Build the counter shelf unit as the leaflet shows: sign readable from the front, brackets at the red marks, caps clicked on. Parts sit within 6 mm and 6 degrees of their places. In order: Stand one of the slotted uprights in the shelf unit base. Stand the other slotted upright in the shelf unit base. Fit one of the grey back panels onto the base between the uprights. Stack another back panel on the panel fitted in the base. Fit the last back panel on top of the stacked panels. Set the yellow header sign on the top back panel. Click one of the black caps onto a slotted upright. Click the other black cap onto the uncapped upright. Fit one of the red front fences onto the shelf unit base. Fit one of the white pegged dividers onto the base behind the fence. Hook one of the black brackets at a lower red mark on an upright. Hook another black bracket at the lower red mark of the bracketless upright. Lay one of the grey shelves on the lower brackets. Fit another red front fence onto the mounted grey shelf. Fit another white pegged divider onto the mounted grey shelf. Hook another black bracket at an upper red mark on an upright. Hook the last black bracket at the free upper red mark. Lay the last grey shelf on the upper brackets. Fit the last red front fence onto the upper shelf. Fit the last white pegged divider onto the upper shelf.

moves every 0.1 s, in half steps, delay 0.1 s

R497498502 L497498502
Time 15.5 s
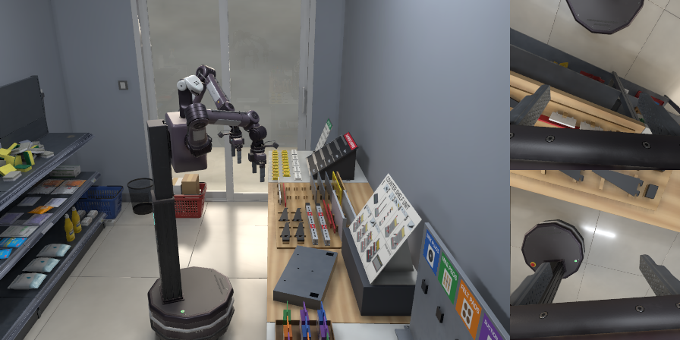C521 R502696734500600500530500405110e436610699 L472702816500600500470500595110e429593871

B503496505
B511487519
B522476537
B532467551
L511504496 B537462558
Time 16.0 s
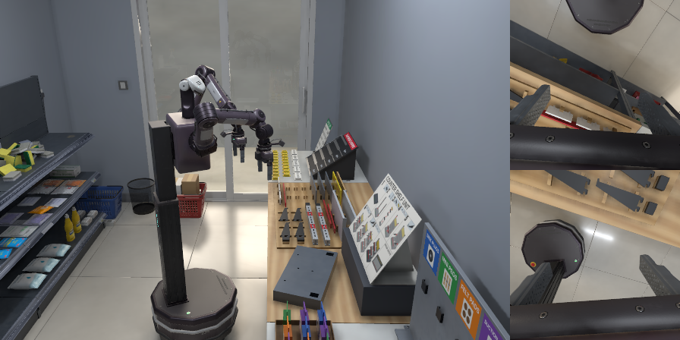C521 R513695738501600500537500407110e448610698 L478702817501600500463500593110e431593869

B536462558
B531467551
B523476538
B513488521
hold
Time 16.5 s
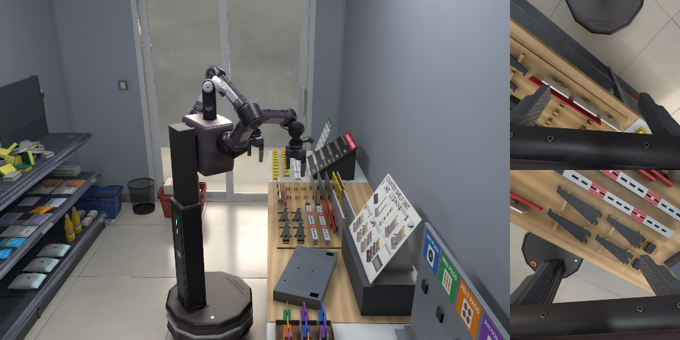C521 R549696751499600500554500416110e493610699 L499703821499600500446500584110e441593864

hold
hold
hold
hold
hold
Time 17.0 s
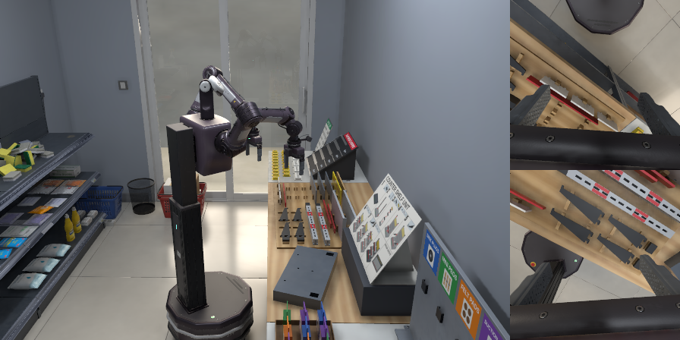C521 R546695751500600500554500416110e493610700 L497702822500600500446500584110e441593863

hold
hold
hold
hold
R502506499500498500460
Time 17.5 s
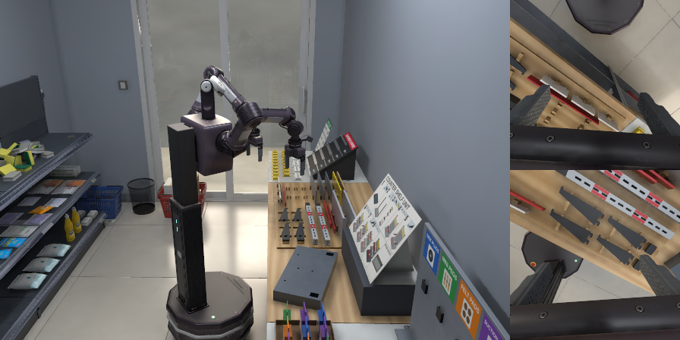C521 R547695751500600500554500416110e493610700 L497702822500600500446500584110e441593863

R503514498502492499460
R510532497503484498460
R515548494505474497500
R520560491507468496500
R525566491506466494460
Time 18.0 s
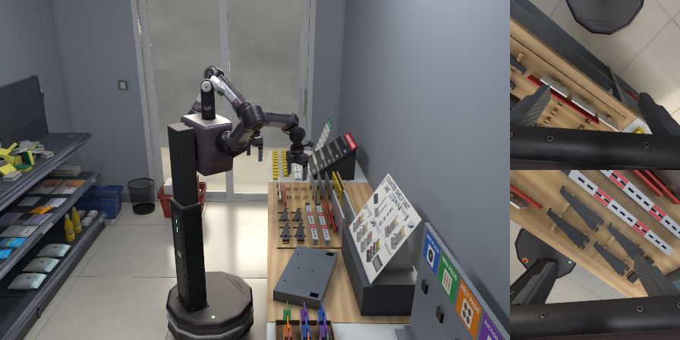C521 R550704750501600503567502425089e496613698 L497702822500600500446500584110e441593863

R525570491506464494460
R526570492507464496471e531522498
R526568492507466496500
R525568491508464493500
R525568491508464493500
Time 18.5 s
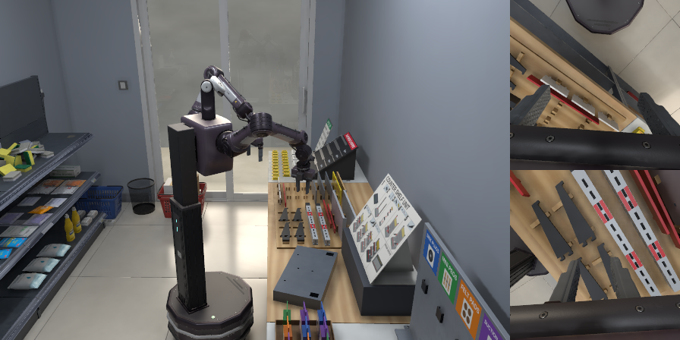C521 R559727747502599512590503456038e505621696 L497702822500600500446500584110e441593863

R524568489507466496500
R524568489507464496500
R525568491506464494500
R523562492506468494500e534540504
R519554494507472496500
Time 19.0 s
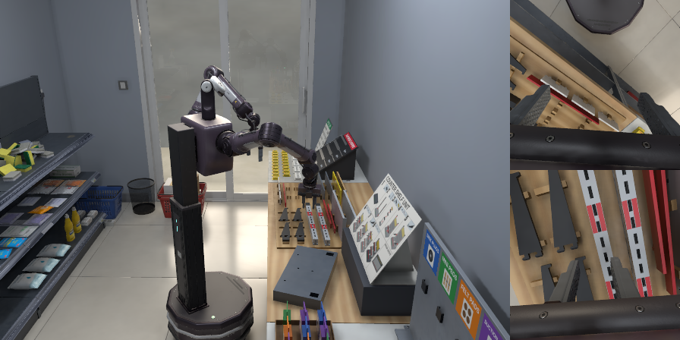C521 R567746744501598519599502488038e515632696 L497702822500600500446500584110e441593864

R511534496505480497500
R503516498501490497500
hold
hold
R497498499
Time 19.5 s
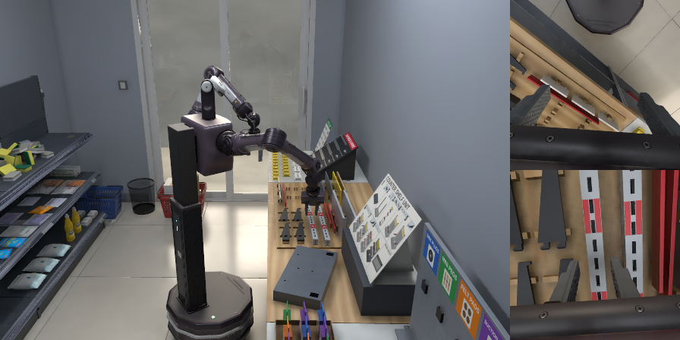C521 R569751743500598520600500498038e518636696 L497702822500600500446500584110e441593864

hold
hold
hold
R496496500
R494494501
hold
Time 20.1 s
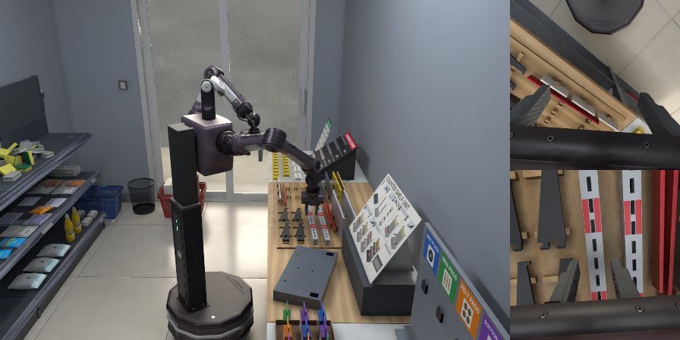C521 R569751743500598520600500498038e517636696 L497702822500600500446500584110e441593864

hold
hold
R498500501
R498506501
R497516499502498499500
R499526498
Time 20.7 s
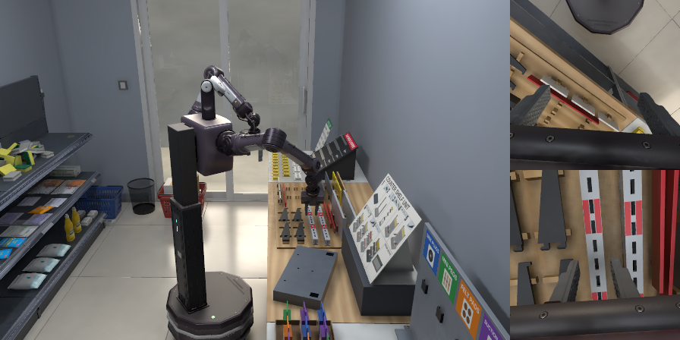C521 R569753743500598521600500498038e518638696 L497702822500600500446500584110e441593864

R500532500500500500500
R498534501
R497532499
R496526500
R496518500
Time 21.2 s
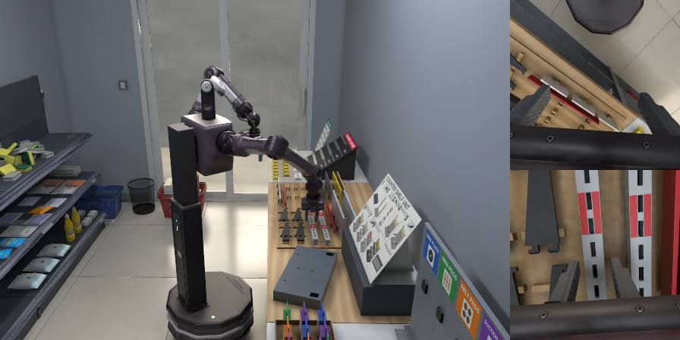C521 R569761743500598521600501498038e520645695 L497702822500600500446500584110e441593864

R496512500
R497506499
R497502499
hold
hold
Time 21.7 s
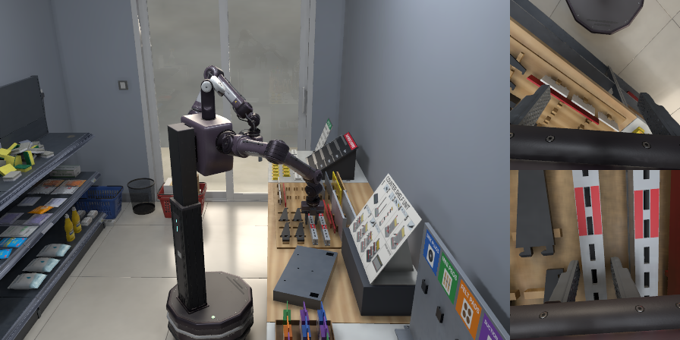C521 R569765743500598521600500498038e520650695 L497702822500600500446500584110e441593864

R497496499500500500462
hold
hold
hold
hold
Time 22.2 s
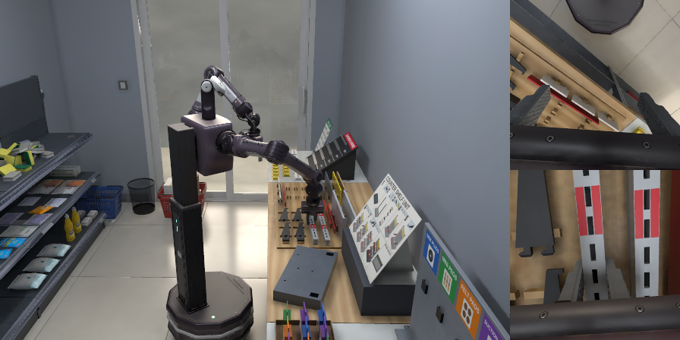C521 R569765743500598521600500498024e520650695 L497702822500600500446500584110e441593864

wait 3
R496494500
R496486500
R496462500e500464509
R496440498501498497500e492440509
R498426492499494494500e482432508
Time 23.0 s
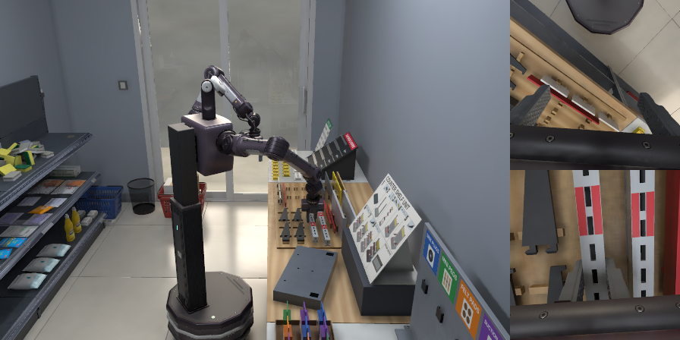C521 R569758743501598521600500499024e519642696 L497702822500600500446500584110e441593864

R499428482497490490500e474430508
R501442469496484484500e469434506
R503458457494478478500e466444505
R505466451493476476500e466450505
R505468451492476474500
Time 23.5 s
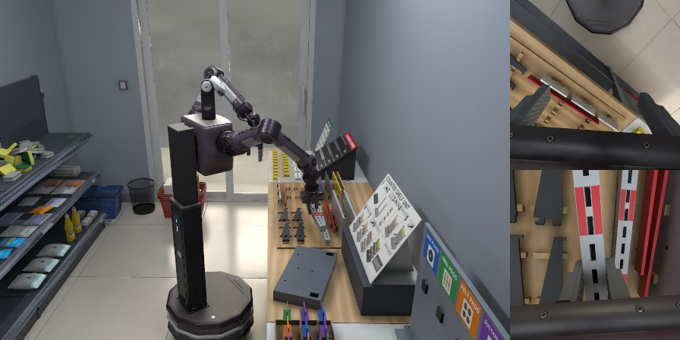C521 R570745735512598518598486514024e512627697 L497702822500600500446500584110e441593864

R506466453491476473500
R503466452490476474500
R505466451488478475500
R505466451488480475500
R506464450485480474500
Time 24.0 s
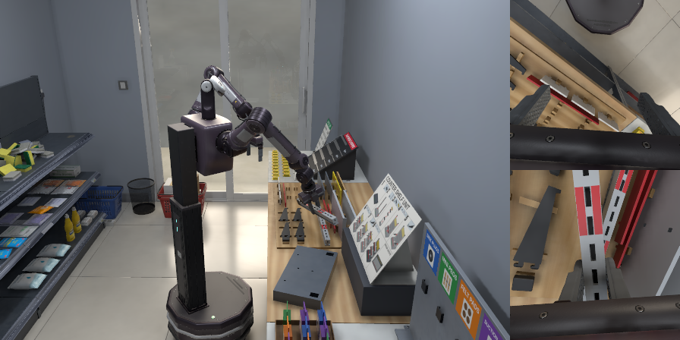C521 R572736720534593513584464540024e499613699 L497702822500600500446500584110e441593864

R505464449483480475500
R504464450483480475500
R504464450483482475500
R504462447481484474500
R505462449481484474500
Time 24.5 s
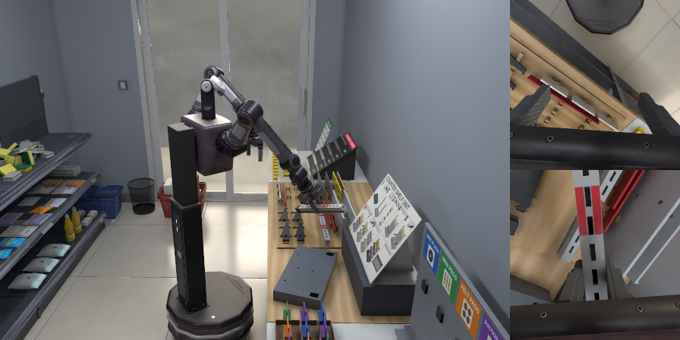C521 R574726705554584506565454561024e490607701 L497702822500600500446500584110e441593864

R504462450479484475500e483490507
R504462447476486474500
R504462447475488475500
R504460447475490477500
R503460445475492477500
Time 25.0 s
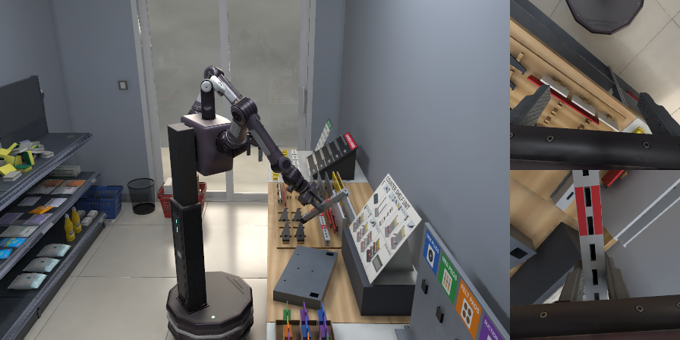C521 R576717691572569496545458579024e485605702 L497702822500600500446500584110e441593864

R502460446473494476500
R503462448473496476500
R503460448471496477500
R502460446470498480500
R502460446470500480500
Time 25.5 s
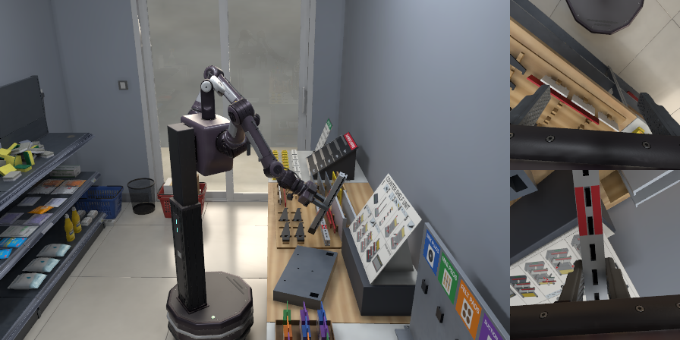C521 R578706675585550483534474591024e482606700 L497702822500600500446500584110e441593864

R502460446470502480500
R500460447470504480500
R501464449471506482500
R503470452472506484500
R504490463477504488500
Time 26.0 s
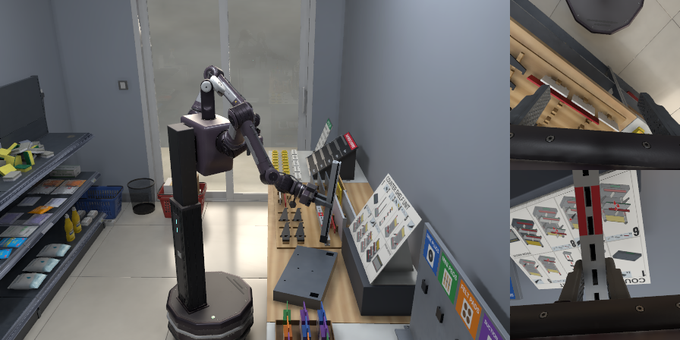C521 R579697660591527468534495594024e483610696 L497702822500600500446500584110e441593864

R506510474486504492500
R505516485
R502510496499500498500
R498502501
hold
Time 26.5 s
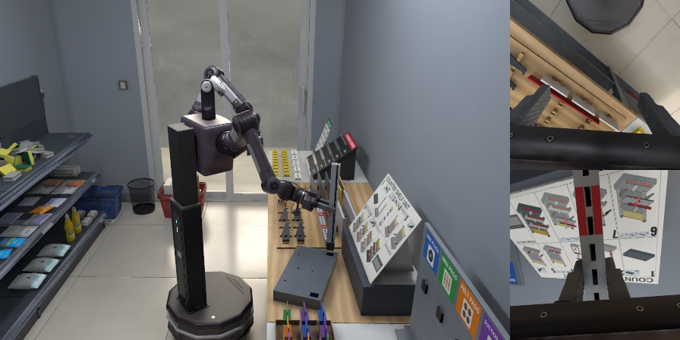C521 R581700656591522465536500593024e487616692 L497702821500600500446500584110e441593864

hold
R496498500499500498500
hold
hold
R497502502
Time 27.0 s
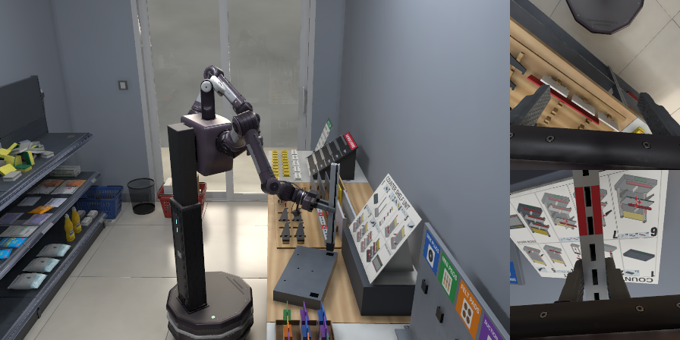C521 R581701656591521465536500593024e487617692 L497702822500600500446500584110e441593864

R495510503
R497516502
R497520502
R497518502
R497514502
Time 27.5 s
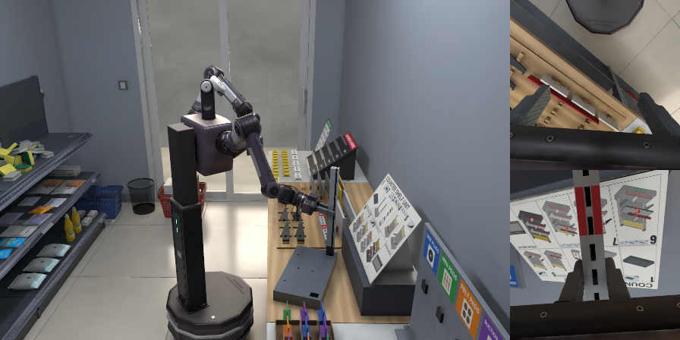C521 R581706656591521465536500593024e489620690 L497702822500600500446500584110e441593864

R496512500
R496508500
R496504500
R497502502
hold
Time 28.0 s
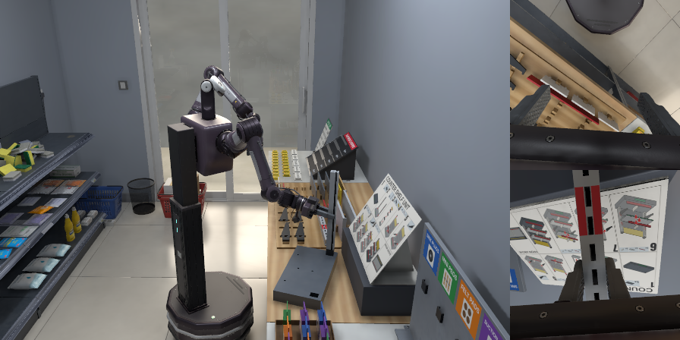C521 R581709656591521465536500593024e491623689 L497702822500600500446500584110e441593864

hold
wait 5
R497502502
R497510502
R496520500
R496528500
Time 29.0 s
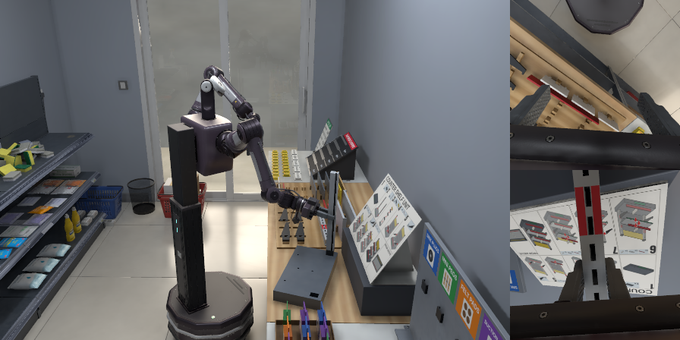C521 R581710657591521465536500593024e492624689 L497702822500600500446500584110e441593864

R497526502
R497518502
R497510502
R496504500
R496506500
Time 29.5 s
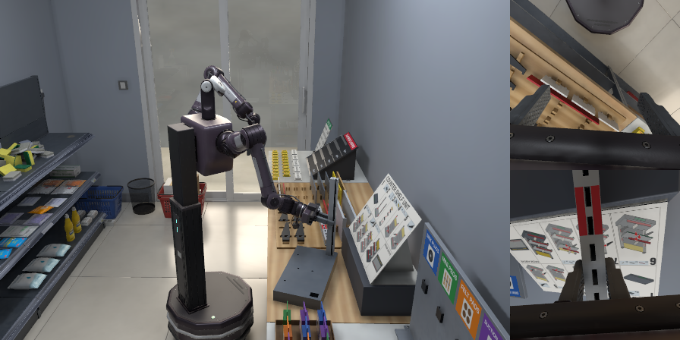C521 R581716657591520465536500593024e495629687 L497702822500600500446500584110e441593864

hold
hold
R497498499500500500500
hold
hold
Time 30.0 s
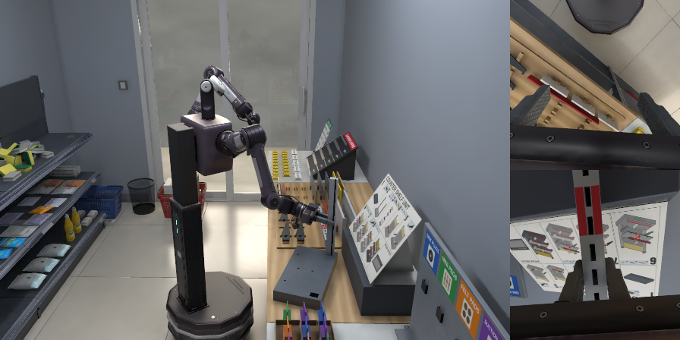C521 R581716656591521465536500593024e495629687 L497702822500600500446500584110e441593863

hold
R497496502
R497496502500500500500
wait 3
R497496499500500500526
hold
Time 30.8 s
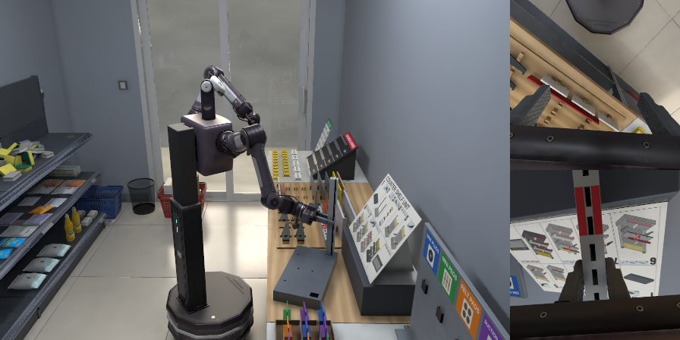C521 R581716657591521465536500593024e495629687 L497702822500600500446500584110e441593864

hold
hold
R497500502
hold
R494500501
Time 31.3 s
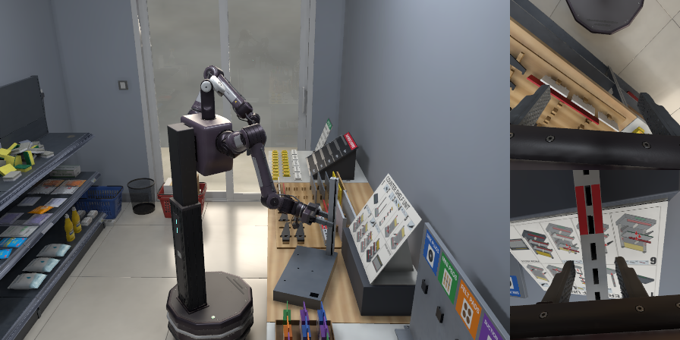C521 R581716656591521465536500593050e495629687 L497702822500600500446500584110e441593864

R487502505
R472500511
R452492520
R446488526504504502500
R457494529511506507500
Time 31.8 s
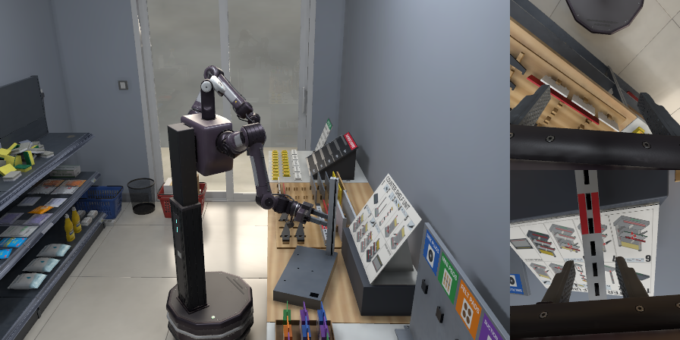C521 R572716660591522464537499593050e494626688 L497702822500600500446500584110e441593864

R476504530518508511488
R494512531522512515500
R504516532526514517500
R507518533527516519500
R506518531528516521500
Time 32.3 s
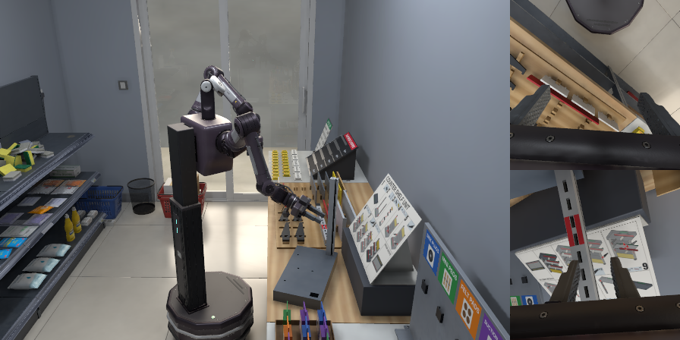C521 R571719669582543461549485586038e487616692 L497702822500600500446500584110e441593863

R504516532528514521500
R503516530527514519500
R503516530527516519500
R504516532527516519500
R505516534527516519500
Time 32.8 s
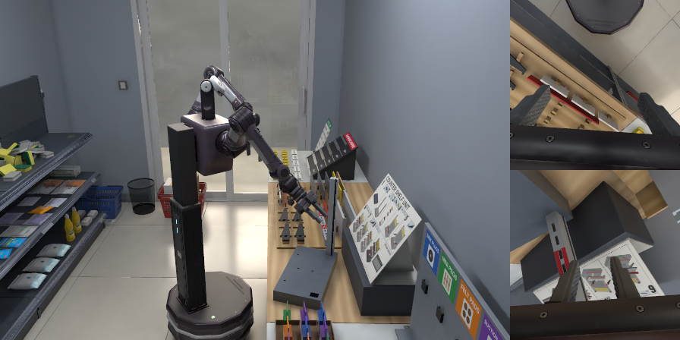C521 R573724678566566465564474573038e484614693 L497702822500600500446500584110e441593863

R504516535528516521500
R504516535528516521500
R504514535527516519500
R504514535529516518500
R505514536529514518500
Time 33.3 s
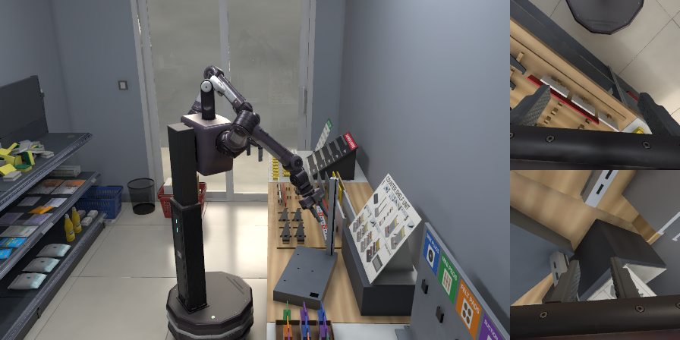C521 R576729688548585477579470554038e488618691 L497702822500600500446500584110e441593863

R505514536527514519500
R505514536527516519500
R505512536526516517500
R506512538526514517500
R506510538527514519500
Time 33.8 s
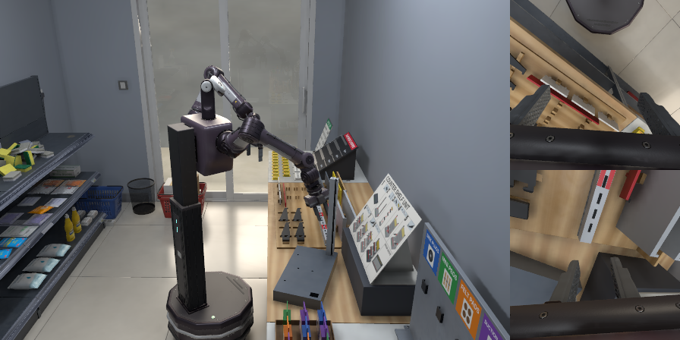C521 R578733698529595495590474534038e495625689 L497702822500600500446500584110e441593864

R506510538529514518500
R506510538529514518500
R507510537527516519500
R507510537526516517500
R506510538526514517500
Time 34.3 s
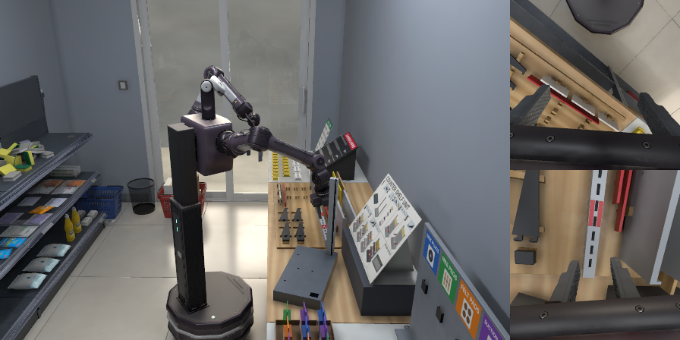C521 R580737708513597519598485514038e503634688 L497702822500600500446500584110e441593864

R506508538529514518500
R506508538526514517500
R505506534523514517500
R503504526519510512500
R500502516511506507500
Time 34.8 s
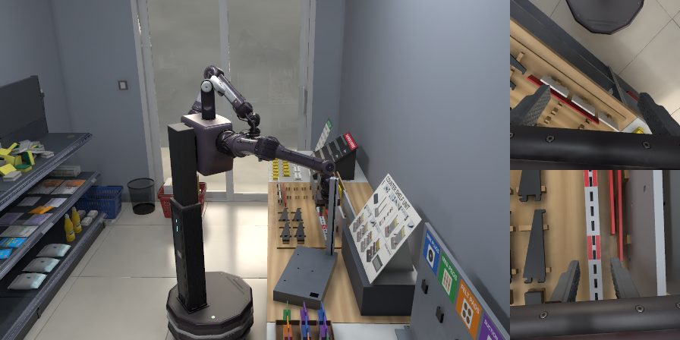C521 R583739718501592540600499500038e510645688 L497702822500600500446500584110e441593864

R498498508
R497498502502500499500
R496498500
hold
hold
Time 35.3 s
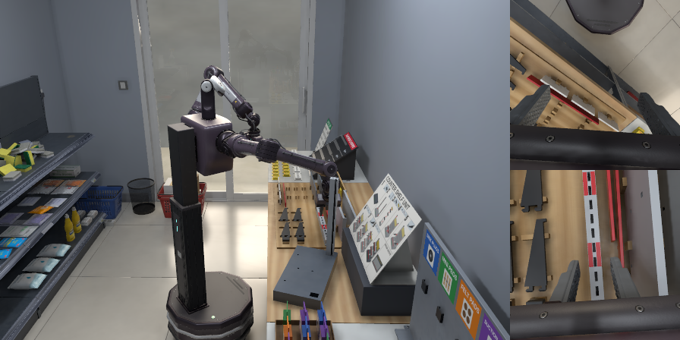C521 R583739719501591543600500499038e511646688 L497702822500600500446500584110e441593864

R496504505
R496512509
R494530522
R493548532500502500500
R494556531
R497554523
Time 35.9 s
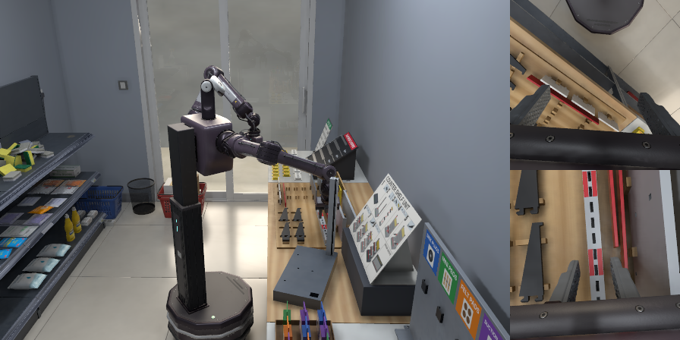C521 R582748724501590543600500498038e513651689 L497702822500600500446500584110e441593864

R495550512
R495544503
R496536500
R496530500
R497522499
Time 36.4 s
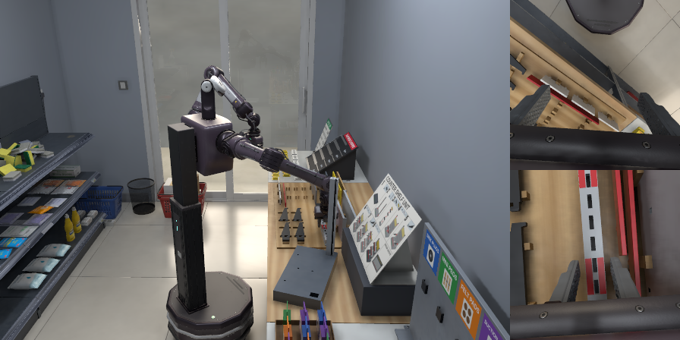C521 R582761726501590543600500498038e515659690 L497702822500600500446500584110e441593864

R497514502
R498508501
hold
R496498500
R496498500500500500462
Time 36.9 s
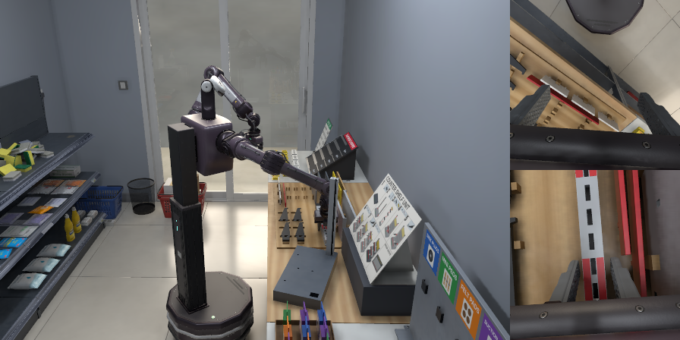C521 R583764726501591542600500498038e516661690 L497702822500600500446500584110e441593864

hold
hold
hold
hold
hold
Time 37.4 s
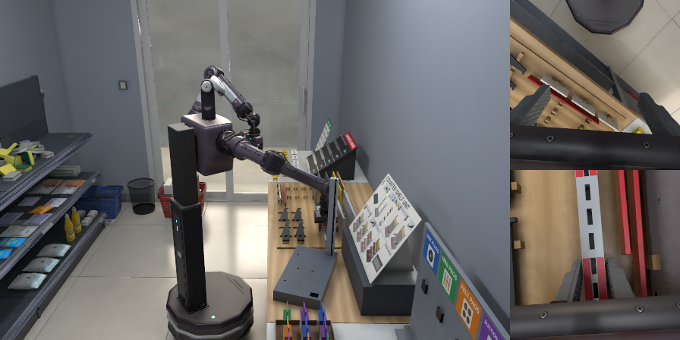C521 R583764726501591542600500498024e516661690 L497702822500600500446500584110e441593864

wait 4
R496494500
R496486500
R497462502
R497436502
R496418500
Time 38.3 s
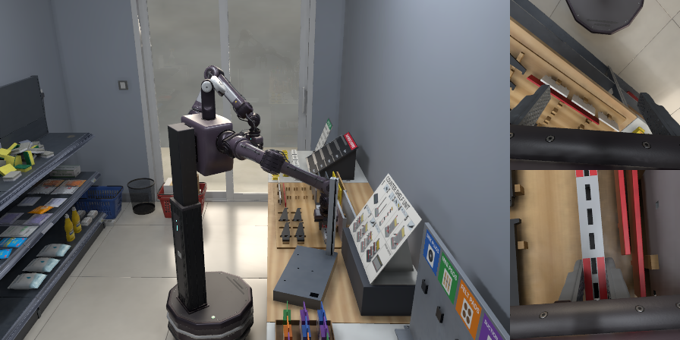C521 R583759726501591542600500498024e514656689 L497702822500600500446500584110e441593864

R496416500500500500500
R498438501
R497468502
R498484501
hold
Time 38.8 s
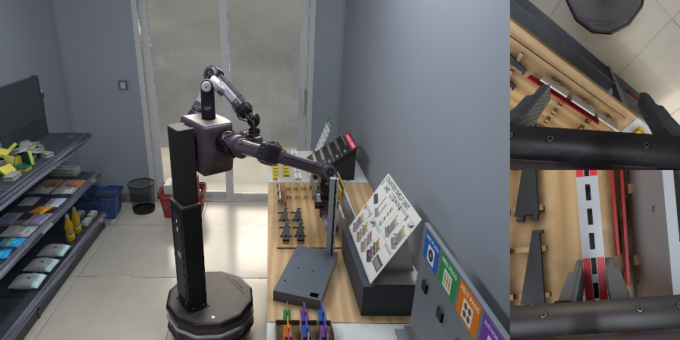C521 R582744726501591541600500498024e512649688 L497702822500600500446500584110e441593864

hold
hold
R494496501503500498500
B499500499
B492497491
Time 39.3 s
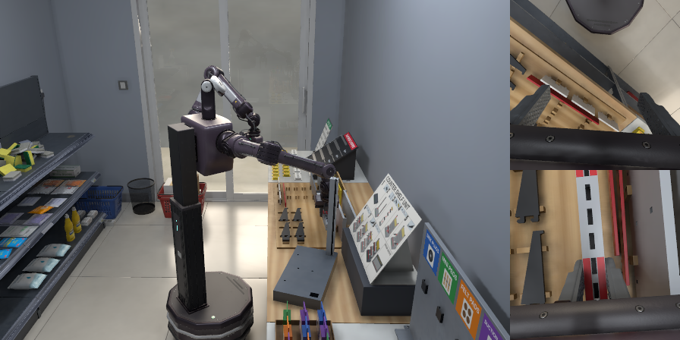C521 R582744726501591542600500498024e511648688 L497702822500600500446500584110e441593864

B478493477
R494496494 B464490462
B453487451
B448485446
R491494500502500499500 B449486448
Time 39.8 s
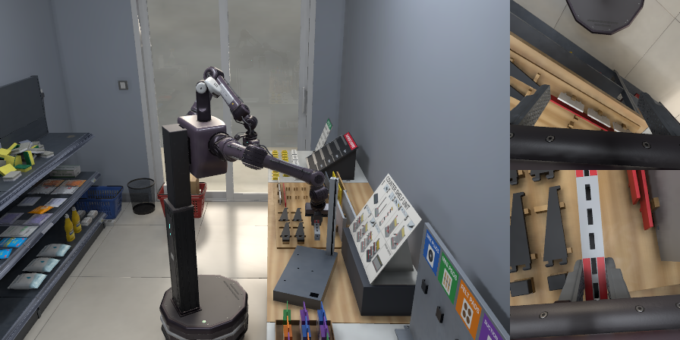C521 R565745699505591542599500487024e490648669 L491703803500600500455500589110e438593851

B456488454
B467491465
B482495480
hold
hold
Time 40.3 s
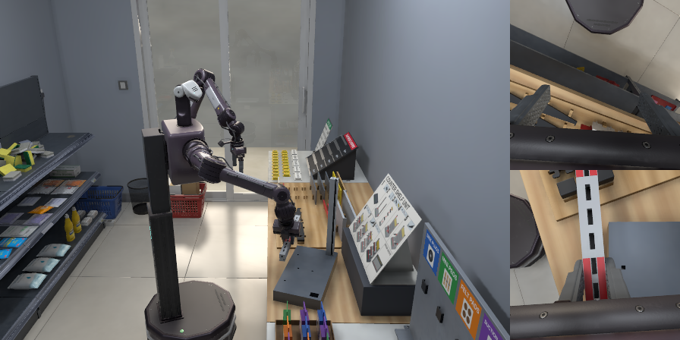C521 R532744662512591541596500472024e455649645 L475702776500600500470500595110e433593833

hold
hold
hold
hold
hold
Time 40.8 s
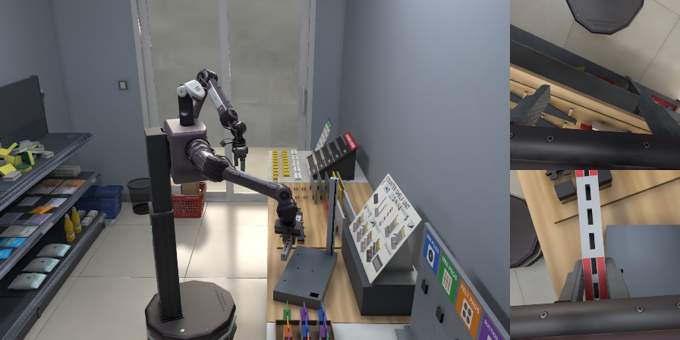C521 R534744663512591540596500472024e456648645 L477702777500600500469500595110e433593832

hold
hold
hold
R496490498501498497500
R498482492499496494500
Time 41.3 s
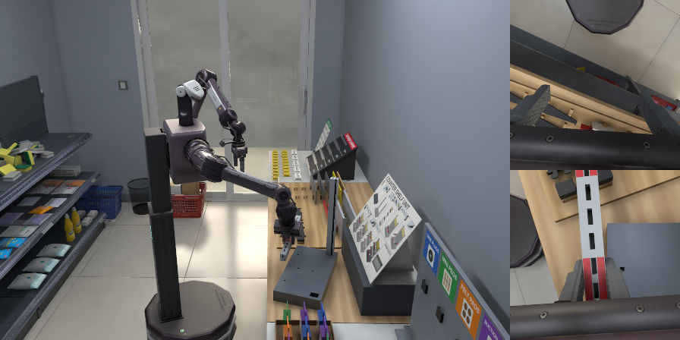C521 R534744663512591540596500472024e456648645 L477703778500600500469500595110e433593832

R504464482493492488500
R508450473489488481500
R508440466487484477500
R508436461484482477500
R509436458482482476500
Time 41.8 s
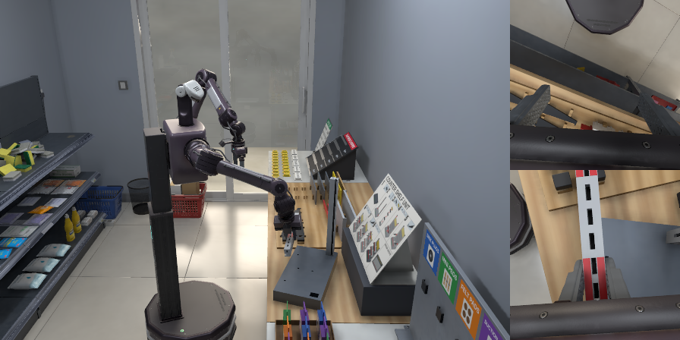C521 R537733656521592533597483485024e450638646 L477702777500600500469500595110e433593833

R508440457482482476500
R508444457482482476500
R509448458480482477500
R509452458479482480500
R509454458479482480500
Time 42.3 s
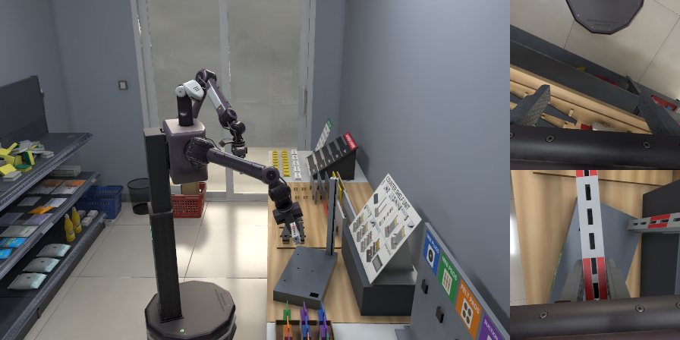C521 R540718643537591520592461508024e442629648 L477702777500600500469500595110e433593832

R509458458479482480500
R508458457479482480500
R508458457477484481500
R507458459476484482500
R507458459476484482500
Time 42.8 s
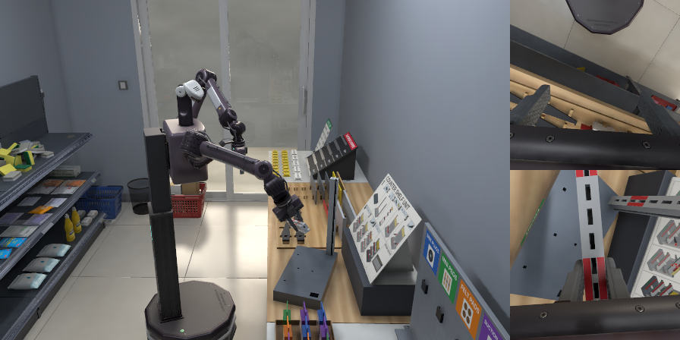C521 R543708632549587508581451531024e437625650 L477702777500600500469500595110e433593832

R507458459476484482500
R506458458475484484500
R508458457473484485500
R508456457472486484500
R506456458473486485500
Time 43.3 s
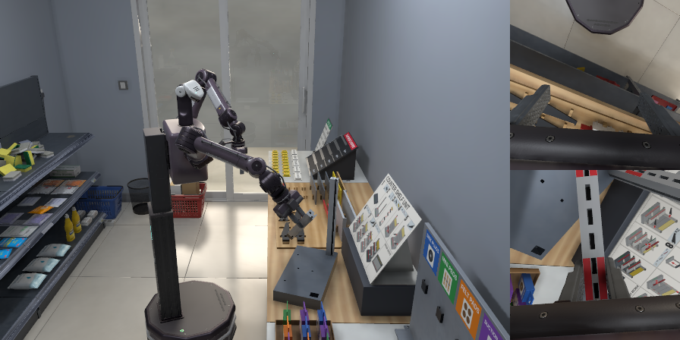C521 R545698620562578496566451556024e433621652 L477702777500600500469500595110e433593832

R506456458472486486500
R506458458472488486500
R506462458472488486500
R506462458470488487500
R506466458470488487500
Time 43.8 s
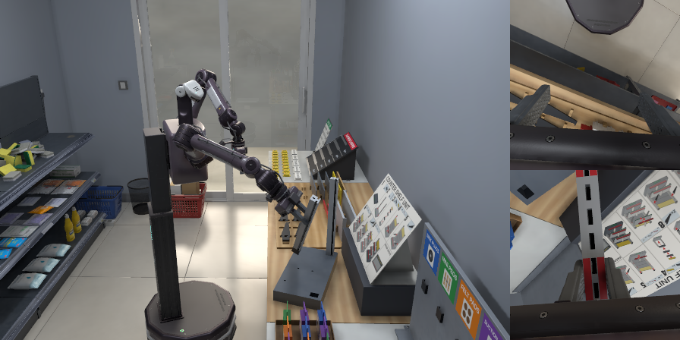C521 R548686606574565482550464579024e431619653 L477702777500600500469500595110e433593833

R506472458471490489500
R506476458469490490500
R505480460467490491500
R505484460469492490500
R506492462472494491500
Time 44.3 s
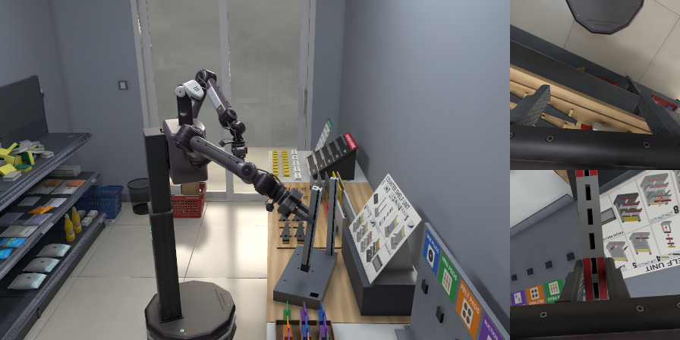C521 R551681595581552473540484590024e432620653 L477702777500600500469500595110e433593833

R507506468478496494500
R510520481486496496500
R506520490492498498500
R501512497
R498504504
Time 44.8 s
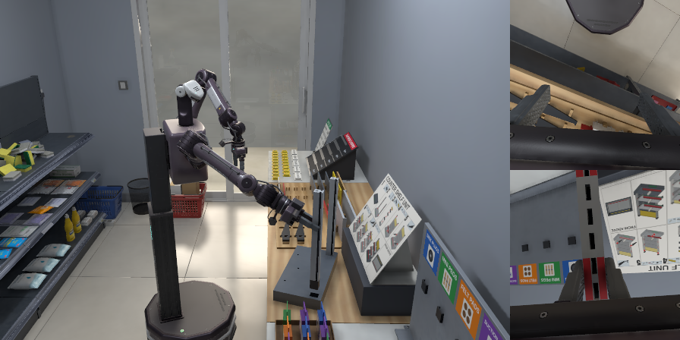C521 R554684586585542468536500593024e436625649 L477702777500600500469500595110e433593833

hold
hold
hold
hold
hold
R497502502
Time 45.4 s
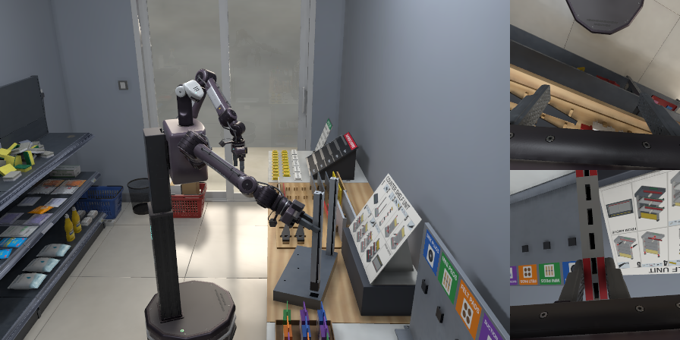C521 R554685587585543468536499593024e436626649 L477702777500600500469500595110e433593833

R497508502497500499500
R496516500
R495520503
R497518502
R497514502
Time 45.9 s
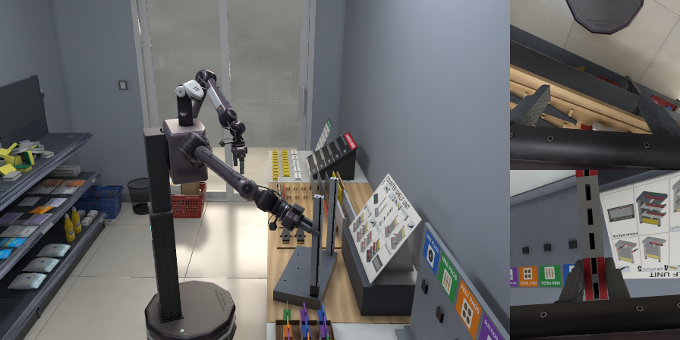C521 R554690587585542467536500593024e438628648 L477702777500600500469500595110e433593833

R497510502
R495508503
R497506502
R497502502
R497498502
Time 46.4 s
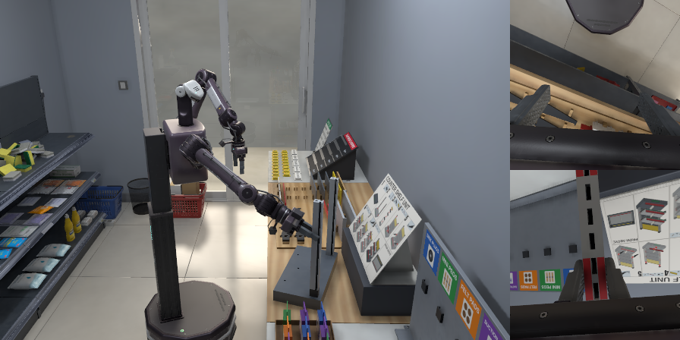C521 R554693587585542467536500593024e438629648 L477702777500600500469500595110e433593833

hold
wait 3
R496494500
hold
hold
hold
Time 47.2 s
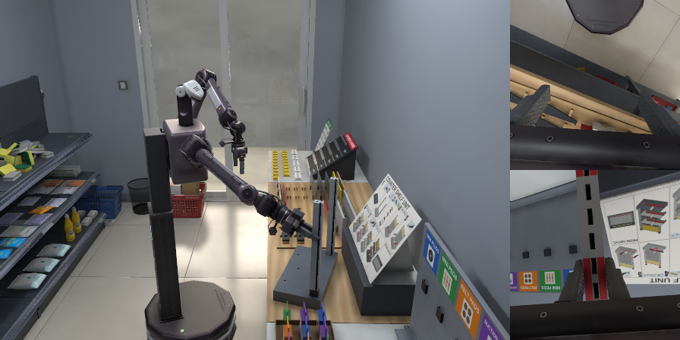C521 R554694587585542468536500593024e438629648 L477702777500600500469500595110e433593833

R495500503
R495508503
R497520502498500501500
R498528501
R496526500
R496520500
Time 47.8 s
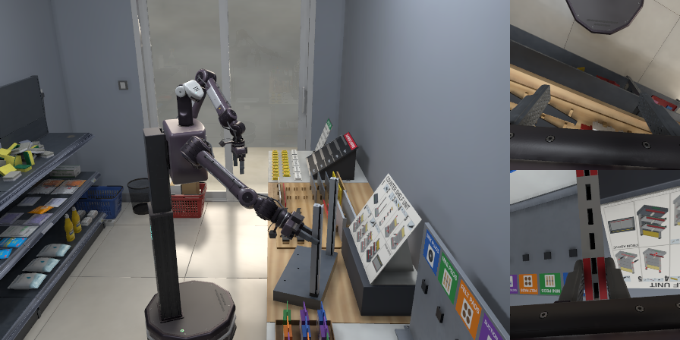C521 R554698587585542467536500593024e440631647 L477702777500600500469500595110e433593833

R497508502
R495502503
hold
hold
R498502501
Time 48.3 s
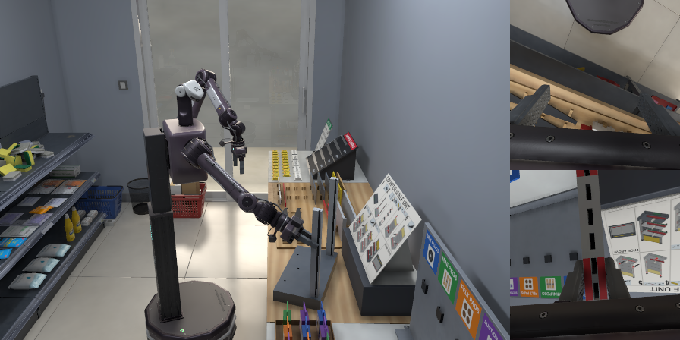C521 R554701587585542467536500593024e440633646 L476702778500600500469500595110e433593833

hold
R497496502
hold
hold
hold
hold
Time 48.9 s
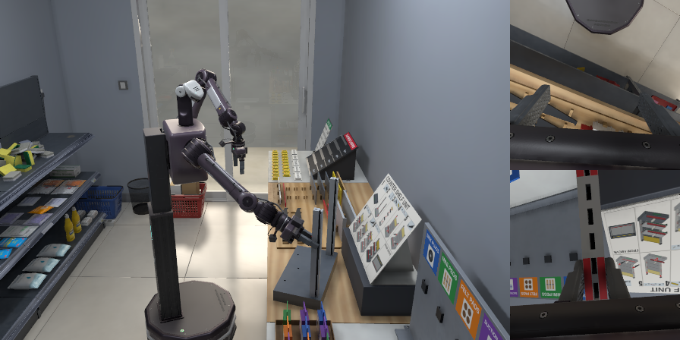C521 R554701587585542467536500593024e440632646 L477702777500600500469500595110e433593832

hold
hold
hold
R497496502500500500526
hold
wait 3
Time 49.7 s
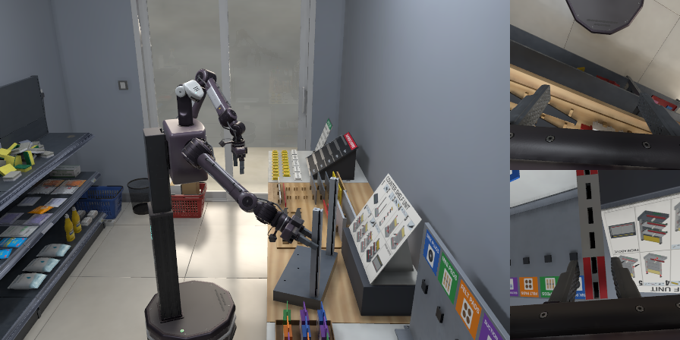C521 R554701587585542467536500593050e440632647 L476702777500600500469500595110e433593833

hold
hold
R494498501
R487498505
R472490511
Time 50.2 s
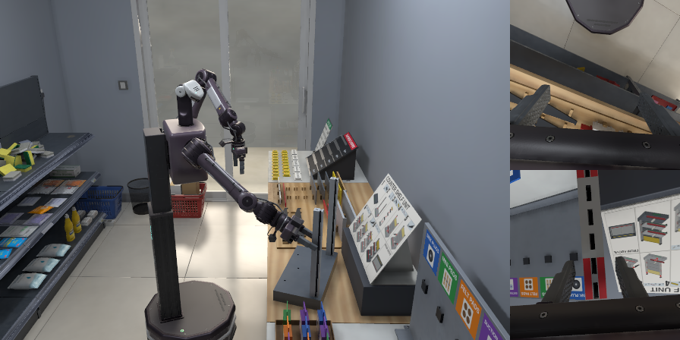C521 R553701587585542467536500593050e440632647 L477702777500600500469500595110e433593833

R455476519
R451464535502496496500
R457458554505490493500
R474458572507484489500
R492456587509480483500
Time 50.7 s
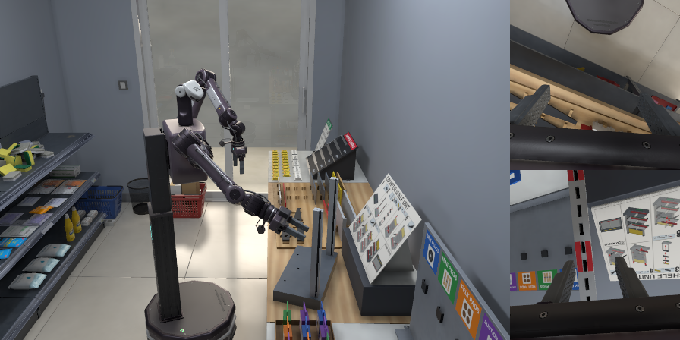C521 R543694596588540473531497595050e431624651 L476702777500600500469500595110e433593833

R502454596512476481500
R504452599514474480500
R504450599515476478500
R502450600515476478500
R500450601516476479500
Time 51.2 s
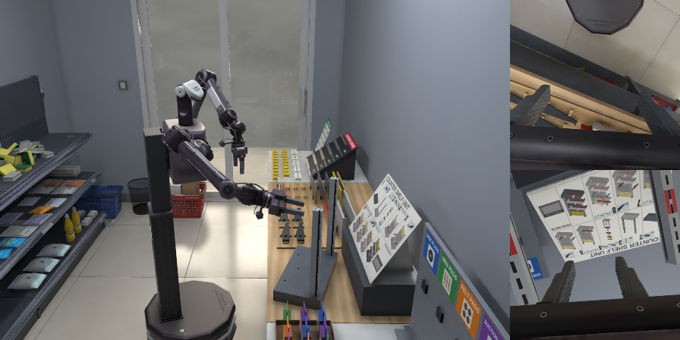C521 R544680626598522500505479598050e419621654 L477702777500600500469500595110e433593832

R502450600516476479500
R501450598516476479500
R501450598516478479500
R499450599518478478500
R498450598518478478500
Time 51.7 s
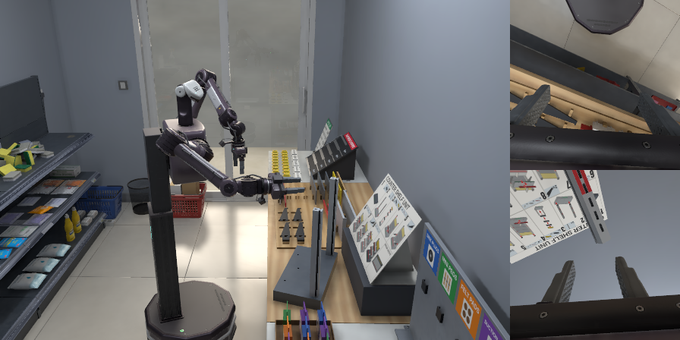C521 R545666654597501523479466592050e415625653 L477702777500600500469500595110e433593832

R497450596518478478500
R498450598519480480500
R498450598519480480500
R497450596519480480500
R497450596521480481500
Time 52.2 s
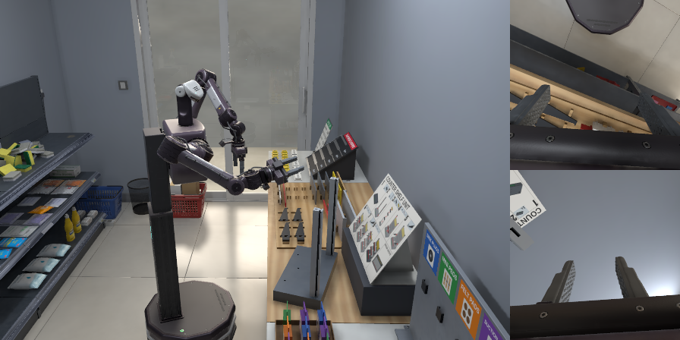C521 R545653680589477539455457578050e417632649 L477702777500600500469500595110e433593832

R494450595521480481500
R494452591520482482500
R495454584518484483500
R496466562514488488500
R495480535509492492500
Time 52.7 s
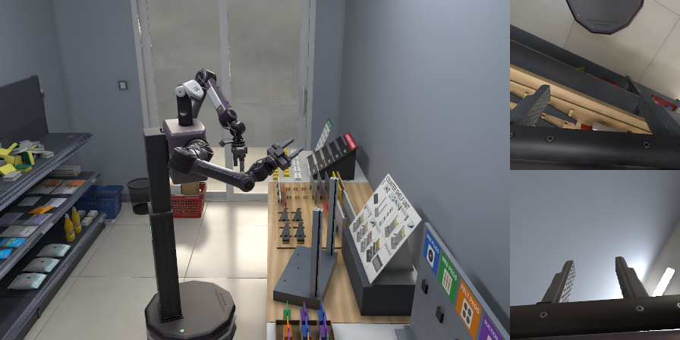C521 R545641703577457546437453561050e428641644 L477702777500600500469500595110e433593832

R495490515
R496496505
hold
hold
hold
hold
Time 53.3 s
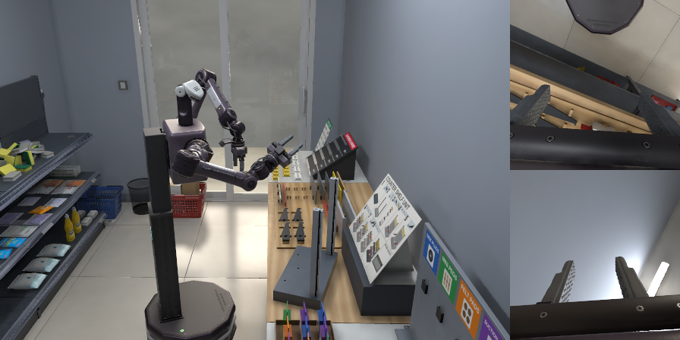C521 R545640705576454547435453559050e430642643 L477702777500600500469500595110e433593832

R497500502
R497502502
hold
R499498503
hold
R497498502
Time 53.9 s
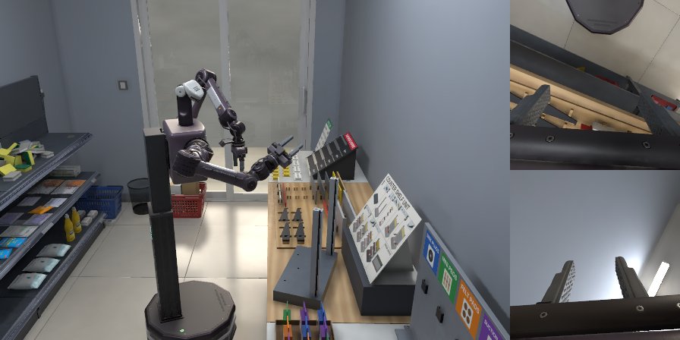C521 R545641705576454547435453559050e430642643 L476702777500600500469500595110e433593832

hold
B505502500
B514506500
B524511500
B532514500
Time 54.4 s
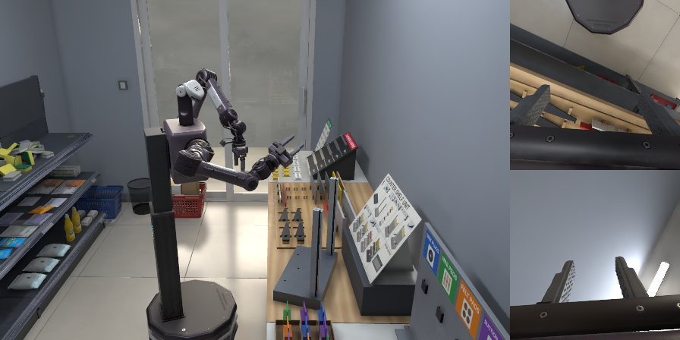C521 R548640708576454547435453559050e435643647 L480702781500600500469500595110e438593836

B538517500
B544520501
B548522501
B551522500
B552523500
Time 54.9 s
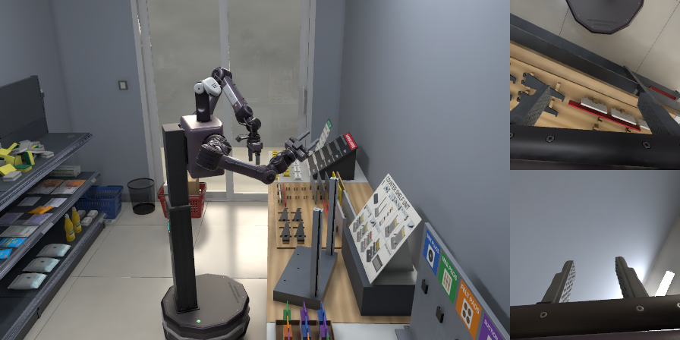C521 R570641728576455547435453559050e456643665 L501702800500600500469500595110e458593855

B551523500
B549522500
B546520500
B540518500
B533515500
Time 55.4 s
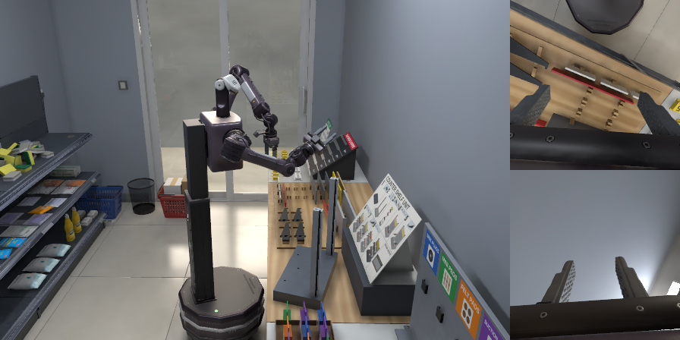C521 R590641746576455547435453559050e473642682 L522702818500600500469500595110e476593871

B526511500
B518507500
B509504500
hold
hold
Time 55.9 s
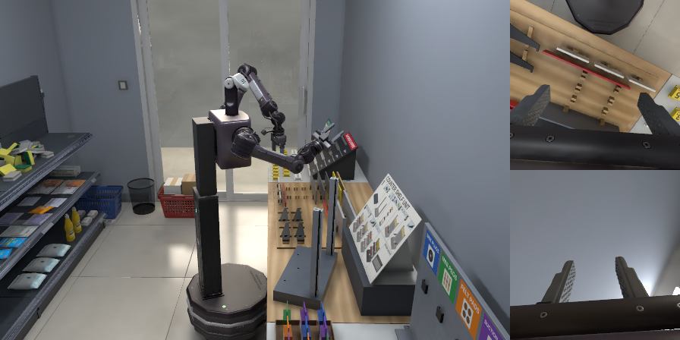C521 R599641753576455547435452559050e483642691 L530703825500600500469500595110e486593880

hold
hold
hold
hold
hold
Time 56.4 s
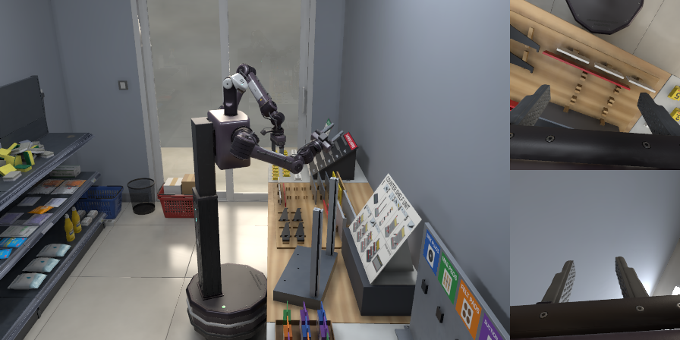C521 R599641753576455547435453559050e484643691 L530703825500600500469500595110e486593880

hold
hold
L498500501500500500460
L501502502500498500460
L505506502498492501460
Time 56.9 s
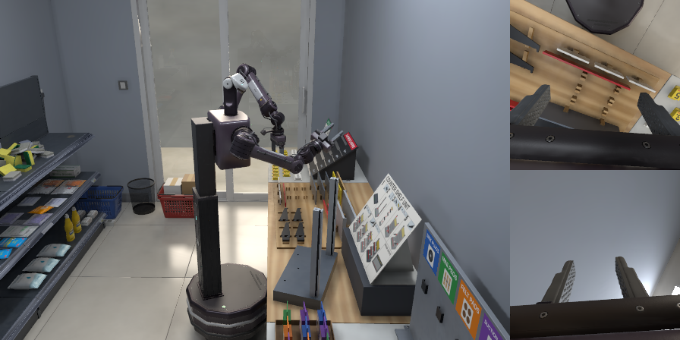C521 R598641753576454547435453559050e484642691 L530703825500600500469500595110e487593880

L518514499497484502500
L532524496495476503500
L543530494495468503460
L548532496493466504460
L550534495493466504460
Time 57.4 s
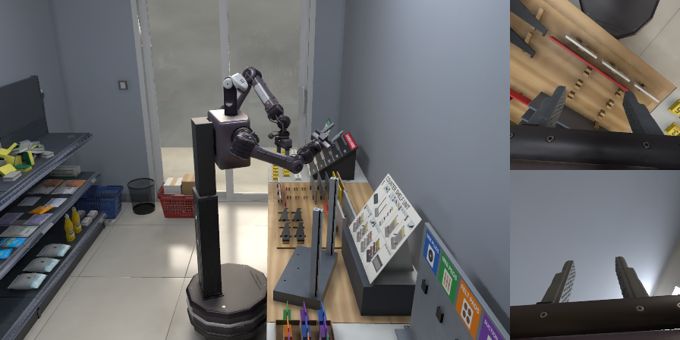C521 R599641753576455547435453559050e484642691 L540710824497600495446502584057e497600879

L550534495493464504469
L550534495493464504500
L550532495493466504500
L550532495495466503500
L552534494495464503500
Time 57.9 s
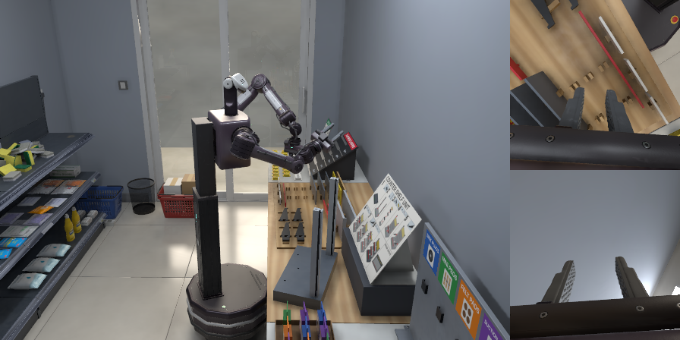C521 R599641753576455547435453559050e484642691 L555719822495599488421503561026e509611879

L553534495493464504500
L551532496492466502500
L550532495492466502500
L550532495493464504500
L553534495495464503500
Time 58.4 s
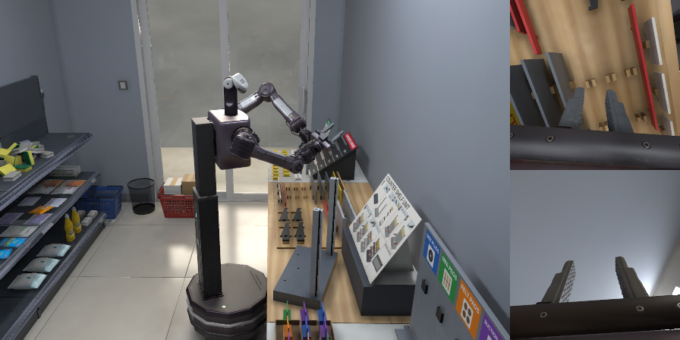C521 R598641753576455547435453559050e484642691 L570729820496598480405503531026e519624879

L552532494495466503500
L547530494493470504500
L542526497495472503500e521554497
L527516499497480502500
L511508499497490499500
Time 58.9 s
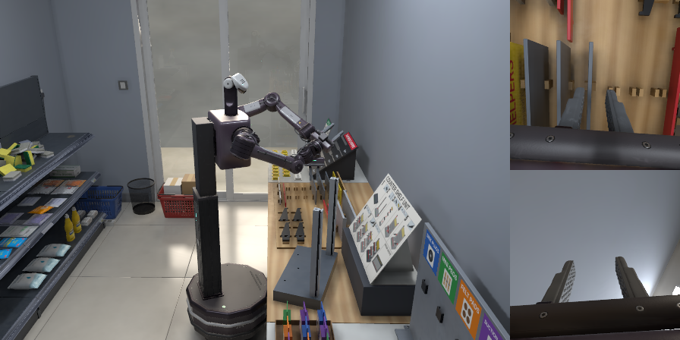C521 R599641753576455547435453559050e484642691 L582737818498597475400500505026e524635878

hold
L498498501
L498498501500500500500
hold
hold
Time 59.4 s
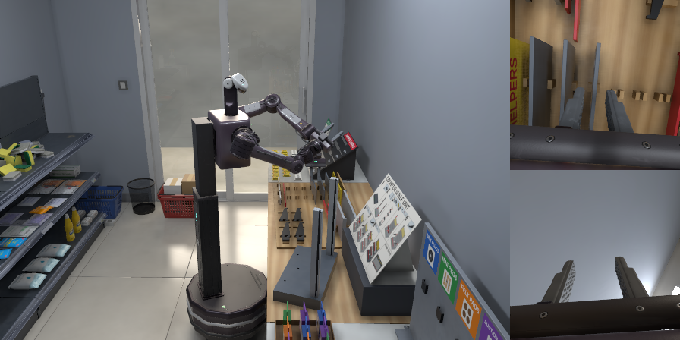C521 R598641753576454547435453559050e484642691 L583738818499597474400500502026e525638878

L496502509
L496508518
L498522533
L498536545
L497542536
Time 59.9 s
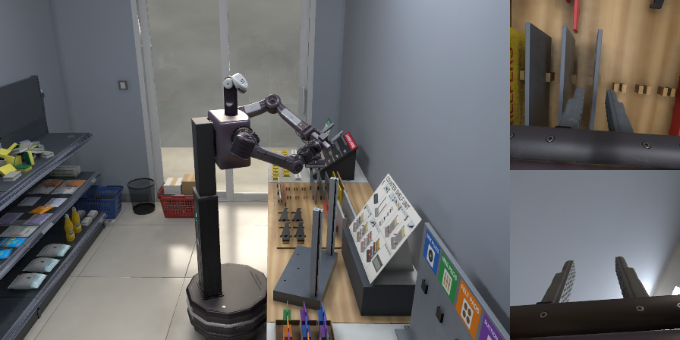C521 R598641753576454547435453559050e484642691 L584742823499597474400500502026e525639880

L497542520e507534505
L498532508e507532501
L497522502e506528499
L497512499
L497506502
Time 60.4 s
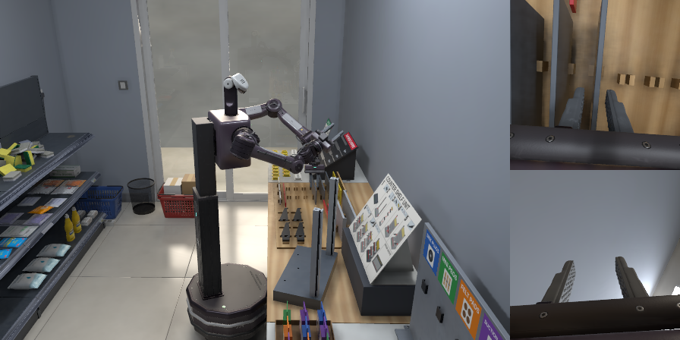C521 R599641753576454547435453559050e483642691 L584751827499597474400500502026e526646883

hold
hold
L497498499500500500474
hold
hold
L497498502
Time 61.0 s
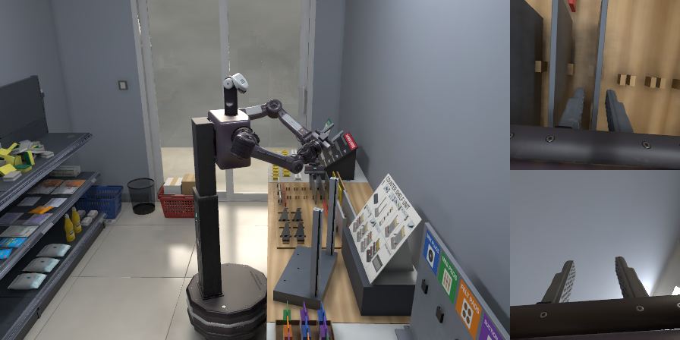C521 R598641753576454547435453559050e483642691 L584751827499597474400500502016e526647882

hold
hold
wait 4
L495496503
hold
hold
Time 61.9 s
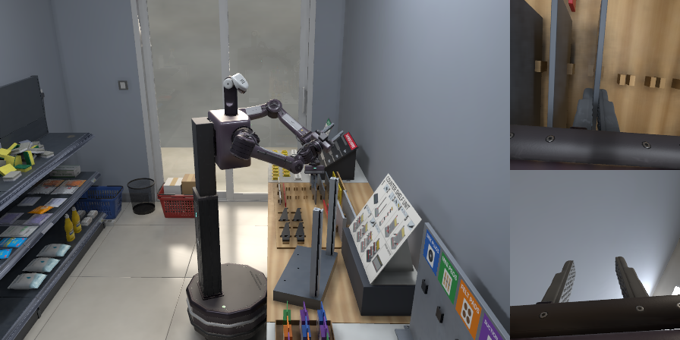C521 R599641753576454547435453559050e483642691 L583751827499597474400500502005e526646883

hold
L497494502
L497486502
L496464500
L496440500
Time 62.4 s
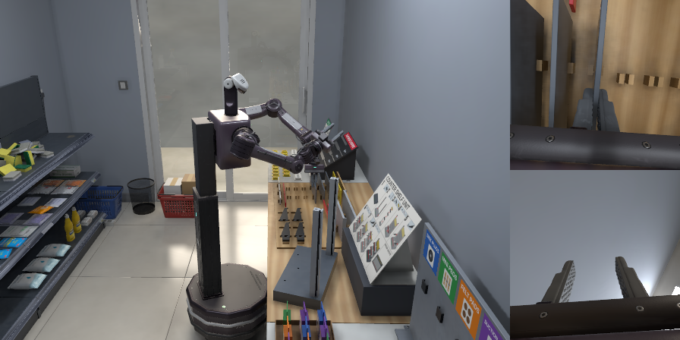C521 R599641753576455547435453559050e483642691 L583748827499597474400500502005e526644884

L495416503501498497500
L493400504503496494500
L493392504505494493500
L493392504506492490500
L493394504506492487500
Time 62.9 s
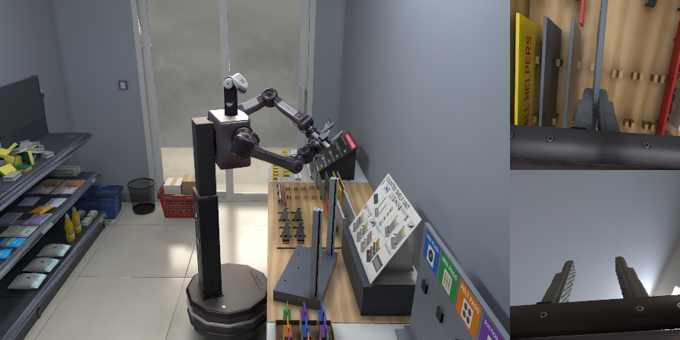C521 R598640753576454547435453559050e483642691 L583724828505597477400505498005e521631887

L493392504506492487500
L491392505505490488500
L490392503505490488500
L492392502505492488500
L492392502504492486500
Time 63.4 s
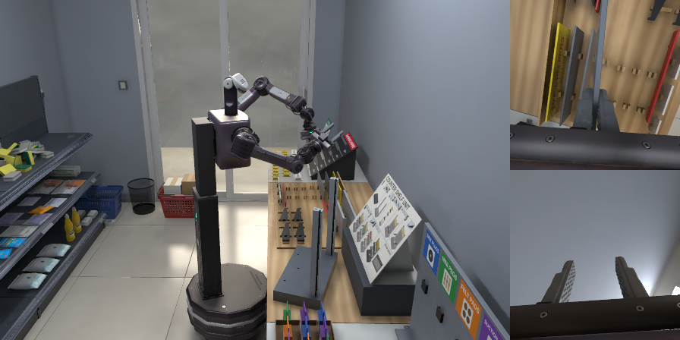C521 R598641753576454547435453559050e484642691 L581694828519597483402518490005e510614889

L490392503504490486500
L491392505504490486500
L493392504504490486500
L491392505502492487500
L490392503502492487500
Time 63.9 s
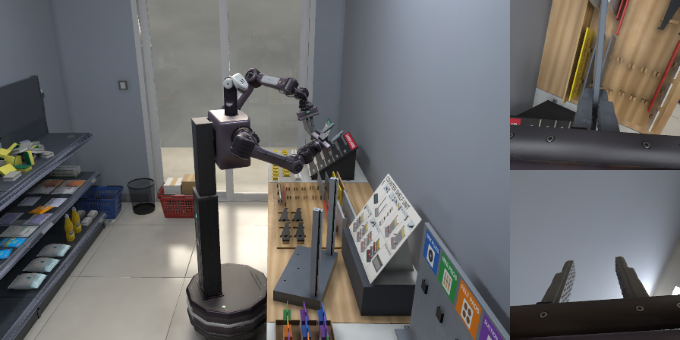C521 R598641753576454547435453559050e484642691 L579661829534593488407532481005e495600886

L490392503501490486500
L492392502501492486500
L492392502501492486500
L490400503502492487500
L493412504500492488500
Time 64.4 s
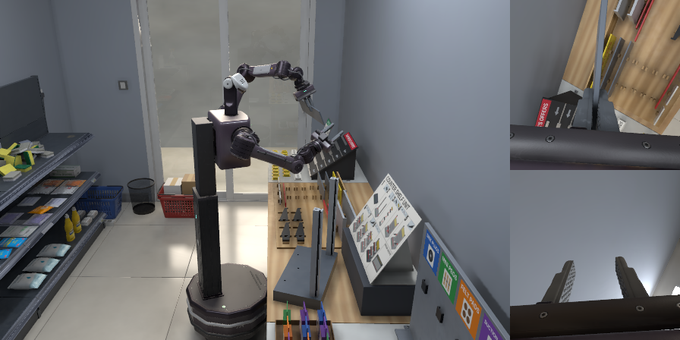C521 R598641753576454547435453559050e484642691 L577632829546588493414543474005e484592878

L495440503500496491500
L495468503500498496500
L498488504
hold
hold
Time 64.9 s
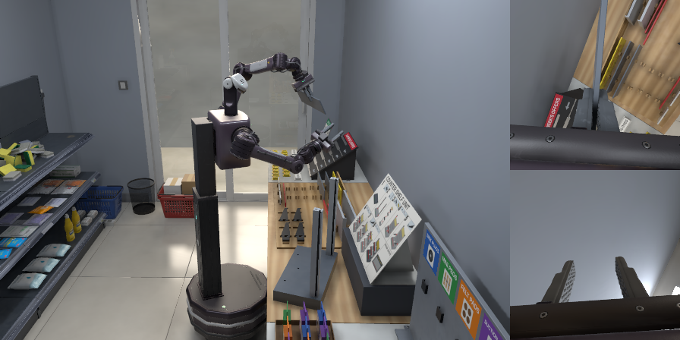C521 R599641753576454547435453559050e484642691 L577623830550586494416547472005e482591874

hold
hold
hold
L495500503
hold
hold
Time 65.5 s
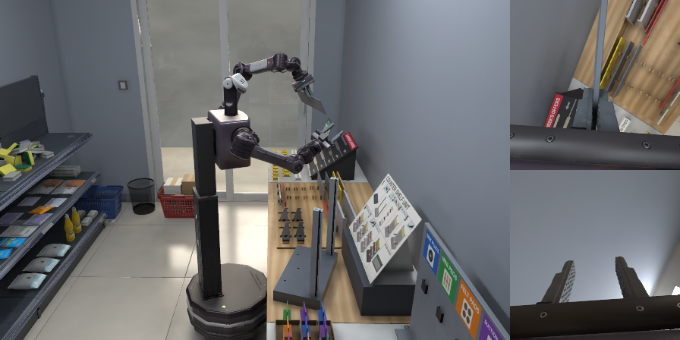C521 R598641753576454547435453559050e484642691 L577623830550586494416547472005e482591874

hold
B499497498
B497490492
B495480485
L495498491 B492469477
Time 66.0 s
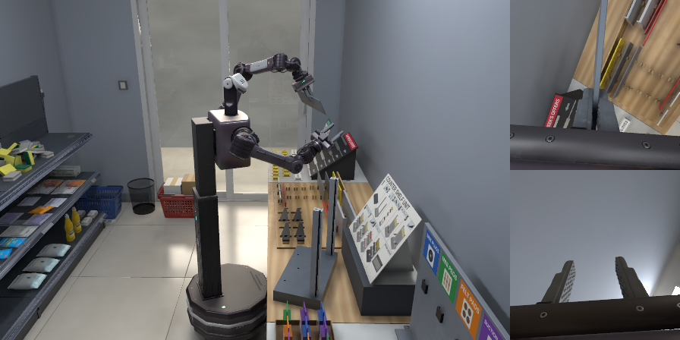C521 R598640751576455546435453560050e483642689 L577623828550586493416546473005e482591872

B489461471
B487456466
B487453464
B487453464
B487456467
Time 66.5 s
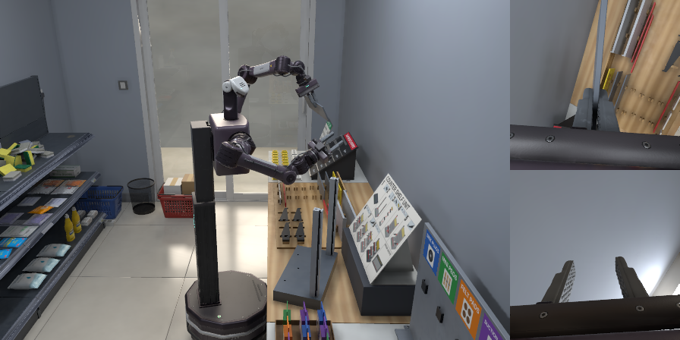C521 R589641705582454536444452568050e465642658 L578623784549586487413547484005e490591839

B488462470
B491469475
B494477482
B497487490
B499494496
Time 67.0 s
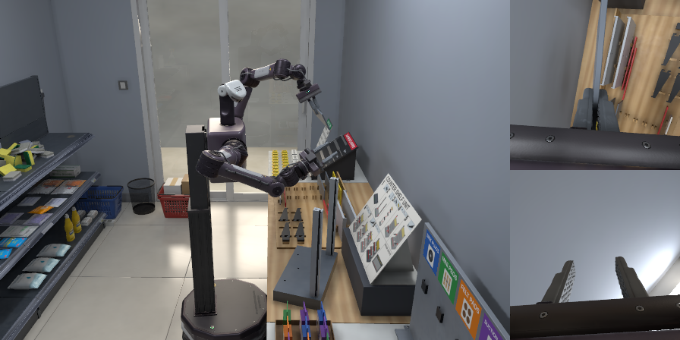C521 R578641675584454528450453573050e452642641 L575623754547586482412547493005e493591821

B500492494
B500482487
B499471479
B499462472
B498455468
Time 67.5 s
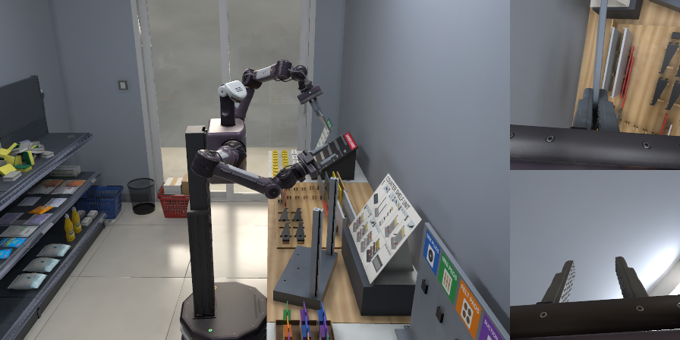C521 R575640665586455525454453575050e448642634 L576623745546586479412546495005e495591811

B498452465
B498453465
B498455467
B498459470
B499466474
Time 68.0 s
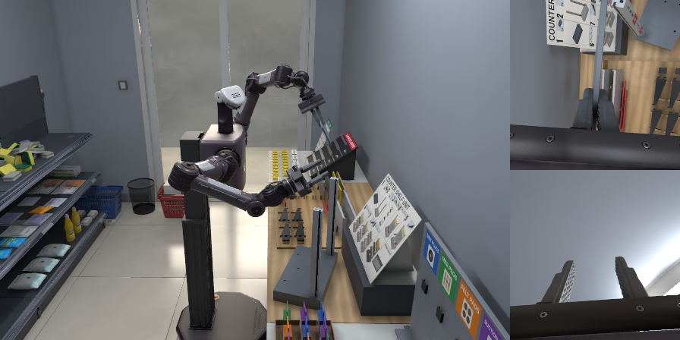C521 R560641621588454513464452580050e430642610 L571624700543586475412547508005e501591780

B499474480
B499483488
B500493495
B502494495
B503486489
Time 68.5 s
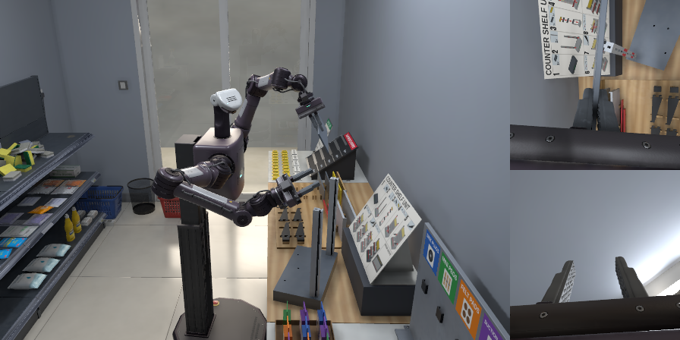C521 R551641601589454507469453582050e420642599 L567623680542586472413547513005e503591764

B505475481
B507465474
B509457468
B509452465
B509452464
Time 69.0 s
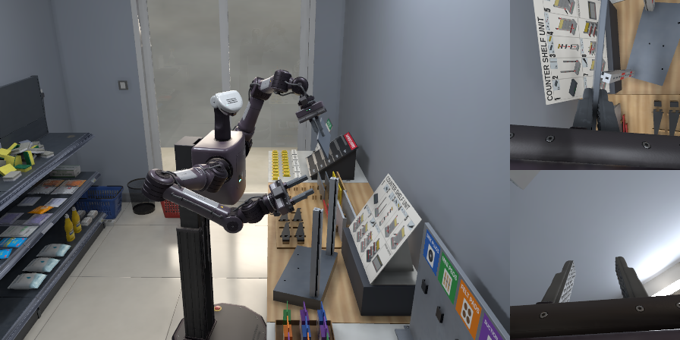C521 R540641575589455499477452585050e408642582 L563624651539586468414546522005e507591736

B509453465
B508457468
B507464473
B506472478
B504481485
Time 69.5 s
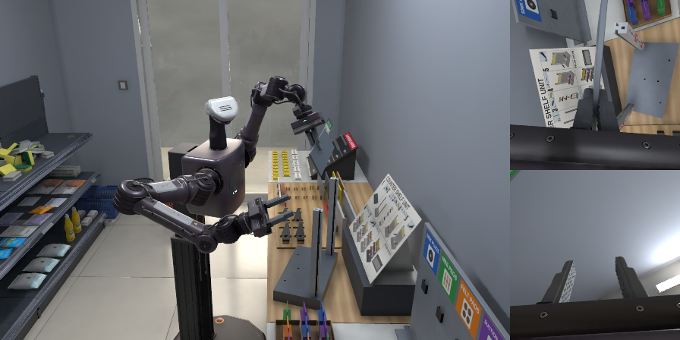C521 R521641541588454488487452587050e392642565 L553623614535586463417547532005e508591708

B502491493
hold
hold
hold
hold
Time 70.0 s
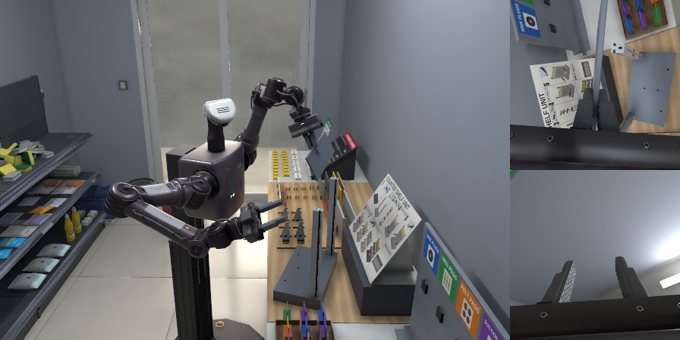C521 R519640537588454487489453588050e391642564 L552623610534586462418547533005e509591705

hold
hold
hold
hold
hold
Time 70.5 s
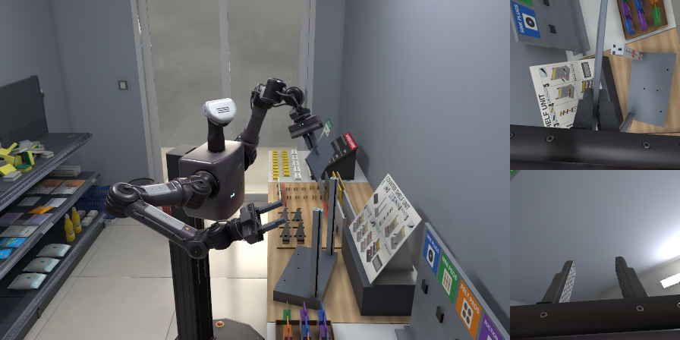C521 R518641536588454486489452587050e391642563 L552624608534586463418547533005e508591705

L500502504
L501510502
L507520501
L514528504
L511524507500498500500
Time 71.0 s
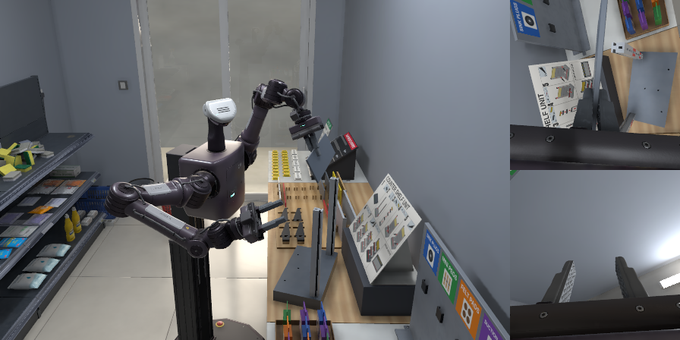C521 R518641536588454486489453587050e391642563 L553627608534586463418547533005e512592706

L504510507
L498502505
L498500504
hold
hold
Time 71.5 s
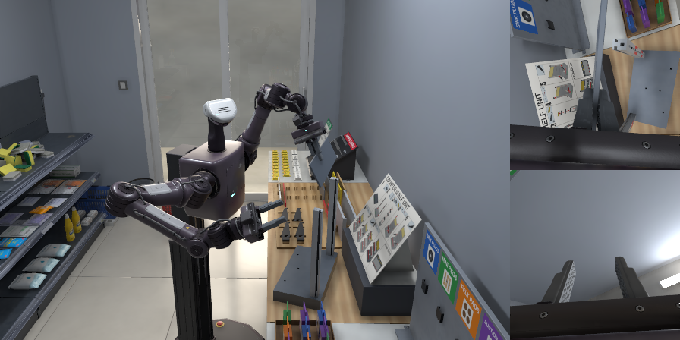C521 R518641536588454486489453587050e391642564 L555630609534586463418547533005e513592706

hold
hold
L500510509
L501526513
L506546522
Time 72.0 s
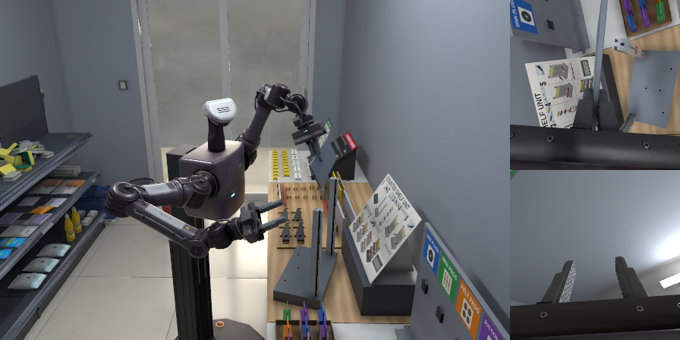C521 R518641536588454486489453587050e391642564 L555632609534586463418547533005e515592708

L509562527
L509568527500502500500
L507560524
L503538517
L498518508
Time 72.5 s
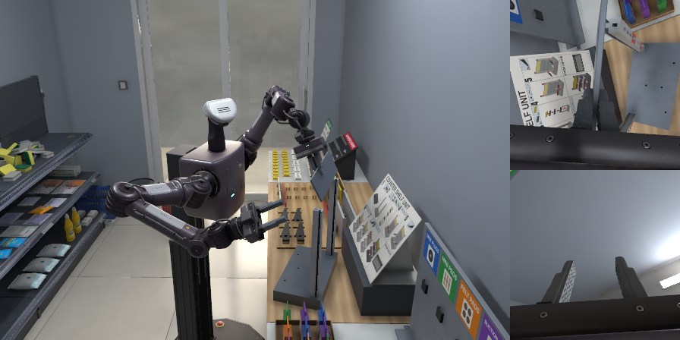C521 R518641536588455486489453587050e391642564 L558647615534586463418547533005e523596716

L498510504
L498512504
L500514504
L500512504
hold
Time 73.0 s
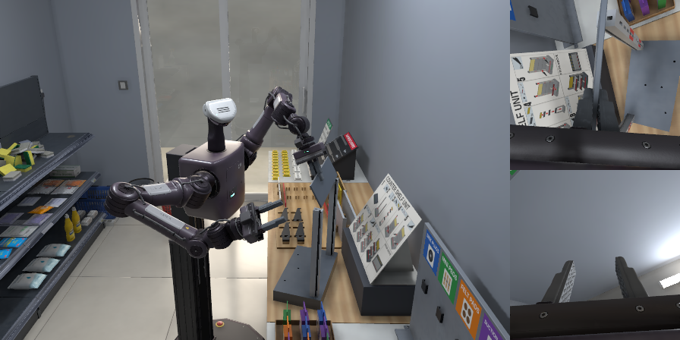C521 R518641536588454486489453587050e391642564 L558652615534586463418547533005e526597717

L497500502
L496500500
L496500498497500499500
L497502499
L499502503497500502500
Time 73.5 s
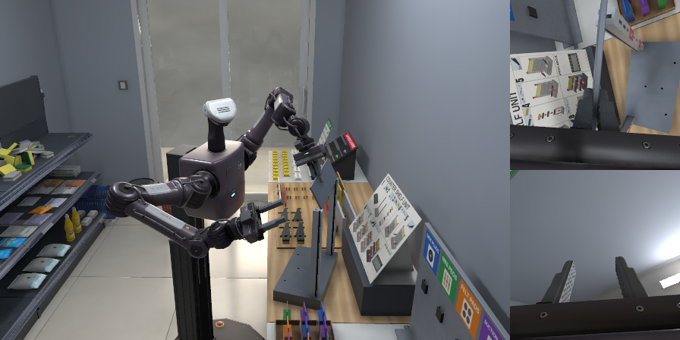C521 R518641536588454486489453587050e391642564 L557653614534586461418547533005e526598717

L498502505498500504500
L501500506499500507500
L507498505505500518500
L513496502511500528500
L515496498512500533500
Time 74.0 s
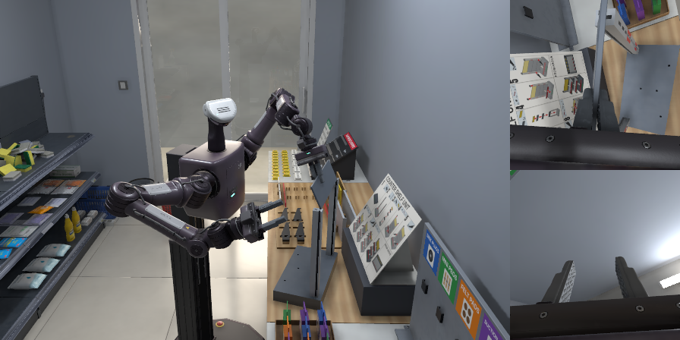C521 R518640536588454486489453587050e391642564 L558653615524590463413537533005e528599714

L517498497512500533500
L515502498511500531500
L512502498511500528500
L509506500508500523500
L504506500504500516500
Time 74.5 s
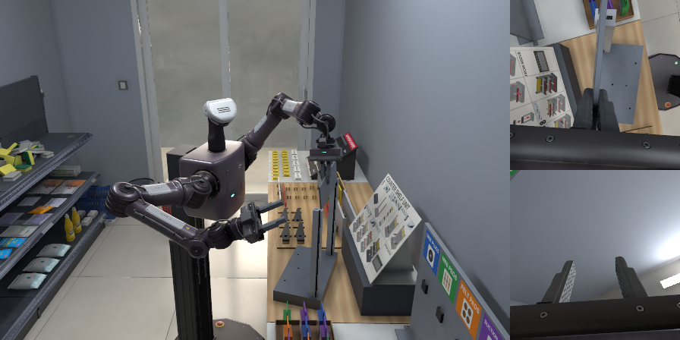C521 R518641536588455486489453587050e391642564 L563654613496596474407506536005e526602698

L502504503502500508500
hold
hold
hold
hold
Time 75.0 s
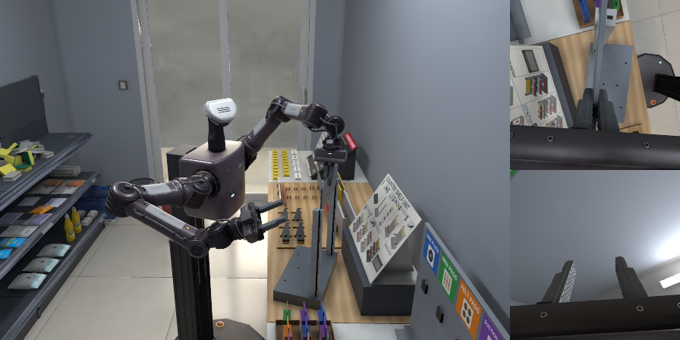C521 R518641536588454486489453587050e391642564 L564655613491596475407500536005e526603696

hold
L499500503
L499500503
hold
L498498504
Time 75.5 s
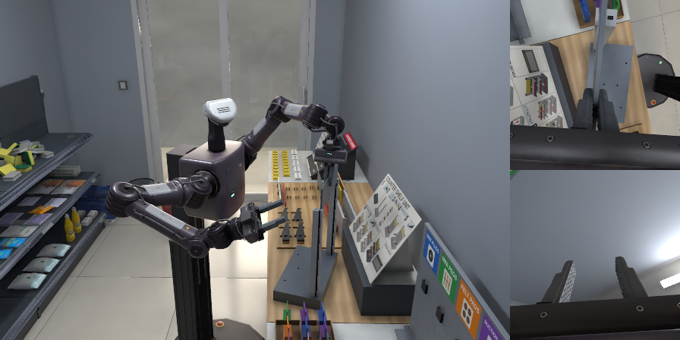C521 R518641536588454486489453587050e391642564 L564655612491596475407500536005e526603695

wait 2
L498506504
L498518504
L498546505
L498574505
L499592503
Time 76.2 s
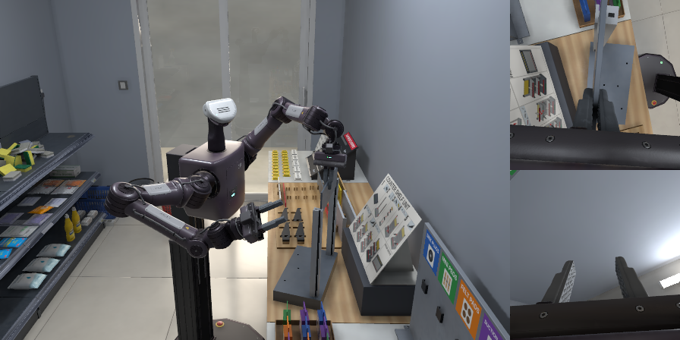C521 R518641536588454486489453587050e391642564 L563660612491597476407500536005e530604698

L499598503
L498600504
L498600504
L497600502500500500500
L498600504
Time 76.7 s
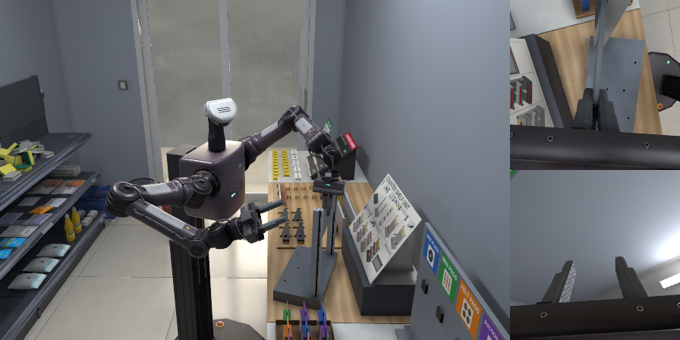C521 R518641536588454486489453587050e391642564 L564691612491597476407500536006e545619703

L500602504
L499602503
L498600504
L498598504
L499596503
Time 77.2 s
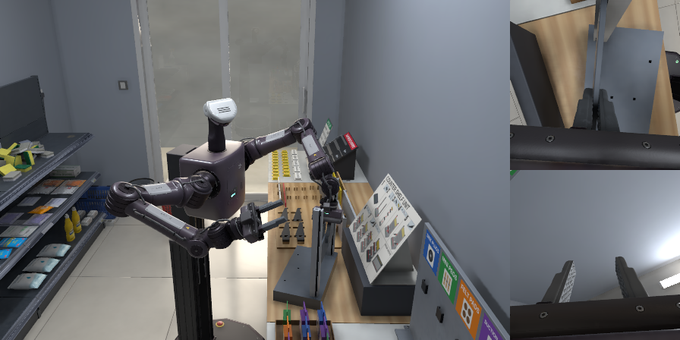C521 R518641536588455486489453587050e391642564 L564717612491597476407500536005e551630701

L499590503
L498570504
L498548505
L499528503
L499516503
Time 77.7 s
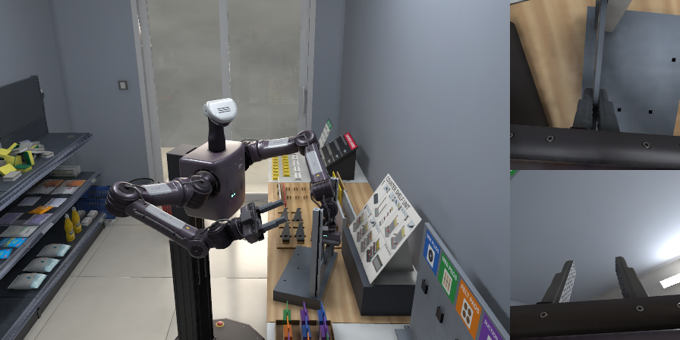C521 R518641536588455486489453587050e391642564 L564739612491597476407500536005e554641698

L499506503
L499502503
hold
hold
L499500503500500500518
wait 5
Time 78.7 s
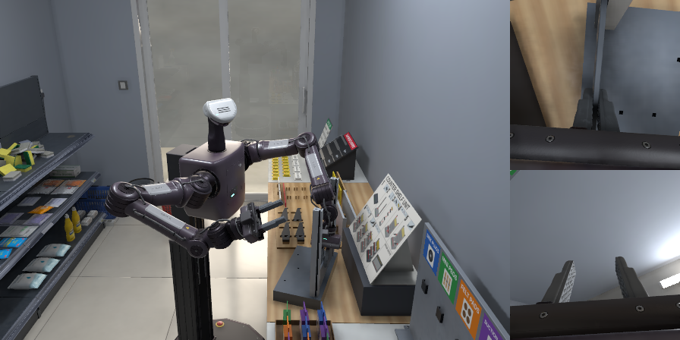C521 R518641536588454486489453587050e391642564 L564741612491597476407500536005e554643697

hold
hold
hold
L498498504
L498494504
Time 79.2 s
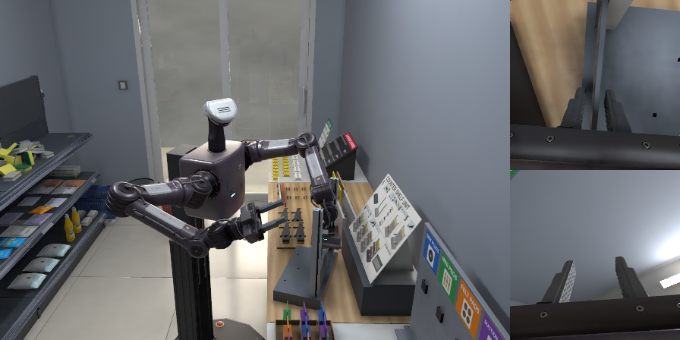C521 R518641536588454486489453587050e391642564 L564742612491597476407500536023e554643697

L499488503
L496472505
L490452506
L473448513500498500500
R498498504 L448462525500496500500
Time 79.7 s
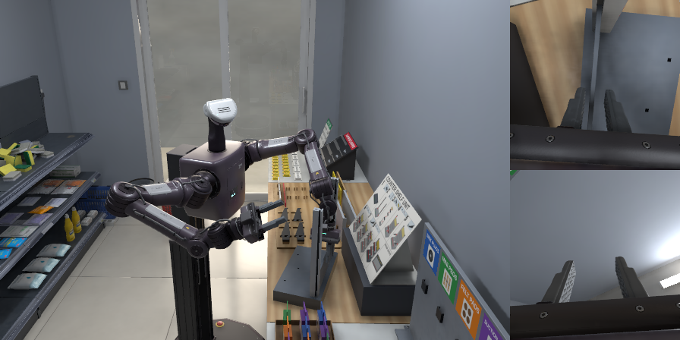C521 R518641536588454486489453587050e391642564 L561733613491597476406500535023e554638701

L425480538501496497503e500476532
L412492548501494497500e500480532
L412498555502492499500
L421500563502492499500
L447502576501490497500
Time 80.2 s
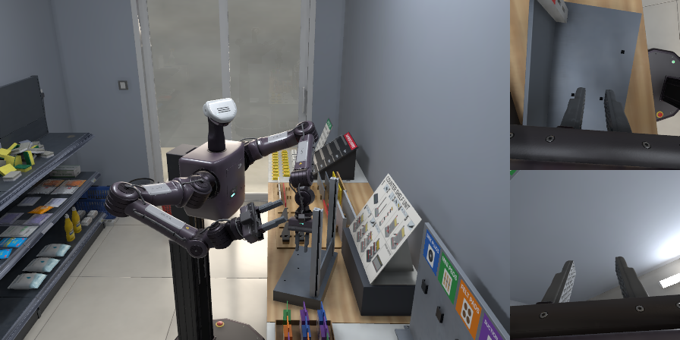C521 R518641536588454486489453587050e391642564 L539731627495597476404502529026e554633712

L480504590499488498500
L508506599500486500500
L526506603503486501500
L531508600503488501500e486506593
L525510592500488500500e480510590
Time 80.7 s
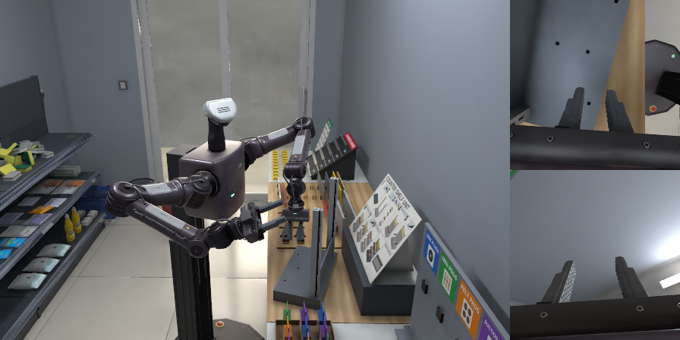C521 R518641536588454487489453587050e391642564 L541732653499597476401503517026e553635737

L515508572500490500500e481512573
L506504543500494500500e487508542
L502502520
hold
hold
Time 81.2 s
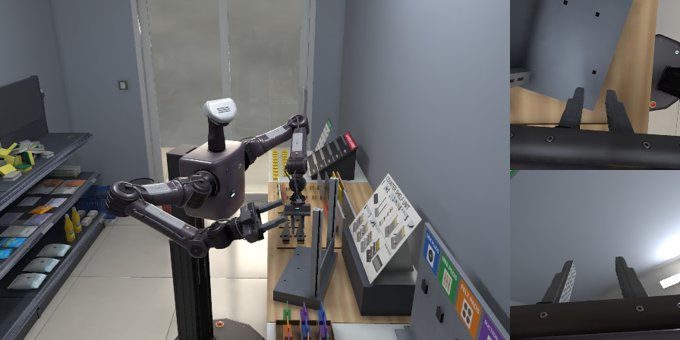C521 R518641536588454486489453587050e391643564 L543734663500597476401503512026e550637748

L499500503
hold
B499502500
B498507500
B495514500
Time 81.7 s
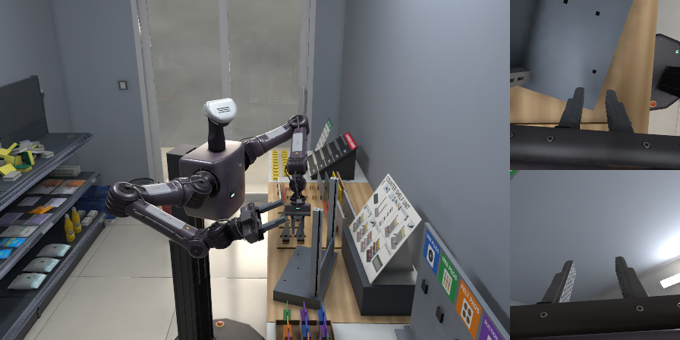C521 R518641537588454486489452587050e391643565 L543734664500597476401503512026e550637750

B492521500
B490528500
B488535500
B485542500
B483547500
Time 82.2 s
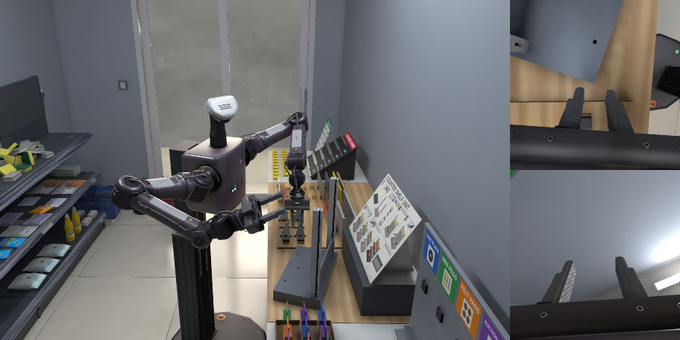C521 R519641555588454486489453587050e392642583 L544734683500597476401503512026e551637768

B482551500
B480555500
B479559500
B478562501
B477564501
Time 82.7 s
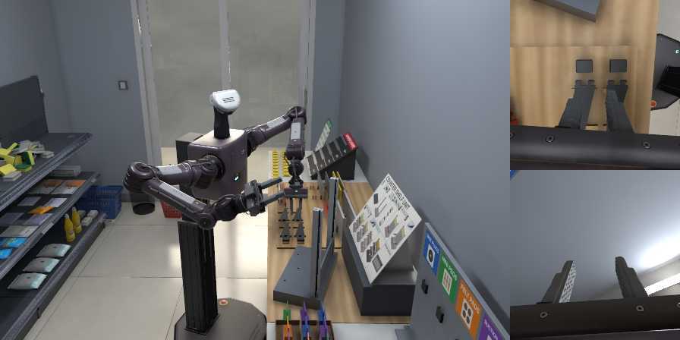C521 R521641589588454486489453587050e394642616 L546734716500597476401503512026e553637801

B477565500
B477565500
B477565500
B478563500
B478561500
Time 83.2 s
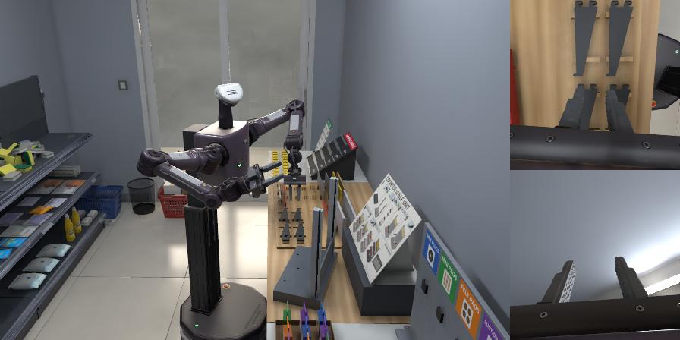C521 R523641624588454486489453587050e395643647 L548734751500597476401503512026e554637832

B479558500
B480555500
B482550500
B484545500
B486539500
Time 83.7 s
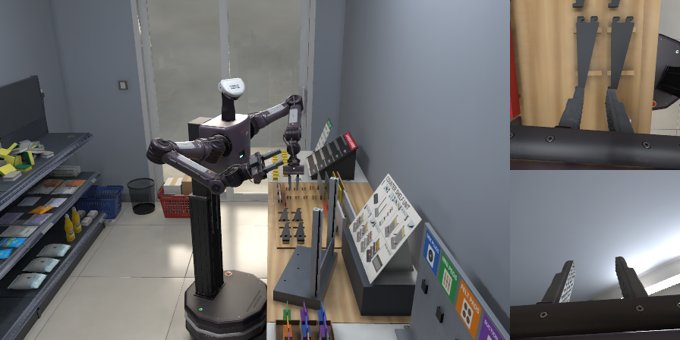C521 R525640657588454487489453587050e397643681 L550734784500597475401503512026e556637866

B488534500
B491527500
B493520500
B495513500
hold
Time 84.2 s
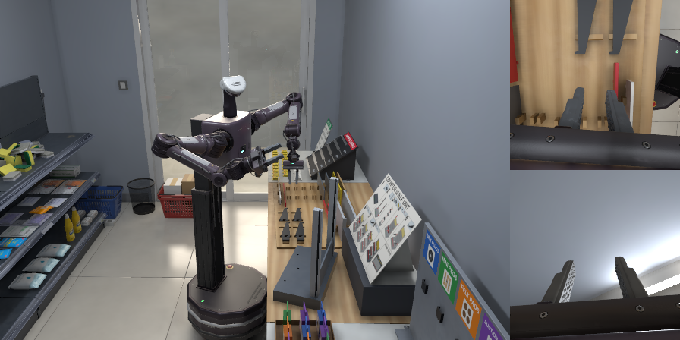C521 R526640674588455487489453587050e398643699 L551734801500597475401503512026e557637884

hold
L498498497
hold
hold
hold
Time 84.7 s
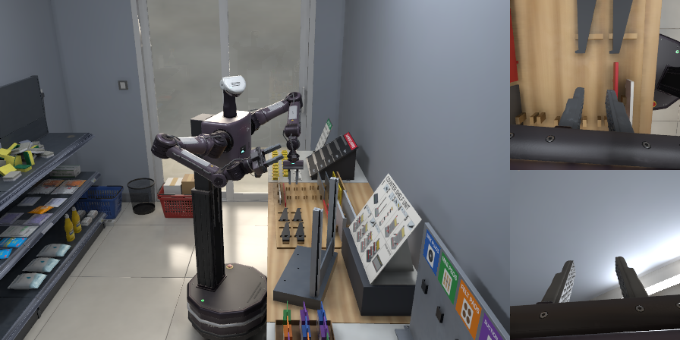C521 R525641673588455486489452587050e398643701 L550734800500597476401503512026e557637886

hold
hold
hold
hold
L502500508
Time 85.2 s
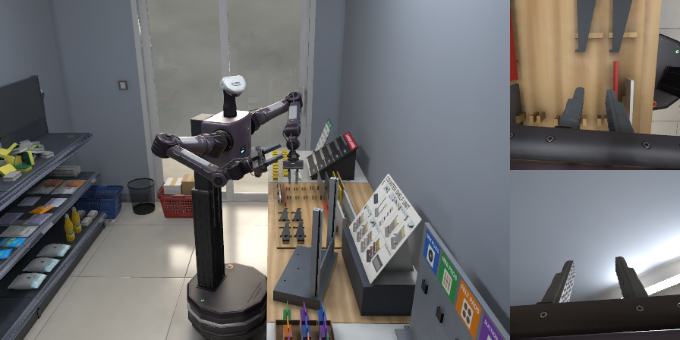C521 R525641673588454486489453587050e398643701 L550734801500597476401503512026e557637886

L509502516500498500500
L528504530498496501500
L548506540498494501500
L564506540498494501500e487530542
L574506536498494501500e490530531
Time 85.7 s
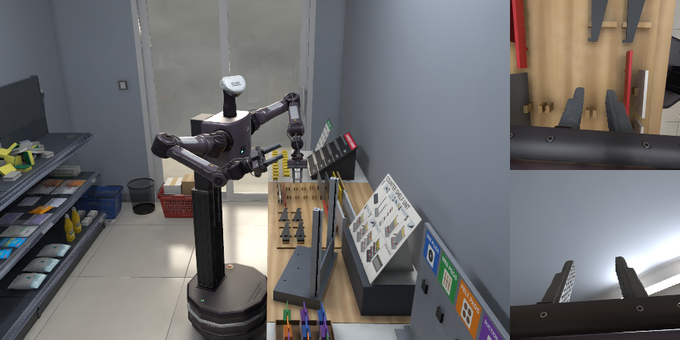C521 R525640674588454487489453587050e398642701 L561735808500597475400502508026e554641895

L581506532
L582506527500496500500
L583506524500496500500
L582504523500496500500
L576504521498496501500e510516490
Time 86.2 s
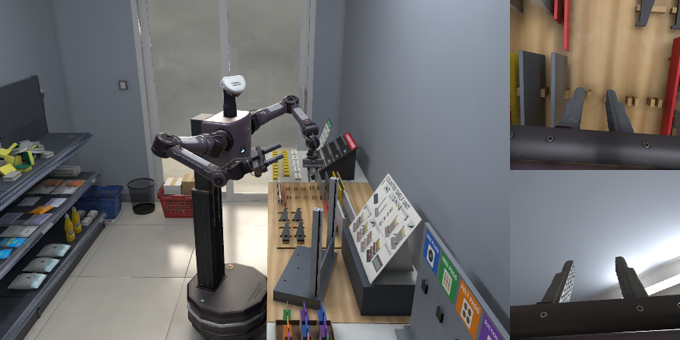C521 R525641673588455486489453587050e398642701 L584737815500597474400501504026e554644897

L565502518e511516487
L544502512500498500500
L522500506
L506498503
hold
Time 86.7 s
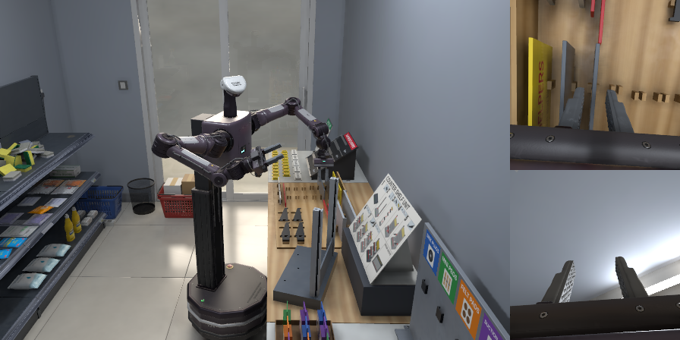C521 R526641674588454486489453587050e398642701 L595738818500597474400500502026e555646895

hold
hold
L500504509
L499510519
L499524535
L499536547
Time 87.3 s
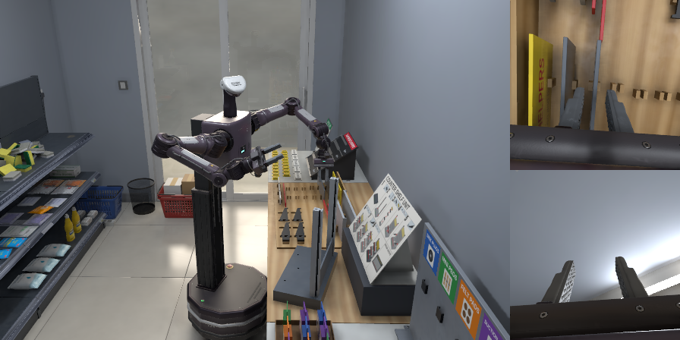C521 R525641673588454486489453587050e398643701 L595739820500597474400501502026e554647897

L498544538e494532517
L498544522
L500534509
L501522502
L497512499
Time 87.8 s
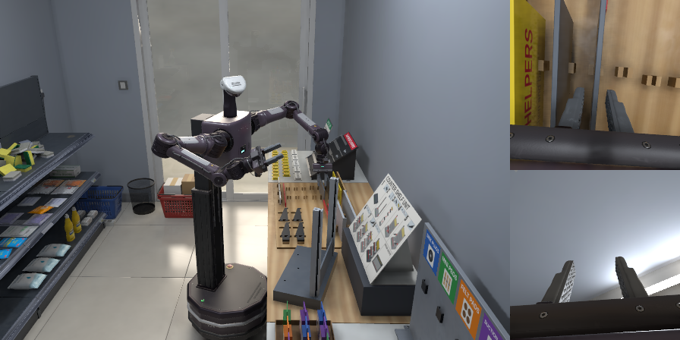C521 R526641674588455487489453587050e398643701 L595750827500597474400500502026e553653899

L496504500
L498500501
hold
hold
L498498501498500501473
hold
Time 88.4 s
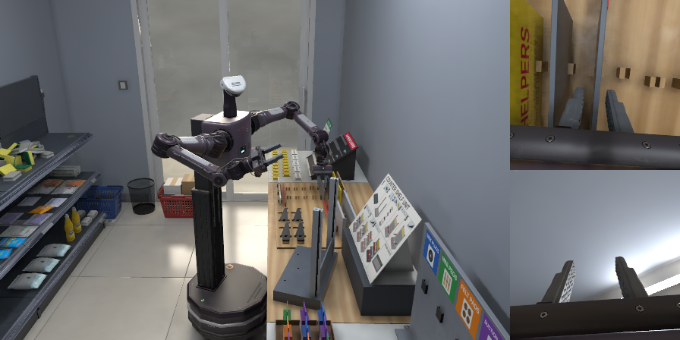C521 R525641674588454487489453587050e398643701 L595751827500597474400500502026e554653899

hold
hold
hold
hold
hold
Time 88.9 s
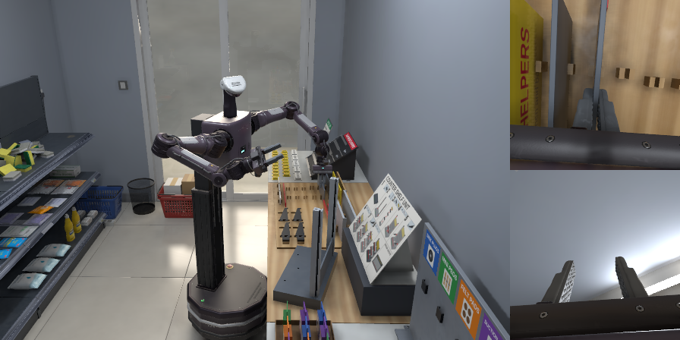C521 R525641674588454487489453587050e398643701 L595751827499596473400500502005e553653899

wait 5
L498496501
L498488501
L498466501
L496444498502500499500
L492426486501500497500
L488418470500502496500
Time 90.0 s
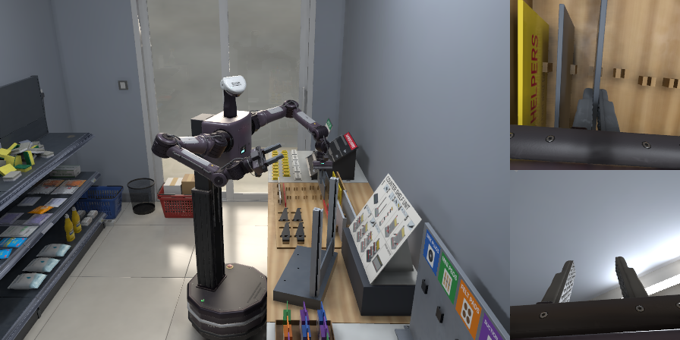C521 R526641674588454487489453587050e398643701 L595740825501596474400501502005e552650901

L479424450501506493500
L470432432500508491500
L468438424499508489500e515468466
L469440421498510488500e516464459
L469438421498510488500
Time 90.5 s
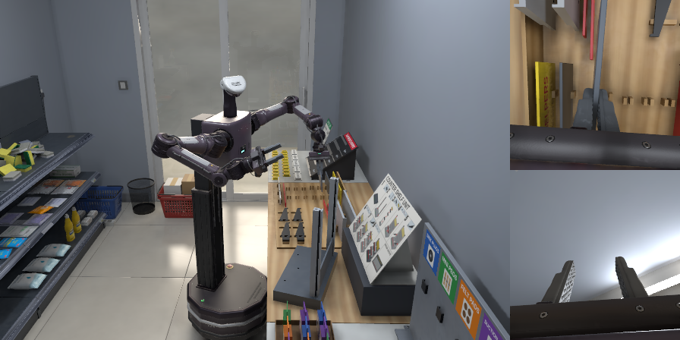C521 R526641673588454486489453587050e398643701 L588723809507596473401509508005e554644896

L467438422498508488500
L467438422498508488500
L467438422499508489500
L467440422499510489500
L468440424498510488500e501456433
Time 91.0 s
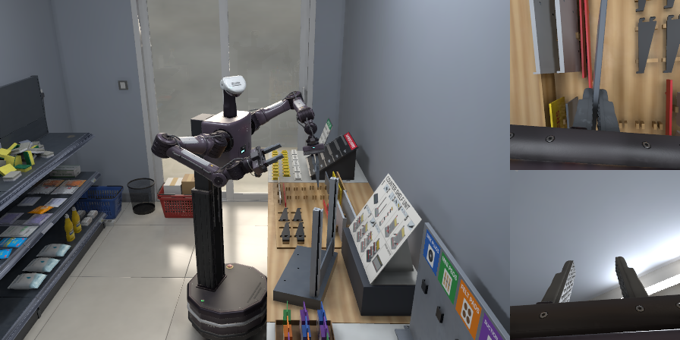C521 R525641673588454486489453587050e398643701 L579704784516594470404522517005e558632878

L468438424498508488500
L468436424498508488500
L468438424499508487500
L467438422498508488500
L467438422498510488500
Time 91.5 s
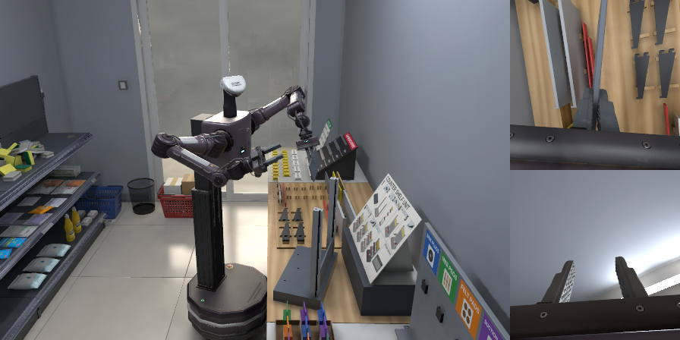C521 R525641673588454486489453587050e398643701 L570687762525591467409533524005e555620859

L468438424498510488500
L468438424498508488500
L467438426498508488500
L469442430498508488500e453466433
L474450439499508489500e443460445
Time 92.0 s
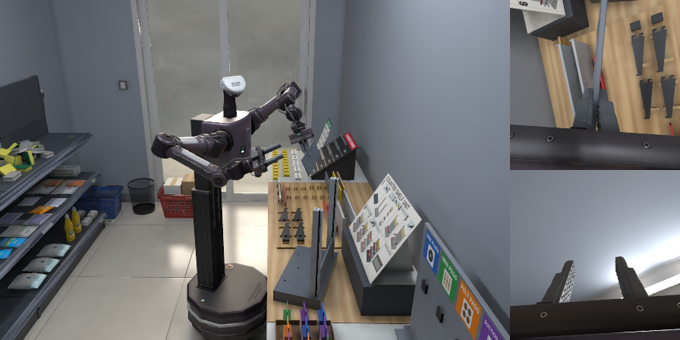C521 R525641673588454486489453587050e398643701 L561671740532587464416544531005e545611839

L482464460e456470463
L490480483498502497500
L498492497
hold
L498498505
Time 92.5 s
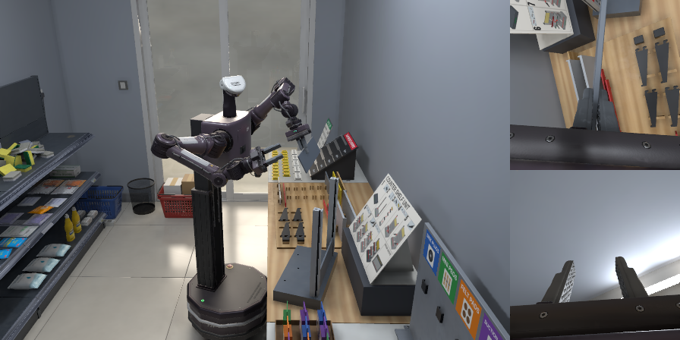C521 R526641674588455487489453587050e398642701 L559666733534586462418547533005e539607834

hold
hold
R498492504 L498492504
R498480504e502486496 L499480503e499484494
R498468504e502470496 L500468504e499470494
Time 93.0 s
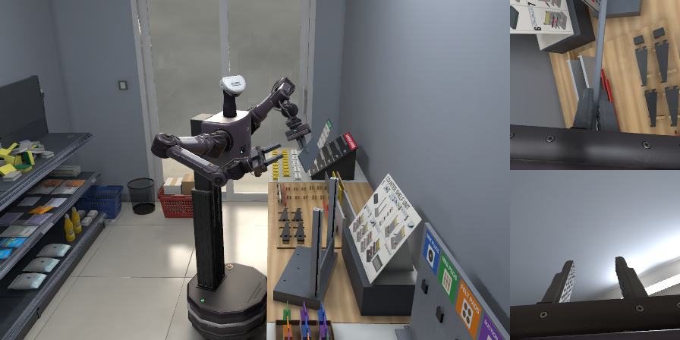C521 R525639673588454486489453587050e398641701 L559664733534586462418547533005e539605835

R498458504e502462496 L498460505e499462494
R498450505e502460499 L498452505e497458495
R498448504e502458499 L498446504e494456494
R498454504e502462496 L498454504e496460493
R499458503e502464496 L499460503e499462494
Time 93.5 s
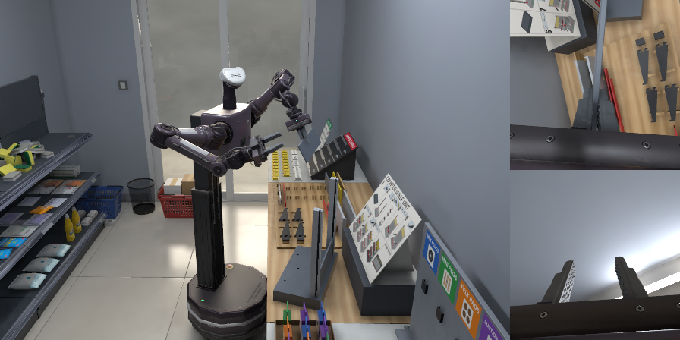C521 R525627673588454486489453587050e397631702 L559653733534586462418547533005e538596835

R499458503e502462496 L499460503e499462494
R499458503e502462496 L499458503e499462494
R498458504e502462496 L498456505e499462494
R498460505e502464496 L498460505e500462496
R498460505e504464495 L498462504e499462494
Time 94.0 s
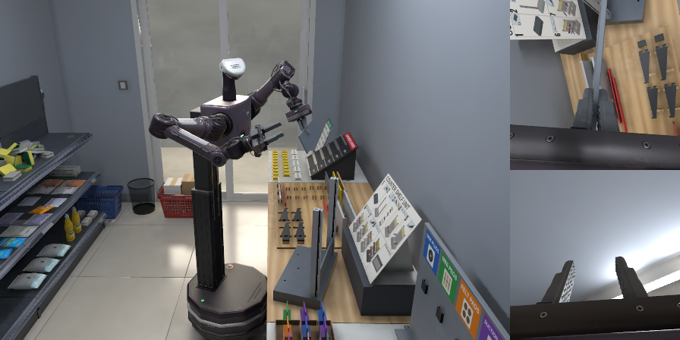C521 R525615673588455486489453587050e397618702 L559640733534586462418547533005e538582835

R498458504e502462496 L498458504e499462494
R498460504e502462496 L498458504e499462494
R498460504e502464496 L500460504e499462494
R498460504e502464496 L500462504e499462494
R498458504e502462496 L498460504e499462494
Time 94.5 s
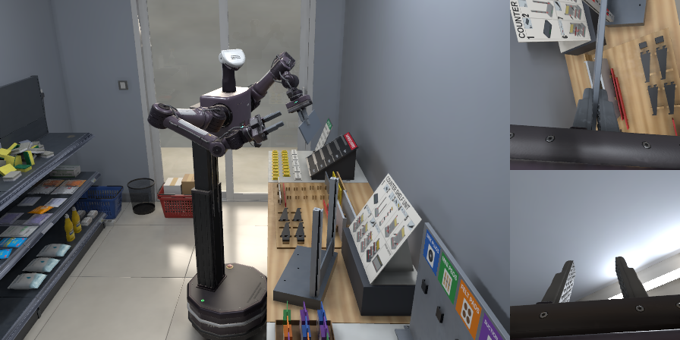C521 R525604673588454487489453587050e397607702 L559630733534586462418547533005e538571835

R498462505e506462494 L498462504e502464495
R498474505e507468492 L498472504e503468494
R499486503e505484493 L498486505e502482495
hold
hold
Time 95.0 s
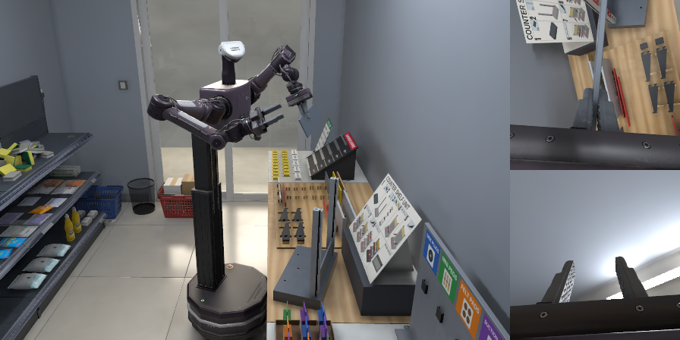C521 R525599673588455486489453587050e398600701 L559624733534586462418547533005e539564835

hold
hold
hold
B501498500
B502495500
L498498501 B504489500
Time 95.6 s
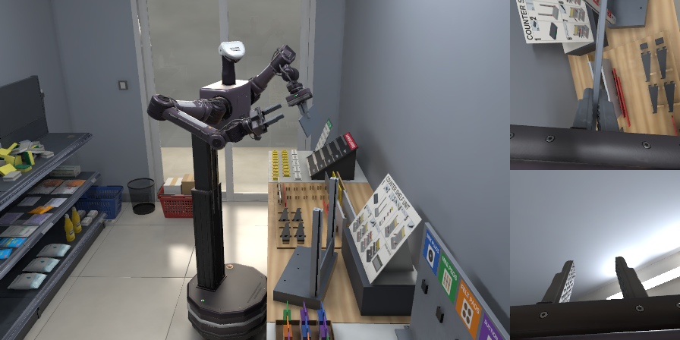C521 R525598673588454487489453587050e398600700 L559624733534586462418547533005e539564834

B506483500
B508478500
B510473500
B512469500
R498498504 B513465500
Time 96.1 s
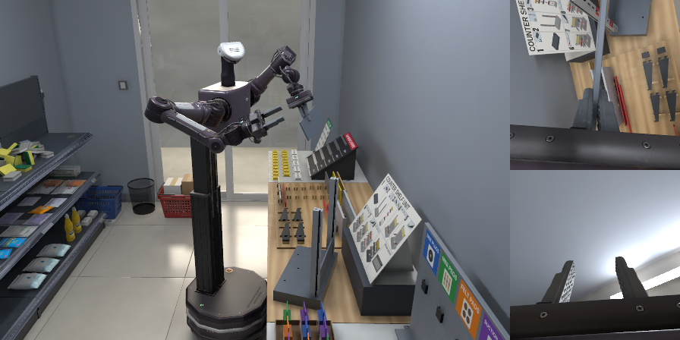C521 R525598658588454486489453587050e397600686 L558624718534586462418547533005e538565819

B515461500
B516457500
B517454500
B518451500
B519449500
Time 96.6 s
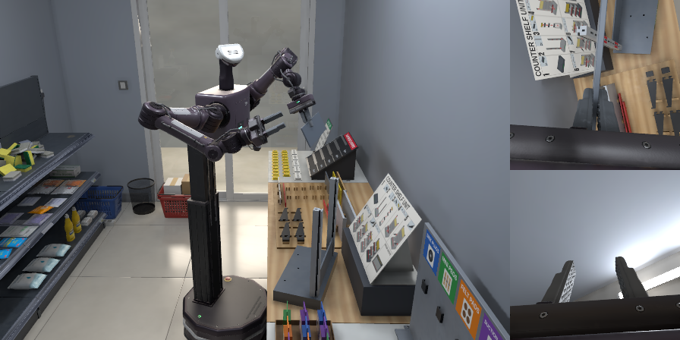C521 R524598633588454486489453587050e396600660 L557624692534586462418547533005e537565793

B519448500
B520448500
B520447500
B520447500
B519447500
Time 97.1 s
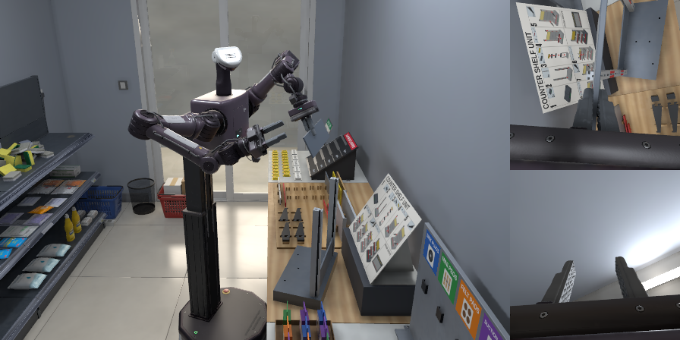C521 R523598601588455487489453587050e395600628 L556624661534586462418547533005e536564762

B519449500
B518451500
B518453500
B517456500
B515459500
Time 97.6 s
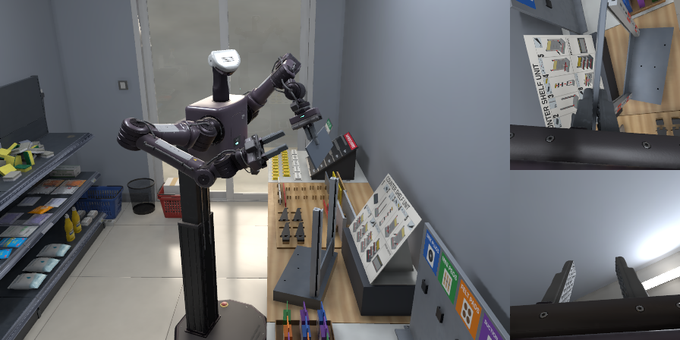C521 R522599571588454486489452587050e394600600 L555624631534586462418547533005e535564733

B513463500
B512467500
B511472500
B509477500
B507482500
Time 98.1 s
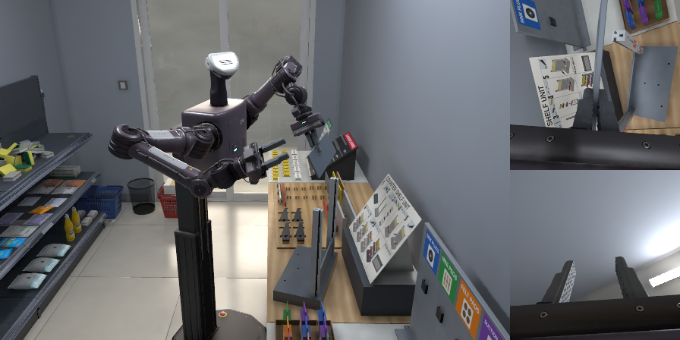C521 R521599553588454486489452587050e393600581 L554624613534586462418547533005e535564715

B505486500
B503492500
hold
hold
hold
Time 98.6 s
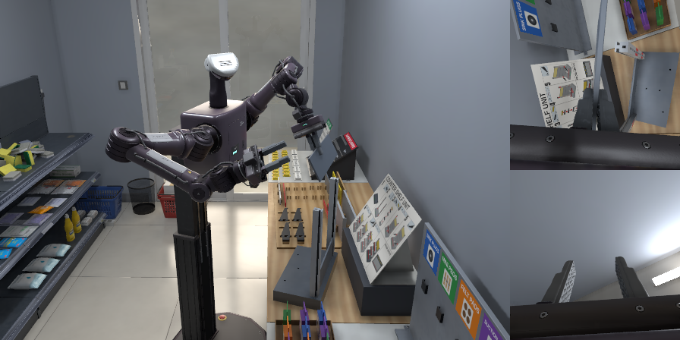C521 R521598549588454487489453587050e393600577 L554624609534586462418547533005e535564711

hold
hold
hold
hold
hold
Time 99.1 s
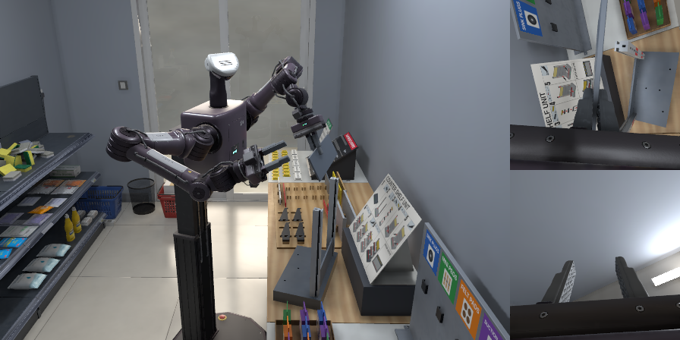C521 R521599549588454486489452587050e393600577 L554624609534586462418547533005e534565710

hold
hold
L499502503
L500508500
L501518497
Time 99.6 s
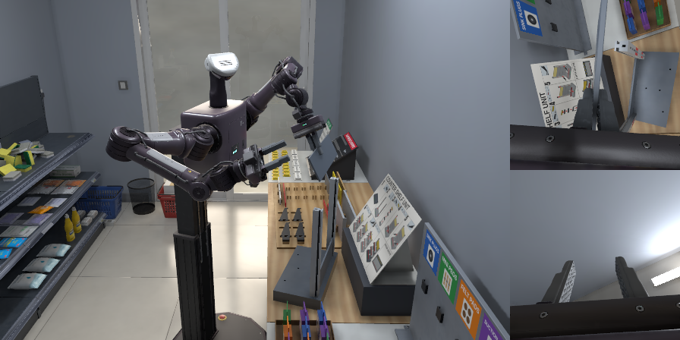C521 R521598549588454487489453587050e393600577 L554625609534586462418547533005e535565710

L502526496
L503522498
L502512503
hold
L498498505
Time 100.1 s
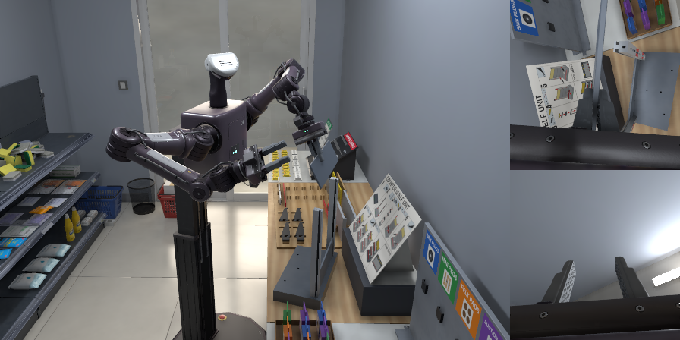C521 R521598549588455486489453587050e393600577 L555630608534586462418547533005e536567709

hold
hold
L499510507
L502526515
L505546525502500499500
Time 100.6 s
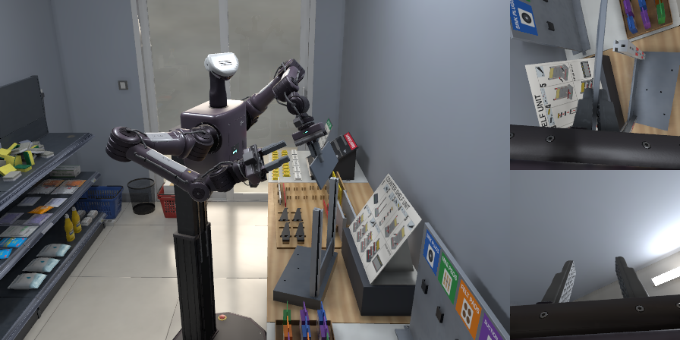C521 R521598549588454486489453587050e393600577 L556633609534586462418547533005e538568710

L506560531
L504564532502498499500
L502558529503498498500
L501538518
L498518508
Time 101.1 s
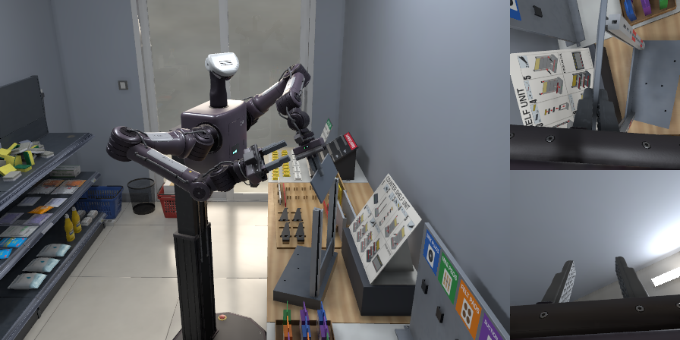C521 R521598549588455487489453587050e393600577 L557648615535587464418547533005e543572712

L498512504
R498498504 L498512504
L498512505
L500510504
hold
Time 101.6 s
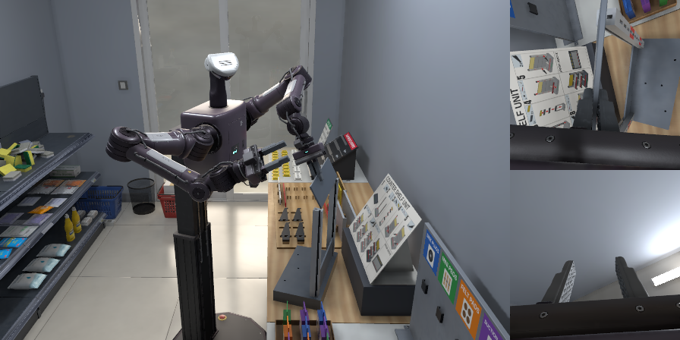C521 R521598549588454486489453587050e393600577 L557652615535587465418547533005e544574711

L497502502
L496500500
L495500498498500501500
L497502499
L499502503497500502500
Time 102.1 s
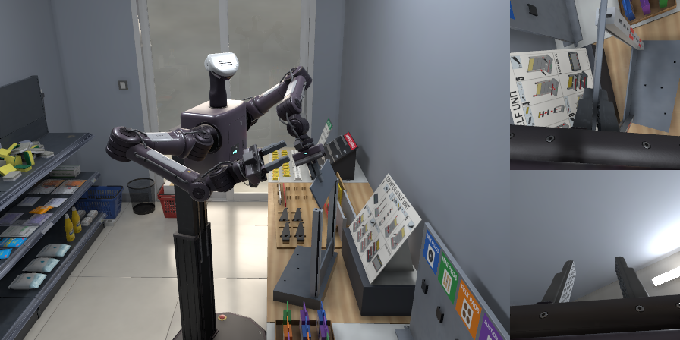C521 R521598549588454486489453587050e393600577 L557653614535586463418547532005e544575711

L501502506498500504500
L501500506501500506500
L507498505505500518500
L513496502510500529500
L516498500512500533500
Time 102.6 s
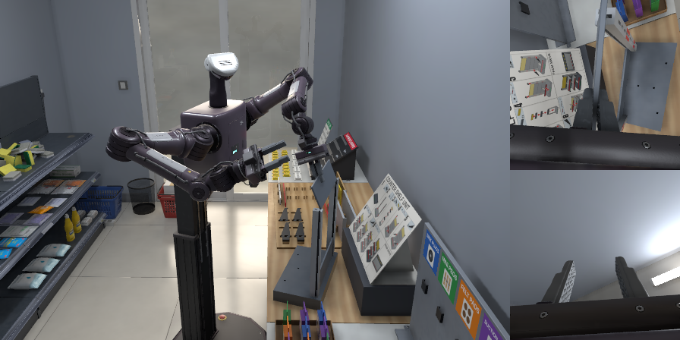C521 R521598549588454486489453587050e393600577 L559652615523591467412534534005e546577712

L517500497512500533500
L514502497511500531500
L512504498510500529500
L511506499508500523500
L507506501504500516500
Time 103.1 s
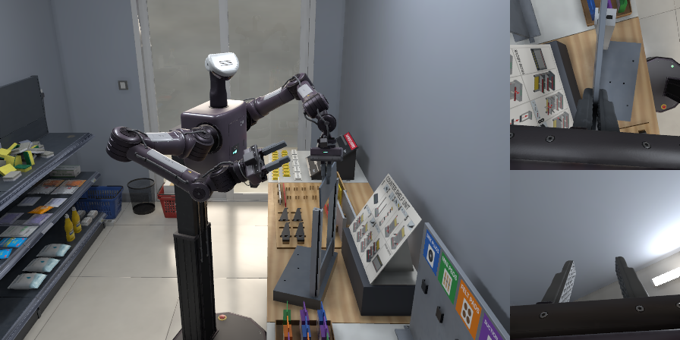C521 R521599549588455486489452587050e393600577 L563654613495597477407504536005e545582703

L502502503502500508500
L500498504
hold
hold
hold
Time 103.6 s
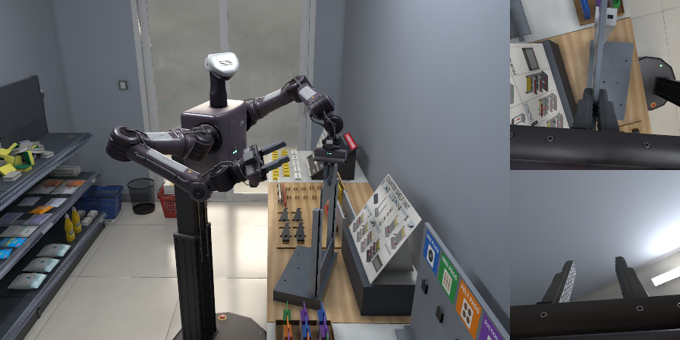C521 R521598549588454486489453587050e393600577 L564654613492597478407500536005e545582701

hold
hold
L498498505
hold
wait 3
L498508505
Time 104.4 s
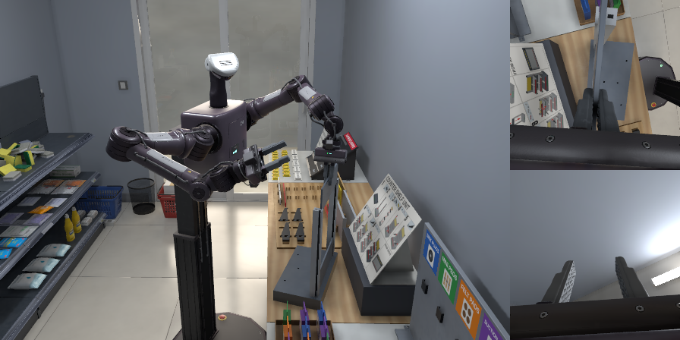C521 R521598549588454487489453587050e393600577 L564654613492597478407500536005e545582701

L498520505
L498546504
L498574504
L498592504
L499598503
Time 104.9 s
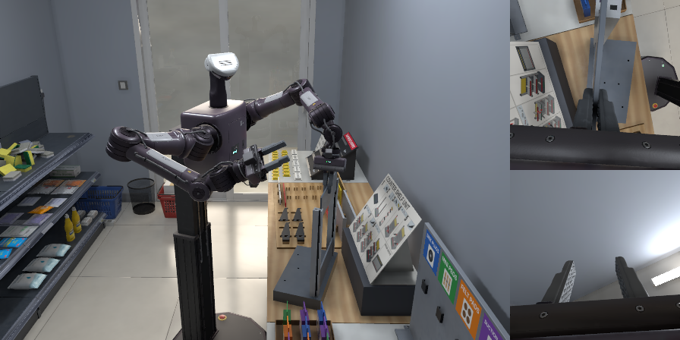C521 R521598549588454486489453587050e393600577 L564667613492597478407500536005e549590701

L498600504
L498600504
L498602504
L498602504
L498598504
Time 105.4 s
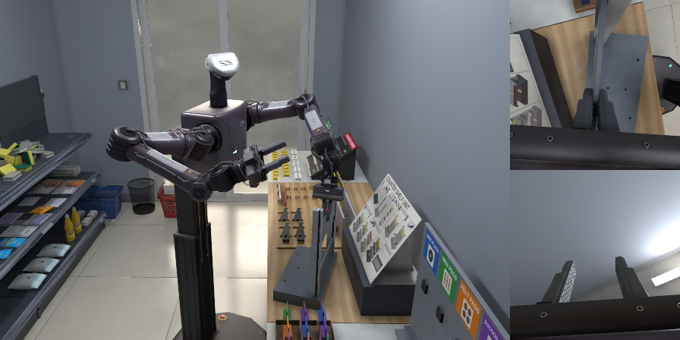C521 R521598549588454486489453587050e393600577 L564697613492597478407500536005e552606698

L499590503
L500570504500500500500
L498548504
L498528504
L498516505
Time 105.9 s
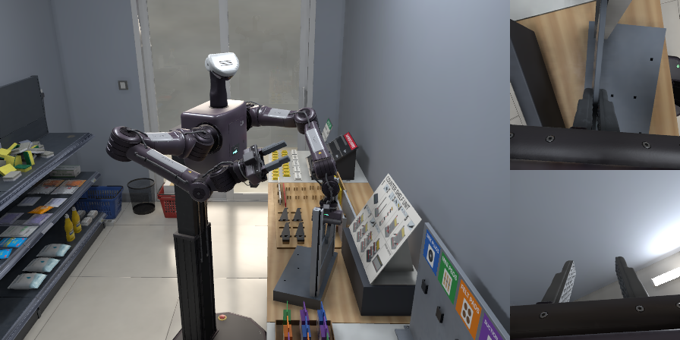C521 R521598549588455486489453587050e393600577 L564717612491597478407500536005e552617695

L500506504
L498502504
hold
hold
L498502504498500501518
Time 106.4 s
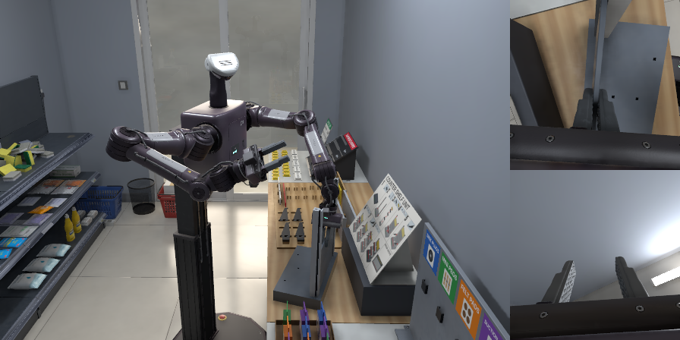C521 R521598549588454486489453587050e393600577 L564719613492597478407500536005e551618694

hold
hold
hold
hold
L498498504500500500500
L498496504
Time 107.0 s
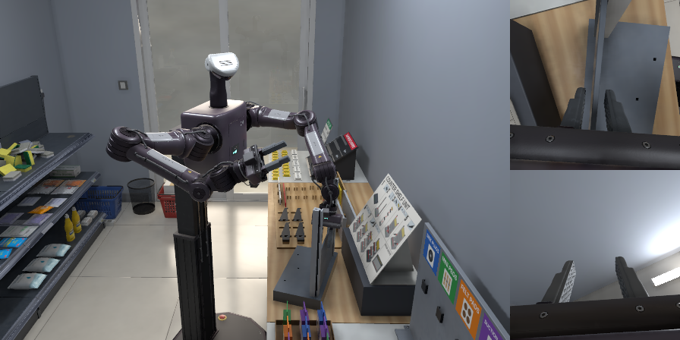C521 R521598549588455486489453587050e393600577 L564719613492597478407500536023e552618695

L498490501
L499480503
L498458505
L503434510498498501500
L508418518497494502500
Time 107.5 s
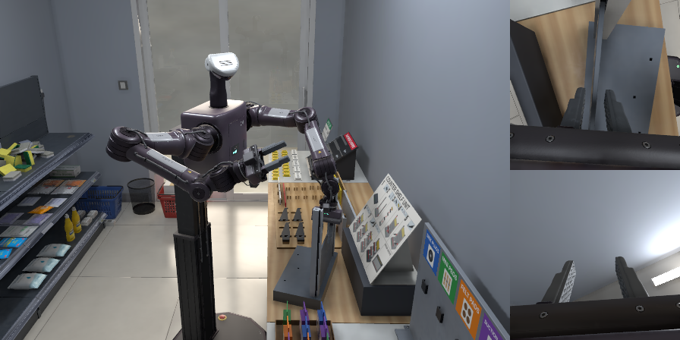C521 R521598549588454486489453587050e393600577 L564710613492597477406500535023e553612697

L512410530496492500500
L517404538495492498500
L520404544493490499500
L521406545491488500500
L525410548491488500500
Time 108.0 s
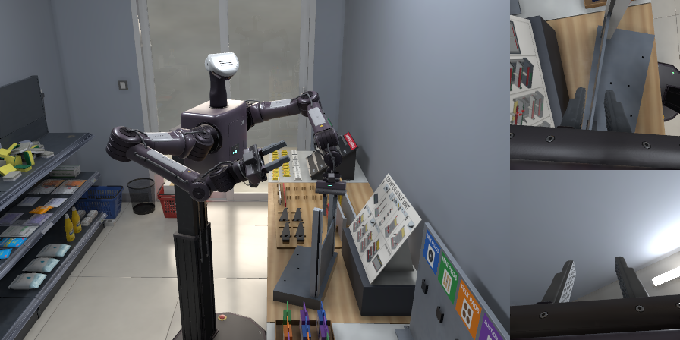C521 R521598549588454487489453587050e393600577 L569687622494596471404502527023e557601711

L527410551488488500500e500458573
L529412555487488498500
L530414557486488496500
L530414557485488495500
L531416558486488492500
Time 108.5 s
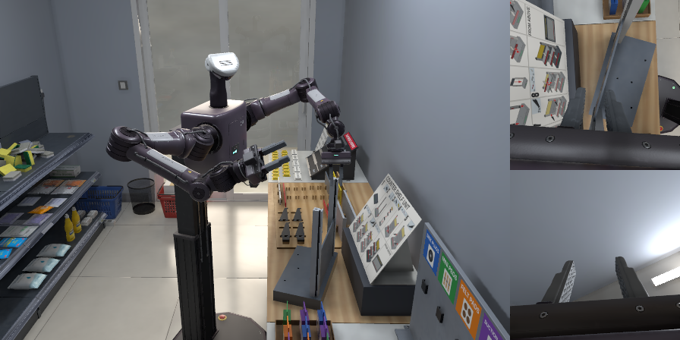C521 R521598549588454487489453587050e393600577 L578660637502591458401508514023e556589739

L533416557486488492500
L532416556485490490500
L534418559484490488500
L536418563483488487500
L538424566482486485500
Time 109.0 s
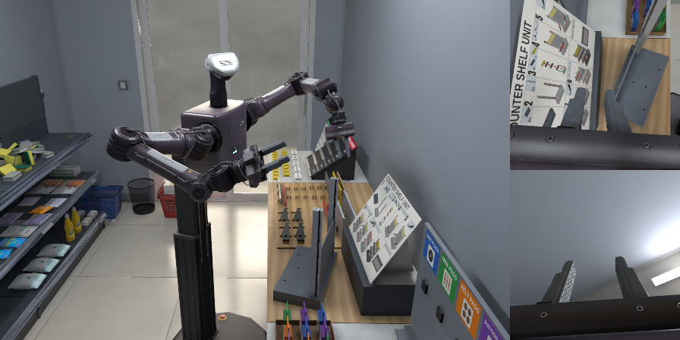C521 R521598549588454487489453587050e393600577 L587639651514584447402518502023e551587757

L538436566483486482500
L536452563485486481500
L525470543489490488500e479510540
L513484523494496494500
L504496507
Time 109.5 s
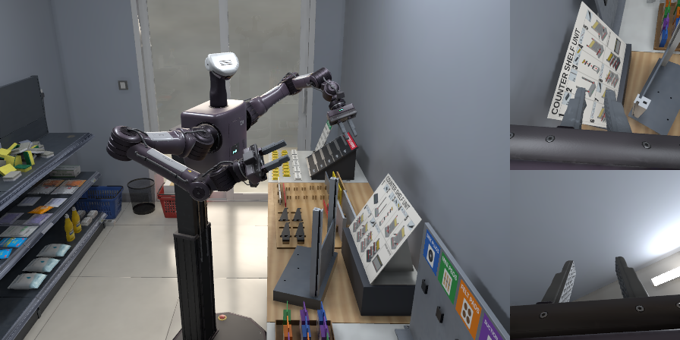C521 R521598550588454487489453587050e393600577 L596625666532572439406531488023e543591775

hold
L498498501
hold
hold
hold
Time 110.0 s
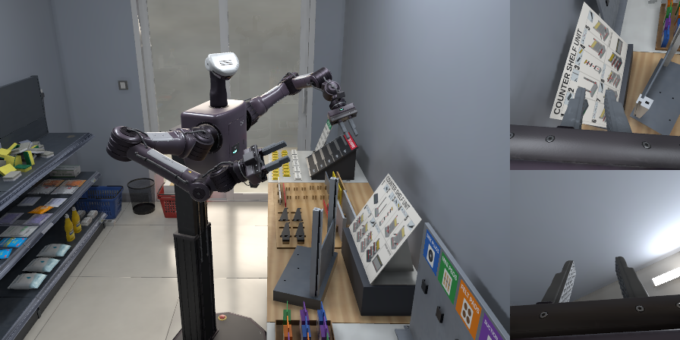C521 R521598549588454486489453587050e393600577 L596625666532572439406532488023e543591775

hold
L498500504
hold
hold
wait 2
L498498504 B500501505
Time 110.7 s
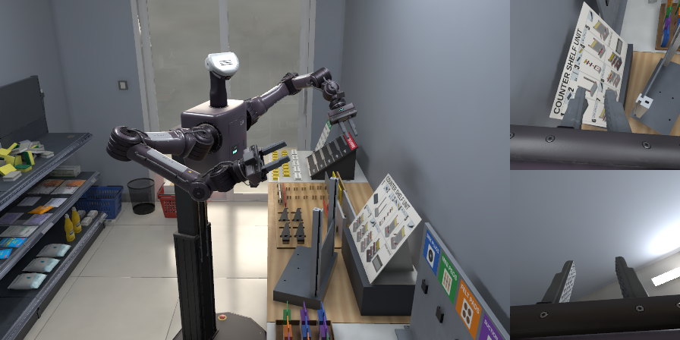C521 R521598549588454487489453587050e393600577 L596625666532572439406532488023e543591776

B500502515
B500504527
B500506537
B500508546
B500509554
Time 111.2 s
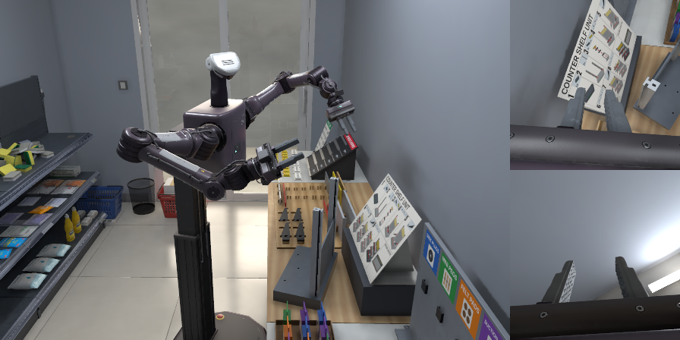C521 R534599558589454495481453586050e403600574 L598625682538572442407532479023e537591784

B500510561
L497498502499500498500 B499510567
B499511572
B499511575
B500512576
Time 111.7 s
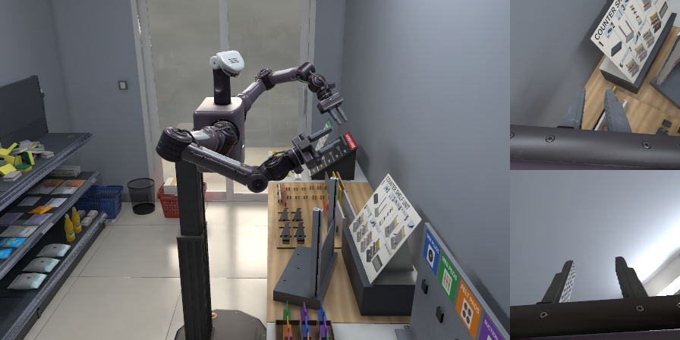C521 R569598594587454520457453577050e441600572 L595625730553572455417532454023e505591813

B500512576
B499512575
B499511572
B500511568
B500510560
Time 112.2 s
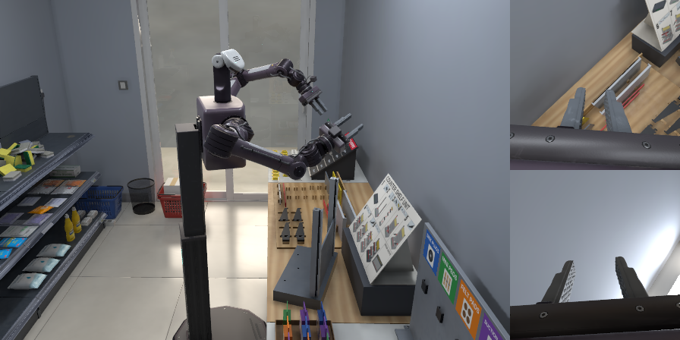C521 R593598638577454544437453562050e475600581 L579625777563572472434532432023e470591830

B499508553
B499506545
B500505536
B501504525
B500503515
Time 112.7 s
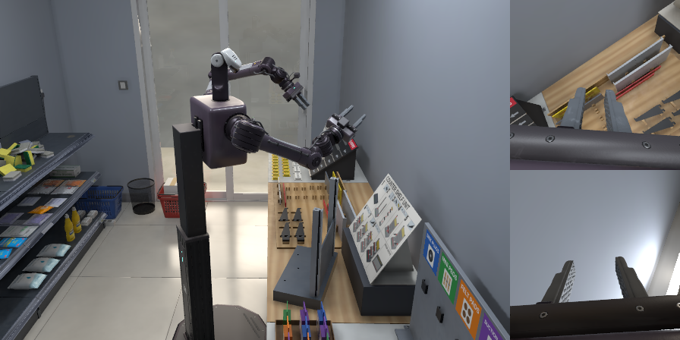C521 R600598665569454556428453551050e494600589 L564625799567572482445532423023e448591834

B500501506
B501501507
B502502517
B503503529
B505504539
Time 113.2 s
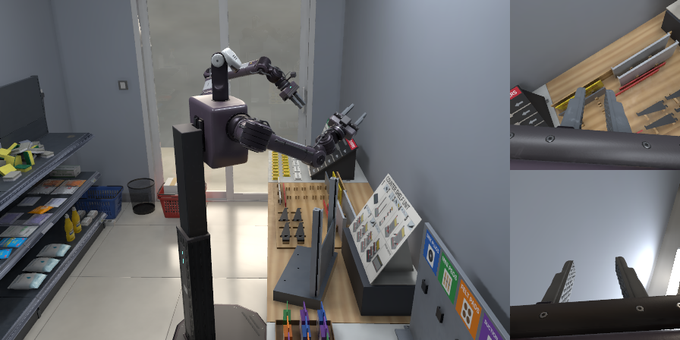C521 R603599674566454560425452546050e501600594 L559625806568572487450532420023e441591835

B506505548
B507506557
B507507564
B508508569
B508508573
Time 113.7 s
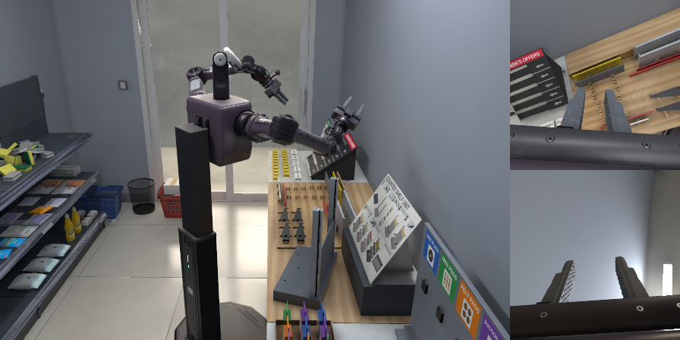C521 R608599716551455573417453528050e527600613 L535625834569572502470532410023e413591835

B508508575
B508509577
B509509576
B508508574
B508508570
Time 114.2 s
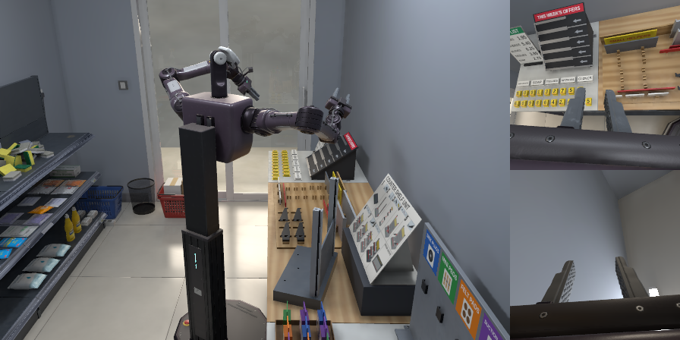C521 R600598768527455585412453503050e552600646 L496625860566572522497532405023e379591825

B507507565
B507506558
B506505550
B505505541
B503504531
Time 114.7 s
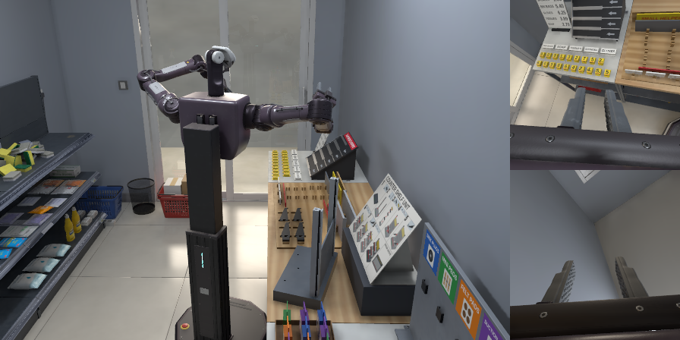C521 R584598803509454589413453484050e564600674 L463625871560572536517532407023e357591812

B502502521
B501501510
hold
hold
hold
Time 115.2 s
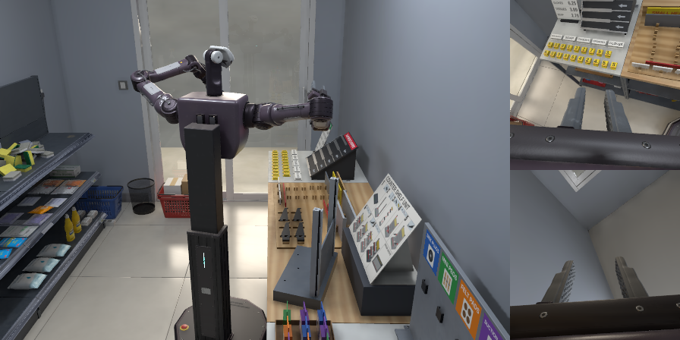C521 R581598808505454589414453481050e565600679 L457625872558572538521532408023e353591809

hold
hold
hold
hold
hold
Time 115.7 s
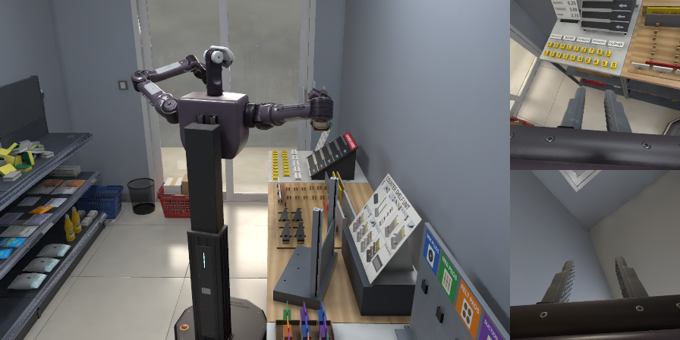C521 R581598809505455589414453481050e565600679 L457625873558572538521532408023e353591809

hold
R501506497497500499476
R505518502494500497500
R514542508485500495500
R521566516477500492500
R521582525472498491500
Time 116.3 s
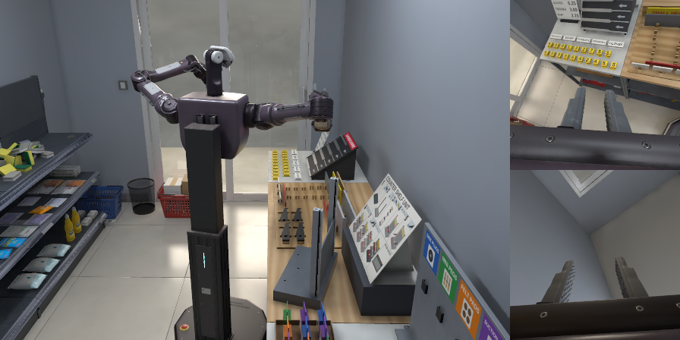C521 R584605810504462592413454485048e566599680 L457625872558572538521532408023e353591809

R519590533468496488500
R518594536468496488500
R515594535468496488500
R513594534468496488500
R513594534468496488500
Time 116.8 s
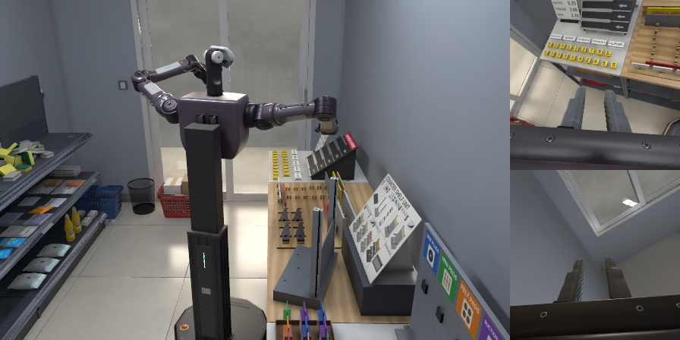C521 R589631820498491600408460494026e572602688 L458625872558572538521532408023e353591809

R514594533466496489500
R516592532466496489500
R514592533468496488500
R514592533468496488500
R515592531468496488500
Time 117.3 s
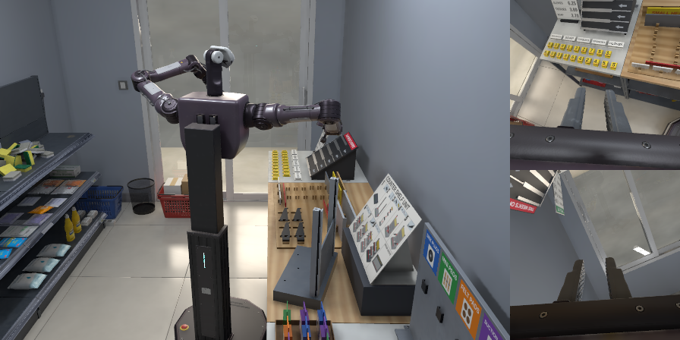C521 R594656829494519598405469501026e577607696 L457625872558572538521532408023e353591809

R515594531466496489500
R515594531466496489500
R517592530467496487500
R517592530467496487500
R517592530466496489500e505558578
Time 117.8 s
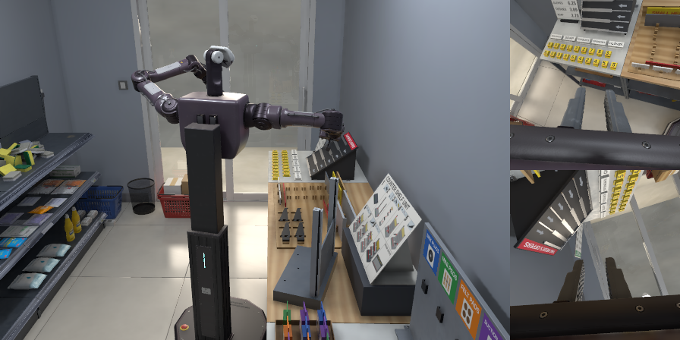C521 R600685839494552586402482504026e582626712 L458625872558572538521532408023e353591809

R517592530466498489500
R517590530468496488500
R515592526468496488500
R516588528468496488500
R515582526468496488500
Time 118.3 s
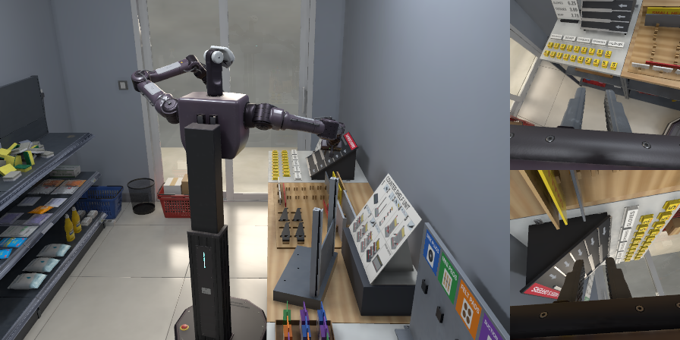C521 R605712848497576565400493504026e579638738 L458625872558572538521532408023e353591809

R514570520473498490500
R509546511482498492500
R505522504490500494500
R502506499
hold
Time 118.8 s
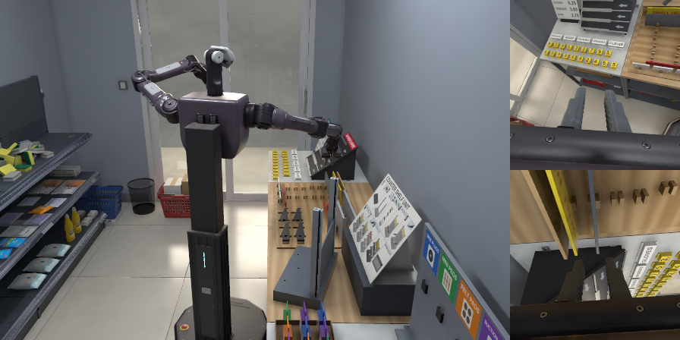C521 R608726853502586550400500502026e573641755 L457625873558572538521532408023e353591809

hold
hold
R496502493
R495510487
R494526469
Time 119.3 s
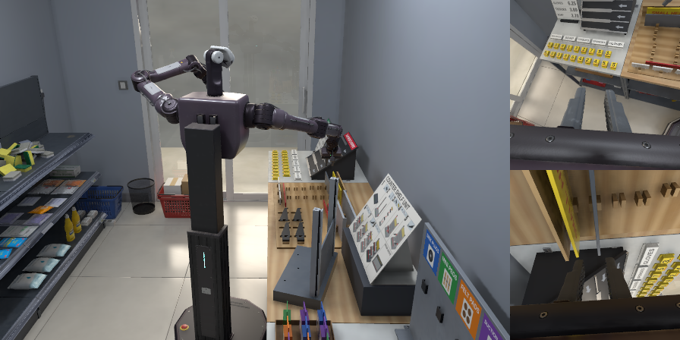C521 R608727852502586550400501503026e574641753 L457625873558572538521532408023e353591809

R494542453
R492554442
R492558442501498502500
R494554453
R494550469
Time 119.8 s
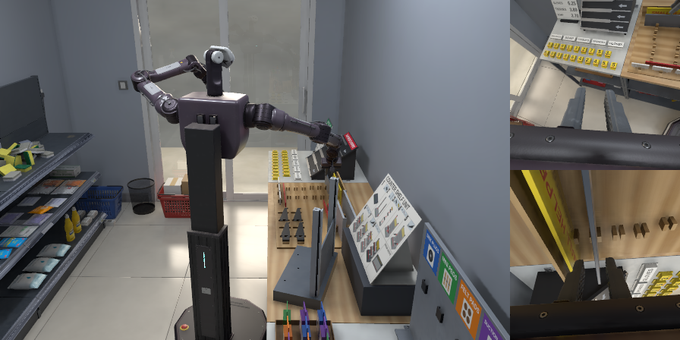C521 R607739841501586550400500502026e575645745 L457625872558572538521532408023e353591809

R497540486
R495530496
R496522498
R498514497
R496506498
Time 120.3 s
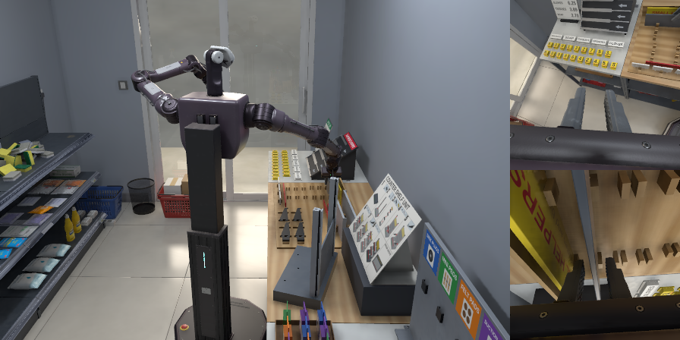C521 R607750837501586550400500502026e573650746 L457625873558572538521532408023e353591809

R498502497
hold
hold
R497496499500500500474
hold
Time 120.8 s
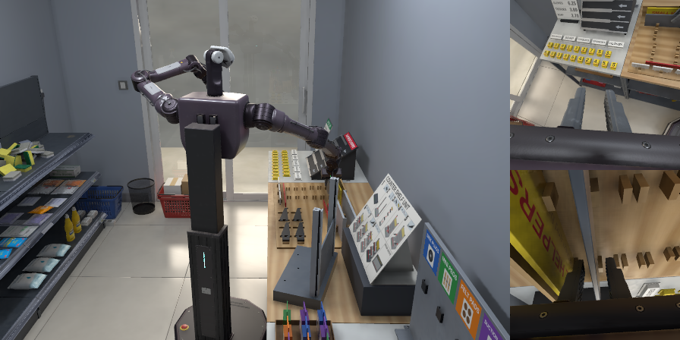C521 R607751837501586550400500502026e572651746 L457625872558572538521532408023e353591809

hold
hold
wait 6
R496496498
hold
hold
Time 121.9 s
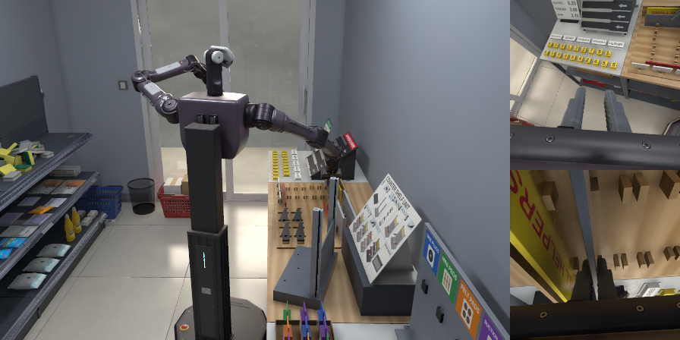C521 R607751837501586550400500502006e572651746 L457625872558572538521532408023e353591809

R496492498
R496484498
R496464498
R497442495
R494420490502498499500
R489408481503498498500
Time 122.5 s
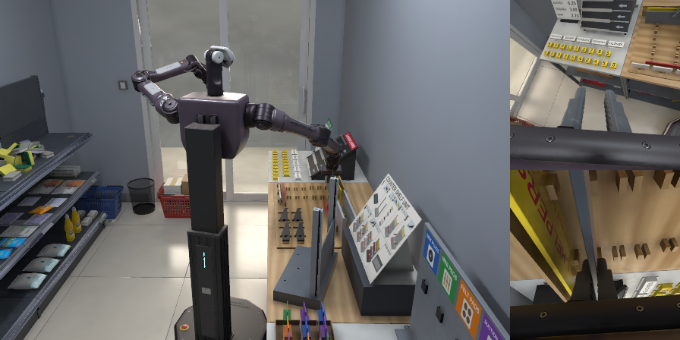C521 R606742836501586551400500502006e577644739 L458625873558572538521532408023e353591809

R488404467505496497500
R488406459506494494500
R495406455508494493500
R503408452508494493500
R514412451507492492500
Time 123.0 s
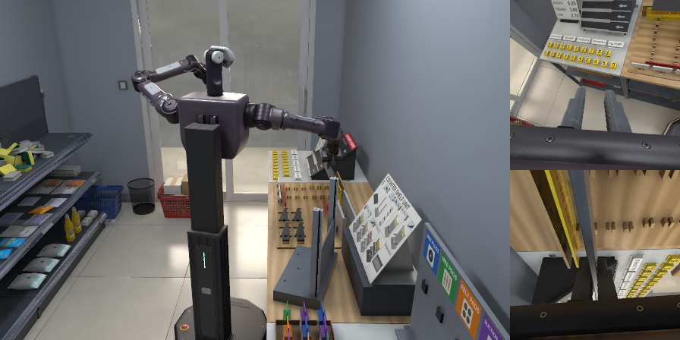C521 R605716826503583555400505498006e582629718 L457625872558572538521532408023e353591809

R522414450507492492500
R528414447507494492500
R528414447505494493500
R528414447504492491500
R525414447505492488500
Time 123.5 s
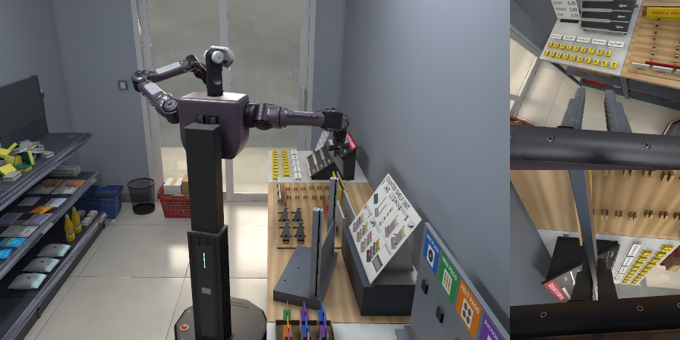C521 R612693812506580560401514492006e580615701 L458625872558572538521532408023e353591809

R518414443505492488500
R515414441503492489500
R510414441502492487500e470468448
R508416440502494487500
R507418439502492487500
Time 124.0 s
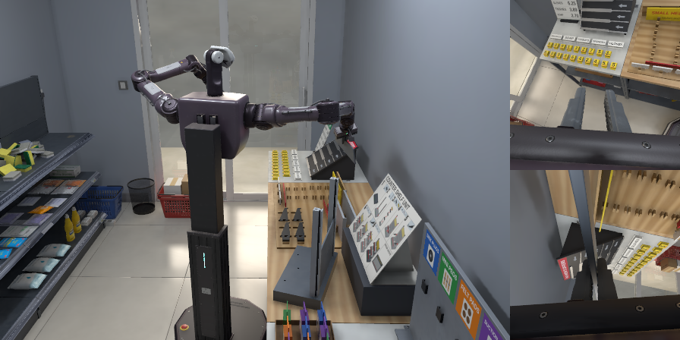C521 R617671798510577563404525485006e573605689 L458625872558572538521532408023e353591809

R506418437501492486500
R513418438501492486500
R520422438499492487500
R531424437498492485500e473476481
R538428437497494486500e480480489
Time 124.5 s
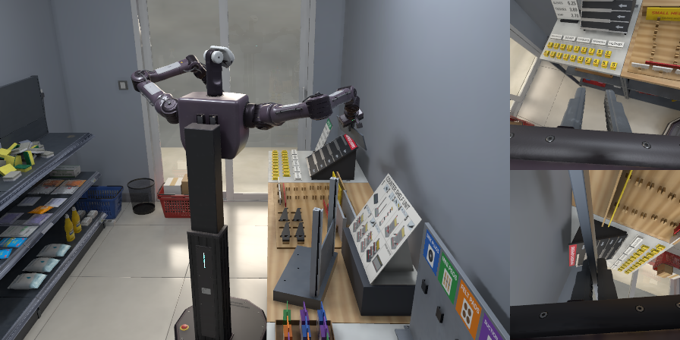C521 R622647779516575565410538478006e560595675 L457625872558572538521532408023e353591809

R541434442498494488500
R538446449498494488500
R524462466
R511478482500498496500
R502492492
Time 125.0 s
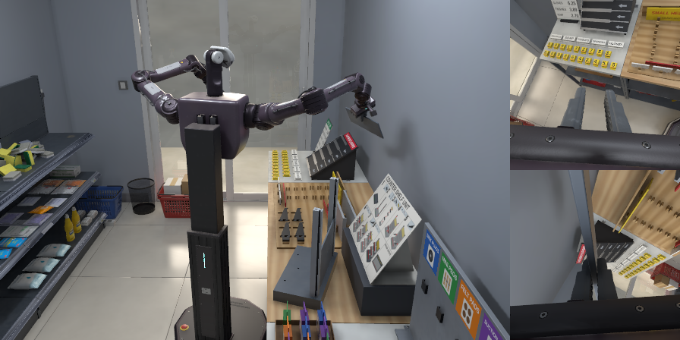C521 R632633767520574564416546473006e557590675 L458625872558572538521532408023e353591809

R498496497
hold
hold
B500500499
B498504491
B495511475
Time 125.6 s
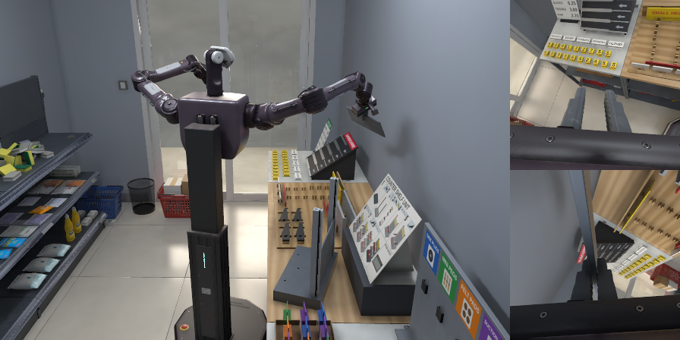C521 R632633766520574564416547472006e557590674 L458625872558572538521532408023e353591809

B492519458
B489525446
B488529439
B487531436
B488529438
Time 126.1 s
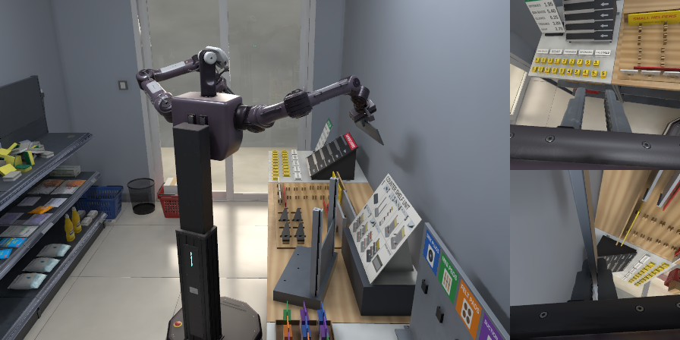C521 R625633734531574559413547487006e534590656 L470625868564572528505532405023e356592823

B490525446
B493519458
B495512473
B498504488
B496503489
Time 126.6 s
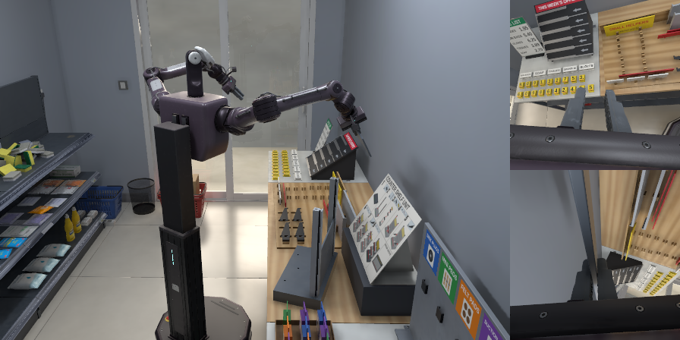C521 R609633701541574553412547503006e507590641 L483626862568572515487532406023e364591839

B491508476
B485516458
B481521445
B478524438
B477525437
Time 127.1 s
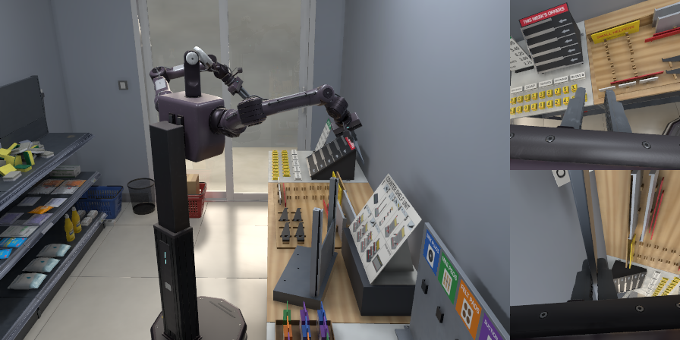C521 R598633678547575547412546514006e487590631 L492625852569572507476532408023e368591844

B478523439
R507504505498500501500 B482519447
B487515460
B492509476
hold
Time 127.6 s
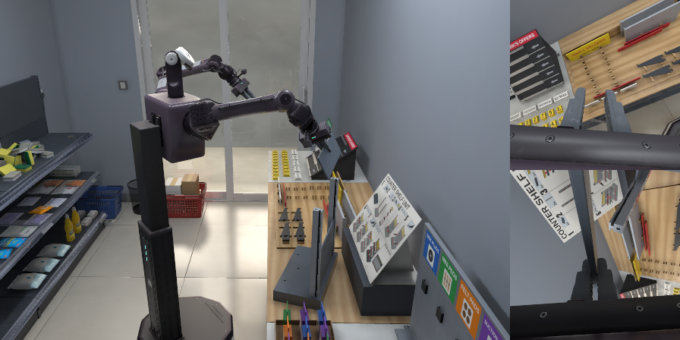C521 R566633640556575535418547533006e449590619 L500625834569572492457532416023e381591853

hold
R497498499
hold
hold
hold
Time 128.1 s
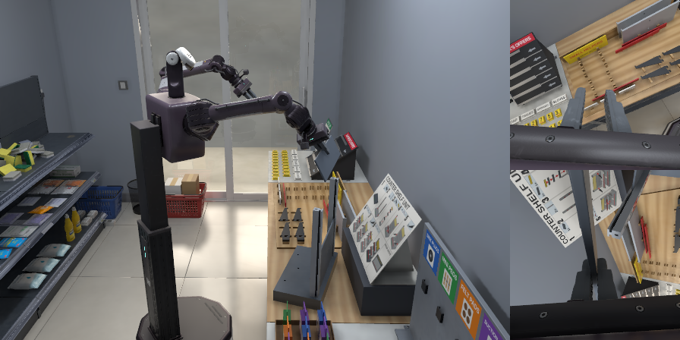C521 R566633640556575535418546533006e449589619 L501626834569572492456532416023e380591853

hold
hold
hold
hold
R498502501
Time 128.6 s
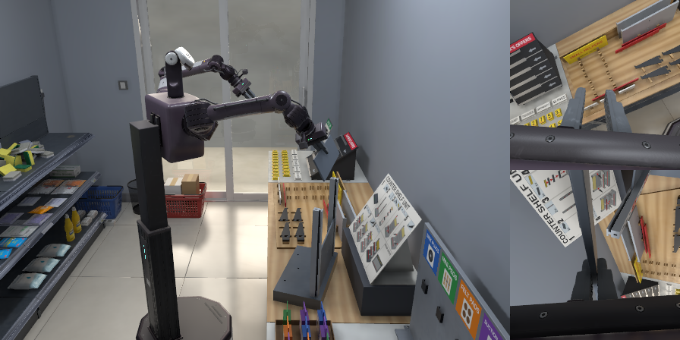C521 R565633640557575535418547533006e449589619 L501625834569572492456532416023e380591853

R497508502
R500518504
R505526504
R505522504
R502512503
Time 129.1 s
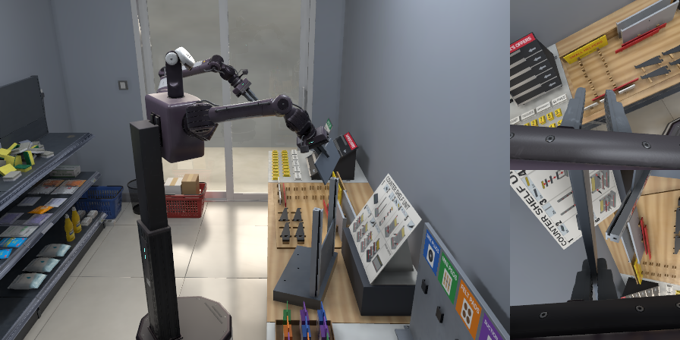C521 R567638640556575535418547533006e450591618 L500625834569572492456532416023e380591853

R499502503
hold
L494498501
hold
R495498498
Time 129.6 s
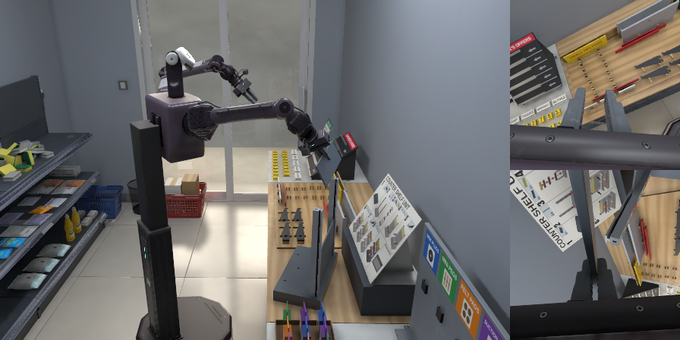C521 R567639641557575535418547533006e450591618 L501625834569572492456532416023e380591853

R491504489
R486510476
R478520457
R472528442
R473528440
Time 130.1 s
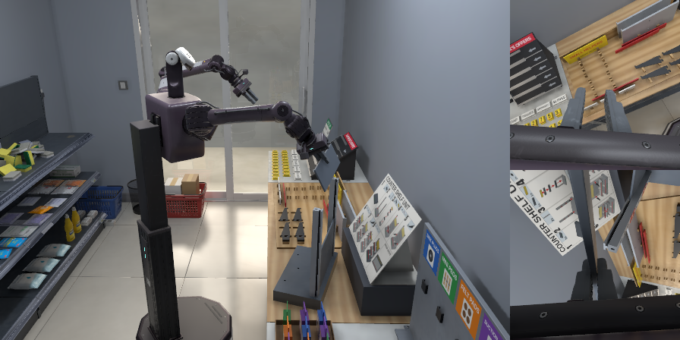C521 R564643633556575535418547533006e446592618 L501625834569572491456532416023e380591853

R476526449
R484520472
R492512491
R496510500
R497512502
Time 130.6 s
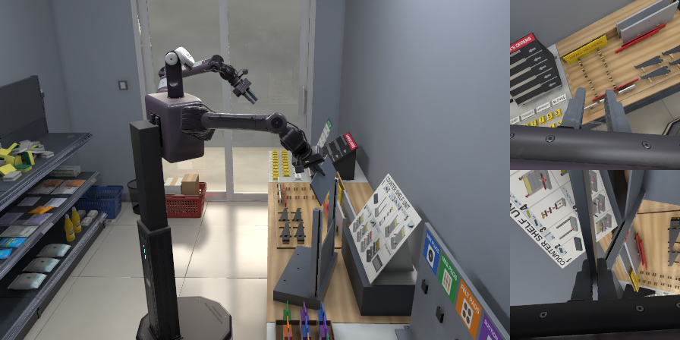C521 R561649624557575535418547533006e444593617 L501625833569572492456532416023e380591853

R497512502
R496510500
hold
R496500500
R496500498
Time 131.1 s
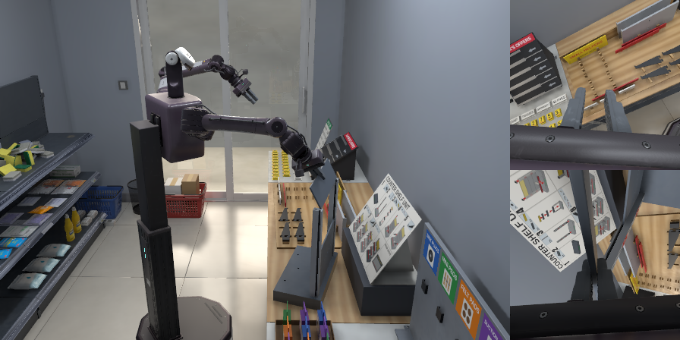C521 R560652624556575535418547533006e445594617 L501625833569572492456532416023e380591853

R495500496
R495502496498500501500
R496504500
R497502502499500503500
R499500503501500506500
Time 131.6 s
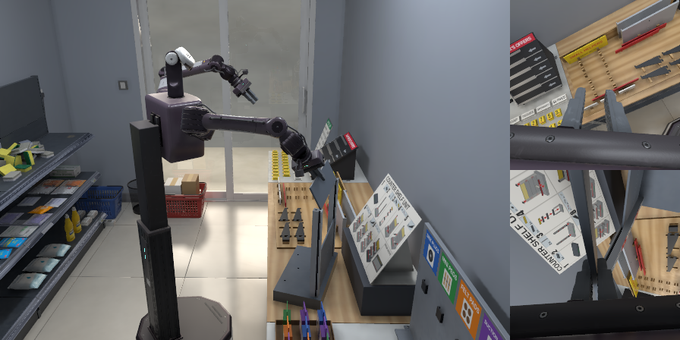C521 R560653623556576533417547532006e445593617 L501625834569572492456532416023e380591853

R505498502505500518500
R512494500510500529500
R514496497512500533500e593486523
R514498497511500531500e599492529
R510500497511500528500
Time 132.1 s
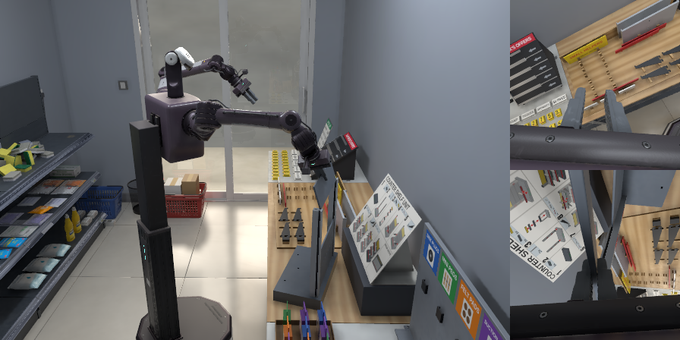C521 R563653623540583539410528534006e460589620 L501625834569572492456532416023e380591853

R507500496508500523500
R505502497506500519500
R503504498507500517500
R502506499505500513500
R500504500502500508500
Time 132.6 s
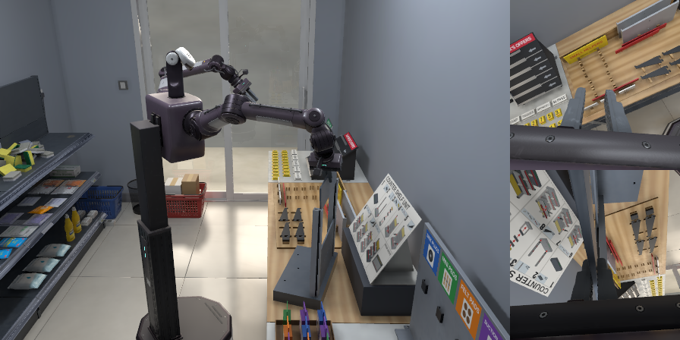C521 R566654622521586546407504535006e481586631 L501625834569572492456532416023e380591853

hold
hold
hold
hold
hold
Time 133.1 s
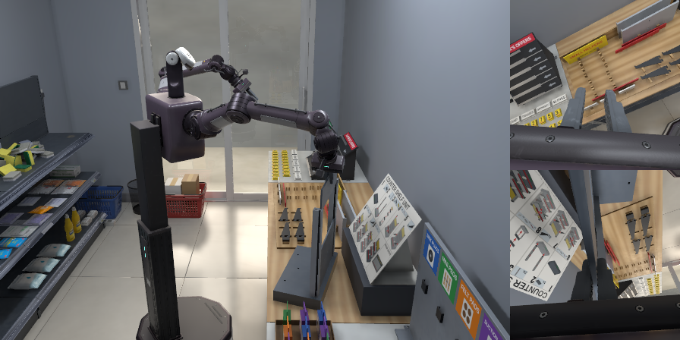C521 R567655622518586547407500535006e484587633 L500625833569572492456532416023e380591853

hold
R495498503
hold
hold
R494504501
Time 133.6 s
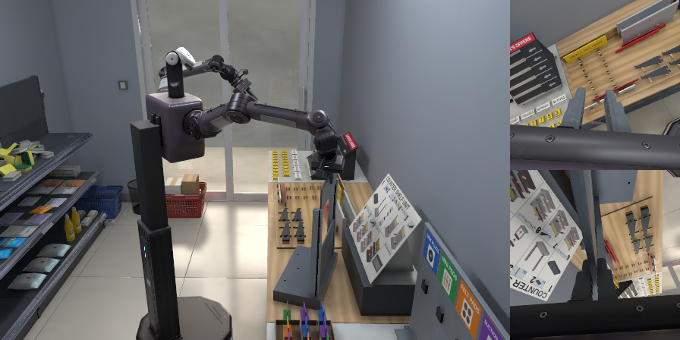C521 R567655622518586547406500535006e484586633 L501625834569572492456532416023e380591853

R494518501
R496546500
R496574500
R496594500
R496600500
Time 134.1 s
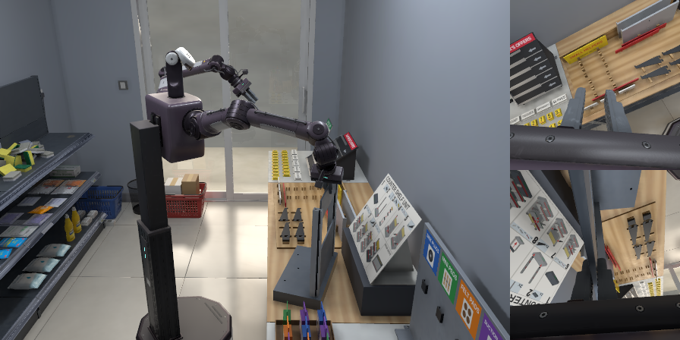C521 R567671622518586547406500535006e484595629 L501625834569572492456532416023e380591853

R496600500
R496592500
R494574501
R494552501
R492530502
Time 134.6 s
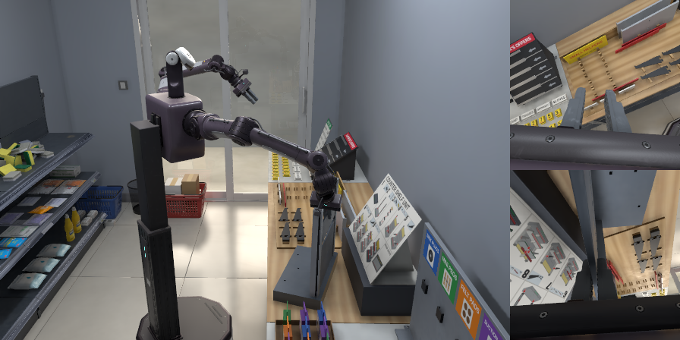C521 R567693622518586547406500535006e486606627 L501625834569572492456532416023e380591853

R492514502
R494504501
R494500501
R494500501
hold
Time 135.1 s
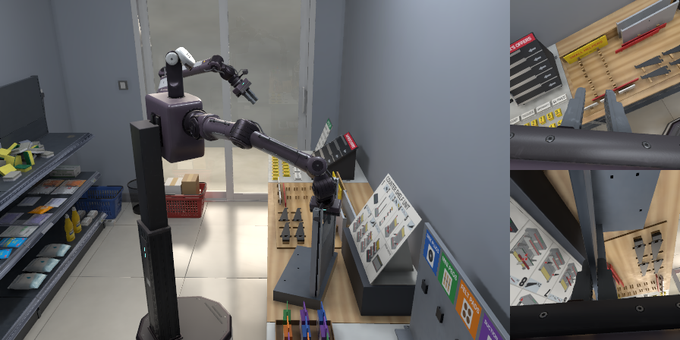C521 R567697622518586547407500536006e487609627 L500625834569572492456532416023e380591853

hold
R494500501500500500518
hold
hold
hold
hold
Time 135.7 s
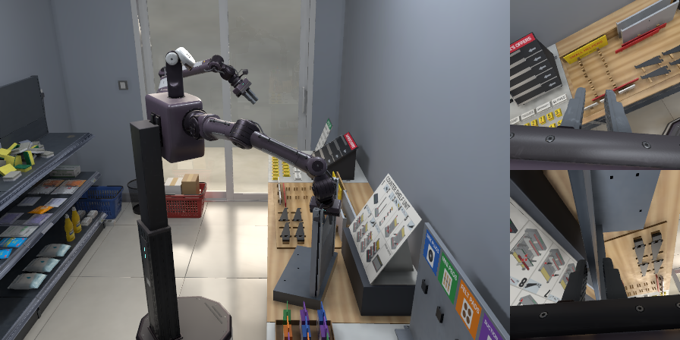C521 R567697622518586547407500536024e487609627 L501625833569572492456532416023e380591853

hold
R495492503
R494486501
R493472504
R491452508
R483446519502498499500
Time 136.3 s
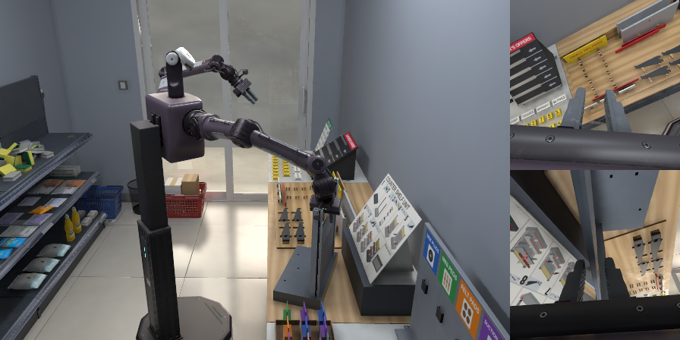C521 R567693622518586547407500536024e486606627 L501625834569572492456532416023e380591853

R471456535503496498500e467470487
R464466546505494497500e458470483
R457472561507492496500
R450476579507490496500
R452476589509488495500 L495506503
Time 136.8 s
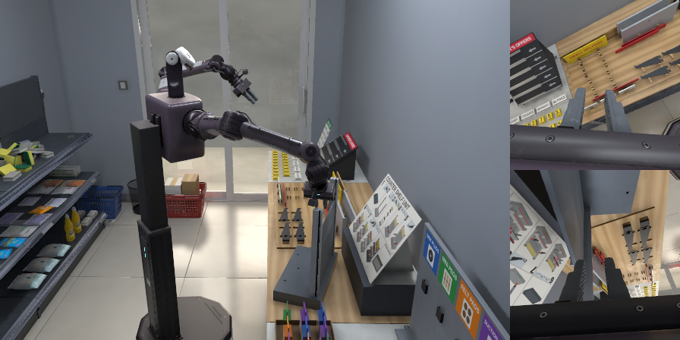C521 R559683634517584552405501531024e472598621 L500625834569572492456532416023e380591853

R458476595509488495500 L493516508499500503503
R469476598508486493500 L489540518499502507500
R478476600508486491500 L483566526499502510500
R487474602508484491500 L479588535498502513500
R491474602508484491500e504518495 L476596539499502514500
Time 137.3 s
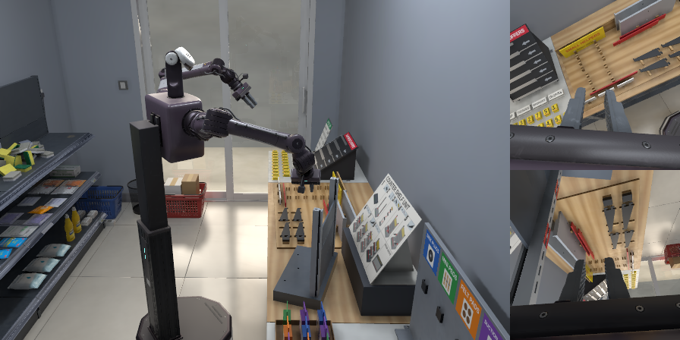C521 R551677661516578560402506519024e464596619 L498637838564576490453529416026e379596854

R495470600507486489500 L476598539499502514500
R494466598506486487500 L475600537499502514500
R490462595506484487500 L473600538500502516500e507516505
R487458595505484485500 L472598539500502516500e514514504
R485452591506486483500 L474596540499502514500e521518504
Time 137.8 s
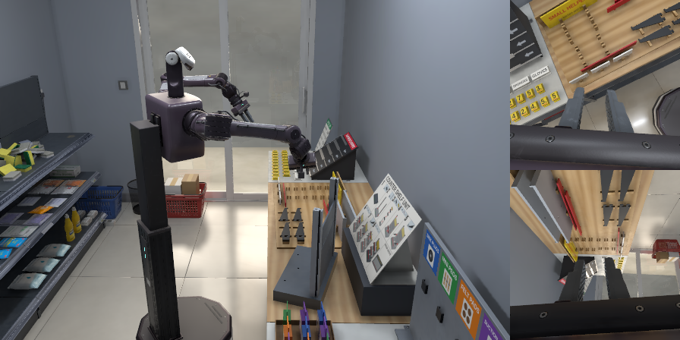C521 R550669686515573566401515506024e465600618 L493662848553584488448521417026e380601856

R483450588506486483500 L475598537499502514500e524520505
R480446587506486483500 L475598537499502514500e530520504
R479444585505486481500 L476598539500502516500e534520504
R481442584504484479500 L474598540500502516500e542522501
R486442584504484479500 L475598537499502514500
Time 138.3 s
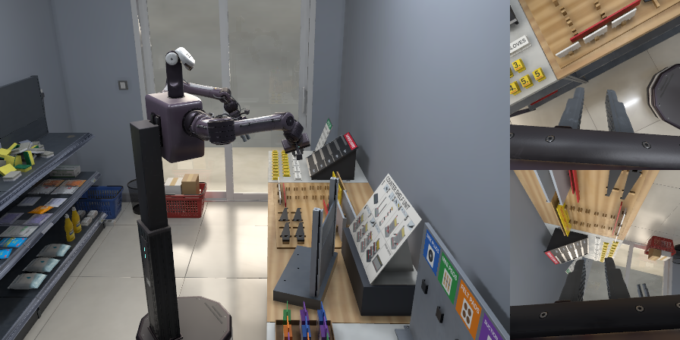C521 R546655711517567572405531494024e468603618 L487690859540591487444512418026e387606857

R496446583505484476500 L475598537499502514500
R509450580507484471500 L475596537499502514500
R517456575507486471500 L479590535501502513500
R522462563504488475500 L479582532501502513500e551548492
R517474541504492482500 L484556521500502509500
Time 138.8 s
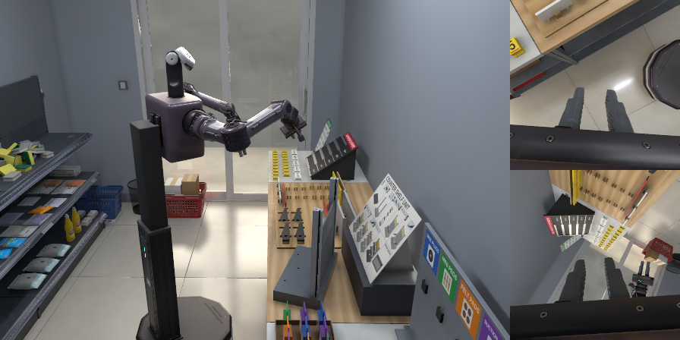C521 R548640736522558578419556481024e485614625 L480720870524596485441502419026e402618856

R506486519503496489500 L490530510500500504500
R498492505 L493510504
hold
hold
hold
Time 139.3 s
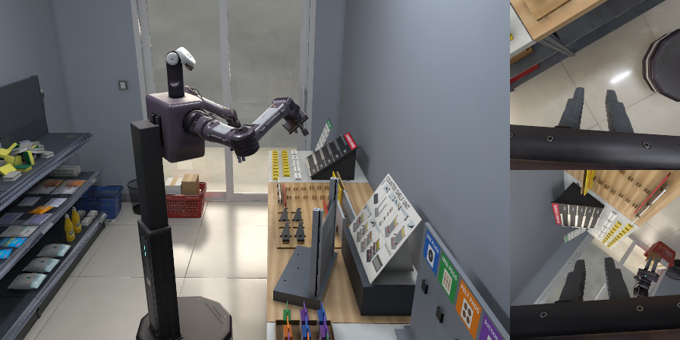C521 R550638740524556579424562480024e487616627 L478726873521596485440500420026e403620855

hold
hold
hold
R498500497 L499498498
hold
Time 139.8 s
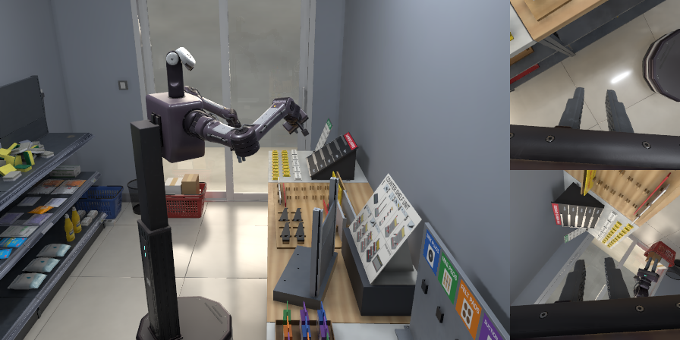C521 R550638740524556579424561480024e487616627 L479727873521597485441500420026e404620855

hold
hold
hold
B503502495
R496498498 B509506483
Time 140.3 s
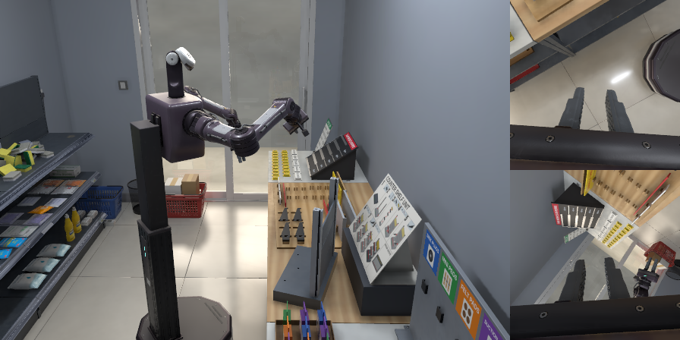C521 R550638740524556579424561480024e487616627 L480726873521596485440500420026e405620855

B518512468
B526517455
B532520444
L502504503 B537522436
B539524432
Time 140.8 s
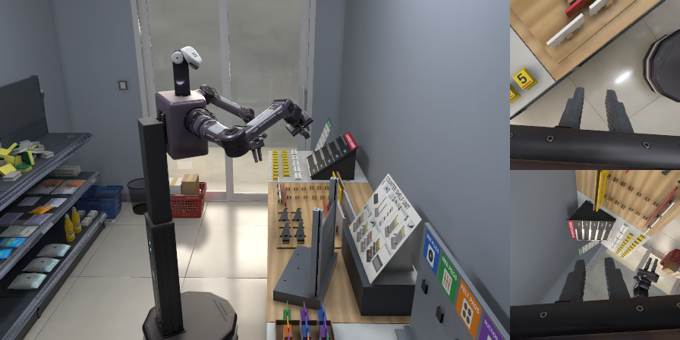C521 R559638728538556574421561494024e476617628 L514727871518596481427500432026e437621867

B539524431
B538523433
B535521439
B529518449
B522514461
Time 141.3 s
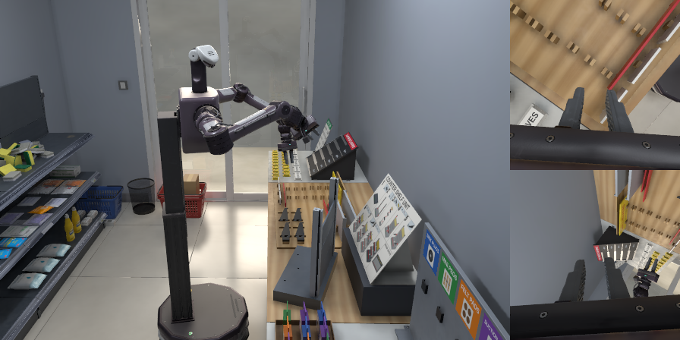C521 R566638709555556562422561514024e461616632 L557727859513596477412500452026e481620875

B514509474
B506504488
L492494498 B502504492
B505511482
B511521465
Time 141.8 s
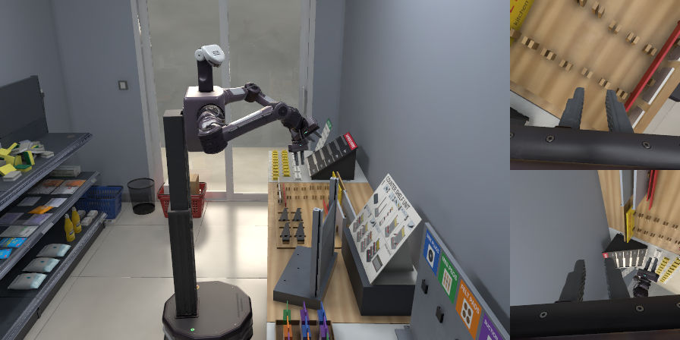C521 R565638703559556558424562519024e455616635 L567726854511597476409501458026e493620876

B516529451
B520535441
B523538435
B525540431
B524540431
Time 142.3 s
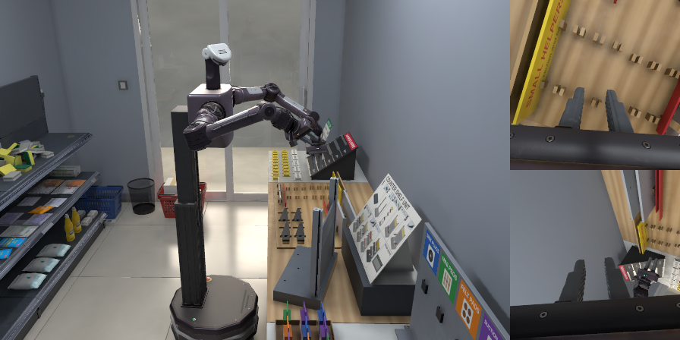C521 R560638693571556543430561536024e437617651 L596727839505596474402500480026e529621876

B522538434
B520534440
B517528450
B512521463
B507513478
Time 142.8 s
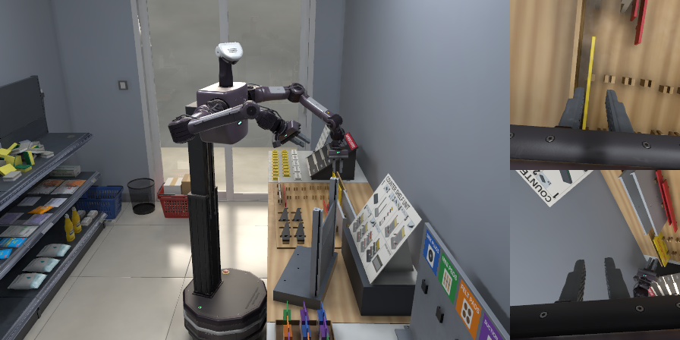C521 R552638685578556528438561549024e424616667 L617727821500596474400500500026e556620871

B502505492
hold
hold
hold
hold
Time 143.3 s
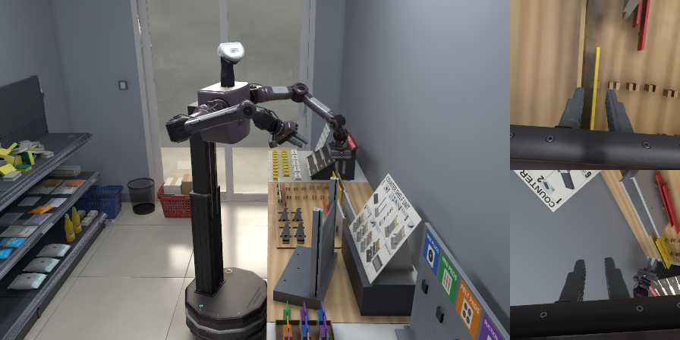C521 R550638683579556526440562551024e421616670 L618726818500596474400501503026e561620869

hold
hold
hold
hold
hold
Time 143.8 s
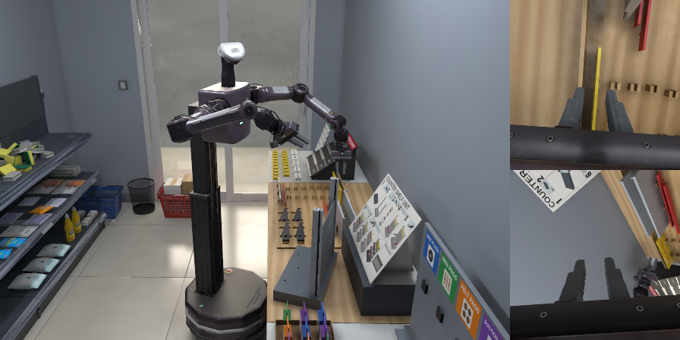C521 R551638684579556526440561551024e421616671 L619727818499596474400500503026e561620869

L497502506
L497512515
L496528534
L497542552
L496550562
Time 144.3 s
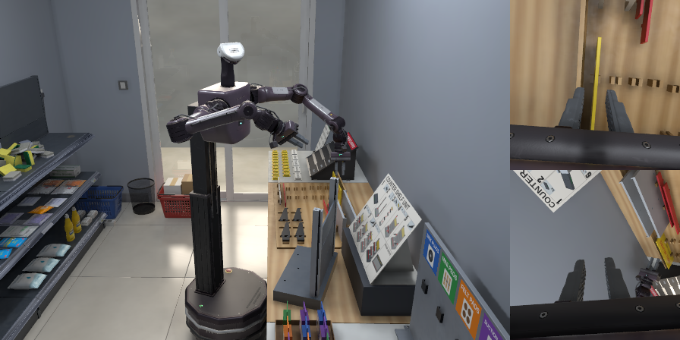C521 R551638683579556526440561551024e422616670 L619732824499597474400500503026e561623871

L494554566500498500500
L495552551
L496548534
L496542518
L497534506
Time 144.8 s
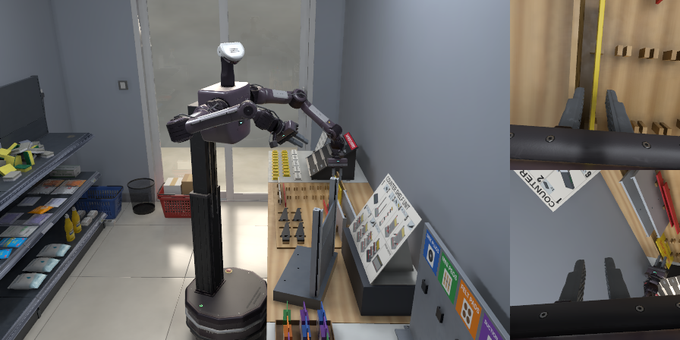C521 R551638684579556526440561551024e422616670 L618747836499596474400500502026e560631871

L498524501
L498516501
L497508502
L497502502
L498500501
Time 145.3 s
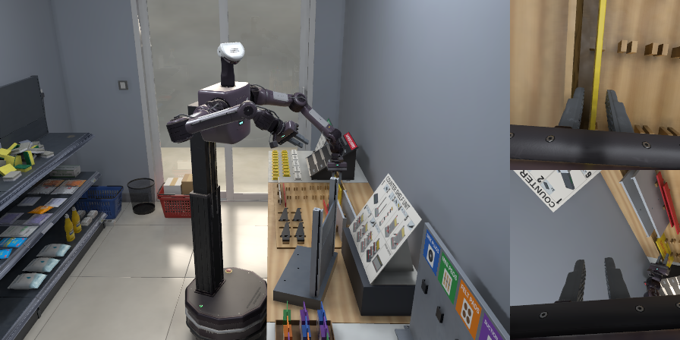C521 R551638684579556526440561551024e422616670 L618751836499597474400500502026e560634869

L498500501500500500473
hold
hold
hold
hold
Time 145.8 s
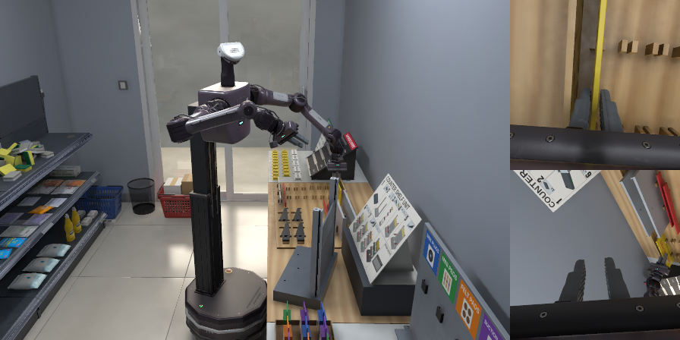C521 R551638684579556526440561551024e422616670 L618751836499597474400500502006e560635869

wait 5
L497496502
hold
hold
hold
L496494500
L496486500
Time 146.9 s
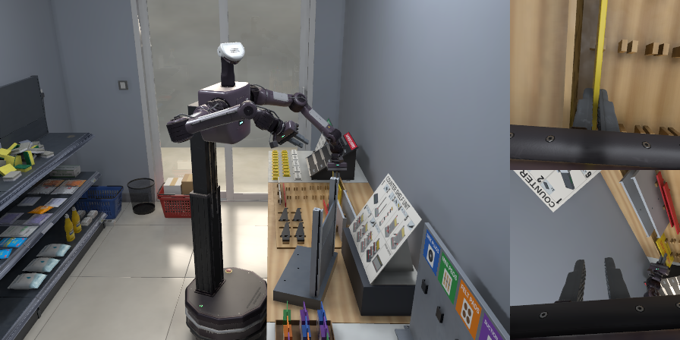C521 R551638684579556526440561551024e422616671 L618751837500597474400500502005e560634870

L496464500
L496440500
L489420493
L483408482497500499500
L477404467493502499500
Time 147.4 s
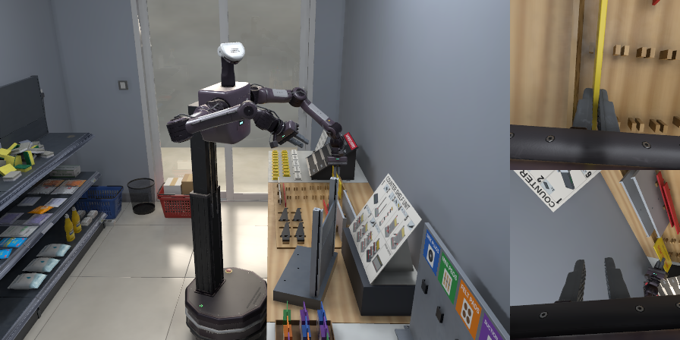C521 R551638684579556526440561551024e421616671 L617739836500597474400500502005e559626876

L470408455492502498500
L467410450492504498500
L464412449493504499500
L463412447493504499500
L460414447492506498500
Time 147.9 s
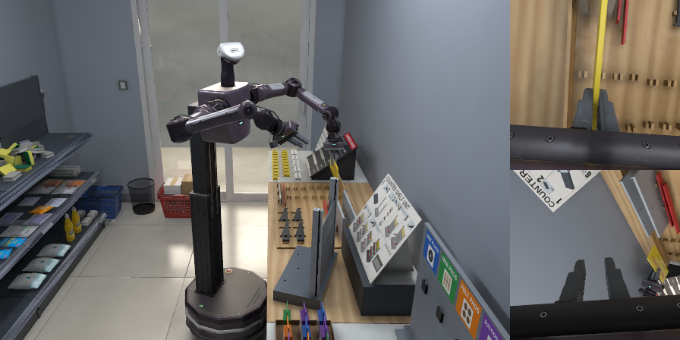C521 R551638684579556526440561551024e422616670 L608712822501594467400502505005e552614888

L459416445494506497500
L458418443494506497500e496474500
L457420441494506497500e498472497
L456422440495508496500
L458422439497508495500
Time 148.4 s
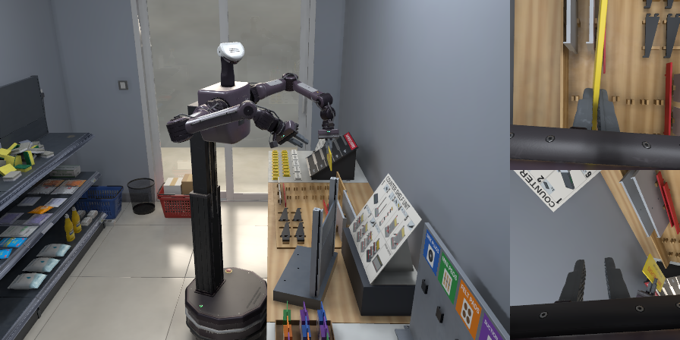C521 R551638684579556526440561551024e422616670 L598691808502592462401506509005e550608890

L456422440497508495500
L457424441498508492500
L457424441500508491500
L457424441500508491500
L456422440500508491500e509456463
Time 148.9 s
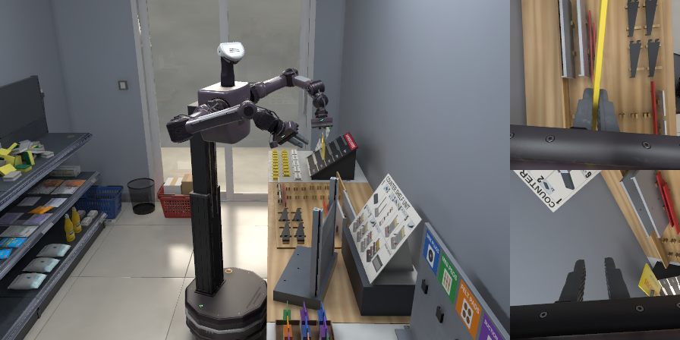C521 R551638684579556526440561551024e422616670 L586668789506591460403514517005e551599884

L457424441501508490500
L457424441500508488500
L457424441499506487500
L457424441501506486500
L457428441503508485500
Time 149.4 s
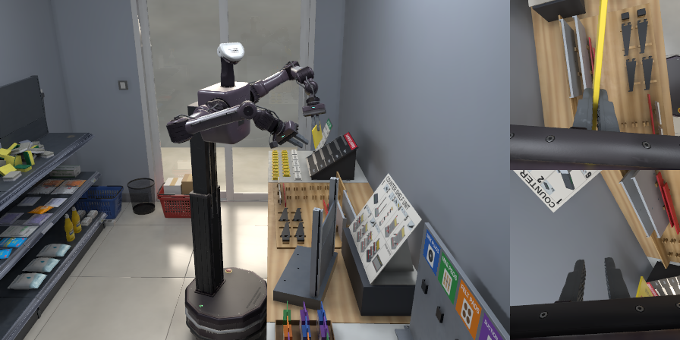C521 R551638683579556526440561551024e422616670 L574647772514591460406525524005e553586872

L457430437504508482500
L456434435503506480500e485440426
L454438432503506480500e469430426
L454444436503506480500e458432430
L460454447503504480500e462450437
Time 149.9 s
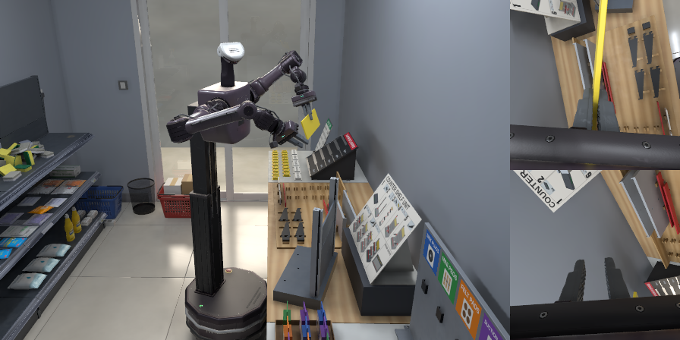C521 R551638683579556526440561551024e422616670 L562629753527589462414540531005e546568852

L473468465499502487500e476472454
L487482485499502494500
hold
L500498504499500498500
L500500504
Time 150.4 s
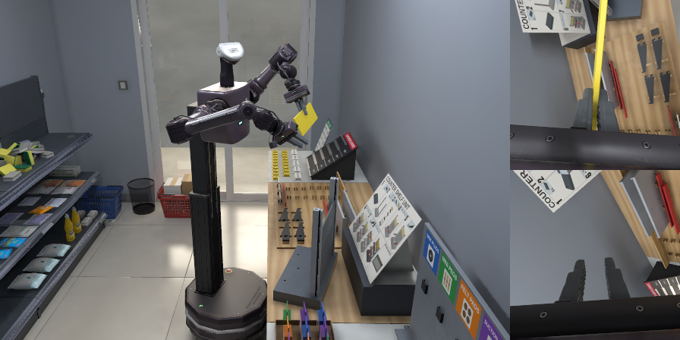C521 R551638683579556526440561551024e422617670 L557623745534586462418547533005e542564846

hold
hold
B501497500
B503492500
B505487500
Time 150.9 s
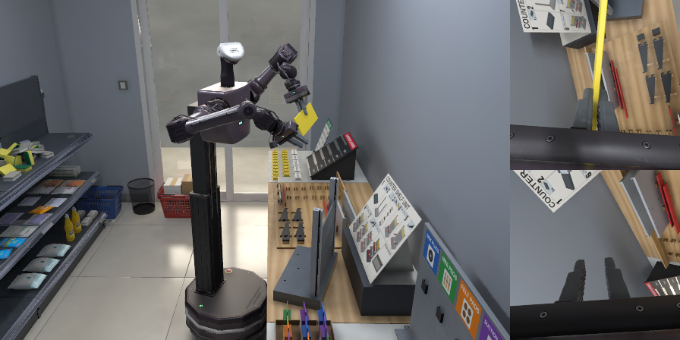C521 R550638683579556526440561551024e422616670 L557623745534586462418547533005e542564845

B507481500
B509476500
B511471500
B513467500
B514462500
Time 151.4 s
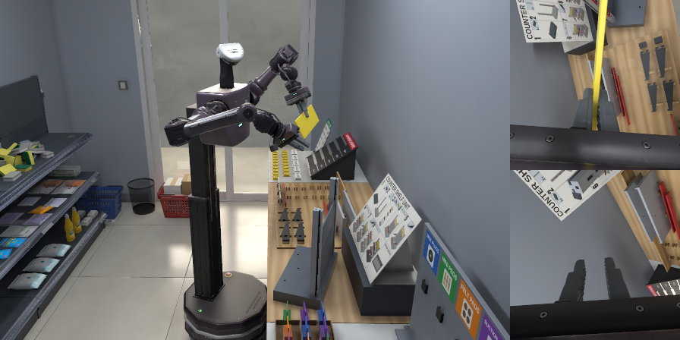C521 R550638671579556526440561551024e422617658 L557623733534586462418547533005e542564833

B515458500
B517455500
B518453500
B519450500
B520447501
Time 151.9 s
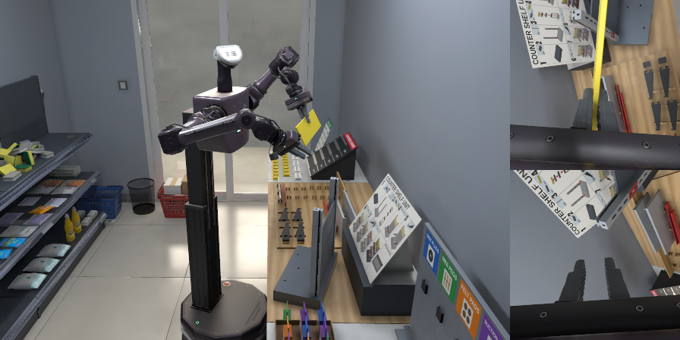C521 R549638646579556526440561551024e421616632 L556623708534586462418547533005e541564808

B521446500
B521445500
B521444500
B521444500
B521444500
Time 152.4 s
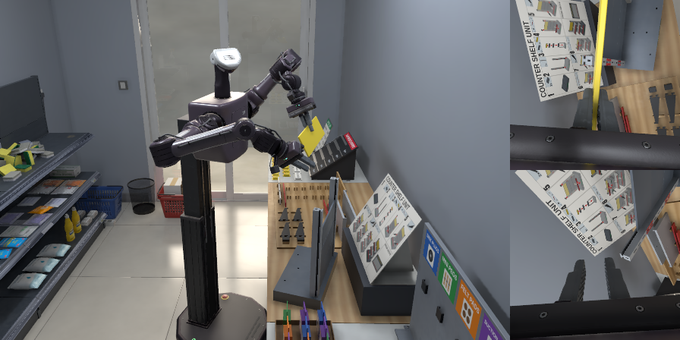C521 R548638610579556526440561551024e419616593 L555623672534586462418547533005e539564769

B520446500
B520448500
B519450500
B518452501
B517455501
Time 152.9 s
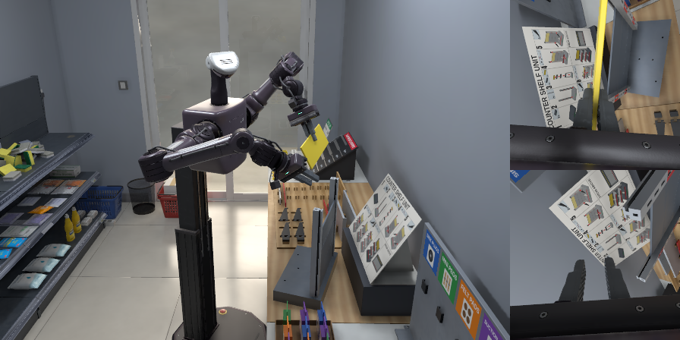C521 R547638581579556526440561551024e419616568 L554623643534586462418547533005e539564744

B516458500
B514463499
B512467500
B510471500
B509476500
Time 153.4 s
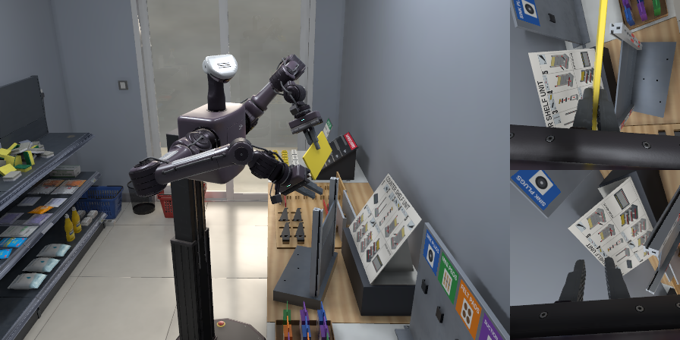C521 R546638555579556526440561551024e418616540 L553623617534586462418547533005e538564717

B507482500
B505487500
B503492500
hold
hold
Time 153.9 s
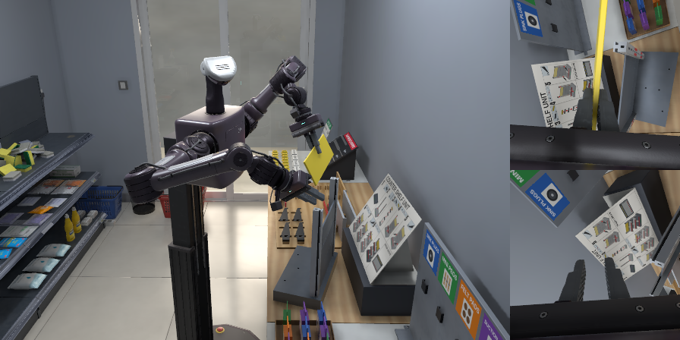C521 R546638547579556526440561551024e418616534 L553623609534586462418547533005e537564710

hold
L499502503
L501510497
L502520495
L504528495
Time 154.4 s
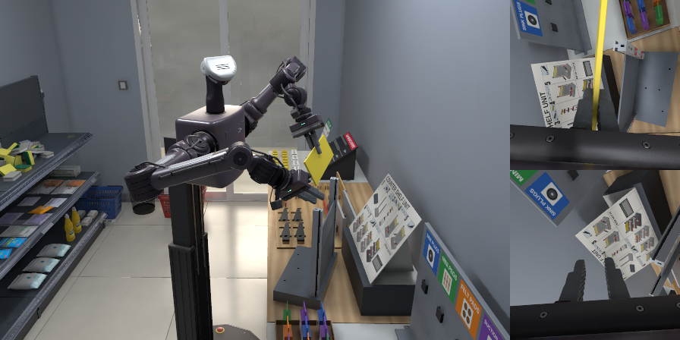C521 R546638547579556526440561551024e418616534 L553625609534586462418547533005e538565709

L503522501
L502510503
L499502507
hold
L498498504
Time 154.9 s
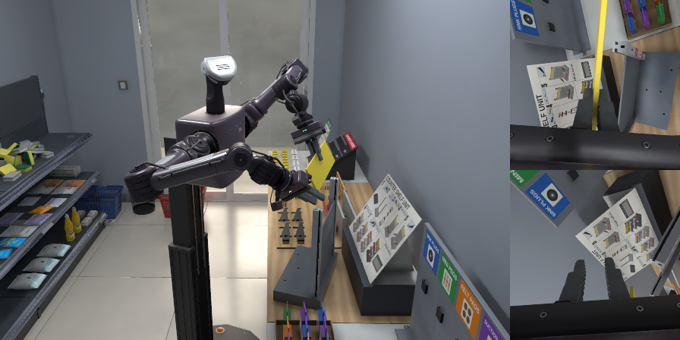C521 R546638547579556526440561551024e417616534 L554629608534586462418547533005e540566708

hold
hold
hold
hold
L499500507
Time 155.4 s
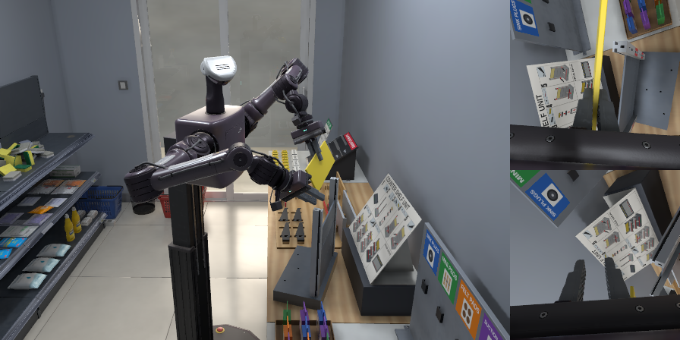C521 R546638547579556526440561551024e418616534 L554629608534586462418547533005e540566708

hold
L499498503
hold
hold
L500508512
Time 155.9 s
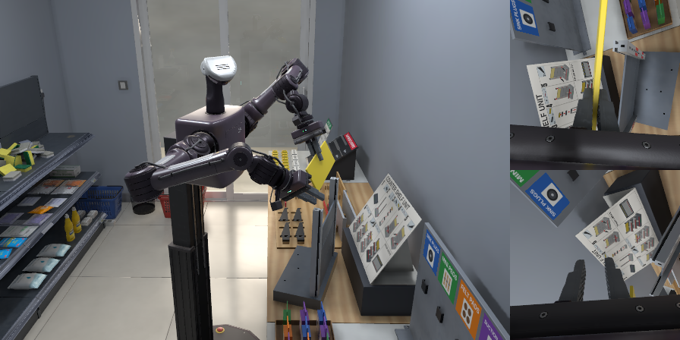C521 R546638547579556526440561551024e418616534 L555629608534586462418547533005e540566708

L504518523
L511532535
L517544546
L517550550
L516548548
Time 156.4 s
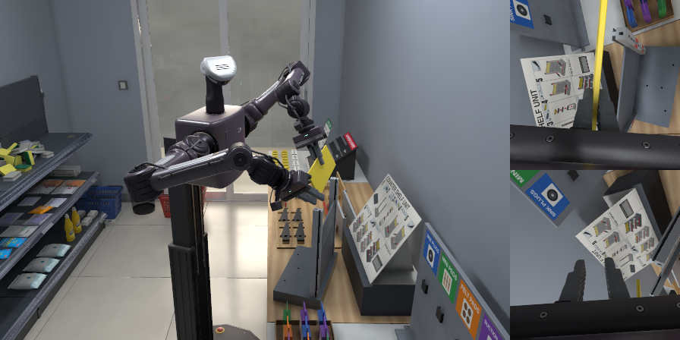C521 R546638547579556526440561551024e418616534 L558638616534586462418547533005e544572717

L513546543
L509540536
L504528523
L501514511
L499510503e500500496
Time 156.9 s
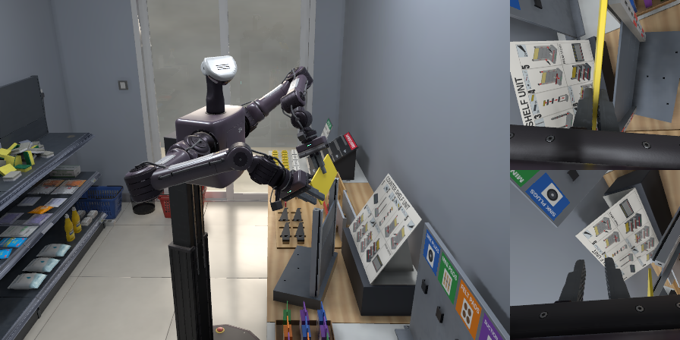C521 R546638547579556526440561551024e417616534 L561649624534586462418547533005e547577723

L498512501e502500495
L498512504
L498510505
L498506505
L498502504
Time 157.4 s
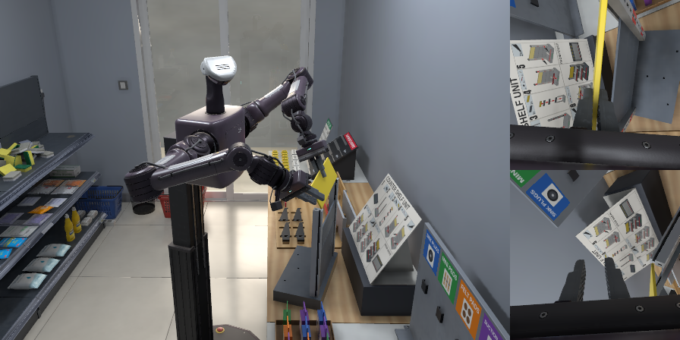C521 R546638547579556526440561551024e417616534 L561652624534586462418547533005e547578723

L496502500
L496502498500500500500
L497502499498500501500
L499504503498500501500
L500504504499500503500
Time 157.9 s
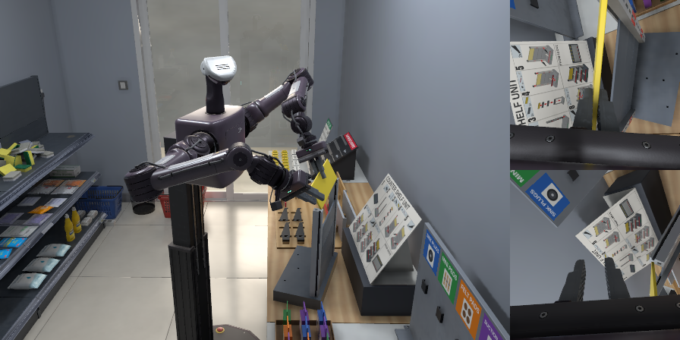C521 R546638547579556526440561551024e417616534 L561653623534585461418547532005e548579723

L501502506501500506500
L507498505505500518500
L513496502511500528500
L515496498513500532500
L515498498512500533500
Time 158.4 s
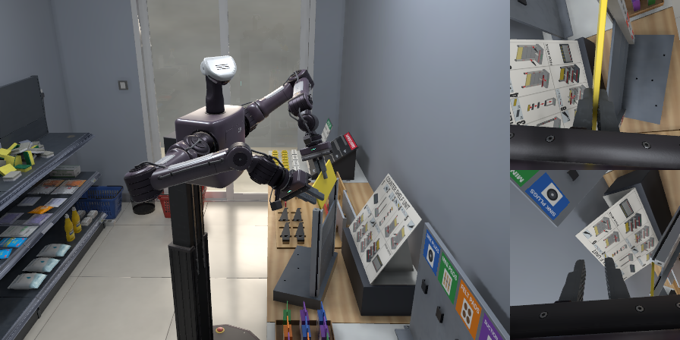C521 R546638547579556526440561551024e417616534 L562653624522591464412535534005e549580722

L514500497512500533500
L512502498511500528500
L509506500508498523500
L507508501504498516500
L504504502502500508500
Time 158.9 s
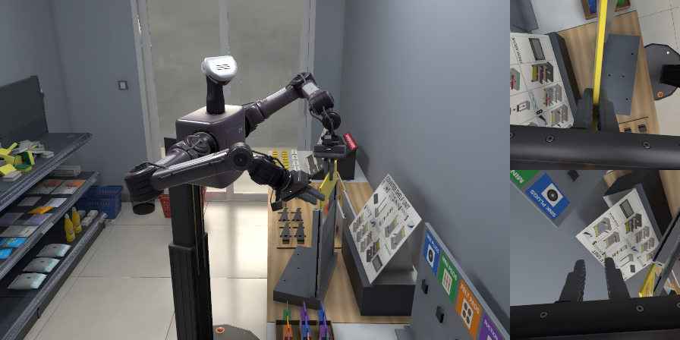C521 R546638547579556526440561551024e417616534 L567654622493597475406502535005e551582712

hold
hold
hold
L498504504
L498516504
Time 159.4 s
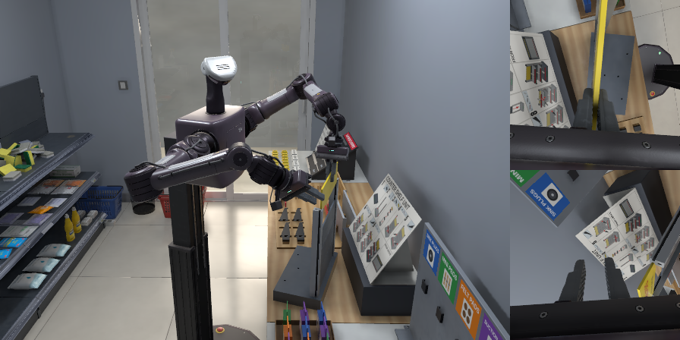C521 R546638547579556526440561551024e417616534 L567655622491597476407500536005e551582712

L499538503
L499556503
L499562503
L499558503e511522491
L498544504
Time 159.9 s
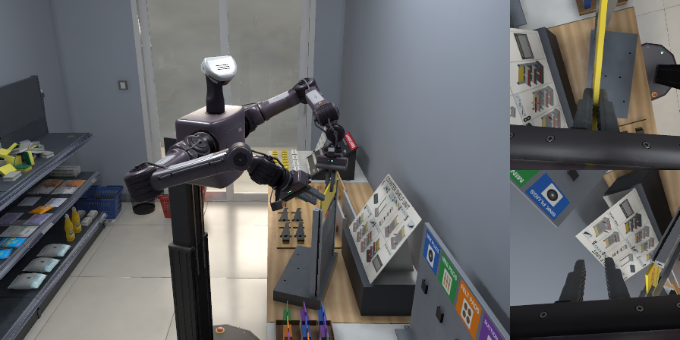C521 R546638547579556526440561551024e417616534 L567666622491597476407500536005e554587711

L498526504
L498514504
L498508504
L498506504
hold
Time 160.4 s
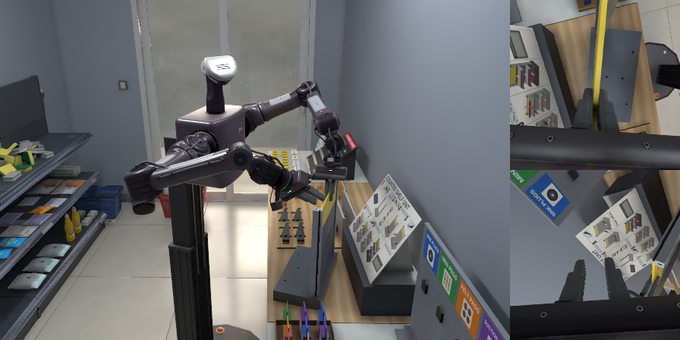C521 R546638547579556526440561551024e417616534 L567675622491597476407500536005e555590711

hold
L499502503500500500518
hold
hold
hold
hold
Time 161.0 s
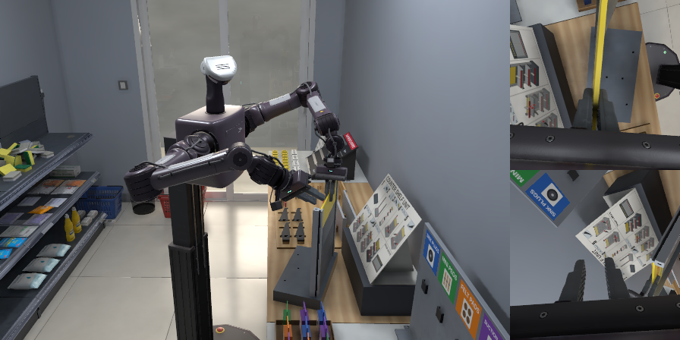C521 R546638547579556526440561551024e417616534 L567675622491597476407500536018e555591710

hold
hold
hold
L498492505
L498486505
L496474505
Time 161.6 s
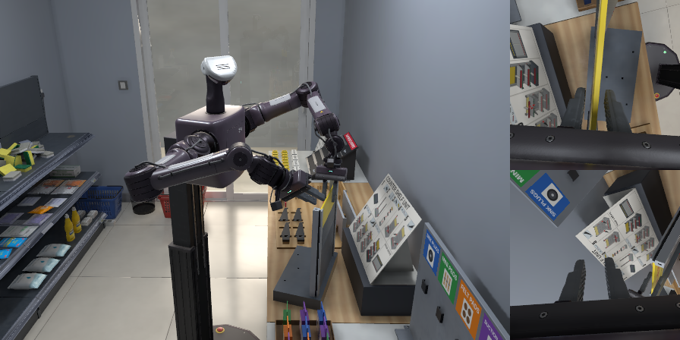C521 R546638547579556526440561551024e417616534 L567674622491597476407500536023e555590711

L491454505
L475444512500498500500
L449450524500496500500
L428470536500492500527
L417494545500490500500
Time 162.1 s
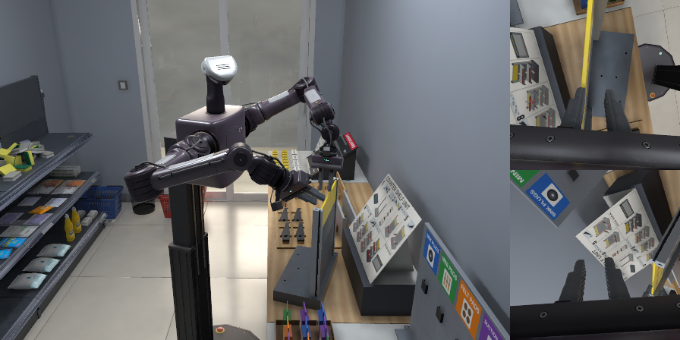C521 R546638547579556526440561551024e417616534 L559663625492597475406501533023e553585718

L425520550501490502500
L444550550501490502500e502522536
L463572549498488501500e504532535
L478586547498488501500e507542533
L486592547501490502500e510546526
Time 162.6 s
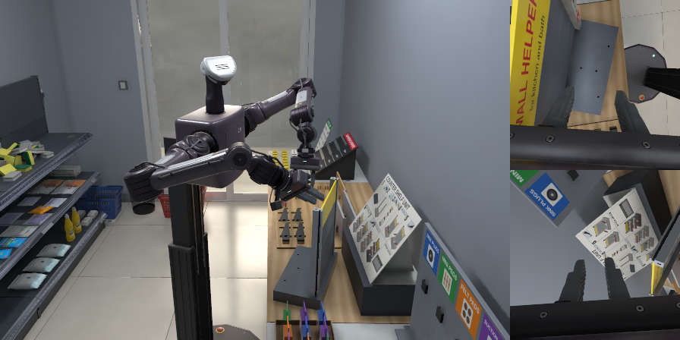C521 R546638547579556526440561551024e418617534 L544675638494596474403500523050e553593729

L488594548500490500500e508548523
L487590546500490500500
L488582544500492500500
L492562534500492500500
L494538522
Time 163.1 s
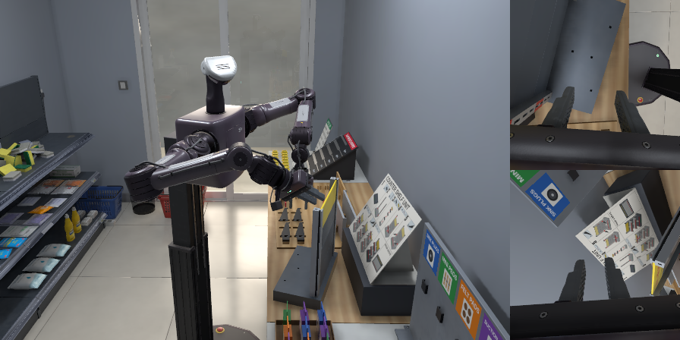C521 R546638547579556526440561551024e417616534 L541699649496597474401500514050e554605736

L496516509
L498504504
hold
hold
hold
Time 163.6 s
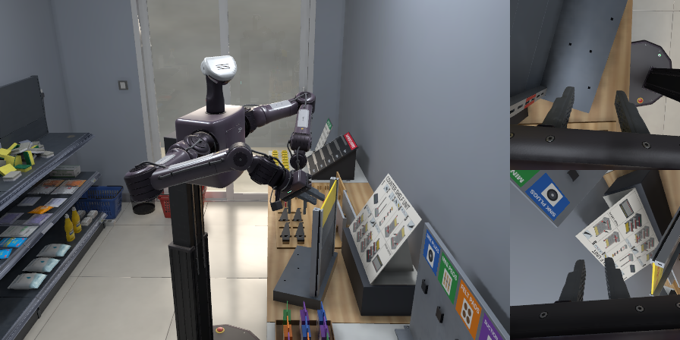C521 R546638547579556526440561551024e417616534 L540703651496597474401500513050e554606736

B497502500
B489508500
B476516500
B465523500
B457529501
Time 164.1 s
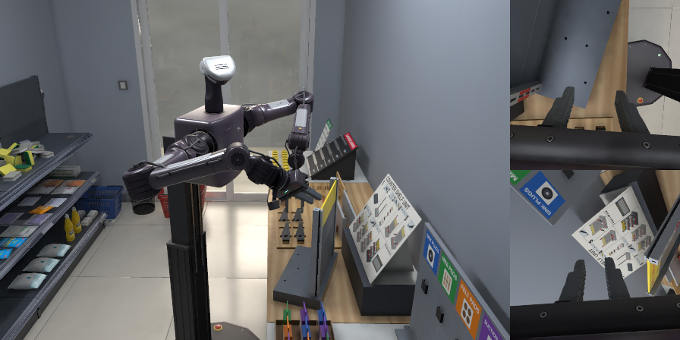C521 R543639552579556526439561551024e414616539 L537703657496597475401499513050e551606742

B453532501
B453532500
B458530500
B465524500
B475517500
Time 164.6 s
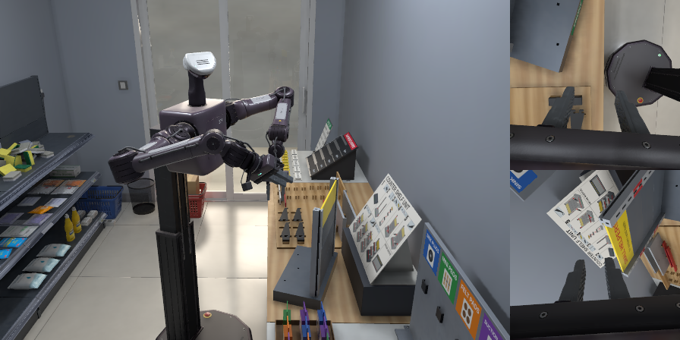C521 R523638583579556526440562551024e396617568 L518702686497596474401500512050e532606770

B487509500
hold
hold
hold
hold
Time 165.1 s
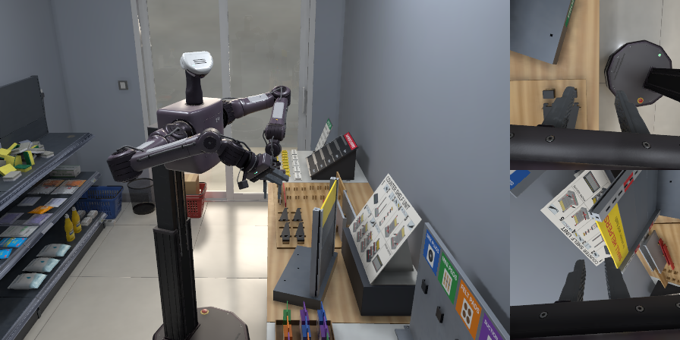C521 R523639584579556526440561551024e394617571 L517703688496597475401499512050e530606773

hold
hold
hold
hold
hold
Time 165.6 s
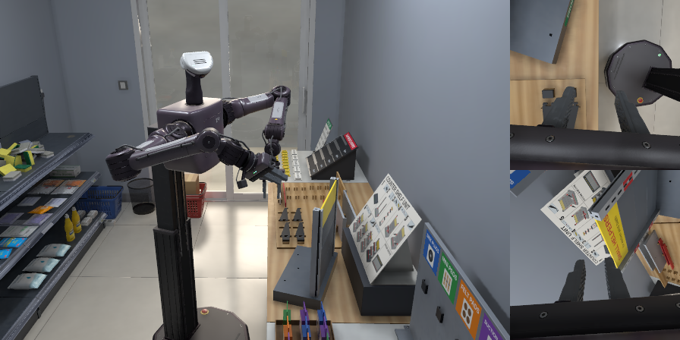C521 R522638585579556526440562551024e393616571 L516703689497597474401500512050e530606774

hold
L498506505
L499516510500498500500
L505540518500496500500
L513564523500496500500
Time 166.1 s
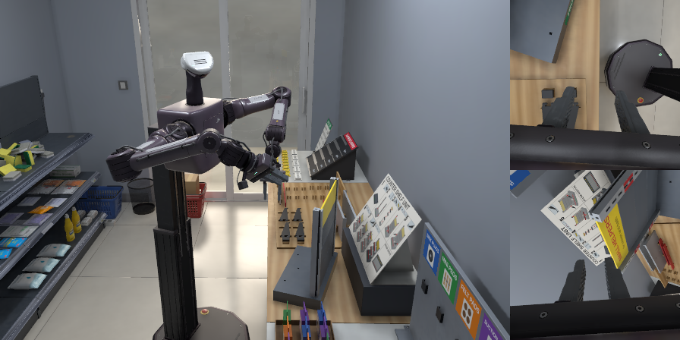C521 R522638585579556526440561551024e393616571 L517707690497597475401500511050e530609774

L521578525500494500500
L525584525499494498500
L530588524499494498500e497556511
L533586522
L534584520498496501500
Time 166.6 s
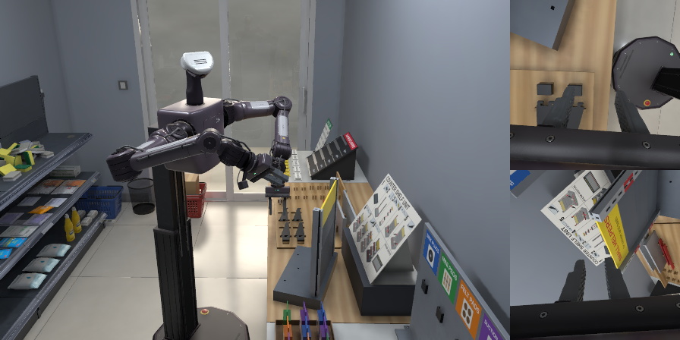C521 R522638584579556526440561551024e393616571 L524729695498597475400500506050e530620776

L534584520498494501500
L533578518499496498500e497550490
L531566514499496498500e495548491
L520544511
L510522506
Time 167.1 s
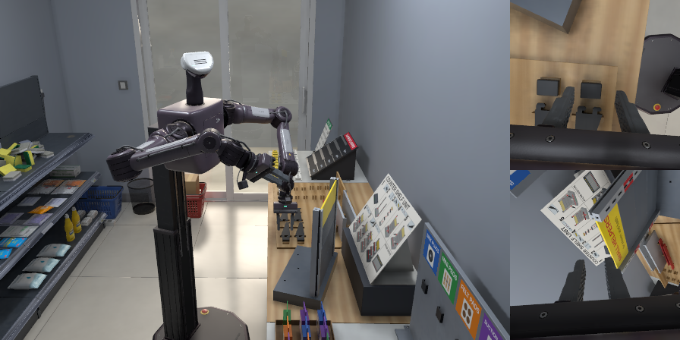C521 R522638585579556526440561551024e393616571 L533751700499597474400499502050e529633774

hold
hold
hold
hold
R498498504 L499504503
L499512503
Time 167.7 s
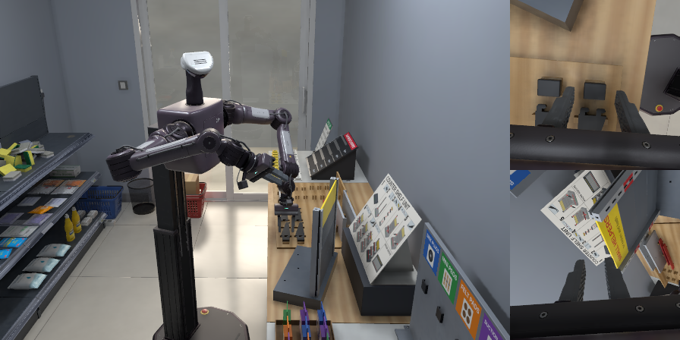C521 R522638585579556526440561551024e393616571 L534752700499597474400500502050e529634774

L498524504
L498532504502498499500
L499532503
L498530501
L499522503
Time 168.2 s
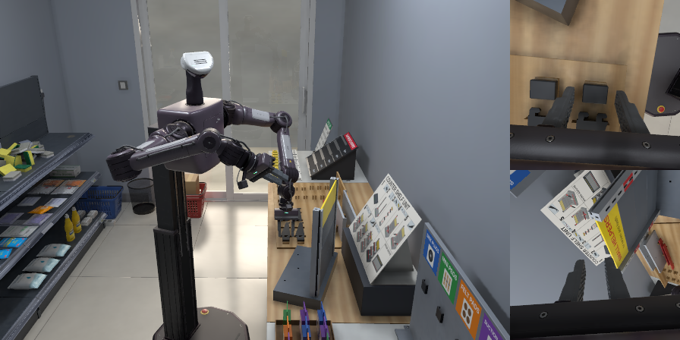C521 R522638585579556526440561551024e393616571 L534759700500597475400500502050e529638771

L498516504
L498508501
L499504503
hold
hold
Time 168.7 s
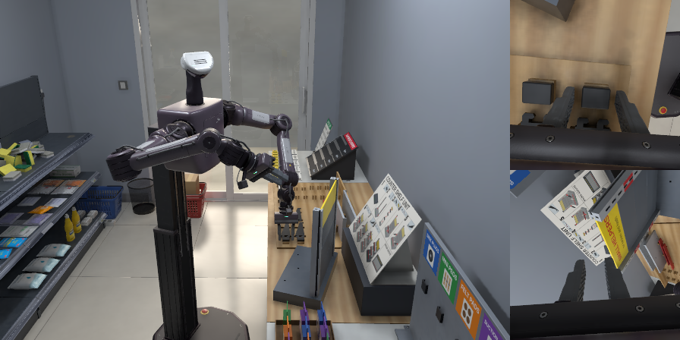C521 R522638585579556526440561551024e393616571 L534763700500597475400500502050e529640769

L498498501500500500460
L498498501500500500460
L498498501498500501460
L499500503498500501460
L499500503500500500466
hold
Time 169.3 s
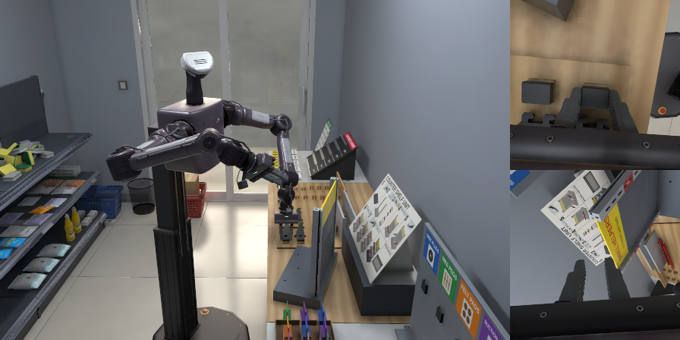C521 R522638585579556526440561551024e393616571 L534763700499597474400500502033e529640769

hold
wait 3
L499496503
L499490503
L498468501
L500444500
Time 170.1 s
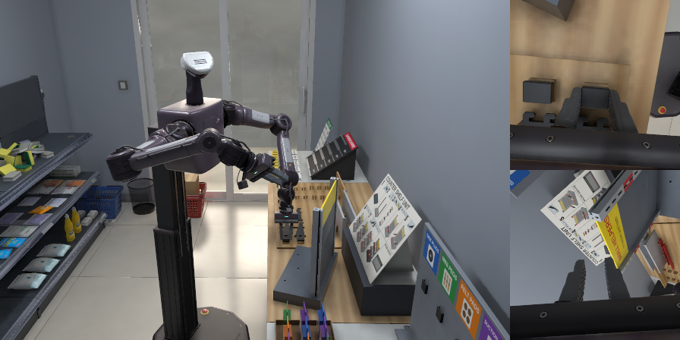C521 R522638585579556526440561551024e393616571 L534761700499597475400500502033e529639771

L503420494499502498500
L505406485500504500500
L509402479500506500500
L510402473500506500500
L513402470501506502500e510450490
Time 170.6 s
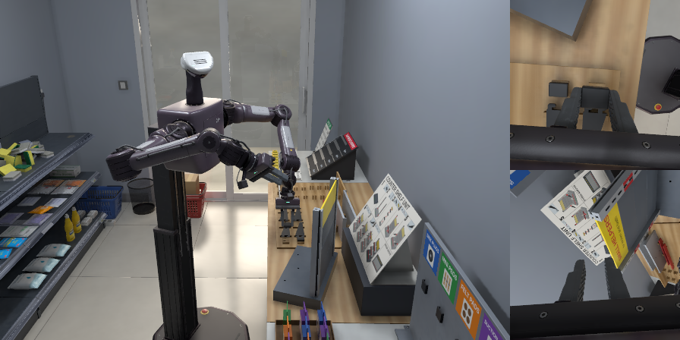C521 R522638585579556526440561551024e393616571 L535737696499597474400500505033e530626776

L513402467501508502500
L514404464500508500500
L516404463500508500500
L515406462500510500500
L516406459500510500500
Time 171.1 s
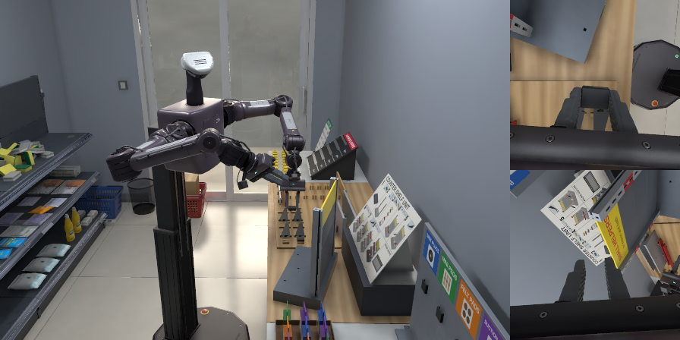C521 R522638585579556526440561551024e393616571 L540710686497597474401500512033e532614771

L518408460500510500500
L519408457500510500500e506452462
L517408458500508500500e504450454
L517408458500508500500
L518408460500510500500
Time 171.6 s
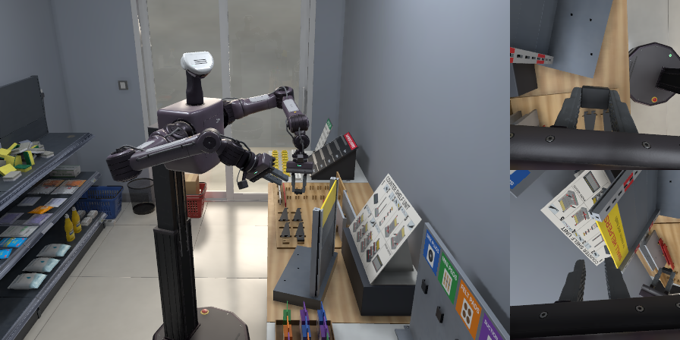C521 R522638585579556526440561551024e393616571 L545687675495597475402500520033e533604763

L517408458500510500500
L518410455500510500500
L521414451500512500500e484440435
L522422450500512500500e477438430
L520436454499510498500e473446432
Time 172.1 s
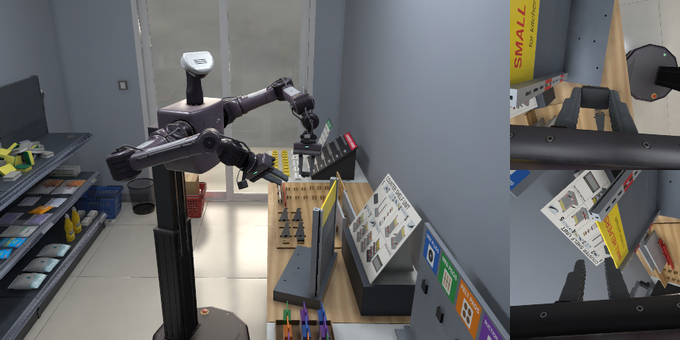C521 R522638585579556526440561551024e393616571 L551660660492597476405500531033e529586745

L513460470499506498500e480466449
L508478486499504498500e489484469
L503492498498502501500
hold
hold
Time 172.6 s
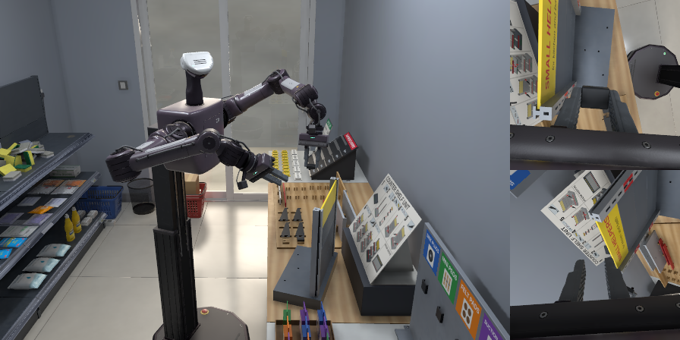C521 R522638584579556526440561551024e393616571 L554652653491597476407500536033e526581739

hold
hold
hold
hold
L496500505
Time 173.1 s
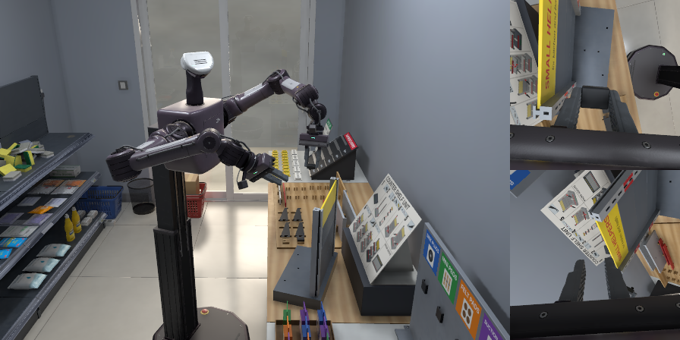C521 R522638584579556526440561551024e393616571 L554652653491597476407500536033e526582739

hold
L498498505
hold
hold
B503503500
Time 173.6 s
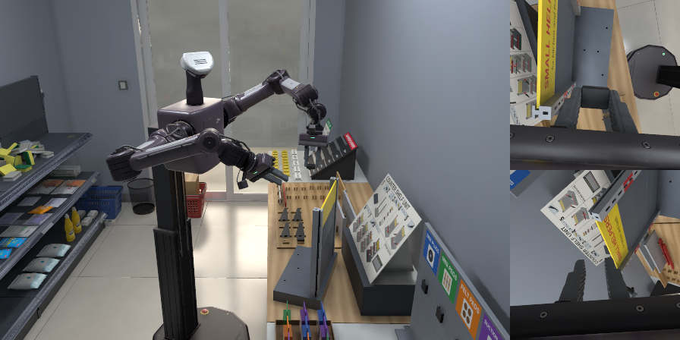C521 R522638585579556526440561551024e393616571 L554652653491597476407500536033e526582739

B511512500
B522523500
B530532500
B534535501
B532533501
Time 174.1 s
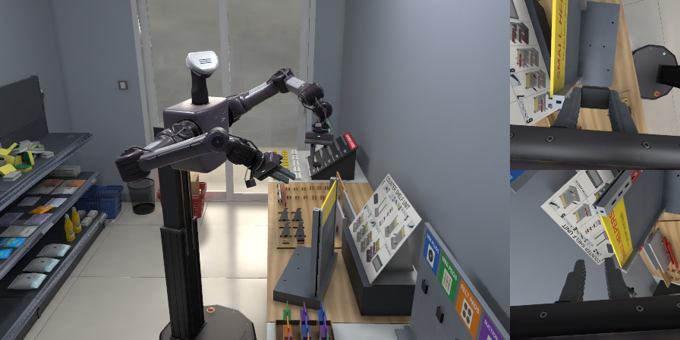C521 R531638589579555526440562551024e405617576 L563652658491597476407500536033e538582744

B525526500
B514515499
hold
hold
hold
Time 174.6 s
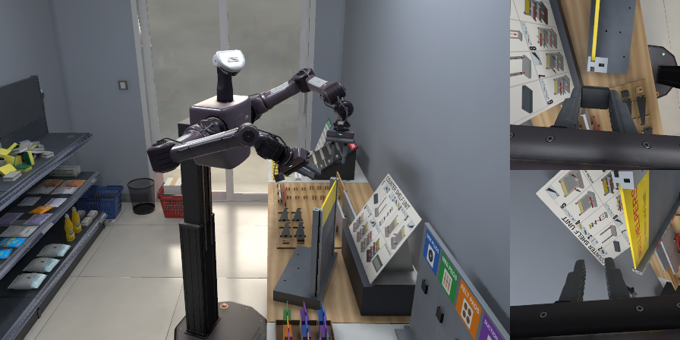C521 R550638598578556526439561550024e418615584 L582653666490596476407499536033e553581751

hold
hold
hold
hold
hold
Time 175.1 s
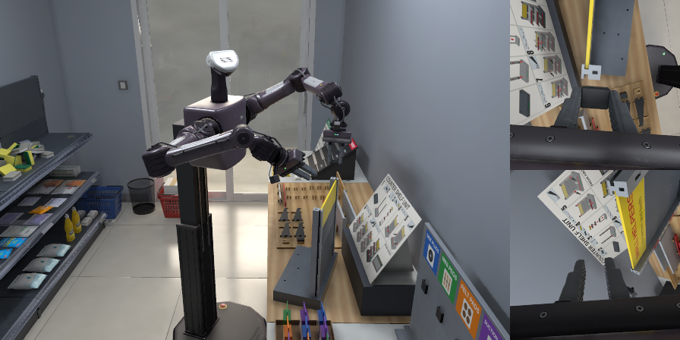C521 R549638596579556526439561551024e419616582 L581653665490597476407499536033e552582751

hold
hold
R498500504 L498504501
L506512503
L508522502
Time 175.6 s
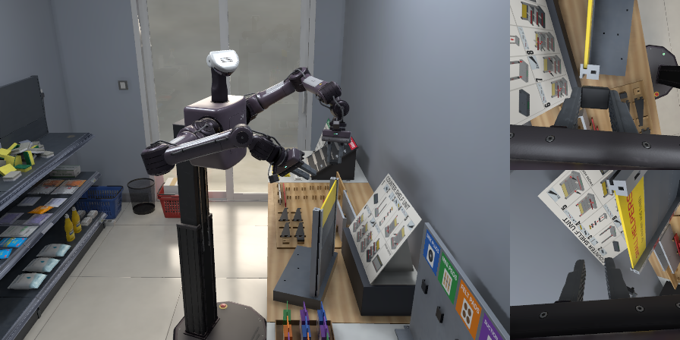C521 R547638596579556526440561551024e419616582 L579653664491597476407500536033e552582750

L504530502
R498496504 L498524501
L497510502
hold
hold
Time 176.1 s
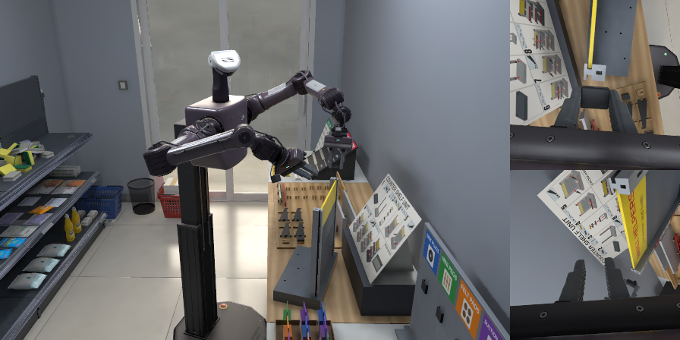C521 R548638596579556526440561551024e419616583 L580658664491597476407500536033e554584750

hold
hold
hold
hold
L498498504
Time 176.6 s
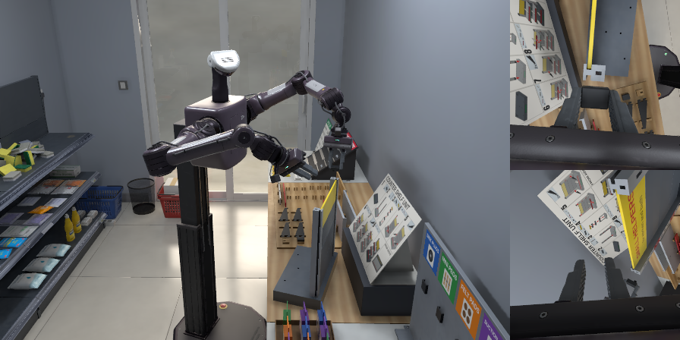C521 R548638596579556526440561551024e419616582 L580658664491597476407500536033e554584750

L498498505
hold
hold
hold
L498500497
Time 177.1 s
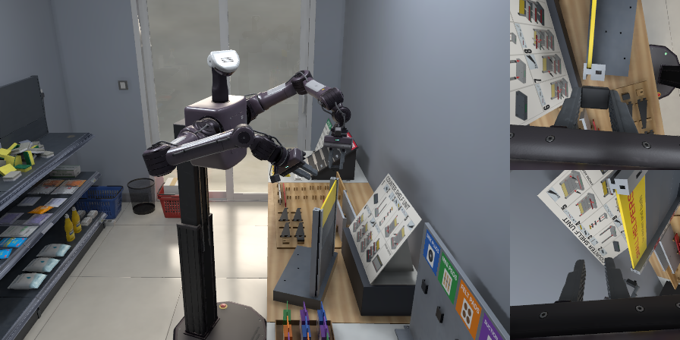C521 R548638596579556526440561551024e419616582 L580658664491597476407500536033e554584750

L493502488
L488508475
L488512467
L492514477
L495514491
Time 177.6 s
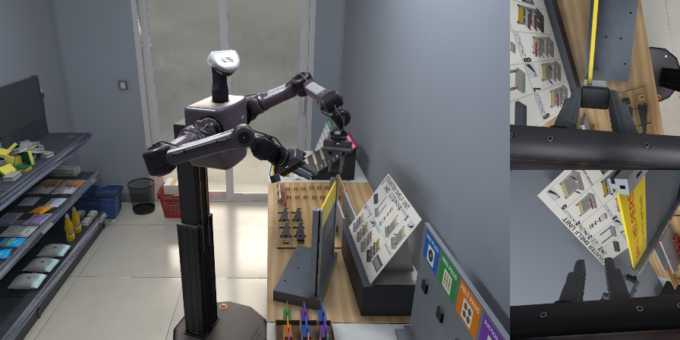C521 R548638596579556526440561551024e419616582 L579661657491597476407500536033e553586744

L497512502
L498512505
L499514507
L498516505
L497518502
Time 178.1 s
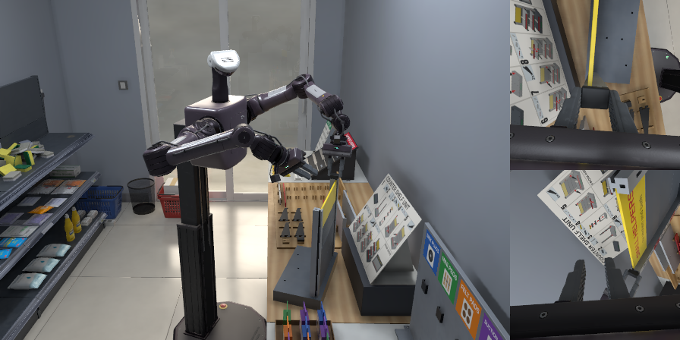C521 R548638596579556526440561551024e419616582 L579665657491597476407500536033e554588744

L498518504
L498522505
L498524505
L500524504
L499522503
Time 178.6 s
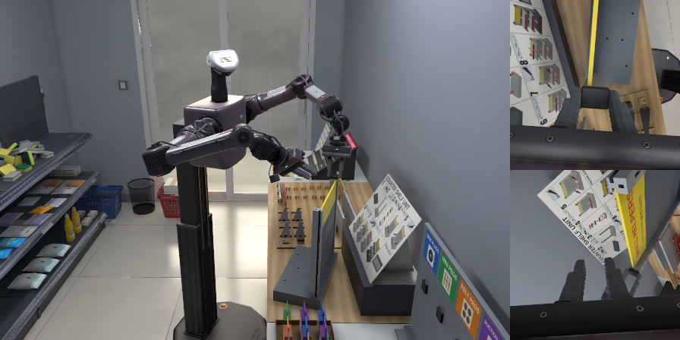C521 R547638596579556526440561551024e419616582 L578665657491596475407500536033e555589744

L498512504
L498504505
L498502505
hold
L496502505
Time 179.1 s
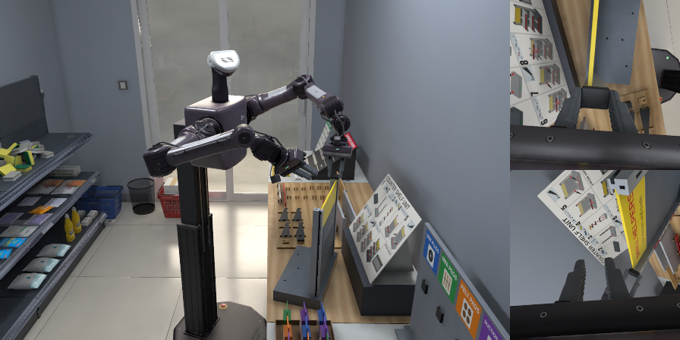C521 R548638596579556526440561551024e419617582 L579665657491596475407500536033e554588744

hold
hold
L498502504502500499516
hold
hold
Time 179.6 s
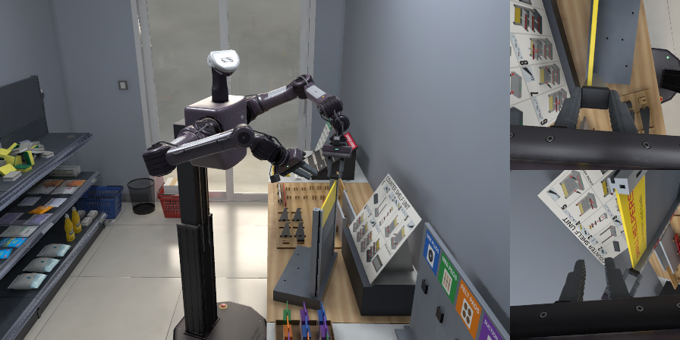C521 R548638596579556526440561551024e419616582 L578665657491597476407500536033e554588744

hold
hold
L498498505500500500500
L498496504
L498490504
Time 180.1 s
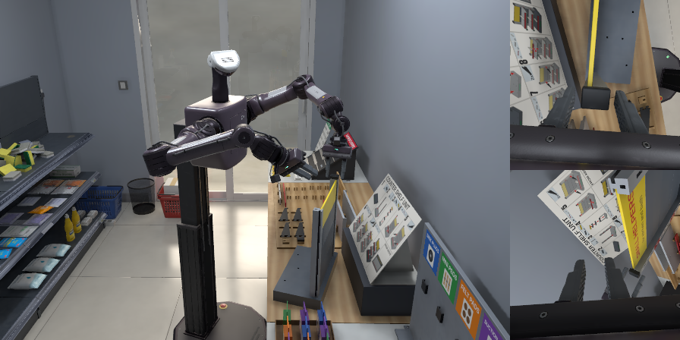C521 R548638596579556526440561551024e419616582 L579666657491597476407500536049e554588744

L496482505
L491464508500498500500
L478450510
L454454519500496500500
L426470531500494500500
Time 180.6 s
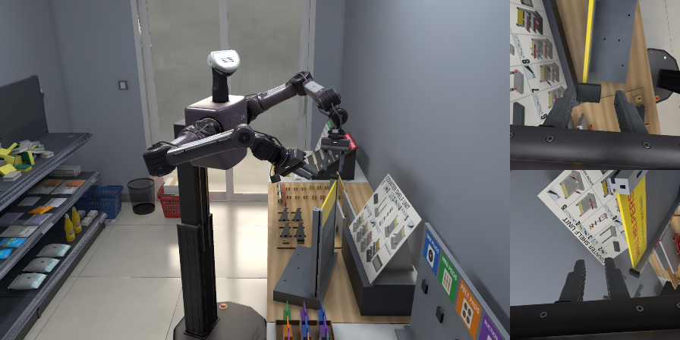C521 R548638596579556526440561551024e419616582 L573656659491597476406500534049e553584748

L412490539500494500500
L410510544500492500500
L420536545498490501500
L434558546499490503500
L452578546501490502500e513534532
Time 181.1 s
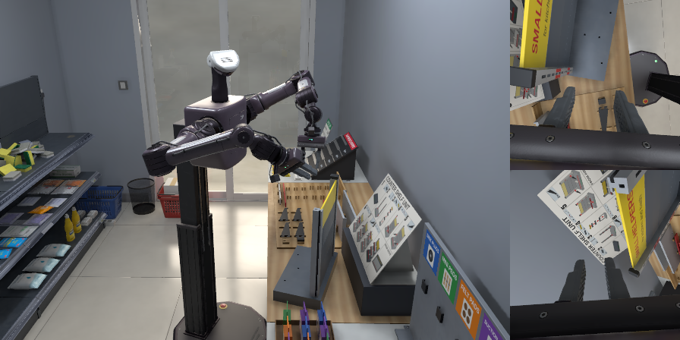C521 R548638596579556526440561551024e419616582 L551662670493597475403500526049e555588763

L465588543500490500500e512538525
L467592544500490500500e514544524
L468594546500492500500e513546523
L470594545500492500500
L472594544500490500500
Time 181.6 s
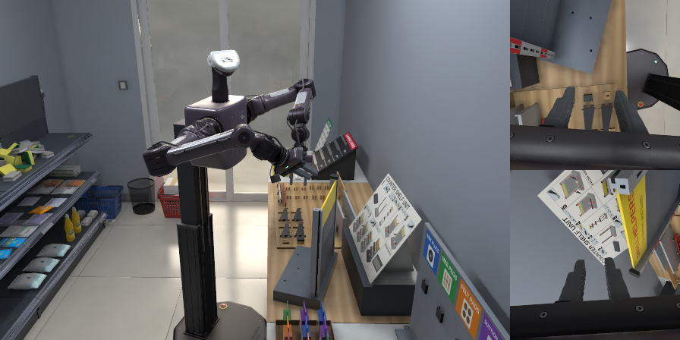C521 R548638596579556526440561551024e419616582 L542688682496597475401500517049e559600769

L478596542498490501500
L483596539498490501500
L493598536500492500500e505552509
L507600533500494500500e503550505
L519600529500494500500
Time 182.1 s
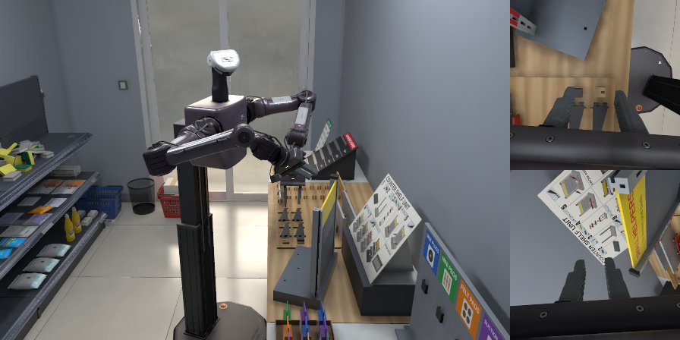C521 R548638596579556526440561551024e419616582 L540716691497597474400499508049e560615773

L524600526499494498500
L527598524499496498500
L529598523500496500500
L530590520498494501500
L528578516e490554503
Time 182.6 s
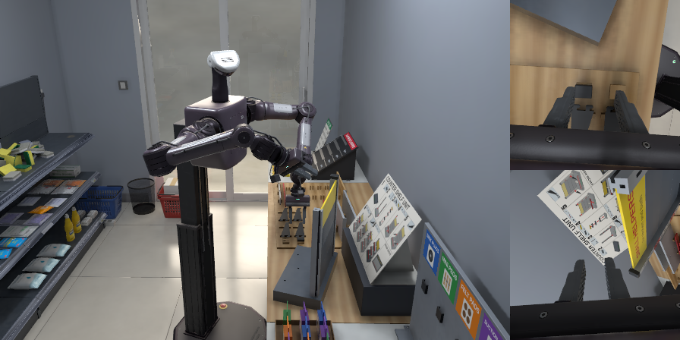C521 R548638596579556526440561551024e419616582 L548744697498597474400499503049e559630774

L519552512499498498500e491542500
L507526508
L502508503
hold
hold
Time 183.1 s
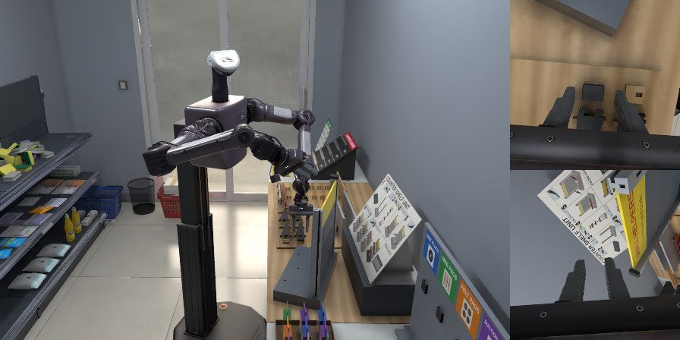C521 R548638596579556526440561551024e419616582 L551752699499597474400500502049e558635774

hold
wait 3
L500498500
hold
hold
hold
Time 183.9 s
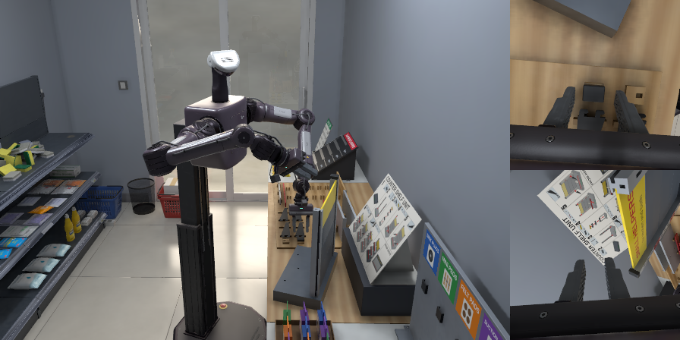C521 R548638596579556526440561551024e419616582 L551751698499597474400500502049e558635774

L498504505
L499512507
L499524507
L499534507500498500500
L501536506
L500530504500500500500
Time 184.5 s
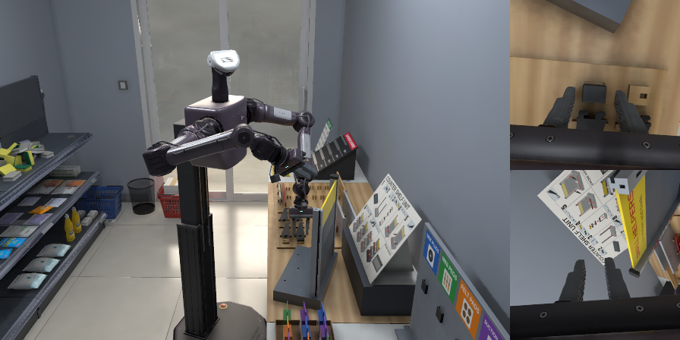C521 R548638596579556526440561551024e419616582 L551757699499597474400500502049e558638773

L498522501
L498516504
L499510503
L499504503
hold
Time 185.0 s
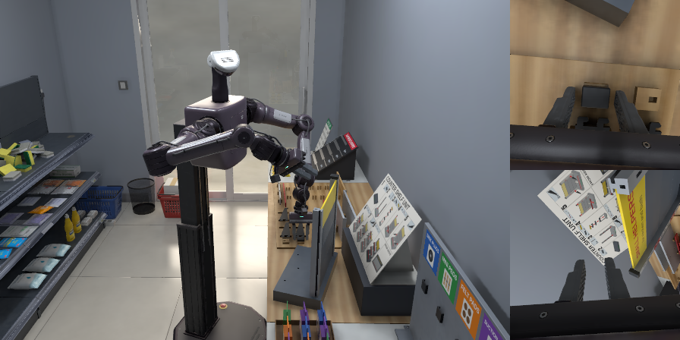C521 R548638596579556526440561551024e419616582 L551763700499597474400500502049e557642771

hold
L498498501500500500460
L498498501500500500460
L499498503500500500460
hold
L499500503500500500460
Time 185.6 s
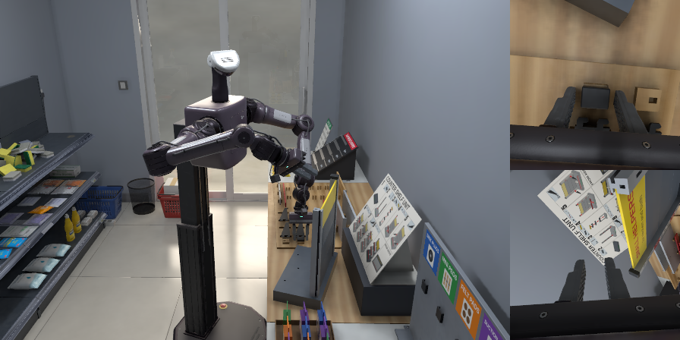C521 R548638596579556526440561551024e419616582 L551763700499597474400500502034e557642771

hold
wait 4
L498496501
L498488501
L498466501
L500442500
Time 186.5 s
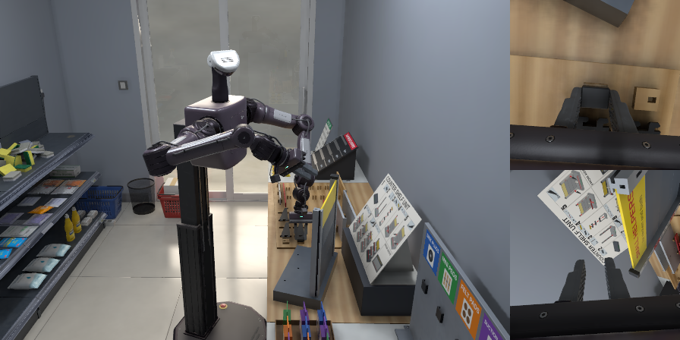C521 R548638596579556526440561551024e419616582 L551761700499597474400500502033e557640772

L501420493497502499500
L500406484497506499500
L501400474499508498500
L501400465499508498500e511446491
L501402461497510499500e510446485
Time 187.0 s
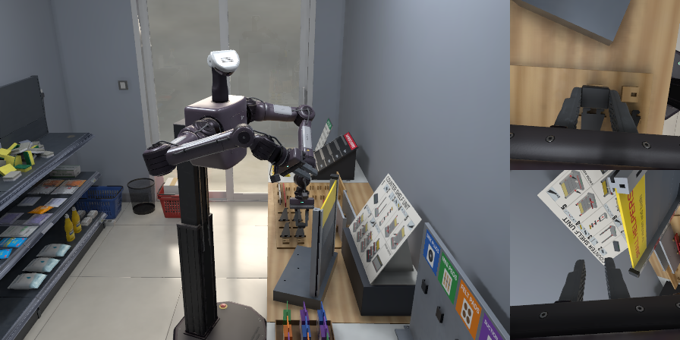C521 R548638596579556526440561551024e419616582 L552737695499596473400501506033e559626775

L502404460497512499500
L501402458499510498500
L500404456499510498500
L501406453499510498500
L502406451499510498500
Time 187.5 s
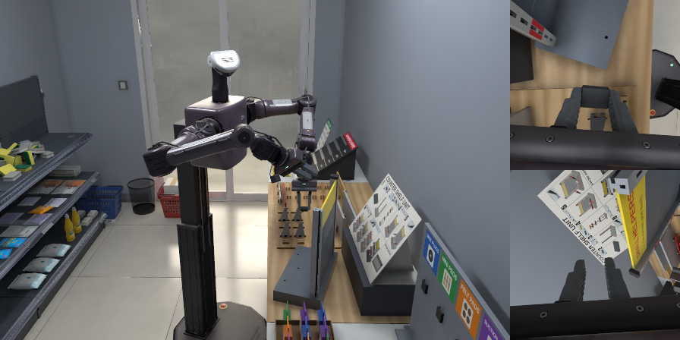C521 R548638596579556526440561551024e419617582 L552713683498596471401503515033e561616771

L502408451499510498500
L504408450500510500500
L504408450500510500500e495448455
L502408451500508500500
L501406449500508500500
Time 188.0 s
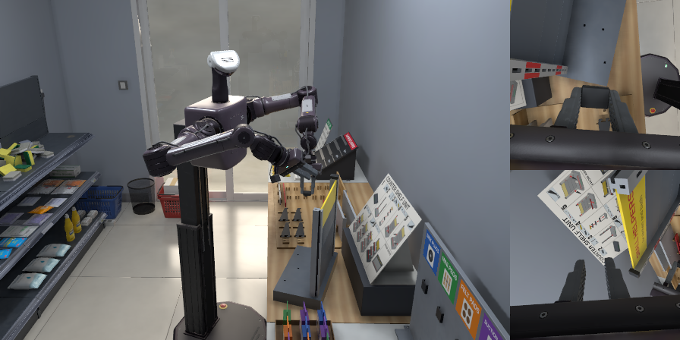C521 R548638596579556526440561551024e419616582 L553684667496596471403504525033e560600759

L502408451503508501500
L502410446503508501500
L502416443503508501500
L501426442504508502500
L502438446502506503500e465458430
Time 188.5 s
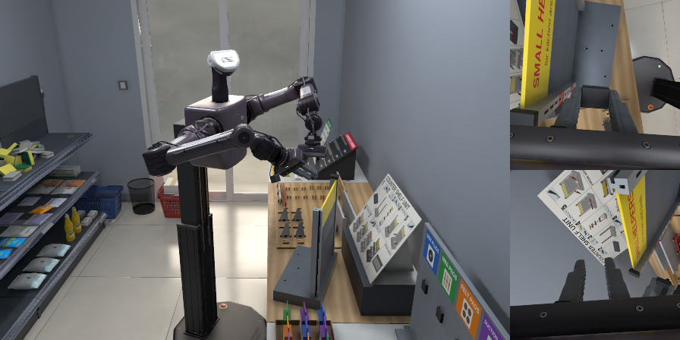C521 R548638596579556526440561551024e419616582 L554662653493596474405502532033e556590746

L500460463501504502500e469464453
L500478484e480478472
L501492497
L500498504
hold
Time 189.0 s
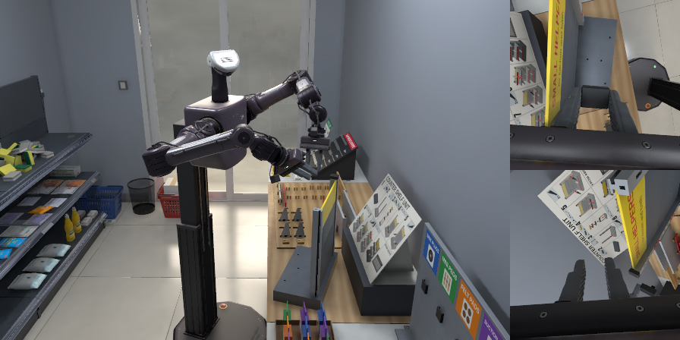C521 R548638596579556526440561551024e419616582 L554652643491597476406500535033e549582736

hold
hold
hold
hold
hold
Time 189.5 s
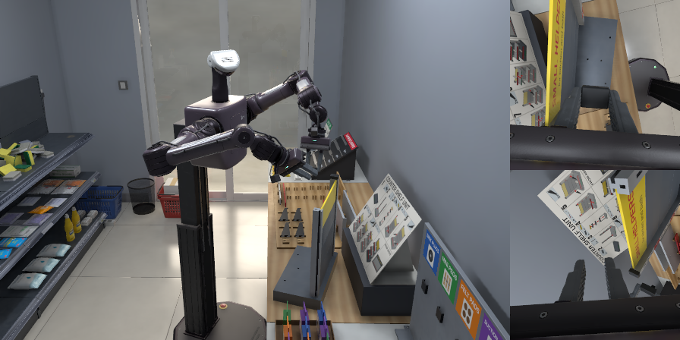C521 R548638596579556526440561551024e419616582 L554652643491597476406500535033e549582736

hold
hold
L498500504 B503495500
B506485500
B510475501
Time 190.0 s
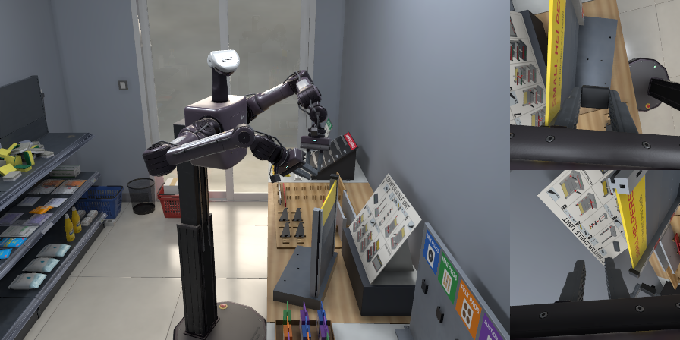C521 R548638596579556526440562551024e419616582 L554652643491596475406500535033e549582735

B513466500
B515459500
B517455500
B518453500
B517454500
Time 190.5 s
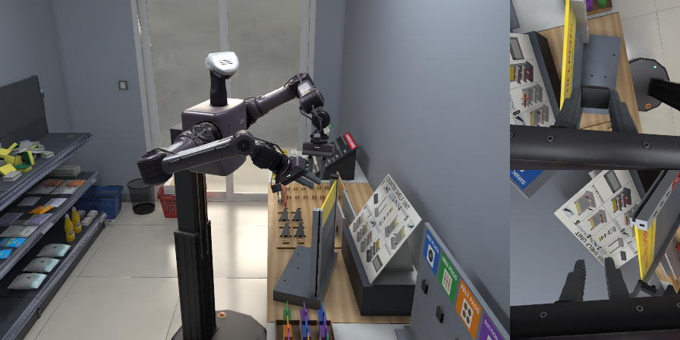C521 R547638571579556526440561551024e419616555 L554653619491597476406500535033e549582708

B516457500
B514463500
B512470500
B508479500
B504489500
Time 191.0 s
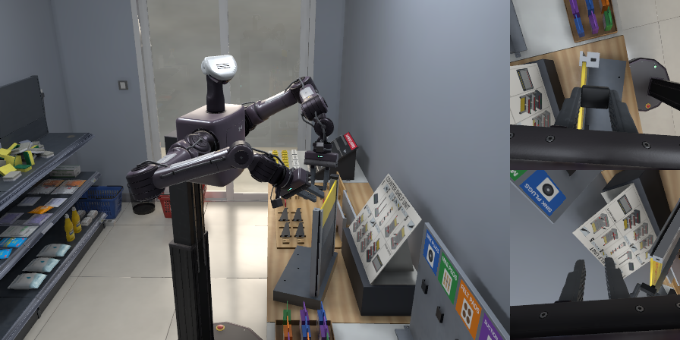C521 R547638549579556526440561551024e418616535 L553653596491597476406500535033e548582689

hold
hold
hold
hold
hold
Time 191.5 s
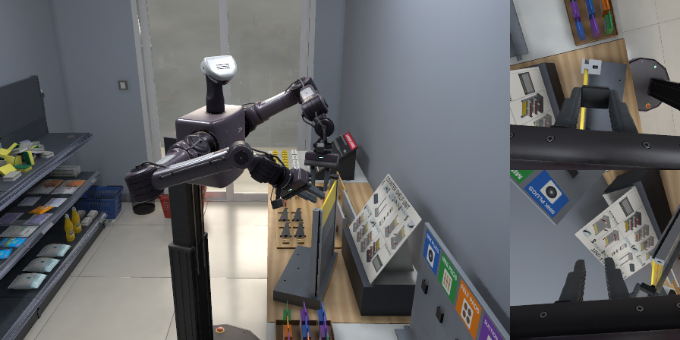C521 R547637549579556526440562550024e418616534 L553652597491596475406500535033e548582688

hold
hold
hold
hold
hold
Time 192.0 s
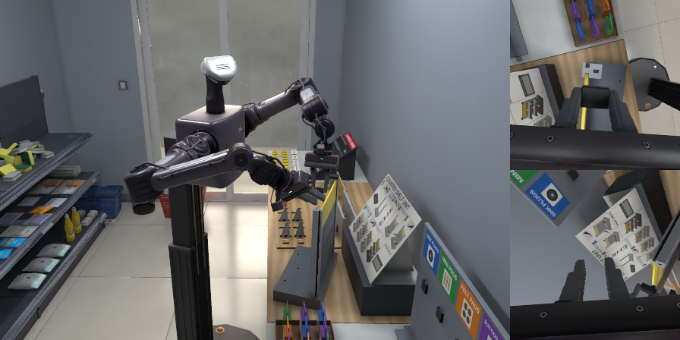C521 R547638547579556526440561551024e418616534 L553653595491597476406500535033e548582688

R498498504 L499504503
L500510500
L504520500
L505528502
L505522504
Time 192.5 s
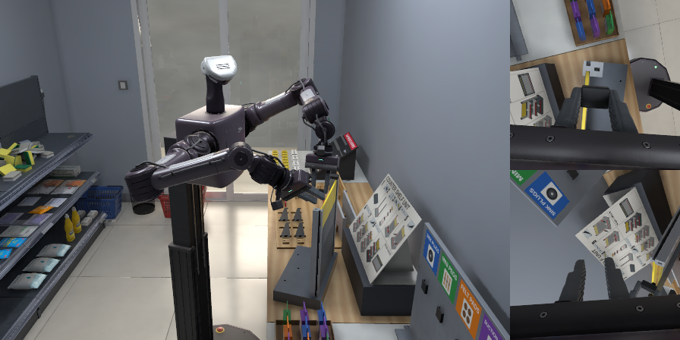C521 R546638547579556526440561551024e418616534 L554656595491597476406500535033e549584687

L503510505
L501504506
R498498504
hold
L497498502
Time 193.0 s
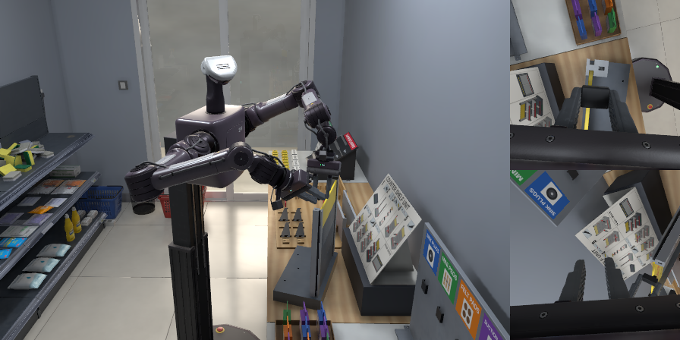C521 R547638548579556526440561551024e418616534 L555659595491597476406500535033e550585687

hold
hold
L496500498
L491502489
L485504474
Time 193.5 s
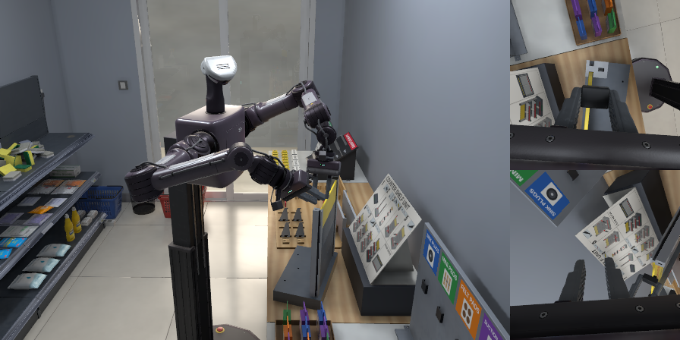C521 R547638548579556526440561551024e418616534 L554659594491597476406500535033e549585686

L484508463
L487512473
L493514488
L497514499
L498514505
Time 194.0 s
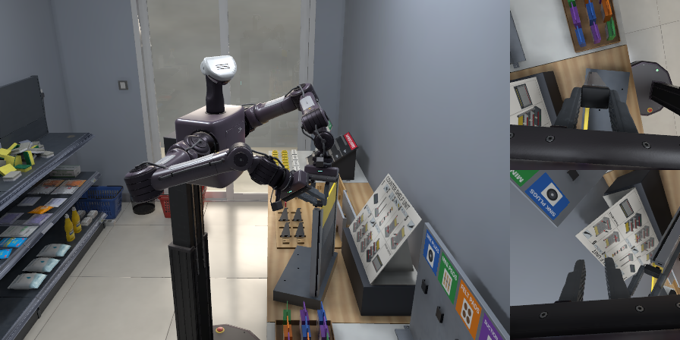C521 R546638547579556526440561551024e418616534 L552662587491597476406500535033e547587679

L499514507
L498516505
L498524504
L500532504
L500536504
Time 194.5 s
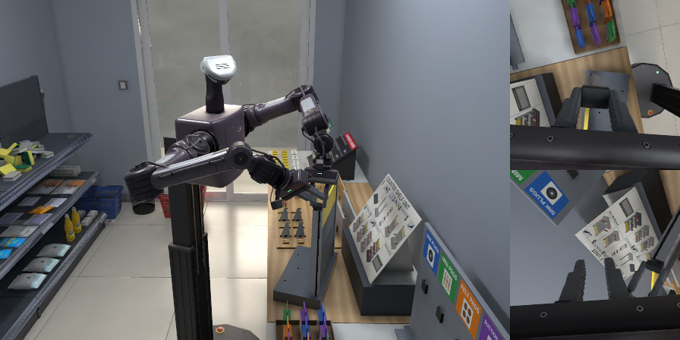C521 R546638548579556526440562551024e418616534 L551663587490596474406500535033e548588680

L501538506
hold
hold
L499528507
L498518508
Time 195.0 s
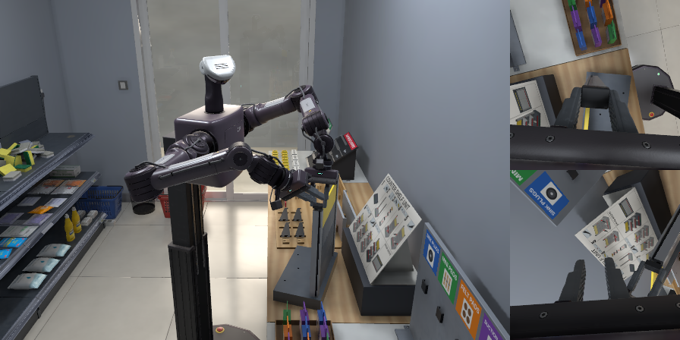C521 R546638548579556526440561551024e418617534 L552663587491596473406501535033e548589680

L497516506506502499500
hold
hold
hold
L499512507
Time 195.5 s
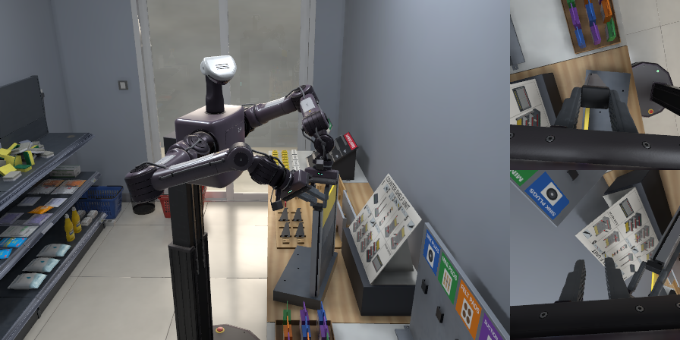C521 R546638548579556526440561551024e418616534 L552663587491596475407500536033e548588679

L501508506
L500496509
L502484515
L506474527
L509474541
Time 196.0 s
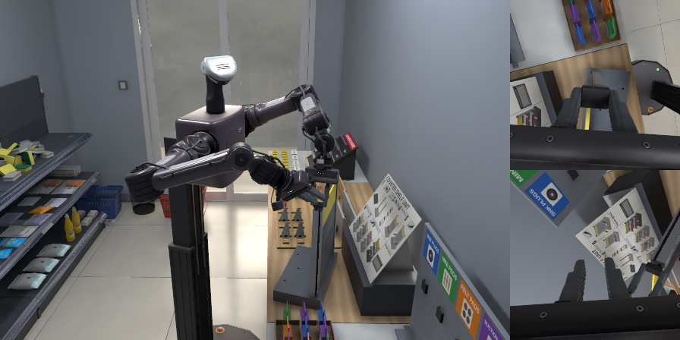C521 R547638547579556526440561551024e418616534 L553662588491597476407500536033e548586682

L507482537
L507488524
L501496511
L499500503
hold
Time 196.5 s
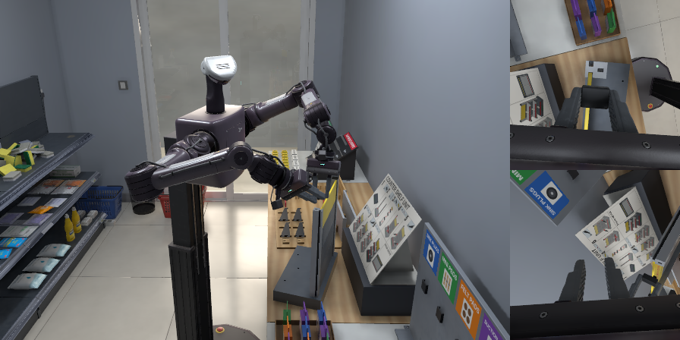C521 R547638548579556526440561551024e418616534 L555658595491597476407500536033e549585686

hold
L496500498
L492502491
L487508477
L484512468
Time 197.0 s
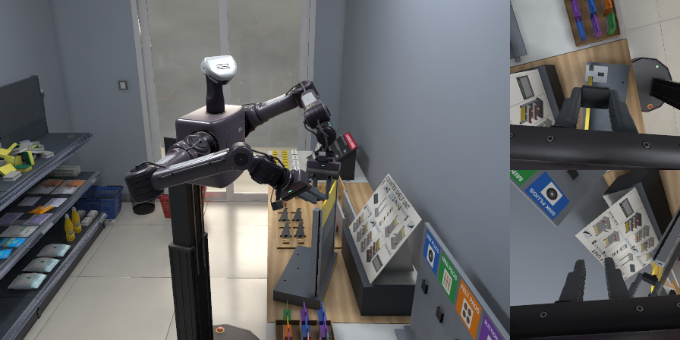C521 R547638548579556526440561551024e418616534 L554659592491597476407500536033e548586683

L488514475
L494516490
L498514504
L498512508
L499514507
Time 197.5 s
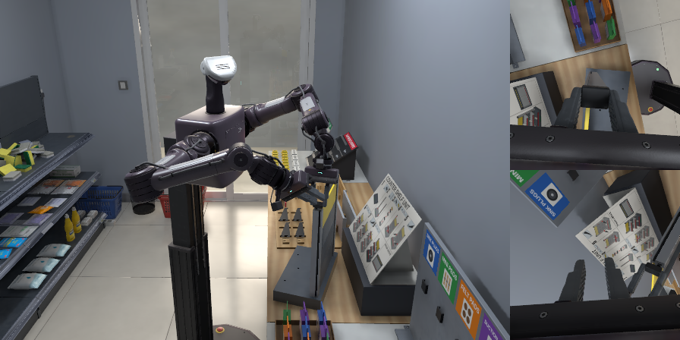C521 R547638547579556526440561551024e418616534 L552663587491597476407500536033e548588679

L499516503
L498518501
L498518504
L497522506
L498522505
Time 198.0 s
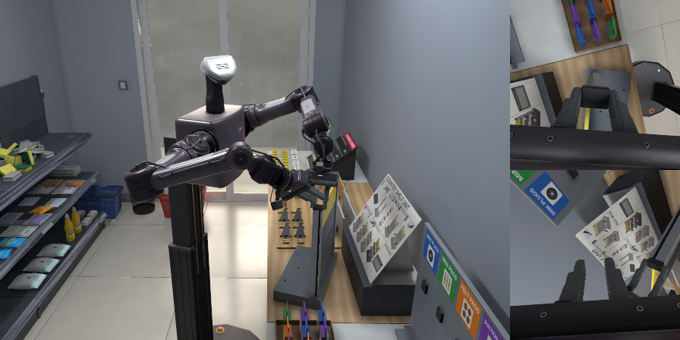C521 R546638548579556526440561551024e418616534 L552665587491597475407501536033e548589679

L500524504
L499522503
L498512504
L498504504
L498502504
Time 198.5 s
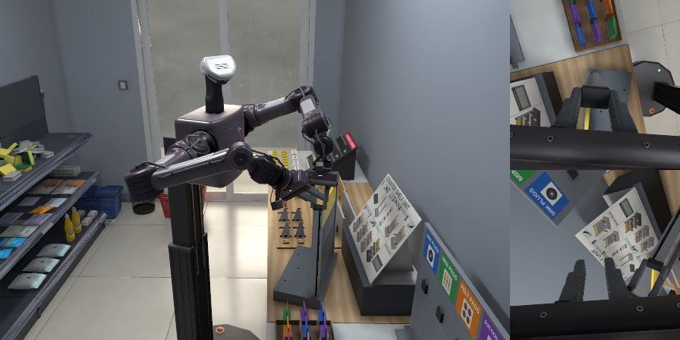C521 R546638548579556526440561551024e418616534 L552665587491597475407501536033e548589679

L497502506
L495502507
hold
hold
hold
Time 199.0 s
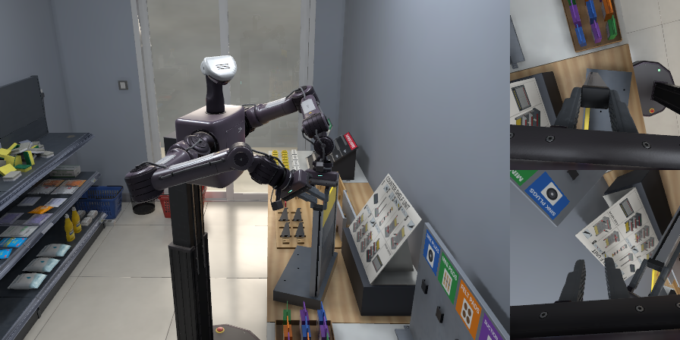C521 R546638548579556526440561551024e418616534 L552665587491597475407501536033e548589680

L498502504501498502516
hold
hold
hold
hold
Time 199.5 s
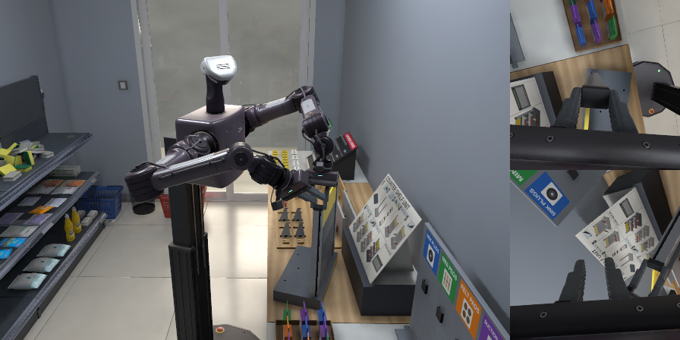C521 R547638548579556526440561551024e418616534 L552665587491597475406500535037e548589679

hold
L498496505
L498490505
L498482505
L502464508499500498500
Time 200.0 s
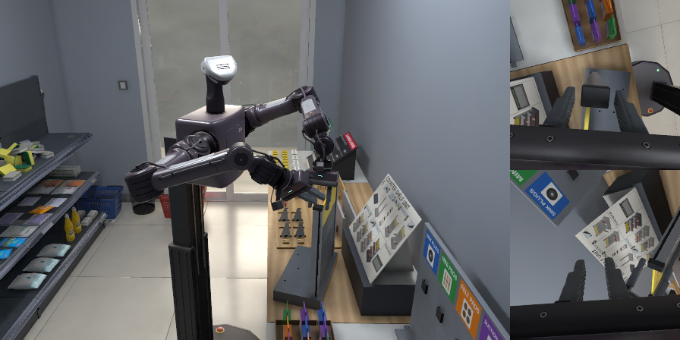C521 R547638548579556526440561551024e418616534 L552665588491597476406500535049e548588680

L511446515495498496500
L528440533489494493500
L545444550484492488500
L560452565480490486500
L566456568479488484500
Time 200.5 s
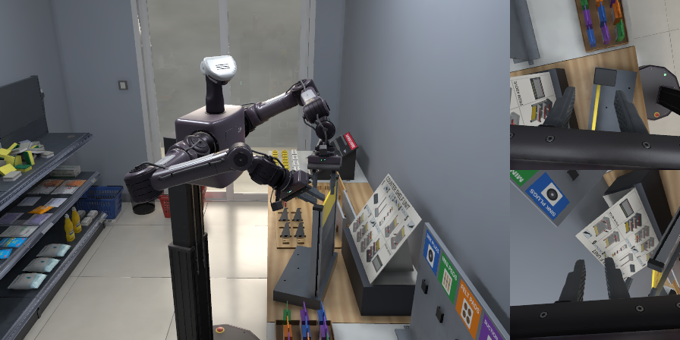C521 R546638547579556526440561551024e418616534 L558652593498595469405508531049e550583691

L567456570478488482500
L565456566477488483500
L564456567477488483500
L565454569478488482500
L567454570478486482500e483514588
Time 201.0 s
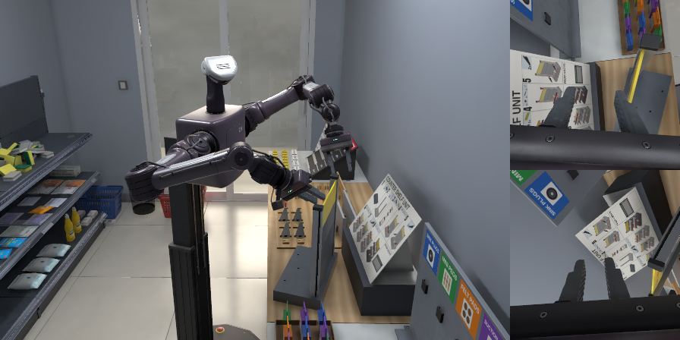C521 R547638548579556526440561551024e418616534 L577640612517585450405528516049e552585721

L568456572477486483500
L566456571477488483500
L566456571478488482500
L563456566479488484500
L553462557481490488500
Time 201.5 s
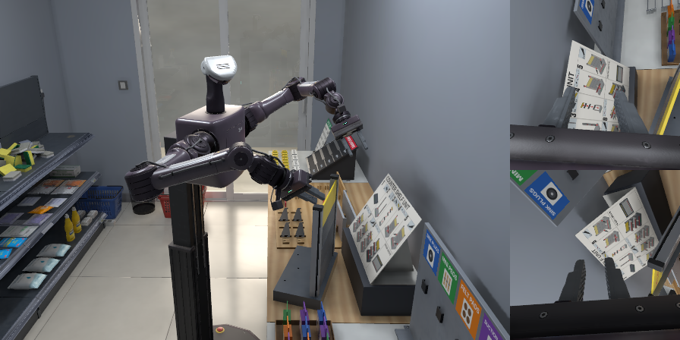C521 R547638548579556526440561551024e418616534 L598626633539566436412546495049e545594748

L536474539488494491500
L516486521494496494500
L504494507
L498498501
hold
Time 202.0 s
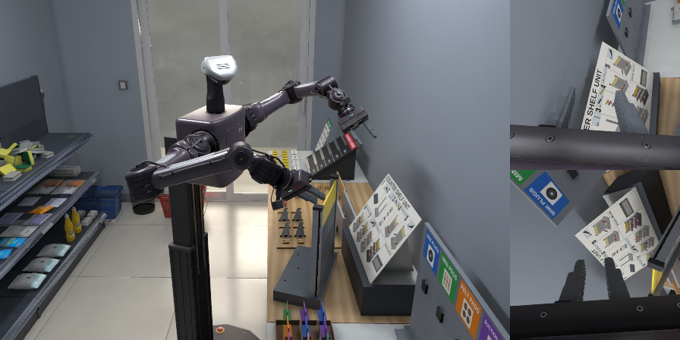C521 R547638548579556526440561551024e418616534 L605622640545558432415551487049e542597753

hold
hold
B500501506
B500504517
B500507529
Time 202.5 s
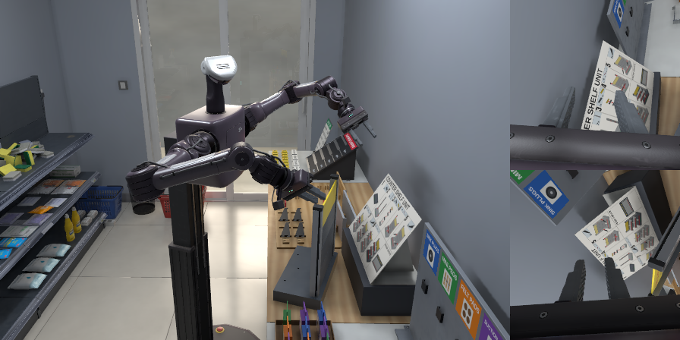C521 R549638550578556528438561550024e421616534 L606621643547558434415551485049e540597756

B500510540
B499513550
B499515558
L497498506 B499516565
B499517570
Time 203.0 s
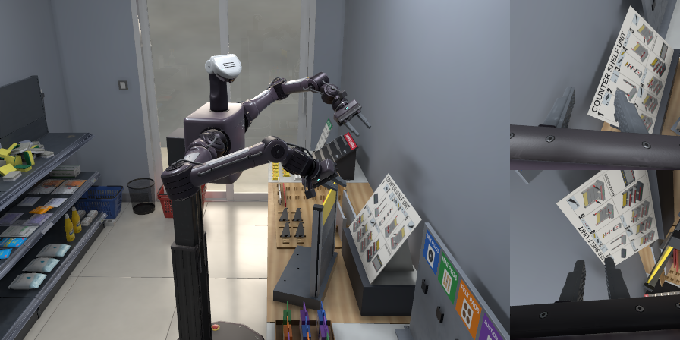C521 R570638576572556541431561538024e442616537 L609622678558558443419551470049e527597774

B498518574
B498518575
B498518574
B499518572
B499517568
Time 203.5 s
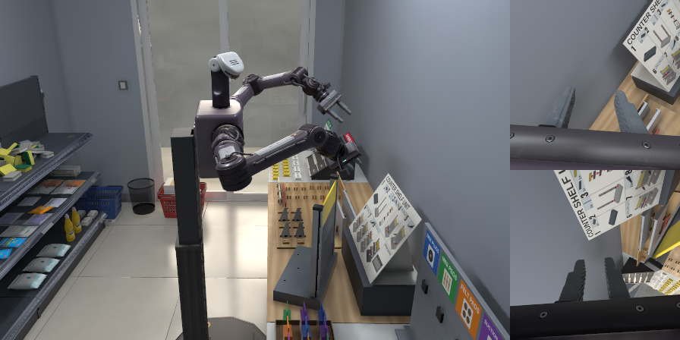C521 R592638624557556560423561517024e480616550 L601622733571558461431551449049e495597801

B499515561
B499513553
B499511544
B500508534
B500505522
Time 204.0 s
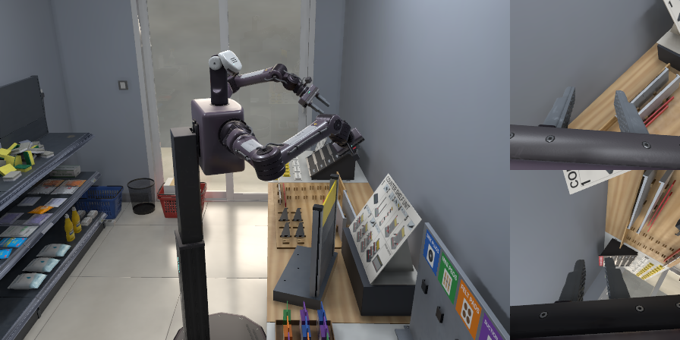C521 R598638663544556570421561500024e507616568 L585622771578558477443551435049e465597816

B500503511
B501501506
B502502513
B504505525
B506507537
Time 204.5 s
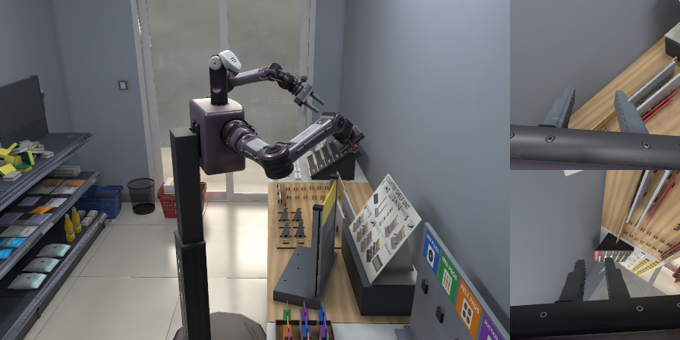C521 R601638673539556574421561495024e517616576 L579621780579559483448551432049e455596820

B507509547
B509511556
B510513563
B510514569
B510515573
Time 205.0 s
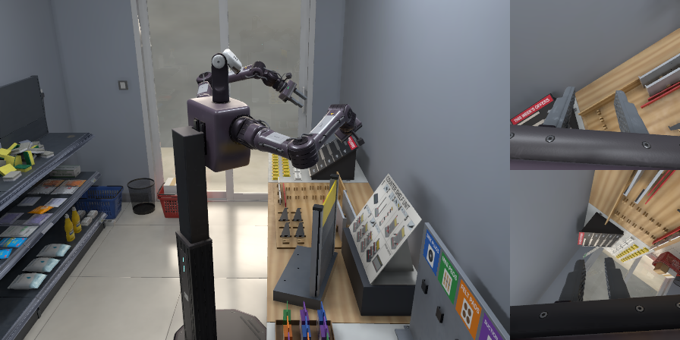C521 R602638712523556580424561479024e537616595 L561622813581558498462551422049e434597825

B511515574
B511515574
B511514573
B510513570
B510512564
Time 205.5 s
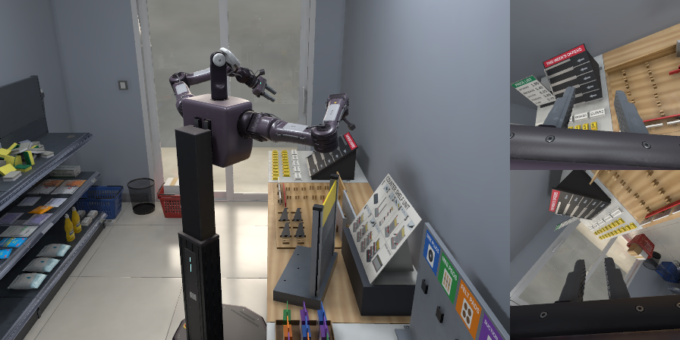C521 R592638764500556583433561459024e562616633 L523622849578558522486551415049e399597825

B509511555
B507510547
B505507537
B504505526
B502503514
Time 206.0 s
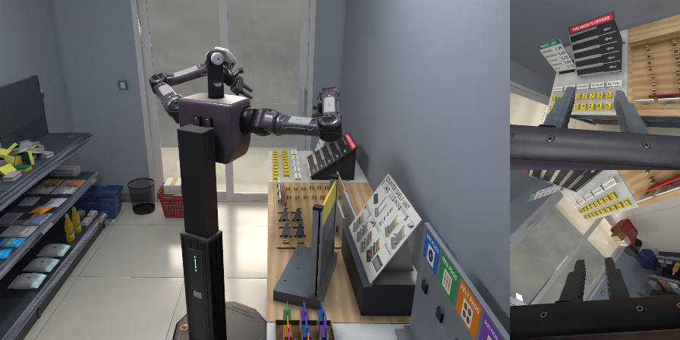C521 R576638797484556581442561446024e573616667 L492622867573558536502551414049e372597818

hold
hold
hold
hold
hold
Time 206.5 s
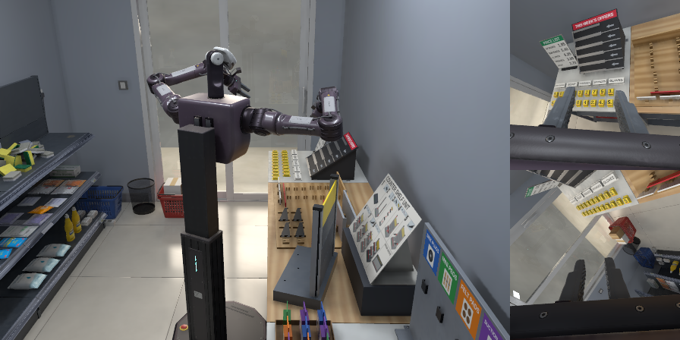C521 R576638797483556581442561446024e574616668 L492621867572558537503551414049e371596818

hold
hold
hold
hold
R497504495498502501492
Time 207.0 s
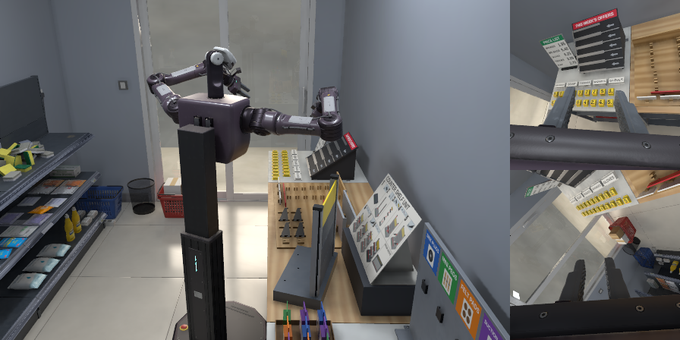C521 R575638798483556581442561446024e574616668 L491622867572558537503551414049e371597818

R494512494497506502500
R488532500493512504500
R481552506488518507500
R473566522484522509500
R469576538483522510500
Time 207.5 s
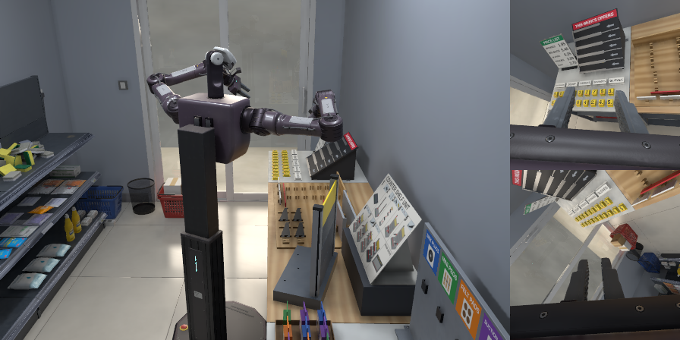C521 R573647799490561578434555449016e574617669 L491621867572558537503551414049e371597818

R468580546481524511500
R467580547481524511500
R466578545481522511500
R465576543481522511500
R464576541481524511500
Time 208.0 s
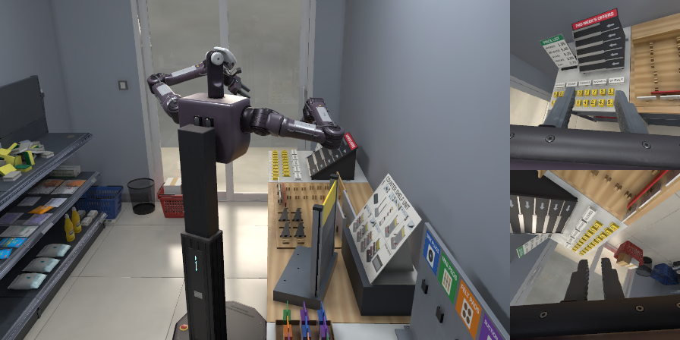C521 R563672813499575566417536457016e579635696 L491622867572558537503551414049e371596818

R465578543483524510500
R466578545483524510500
R467578544481522511500
R466576545482522513500
R465576543482524513500
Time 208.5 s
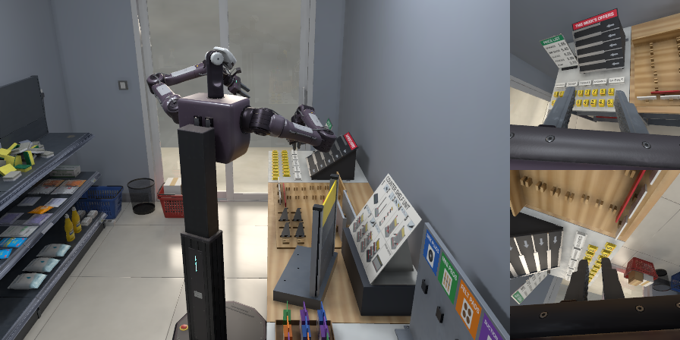C521 R554694827503586551406519472016e573646721 L491622868572558537503551414049e371596818

R465576540481524511500
R465576540483522510500
R465576543483522510500
R466574542483522510500
R469568538483522510500
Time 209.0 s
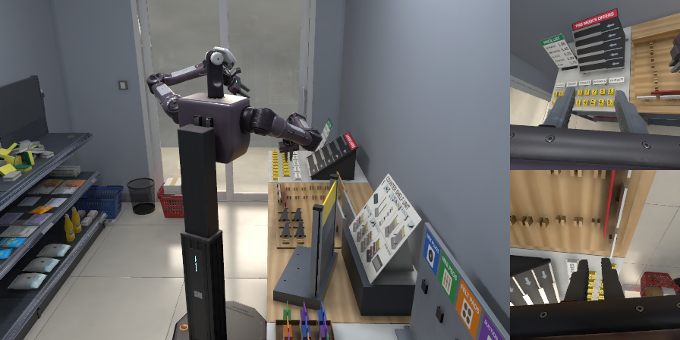C521 R545714838503593535401507490016e563650738 L491622867572558537503551414049e371597818

R473562534487520510500
R482540522492512507500
R491520505495506503500
R497504499
hold
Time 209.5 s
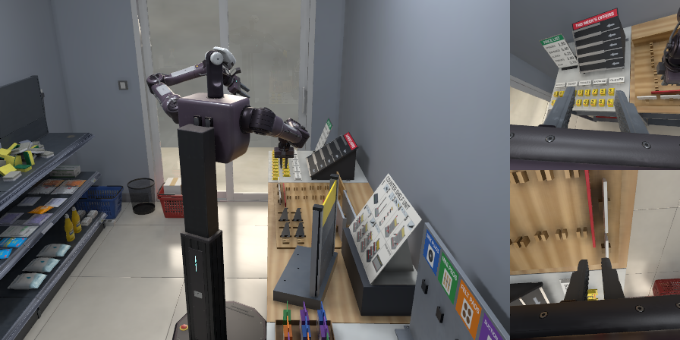C521 R540727845501597525400500502016e550651753 L491622868572558537503551414049e371597818

hold
hold
hold
hold
hold
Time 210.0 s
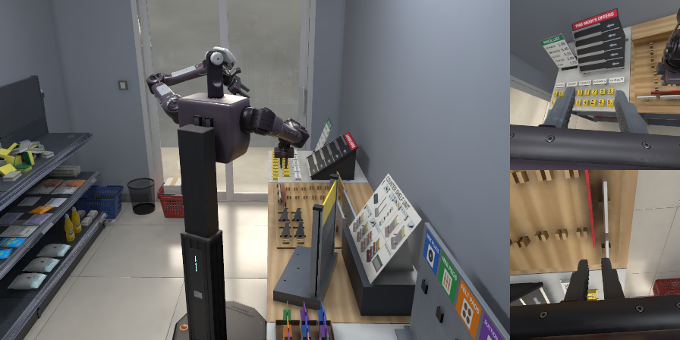C521 R540726845501597526400500502016e550651753 L491622868572558537503551414049e371597818

R502496495
hold
hold
hold
R501504490
R500512479
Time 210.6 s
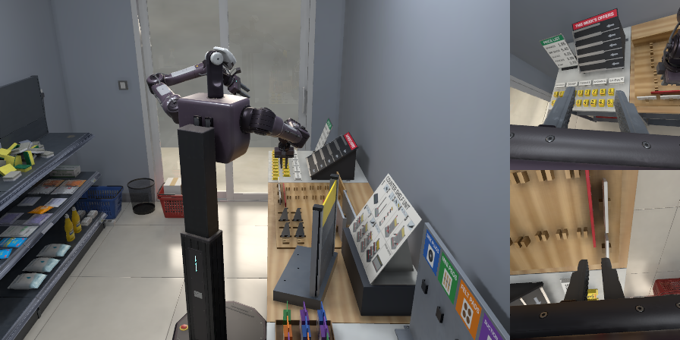C521 R540727845501597526400500502016e550651752 L491622868572558537503551414049e371597818

R500530456
R500546436
R503558420
R503560416
R501562421
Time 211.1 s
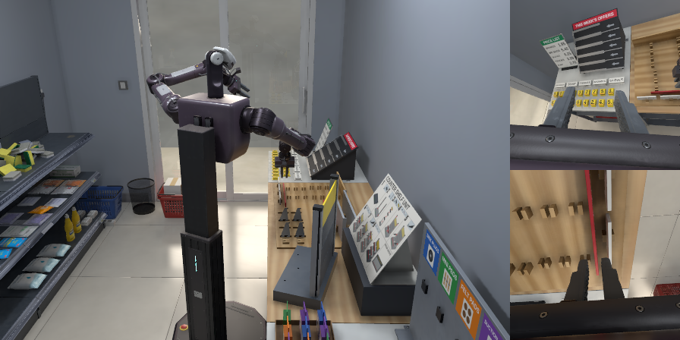C521 R541740828501597526400500502016e558660737 L491622867573558537503551414049e371597818

R498562432
R499558454
R501554477
R500548491
R500542496
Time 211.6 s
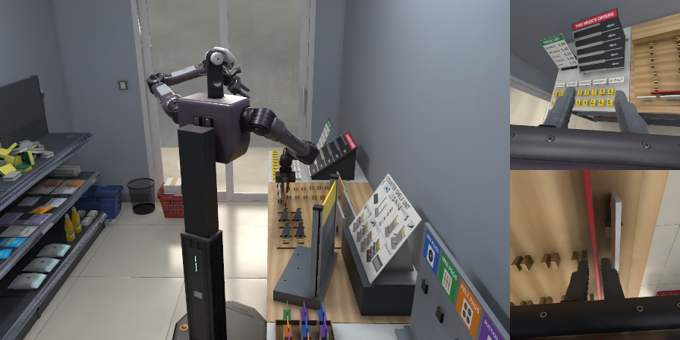C521 R540756817501597526400500502016e558665729 L491622867572558537503551414049e371597818

R499532498
R500522496 L500498496
R500510496
R501504497
R500500500
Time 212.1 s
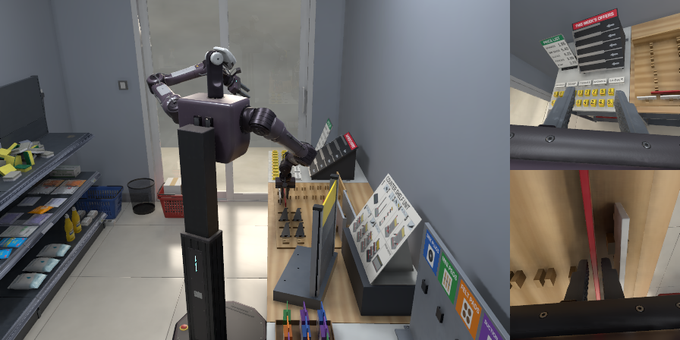C521 R540762817501597526400500502016e556666730 L491622867572558537503551414049e371597818

hold
hold
R501498497500500500484
hold
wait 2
R499498498
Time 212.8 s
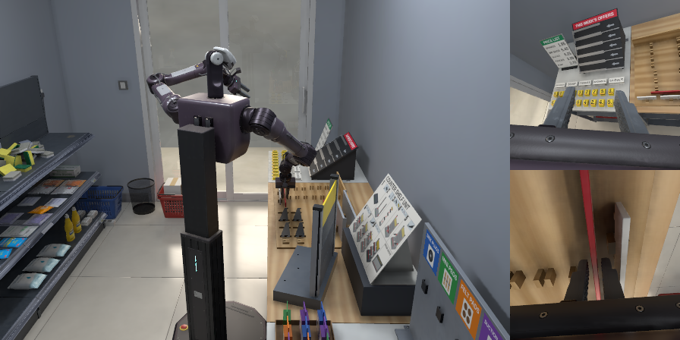C521 R540762817501597526400500502006e556666730 L491622868572558537503551414049e371597818

hold
hold
hold
R501494497
R501486497
R501464497
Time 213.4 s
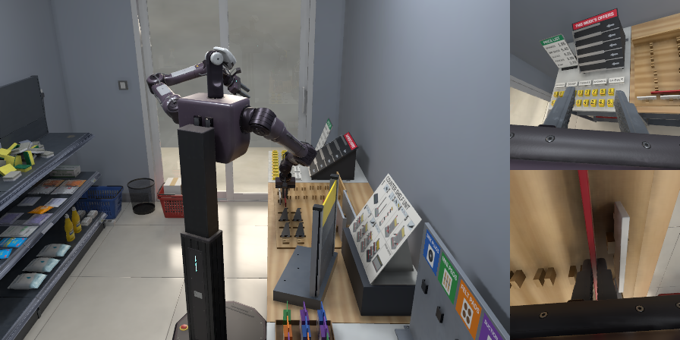C521 R540761817501597526400500502005e557666730 L491622868572558537503551414049e371597818

R499444494
R499430482501502502500
R498430464502504503500
R496452436500506504500
R494478409498510505500
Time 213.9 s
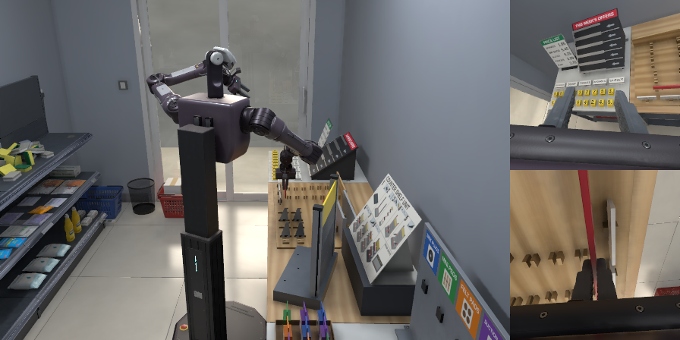C521 R540745810500596527400498505005e564662721 L491622868573558537503551414049e371597818

R494492396499512507500
R493498391499510507500
R492498389501510506500
R492498389501510506500
R492498389500508504500
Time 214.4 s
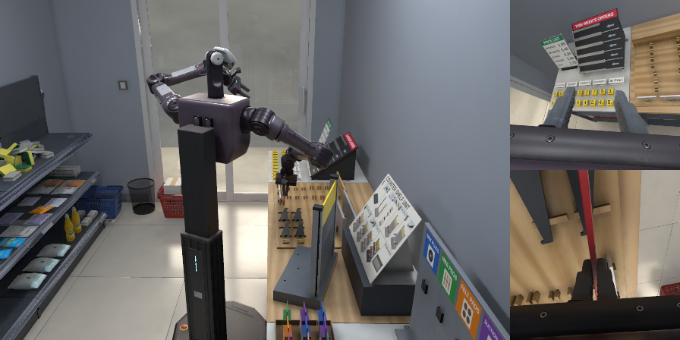C521 R538743780497596527401492515005e571655694 L491622867572558537503551414049e371597818

R492498392500508504500
R492498392500508504500
R492498389500508504500
R493498391499508503500
R493498391501508502500
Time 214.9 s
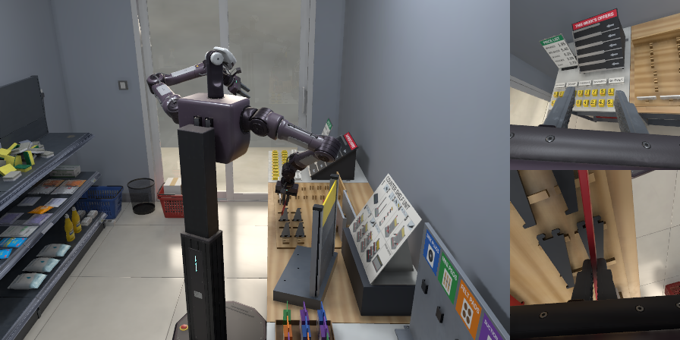C521 R536743750496596527403489523005e573637673 L491622867572558537503551414049e371597818

R492498392501508502500
R492496392501506502500
R494496393500506500500
R494498393500506500500
R492498392500506500500
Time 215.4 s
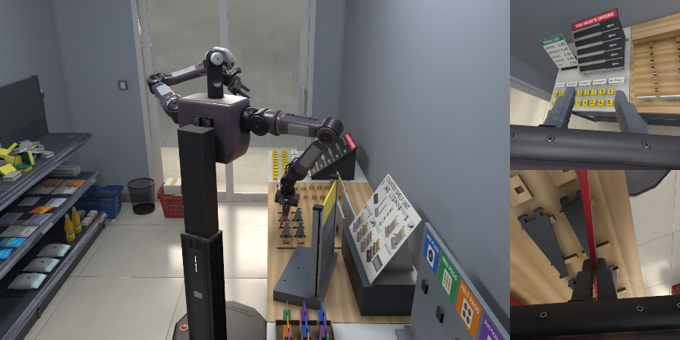C521 R534742719496596527405488529005e572616665 L491622867572558537503551414049e371597818

R493498391502506499500
R493498391501506497500
R494498393
R494498393499504498500
R494498393498506497500
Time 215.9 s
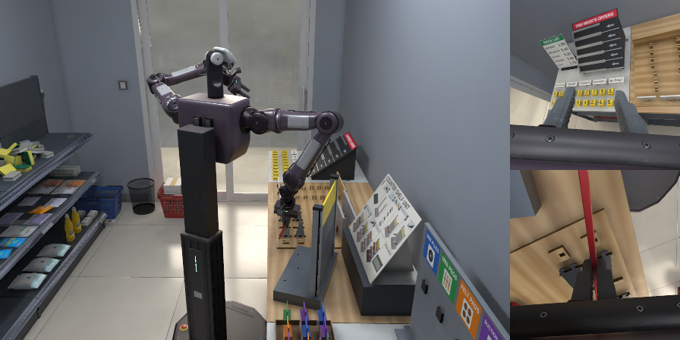C521 R533742692498596527406489533005e572610666 L491622867572558537503551414049e371597818

R493498391500504496500
R492498389500502496500
R492498389500502496500
R493498391499502494500
R493498391499502494500
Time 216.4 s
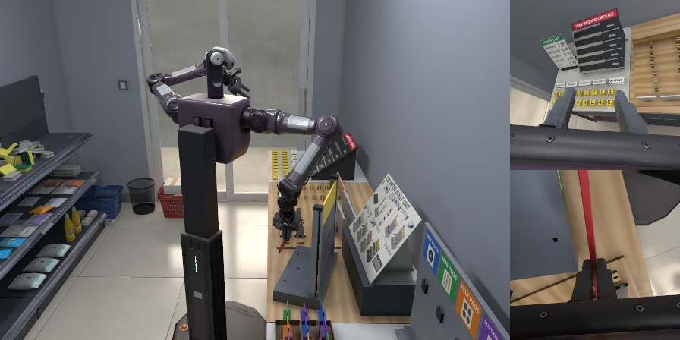C521 R531741659503596527407493536005e571618663 L491622867572558537503551414049e371597818

R493498391497502495500
R495500395496500493500
R496504401498498492500
R502516418499498494500
R508528440
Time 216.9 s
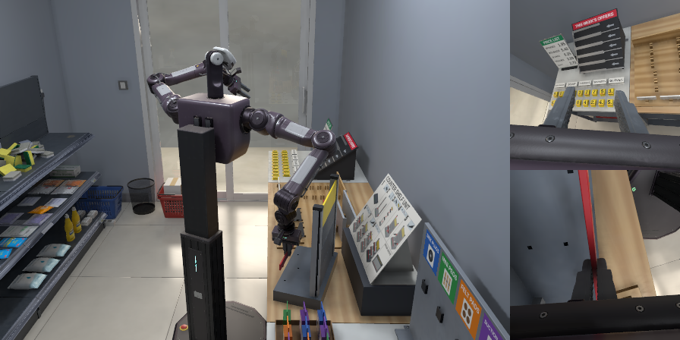C521 R530742633508597525407498536005e566630658 L491622867572558537503551414049e371596818

R507526468
R505516488499500498500
hold
hold
R499500498
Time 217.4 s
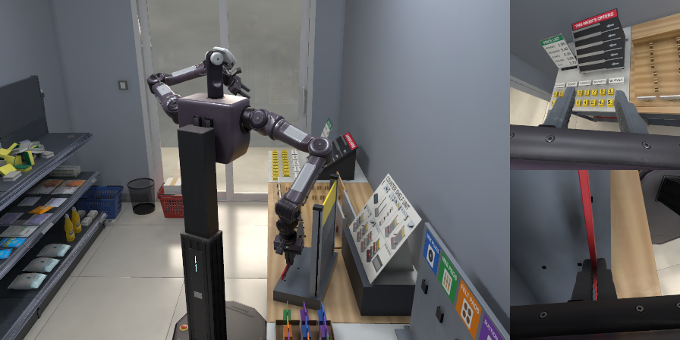C521 R532747627509596525407500536005e562636655 L491622867572558537503551414049e372596819

hold
hold
R497504499
R497512499
R497518499499500498500
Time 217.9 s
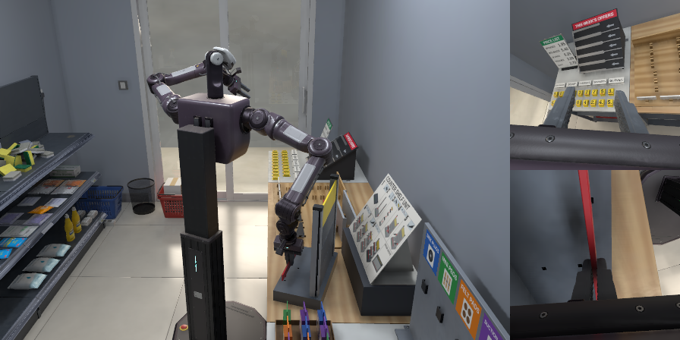C521 R532748627509596525407500536005e562637655 L491622867572558537503551414049e371596818

R497520499
R497516499
R497514499
R497512499
R497516499
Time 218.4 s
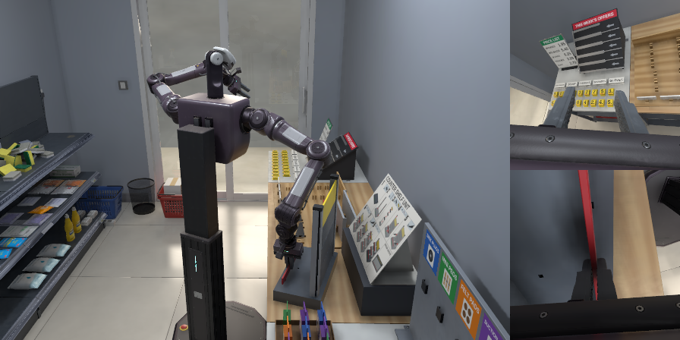C521 R532752627510597524407501536005e561639654 L491622867572558537503551414049e371596818

R497518499
R497520499499500503500
hold
hold
hold
R497516499
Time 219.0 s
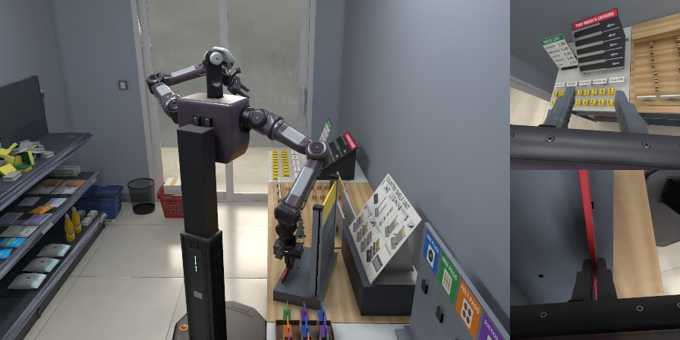C521 R532752627510597524407501536005e560639654 L491622868572558537503551414049e371597818

R497508499
R498494501
R498480501501500502500
R498472501
R497476499
R497486499
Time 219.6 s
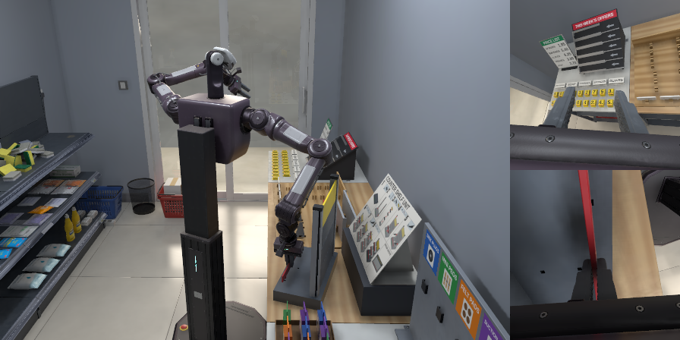C521 R532748627509597524407500536005e562636655 L492621867572558537503551414049e372596818

hold
hold
R497500499
hold
hold
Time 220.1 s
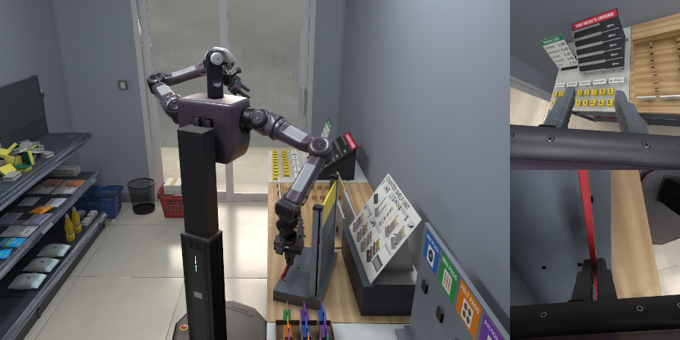C521 R532747627509597525407500536005e562636655 L491622867572558537503551414049e371596818

R497504499
R496512498
R496518498
R496520498
R497518499
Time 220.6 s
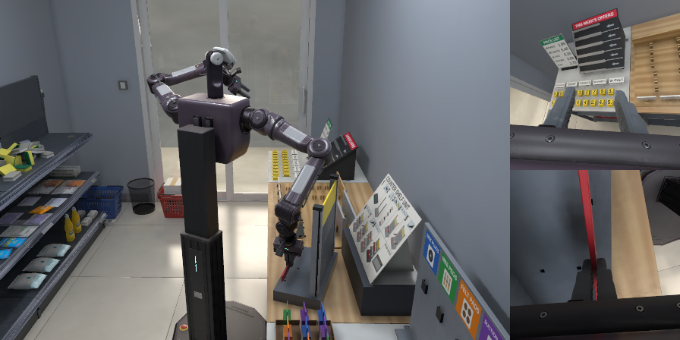C521 R532750627509597525407500536005e561638654 L491622867572558537503551414049e371596818

R497514499
R497512499497500499500
R499512498
R499508498500500500500
hold
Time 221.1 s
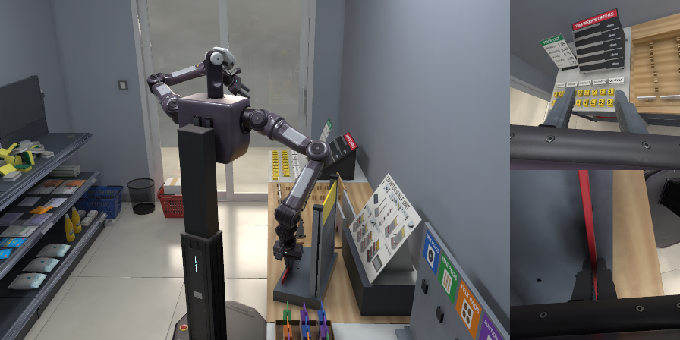C521 R532754627509597524407500536005e560640654 L491622867572558537503551414049e371596818

R496502498
hold
hold
R499500498500500500500
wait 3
R497500499500500500518
hold
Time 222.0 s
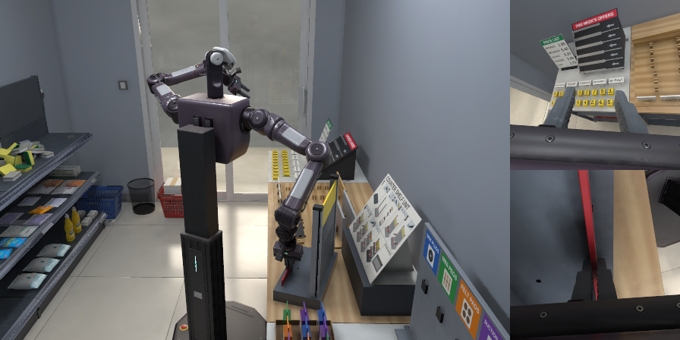C521 R532754627509597524407500536005e560640654 L491622867572558537503551414049e371596818

hold
hold
hold
hold
R499496498
R499492498
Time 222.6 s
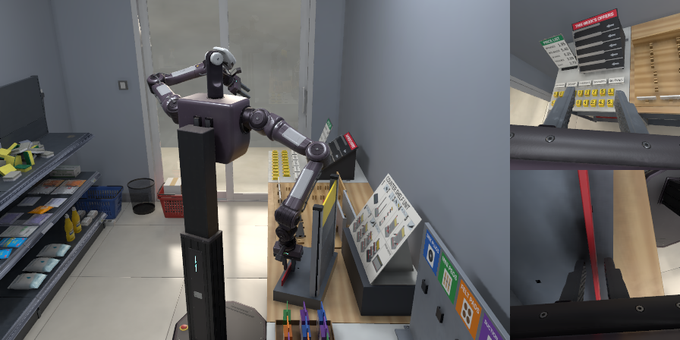C521 R532754627509597524407500536023e560640654 L491622867572558537503551414049e371596818

R497480502
R498462508500504500500
R499454523499510503500
R498466549500518504500
R498482573501526506500
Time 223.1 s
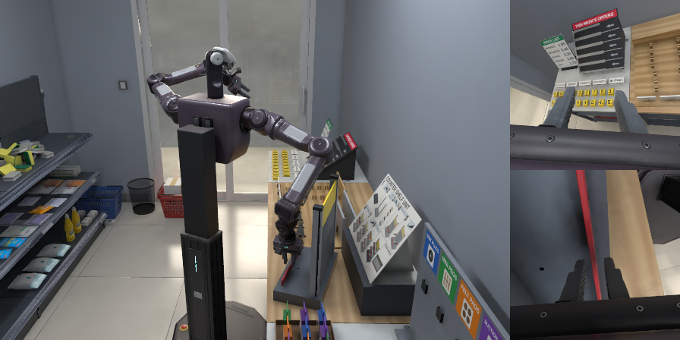C521 R532746630509597523409499541023e565632657 L491622867572558537503551414049e371596818

R498494586502532508500
R499500591503534510503
R500500592503534510500
R498500593503534510500
R498500593503536510500
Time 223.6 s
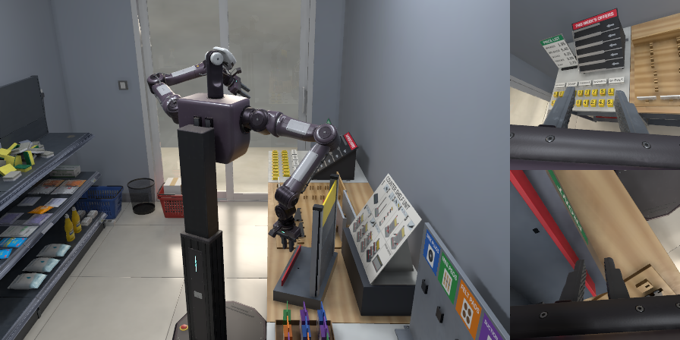C521 R532745655509597522426491567026e570621662 L491622867572558537503551414049e371596818

R497502592501536511500
R497502592500534509500
R500500592502534508500
R500500592503534510500
R500500592503534510500
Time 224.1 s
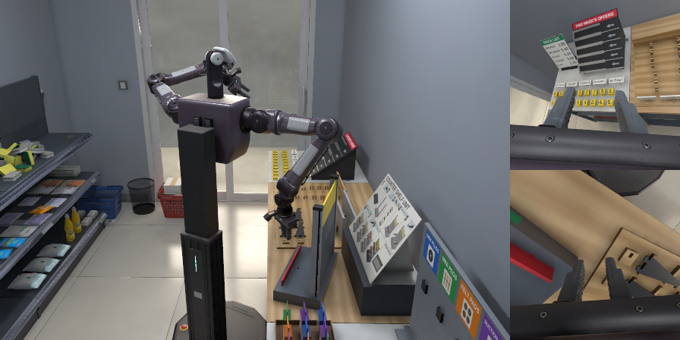C521 R532745682507597521454484587026e572617665 L491622867572558537503551414049e371596818

R498500593502534508500
R498500593500534509500
R498500593501536511500
R500500592503536510500
R498500593503534510500
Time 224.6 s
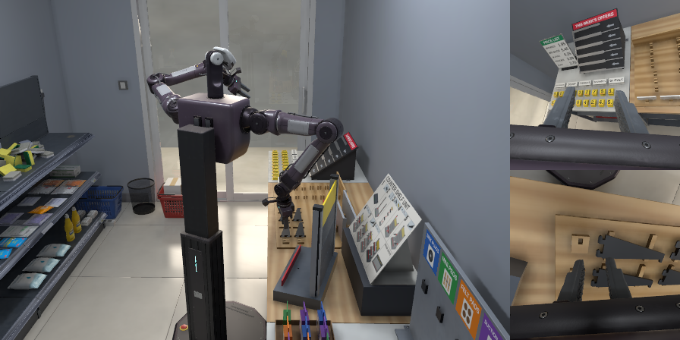C521 R532746708506598521487480597026e572620665 L491622867572558537503551414049e371596818

R500500592501534511500
R499502591500536509500
R499502591500536509500
R497500592501536511500
R498500593501536511500
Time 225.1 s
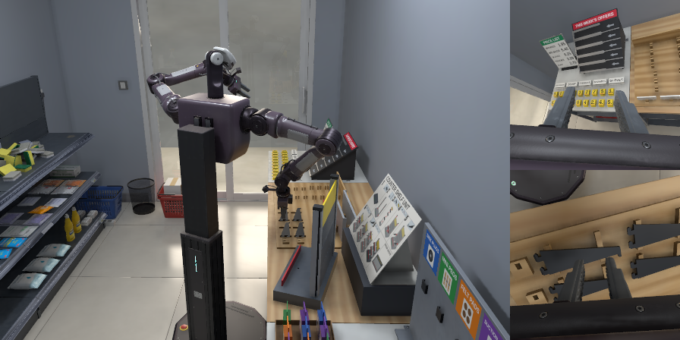C521 R533746735504598521522478595026e572637670 L491622867572558537503551414049e371596818

R499502591500534509500e497572552
R499500591500534509500
R500500592500536509500
R499502591502536508500
R499500591502534508500
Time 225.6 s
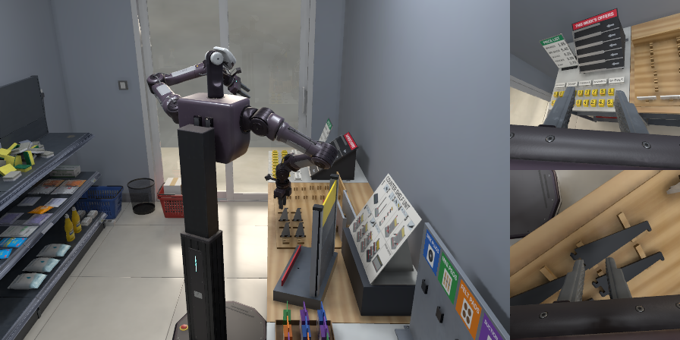C521 R533746759502598521551480584026e570652682 L491622867572558537503551414049e371596818

R499500591501534511500
R498500593501536511500
R500500592502536508500
R500500592502534508500
R500500592502534508500
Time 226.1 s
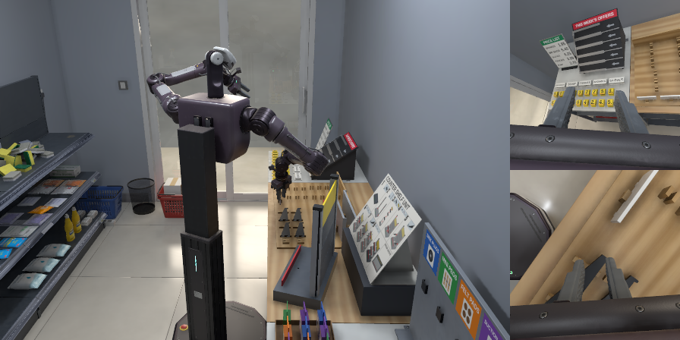C521 R533747788501597523580486558026e562668705 L491622868572558537503551414049e371596818

R500498592502534508500
R500498592503534510500
R501500591503536510500
R501500591502536508500
R500498592502534508500
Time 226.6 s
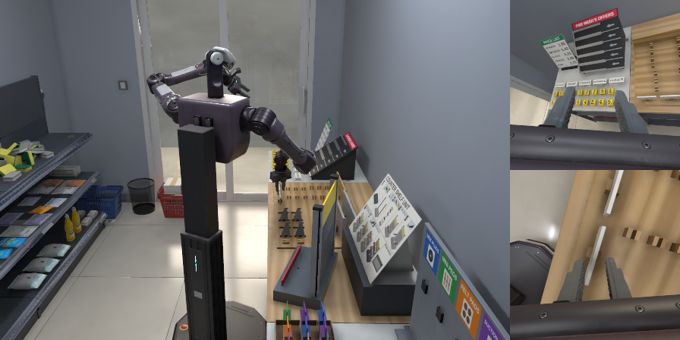C521 R533747815500597524596493528026e552673726 L491622868572558537503551414049e371596818

R500498590502534508500
R501498582502532508500
R501498566504526507500
R501498538502516503500
R502498515501508502500
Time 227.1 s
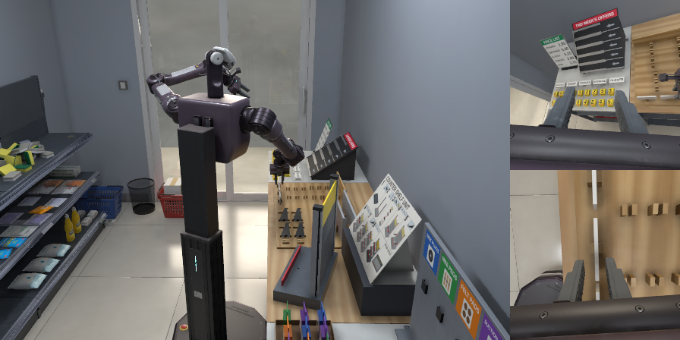C521 R533748837500597525600500500026e542669744 L491622868572558537503551414049e371596818

hold
R501498497502500499500
R501498497
hold
R501500497
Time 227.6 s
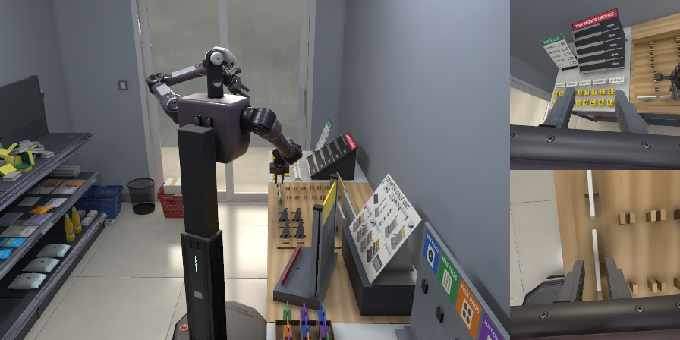C521 R533748838500597525600500498026e541669744 L491622867572558537503551414049e371596818

R502504496
R502512495
R502526495
R502534496
R502532496
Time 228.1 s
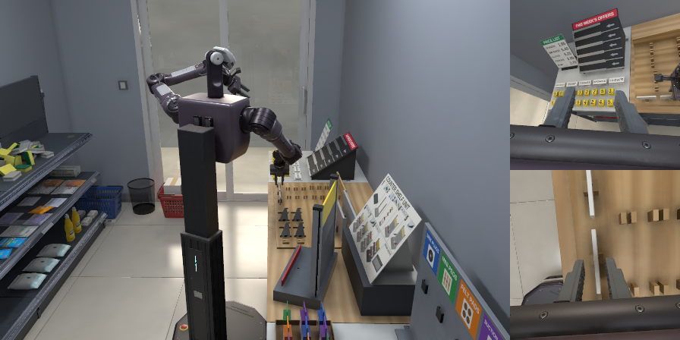C521 R534752838500597525600500498026e540669745 L491622868572558537503551414049e371596818

R500526496
R500518496
R501512497
R500506496
R500502496
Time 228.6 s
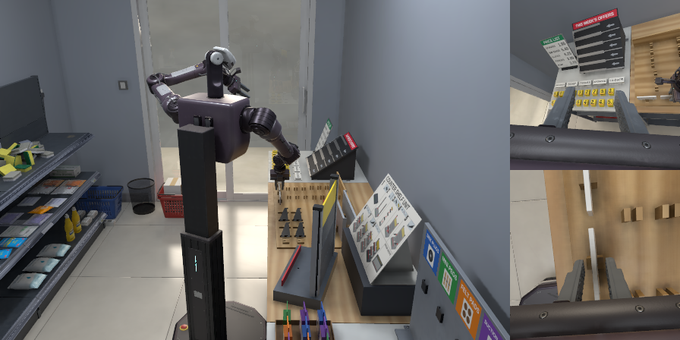C521 R534759838500597525600500498026e538670746 L491622868572558537503551414049e371596818

hold
hold
R501496497503500501474
hold
R502498495500500500500
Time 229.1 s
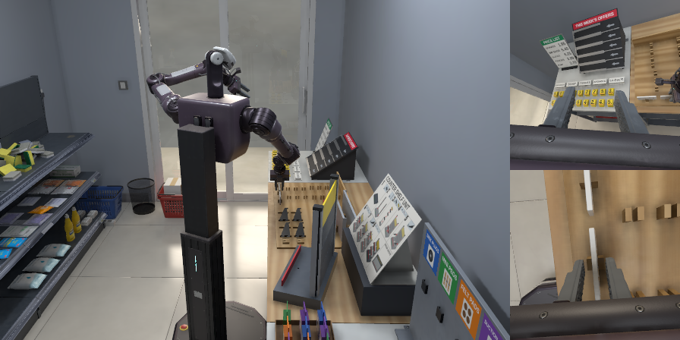C521 R534759838500597526600500498026e538670745 L491622868572558537503551414049e371596818

hold
hold
hold
hold
hold
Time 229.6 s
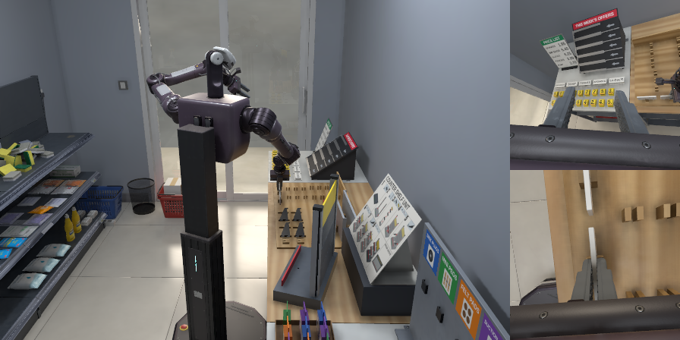C521 R534759838500597526600500498005e539670745 L491622868572558537503551414049e371596818

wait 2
R501496497
R501488497
R501468497
R500450496
R493434495e516490500
R482428492500504500500
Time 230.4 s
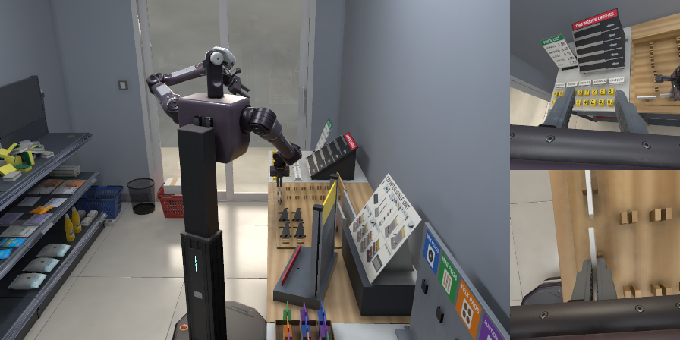C521 R533751838500597526600500498005e541670744 L491622868572558537503551414049e371596818

R462440489500510500500
R449460483498516501500
R463470475498522501500
R489472469500526500500
R521476468500528500500
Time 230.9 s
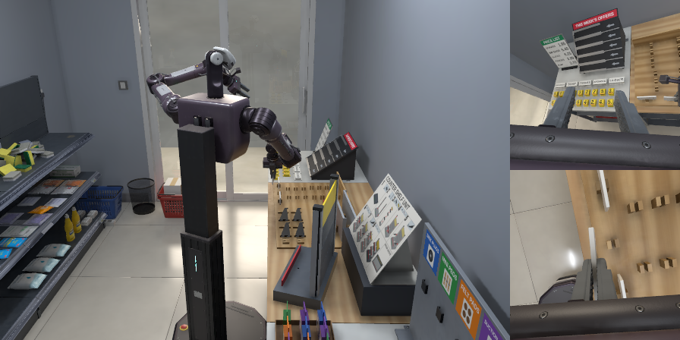C521 R524738834504597525599500483005e540672741 L490622868573558537503551414049e371597818

R540480468500526500500
R536486478500518500500
R518492487500510500500
R506496494
hold
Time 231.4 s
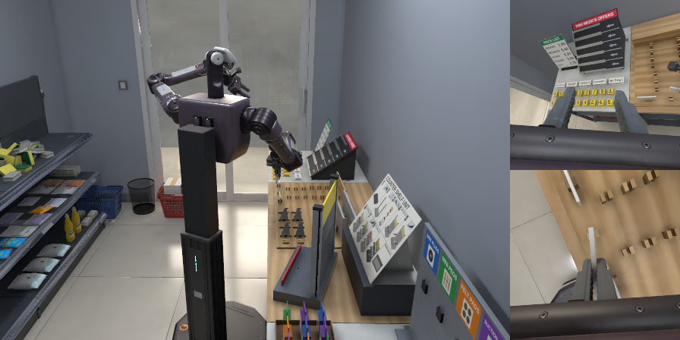C521 R531734829508597525594500466005e541675736 L491622868572558537503551414049e371597818

R498498497
hold
hold
R501498497 B500501494
B499502483
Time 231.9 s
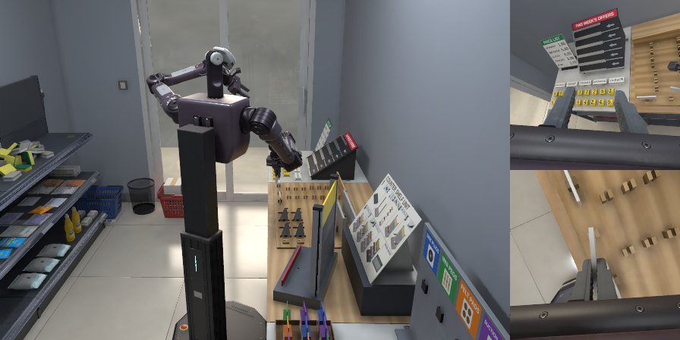C521 R532734828509597524594500466005e541675736 L491622867573558536502551414049e371597819

B498503471
B498505460
B498506450
B497507441
B497508435
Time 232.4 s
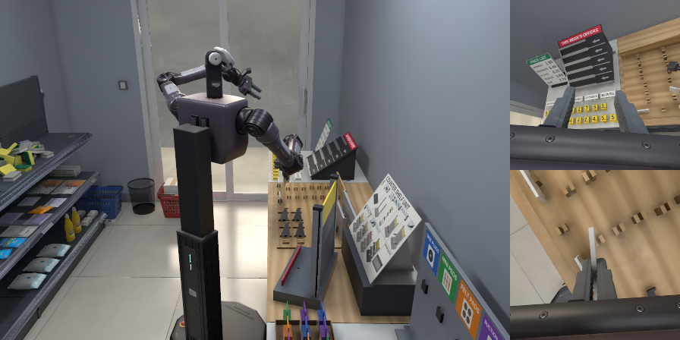C521 R544734816512597523588500453005e541675725 L510622860577558526490551414049e382597827

B497509430
B497509426
B497509425
B497509426
B497509428
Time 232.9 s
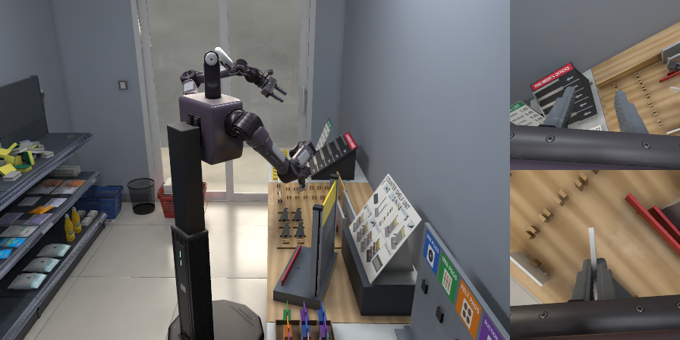C521 R565734783518597518570500428005e533675696 L546622836581558501465551421049e417597845

B497509431
B497508438
B497506446
B498505455
B498504465
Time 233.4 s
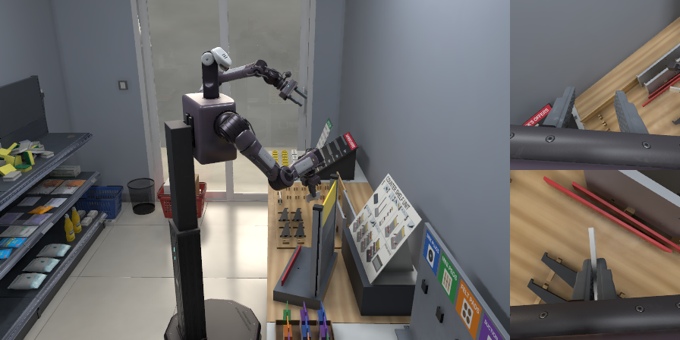C521 R574734756522597514552500414005e523675678 L567622811579558483448551431049e443597849

B499503477
B500501489
B500501494
B498501488
B497501476
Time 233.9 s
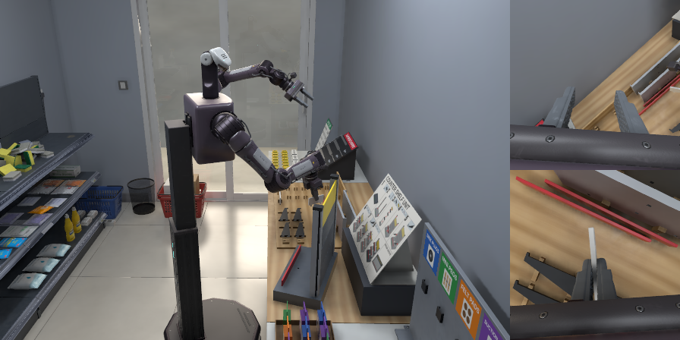C521 R575734749523597512546500411005e519675674 L572622805578558478444551435049e450597849

B496502464
B495503454
B493503445
B492503437
B492504431
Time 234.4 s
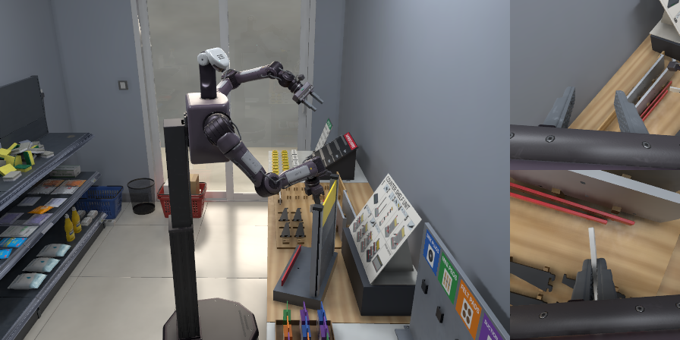C521 R575734726525597508531500405005e510675663 L581622782573558465434551445049e465596847

B492505427
B492505426
B491505425
B491504427
B492504429
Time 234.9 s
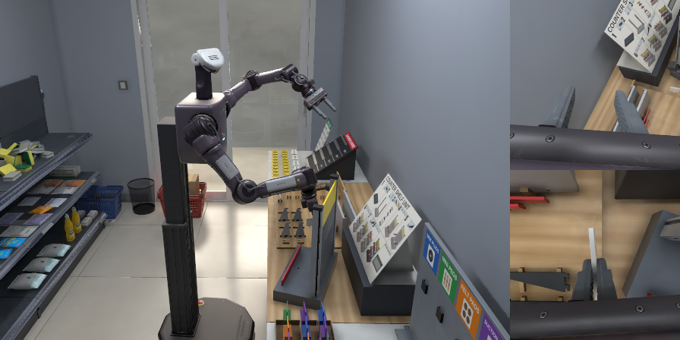C521 R564734684526597500500500400005e480675644 L587622736559558444420551468049e500597831

B493504435
B494504443
B495503451
B495502461
B496501472
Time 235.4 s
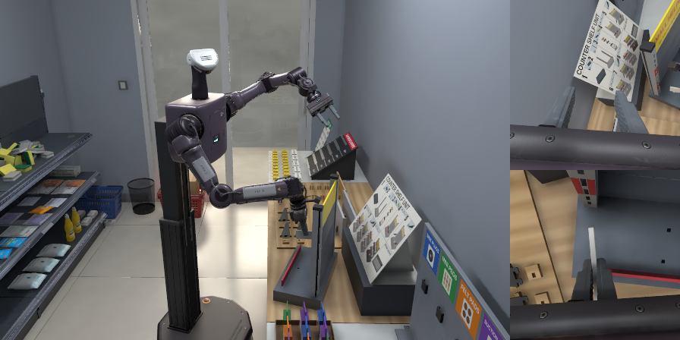C521 R551734660526597495481500402005e463675638 L584622706547558434415551484049e516597819

B498501484
hold
hold
R499496494500502500500 B500500500
R496494481500504500500
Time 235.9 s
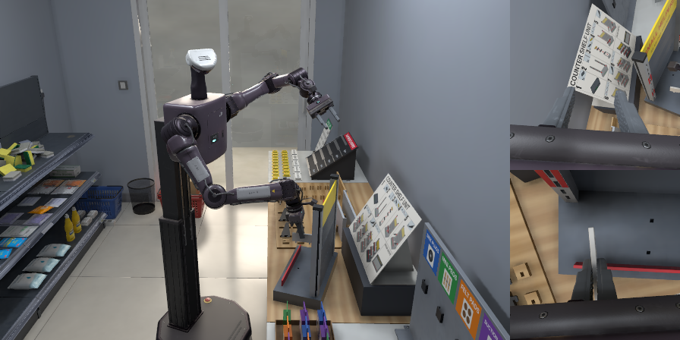C521 R548734656525597494476500403005e457675636 L582622700544558432415551488049e520597814

R494490453500508500500
R493488428500512500500
R493492412500512500500
R496496408500510500500
R500510427500508500500
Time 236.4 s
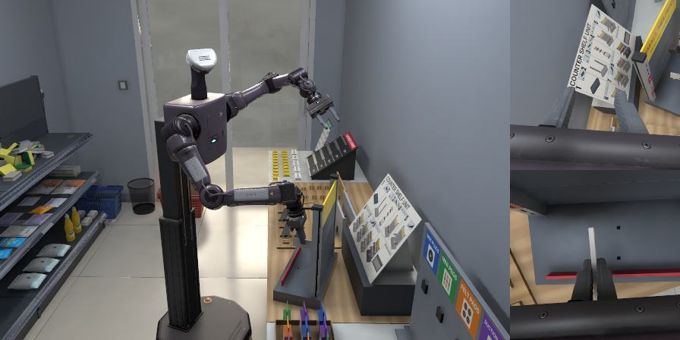C521 R547732636524597492467500406005e455673630 L582622700544558432415551488049e520597814

R505524451499506498500
R505522476
R501512490
R499506498
hold
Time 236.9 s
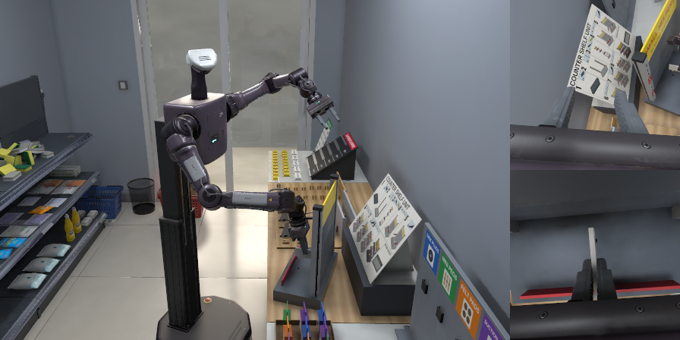C521 R549737629525596491465500406005e454671628 L582622700544558432415551488049e520597814

hold
hold
R497506502
R497516502
R496532500
R495544498
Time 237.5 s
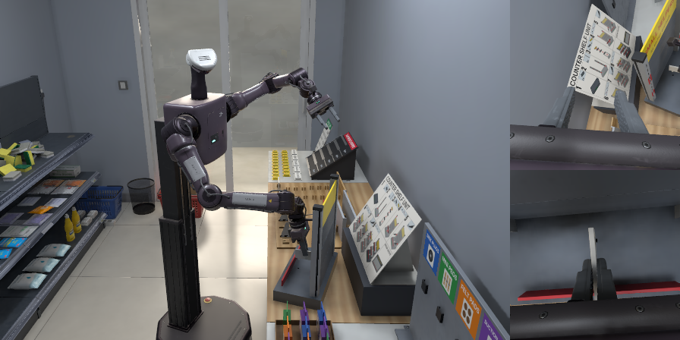C521 R549739629524597491465500406005e454672628 L582622700544558432415551488049e520597814

R495540498
R497528499500502500500
R498518501
R498512501
R496510500
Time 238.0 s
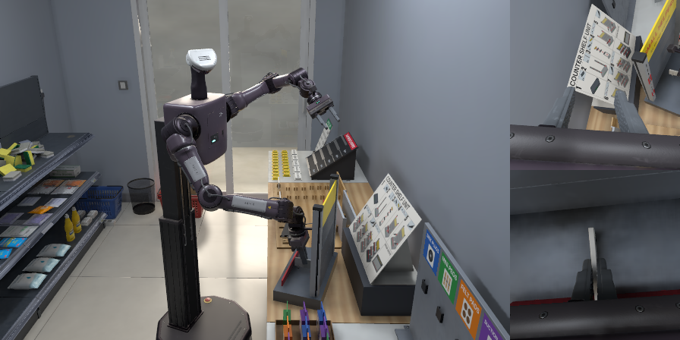C521 R548749629524597491464500407005e453673629 L582622700544558432415551488049e520597814

R497512499502500499500
R497510499
R500502500
R498502501
hold
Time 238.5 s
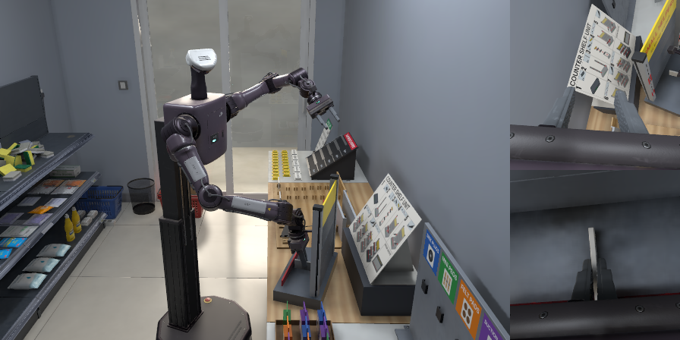C521 R548751629524597491464500407005e453673629 L582622700544558432415551488049e520597814

hold
hold
R497498499
hold
hold
hold
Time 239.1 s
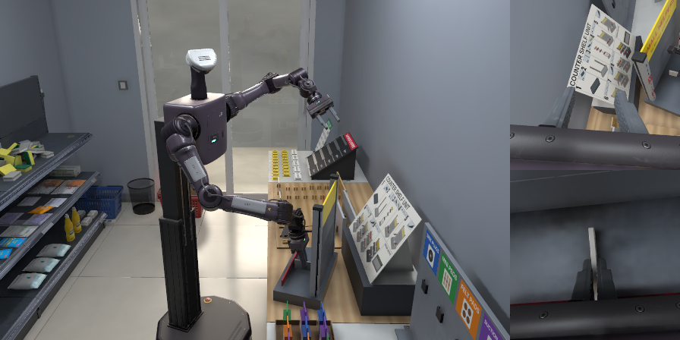C521 R548751629524597491464500407005e453673629 L582622700544558432415551488049e520597814

hold
hold
hold
hold
R497498499500500500518
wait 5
R497496502 L496500500
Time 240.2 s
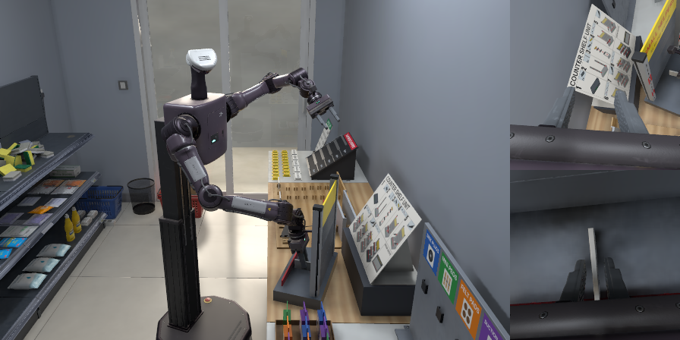C521 R548751629524597491464500407023e453673629 L582622700544558432415551488049e520597814

R497492502 L494506501
R497484499 L489520504502500503500
R497458499499500498500 L480546509504502507500
R497432499499502494500 L470572512505504509500
R495412496499504487500 L465588515506504510500
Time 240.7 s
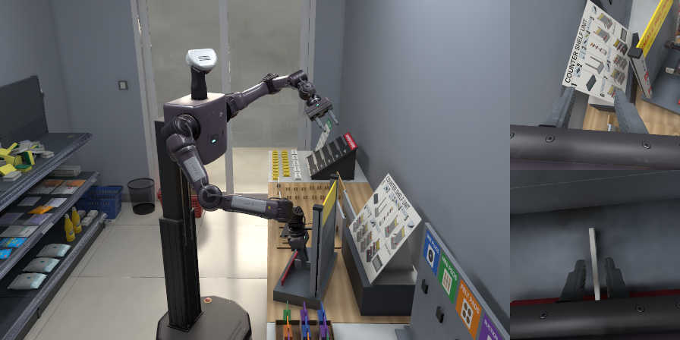C521 R548746629525596491464500407023e453673628 L580627701542561433413548489049e520598815

R495402491500508479500 L462594519507504512500
R493396488498510476500 L462598519507504512500
R493394488499510473500 L462598517505504513500e495522512
R496394489499510473500e472496479 L464596518505504513500
R496394489499510473500 L464596518506504510500
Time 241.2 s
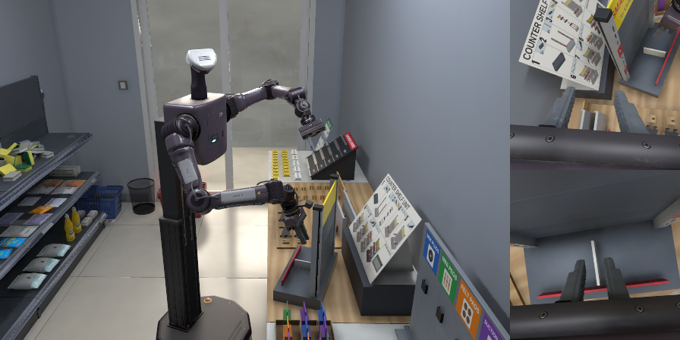C521 R547716626545588486457508410023e441674622 L570657706531569435407537496049e518607821

R495392487498510471500 L462598519506504510500
R493394488498510471500 L462596519507504512500
R493392488499510473500 L462596519507504512500
R493392488499510473500 L464596518507504512500
R493390488498510471500 L465596520506504510500
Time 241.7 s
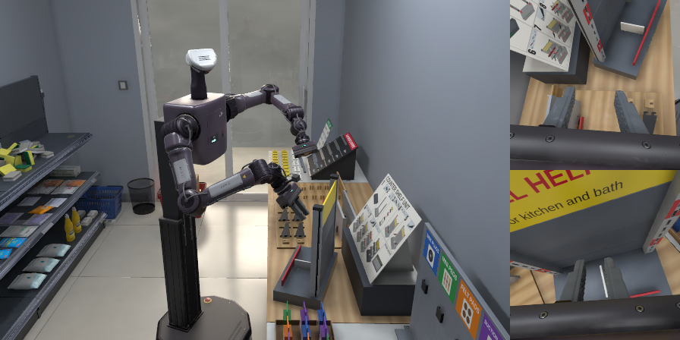C521 R546686623565573479452518414023e436673620 L560684712520576439404527501049e518614822

R493390488498510471500 L463598521506504510500e509518488
R491390489498510471500e505488488 L463596521506504510500e514516485
R491390489498510471500 L464594518506504510500
R491390489498510471500 L464594518506504510500
R491392489499510473500 L462596519506504510500
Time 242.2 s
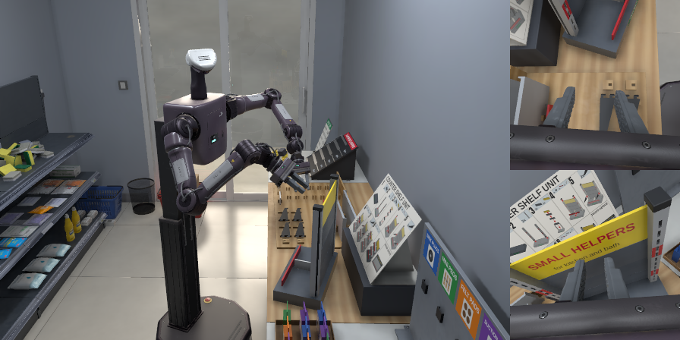C521 R545656620580553471451530418023e438671617 L551712717510581443402516506049e521620819

R491400489500508475500 L462596519506504510500
R491412492499508478500 L463596521506504510500
R492440493498506485500 L465594520506504510500e521532465
R494468497500502491500e501490490 L465592520506504510500e519536464
R496486500e497492490 L468584516507504508500e509548472
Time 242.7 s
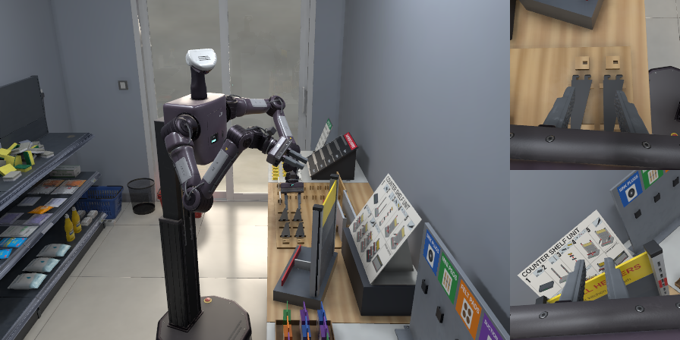C521 R543634617586536465452538421023e443669617 L542739722498585447401505511049e525630811

R496494500e498496497 L471574514506504506500
L479548512503502505500
L490522506
L497506502
hold
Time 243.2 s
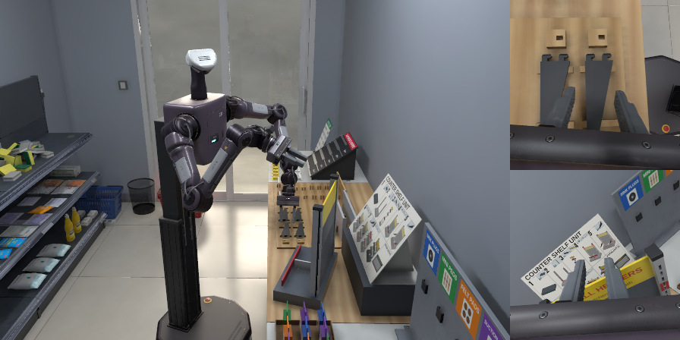C521 R543634617587535465452539421023e442668616 L536754725493587450401500514049e526636808

L498498501
hold
hold
L498500501500502500500
L499498498
R495496503 L498498497500500500500
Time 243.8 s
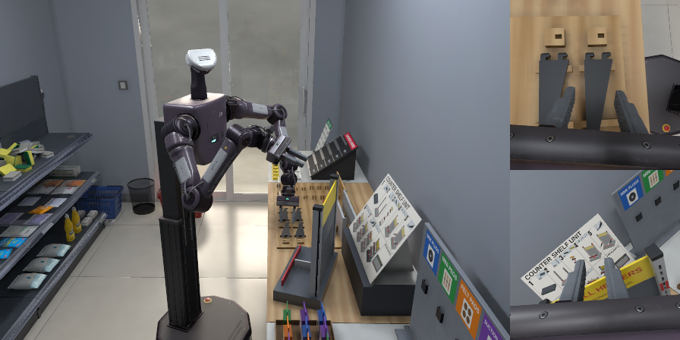C521 R543634617587535465452539421023e442668616 L537754725493587450401500514049e526636808

hold
hold
hold
L497502502
L496510500
L496522500
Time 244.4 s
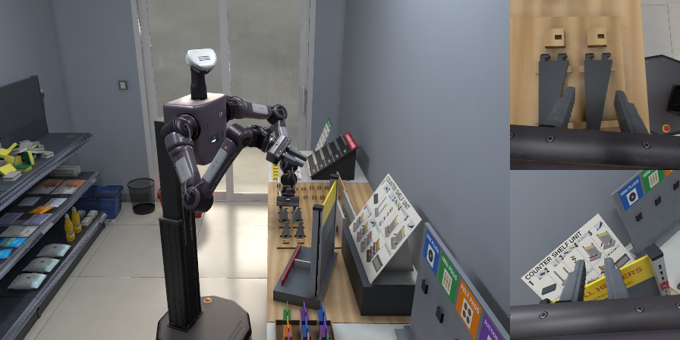C521 R543634617587535465452539421023e443668617 L536754725493587450401500514049e526637807

L496532500
L497534502
L497528502
L497520502
L498514501
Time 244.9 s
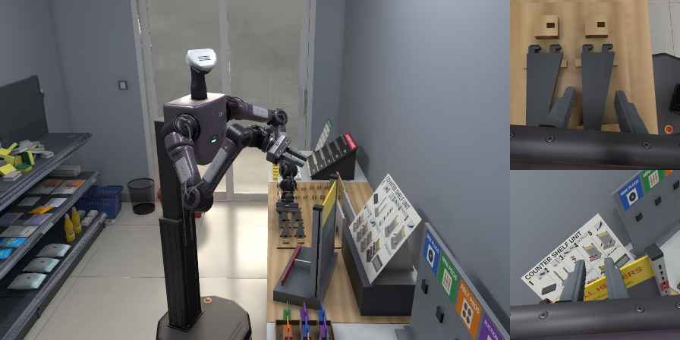C521 R543634617587536465452539421023e443668617 L536763725493587450401500514049e526641804

L497508499
L498504501
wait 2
L497498499500500500460
L497498499500500500460
L500498500500500500460
hold
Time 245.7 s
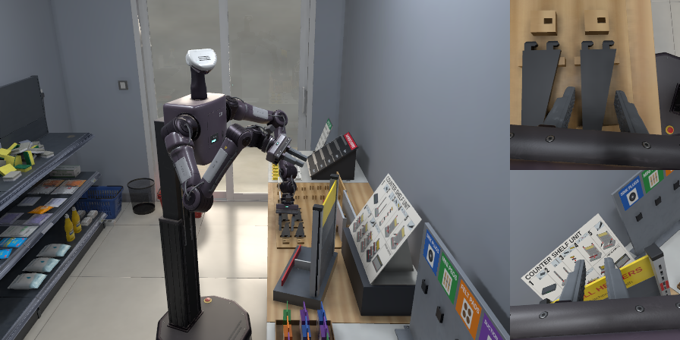C521 R543634617587535465452539421023e443668617 L536765725493587450401500514049e526643803

hold
L497498499500500500462
hold
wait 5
L498496501
L498492501
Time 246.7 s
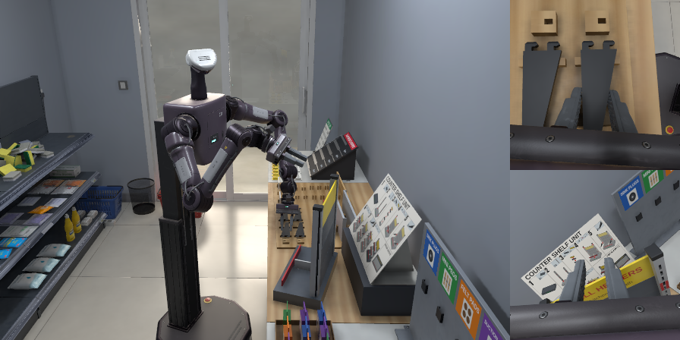C521 R543634617587535465452539421023e443668617 L536764725493587450401500514032e526643803

L498480501
L498466501
L498454501
L498448501
L497460499
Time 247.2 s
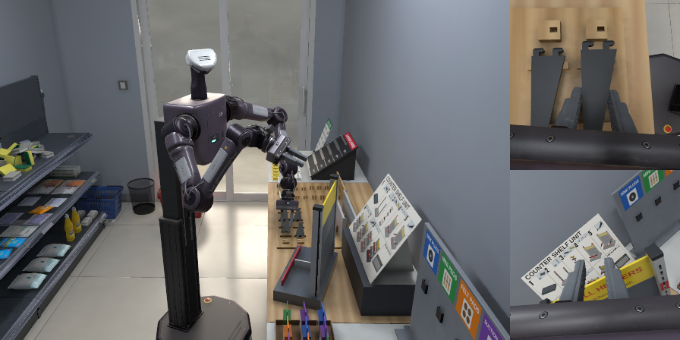C521 R543634617587535465452539421023e443668617 L536756725493587450401500514032e526637808

L497478499
hold
hold
hold
hold
hold
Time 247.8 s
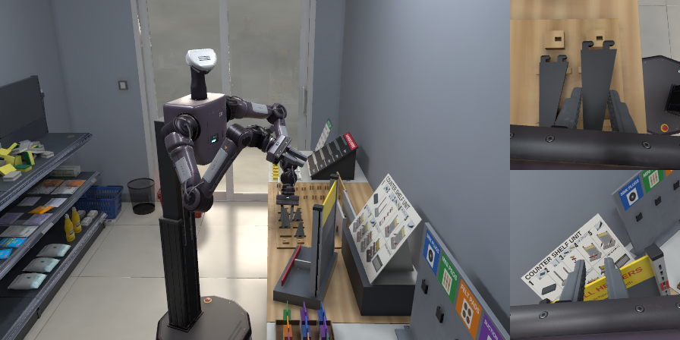C521 R543634617587535465452539421023e443668617 L536752725493587450401500514032e525636809

hold
L496498500
hold
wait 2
B500497501
B501489505
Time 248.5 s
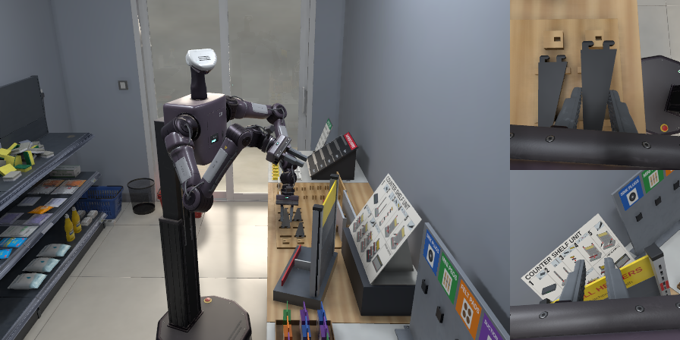C521 R543634617587535465452539421023e443668616 L536752725493586450401500514032e525636808

B501477511
B502465517
B503456520
B504449523
B504445525
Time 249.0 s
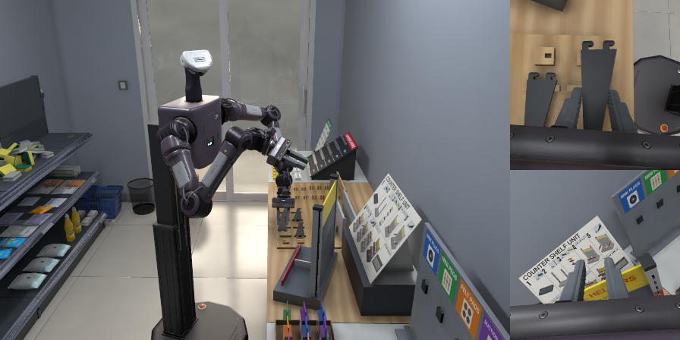C521 R543633606589535470457539418023e443668598 L529752713496587450400500507032e513636795

B504444527
B504445526
B504449524
B503456521
B503464517
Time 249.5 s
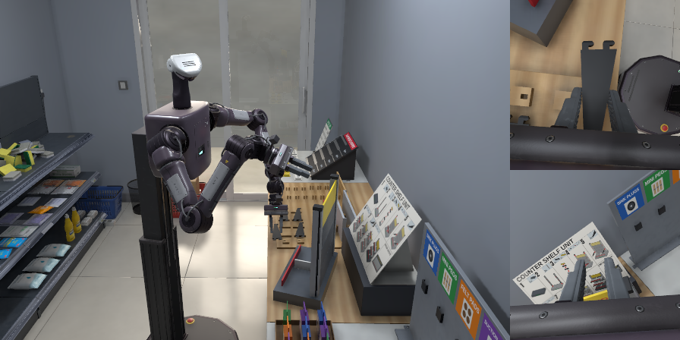C521 R545634590591535479465539415023e446668577 L521752696500587450400500499032e499636779

B502474512
R499496510 B501486507
B500494503
B498491504
B497480510
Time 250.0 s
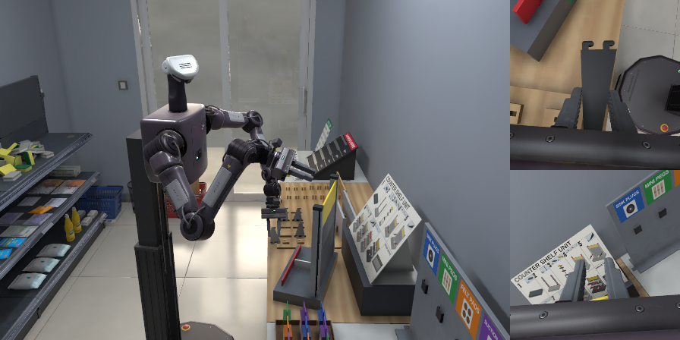C521 R547634586592536482468538413023e448668565 L519752690502586450400499495032e492636770

B496467516
B495457520
B494450522
L497498495502500499500 B494445524
B494443526
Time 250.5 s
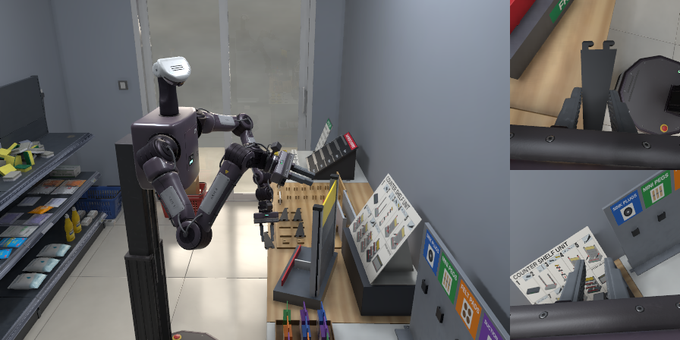C521 R545634573593535488474539412023e447668550 L510752676506587450401500488032e481636757

B494445527
B494449525
B495455521
L498498501 B496463517
B497473513
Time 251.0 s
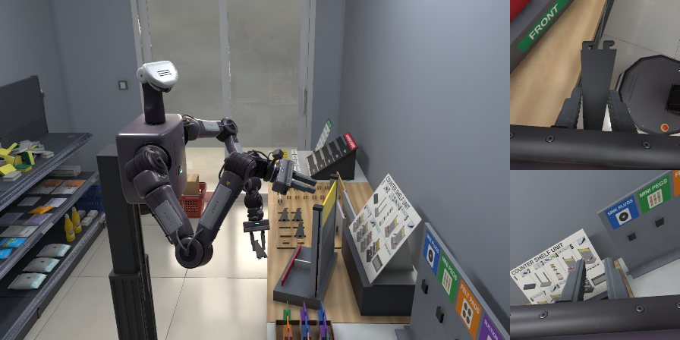C521 R545634558593535497483539410023e451668523 L500752657511587452402500478032e461636732

B498484508
hold
hold
hold
hold
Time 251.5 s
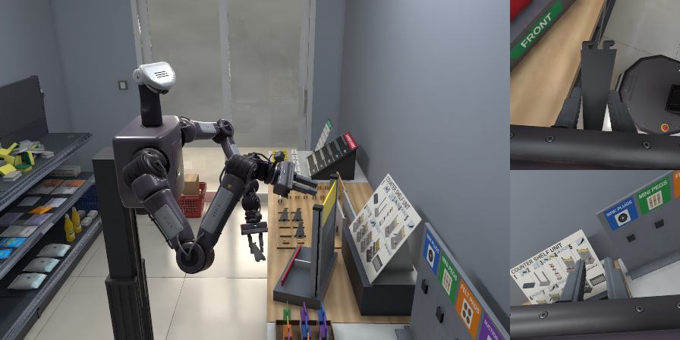C521 R545634558593536499484539409023e452668521 L499752656511587451403500477032e459636729

hold
hold
hold
hold
hold
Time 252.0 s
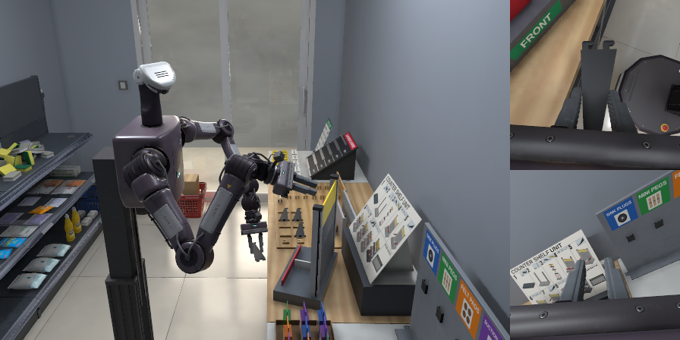C521 R545634557593535499484539409023e452668520 L499752655511587452403500477032e459636729

L500494500501498497500
L503488498504498495500
L512476498512494489500
L521462497518490483500
L530454499522488478500
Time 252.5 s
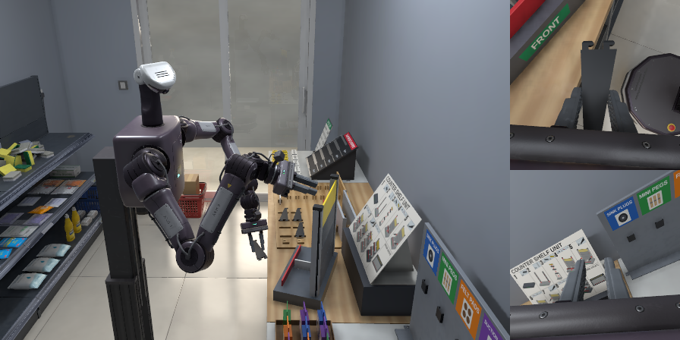C521 R545634558593535499484539409023e452668520 L502747655521589459404510473032e458634730

L534456504524486477500
L538458506523486475500
L536464507523486475500
L536470507523486475500
L536474507524486477500
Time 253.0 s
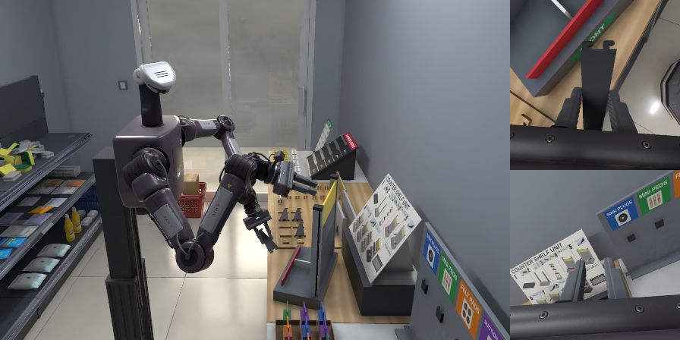C521 R545634557593535499484539409023e452668520 L512737656545588484414538466032e461632729

L536476507526486476500
L538478506525486475500
L535480505523486475500
L533480506524486477500
L534478508526486476500
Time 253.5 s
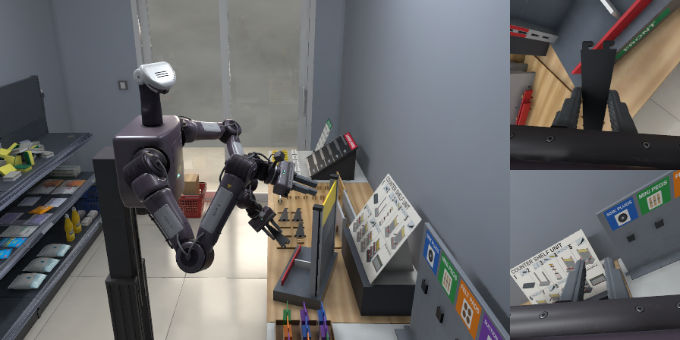C521 R545634557593536499484539409023e452668520 L522732658563578508428561467032e467634722

L534478508525486475500
L533478506523486475500
L532478507523486475500
L532478507525486475500
L532478507526486476500
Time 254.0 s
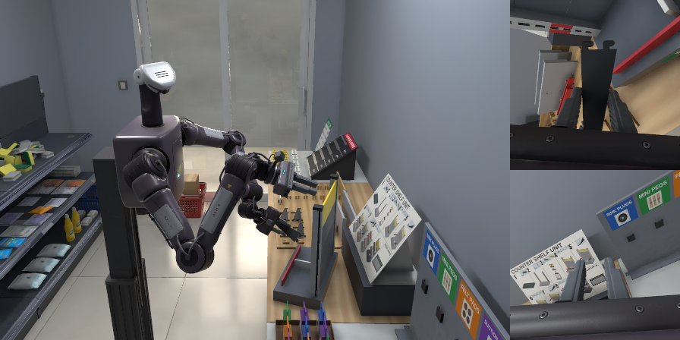C521 R545634557593536499484539409023e452668520 L532726660576556533449583475032e473643711

L532482507524486477500
L531488506523486475500
L531494506523486475500
L531500506523486475500
L530506504524488477500
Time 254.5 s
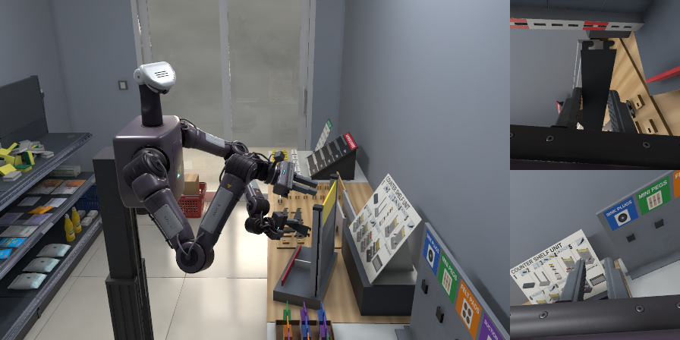C521 R545634557593536499484539409023e452668520 L543723662579525556475596492032e477654694

L531508501522488478500
L535510496515490482500
L537512493510494490500
L528510493504498495500
L516504496
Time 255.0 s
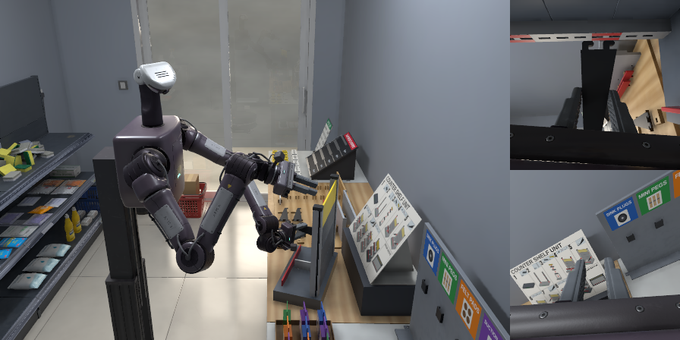C521 R545634557593536499484539409023e452668520 L552726660577506564488599504032e478658678

L506500499
hold
hold
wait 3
L498498504
hold
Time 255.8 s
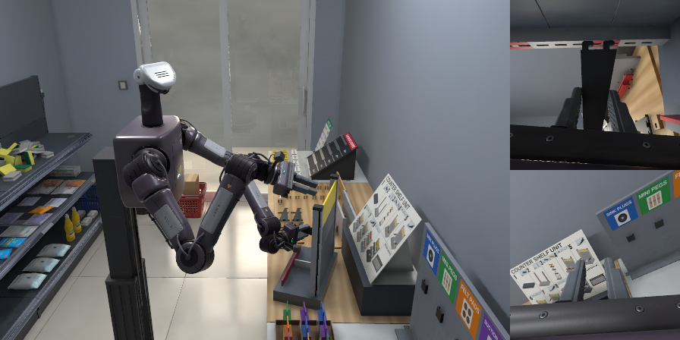C521 R545634557593535499484539409023e452668520 L554727660577506563488599504032e478658674

L498498504
hold
hold
L499502510
L504506519
L512510533
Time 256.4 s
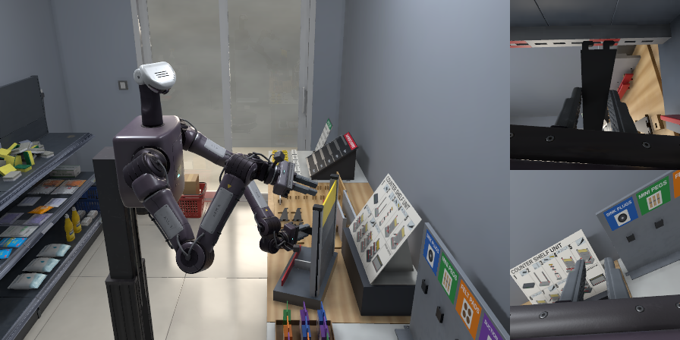C521 R545634557593535499484539409023e452668520 L554728662577506563488599504032e478658675

L517510538
L518508527
L517502509
L512498498
L509498495501500502500
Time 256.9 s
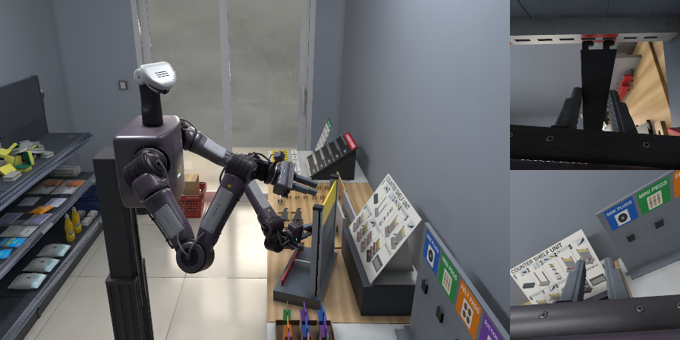C521 R545634557593535499484539409023e452668520 L559730667577506564489599504032e478658673

L505498497
L506498499
hold
hold
hold
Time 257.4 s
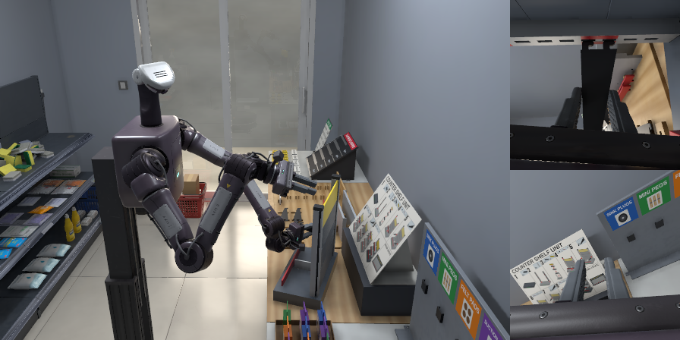C521 R545633557594535499484539409023e452668520 L560729667576507564487599505032e478658672

hold
L501500497
L496500498
L486500499
L476496498499502498500
L471488485
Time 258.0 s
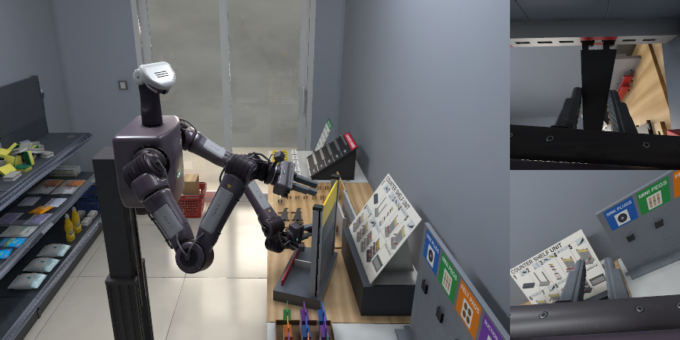C521 R545634557593536499484539409023e452668520 L558730666577507563488599505032e479658674

L473482472
L480486472
L487490482
L495494491
hold
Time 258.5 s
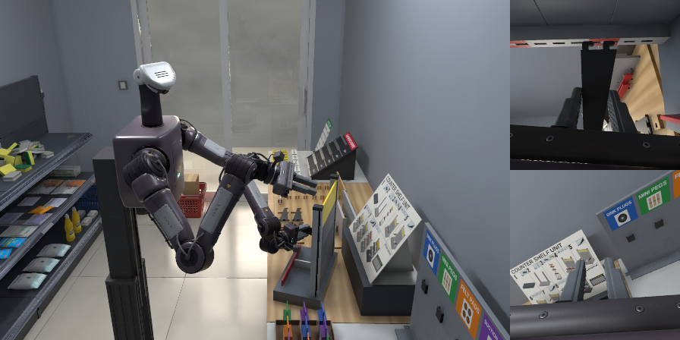C521 R545634557594535499484539409023e452668520 L553727660577506563488599504032e478658674

hold
hold
L499500510
L504504519
L512508533
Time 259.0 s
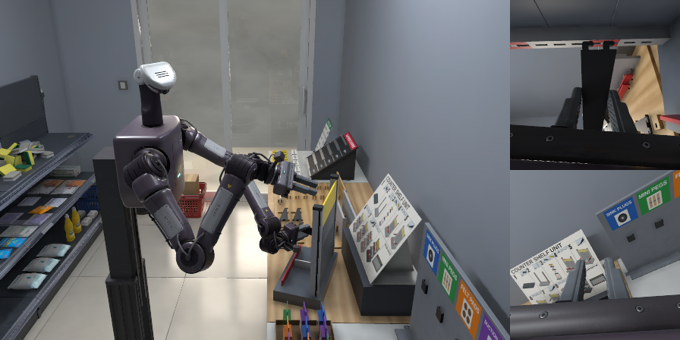C521 R545634557594535499484539409023e452668520 L554727661577506563488599505032e478658674

L517512538
L518508527498502501500
L516502507
L512498500
L510498497
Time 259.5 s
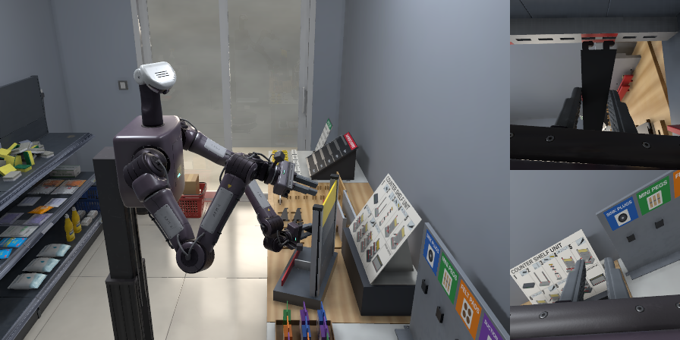C521 R545634557593536499484539409023e452668520 L559730667578507563488599504032e479657673

L505496497501500502500
L502496499
hold
hold
hold
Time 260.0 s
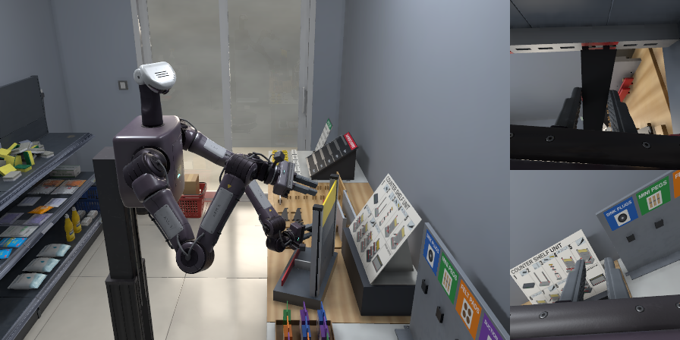C521 R545634557593535499484539409023e452668520 L561729666578507563487599504032e479657672

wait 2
L501498502
L506498499
L506498499
L503498498
L498498501
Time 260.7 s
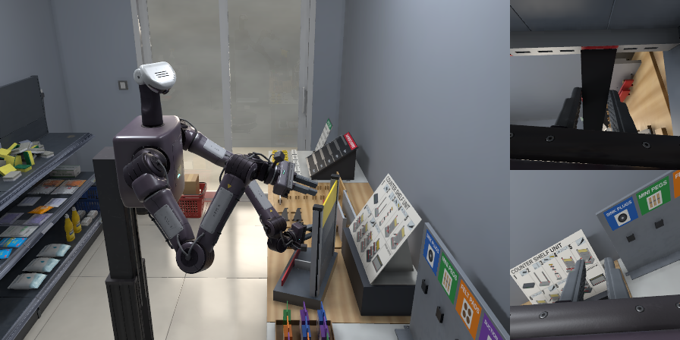C521 R545634557593535499484539409023e452668520 L562729665577507563487599504032e479657670

L497498502499500503500
L498502504
L498506504
L497508502
L497506502
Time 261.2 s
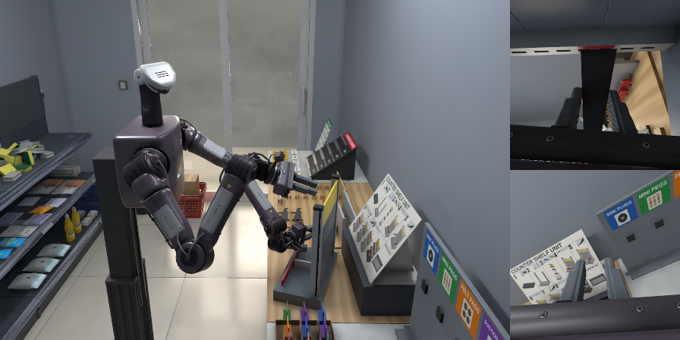C521 R545634557593535499484539409023e452668520 L562731666577508563486599504032e478658669

L497506502
L497504502
L494504501499500498500
L495504503499500498500
hold
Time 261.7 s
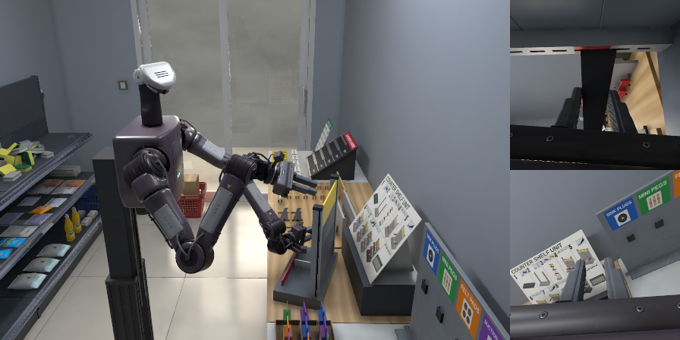C521 R545634557594535499484539409023e452668520 L562732666577507563488599504032e477660668

hold
L498498501500500500500
hold
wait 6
L497498502500500500516
hold
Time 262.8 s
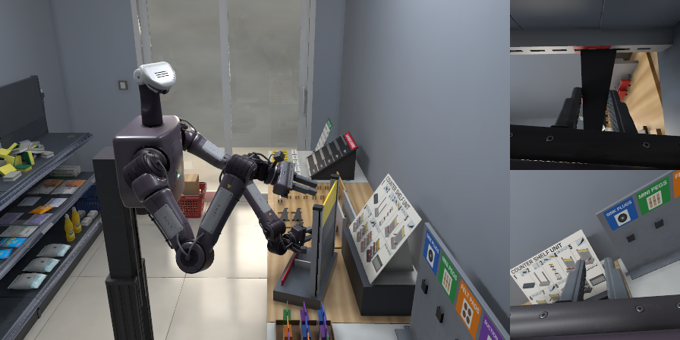C521 R545634557593535499484539409023e452668520 L562732666577506563489599504032e477660668

hold
hold
hold
L493498499
L488500495
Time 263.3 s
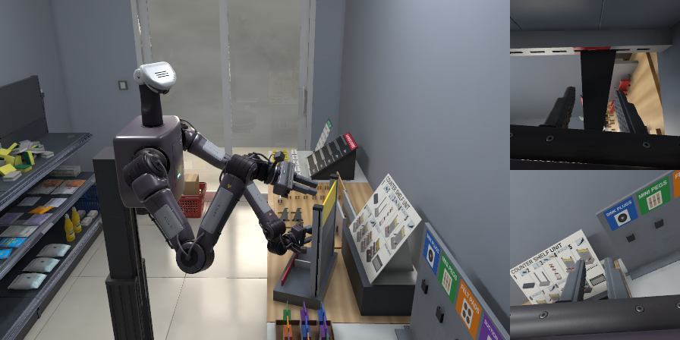C521 R545634557593535499484539409023e452668520 L562732665577506563489599504048e477660668

L475498484
L457494469
L452482468501502502500
L454466476502506503500
L469442490503508505500
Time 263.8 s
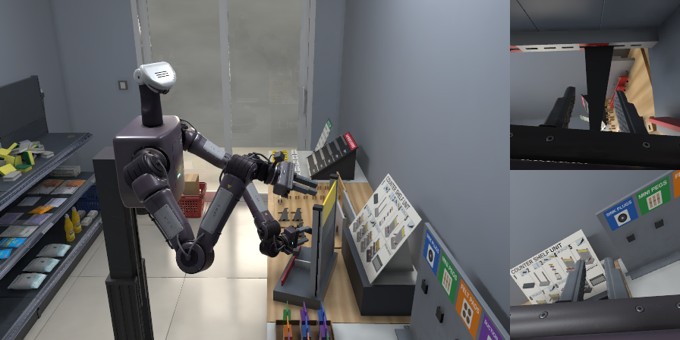C521 R545634557594535499484539409023e452668520 L552729658579507561487599505048e478659674

L483418507505512509500
L493402516505514509500
L495398519505516509500
L496398521506516510500
L496398521508514509500
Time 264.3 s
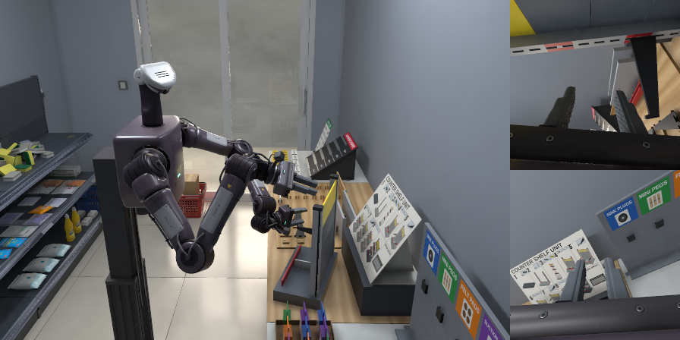C521 R545634557593535499484539409023e452668520 L549706660585512551480597511048e480648692

L496398518507514508500
L495400516505516509500
L494400517506516510500e480442562
L494400517506516510500
L494400517505516509500
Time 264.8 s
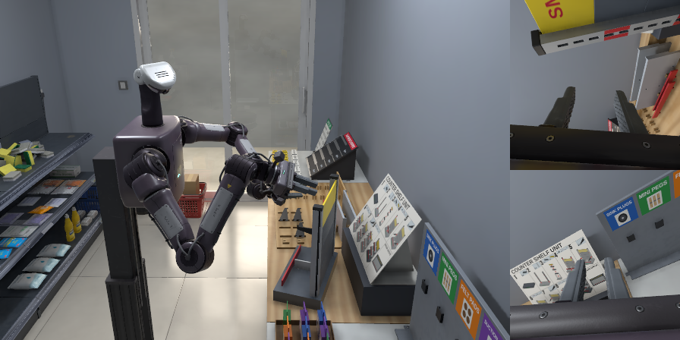C521 R545634557594535499484539409023e452668520 L549676665591519537472594521048e473631716

L494400517505514509500
L493400516506514510500e466458545
L493402516506516510500e460450543
L492400514505516509500
L492398514505516509500e464448530
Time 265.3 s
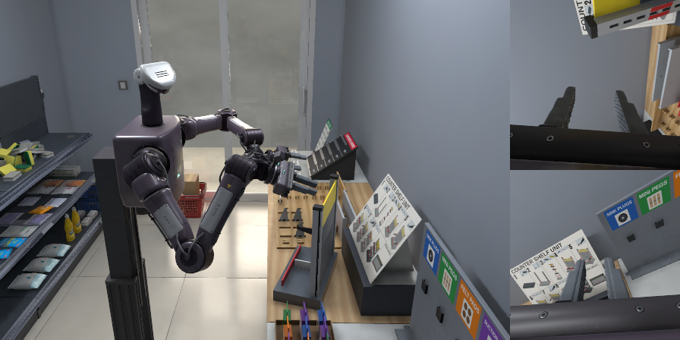C521 R545634557593535499484539409023e452668520 L547648670594526524467590530048e463619729

L494404513506516510500e465448527
L493412511505514509500
L493434508504510507500
L496462505502506503500
L498484501
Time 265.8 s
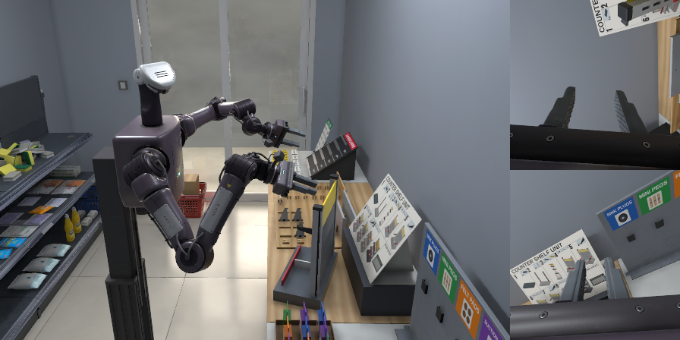C521 R545634557594535499484539409023e452668520 L546628673594532514465586538048e455610734

L498494501
hold
hold
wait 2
L496498498
hold
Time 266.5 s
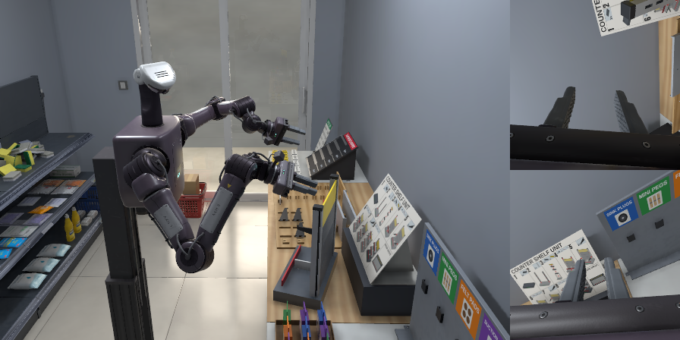C521 R545634557594535499484539409023e452668520 L546628674594532514465586538048e455610734

L496498498
L496498498
hold
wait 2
B500502500
B501506500
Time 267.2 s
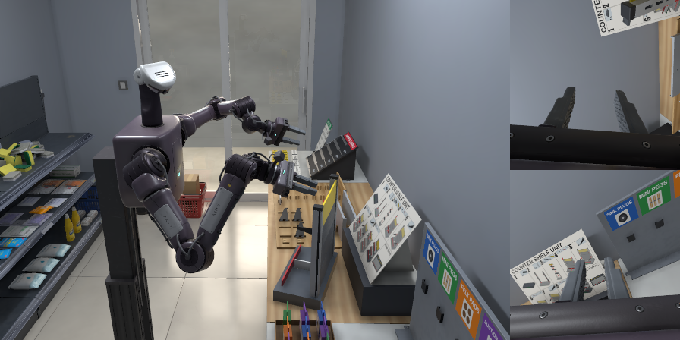C521 R545634557593535499484539409023e452668521 L546628673594532514465586538048e455610734

B501511500
B502515500
L497500506500500500500 B502519500
B503523500
B503527500
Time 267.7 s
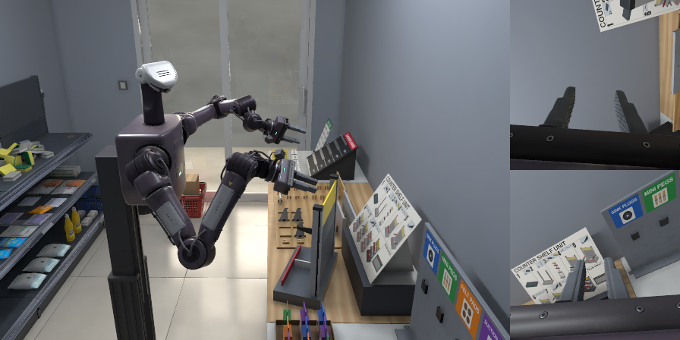C521 R546634565593535499484539409023e453668530 L548628681594532514465586538048e457610743

B504531500
B504534500
B504537500
B504541501
B505544501
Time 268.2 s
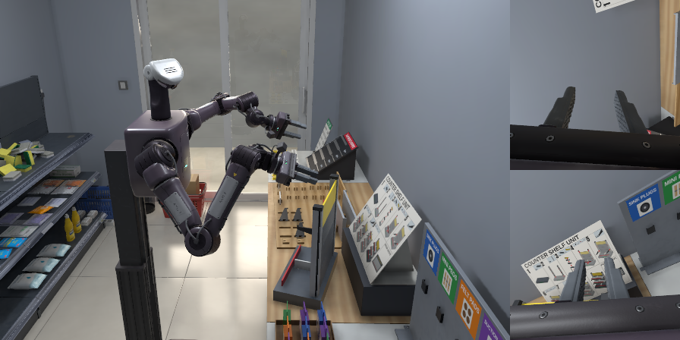C521 R549634583593536499484539409023e456668549 L550628699594532514465586538048e460610763

B506547500
B506549500
B506552500
B506554500
B507557500
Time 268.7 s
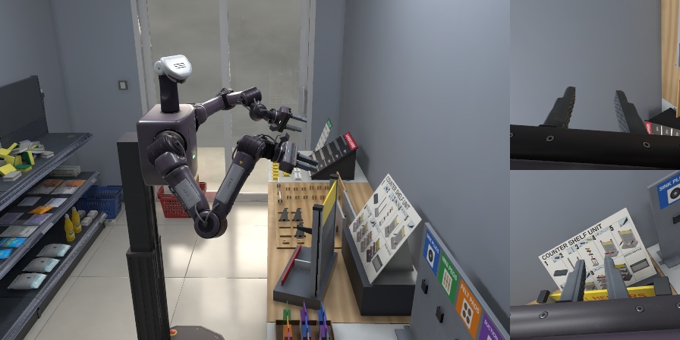C521 R553634611593536499484539409023e460668577 L554628727594532514465586538048e464610791

B507558501
B507560501
B507562500
B507562500
B508563500
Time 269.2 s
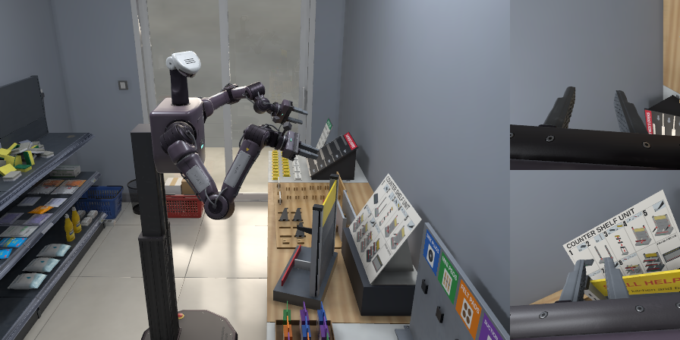C521 R558634645593535499484539409023e466668611 L559628761594532514465586538048e468610824

B508564500
B508564500
B507564500
B507564500
B507564501
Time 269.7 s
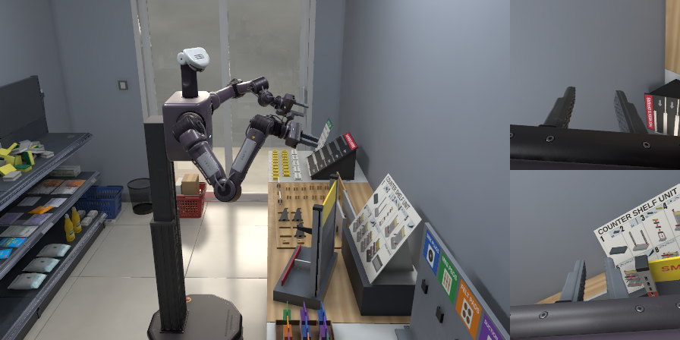C521 R564634681593536499484539409023e471668647 L565628797594532514465586538048e474610860

B507563501
B507561500
B507560500
B507559500
B507557500
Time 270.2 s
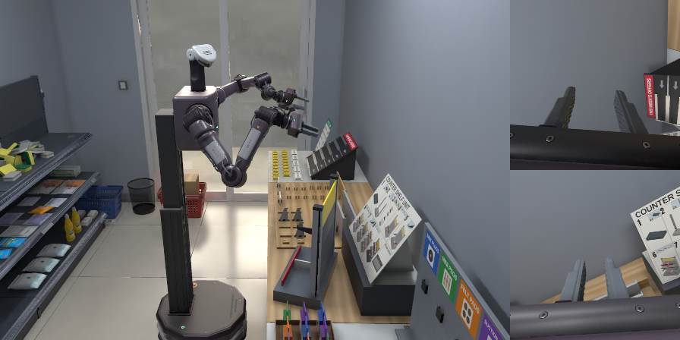C521 R569634716593535499484539409023e476668681 L569628832594532515465586538048e479610895

B507555500
B506553501
B506550500
B506547500
B505544500
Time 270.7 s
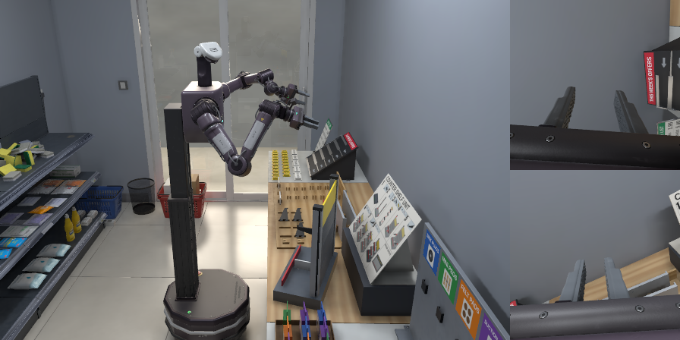C521 R573634746593535499484539409023e480668710 L574628861594532515465586538048e483610923

B504541500
B504538500
B504535500
B504531500
B504528500
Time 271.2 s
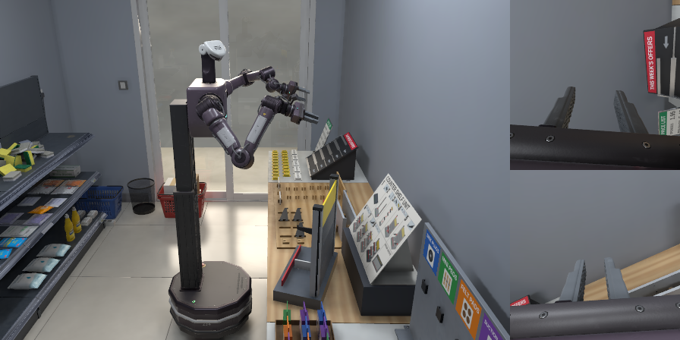C521 R576634767593535499484539409023e483668731 L577628883594532515465586538048e486610944

B503524501
B502520500
B502515500
B501511500
B501507500
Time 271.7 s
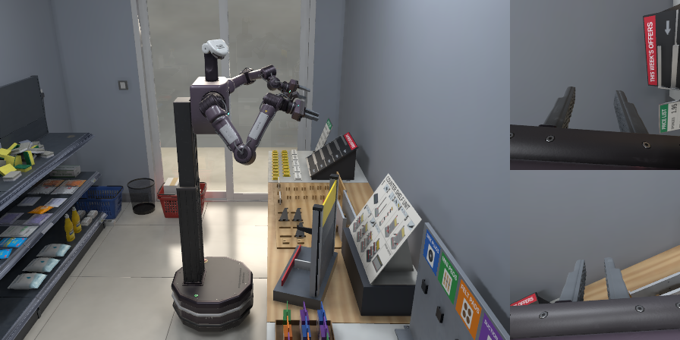C521 R578634779593535499485539409023e485668741 L579628895594532515465586538048e487610954

hold
hold
hold
hold
hold
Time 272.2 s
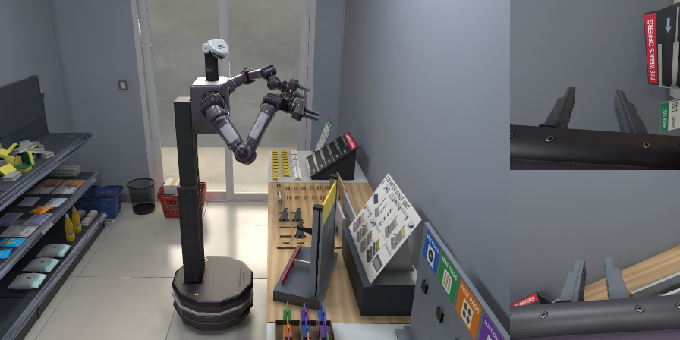C521 R578634779593536499484539409023e485668742 L579628895594532515465586538048e487610955

hold
R494504501501502502520
R493516499502506503500
R490542499502514508500
R485566497504522511500e477536529
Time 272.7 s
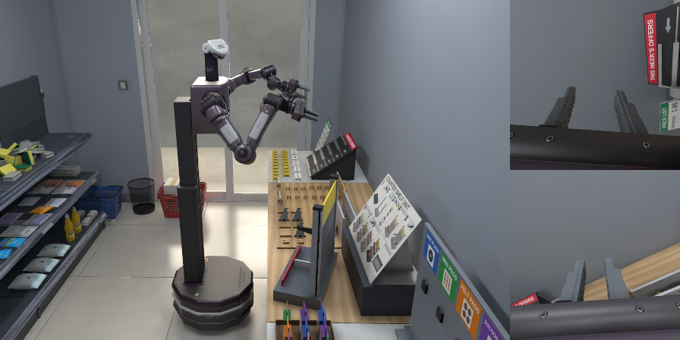C521 R578637779593537496480539410023e484670744 L579628895594532515465586538048e487610955

R481584495506528515500e462538517
R479592491507532517500e463518491
R478594490507532517500e476502479
R479596487507530517500
R481598488508530518500
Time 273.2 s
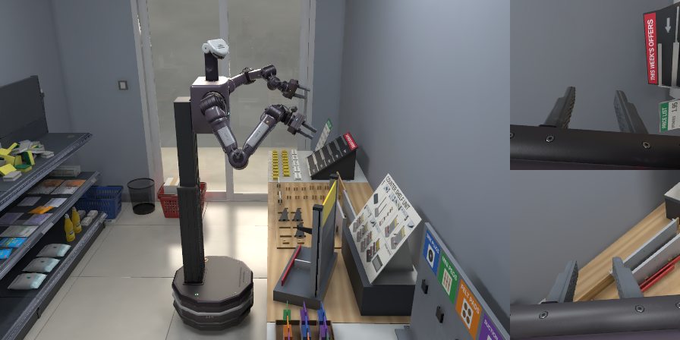C521 R573662778582552474451539422043e475676744 L579628895594532515465586538048e487610955

R480598489508532518500
R479596491507532517500
R479596491507530517500
R479596491507530517500e500512521
R477596492510530517500e501514527
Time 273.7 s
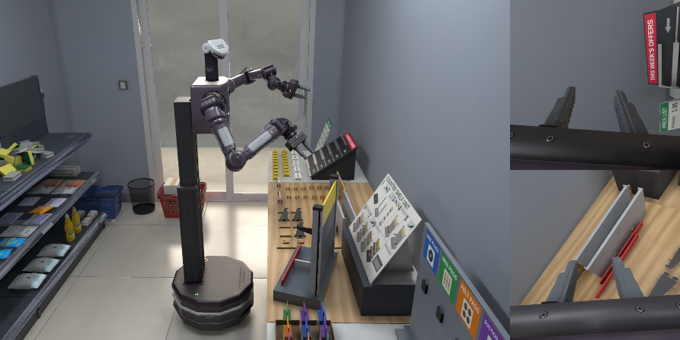C521 R568689775561566457424534444043e473679746 L579628895594532515465586538048e487610955

R478594494510530517500e502510524
R478594494507530517500e506508522
R477596492507532517500
R477596492508532518500
R478596494508530518500
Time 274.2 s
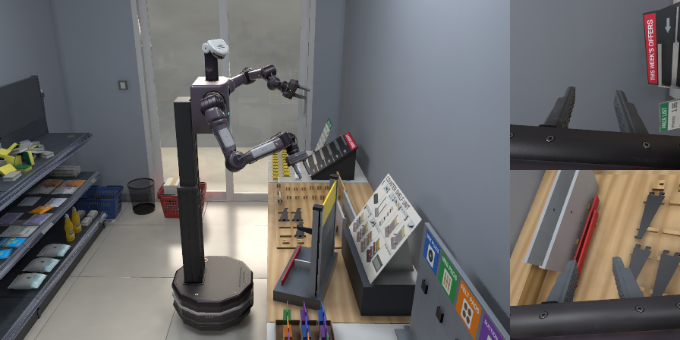C521 R563714773537577448408524470043e473681751 L579628895594532515465586538048e487610955

R478594494509530516500
R476594495509530516500
R476592495507530517500
R480584497507528517500
R483572498508524514500
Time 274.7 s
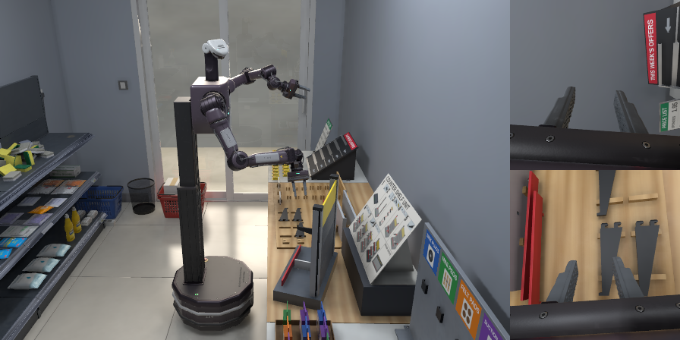C521 R557744772504585448400507503043e477683761 L579628895594532515465586538048e487610955

R487550498505516509500
R492524498502508503500
R495508498
hold
hold
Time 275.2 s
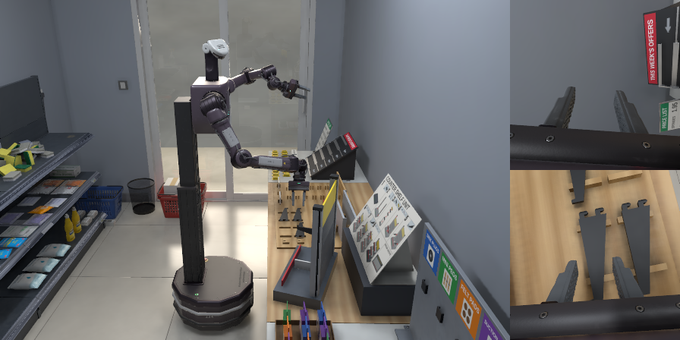C521 R555753771494587451401501514043e479683764 L579628895594532515465586538048e487610955

hold
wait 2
R499498498
R500498496
hold
hold
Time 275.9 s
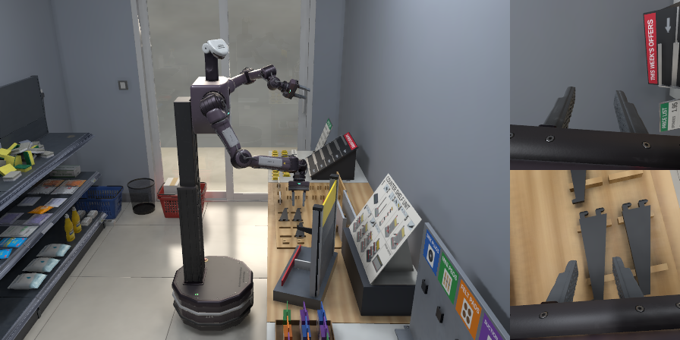C521 R555753771494587451401501514043e479683764 L579628895594532515465586538048e487610955

R497500499
hold
R497502499
R499506498
R501516497
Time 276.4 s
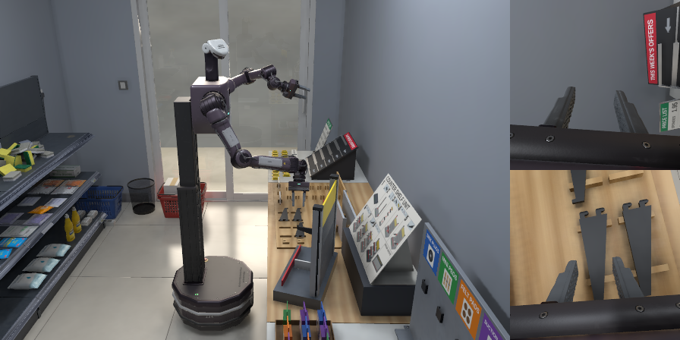C521 R555754771494587450401501514043e480682764 L579628895594532515465586538048e487610955

R501528497501502502500
R499534498
R500532500
R498524501
R497518499
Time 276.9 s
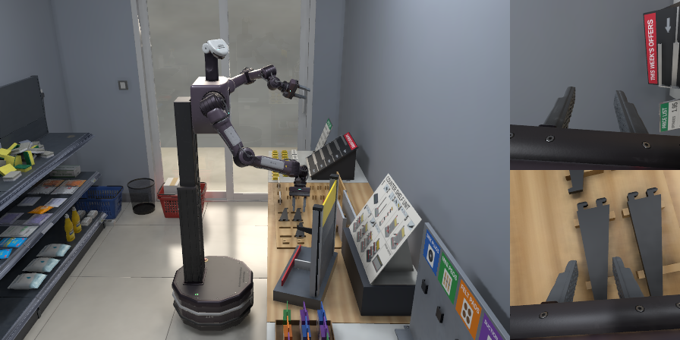C521 R556762771492587451401500515043e483681766 L579628895594532515465586538048e487610955

R496512498
R497506499
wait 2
R499498498500500500460
R496498498500500500460
R497498499502500499460
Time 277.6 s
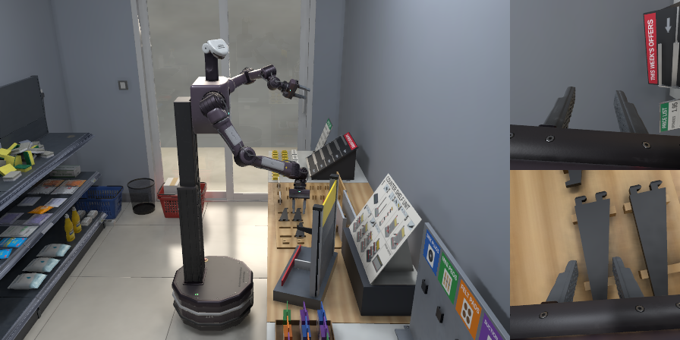C521 R556765771493587451401500515043e484680767 L579628895594532515465586538048e487610955

hold
R497498499500500500470
hold
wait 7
R498496497
R496488498
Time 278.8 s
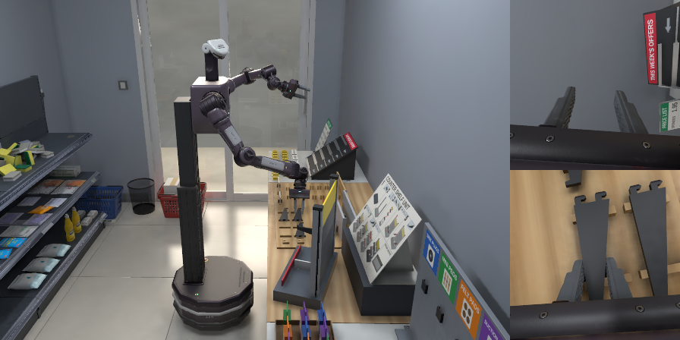C521 R556765771493587451401500515027e484681766 L579628895594532515465586538048e487610955

R497470499
R495452498502498499500
R483440494504496495500
R470434487506494490500
R454440480509490483500
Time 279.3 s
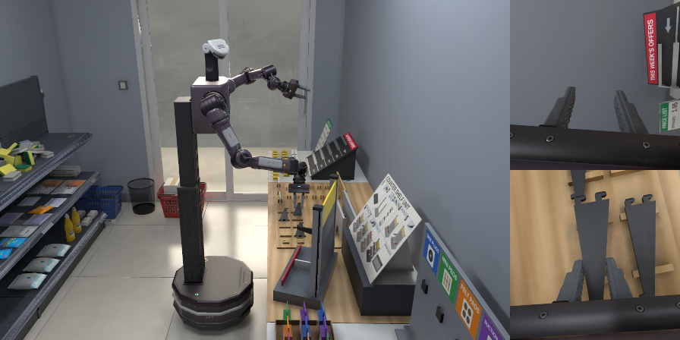C521 R554753770497588453401503512027e473685761 L579628895594532515465586538048e487610955

R444450474513486479500
R443456473515484478500
R448458474515484478500
R457462474517484477500
R465466474517484477500e422480457
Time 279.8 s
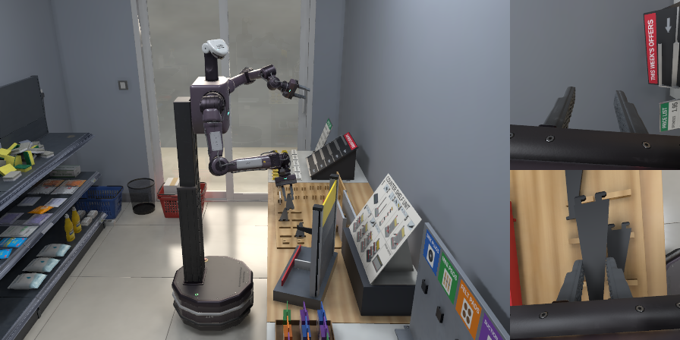C521 R540740764521592467403523500027e444686748 L578628895594532515465586538048e487610955

R473472476513486479500e440470451
R481478479512488481500
R490486487509490488500
R496492493503494494500
hold
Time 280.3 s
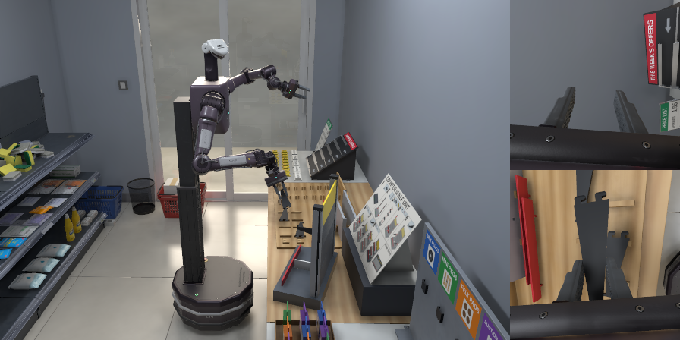C521 R535734759539590481408539492027e432679738 L579628895594532515465586538048e487610955

R498498501
hold
hold
hold
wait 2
R497500499
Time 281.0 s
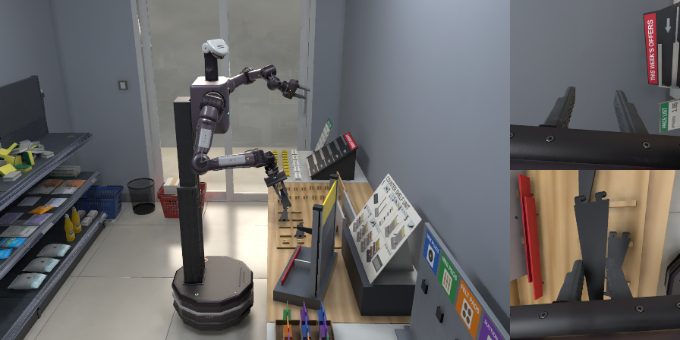C521 R535734758540590481408539492027e431679738 L579628895594532515465586538048e487610955

hold
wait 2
B500498500
B499494500
R497498499502500499500 B497488500
B496481500
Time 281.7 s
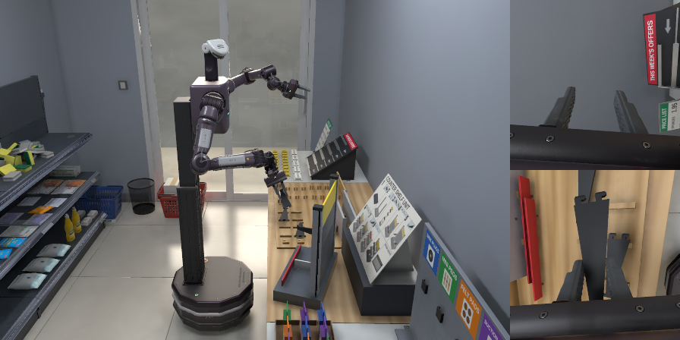C521 R534734757540590481408539492027e431679735 L578628894594532515465586538048e487610952

B495474500
B494468500
B493462500
B492457500
B491453500
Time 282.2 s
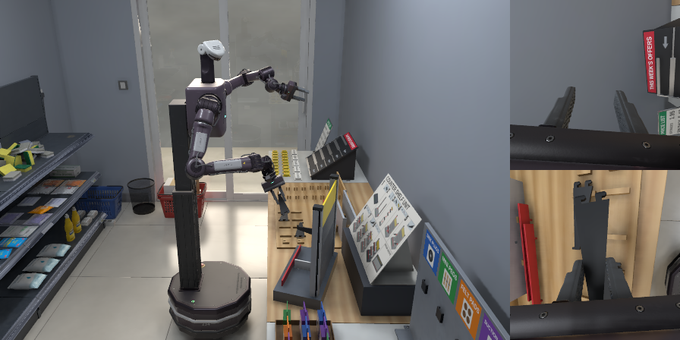C521 R530734737540590481408539492027e426679716 L574628874594532515465586538048e483610933

B490450500
B490446500
B489442499
R498500497 B488440499
B488439500
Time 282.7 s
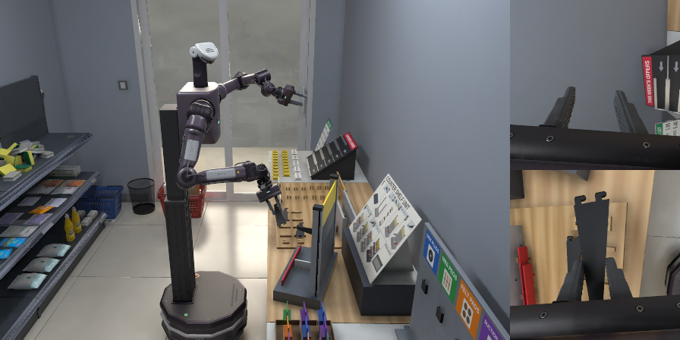C521 R524734710540590481408539492027e421679692 L568628847594532515465586538048e478610910

B488437500
B488437500
B488437500
B488439500
B489441500
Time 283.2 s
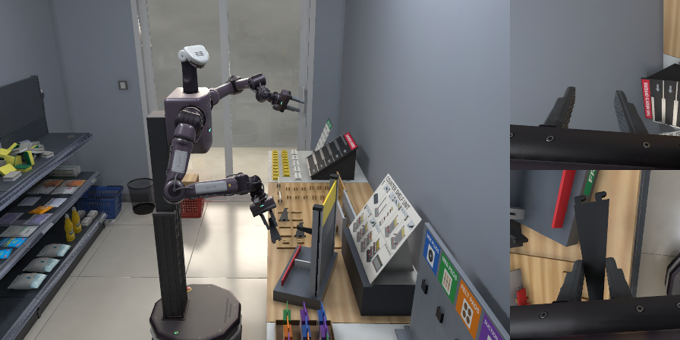C521 R515734671540590481408539492027e412679651 L560628808594532515465586538048e468610868

B489443500
B490446500
B490449500
B491454500
B492459500
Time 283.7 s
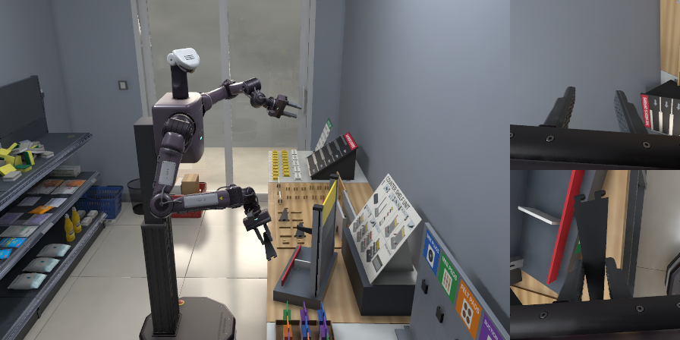C521 R509734642540590482408539492026e405679621 L553628778594532515465586538048e462610839

B493463500
B494469500
B495475500
B497482500
B498488500
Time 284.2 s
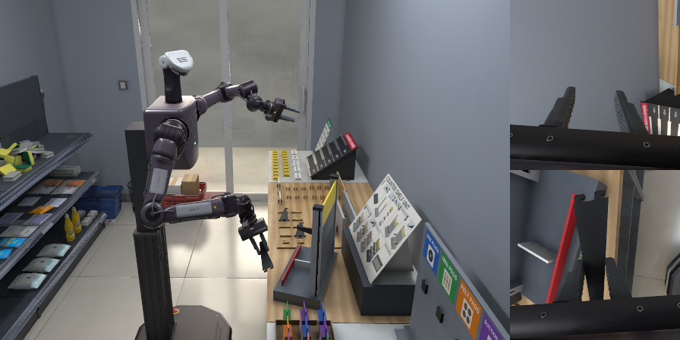C521 R505734625540590482408539492026e402679605 L549628762594532515465586538048e458610823

B499494500
hold
hold
hold
hold
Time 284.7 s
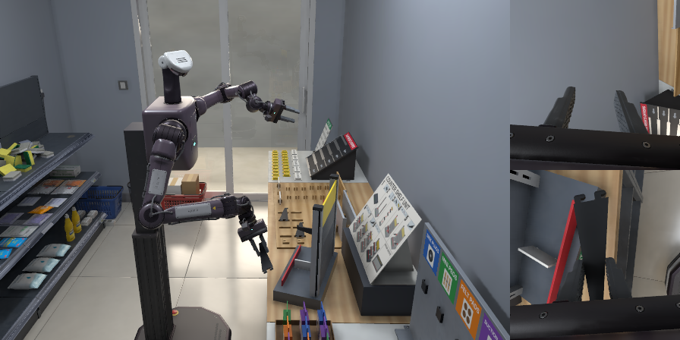C521 R505734625540590481408539492026e401679604 L549628761594532515465586538048e458610821

hold
hold
hold
hold
hold
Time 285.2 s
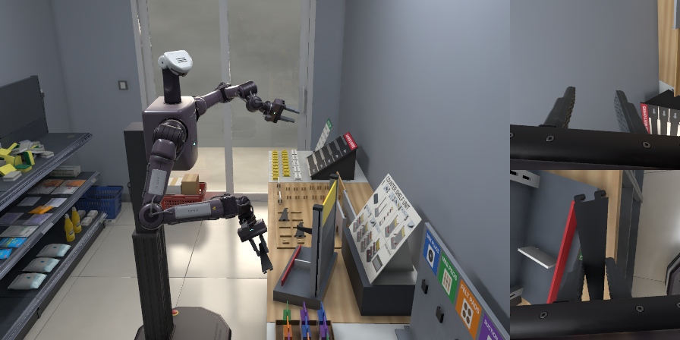C521 R505734624540590481408539492026e401679604 L549628761594532515465586538048e458610821

R497496499501498497500
R497494495503496494500
R495490487509492488500
R494486481512486481500
R493480476517484477500
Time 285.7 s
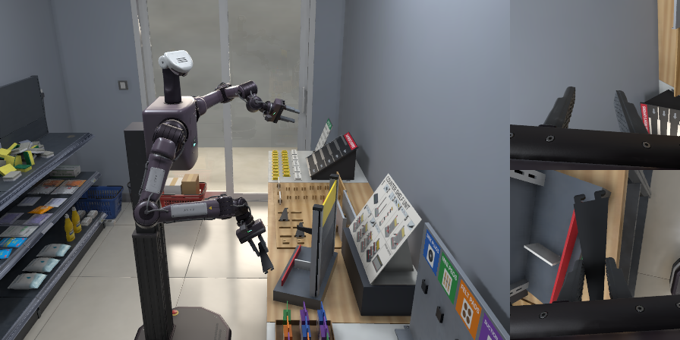C521 R504732622549587490413548489026e395672597 L549628761594532515465586538048e458610821

R492476474517482474500
R494474473516482472500
R494474473516482472500
R494474473519482473500
R494474473519482473500
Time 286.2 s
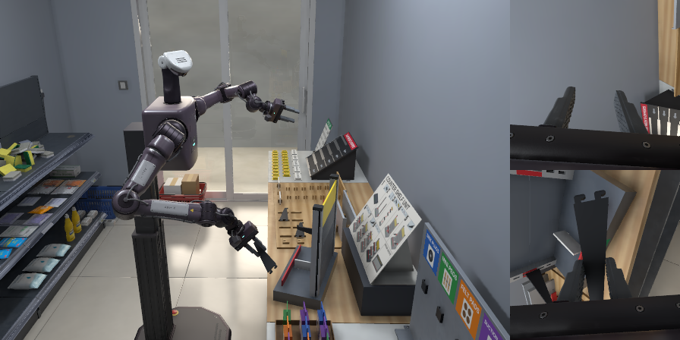C521 R503725614569571514430570485026e381660593 L549628761594532515465586538048e458610821

R494474473517482474500
R492472474517482474500
R494474473519482473500
R499476473518480471500e507494492
R508480474518480471500
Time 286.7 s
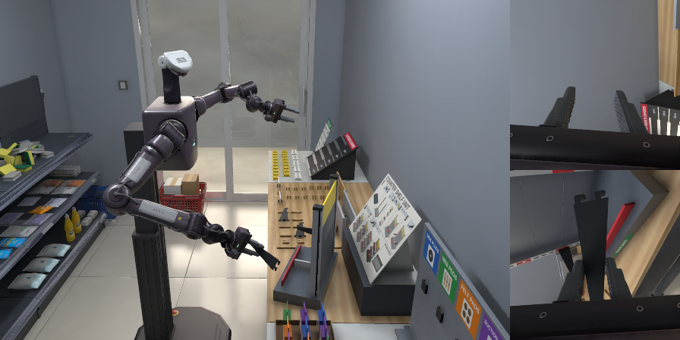C521 R502719607580547537453588489026e377657593 L549628761594532515465586538048e458610821

R519486473519482473500
R530492472517482474500
R537494472517482474500
R544498473517482474500
R550502471517484477500
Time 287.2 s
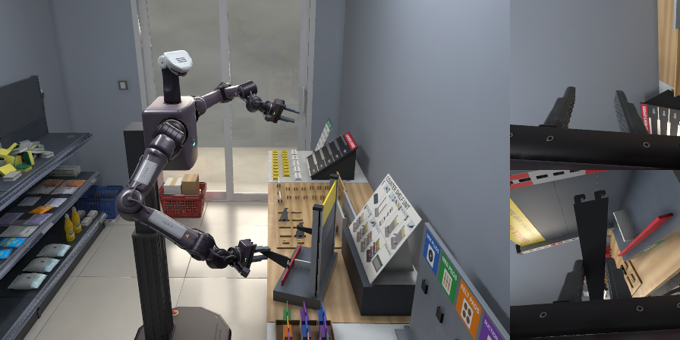C521 R511717598580518558479598499026e395662588 L549628761594532515465586538048e458610821

R552506470512488481500
R550508474506492487500
R535506485
R519502494
R504500500500500500500
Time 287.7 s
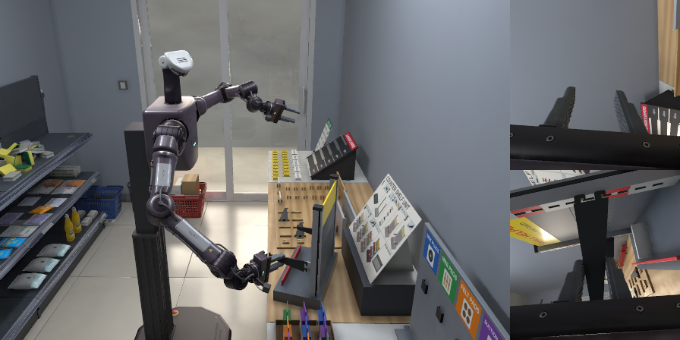C521 R523720592577507564488599504026e415664586 L550628761594532515465586538048e458610821

hold
hold
hold
hold
hold
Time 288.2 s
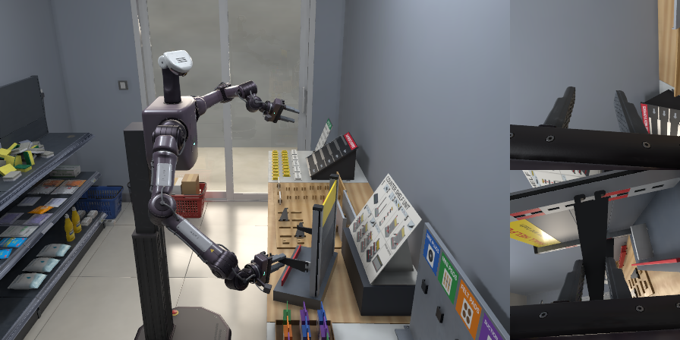C521 R523720592577506564488599504026e416664586 L549628761594532515465586538048e458610821

R498496504
R497496506
hold
hold
R499496503
hold
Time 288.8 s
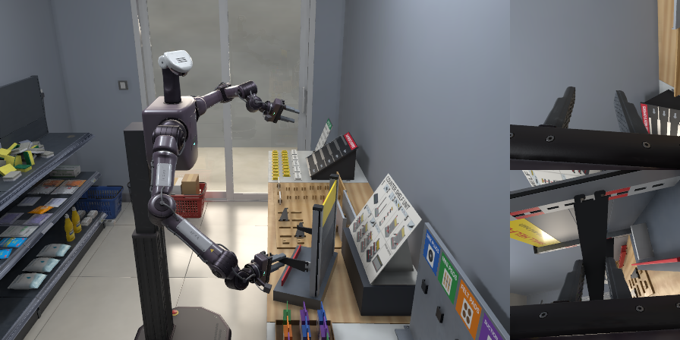C521 R523720593577506564488599504026e416664586 L549628761594532515465586538048e458610821

R498500505
R498504508
R499514514501502497500
R501528527
R504536532499502498500
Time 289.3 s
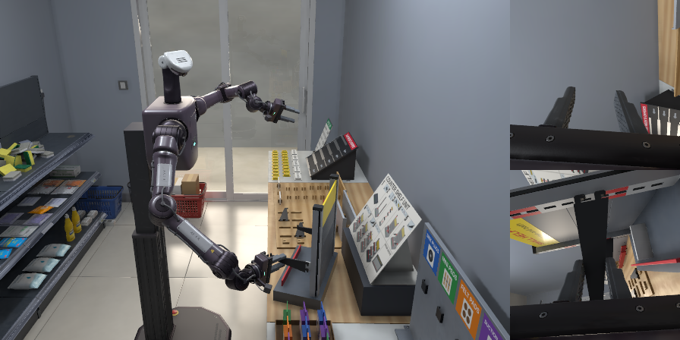C521 R523722595577505563489599505026e417666588 L549628761594532515465586538048e458610821

R508530526499504498500
R509522516
R510510506
R511500499
R510496497
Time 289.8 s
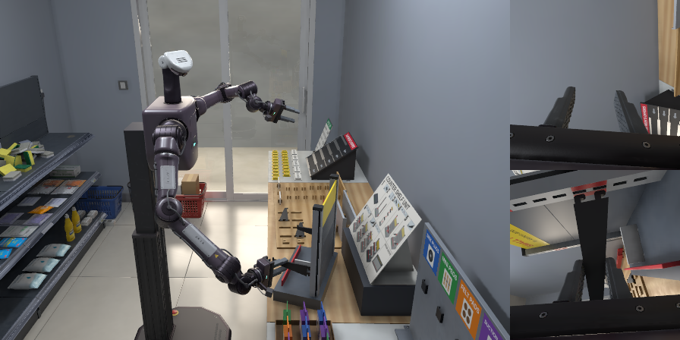C521 R526729599578505562490599505026e420669591 L549628761594532515465586538048e458610821

R508496498
R507496496499500503500
R507496496
R508496498
hold
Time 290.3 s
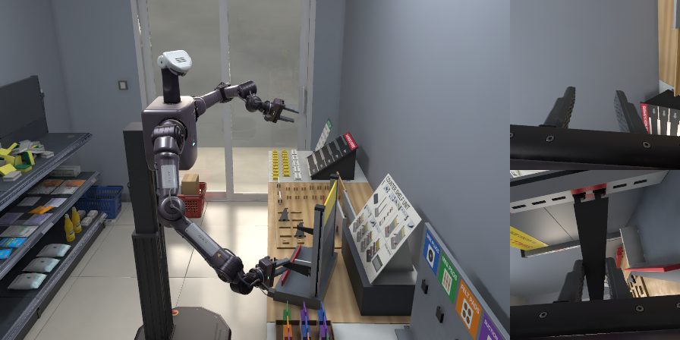C521 R527729599577506563488599505026e423668591 L549628761594532515465586538048e458610821

hold
hold
hold
hold
R492496502
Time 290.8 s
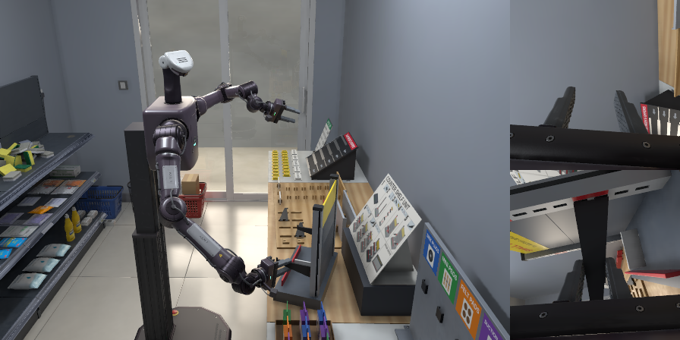C521 R529729598578506562489599505026e423668591 L549628761594532515465586538048e458610821

R491496500
hold
hold
hold
hold
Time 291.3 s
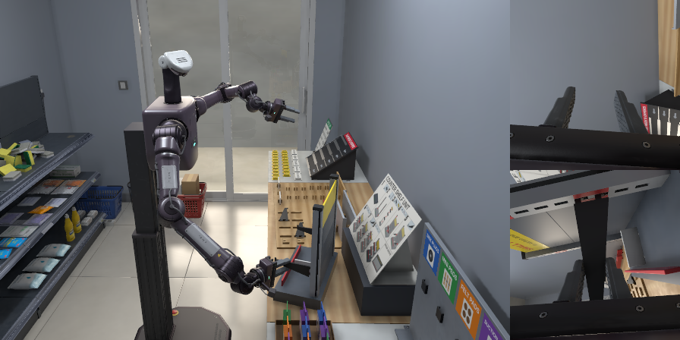C521 R528728598578506562488599505026e422668591 L549628761594532515465586538048e458610821

R501496502
R506496499
R506496499
R504496500
hold
R498498504
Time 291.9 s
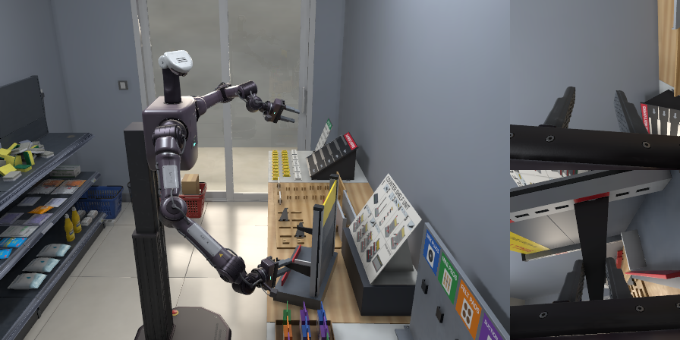C521 R530728597578506562488599505026e424668591 L549628761594532515465586538048e458610821

R495500503
R495504503
R498506504501500502500
R499506503
R498506501
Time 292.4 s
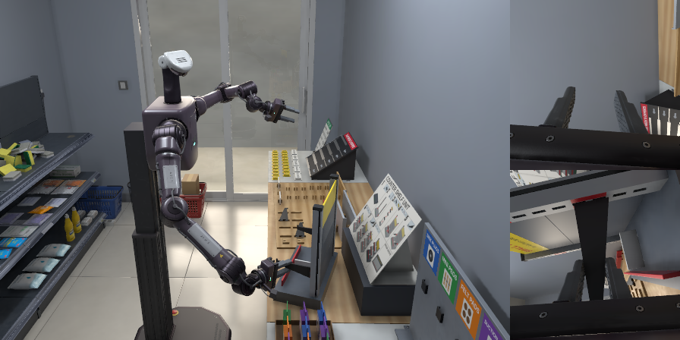C521 R529730598578506562488599505026e425669591 L549628761594532515465586538048e458610821

R497506502
R495504503499500498500
R495502503498500497500
R495500503
hold
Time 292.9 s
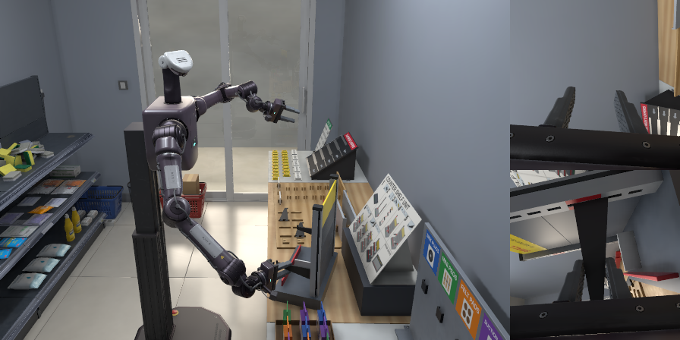C521 R529731598578505562490599504026e426669592 L549628761594532515465586538048e458610821

R497498502500500500500
hold
hold
R497498502500500500516
hold
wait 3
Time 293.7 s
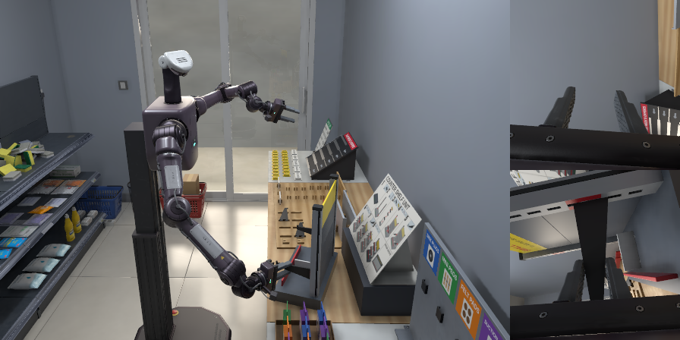C521 R529732598578505562490599504040e427669592 L549628761594532515465586538048e458610821

hold
hold
R493496499
R484496493
R467494478 L496504500498500501500
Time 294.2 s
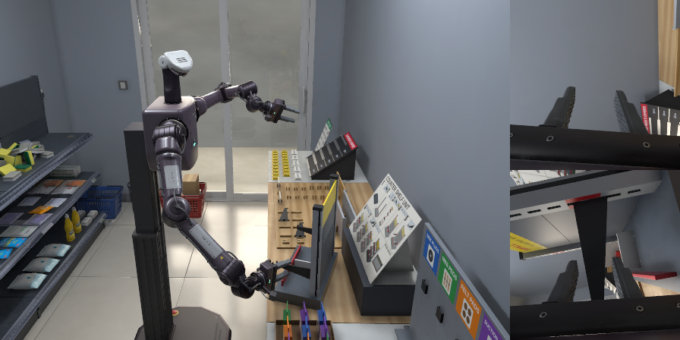C521 R528732597578505562490599504042e426669592 L549628761594532515465586538048e458610821

R451490466499500498500 L495514498496498505500
R452472472498498497500 L495534496488498511500
R464452489499494494500 L496554493483498519480
R482428513496492489500 L496568493479496524500
R495410532492488486500 L497576490477494525500
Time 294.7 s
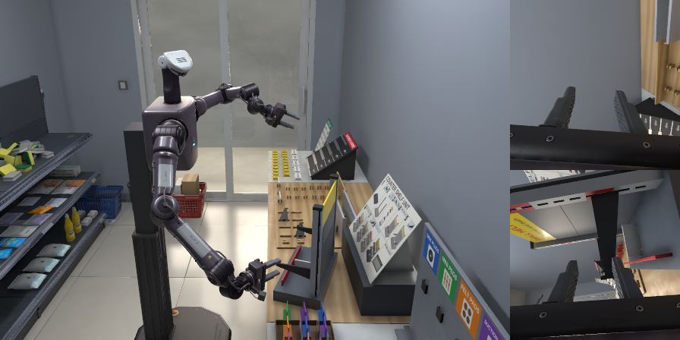C521 R518721592576503565495600502042e415664587 L549639759588546512453584526048e460612820

R503402542491486484500e461472481 L495578491475494525500
R504400544491486484500 L494576490475496525500
R503400546491486484500 L493576488475496525500
R503400549490486483500 L493574488475496525500
R504404551489484481500 L495574487475496525500
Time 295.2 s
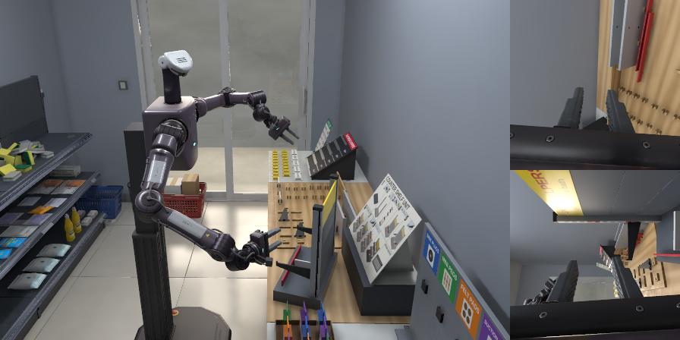C521 R520697603568499573508599494042e406658583 L548659755575566504434575507028e462616819

R505406553487484482500 L495574487475496525500
R507404553487484482500 L493574488475496525500
R506406554487484482500 L493574488477494525500e507516496
R504406555485484481500 L493572488477494525500
R504408555485486481500 L492572486474496524500
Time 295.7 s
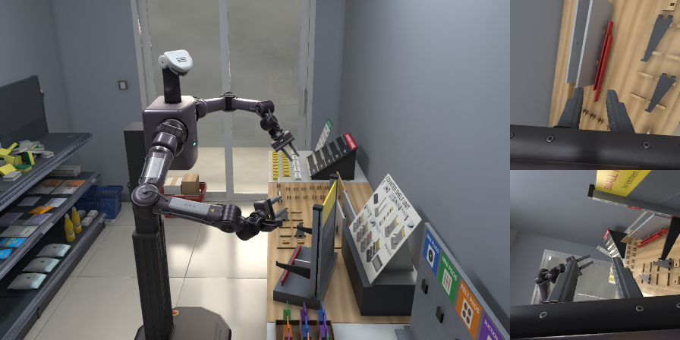C521 R522669619554499584529594483042e406650579 L547682751555583489417553486028e463622818

R506408554485486481500 L492572486474496524500
R506408554485486481500e529468481 L492570486475496525500
R504410555483486482500 L494570485475496525500
R504412555481486483500 L494570485475496525500
R506414559480486481500 L494568485475496525500
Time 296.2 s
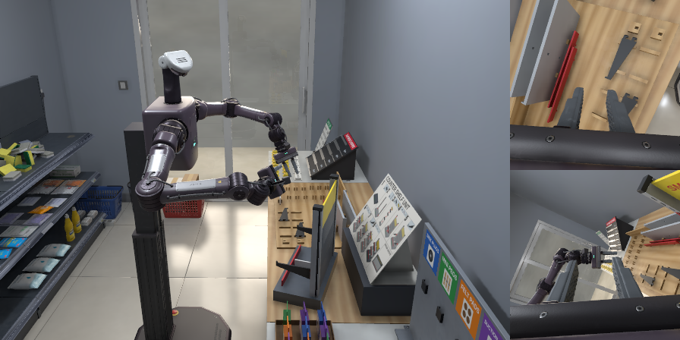C521 R525644634543505590547584473042e413641574 L546703746534589470407526473028e466630815

R507420561479486480500e541430483 L492568486477494525500
R505436553483488482500 L494556490481496520500
R501452543485492486500 L493544492484498516500
R499462535486494487500e542508506 L493536492486498512500
R498476524491494492500 L494524494491498508500
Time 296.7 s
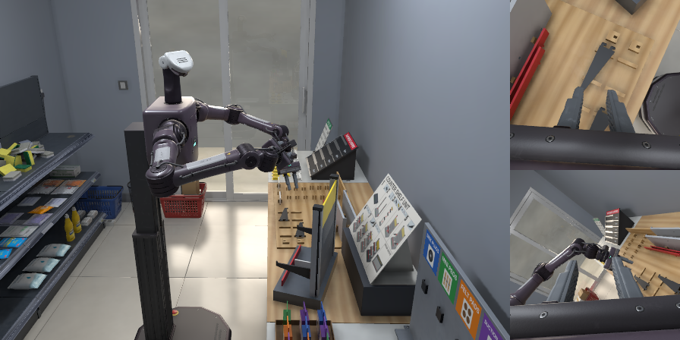C521 R527628647535515593562570466042e423631572 L545718743519587455406503467028e469637810

R497488515495496496500 L496512498496498505500
R495494507
hold
hold
hold
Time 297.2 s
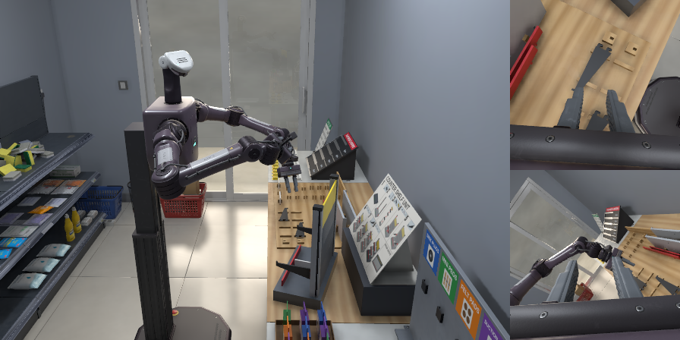C521 R527626649533516593564568465042e426632573 L545720743517587453406500466028e469638809

hold
hold
R497500499 L499500503
R499502498
L498498501
L498498501
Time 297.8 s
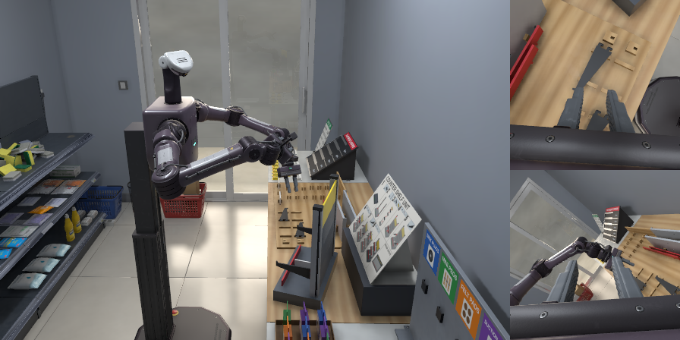C521 R528627649533516593564568465042e426632573 L545720743517587454406500466028e469638809

hold
hold
B502502498
B508508491
B516517480
B525526470
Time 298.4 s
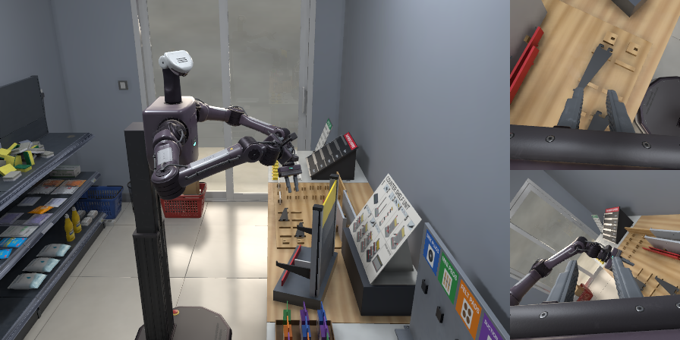C521 R528627648535516592564568464042e426633576 L548719742517587453405501468028e476638810

L505504509498500501500 B533533462
B539538456
B543541451
B544543450
L494496497 B543542450
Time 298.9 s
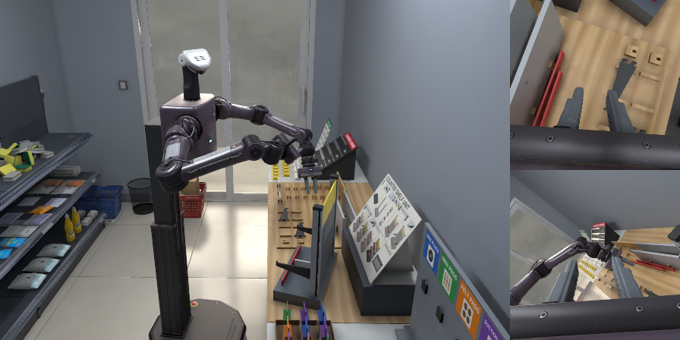C521 R541627647550516585557568454042e427633593 L575720736508587451401500484028e517638815

B540539453
B536534458
B529528466
B521521475
B513513485
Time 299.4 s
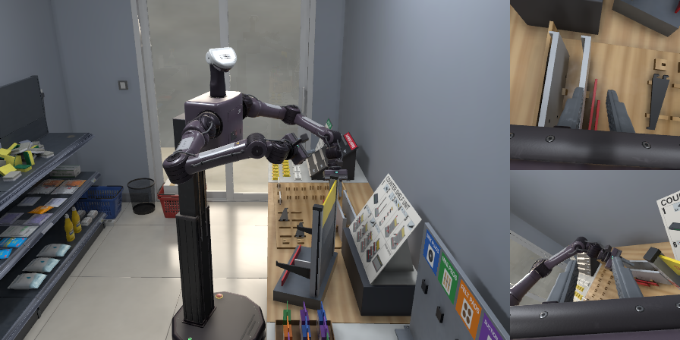C521 R552627643563516576548568446042e429632606 L599720726500587450400500500028e551638813

hold
hold
hold
hold
hold
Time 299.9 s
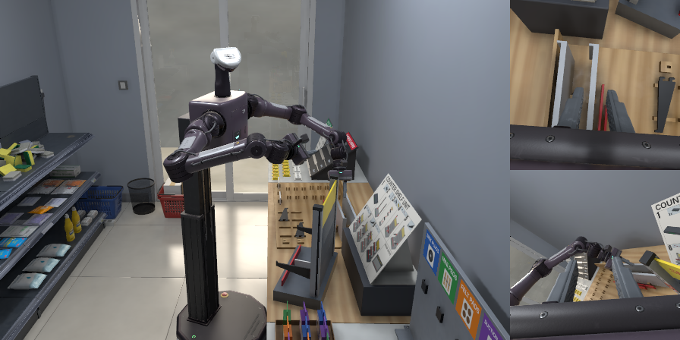C521 R551626642564516575548568445042e430632607 L600719724500587450400501502028e553638813

hold
hold
hold
hold
hold
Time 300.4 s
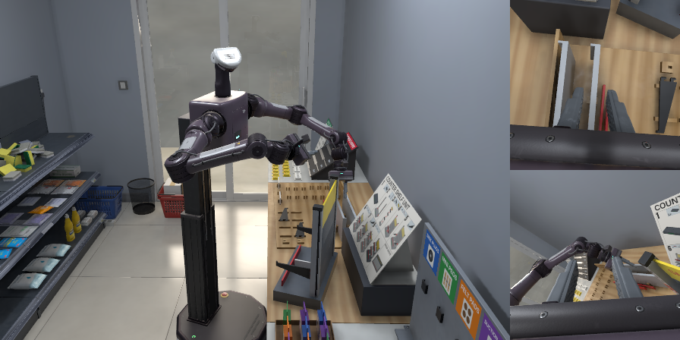C521 R552627642564516575548568445042e430632607 L601720724499587450400500502028e553638813

L497502506
L499512514
L500528532
L500542548
L500550560
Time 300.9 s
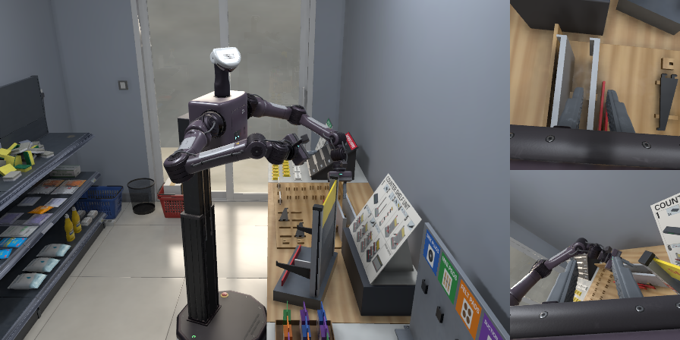C521 R552627642564516575548568445042e430632607 L601724729499587450400500502028e552640815

L500552560
L499552547
L499548531
L499540514
L498532505
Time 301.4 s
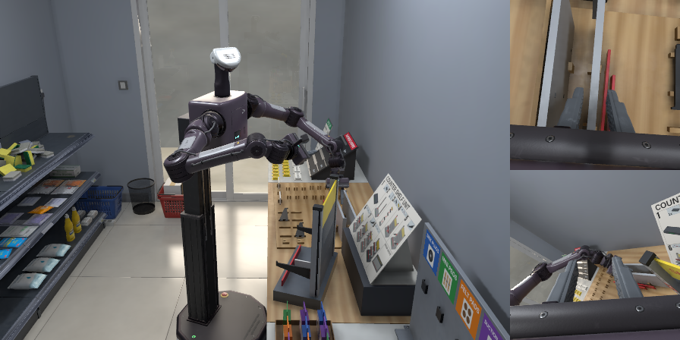C521 R552627642564516575548568445042e430632607 L602739741499587450400500502028e549644817

L498522501
L497514502
L497508502
L498504501
hold
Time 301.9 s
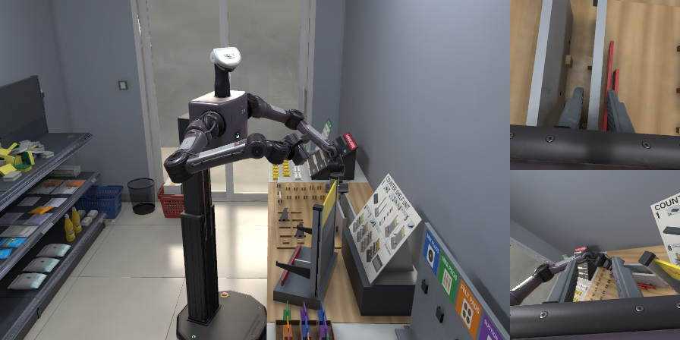C521 R552627642564516575548568445042e430632607 L602744741499587450400500502028e549646815

hold
L498498501500500500472
hold
hold
hold
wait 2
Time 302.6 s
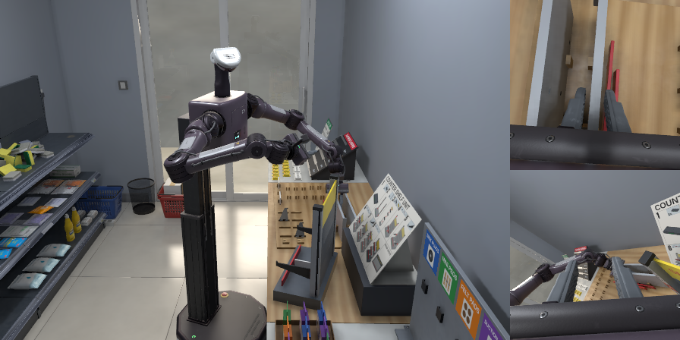C521 R552627642564516575548568445042e430632607 L602744741499587450400500502010e549646815

hold
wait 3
L497496502
R495498503500500500486 L497488502
R490500506 L497466502
R481502511501498497500 L496444500498500501500
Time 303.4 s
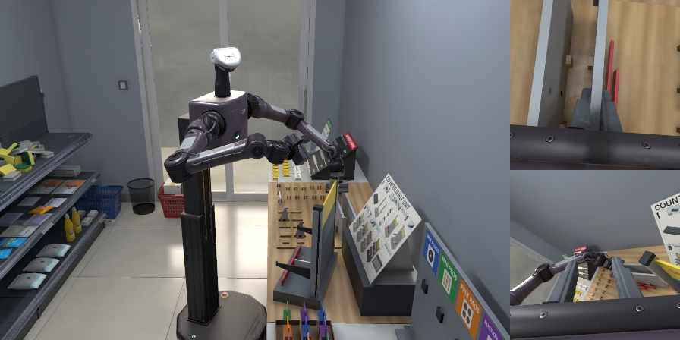C521 R552627642564516575548569445041e429632607 L602741741499587450400500502010e549644817

R473504513501496497500 L493444499497500502500
R468504516501496497500e472476504 L489454497496500505500
R468504516501496497500e470464503 L488460495496502505500
R469506518502496499500e477480504 L490460494495502503500
R470506520503496498500 L490462494496500505500
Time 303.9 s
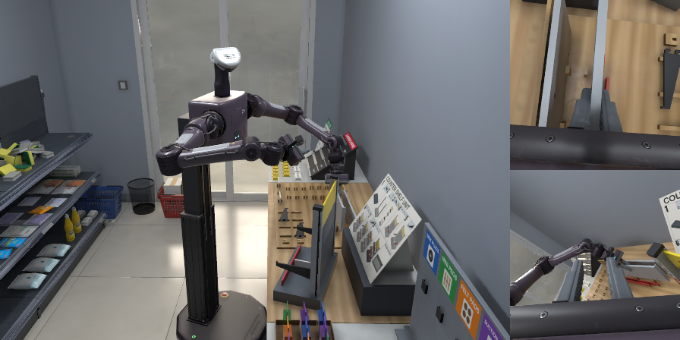C521 R545628646561514578551568447028e422626608 L599729740496585448400497503010e548640821

R454512533504494495500 L479450487490500510500
R434522546505492493500 L459430477483502519500
R429530554506492490500 L446418471479504524500
R435536560506490490500 L442414466477504525500
R448546566507490489500 L440416467475504525500
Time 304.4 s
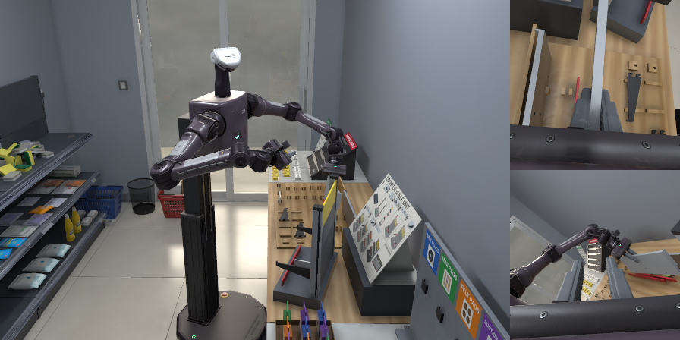C521 R531636658557506582559567454028e413646617 L589710733481574435402480506010e547636825

R459552569511492487500 L442416466474504526500
R463552569514494488500 L444416465475504528500
R463550569514498488500 L445414467476504527500
R462548570514500485500 L443414468476504527500
R460544571516502484500 L440414467475504525500
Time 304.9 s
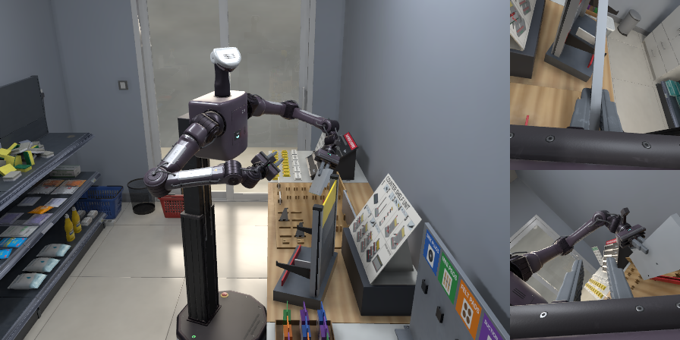C521 R521650678553488584569563465028e403656629 L573687723462550422411458516010e543636830

R476544567517508486500 L443412468475502525500
R500548560518512487500 L443412468475504528500
R524552546516512488500 L448418470475504525500
R542550534513512490500 L455424473479504524500
R539538524509508495500 L466442480485502518500
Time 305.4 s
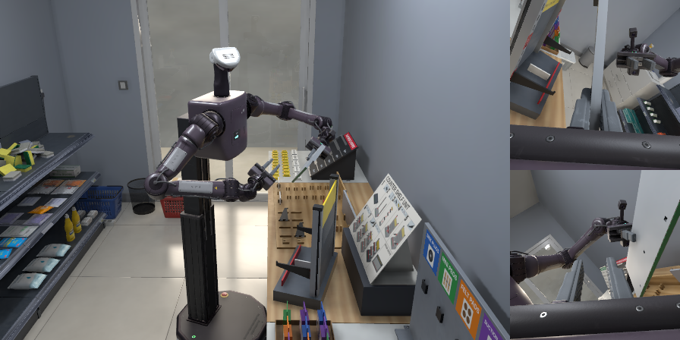C521 R523664692558468575574559468028e404667639 L559664715451521415424443530010e539639833

R521522513503504498500 L478466490490500510500
R506508506502502499500 L486482496493500504500
hold
hold
R497500499
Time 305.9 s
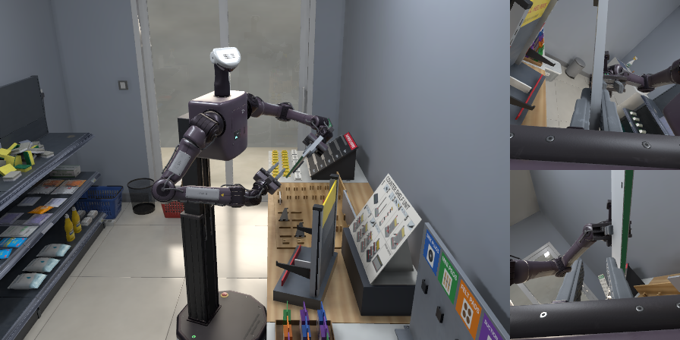C521 R526667694560466573574559468028e407671641 L556660713450515415426441533010e538640834

hold
hold
hold
R496498498 L495496498
hold
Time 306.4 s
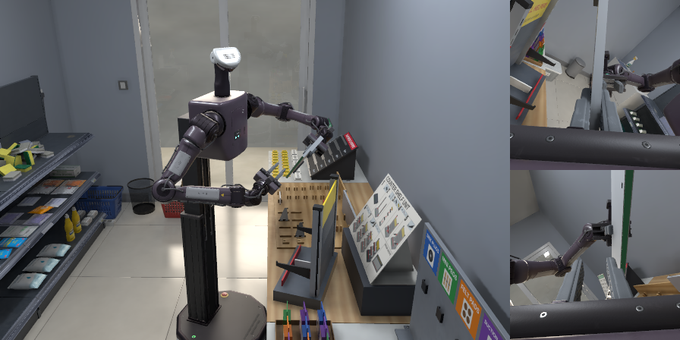C521 R526667694560466573574559468028e407671641 L556660713450515415426441533010e538640834

hold
L497498499
hold
R500500500
R502500499
R506504499
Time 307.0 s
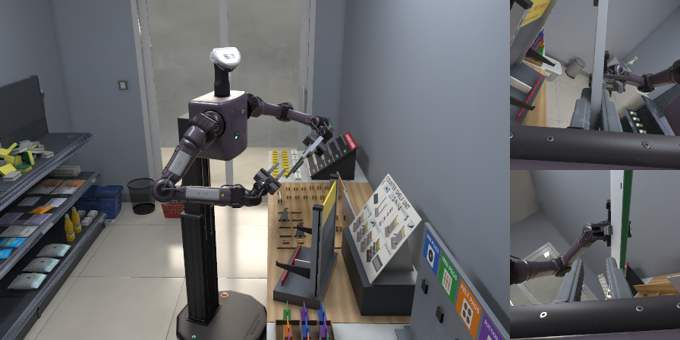C521 R527667694560466573574559468028e407671641 L556660713450515415426441533010e538640834

R517514497
R529520495
R536520495500502500500
R536514503
R532502516
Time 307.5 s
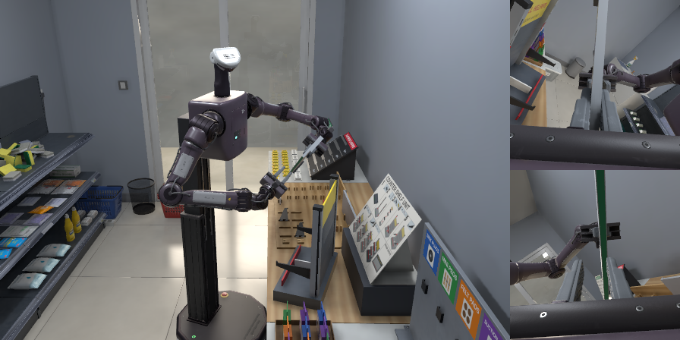C521 R535672693560466572573559467028e416676641 L556660713450515415426441533010e538640834

R532492528
R529484534
R528482537
R525482536
R521484529
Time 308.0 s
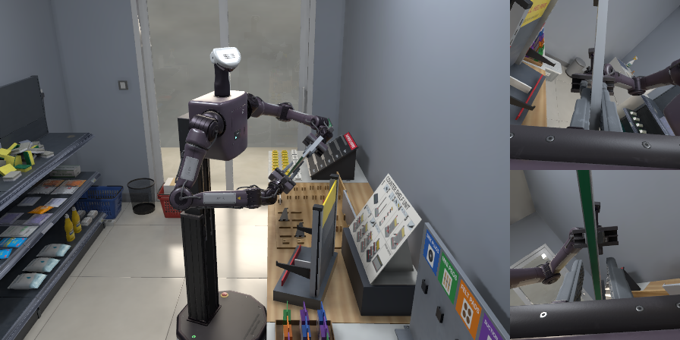C521 R544668702560466572573559467028e425682645 L556660713450515415426441533010e538640834

R515488522
R511492515
R505494509
hold
hold
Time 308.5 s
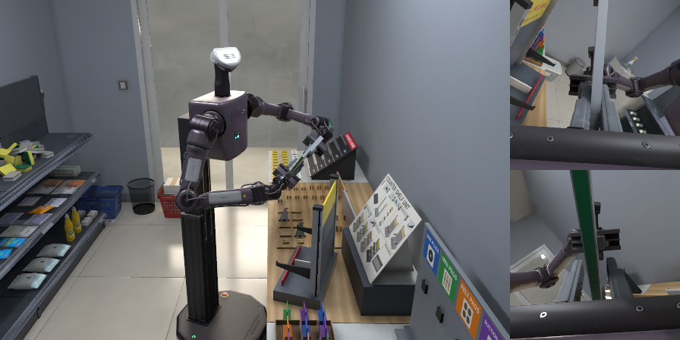C521 R548666706560466572573559467028e428684646 L556660713450515415426441533010e538640834

R497498499500500500472
hold
hold
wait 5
L497498499500500500522
R496500500
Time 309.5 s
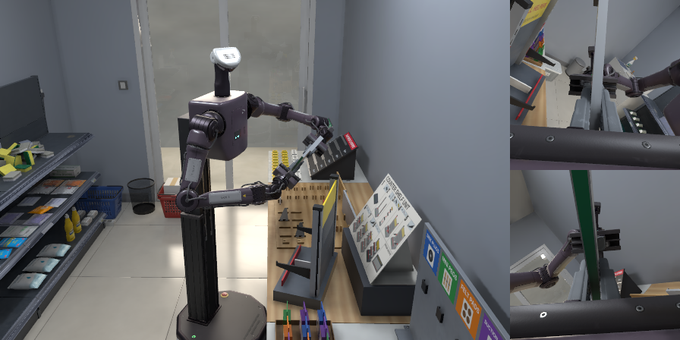C521 R548666706560466572573559467010e428684646 L556660713450515415426441533010e538640834

hold
hold
hold
hold
R496496498 L497500502
R496496493503502501500 L500498509
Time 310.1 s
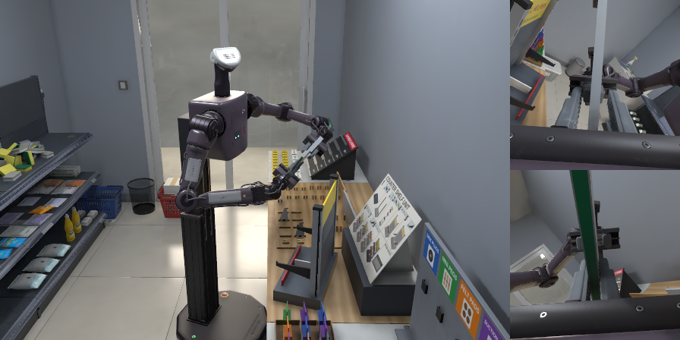C521 R548666706560466572573560467010e428684646 L556660713450515415427441533032e538640834

R495496487506506503500 L508496518
R493496472512510509500 L521490541
R491498457515516514500 L534486564
R490506446519520517500 L542484573
R490516441523522519500 L545480567500498496500
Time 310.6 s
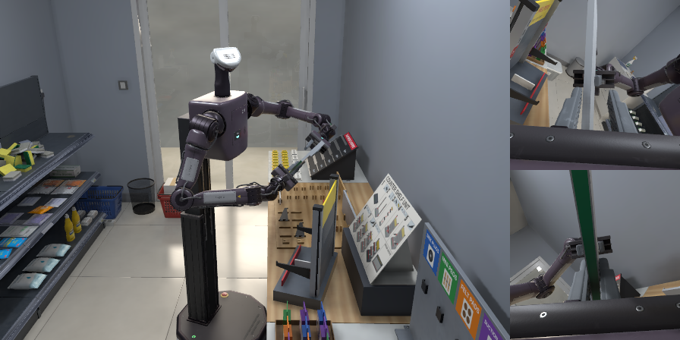C521 R547667698570466563564569466010e418683651 L563658724450515415426441533032e536635838

R489530440523522519500 L542472538502494487500
R489540440523522519500 L541464507504492479500
R489546440523522519500 L540458482508490473500
R490548441522522518500 L539454467508488470500
R490548441522522518500 L537452463507486468500
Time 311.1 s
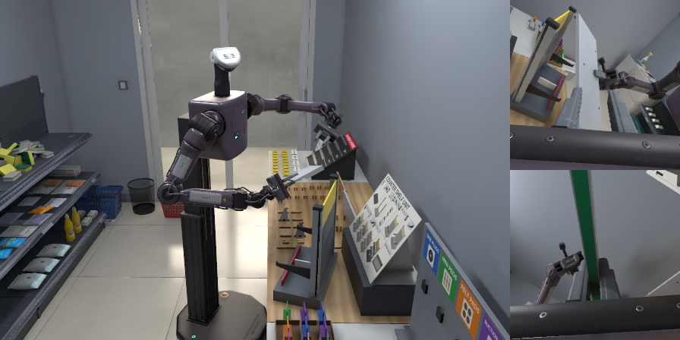C521 R544677682588471538541587472010e406680662 L575649729460526412415454525032e538629837

R488548442523522519500 L538452465506486469500
R486548443520524519500e480494534 L535454469505486472500
R488554442520524519500 L531462473506488474500
R488562442522524518500 L518474483504492482500
R488570442522524518500 L508486491502496492500
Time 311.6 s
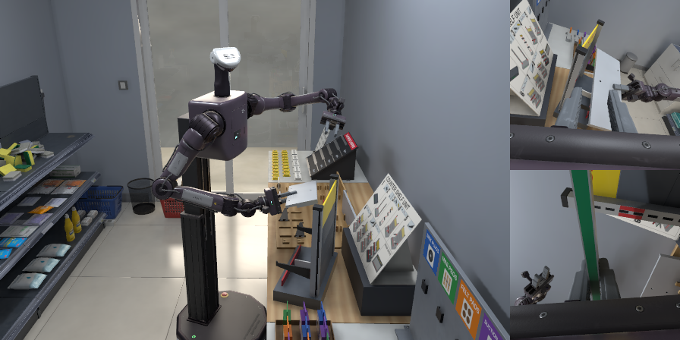C521 R542693666598484513518597484010e401679673 L586637720479539410403477512032e543626833

R488580447519524517500 L500494496501498497500
R489586449518522515500
R495580459513516511500
R503568469508510507500
R505544481504506502500
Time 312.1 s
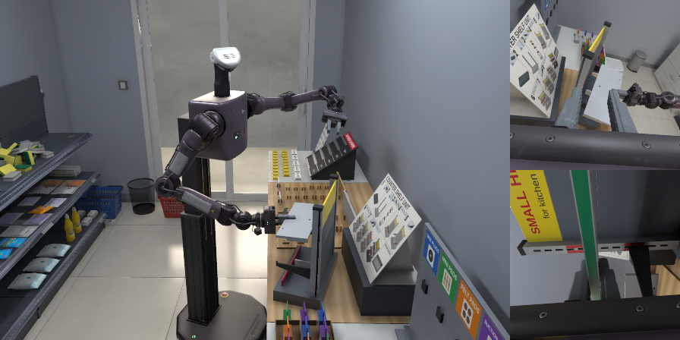C521 R540715652600498492502600498010e405682679 L586636720481540410403479511032e543626833

R502520492
R499504498
hold
hold
hold
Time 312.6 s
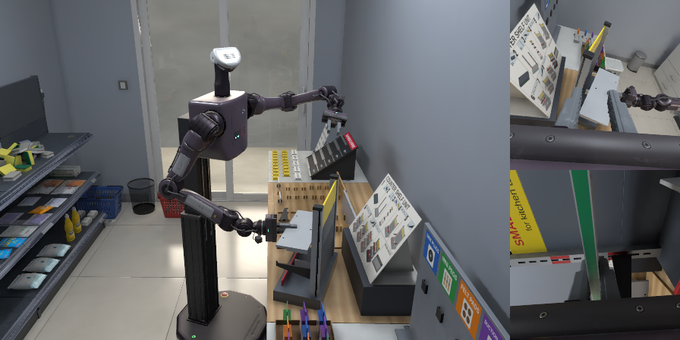C521 R541720650599499490501600499010e407683679 L586636719481540410403479511032e543626833

R496500493
R493502483
R490504466
R486506451
R484508444
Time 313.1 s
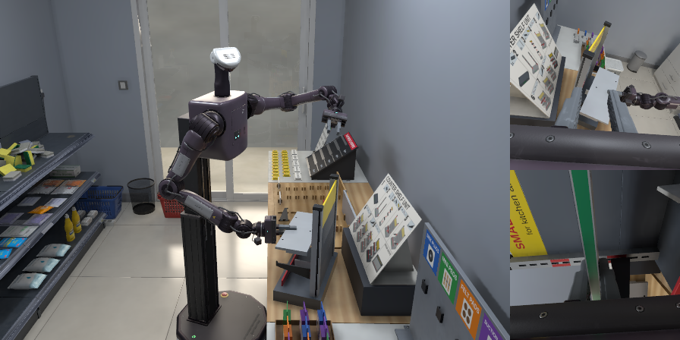C521 R540721645600499490501600499010e407683676 L586636720481540410403479511032e543626833

R485508446
R492506454
R502502467
R511500480
R515502489
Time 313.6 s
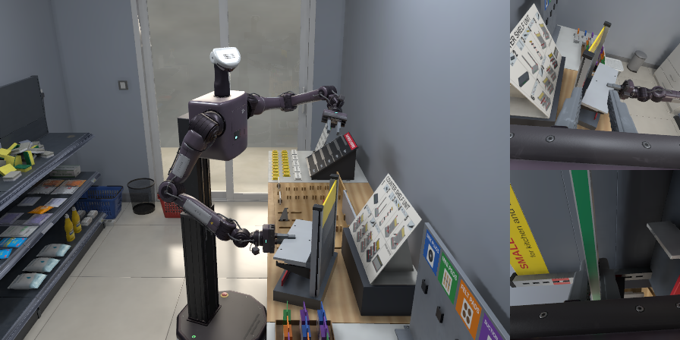C521 R538723633600499490501600499010e409684671 L586636719481540410403479511032e543626833

R515502494
R510506497
R503510498
R500510500
R498512501
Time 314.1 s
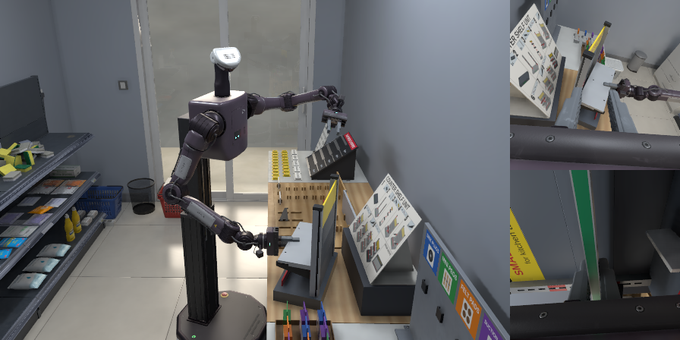C521 R542726632600499490501600499010e413686669 L586636719481540410403479511032e543626833

R498510501
R497506499
R497504499
hold
hold
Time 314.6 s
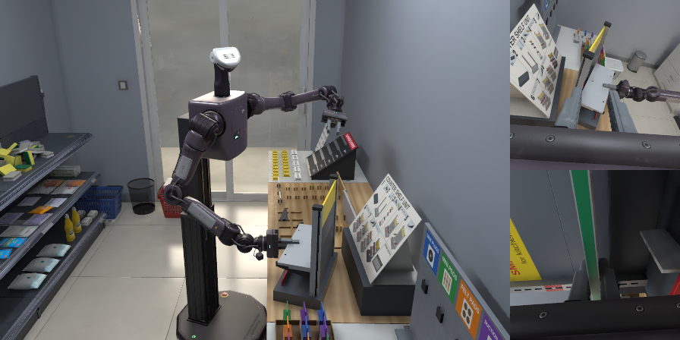C521 R541727632600498490502600499010e414686669 L586636720481540410403479511032e543626833

R499504498501500502522
hold
hold
hold
hold
L497498499
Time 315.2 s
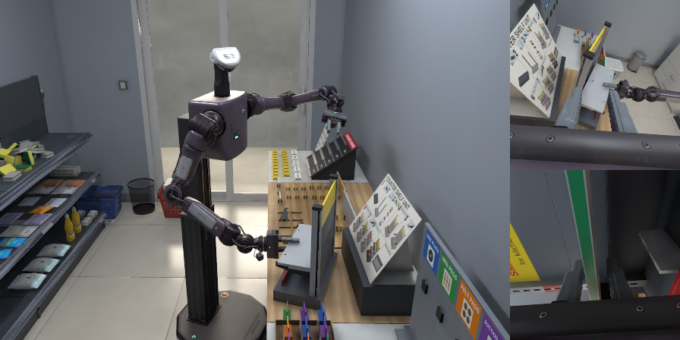C521 R542728631600498490501600500032e414686669 L586637719481540410403479511032e543626833

R494498501 L497498502
R489498501 L497504506
R480498502 L495516512503500498500
R459498505 L499542526507500496500
R438496508 L500566541510500497494
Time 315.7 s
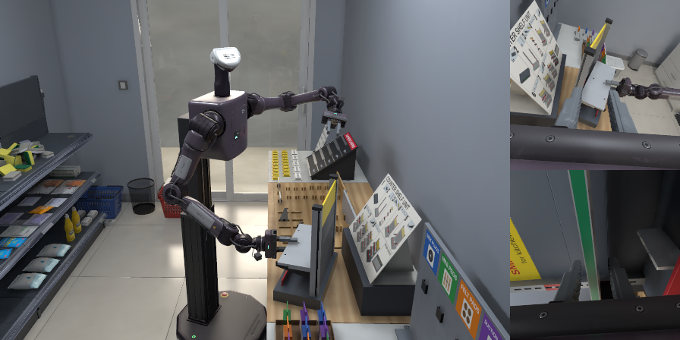C521 R539728632600499490501600500032e413685669 L587639721482541411403480511032e542626834

R435480512502500495500e452474509 L500582553513500495500
R448460518504498491500 L500588557515500494500
R473434525507498489500 L501592559515498494500
R493410529512498484500 L503592558515498494500
R504398535513498479500 L503592558515500494500
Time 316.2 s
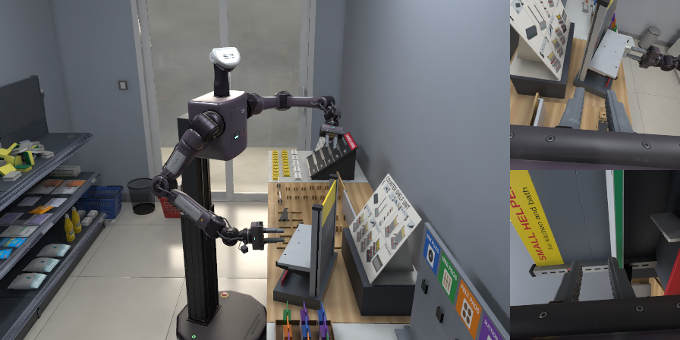C521 R527714638599491491510599506032e399678676 L588666738485554417402484507026e535626841

R505394536514498476500 L503592558515500494500
R502390536516498472500 L502590556515500494500
R498390533517496470500 L502590556515498494500
R493390532515496471500 L500590557515498494500
R488390528515498471500 L501590559515500494500
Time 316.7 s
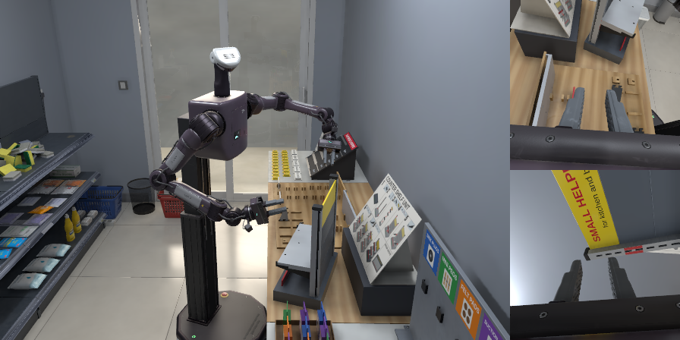C521 R527684648594467490534592521032e396675687 L589692755489566426401489505026e532627843

R482394524516498468500e498492533 L500590557515500494500
R478402522515496466500 L502590556515498494500
R472422516512496468500 L502590556515498494500
R470442512509498472500 L502588556515500494500
R477466508507498480500 L502588556515500494500
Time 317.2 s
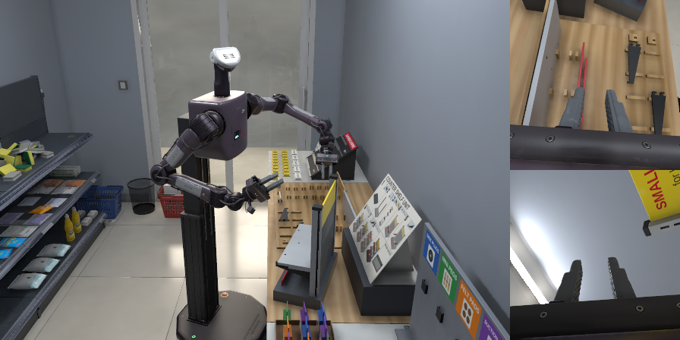C521 R522660653581443487558575533032e396673696 L591718771493576435400494503026e532631842

R488486502505498488500 L502588556515498494500
R493496499 L503590558515498494500
L503588558515500494500e513520483
L501580555515500494500
L502570547513498495500
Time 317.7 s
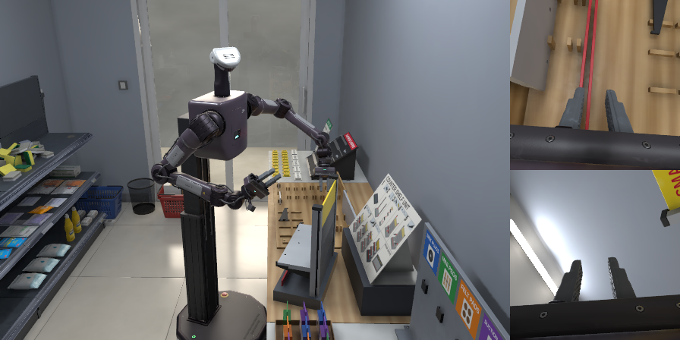C521 R520658654578439486561571535032e396673697 L592743787498584446400499502026e534637839

L497548531510498497500
L499522514
L498506505
L497500499
hold
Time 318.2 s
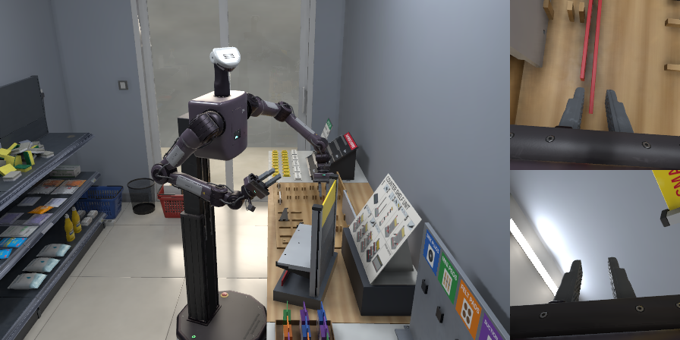C521 R520658654578439486561571535032e396673697 L592750792499586450400500501026e535640837

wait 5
L499502498
L499508498
L499522498502502499500
L500532500
L500534500
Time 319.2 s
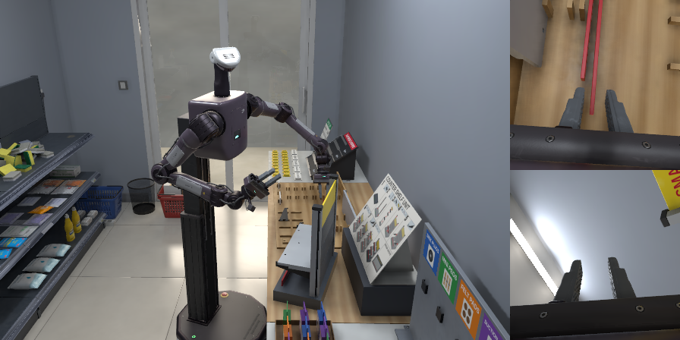C521 R520658654578439486561571535032e396673697 L593753792499587450400500502026e536641835

L500530500
L497522499
L495514498
L496506500
L497502499
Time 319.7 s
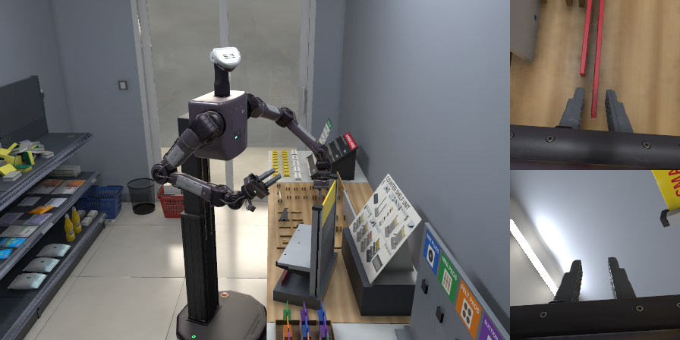C521 R520658654578439486561571535032e396673697 L593761792499587450400500502026e538646831

L499500498
hold
hold
L498498501500500500474
hold
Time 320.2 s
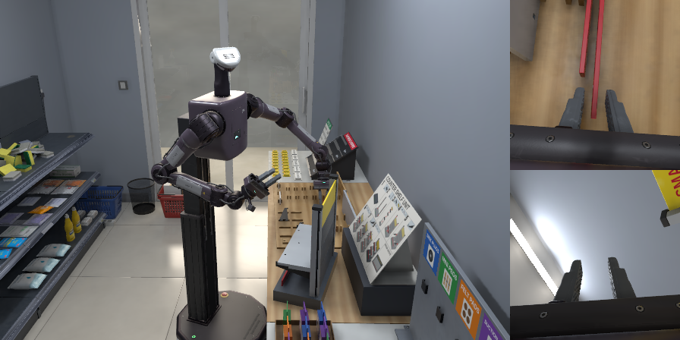C521 R520658654578439486561571535032e396673697 L593761792499587450400500502026e538647831

hold
hold
hold
hold
hold
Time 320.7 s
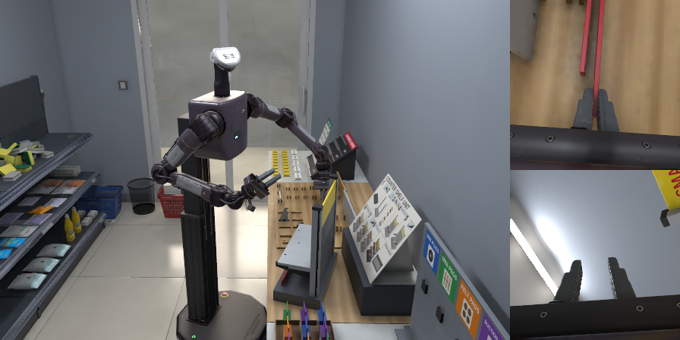C521 R520658654578439486561571535032e396673697 L593761792499587450400500502005e538647831

hold
L496494498
L496486498
L498464497
L496444493
L490426483
L485414465498502501500
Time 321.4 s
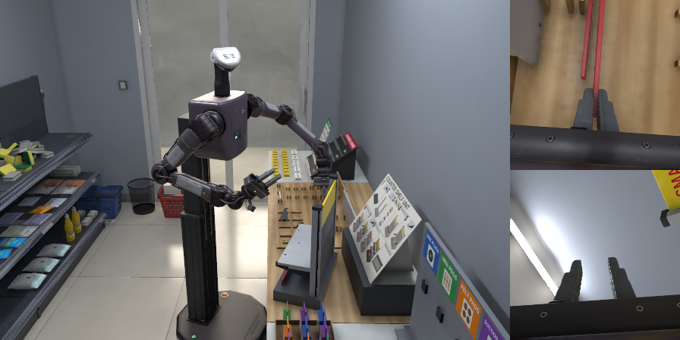C521 R520658654578439486561571535032e396673697 L593754791499587451400500502005e536642835

L475416448498504504500
L471420433497504506500
L471426429497504506500
L470428427498504505500
L467432422498504505500
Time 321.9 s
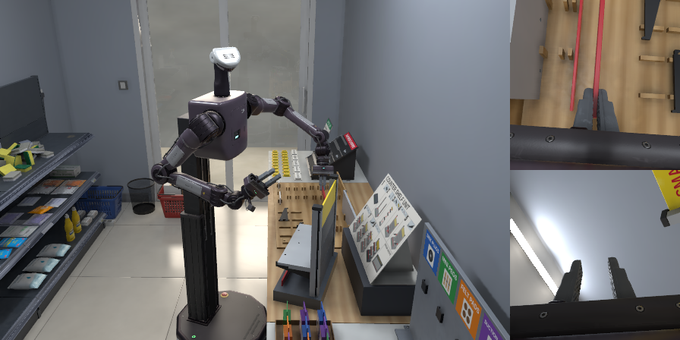C521 R520658654578439486561571535032e396673697 L586730775494586449400496505005e533632841

L465436419498506504500
L463444415498506504500
L464452412499506503500
L462460409499506503500
L461466407499508503500
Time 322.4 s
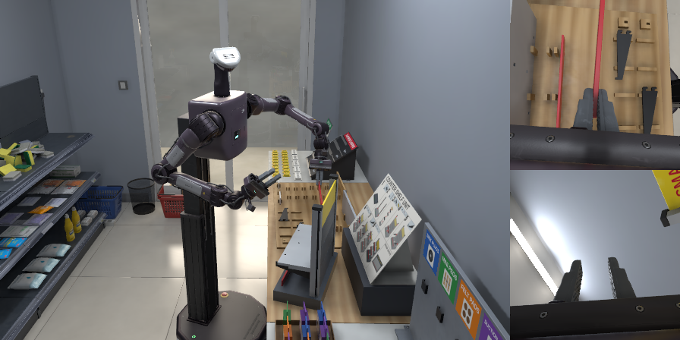C521 R520658654578439486561571535032e396673697 L577715752489585449401493510005e537633838

L462470404499508503500
L461470403499508503500
L459472404498508501500e539514448
L460472405499506498500e541508442
L460472405499506498500e540510436
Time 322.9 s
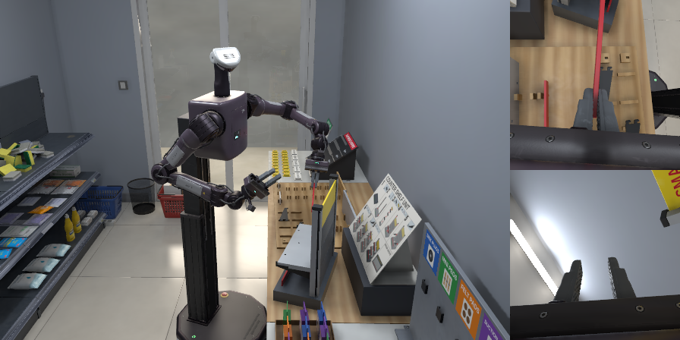C521 R520658654578439486561571535032e396673697 L567707725483585450402491518005e547637824

L460472405499508498500e537514428
L462472404501508497500
L462472404501508497500
L462476404500508496500
L460482405500508496500
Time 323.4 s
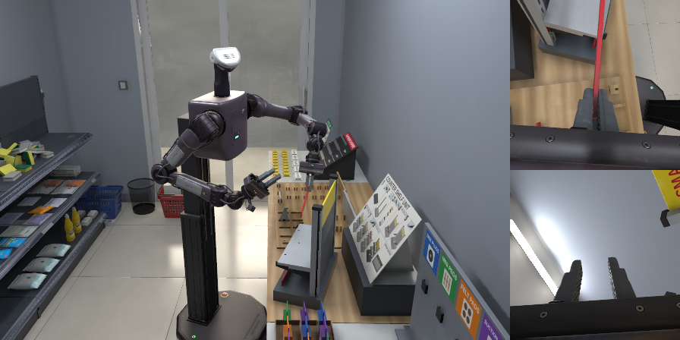C521 R520658654578439486561571535032e396673697 L557701701482586452403493524005e555639807

L463494406497506495500
L463506406497506495500
L463518406499508494500
L465528410498508492500
L467538413498506492500
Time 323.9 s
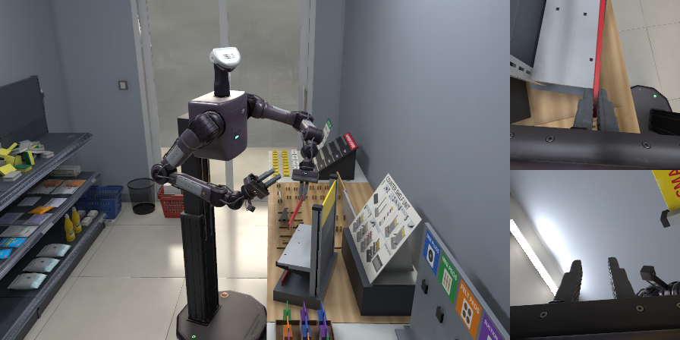C521 R520658654578439486561571535032e396673697 L546702672483587453405498532005e558642776

L471544420496504493500
L481548437497504495500
L493548460498502497500
L503534480
L504520495
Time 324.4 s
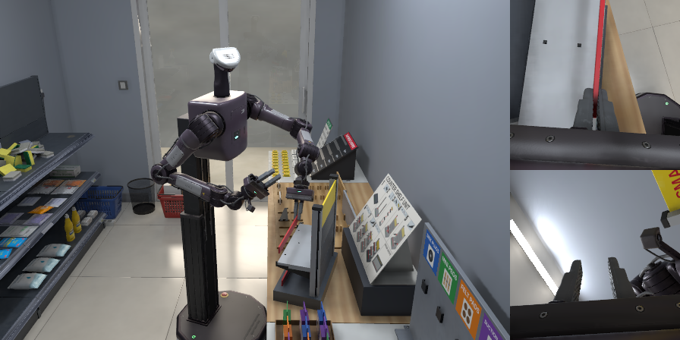C521 R520658653578439486561571535032e396673697 L541715654485587453406503535005e553646760

hold
hold
hold
hold
hold
hold
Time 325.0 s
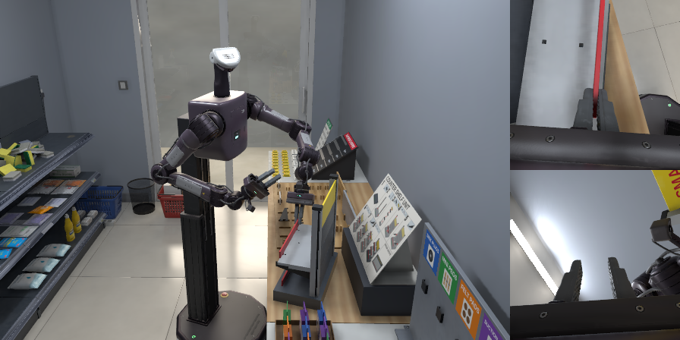C521 R520658653578439486561571535032e396673697 L542716653485587452406503535005e553646760

L501500506
hold
hold
hold
L500500509
L504502519500502500500
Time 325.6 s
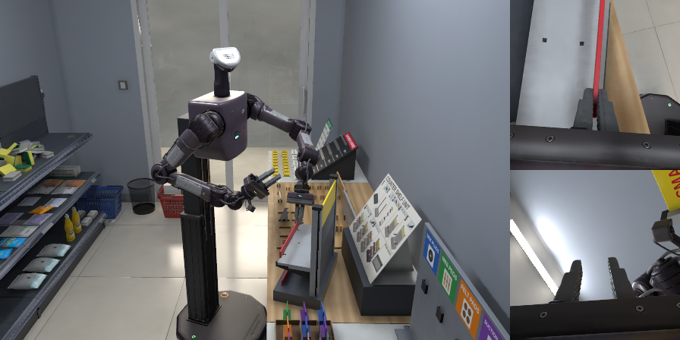C521 R520658653578439486561571535032e396673697 L542717654485587452406503535005e553646761

L509506532
L512510541
L508514530
L503516514
L500514504
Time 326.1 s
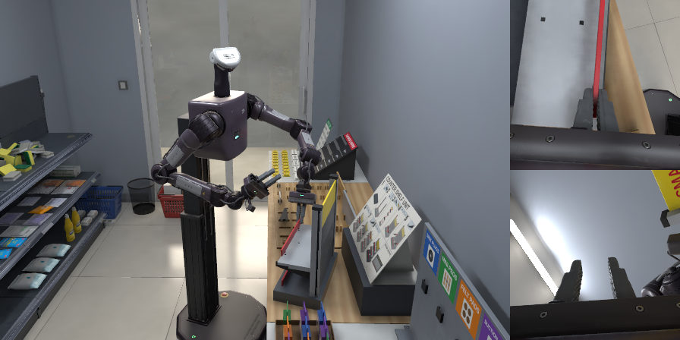C521 R520658654578439486561571535032e396673697 L545720661485587453407503536005e554647767

L498510501
L498508501
L499506503
L501504502
L501502502
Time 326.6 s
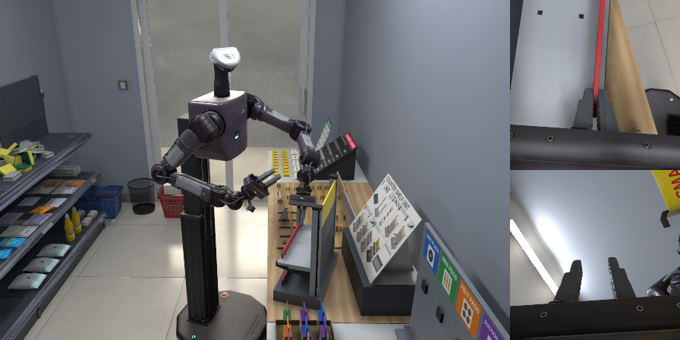C521 R520658654578439486561571535032e396673697 L545723661485587453407503536005e554648767

L498502501
hold
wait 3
L499500503500500500518
hold
hold
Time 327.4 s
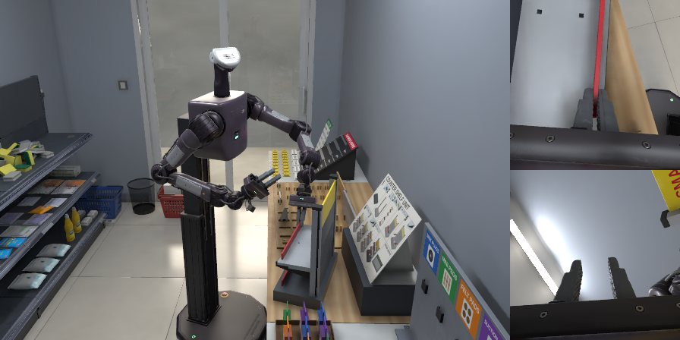C521 R520658654578439486561571535032e396673697 L545723661485587453407503536005e554649767

hold
hold
hold
L497494502
L499488503
L499474507
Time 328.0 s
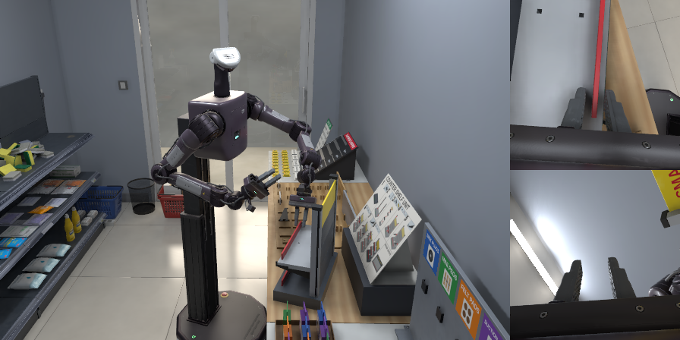C521 R520658654578439486561571535032e396673697 L545723661485587453407503536023e554648767

L498458513
L496460534502498499500
L494482563504496500500
L491502586504494500503
L489514598504494500500
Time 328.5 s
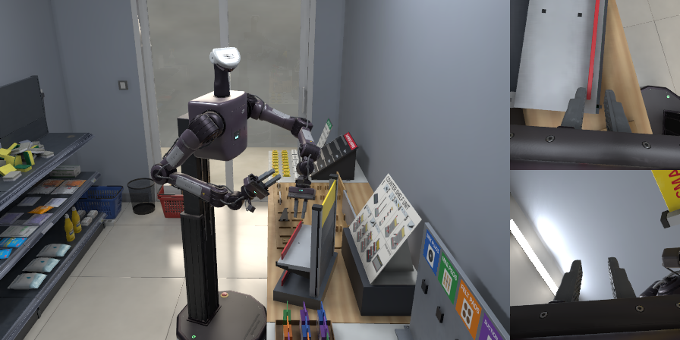C521 R520658653578439486561571535032e396673697 L544716671486588454406503534023e557646779

L489522605504494500500
L491522606504494500500
L490522604505494502500
L489524603505492502500
L488524604506492499500
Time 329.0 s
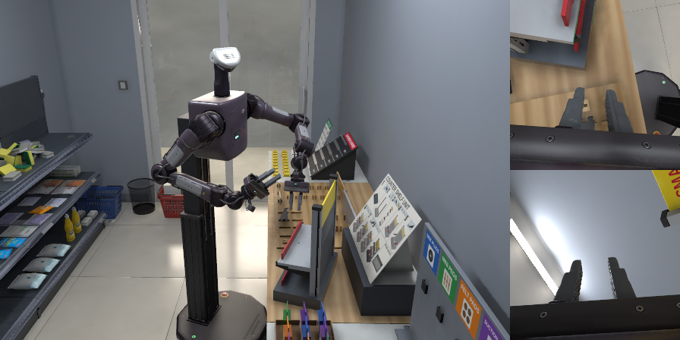C521 R520658654578439486561571535032e396673697 L542722700489590457404501528026e553646805

L489522603506494499500
L489522603504494500500
L489524603504494500500
L490522604506494499500
L490522604506494499500
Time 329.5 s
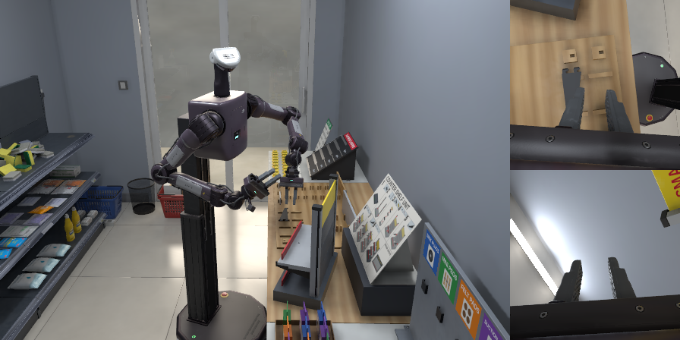C521 R520658654578439486561571535032e396673697 L540728726492592460402501522026e545643825

L488524604505492502500
L488522601505492502500
L489522603506494499500
L489522603506494499500
L489522603504494500500
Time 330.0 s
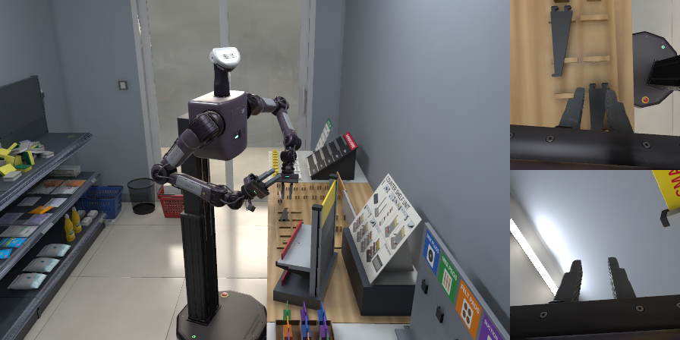C521 R520658654578439486561571535032e396673697 L537735758495594466401500515026e527630846

L488522601504492500500
L489522603506492499500
L489522603506494499500
L488522601504494500500
L489522603504492500500
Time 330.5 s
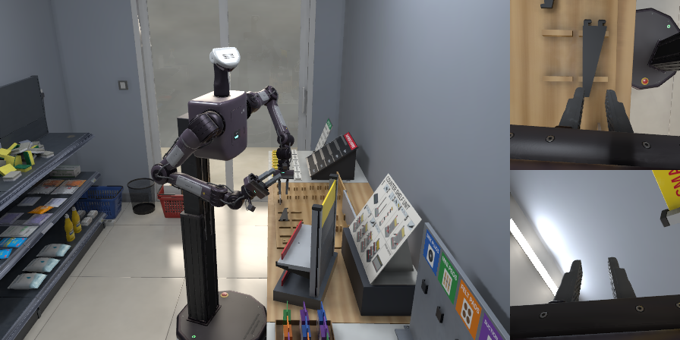C521 R520658654578439486561571535032e396673697 L535742787498595470400500508026e514618853

L489522598506492499500
L490518588506494499500
L490514568504496500500
L495508540
L496502518
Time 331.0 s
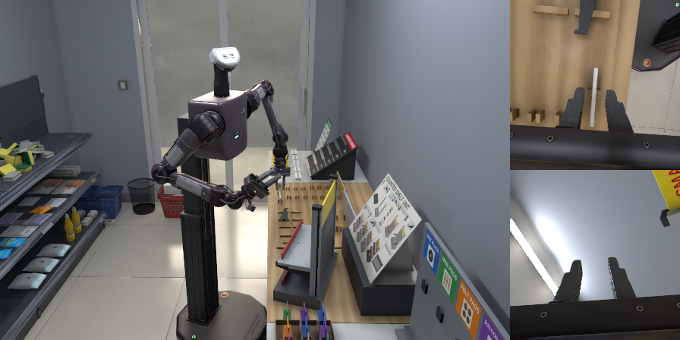C521 R520658654578439486561571535032e396673697 L533747810499597474400500503026e510612855

hold
hold
hold
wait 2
L497500495
hold
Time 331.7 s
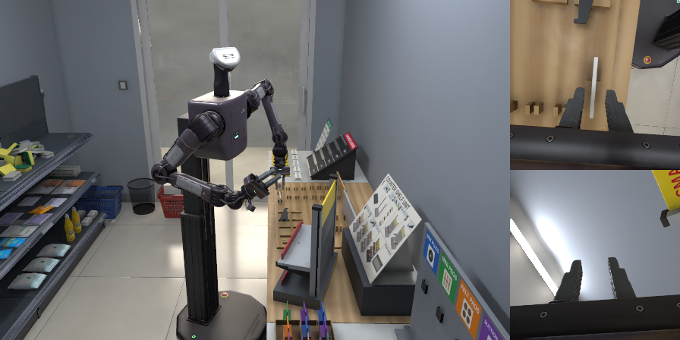C521 R520658654578439486561571535032e396673697 L533747812499597474400500503026e510612855

hold
hold
L498504497
L498510497
L499522498
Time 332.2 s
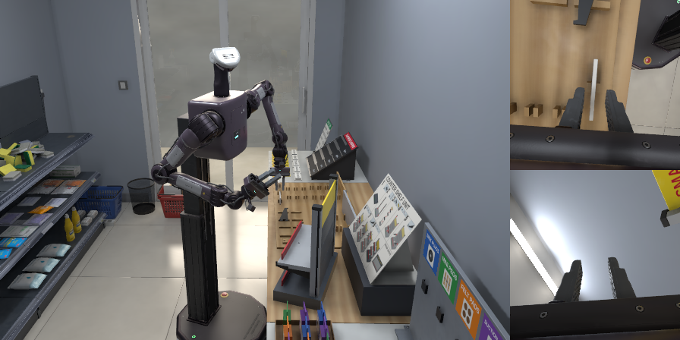C521 R520658654578439486561571535032e396673697 L533748811500597474400500503026e511613854

L501534497
L501534497
L499528498
L497522499
L496516498
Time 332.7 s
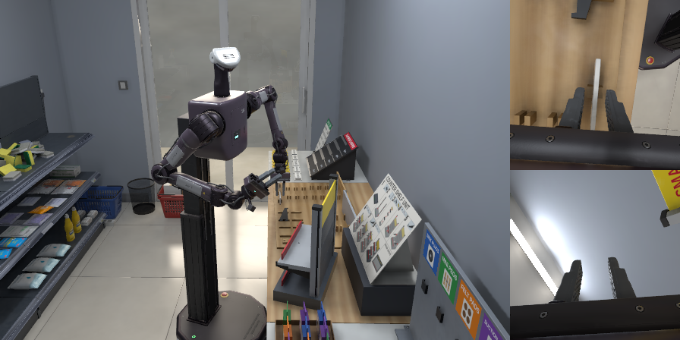C521 R520658654578439486561571535032e396673697 L533756811499597474400500503026e515619853

L496508498
L497502499
hold
L497498499500498500474
hold
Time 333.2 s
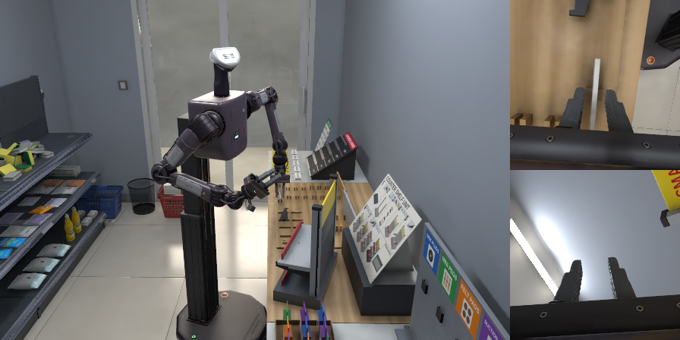C521 R520658654578439486561571535032e396673697 L533758811499597474400500502026e516621852

hold
hold
hold
hold
L497500499
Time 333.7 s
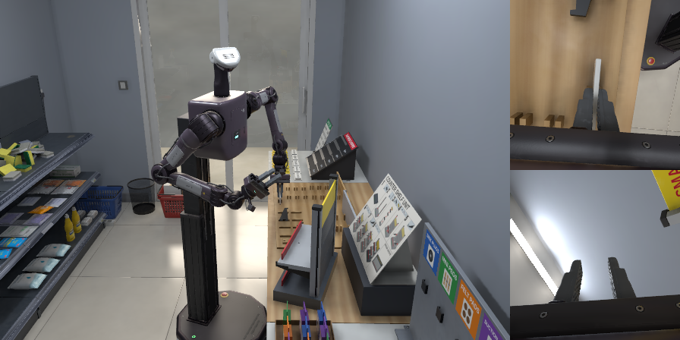C521 R520658654578439486561571535032e396673697 L533758811500597474400500502005e516621853

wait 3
L497496499
L497492499
L497480499
L497466499
L499452498
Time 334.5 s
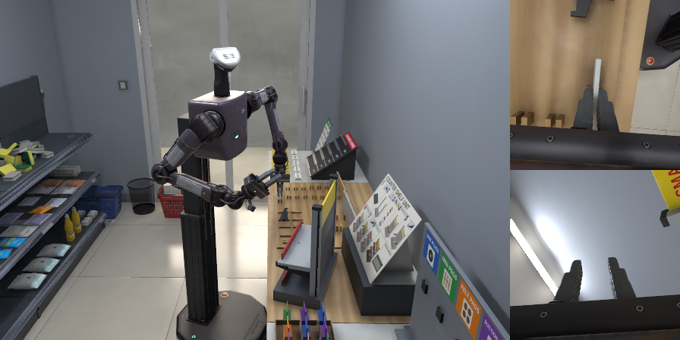C521 R520658654578439486561571535032e396673697 L533755811500597474400500502005e514618853

L499448498e469464511
L497462499e474474508
L497480499e486488503
L497492499
hold
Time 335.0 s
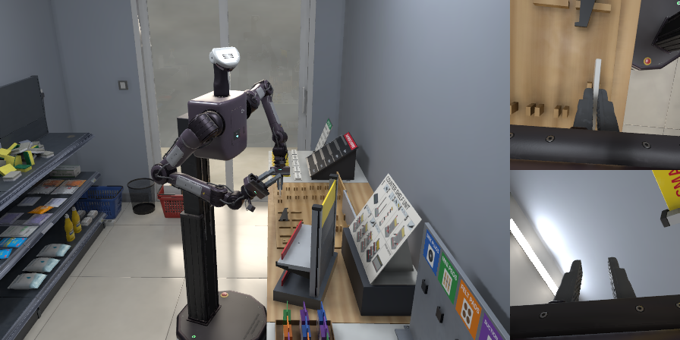C521 R520658654578439486561571535032e396673697 L533746811500597474400500502005e509612855

hold
hold
hold
B500497500
B500491500
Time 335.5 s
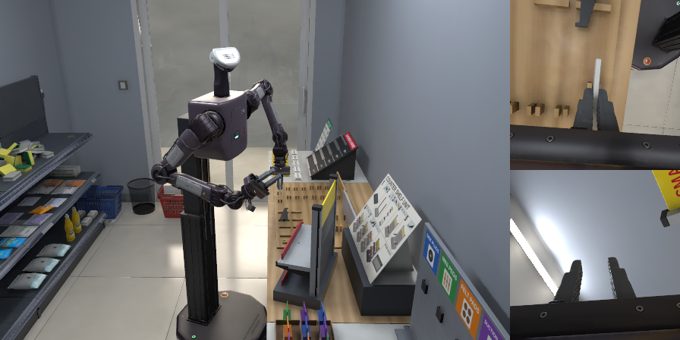C521 R520658654578439486561571535032e396673697 L533746810500597474400500502005e509612855

B501483500
B501476500
B501470500
B501465500
B501459500
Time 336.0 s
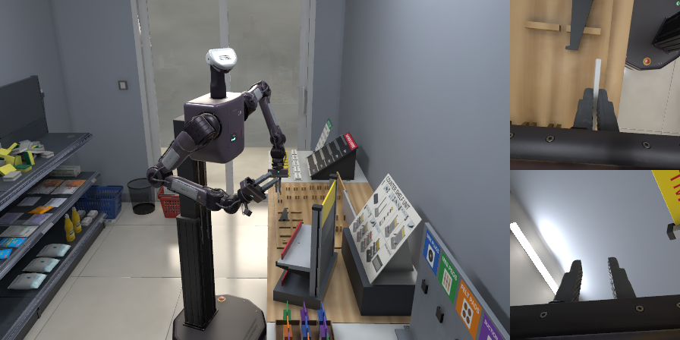C521 R516658642578439486561571535032e393673688 L529746799500597474400500502005e505612845

B502454500
B502449500
B502445500
B502441500
B502438500
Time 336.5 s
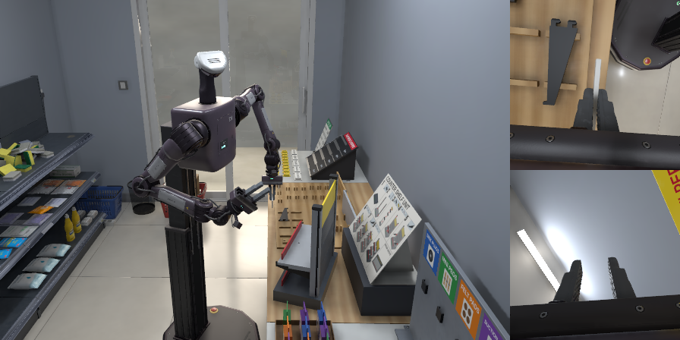C521 R505658613578439486561571535032e381673656 L518746770500597474400500502005e494612814

B502435500
B502433500
B502432500
B502431500
B503431500
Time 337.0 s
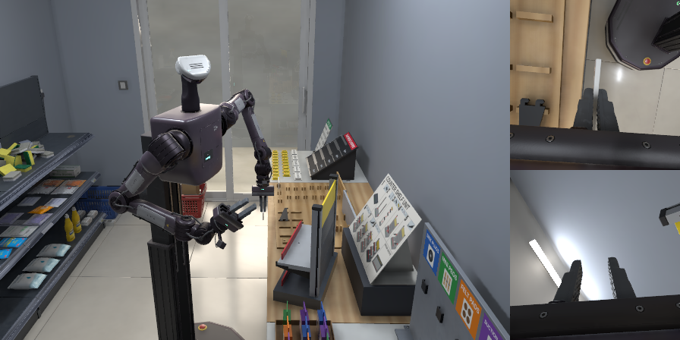C521 R492658578578439486561571535032e368673621 L505746734500597474400500502005e481612779

B503432500
B502433500
B502434500
B502437500
B502441500
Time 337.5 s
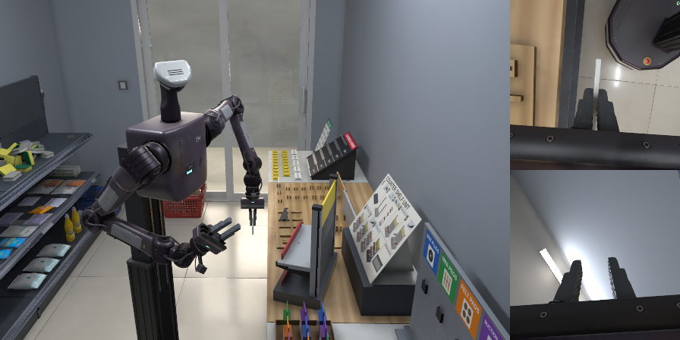C521 R479658543578439486561571535032e355673586 L492746699500597474400500502005e468612744

B502444500
B502448500
B501453500
B501458500
B501463500
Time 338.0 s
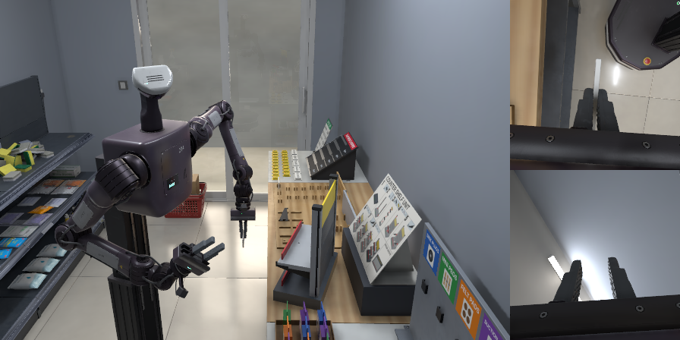C521 R469658516578439486561571535032e345673560 L482746673500597474400500502005e458612717

B501470500
B501476500
B501482500
B501489500
hold
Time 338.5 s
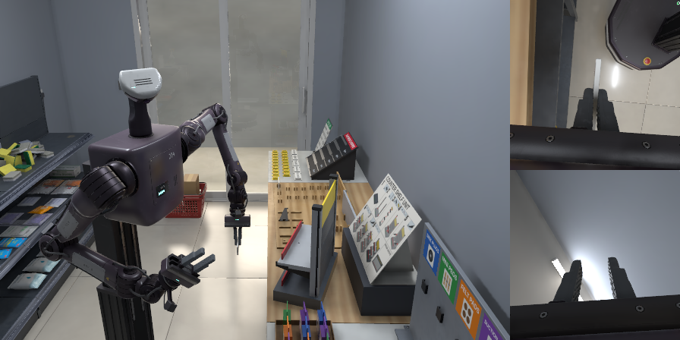C521 R465658504578439486561571535032e341673548 L478746661500597474400500502005e454612706

hold
hold
hold
hold
hold
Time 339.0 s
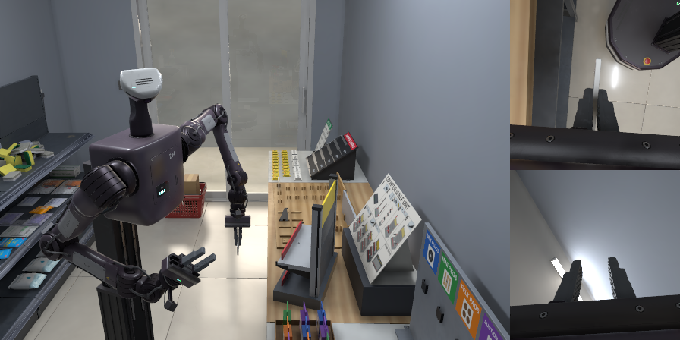C521 R465658506578439486561571535032e341673548 L478746662500597474400500502005e454612706

hold
hold
hold
L495494496500498500500
L493486488501492502500
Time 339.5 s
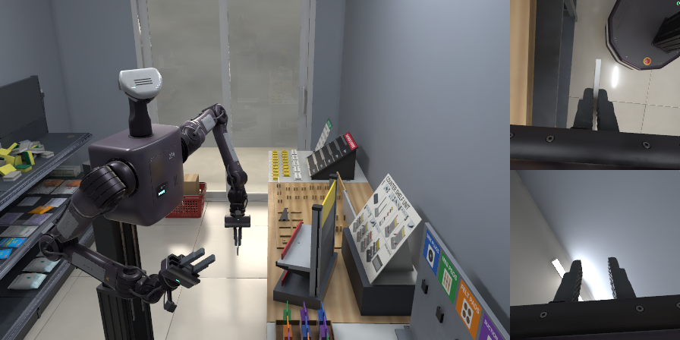C521 R465658505578439486561571535032e341673548 L478746661500597474400500501005e454612706

L489468472502484503500
L487454461504474502500
L498448455504468502500
L514448453502466503500
L536454454505466504500
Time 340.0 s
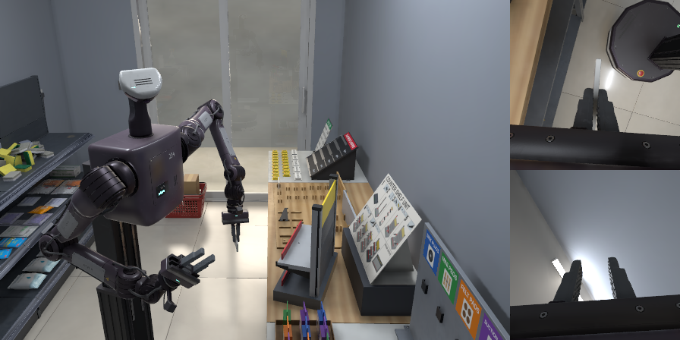C521 R465658505578439486561571535032e341673548 L477735652502597476402498479005e450608707

L556458457504464502500
R499500498 L566458458503464501500
L569458456503464501500
L569454456503464498500
L568448457502464496500
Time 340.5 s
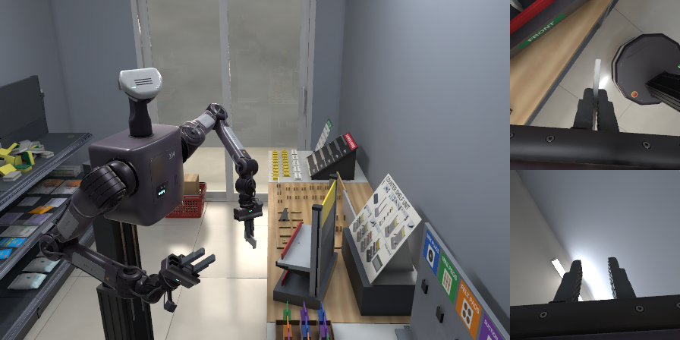C521 R465658505578439486561571535032e341673548 L496722640509598482417498445005e456614705

L564444459501462497500
L565444461500462496500
L572446464500464496500
L577452465500466496500
L585460468499468494500
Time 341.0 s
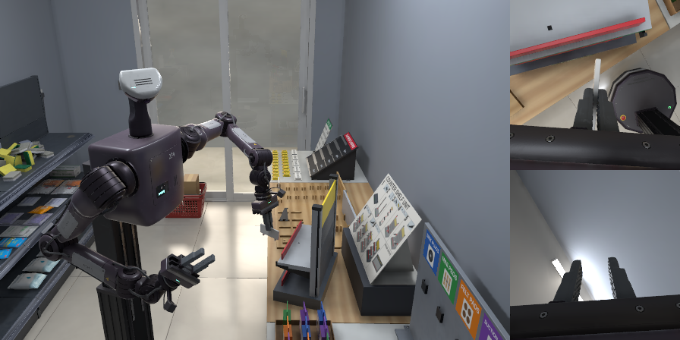C521 R465658505578439486561571535032e341673548 L516707629518597487441500419005e468622700

L593466470497470495500
L595474473497472495500e559516457
L592484475499476494500e554512458
L574500481499482494500
L551518485498488497500
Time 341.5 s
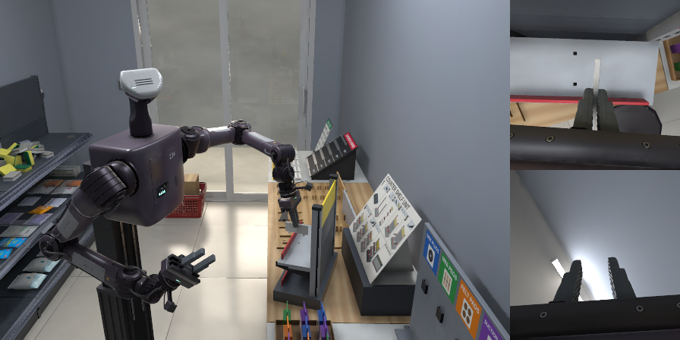C521 R465658505578440486561571535032e341673548 L542703622525596490462500407005e483627689

L526520492498494497500
L508514498
hold
hold
hold
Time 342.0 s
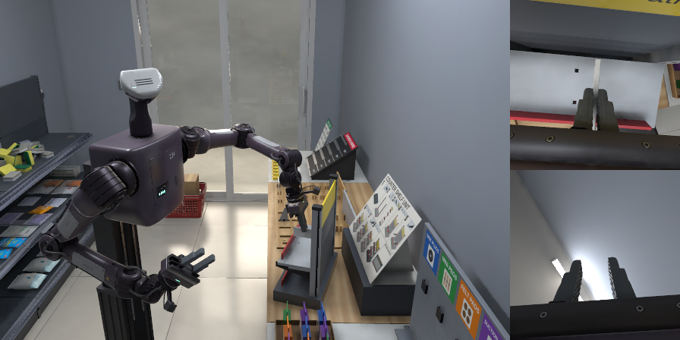C521 R465658505578439486561571535032e341673548 L546706621527596490465500406005e484629687

hold
L499504503
L501510511
L505520525
L506528535
L506528531
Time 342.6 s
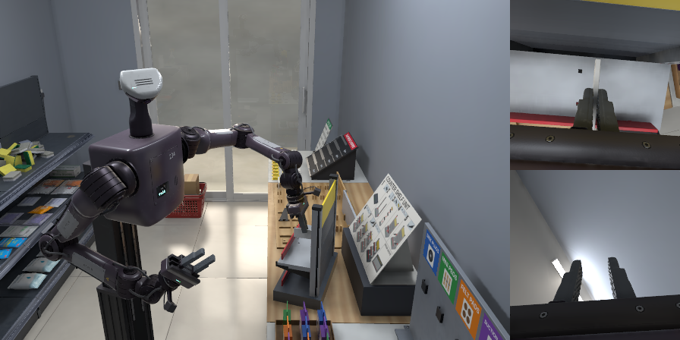C521 R465658505578439486561571535032e341673548 L547710625527596490465500406005e482629689

L503526521
L500520509
L498514501
L499510498
L497508499
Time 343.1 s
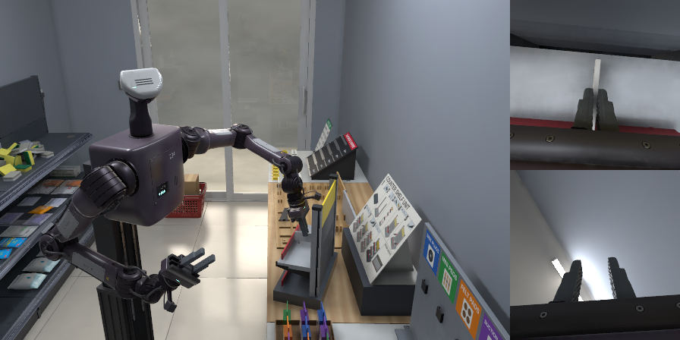C521 R465658505578439486561571535032e341673548 L548716629527596490465500406005e481630690

L497506499
L499504498
L498502497
L498502497
hold
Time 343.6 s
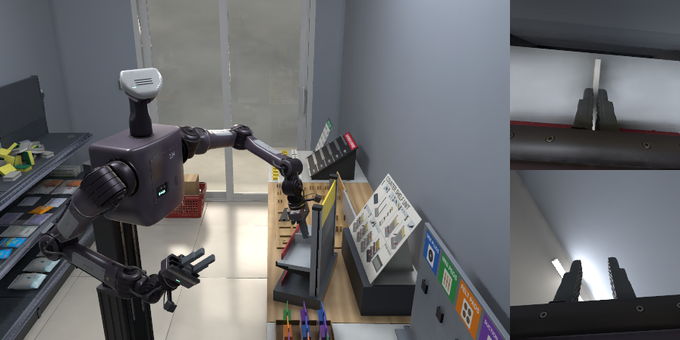C521 R465658505578439486561571535032e341673548 L548718629527596490465500406005e482631689

L499500498
hold
hold
hold
hold
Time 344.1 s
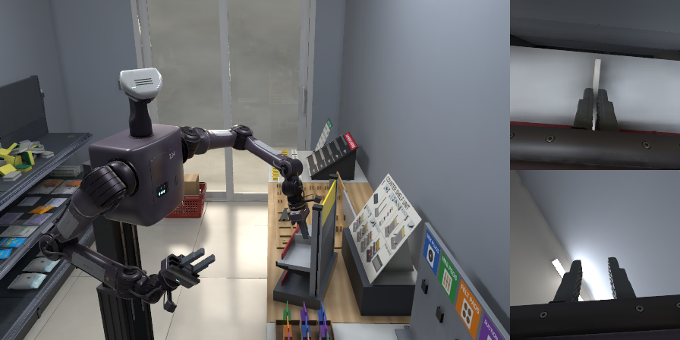C521 R465658505578439486561571535032e341673548 L548719629527596490465500407005e482631689

hold
L497498499500500500518
hold
hold
hold
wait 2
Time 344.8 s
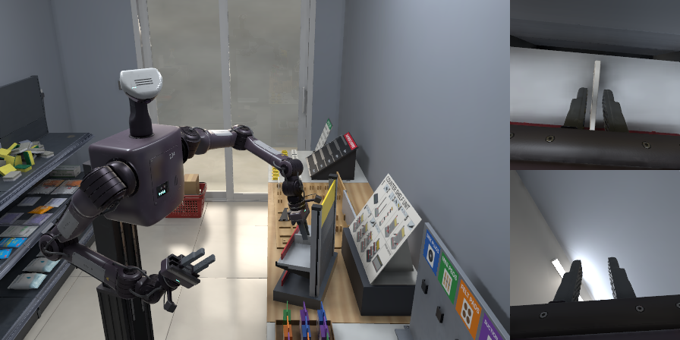C521 R465658505578439486561571535032e341673548 L548719629526596490465500407023e482631689

hold
L497492499
L497484499
L494464497
L485448497498496501500
L467442494496490505500
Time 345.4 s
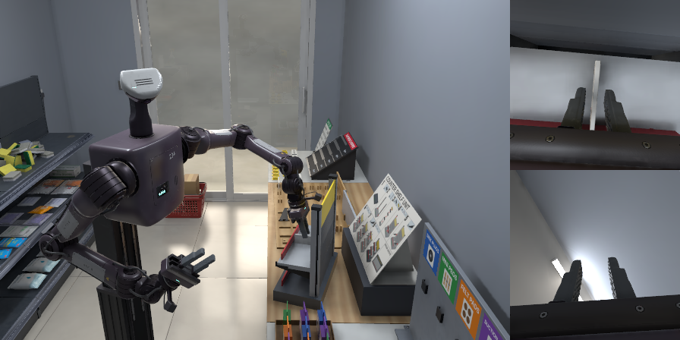C521 R465658505578439486561571535032e341673548 L548713629527596489465499406023e481629690

L445446492495484507526
L431452488492480509500
L423462486489476513500
L426474487490474515500
L435484486490474515500
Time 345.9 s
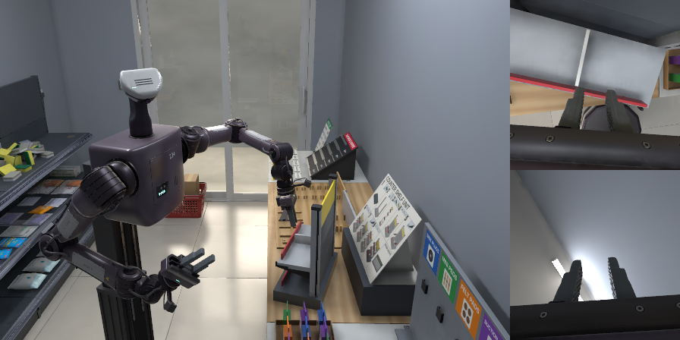C521 R465658505578439486561571535032e341673548 L533701627521597487481491402034e476625695

L448494486492476514500
L463502487494478513500
L476506491495486507500
L488504495498492504500
hold
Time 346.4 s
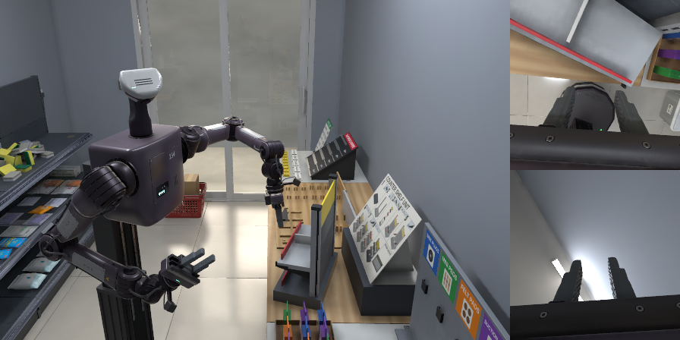C521 R465658505578439486561571535032e341673548 L521701624513598483504483402049e473624697

hold
hold
B502506504
B506517510
B510530517
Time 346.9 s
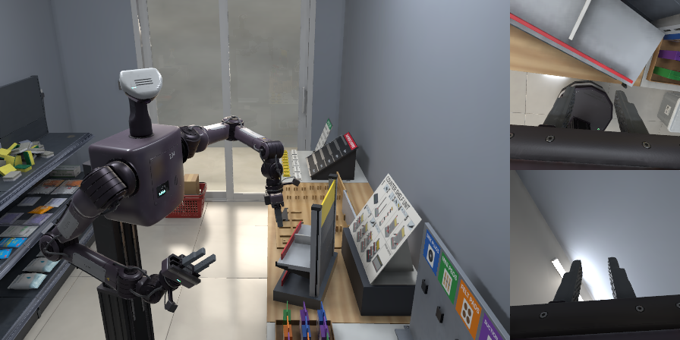C521 R467658507578439487561571536032e344673550 L522700627513598484506483402049e474624700

B512539522
B514546527
L499502507 B515550529
B516550529
B515546527
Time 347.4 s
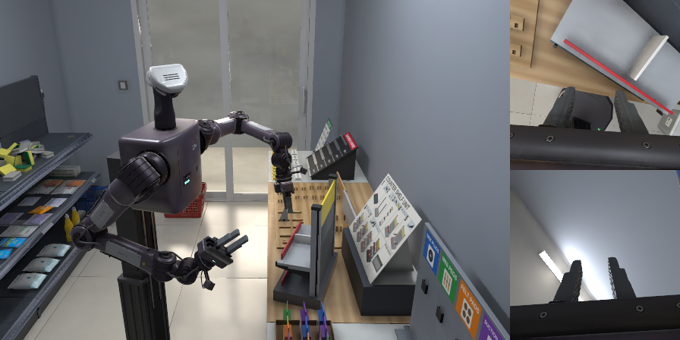C521 R491658534579440495557571541032e360673562 L534701658514598485515482403049e478624722

B512540524
B509532519
B507521513
B504509506
B503506504
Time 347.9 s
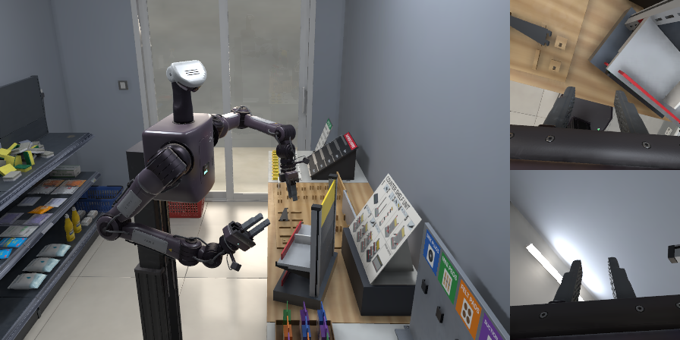C521 R506658557580439501554571545032e376673577 L540701684515598485522482404049e480624746

B507513508
B514526516
B519538523
B523546527
B525550529
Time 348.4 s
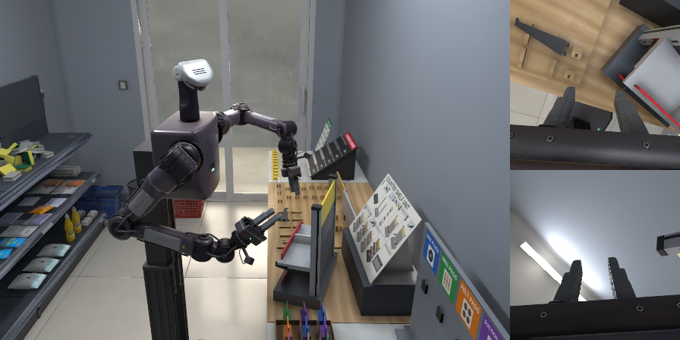C521 R521658575579439506551571549032e390673587 L546700704517598487528483406049e482624764

B525549530
B522545528
B519539524
B515530519
B510519512
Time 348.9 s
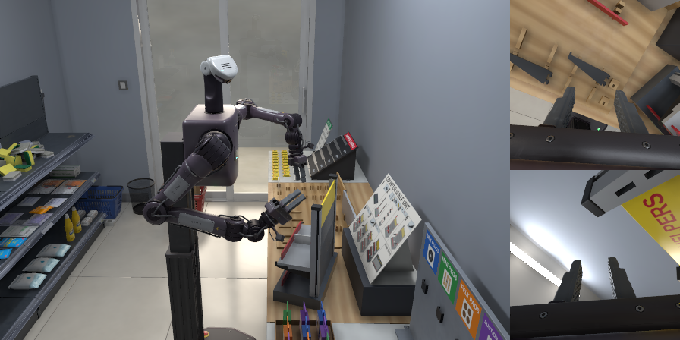C521 R542658607578439514546571553032e410673605 L554701738518598488538482409049e485624790

hold
hold
hold
hold
hold
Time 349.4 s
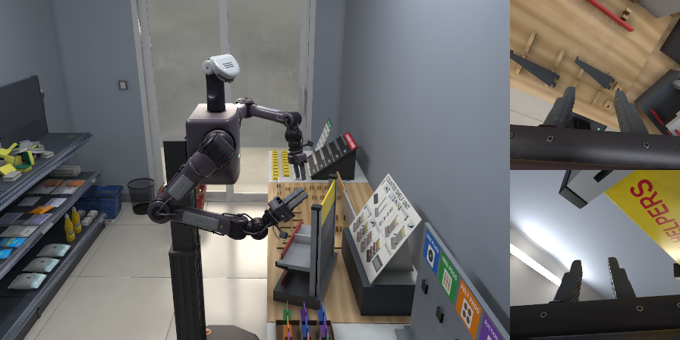C521 R542658607578439514545571554032e411673607 L554700738518598489538483409049e485624792

hold
hold
hold
hold
hold
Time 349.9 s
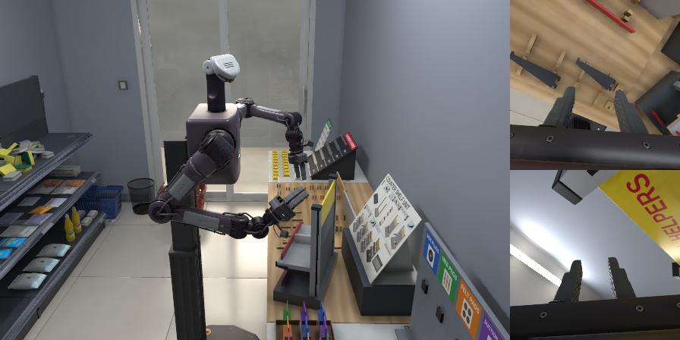C521 R543658610578439514545571554032e412673607 L554701740518598489538482409049e485624792

L496500493498498501500
L495506491497494502500
L488518484494486506500
L483528475490478510500
L480532472488472511500
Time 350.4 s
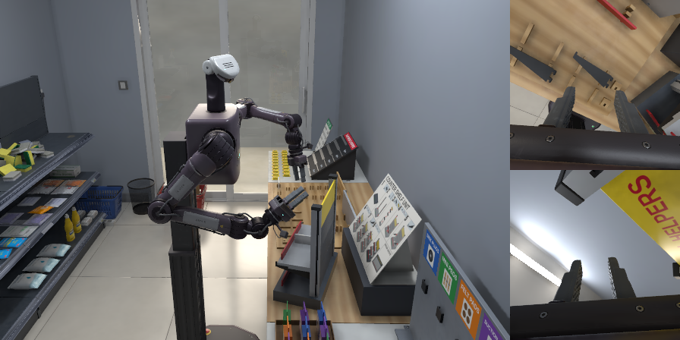C521 R543658609578439514545571554032e412673607 L553704737515598486546481413049e485625792

L478534473487468514500
L478534473487468514500
L476534474487468514500
L477534476490468515500
L477536476490470515500
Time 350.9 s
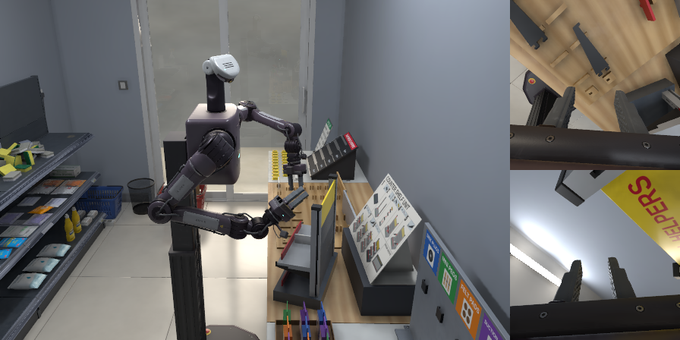C521 R543658609578439514545571554032e412673607 L547715730506597477575480437049e487628791

L479540475488470516500
L484546477489468518500
L497558483491468517500
L508572486493470516500
L520584491493470516500
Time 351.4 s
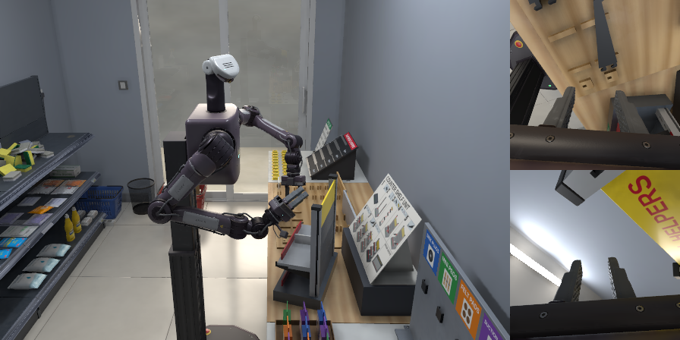C521 R543658609578439514545571554032e412673607 L545730725499595469592489464049e492636788

L529592495493472516500
L531588498495476515500
L527576499495480512500e538540465
L518550499497486506500
L509526500499492503500
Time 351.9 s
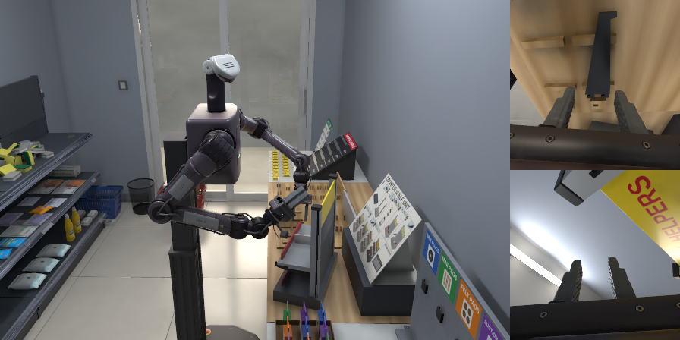C521 R543658609578440514545571554032e412673607 L552752724494593463599500483049e500647780

hold
hold
L499498498
hold
R499500498
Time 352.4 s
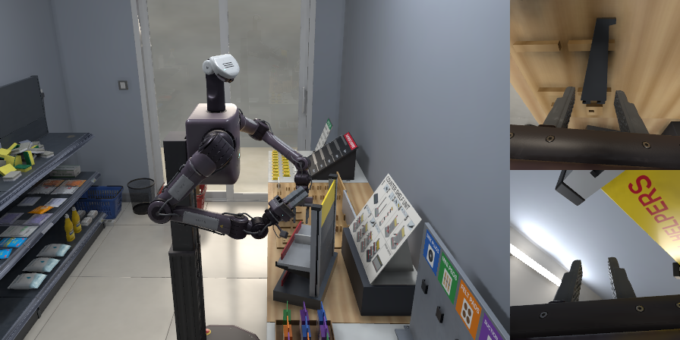C521 R543658609578439514545571554032e412673607 L553754724494593463599501486049e502649778

L497502499
L498510501
L498524501
L498534501
L500534500
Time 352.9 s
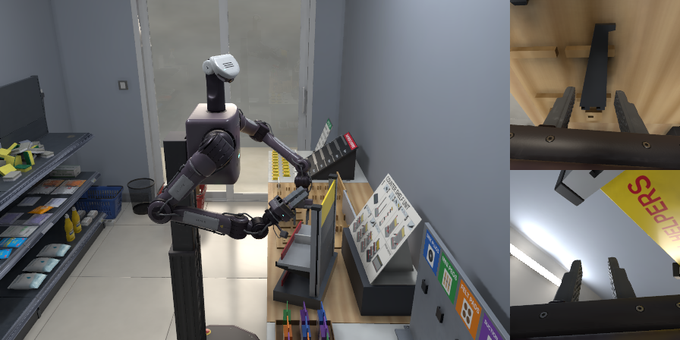C521 R543658609578439514545571554032e412673607 L553759725494593463599501486049e503651777

L499528498
L499522498
L497516499
L497508499
hold
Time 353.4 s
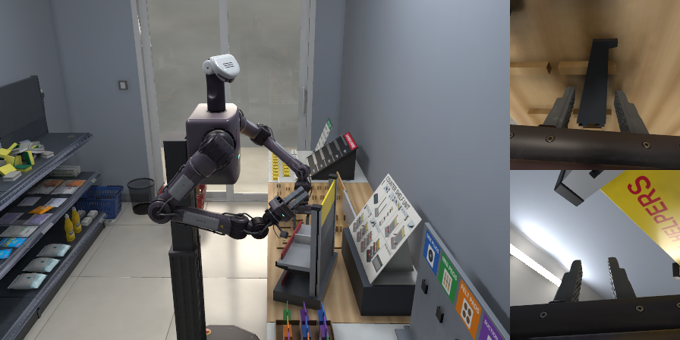C521 R543658609578439514545571554032e412673607 L553765725494593463599501486049e504654774

L499500498
L499500498502500499460
L497498499502500499460
L497498499500500500460
hold
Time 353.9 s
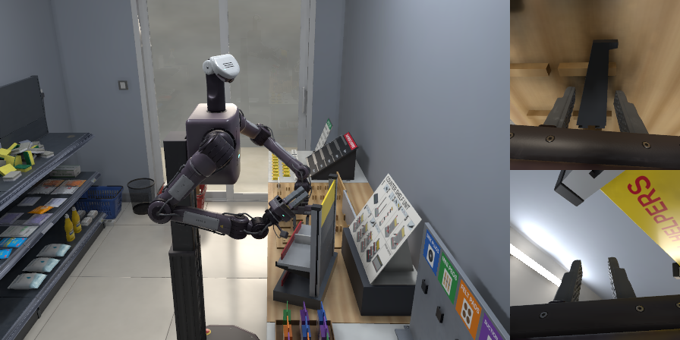C521 R543658609578439514545571554032e412673607 L553765725494593463599500486033e504654774

L498498497500500500466
hold
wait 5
L497496499
L497492499
L499478498
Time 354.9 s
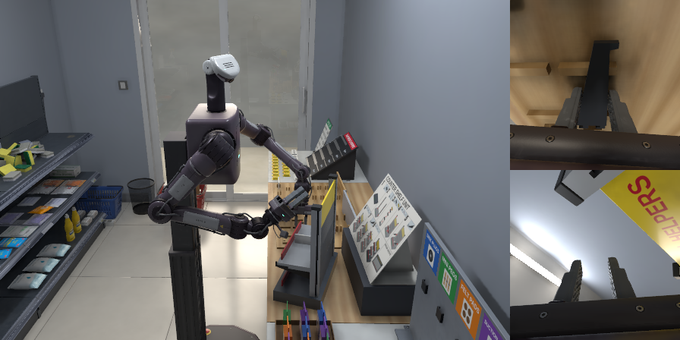C521 R543658609578439514545571554032e412673607 L553765725494593463599501486032e504654774

L499464498
L498452501
L499448498
L499460498
L499478498
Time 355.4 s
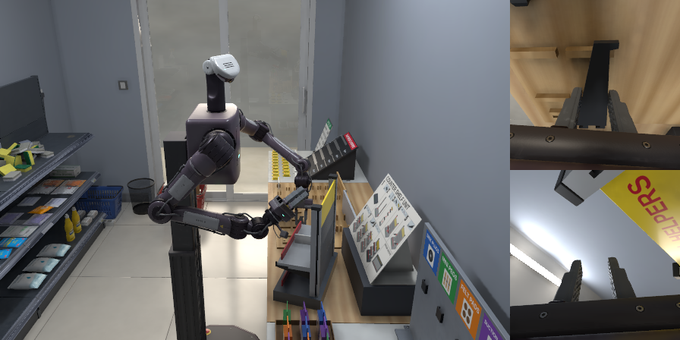C521 R543658609578439514545571554032e412673607 L553754725494593463599500486032e502649779

L499490498
hold
hold
hold
B497497502
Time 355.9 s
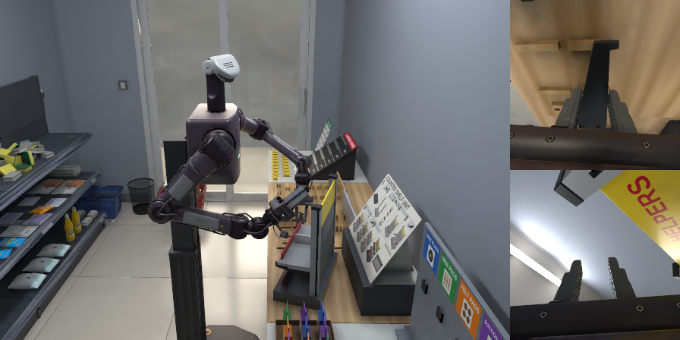C521 R543658609578439514545571554032e412673607 L554752725494593463599501486032e501648779

B490490509
B480479518
B471469526
L489492493501500497500 B464462532
B462459534
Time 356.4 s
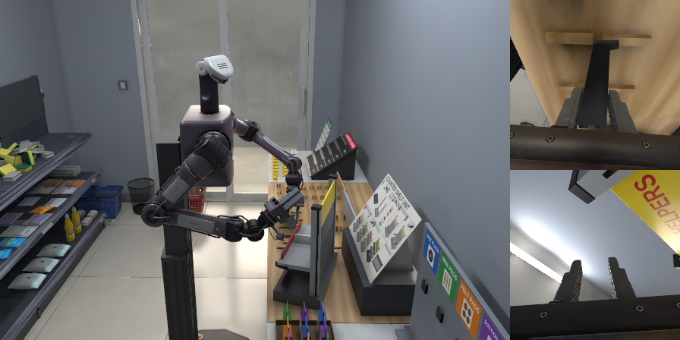C521 R534658604577439520541571557032e403672592 L536753720497593463600500493032e479648771

B464460533
B469466529
L508504502 B476475522
B486485513
B494494506
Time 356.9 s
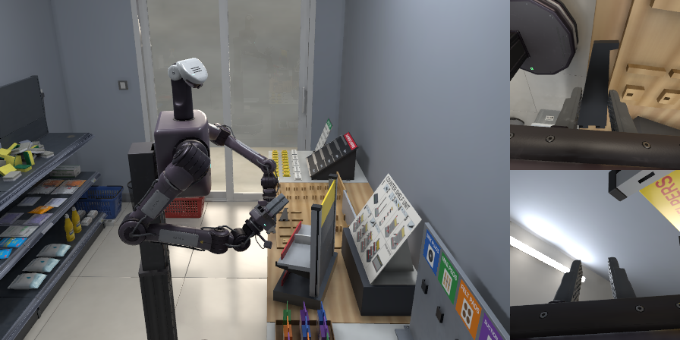C521 R523658595574439527535571561032e395673571 L514752711501593463600500503032e454648756

B492494507
B481486515
B468476524
B459469530
L485488486 B455466533
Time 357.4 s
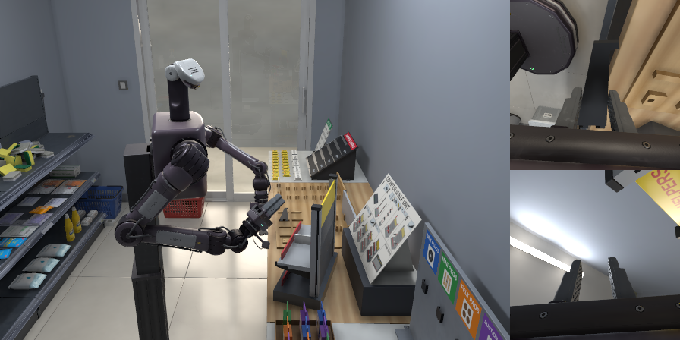C521 R516658593573440533531571563032e388672558 L498753707503593463600500510032e433648747

B456466534
B461470530
B470477524
B481486516
B493495507
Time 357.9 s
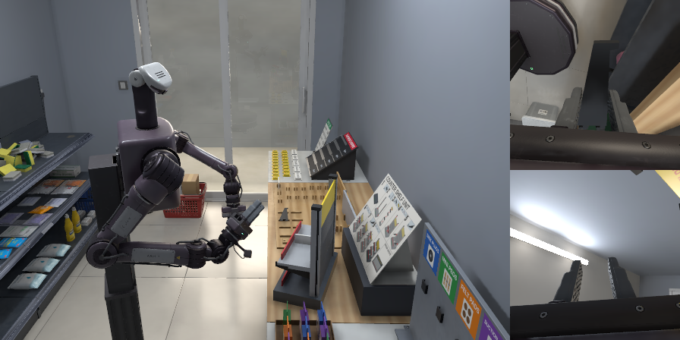C521 R502658583569439540524571566032e380673538 L472752696508593464598500520032e405648730

hold
hold
hold
hold
hold
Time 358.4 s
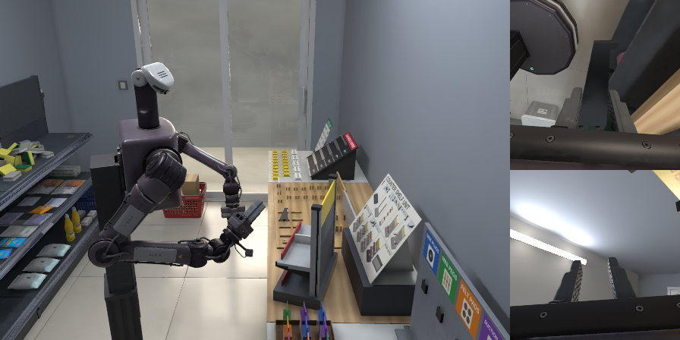C521 R503658585569440540524571566032e380673538 L473753697507593463598500520032e405648730

hold
hold
hold
hold
L504492495502498499500
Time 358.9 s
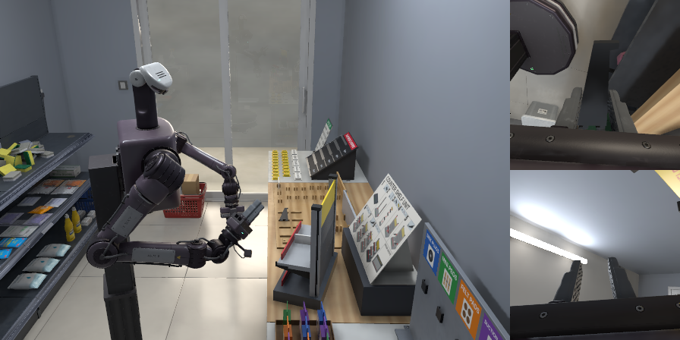C521 R502658585569439540524571566032e380673538 L473753697508593463598500520032e405648730

L510482490506498494500
L525462483511494487500
L538444478517490481500
L551434476520488479500
L557432475522486478500
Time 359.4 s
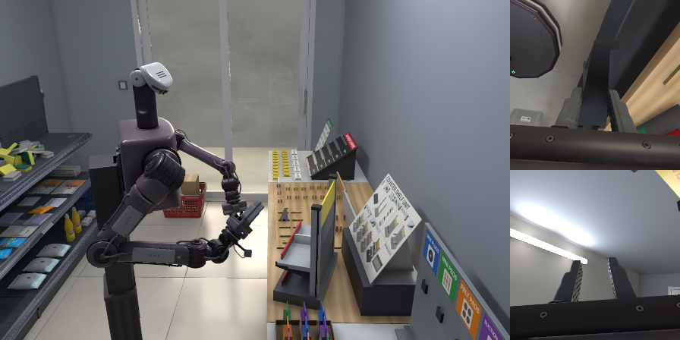C521 R502658585569439540524571566032e380673538 L480743694520595474596487525032e402646731

L559434474523486475500
L559438474523486475500
L557444475523486475500
L555448476525484475500
L555452476525484475500
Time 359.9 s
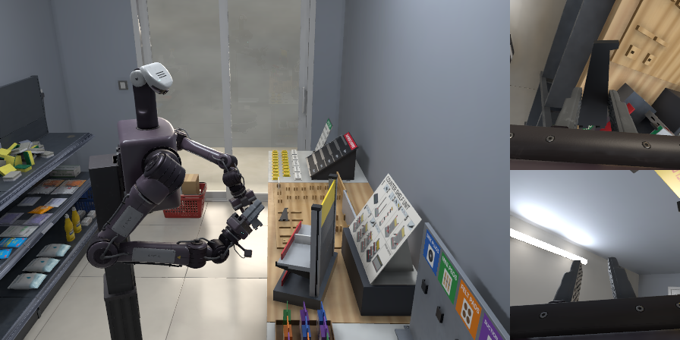C521 R502658585569439540524571566032e380673538 L496727687543590499586460532032e405645731

L555456476523486475500
L555456476523486475500
L553454477525486475500
L553454477525486475500e556512473
L553452477523484475500e564504471
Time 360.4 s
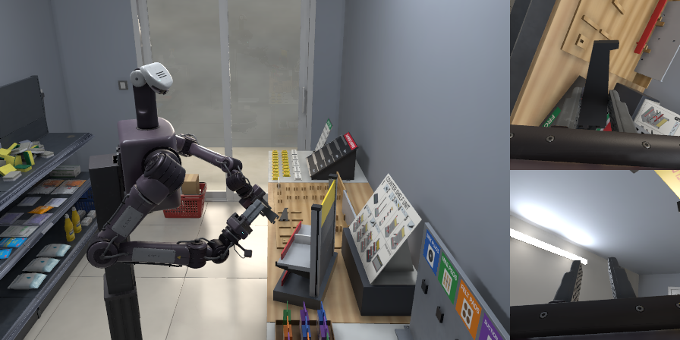C521 R502658585569439540524571566032e380673538 L513713680563573528566431530032e420651724

L552452475523484475500e565500468
L551452476525486475500
L551454476525486475500
L551454476523486475500
L550460474523486475500
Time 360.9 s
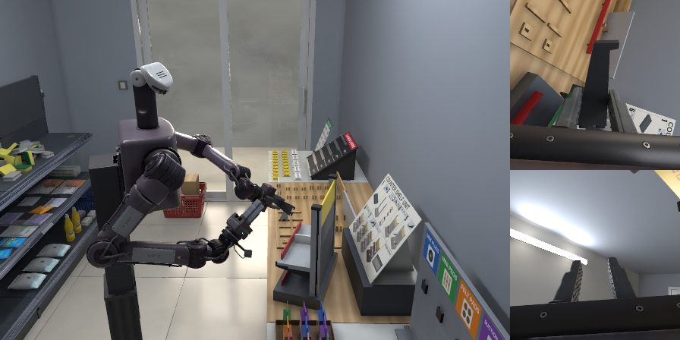C521 R502658584569439540524571566032e380673538 L529700673571548551543412521032e440648713

L549464477523486475500
L548468475523486475500
L547474473524486477500
L547482473524486477500
L548488475519486477500
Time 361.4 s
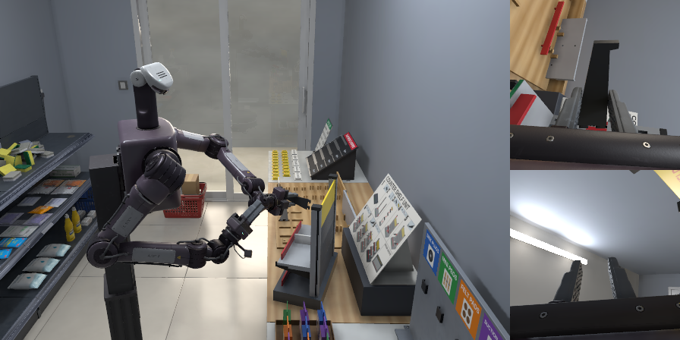C521 R503658584569439540524571566032e380673538 L543693666570517569520402504032e457643693

L548494475515490482500
L547500478510494490500
L532504487504498495500
L515504494
hold
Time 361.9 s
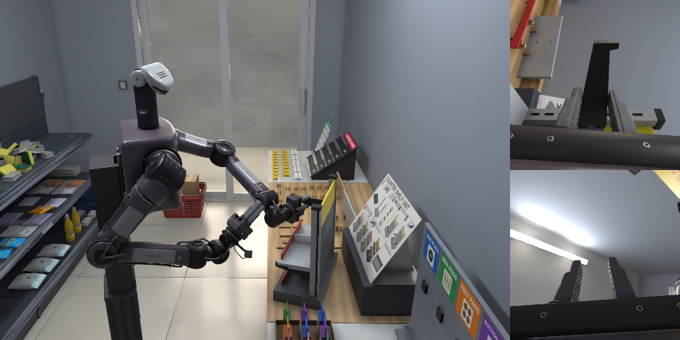C521 R503658584569439540524571566032e380673538 L554693661567504574510401496032e463644676

hold
L497500502
hold
L498500501
L499502507
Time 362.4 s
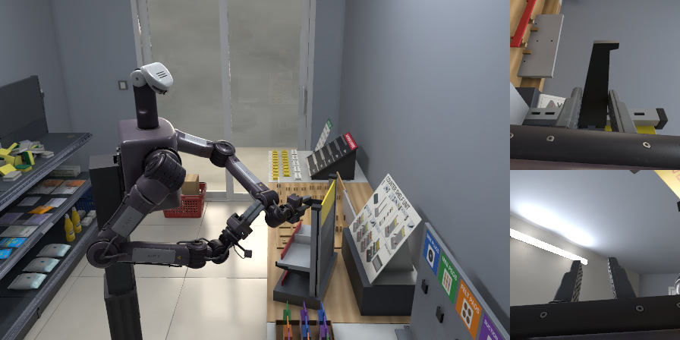C521 R503658584569439540524571566032e380673538 L554693661568504574511401496032e463644675

L500506516
L503510530
L508512539
L511508528
L512502509
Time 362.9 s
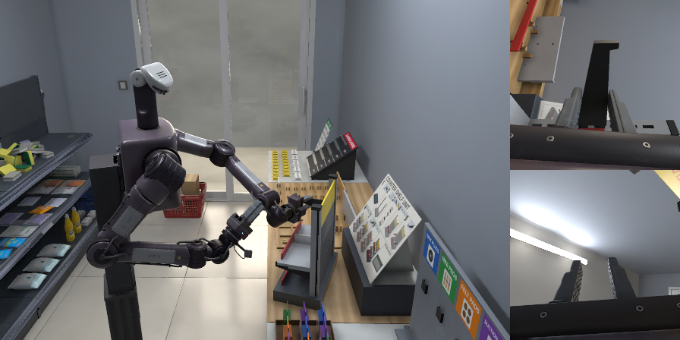C521 R503658584569439540524571566032e380673537 L557696668567504574510401496032e463644676

L511498496
L510498494
L509496495501500502500
L508496498502500503500
L505496497
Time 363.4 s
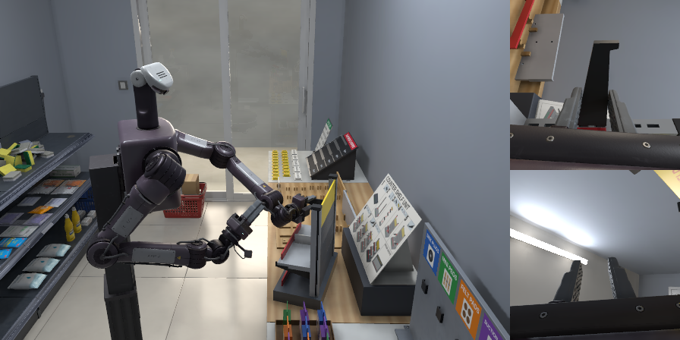C521 R503658584569439540524571566032e380673537 L560696667567505574512401495032e463645672

L502496499501500502500
hold
hold
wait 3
L494498506
hold
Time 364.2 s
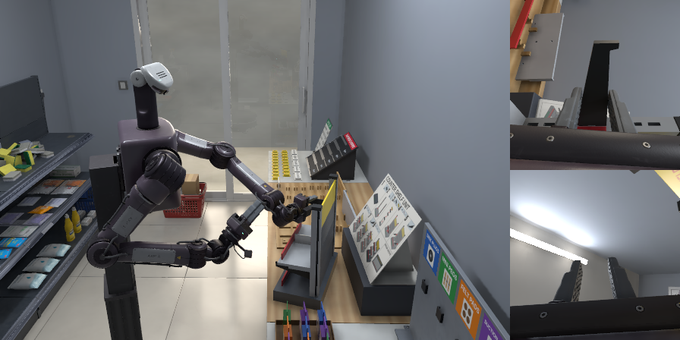C521 R503658584569439540524571566032e380673538 L561696667567505574513401495032e463644672

hold
L500496500
L504496500
L505498497
L503500498
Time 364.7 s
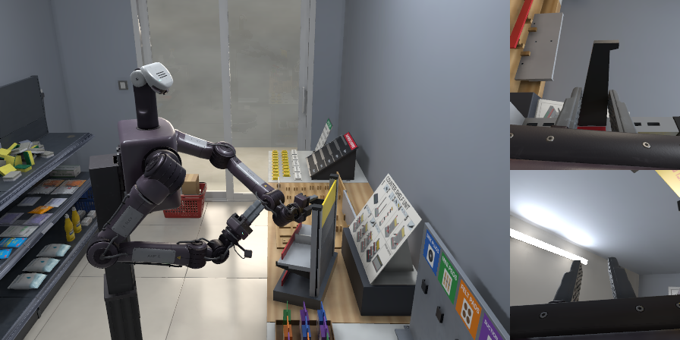C521 R502658584569439540524571566032e380673538 L562696666567505574513401495032e463645671

L498500501
L495498503
L495500503501500502500
L495504503
L497508502
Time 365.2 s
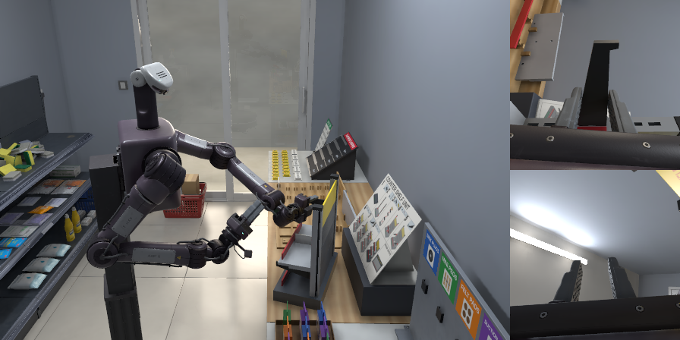C521 R503658584569439540524571566032e380673538 L562696667567505574514401494032e463645670

L497508502
L496508500
L497506502
L493506504499500498500
L490506506497500495500
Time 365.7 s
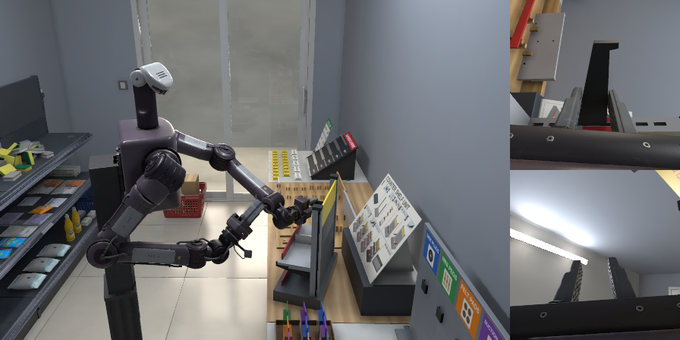C521 R502658584569439540524571566032e380673538 L561698667567504574511401495032e463646669

L491506505
hold
hold
L497498502500500500500
hold
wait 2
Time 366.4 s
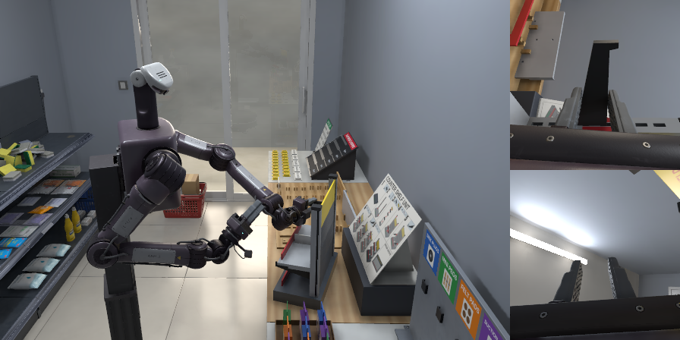C521 R503658584569439540524571566032e380673538 L561699667568503574509400496032e463646670

hold
hold
L497498502
hold
L497498502500500500516
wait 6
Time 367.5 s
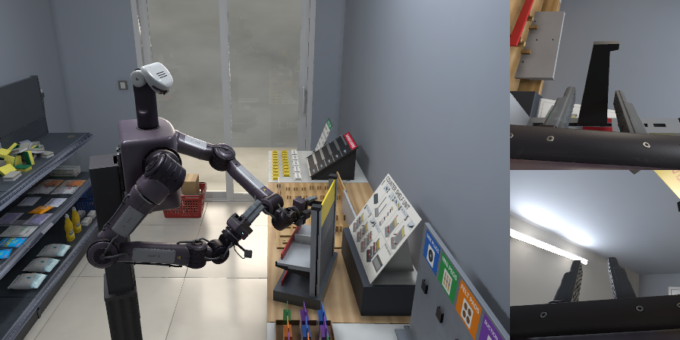C521 R503658584569439540524571566032e380673538 L561699667568503574509400496048e463646670

L494498497
L487500494
L474500483499500503500
L460498465
L443502461500502504500
L432508470499504510500
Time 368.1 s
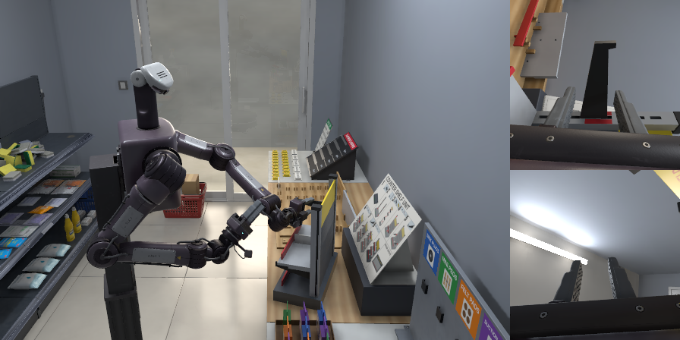C521 R503658584569439540524571566032e380673538 L554699661568505573511401496048e462647673

L423516491498510517500
L416524513498514524500
L414530526495514528500
L415534528496516530500
L419534528494516531500
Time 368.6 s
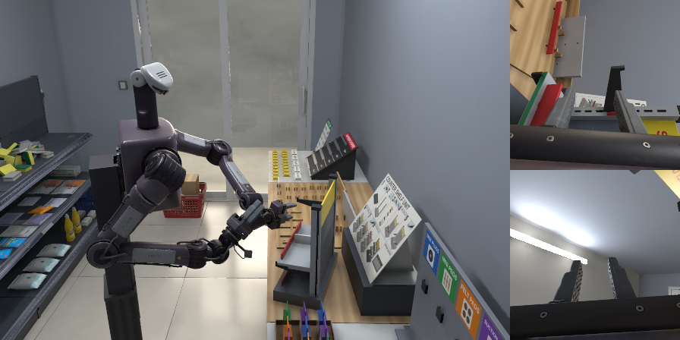C521 R502658584569439540524571566032e380673537 L533705661573521565531405496048e454647695

L425534526494516531500
L434534526494516531500
L440534525493516532500
L448536525491514533500
L455536526490514531500
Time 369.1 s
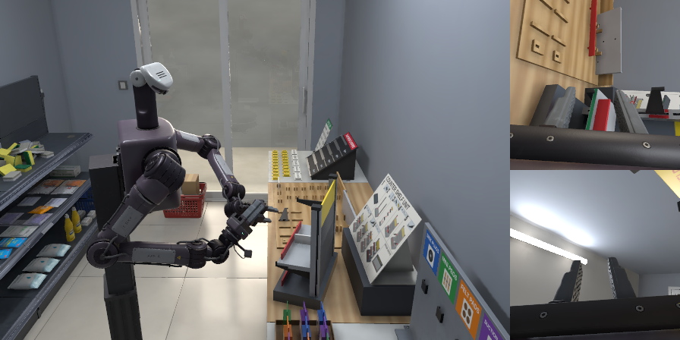C521 R502658584569439540524571566032e380673537 L514715668572547551557418495048e440648713

L458534524489514529500
L458532524489514529500
L458534524489516529500
L460532523487514530500
L459532521485514529500e459492525
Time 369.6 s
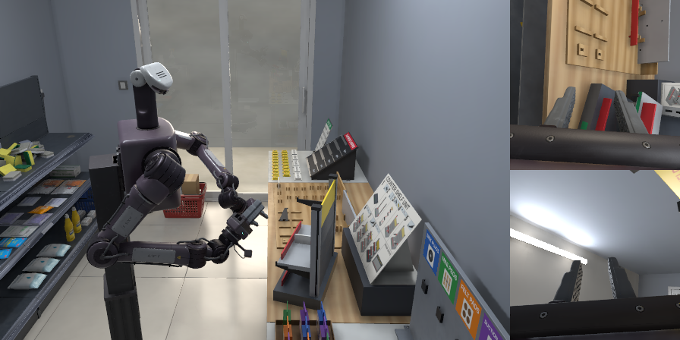C521 R502658584569439540524571566032e380673538 L503725675561571535577437492048e426648723

L457534522485514529500e468482525
L458532524484512528500
L457532522482512529500
L456532523481512527500
L456530523478510526500
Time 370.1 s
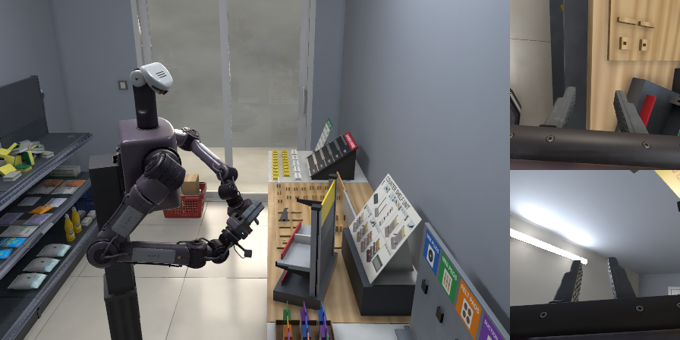C521 R502658584569439540524571566032e380673538 L493733681544588517590457490048e419644728

L456530520478510526500
L461528520477510525500
L467528519474510524500
L473528518474508524500
L480528518473506522500
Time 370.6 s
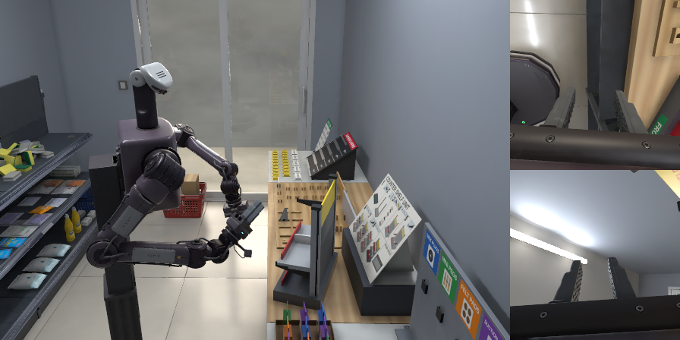C521 R502658585569439540524571566032e380673538 L481743688519598491597480488048e412641731

L489528518471506521500
L498526517470506520500
L507524517470504517500
L511522515472504516500
L512520514474502515500
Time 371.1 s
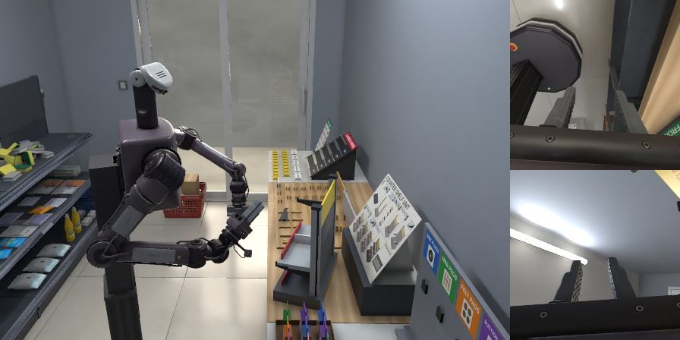C521 R502658585569439540524571566032e380673538 L480751694500593463599495486048e421645727

L510514510478500510500
L506506506487500505500
hold
L499498498
hold
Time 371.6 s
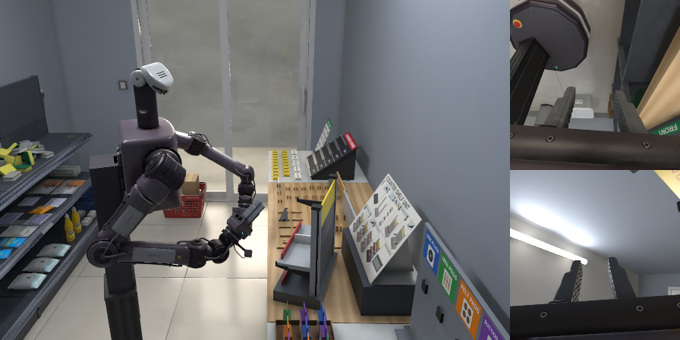C521 R502658585569439540524571566032e380673538 L483753696493587451599500486048e427648722

hold
hold
hold
hold
L500500496
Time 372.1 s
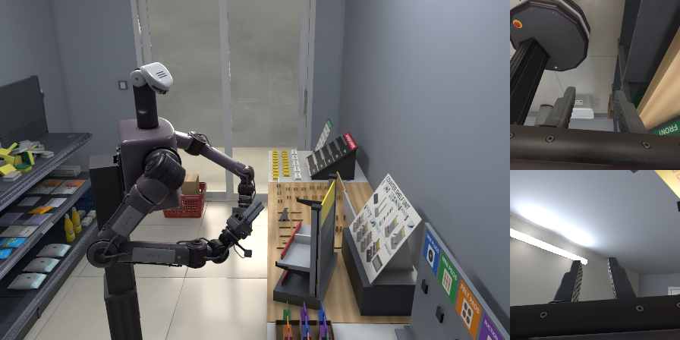C521 R502658585569439540524571566032e380673538 L483753696493587451599500486048e428648722

hold
hold
hold
B502502500
B508506500
B517512500
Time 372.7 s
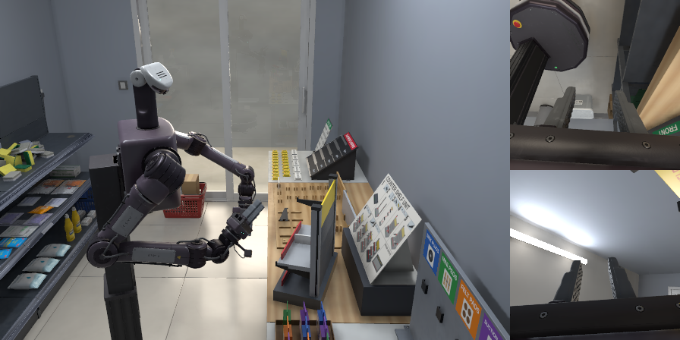C521 R502658585569439540524571566032e381673539 L483753696493587451599500486048e429648723

B525518500
L503504505498500501500 B532523500
L503502505 B538527500
B543531500
B546534501
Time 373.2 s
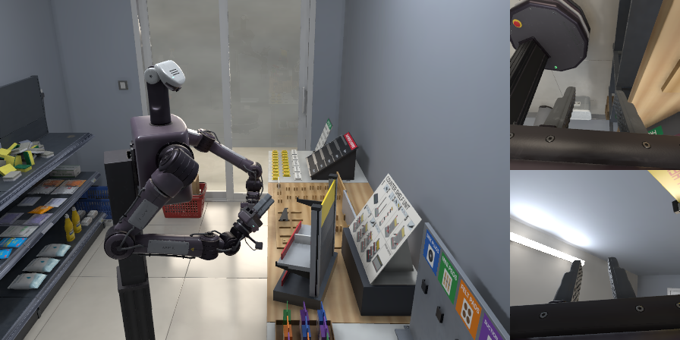C521 R513658599569439540524571566032e391673552 L494754710493587451599500486048e439648736

B549536501
B551538500
B552538500
B550537500
B548535500
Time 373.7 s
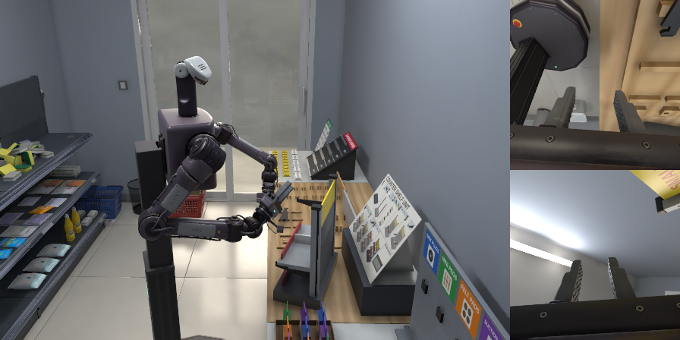C521 R536658631569439540524571566032e415673586 L516754741493587450599500486048e463648770

B545532500
B540528500
B533524500
B527520500
B520515501
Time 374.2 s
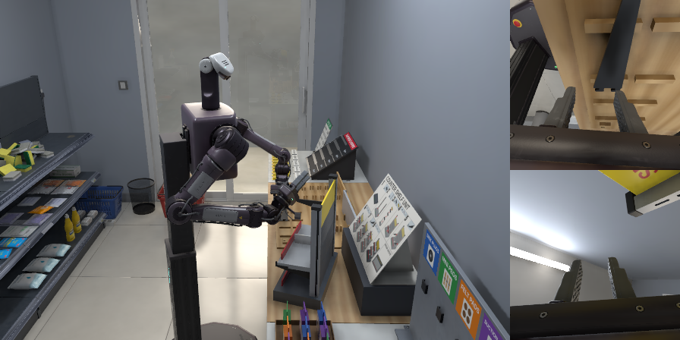C521 R552658653569440540524571566032e430673607 L533754764493587450599500486048e478648791

B512509501
hold
hold
hold
hold
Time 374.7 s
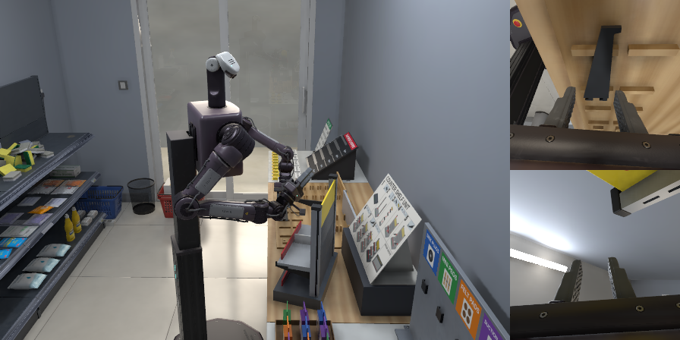C521 R554658657568439540524571566032e432673610 L535753768493587451599500486048e480648794

L501502502
hold
hold
hold
hold
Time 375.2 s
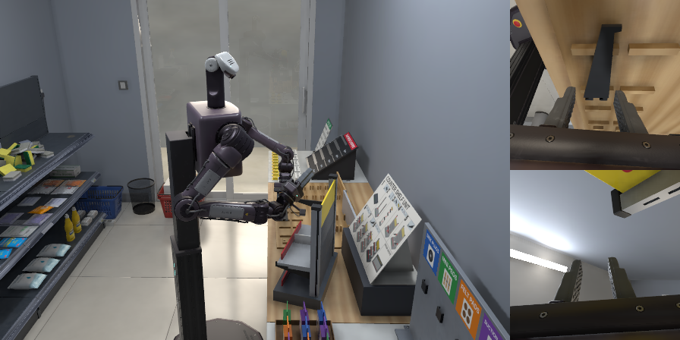C521 R555658658569440540524571566032e432673610 L535754768493587450599500486048e480648794

hold
L500502496
L503510494
L504522491
L504532491
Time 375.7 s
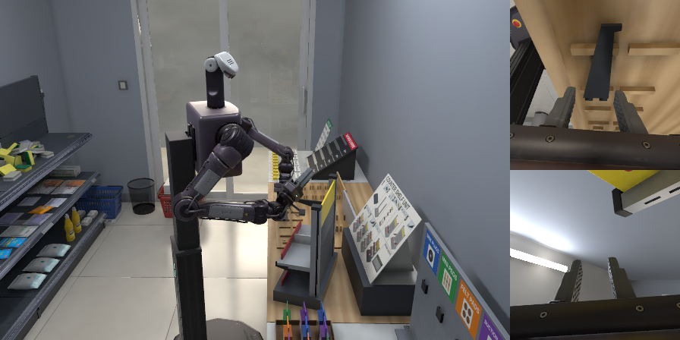C521 R555658657569439540524571566032e432673610 L536755767493587450599500486048e482650792

L502532492
L500528496
L499522498
L499516498
L497508499
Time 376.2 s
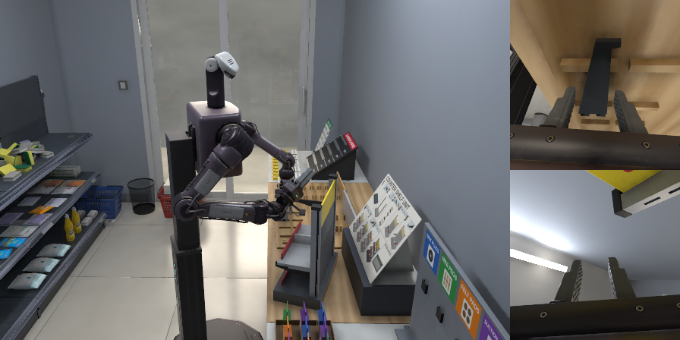C521 R555658657569439540524571566032e432673610 L537764766493587450599500486048e486654787

L499502498
L499500498
hold
L497498499500502500460
L497498499500502500460
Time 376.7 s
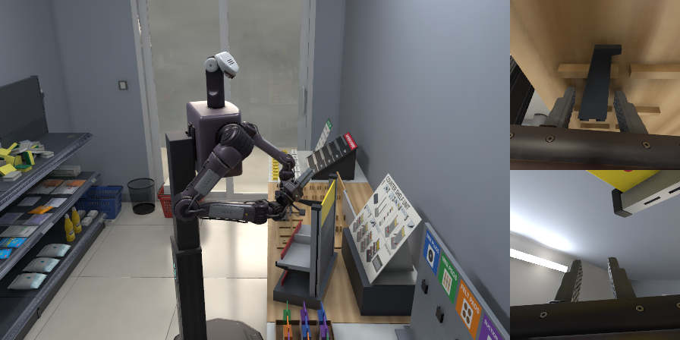C521 R555658657569439540524571566032e432673610 L536765766493587450599500486048e486654787

L499498498500500500460
hold
hold
L499496498502500499462
hold
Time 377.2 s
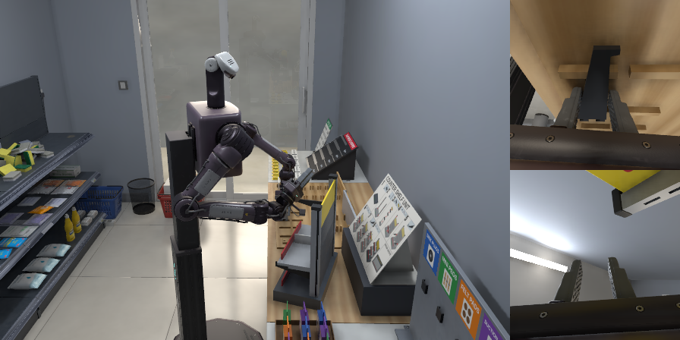C521 R555658657569439540524571566032e432673610 L536765766493587451599500486032e486654787

hold
hold
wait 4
L498492497
L498478497
L497464499
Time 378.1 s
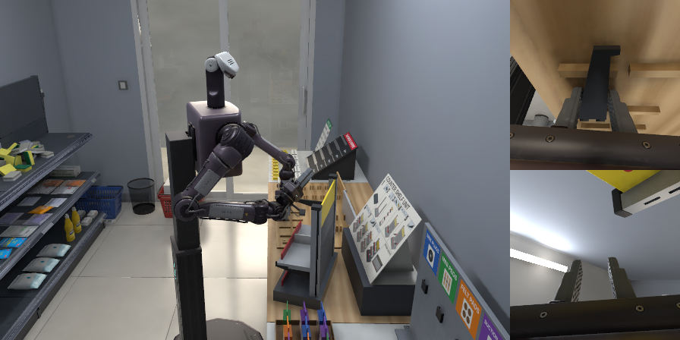C521 R555658657569439540524571566032e432673610 L537763766493587451599500486032e485653788

L497452499
L496448498
L498460497
L499478498
L499490498
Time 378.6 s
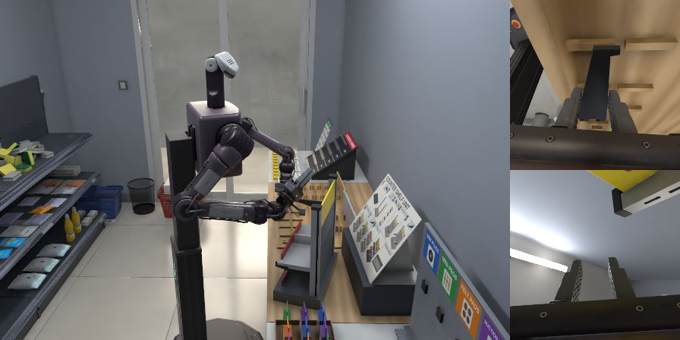C521 R555658657568439540524571566032e432673610 L536753766493587451599500486032e481648794

hold
hold
hold
hold
B498498500
B496493500
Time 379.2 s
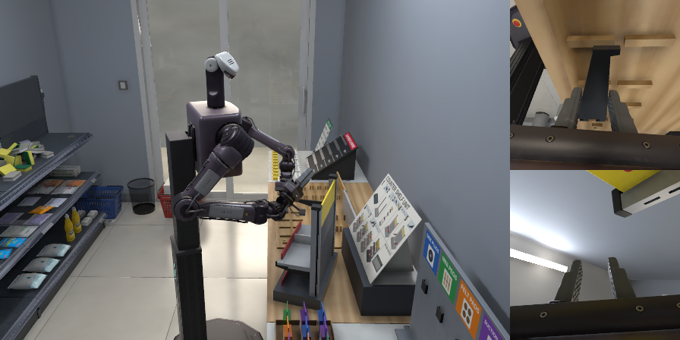C521 R555658657569439540524571566032e432673610 L536752766493587451599500486032e480648794

B492488500
B489484500
B486480500
B483475500
B480471500
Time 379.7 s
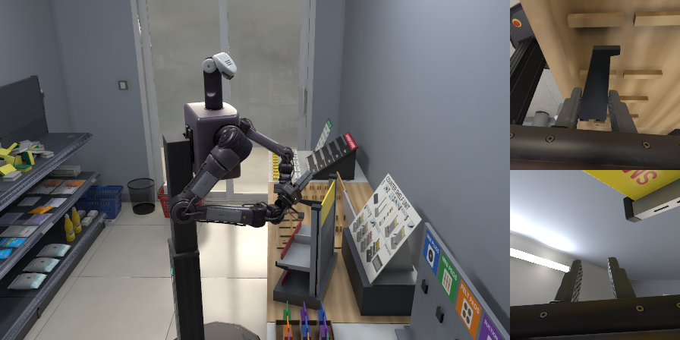C521 R552658647569439540524571566032e429673598 L534752757493587451599500486032e477648783

B478467500
L498498497 B476463500
B473460500
B470456500
B468453500
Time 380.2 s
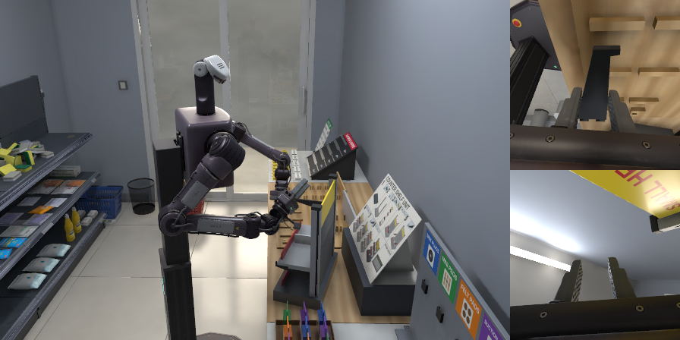C521 R546658624569439540524571566032e422673574 L527752733493587451599500486032e470648758

B466451500
B465449500
B464446499
B463444499
B461443500
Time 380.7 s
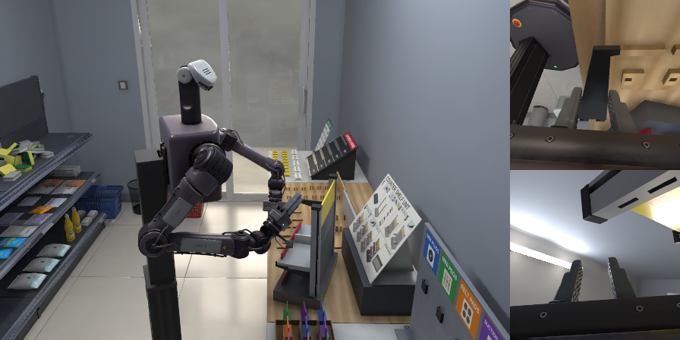C521 R536658591569439540524571566032e412673540 L517752700493587451599500486032e460648724

B460441500
L496496498500500500500 B460441500
B460441500
B460441500
B460440500
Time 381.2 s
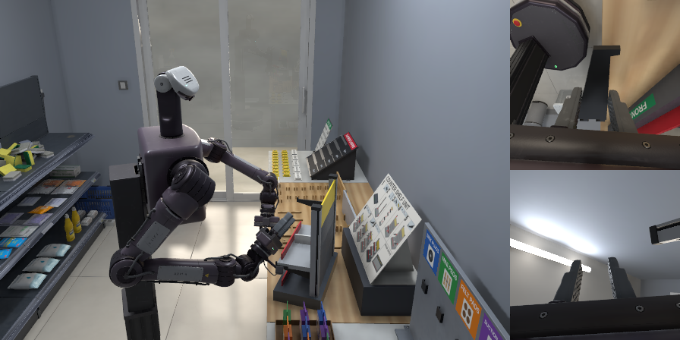C521 R526658556569439540524571566032e403673509 L507752665493587451599500486032e451648693

B460441500
B461443500
L498498497 B462445500
B463446500
B465447500
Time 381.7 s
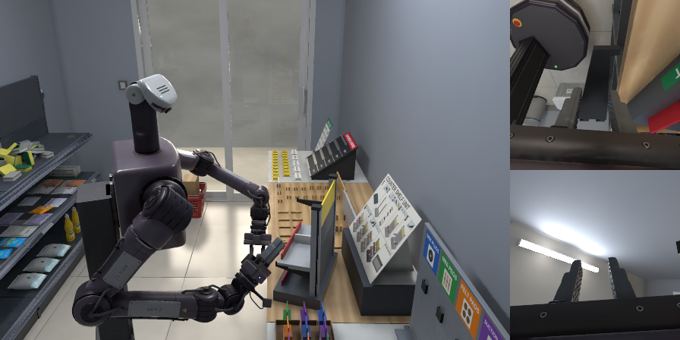C521 R514658514569439540524571566032e390673464 L496752624493587451599500486032e439648648

B467450500
B468453500
B470456500
B472459500
B475463500
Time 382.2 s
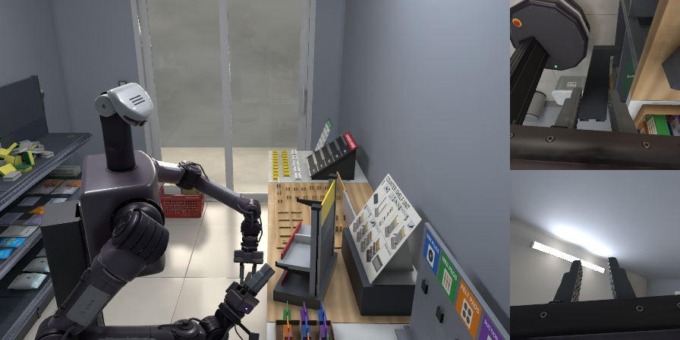C521 R505658483569439540524571566032e382673434 L487752592493587451599500486032e430648618

B477466500
B480470500
B483475500
B486479499
B488483500
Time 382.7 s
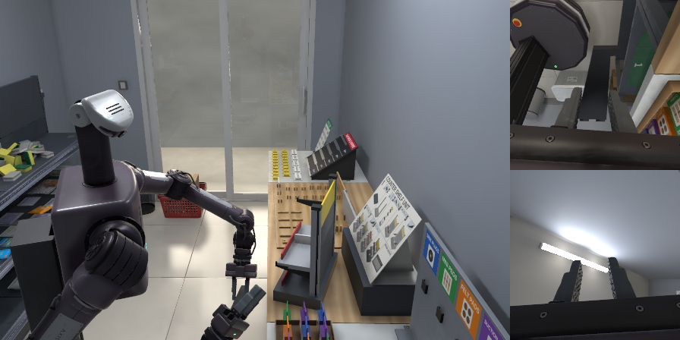C521 R499658463569439540524571566032e376673416 L481752573493587451599500486032e425648599

B492488500
B495492500
hold
hold
hold
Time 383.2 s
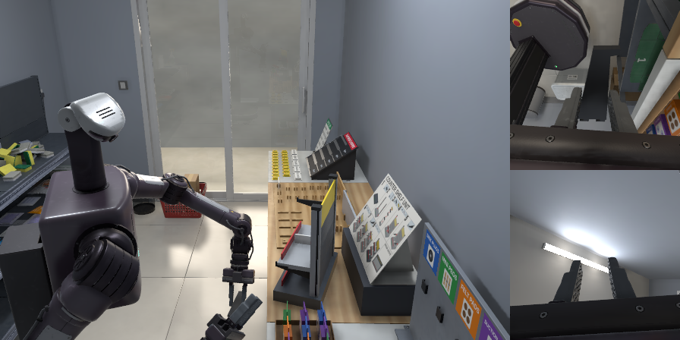C521 R498658458569439540524571566032e375673411 L480752567493587451599500486032e424648595

hold
hold
hold
hold
hold
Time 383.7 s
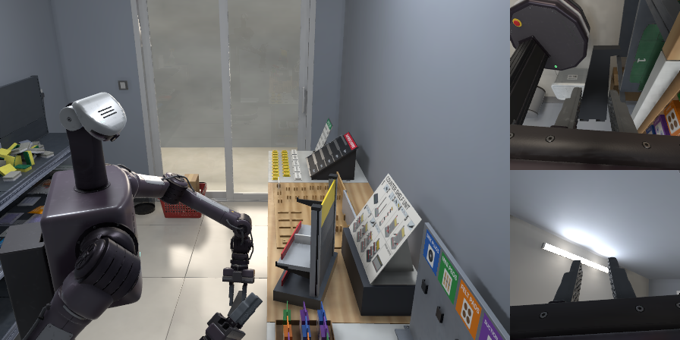C521 R498658458569439540524571566032e375673411 L480752568493587451599500485032e424648595

hold
L496500500501500497500
L489502501503502494500
L475508505507504484500
L462514510512506477500
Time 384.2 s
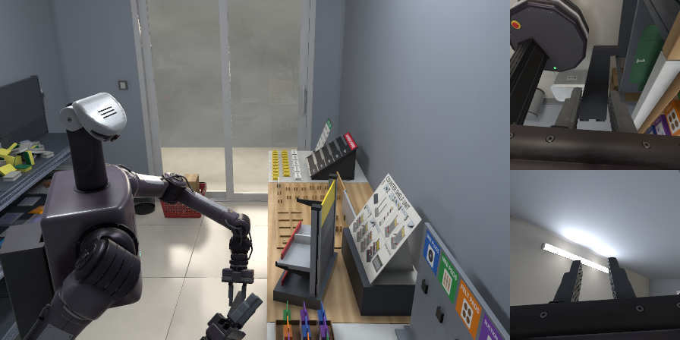C521 R498658458569439540524571566032e375673411 L478753568496588453599496484032e418647598

L460514511514508472500
L463512507514510469500
L469508506513508467500
L477504504515506466500
L488498502515504466500
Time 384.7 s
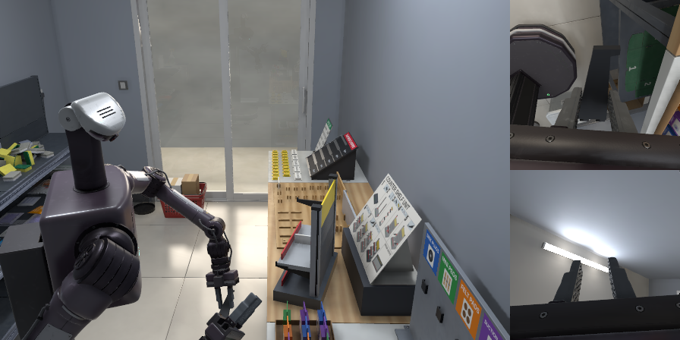C521 R498658458569439540524571566032e375673411 L469757571518592464592472475032e397644606

L497492502516504468500
L508486502516502468500
L522480502515500466500
L537474500513500467500
L547470498513498467500
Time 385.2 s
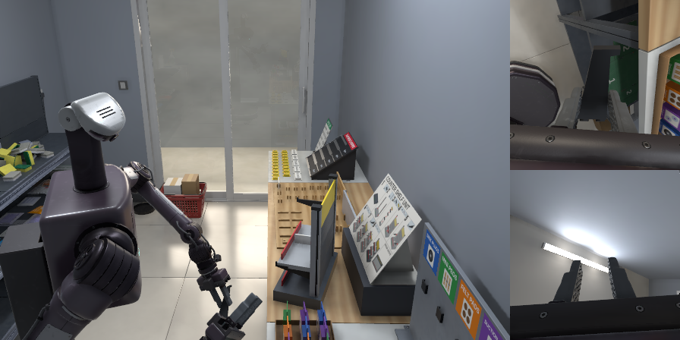C521 R498658458569439540524571566032e375673411 L471753572546586477579449467032e388641607

L553464500514496464500
L553458500514494464500
L551452501513492467500
L547448501513492467500
L543442503511490466500
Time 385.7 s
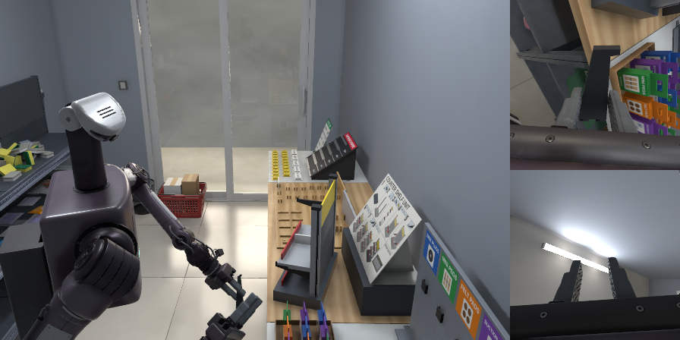C521 R498658458569439540524571566032e375673411 L486742573572569490561431462032e386644606

L539438503509486467500
L533434506509484467500e505510497
L526432508509484467500e507510496
L519430512507482468500
L511432515506478469500
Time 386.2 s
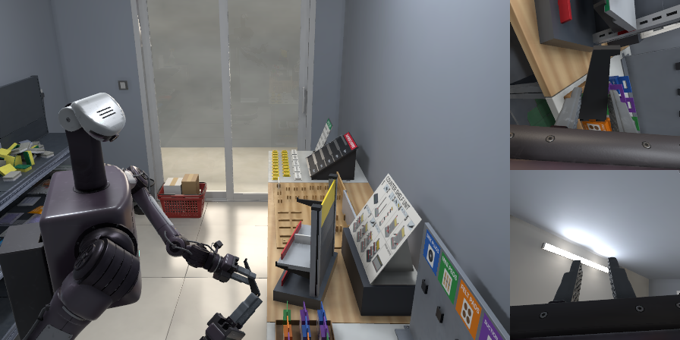C521 R498658458569439540524571566032e375673411 L495725575590544507543418462032e387646605

L505430518503476469500
L502430520500476472500
L504432523499474473500
L508436523497472474500
L521444525493472476500
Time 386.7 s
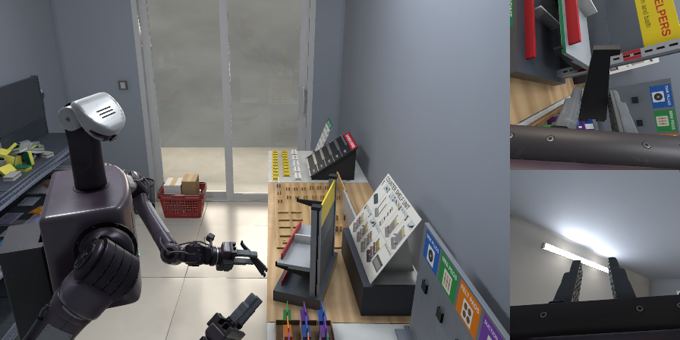C521 R498658458569439540524571566032e375673411 L497706581594519529528409470032e388652603

L538448527492472477500
L552454526491470480500e551538476
L561460527488470484500e560536473
L569468525487472485500e565536465
L572478521485474486500
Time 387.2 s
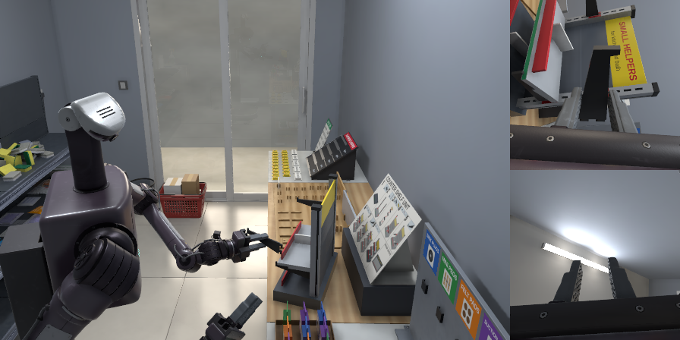C521 R498658458569439540524571566032e375673411 L511694589584506553516402486032e402662595

L569488509487480489500
L561498498490488494500
L540502493496494498500
L518504495
L504500495500500500500
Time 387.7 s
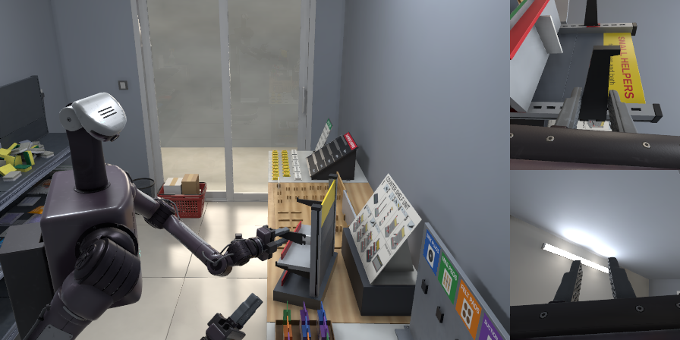C521 R498658458569439540524571566032e375673411 L527693591577505564510401496032e414668586

hold
L499498498
hold
hold
L498500505
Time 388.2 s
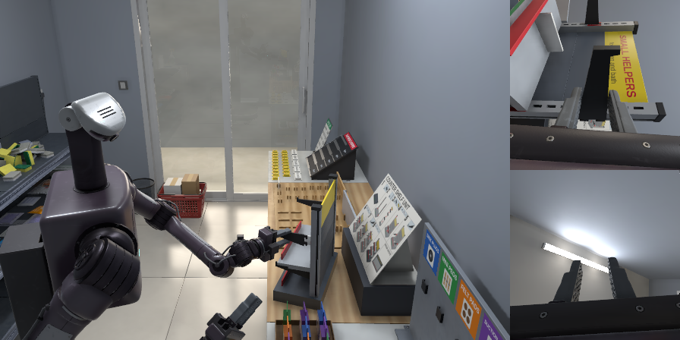C521 R498658458569439540524571566032e375673411 L527693591577505564510401496032e414668586

L502504515
L506510527
L512512533501502502500
L515508522
L515502505
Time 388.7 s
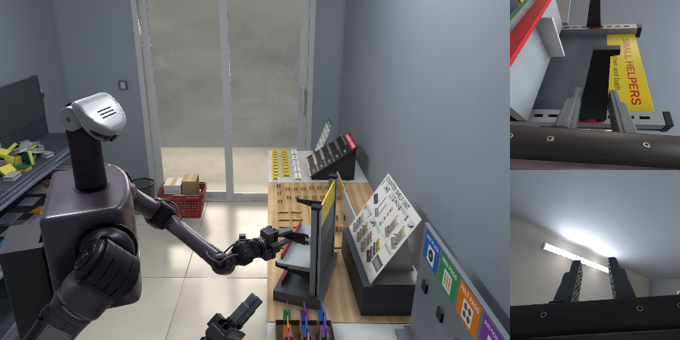C521 R498658458569439540524571566032e375673411 L530696597577506564511401496032e414667587

L513498495
L511496491501500502500
L509496492
L509496495502500503500
L507496496
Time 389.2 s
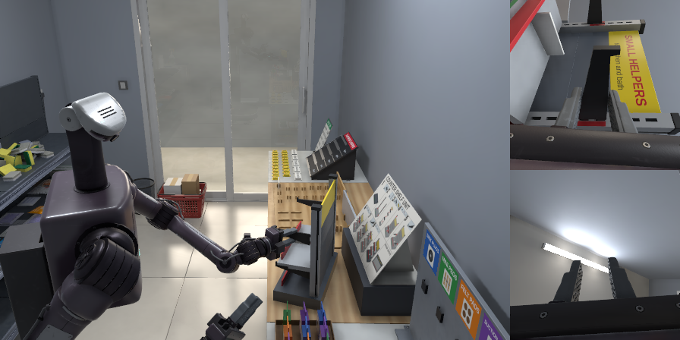C521 R498658458569439540524571566032e375673411 L534696596577506563512401495032e416668585

L502496496
hold
L499496498500500500500
hold
hold
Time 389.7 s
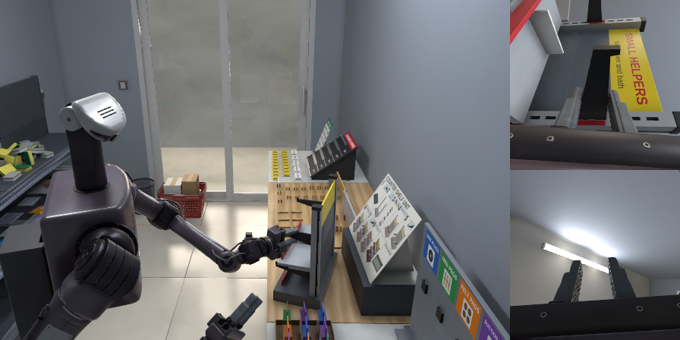C521 R498658458569439540524571566032e375673411 L535696596577507563513401495032e417667585

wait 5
L502496496
L506496494
L508496493
L506496494
L499498498
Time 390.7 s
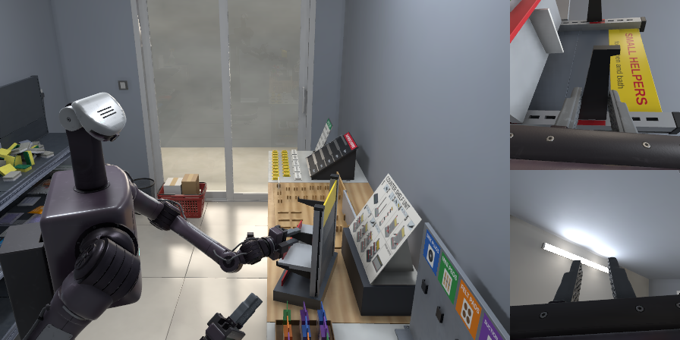C521 R498658458569439540524571566032e375673411 L536695595577507564514401495032e418668584

L493498499500500500500
L493500499501500502500
L497504499
L499508498
L499510498
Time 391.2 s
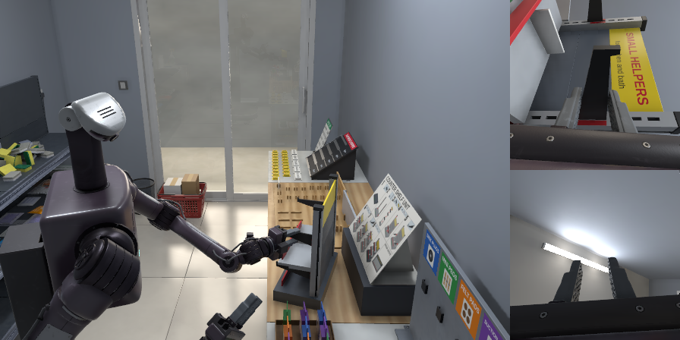C521 R498658458569439540524571566032e375673411 L535696596577507564514401494032e418668584

L499508498
L496506498
L495506498499500498500
L491506500497500495500
hold
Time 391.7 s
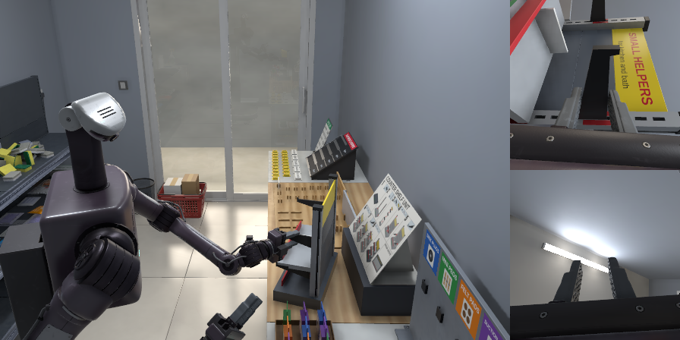C521 R498658458569439540524571566032e375673411 L535698596577506564511401496032e417669583

hold
L497500499500500500500
hold
L497500499501500502516
Le505494504
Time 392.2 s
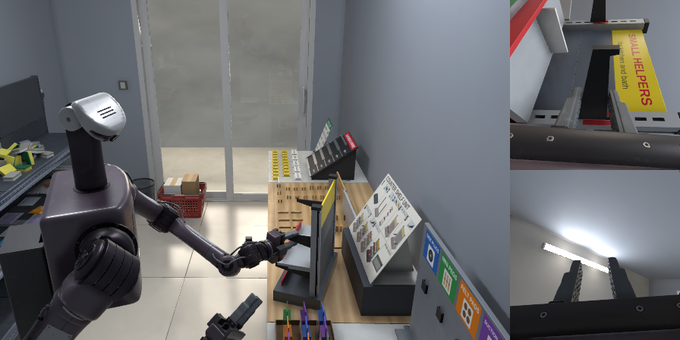C521 R498658458569439540524571566032e375673411 L534698596577505564510401496032e417669583

hold
hold
L499498498500500500500
L499496498
hold
L493496495
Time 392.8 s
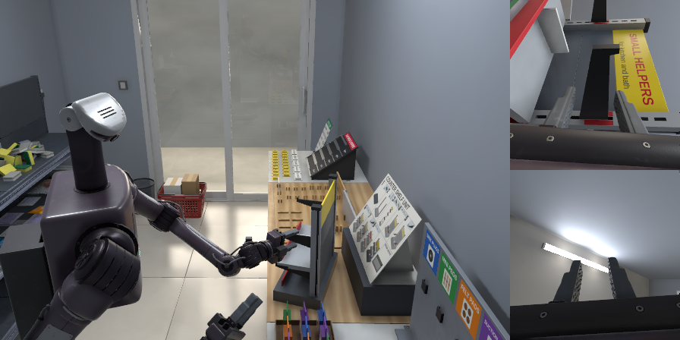C521 R498658458569439540524571566032e375673411 L534699596577506564511401496048e417668584

L484496488
L468496477
L454490464
L455474466502502499500
L466456476
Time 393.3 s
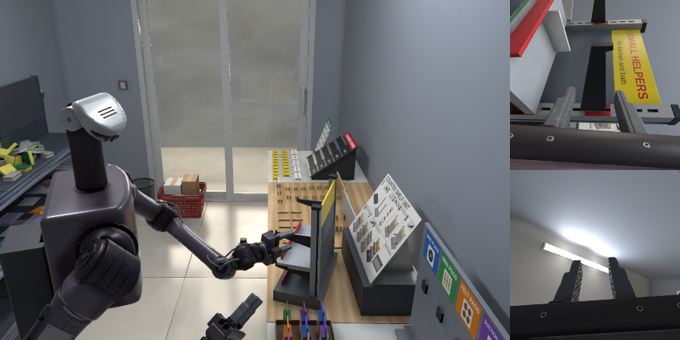C521 R498658458569439540524571566032e375673411 L527697590577506563511401496048e413669586

L484432495503504498500
L500412512504506495500e489462538
L506400519504506495500e489454541
L506400519505506497500e485456538
L505398520507508496500e480454537
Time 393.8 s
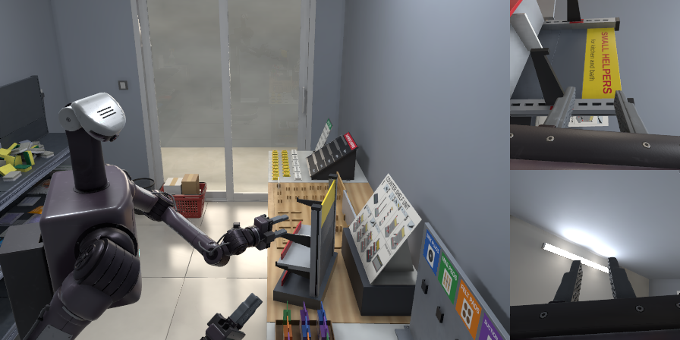C521 R498658458569439540524571566032e375673411 L525676591580502560508401492048e409659595

L504396519508510493500e477452536
L504394516509512492500
L504396516512514493500
L501396513512516493500
L498394508514518492500
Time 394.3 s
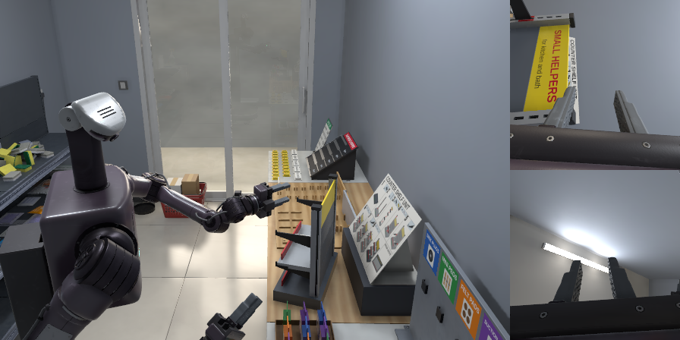C521 R498658458569439540524571566032e375673411 L527647597586492550501402482048e401646605

L496394500516518491500
L492394493518518492500
L486396483521520493500
L482398473522522494500
L478410466523522496500
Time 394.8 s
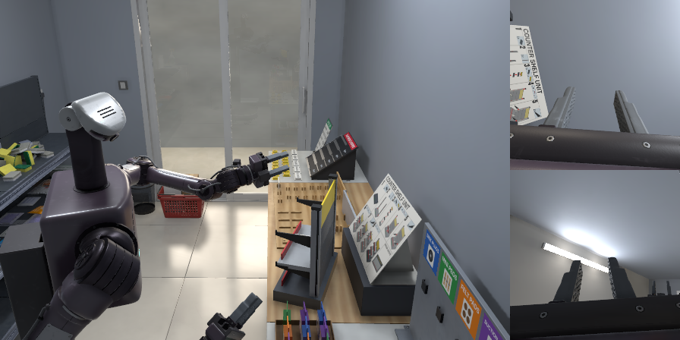C521 R498658458569439540524571566032e375673411 L525618596592479532490406467048e390633609

L475426457523522496500
L470454448526522497500
L469480442527522499500
L469508442525520500500
L471522445522518499500
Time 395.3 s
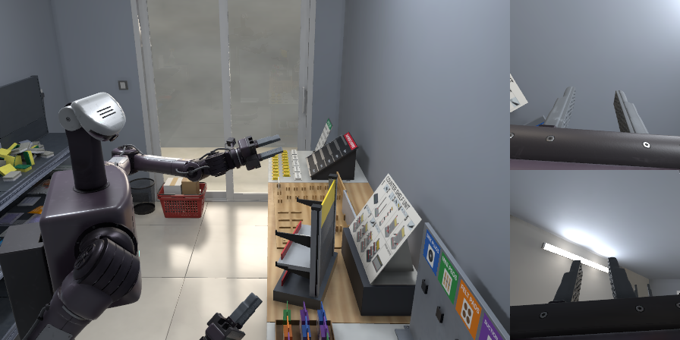C521 R498658458569439540524571566032e375673411 L517605583596472506479417449048e380625610

L480520461516512500500
L490512478509506500500
hold
hold
L498498497
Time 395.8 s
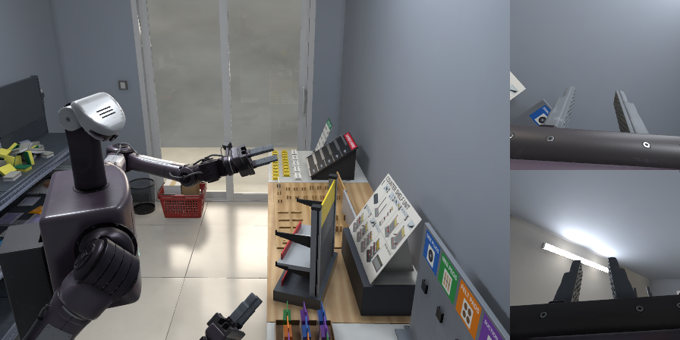C521 R498658458569439540524571566032e375673411 L514609576596472496475422442048e378625610

hold
hold
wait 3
L497498495
L497498495
hold
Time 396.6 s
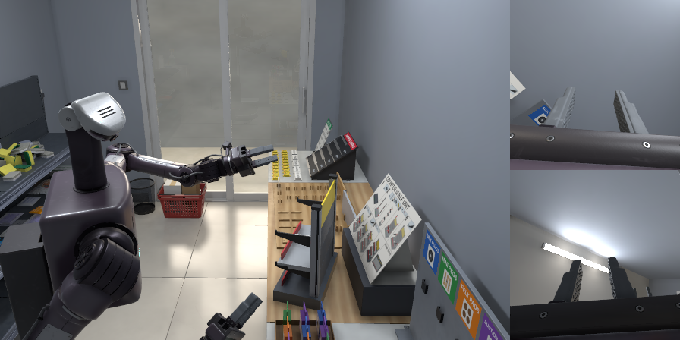C521 R498658458569439540524571566032e375673411 L514609576596472496475422443048e378625610

hold
B500501500
B502503500
B504506500
B505510500
B507513500
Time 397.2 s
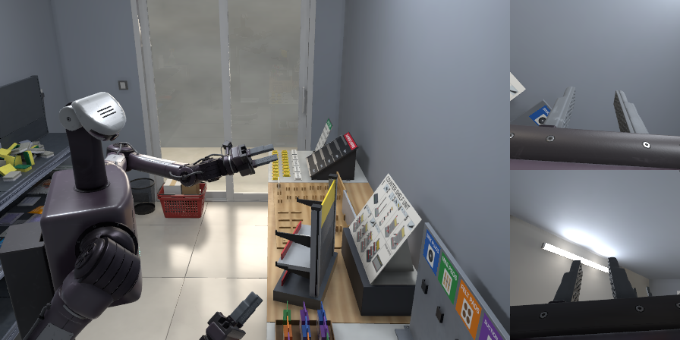C521 R498658461569439540524571566032e376673414 L514609578596472496475422442048e378625613

B509516500
B511519500
B512522500
B514525500
B516528500
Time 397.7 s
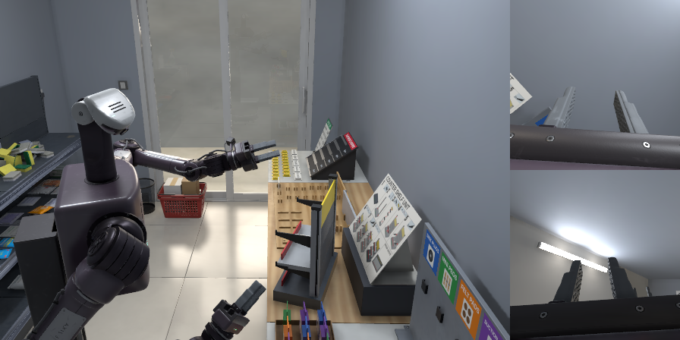C521 R501658474569439540524571566032e378673427 L517609591596472496475422442048e381625625

B517531499
B519534499
B520536500
B522539500
B523541500
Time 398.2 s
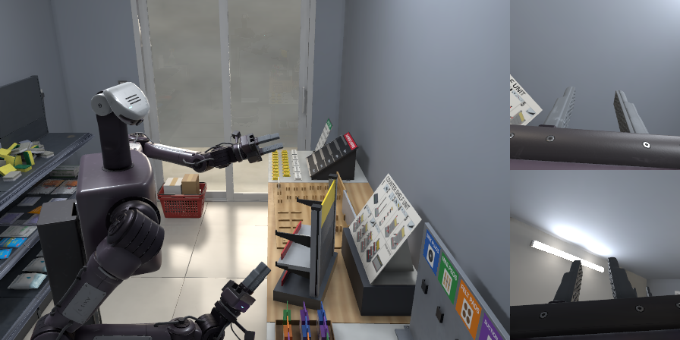C521 R505658495569439540524571566032e383673449 L521609613596472496475422443048e386625647

B524544500
B525546500
B527548499
B528550500
B529552500
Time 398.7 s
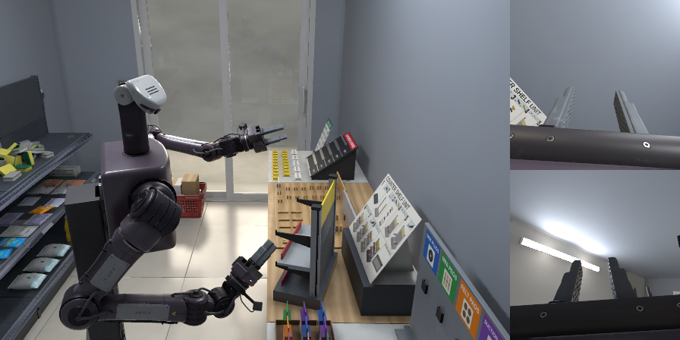C521 R511658525569439540524571566032e388673478 L527609642596472495474422443048e391625676

B531554500
B531556499
B532557499
B532558500
B533559500
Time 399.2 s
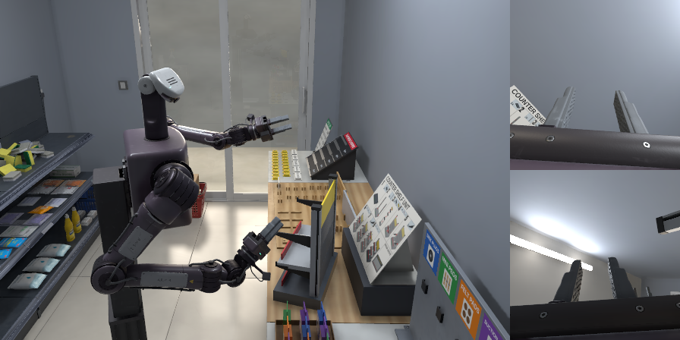C521 R517658556569439540524571566032e394673506 L534609674596472495474422443048e397625704

B533560500
B534561500
B535562500
B535563499
B535563499
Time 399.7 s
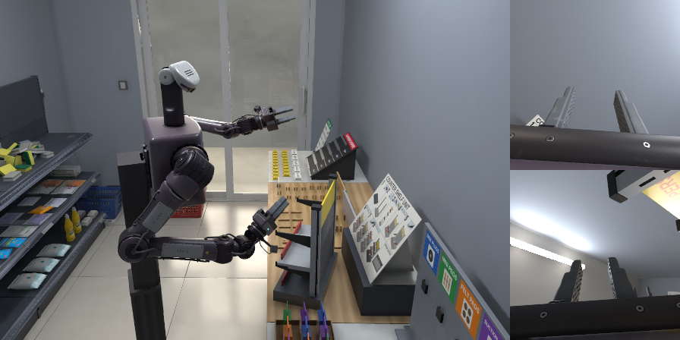C521 R526658598569439540524571566032e403673552 L542609716596472495474422443048e407625750

B535563500
B535563500
B535563499
B535562499
B535562500
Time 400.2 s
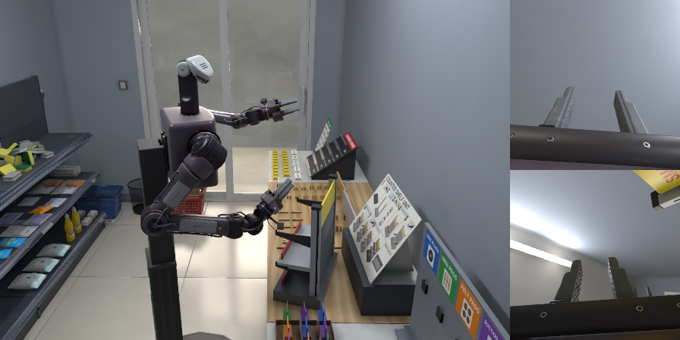C521 R534658638569439540525571566032e411673592 L550609755596472495474422443048e415625790

B534561500
B533560500
B533559500
B533558499
B532557499
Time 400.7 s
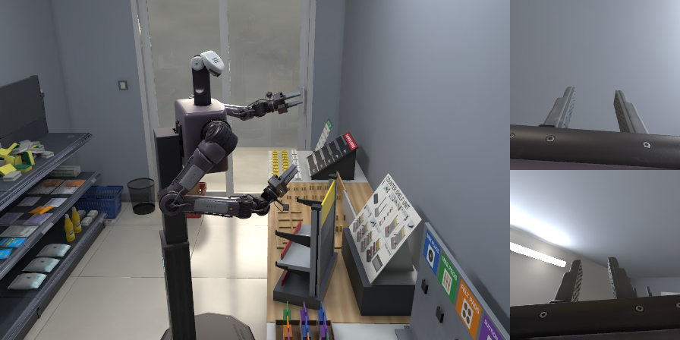C521 R541658675569439540525571566032e419673629 L558609793596472495474422443048e423625828

B531556500
B530554500
B529552500
B528550500
B527548500
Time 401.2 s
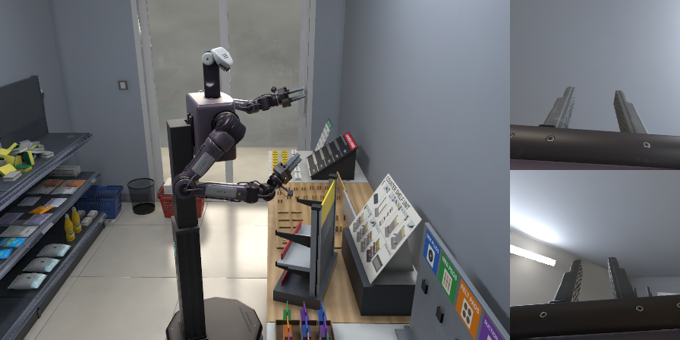C521 R548658709569439540525571566032e426673663 L565610827596472495474422443048e430625861

B526546499
B524544499
B523541500
B522539500
B520536500
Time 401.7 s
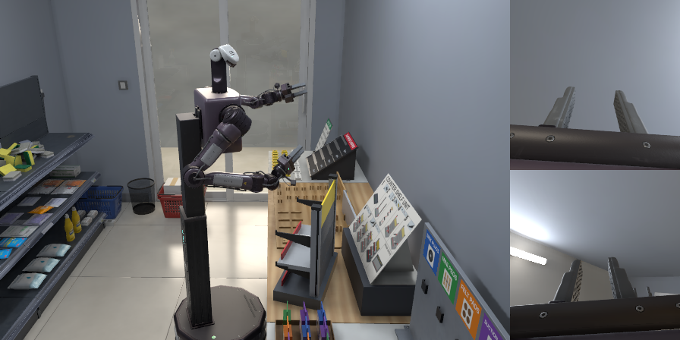C521 R554658736569439540525571566032e431673690 L571609853596472495474422443048e436625888

B519534500
B517531500
B516528499
B514525500
B512522500
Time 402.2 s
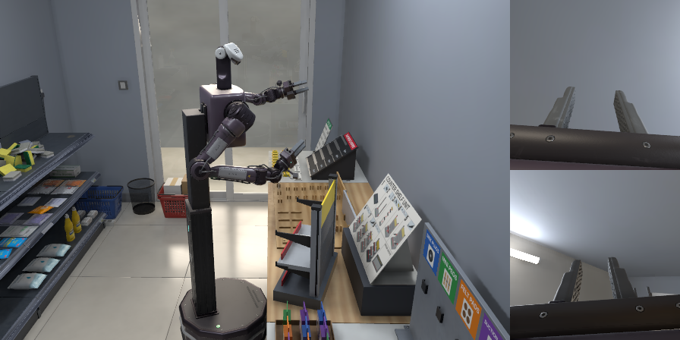C521 R558658755569439540525571566032e435673709 L575609872596472495474422443048e440625907

B510519500
B509516500
B507513500
B506510500
B504506500
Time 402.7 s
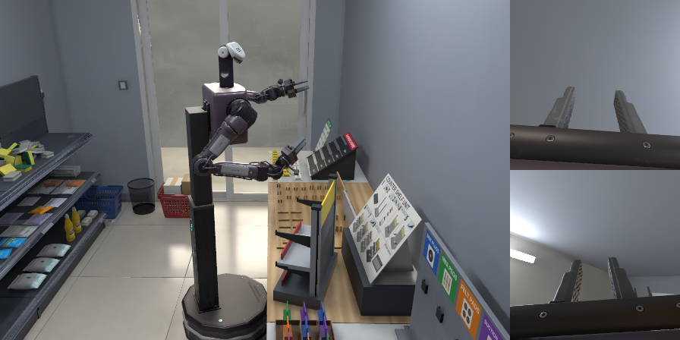C521 R560658764569439540525571566032e437673718 L577609882596472495474422443048e442625917

B502503500
L499498494
hold
hold
hold
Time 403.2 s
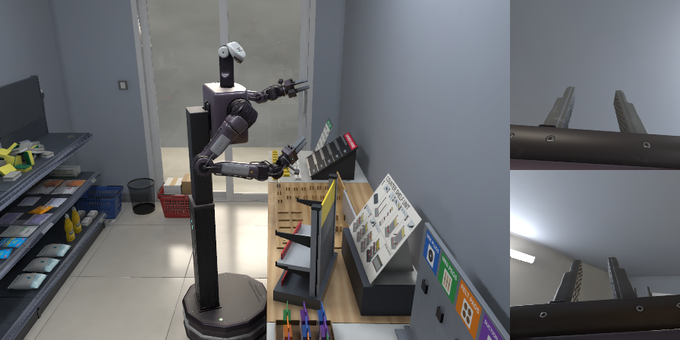C521 R560658765569439539525571566032e437673719 L577609882596472494474422443048e442625918

hold
hold
hold
hold
R498500497500500500496
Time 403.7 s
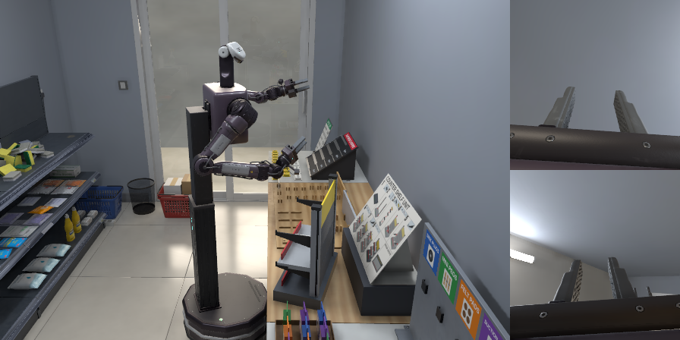C521 R560658765569439540525571566032e437673719 L578610882596472495474422443048e442625918

R496500500499498498500 L498498497
R495502507499494498500
R488510516497484495500
R482516522494476490500
R480518518492474486500
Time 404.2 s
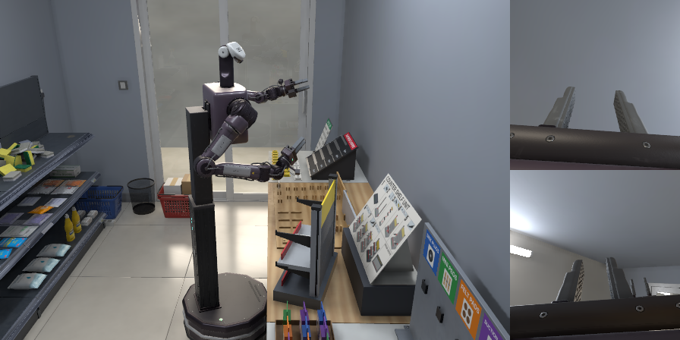C521 R558660769561438549521572566028e441674714 L578610883596472495474422443048e442625918

R479520512489472485500
R482520508486472483500
R485520506485472481500
R491520505483474482500
R496520505482476480500
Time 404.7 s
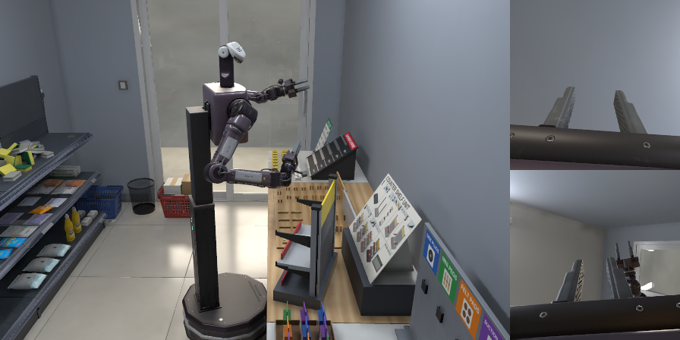C521 R554666772536438570516578561028e457675697 L578609882596472495474422443048e442625918

R503518505481478479500
R507518505481480479500
R511518503481480479500
R513518502480482477500
R514518504479482475500
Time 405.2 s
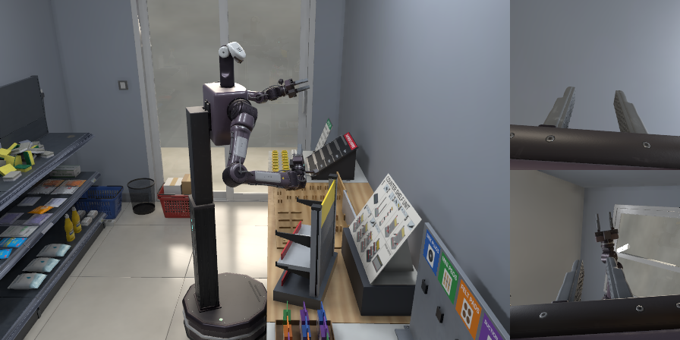C521 R557672773508448585522584549028e480671683 L578610882596472495474422443048e442625918

R514518504479482475500
R515518503479484475500
R514520501479486475500
R514520501479486475500
R514518501479486475500
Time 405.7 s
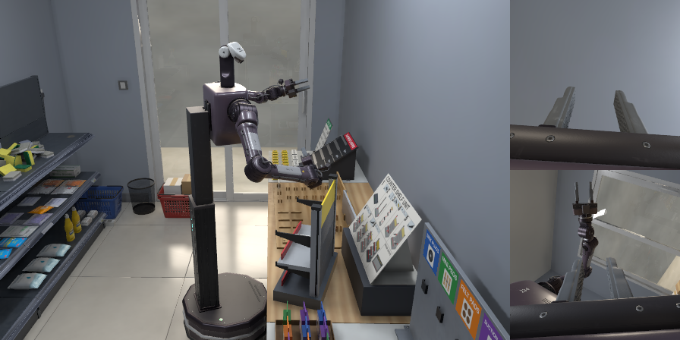C521 R561677774486465593535586538028e500663677 L578610882596472495474422443048e442625918

R514518501479488475500
R514520501478488473500
R514520501478488473500
R516520500478488473500
R516520500478488473500
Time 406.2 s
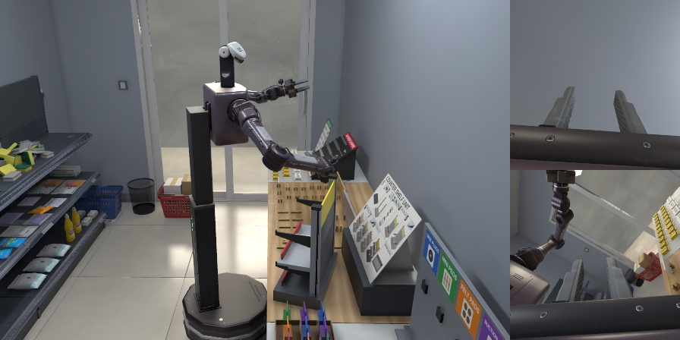C521 R567683774468493594554581525028e521648677 L578610882596472495474422443048e442624918

R516518500478490473500
R516520500478490473500
R515520498478490473500
R518518499478490473500
R518518499478490473500
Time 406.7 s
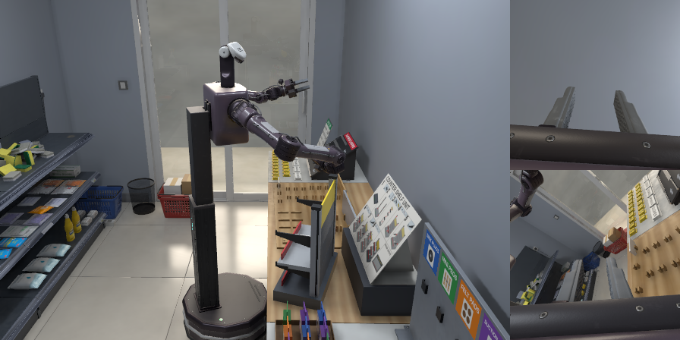C521 R572689774461521589571569515028e532640681 L578609882596472495474422443048e442624918

R520520498476492474500
R520520498475492473500
R522520499475492473500
R524520498476492474500
R529520498476492474500
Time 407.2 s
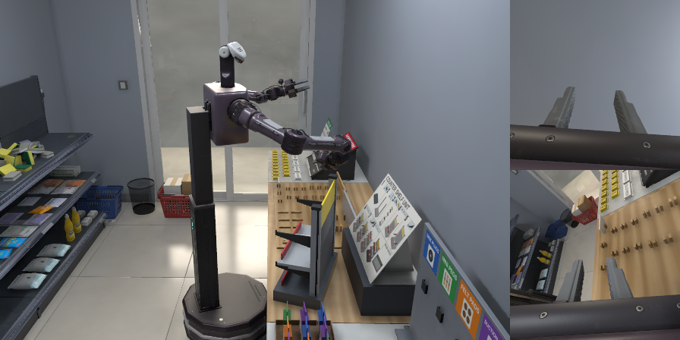C521 R579695773463551578585551507028e539635686 L578609882596472495474422443048e442624918

R532520496476494474500
R535518496476494474500
R541518495475494475500
R545520495475496475500
R550520495475496475500e530484536
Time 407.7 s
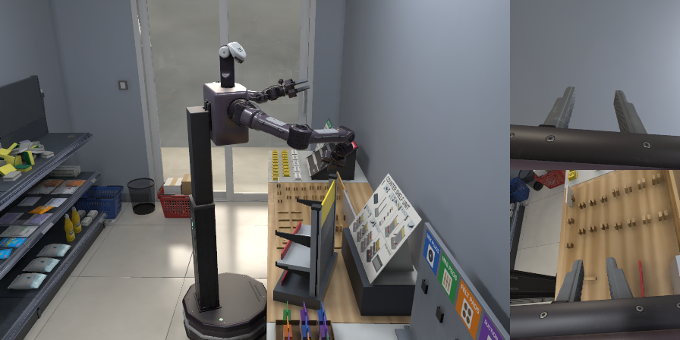C521 R591701772474575561595531503028e545632692 L578609882596472495474422443048e442624918

R556518493473496476500e531478542
R561518493473498476500
R563518494471498477500
R565518493471500477500
R565516493472500479500
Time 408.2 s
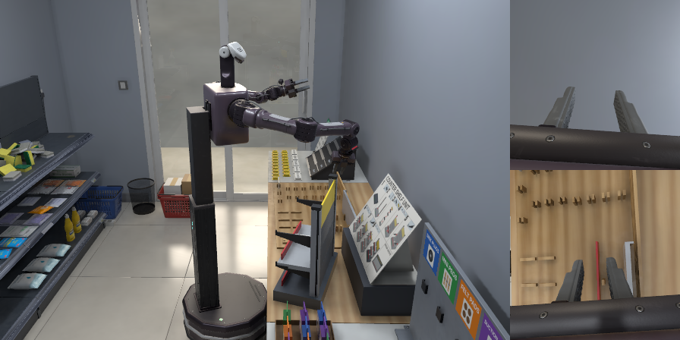C521 R608707770491592538600510500028e553627704 L578610882596472495474422443048e441624918

R558514492477500483500
R541510495484502488500
R521504497492502493500
hold
R496498498499500498500
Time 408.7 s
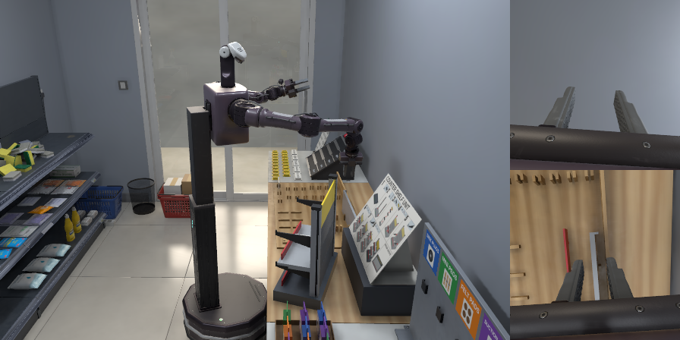C521 R619709769500597525600501498028e557626713 L578610882596472495474422443048e441624918

hold
hold
R497500499
hold
hold
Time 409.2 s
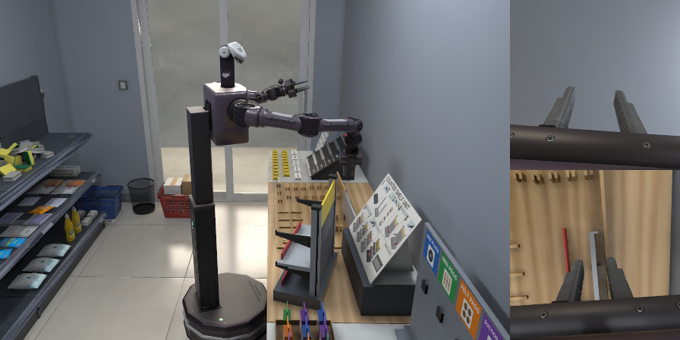C521 R618709769500597525600500498028e557626713 L578610882596472495474422443048e441624918

R496500500
hold
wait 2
R496504493
R496512484
R495528464
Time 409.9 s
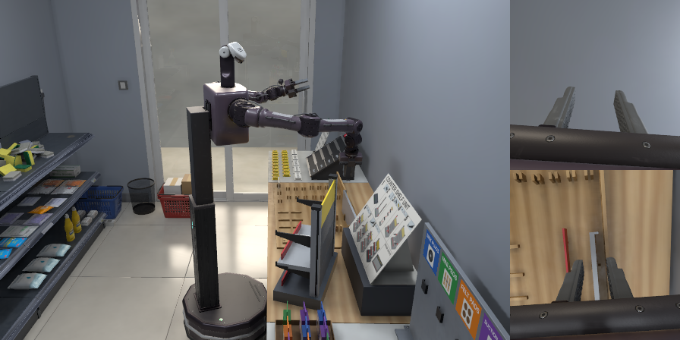C521 R618711769500597525600500498028e556626712 L578610882596472495474422443048e441624918

R493544444
R493556431
R492562426
R492564426502500499500
R494562430
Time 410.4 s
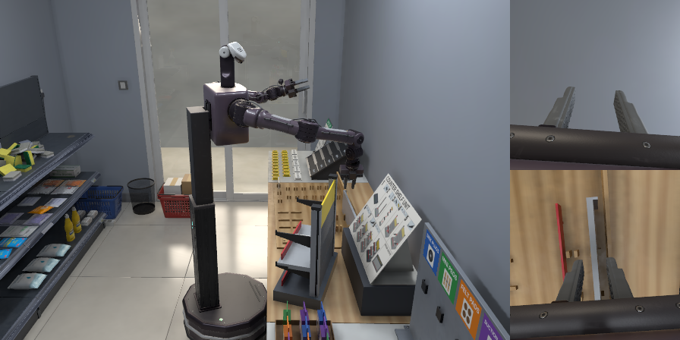C521 R617725752500597525600500499028e552632705 L578609882596472494474422443048e441624918

R494560441
R495554455
R494546473
R495538491
R497528499
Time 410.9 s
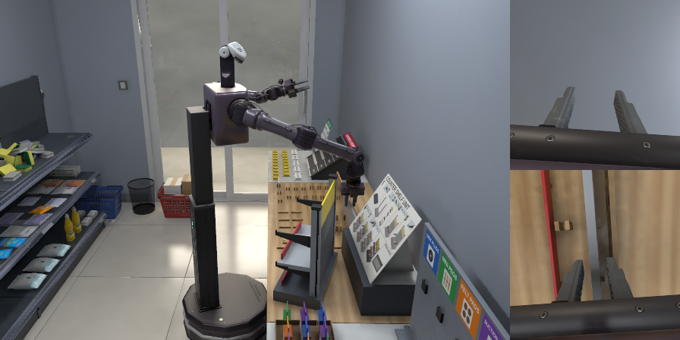C521 R616740740500597526600500499028e551639705 L578609882596472495474422443048e441624918

R497518499
R497510499500502500500
R496504500
hold
hold
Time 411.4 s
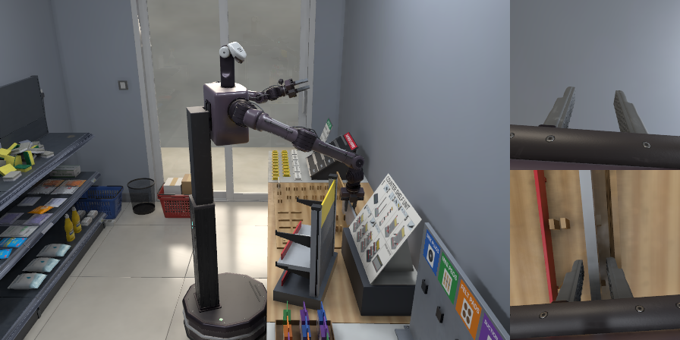C521 R616745740500597526600501498028e551641707 L578609882596472495474422443048e441624918

hold
R497498499500500500472
hold
hold
hold
hold
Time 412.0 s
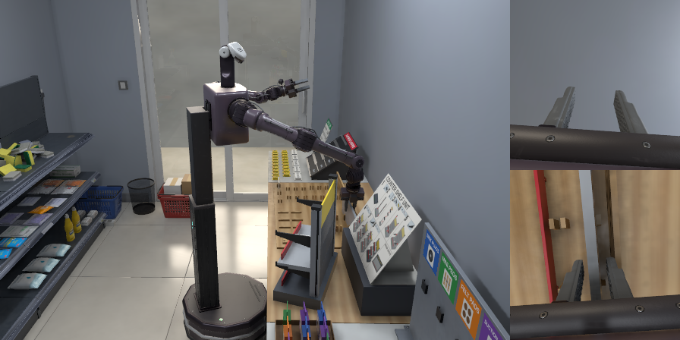C521 R616745740500597526600501498018e551641707 L578610882596472495474422443048e441624918

hold
hold
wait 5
R496496500
hold
R496494500
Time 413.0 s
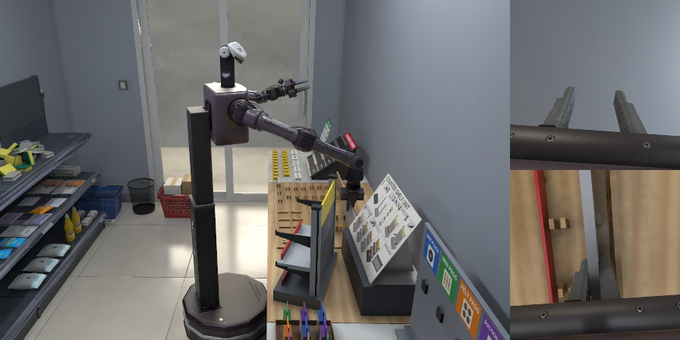C521 R616745740500597526600500498010e551641707 L578610882596472495474422443048e441624918

hold
hold
R496492500
R496484500
R496462500
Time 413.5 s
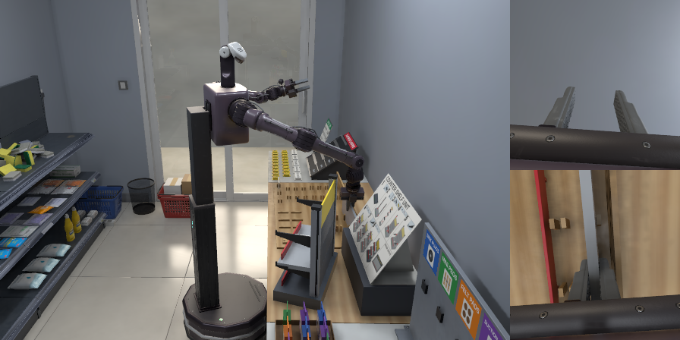C521 R616743740500597526600500498010e551640706 L578609882596472495474422443048e441624918

R496438500e501466481
R496414500
R494400506503502501500 L495500498500500500480
R485406522506506506500 L494506497497502499500
R475420542510510510500 L491514492495504498500
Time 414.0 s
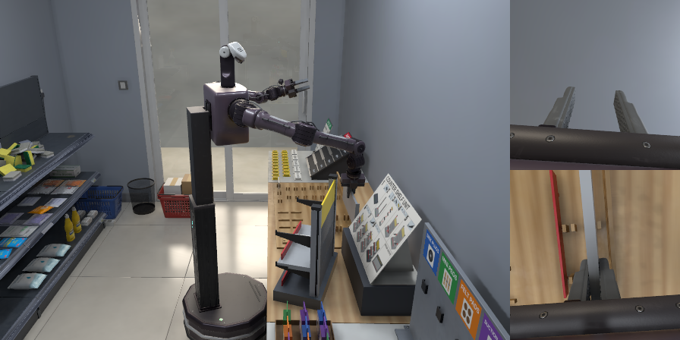C521 R615722742499596528600502496010e549630698 L577610881596472494473422444044e441624917

R469434563515516514500 L486536480489510497500
R462444579518520520500 L482558469484518495500
R459448585520522523500 L479574459480522493500
R459448585520522523500 L474580455477522492500
R458448584521522520500e504504502 L473582453475524493500
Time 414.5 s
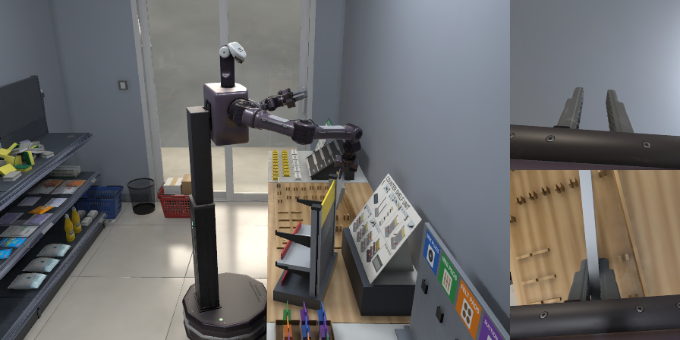C521 R606706763489589544595523478010e549629697 L573627872593466484462416462028e444631917

R458448584521522520500e500500500 L473580453475524493500
R458446584522522522500e502508503 L473580453477524492500
R460446583520522523500 L473580453477524492500
R461448582519522521500 L474582455476524495500
R461446585521522520500 L474582455476524495500
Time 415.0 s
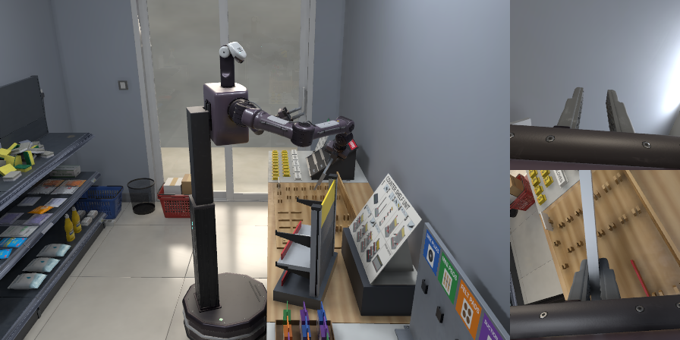C521 R595692786484576563581546465010e548632696 L566650860585455472452413493028e449647913

R461446582521522520500 L472580454477524492500
R461446582522522522500 L472580454477524492500e529570463
R461446582522522522500 L474580455476524495500
R463446581521522520500e501520511 L475578457476524495500
R466450577520520519500 L475574459478522494500
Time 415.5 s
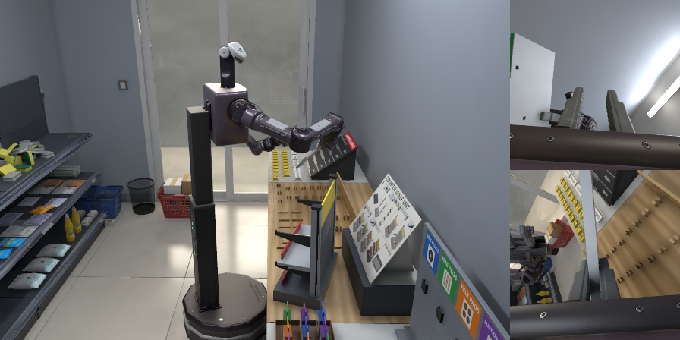C521 R585678810486559579561568460010e546638696 L559673847575443465448418524028e455666902

R469456566517516518500 L478564464481520495500
R478470542511512512500 L484542477486512496500
R489482520507506505500 L491520489494506497500
R494492506504502502500 L496508493
R497496502
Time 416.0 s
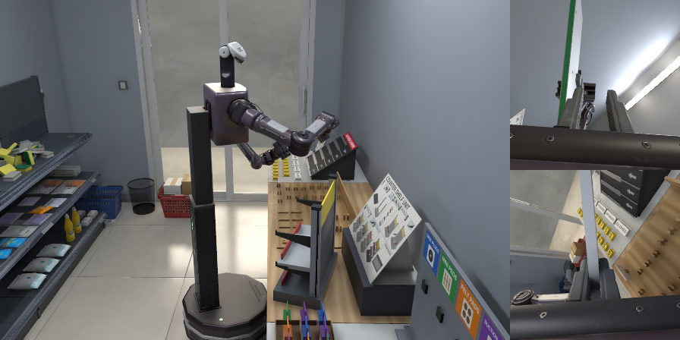C521 R581671820488550586551577462010e546642698 L556683842569437464449423538028e457676892

hold
hold
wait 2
L497498502
L498498504
hold
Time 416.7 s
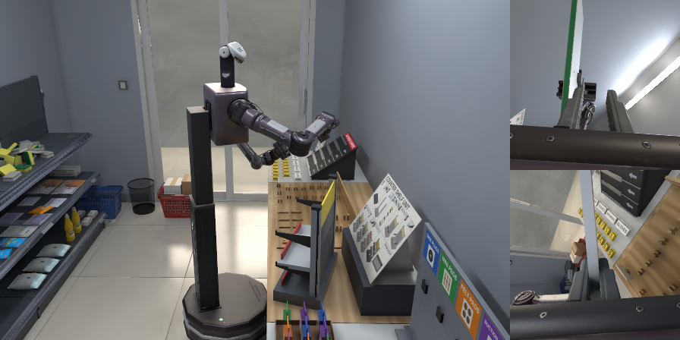C521 R581671821488550586550577461010e546642699 L556683842569437464449423538028e457676891

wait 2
L498500497
L503504494
L513514486
L521522481
L527522478498500501500
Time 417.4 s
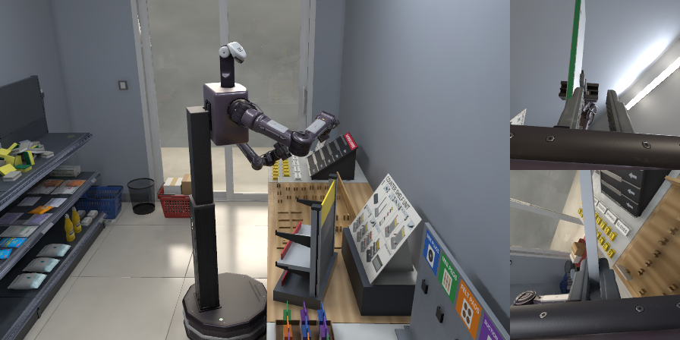C521 R581671821488550586550577461010e546642699 L559686840569437464449423538028e459679887

L530516476
L533498477
L534480478
L533470481
L531466482
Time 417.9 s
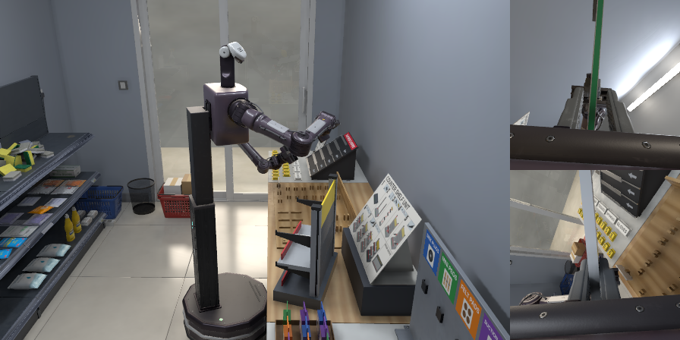C521 R581671821488550586550577461010e546642698 L568686834569437464449423539028e466681883

L529468481
L527470482
L521476488
L514482492
L506490494
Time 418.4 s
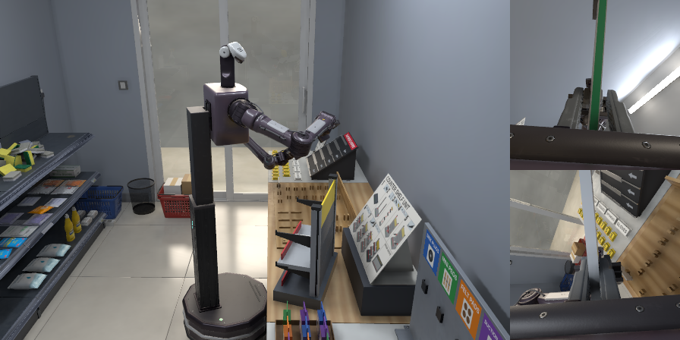C521 R581671821488550586550577461010e546642698 L576679830569437464449423539028e471679883

L502494499
hold
hold
L496498500500500500472
hold
hold
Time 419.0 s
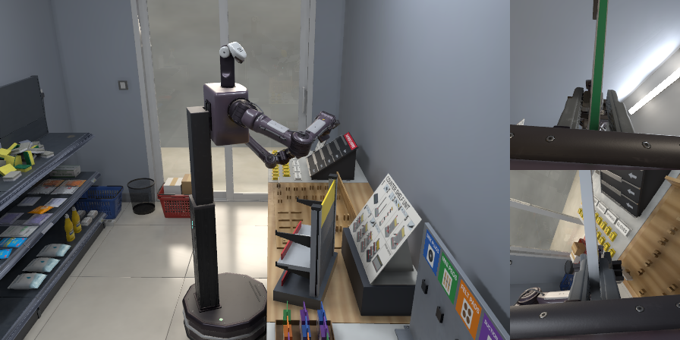C521 R581671821488550586550577461010e546642698 L577678829569437464450423539028e471679883

hold
hold
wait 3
R497498499502500499522
hold
hold
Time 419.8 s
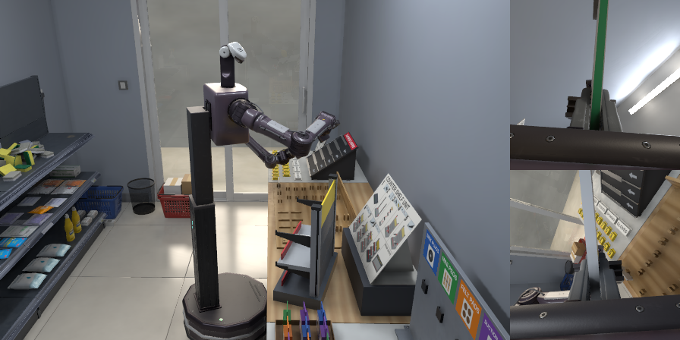C521 R581671821488550586550577462010e546642698 L577678829569437464450423538010e471679883

R497498499500500500500
hold
hold
hold
hold
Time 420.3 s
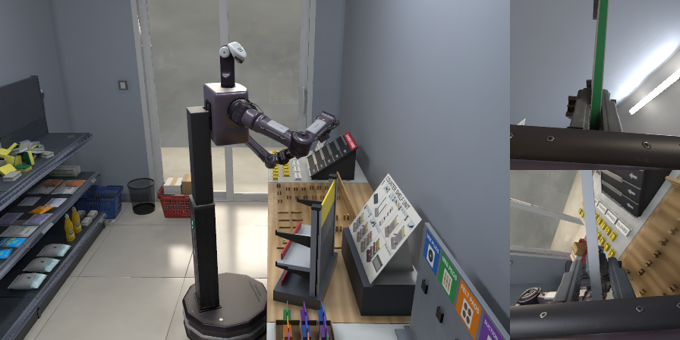C521 R581671821488550586550578462032e546642698 L577678829569437464450422538010e471679883

R496496498
R497492490
R501484474
R504470450 L497496499
R505458433
R508452424
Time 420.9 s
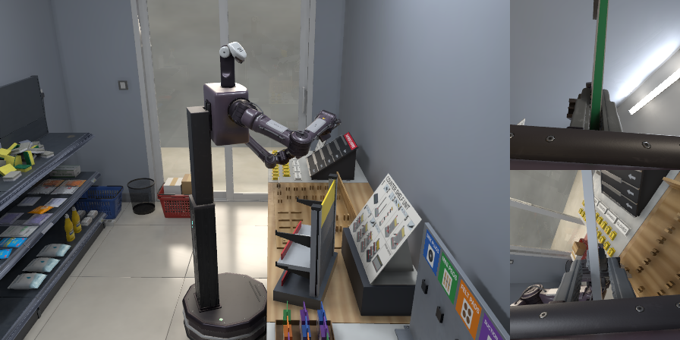C521 R582667812488550586550577462032e543638691 L577678829569437464450423538010e471679883

R510442428502500495500
R512434440503500489500
R515424454505500484500
R521416465507500480500
R520416470506500478500e492468486
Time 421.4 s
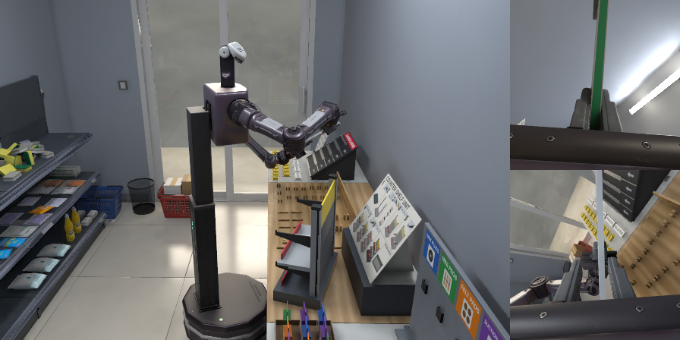C521 R586649795494548587558573464032e537630682 L577678829569437464450422538010e471679883

R517422474506500478500
R511438480505500484500
R506462490503502489500
R501482497
hold
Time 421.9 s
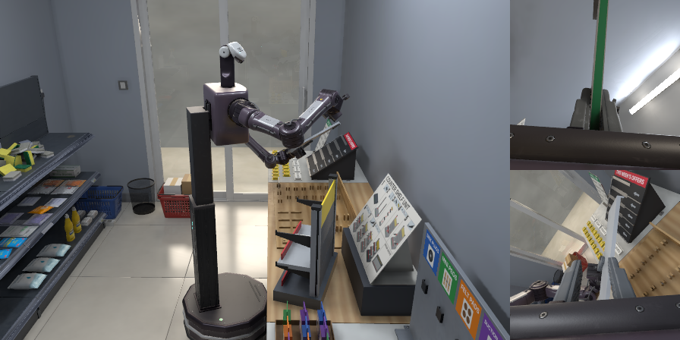C521 R591633789501545589568565466032e535626680 L577678829569437464450422538010e471679883

hold
R497498502
hold
B499499500
B497496500
B494491500
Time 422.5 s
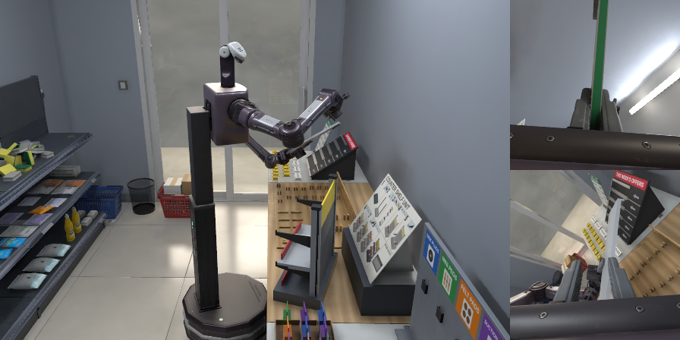C521 R591632789501545589568565466032e534626679 L577678829569437464450422538010e471679882

B491486500
B487481500
B484476500
B482472500
B479469500
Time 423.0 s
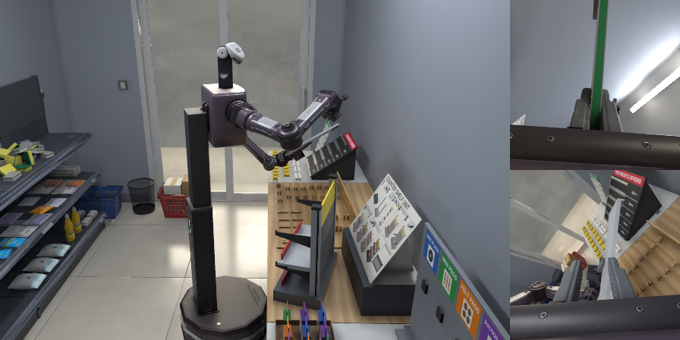C521 R587632778501545589568565466032e531626666 L573678818569437464450423539010e467679870

B476465500
B474461500
B472458501
B469454501
B467451500
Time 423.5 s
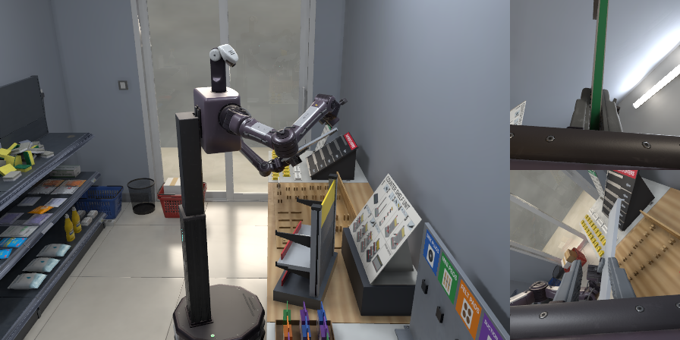C521 R580632754501545589568565466032e523626640 L566678793569437464450423538010e459679844

B465449500
B464447500
B463444500
B462443500
B461442500
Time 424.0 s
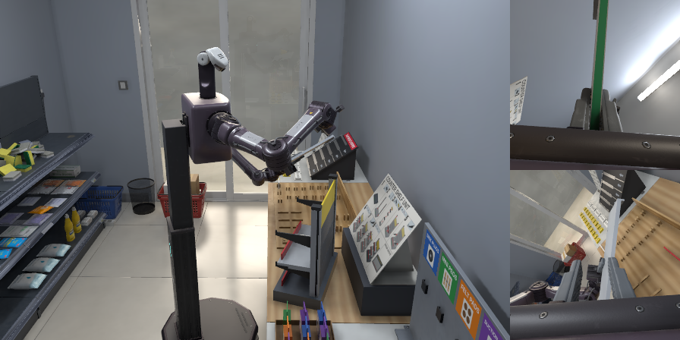C521 R570632719501545589568565466032e513626605 L556678758569437464450423538010e449679809

B460441500
B460440500
B460440500
B460440501
B461441501
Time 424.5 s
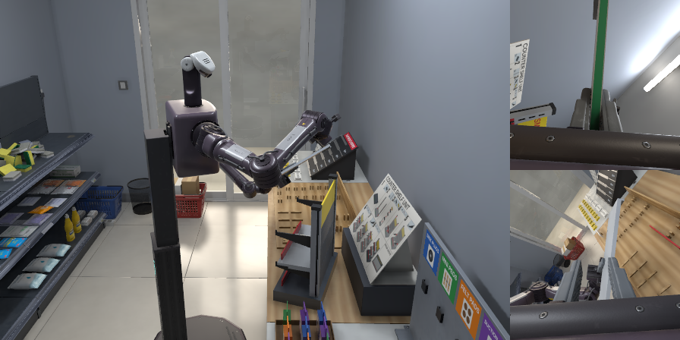C521 R559632680501545589568565466032e502626566 L544678720569437464450422538010e437679770

B461443500
B462444500
B463445500
B465447500
B466450500
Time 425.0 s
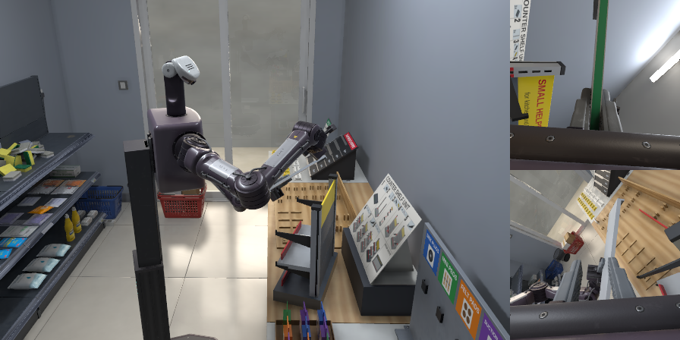C521 R548632644501545589568565466032e491626530 L534678683569437464450423538010e427679734

B468453501
B470456500
B472459500
B475462500
B478466500
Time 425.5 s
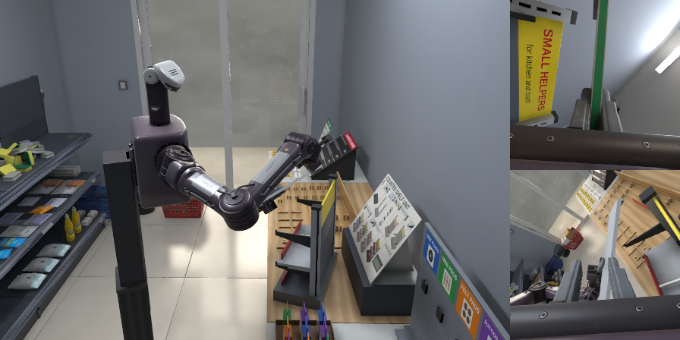C521 R539632615501545589568565467032e483626503 L525678654569437464450422538010e418679706

B480470500
B483474500
B486479501
B489484500
B492488500
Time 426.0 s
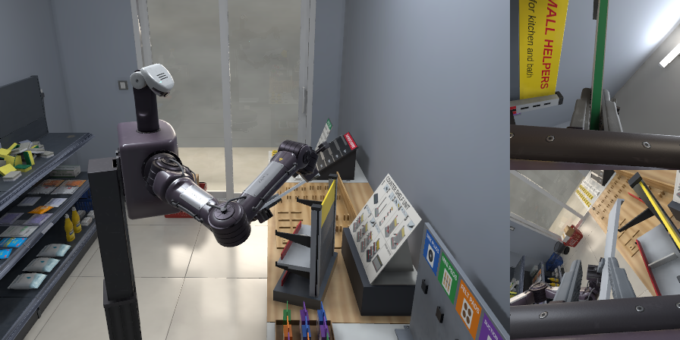C521 R534632598501545589568565467032e479626487 L520678637569437464450422538010e414679690

B495492500
hold
hold
hold
hold
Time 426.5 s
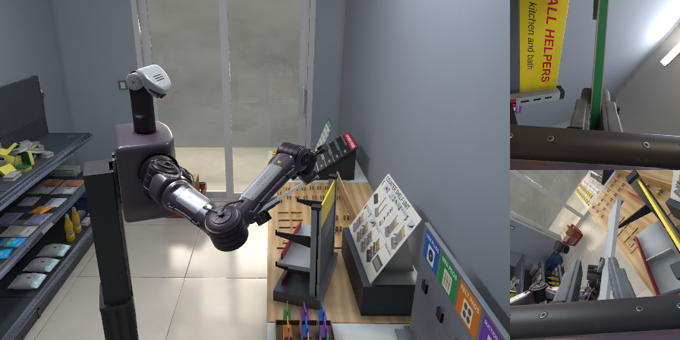C521 R534632595501545589568565467032e478626485 L519678634569437464450422538010e413679688

hold
hold
R495498498
hold
hold
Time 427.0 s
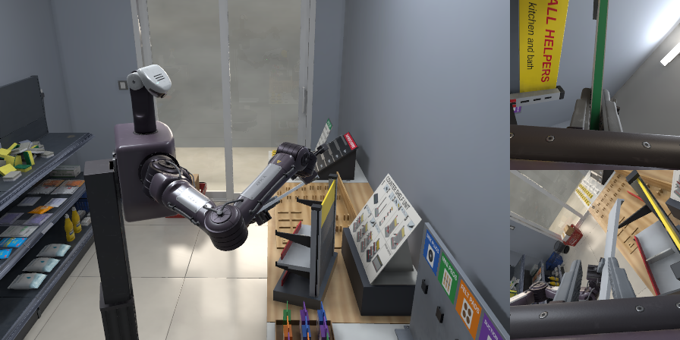C521 R533632595501545589568565467032e478626485 L519678634569437464450422538010e413679688

hold
L490498503500498500500
L480494505499494503500
L464490509498486505500
L452486516498476508500
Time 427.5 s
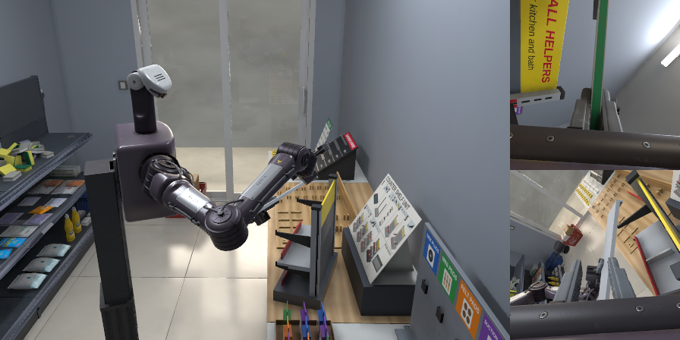C521 R534632595501545589568565467032e478626485 L517678635572439467450421536010e410678691

L454488519498472513500
L468486521500472516500
L490490519503472517500
L510494517504472519500
L519496512502474520500
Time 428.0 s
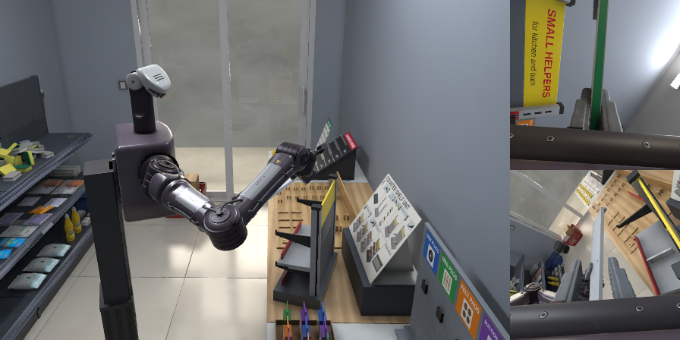C521 R533632595501545589568565467032e478626485 L510675640587452489455414522010e401676695

L518498511503476521500
L515502510505478525500
L517506509506480527500
L526508506506482527500
L542510501507486528500e535506485
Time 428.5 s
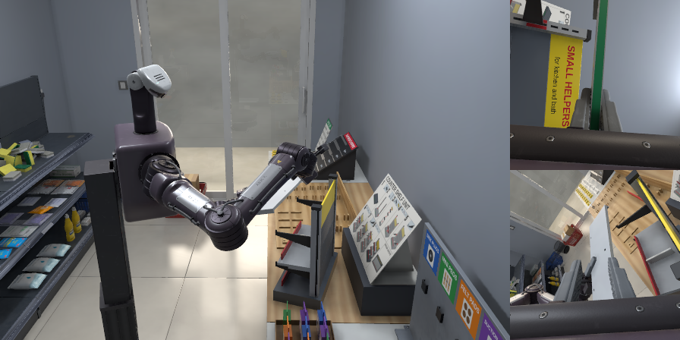C521 R533632595501545589568565467032e478626485 L516677643596475508474404509010e403678692

L564512498509488527500e550506479
L576516496508490526500e556508468
L568526494505494518500e548508468
L549532493503496510500e537506472
L523526496
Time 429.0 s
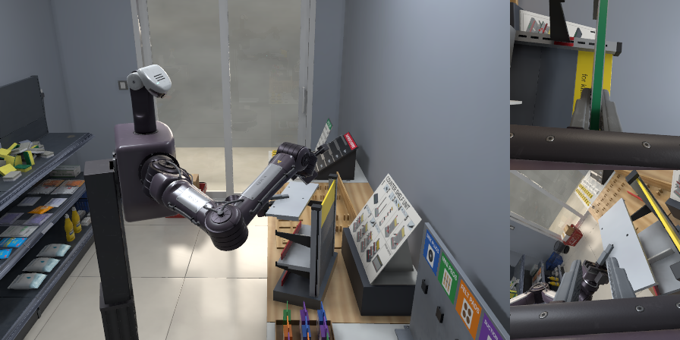C521 R534633595501545589568565467032e478626485 L534683641599497516496400501010e415680685

L505514502500500500500
L497506502
hold
hold
hold
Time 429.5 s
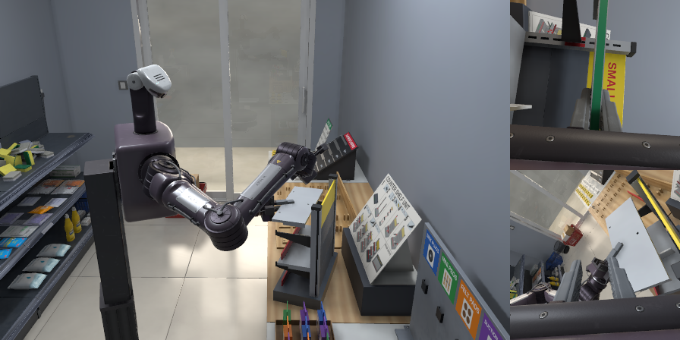C521 R533632595501545589568565467032e478626485 L536687641599498517498400501010e416681684

L498500492
L497504483
L495510471
L497514463498500497500
L506510469
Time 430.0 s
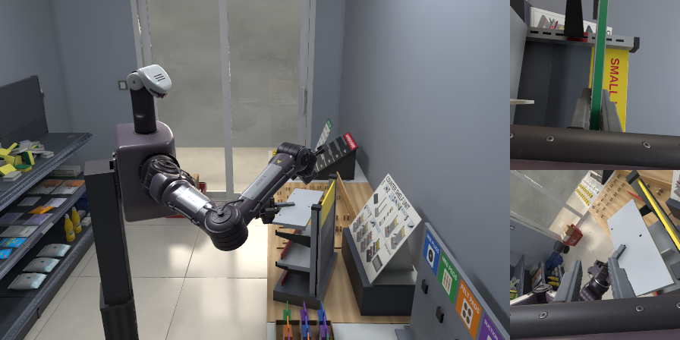C521 R533632595501545589568565467032e478626485 L536689636599498517497400501010e418683678

L514504480
L517500490
L516502496
L508506498
L500510500
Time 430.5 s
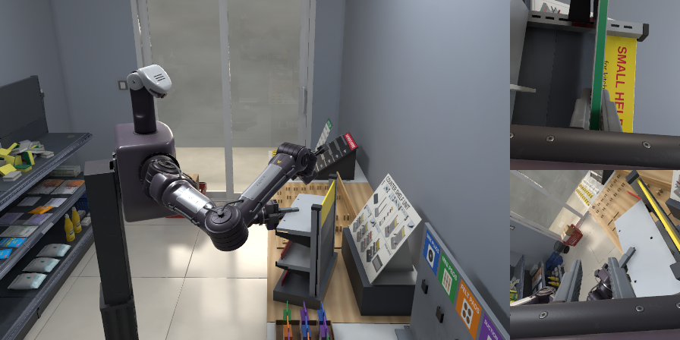C521 R534632595501545589568565467032e478626485 L541691632599497517497400502010e421684673

L497512499
L497512499
L497508502
L497504502
hold
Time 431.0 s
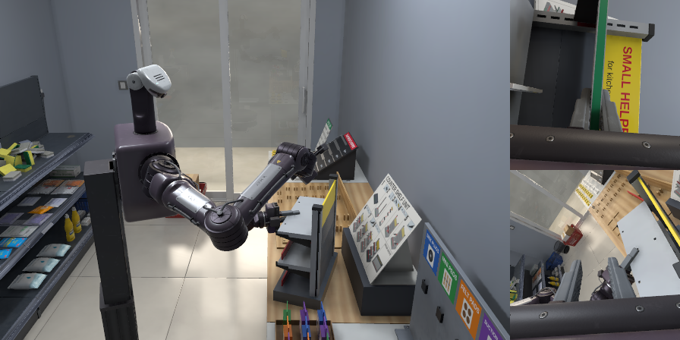C521 R533632595501545589568565467032e478626485 L541694631599497517496400502010e421684673

hold
L501502502500500500500
hold
hold
L498498501
hold
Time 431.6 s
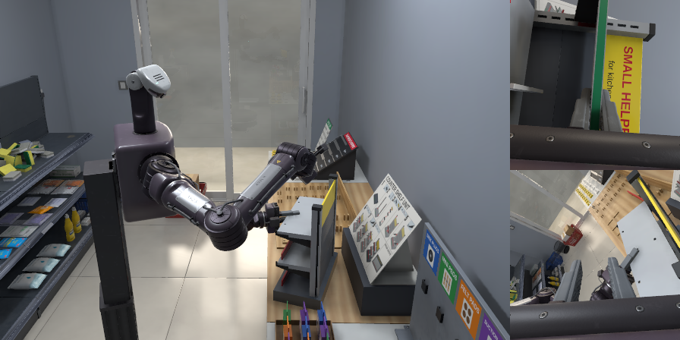C521 R533632595501545589568565467032e478626485 L541694631599497517497400501010e421684673

hold
hold
L497498502
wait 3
L498498501500500500522
hold
hold
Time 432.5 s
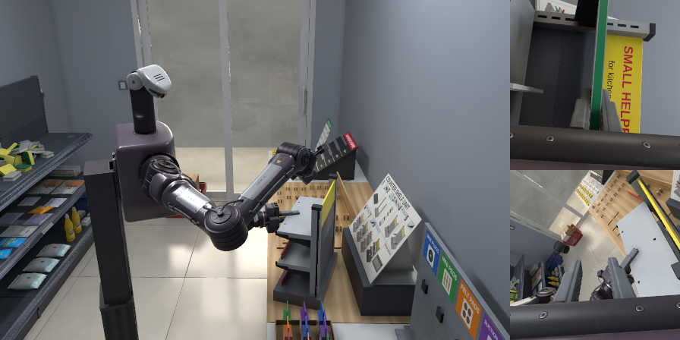C521 R533632595501545589568565467032e478626485 L541694631599497516497400501010e421684673

hold
hold
hold
hold
L492500502
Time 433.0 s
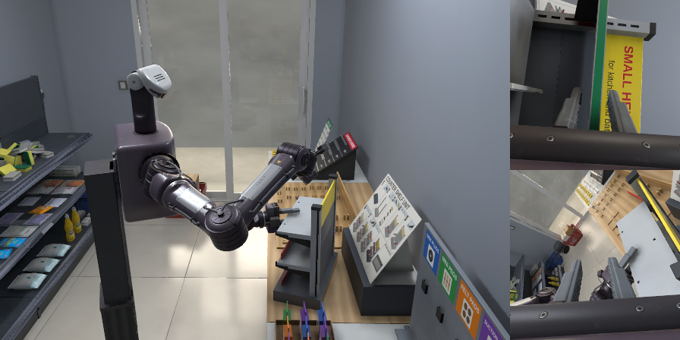C521 R533632595501545589568565467032e478626485 L541694631599497516497400501032e421684673

L487504501
L469504497
L445502492
L426498491502502499500
L417494496504504500500
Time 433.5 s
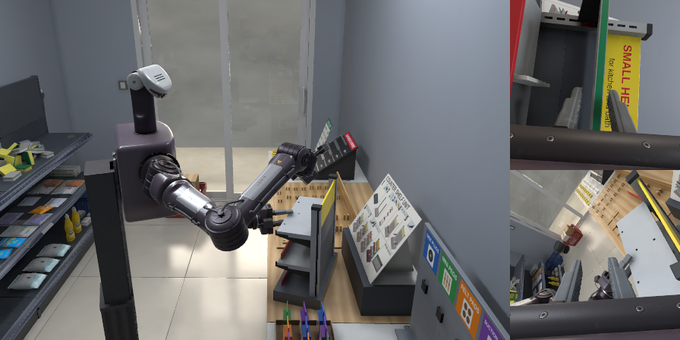C521 R534632595501545589568565467032e478626485 L532695630599497516497400501032e417685674

L418486510510510501500
L424476525517516502494
L431472537524520502500e459448597
L433472540527522503500e459430602
L439474542527524503500
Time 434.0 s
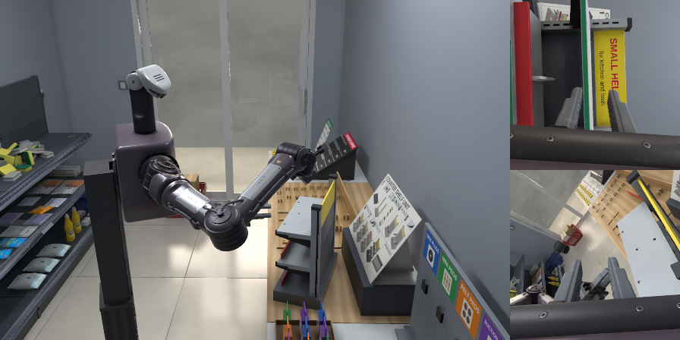C521 R533632595501545589568565467032e478626485 L509689636600499500499401483026e400674697

L442480540527524503500
L447488540527524503500
L451494539527524503500
L460502539527524503500
L467510539528524505500
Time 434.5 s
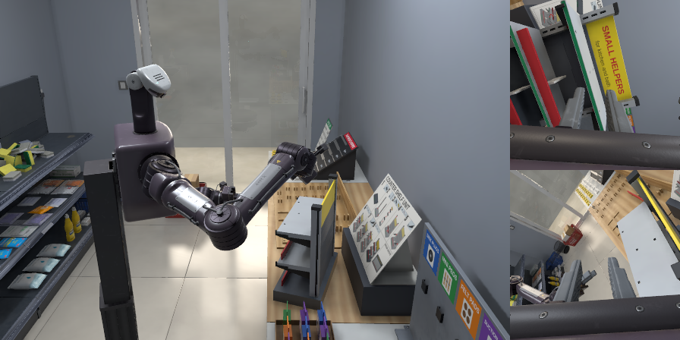C521 R533632595501545589568565467032e478626485 L496686648597505478496409458026e387649716

L473516541528524505500
L475524542527524503500
L479526540527524503500
L479526540527524503500
L479526540528524505500
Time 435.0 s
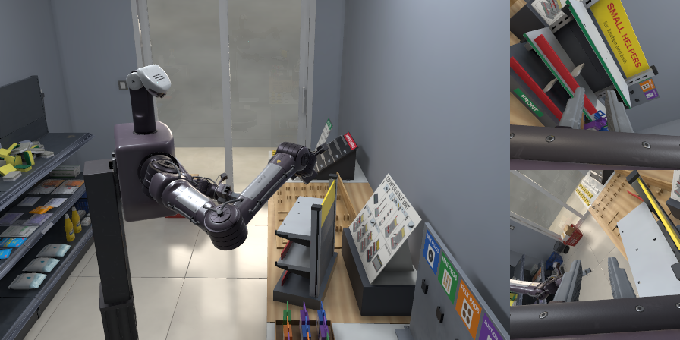C521 R533632595501545589568565467032e478626485 L490693659589518459486423438026e380632720

L479528540528522505500
L477528541527522503500
L477528541527524503500
L480528541528524505500
L478528542528524505500
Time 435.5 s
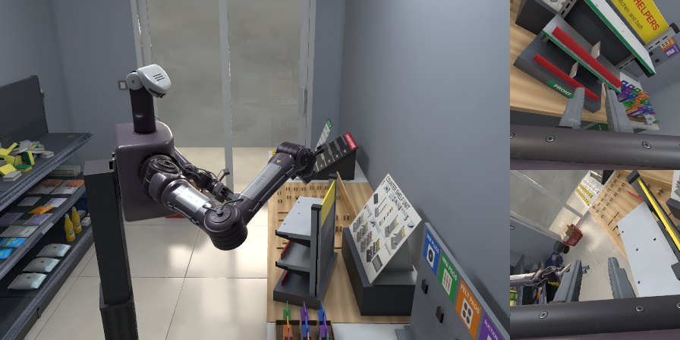C521 R533632595501545589568565467032e478626485 L484701671578534447474441424026e376624721

L477528541528524505500
L477528541528524505500
L479526540525522504500
L480524537523520503500
L485518527518516504500
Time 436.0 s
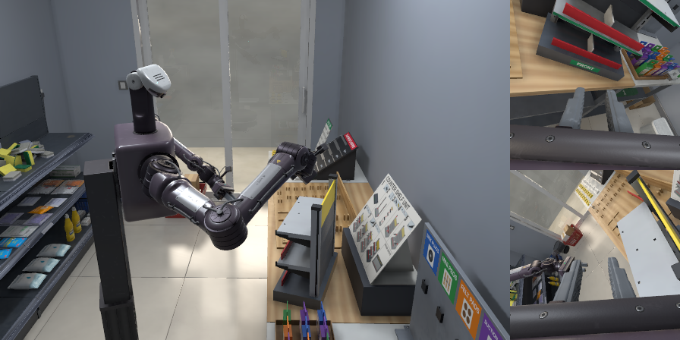C521 R533632595501545589568565466032e478626485 L478709682564550442458459419026e375621721

L493510516513510502500
L496504505
hold
hold
hold
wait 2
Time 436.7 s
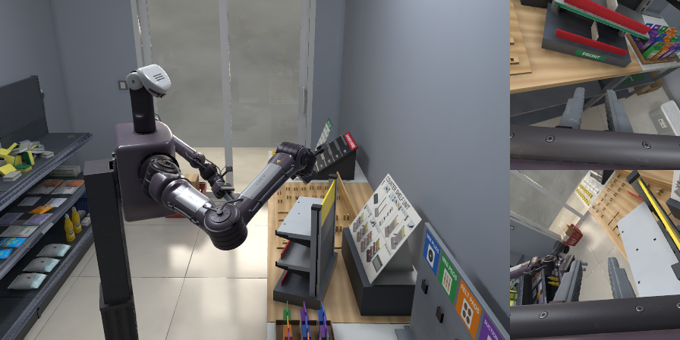C521 R533632595501545589568565466032e478626485 L477711685561554442455464419026e375621721

L498500497
hold
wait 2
B502503497
B507511489
B515522478
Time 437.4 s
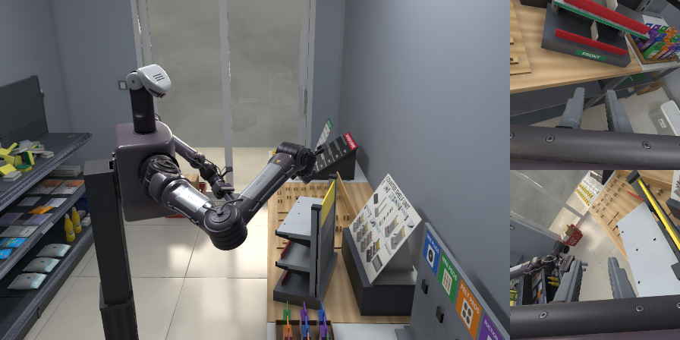C521 R533632595502545589568565466032e477626486 L478710684560554442454464419026e378622723

B523532468
B529540461
B533546455
B535549451
B536549450
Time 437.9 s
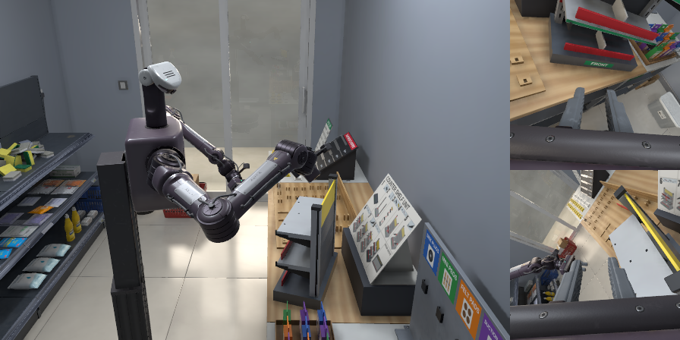C521 R541632599513545588563565458032e472626497 L497711695553554435445463425026e401622744

B534547452
B531543456
B527537461
L496498498 B521529470
B514520480
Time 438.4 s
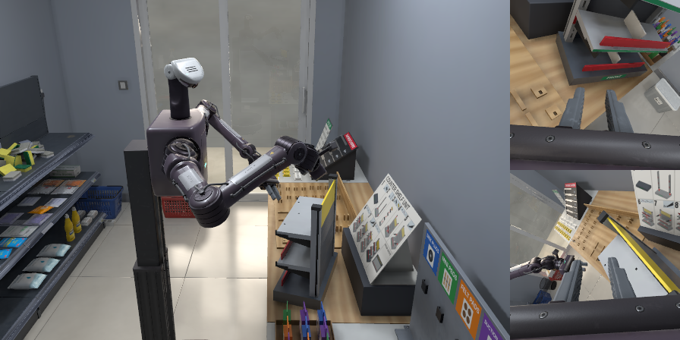C521 R552632602529545584554565446032e464626515 L527711704539554426431463437026e444621772

B507510491
B502505495
B502511490
B505522480
B509534471
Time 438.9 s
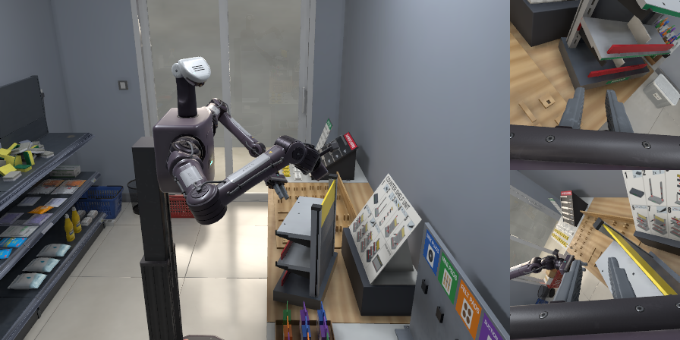C521 R552632600533544583551565444032e461626521 L532710704536555424428464440026e453621778

B512543464
B514549459
B515553456
B516554454
B515553453
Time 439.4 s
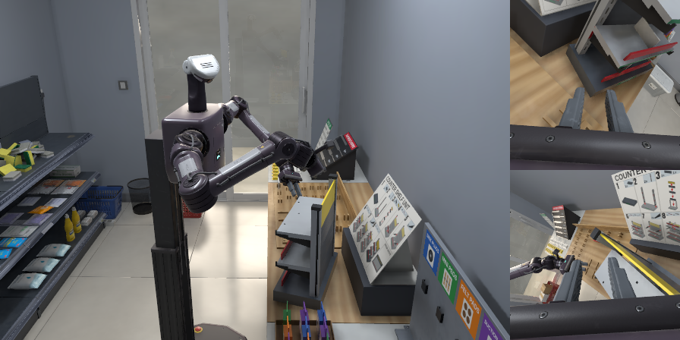C521 R556632609545545577542565437032e451626542 L551711714524554419420463452026e484622797

B514550455
B513546460
B511539466
B509531473
B506521482
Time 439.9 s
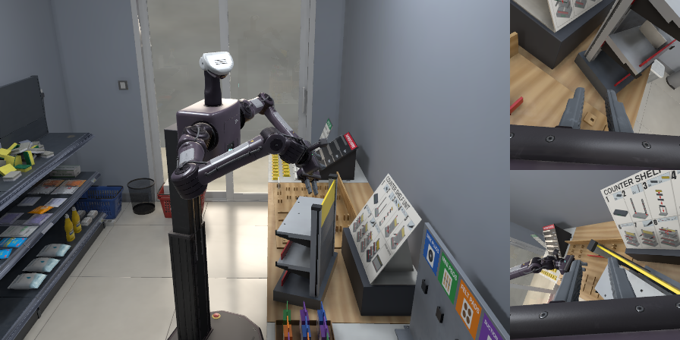C521 R557632613557545569532565431032e444626562 L570711718511554417414463465026e515622810

B503511491
hold
hold
hold
hold
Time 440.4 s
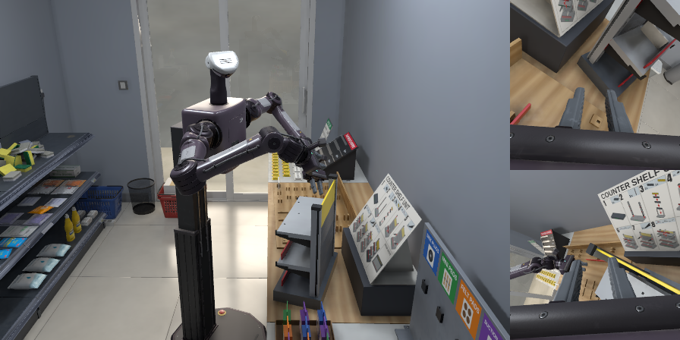C521 R557632612559545568530565431032e443626565 L572710717509554417413464467026e518621811

hold
L502502508502502499500
L502506512503504498500
L505514525509508495500
L511524535515514489500
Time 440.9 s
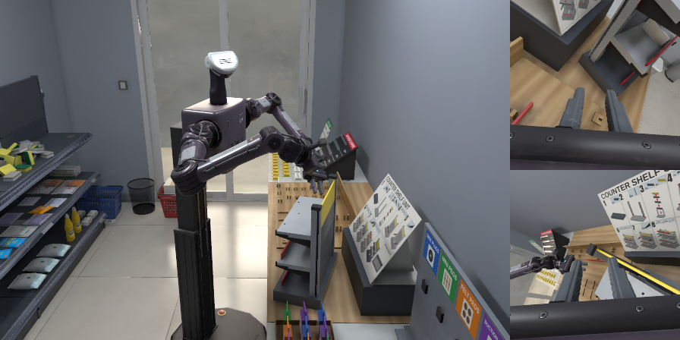C521 R558632614558545568530565430032e444626565 L573712720508556417412465468026e518622811

L520534539518518487500
L524542535521520488500
L527550528521520488500
L530556524521520488500
L533558522522520485500
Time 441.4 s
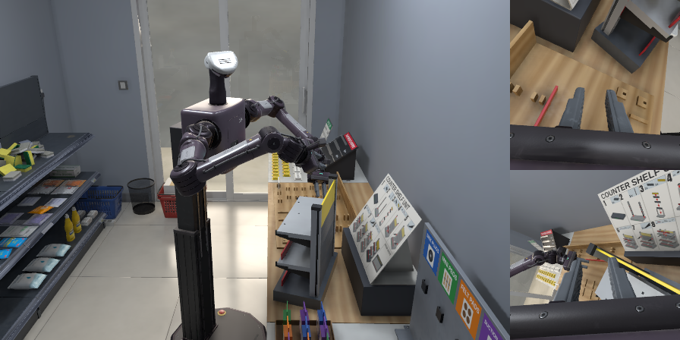C521 R558632613558545568530565430032e444626565 L580724729501569428404480480026e524629807

L537562520522520485500
L539566517521520488500
L540568514521520488500
L539566512521518488500
L535558510519516489500
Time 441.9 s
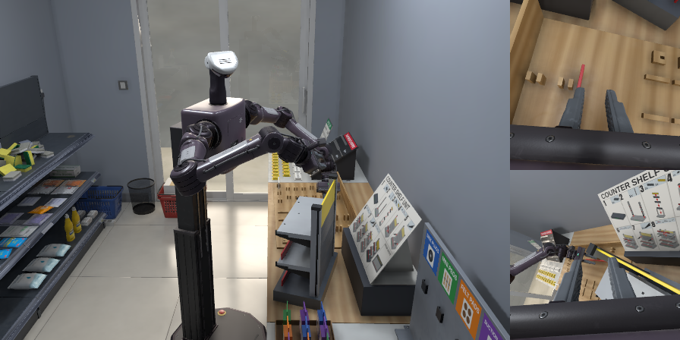C521 R557632613558545568530565430032e444626565 L590741733498581442400494495026e533639797

L523540508511512491500
L510520506506506494500
R494498501
hold
hold
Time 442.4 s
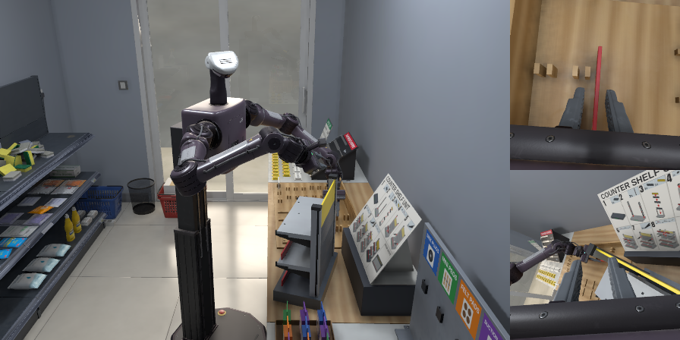C521 R557632613558545568530565430032e444626565 L596750735498587450400500504026e539644789

hold
hold
hold
L499498498
hold
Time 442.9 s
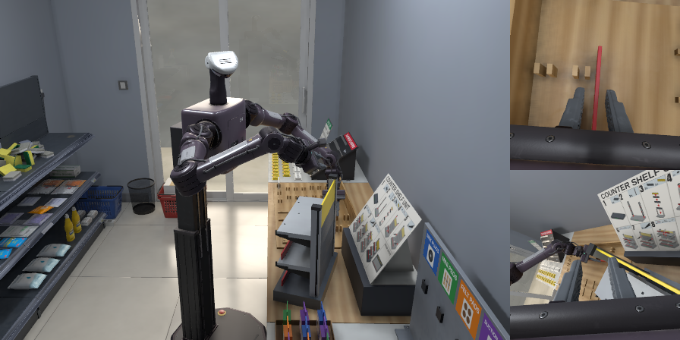C521 R558632613558545568530565430032e444626565 L596750735498587450400500504026e539644789

L497498499
hold
hold
L498502508
L496506518
L494516531
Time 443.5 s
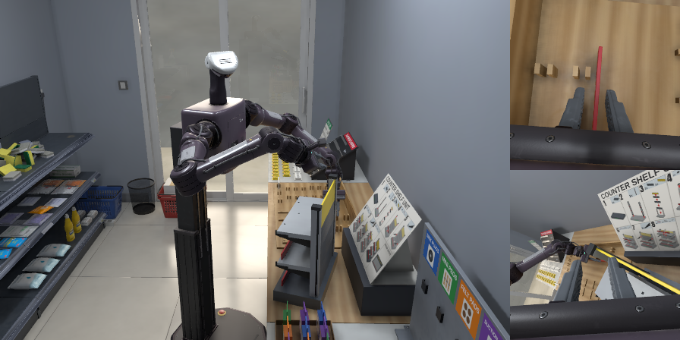C521 R557632613558545568530565430032e444626565 L596751736498587450400500504026e539644789

L495526540
L493534529
L496536514
L498530504
L498520501
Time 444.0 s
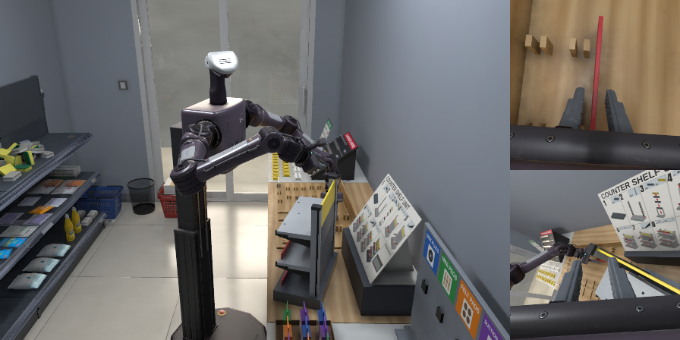C521 R557632613558545568530565430032e444626565 L596759743498586450400500504026e539648786

L497510499
L496504500
hold
hold
L499498498500500500474
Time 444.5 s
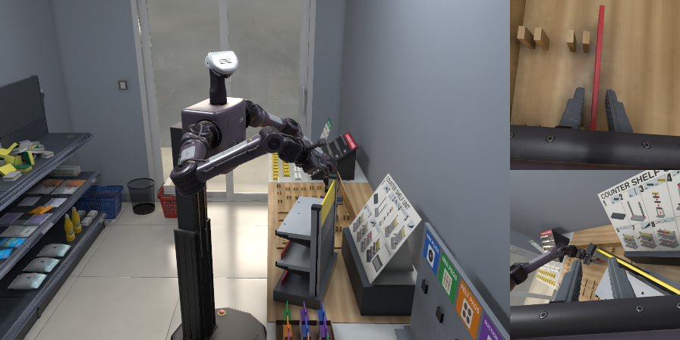C521 R557632613558545568530565430032e444626565 L596762743498587450400500504026e539650785

hold
hold
hold
hold
hold
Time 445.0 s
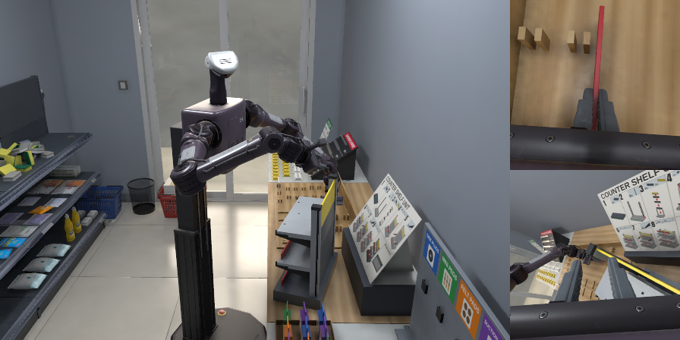C521 R557632613558545568530565430032e444626565 L596762743498587450400500504005e540650785

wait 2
L498494501
L497486499
L495466498
L492446498
L476432491499500503500
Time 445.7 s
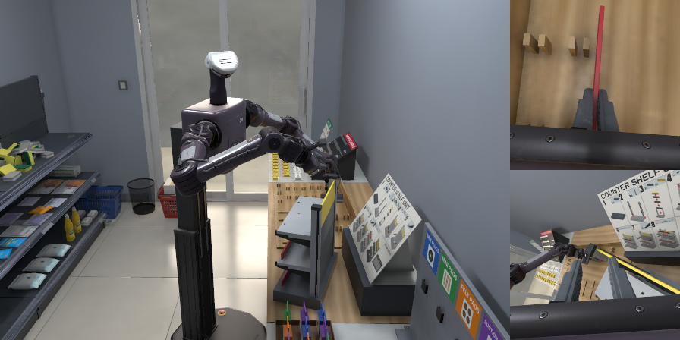C521 R558632613558545568530565431032e444626565 L595755743498587450400500504005e538645789

L458428478498502505500
L441432465497502506500
L426440455495502507500
L421444450495502507500
L421446450495504507500
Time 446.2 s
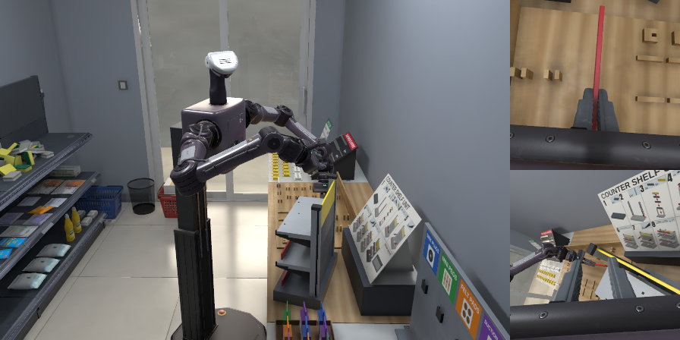C521 R557632613558545568530565431032e444626565 L579738733493585448400494505005e530634801

L423446449496504509500
L424446447496504509500
L428446442497506506500
L429446439498506508500
L433446435498506508500
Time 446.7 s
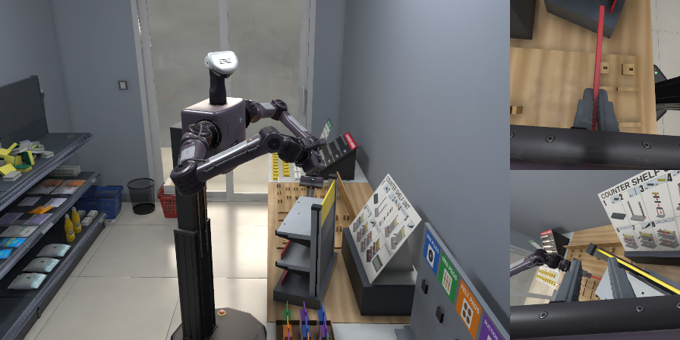C521 R557632613558545568530565431032e444626565 L558723717484583446401487510005e526629805

L438448432498506505500
L442448430500508504500
L444448426500508504500
L444450426500508504500e537518468
L445450428501508502500e542518460
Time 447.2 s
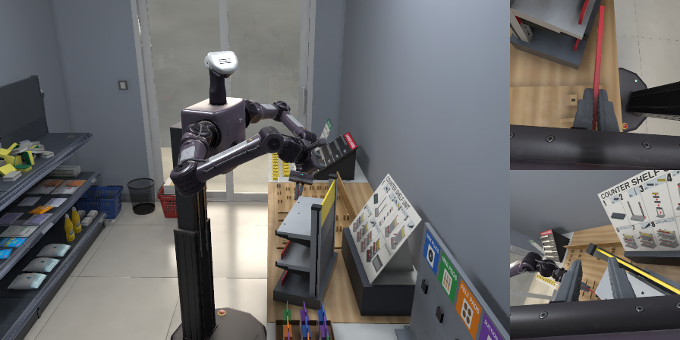C521 R557632613558545568530565431032e444626565 L542709697476582448403483516005e532632801

L447450427503508501500e547520453
L447450427502508499500
L447450427501508497500
L446450425501508497500
L447450427502508495500
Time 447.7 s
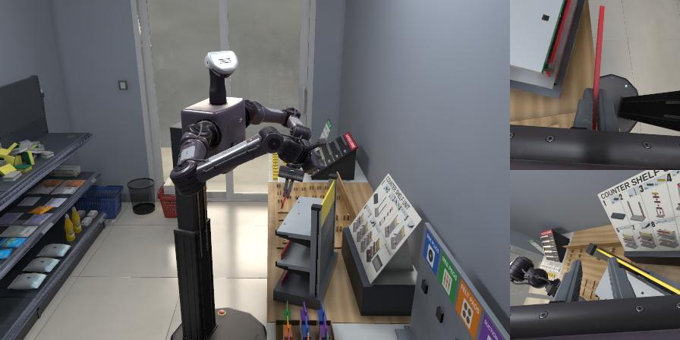C521 R557632613558545568530565431032e444625565 L529696679474583451404483523005e542636789

L449450426502508495500
L454452423501508493500
L461454419500508491500e544484383
L472458415499508489500e537456380
L485464409499508487500e528452387
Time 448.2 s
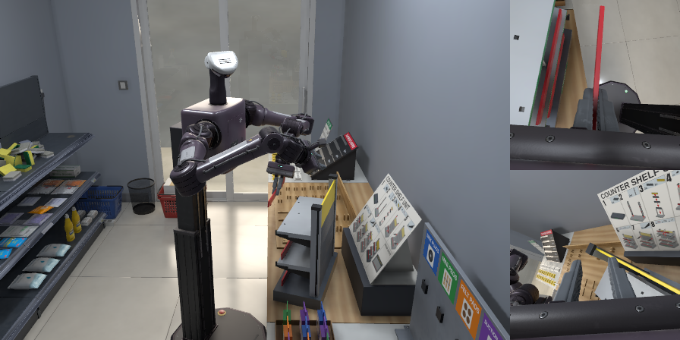C521 R557632613558545568530565431032e444626565 L517683656476585454405490530005e556637760

L499472409497506486500e511464395
L511482413497506486500
L518500435496504489500
L517518458496502493500
L514520480
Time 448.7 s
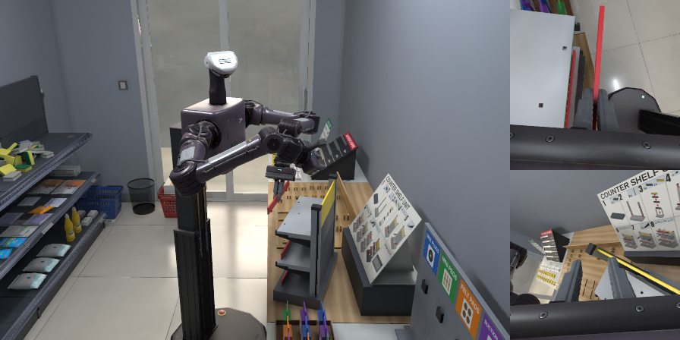C521 R557632612558545568530565431032e444626565 L520681632484587453406502535005e559629732

L507514496
L502506503
L498502504499500498500
hold
hold
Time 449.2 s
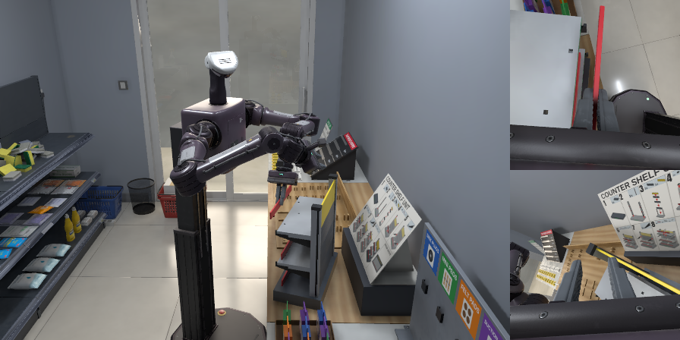C521 R557632613558545568530565431032e444625565 L521683631485586452407503535005e559630732

hold
L500498504
L501498506
L500498509
hold
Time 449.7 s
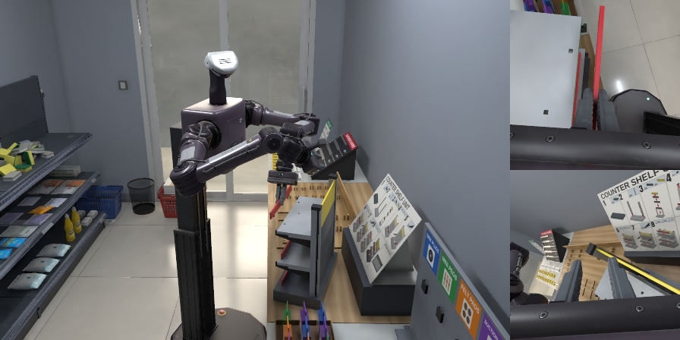C521 R557632613558545568530565431032e444625565 L521683632485587452407503535005e559630733

hold
hold
L506500499
L516502496
L529506490
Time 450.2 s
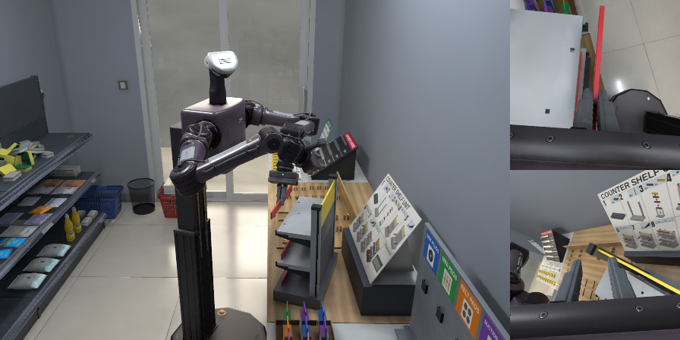C521 R557632613558545568530565431032e444625565 L523683631485587452406503535005e559630733

L539510484
L538512485
L526514490
L512516498
L501514502
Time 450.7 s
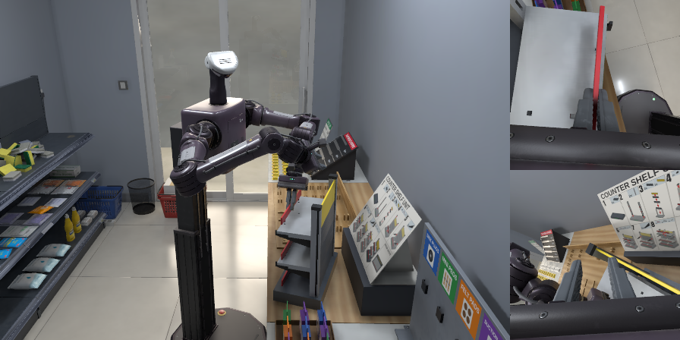C521 R557632613558545568530565431032e444625565 L531688627484587452407503536005e559631732

L499510503
L499508503
L500506504
L502504503
L503502505
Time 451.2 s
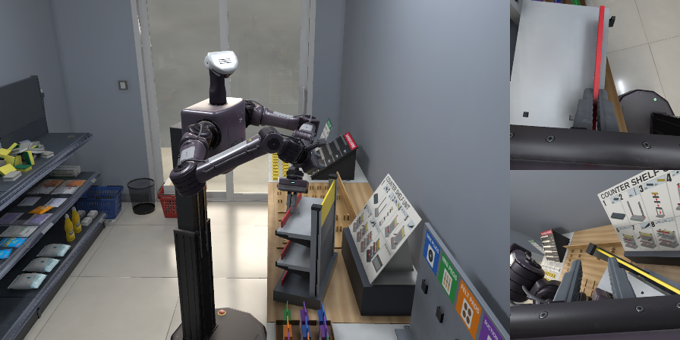C521 R557632613558545568530565431032e444625565 L531690627485586452407503536005e558632732

L500502504
L500502504
L500502504
hold
L499500503
hold
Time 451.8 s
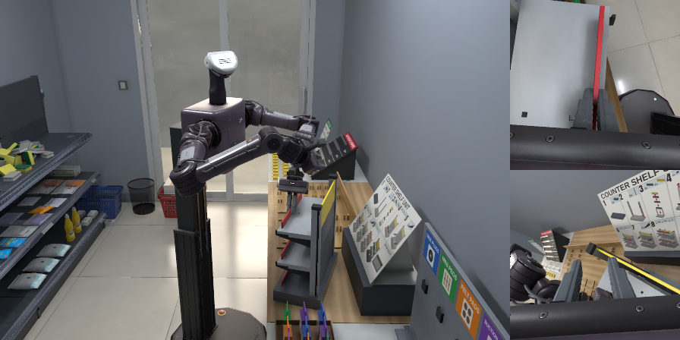C521 R557632613558545568530565431032e444625565 L531691627485587452407503536005e558633733

hold
hold
L499500503500500500518
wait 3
L499498503
hold
L498494504
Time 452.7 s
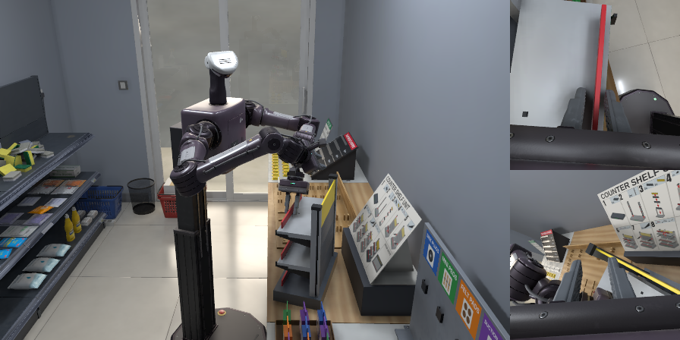C521 R557632613558545568530565431032e444626565 L532691627484587452407503535023e558633732

L498488504
L496476505
L491462508501496502500
L477466513502488503500
L456490523504480507500
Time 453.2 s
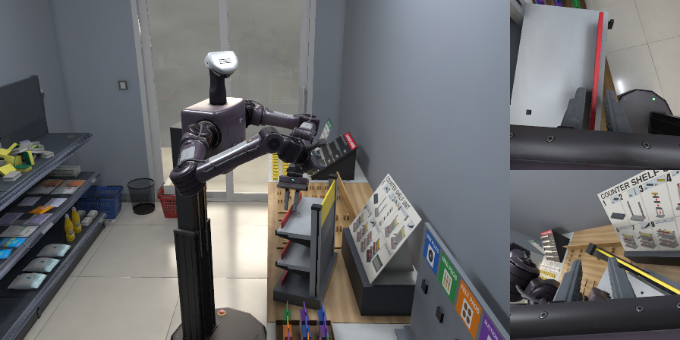C521 R557632613558545568530565431032e444625565 L530685628485587452406502533023e559630732

L440518532505474509500
L433534540508470509500
L428550548510468510503
L433546545507466512503
L440544548507466512500e497514499
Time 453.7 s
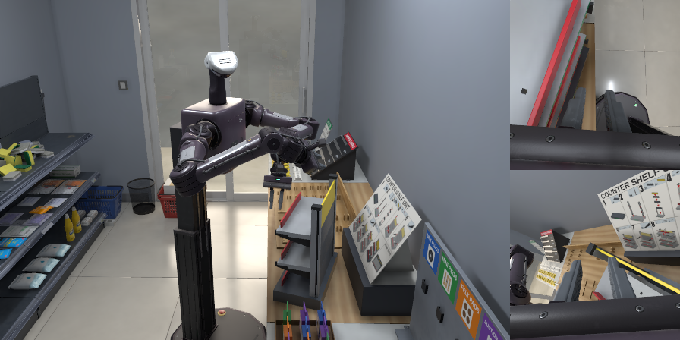C521 R557632613558545568530565431032e444626565 L515691636490588454401494509023e558635732

L446544551508466509500e500504496
L453542554508466509500e495514496
L456544557508466509500
L465544559508466509500
L474544563508466509500
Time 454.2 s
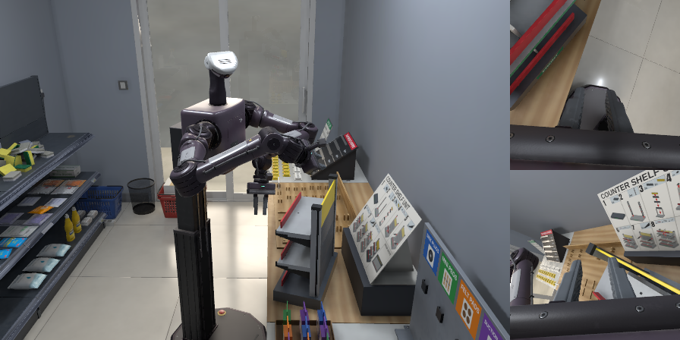C521 R557632613558545568530565431032e444626565 L500705651496591458405484473026e556643732

L484544564507466508500
L494546566507466508500
L505544569507466508500
L513544571507466508500
L518542572507466508500
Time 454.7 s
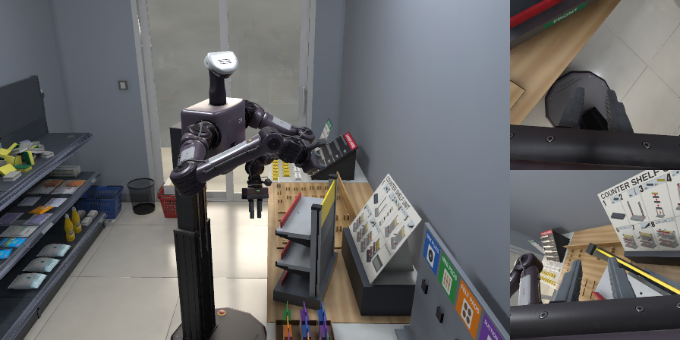C521 R557632613558545568530565431032e444626565 L499717669502593464421479442026e553650745

L525542576506466506500e479512601
L526542577506466506500
L525542580506466506500
L526540582507466505500
L522540584507464505500
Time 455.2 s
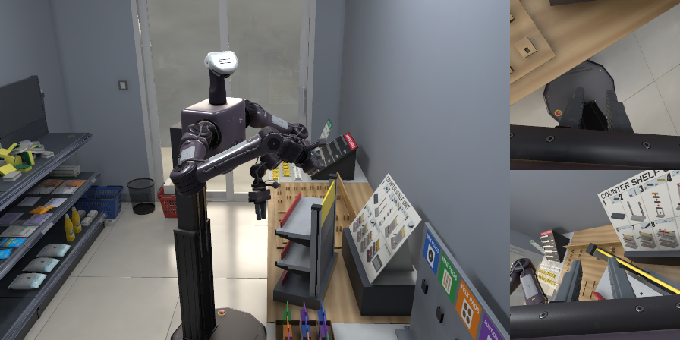C521 R557632613558545568530565431032e444626565 L506730690507596472446479418026e546650774

L519538586506464506500
L516538590506466503500
L513536592506466503500
L511534593506466503500
L508534595506466503500
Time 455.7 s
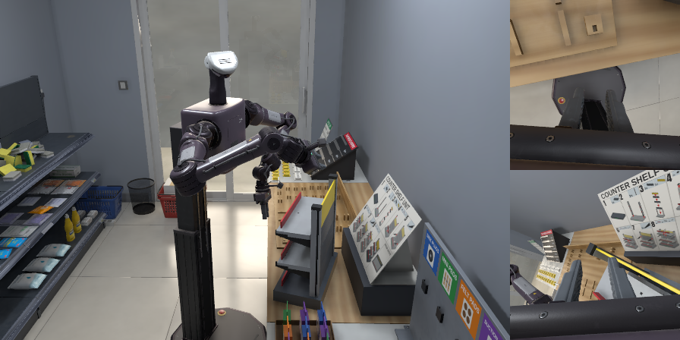C521 R557632613558545568530565431032e444626565 L511740715510598481478484404026e533640797

L504534597506464503500
L500530597507464501500
L496528599507466501500
L493528601507466501500
L491524602507464501500
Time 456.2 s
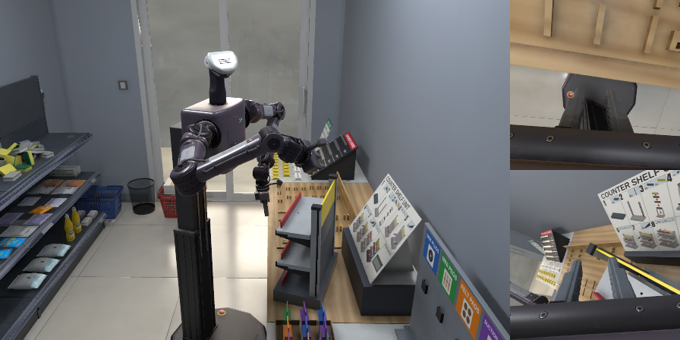C521 R557632613558545568530565431032e444626565 L512748739513599491508490401026e523632807

L488522604509464500500
L483522604509466500500
L480518603509466500500
L477514605508466498500
L476512603508466498500
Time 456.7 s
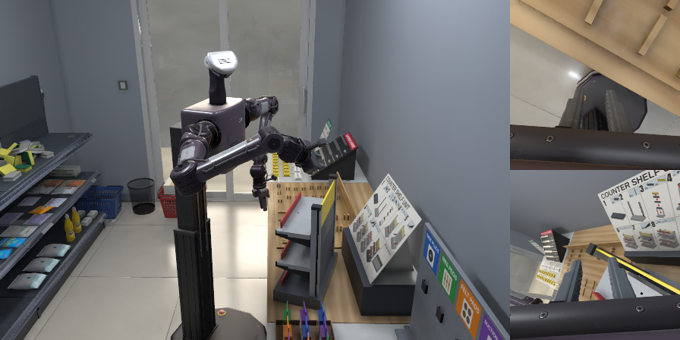C521 R557632613558545568530565431032e444626565 L508755768513599504541498409026e515624812

L477512605510466497500
L480508606510466497500
L487506606510466497500
L498502605511466496500
L506500604511466496500
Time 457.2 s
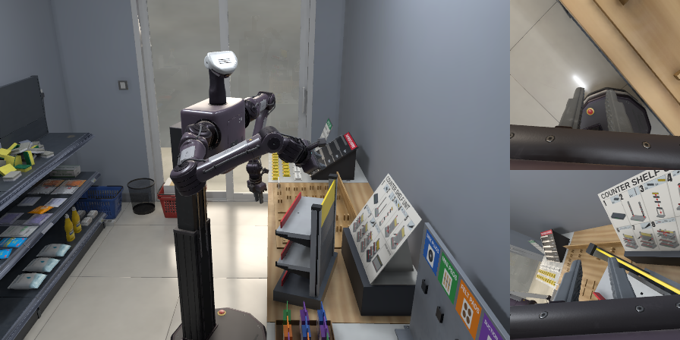C521 R557632613558545568530565430032e444626565 L503758798513598516569503427026e512619814

L515496604511466496500
L524494603511466496500
L533490599510468494500
L541486596512468493500
L546484593513468495500
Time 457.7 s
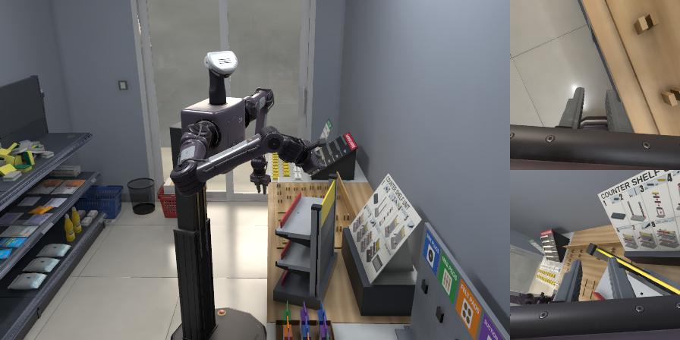C521 R557632613558545568530565430032e444626565 L510756829510594531590505456026e509614815

L550482591513470495500
L553478589512470493500
L556476586512470493500
L554474580512472493500
L551476570512476493500
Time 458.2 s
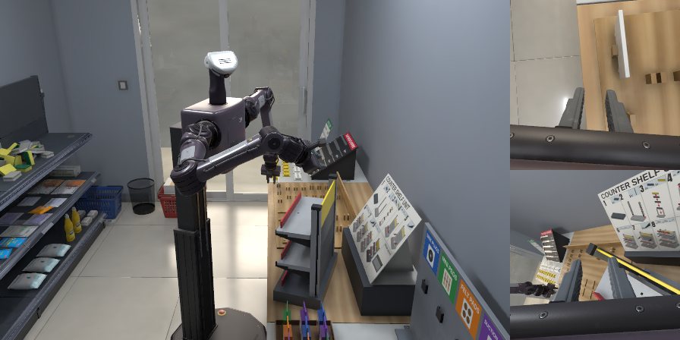C521 R557632613558545568530565430032e444626565 L524751852504590543598504483026e509614815

L541478555510482494500
L522486531507488496500
L510492513
hold
hold
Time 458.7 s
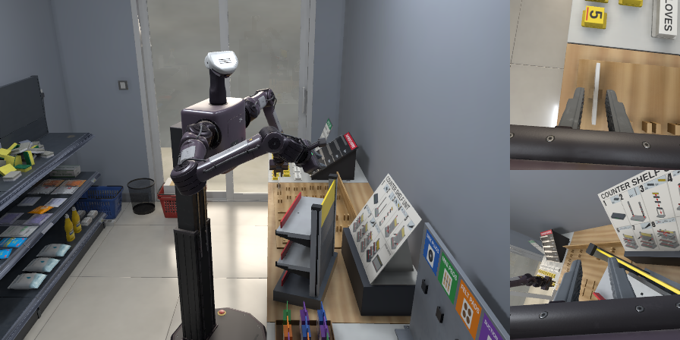C521 R558632613558545568530565430032e444626565 L534747865501587550600500498026e511616814

hold
hold
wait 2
L495498496
L494498494
hold
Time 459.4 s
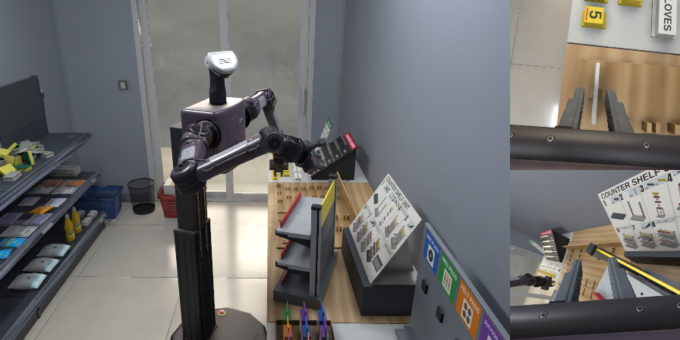C521 R558632613558545568530565430032e444626565 L533747864501587550600500498026e511616814

hold
L498500501
L499504503
L499510503
L500522504
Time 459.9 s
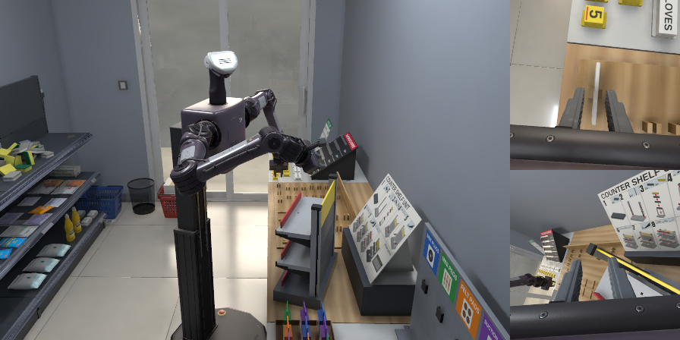C521 R557632613558545568530565430032e444626565 L534748865501587550600500498026e511617814

L501532506
L502534503
L498530501
L496522500
L497514499
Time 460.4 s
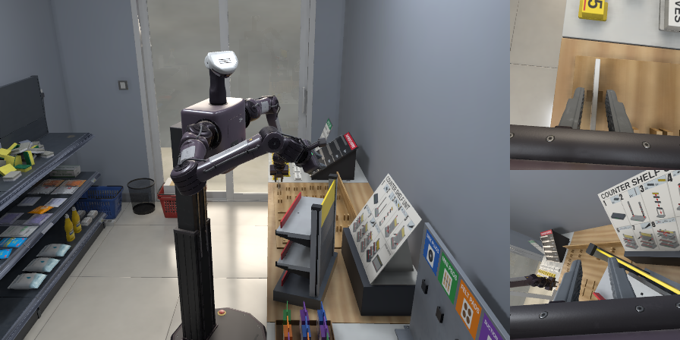C521 R558632613558545568530565430032e444626565 L534757866501587550600500498026e516624812

L497508499
L497502499
hold
L499498498500500500474
hold
hold
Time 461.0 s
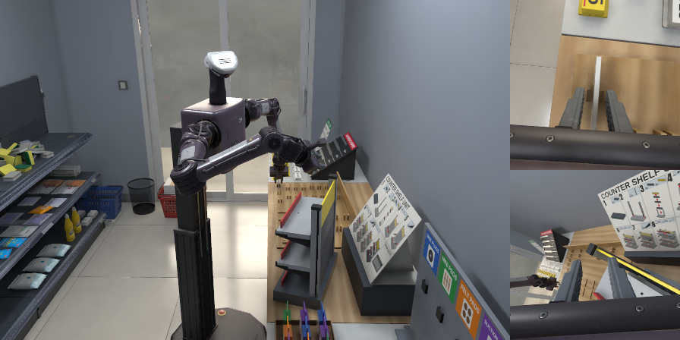C521 R557632613558545568530565430032e444626565 L534758866501587550600500498026e517627811

hold
hold
hold
hold
hold
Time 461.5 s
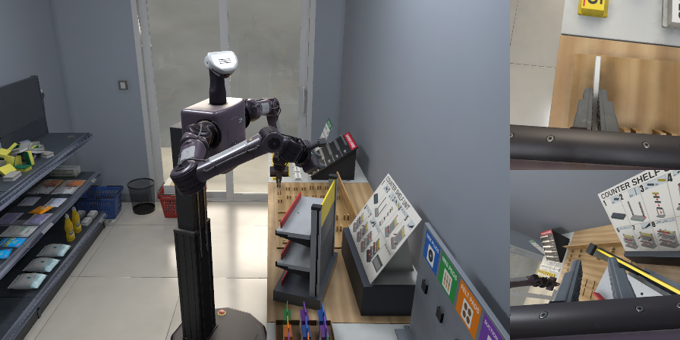C521 R557632613558545568530565430032e444626565 L534758866501587550600500498005e517627811

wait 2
L497496499
L497492499
L497480499
L497466499
L497452499
L497446499
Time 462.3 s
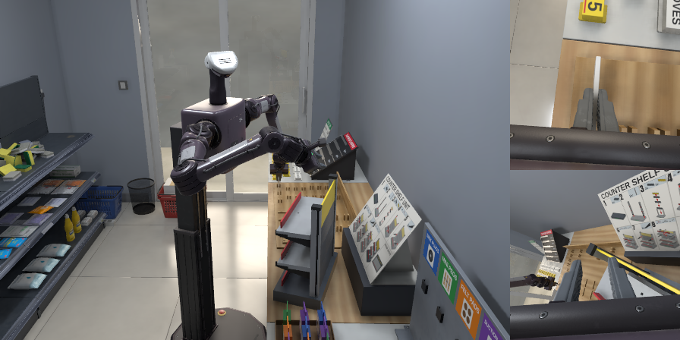C521 R558632613558545568530565430032e444626565 L534752866501587550600500498005e514620813

L497460499
L497478499
hold
hold
hold
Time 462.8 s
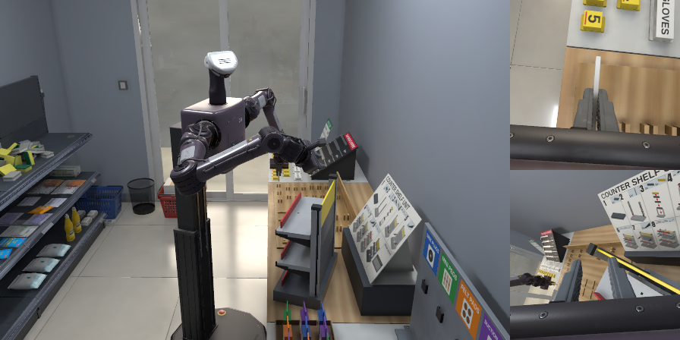C521 R558632613558545568530565430032e444626565 L534746866501587550600500498005e511615814

hold
B500499500
B500496500
B500490500
B499482500
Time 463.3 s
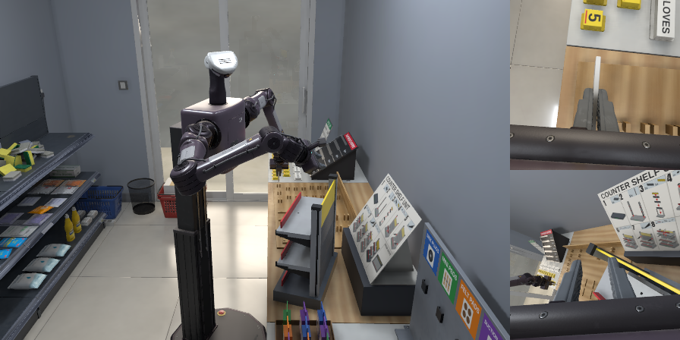C521 R557632612558545567530565430032e443626563 L534747865501587550600500498005e510615812

B499474500
B499468500
B499462500
B499456500
B499451500
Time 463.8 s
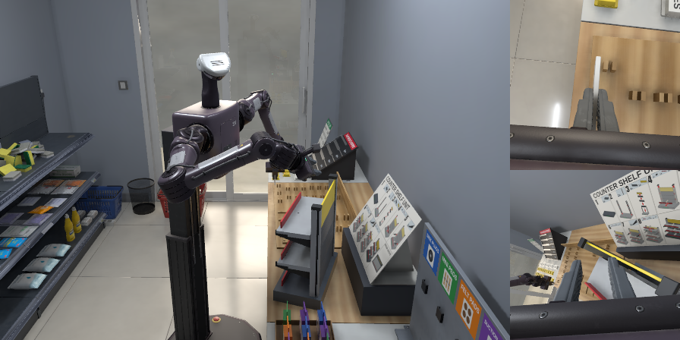C521 R549632594559545568530565430032e435626546 L526746847501587550600500498005e502615795

B499447500
B499442500
B499439500
B499437500
B498435500
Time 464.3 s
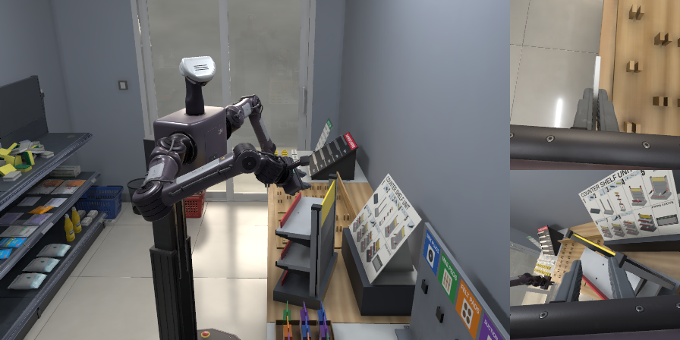C521 R536632564558545568530565430032e422626516 L512746817501587550600500498005e489615765

B498434500
B498434500
B499435500
B499436500
B499439500
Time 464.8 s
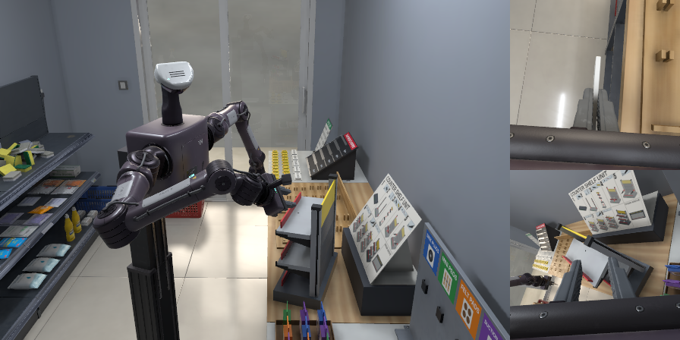C521 R522632534558545568530565430032e410626489 L499746786501587550600500498005e477615738

B498442500
B499445500
B499450500
B499456500
B499461500
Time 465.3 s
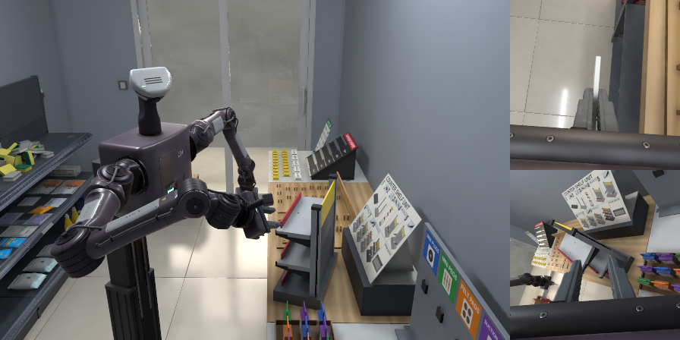C521 R509632503558545568530565431032e396626455 L485746756501586550600500498005e462615705

B499467500
B499474500
B500481500
B500488500
B500495500
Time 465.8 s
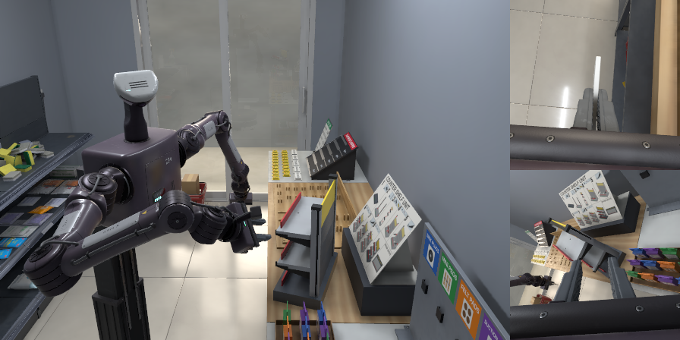C521 R503632491558545568530565431032e391626444 L480745744501586550600500498005e457615693

hold
hold
hold
hold
hold
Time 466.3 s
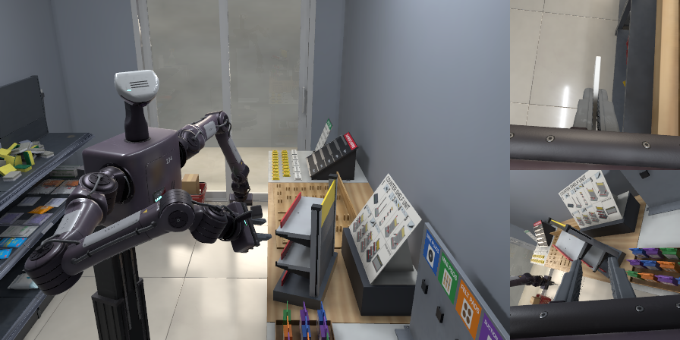C521 R504632492558545568530565430032e390626443 L480746744501587550600500498005e457615692

L498488492500502500500
L502480487500506500500
L510458473500512500500
L518434460500518500500
L521420449500522500500
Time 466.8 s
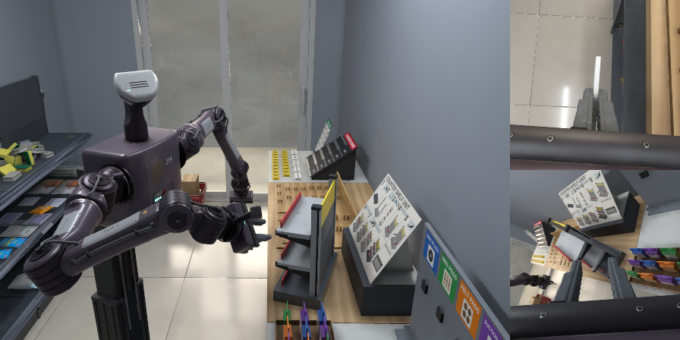C521 R504632492558545568530565430032e390626443 L483737738505587550599500489005e451607693

L525414442501524497500
L528410440501526497500
L531412441500528500500
L536418438500530500500e454450487
L536422434500532500500
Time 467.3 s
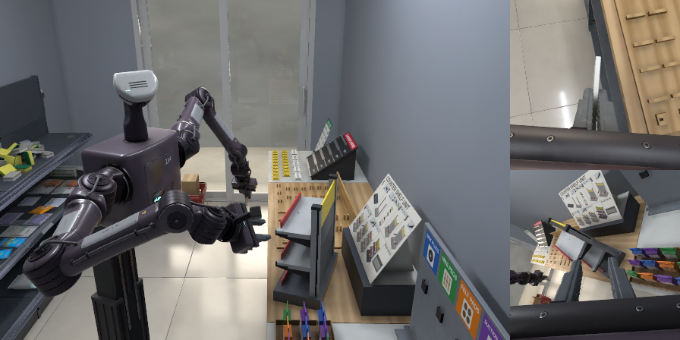C521 R503632491558545568530565431032e390626443 L492713722519586547593500463005e437589691

L537426431500532500500
L538432425500534500500
L541438422499536498500
L540442420499536498500
L541444419499536498500
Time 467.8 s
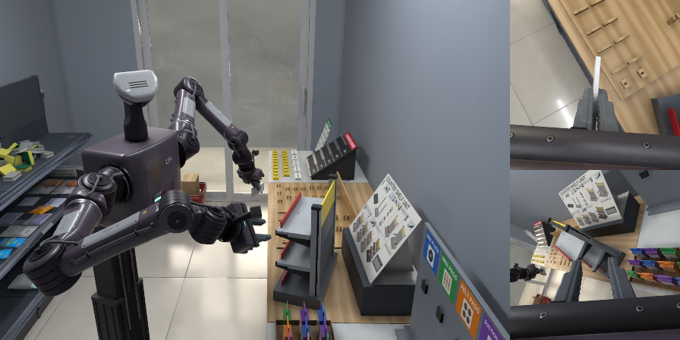C521 R503632491558545568530565430032e390626443 L502696703532586540578500437005e430581687

L541446419500536500500
L541446419500538500500
L540446420499538498500e491498496
L540446420499536498500e496502500
L541446419499536498500e505504502
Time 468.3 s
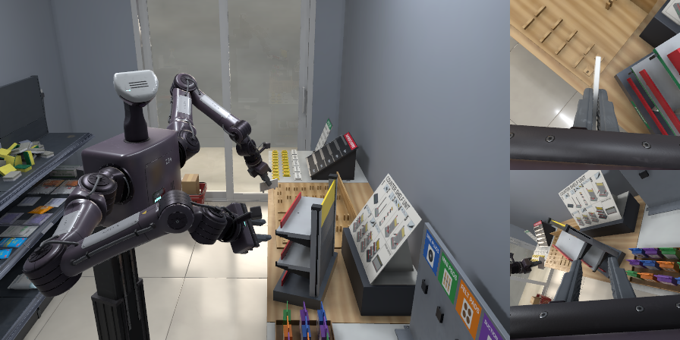C521 R504632491558545568530565430032e390626443 L514681680544586526551499414005e426577684

L540446417500538500500
L540448417502538499500
L539450418499536498500
L539456418499536498500
L539466418499538498500
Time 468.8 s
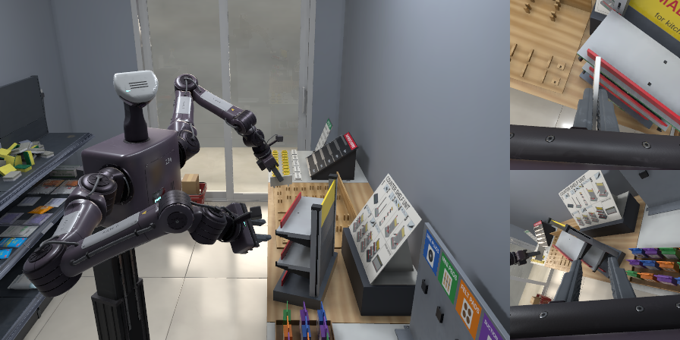C521 R504632491558545568530565430032e390626443 L526667657551585509518500402005e429578685

L537476419500538500500
L539488418500536500500
L537502419499536498500
L537512419499536498500
L535520425499534498500
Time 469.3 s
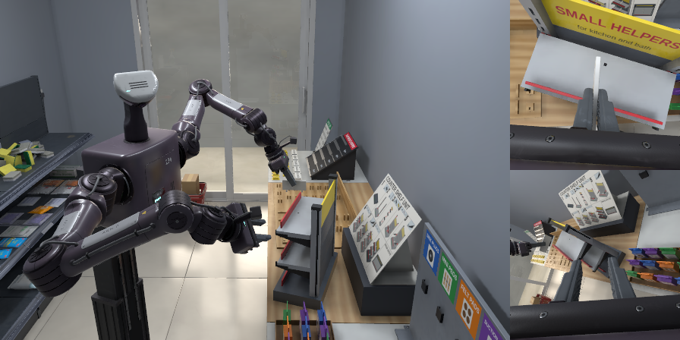C521 R504632491558545568530565430032e390626443 L538664631551585489478500402005e448585687

L529530442499526498500
L522538462499518498500
L512530481
L503516494
L497504499
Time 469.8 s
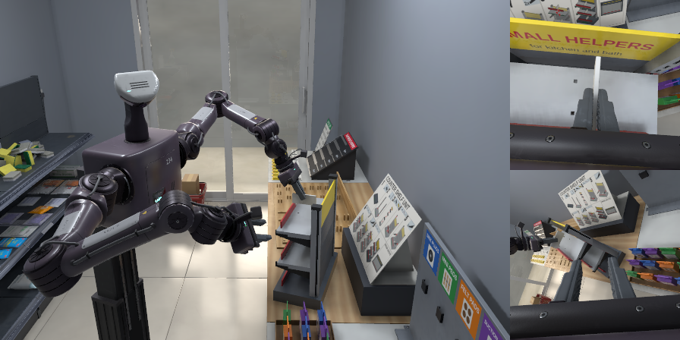C521 R504632491558545568530565430032e390626443 L544672621549585481465500407005e459595687

hold
hold
hold
L498500501
hold
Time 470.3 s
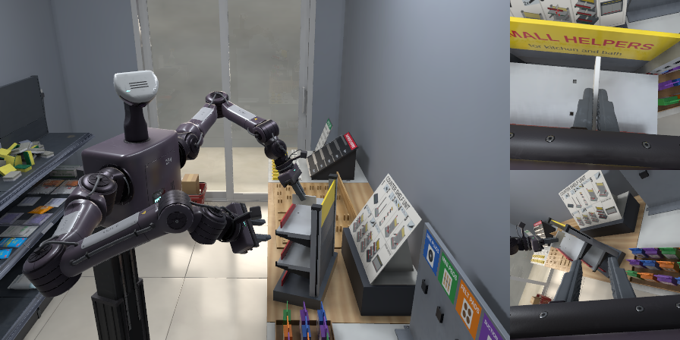C521 R503632491558545568530565431032e390626443 L544673621549585481465500406005e460595687

L498502504
L499506510
L502516520502502499500
L505528529
L506536535
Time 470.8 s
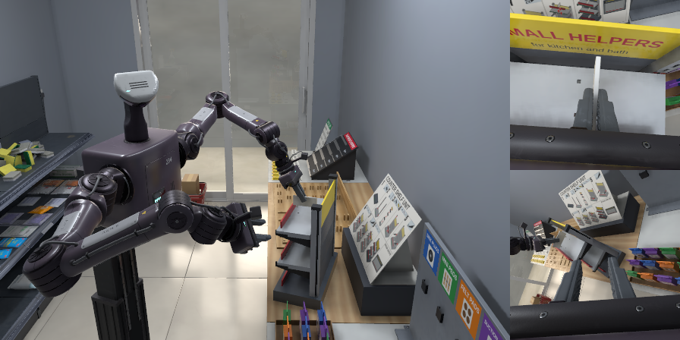C521 R503632491558545568530565431032e390626443 L545676624549585481464500407005e459595687

L507534533
L504528523
L500522512
L497516502
L496510500
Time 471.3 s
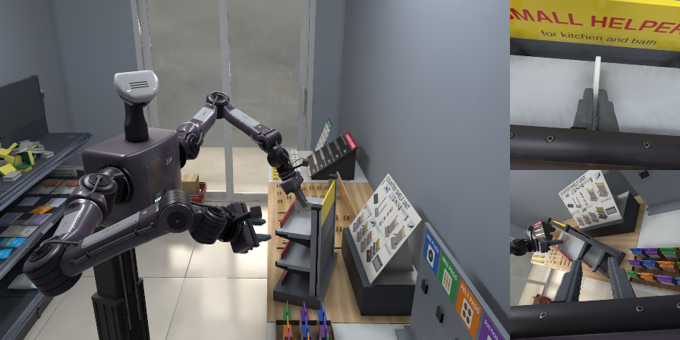C521 R504632491558545568530565430032e390626443 L547685630549585481464501407005e459596688

L497508499
L497506499
L500504500
L502502499
L502500496
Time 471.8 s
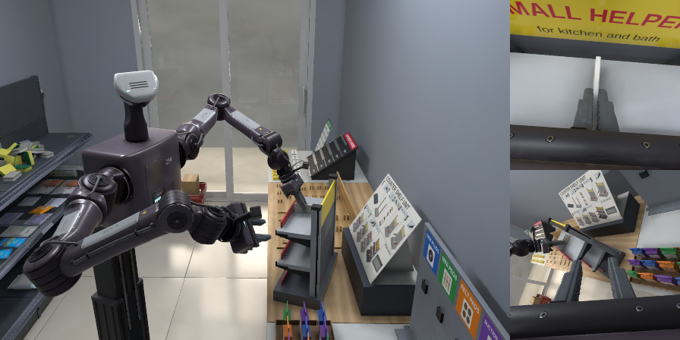C521 R503632491558545568530565430032e390626443 L547686630549585481464500407005e460598688

L501500497
L499502498
hold
hold
L498502501
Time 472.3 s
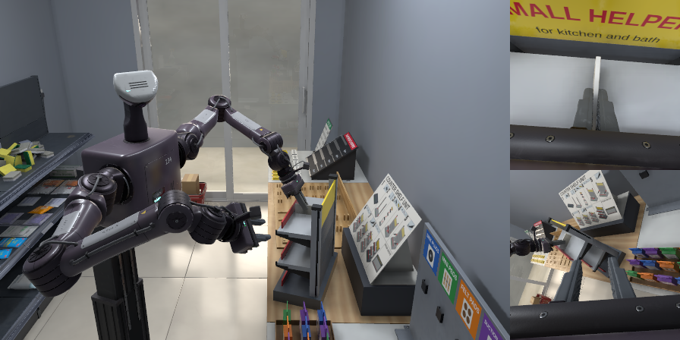C521 R503632491558545568530565431032e390626443 L548687629549585481464501407005e461599688

hold
hold
L498498501
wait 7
L497498502500500500518
hold
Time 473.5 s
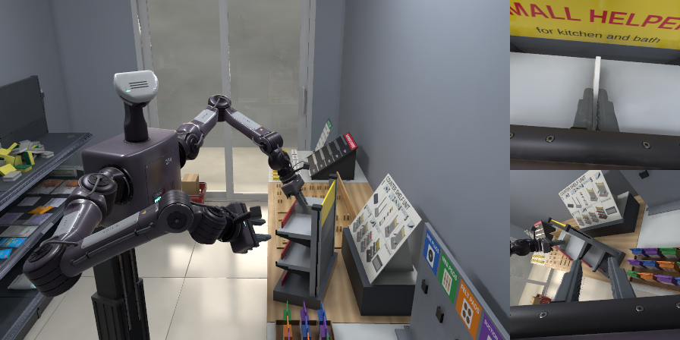C521 R503632491558545568530565430032e390626443 L548687629549585481464501407005e461599688

hold
L497498499
hold
hold
hold
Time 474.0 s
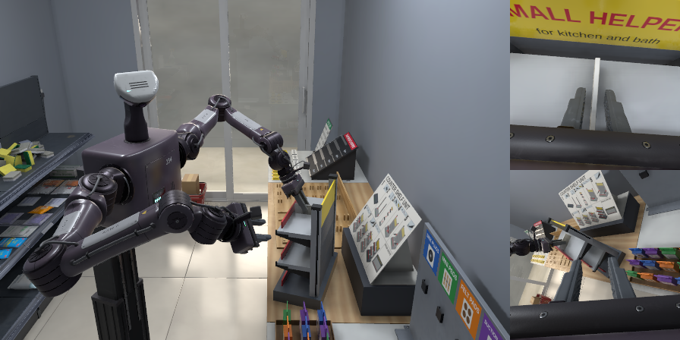C521 R504632491558545568530565430032e390626443 L548687629549585481464500407023e460599688

L497496502
L498492501
L497474499
L496450500
L497428502
L496412500
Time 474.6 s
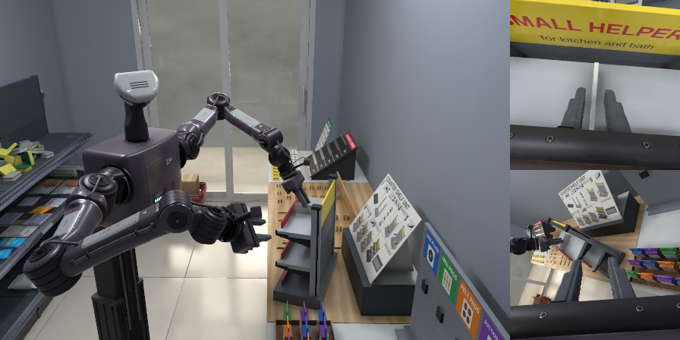C521 R504632491558545568530565430032e390626443 L548681629549585481464500407023e459596688

L496412500
L496418500
L498438501
L498462501
L498484501
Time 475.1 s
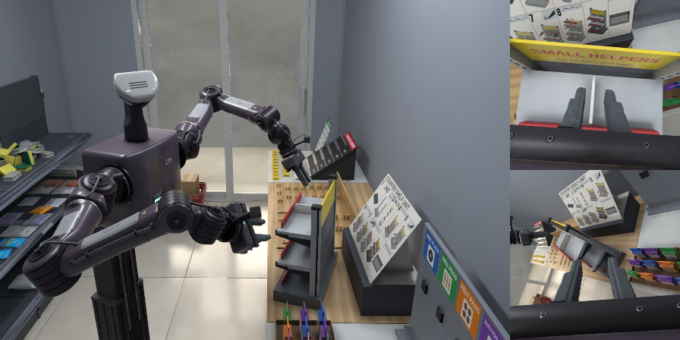C521 R503632491558545568530565431032e390626443 L548658629549585481464500407023e454588687

hold
L497498502
hold
hold
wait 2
L498500504
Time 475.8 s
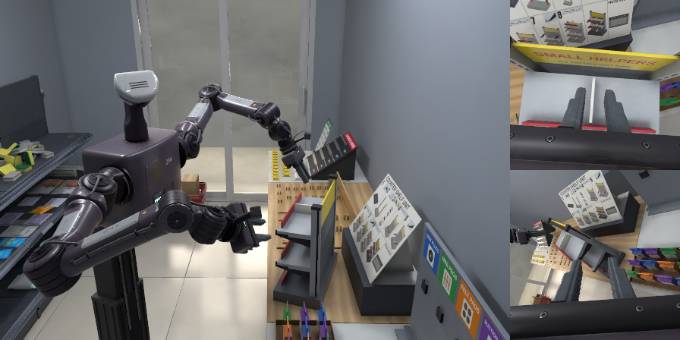C521 R503632491558545568530565430032e390626443 L548657629549585481464500407023e454588687

hold
hold
hold
hold
hold
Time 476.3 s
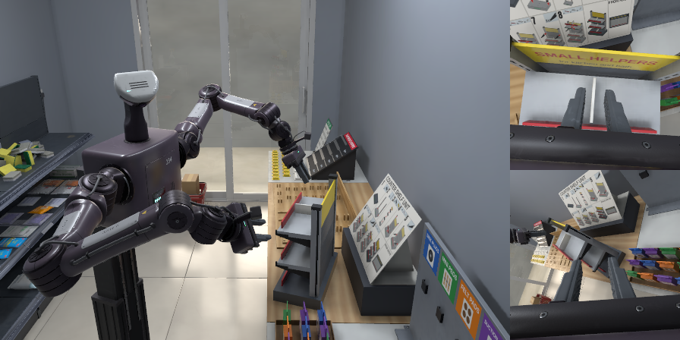C521 R503632491558545568530565430032e390626443 L548657630549585481464500407023e454588687

hold
hold
hold
hold
hold
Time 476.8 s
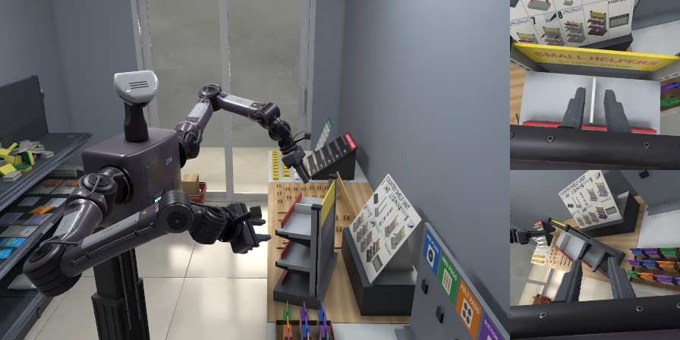C521 R503632491558545568530565430032e390626443 L548657630549585481464500407023e454588687

done
